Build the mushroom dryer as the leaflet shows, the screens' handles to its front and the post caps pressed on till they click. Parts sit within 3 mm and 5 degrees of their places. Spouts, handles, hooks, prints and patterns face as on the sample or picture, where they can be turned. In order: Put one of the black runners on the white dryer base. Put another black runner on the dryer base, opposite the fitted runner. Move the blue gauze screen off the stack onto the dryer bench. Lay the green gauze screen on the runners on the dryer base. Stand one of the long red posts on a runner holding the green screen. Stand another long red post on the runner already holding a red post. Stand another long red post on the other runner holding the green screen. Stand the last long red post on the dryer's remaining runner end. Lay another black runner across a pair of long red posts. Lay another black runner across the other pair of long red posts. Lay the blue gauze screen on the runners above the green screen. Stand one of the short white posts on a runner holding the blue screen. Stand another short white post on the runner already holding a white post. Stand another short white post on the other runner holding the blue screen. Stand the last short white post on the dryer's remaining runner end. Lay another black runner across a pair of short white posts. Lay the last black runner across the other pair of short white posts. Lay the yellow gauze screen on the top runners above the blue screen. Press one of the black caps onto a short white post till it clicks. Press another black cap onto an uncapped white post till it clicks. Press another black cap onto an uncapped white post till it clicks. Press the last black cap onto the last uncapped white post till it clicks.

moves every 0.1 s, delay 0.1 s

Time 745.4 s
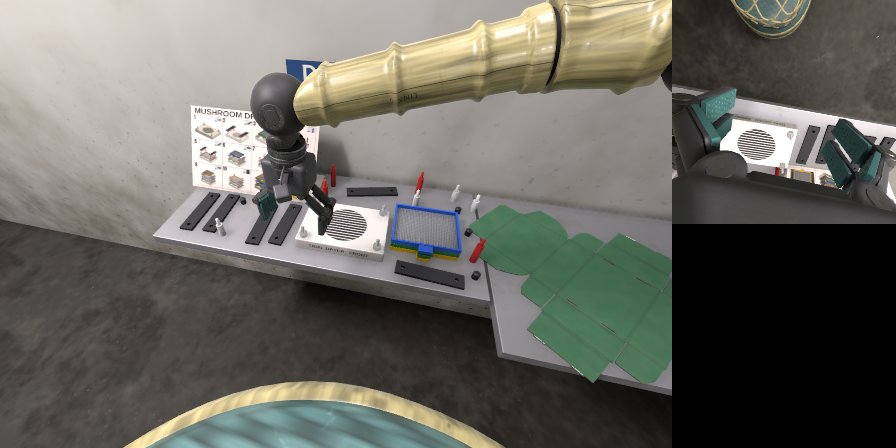C545 R479598358500600500405499532112e592514329

hold
B501500504
B502500515
B504500531
R498501500 B506500545
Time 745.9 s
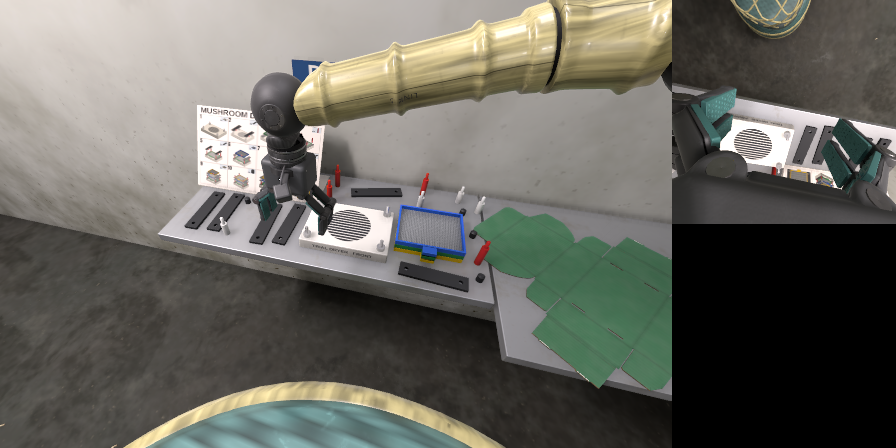C545 R479598358499600500405499532112e592514329

B508500556
R498500500 B510501565
B510501571
B510501573
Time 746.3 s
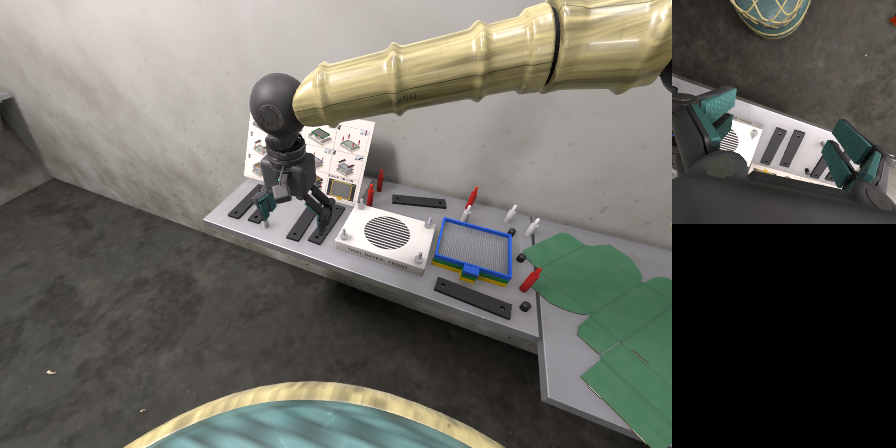C545 R478598358499600500405499532112e592514329

B510501571
B510501565
B509500557
B507500546
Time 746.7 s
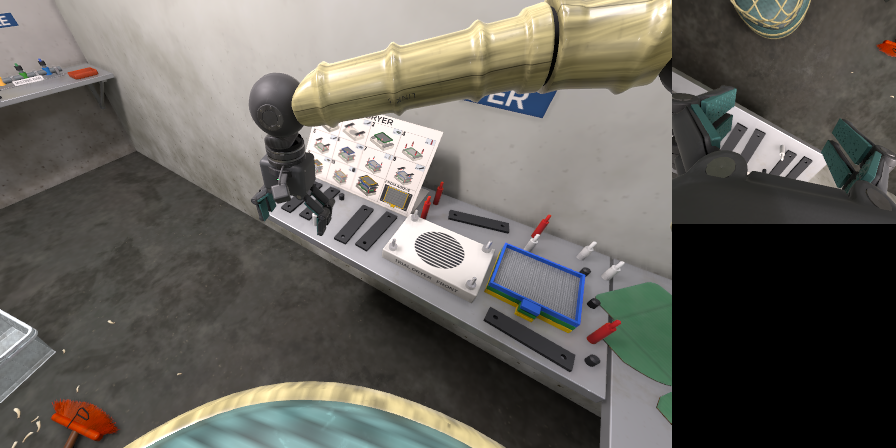C545 R478598358500600500405500532112e592514329

B504500533
R501499499 B502500517
hold
R502500500
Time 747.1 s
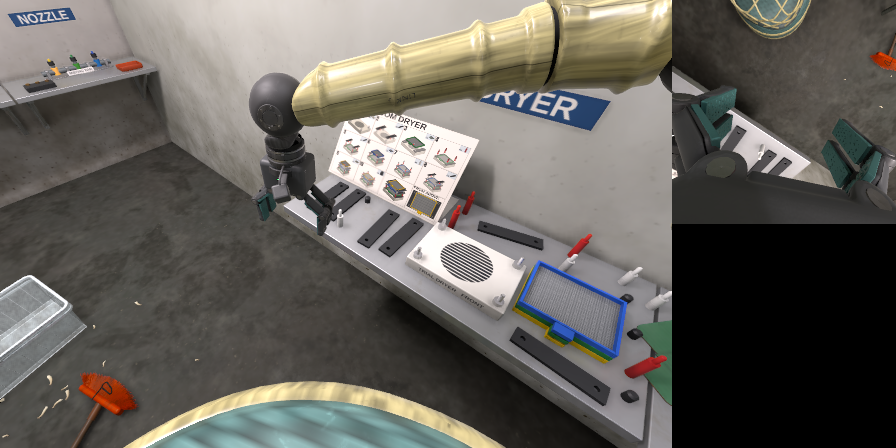C545 R479598358500600500405500532112e592514329

hold
hold
hold
hold
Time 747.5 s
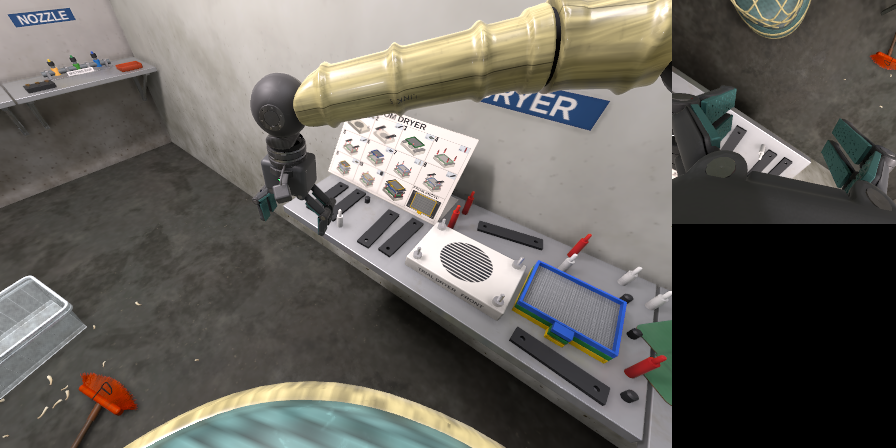C545 R479598358500600500405499532112e592514329

R503498503
R507498507500501500460
R516508516500503500460
R524521524500505500460
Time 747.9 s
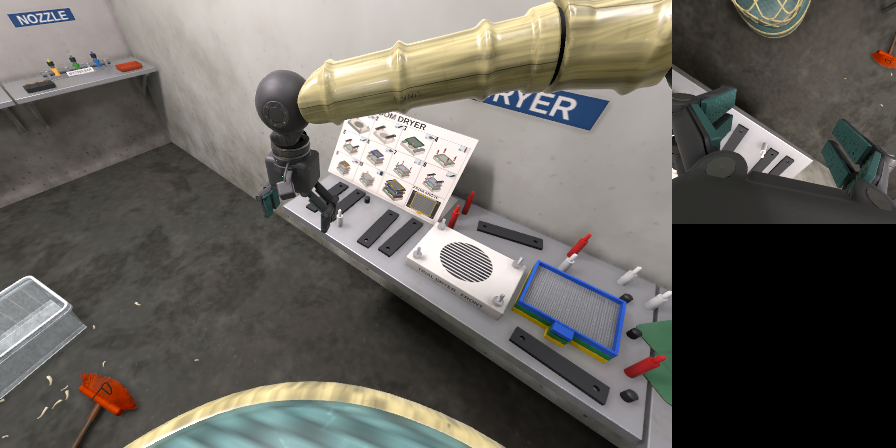C545 R482599362499600501406499534101e595515329

R529529529500505500460
R530529530500505500475
R530529530500506500500
R530529530500506499500
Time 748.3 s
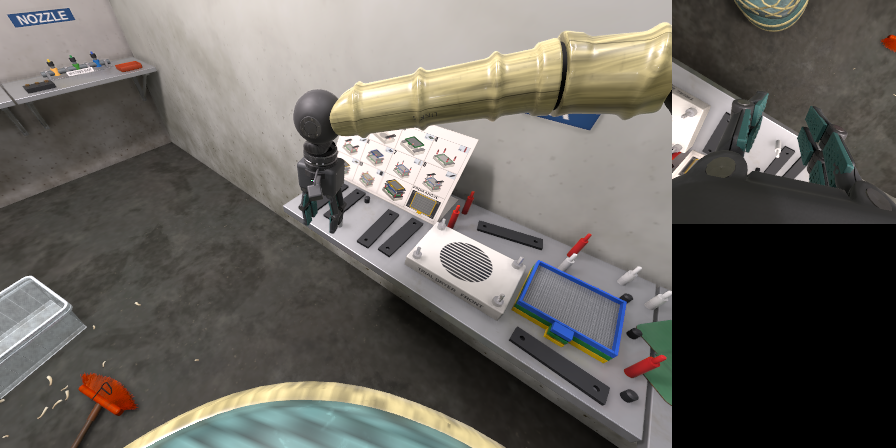C545 R495612375499600500409499541051e602523330

R530530530501506499500
R530530530501505500500
R530529530501505500500
R531529530500506500500
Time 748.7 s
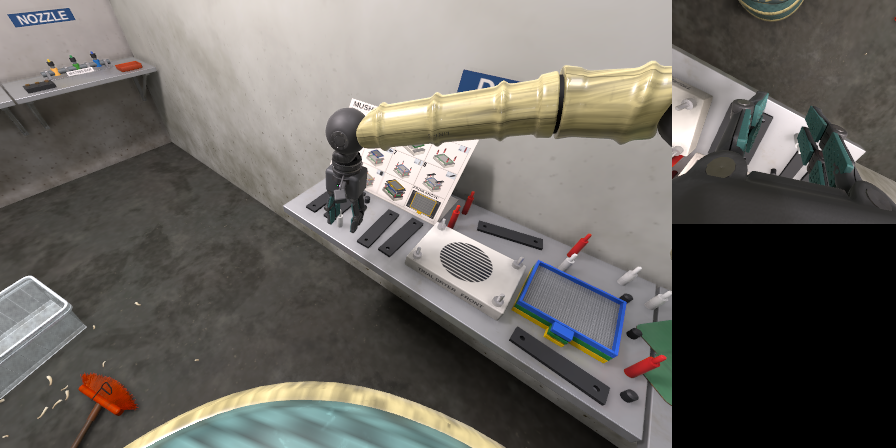C545 R508624388499600500413499549051e608532331

R530529530500506499500
R529529530501506499500
R529528530501506500500
R530529530501505500500
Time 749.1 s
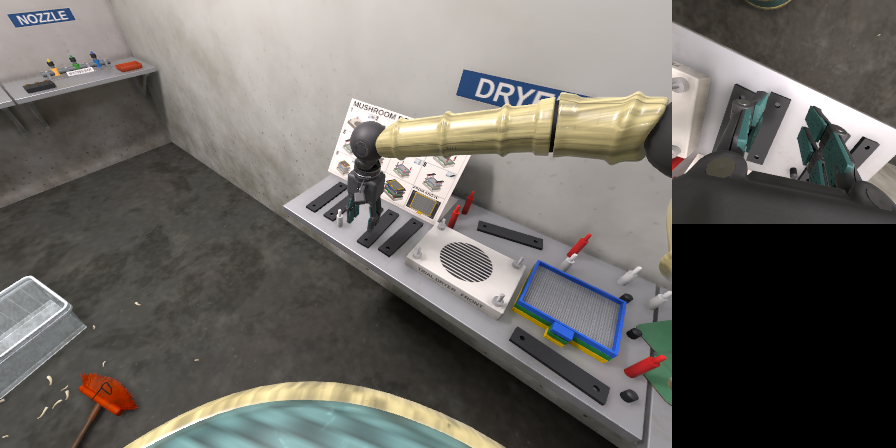C545 R521637401500600500417500556051e611541333

R530528530501505500500
R526527527500505500500
R517521519
R509516509501502499500
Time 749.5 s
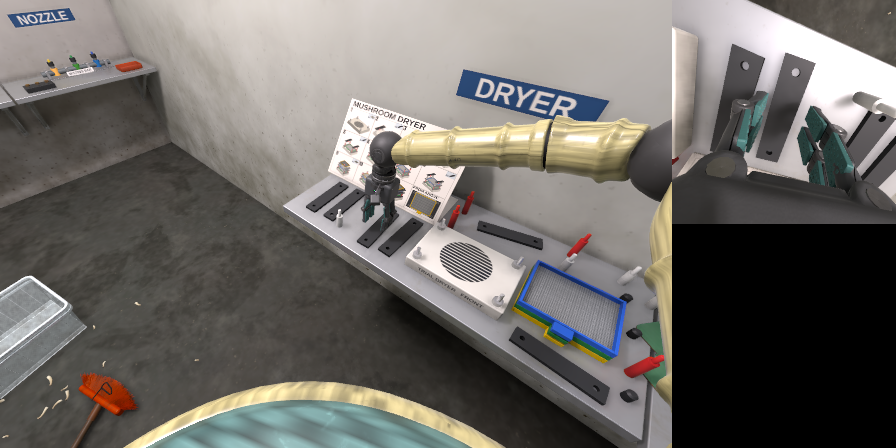C545 R531649412499600499421500562051e613550334

R503508503
hold
hold
hold
hold
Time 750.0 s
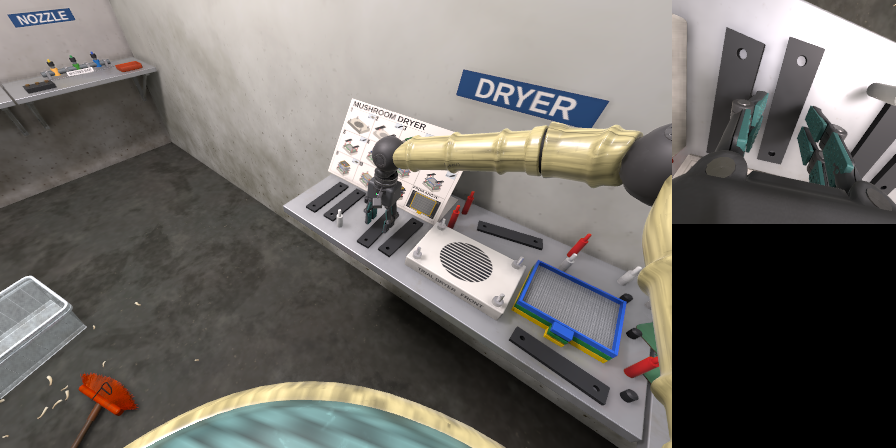C545 R532651413500600500422500562051e612551335

hold
R499499500
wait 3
R499509500
R499517500
R500515500
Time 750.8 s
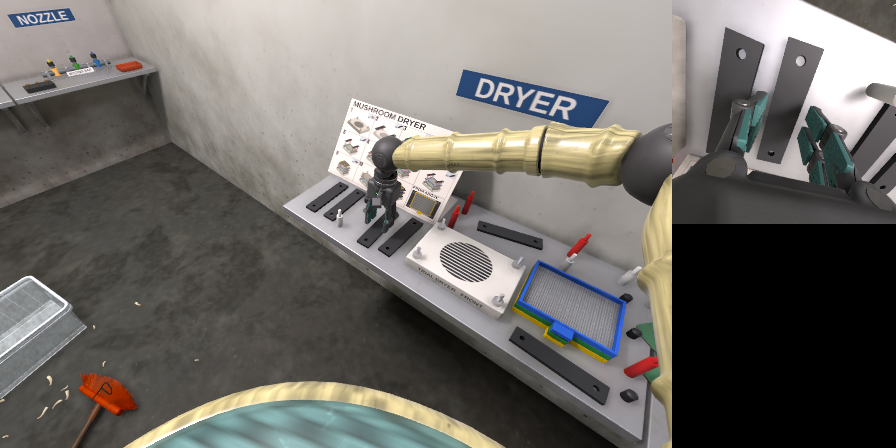C545 R532653413500600500422500562051e612553335

R500506501
R500501500
hold
R500500500500500500482
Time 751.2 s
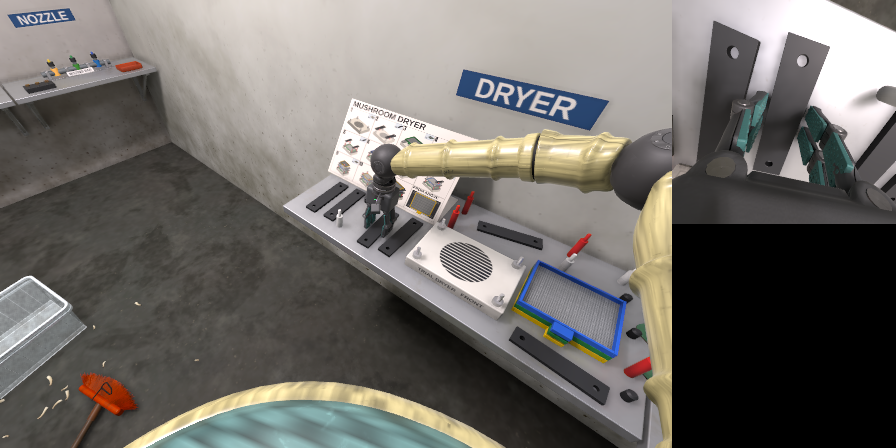C545 R532656413500600500422500562051e612554336

hold
hold
hold
hold
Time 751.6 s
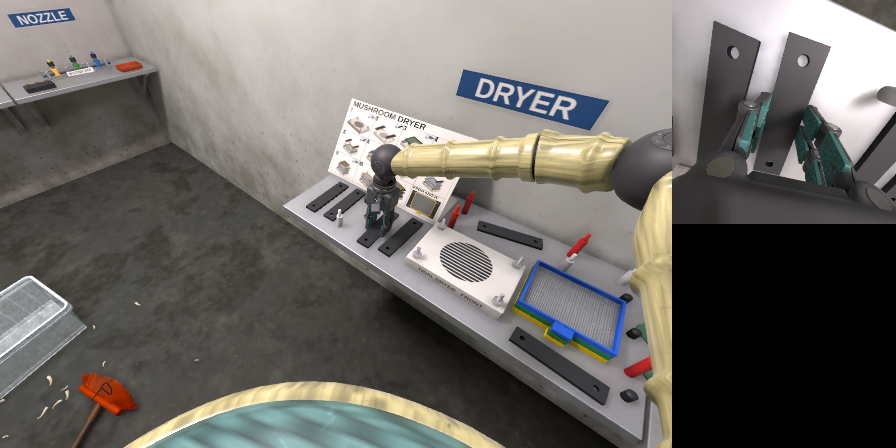C545 R532656413500600500422500562042e612554335

hold
R500492500
R502483499
R512473493
R522467485500501500500
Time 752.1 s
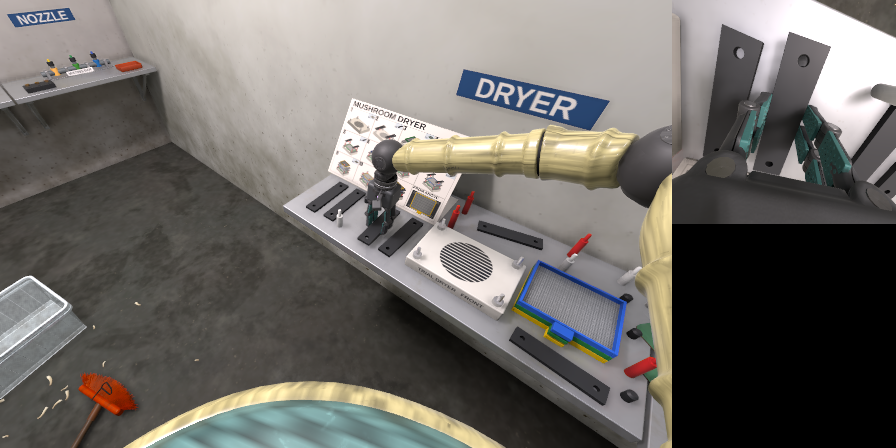C545 R534650412500600500422500562042e615550333

R533469478
R539476474499502500500
R541480472499502500500
R541480472499502500500
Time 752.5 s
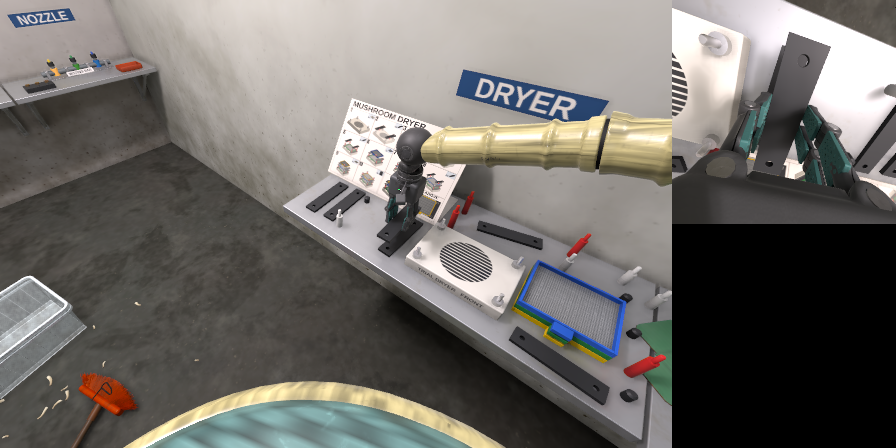C545 R549639402500600501423500564042e630542321

R541481473
R537486475499501500500
R525499483
R512510492
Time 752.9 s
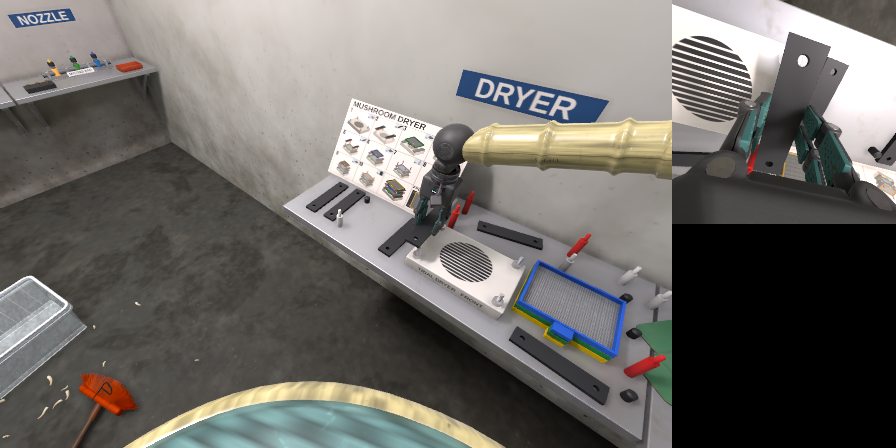C545 R564633392499600501424499565042e642539309

R503510498
hold
hold
hold
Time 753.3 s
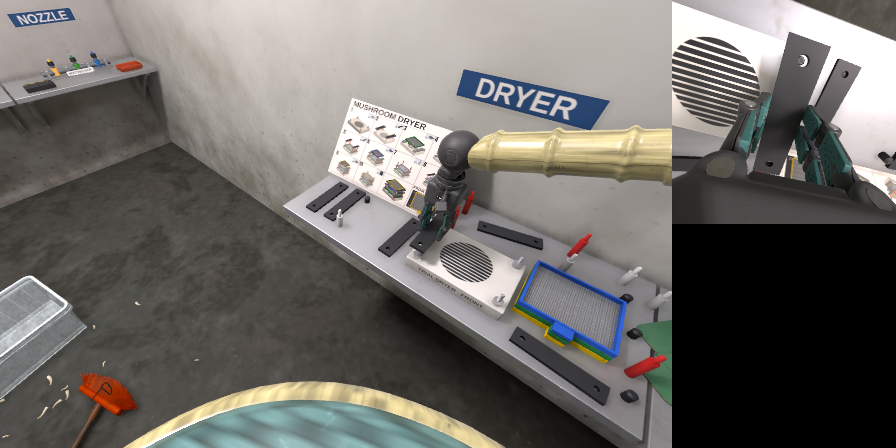C545 R565636391500600500424500565042e643540309

hold
R500501500
R500502499
R500503499
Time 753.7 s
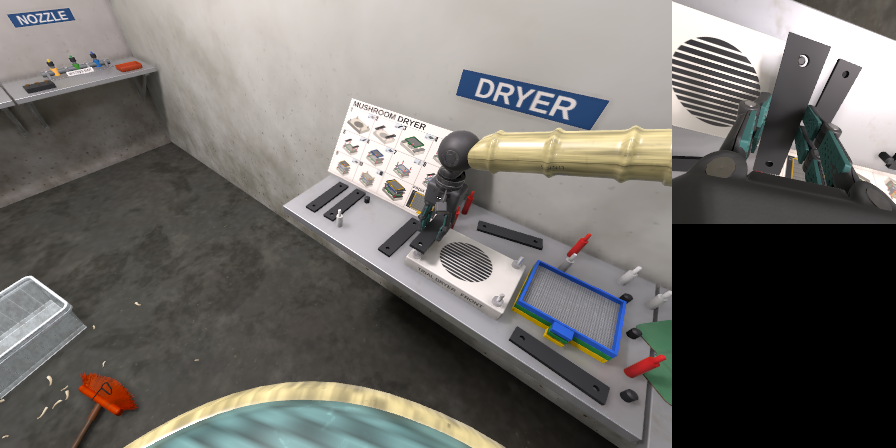C545 R565636391500600500424500565042e643540309

R500504500
R500505500
R500505500
R499505500
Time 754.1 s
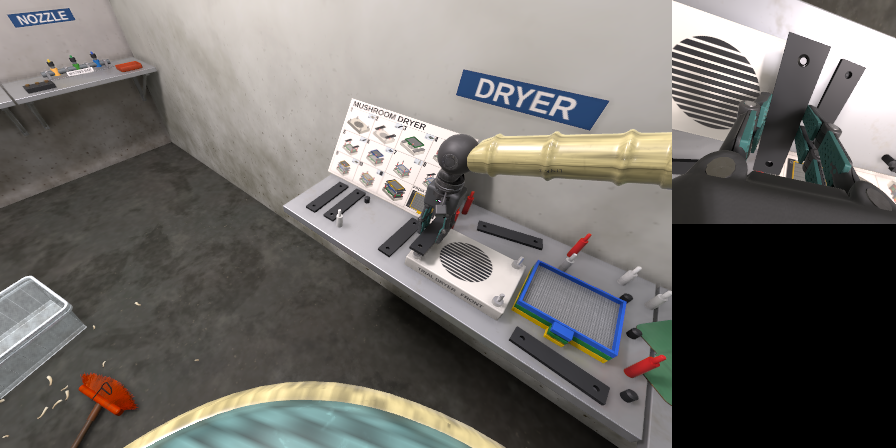C545 R566639391500600500424500565042e643541309

R499505500
R500505500
R500505500
R500505500
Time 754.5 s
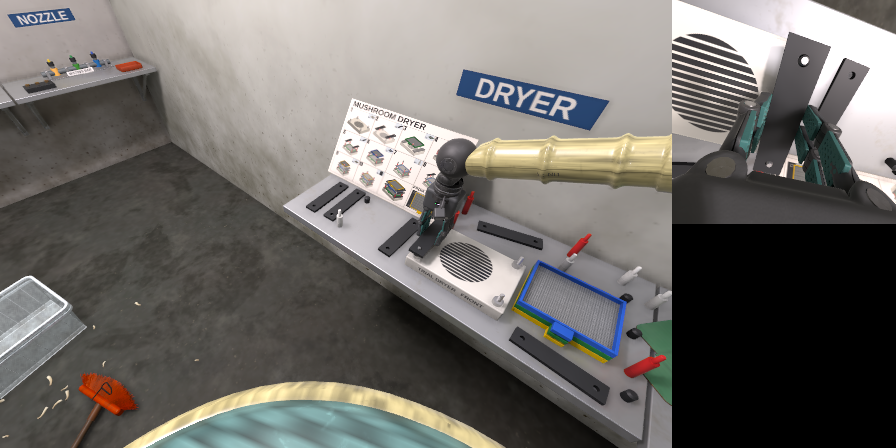C545 R566641391500600500424500565042e643542310

R499506500
R499506500
R500505500
hold
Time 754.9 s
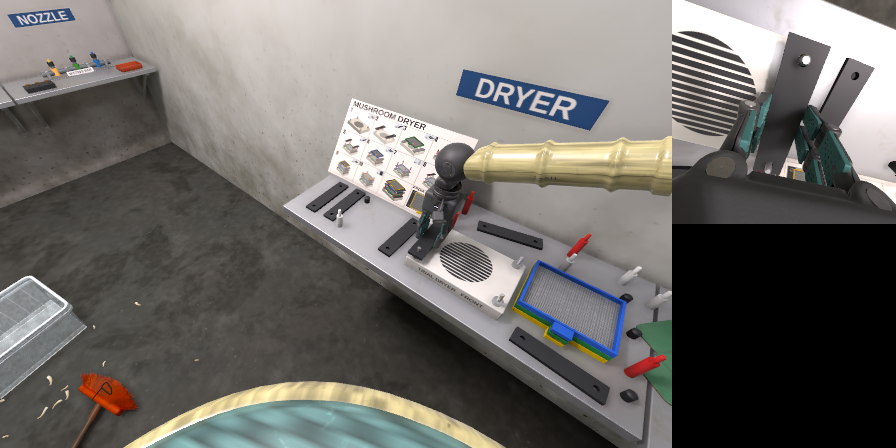C545 R566644391500600500424500565042e643543310

hold
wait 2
R499500499500500500510
R499500499500500500509
R500500500
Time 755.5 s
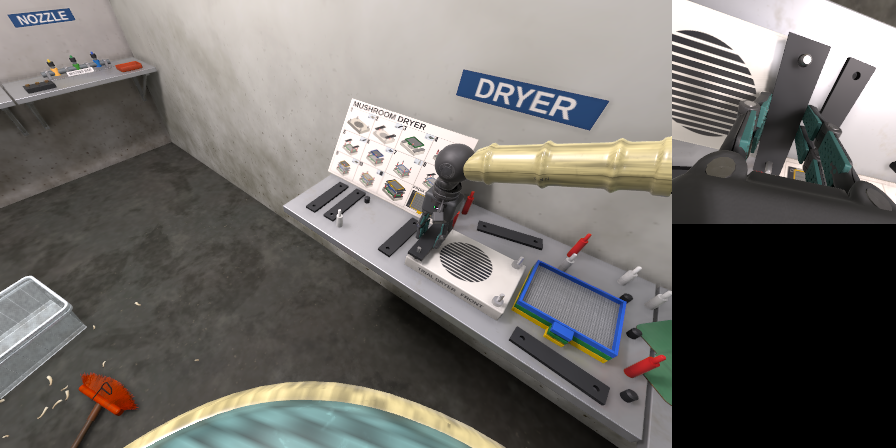C545 R565644391500600500424500565052e643543310

hold
R500497500
R499490500
R495482503500501500500
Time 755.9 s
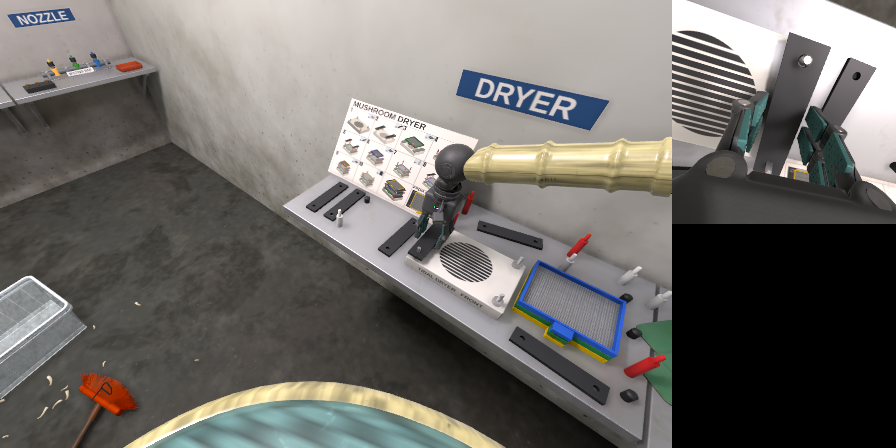C545 R566643391500600500424500565051e643542310

R485478511
R475483520500502500500
R466500526500503500500
R466519526
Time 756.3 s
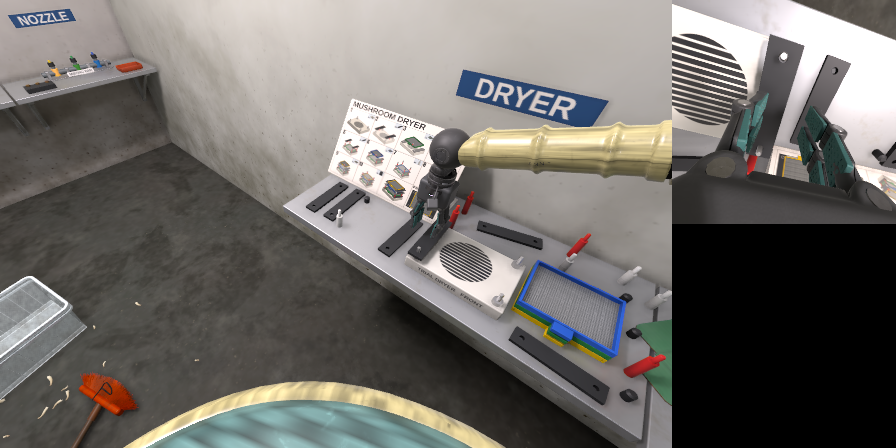C545 R558636397500600500426500567051e634540317

R475534519500501500500
R486538511
R494530504501501500500
R499519500
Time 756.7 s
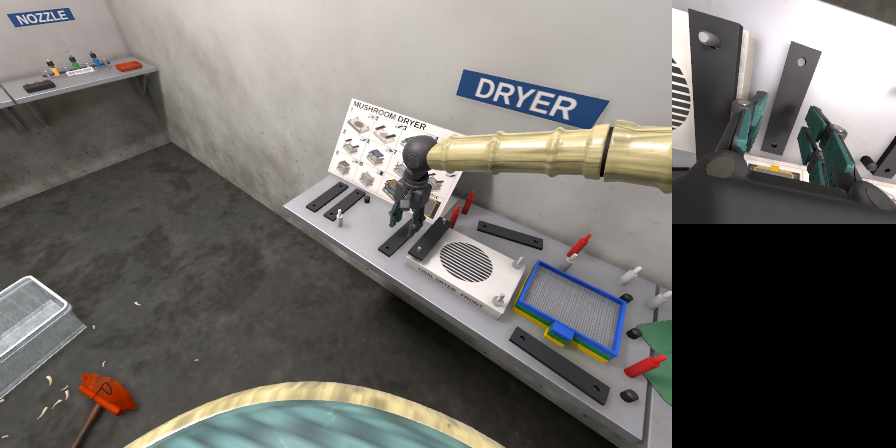C545 R549649404500600499427501569051e627548325

R500508499
R499502500
R500500500
hold
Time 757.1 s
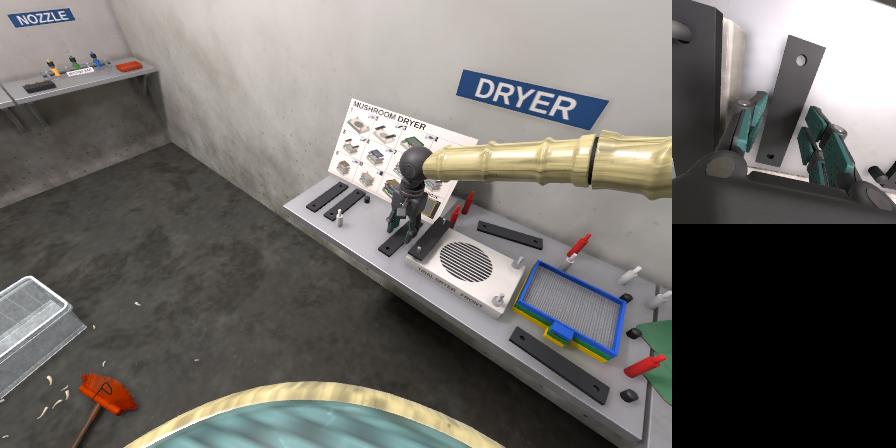C545 R548652404500600500427500569051e626549326

hold
R500506500
R500511500
R500510499
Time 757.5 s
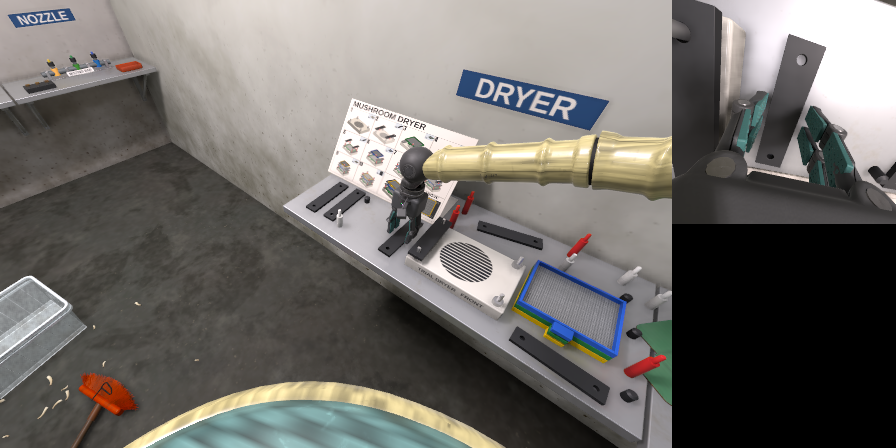C545 R549654404500600500427500569051e626551326

R500504500
hold
R500500500500500500483
hold
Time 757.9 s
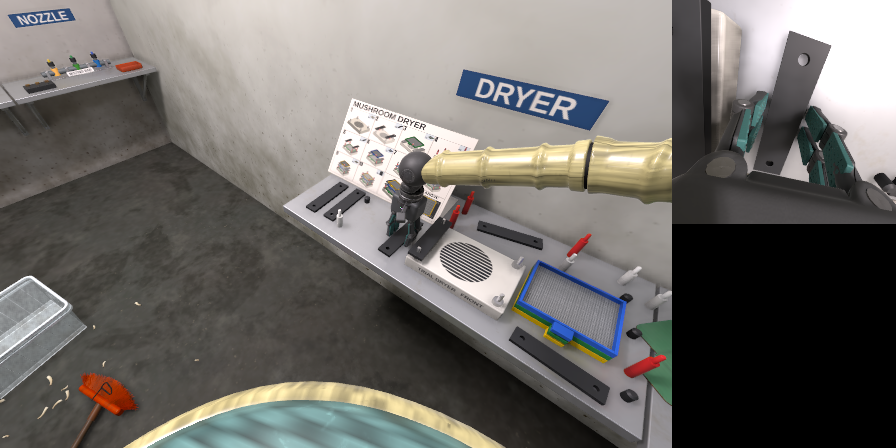C545 R549656404500600500428500569051e626551326

hold
hold
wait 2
R499493500
R499483500
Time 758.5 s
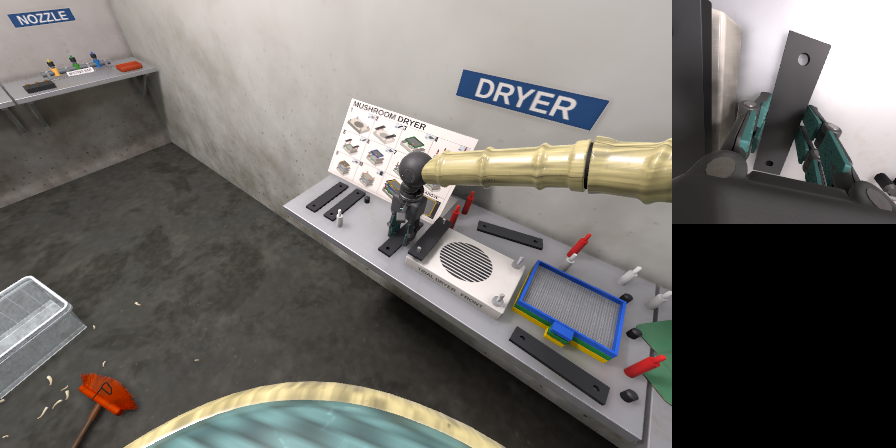C545 R549655404500600500428500569042e626551326

R500468500
R501457498
R508454493
R518460485
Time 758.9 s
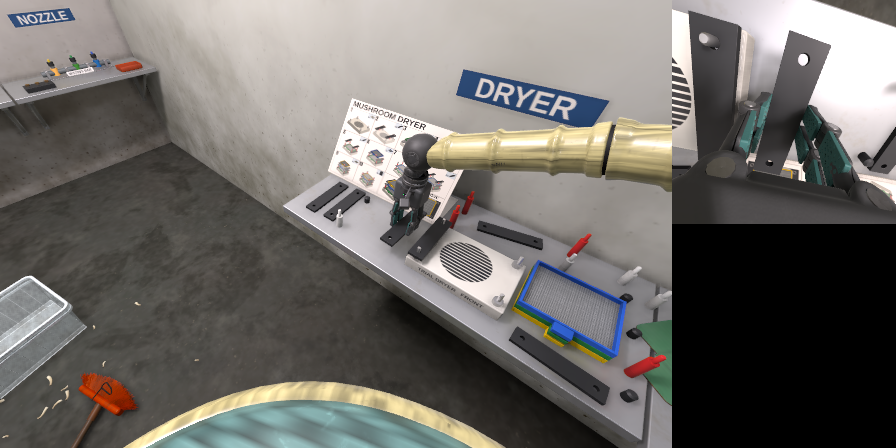C545 R550639403500600500427500569042e629542322

R529475476
R537490469499499500500
R540498467
R540501467499499500500
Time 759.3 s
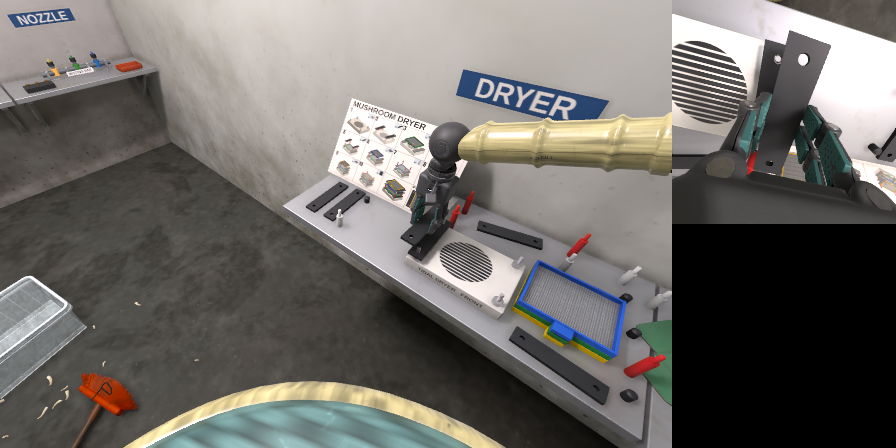C545 R565632391500600500427500568042e642537308

R540501466500499500500
R540501466500499500500
R541501466499499500500
R540501466
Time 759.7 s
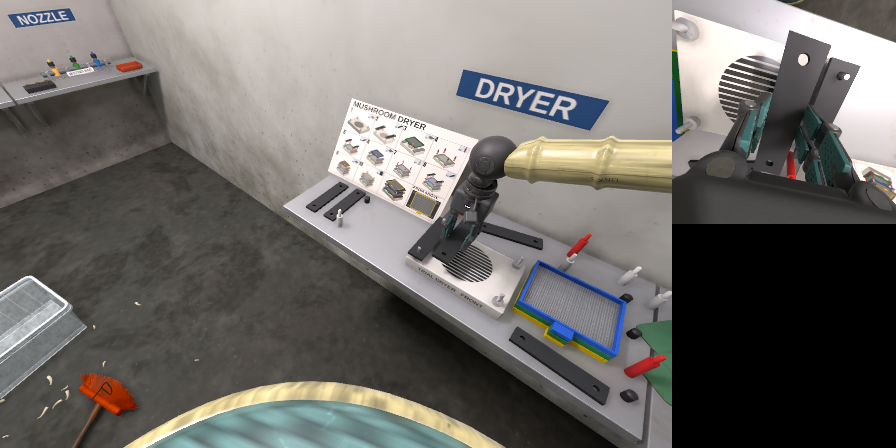C545 R582633377499600501426499567042e657538291

R539501466499499500500
R539501466
R539500468
R535501470500499499500
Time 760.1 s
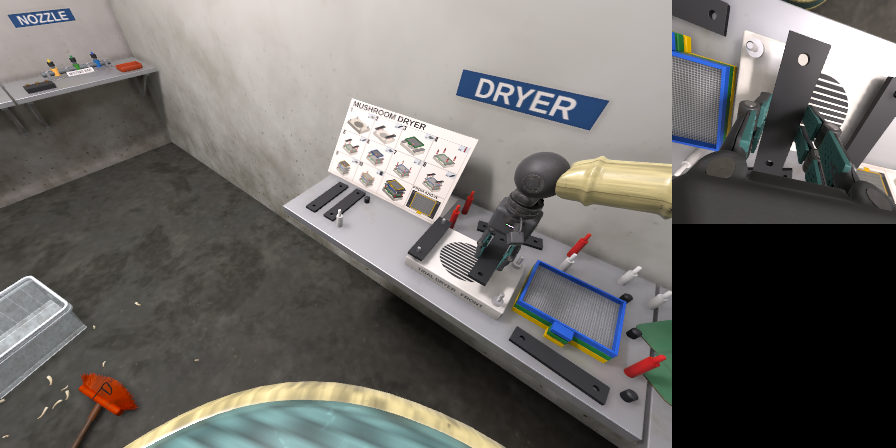C545 R599634362499600501425499566042e668540271

R524505479
R513507489
R505505496
R501501499499500500500
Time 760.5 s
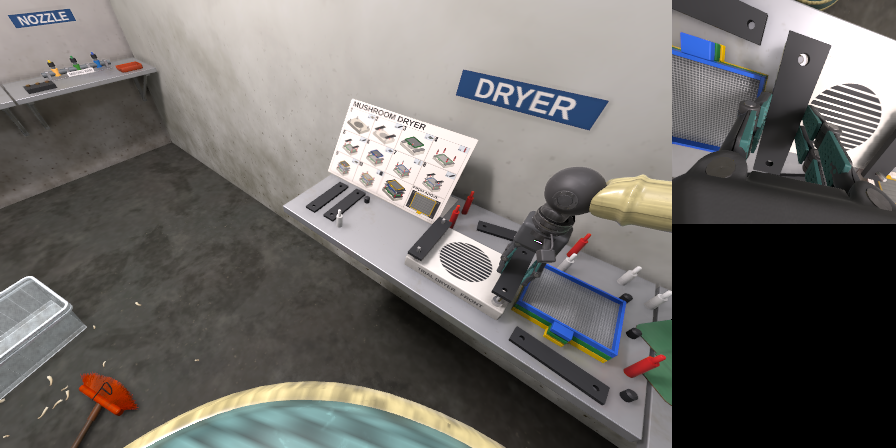C545 R606636356500600500425500566042e672542262

hold
hold
R499500500
R499501500
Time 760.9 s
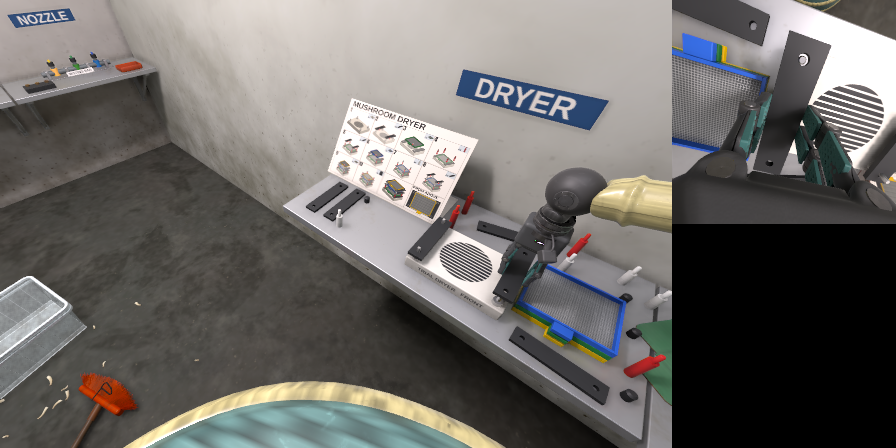C545 R607636356500600500425500566042e672542263

R500502499
R500504500
R499505500
R499505500
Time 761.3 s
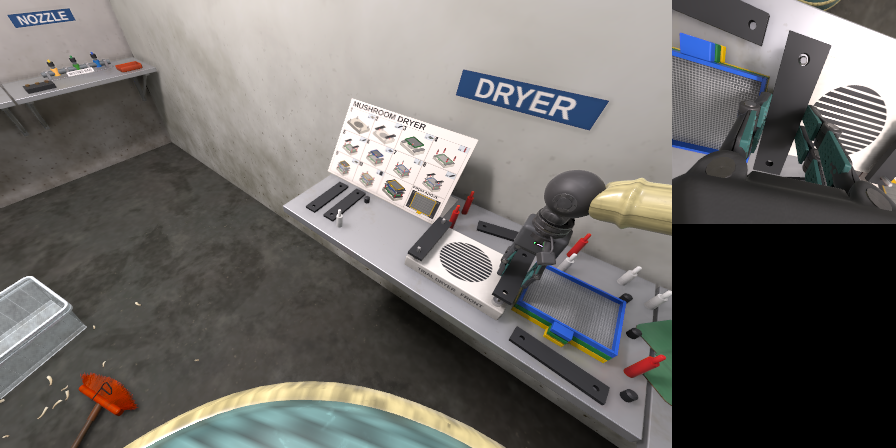C545 R607638356500600500425500566042e672543263

R500505500
R500505500
R500505500
R499505500
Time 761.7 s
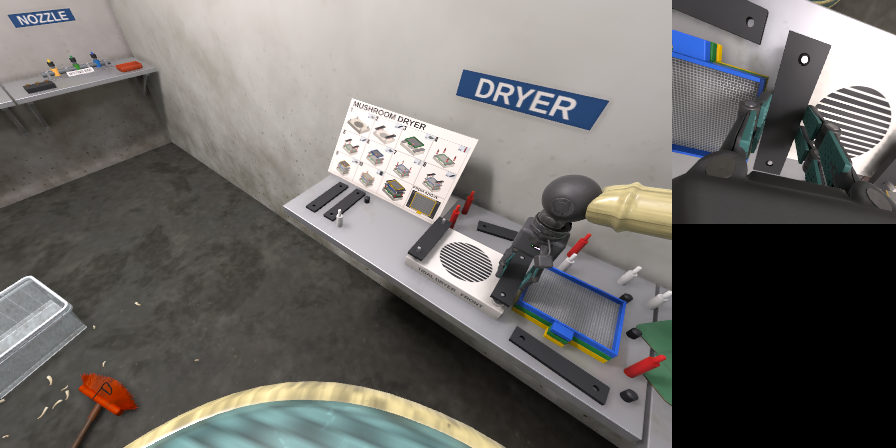C545 R607640356500600500425500566042e672543263

R499505499
R499505499
R500506500
R500506500
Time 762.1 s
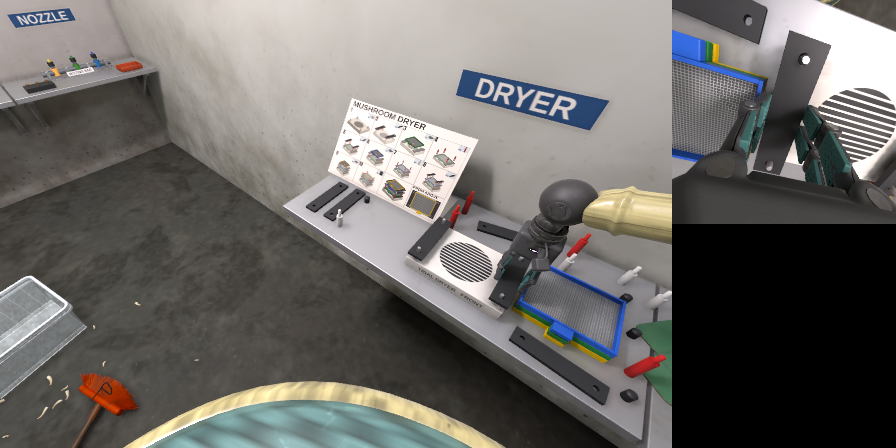C545 R607643356500600500425500566042e672544264

R500504500
hold
hold
R499501500500500500510
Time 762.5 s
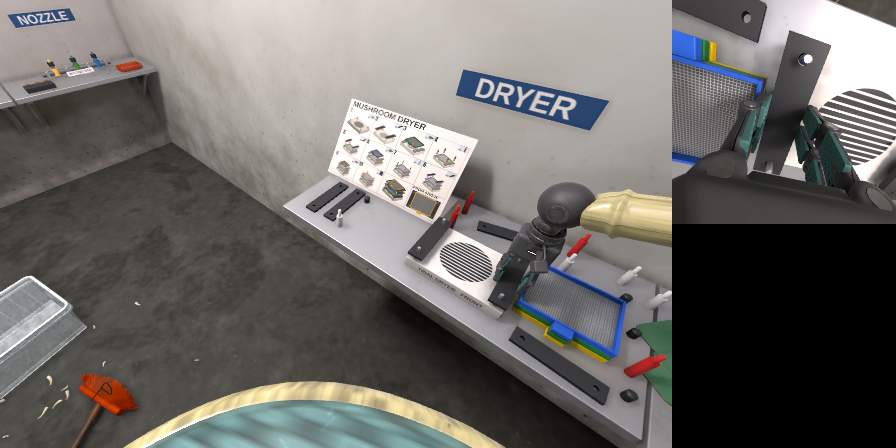C545 R607644356500600500425500566042e672545265

R499501500500500500509e501504500
hold
hold
R500497500
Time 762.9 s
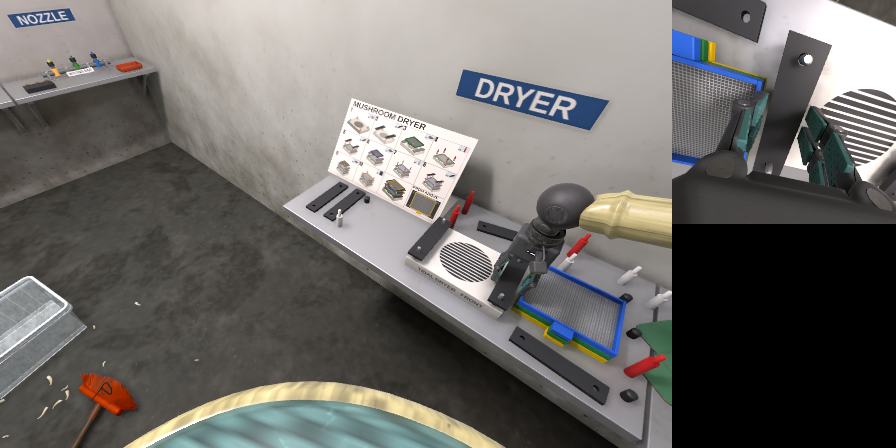C545 R606644356500600500424500566051e672546265

R500490500
R501483496
R505474488
R509475477
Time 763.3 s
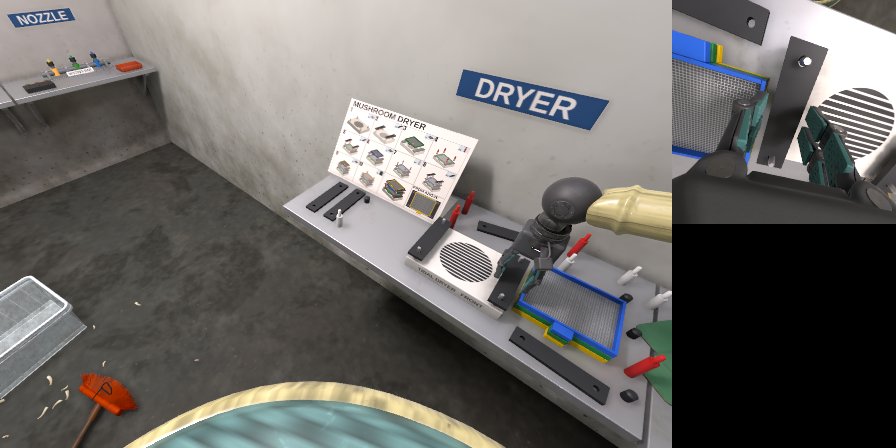C545 R608637354500600500424500566051e674543260

R514490466
R518505458
R520512455
R519513456
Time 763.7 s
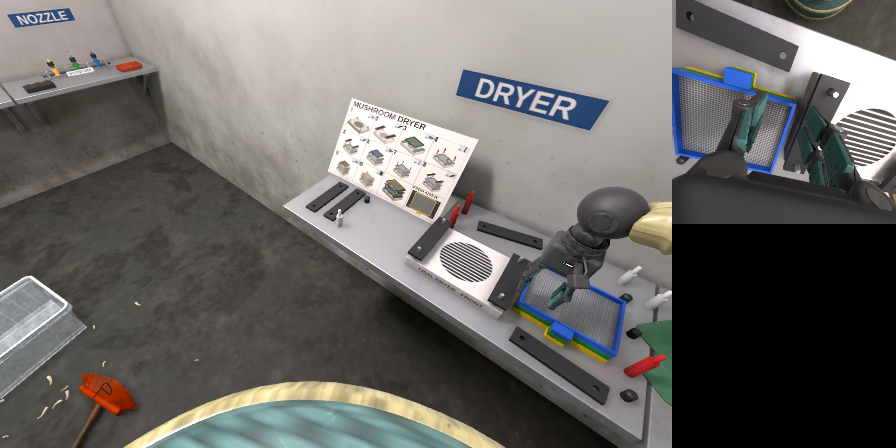C545 R615637337500600501425499566051e679548240

R517512458
R514511465
R509511478e504517474
R504509490
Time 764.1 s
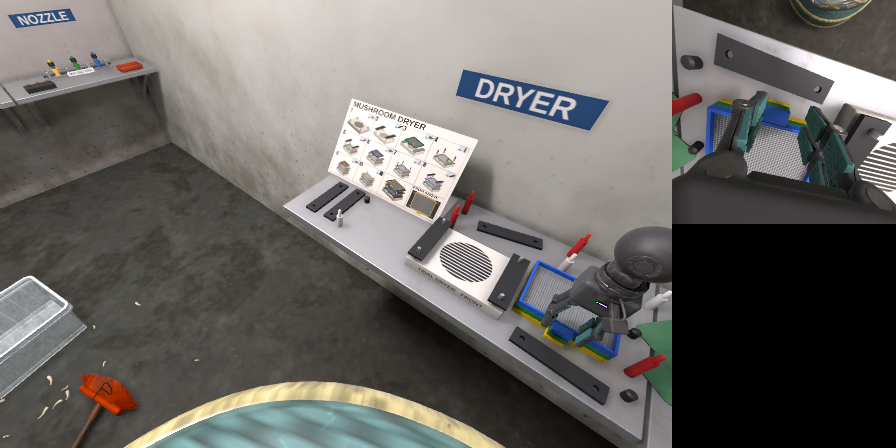C545 R621642323500600501425499566051e682556223

hold
R499501500
R499500500
hold
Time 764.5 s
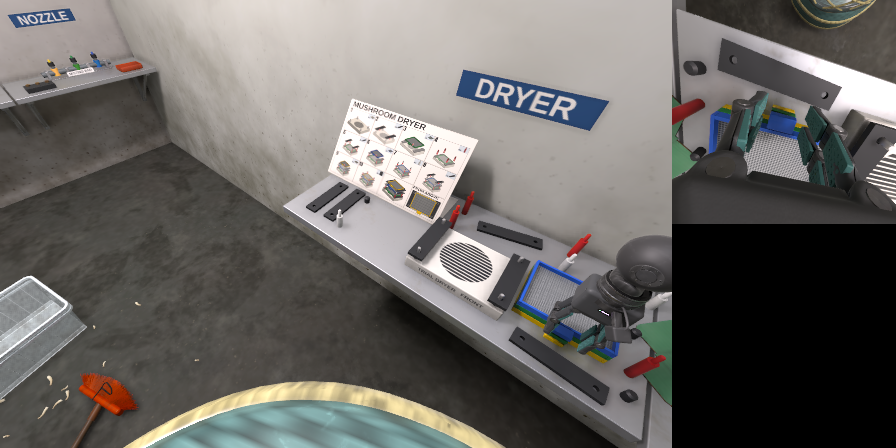C545 R622644322500600500425500566051e682557222

hold
hold
R500499501
hold
hold
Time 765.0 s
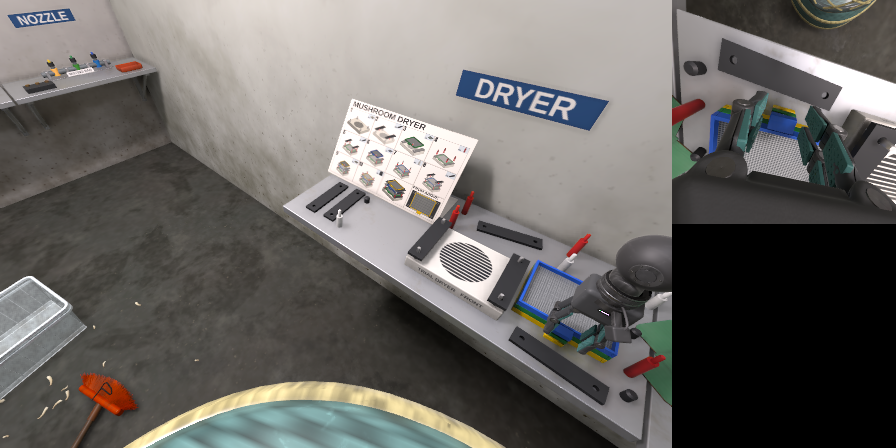C545 R622644322500600500425500566051e682557223

hold
R499508501
R498515502
R499513501
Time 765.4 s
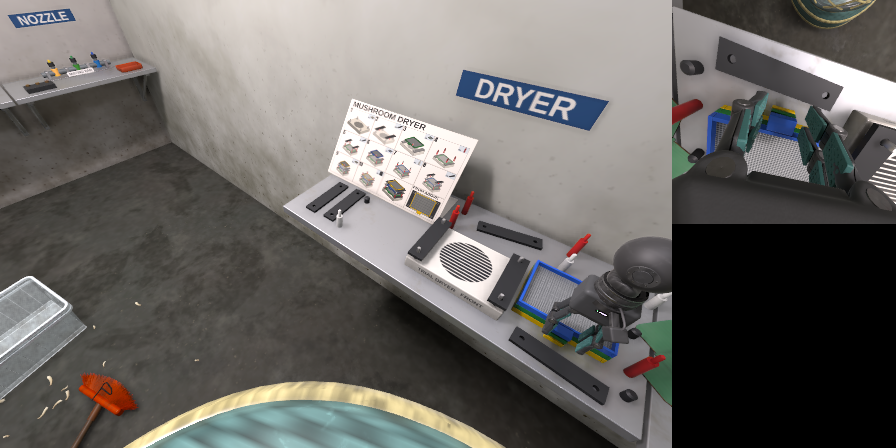C545 R622647323500600500425500566051e682557224

R500506500
hold
hold
R499499500500500500479
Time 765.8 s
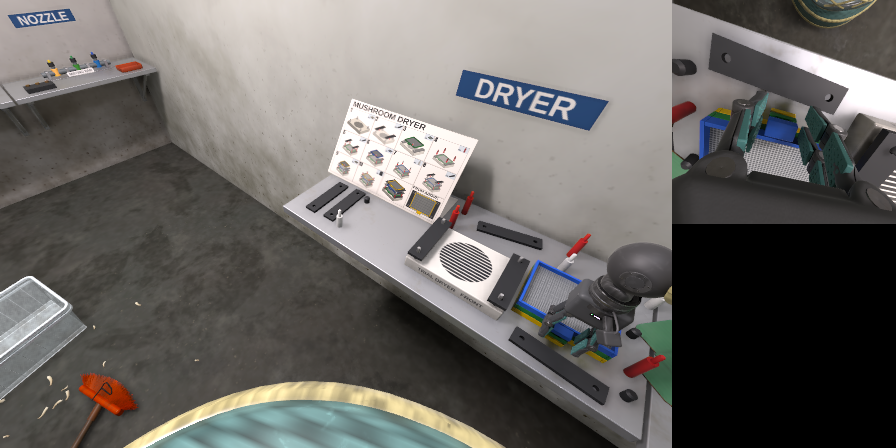C545 R622648323500600500425500566051e682558224

hold
hold
hold
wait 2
R499491501
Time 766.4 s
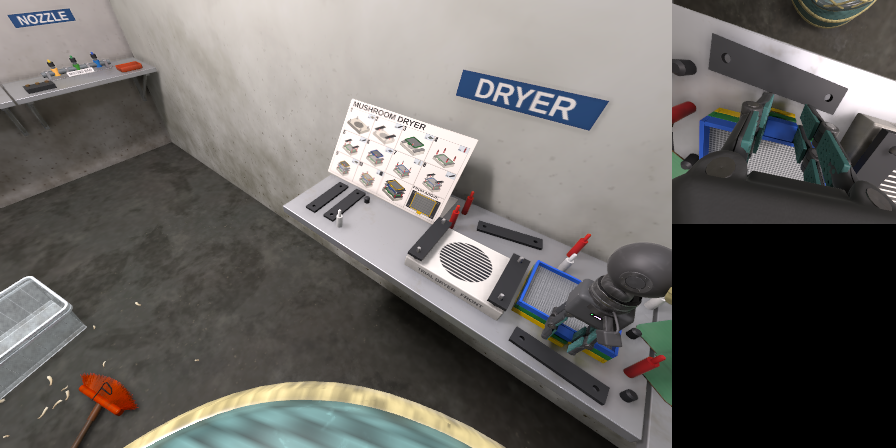C545 R622648322500600500425500566038e682558224

R498481501
R493467505
R486458511
R473465521
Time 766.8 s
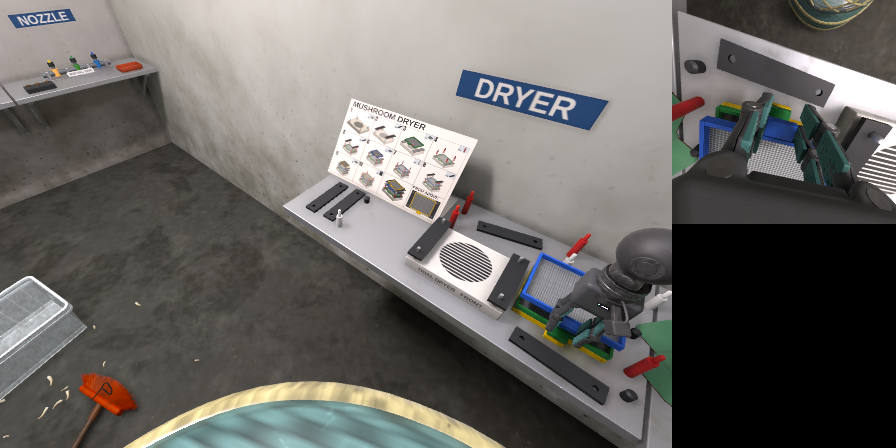C545 R619636325499600500425499566038e681553226

R462478528
R456490532e487476558
R455496533e485480558
R455499533e481482559
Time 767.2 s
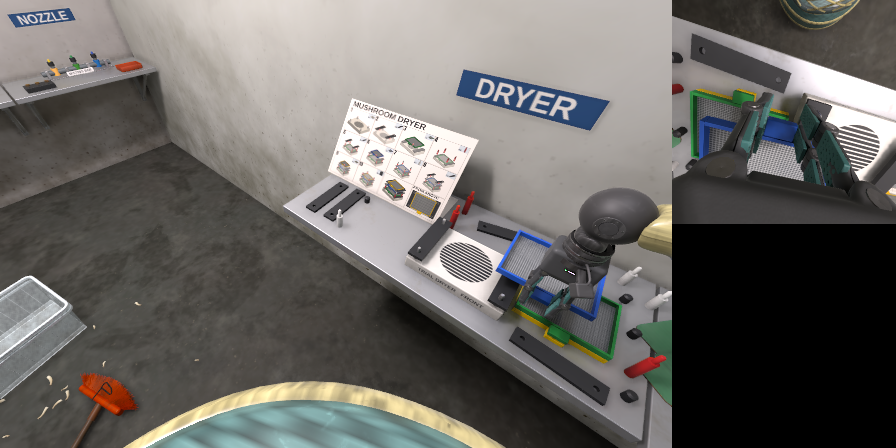C545 R601630337500600499425501566038e676542249

R454498534e479485558
R454499534e476487557
R454499533
R455499533
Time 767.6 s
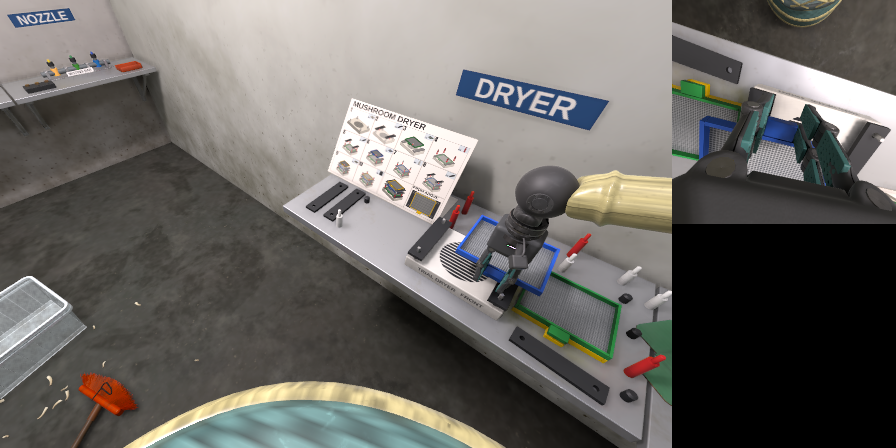C545 R582630351500600499424501566038e665536274

R455498534
R455498534
R455498534
R455499533
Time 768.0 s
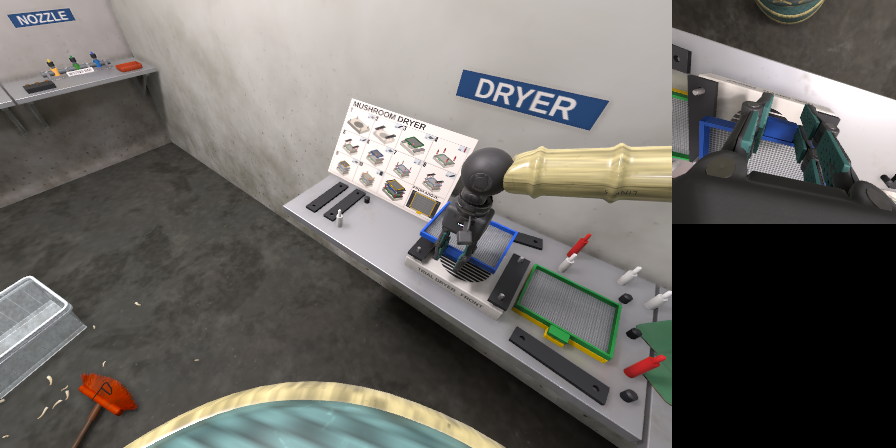C545 R562630365500600499424500565038e651532296

R455499533
R455498534
R455499534
R455502533
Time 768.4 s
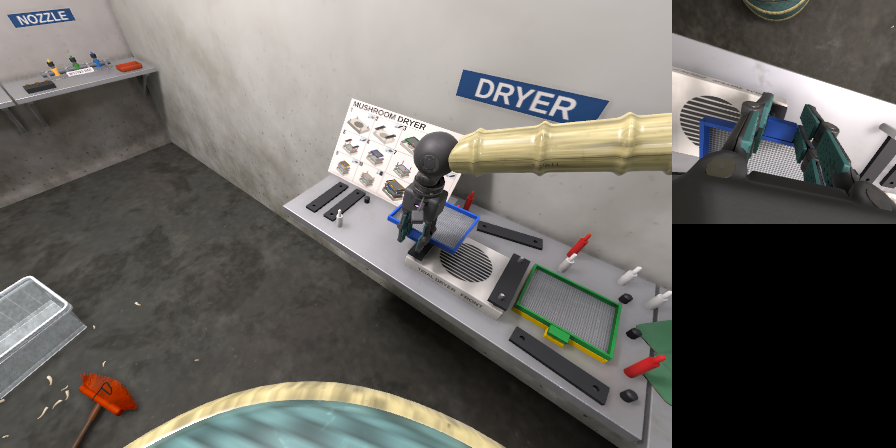C545 R543629380500600499424501565038e634532314

R456507533
R461518530
R467530526
R477541518
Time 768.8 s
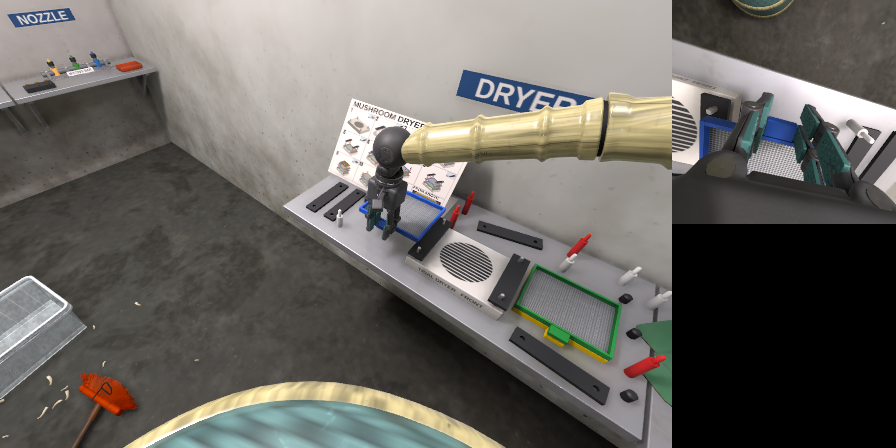C545 R526637392500600499424501565038e618538328

R487546510
R495538504
R500524502
R501511501
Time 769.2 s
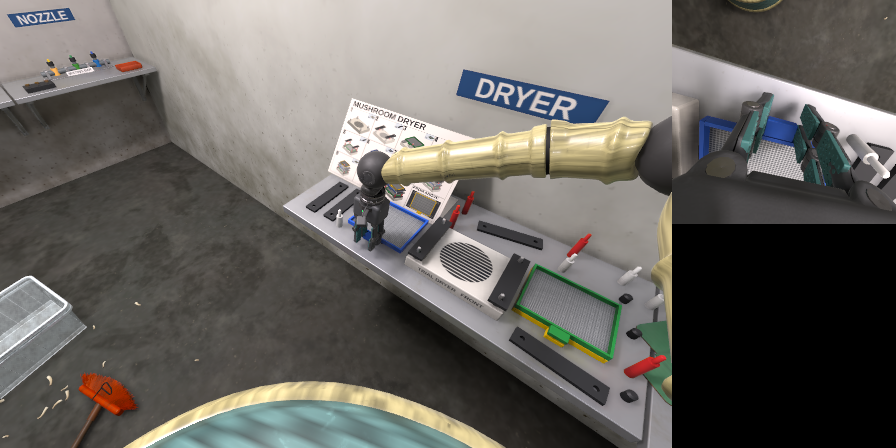C545 R522653395499600499425500566038e613547333

R501504500501501499500
hold
hold
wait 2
R500499499
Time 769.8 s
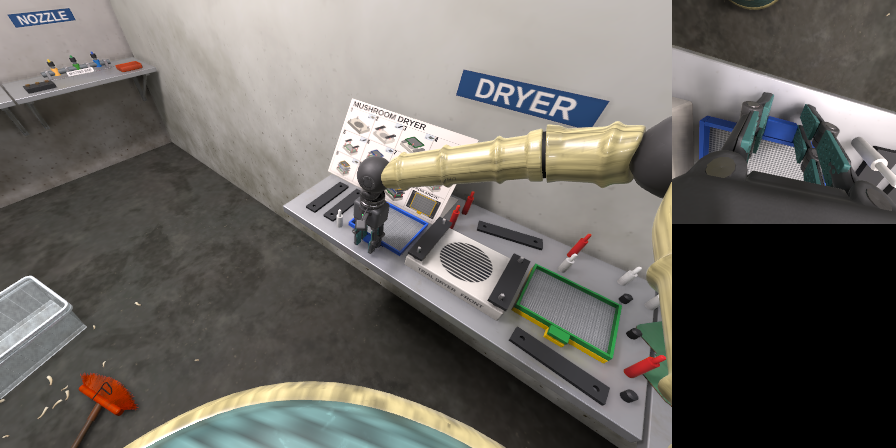C545 R522654395500600500425500566038e612547334

R501499499
R501499499
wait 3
R499500500
R499501500
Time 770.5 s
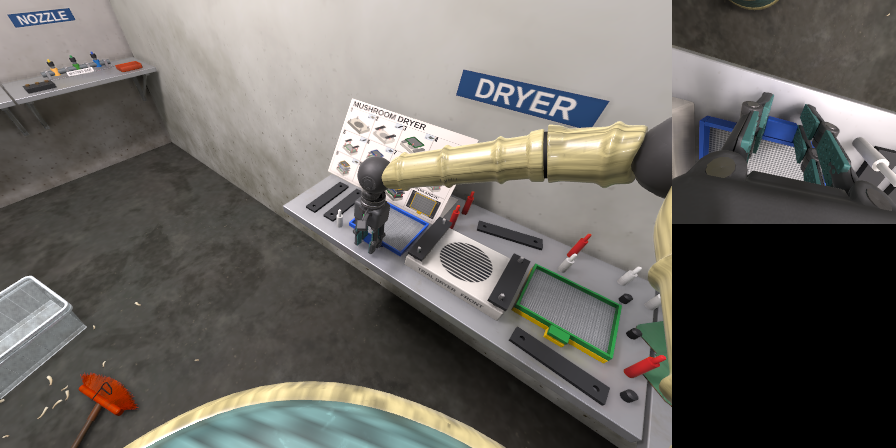C545 R522654395500600500425500566038e613547333

R499503500
R500504500
R500504499
hold
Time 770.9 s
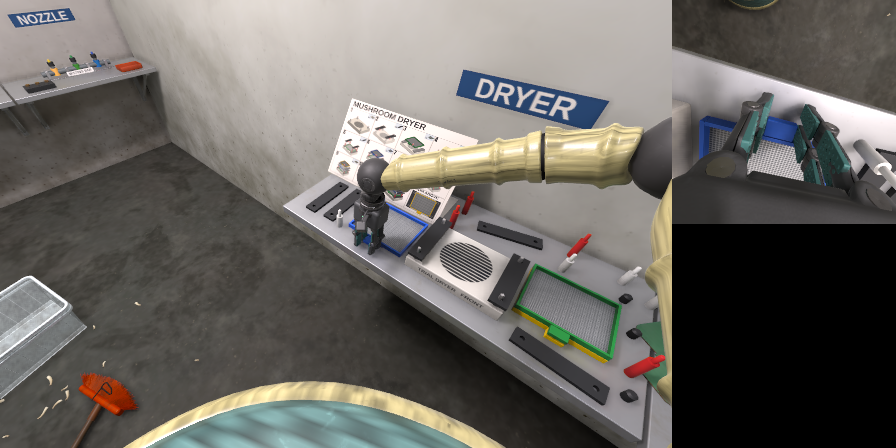C545 R522656395500600499425500566038e612548334

hold
hold
hold
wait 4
R500500500500500500512
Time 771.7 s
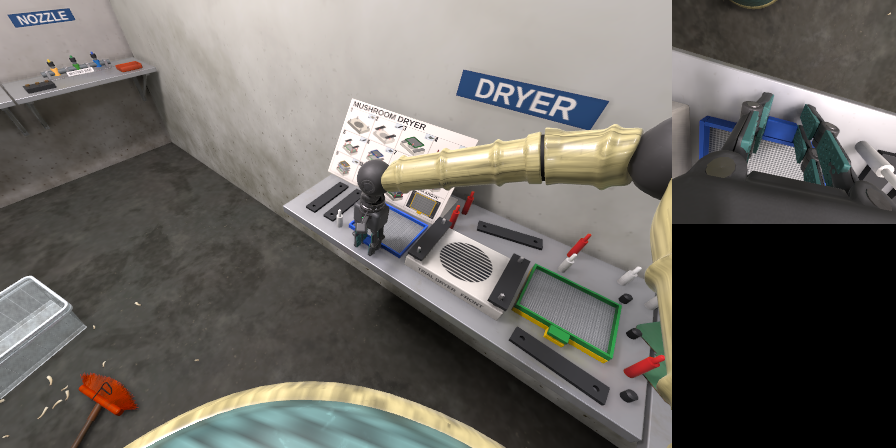C545 R522656394500600500425500566038e612548334

hold
hold
hold
R499497500
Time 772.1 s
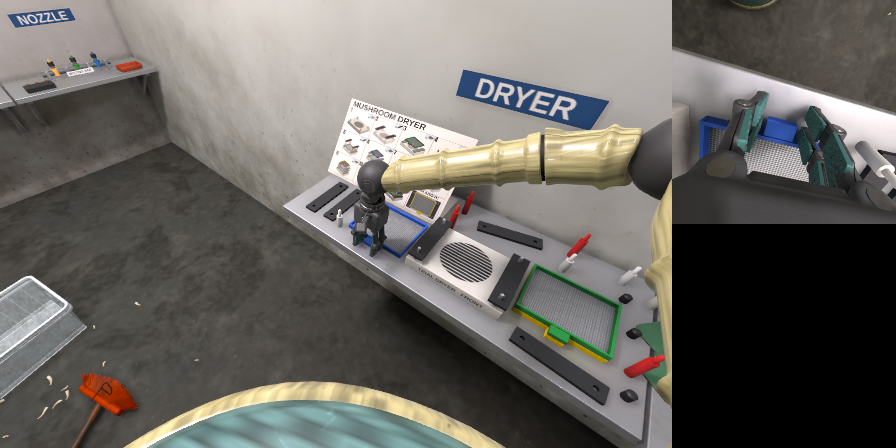C545 R522656394500600500425500566050e612548334

R499490500
R501480500
R504466498
R509456493
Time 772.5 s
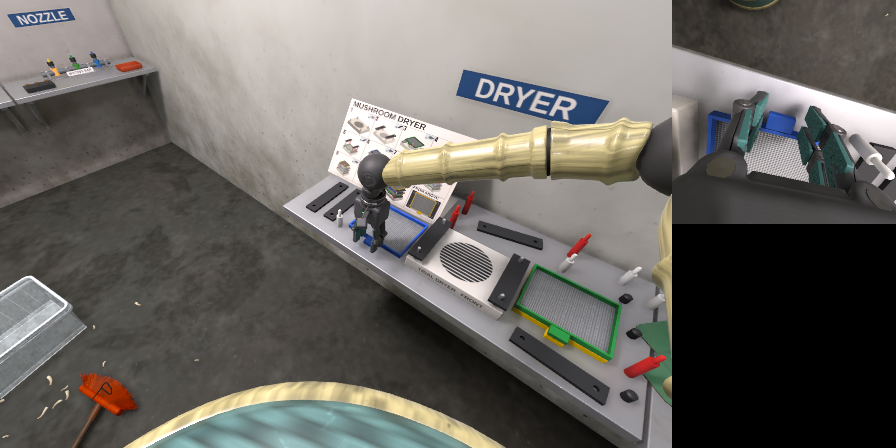C545 R523647394500600500425500566050e614543332

R519457486
R530467478
R539481472
R543492469
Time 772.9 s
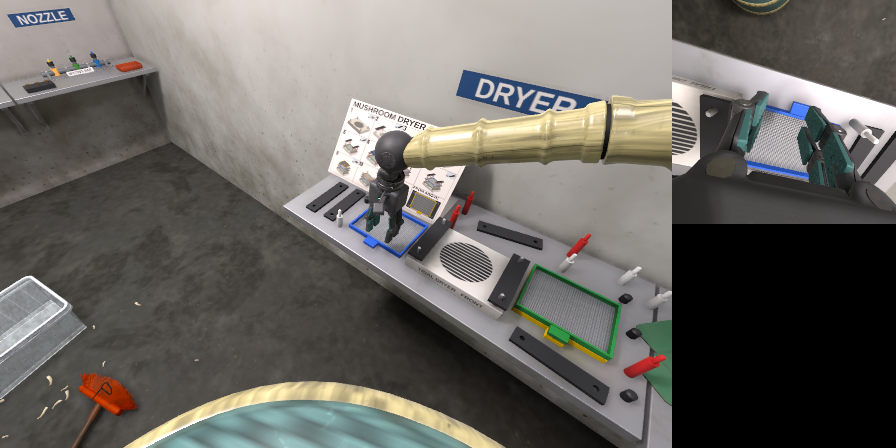C545 R534633386499600501425499566050e626534321

R544499468
R544502467
R544502467
R545502467
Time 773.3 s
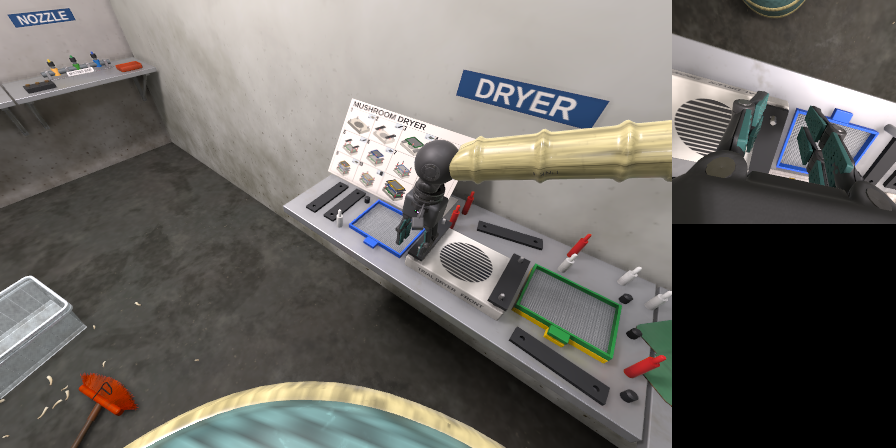C545 R553633372499600501425499566050e643532305

R545502467
R544502467
R544501468
R544502468
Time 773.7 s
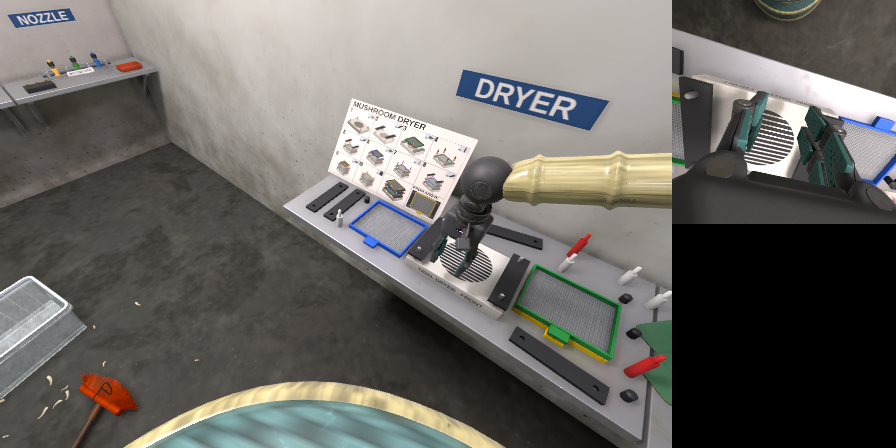C545 R572634358499600501425499566050e659534286

R544502468e531511450
R544502467499499499500
R544502467
R544501468
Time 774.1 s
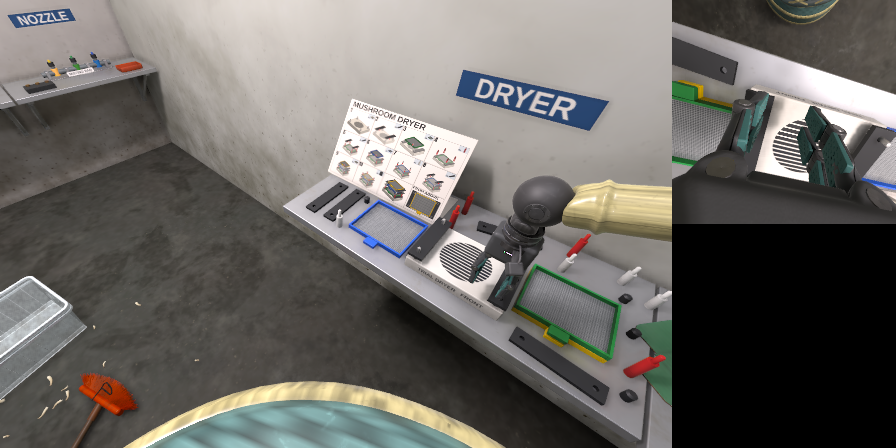C545 R591635344500600501424499566050e671538263

R543501468
R544502468
R544503468e517525439
R542507470500500500500
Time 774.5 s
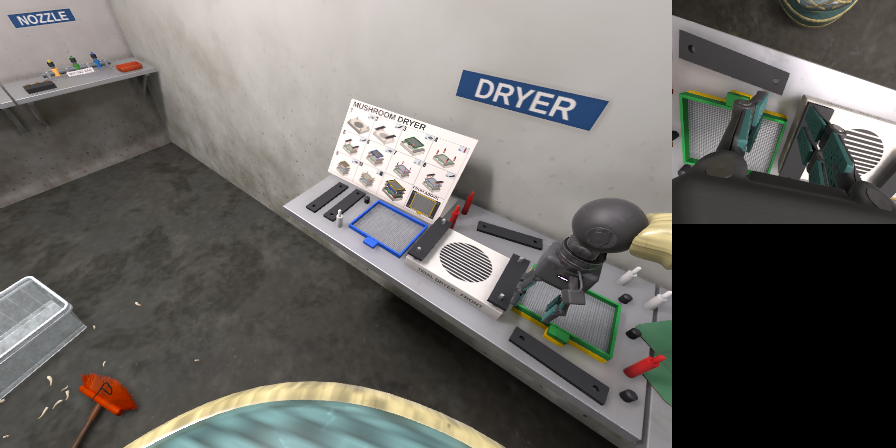C545 R610635331500600501424499565050e679547237

R535519474
R525529481
R513528491
R504520497
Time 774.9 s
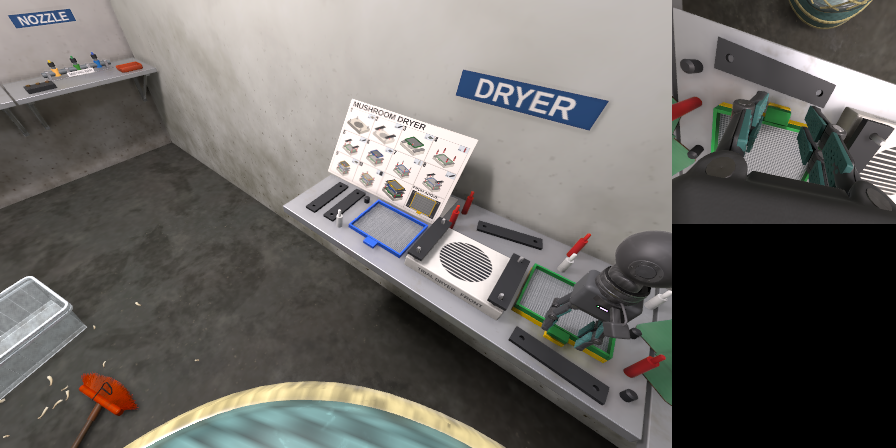C545 R622645322499600501424499565050e682556223

R499509500
R499502500
hold
hold
R500508500
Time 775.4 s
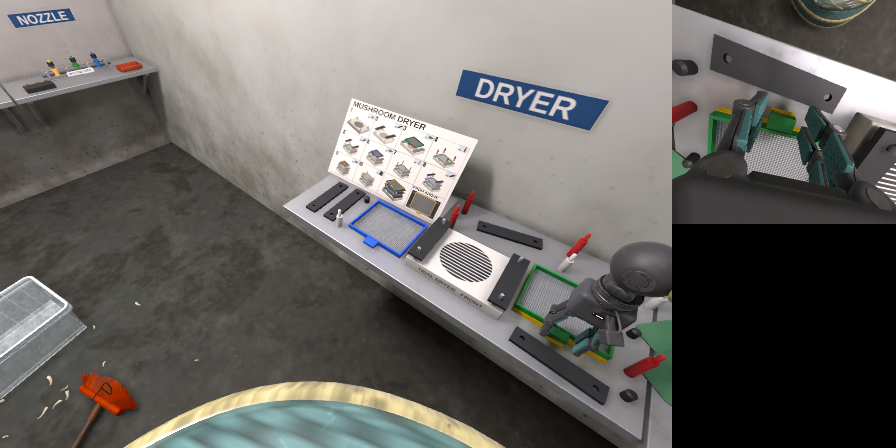C545 R622647322500600501424499566050e682556224

R500514500
R500512500
R500505500
hold
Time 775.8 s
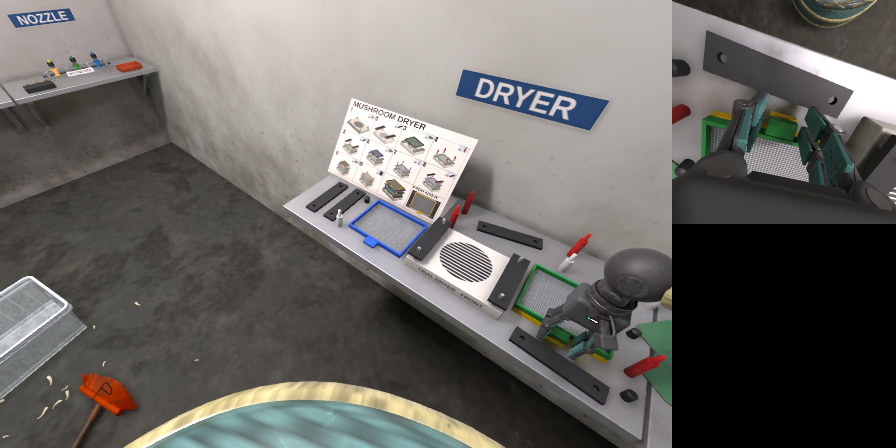C545 R622652322500600500424499566050e682557225

hold
R499500500500500500480
hold
hold
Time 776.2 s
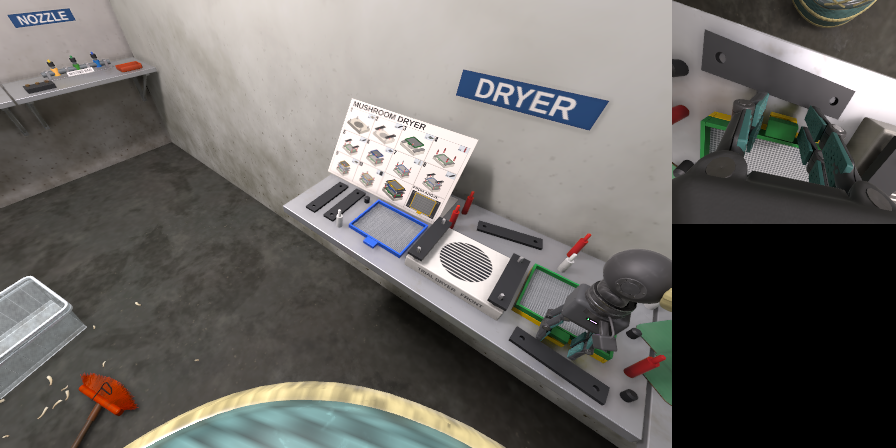C545 R622652322500600501424499566039e682557225

hold
hold
hold
R500492500
R500483500
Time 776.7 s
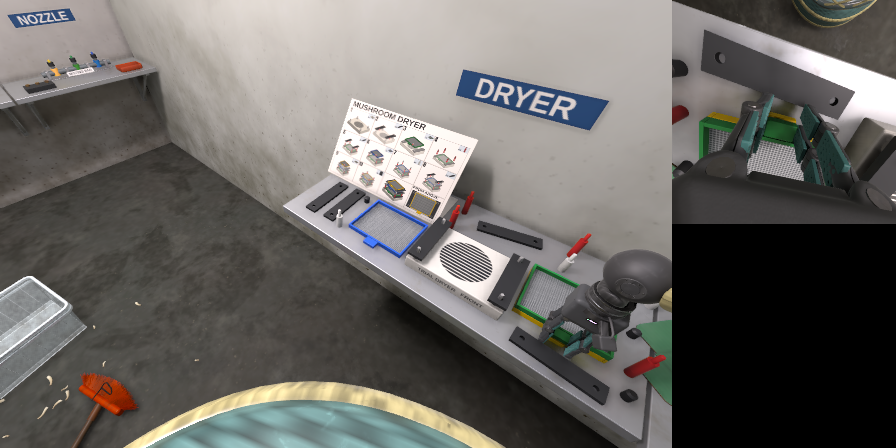C545 R622651322499600500424499565038e682557225

R498468502
R494459504
R482462511
R468473519e494478535
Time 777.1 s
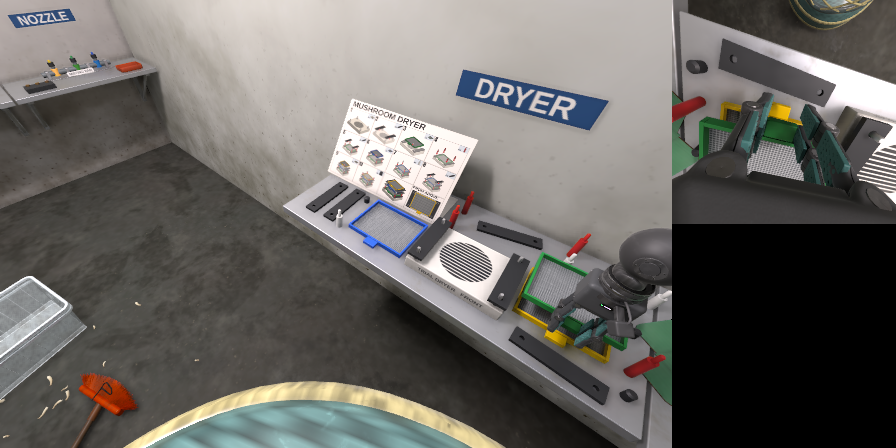C545 R619637324499600501425499566038e681552226

R459485524e490476550
R456492526e488477553
R456494526e485479554
R456495526e482481554
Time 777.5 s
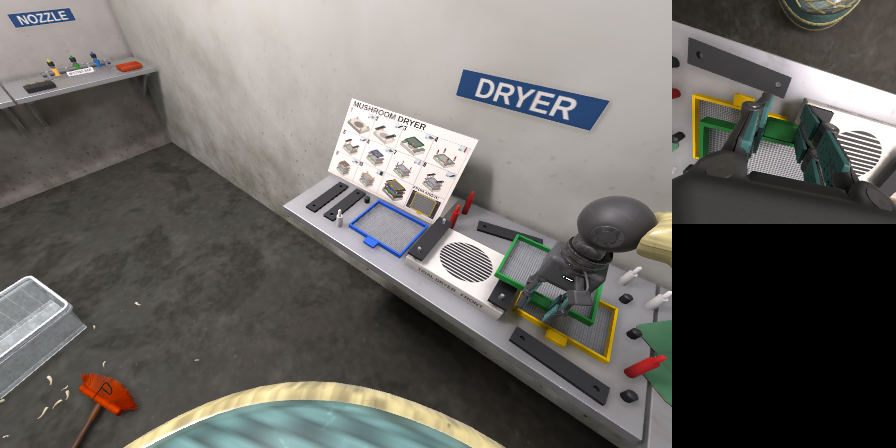C545 R601632335500600499424500565038e676542248

R455495527e480482553
R455495527501501500500e478484552
R455495527
R457497526
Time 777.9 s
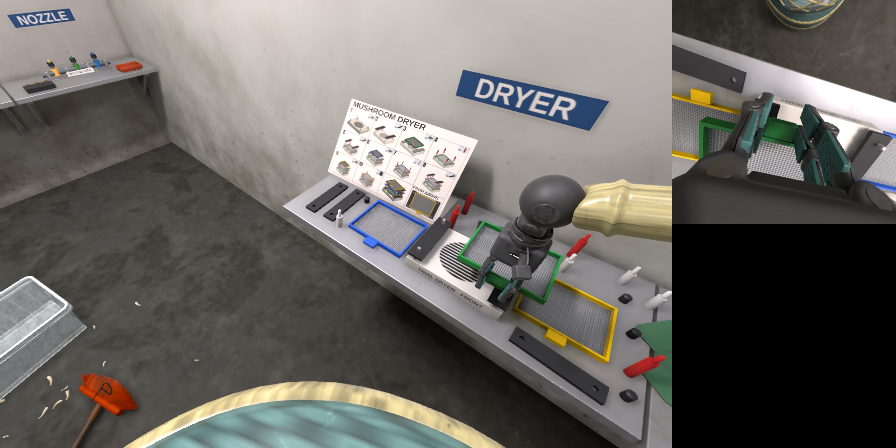C545 R582631346500600499425500566038e667534271

R462507523
R469518518
R482521511
R494518504
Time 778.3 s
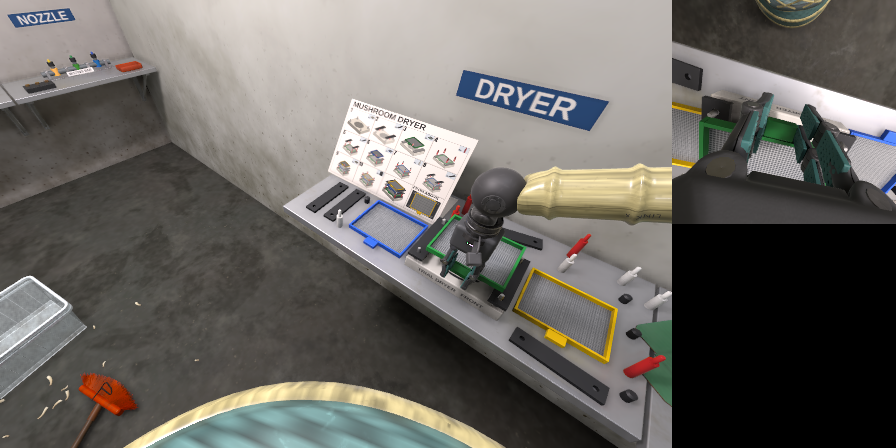C545 R568637353500600499425500566038e658534287

R500509501
hold
hold
hold
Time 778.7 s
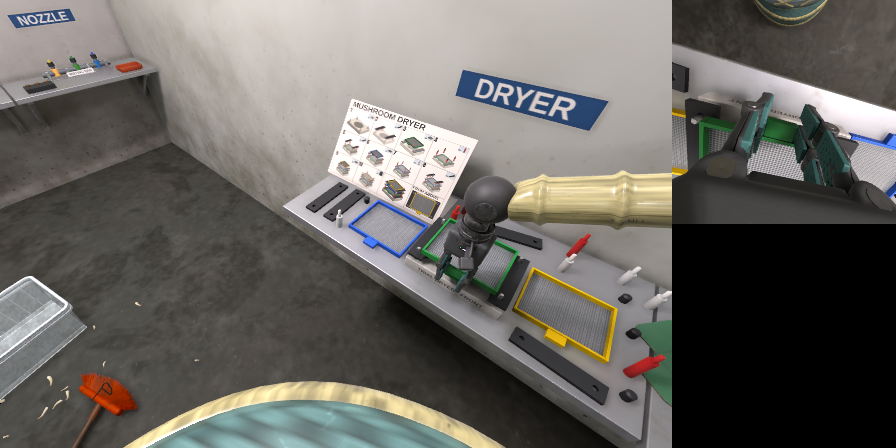C545 R568639354499600500425499566038e658535288

R500500499
R500502500
R500503500
R500504500501500499500
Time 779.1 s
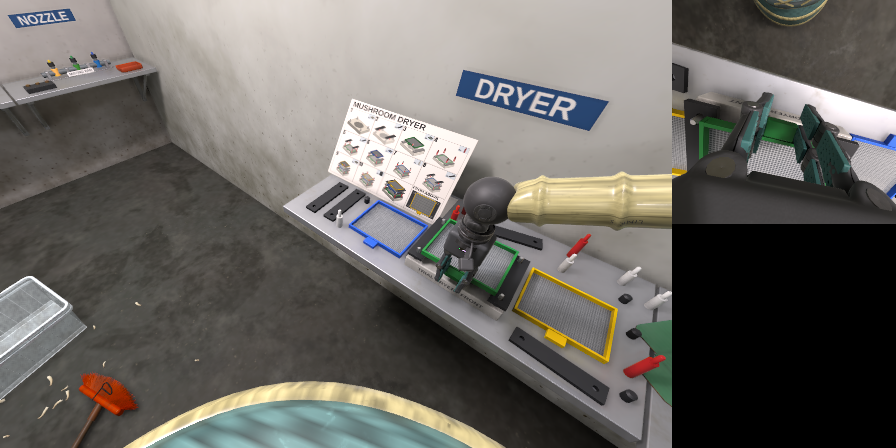C545 R568640354499600500425500566038e658536288

R499505500
R499503500
hold
hold
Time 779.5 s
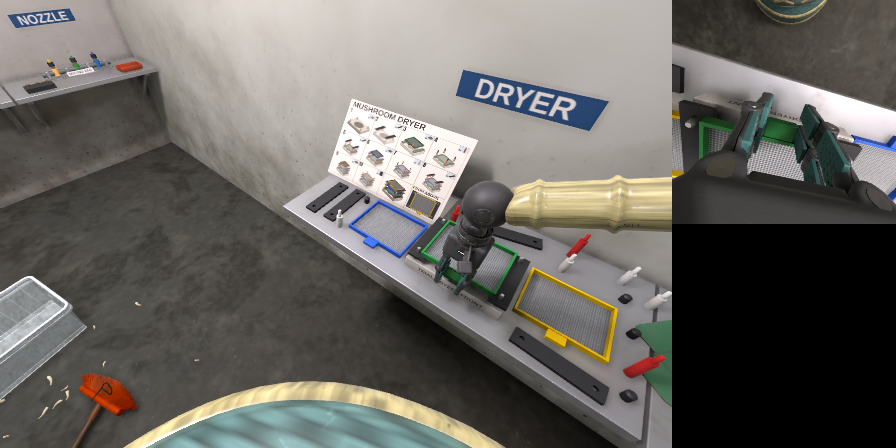C545 R568641354499600500425499566038e658536289

R500500500500500500512
hold
hold
hold
R499496500
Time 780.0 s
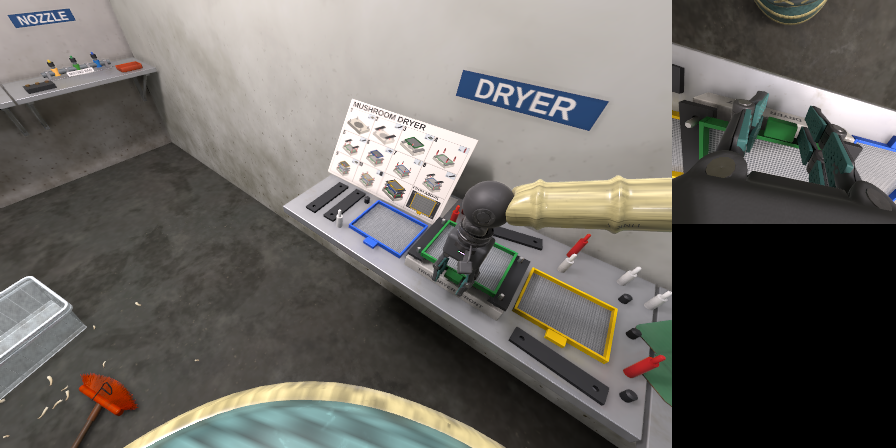C545 R568642354499600500425499566050e658536289

R499488500
R503476501
R512463504e507489481
R524463507500500500480
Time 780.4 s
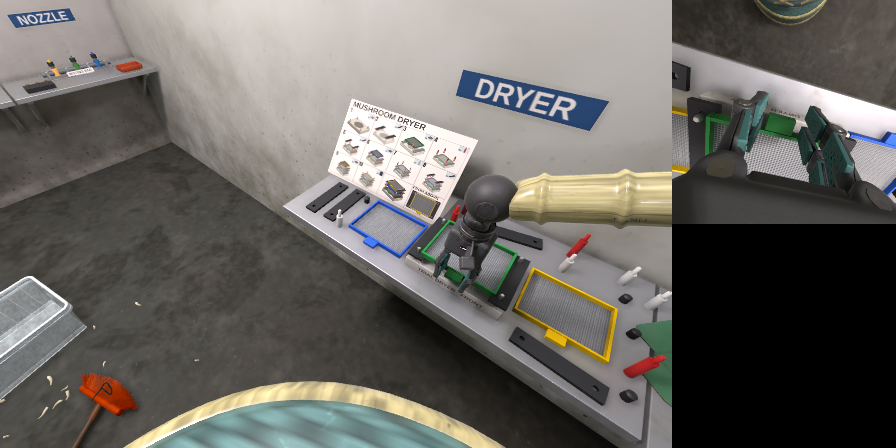C545 R569634354499600501425499566050e659532284

R539475512
R550490515500500499500
R554500516
R554503516501500499500
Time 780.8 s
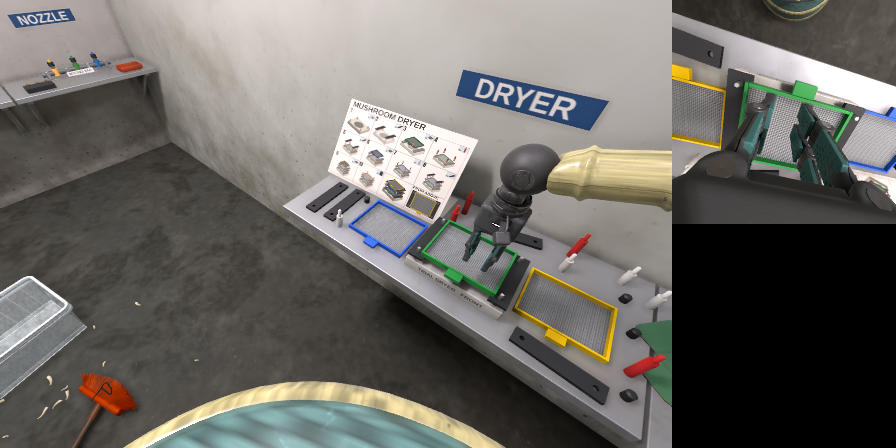C545 R587625360500600501425499566030e665534273

R554504516501500498500
R554504516501500498500
R553504516
R553504516501499499500
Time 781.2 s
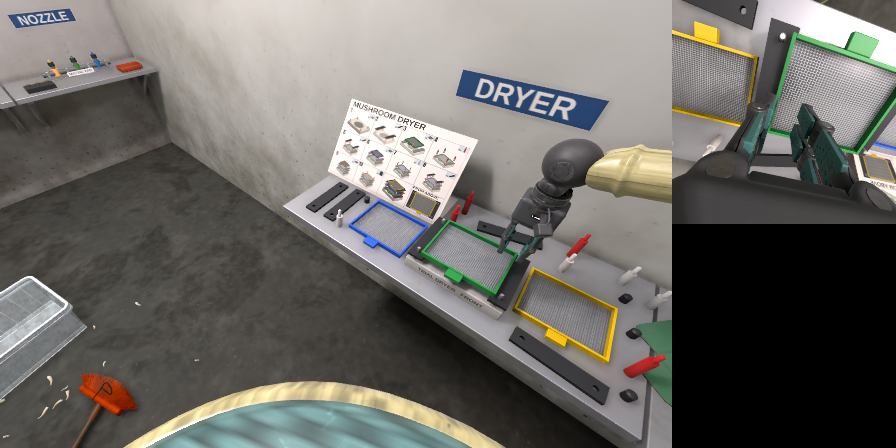C545 R610626367501600502425499566030e670538266

R554504516501499498500
R554504516501500498500
R554503516502500498500e505511494
R554503516e504511497
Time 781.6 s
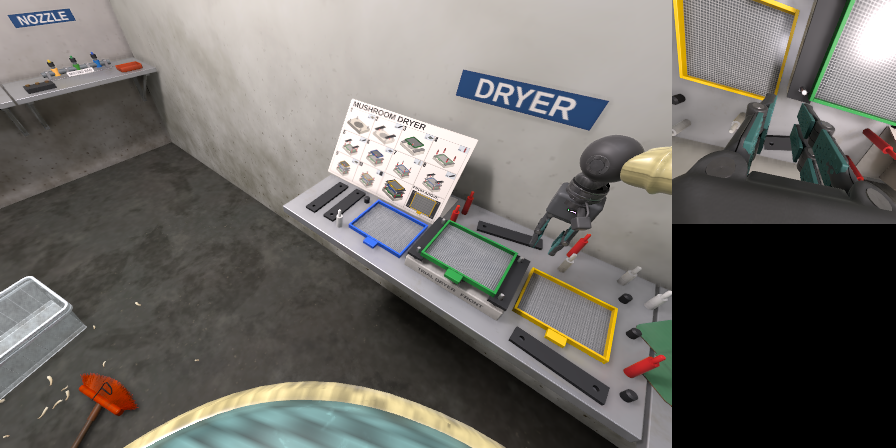C545 R634628374502600503424499566030e672542262

R554504516501500498500e503510499
R552504517501500498500
R551503517
R543504514501500498500
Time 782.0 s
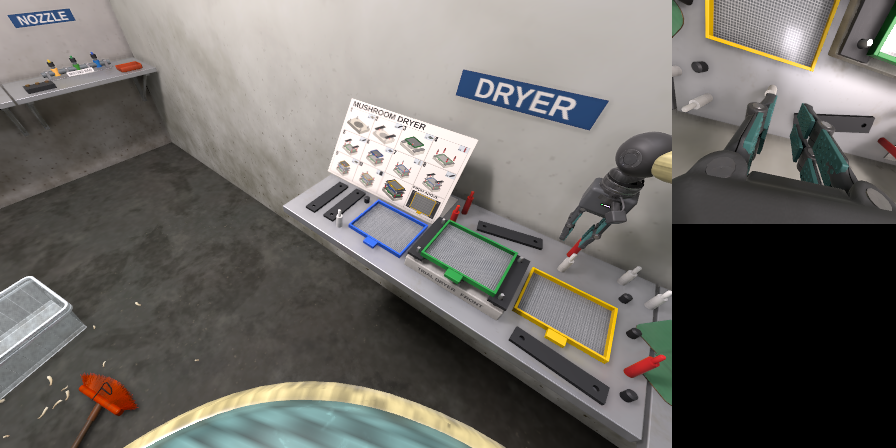C545 R657630381503600504424499565030e673546263

R529507509
R514508505501500499500
R504504502
hold
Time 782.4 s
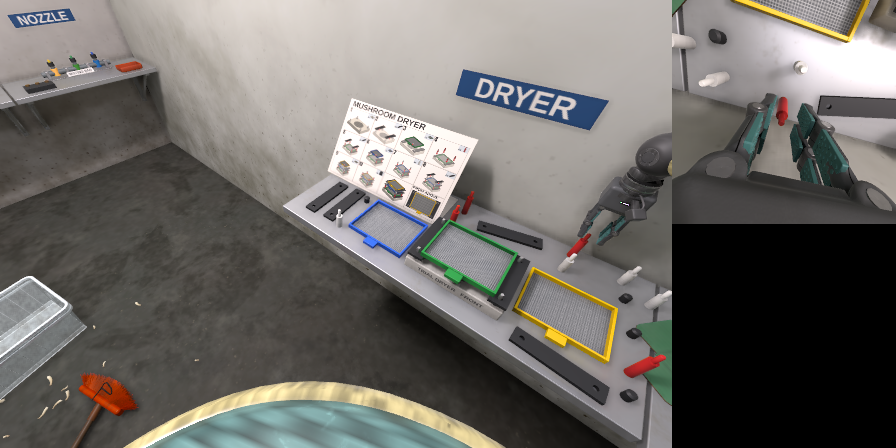C545 R668633384504600505424500565030e673548265

hold
hold
hold
hold
R498499500
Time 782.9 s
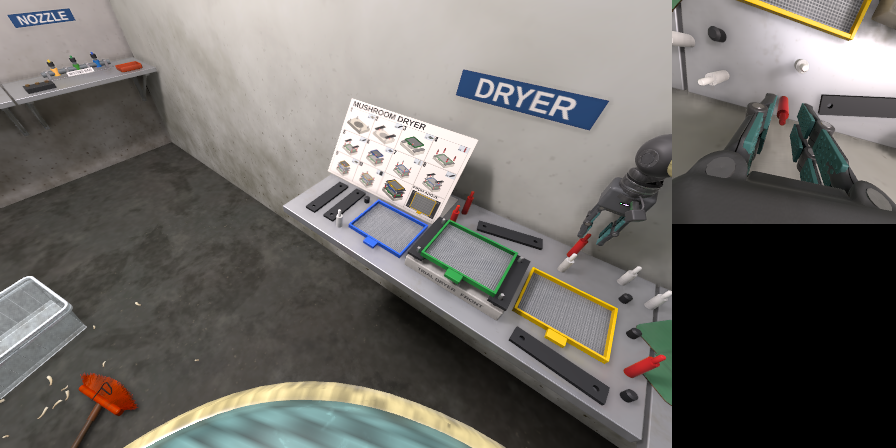C545 R668633384504600505424500565030e673547265

hold
hold
hold
R499504501
R499509501
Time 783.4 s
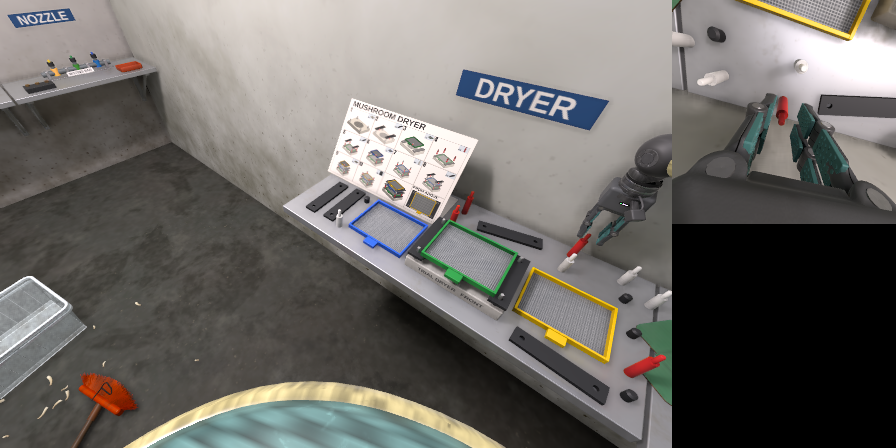C545 R668633384504600505424500565030e673548265

R499513500
R499514500
R499515500
R499516500
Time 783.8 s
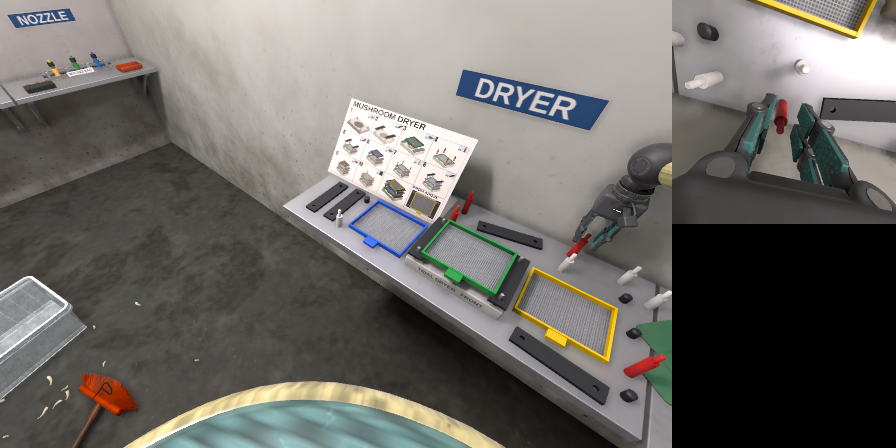C545 R667639384504600505424500565030e673550266

R499519500
R499520500
R500515500
R499506500
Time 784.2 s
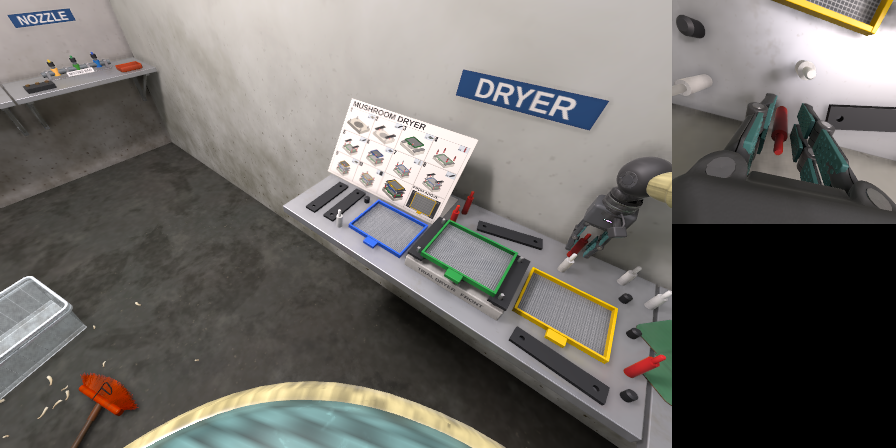C545 R668647384504600505424500565030e673553268

R499500500
hold
R499499500500500500480
R499500500
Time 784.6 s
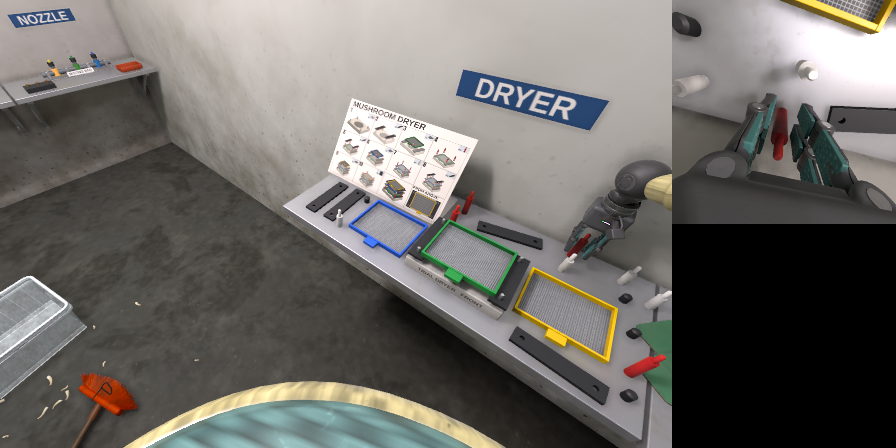C545 R667647384504600505424500565026e673553268

hold
hold
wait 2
R499492500
R498482499
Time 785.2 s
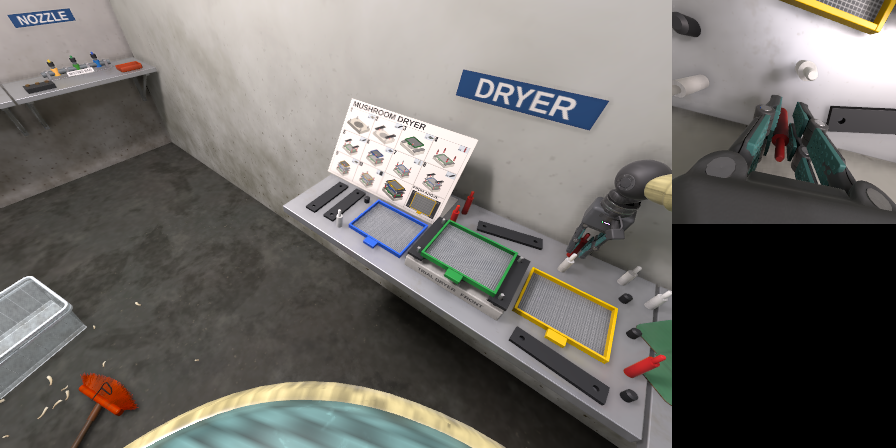C545 R667647384504600505424500565018e673552267

R490470497
R479464494
R465470490
R455480487
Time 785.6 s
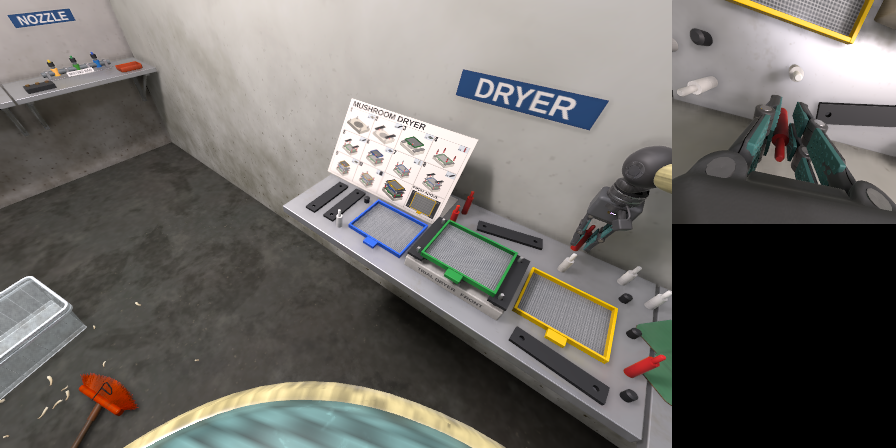C545 R661635383504600506424499565018e673546264

R450487485500500501500
R449489485
R449490484
R449490485500500501500
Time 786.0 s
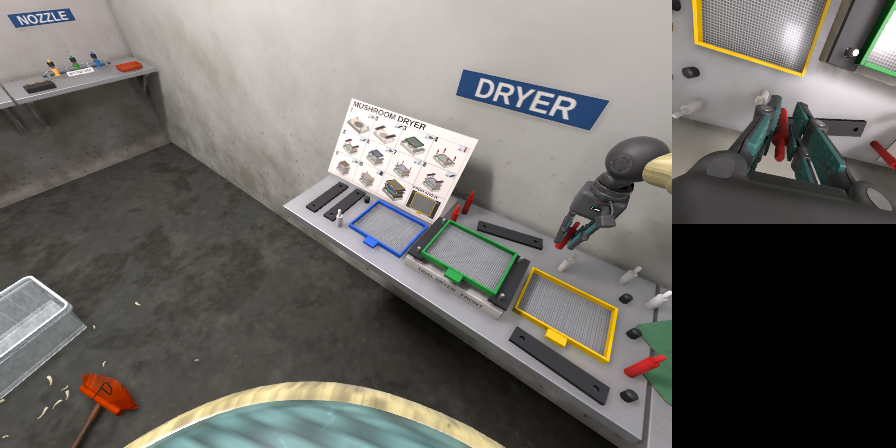C545 R640629376504600506424499565018e672542262

R450490486
R454491487e497495504
R466497490e498499505
R480504494500500502500e499501504
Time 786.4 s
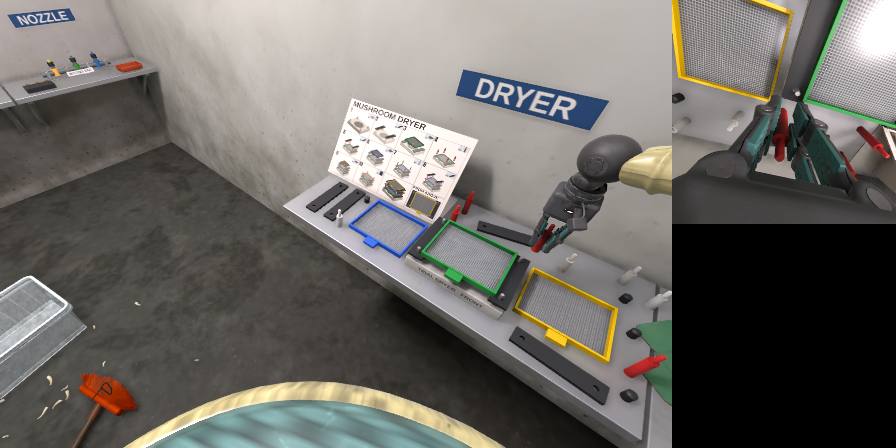C545 R621625370504600507424499565018e671539263

R492504498
R497502499
R499500500
hold
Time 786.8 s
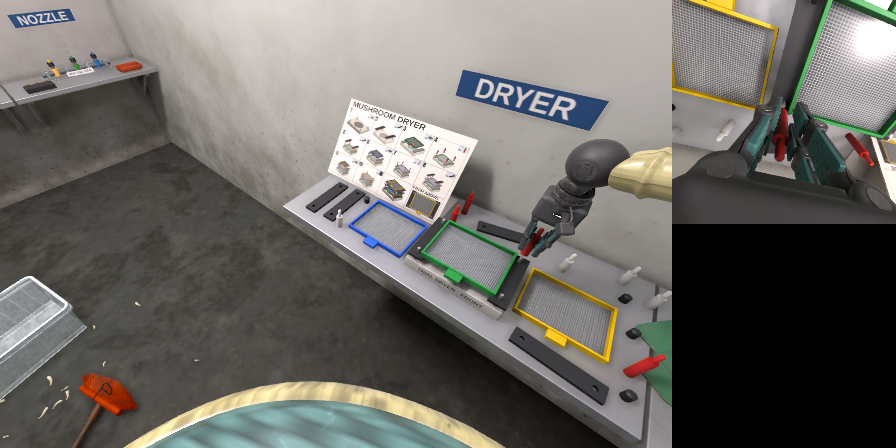C545 R617627369502600507424497565018e671539263

hold
R498501498
R497502497
R496502496
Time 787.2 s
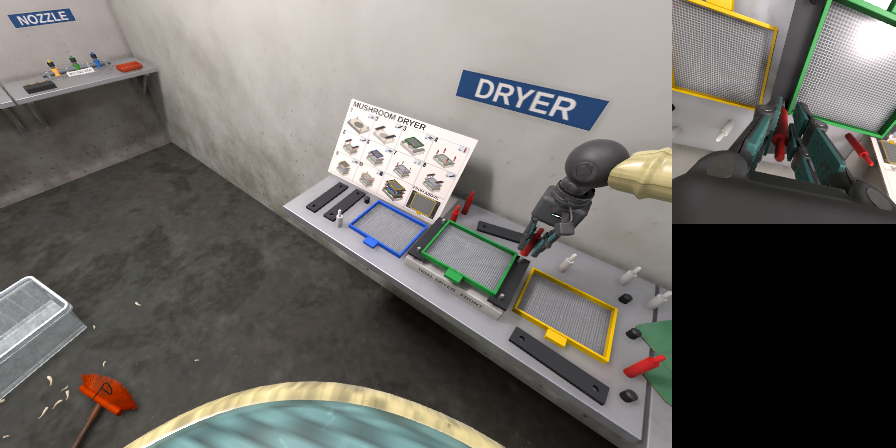C545 R617627369502600507424497565018e671539263

R496502496
R497503497
R499505499
R500506500499500500500
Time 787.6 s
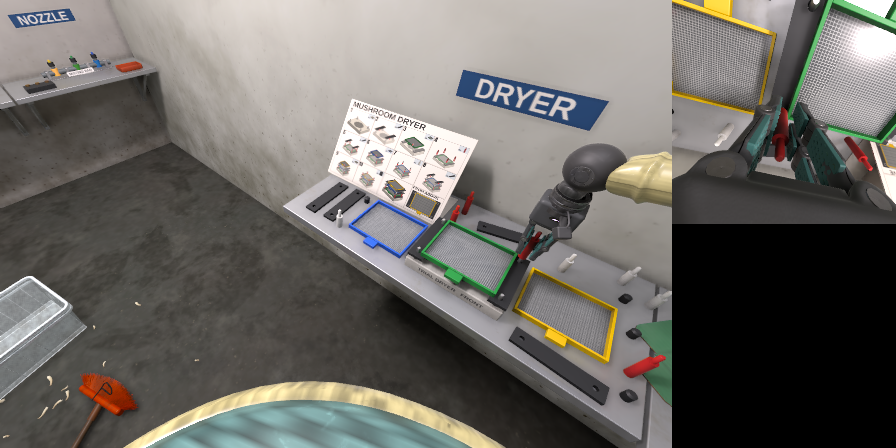C545 R616629367502600507424497565018e671540263

R500506500
R499506500
R499506500
R499506500
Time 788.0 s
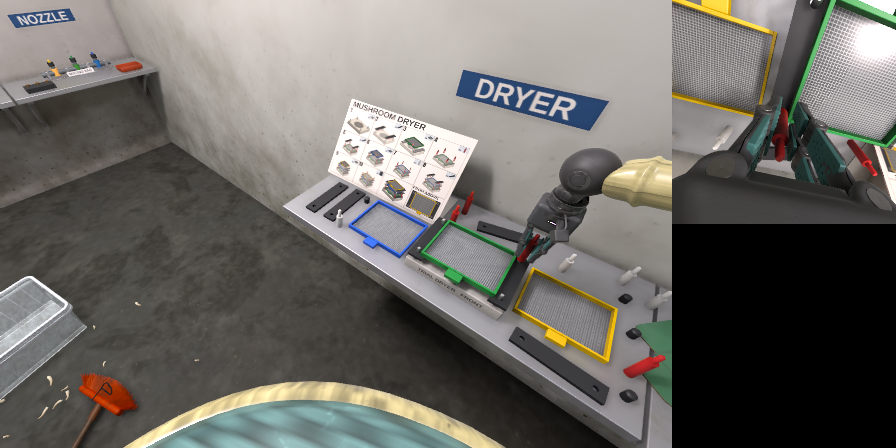C545 R616631367502600506425498566018e671540264

R499507500
R499507500
R499507500
R499507500
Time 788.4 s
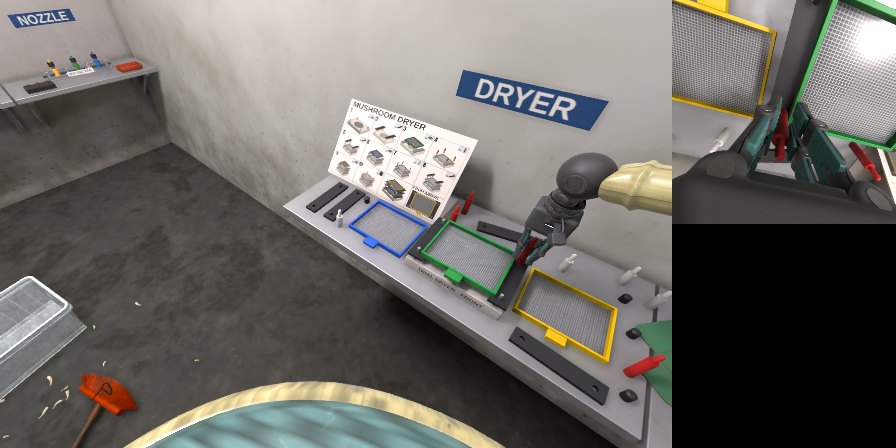C545 R616633368503600506425498566018e671541264

R499509500499500501500
hold
hold
R499504499
R499501499500500500512
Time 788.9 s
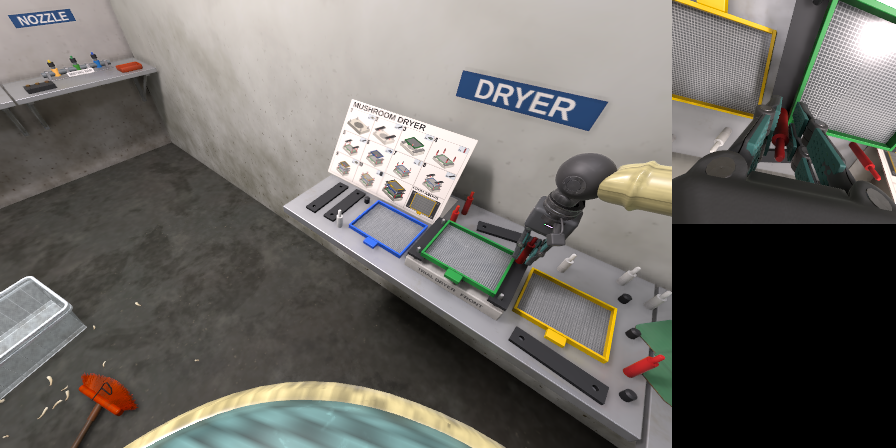C545 R616633368503600506425498566018e672541264

R499500500
hold
R499499500
R499498500
R499491500
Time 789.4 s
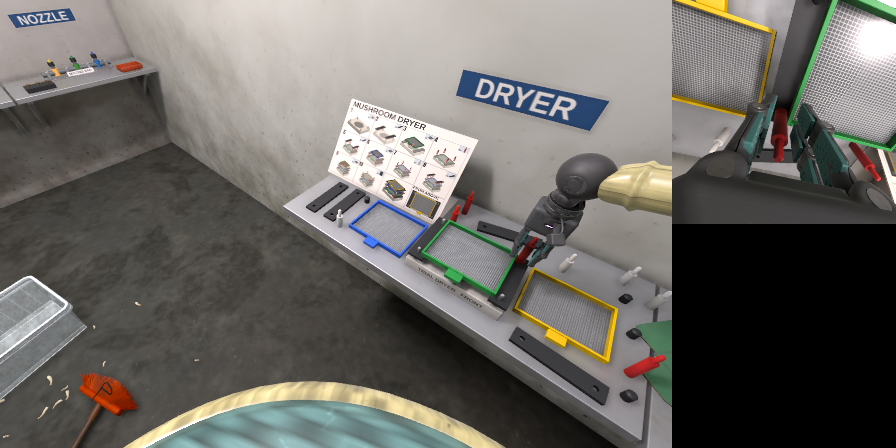C545 R616633367503600506425498566030e671541264

R499480500
R499464500
R502454497
R511460484499500501500
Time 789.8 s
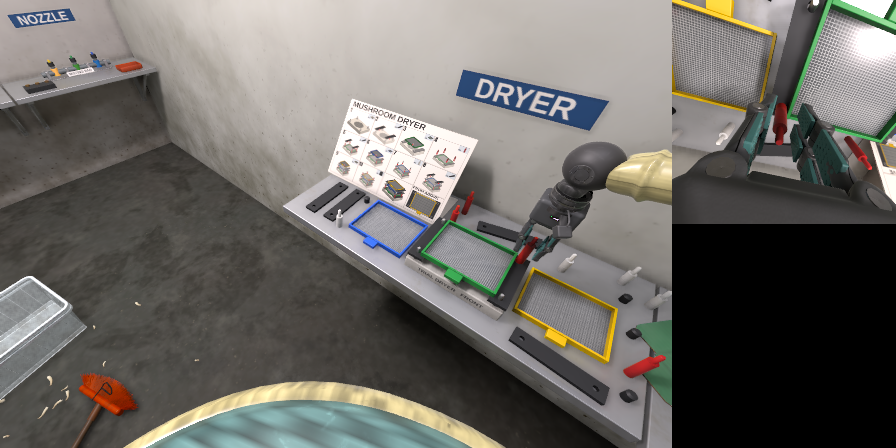C545 R616622367503600507425498566030e671536260

R520474471
R528494461e516516454
R531509457498500500500
R532517456
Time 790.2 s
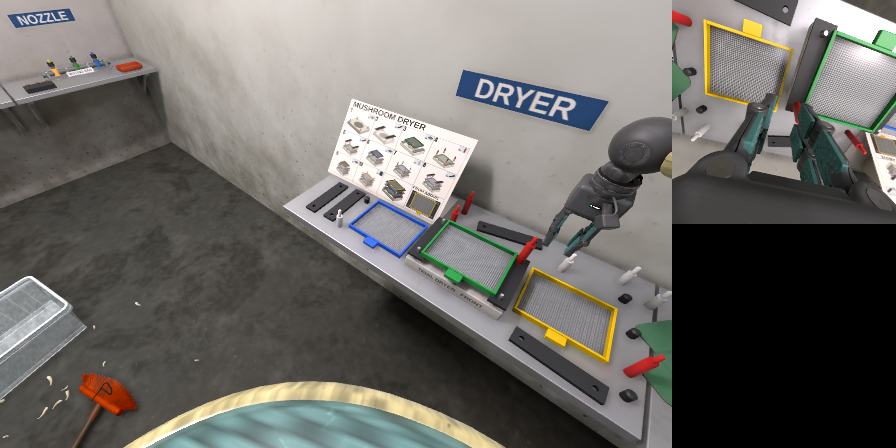C545 R625614354502600506425498566030e677540242

R531517455498500501500
R531517455498500501500
R532517455
R532517456498500500500
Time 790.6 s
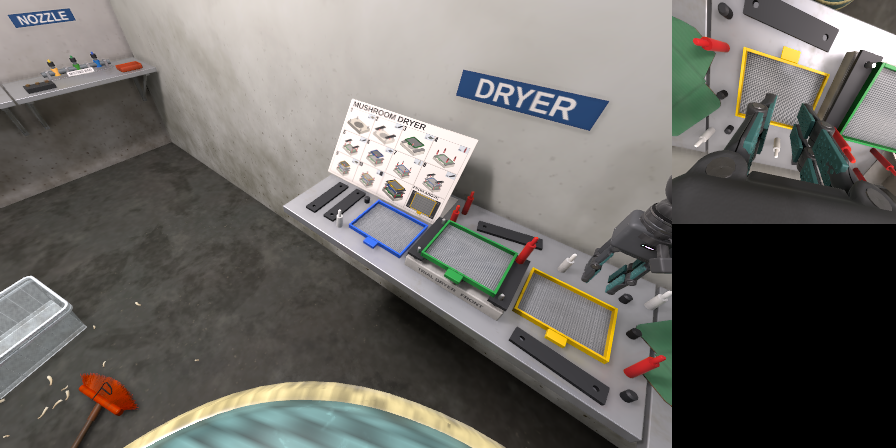C545 R639621335501600504424498565030e682553219

R531516456497500500500
R530516456
R528516459498500500500
R521515471
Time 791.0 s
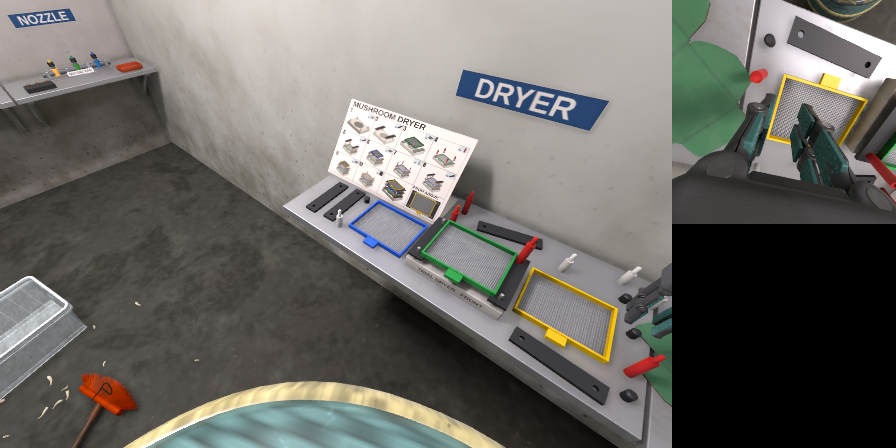C545 R653628317500600502424499565030e681568197

R512513484
R504508494
hold
hold
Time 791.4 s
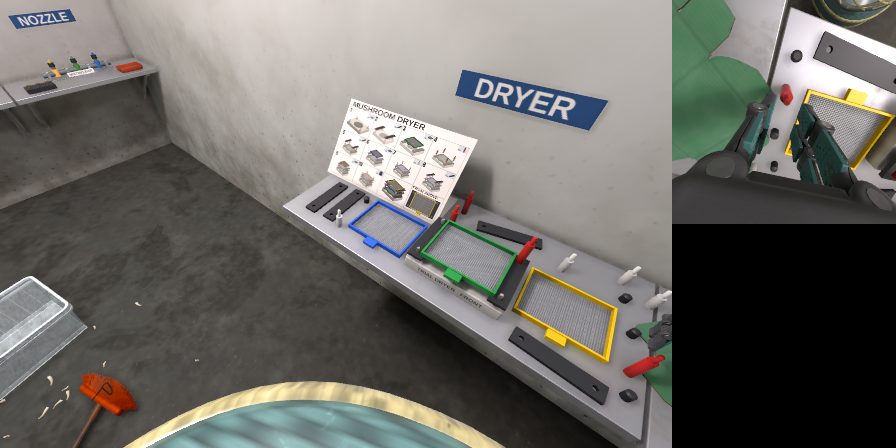C545 R657633310500600501424499565030e680572192

hold
R500504499
R500510499
R499513499
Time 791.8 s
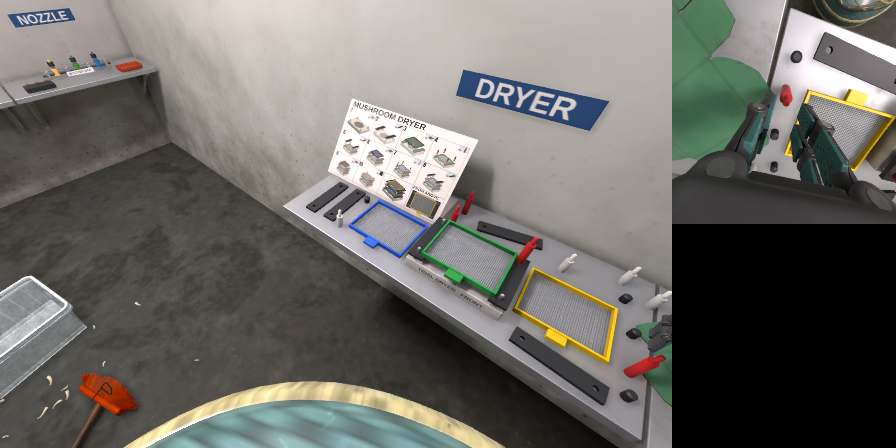C545 R657634310500600501424500565030e680572192

R499514500
R499514500
R499515500
R499519500
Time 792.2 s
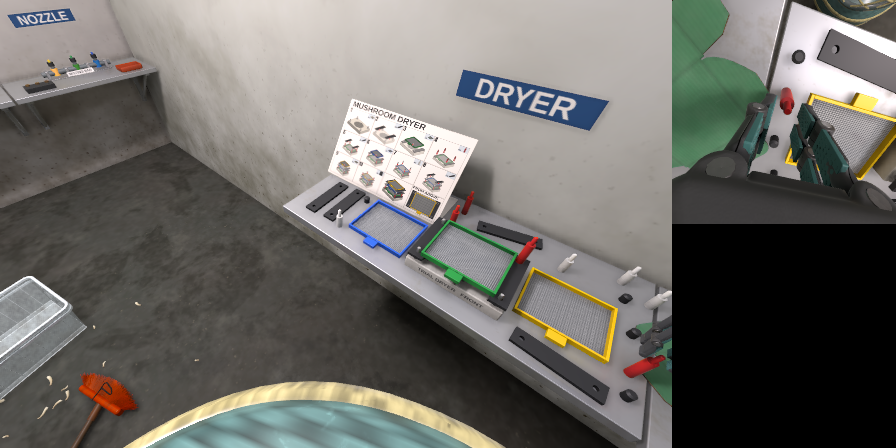C545 R657640310500600500424500565030e681572193

R499521500
R499514500
R500505500
R500501500
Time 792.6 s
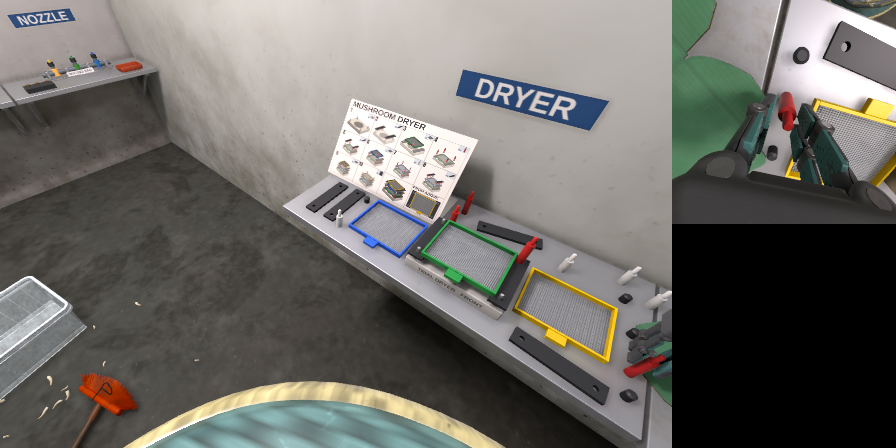C545 R657647310500600500424500565030e681573193

hold
hold
R499499500500500500480
hold
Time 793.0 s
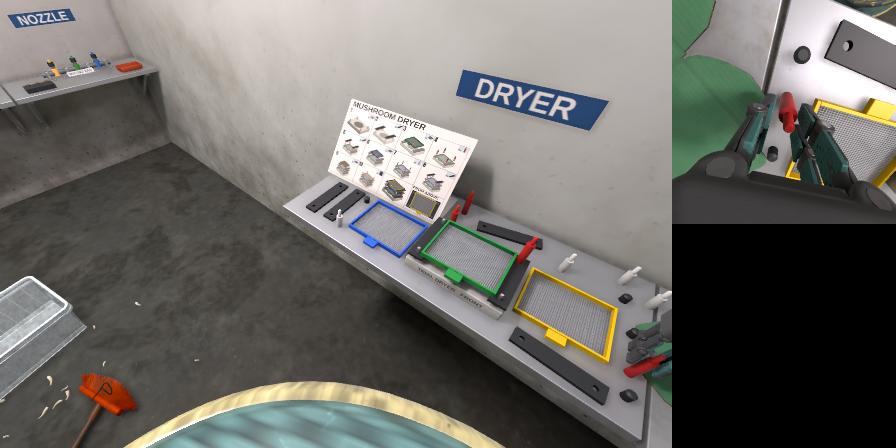C545 R657647310500600501424500565030e681573193

hold
hold
hold
hold
R498492501
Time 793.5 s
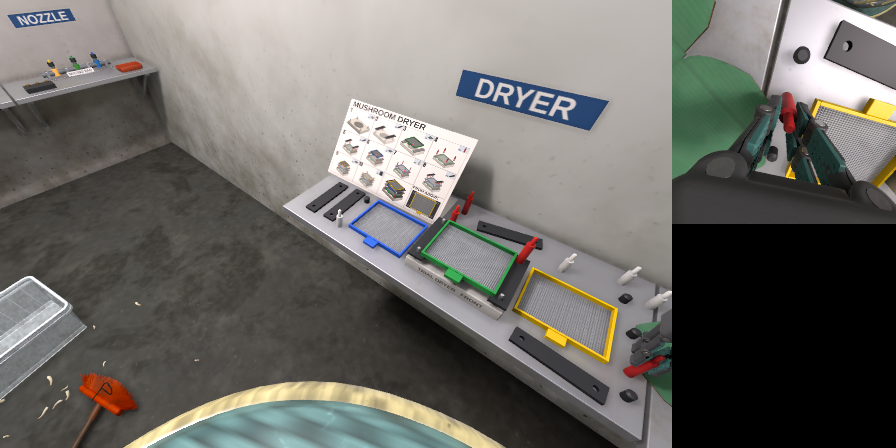C545 R657647310500600501424500565018e681573193

R495484503500501500500
R483480511500502500500
R469480520500504500500
R460483527499505500500
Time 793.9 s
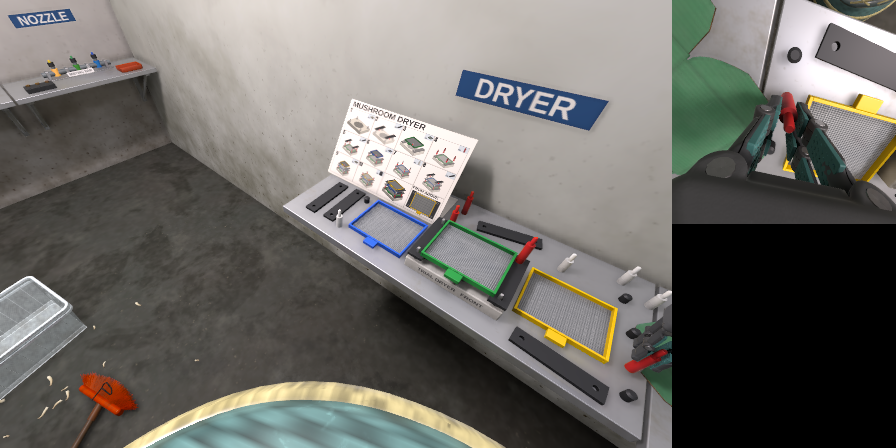C545 R652641313500600501426499567018e681567200

R456485528499506500500e504472544
R455486528500506500500
R455487528501505501500
R456486529501505501500
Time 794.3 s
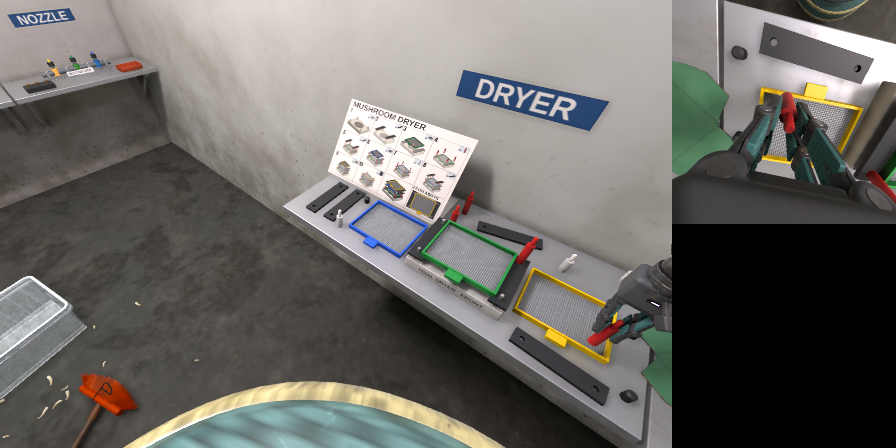C545 R634635325501600500432501573018e682555220

R456486529500506501500
R456486528500506501500
R456486528501506501500
R457487528501506501500
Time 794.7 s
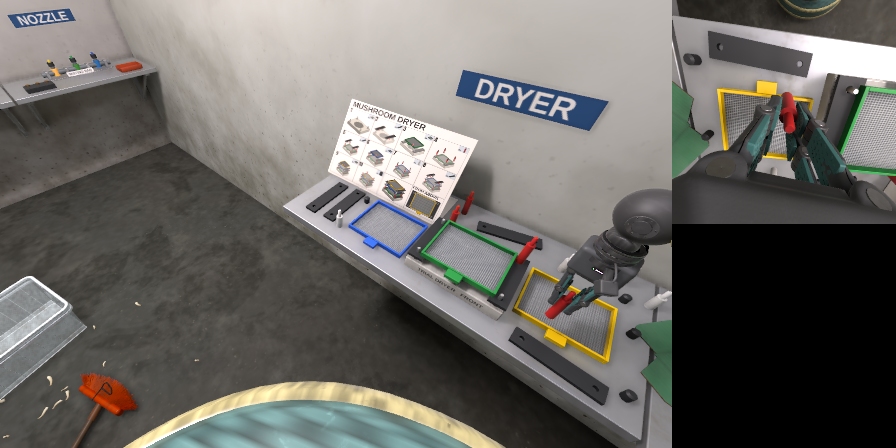C545 R615629337500600500438500579018e678543241

R460489526501505501500e485482544
R471495519500504500500e489491533
R484501510e494497519
R494502504
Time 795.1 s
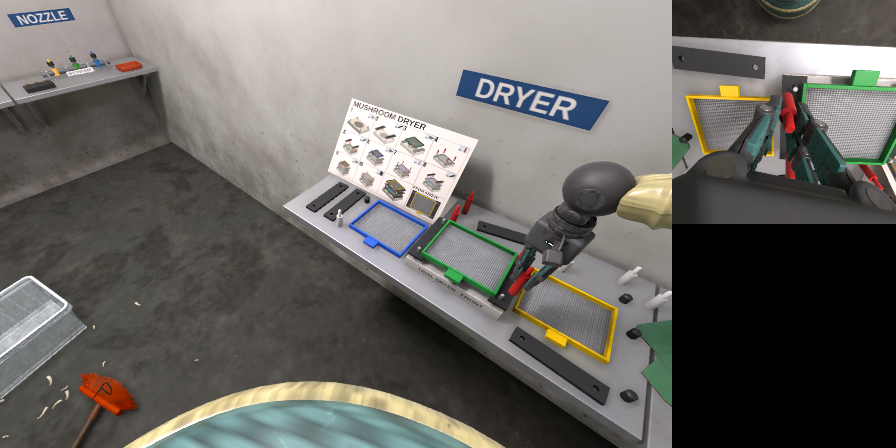C545 R601626346500600500444500583018e673537256

R499501501
hold
hold
R499500499
R497502498
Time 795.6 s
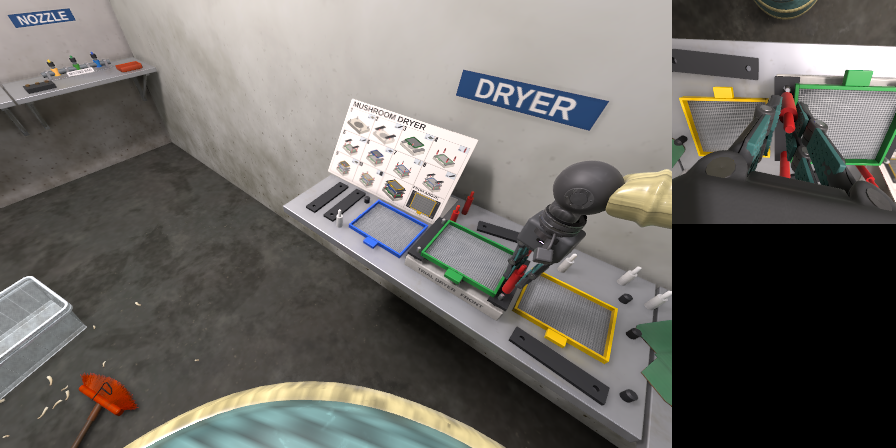C545 R600627347500600500444500583018e673537257

R496503497501500500500
R495502497
R496502497
R497503498
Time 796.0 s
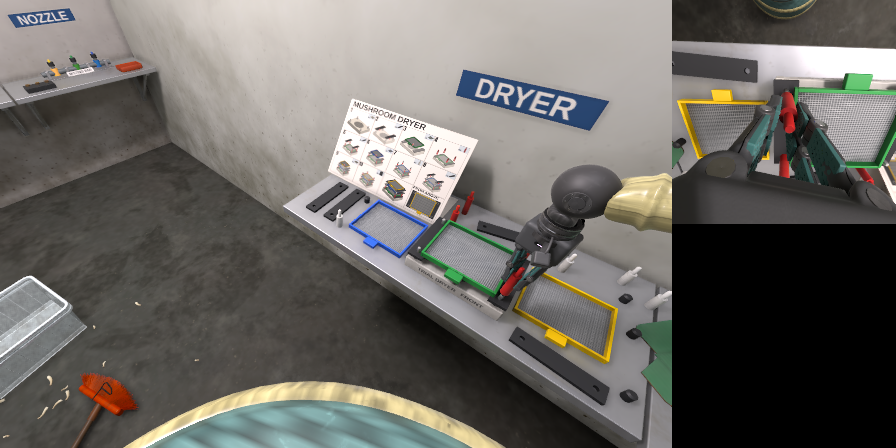C545 R598628346500600501444499583018e673538257

R499505499
R500506500
R500506500
R500505500
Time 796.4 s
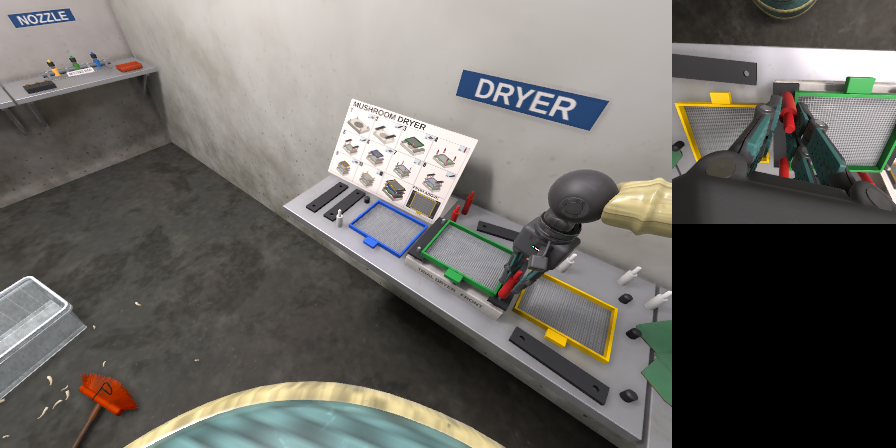C545 R598630345499600501444499583018e673538257

R500506500
R500506500
R500507500
R500507501
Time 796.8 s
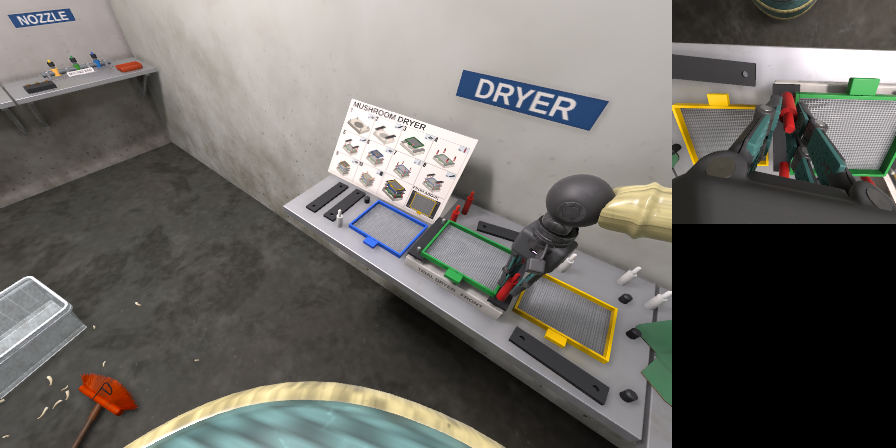C545 R598632345499600501444499583018e673539258

R500506501
R500508500
R500509500
hold
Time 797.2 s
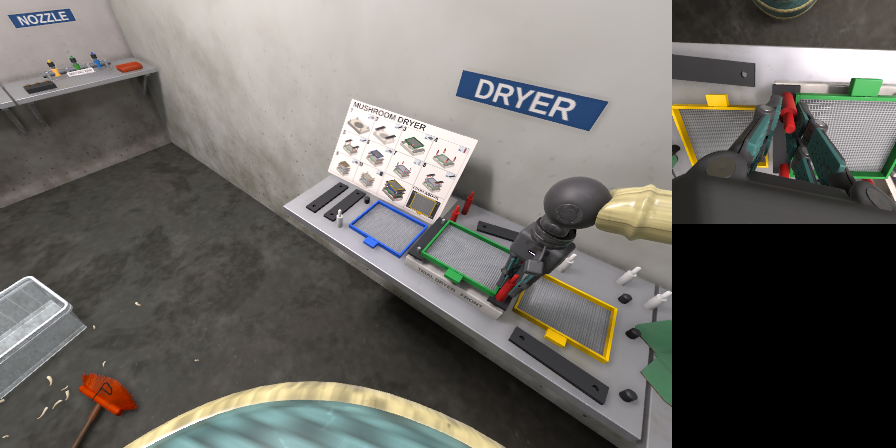C545 R598633345499600501444499583018e673539258

hold
R500505500
R500501500500500500512
R500500500
hold
R499499500
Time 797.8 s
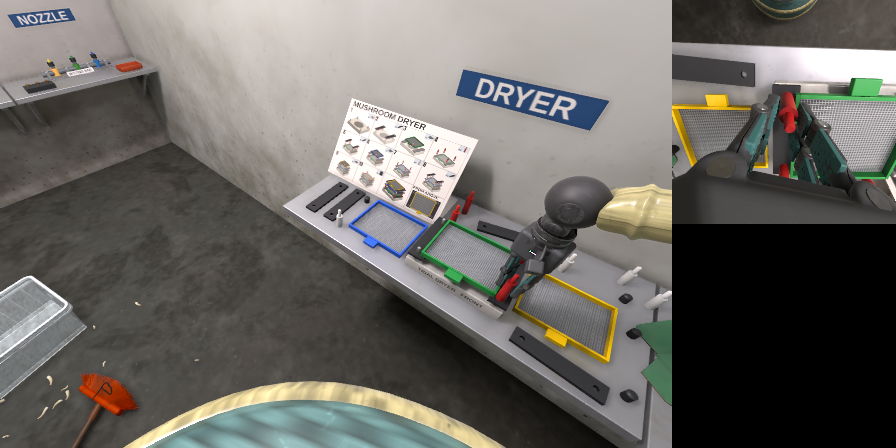C545 R598633345499600501444499583030e673539258

R499498500
R499492501
R500483501
R500469500
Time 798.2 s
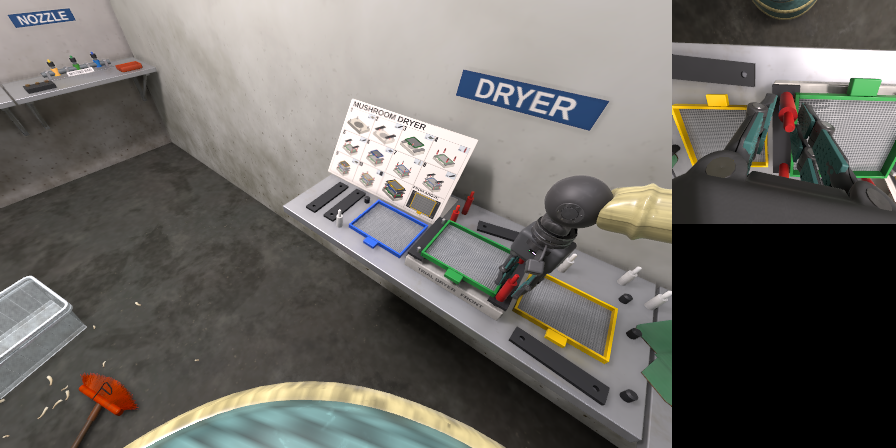C545 R598630345499600501444499583030e673538257

R499459502
R498458513
R497467527
R497486540
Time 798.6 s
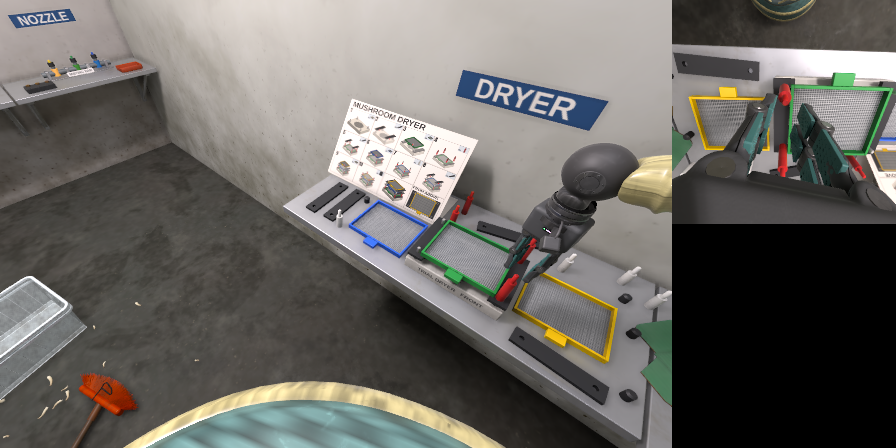C545 R598614349499600501444498583030e670531258

R497505548e485499540
R497514550
R497516551
R496515551
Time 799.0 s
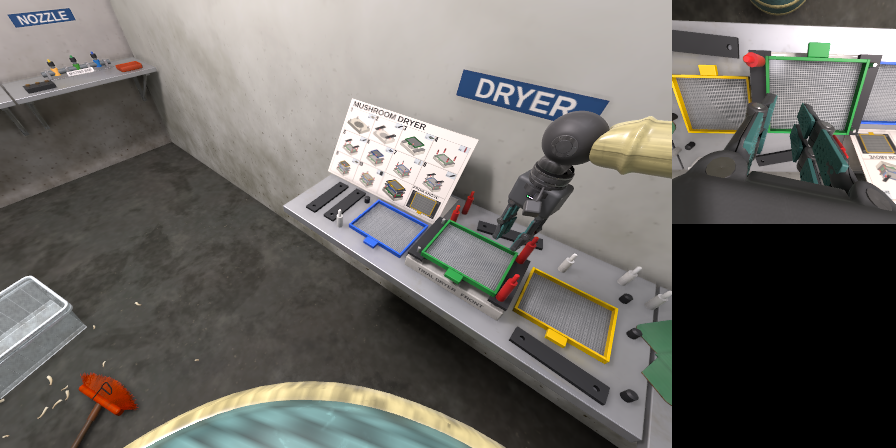C545 R597615369499600500444499583030e663530275

R496516550
R497516550501500499500
R497516550
R497516551
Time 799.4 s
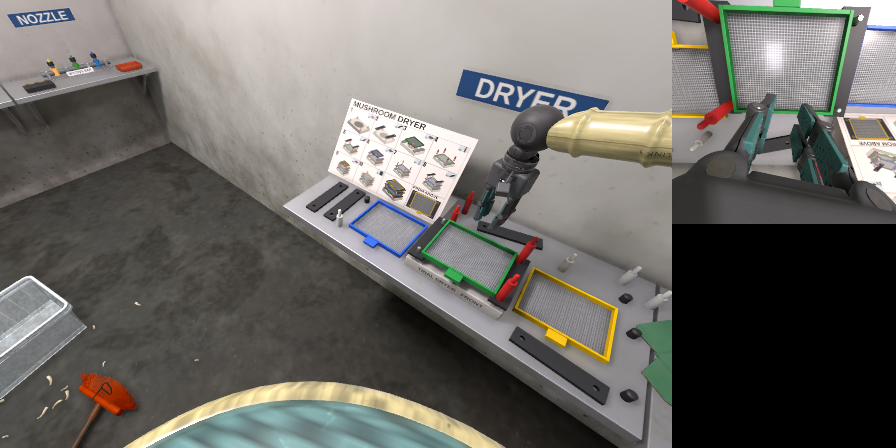C545 R595622390499600500444500583030e653534293

R496516550
R497515549
R497515545
R498514531
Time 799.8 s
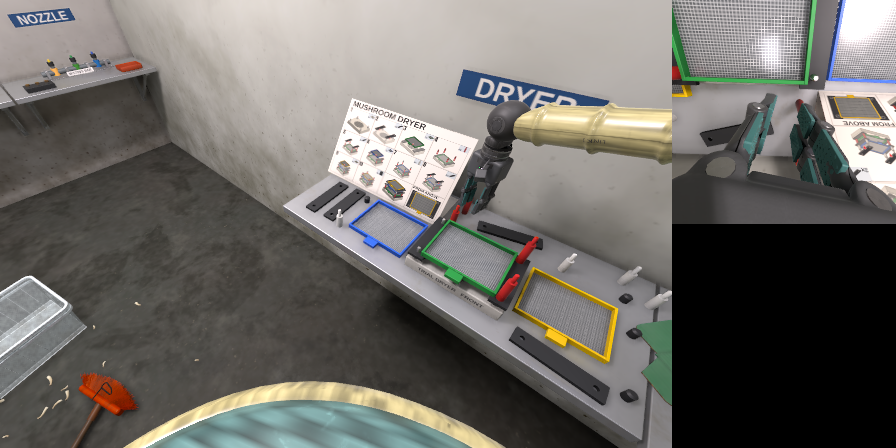C545 R594628412499600500444500583030e643540309

R499513517
R500507506
R500503501
hold
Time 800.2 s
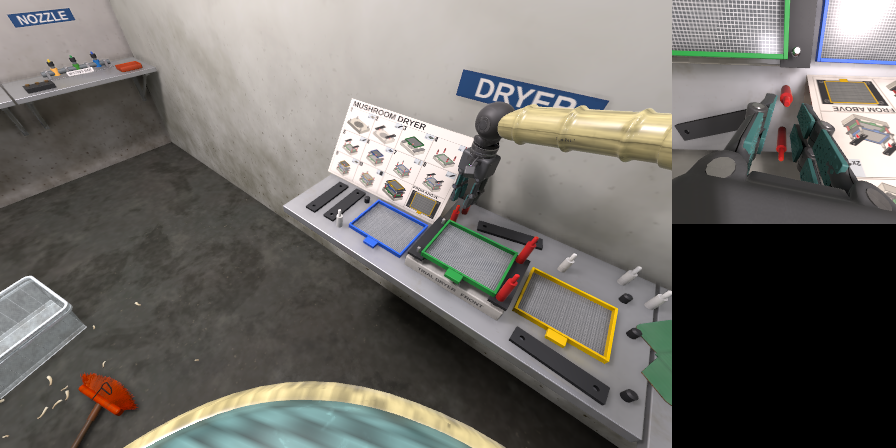C545 R593632418499600500444500583030e640543312

hold
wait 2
R500500500
R501500500
hold
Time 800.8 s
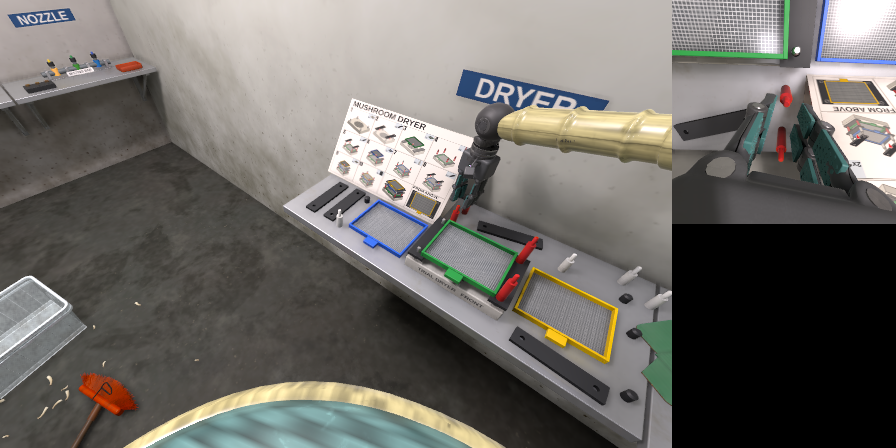C545 R594632418500600501444499583030e640543312

R500500499
hold
hold
R500505500
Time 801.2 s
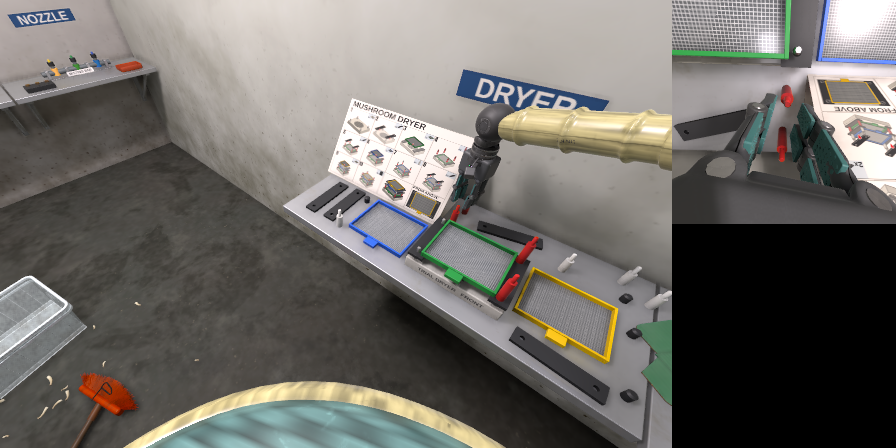C545 R594632418500600501444499583030e641543312

R500510500499500500500
R500514499
R499514500
R499514500
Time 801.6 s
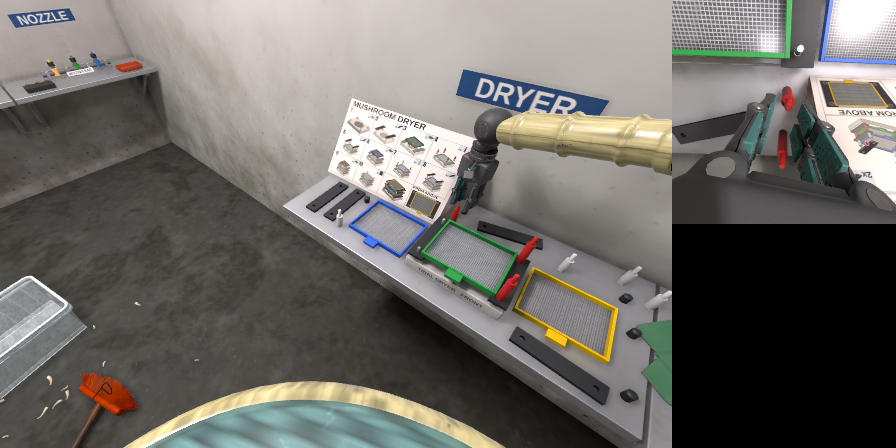C545 R594637418499600500444500583030e640545313

R499515500
R499520499
R500521500
R500514500
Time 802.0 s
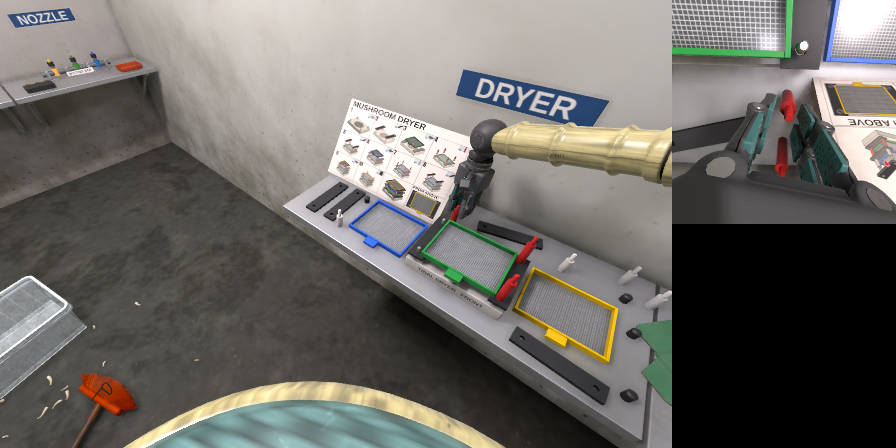C545 R594644418500600500444500583030e640549315

R499506500
hold
hold
R500500500500500500480
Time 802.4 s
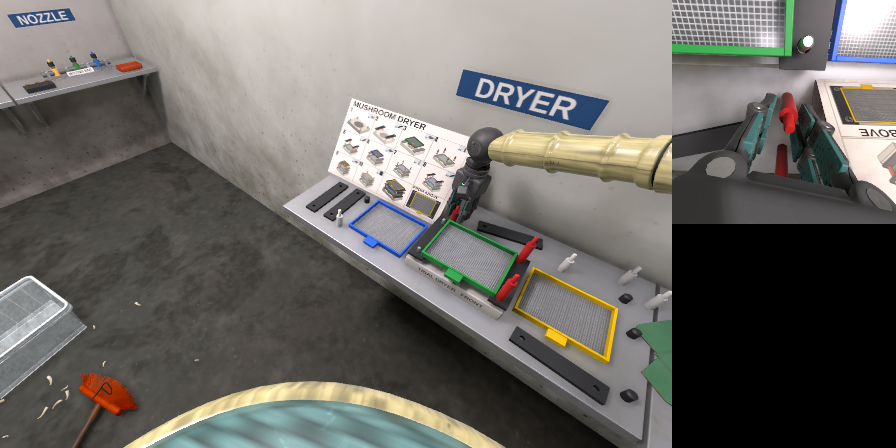C545 R594647418500600500444500583030e640550315

hold
hold
hold
hold
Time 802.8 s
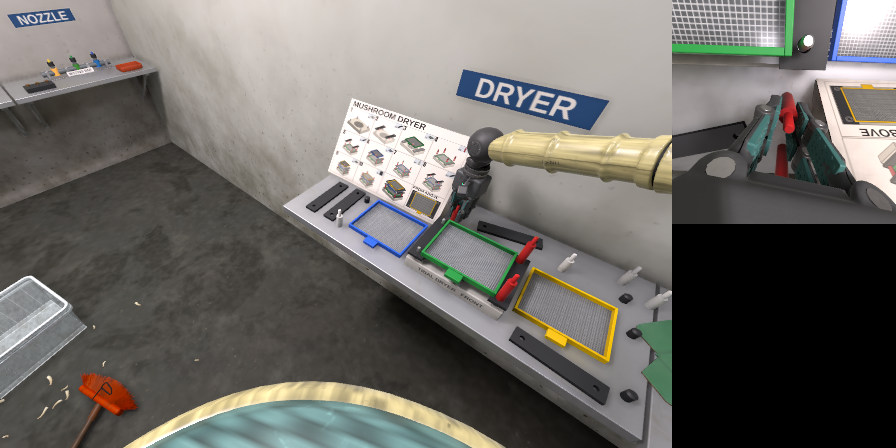C545 R594647418499600500444500583018e640550315

hold
R500492499
R499483499
R494469496
R489460491
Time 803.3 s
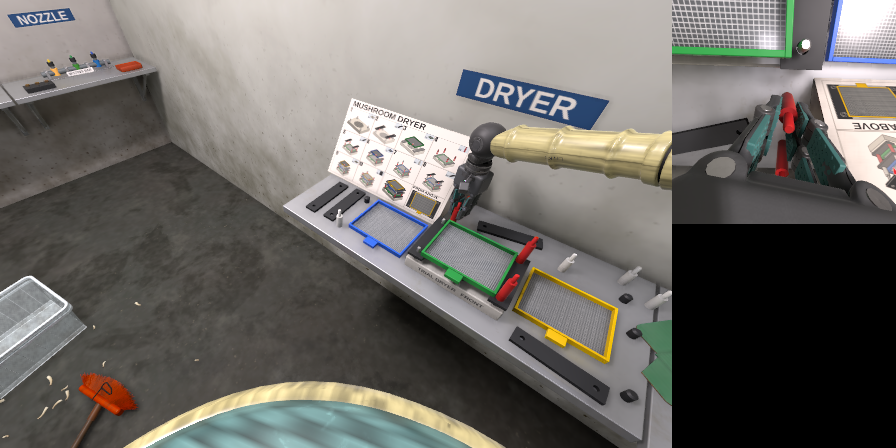C545 R593641417499600500444500583018e640547313

R481458485
R477466480
R481481484
R488494490
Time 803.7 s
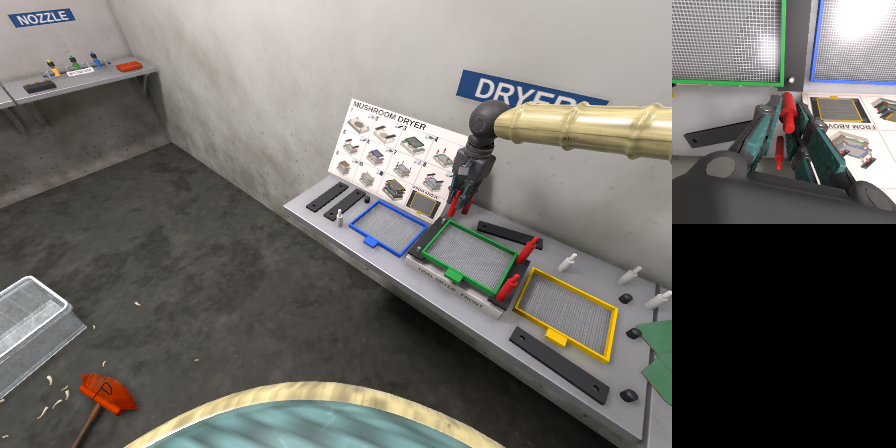C545 R585626410500600500444500583018e642537310

R494501496
hold
hold
hold
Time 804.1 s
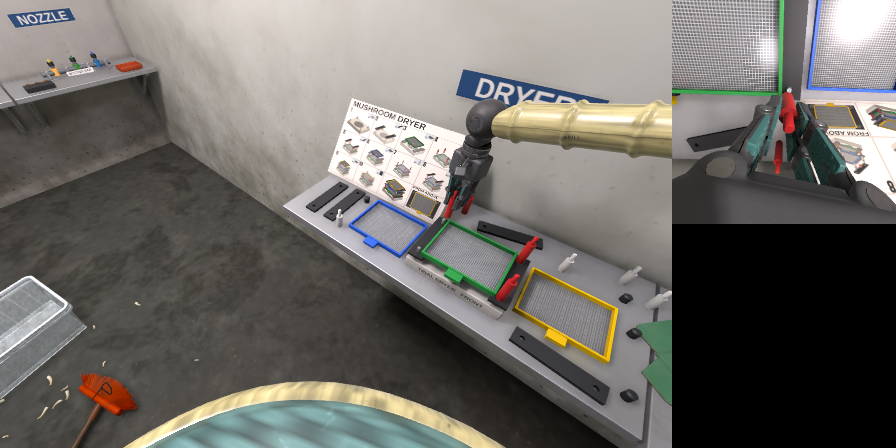C545 R583626409500600500444500583018e641537309

R499501499
R497502498
R496502497
R495502497
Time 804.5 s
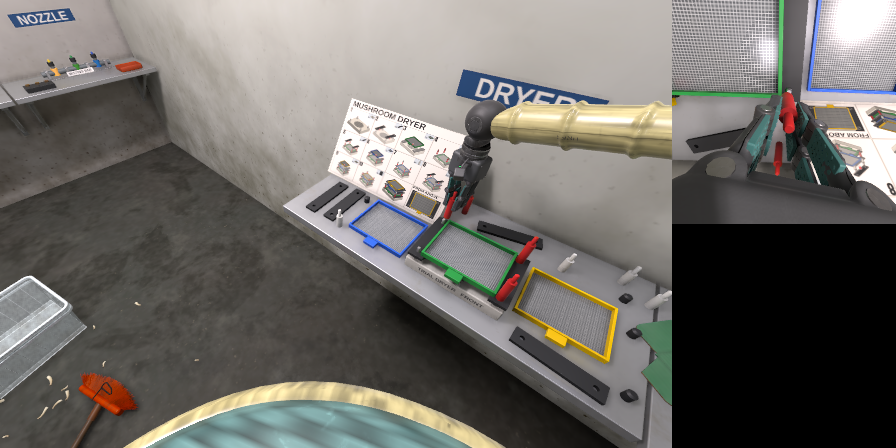C545 R582627408500600500444500583018e641537309

R495502497
R496503498
R498504499
R500506500
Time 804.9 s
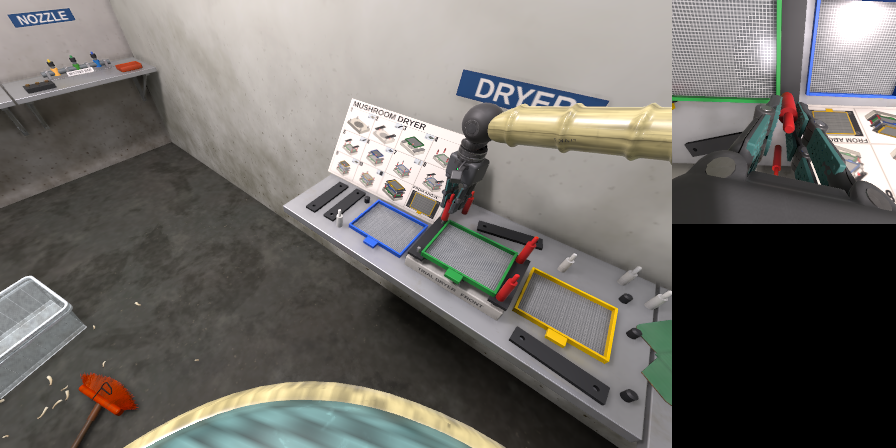C545 R581629408500600500444500583018e641538310

R500506500
R500506500
R500506500
R500507500
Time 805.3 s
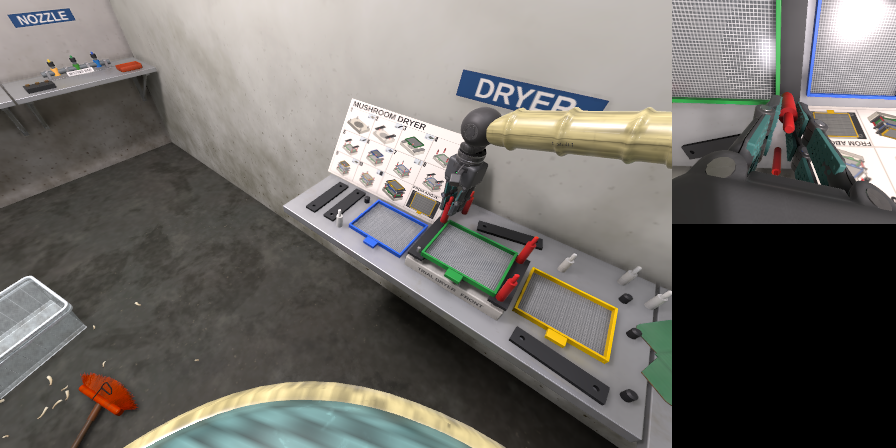C545 R581631408499600500444500583018e641539310

R500507500
R500507500
R500507500
R500508499
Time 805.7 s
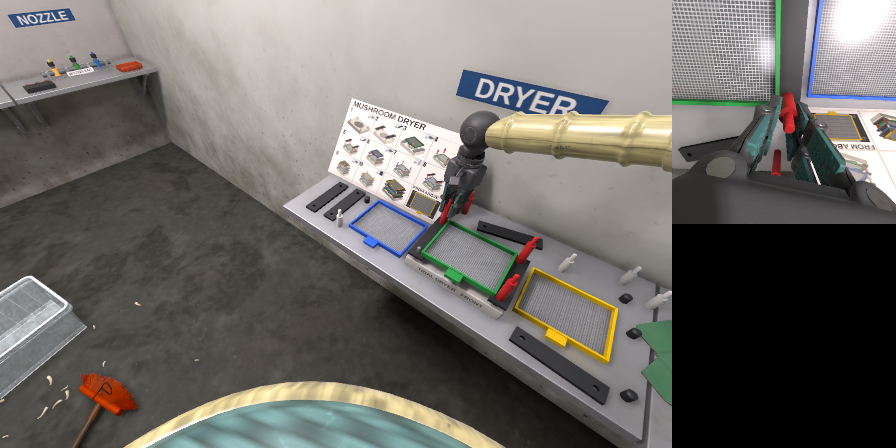C545 R581633408499600500444500583018e641540311

R501509499
hold
R500510500500500499500
hold
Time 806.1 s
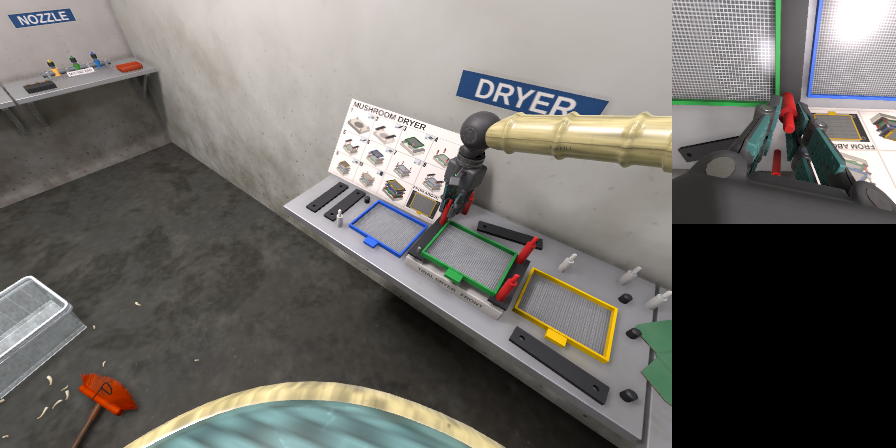C545 R581633408499600500444500583018e641540311

hold
R500505499
R500501499500500500512
hold
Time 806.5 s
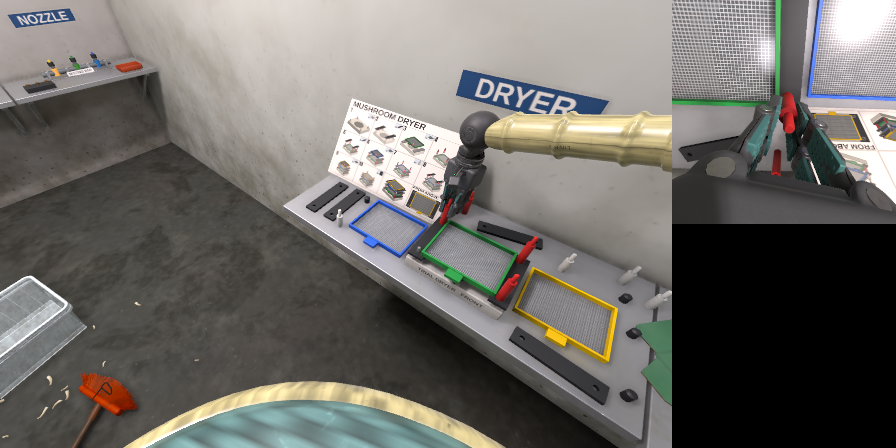C545 R581632408499600499444500583018e641539310

hold
R499499500
R499497500
R500491500
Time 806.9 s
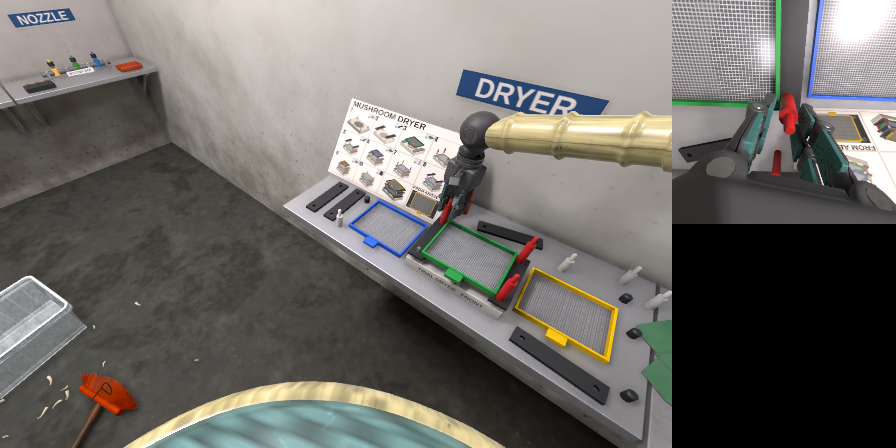C545 R581632408499600499444500583030e641539310

R501482501500501500500
R503468503500502500500
R507458507500504500500
R518461516500509500500
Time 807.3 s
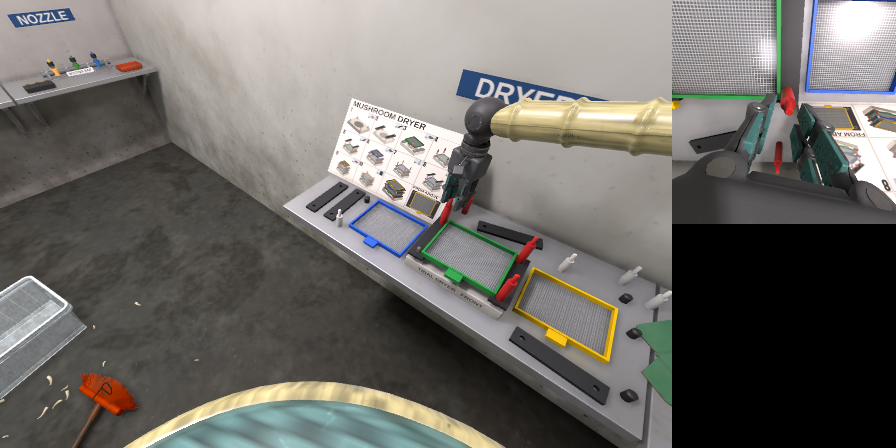C545 R583620409499600500446500584030e641534308

R529474525500515500500
R535493531500518500500
R537506532500519499500
R537514532500519499500
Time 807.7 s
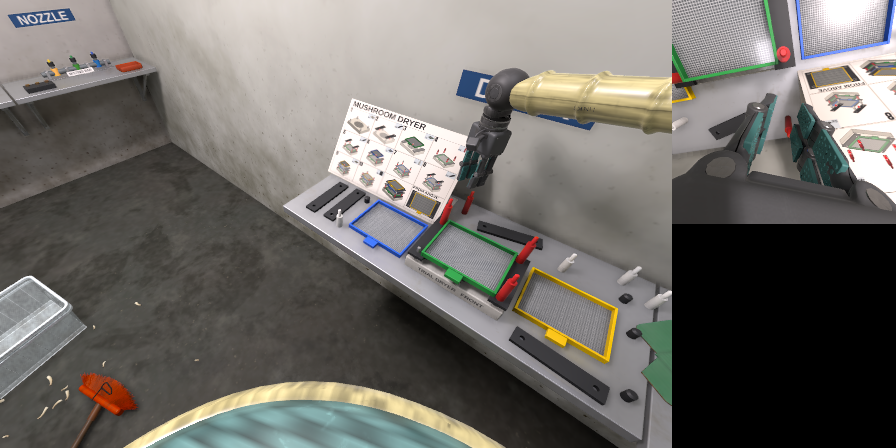C545 R597615421499600499469500595030e638535311

R536518531501518499500
R531529526501515499500
R523536519501511499500
R512533511501507499500
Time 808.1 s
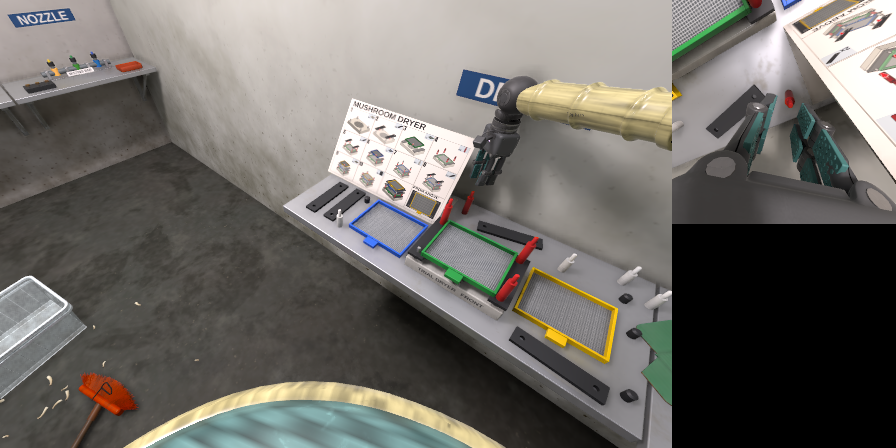C545 R610626432499600499491501600030e635544318

R504524504
R500512500
R499504499
hold
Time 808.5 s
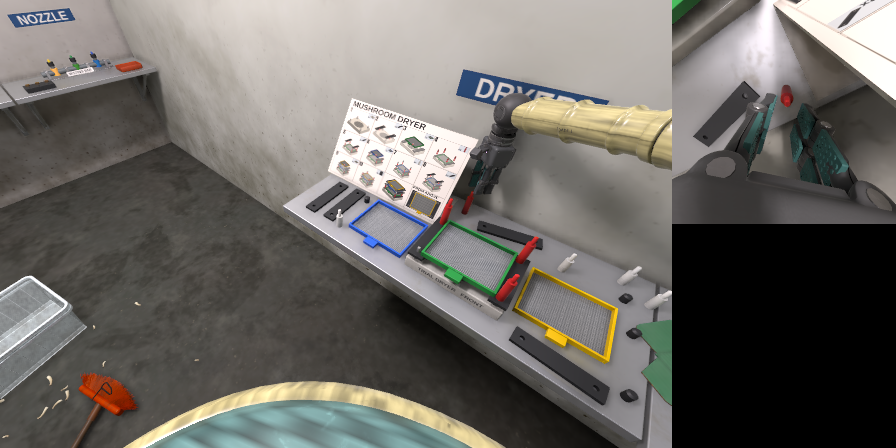C545 R611632433500600500493500600030e634547319

hold
R500504499
R500509499
R499514500
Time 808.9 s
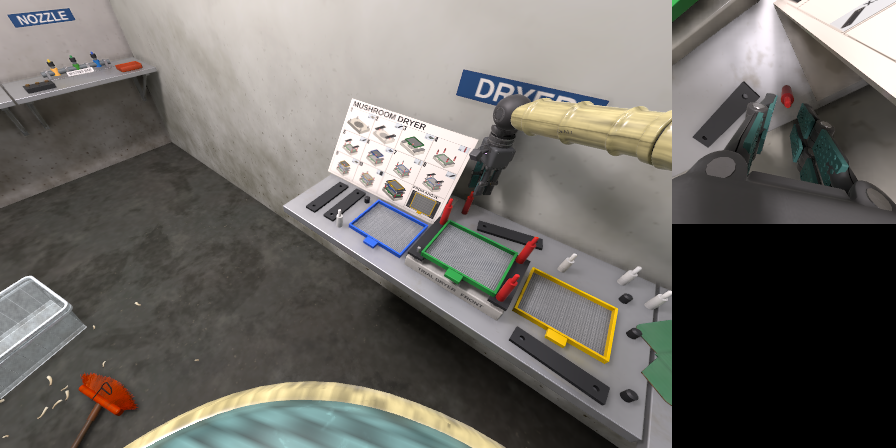C545 R611634433500600500493500600030e635548319

R499515500
R499516500
R500516499
R500519500
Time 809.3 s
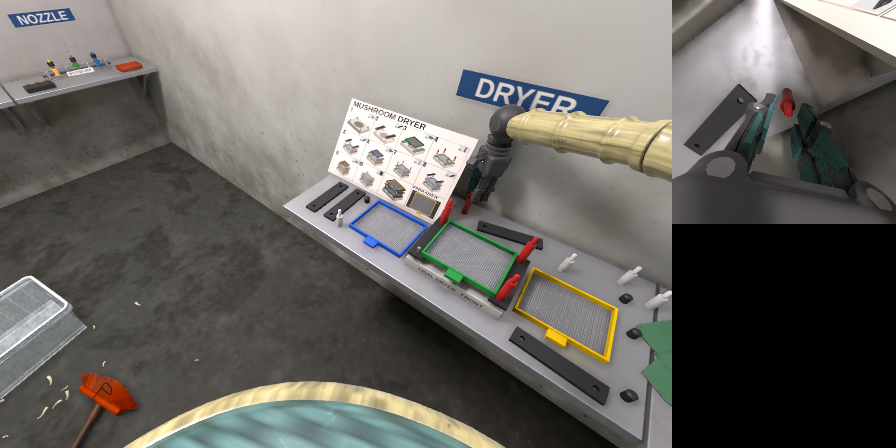C545 R611641433500600500493500600030e635552320

R500520500
R499515500
R499506500
R499500500
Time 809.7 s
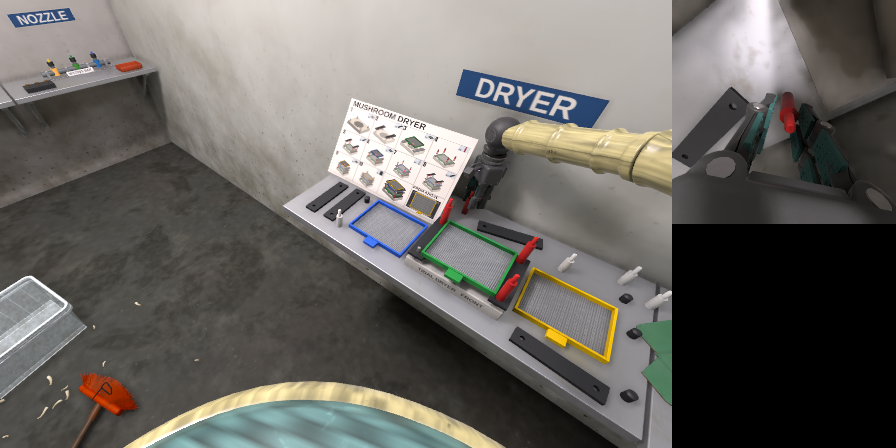C545 R611647433500600500493500600030e634555321

R499499500500500500480
hold
R500500500
hold
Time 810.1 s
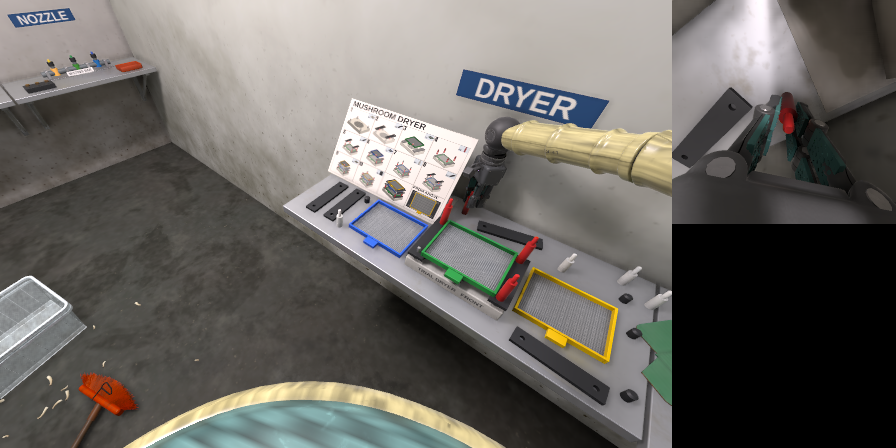C545 R611647433500600500493500600018e634555321

hold
hold
R500492500
R499483500
R499468500
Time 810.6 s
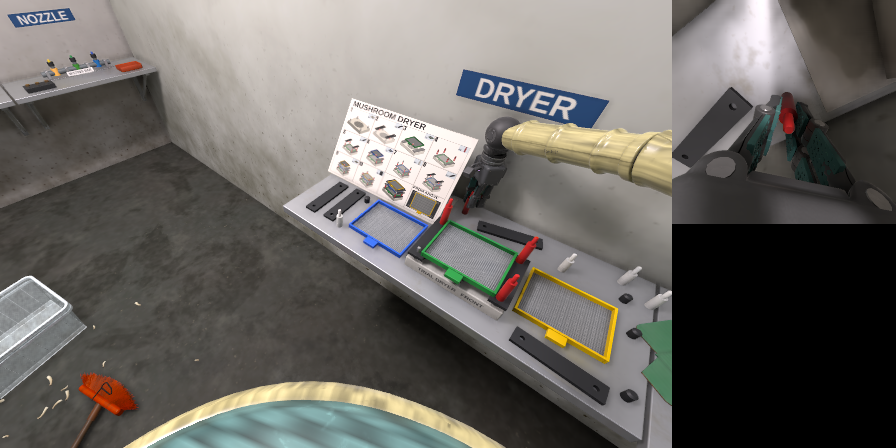C545 R611645433500600500493500600018e635553320

R499456499
R497449497
R494449493
R488452487e502469487
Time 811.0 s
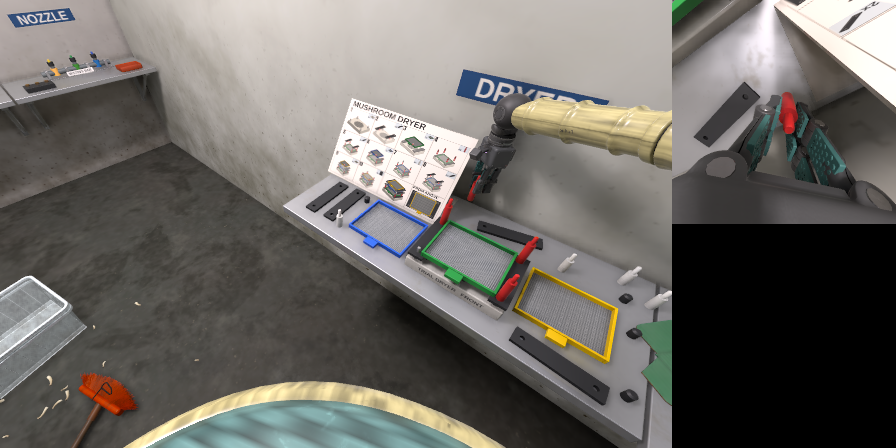C545 R610627432500600500493500600018e635543317

R482456481
R475464474
R470473469
R467483465
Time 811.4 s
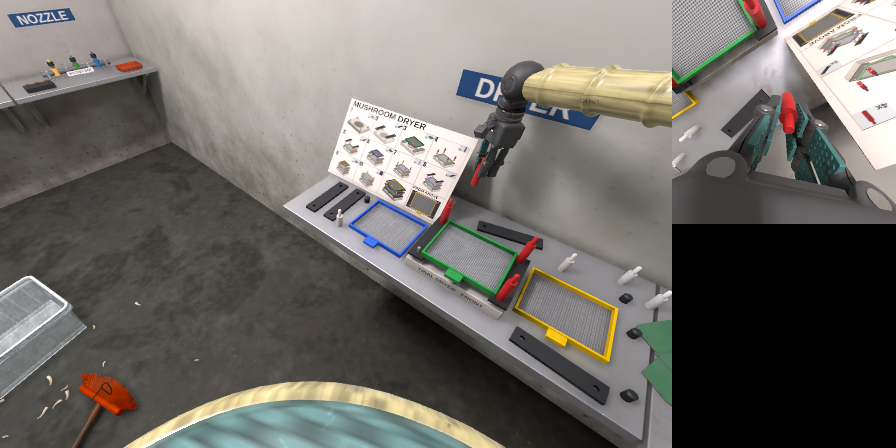C545 R602610423500600501493499600018e638530309

R464490463
R463495462
R463497461
R463498461
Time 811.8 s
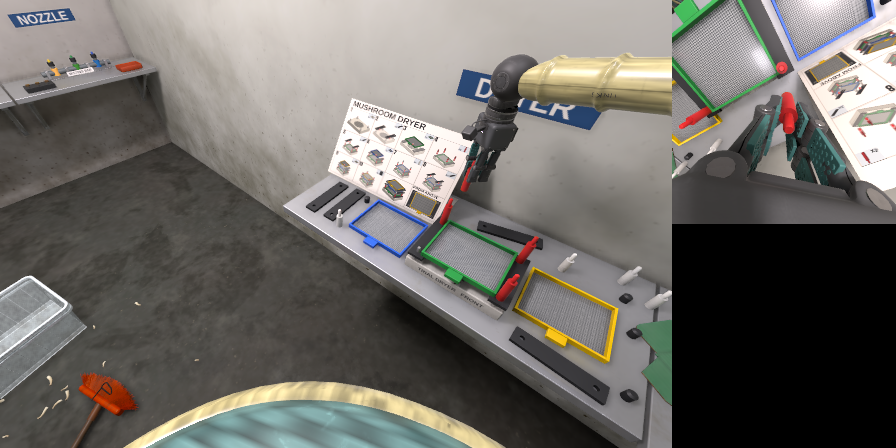C545 R587605407500600501493499600018e641523302

R463498461
R464501461
R464505462
R467517466
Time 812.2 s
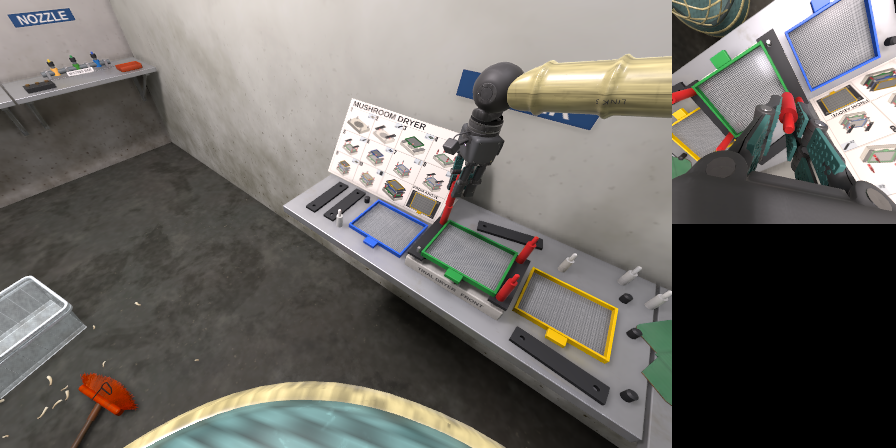C545 R572605390500600501493499600018e642518298

R471529471
R480540480
R489543488
R495535494
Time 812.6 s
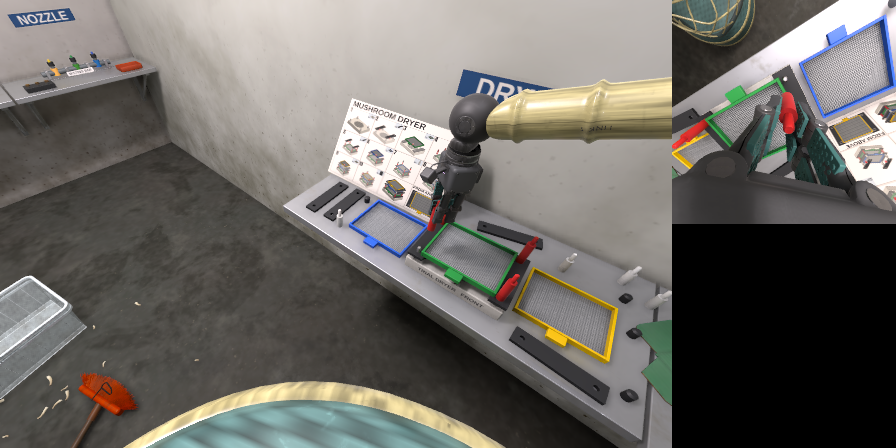C545 R561618380500600500493500600018e641521301

R498522498
R499510499
hold
R500500500
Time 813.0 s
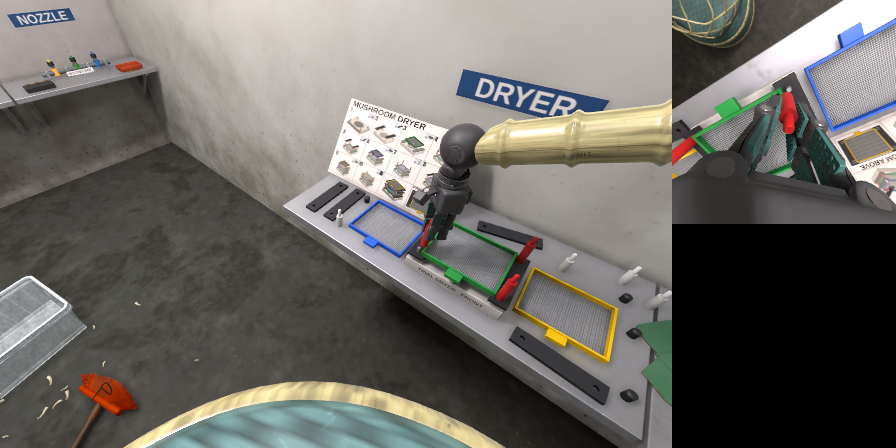C545 R560627379500600500493500600018e641524302

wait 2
R498501500
R496502500
R494502499
R494502499
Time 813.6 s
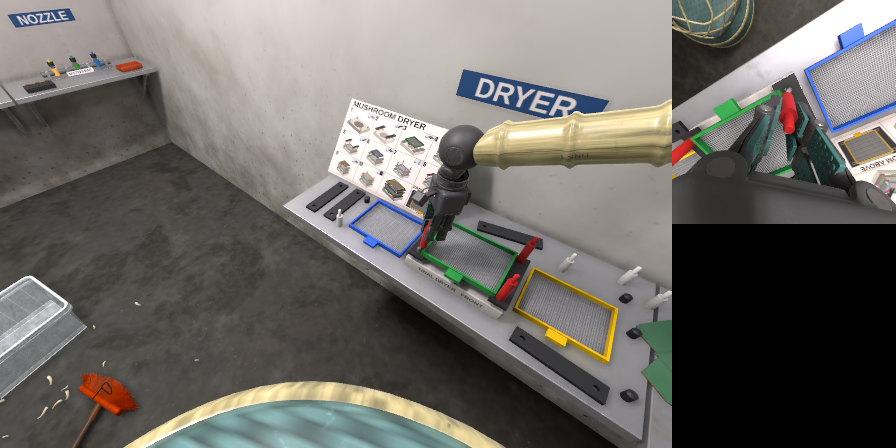C545 R560627379500600500493500600018e640524303

R495502499
R497504500
R499505500
R500505500
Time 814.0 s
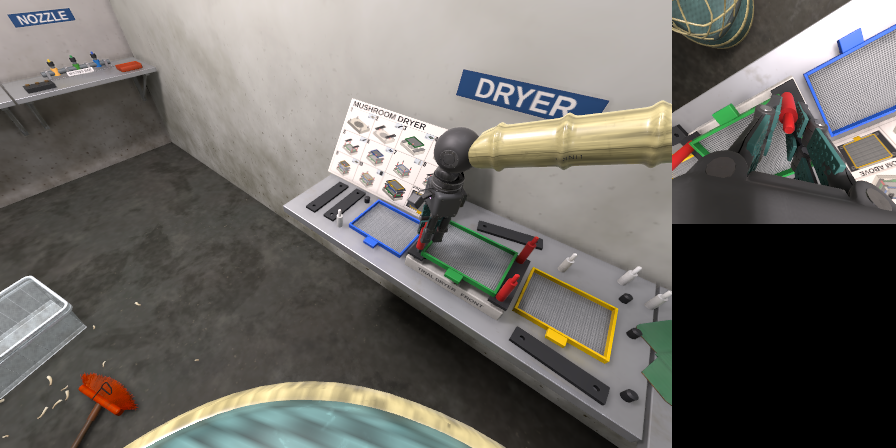C545 R558629379500600500493500600018e640525304

R500505500
R500506500
R500507500500500499500
R500507500
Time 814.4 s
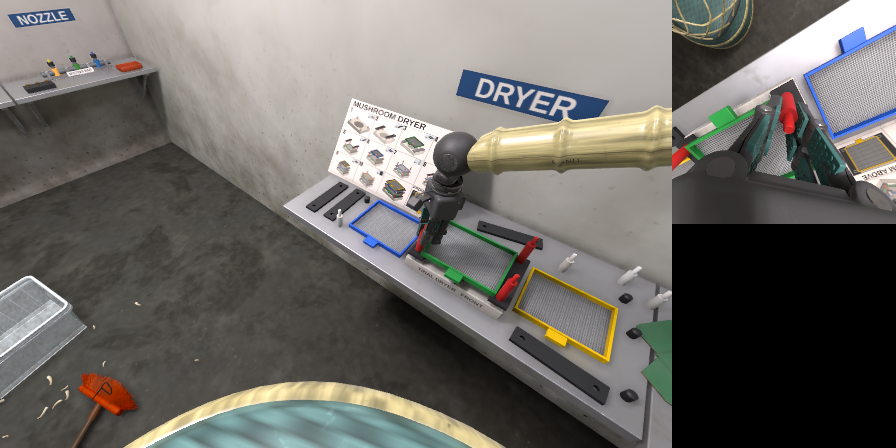C545 R558631379500600500493500600018e640526305

R501507500
R501507500
R501507500
R501509500
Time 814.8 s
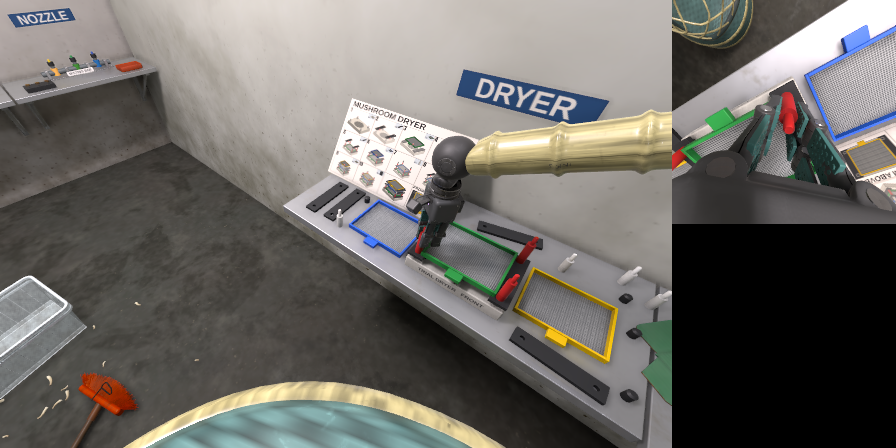C545 R558633379500600500493500600018e640526306

hold
hold
R500505500
R500501500500500500512
hold
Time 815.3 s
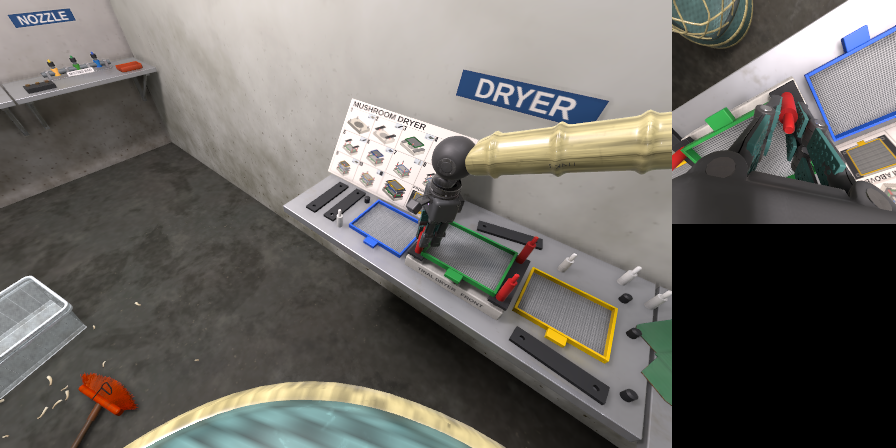C545 R558632379500600500493500600019e640526305

R500500499
hold
R499497500
R500492501
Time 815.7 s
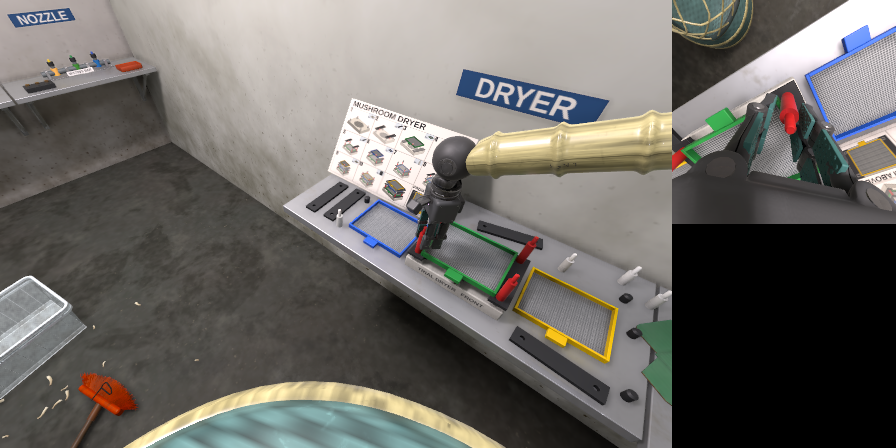C545 R558632378500600500493500600030e640526305

R500483500
R501468499
R502457496500501500500
R509453490500504500500
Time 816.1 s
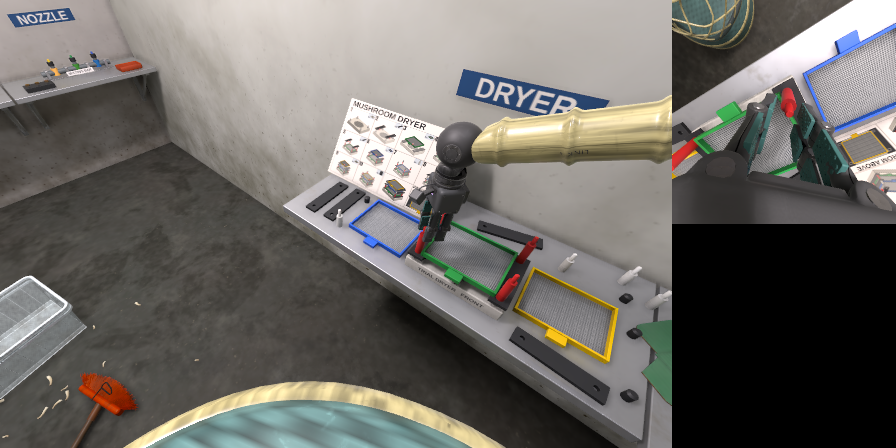C545 R559620378500600500494500600030e641521301

R516457482500507500518
R525469472500511500500
R532483464499513500500
R535497461499514500500
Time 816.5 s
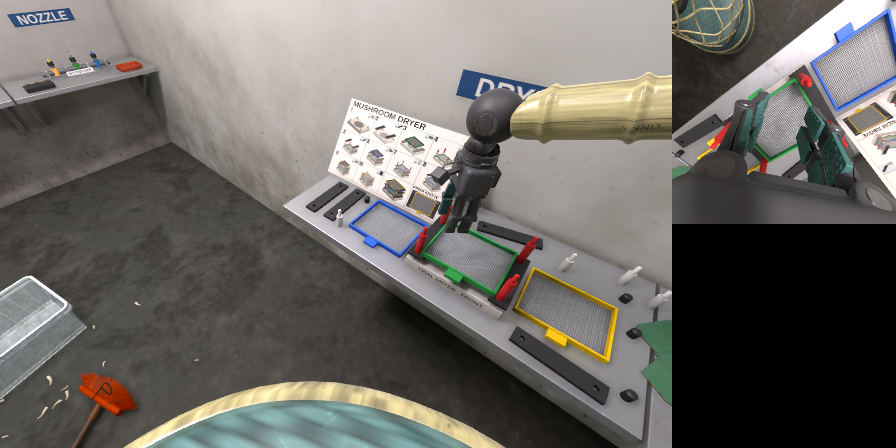C545 R569606367500600501508499600048e649514285

R535506461499514500500
R535511461499515500500
R535513461499515500500
R535513460499515500500
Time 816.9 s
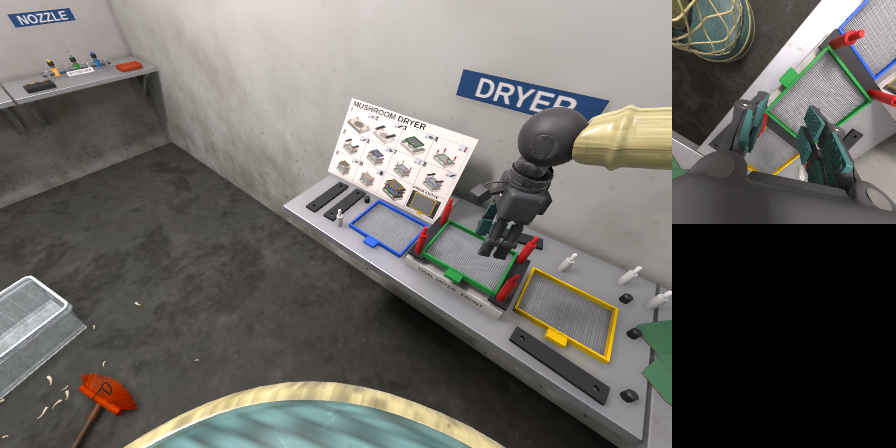C545 R584610350499600501530500596048e661517265

R535513460500514499500
R534512461500514499500
R534513461499514499500
R534516461499514500500
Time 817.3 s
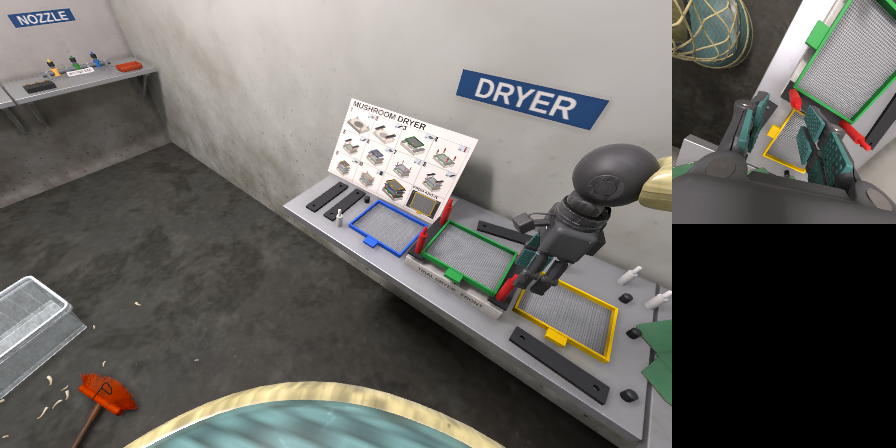C545 R599615334500600501549499587048e671525243

R533520463499514500500
R531526466499513499500e518538454
R527533469499512499500e514539461
R522541475499509499500
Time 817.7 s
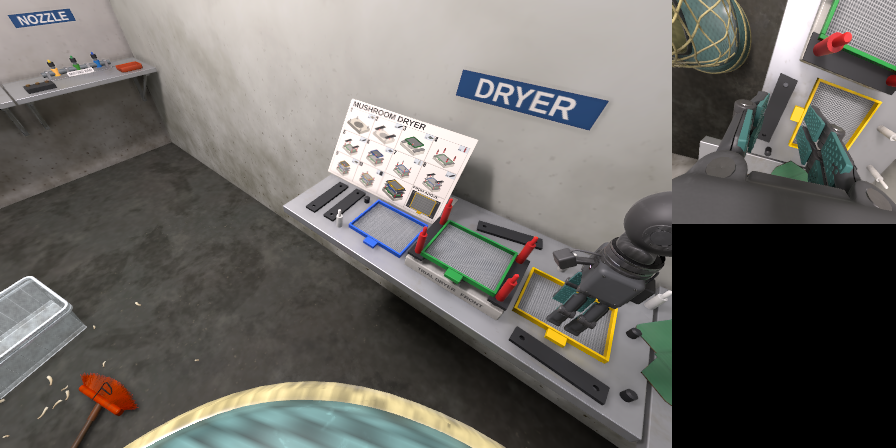C545 R612626319499600501565500576048e679540223

R517546480499507499500
R511548487500505500500
R505546493
R502536497500501499500
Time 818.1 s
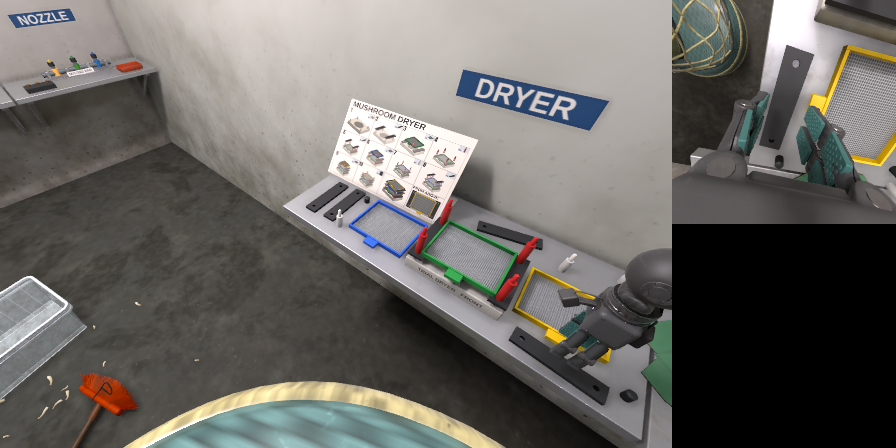C545 R617647313499600501570500571048e681550218

R500523499
R499510500
hold
R500500500
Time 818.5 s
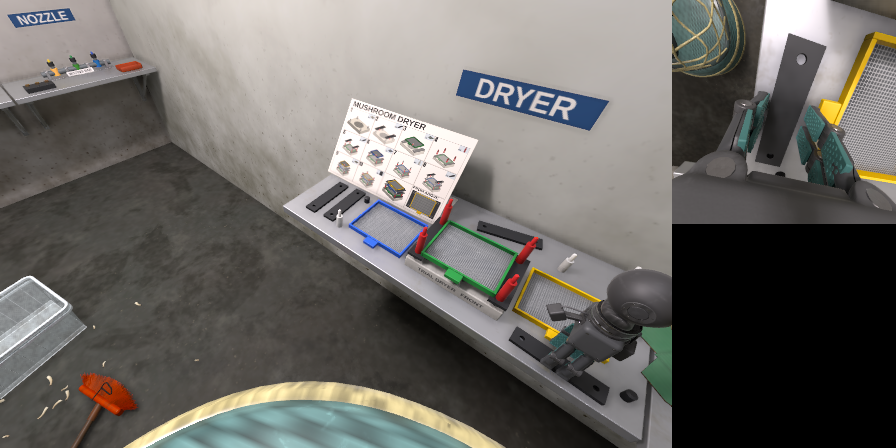C545 R618653313500600500571500571048e681551221

hold
hold
R499505500
R499511500
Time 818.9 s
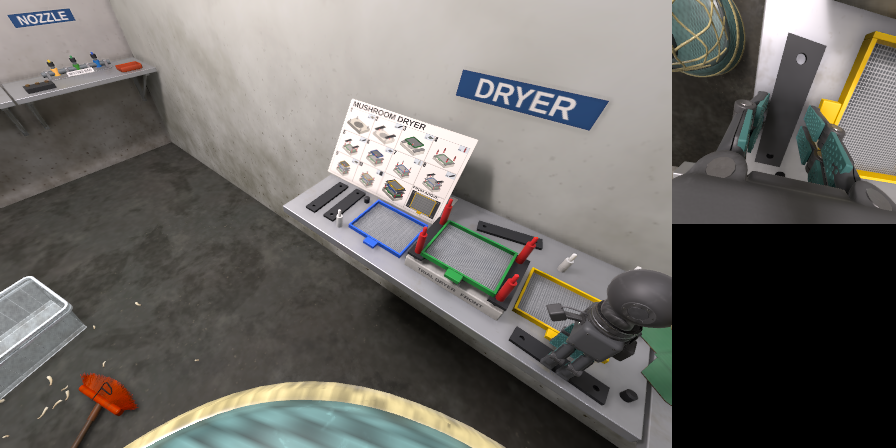C545 R618654313500600501571500571048e681551221

R499510500
hold
R500500500
R500500500500500500485
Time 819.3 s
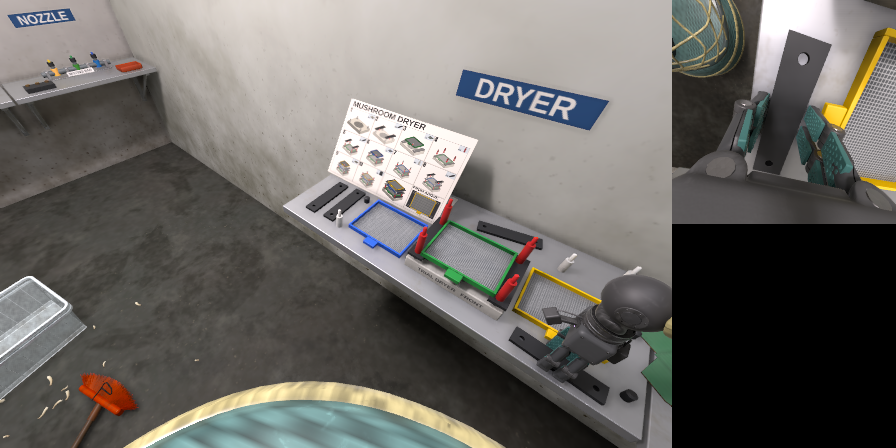C545 R618656313500600500571500571048e681551223

hold
R499500500
hold
hold
hold
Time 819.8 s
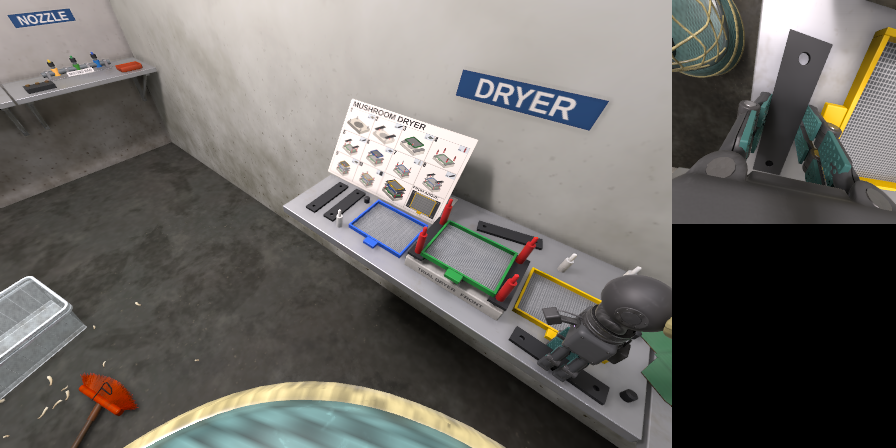C545 R618657313500600500571500571042e681551223

R500491500
R499480501
R498464503500497500500
R498453506500493500500e498490489
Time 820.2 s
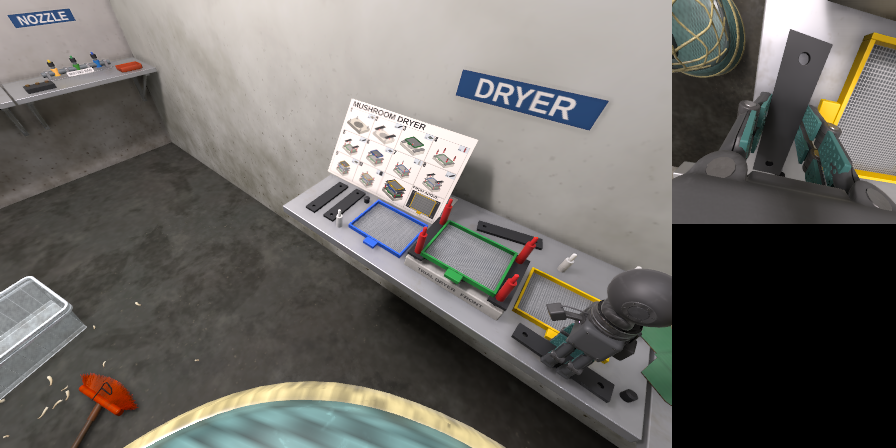C545 R617648313500600501569500572042e681549220

R497452512500487500500e497487498
R495458516499483500500e496482510
R495466519499481500500e495479515
R495473520500481500500
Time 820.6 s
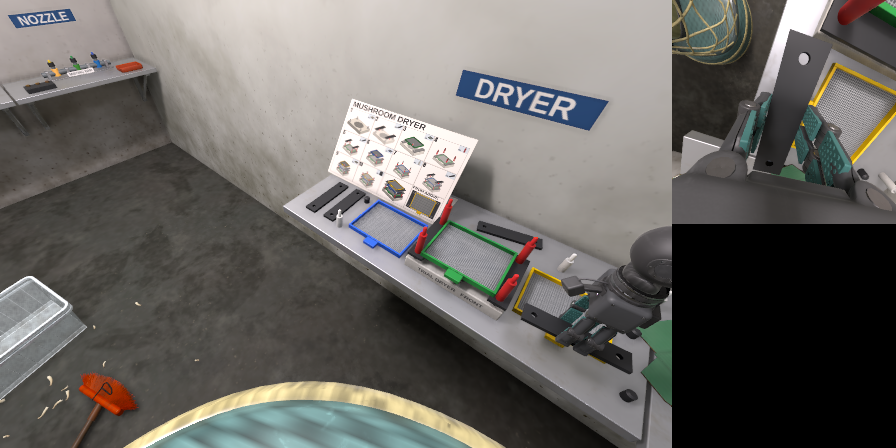C545 R616630319500600500551500586042e679542222

R495478518500480500500
R495482518500480500500
R495484518500481500500
R495485519501481500500
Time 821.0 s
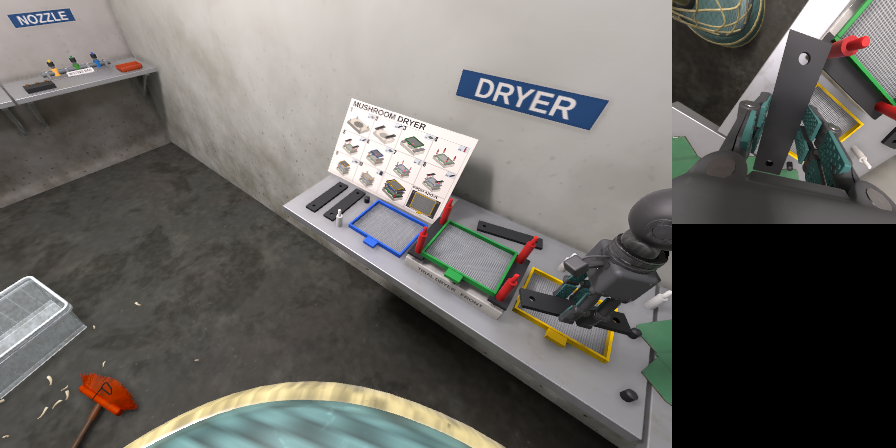C545 R614622327500600500524500597042e677535229

R495486518501481500500
R495487518500481500500
R495487518500480500500
R495486518500480500500
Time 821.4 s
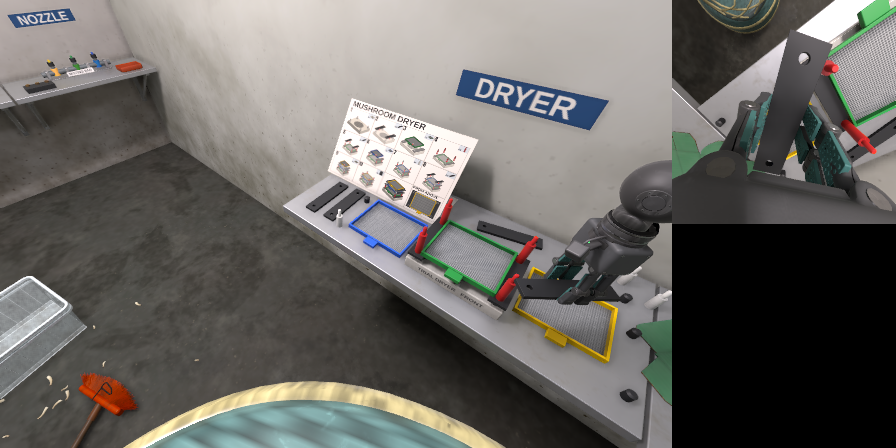C545 R612616335500600500495500600042e675530236

R495486518500481500500
R495486518501481500500
R495486518501481500500
R496487518500481500500
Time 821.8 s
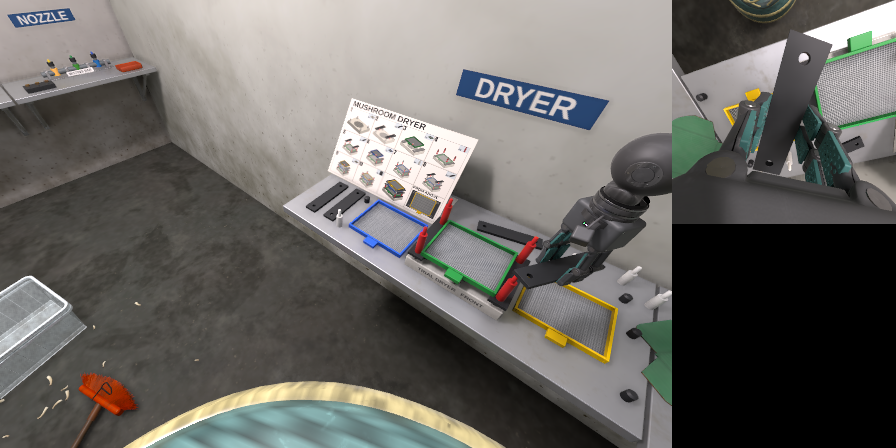C545 R610610342500600501466499594042e672527243

R495488518500481500500
R495490518500481500500
R495493518500480500500
R495499518501481500500
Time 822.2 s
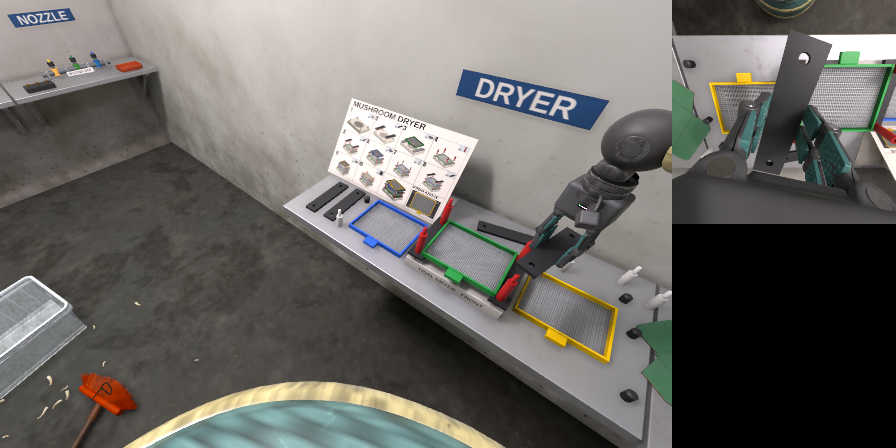C545 R608606350500600500440500580042e670524250

R495512517501482500500
R496523514500484500500
R498526508500490500500
R499521503
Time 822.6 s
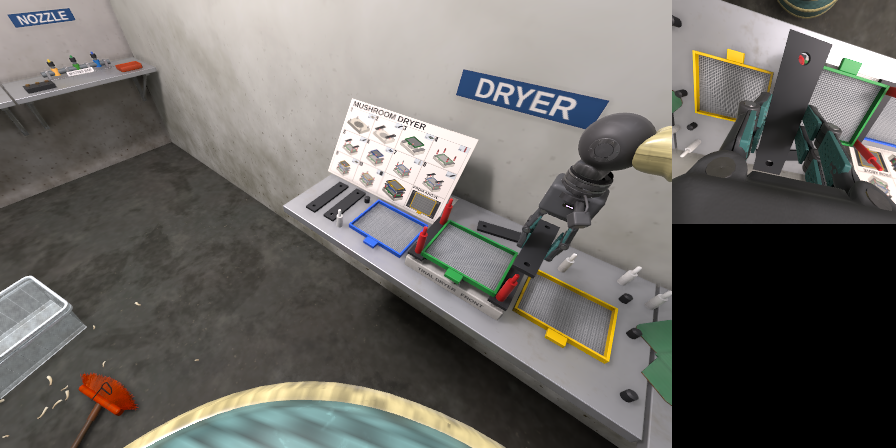C545 R607614356500600500424500565042e669527257

R499511500
R499503499
hold
hold
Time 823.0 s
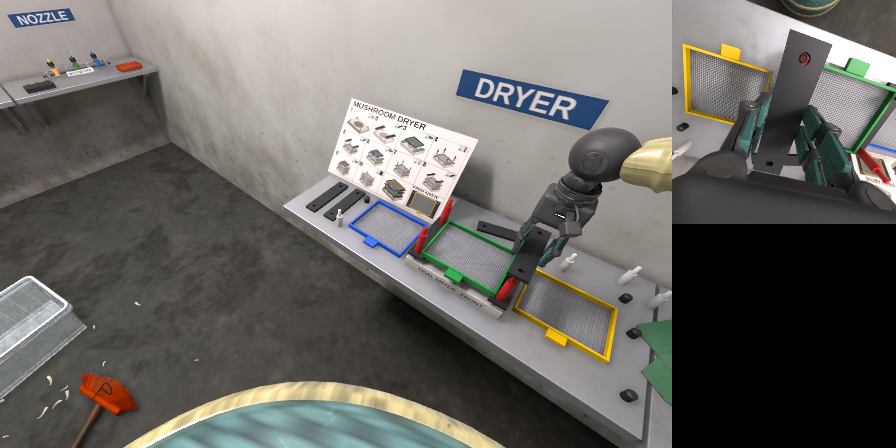C545 R607617356500600501424499565042e669528258

hold
hold
hold
R499499500
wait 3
R499501501
R499503501
R499504500
R499505500
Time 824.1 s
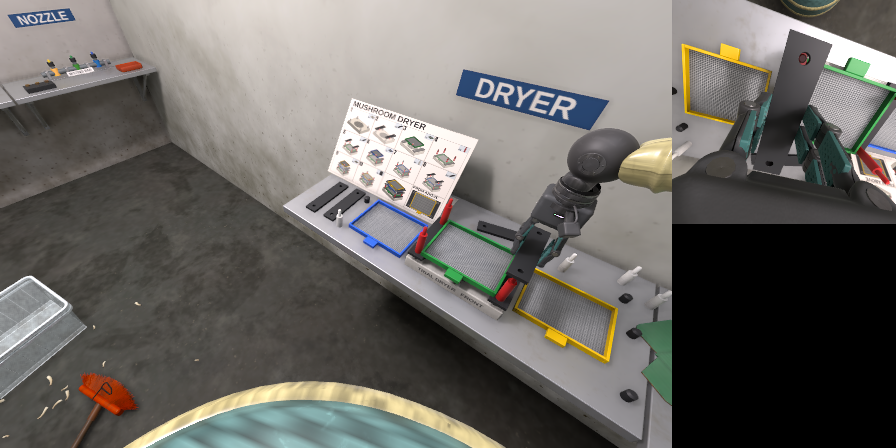C545 R607618356500600500424499565042e669528259

R499505500
R499505500
R500505500
R500506500
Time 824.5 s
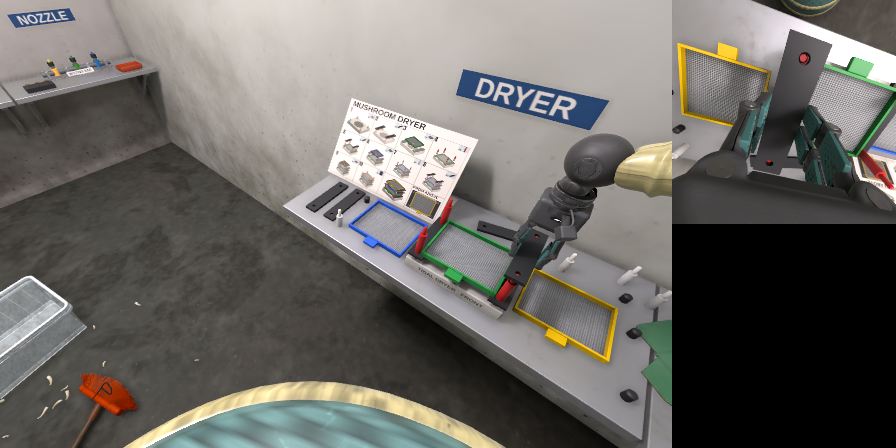C545 R606621356500600501424499565042e669529260

R500506500
R499505500
R499504500
R499505499
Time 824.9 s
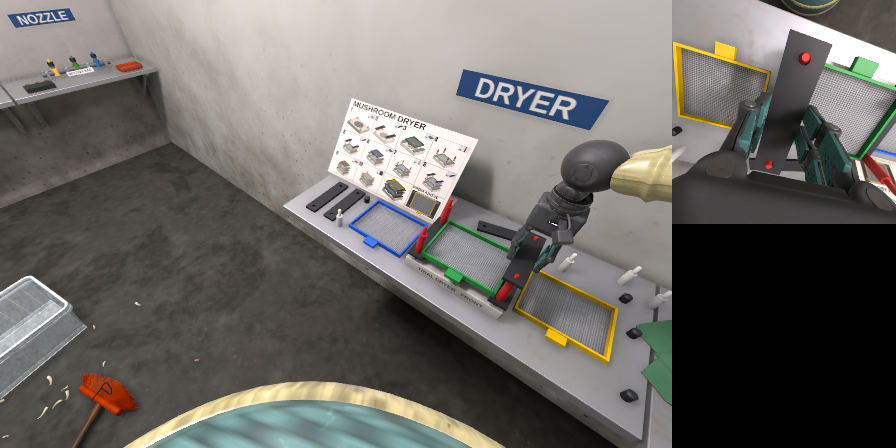C545 R606623356500600500424499565042e669530260

R499505499
R500504500
hold
hold
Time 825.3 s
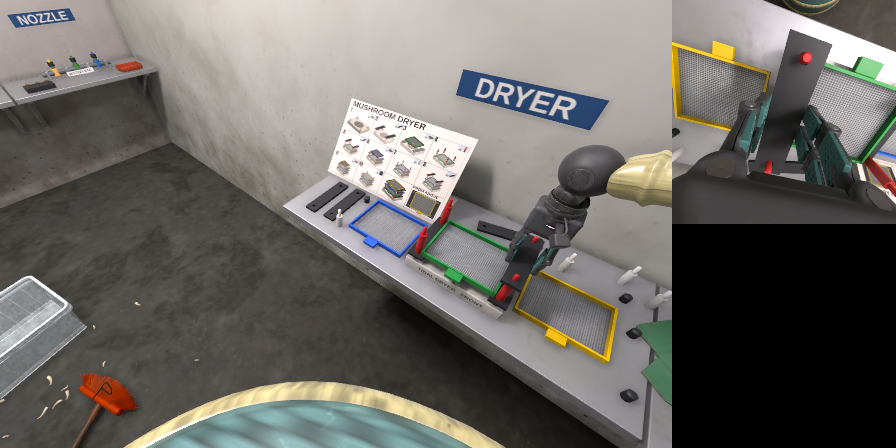C545 R606625356500600501424499565042e669530261

R499501500500499500510
R499501500500499500509
hold
hold
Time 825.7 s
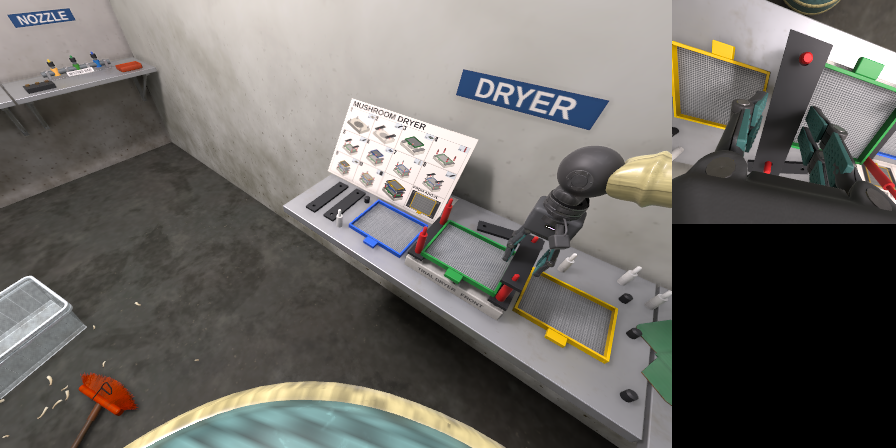C545 R606625356500600501424499564051e669530261

R500497500
R500490500
R497481502e499496499
R489474508
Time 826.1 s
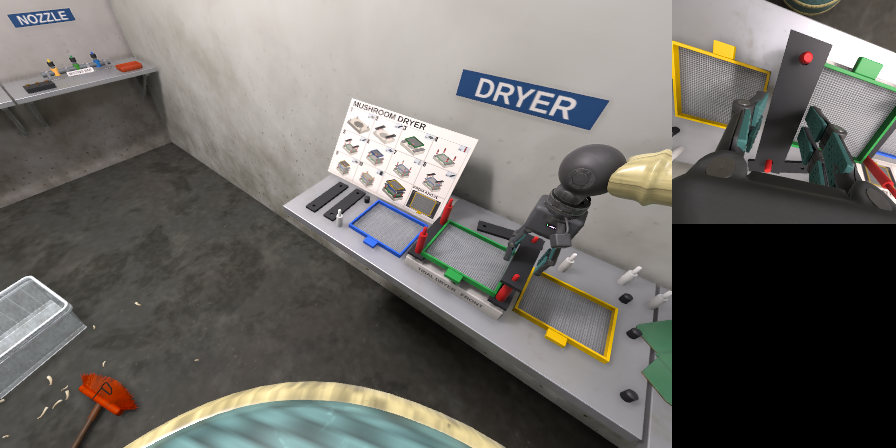C545 R606623356500600501424499564051e669529260

R480476516
R470492526
R463508533
R459515535
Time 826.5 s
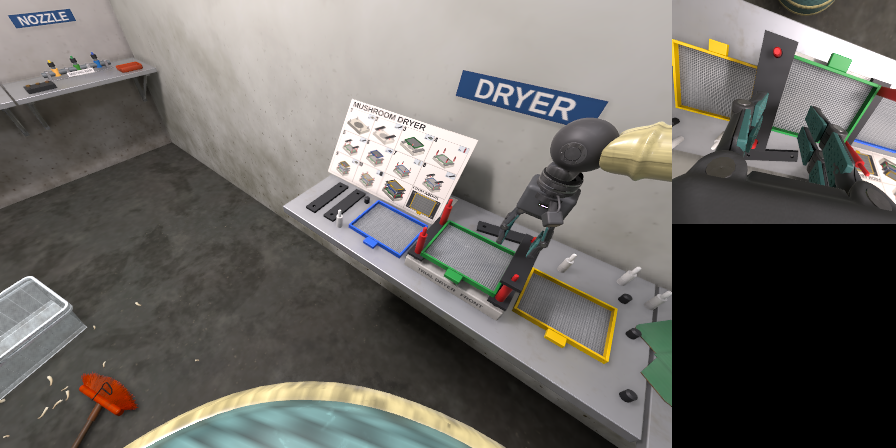C545 R597616365500600501424500564051e662525273

R459516535
R459515534
R459515534
R460515535
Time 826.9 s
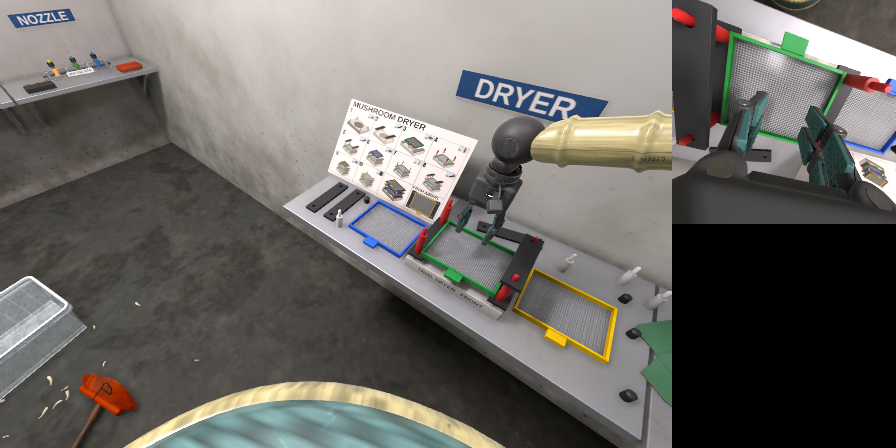C545 R579623379500600500423500564051e649525294

R460515535
R459515534
R459516534
R460515535
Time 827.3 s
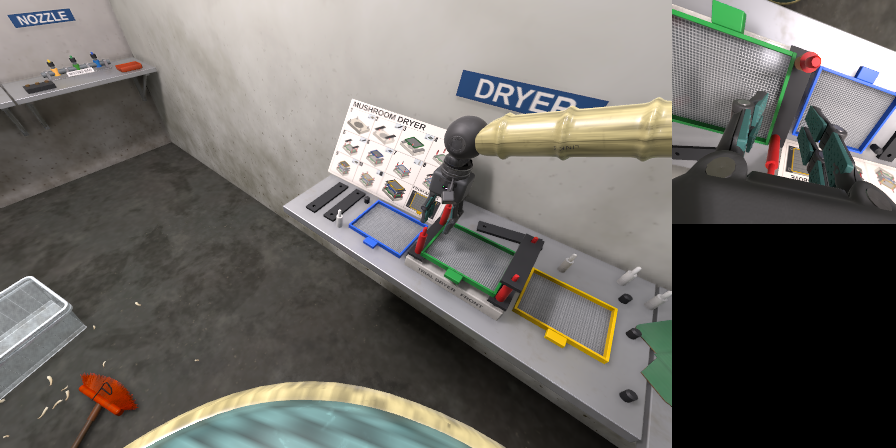C545 R562629394500600500423500564051e634529312

R460515535
R459515535
R459516534
R460516534
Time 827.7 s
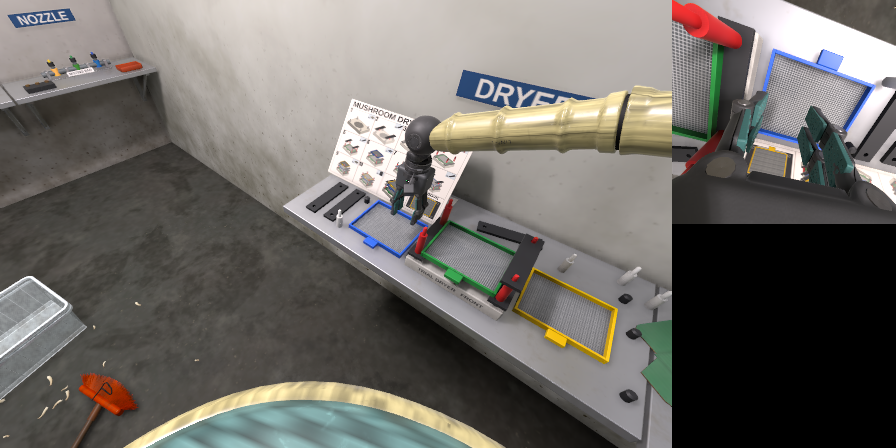C545 R545636409500600500424500564051e617536328

R460515535501499500500
R460515535
R460516534
R460515535
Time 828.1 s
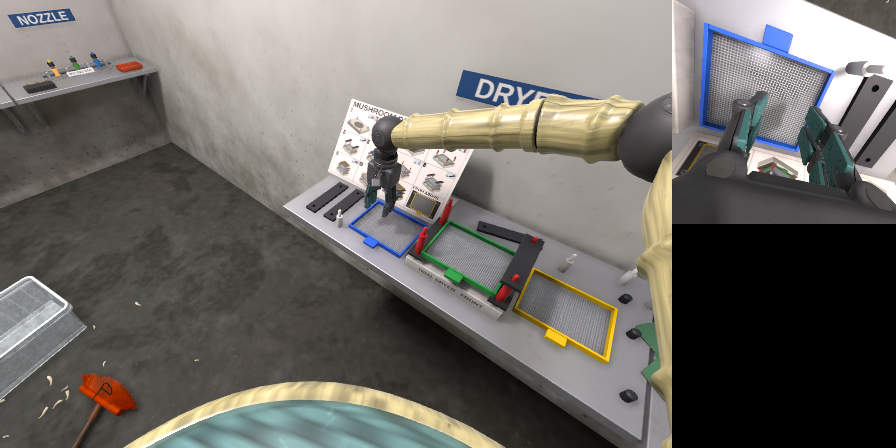C545 R527642424500600499423500564051e599546340

R460514535501500500500e450522521
R461514533
R465514529
R477514520
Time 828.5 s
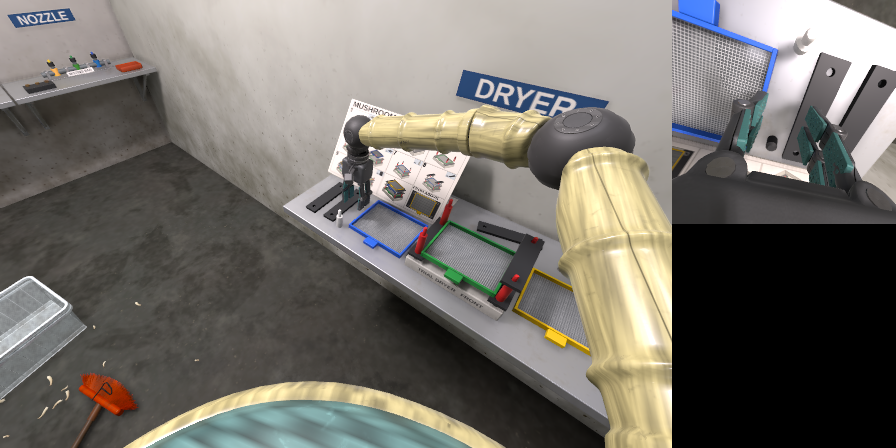C545 R511649438500600499423501564051e577556348

R489512511
R497506505
hold
hold
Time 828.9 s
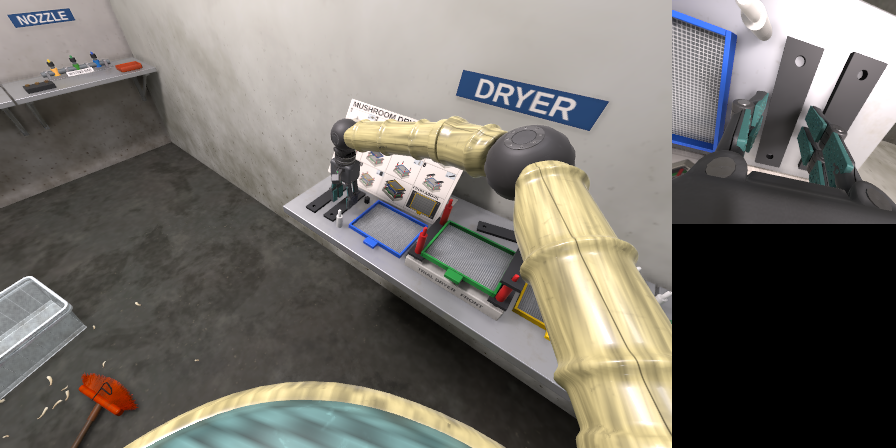C545 R506653442500600500423500564051e573560349

hold
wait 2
R501500500
hold
hold
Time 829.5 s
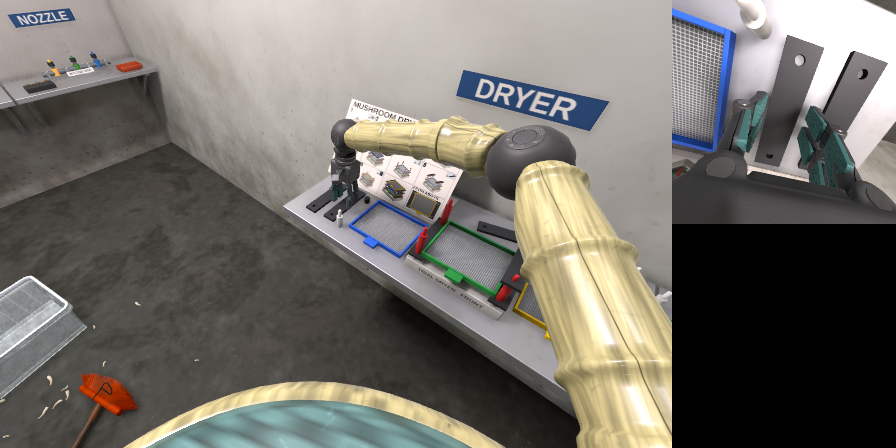C545 R506653442500600500423500564051e573560349

hold
R500506499
R500512499
R500511500
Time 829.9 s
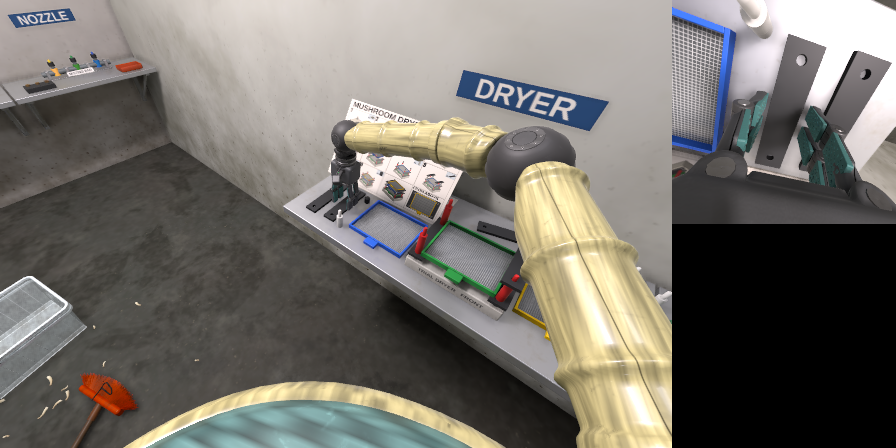C545 R506655442500600500423500564051e573562349

hold
R500500500
R500500499500500500482
hold
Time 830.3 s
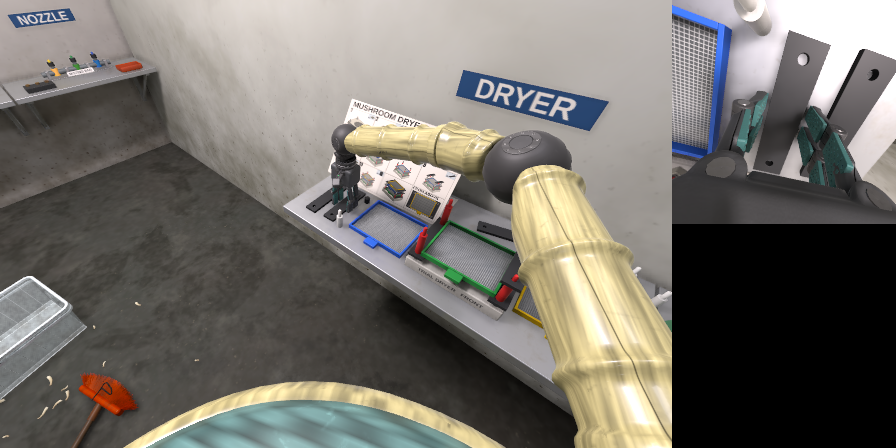C545 R506656442500600500423500564050e573562349

hold
hold
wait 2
R500491500
R500481500
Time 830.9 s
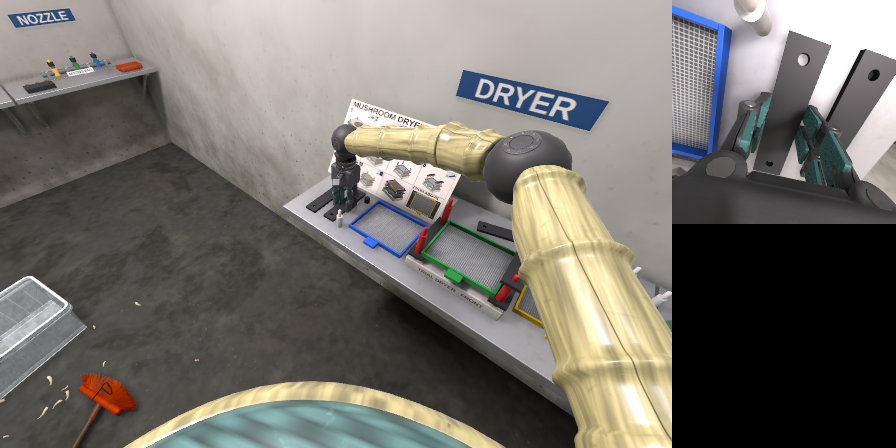C545 R506656442500600500423500564042e573562349

R500464500
R502453498
R511450491e516465491
R520456483
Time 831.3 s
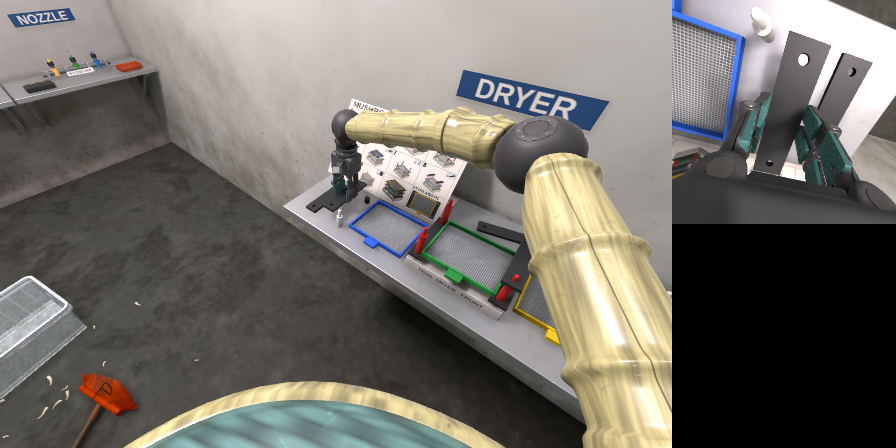C545 R507640441500600500423500564042e577550347

R532467474
R538478467
R542484465
R542486464499501500500
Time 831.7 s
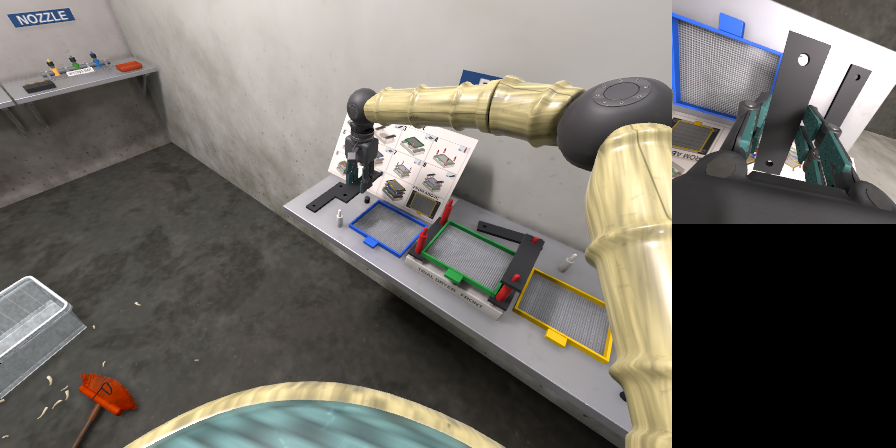C545 R521627430500600501423499564042e597538338

R542486464e546478472
R542486464e543479471
R542486464e543482469
R543487464e542485467
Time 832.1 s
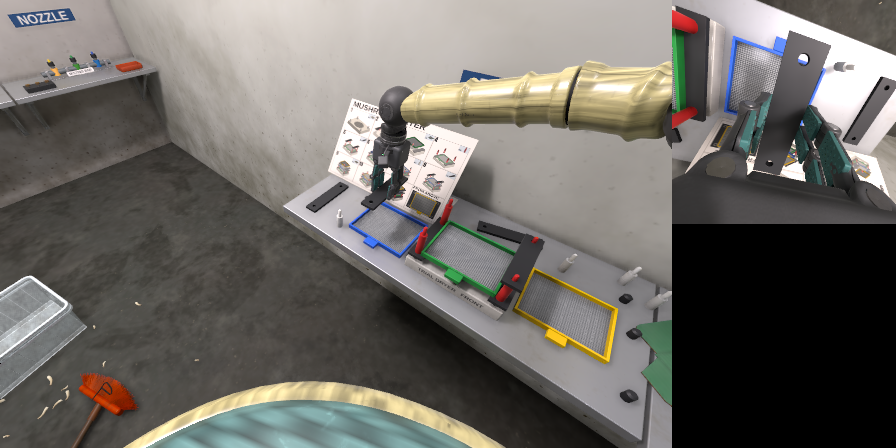C545 R538621415500600501424499565042e616529325

R543486465
R542486464499501500500
R541487465
R538491468
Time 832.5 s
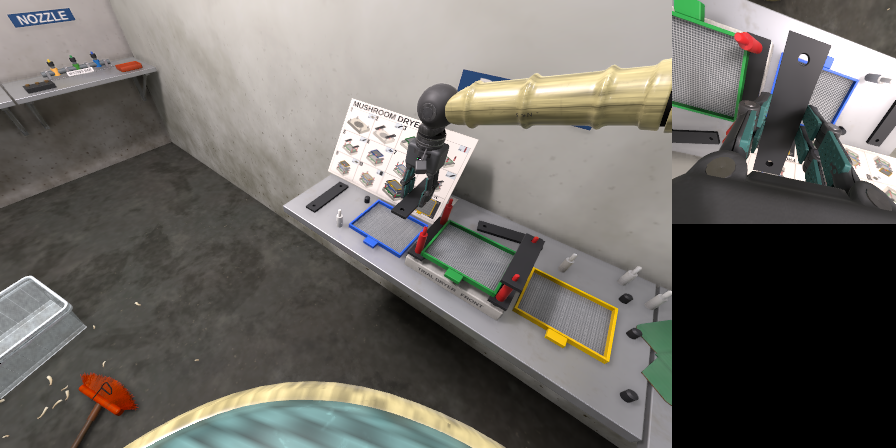C545 R556615399500600501424499565042e634523310

R526502478
R512512490
R503512497
hold
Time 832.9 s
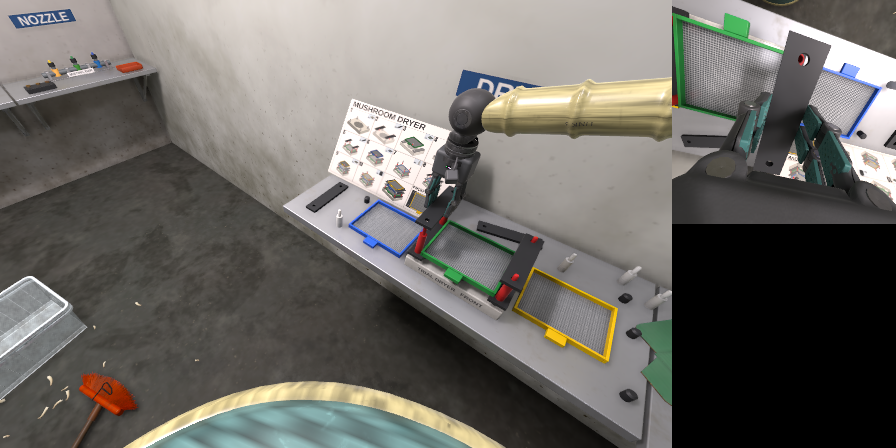C545 R566617392500600501424499565042e640524304

hold
hold
hold
R500501500
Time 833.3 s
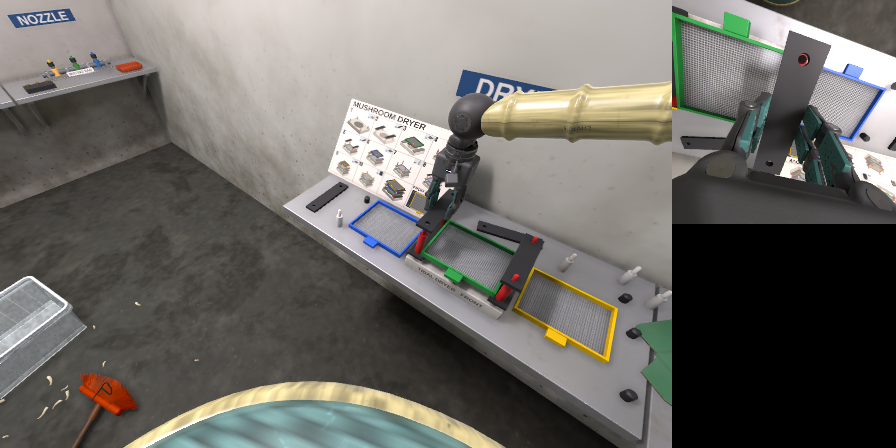C545 R566617392500600500424500565042e640524304

R500501499
R500503499
R499504500
R499505500
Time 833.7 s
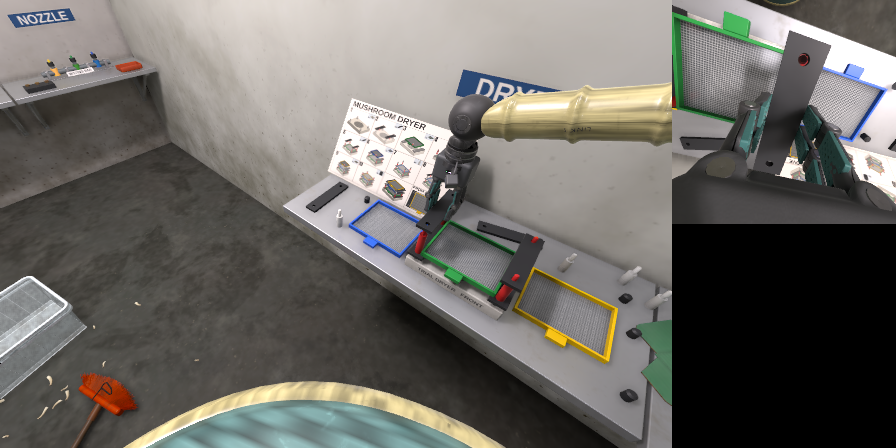C545 R566618391500600500424500565042e640525304

R499505500
R500506499
R500506500
R500505500
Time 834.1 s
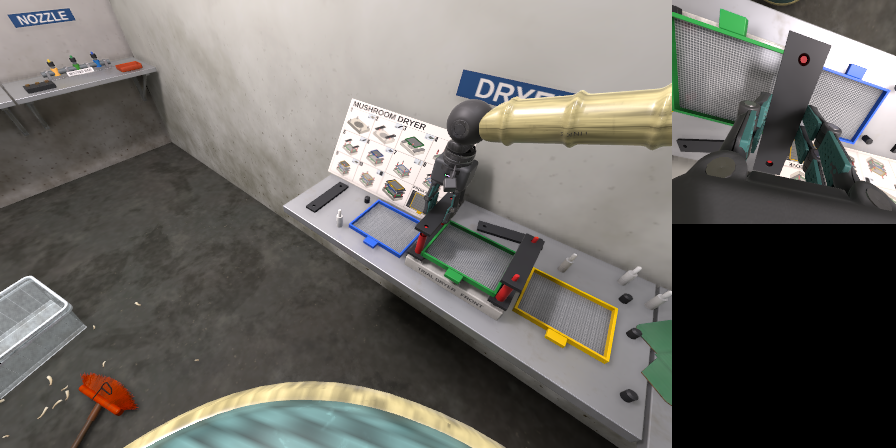C545 R566621391500600500424500565042e640526305

R500505500
R500505499
R500505499
R500505500
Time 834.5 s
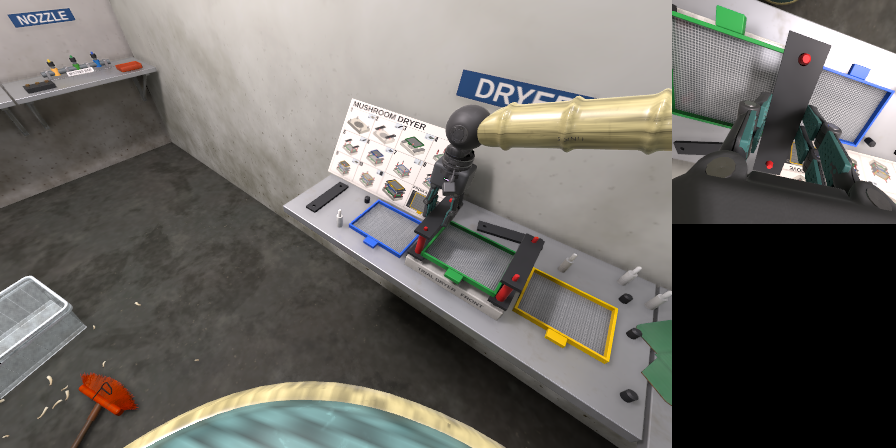C545 R566623391500600500424500565042e640527305

R499505500
hold
hold
hold
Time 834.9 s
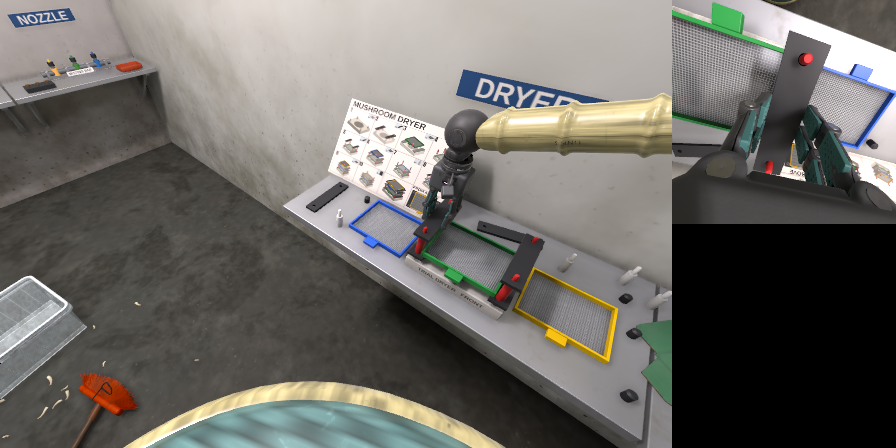C545 R566625391500600500424500565042e640528306

hold
R500500500500500500510
R500500500500500500509
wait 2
R500497500
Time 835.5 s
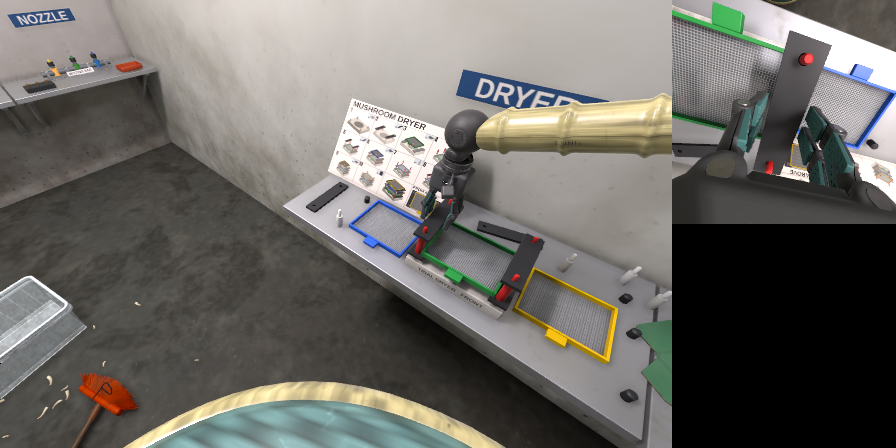C545 R566625391500600500424500565051e640528306

R499491500
R495482500
R485474501
R472474502
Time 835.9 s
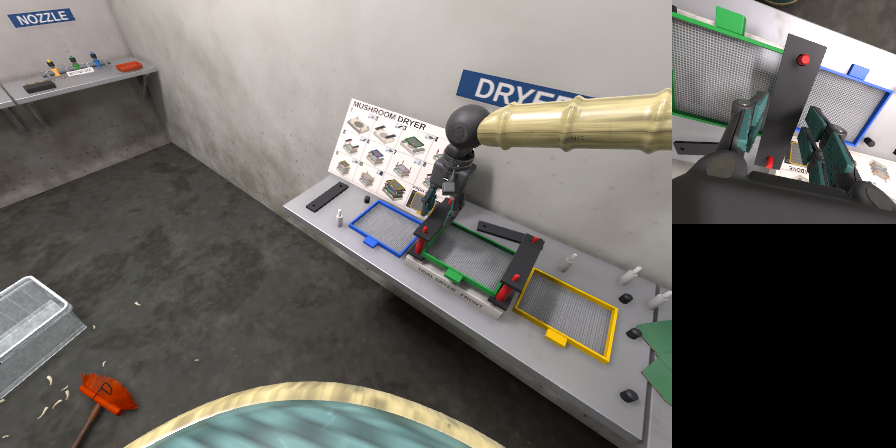C545 R564620391500600500424499565051e638524305

R458488503
R450503504
R448513504
R450518504500501500500
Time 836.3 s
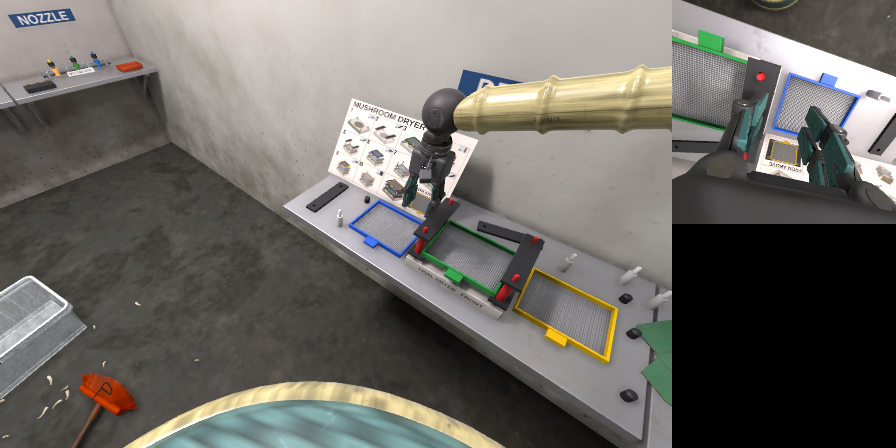C545 R546616393500600500424500565051e627522315

R454525502
R460532502e470511526
R469540503e475516523
R477546502e480521521
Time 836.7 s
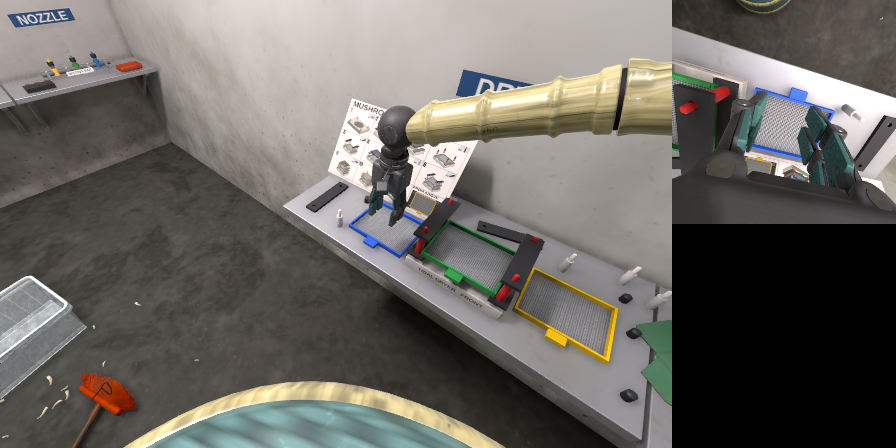C545 R528628394500600500425501566051e614527326

R485548500
R492544500
R497533500
R500520500
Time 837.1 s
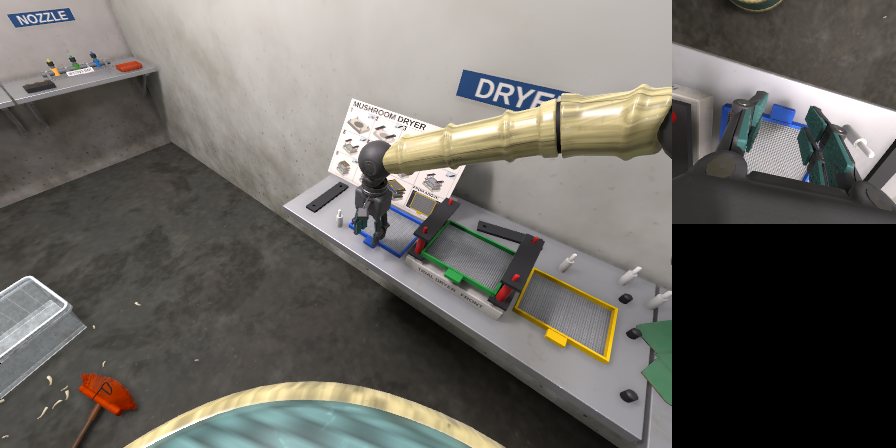C545 R522647394500600500425500566051e609537332

R500509499
hold
hold
hold
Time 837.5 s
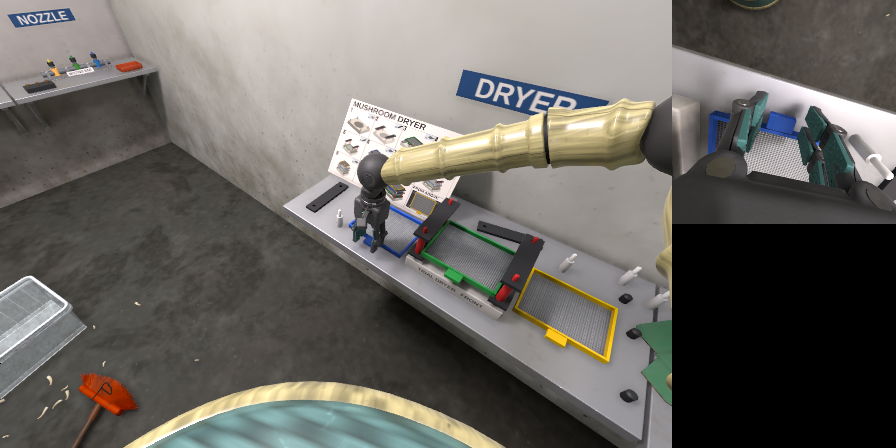C545 R522651394500600500425500566051e609538333

R500507500
R500514500
R500513500
R500506500
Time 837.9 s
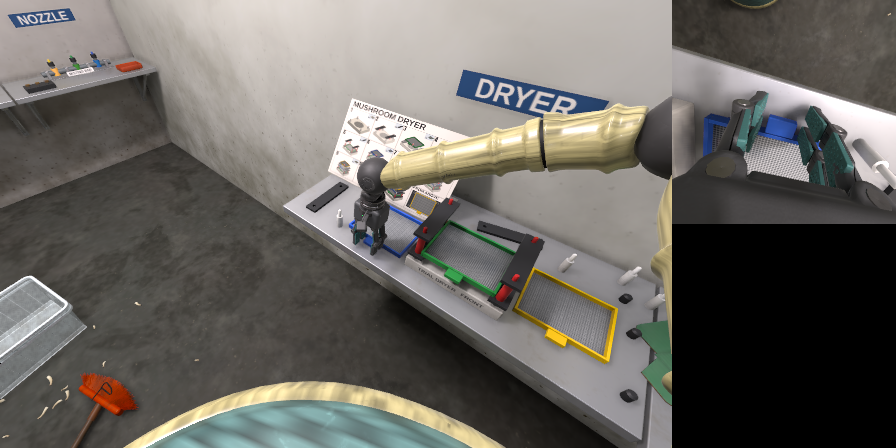C545 R522655394500600500425500566051e608540334

hold
R500500500500500500479
hold
hold
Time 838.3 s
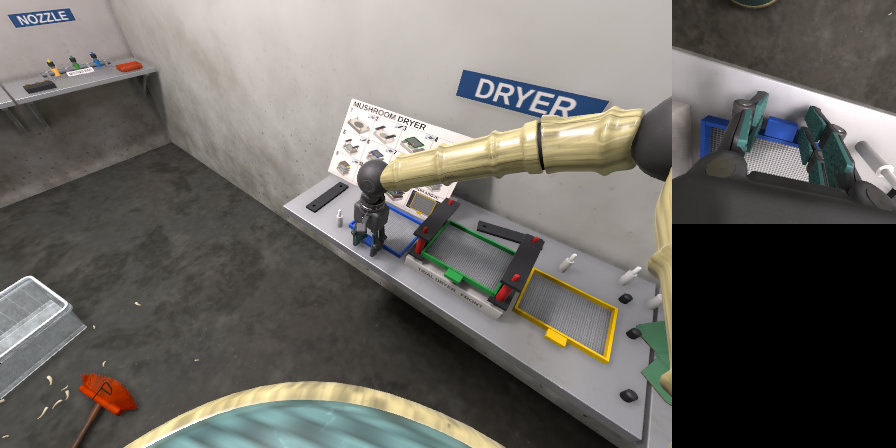C545 R522656394500600500425500566038e608541334

hold
hold
hold
R499491500
R499480500
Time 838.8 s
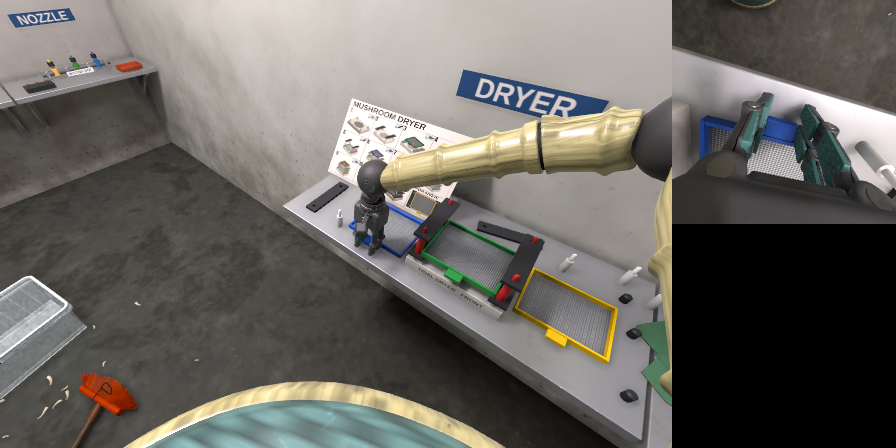C545 R522655394500600500425500566038e608540334

R500464500
R500451499
R500443500
R501443499
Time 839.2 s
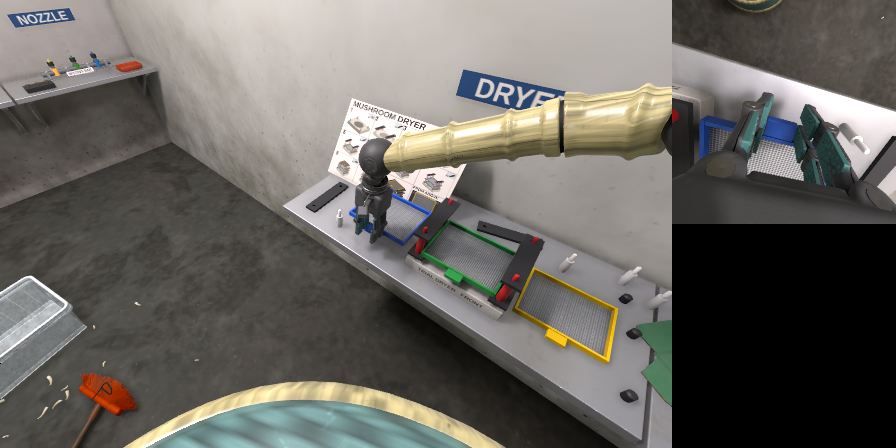C545 R522636394499600500425500566038e611531329

R506445494e508469481
R513447489e513469477
R523455480
R531466473
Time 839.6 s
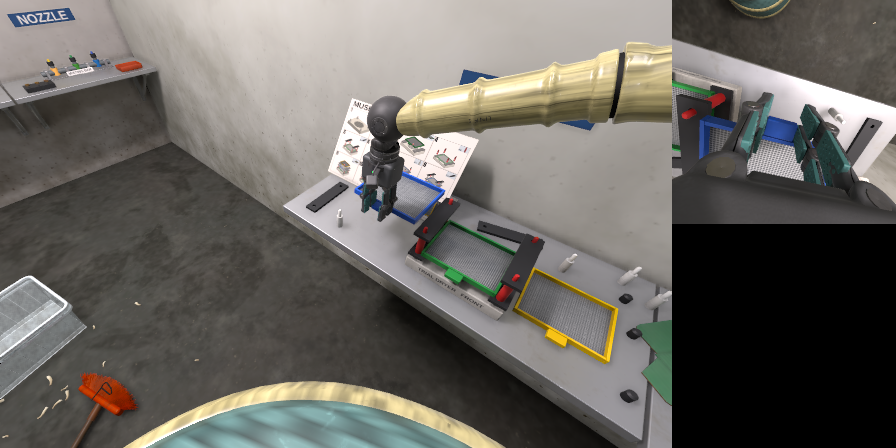C545 R528614389500600500425500566038e618518319

R538481467
R542492464
R543501463
R543505463
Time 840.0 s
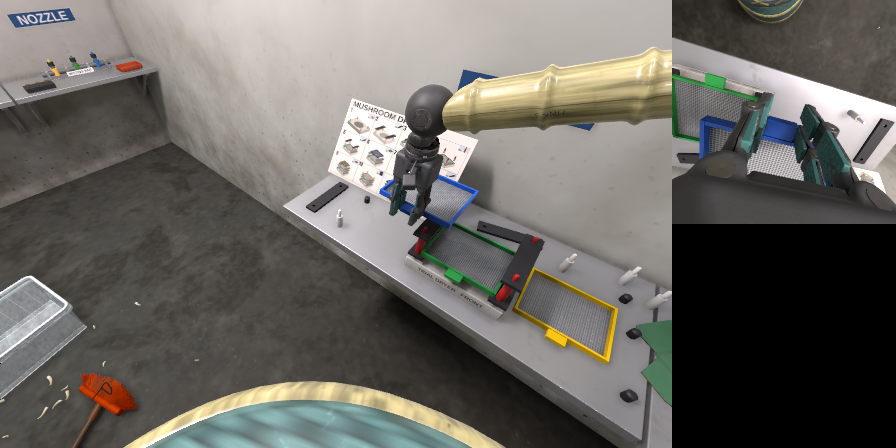C545 R545609375499600500425499566038e634515303

R543507463500499499500
R542508462
R540511464
R536515468
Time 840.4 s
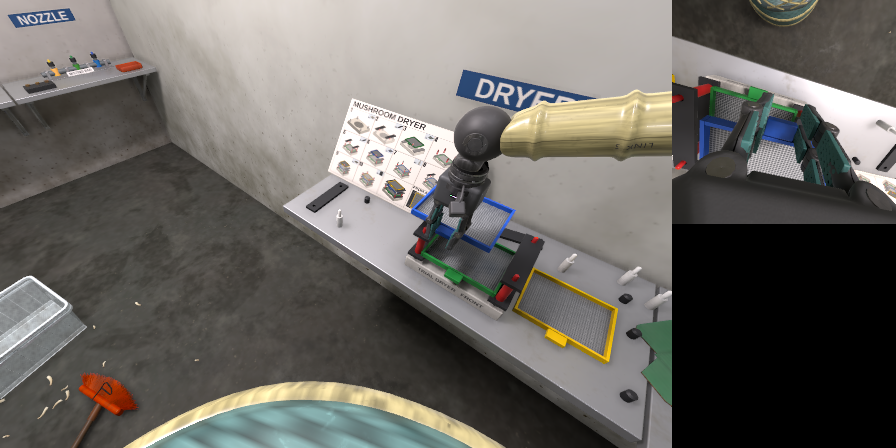C545 R562613359499600501424499565038e650518286

R523518480
R510519492
R501512499
hold
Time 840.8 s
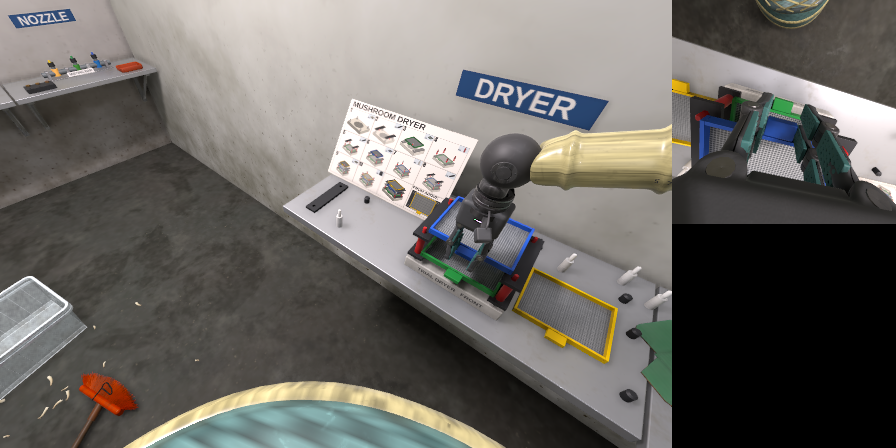C545 R569620354500600500424500565038e655521281

hold
hold
R500500500
R500501500
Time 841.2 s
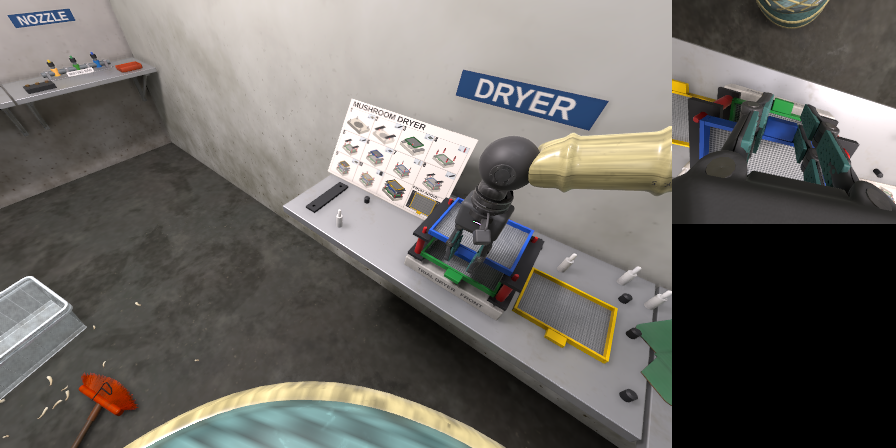C545 R569620354500600500424500565038e655521281

R500502499
R500503499
R499505500
R499504500
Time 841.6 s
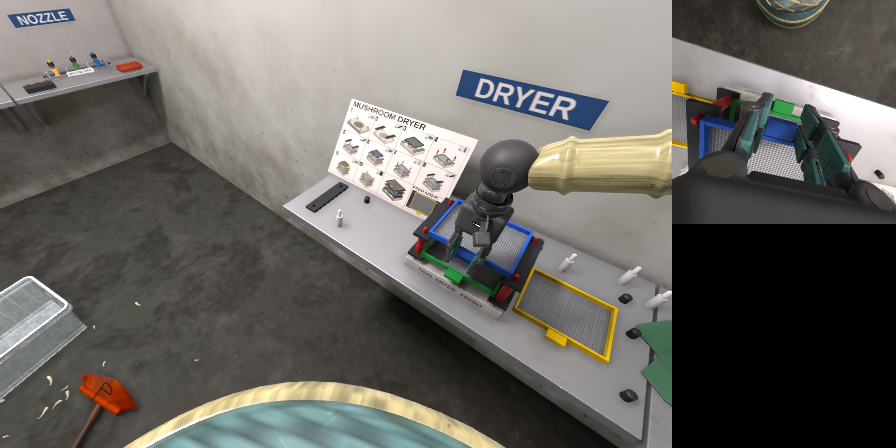C545 R569622354500600500424500565038e655522282

hold
hold
R500500500
hold
R500501500500500500512
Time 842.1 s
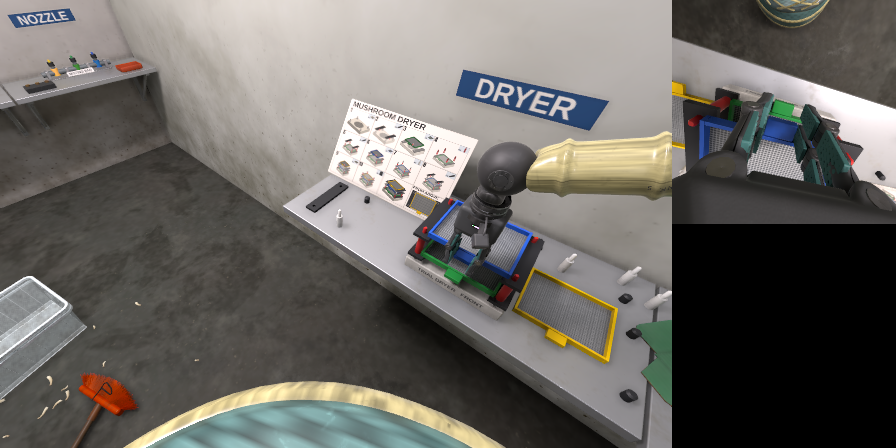C545 R569622353500600500424500565038e655522282

hold
hold
R499500500
R499496500
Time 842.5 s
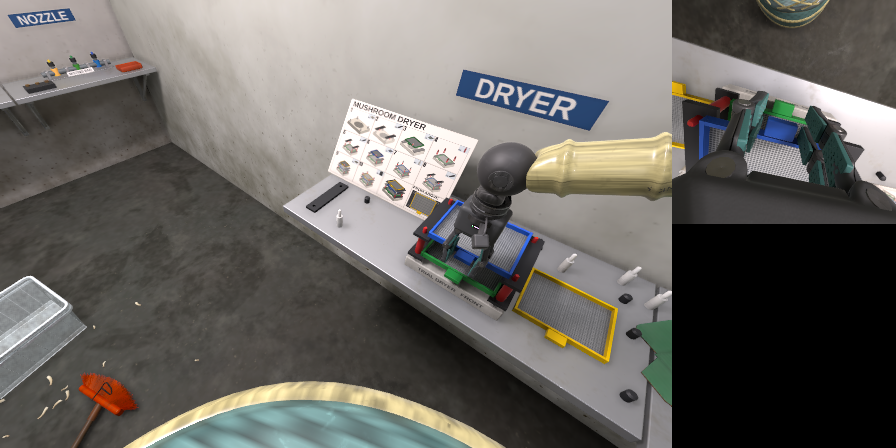C545 R569622353500600500424500565050e655522282

R499488500
R501476501
R503463501
R514463504500500500480
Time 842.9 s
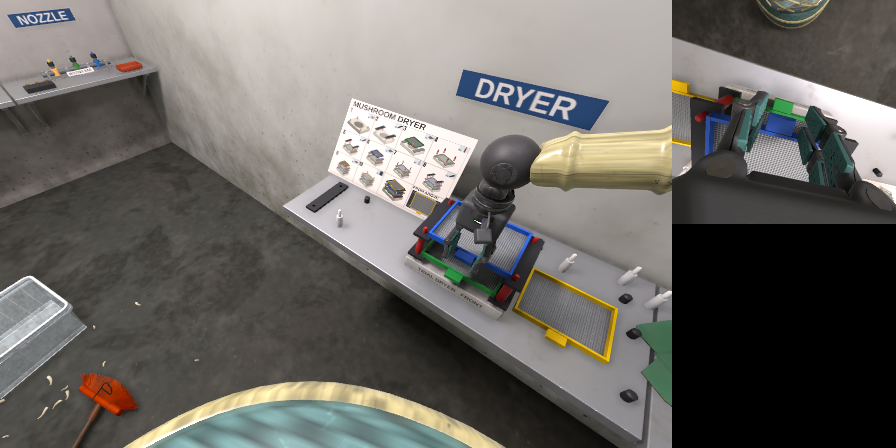C545 R569615354500600500424500565050e656519278

R532477508
R546495512
R552505514
R552509513
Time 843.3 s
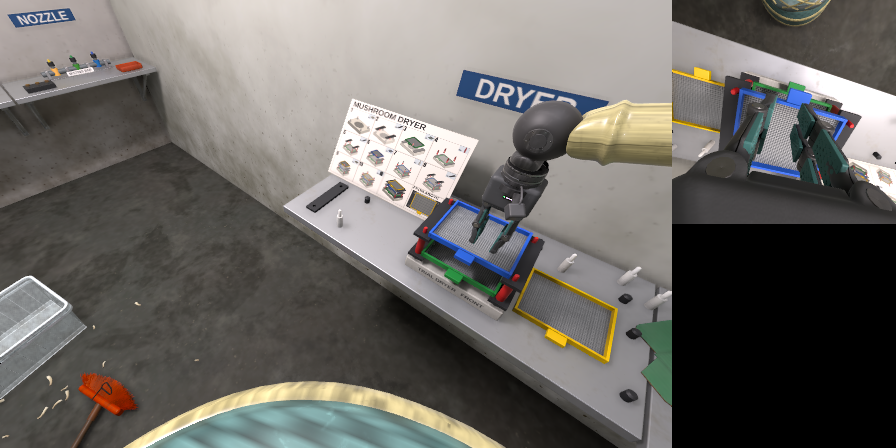C545 R584607358499600500424499565030e662522269

R550510513
R550510513
R552510513
R552510513
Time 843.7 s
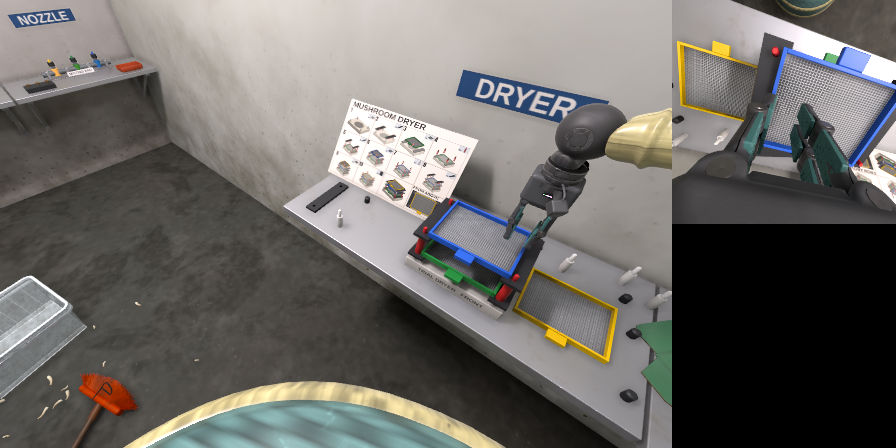C545 R606612363499600500424499565030e667528263

R551509514
R551509514
R551510513
R551510513
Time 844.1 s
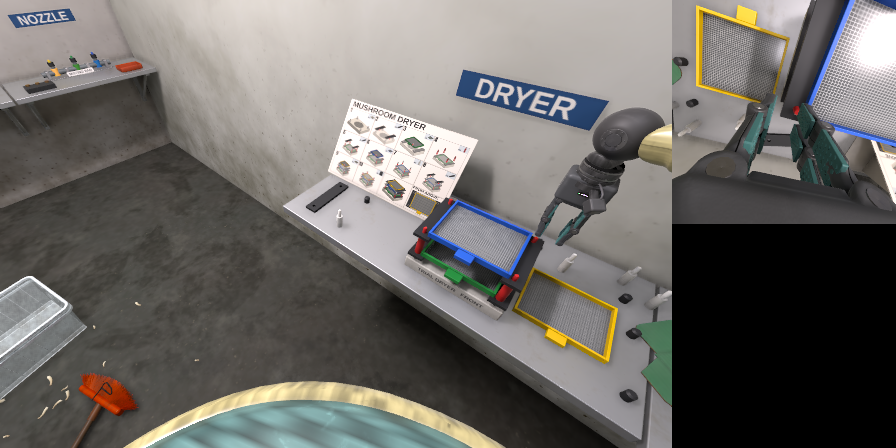C545 R629616369499600500424499565030e671534259

R551509513
R550511513
R548515513
R539525511
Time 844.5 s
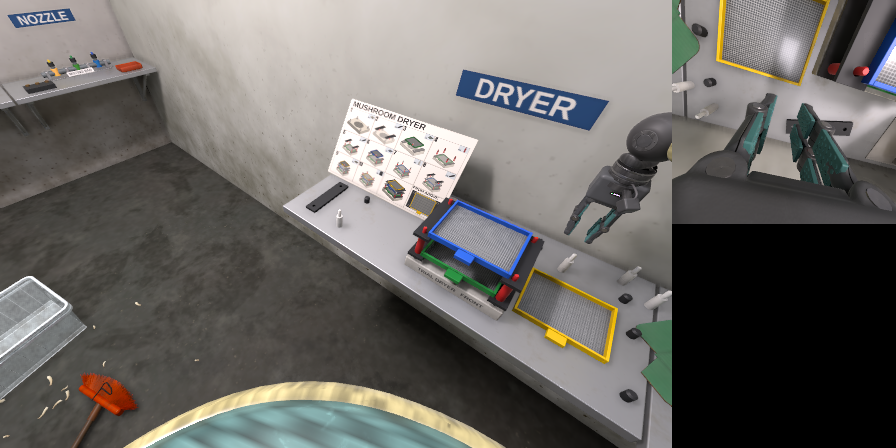C545 R650620375499600500424499565030e672539260

R522538506
R508541502
R501531501
R498517500
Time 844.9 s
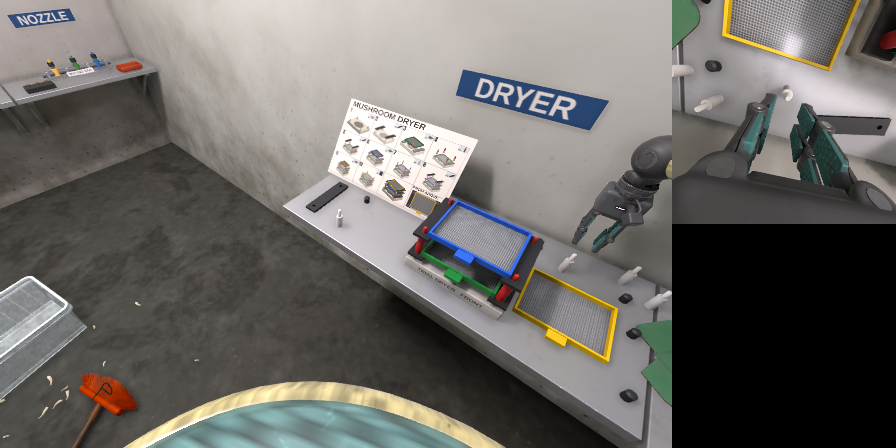C545 R659635377499600500424500565030e672544263

R498507500
hold
hold
hold
hold
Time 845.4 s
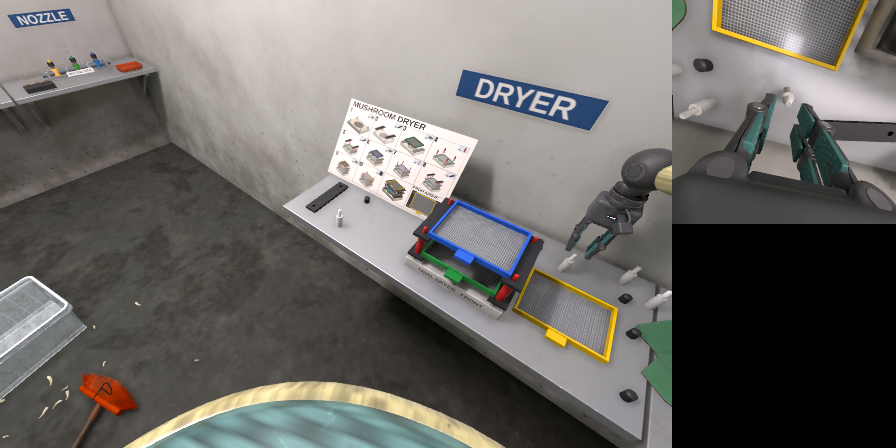C545 R659638377500600500424500565030e673545263

hold
R498499500
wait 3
R499505500
R499511500
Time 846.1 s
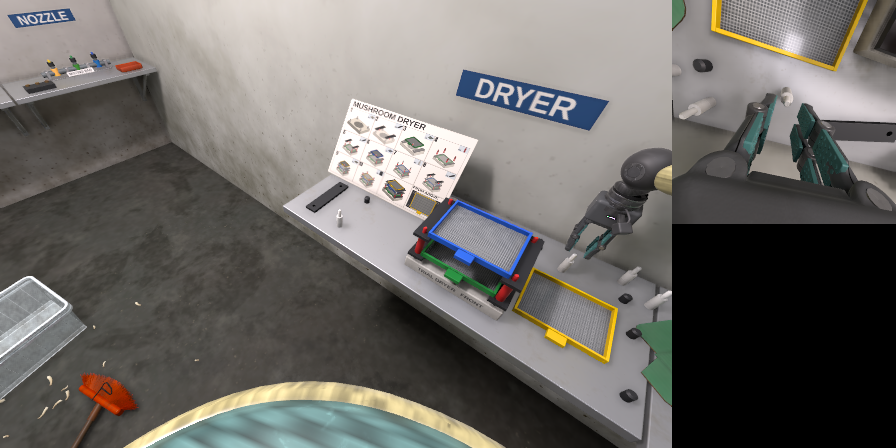C545 R659638377500600500424500565030e673545264

R499515500
R499517500
R499522500
R499524500
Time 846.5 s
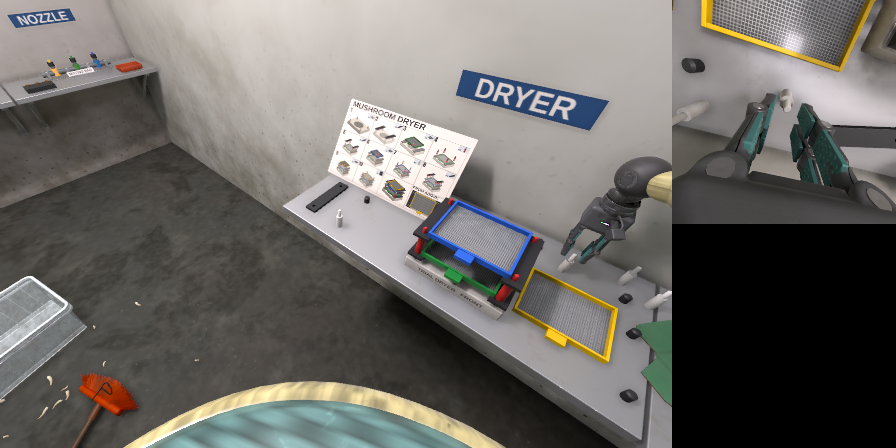C545 R659645377500600500424500565030e673548266

R499517500
hold
R499500500
R499499500500500500480
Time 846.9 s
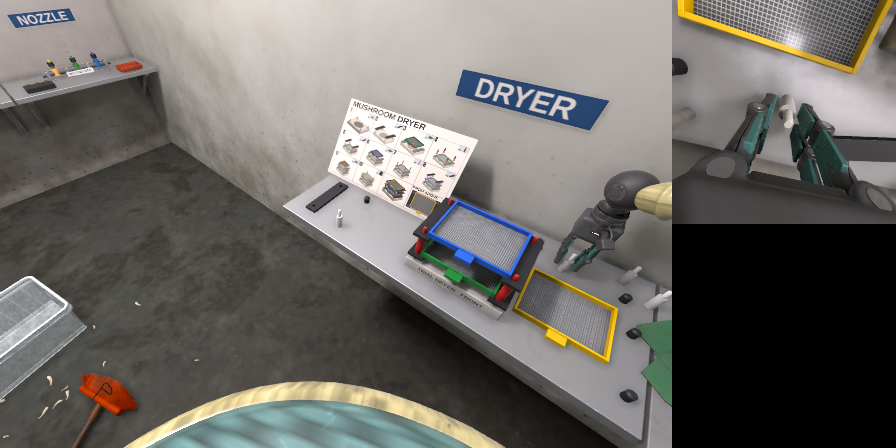C545 R659651377500600500424500565030e673550267

hold
hold
hold
hold
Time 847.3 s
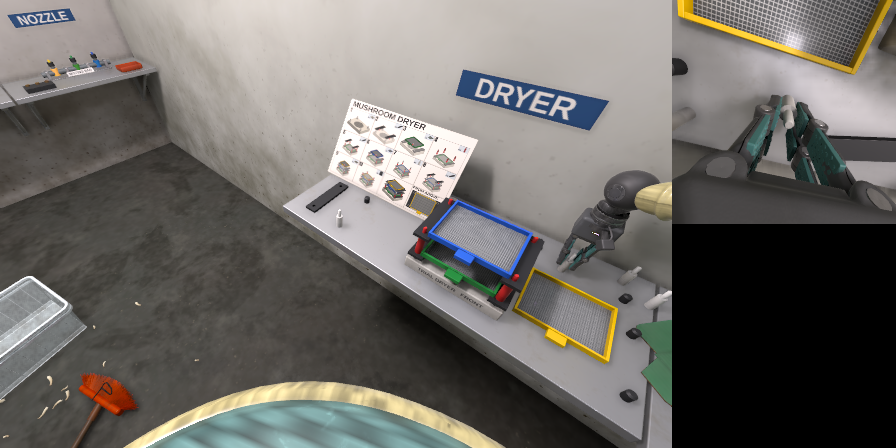C545 R659651377500600500424500565018e673550267

hold
R500492500
R499483500
R497469500
R494458499
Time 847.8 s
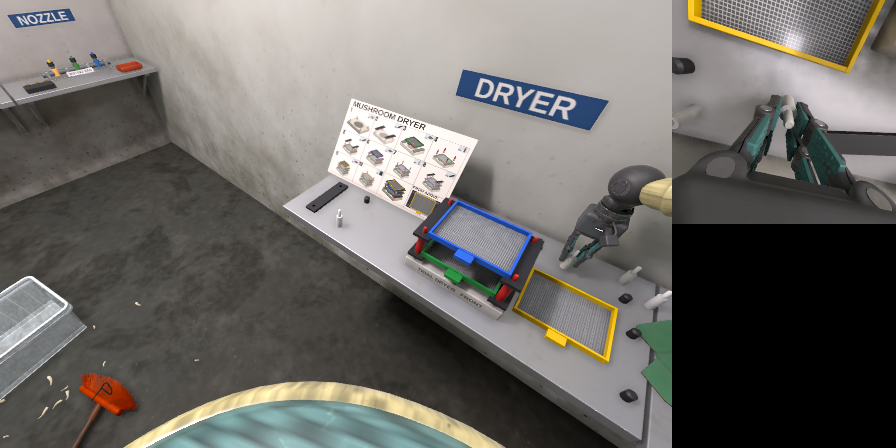C545 R658645377500600500424500565018e673547265

R487452500
R479454499
R470459498
R463465498
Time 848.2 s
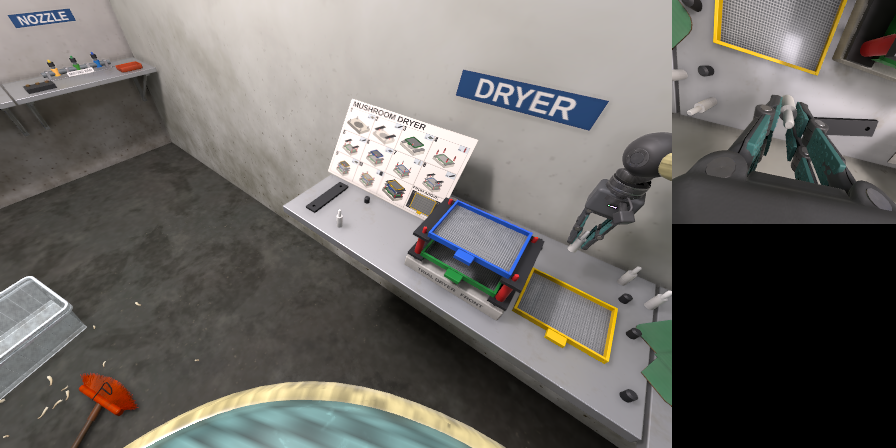C545 R650625377500600501424500565018e671539262

R457470498
R455474498e494488505
R455478498
R459480498
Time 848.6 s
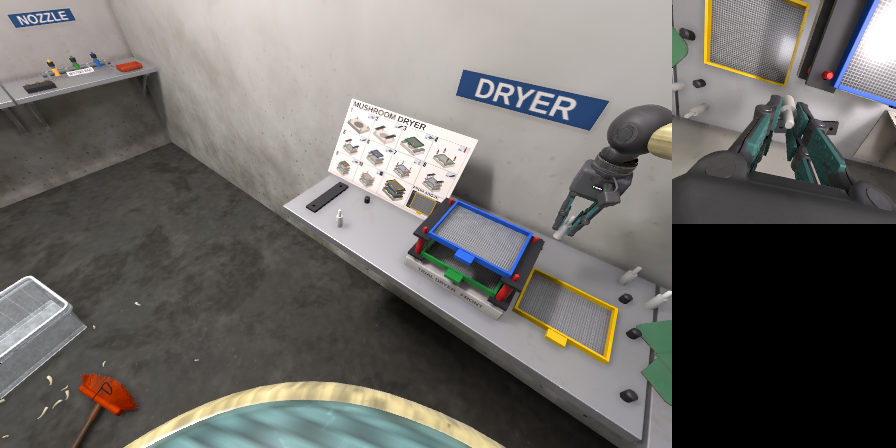C545 R632614376500600500424500565018e669533264

R470489498500500501500
R482498499
R493502500
hold
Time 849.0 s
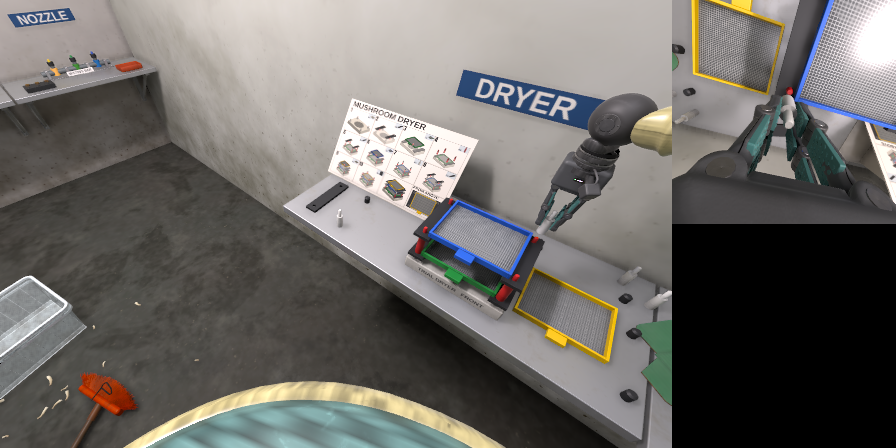C545 R623611375500600500424499565018e667530266

hold
hold
R499500499
R498502497
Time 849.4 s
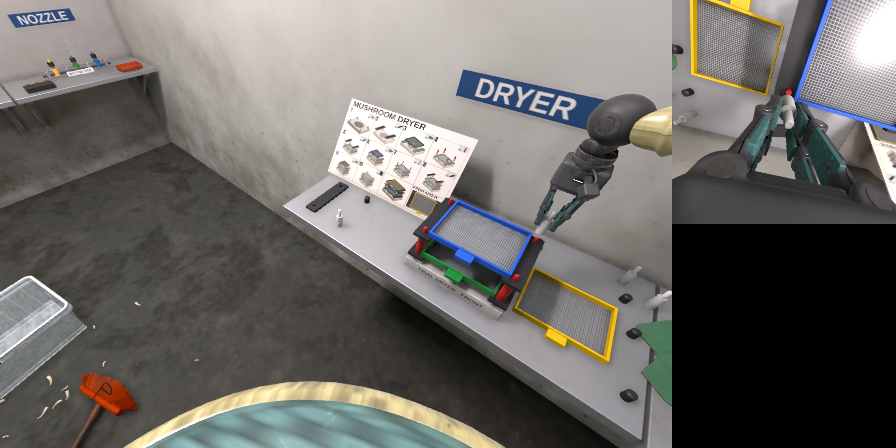C545 R623612375499600500424499565018e667530266

R496503496
R496502496
R496502497
R497503498
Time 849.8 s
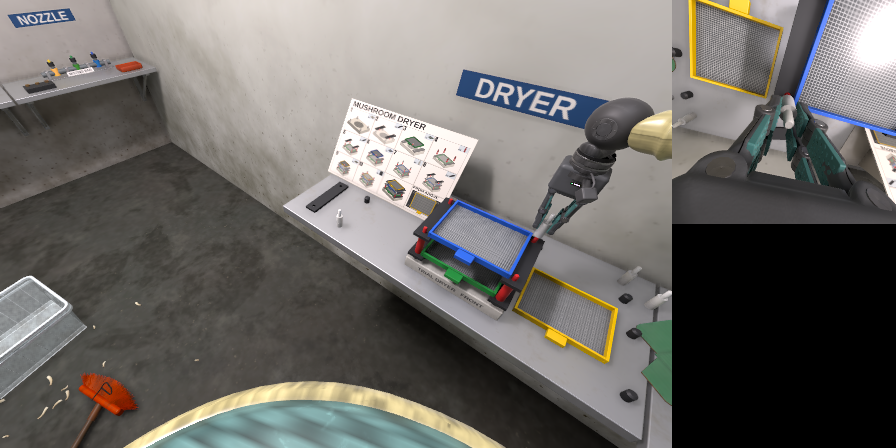C545 R621613373499600500424499565018e668531265

R498505499
R499505499
R500505500
R500507499
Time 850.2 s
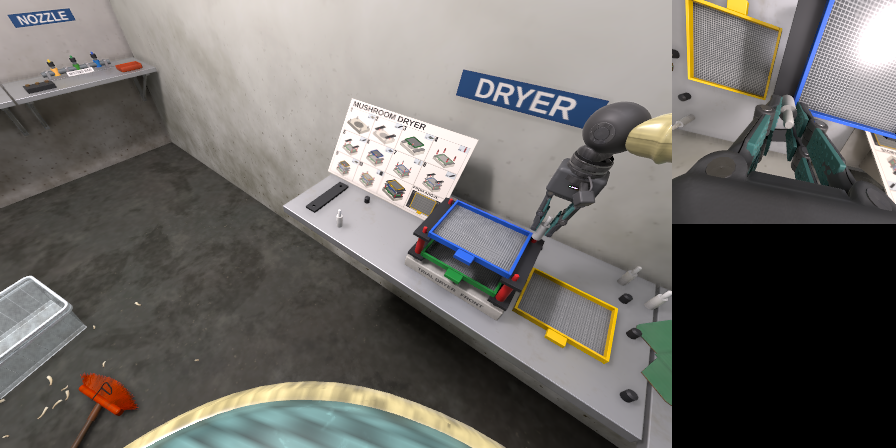C545 R621614373499600501424499565018e668531265

R500510499
R500512500
R501514499
R501516499
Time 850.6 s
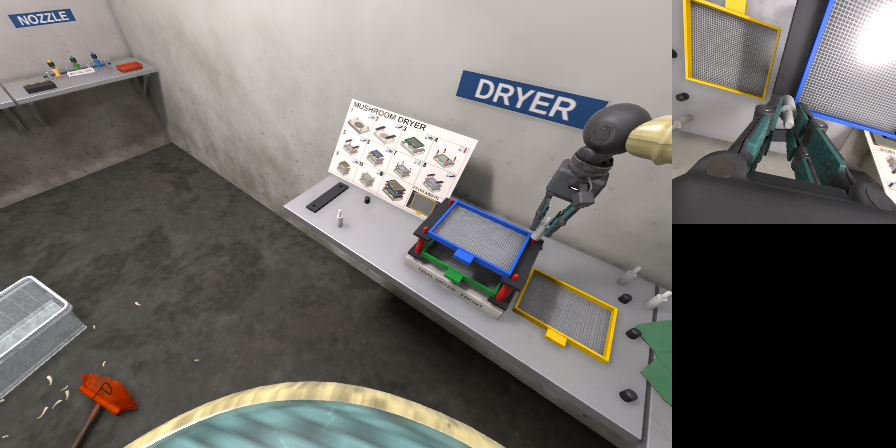C545 R621614374498600501424498565018e668532266

R502519499
R501501500499500499500
hold
hold
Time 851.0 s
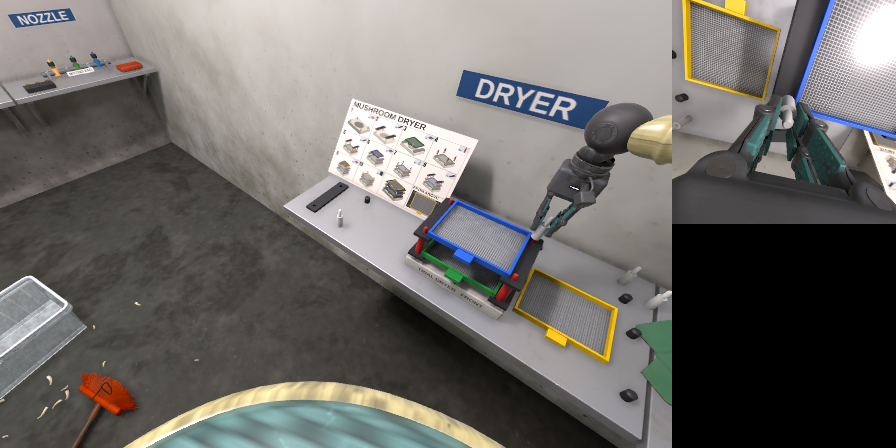C545 R621614373498600500424498565018e668531265

hold
hold
hold
R500494499
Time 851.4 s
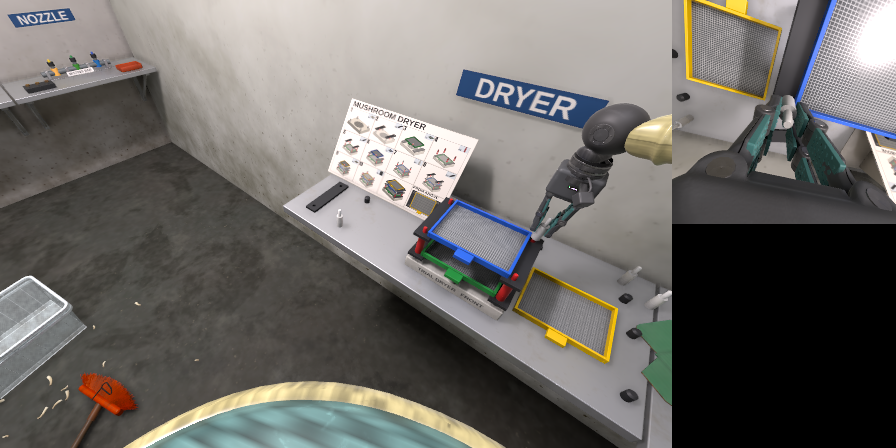C545 R621615373499600500424499565018e668531265

R500490500
R502491503
R505495507
hold
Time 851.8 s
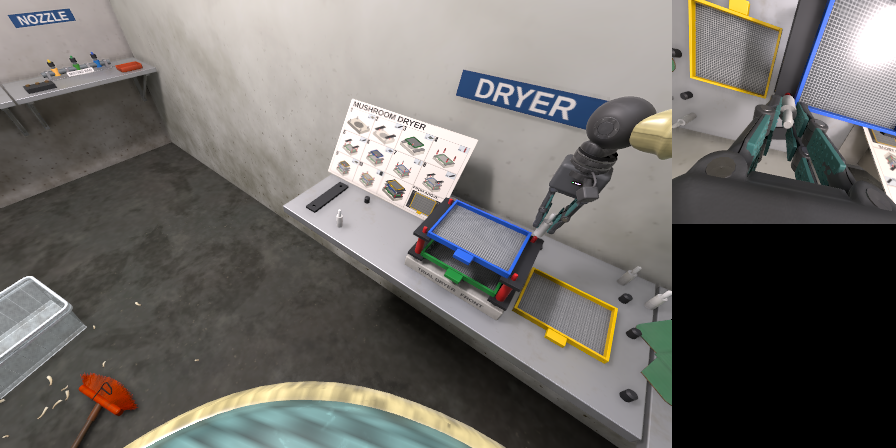C545 R622612375499600500424499565018e667531266

hold
R499499499500500499500
R499499500
hold
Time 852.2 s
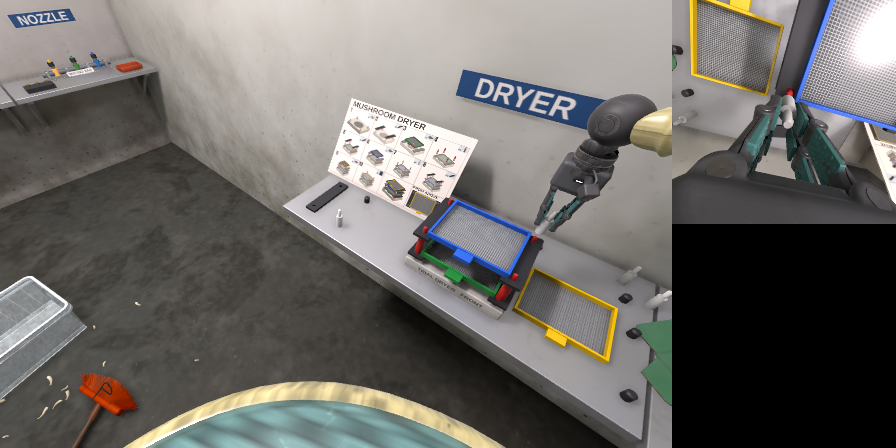C545 R623611375499600500424499565018e667530266

R498501499
R497502496499500499500
R496502495
R495502496
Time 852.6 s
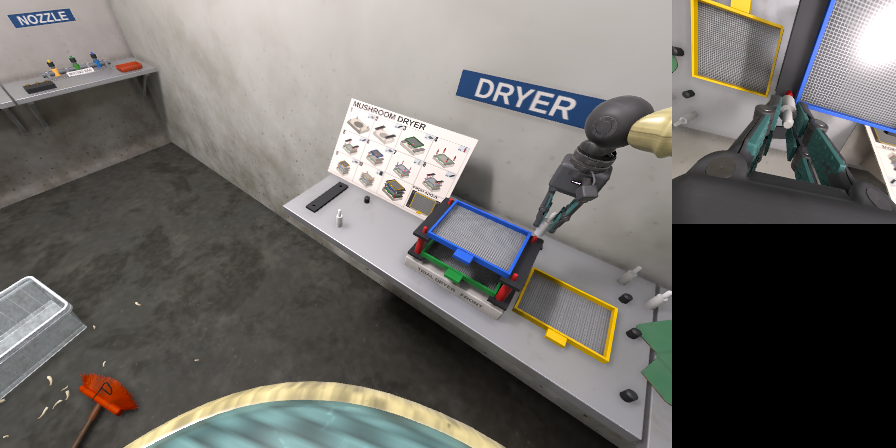C545 R622612374500600499424500565018e667530266

R496502497
R498504499
R499505500
R499506500
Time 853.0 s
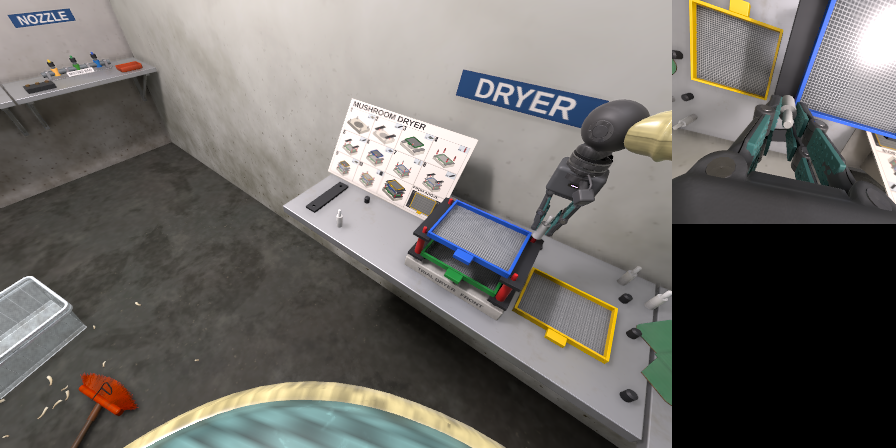C545 R621614373500600499424501565018e667530266

R500505500
R500505499500500499500
R500506500
R499507500
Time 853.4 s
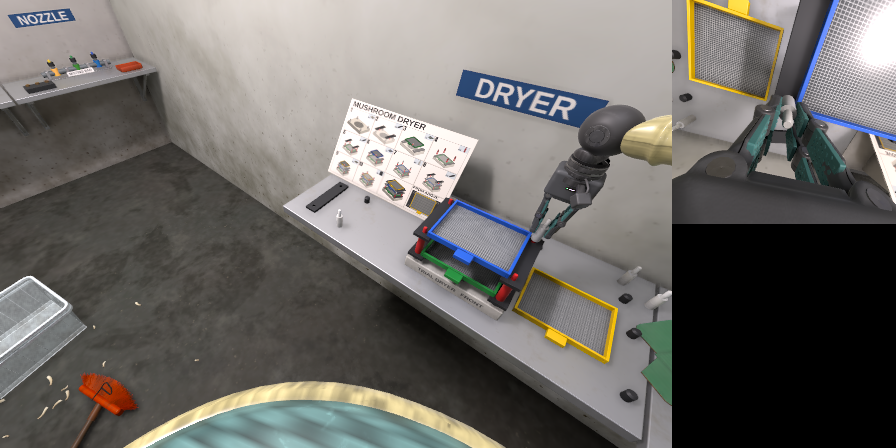C545 R621616373501600499424501565018e667531267

R500507500
R500507500
R500507500
R500507500
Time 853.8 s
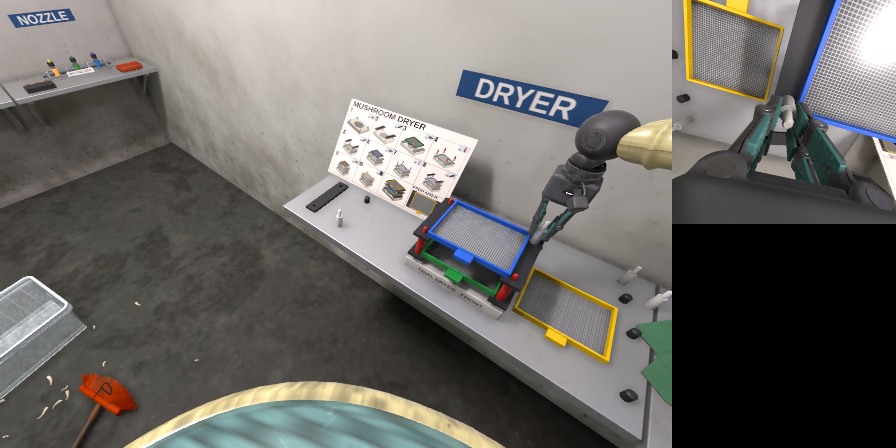C545 R621618373501600499424501565018e667532267

R500508500
hold
hold
R499503500
R499500500500500500512
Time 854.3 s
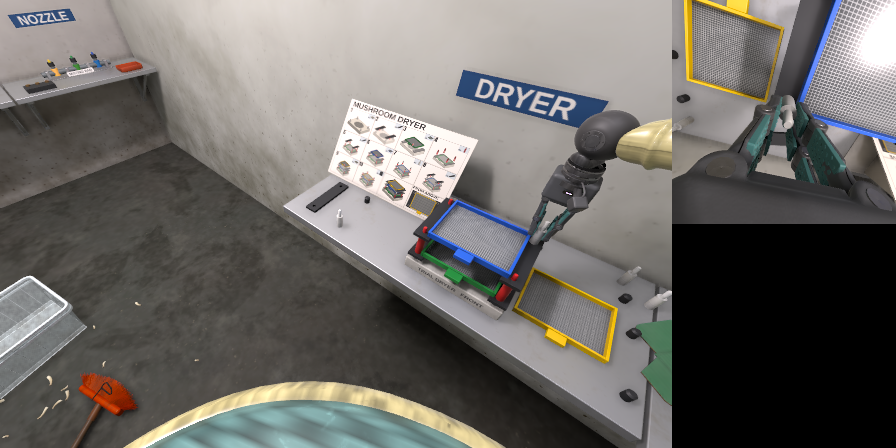C545 R621618373501600499424501565018e667532267

R499499500
hold
hold
R499498500
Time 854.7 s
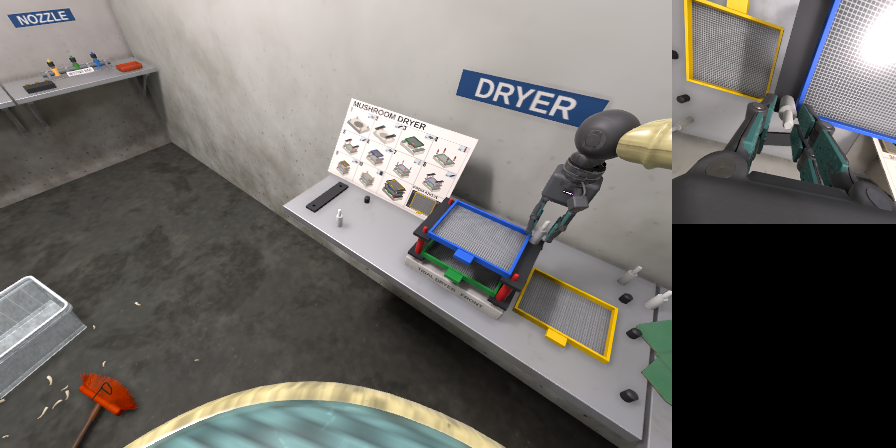C545 R621618373501600499424501565030e667532267

R499492500
R500482500
R500468500
R502458499
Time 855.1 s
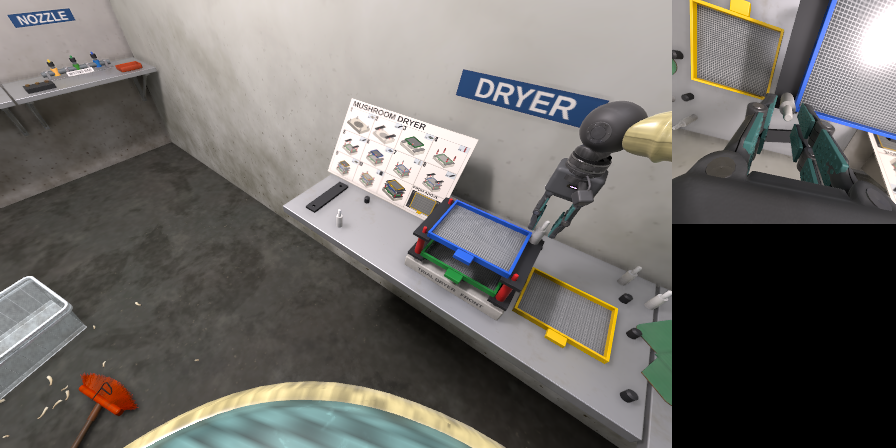C545 R621610373501600499424501565030e666529266

R513461496
R527474491
R539497488
R545516487
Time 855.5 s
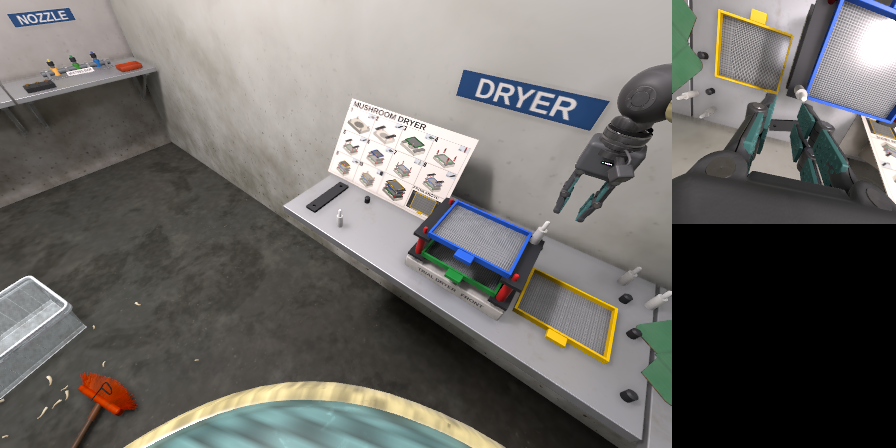C545 R631599370501600499424501565030e669528258

R546525486500500500500
R544525486
R544524485
R544524486
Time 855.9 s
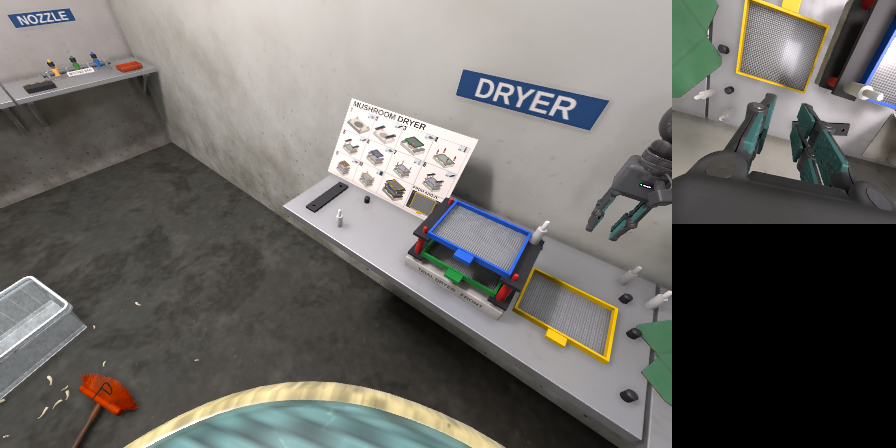C545 R651610364500600499424501565030e674536248

R545525486
R544524486
R544524485501500500500
R544524485
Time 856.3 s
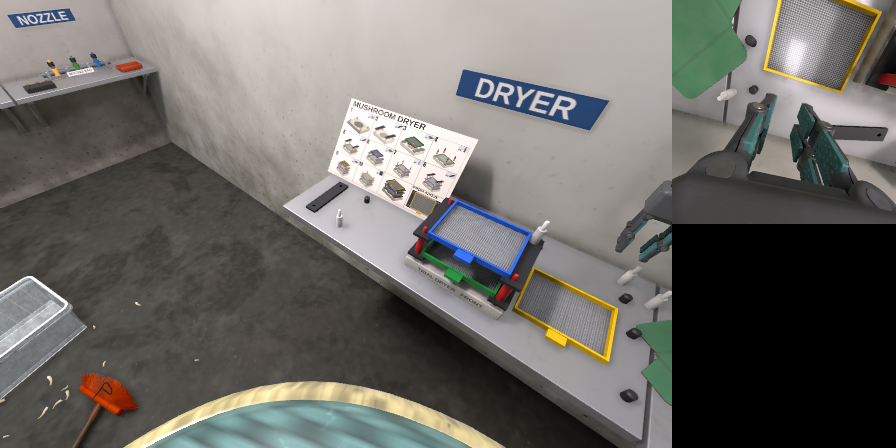C545 R671621358500600500424500565030e678543240

R545524486
R544523486
R543523486
R539522487
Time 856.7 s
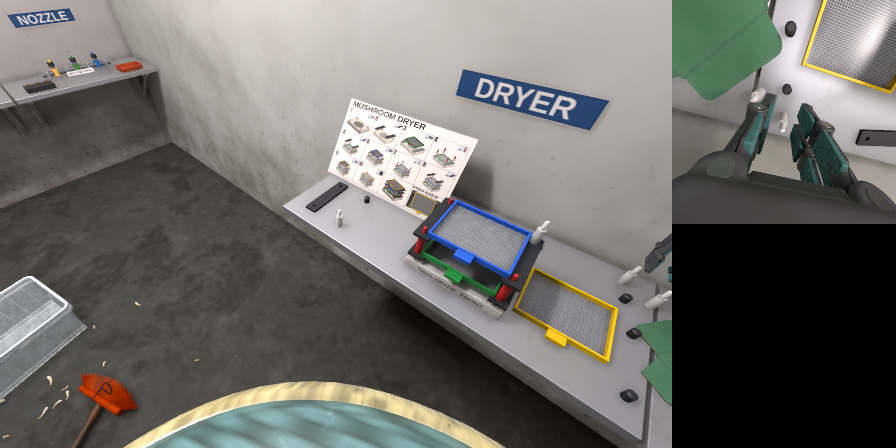C545 R690632352499600500424500565030e680549235

R527518491
R514514495
R504507499
hold
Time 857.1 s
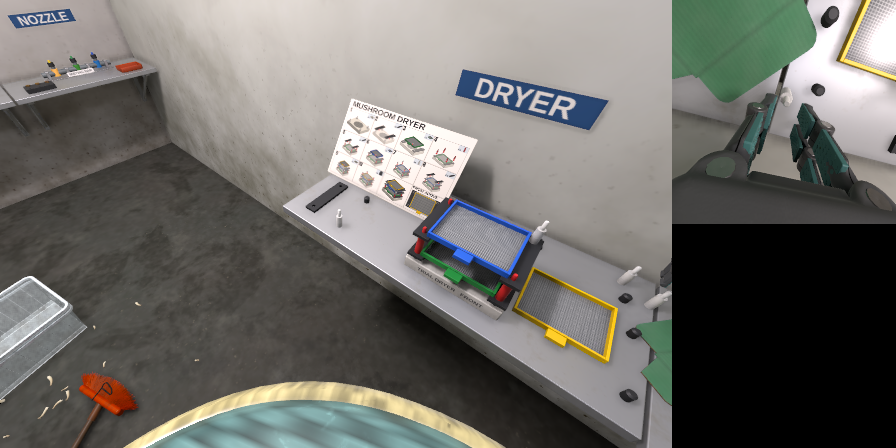C545 R698638349500600500424500565030e680552234

hold
R499499500
R500500500
R500506500
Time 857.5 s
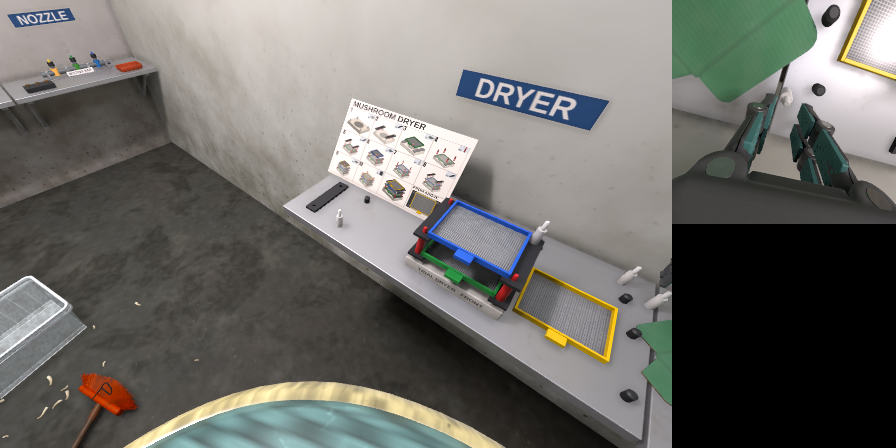C545 R698638349500600500424500565030e681552234

R498511500
R498514500
R499516500
R499521500
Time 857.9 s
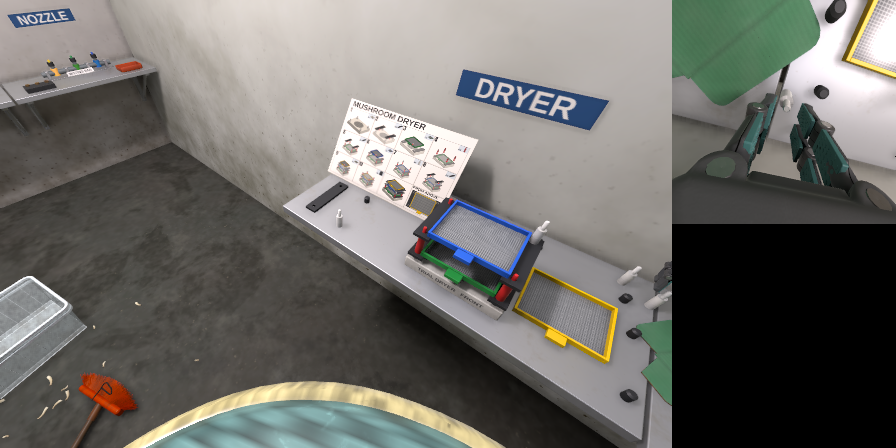C545 R698644349500600500424500565030e681554235

R499524500
R499517500
R499507500
hold
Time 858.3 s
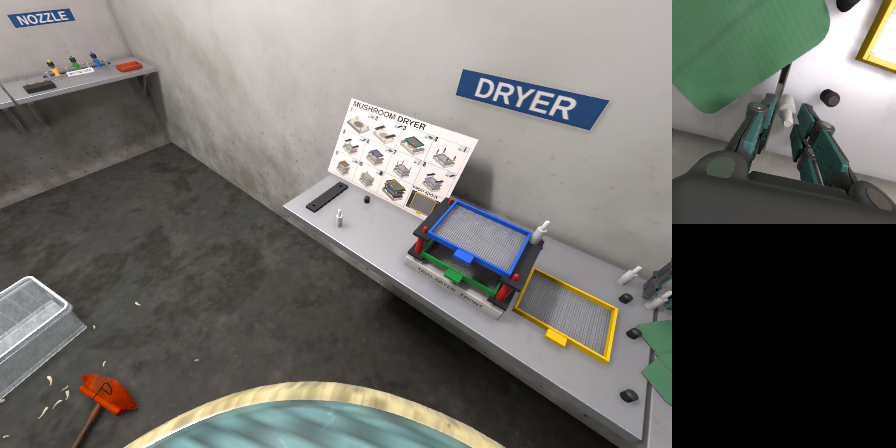C545 R698651349500600500424500565030e681555237

hold
R500499500500500500480
hold
hold
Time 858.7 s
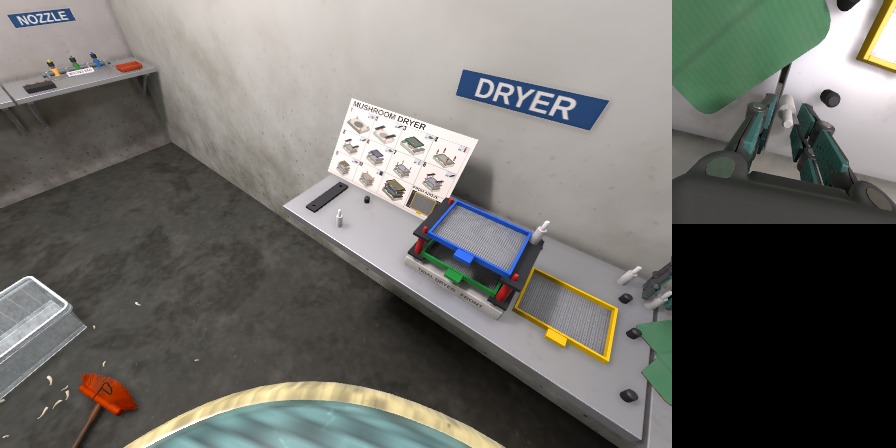C545 R698651349500600500424500565019e681556237

hold
hold
hold
R498492500
R494483500
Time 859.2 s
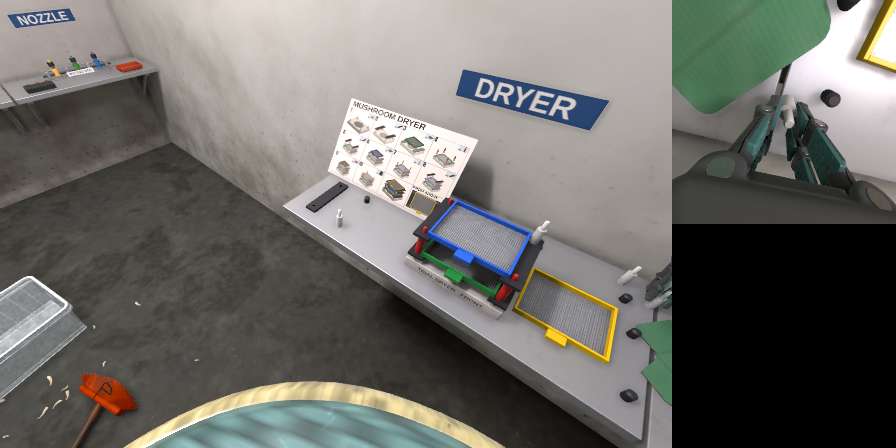C545 R698651349500600500424500565018e681555237

R479477500
R464476499e500495490
R454478499e500495492
R450480500e499493496
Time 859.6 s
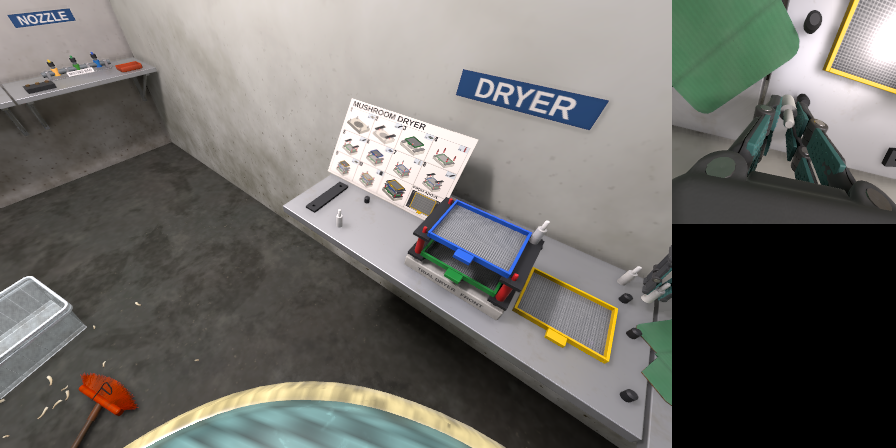C545 R685641349501600500424500565018e681553233

R449481500e499493499
R448481500e498491502
R448481499e498490503
R448481499
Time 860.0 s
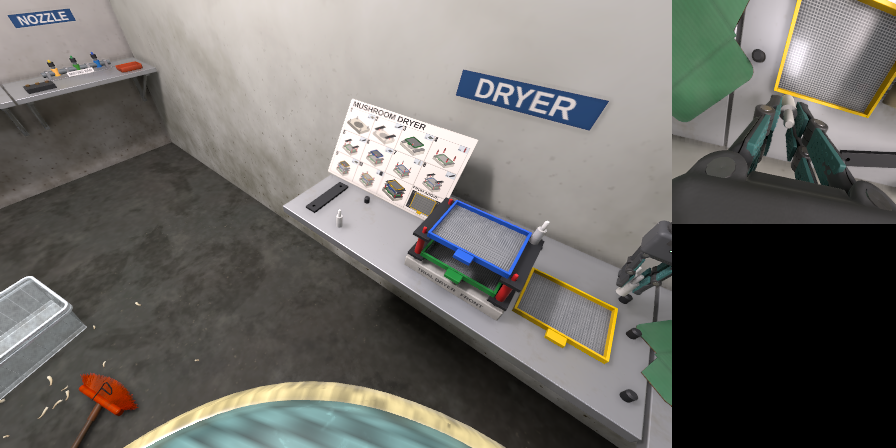C545 R663633349501600500424500565018e680549233

R448481500
R448481500
R449481500
R449481500
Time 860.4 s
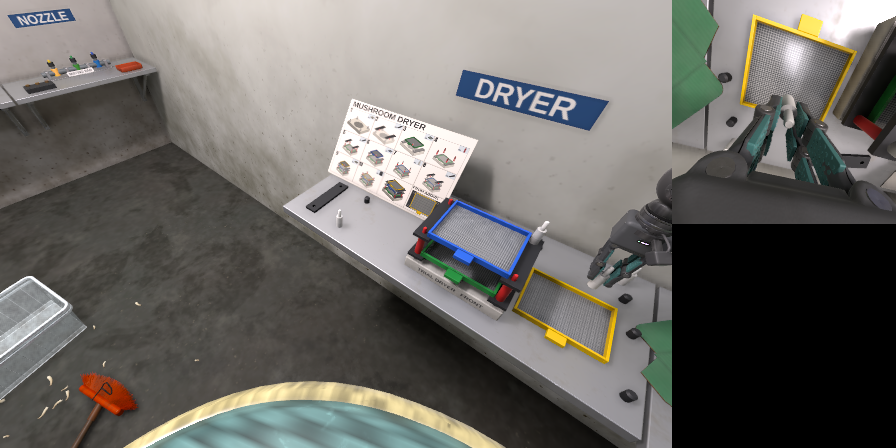C545 R642625348501600500424500565018e679544237

R448481500
R448481500
R449481500
R449481500
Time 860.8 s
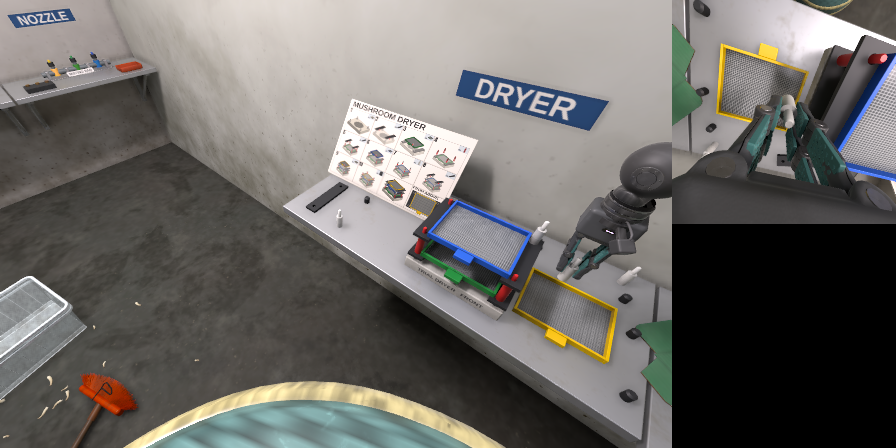C545 R620617348501600500424500565018e675536245

R450482500
R453484500
R466491500
R480499500
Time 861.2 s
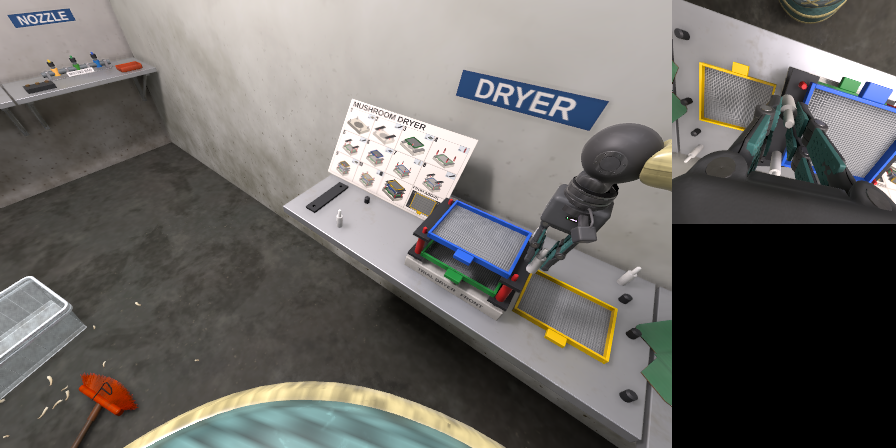C545 R601611348501600500424501565018e671528253

R492503500
R498502500500501501500
hold
hold
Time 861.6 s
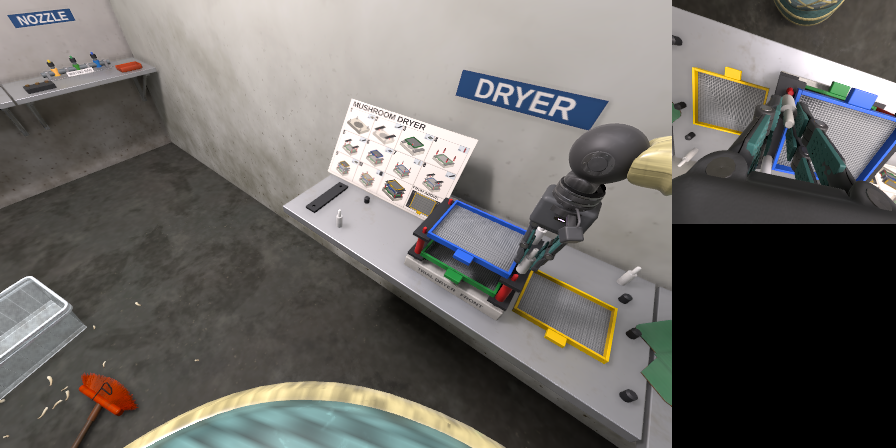C545 R599612348500600500425500566018e670528255

R499500500
R498501498e502504499
R496502496
R496503496
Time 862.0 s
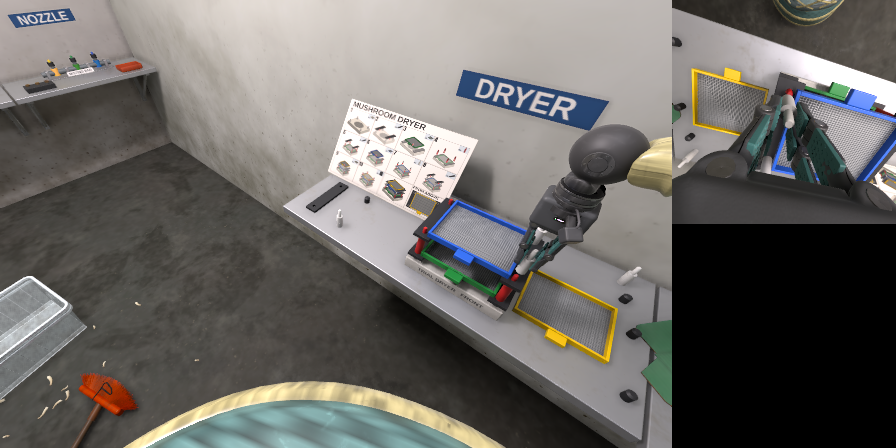C545 R598612347500600500425500566018e670529254

R496502497
R497503498
R498504499
R499505499
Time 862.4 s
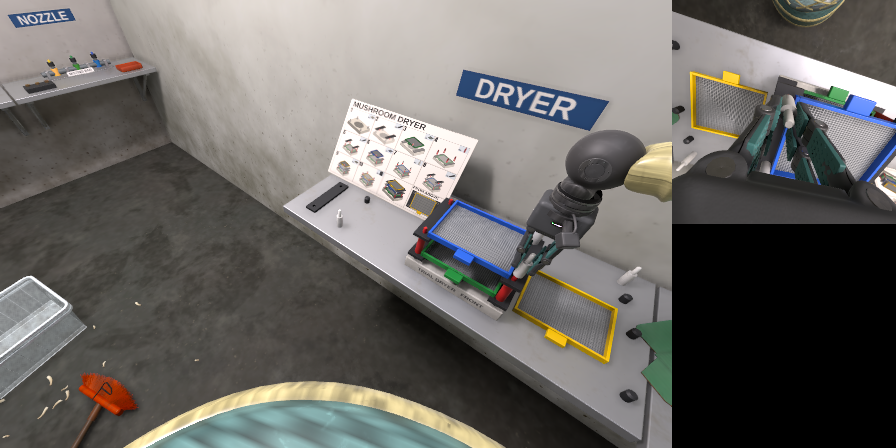C545 R597614346500600500425500566018e670529255

R500506500
R500506500
R500506500
R500506500
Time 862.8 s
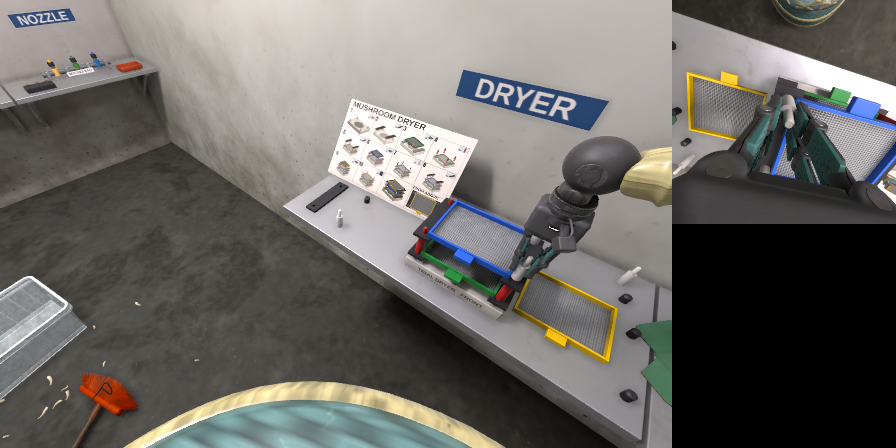C545 R598616346499600500425500566018e671530255

R500506500
R500507500
R500507500
R500507500
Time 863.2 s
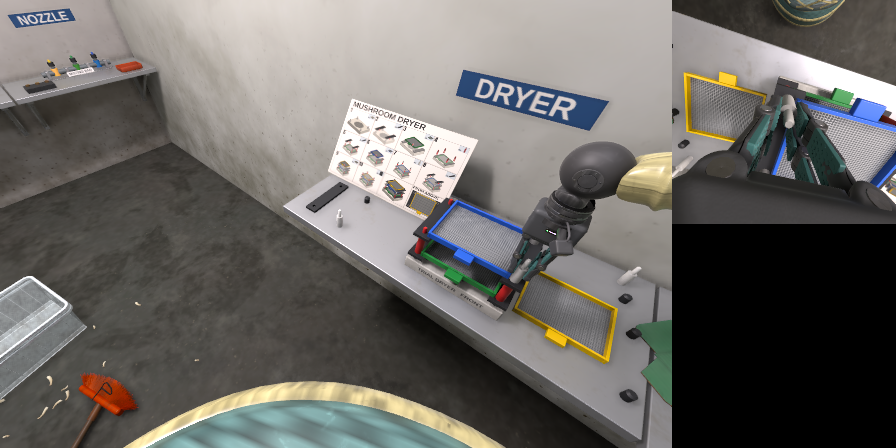C545 R598618346499600500425500566018e671530256

R500508500
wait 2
R500504500
R500500500500499500512
R499499500
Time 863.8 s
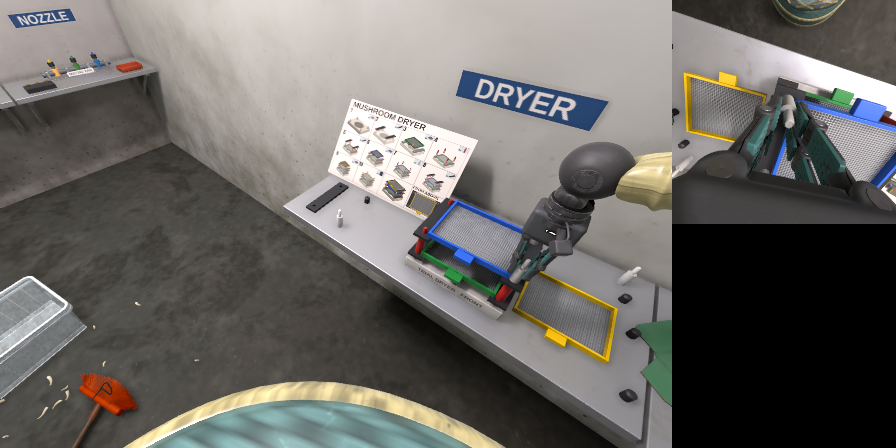C545 R598618346500600500425500566018e671530256

R499499500500500500500
hold
R500498500
R500492500
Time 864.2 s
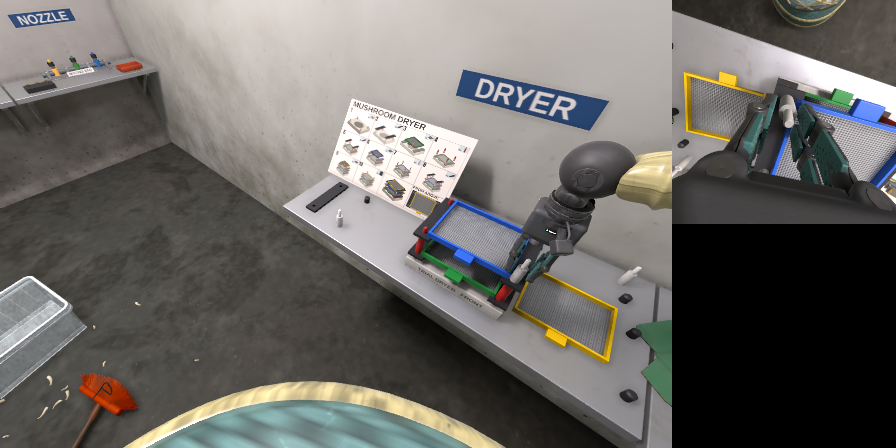C545 R597618346499600499424500565030e671530256

R500483500
R499469500
R501458501
R514460503
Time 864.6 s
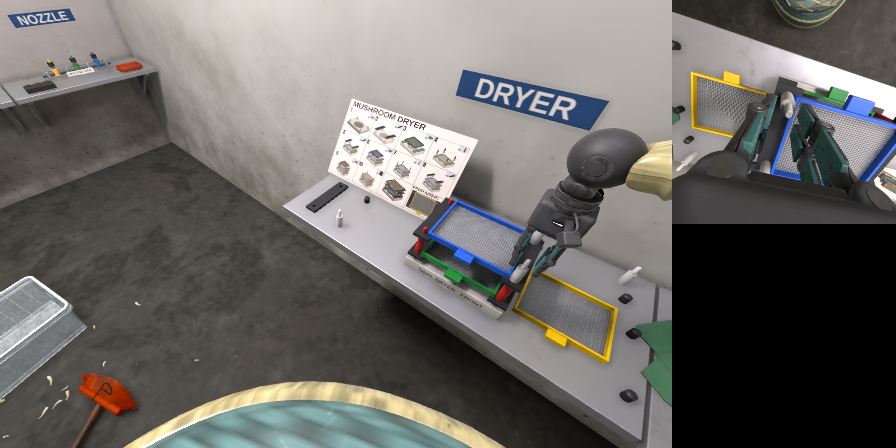C545 R597608346499600500424500565030e670526252

R528472505
R540494507
R546513508
R548522508
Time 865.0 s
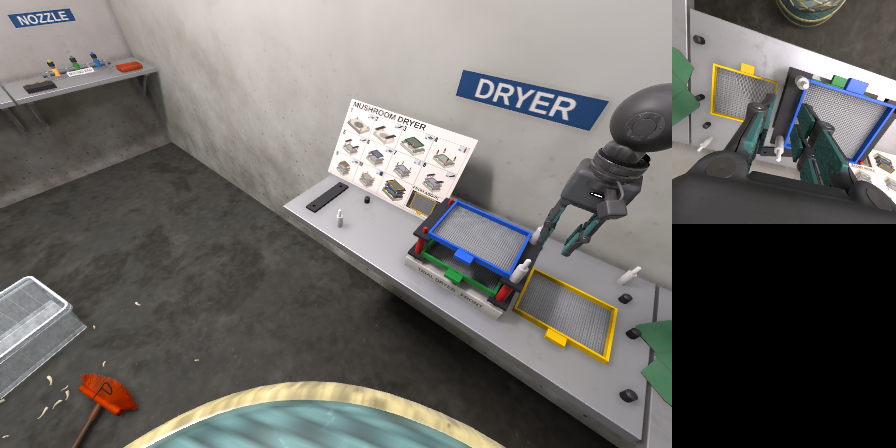C545 R611600348499600500424500565030e673529246

R547523508
R547523508
R547523508
R547523508
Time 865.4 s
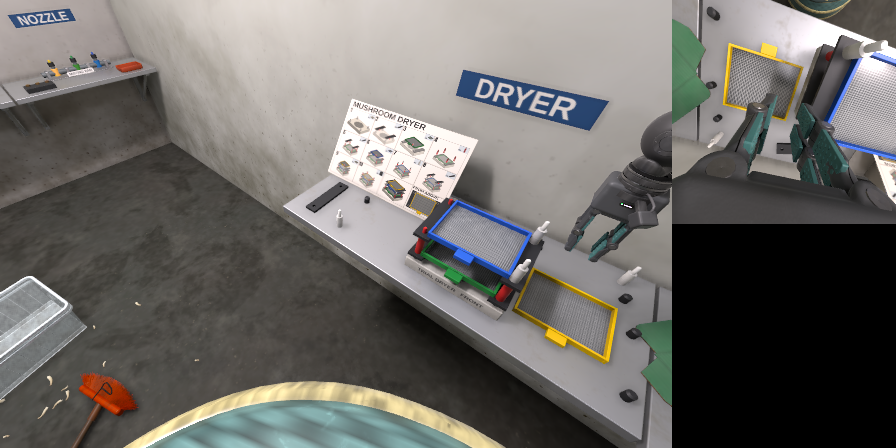C545 R631610352499600499424500565030e676536242

R547523507e506518495
R547523507
R548522508501500499500
R548522508
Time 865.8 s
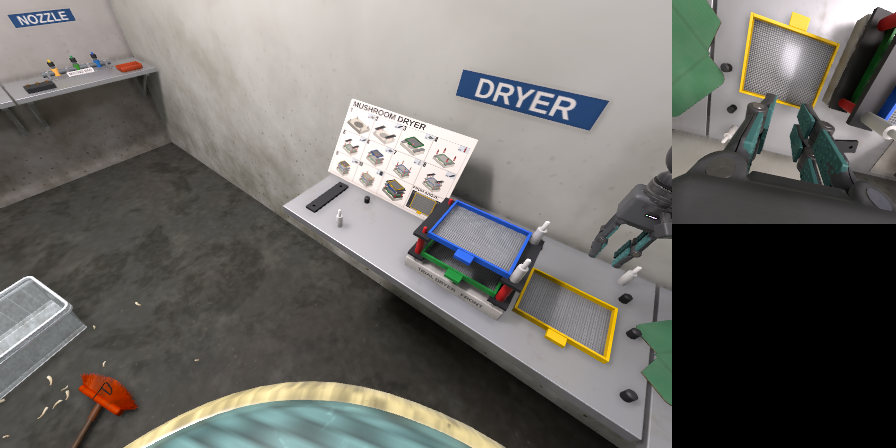C545 R652619355499600499424500565030e678543240

R547522508
R547522508
R547523508
R546522508
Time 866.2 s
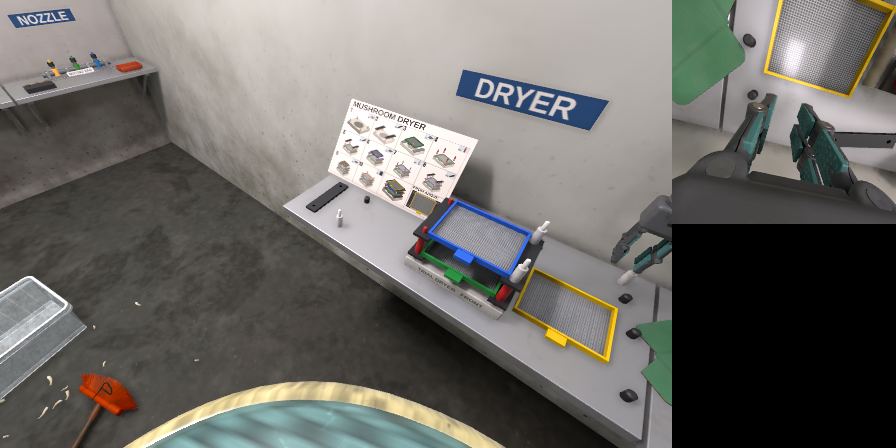C545 R672628359499600500424499565030e679547242

R541520507
R529517505
R515514503
R505508502
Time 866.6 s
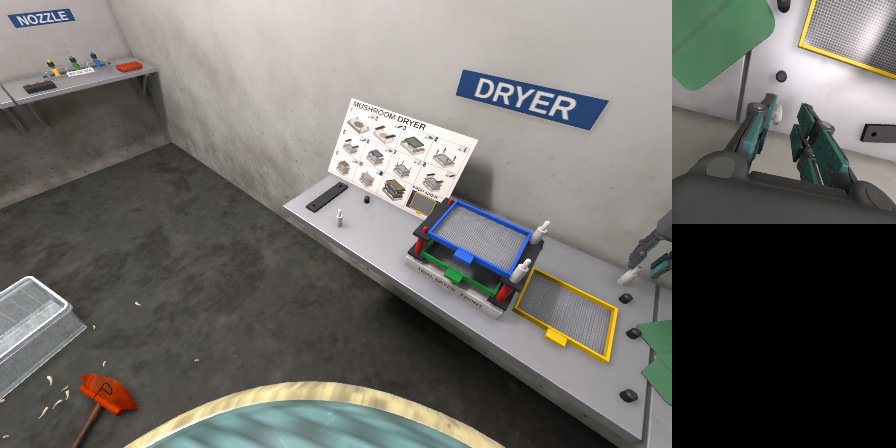C545 R688637361499600500424499565030e679550245

hold
hold
hold
R499505500
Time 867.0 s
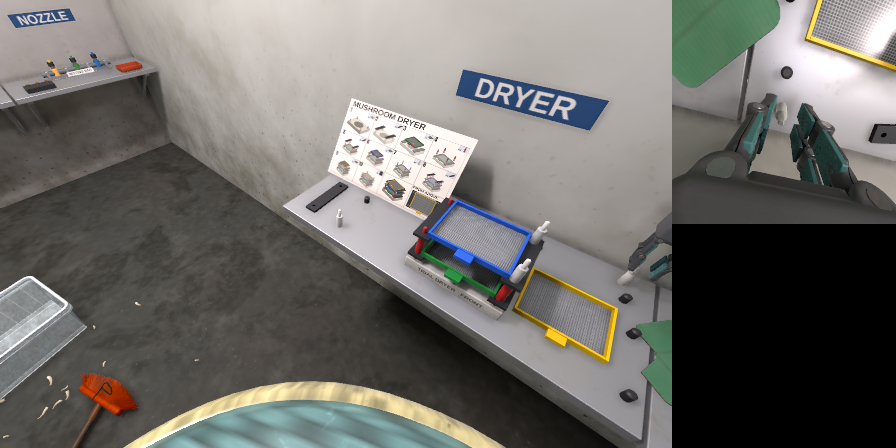C545 R689638361499600500424499565030e679550246

R499511500500500499500
R499515500
R499517500
R500521500
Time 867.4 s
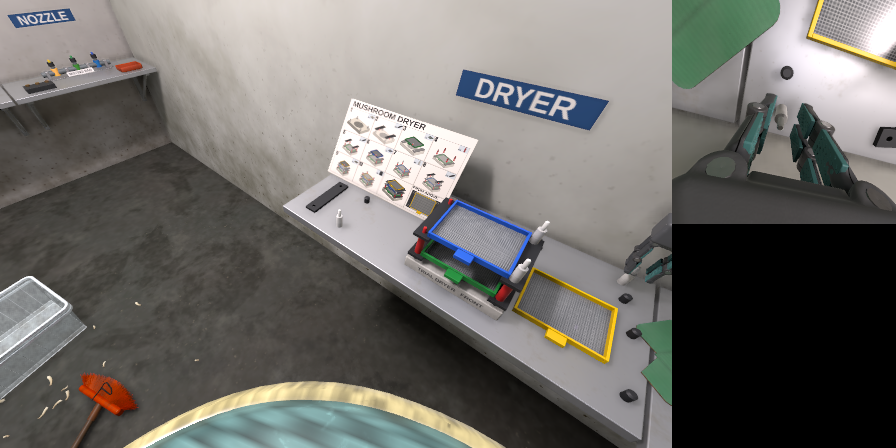C545 R688643362500600500424500565030e679552247

R500524500
R499517500
R499507500
hold
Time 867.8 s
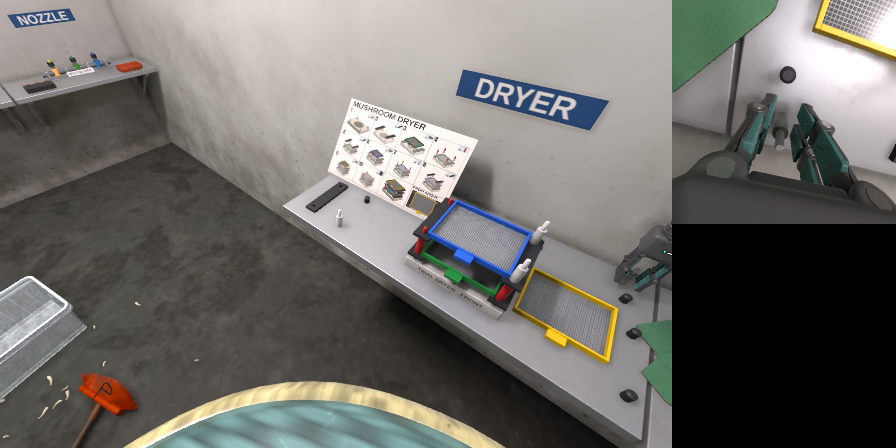C545 R688652362500600500424500565030e679554249

R499499499500500500480
hold
hold
hold
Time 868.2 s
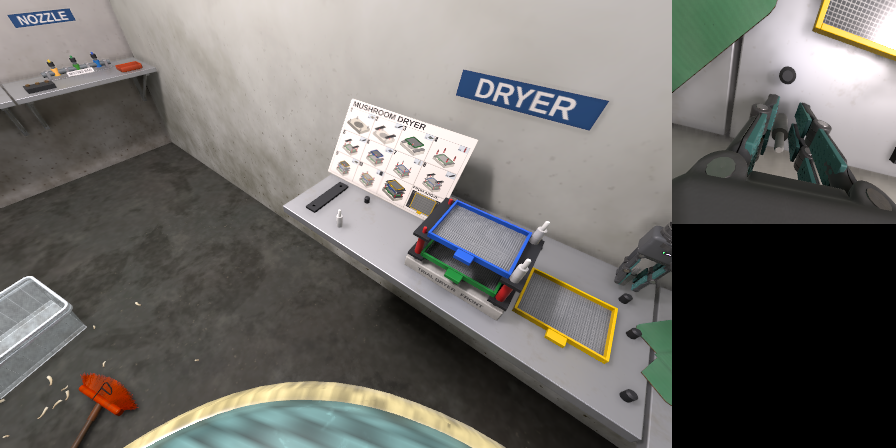C545 R688651362500600500424500565018e679554249

hold
hold
R499491500
R496482501
R485473506
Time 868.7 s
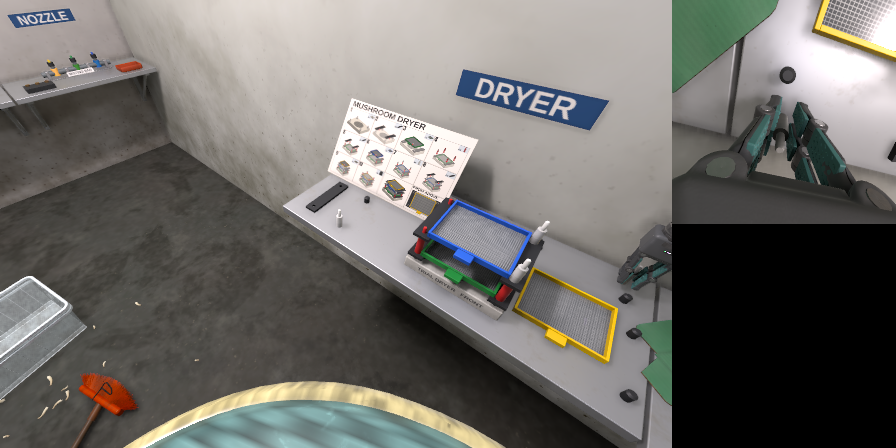C545 R688648362500600500424500565018e679553248

R471470512
R459473516
R453479518
R451481519
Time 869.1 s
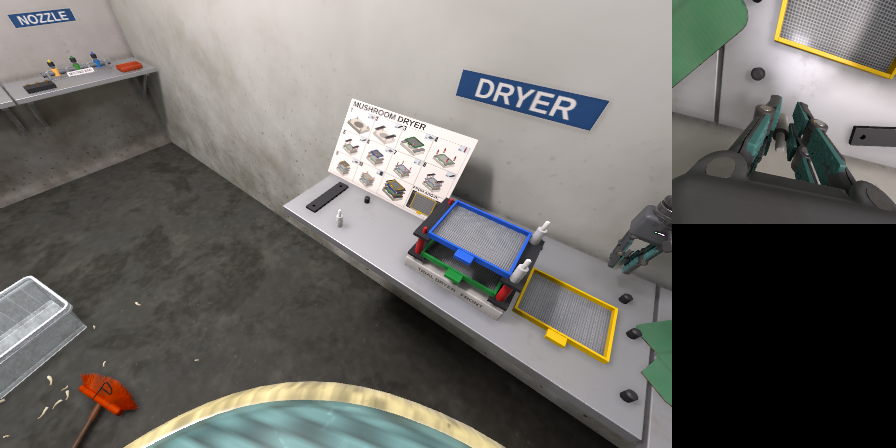C545 R673637368500600500424500565018e677547252

R451482520
R451482519
R450483519
R451482519e489489523
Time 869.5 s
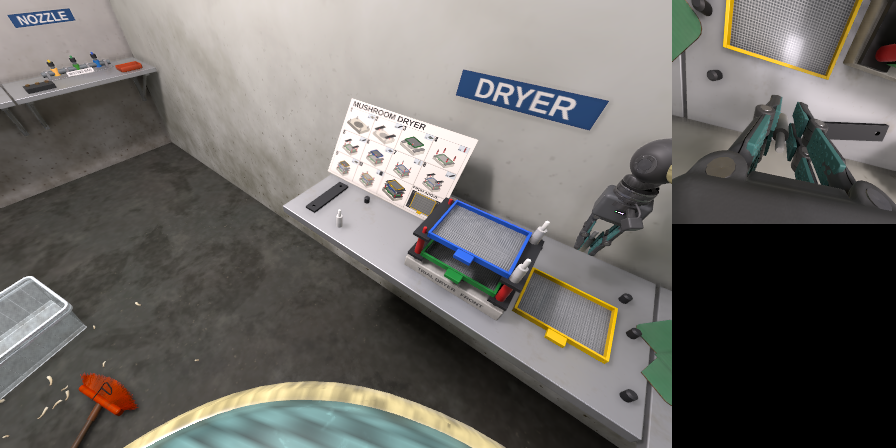C545 R652630376500600500424500565018e672541262

R451482519
R451482519
R450482519
R451482519
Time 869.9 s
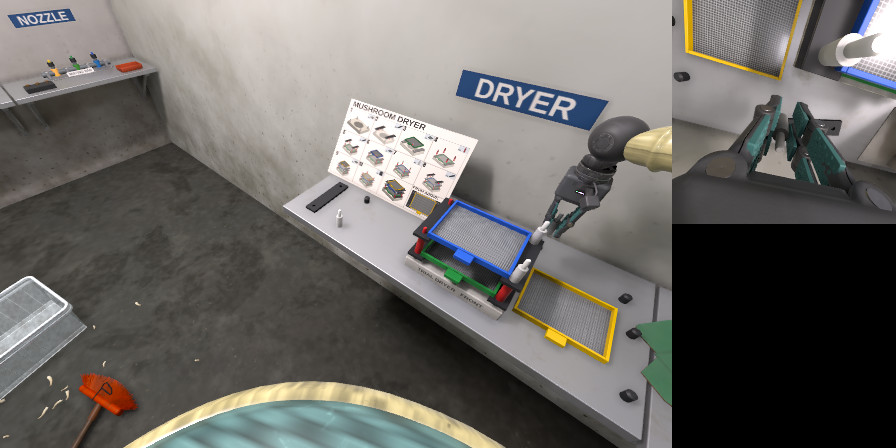C545 R630622384500600500424500565018e666535273

R451483519
R451483519
R451483519
R451482519
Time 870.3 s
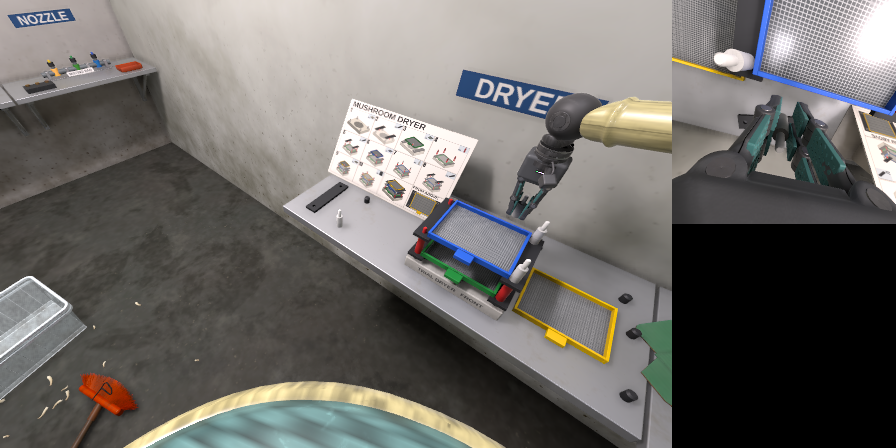C545 R610615392500600500424500565018e657529286

R451482519500500500500
R451483519
R452484519
R454491518
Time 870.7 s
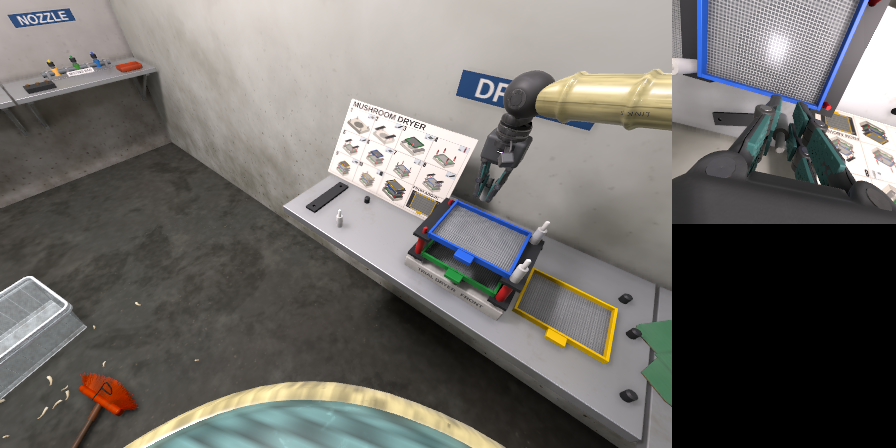C545 R589607400500600499424501565018e645524298

R459500516
R474510511
R489515504
R499511500
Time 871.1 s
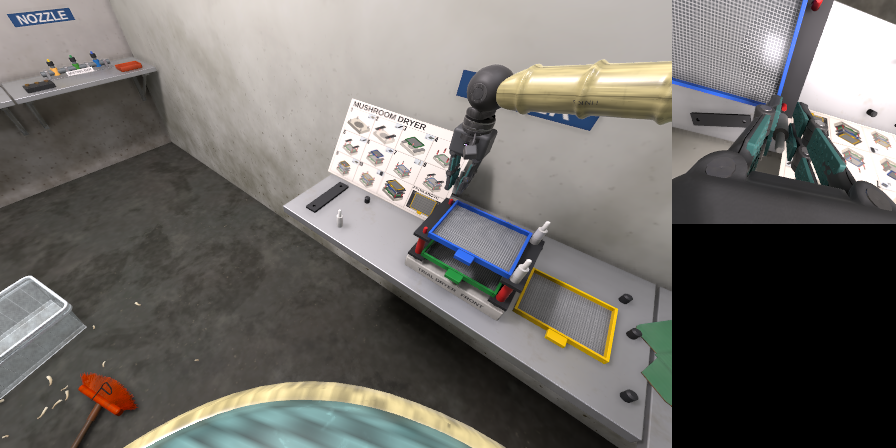C545 R577610405500600499424501565018e638525306

hold
hold
hold
R499500499
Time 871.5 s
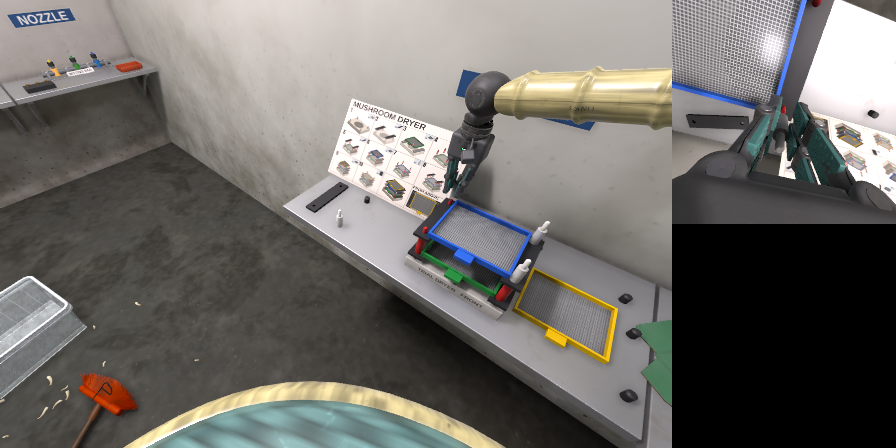C545 R577611405500600499424500565018e639525306

R499501498
R497502497
R496503497
R496503497
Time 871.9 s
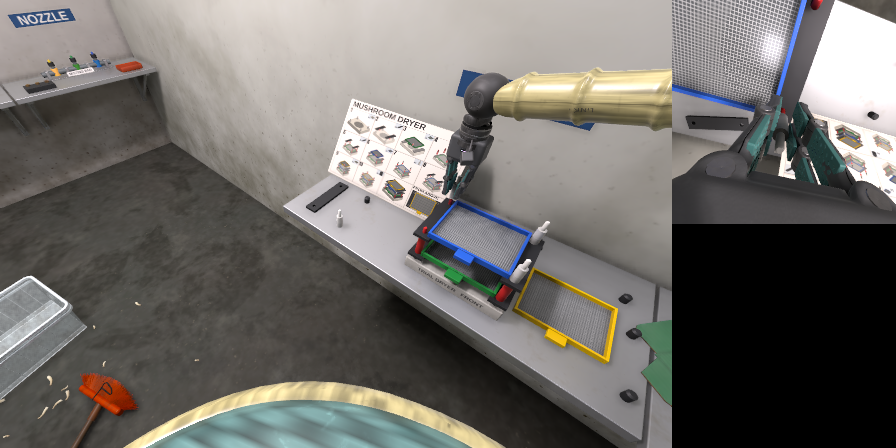C545 R576612404500600499424500565018e638525306

R498504498
R499505499
R500506500
R500505500
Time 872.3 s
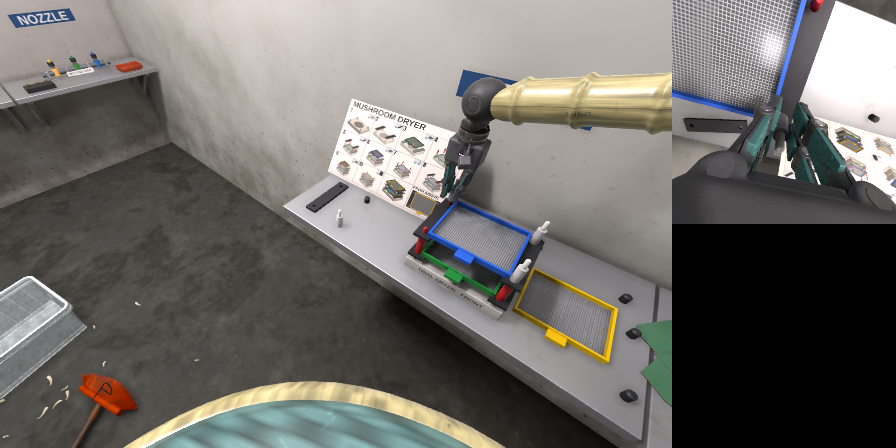C545 R575615403500600499424500565018e639526306

R499505500
R499506500
R500507500
R500507499
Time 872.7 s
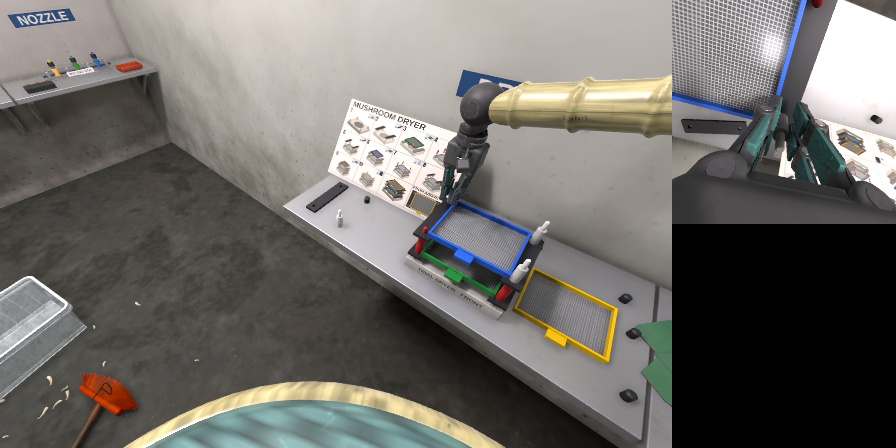C545 R575617403500600500424501565018e639527307

R500507499
R500507500499500501500
R500507500
R500509500
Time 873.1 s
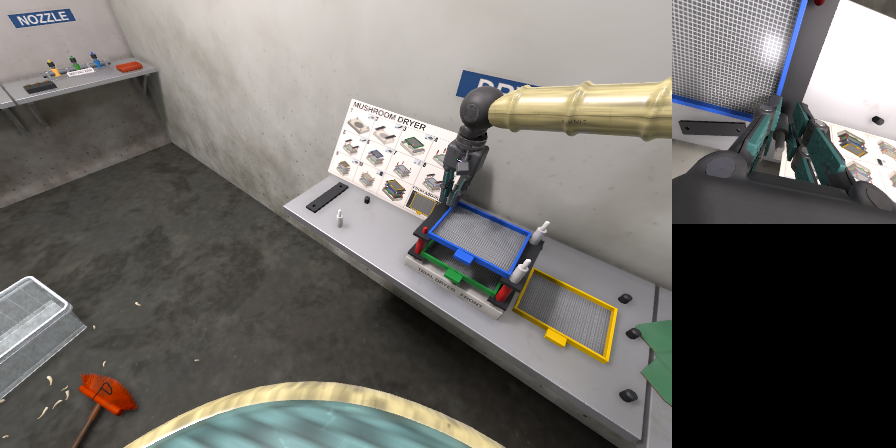C545 R576618403500600500424500565018e639528307

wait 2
R500504499499500500500
R499500499500500500512
R499499500
hold
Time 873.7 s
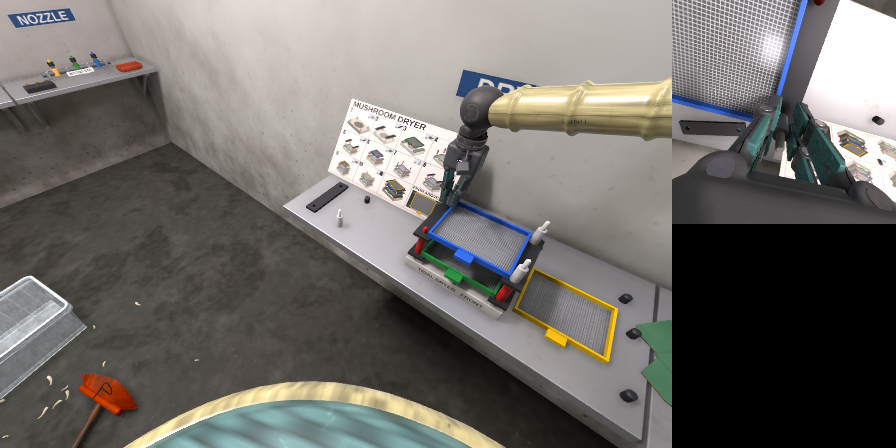C545 R575618403500600500424500565026e639528307

hold
R500499500
R500492500
R500481500
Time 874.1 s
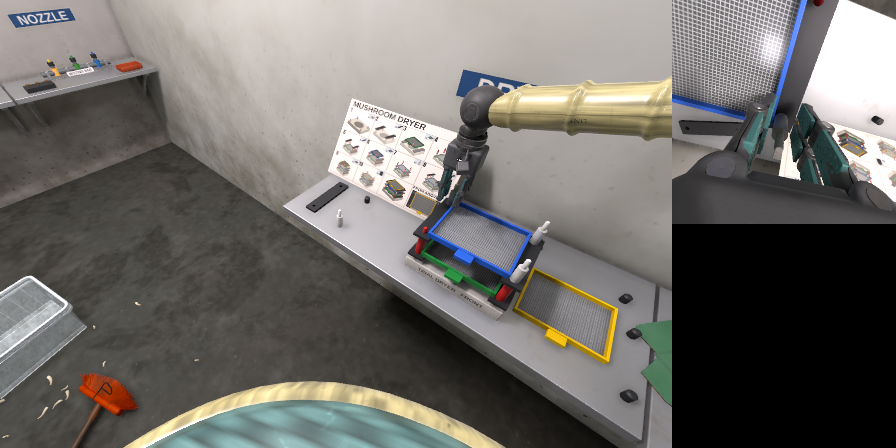C545 R575616403500600500424500565030e639527307

R499465500
R496455501
R482464504
R466482508
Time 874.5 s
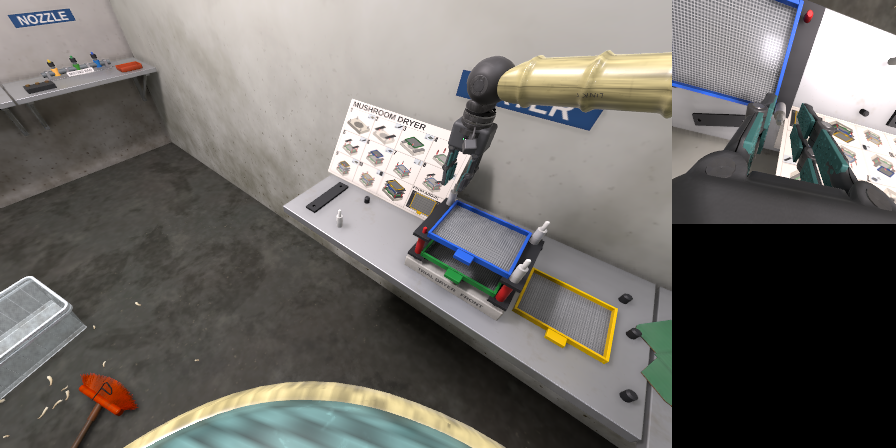C545 R573601404500600500424500566030e636521305

R455505511
R452521512
R453528512
R453528512e468508528
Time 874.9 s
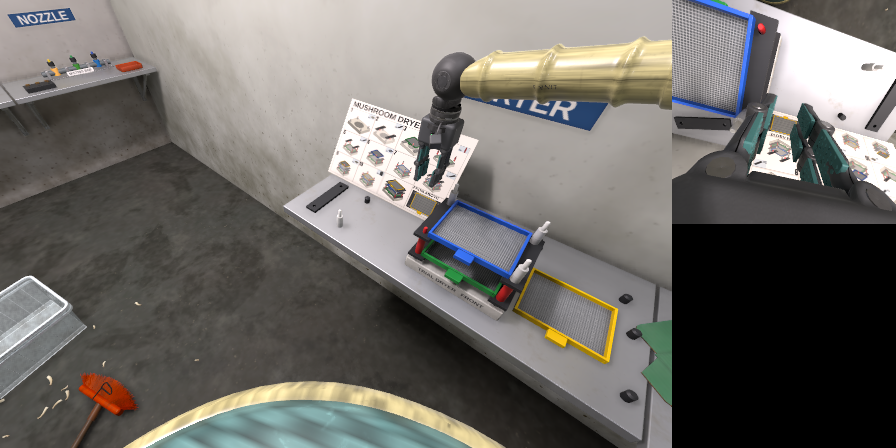C545 R553607409500600499424501565030e624522317

R452528511
R452528511
R453528511
R453528512501500500500
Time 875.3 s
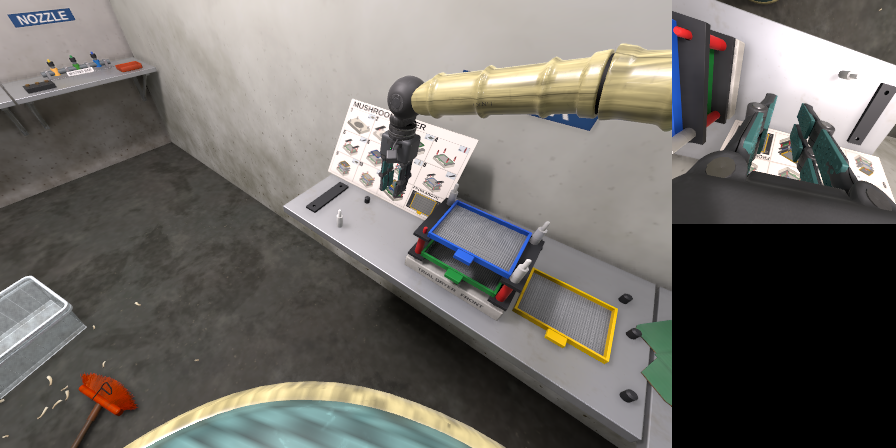C545 R533619413500600499424501566030e610528328

R452528511
R452527511
R454527511
R458525510e463516518
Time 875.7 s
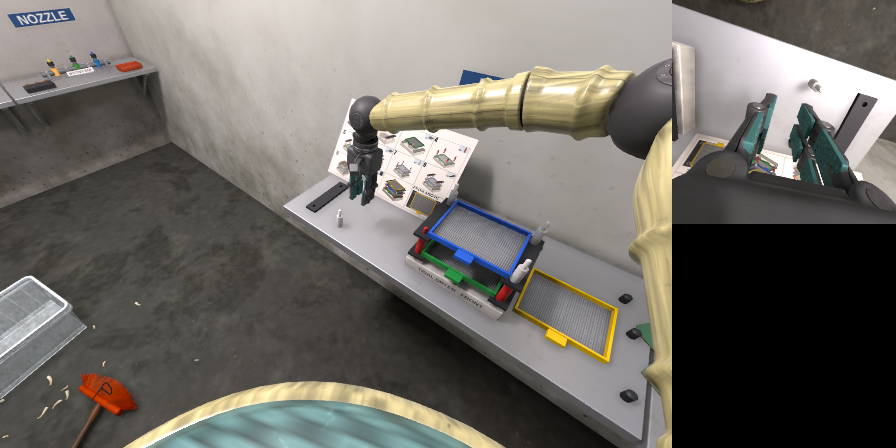C545 R513631418500600499424501566030e593536339

R470521507
R483516504
R494509501
hold
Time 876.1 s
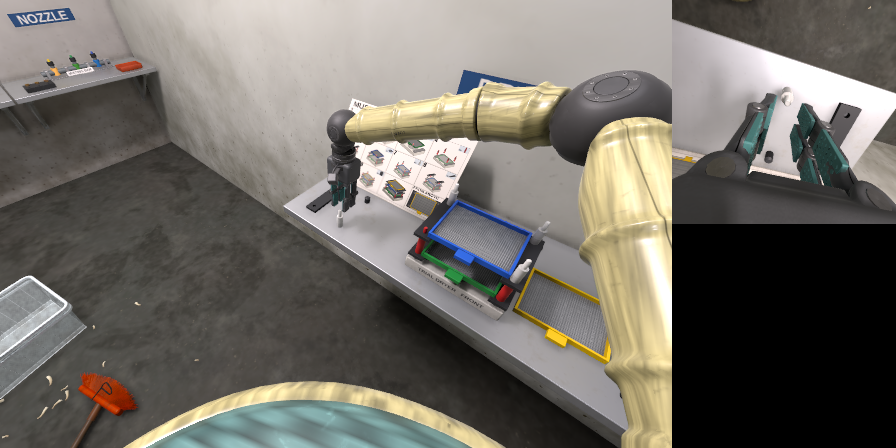C545 R503638420500600499424501565030e585540342

hold
hold
hold
hold
R501500500
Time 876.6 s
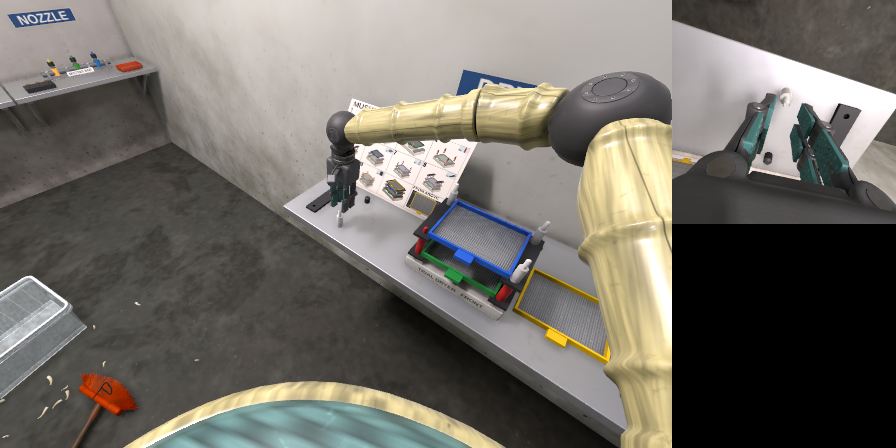C545 R504638420500600500424500565030e585540342

hold
R501501500
hold
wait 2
R500505499
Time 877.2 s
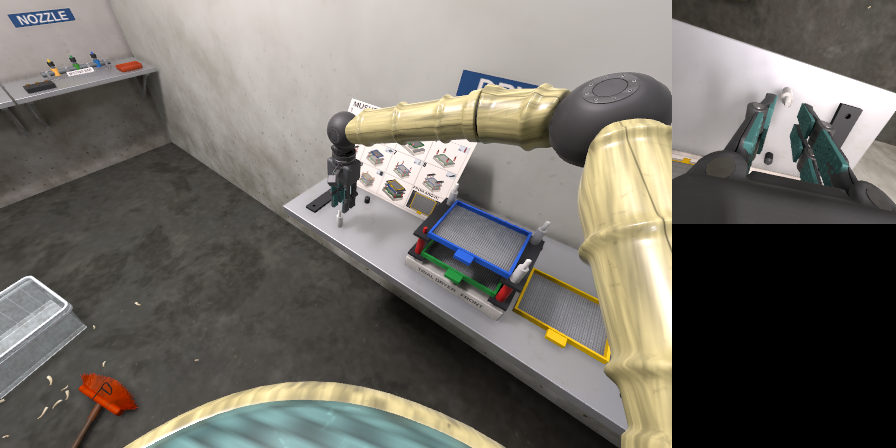C545 R504638420500600500424500565030e585540342

R500511499
R500515500
R499517500
R499522499
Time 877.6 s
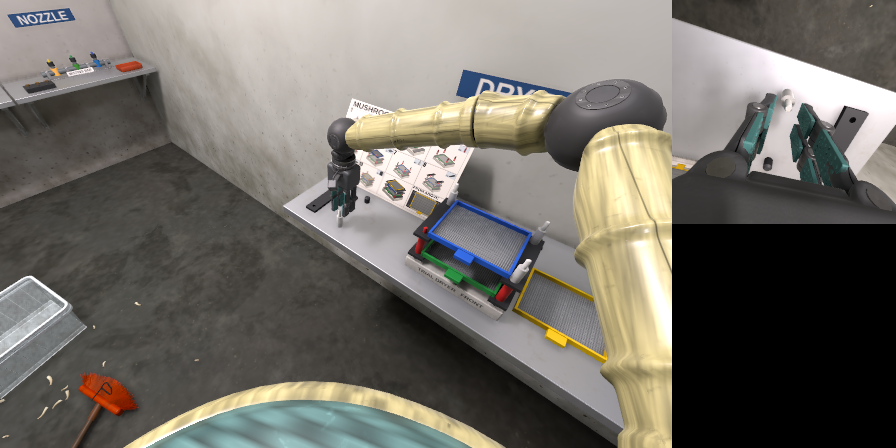C545 R504644420500600499424500566030e585544343

R500525499
R501517500
R500507500
R500501500
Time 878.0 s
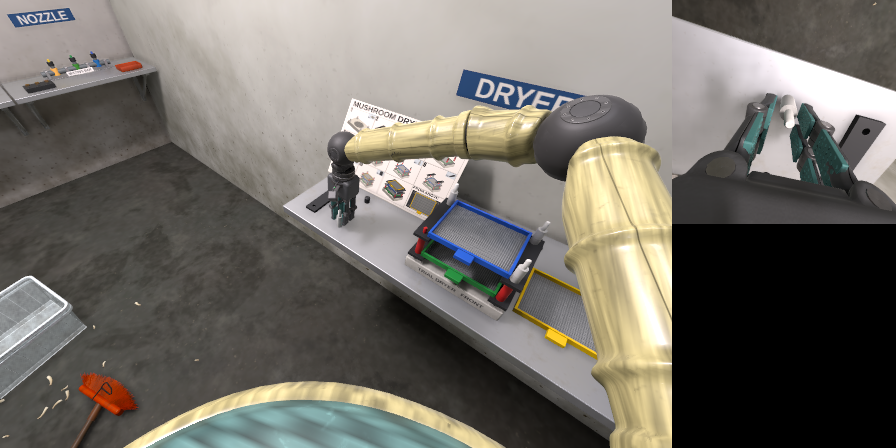C545 R504651420500600499424500566030e584548344

hold
R500500500500500500480
hold
hold
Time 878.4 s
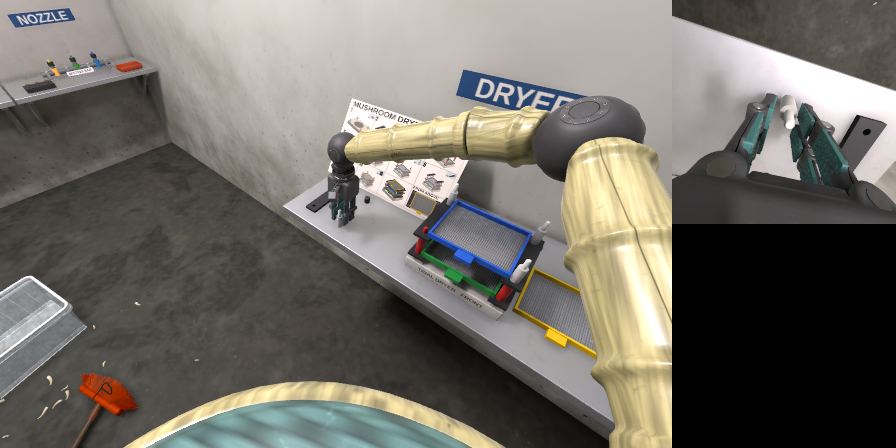C545 R504652420500600499424500566019e584548344

hold
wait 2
R501491499
R504482497
R517474489
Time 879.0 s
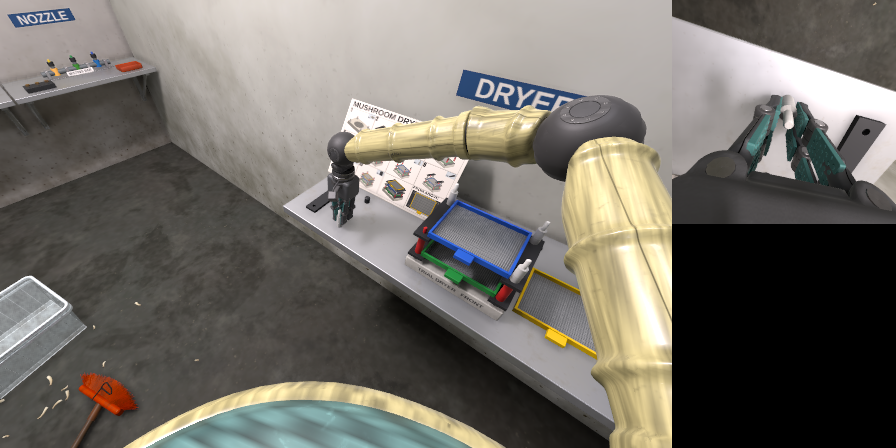C545 R504649420500600500424500566018e586546343

R530471480e532471482
R538470475
R541471472
R541473471
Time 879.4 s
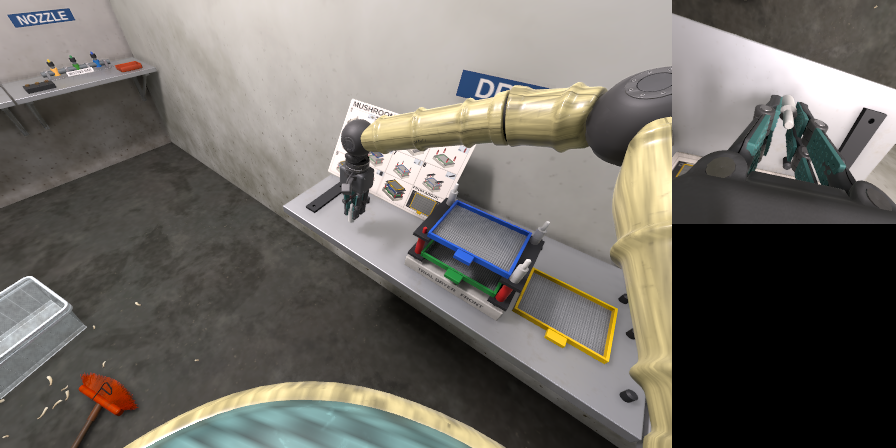C545 R517637412500600501424500565018e601534335

R542472471
R541472471499500500500
R541472472
R541473472
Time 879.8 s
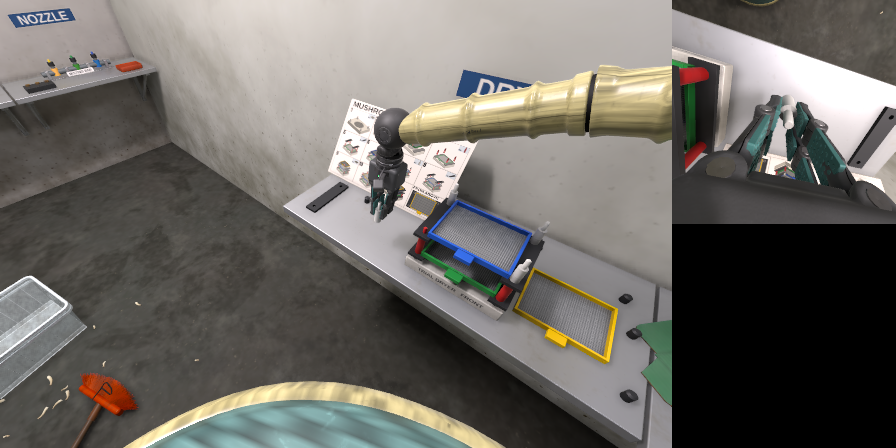C545 R535626399500600501424499565018e619525321

R542473472e536481463
R541473472
R538475474
R528485481
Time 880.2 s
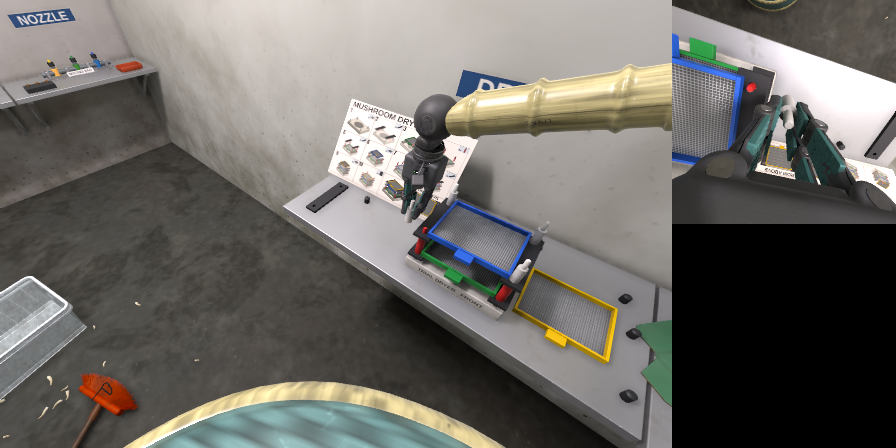C545 R552614388500600501424499565018e634518305

R517495488499500500500
R507501495
hold
hold
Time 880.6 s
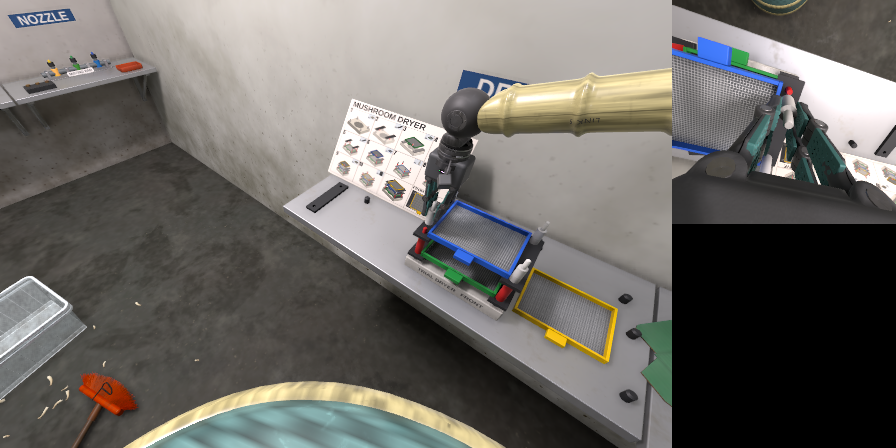C545 R559612383500600500424500565018e638518301

hold
hold
R499500499
R497501498
R496502496
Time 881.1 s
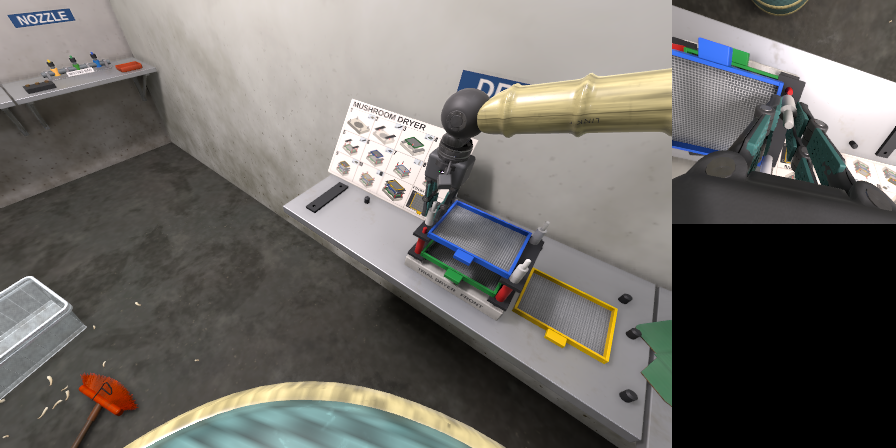C545 R558612383500600500424500565018e638518301

R496503496
R496502496
R497503497
R499504499
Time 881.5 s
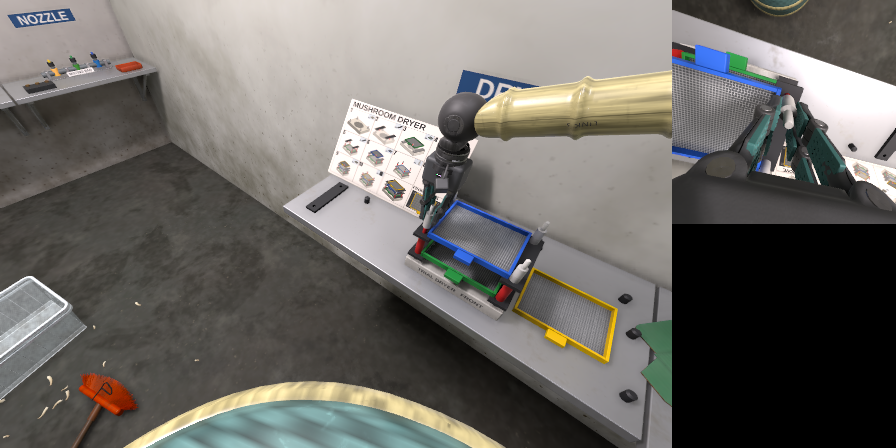C545 R557613381500600500424500565018e638518302

R500506500
R500506500
R499506500
R499506500
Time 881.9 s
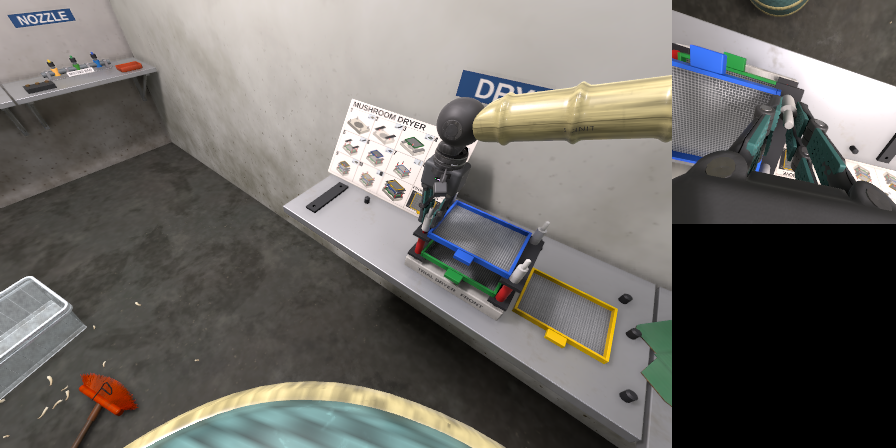C545 R557616381500600500424500565018e638519302

R500506500
R500507500
R501507500
R501507499501500499500
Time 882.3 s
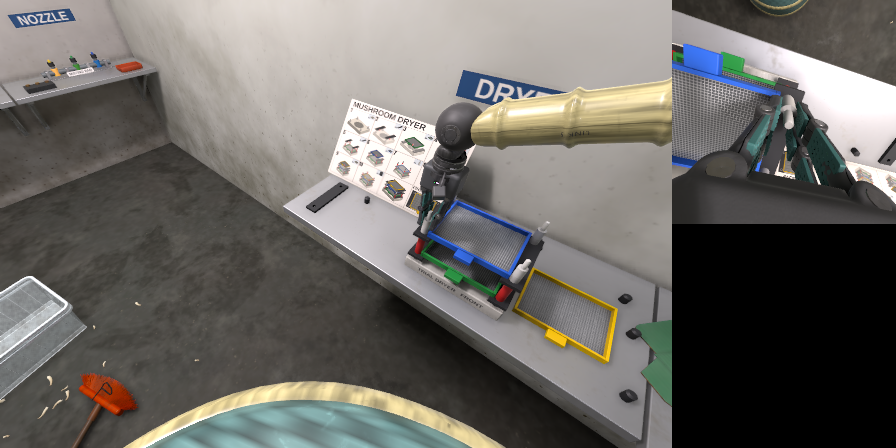C545 R557618381499600500424500565018e638520303

R501507499
R501508500
hold
hold
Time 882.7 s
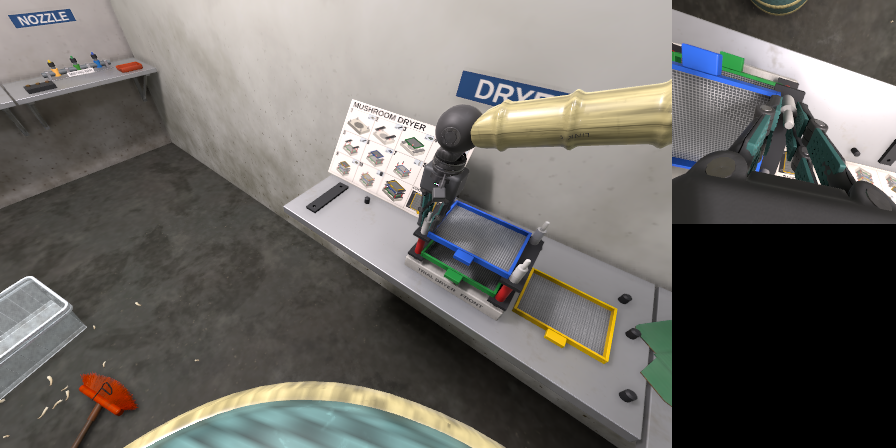C545 R557618381500600500424500565018e638520303

R500504500500500500500
R500501500500500500512
R500500500
hold
R499498499
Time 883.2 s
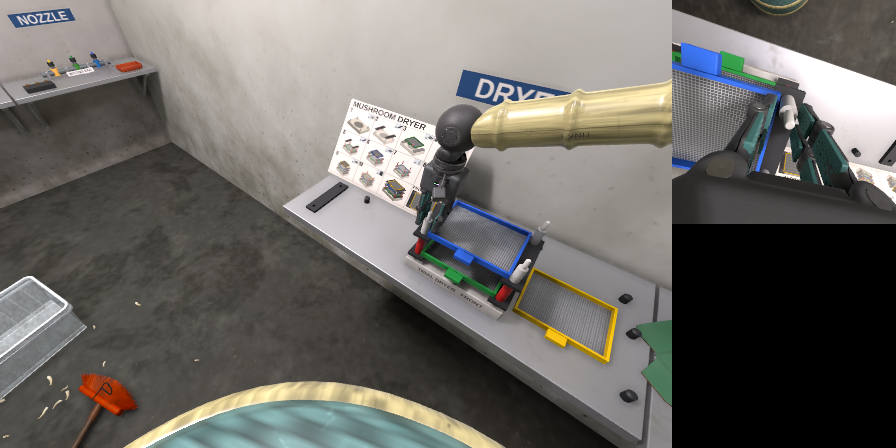C545 R557618381500600500424500565030e638520303

R499497500
R500492500
R500484500
R500469500
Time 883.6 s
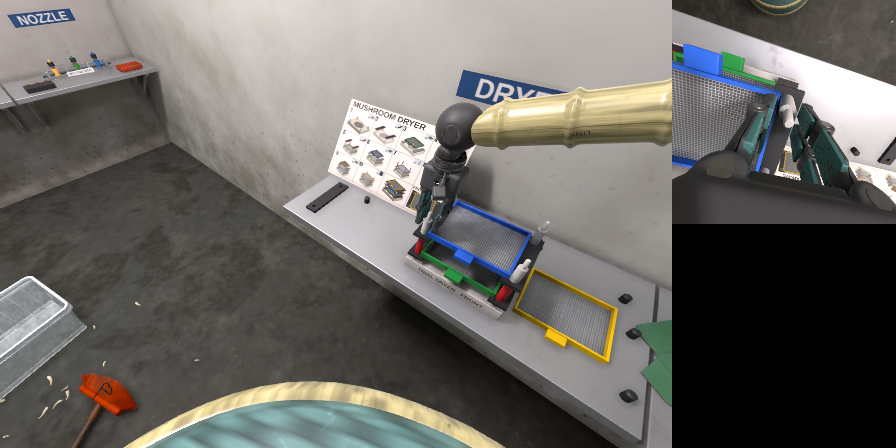C545 R557616381500600500424500565030e638518302

R498459502
R489462511
R480476521499500500521
R472498530
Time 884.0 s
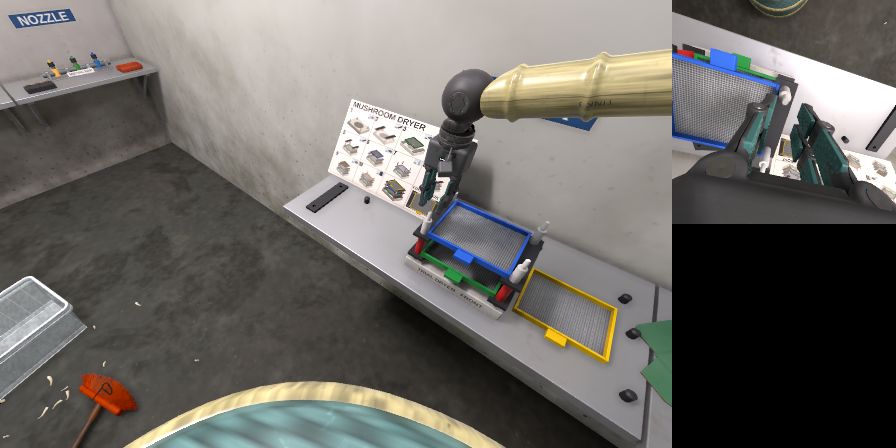C545 R554601384499600500424499565030e634513303

R469517533
R469527534
R469528534
R468528534e465516533
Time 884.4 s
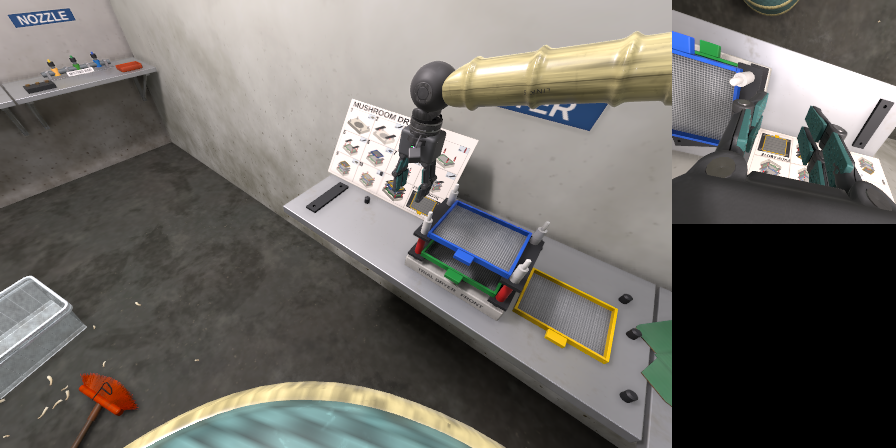C545 R541607398500600499424500565051e620519318

R468528533
R468527533
R469528534501499500500
R469528534
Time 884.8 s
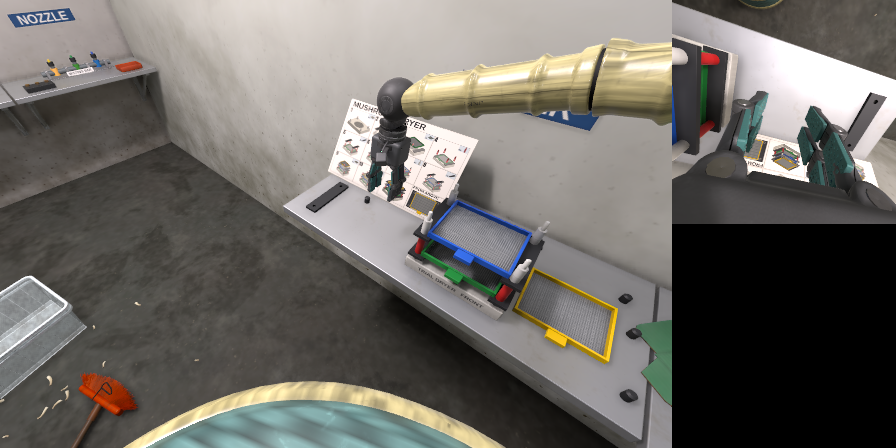C545 R528618412499600499424500565051e605528331

R469528534
R469528533
R468528533
R468528534
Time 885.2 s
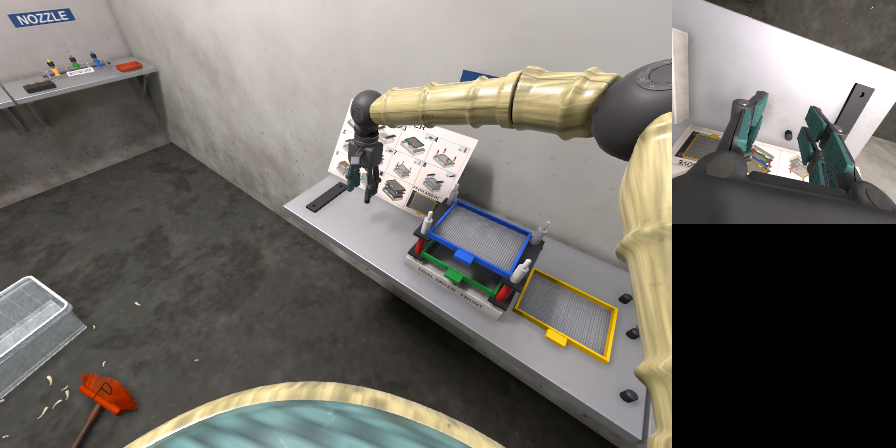C545 R515630427499600498424501565051e588540342

R468527534
R468527534502500500500e452531516
R469527533
R469527532
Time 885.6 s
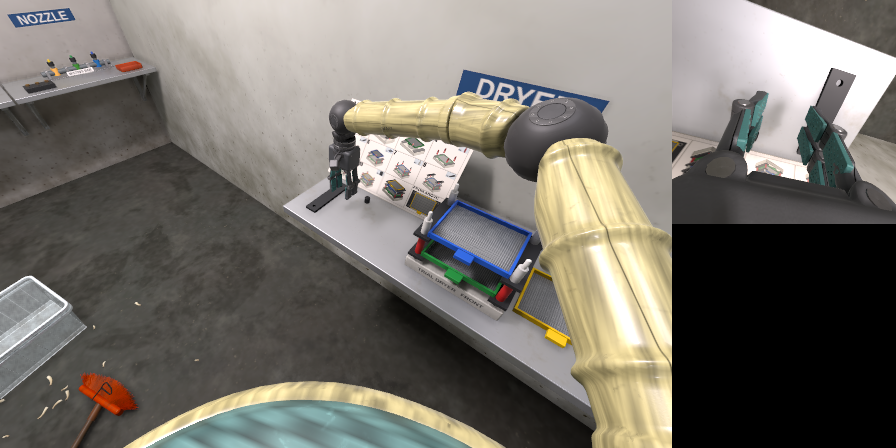C545 R501641441499600499424500565051e567555349

R472525530
R480521521
R489516511
R497509505
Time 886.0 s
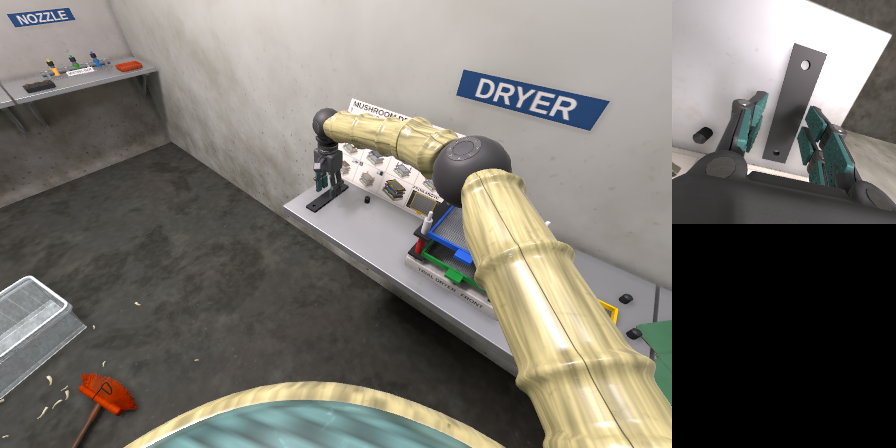C545 R491651451499600499424500565051e550568351

R500504501501499500500
hold
R500499500
R500500500
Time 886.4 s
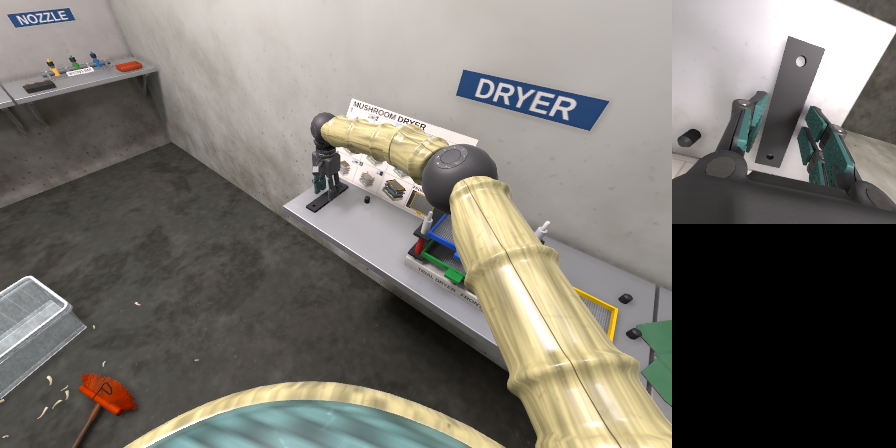C545 R491653452499600499423500564051e550569351

R500506500
R501511500
R501510500
hold
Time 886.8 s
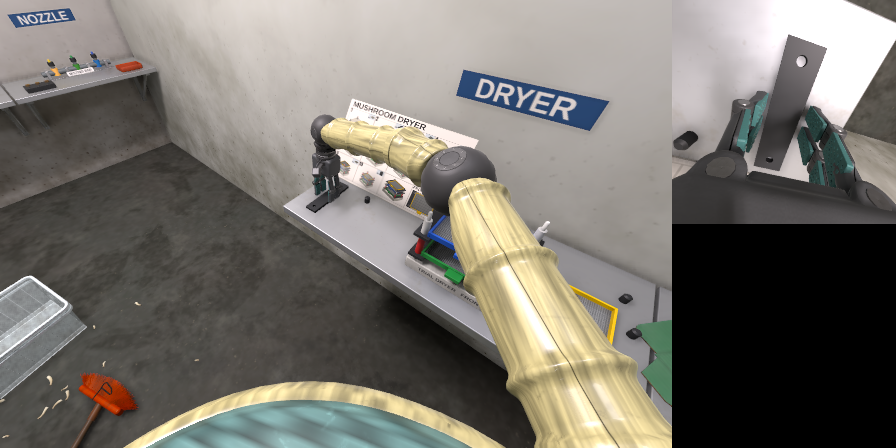C545 R491656452499600500423500564051e549571351

R500501499
R500500499500500500482
hold
hold
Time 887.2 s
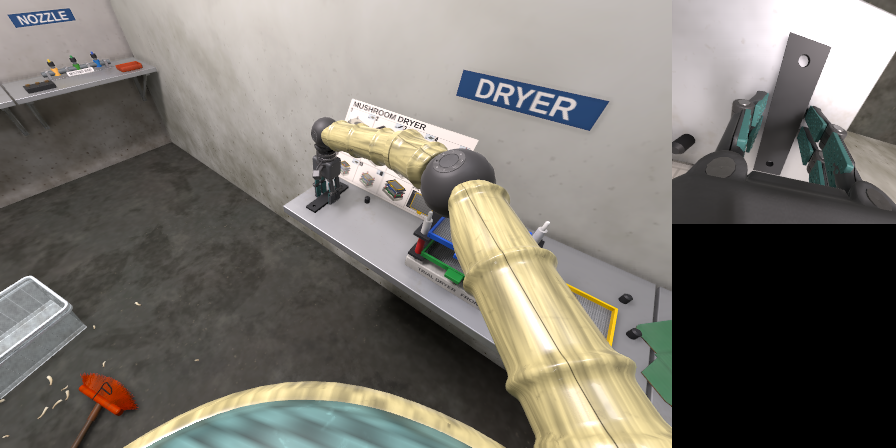C545 R491656452499600500423500564042e550571351

hold
hold
hold
R500493500
R501484499
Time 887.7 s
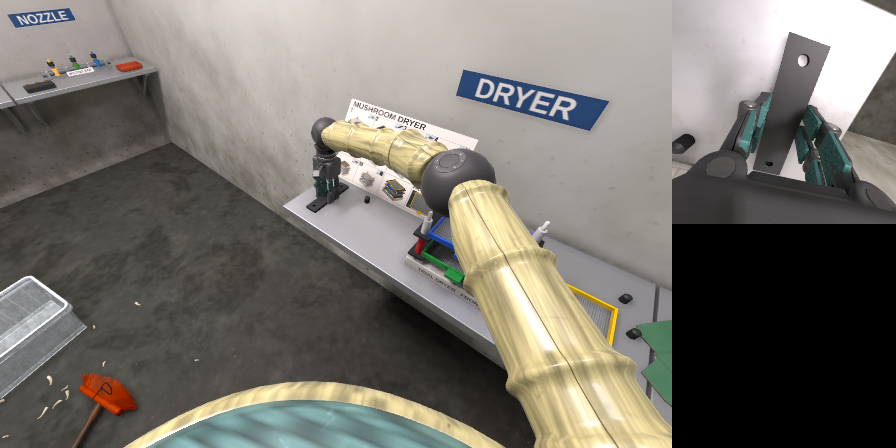C545 R491656452499600500423500564042e550571351

R506470495
R513461490
R524462481e540458494
R532469474
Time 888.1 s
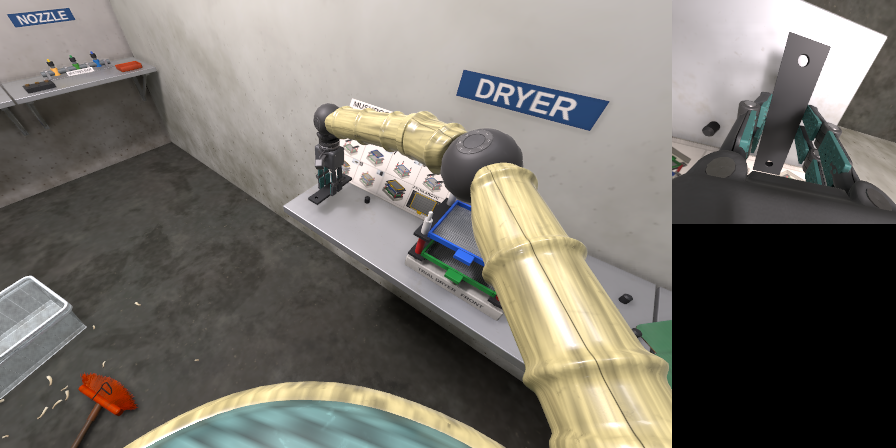C545 R496642448500600500423499564042e561557350

R537474470
R538477469
R538477469
R537477469
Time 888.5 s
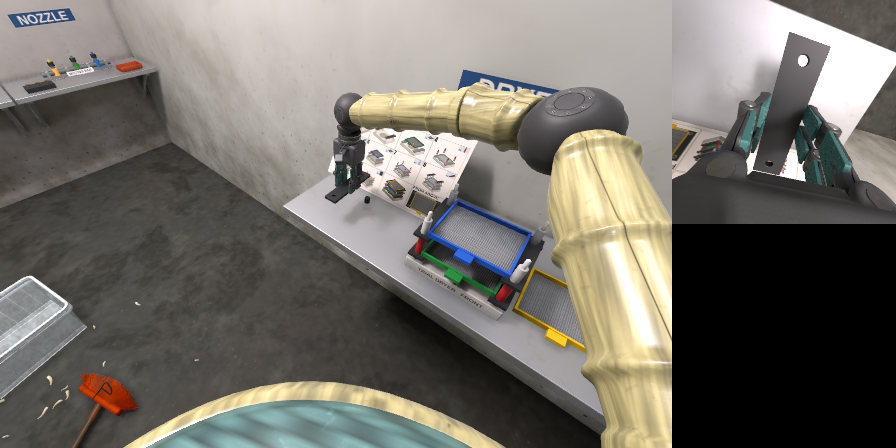C545 R512631435499600501423499564042e583543343

R537477469
R538477469e541473477
R538477469499501500500
R537477469
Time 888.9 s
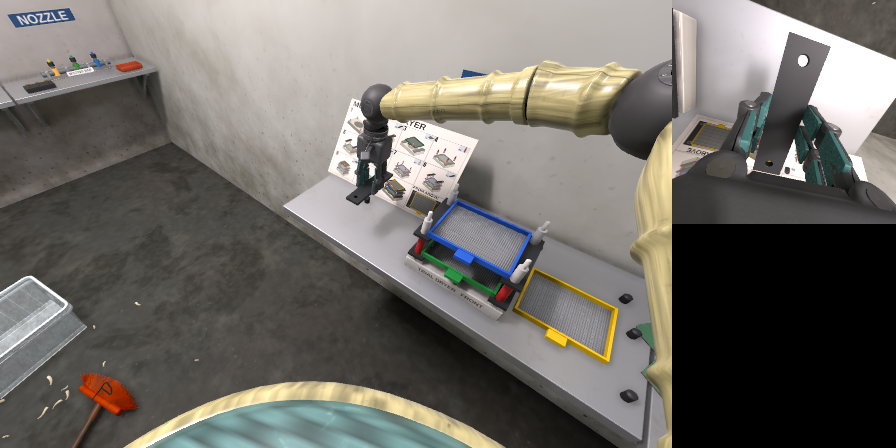C545 R528621422499600501424499564042e602531333

R537478469
R538478470
R538477469
R538477469
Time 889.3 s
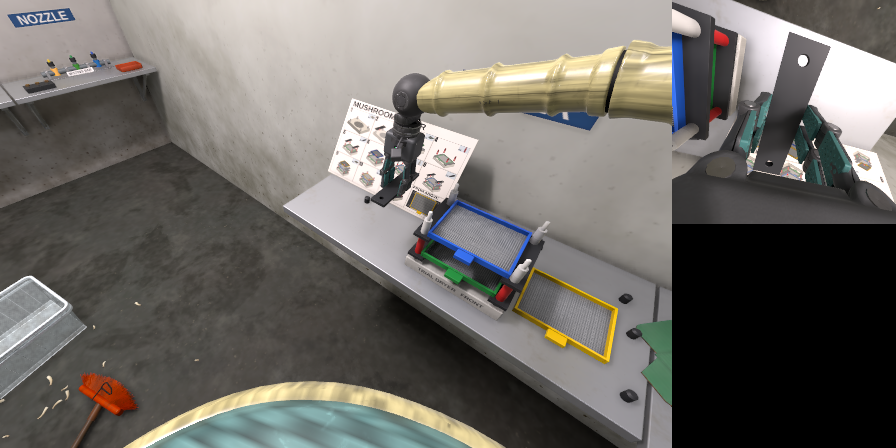C545 R544612409499600501424499565042e619523320

R537477469
R537478470
R537480470e530487465
R534485472
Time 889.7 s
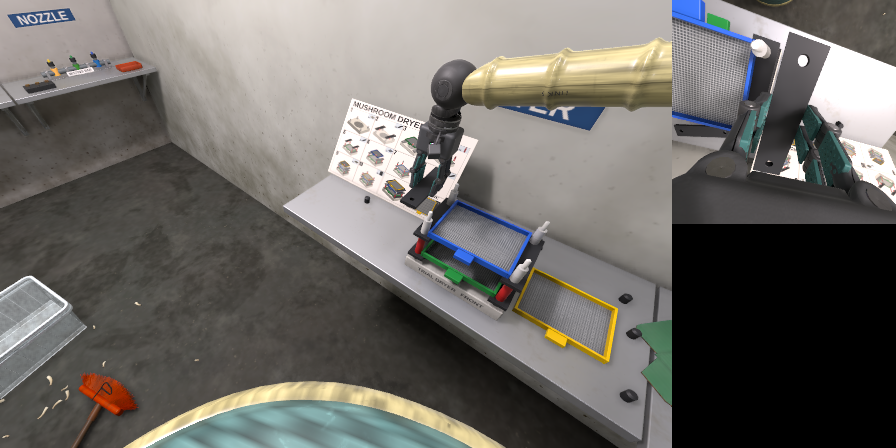C545 R559603396499600501424499565042e634517306

R522496482
R510508492
R503510499
hold
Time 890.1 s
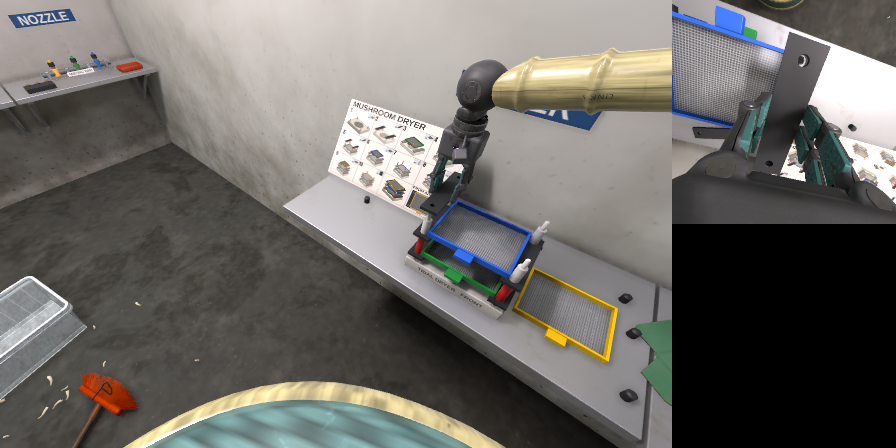C545 R566604391499600500424499565042e639517300

hold
hold
R499500500
R499500499
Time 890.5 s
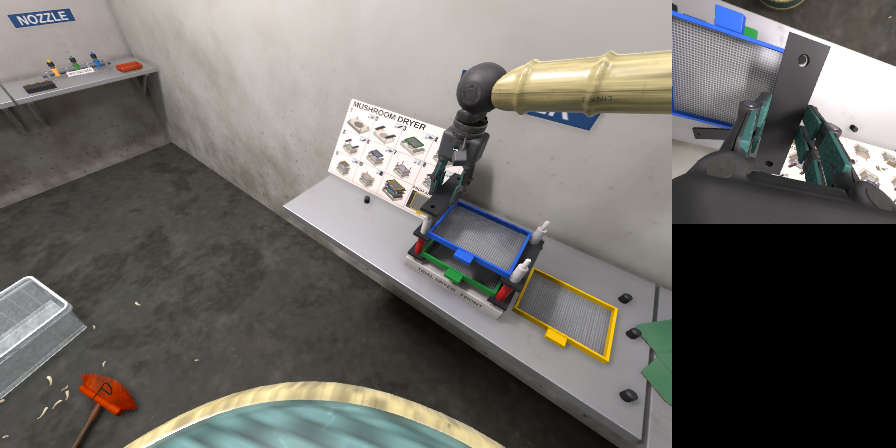C545 R566604391499600500424499565042e639517300

R499501498
R500503499
R500505500
R500505500
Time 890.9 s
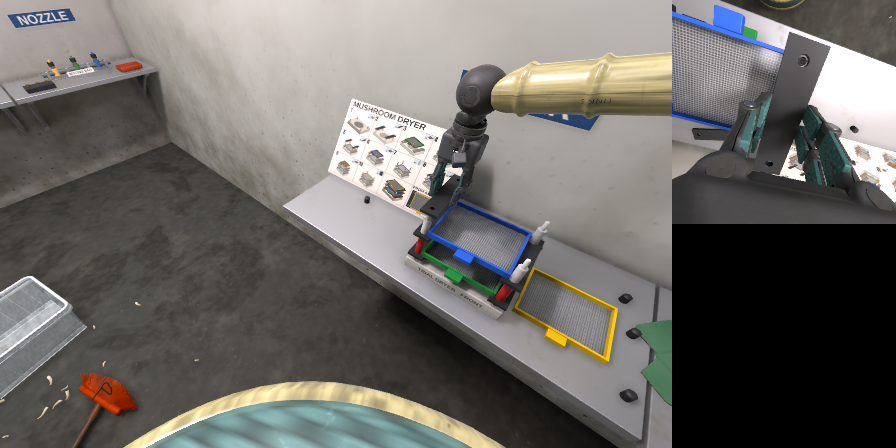C545 R566605391499600500424499565042e639518301

R499505500
R499505500
R499505500
R500505500
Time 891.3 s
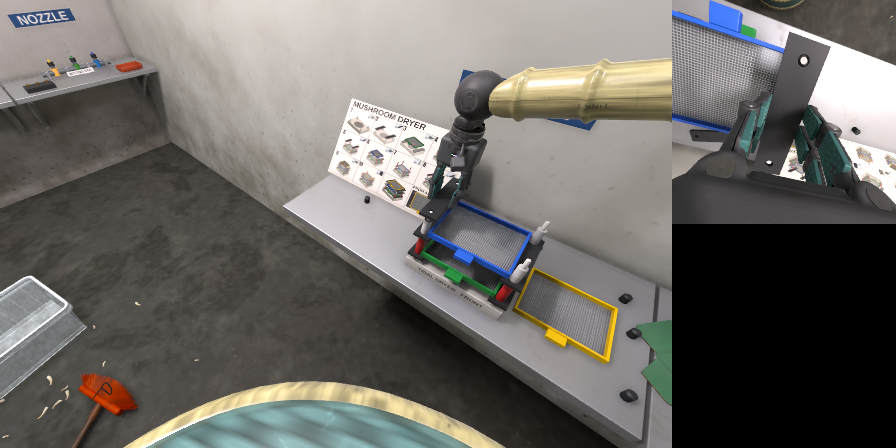C545 R566608391499600500424499565042e639519301

R500505499
R499505499
R499505500
R500505500
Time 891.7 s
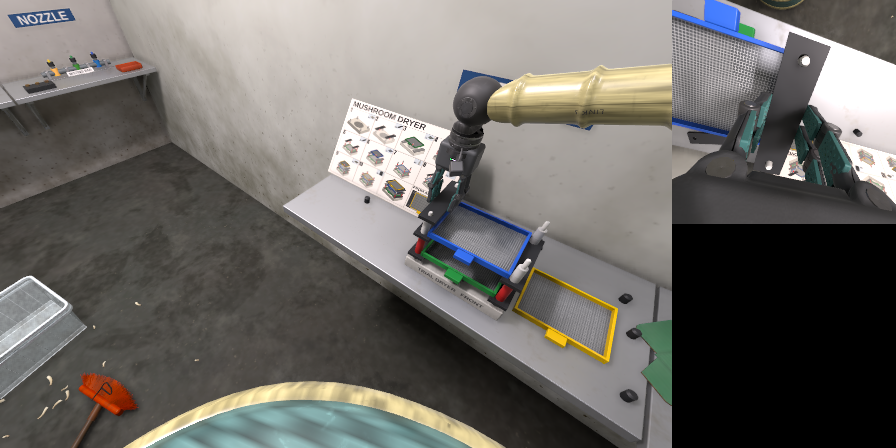C545 R565610391499600500424499565042e639520302

R500505500
hold
hold
hold
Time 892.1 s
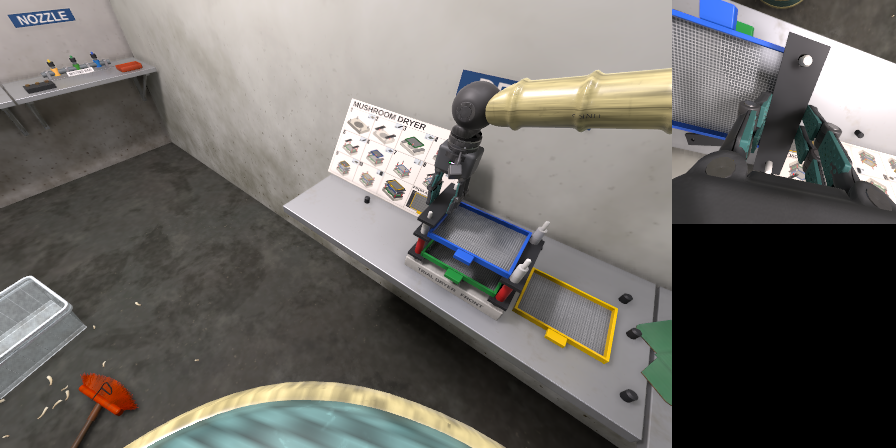C545 R566612391499600500424499565042e639520302

hold
R500500500499500500510
R500500500499500500509
hold
hold
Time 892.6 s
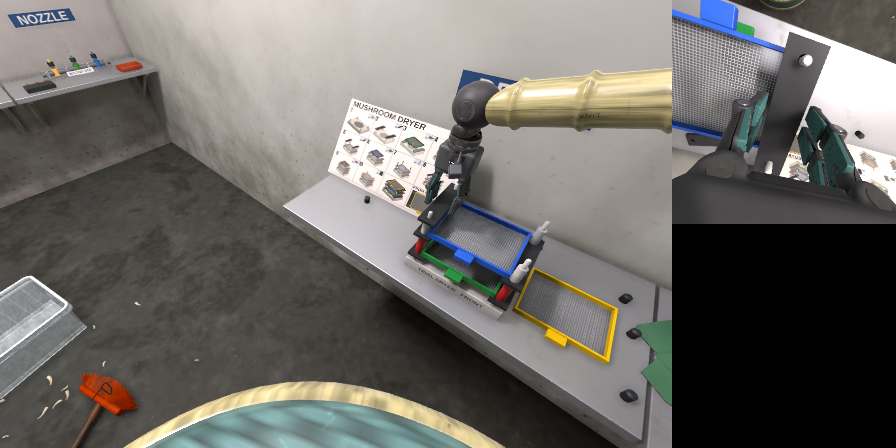C545 R566612391499600499424500565051e639521302

R499497500
R499490500
R501479500500501500500
R505465501501503500500
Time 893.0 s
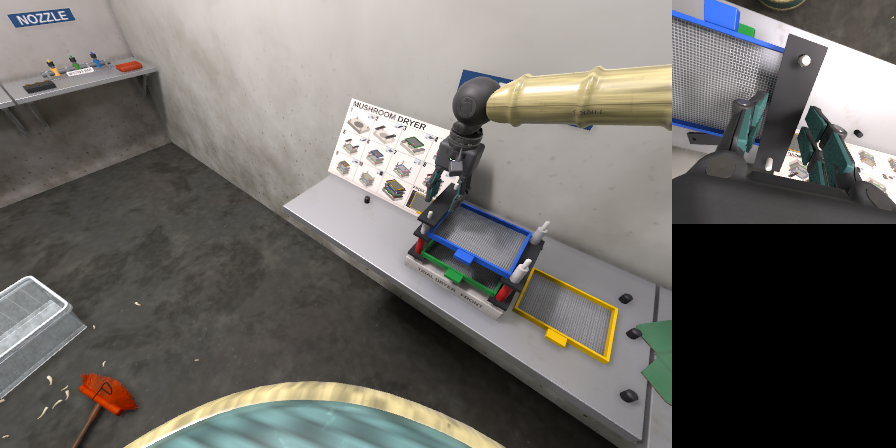C545 R566607391499600499424500565051e639519301

R511460503500507500500
R521470505500512500500
R530488507500517500500
R534504508500519500500
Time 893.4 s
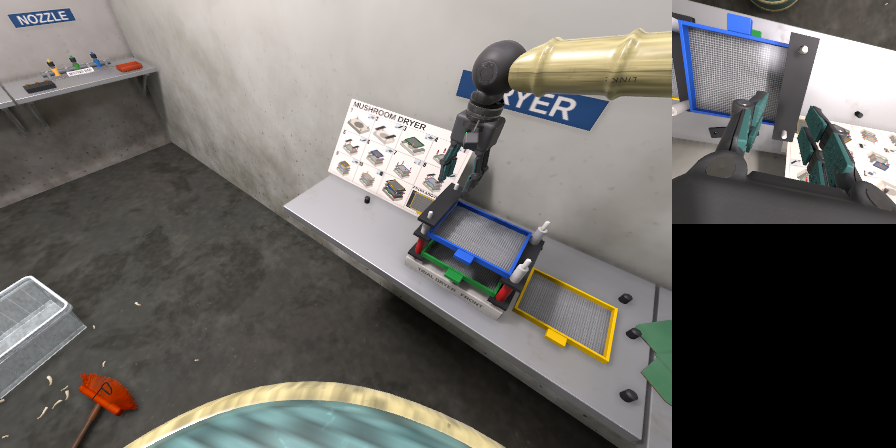C545 R574595393499600500436499577051e641514296

R534513508500519499500
R532518508500519499500
R532520508500519500500
R534521507500519500500
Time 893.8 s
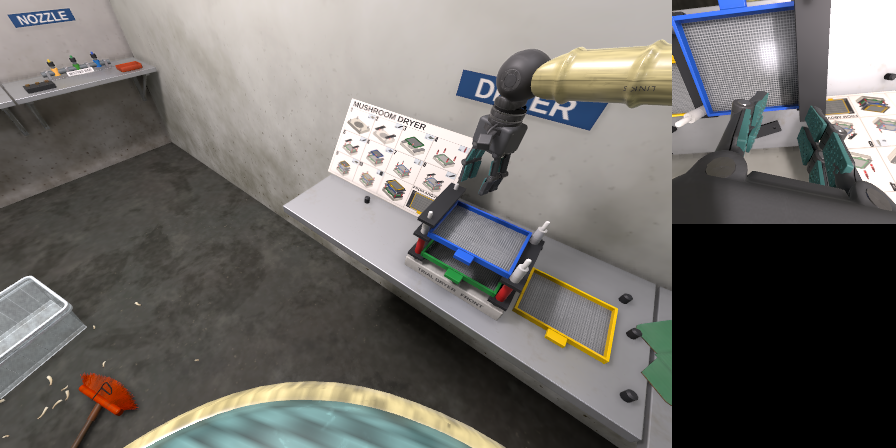C545 R589602397499600500460500592051e645518294

R534521507500519499500
R532520508500519499500
R531520508500518500500e504506499
R533520507500518500500e505507499
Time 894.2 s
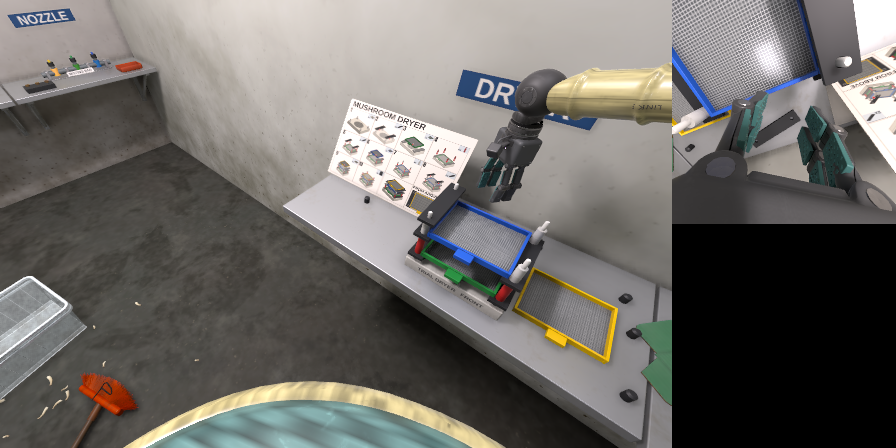C545 R603611400499600499488500599051e647521294

R533520507501519499500
R533521507501519499500
R532522508500519499500
R532526508500519500500
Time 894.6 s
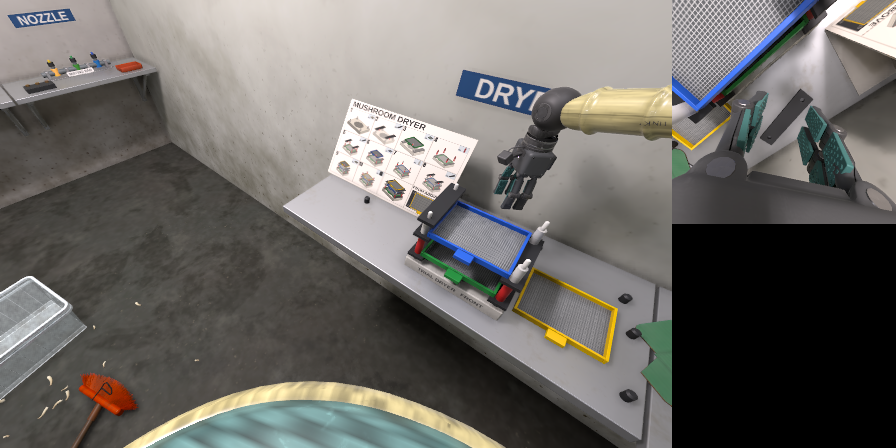C545 R617621404499600500516500599051e649526294

R532531508500518500500
R530540506501516499500
R524545506501514499500
R516549503500510499500
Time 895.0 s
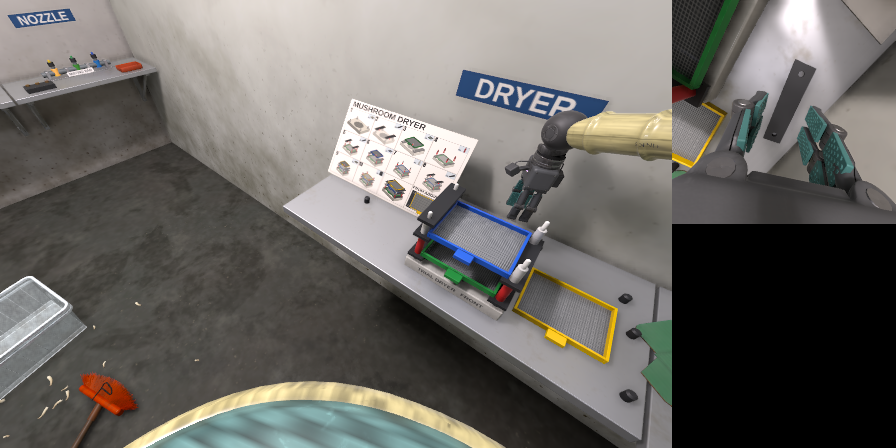C545 R630637407499600500540500592051e651535297

R509545502500506500500
R503534501501502500500
R500521500
R499509499
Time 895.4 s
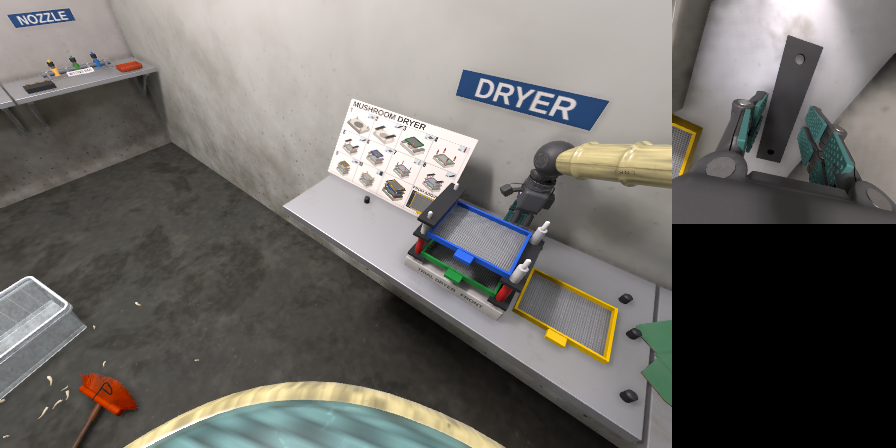C545 R632652407499600500545500589051e651543301

hold
R499499500
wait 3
R499499500
hold
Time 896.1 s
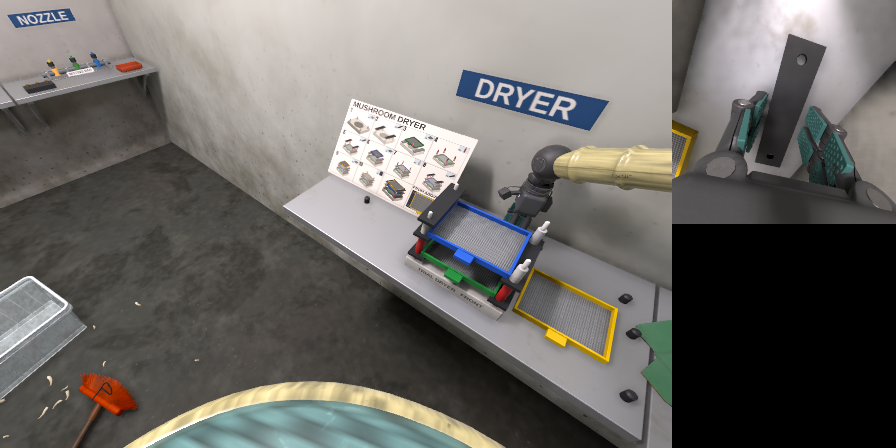C545 R632653407499600500545500590051e651543301

hold
R498505500
R498510500
R499510500
R500505500
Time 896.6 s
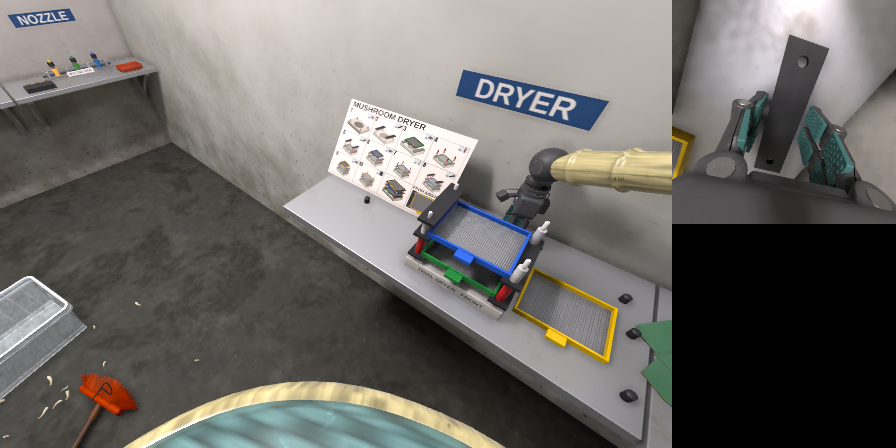C545 R632656407499600500545500590051e651544302

hold
hold
R500499500500500500482
hold
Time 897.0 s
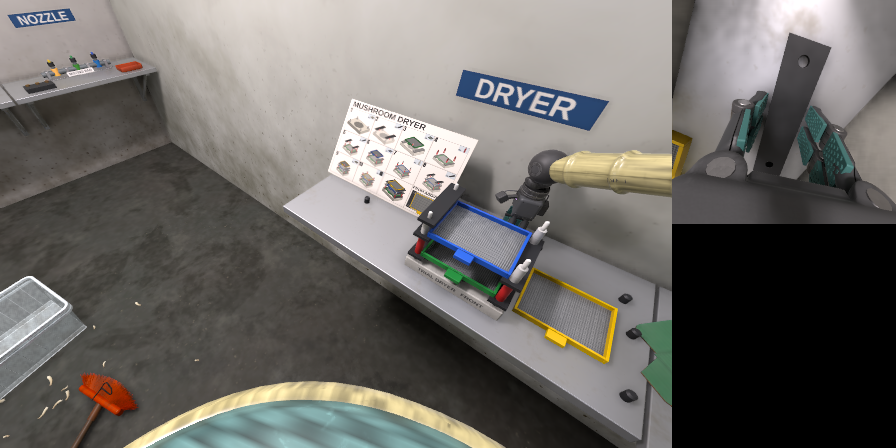C545 R632656407499600500545500590051e651545302

hold
hold
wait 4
R499492500
R499482500
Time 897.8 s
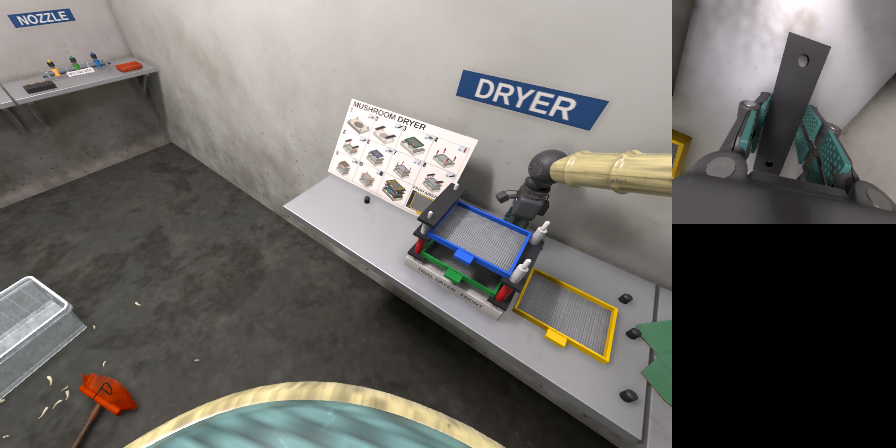C545 R632656407499600500545500590042e651544301

R499466500e498480494
R499454500
R499446500
R499446499
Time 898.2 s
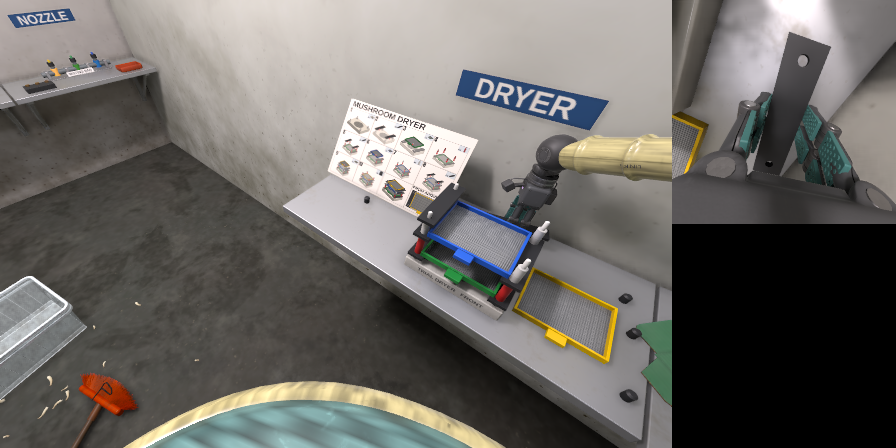C545 R632641407499600501545500590042e651535297

R498447495499497500500
R495449491499492500500
R491453484500488500500
R488460478500484500500
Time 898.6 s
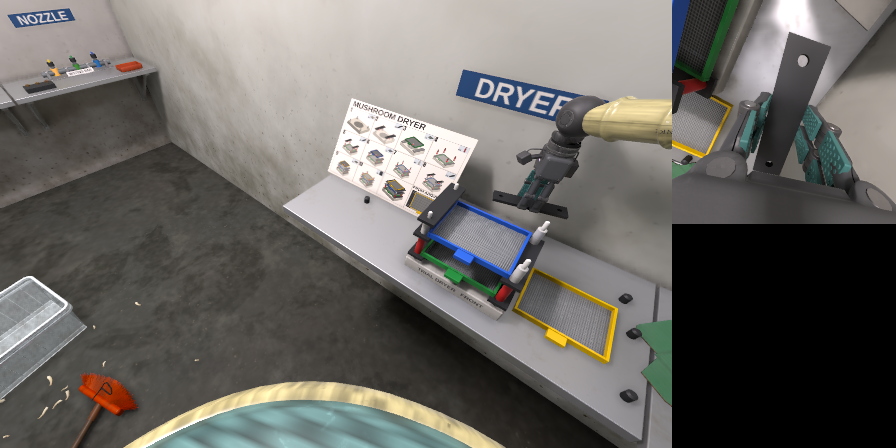C545 R631618404499600500537500593042e652525289

R487469475499482500500
R487478475499482500500
R487485476499481500500
R487489475499481500500
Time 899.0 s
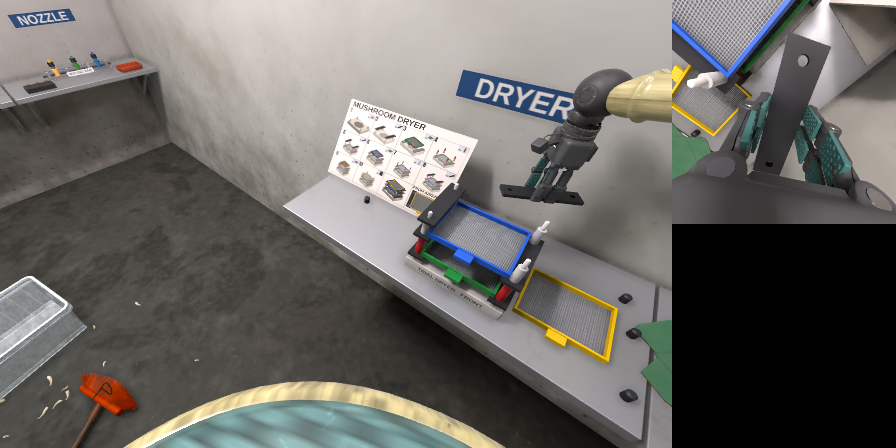C545 R625606394500600501512499599042e656520280

R486491475500482500500
R486493475500482501500
R486495475499481501500
R487496476499481500500
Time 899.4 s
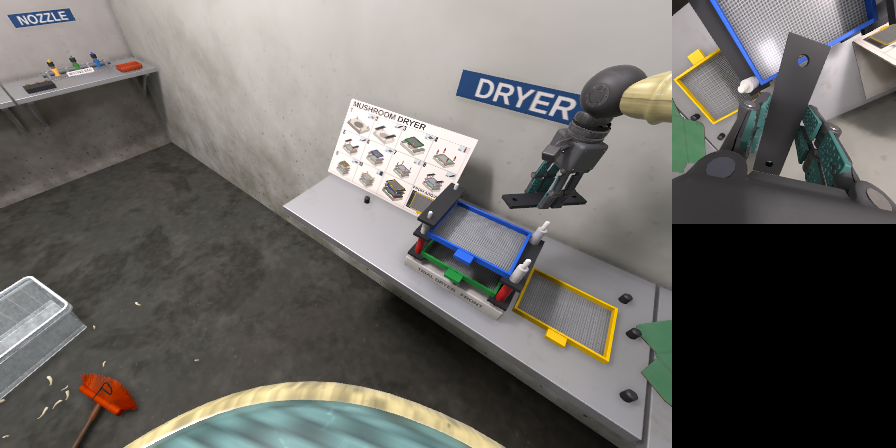C545 R620603383499600501484499599042e660520271

R487496476499482500500
R487496475500482500500
R487496475500482500500
R487496475499482500500
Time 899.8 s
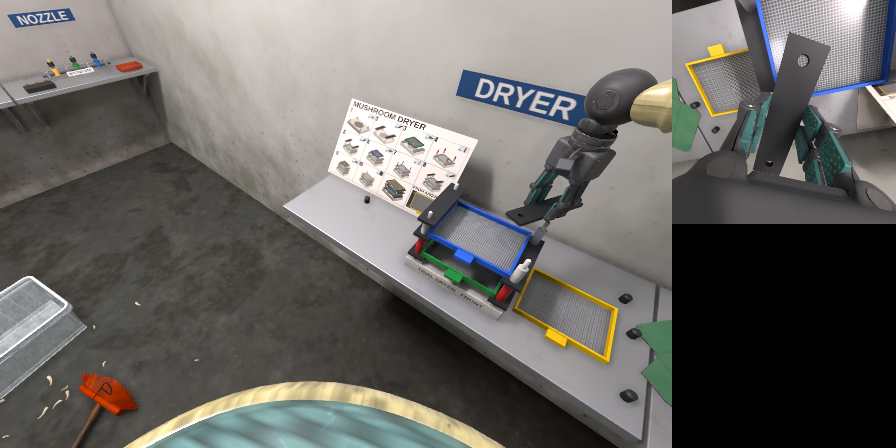C545 R614601372500600501458499591042e663520264

R486496476499482501500
R486497476499482501500
R487499476500482500500
R489502478500483500500
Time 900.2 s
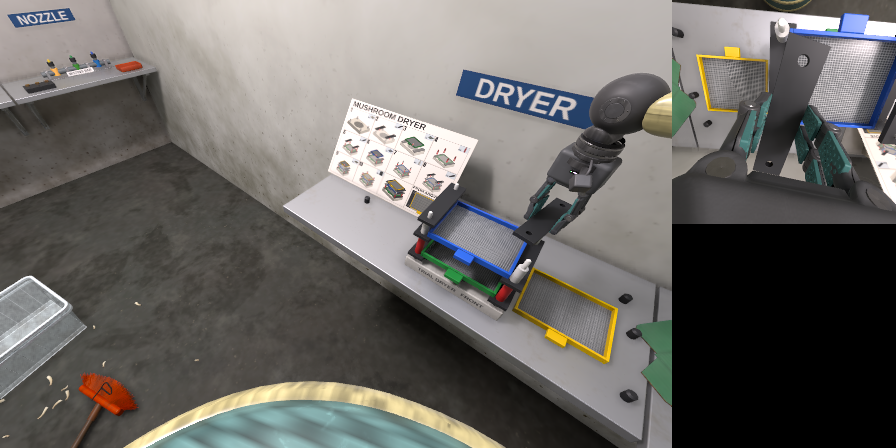C545 R609600362500600500435500576042e666522257

R492508485499489500500
R495512492499495500500
R498509497500498500500
R499503499
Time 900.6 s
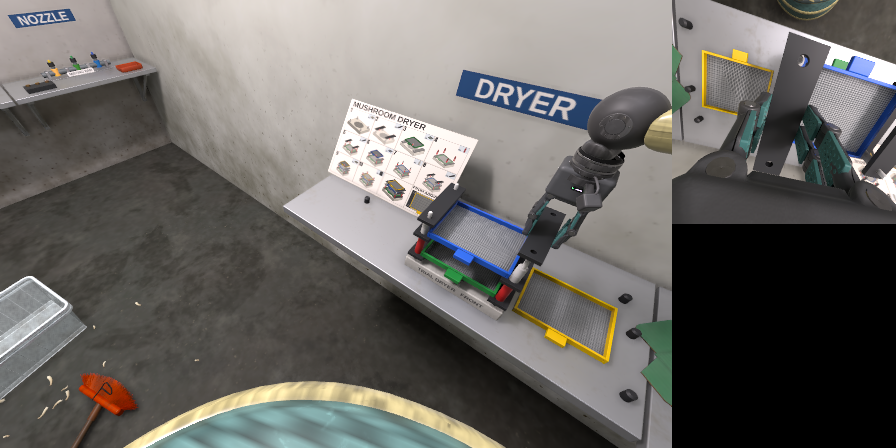C545 R606604356500600500425500566042e668523255

hold
hold
hold
R500501500
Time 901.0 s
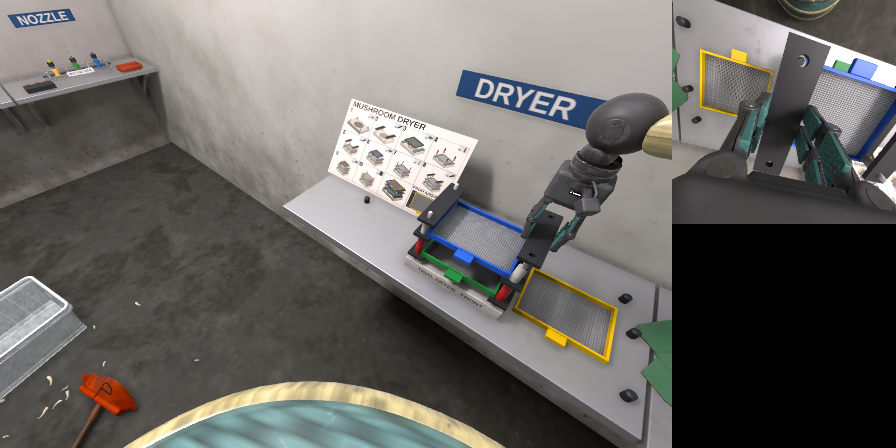C545 R606604356500600500424500565042e668524256

R500502500
R499503500
R499504500
R499505500
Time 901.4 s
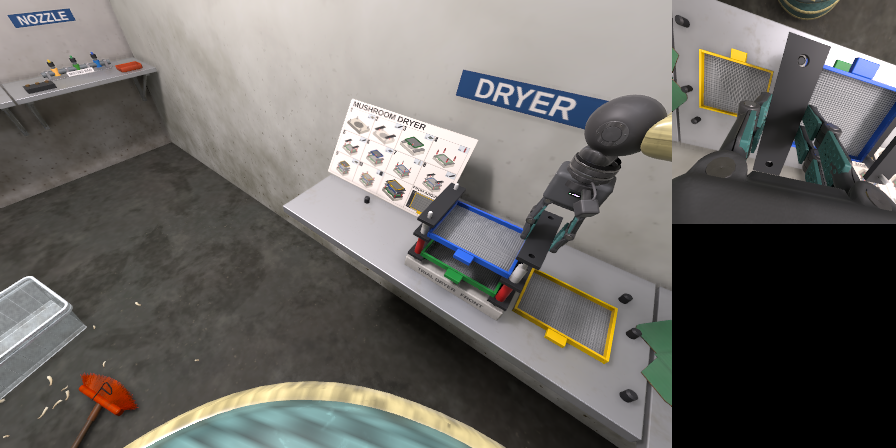C545 R606605356500600500424500566042e668524256

R499505500
R500505500
R500505500
R499505500
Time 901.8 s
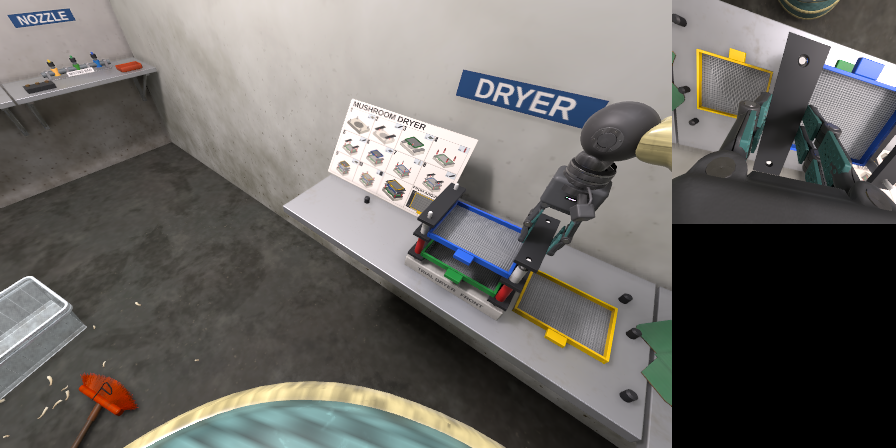C545 R606608356500600500424500566042e668525256

R499505500
R499505500
R500505499
R500505499
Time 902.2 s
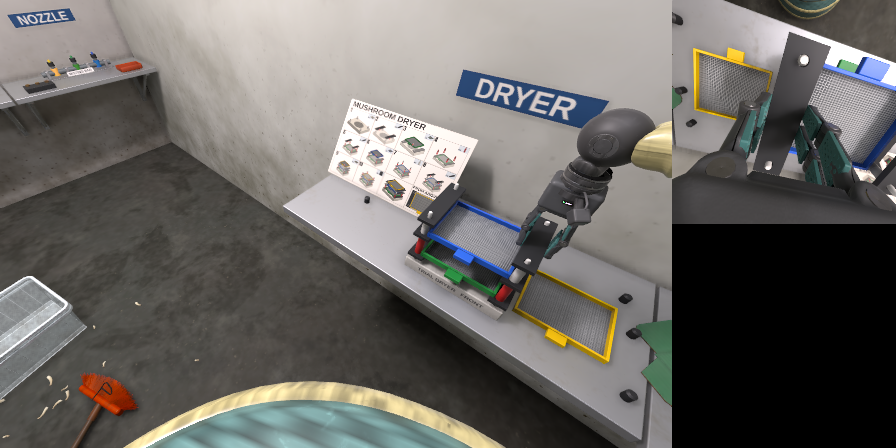C545 R606610356500600500424500566042e668526257

R499505500
hold
hold
hold
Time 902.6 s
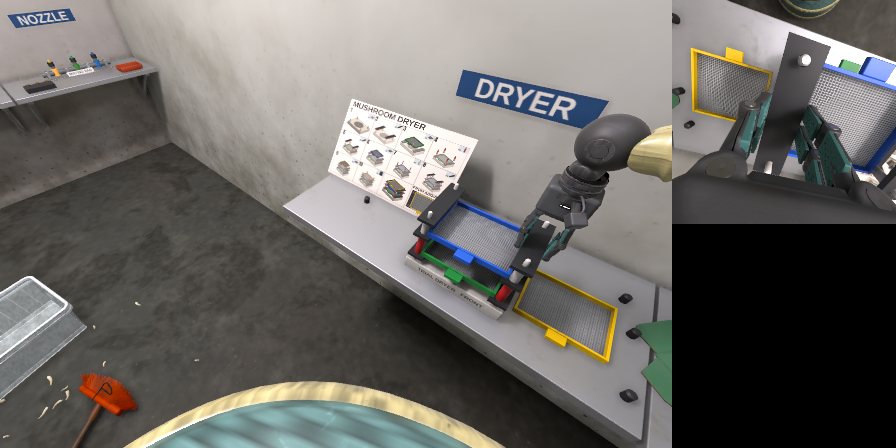C545 R606612356500600500424500566042e668526257

R500501500500500500510
R500501500500500500509
hold
hold
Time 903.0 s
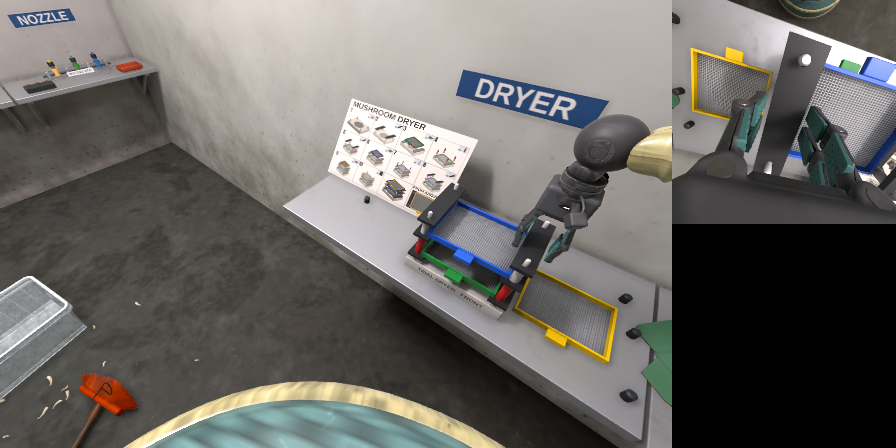C545 R606612356500600500424500565051e668526257

hold
R499493500
R500485499
R504478490
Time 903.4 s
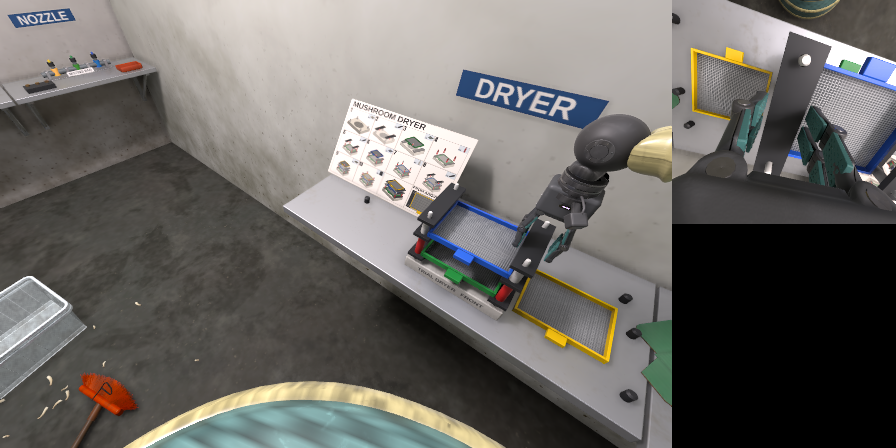C545 R606610356500600500424500565051e668525256

R510476477
R516488464
R520506456
R520522455
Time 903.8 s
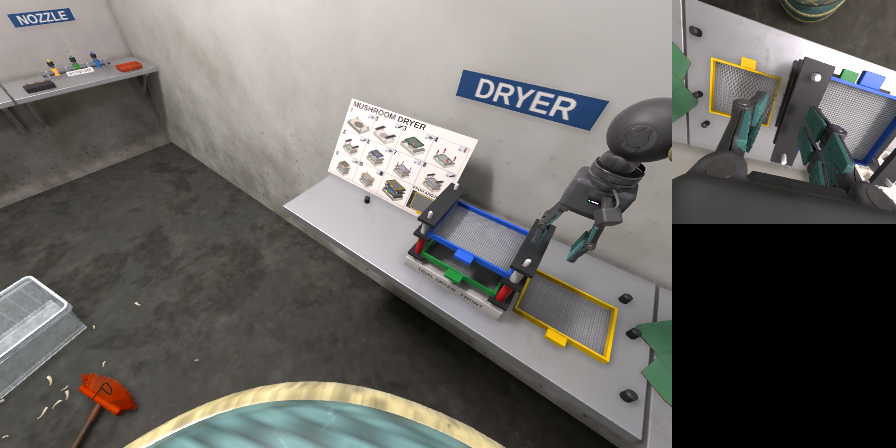C545 R611604345500600501424499565051e674529240

R519530458499499500500
R516537464
R513543470
R509549478
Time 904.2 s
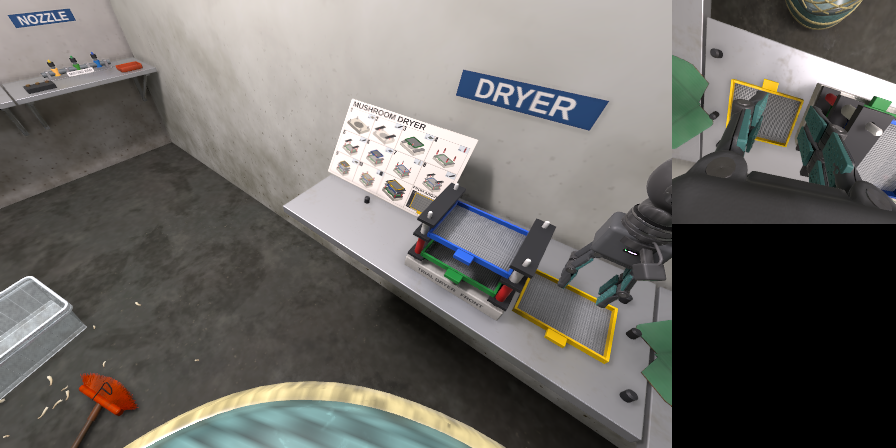C545 R619618328500600500424499565051e679542224

R506552485
R503553492
R501552496
R499542499
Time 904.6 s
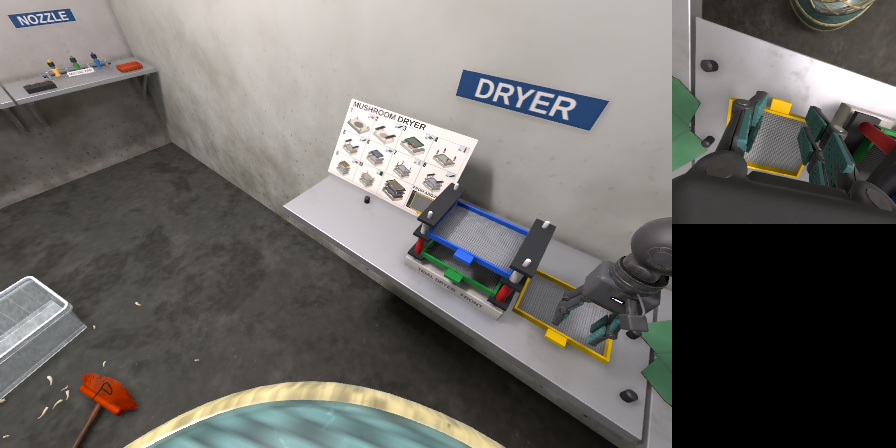C545 R622640322500600500424500565051e681550224

R499528500
R499514500501500500500
hold
hold
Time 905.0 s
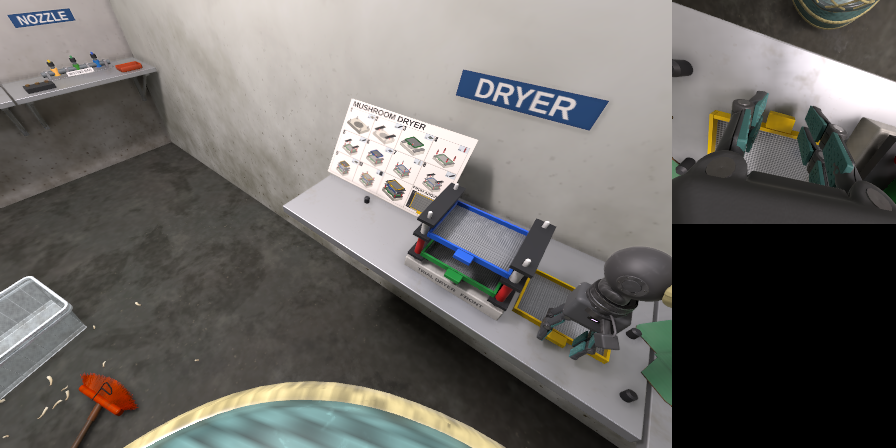C545 R622651322500600500424500565051e681551227

hold
R500508500
R500514500
R500512500
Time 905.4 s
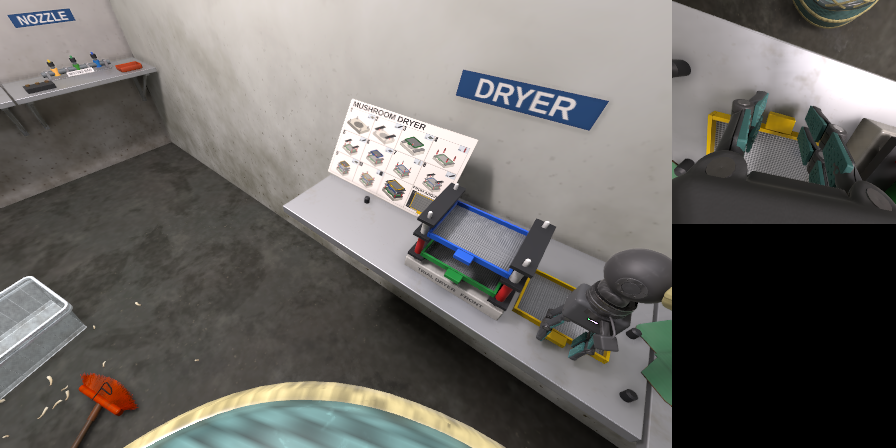C545 R622654322500600500424500565051e681552228

R500505501
hold
hold
R499499500500500500479
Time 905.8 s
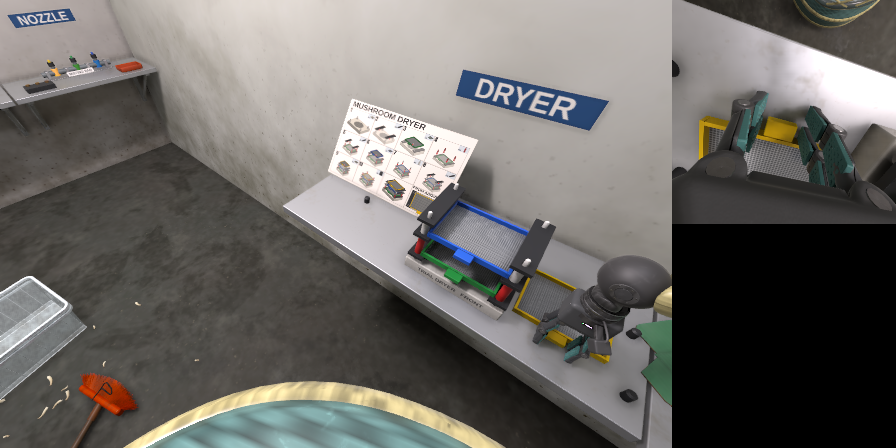C545 R622656322500600500424500565051e681552229

hold
hold
hold
hold
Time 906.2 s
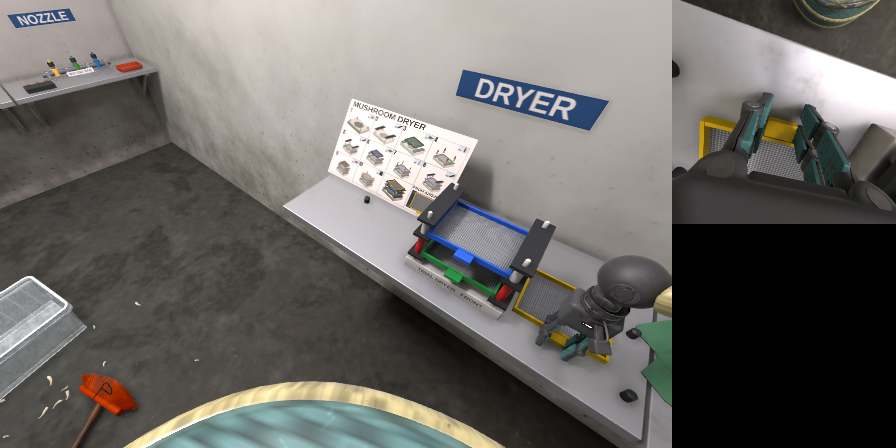C545 R622656322500600500424500565038e681552228

hold
R500491500e501502494
R499480500
R499464500
R499451501
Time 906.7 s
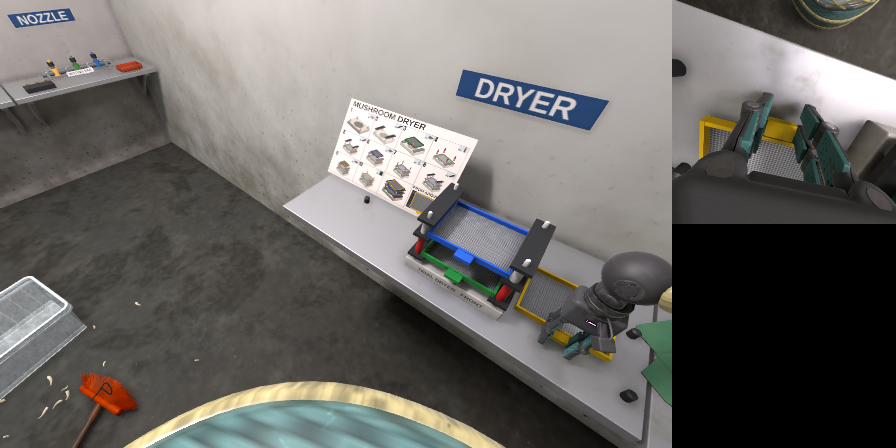C545 R621650322499600500424499565038e681551225

R499444501
R499442500
R499442501
R497442502
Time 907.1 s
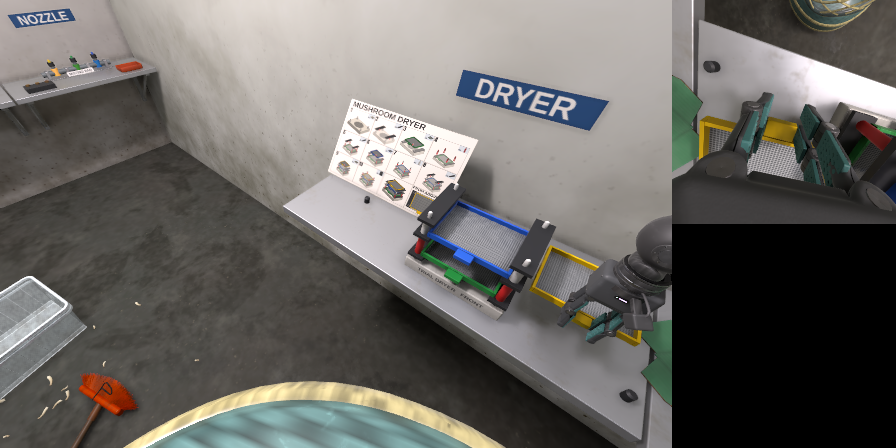C545 R622627322499600500424499565038e680546219

R492443505e496483501
R485446509
R474455516
R463465522
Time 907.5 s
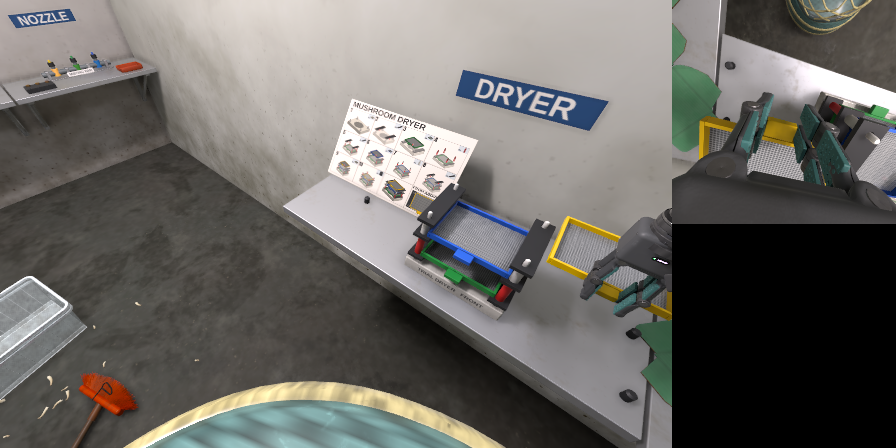C545 R617604325499600500424499565038e677536224

R455480526
R452491528
R452500529
R451504530501501500500
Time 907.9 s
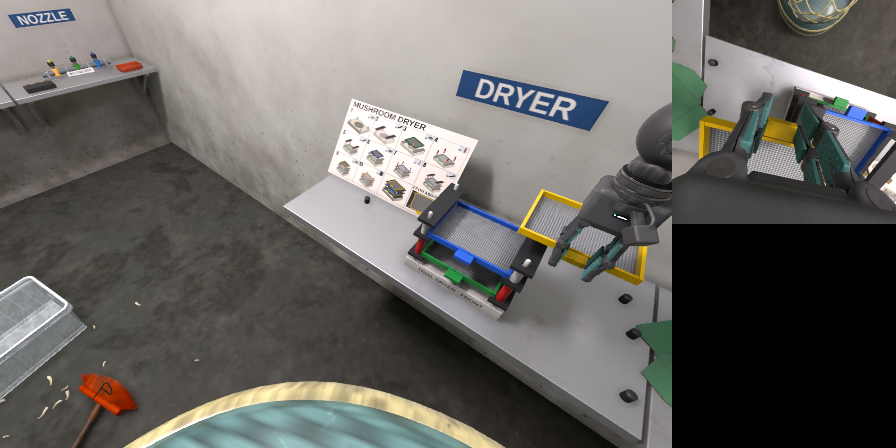C545 R598596336500600499424500565038e669520245

R451506529
R451507529
R453510528
R459515525
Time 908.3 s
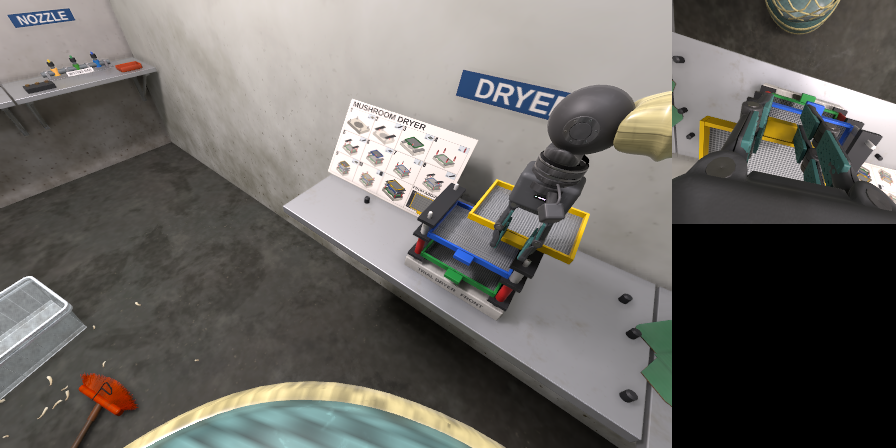C545 R578599348500600499424501565038e657511268

R474518516
R489518506
R498511501
hold
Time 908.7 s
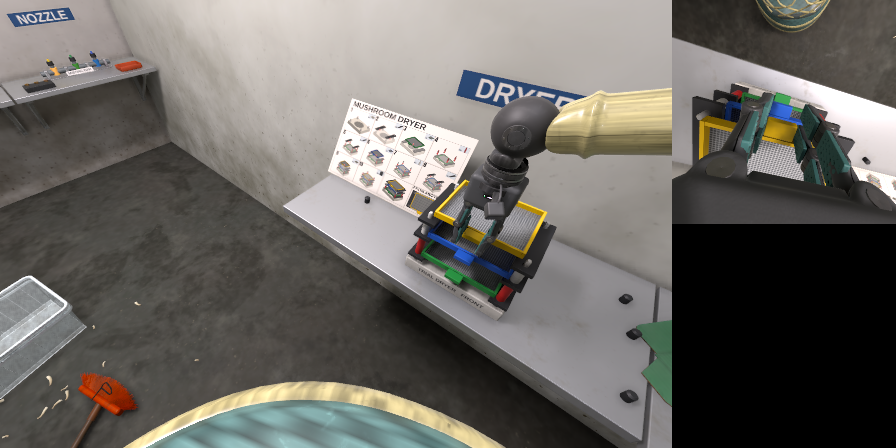C545 R568606354500600499424500565038e652512277

hold
hold
hold
R501501500
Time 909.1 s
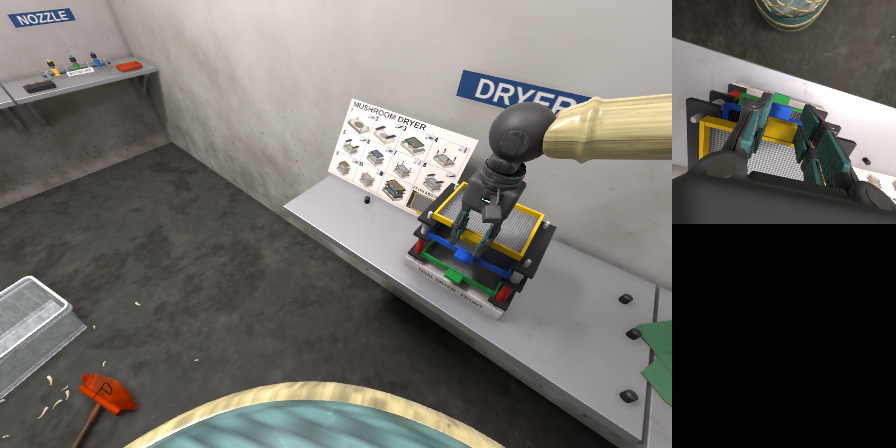C545 R568607354499600500424500565038e652512277

R500503500
R499504500
R499504499
R500504499
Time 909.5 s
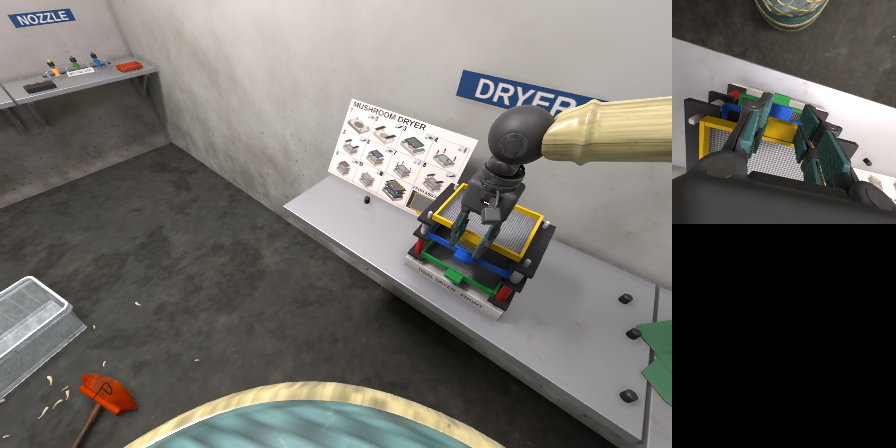C545 R568608354499600499424500565038e652512278

R500502500
hold
hold
hold
R500500500500500500512
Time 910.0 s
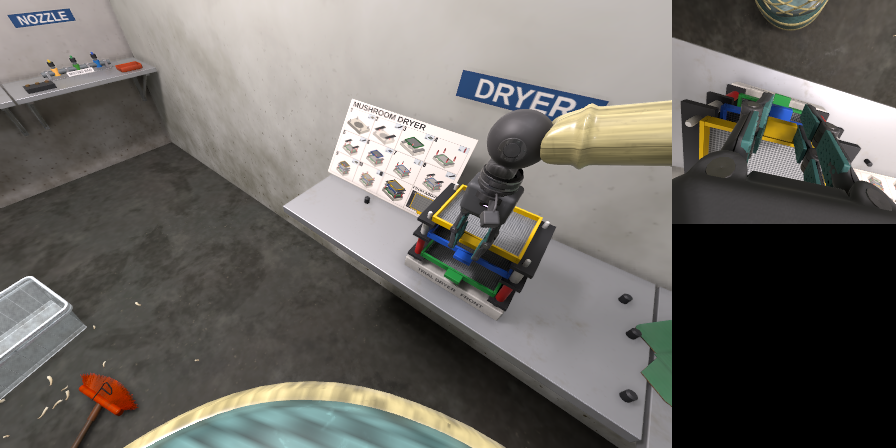C545 R568609354500600500424500565038e653513278

hold
hold
hold
R499499500
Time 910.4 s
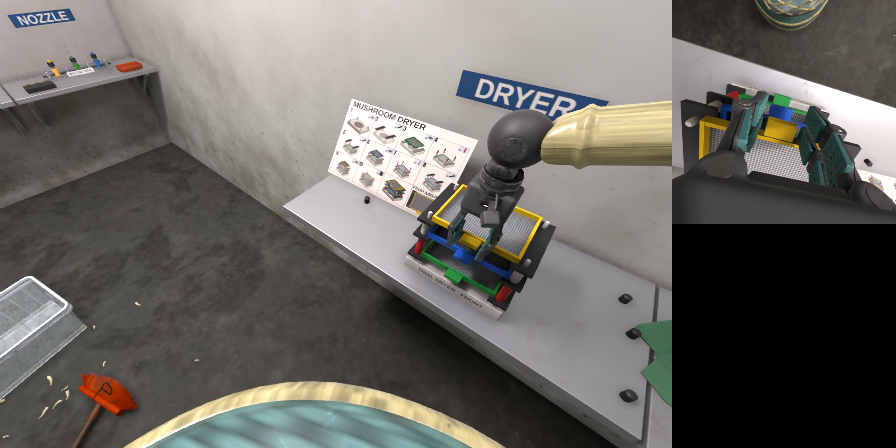C545 R568609354499600500424500565050e653513278

R499493500
R501484500
R506471495500502500500
R514463489500504500480
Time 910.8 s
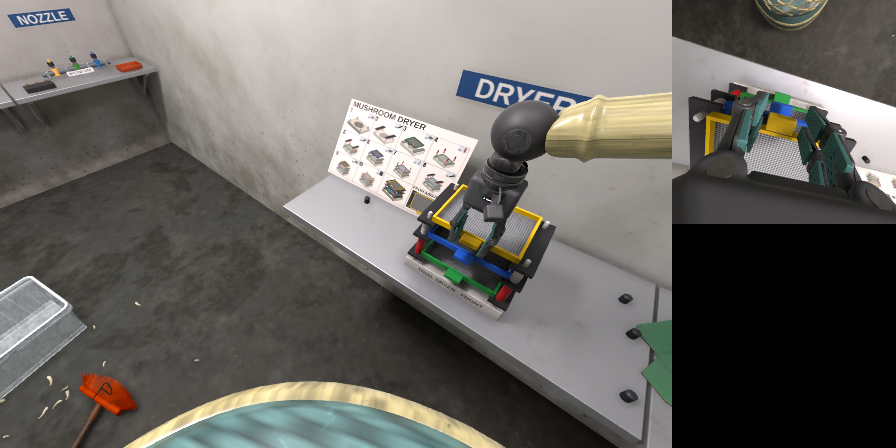C545 R569603353499600500425500566050e653511274

R526473481500507500500
R537492473499510500500
R544507469499512500500
R544512469500513500500
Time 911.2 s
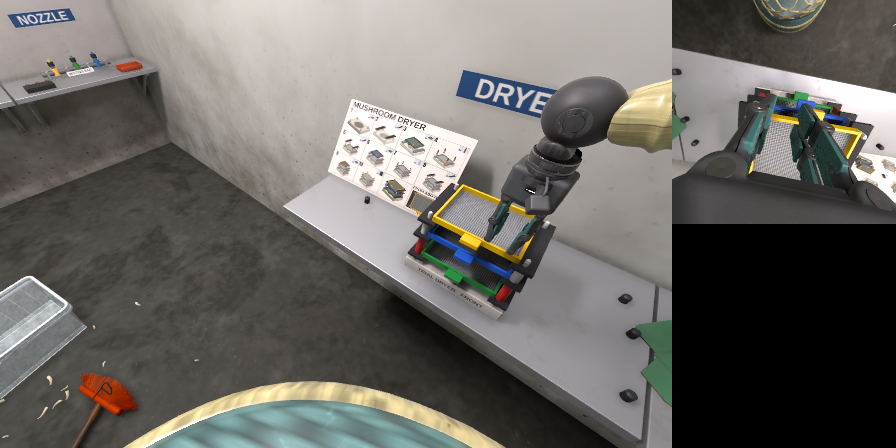C545 R584597343499600500435499576030e662513256

R543514469500513499500
R542515469499512499500
R543515469499512499500
R544515469499512499500
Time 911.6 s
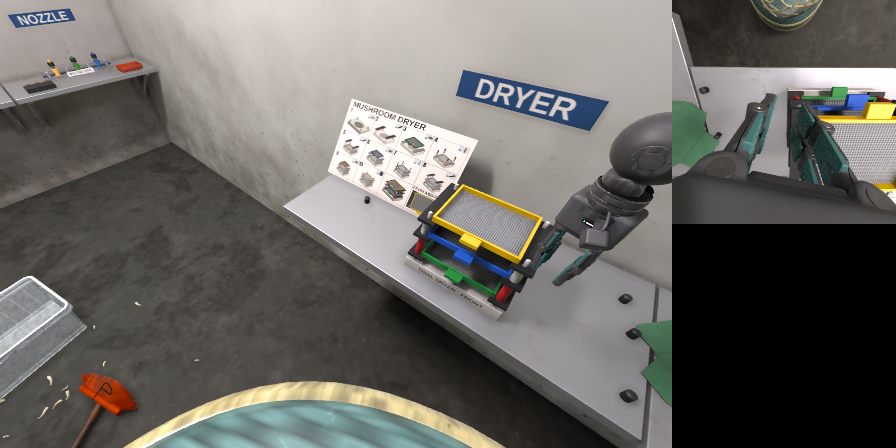C545 R602603330499600500450499586030e673525234

R543515469500512499500e518542449
R542515469500512499500
R543515469499512499500
R543515469499512499500
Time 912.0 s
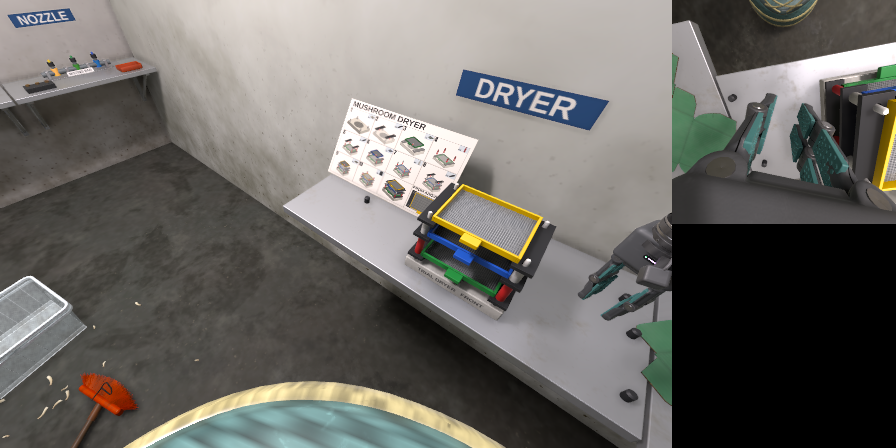C545 R621609317499600501466499594030e679544212

R542517469499512499500
R541520470499512499500
R539527472499511499500
R535534475500510499500
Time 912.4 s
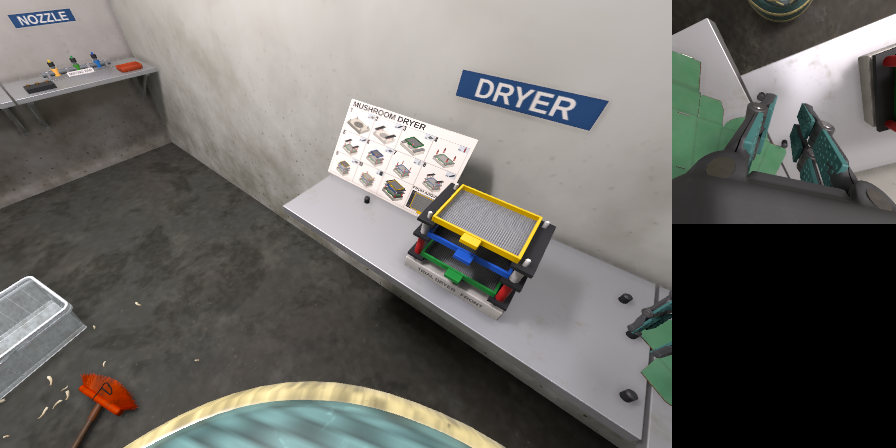C545 R639618304499600501482499598030e680569191

R528541480500508499500
R522547484499506499500
R514550489499504499500
R508550494
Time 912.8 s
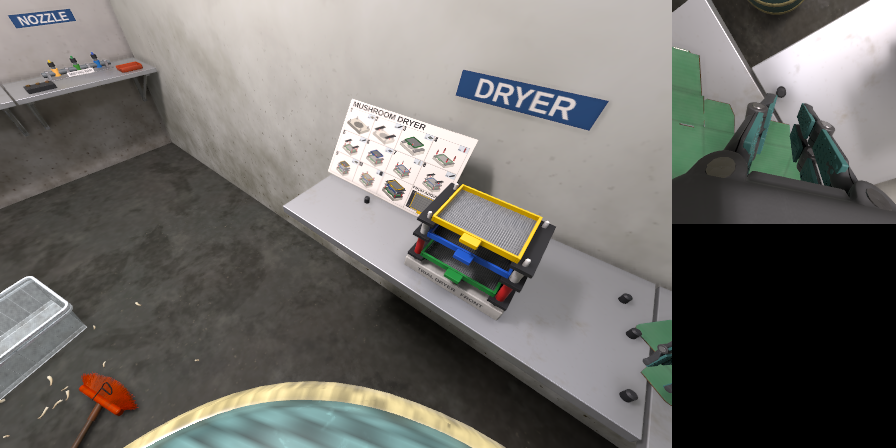C545 R648637297499600500492500600030e676587180

R504539497500501499500
R501525499
R499512500
R499503500
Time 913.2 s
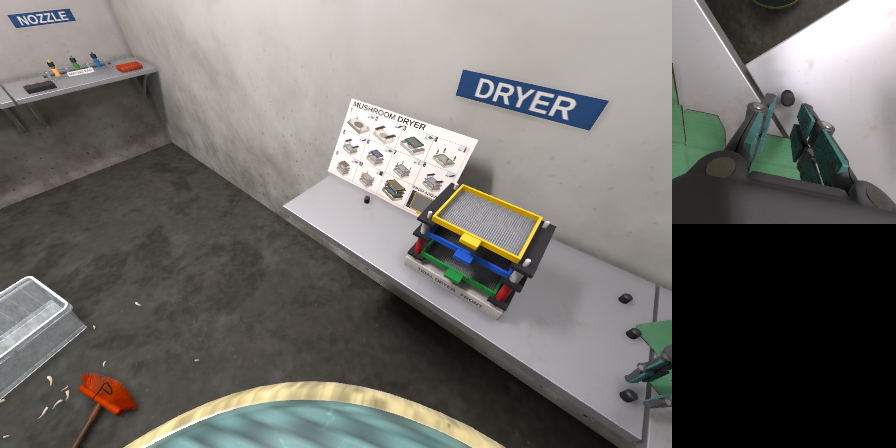C545 R650649296500600500493500600030e676588179

hold
hold
R500503500
R500508500
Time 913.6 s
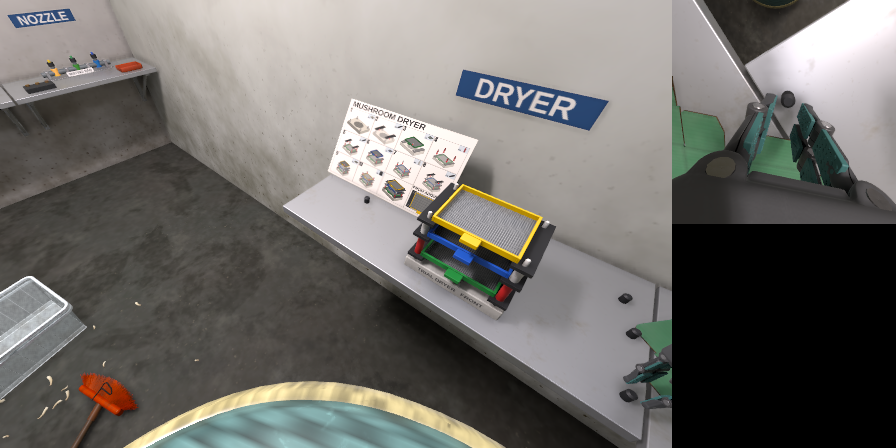C545 R650650296500600500493500600030e676588179

R500513500
R500515500
R499511500
R499505499
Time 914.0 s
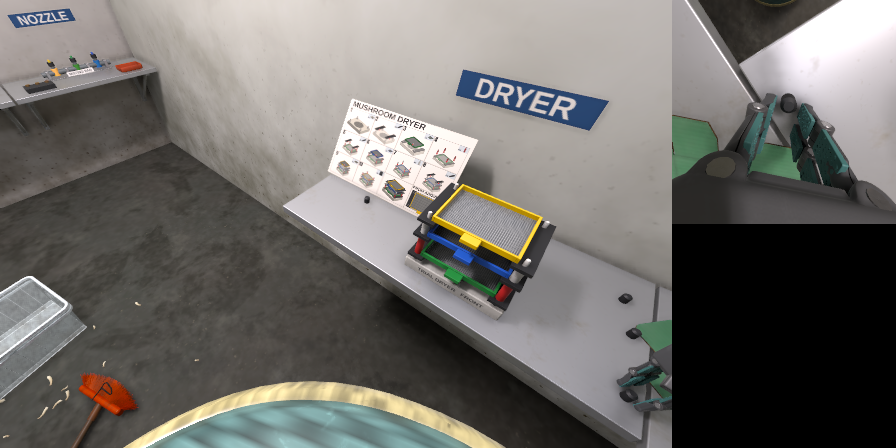C545 R650656296500600500493500600030e676587179

hold
hold
R500500501500500500480
hold
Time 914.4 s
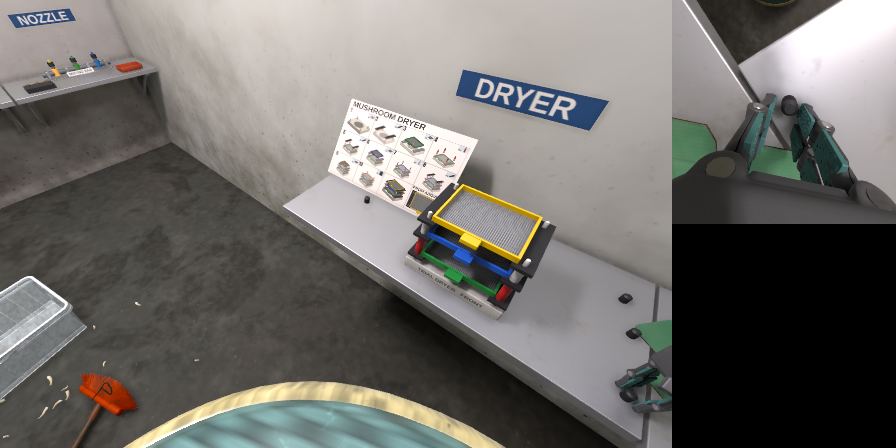C545 R650656296500600500493500600026e676588179

hold
hold
R499499500
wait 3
R498493502500501500500
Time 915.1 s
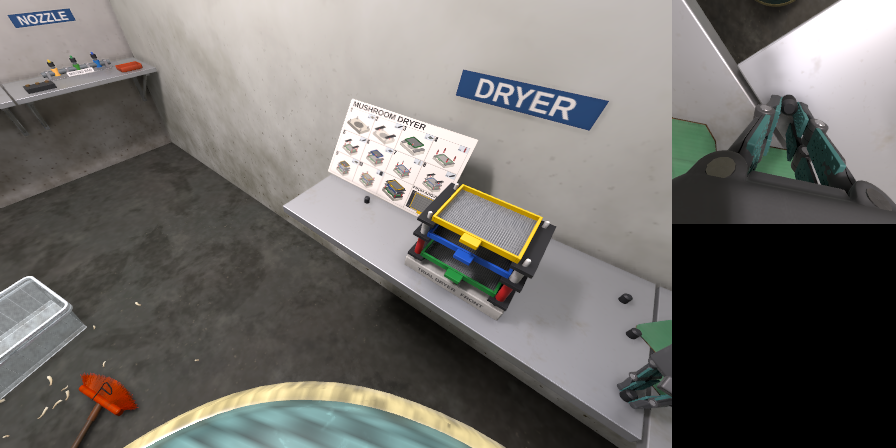C545 R650656296500600500493500600018e676587179

R494485505500503500500
R484477513500507500500
R475471521500511500500
R470467526500513500500
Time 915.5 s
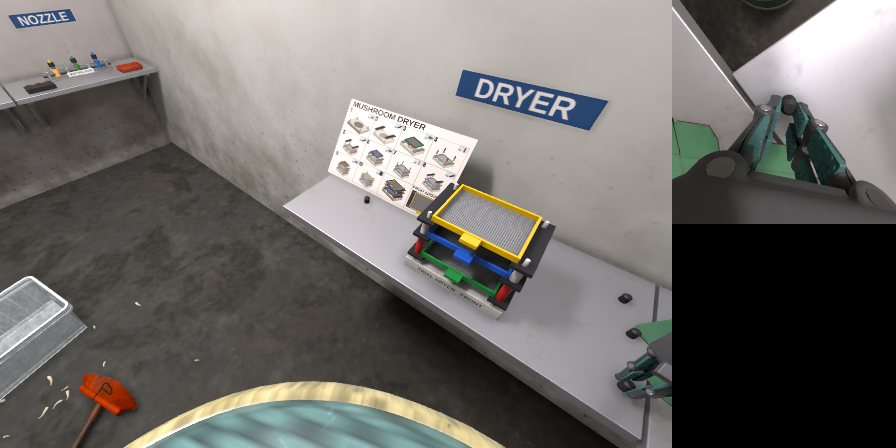C545 R644647302500600501503499600018e679578187

R468466527500514500500
R467465527500515500500
R468466527500515501500
R468466528500514501500
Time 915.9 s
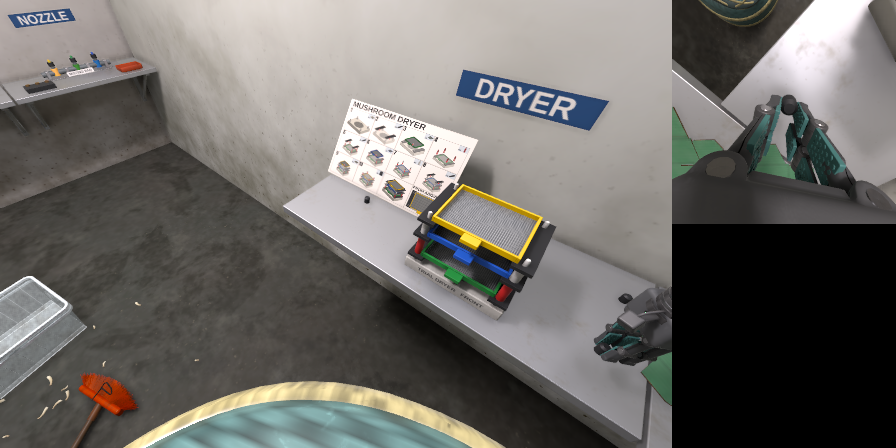C545 R630633313500600500524500597018e681554206

R467466528500514501500
R467466528500515501500
R468466528501515501500
R468466527501514500500e487464536
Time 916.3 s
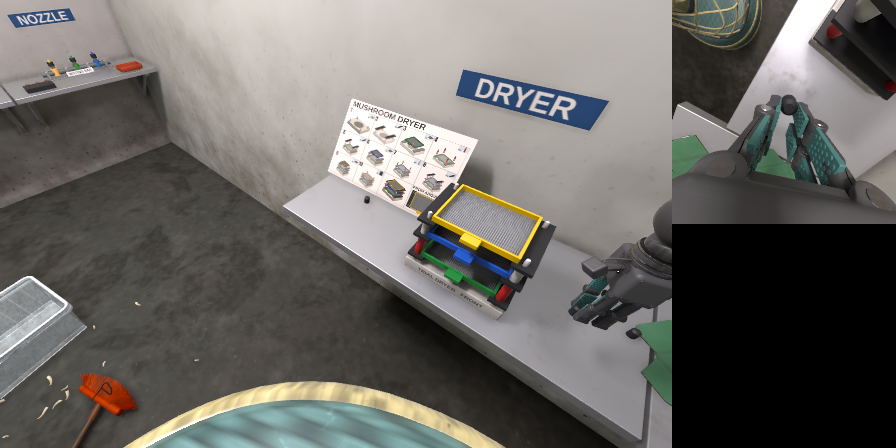C545 R617619324500600500544500590018e677534224

R468466527500514500500
R469467527500514501500
R471470525500513501500
R479482517501510500500
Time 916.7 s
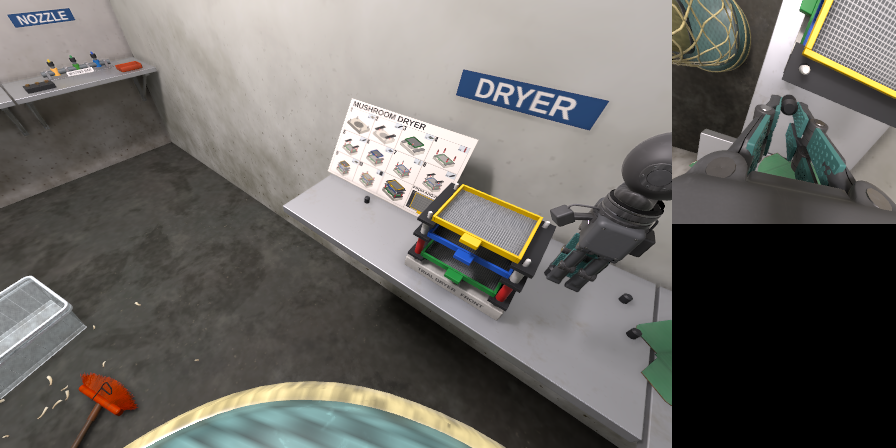C545 R603605335499600500561501579018e669519239

R488494511501506500500
R495500505
hold
hold
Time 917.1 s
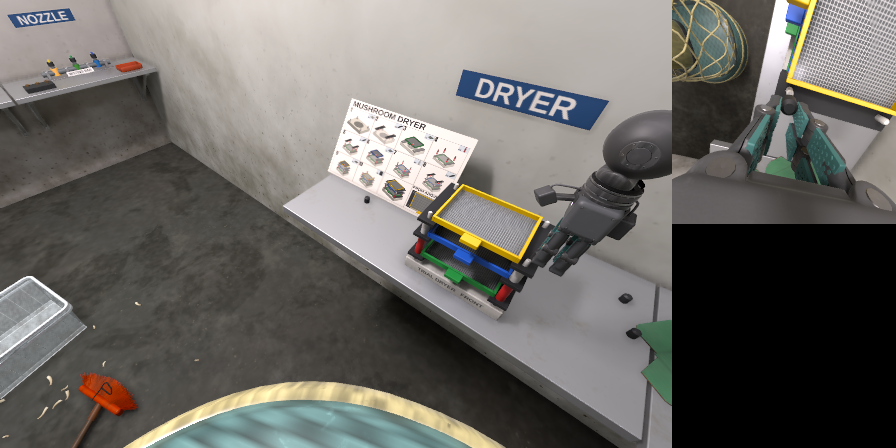C545 R600603338499600500565500576018e667516243

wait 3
R500500500
R500500500
hold
R500500500
hold
hold
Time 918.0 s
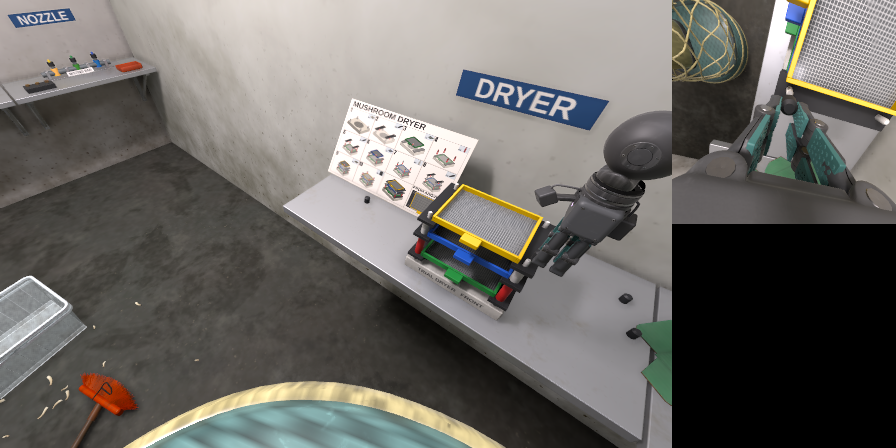C545 R600603338499600501565500576018e667516243

R498501501
R496502502
R495502503
R495502504
R496503503
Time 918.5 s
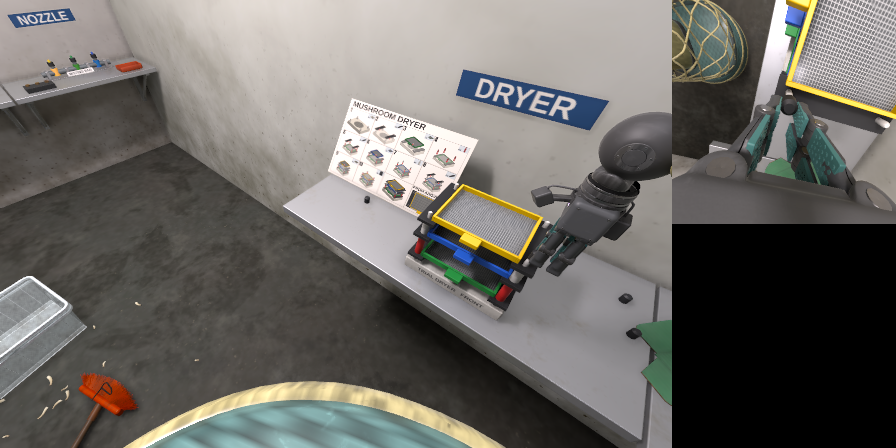C545 R599604339499600500565500576018e666515245

R498505501
R499505500
R500505500
R500505500
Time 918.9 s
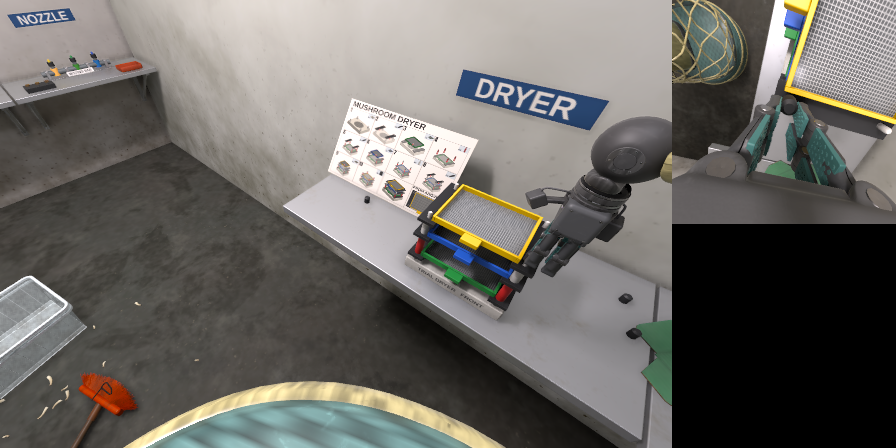C545 R598606340499600501565500576018e666516246

R499506500
R499506500
R500506500
hold
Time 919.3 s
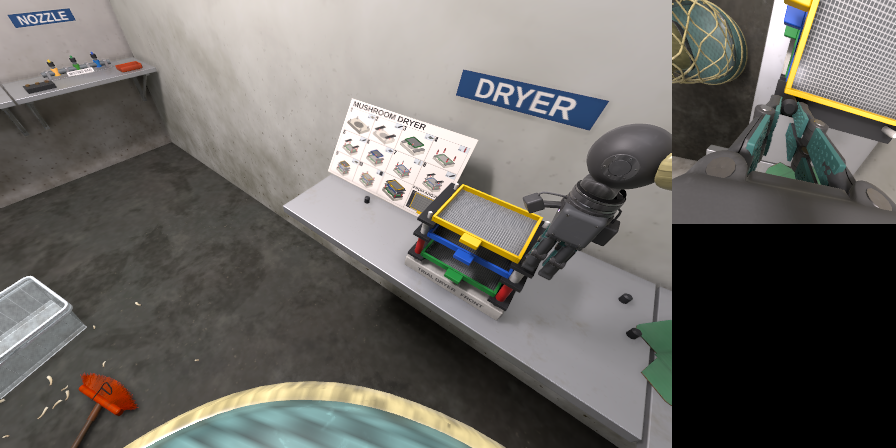C545 R598609340499600500565500576018e667516247

R500502499
hold
hold
R500506500
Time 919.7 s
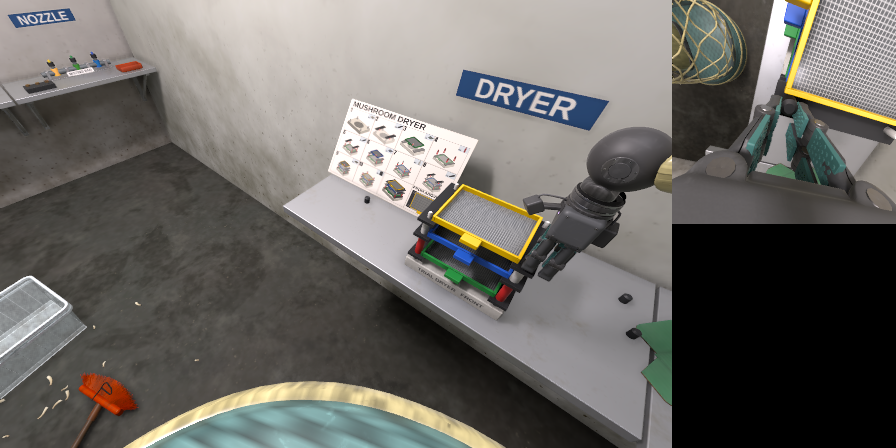C545 R599609340499600501565500576018e667517247

R500509500499500499500
R501513500498500498500
R501515500
R501516500
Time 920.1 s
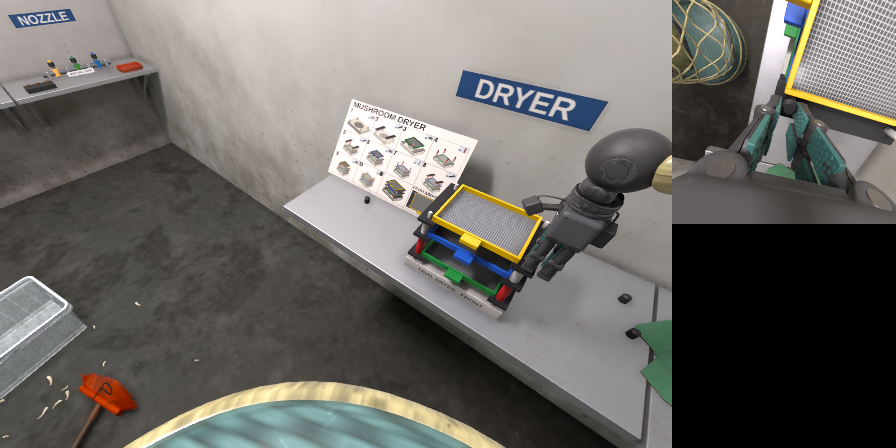C545 R599610340500600501565499576018e667517248

hold
hold
hold
R501508500498500499500
R500502500498500500512
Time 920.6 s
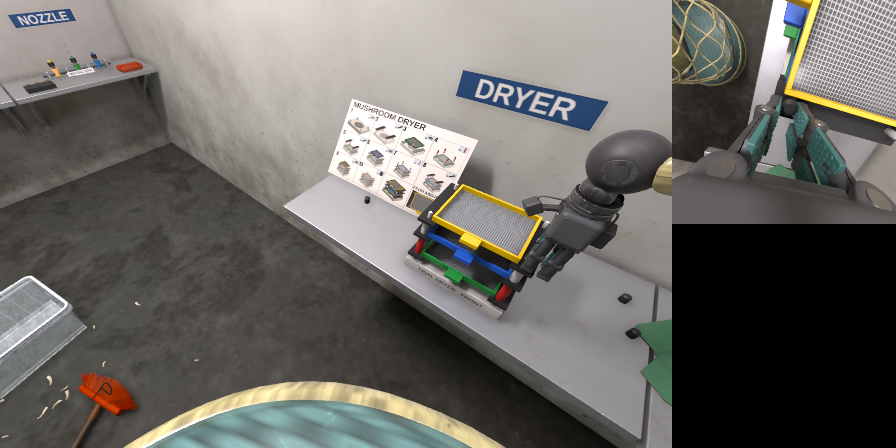C545 R599610340499600502565499576018e667517247

R500500500499500500500
hold
hold
R499498500
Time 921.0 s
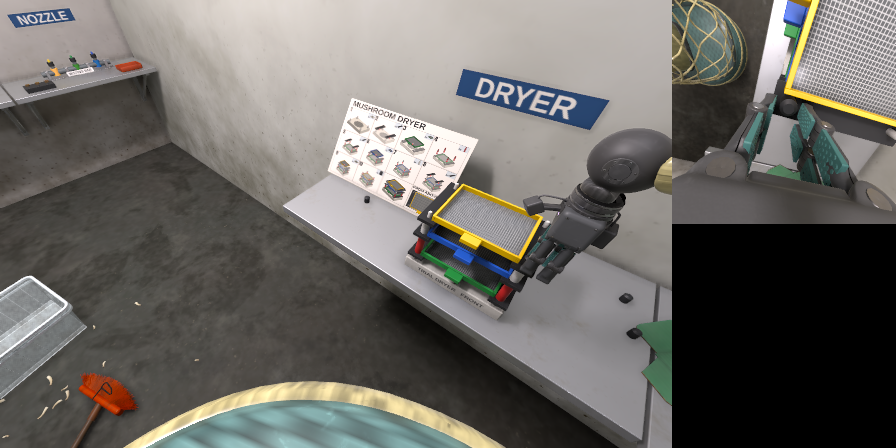C545 R599610340499600501565500576031e667517247

R499491500
R501484500
R510479498
R521482495
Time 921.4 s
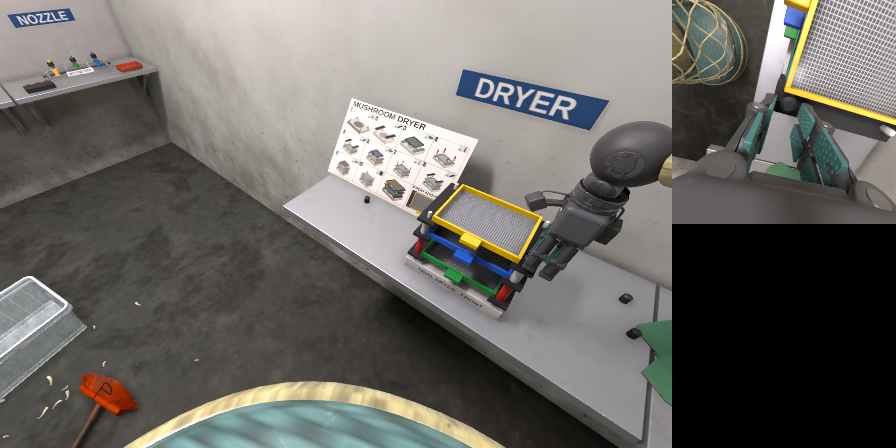C545 R599605340499600501565500576031e667516244

R534501493
R543521491
R546530491
R545531491
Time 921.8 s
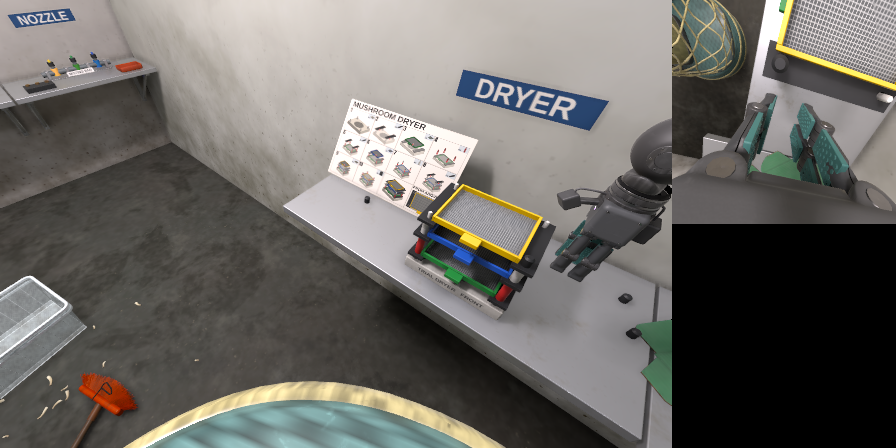C545 R615608336499600501565500576031e673525232

R545530490
R545530490e512531477
R545531490e510530478
R546531491e508528479
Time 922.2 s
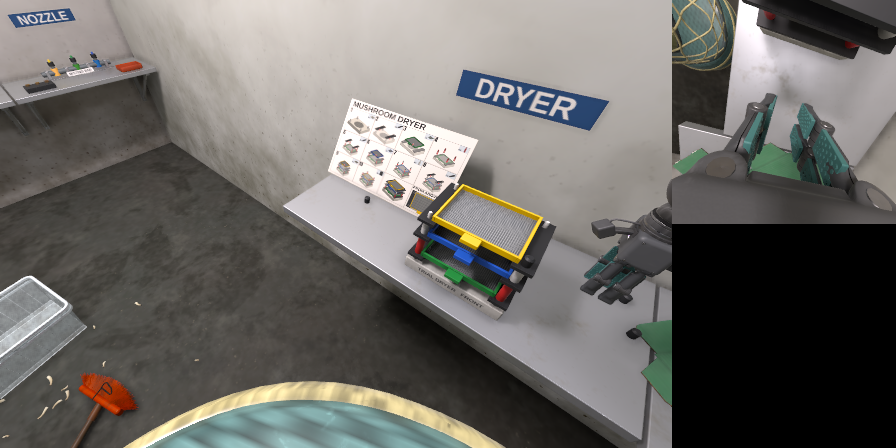C545 R634621333498600500565501576031e678538222

R545530491e507527479
R545530490
R545530490
R545530491
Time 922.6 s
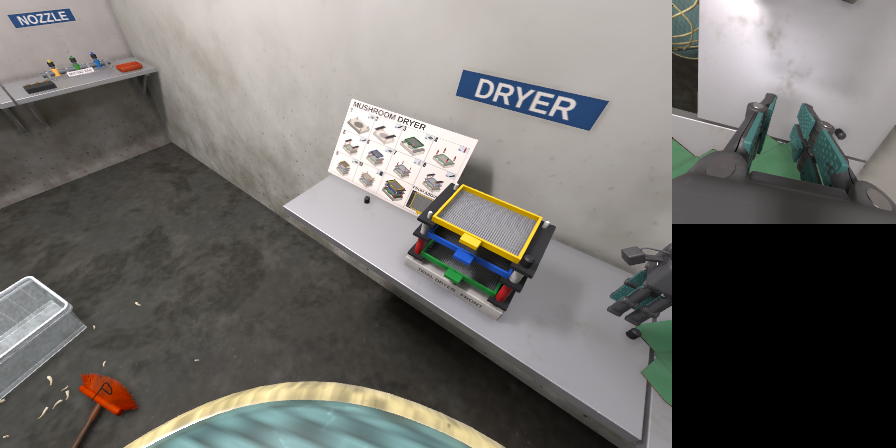C545 R654634329498600501565501576031e681549214

R544529491
R540527491
R528522494500500498500
R515516498
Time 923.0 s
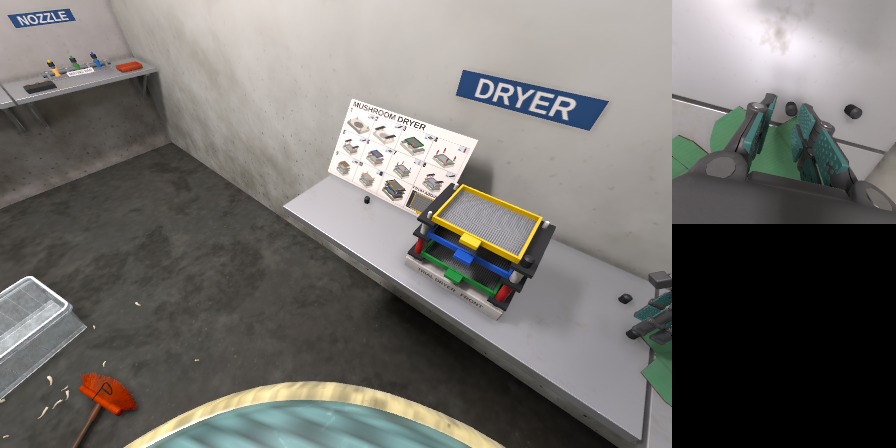C545 R672647325498600501565501576031e681555210

R505508500500500499500
R500502500
hold
hold
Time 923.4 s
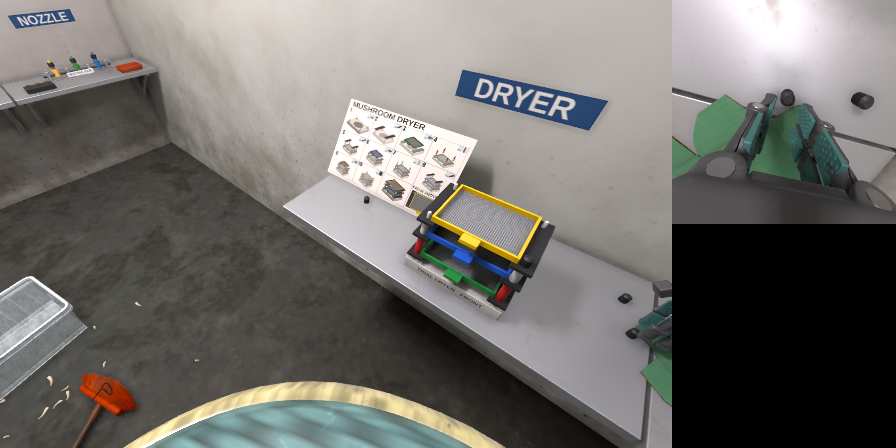C545 R675650325499600500565500576031e681556210

hold
hold
R499503500
R499507501
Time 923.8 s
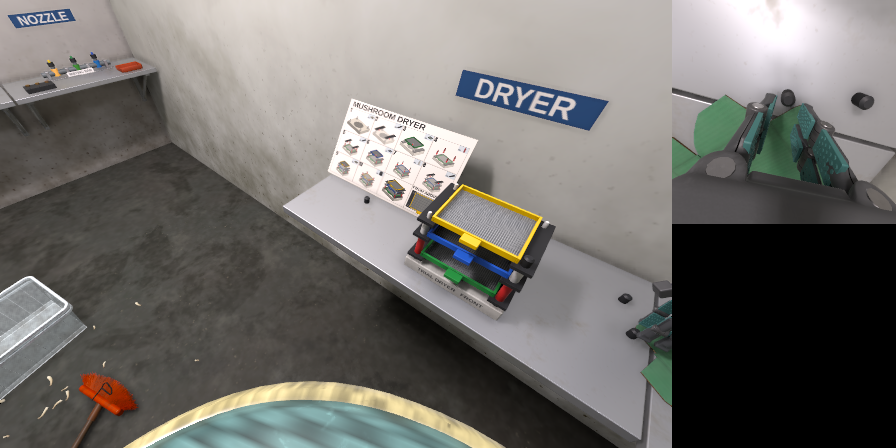C545 R675650325500600501565500576031e681556210

R499512501
R499515500
R499511500
R499504500
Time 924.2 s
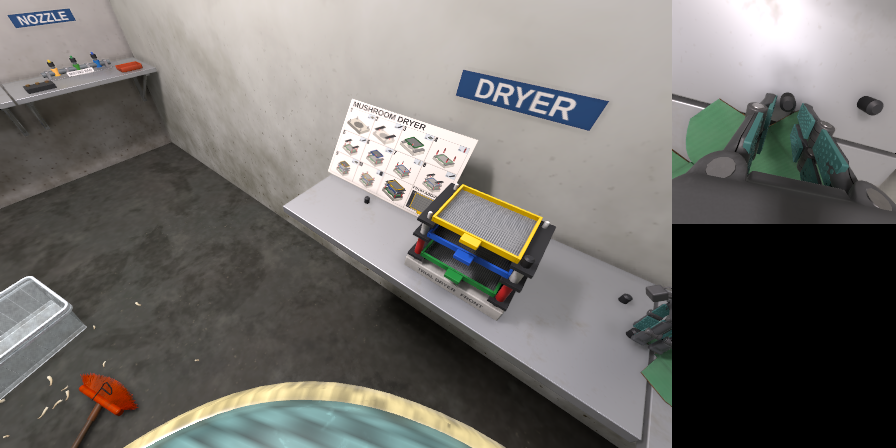C545 R675656325500600500565500576031e682556212

R499500500
R499500500500500500480
hold
hold
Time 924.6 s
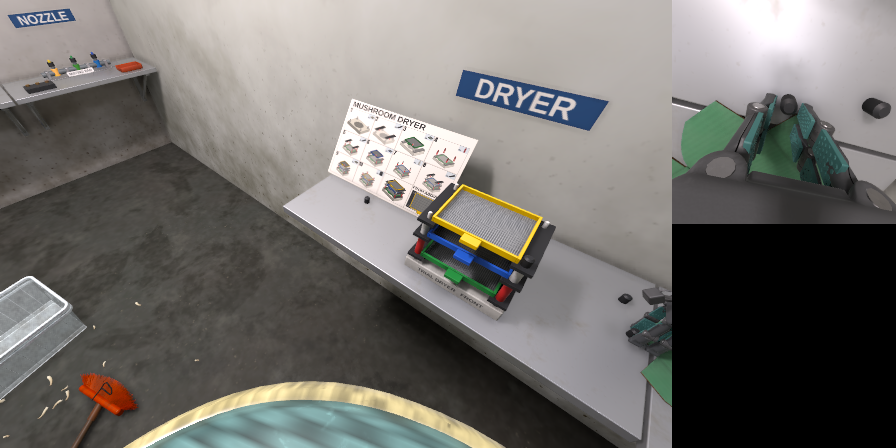C545 R675656325500600500565500576019e682556213

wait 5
R499499500
hold
R499499500
hold
hold
R497492502
R493484505
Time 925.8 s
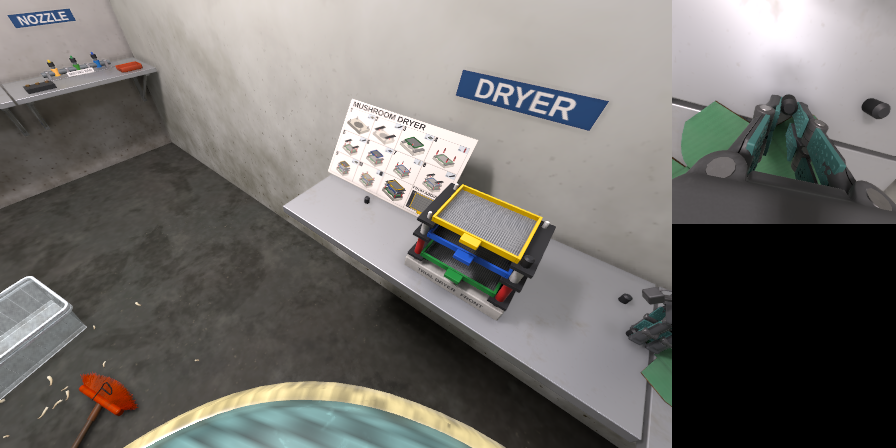C545 R674655325499600500565500576018e682556212

R484476513
R475471520
R469468525
R467467527
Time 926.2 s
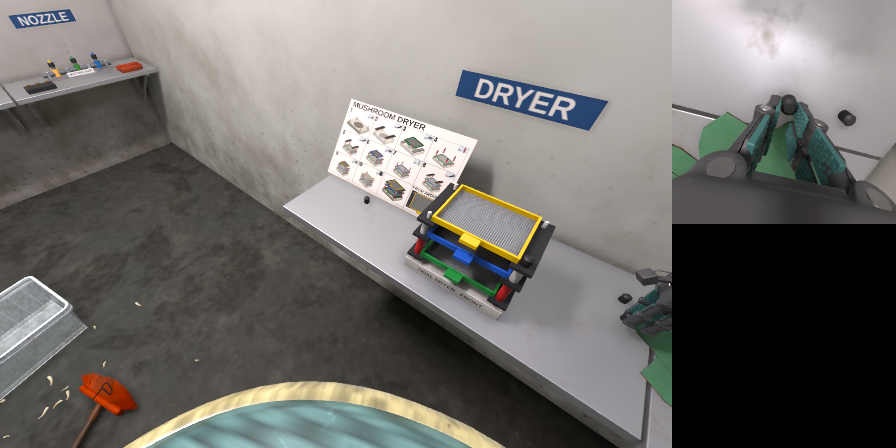C545 R665644332500600500565500576018e680548220

R467466527
R467466526
R468466526
R468466526
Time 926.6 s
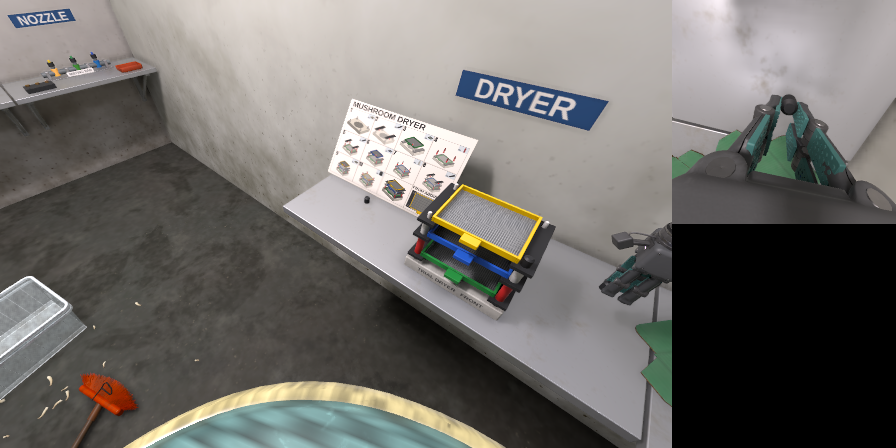C545 R651629344500600500565500576018e677536232

R467466526
R467467526e488479528
R467467527
R468467526
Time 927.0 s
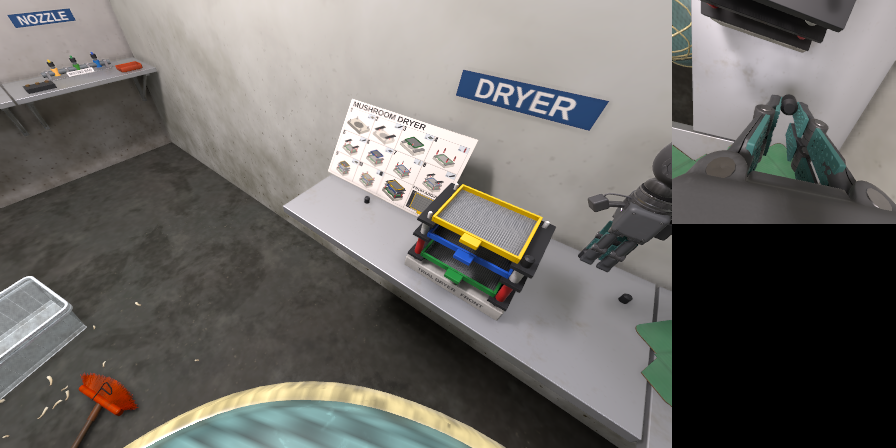C545 R637615355500600500565500576018e672526244

R469467526
R471471524
R478482517
R487494510
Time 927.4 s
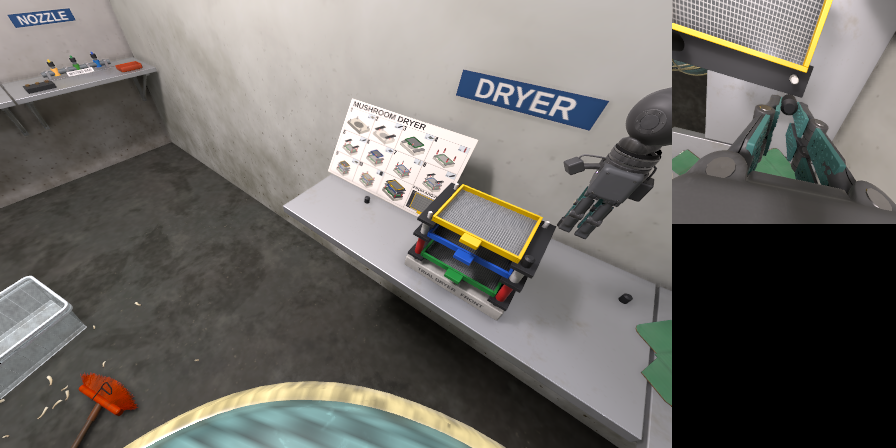C545 R625603364500600500565500576018e665518255

hold
R499500501
hold
hold
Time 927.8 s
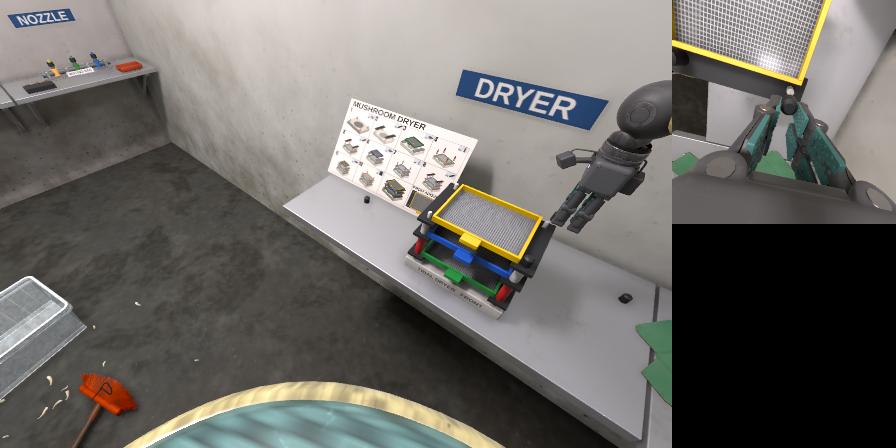C545 R624603366499600500565500576018e665517256

R499501501
R497502502
R496502503
R495502504
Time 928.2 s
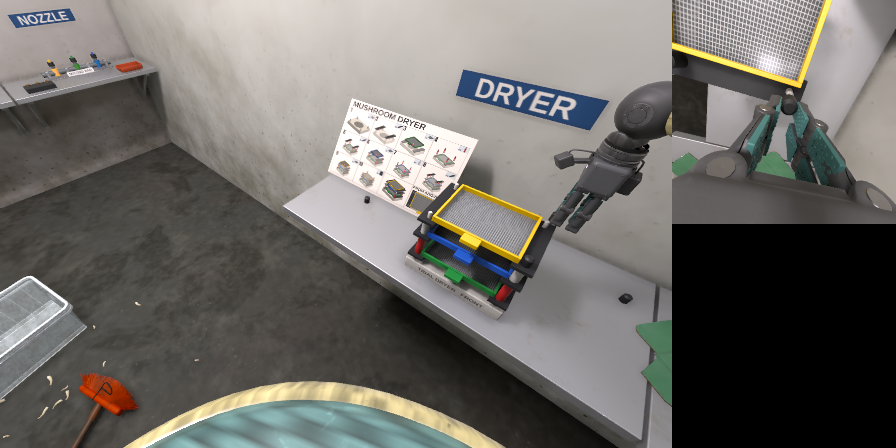C545 R623604366499600500565500576018e664517257

R496503503
R497504502
R499505500
R500505499
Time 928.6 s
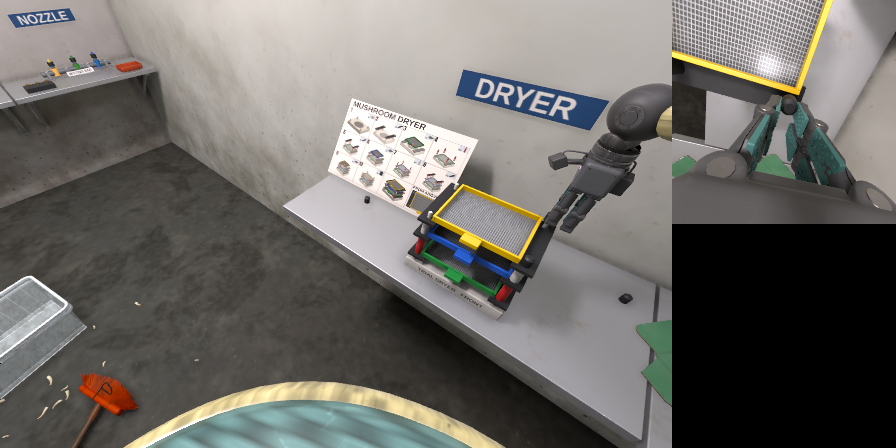C545 R622605367499600500565500576018e664517259

R500505499
R499505500
R499506500
R499506500
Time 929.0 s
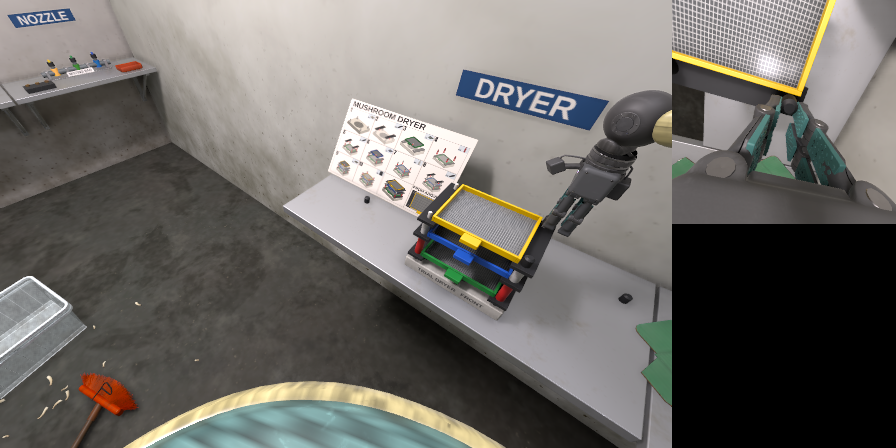C545 R622608367499600500565500576018e664518259

R500504500
R500502500
hold
hold
R500505500
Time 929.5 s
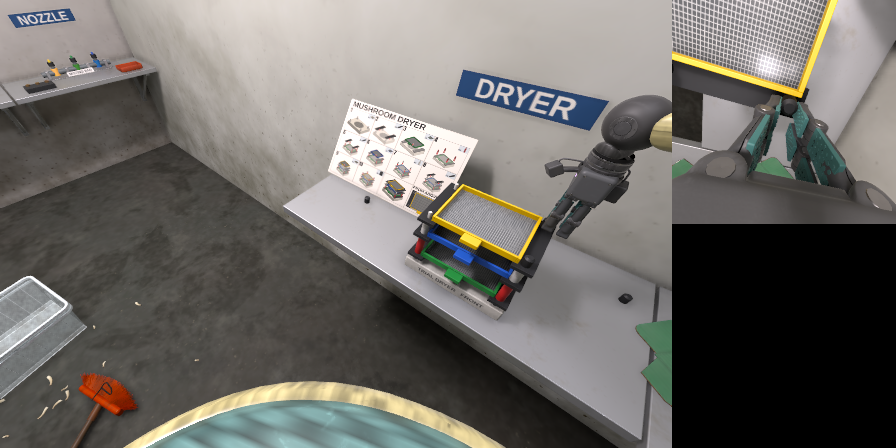C545 R622609367499600500565500576018e664519259

R500509500499500499500
R501513500
R501516500498500498500
hold
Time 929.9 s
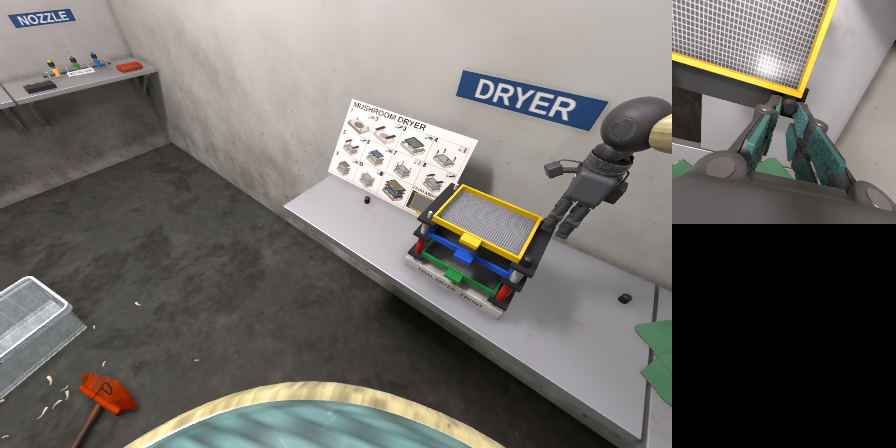C545 R623609368500600501565500576019e665519260

hold
hold
R501508499498500500500
R500501500499500500512
R499500500
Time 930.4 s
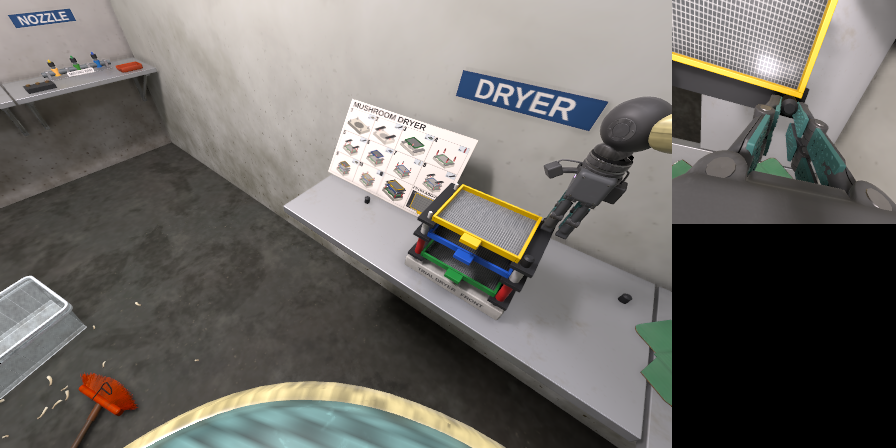C545 R623609367499600501565500576018e665519259

R499500500
hold
R499497500
R500491500
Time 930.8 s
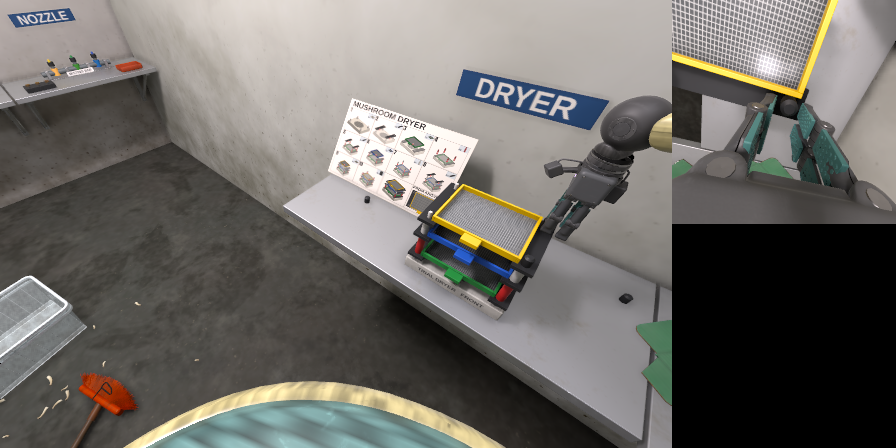C545 R622609367500600500565500576031e664519259

R501485500
R508480498
R517483495
R528503493
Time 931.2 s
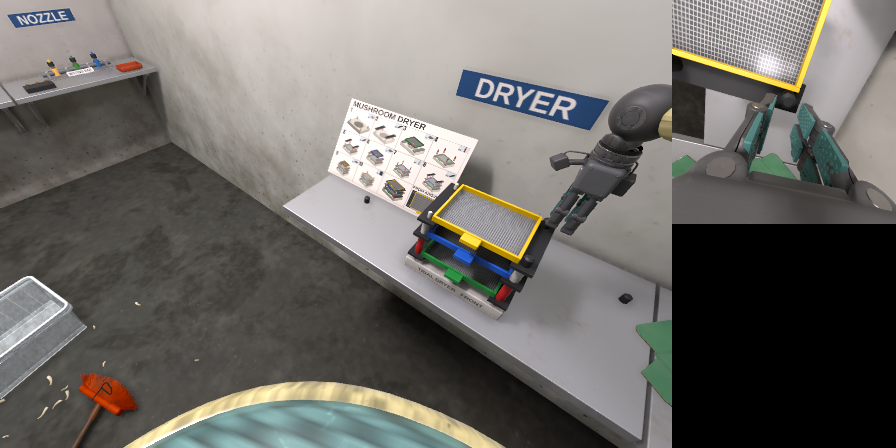C545 R625603366500600500565500576031e665517256

R536525491
R540536491
R540536490
R538535490
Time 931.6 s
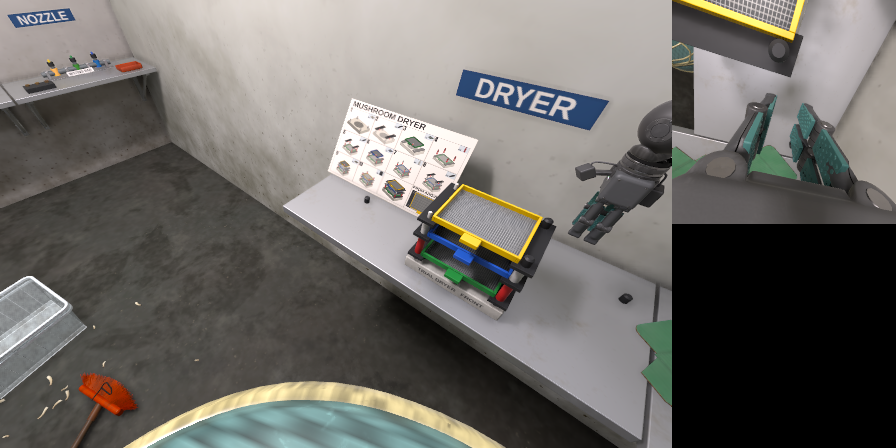C545 R640613363499600500565500576031e670526250

R538534490
R538535490
R539535490
R539535490
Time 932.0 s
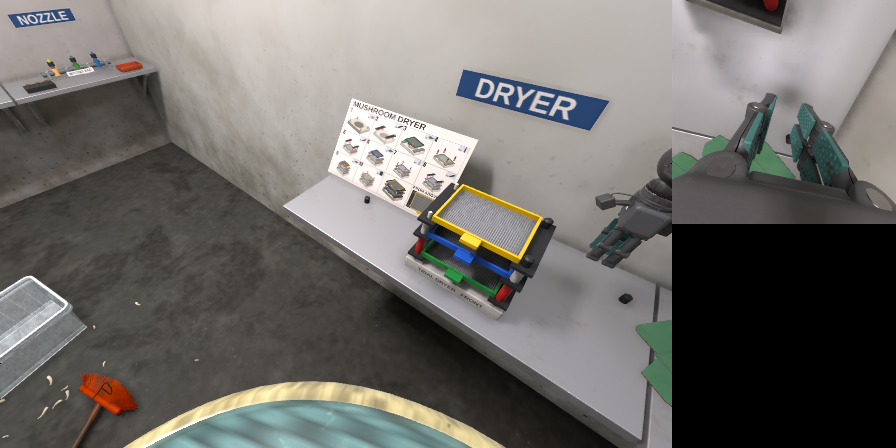C545 R657628359499600500565500576031e675535245

R538534491
R537533491
R534531491
R523525493
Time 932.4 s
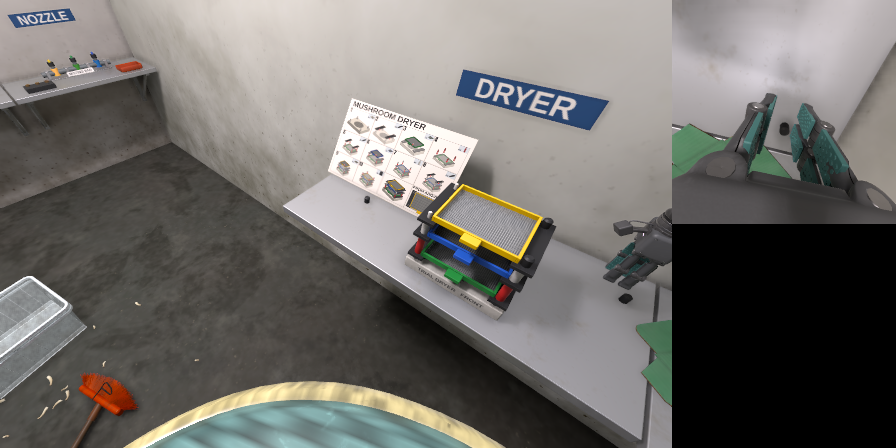C545 R674643355499600500565501576031e677542243

R512517497
R504508499
hold
hold
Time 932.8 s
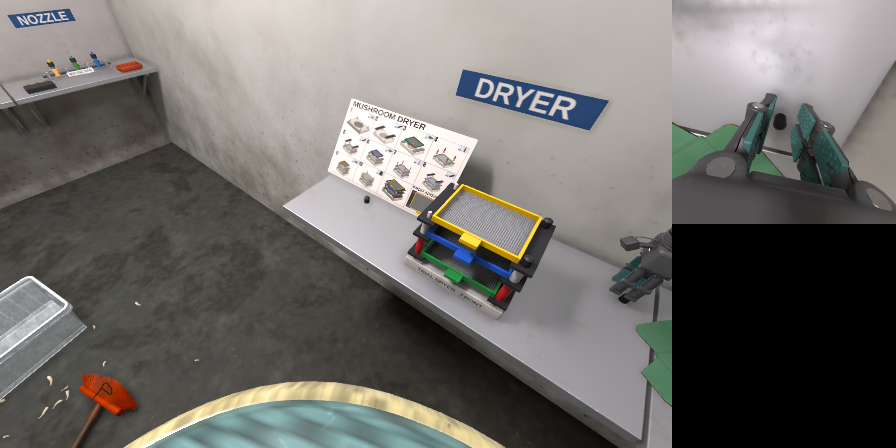C545 R679650354499600500565500576031e678545243

hold
R499503500
R498507500
R498513500
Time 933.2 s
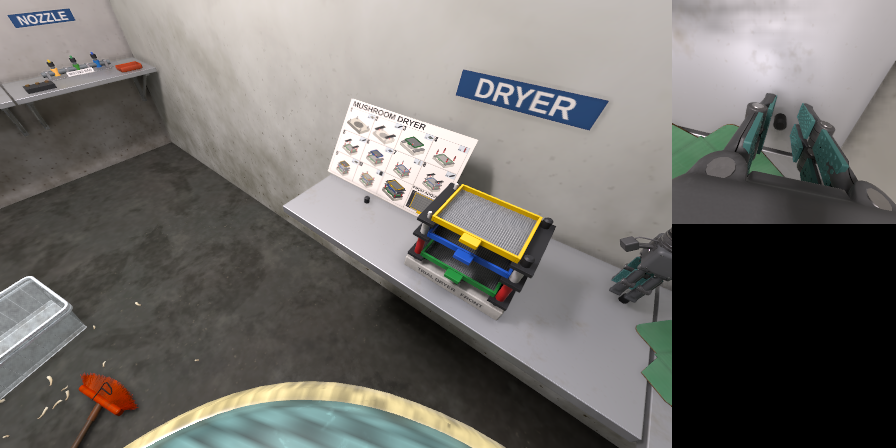C545 R679650354500600500565500576031e678545244

R499515500
R500511500
R500505500
hold
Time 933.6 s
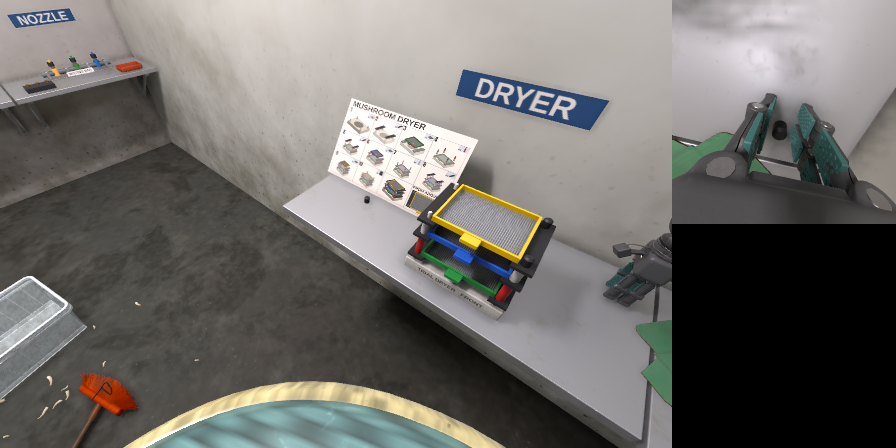C545 R679656354500600500565500576031e678546245

hold
R499499500500500500480
hold
hold
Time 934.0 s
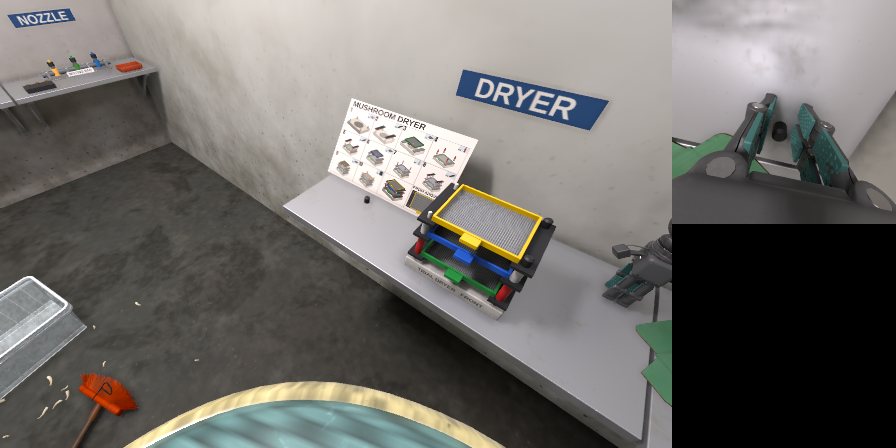C545 R679656354500600500565500576019e678546245

hold
hold
hold
R499492500
R499482500
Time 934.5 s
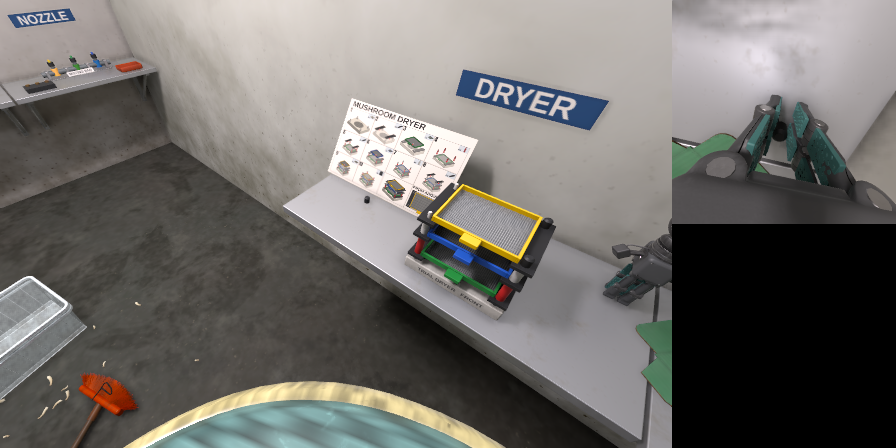C545 R679655354500600500565500576018e678546245

R499467500
R499455500
R496449502
R492448505
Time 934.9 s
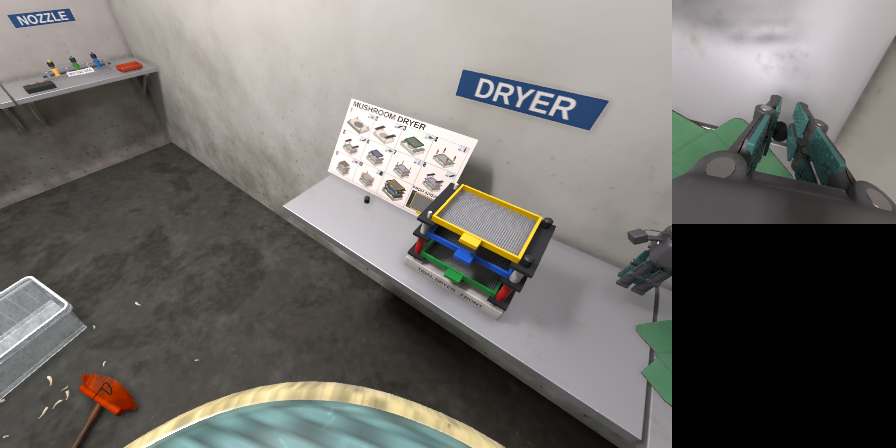C545 R678638354500600501565500576018e677541240

R484451509
R477454512
R469461516
R463467519
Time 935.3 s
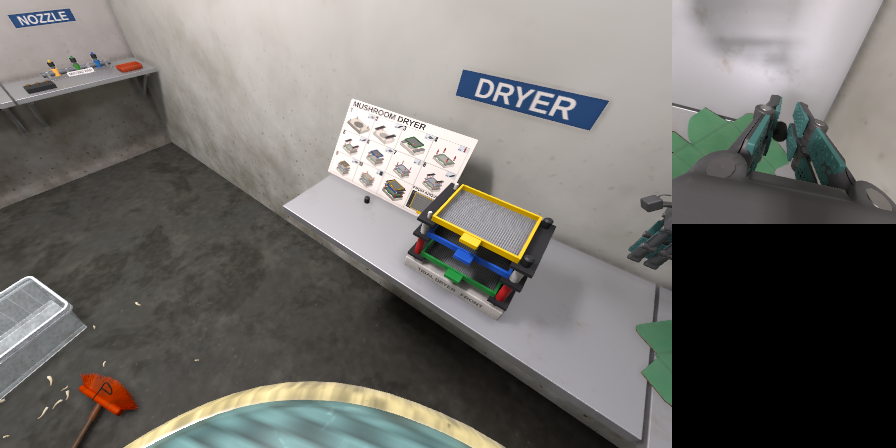C545 R669618358500600501565500576018e675533242

R458476523
R456483524
R454488524
R453489524
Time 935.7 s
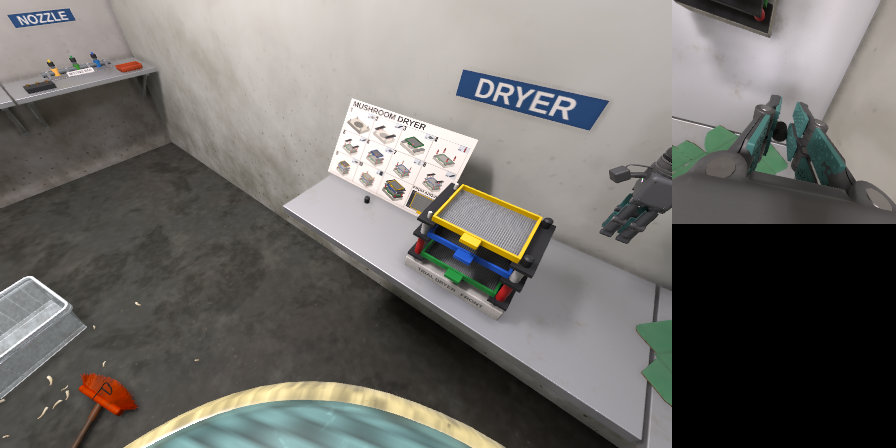C545 R651610368500600500565500576018e669524253

R453490524
R453490525
R454490525
R454490525
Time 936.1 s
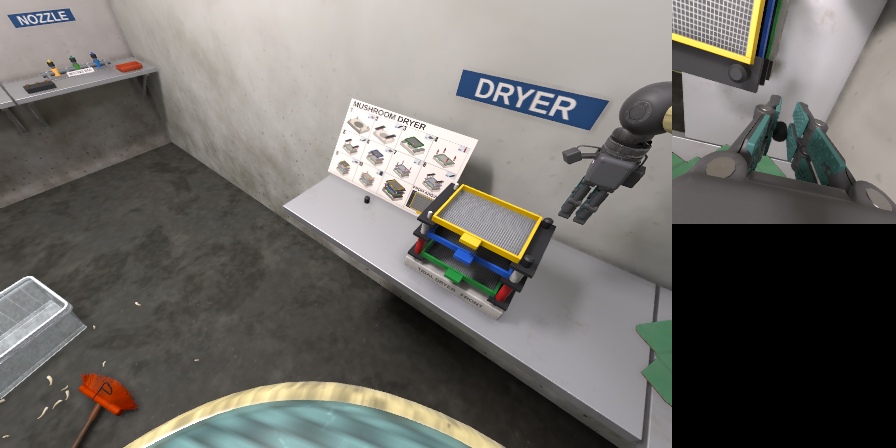C545 R631606379500600500565500576018e661518267

R454490524
R453491524
R453490524
R454490525
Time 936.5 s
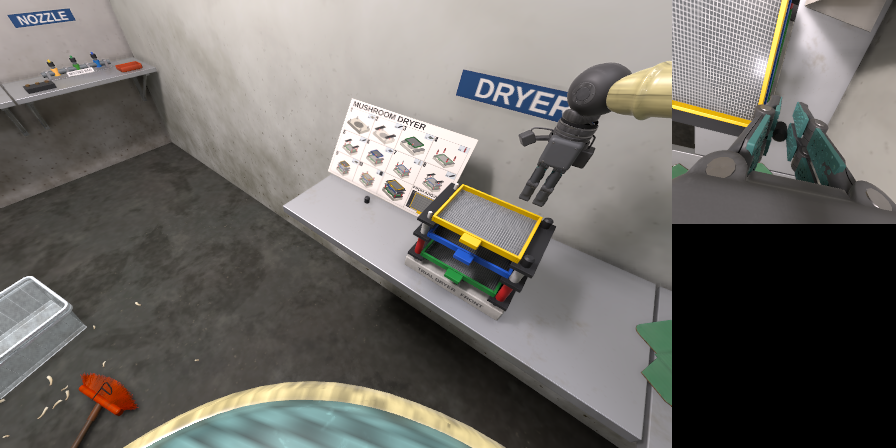C545 R611602389500600500565500576018e651513281

R454490525
R453491524
R453490524
R454491524
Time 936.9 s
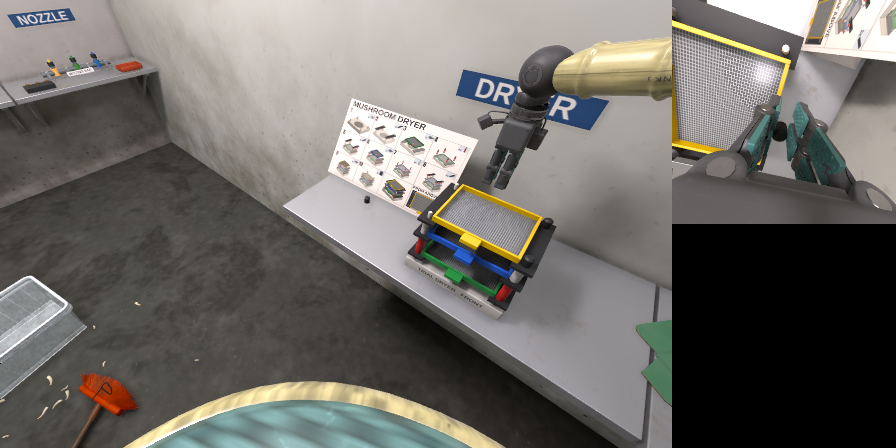C545 R591598399500600500565500576018e639510294

R457499523
R463509519
R478515512
R492515504
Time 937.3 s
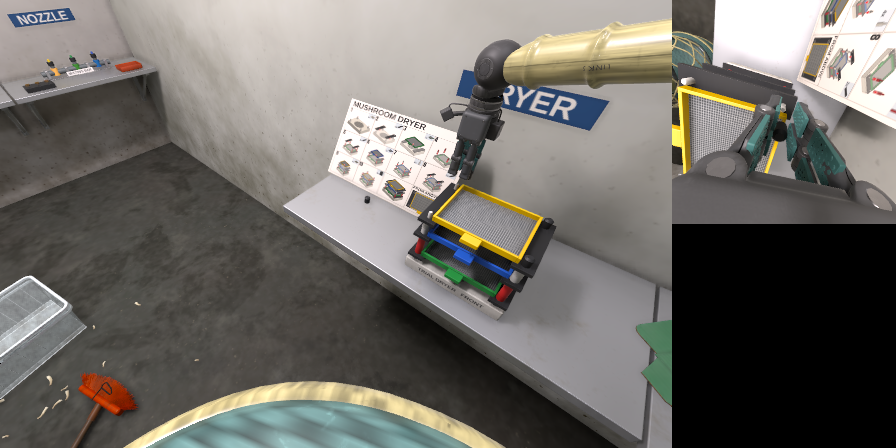C545 R576600407500600499565500576018e629511305

R499510500
hold
hold
hold
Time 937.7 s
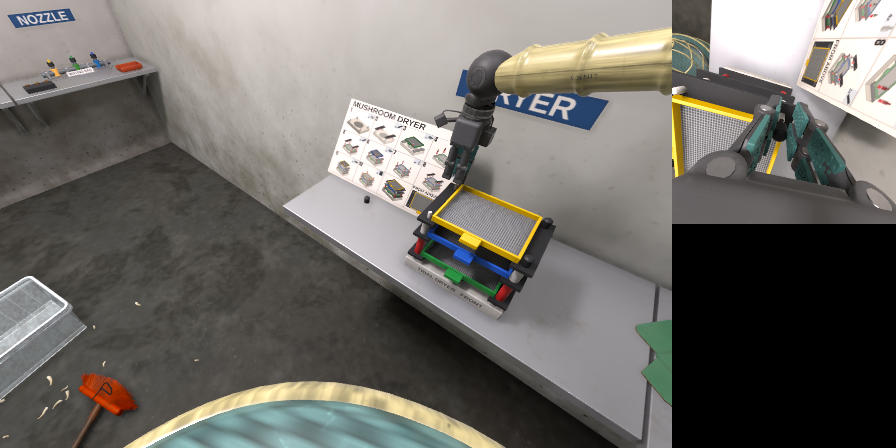C545 R575603408499600500565500576018e629512306

hold
R499501501
R497503502
R496503503
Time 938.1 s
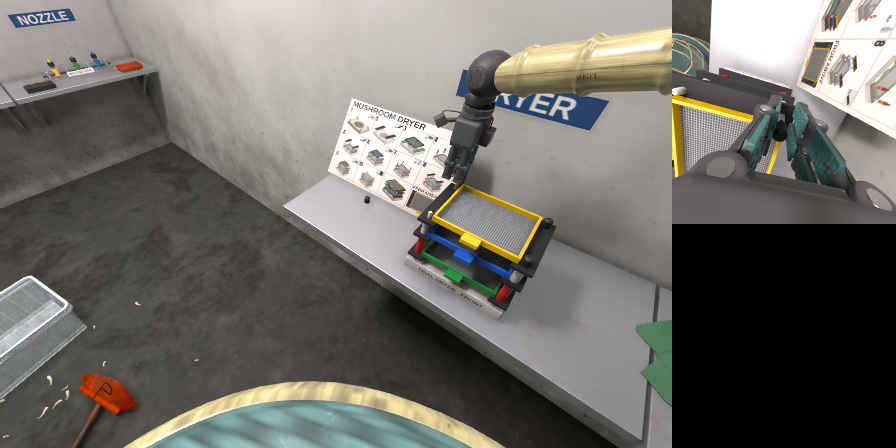C545 R575603408499600500565500576018e629512306

R497503503
R498504502
R499505500
R500506500
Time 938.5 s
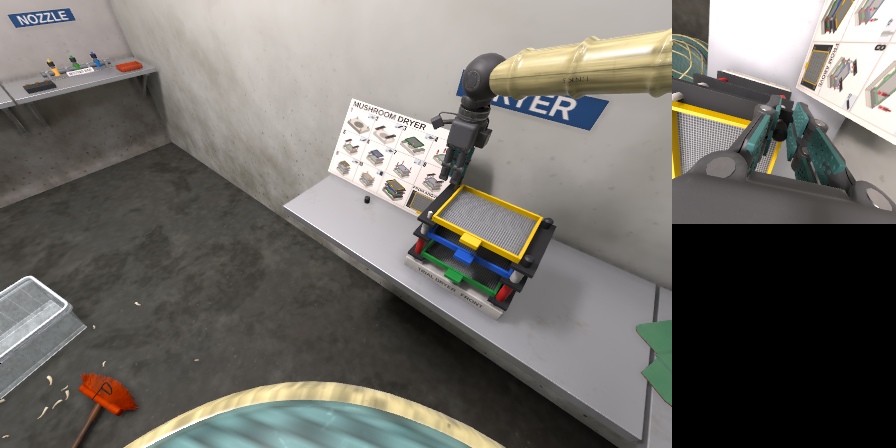C545 R574605409500600500565500576018e628513308

R500506500
R499506500
R499506500
R500505499
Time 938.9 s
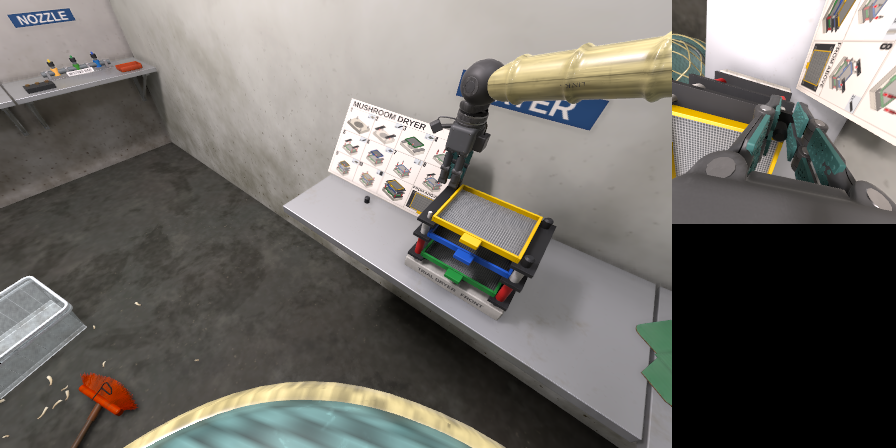C545 R574608409500600500565500576018e628514308

R500505499
hold
hold
R500505500
R500509500501500501500
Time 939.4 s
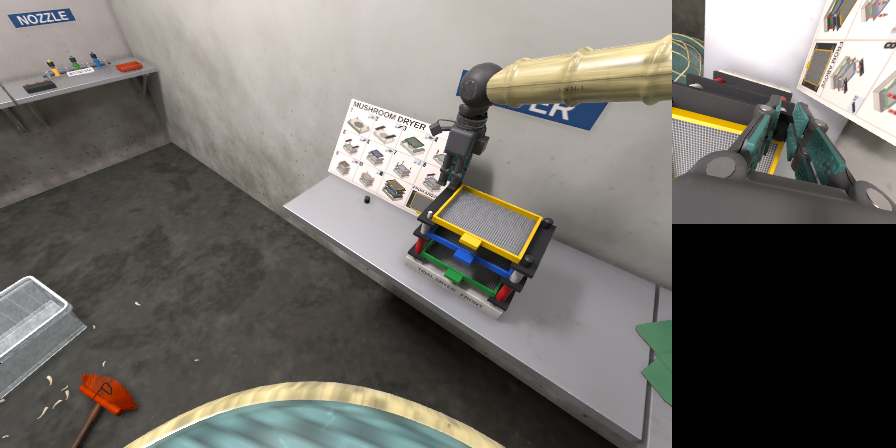C545 R574609409500600500565500576018e629515309

R501513500501500502500
R501515501501500502500
R500516501
hold
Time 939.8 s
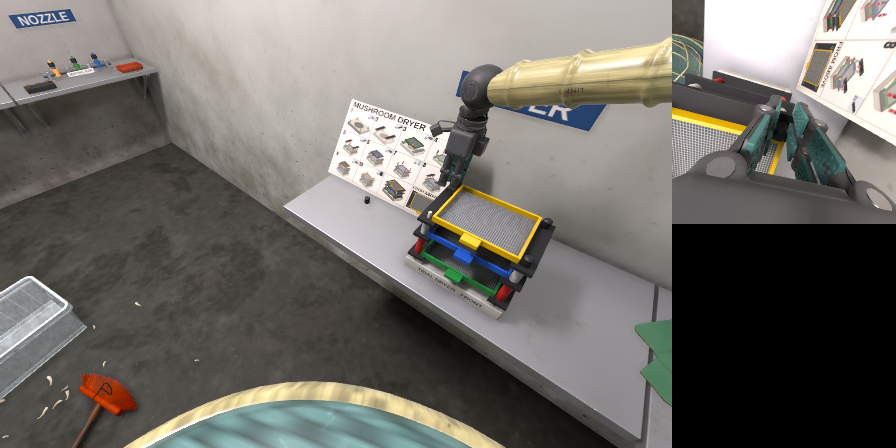C545 R574609409499600501565500576019e629515309

hold
R501516500
R501515500
R500508500500500501500
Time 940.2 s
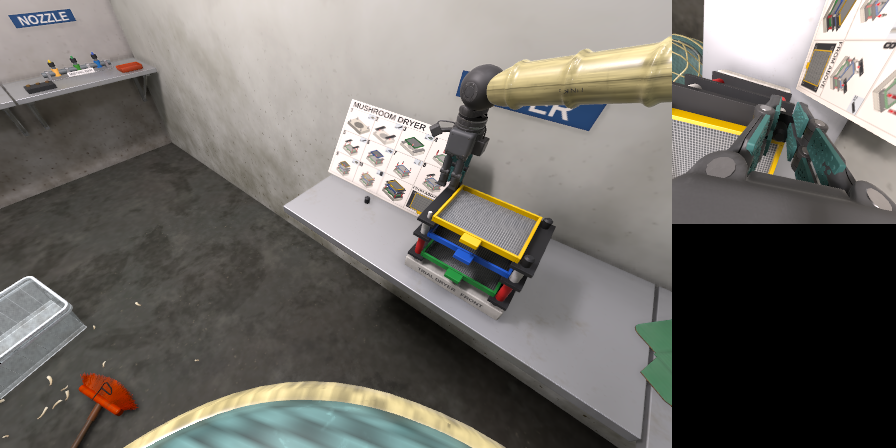C545 R574609409499600501565500576018e629515309

R499501500499500500512
R499500500
R499499500
hold
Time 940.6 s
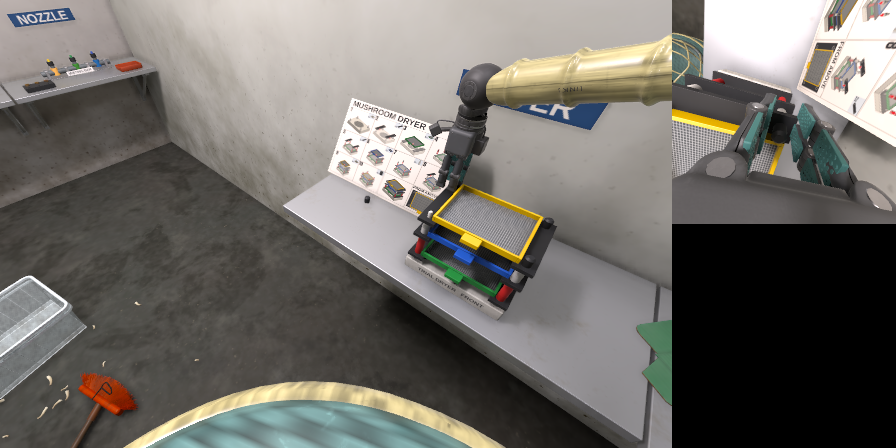C545 R574609409500600500565500576031e629515308

R500497500
R499492501
R497486503
R486491510
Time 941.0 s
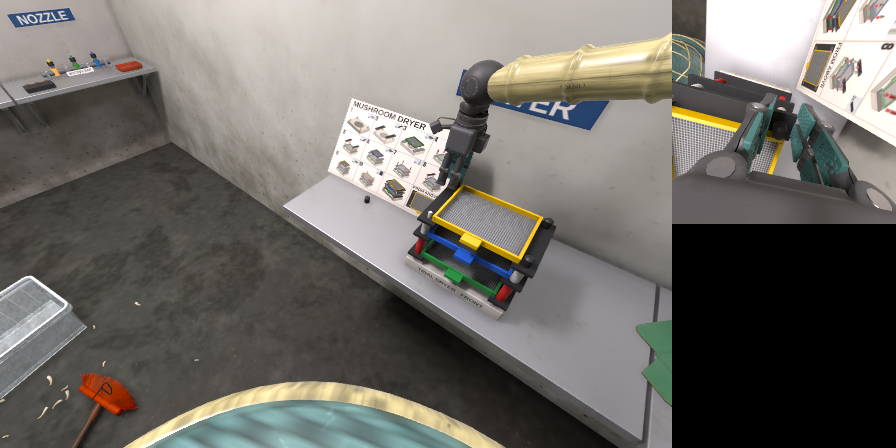C545 R574606409499600500565500576031e628514308

R474503519
R467519526
R466527529
R466531527
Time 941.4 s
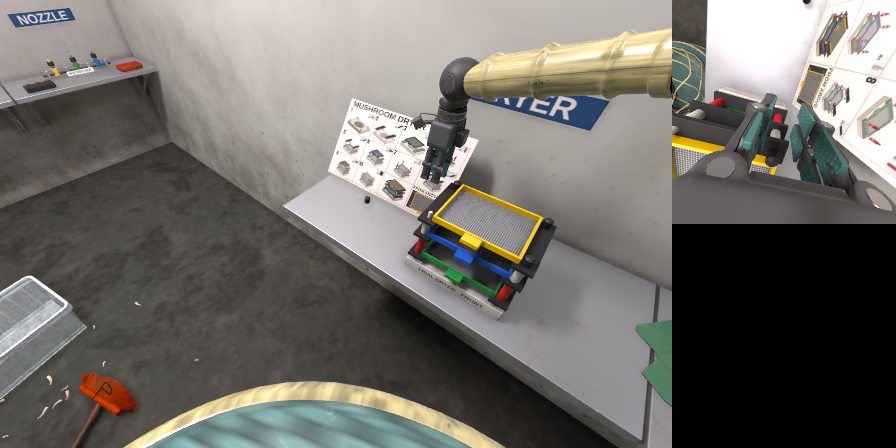C545 R561611419499600499565501576031e618519319

R465531527
R465532528e465522530
R465532528
R465531527
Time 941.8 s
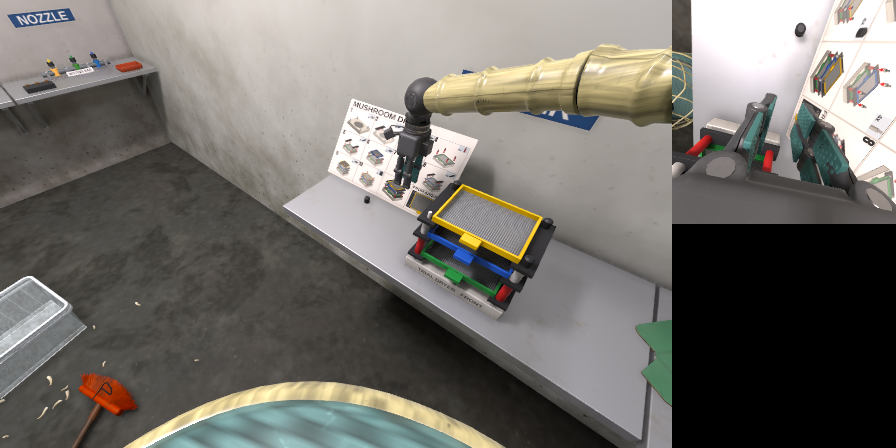C545 R547625431499600499565501576031e603529332

R465531527
R465531528
R465531528
R466530527
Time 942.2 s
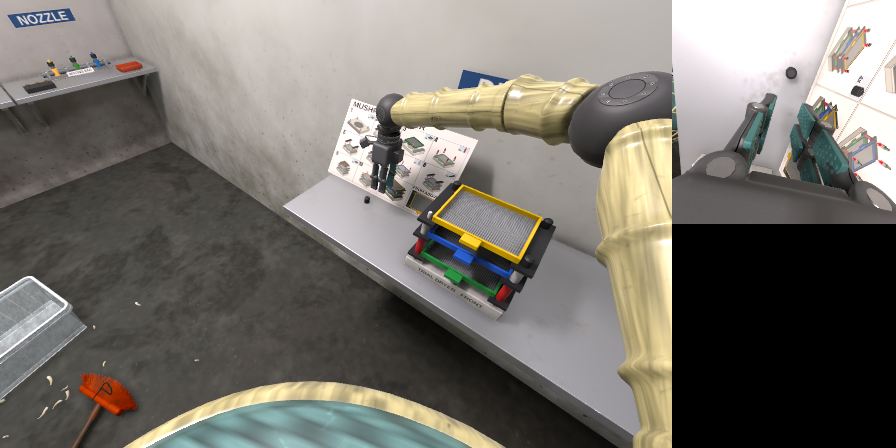C545 R532638443499600499565502576031e586544343

R469528524
R479523517
R489517509
R497509504
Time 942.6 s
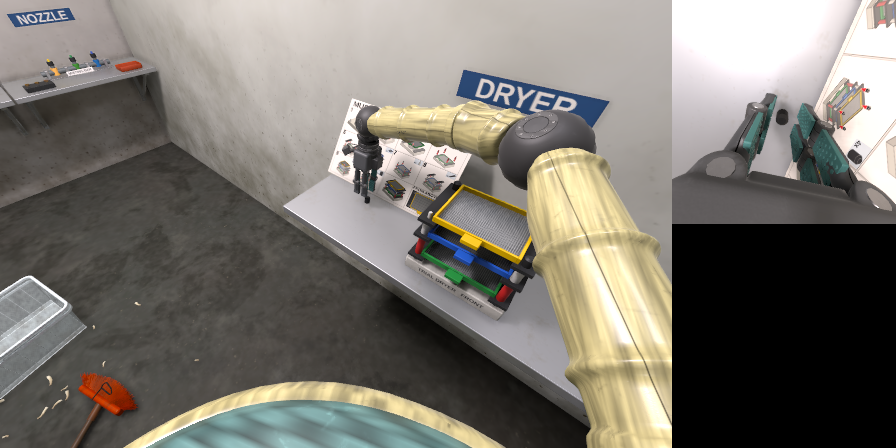C545 R522648450499600499565501576031e574555348

R499503501
hold
hold
hold
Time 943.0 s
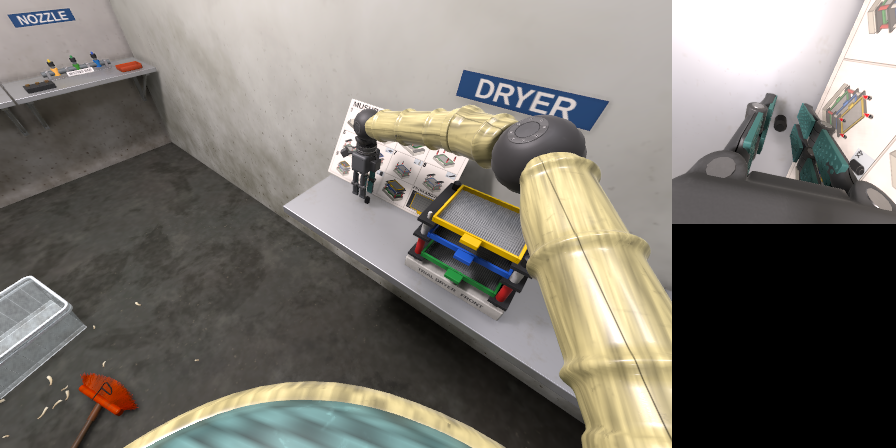C545 R522649450499600500565501576031e574556348

hold
R501500499
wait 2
R500500500
hold
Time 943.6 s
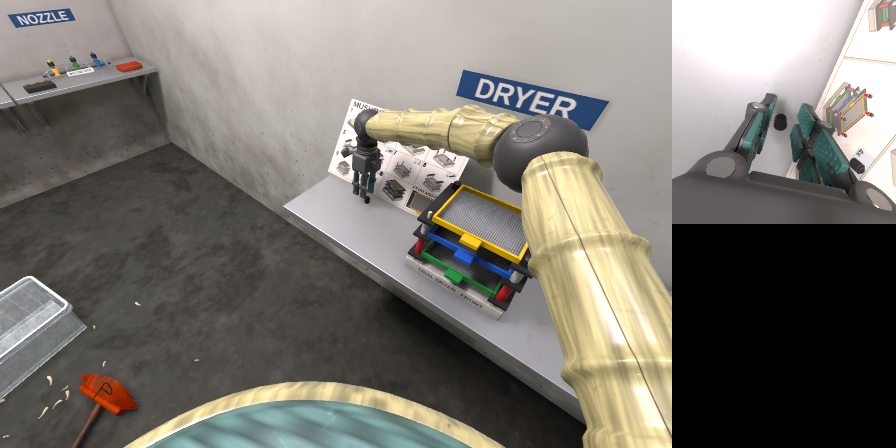C545 R522649450499600500565501576031e574556348

hold
R500503499
R501508499
R501513500
R500516500
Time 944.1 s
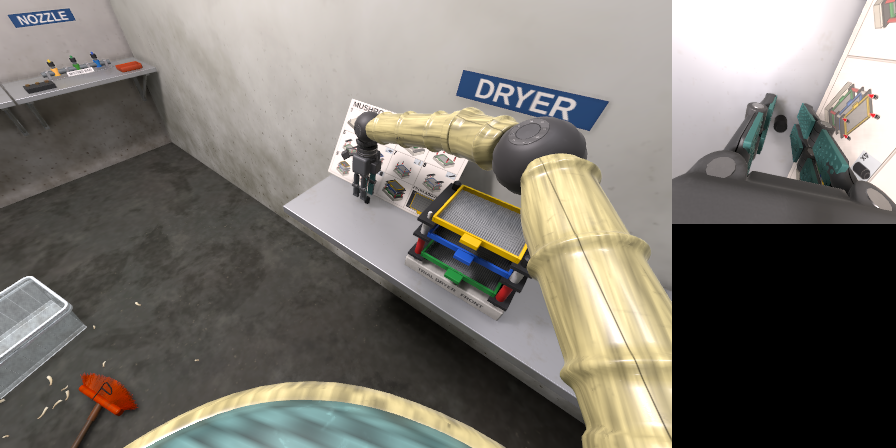C545 R523653450499600500565501576031e574558348

R499512500
R500505500
hold
R500500500501500500480
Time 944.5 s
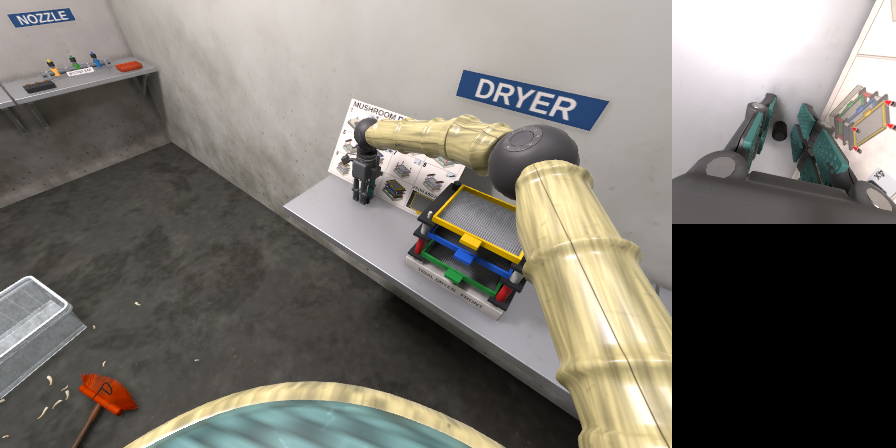C545 R523656450499600500565501576031e574560349

hold
hold
hold
hold
R500499500499500500492
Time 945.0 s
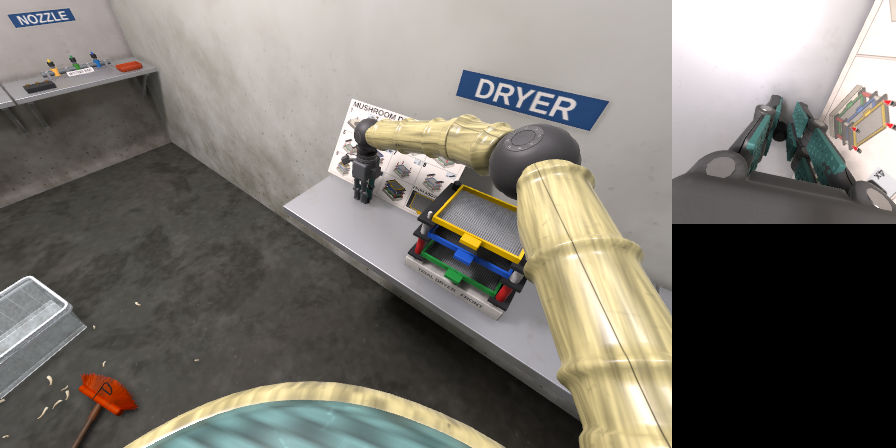C545 R522656450499600500565500576018e574560349

hold
hold
hold
R500492499e499491499
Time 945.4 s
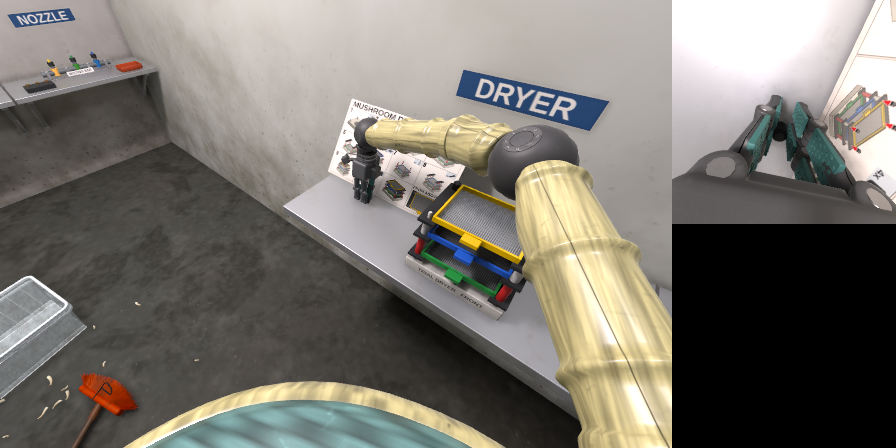C545 R522656450499600500565501576018e574560349

R501483497
R505470488
R510464477
R515463467500500500500
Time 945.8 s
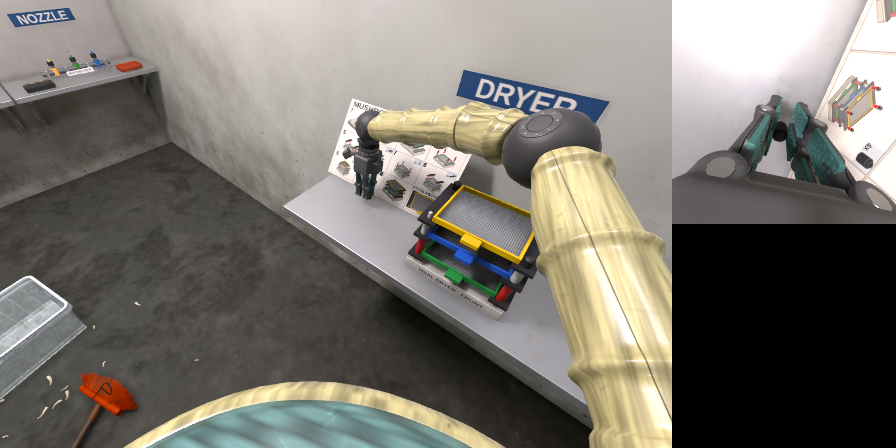C545 R525645445499600500565500576018e580548346

R517467460
R518469457
R518469456
R518469456
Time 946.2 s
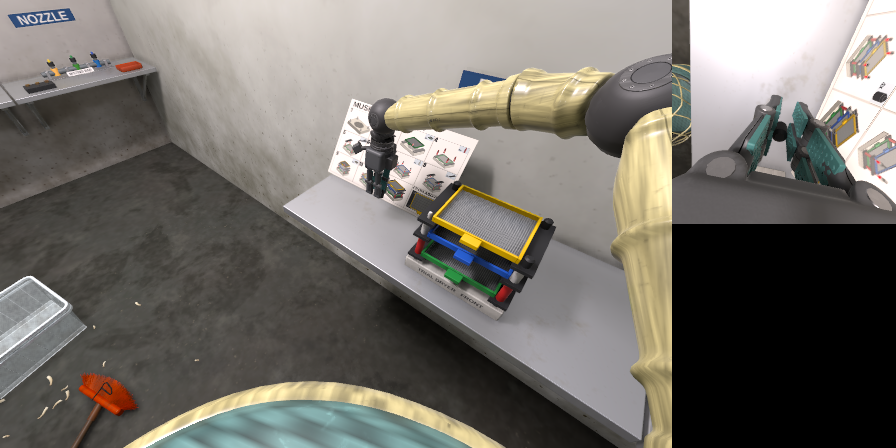C545 R532632428500600501565499576018e596530335

R518469457e530464471
R518469457
R517469457
R518470456
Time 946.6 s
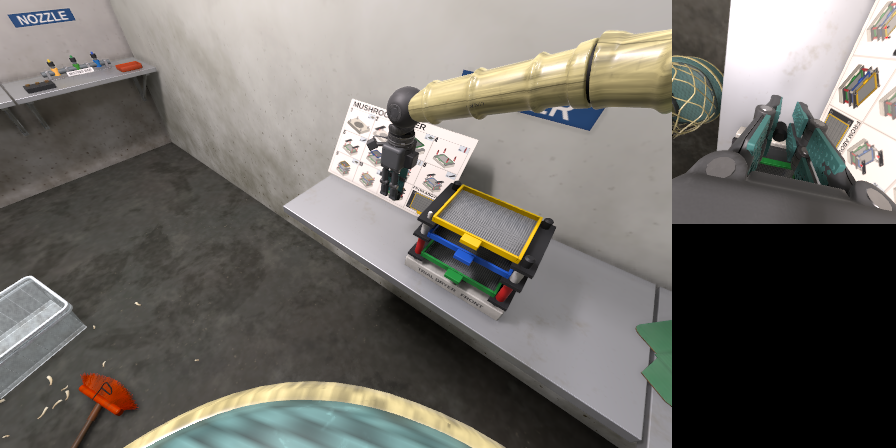C545 R540618410499600501565499576018e609515322

R518470456
R518469457
R518469457498500500500
R517471458
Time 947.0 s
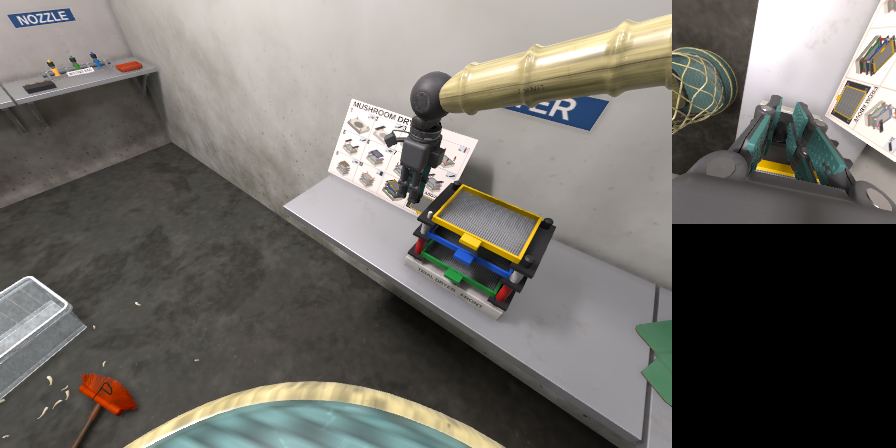C545 R547605391499600501565500576018e621504307

R516476461
R510492475
R504508490
R500512499499500500500
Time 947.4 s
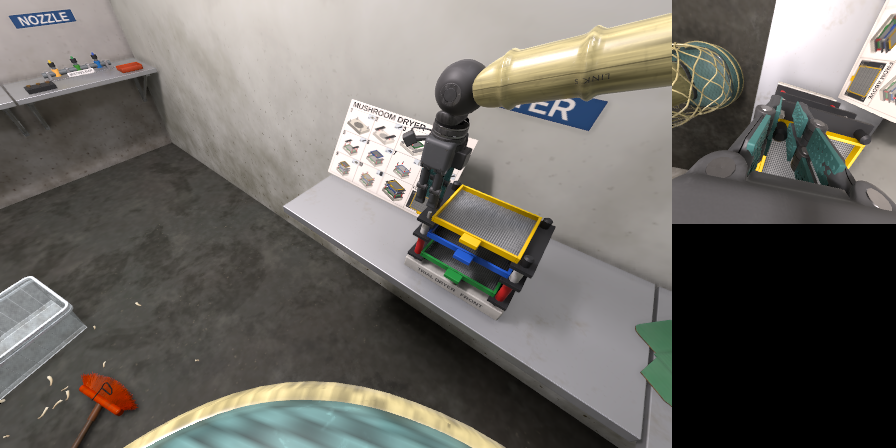C545 R552601380499600500565500576018e628501298

hold
hold
hold
hold
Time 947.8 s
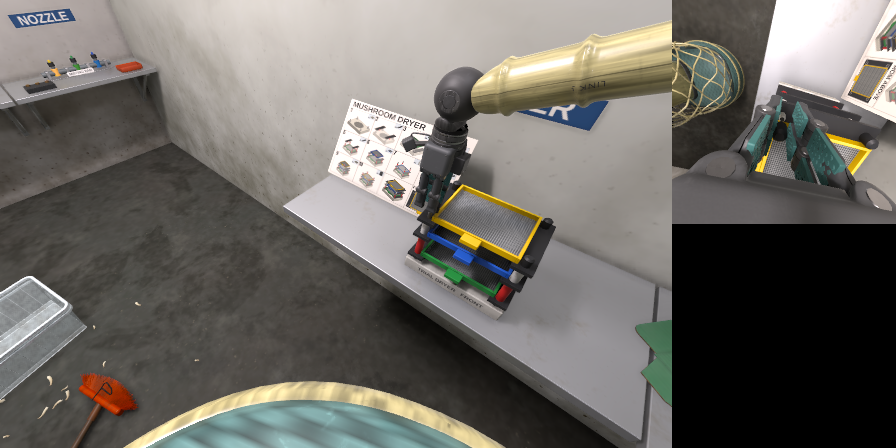C545 R552603380499600500565501576018e628501298

R498502502
R497503502
R496503503
R497504502
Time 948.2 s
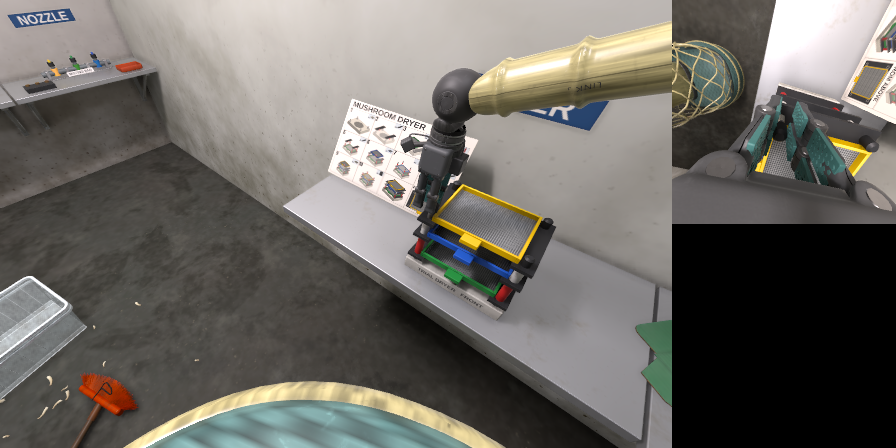C545 R551604381499600500565501576018e627502299

R498505501
R500505500
R500505500
R500505500
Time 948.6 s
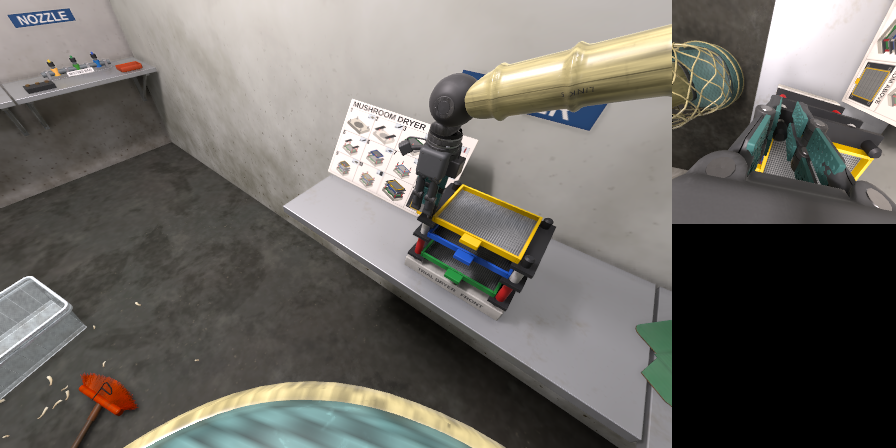C545 R551606381499600500565501576018e627503300

R500506500e498499501
R500506500
R499505500
R499503500
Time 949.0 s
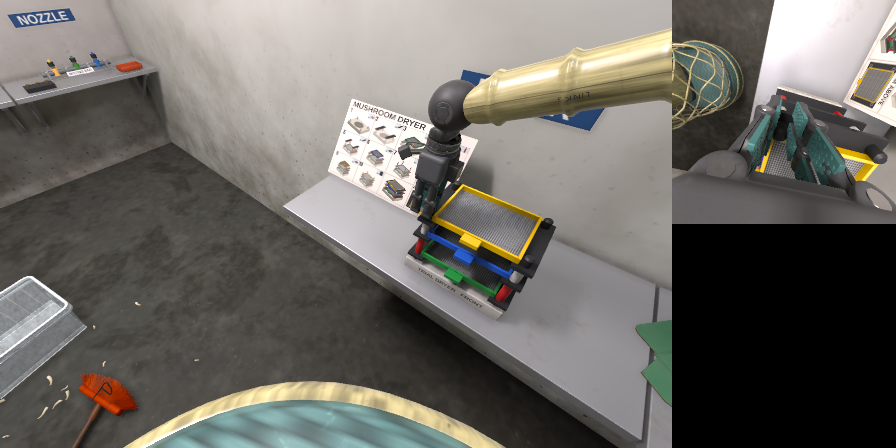C545 R551609381499600500565501576018e626503301

hold
hold
R500505500501500501500
R501508500
R501512499501500501500
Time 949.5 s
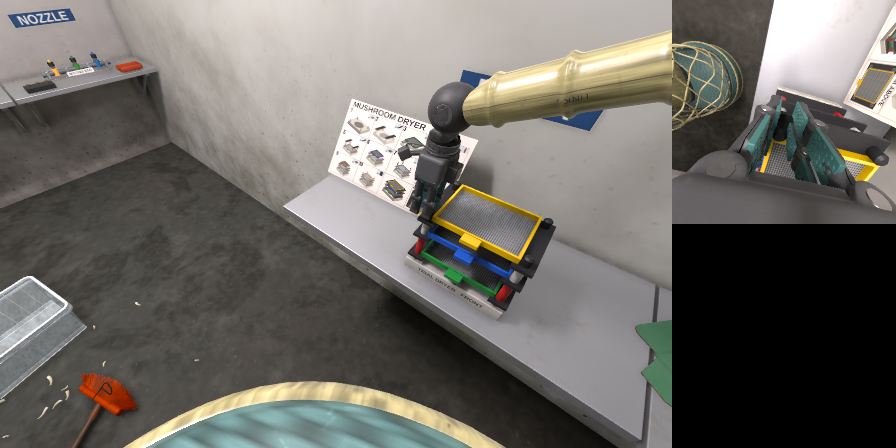C545 R551609382499600501565500576018e627503302

R501515500501500502500
R501516500
hold
hold
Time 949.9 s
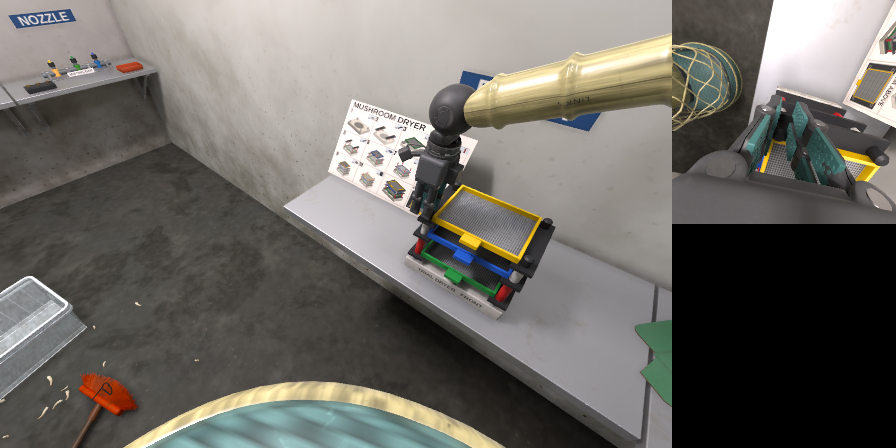C545 R551609382498600501565500576018e627504302

R500508500499500500500
R500501500499500500513
R499500500499500500500
hold
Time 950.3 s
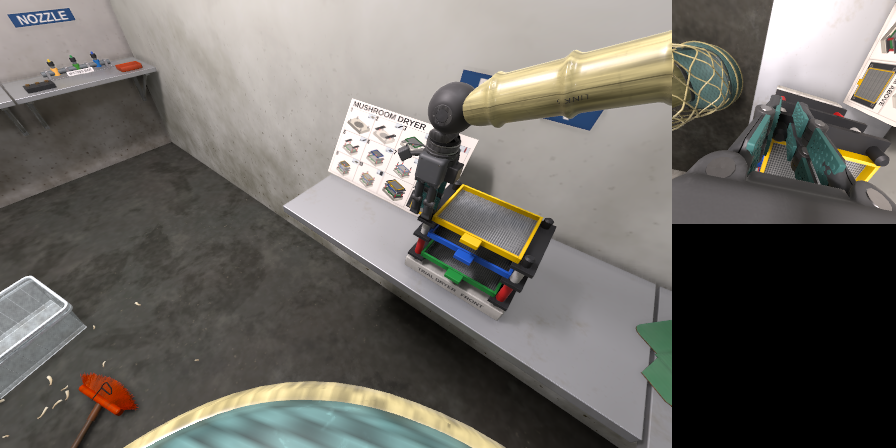C545 R551609381499600500565501576031e626503301

hold
R500498500
R500493500
R499486499
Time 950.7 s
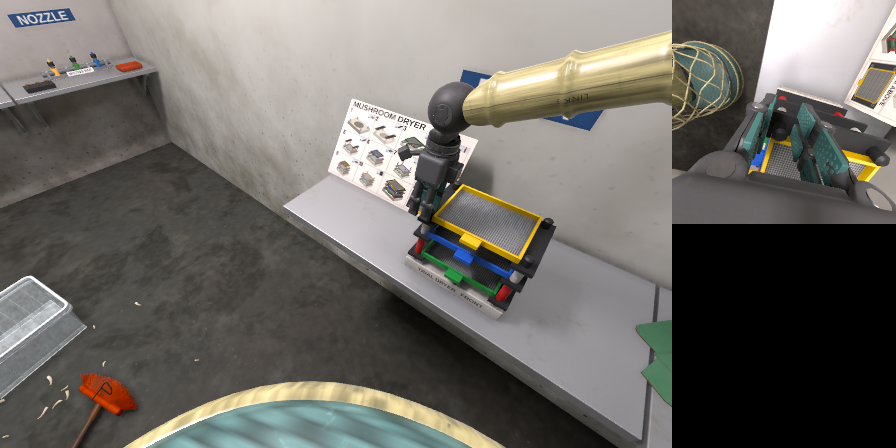C545 R551608381499600500565501576031e626503301

R495477495
R490470489500500500529
R483470481
R476473474
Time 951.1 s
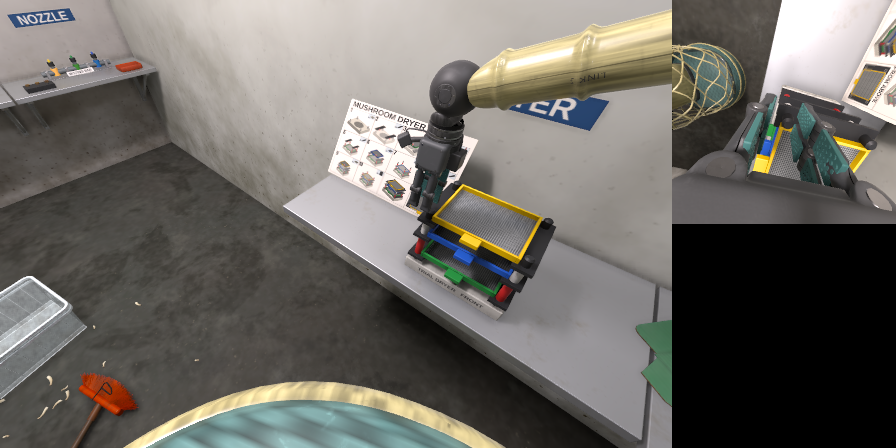C545 R547597377499600500565501576031e626497296

R474478471
R476480473
R483485480
R489491488500500500500
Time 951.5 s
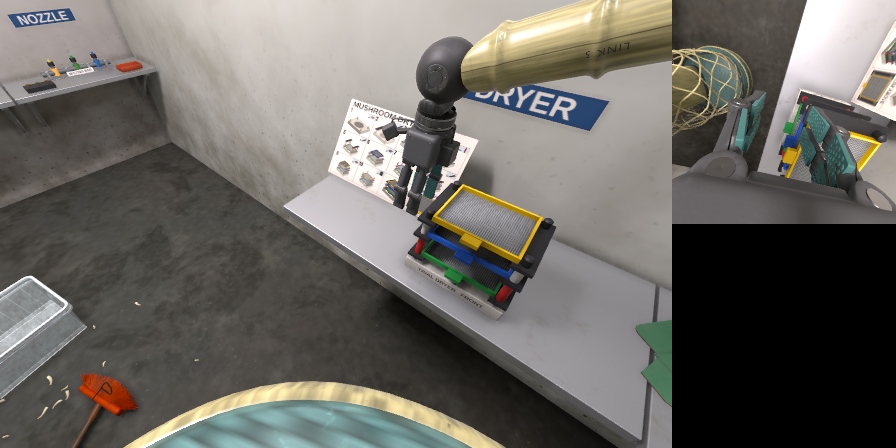C545 R537588366499600500565500576060e623490291

R495496495
hold
hold
hold
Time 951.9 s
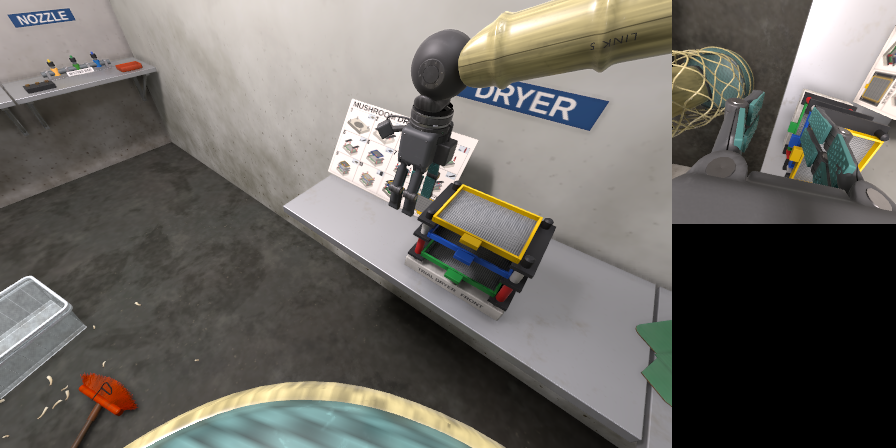C545 R536587364499600500565500576060e622489291

hold
R499500500
hold
R499500501
hold
R499500500
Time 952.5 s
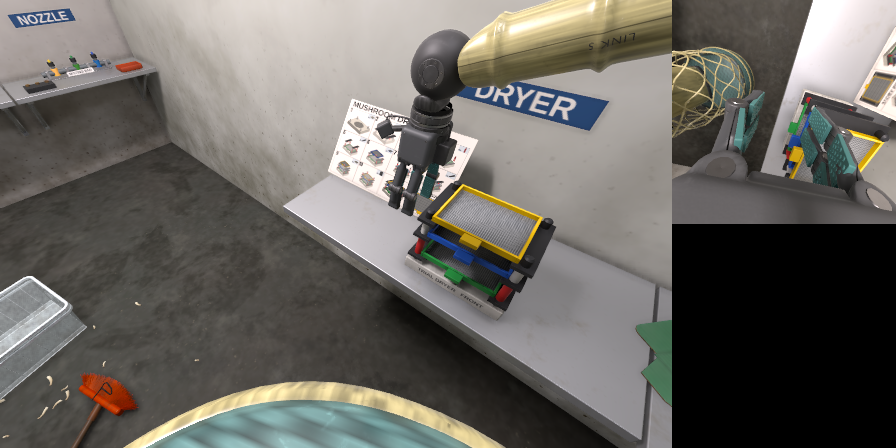C545 R536587364499600500565500576060e622490291

hold
hold
hold
hold
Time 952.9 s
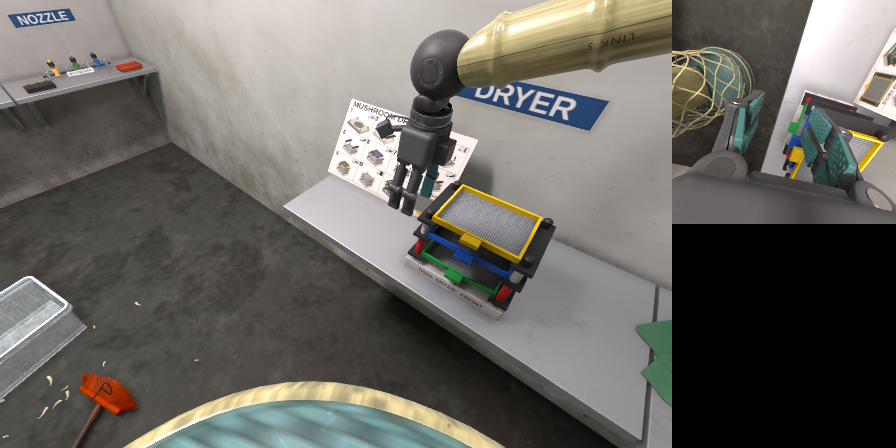C545 R536587364499600500565500576060e622490291

hold
hold
hold
hold
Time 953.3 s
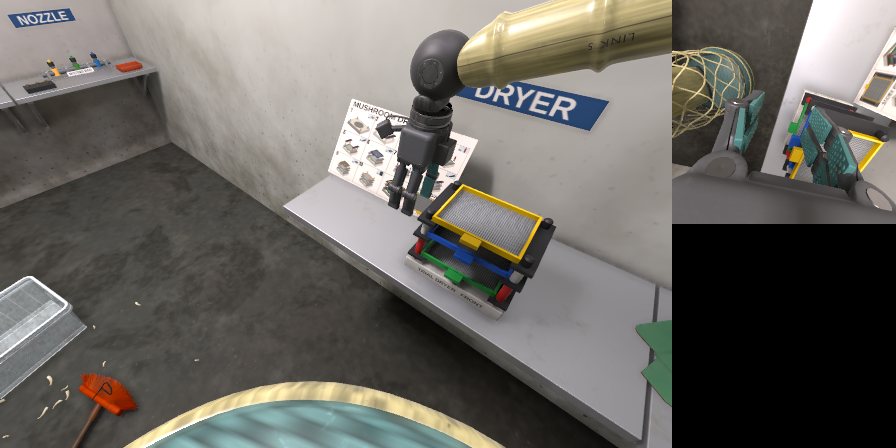C545 R536587364499600500565500576060e622490291

hold
hold
hold
hold
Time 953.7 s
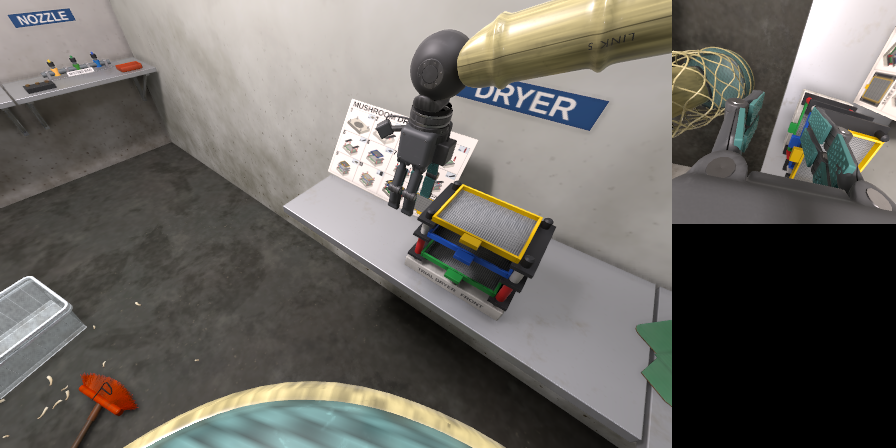C545 R536587364499600500565500576060e622490291

done
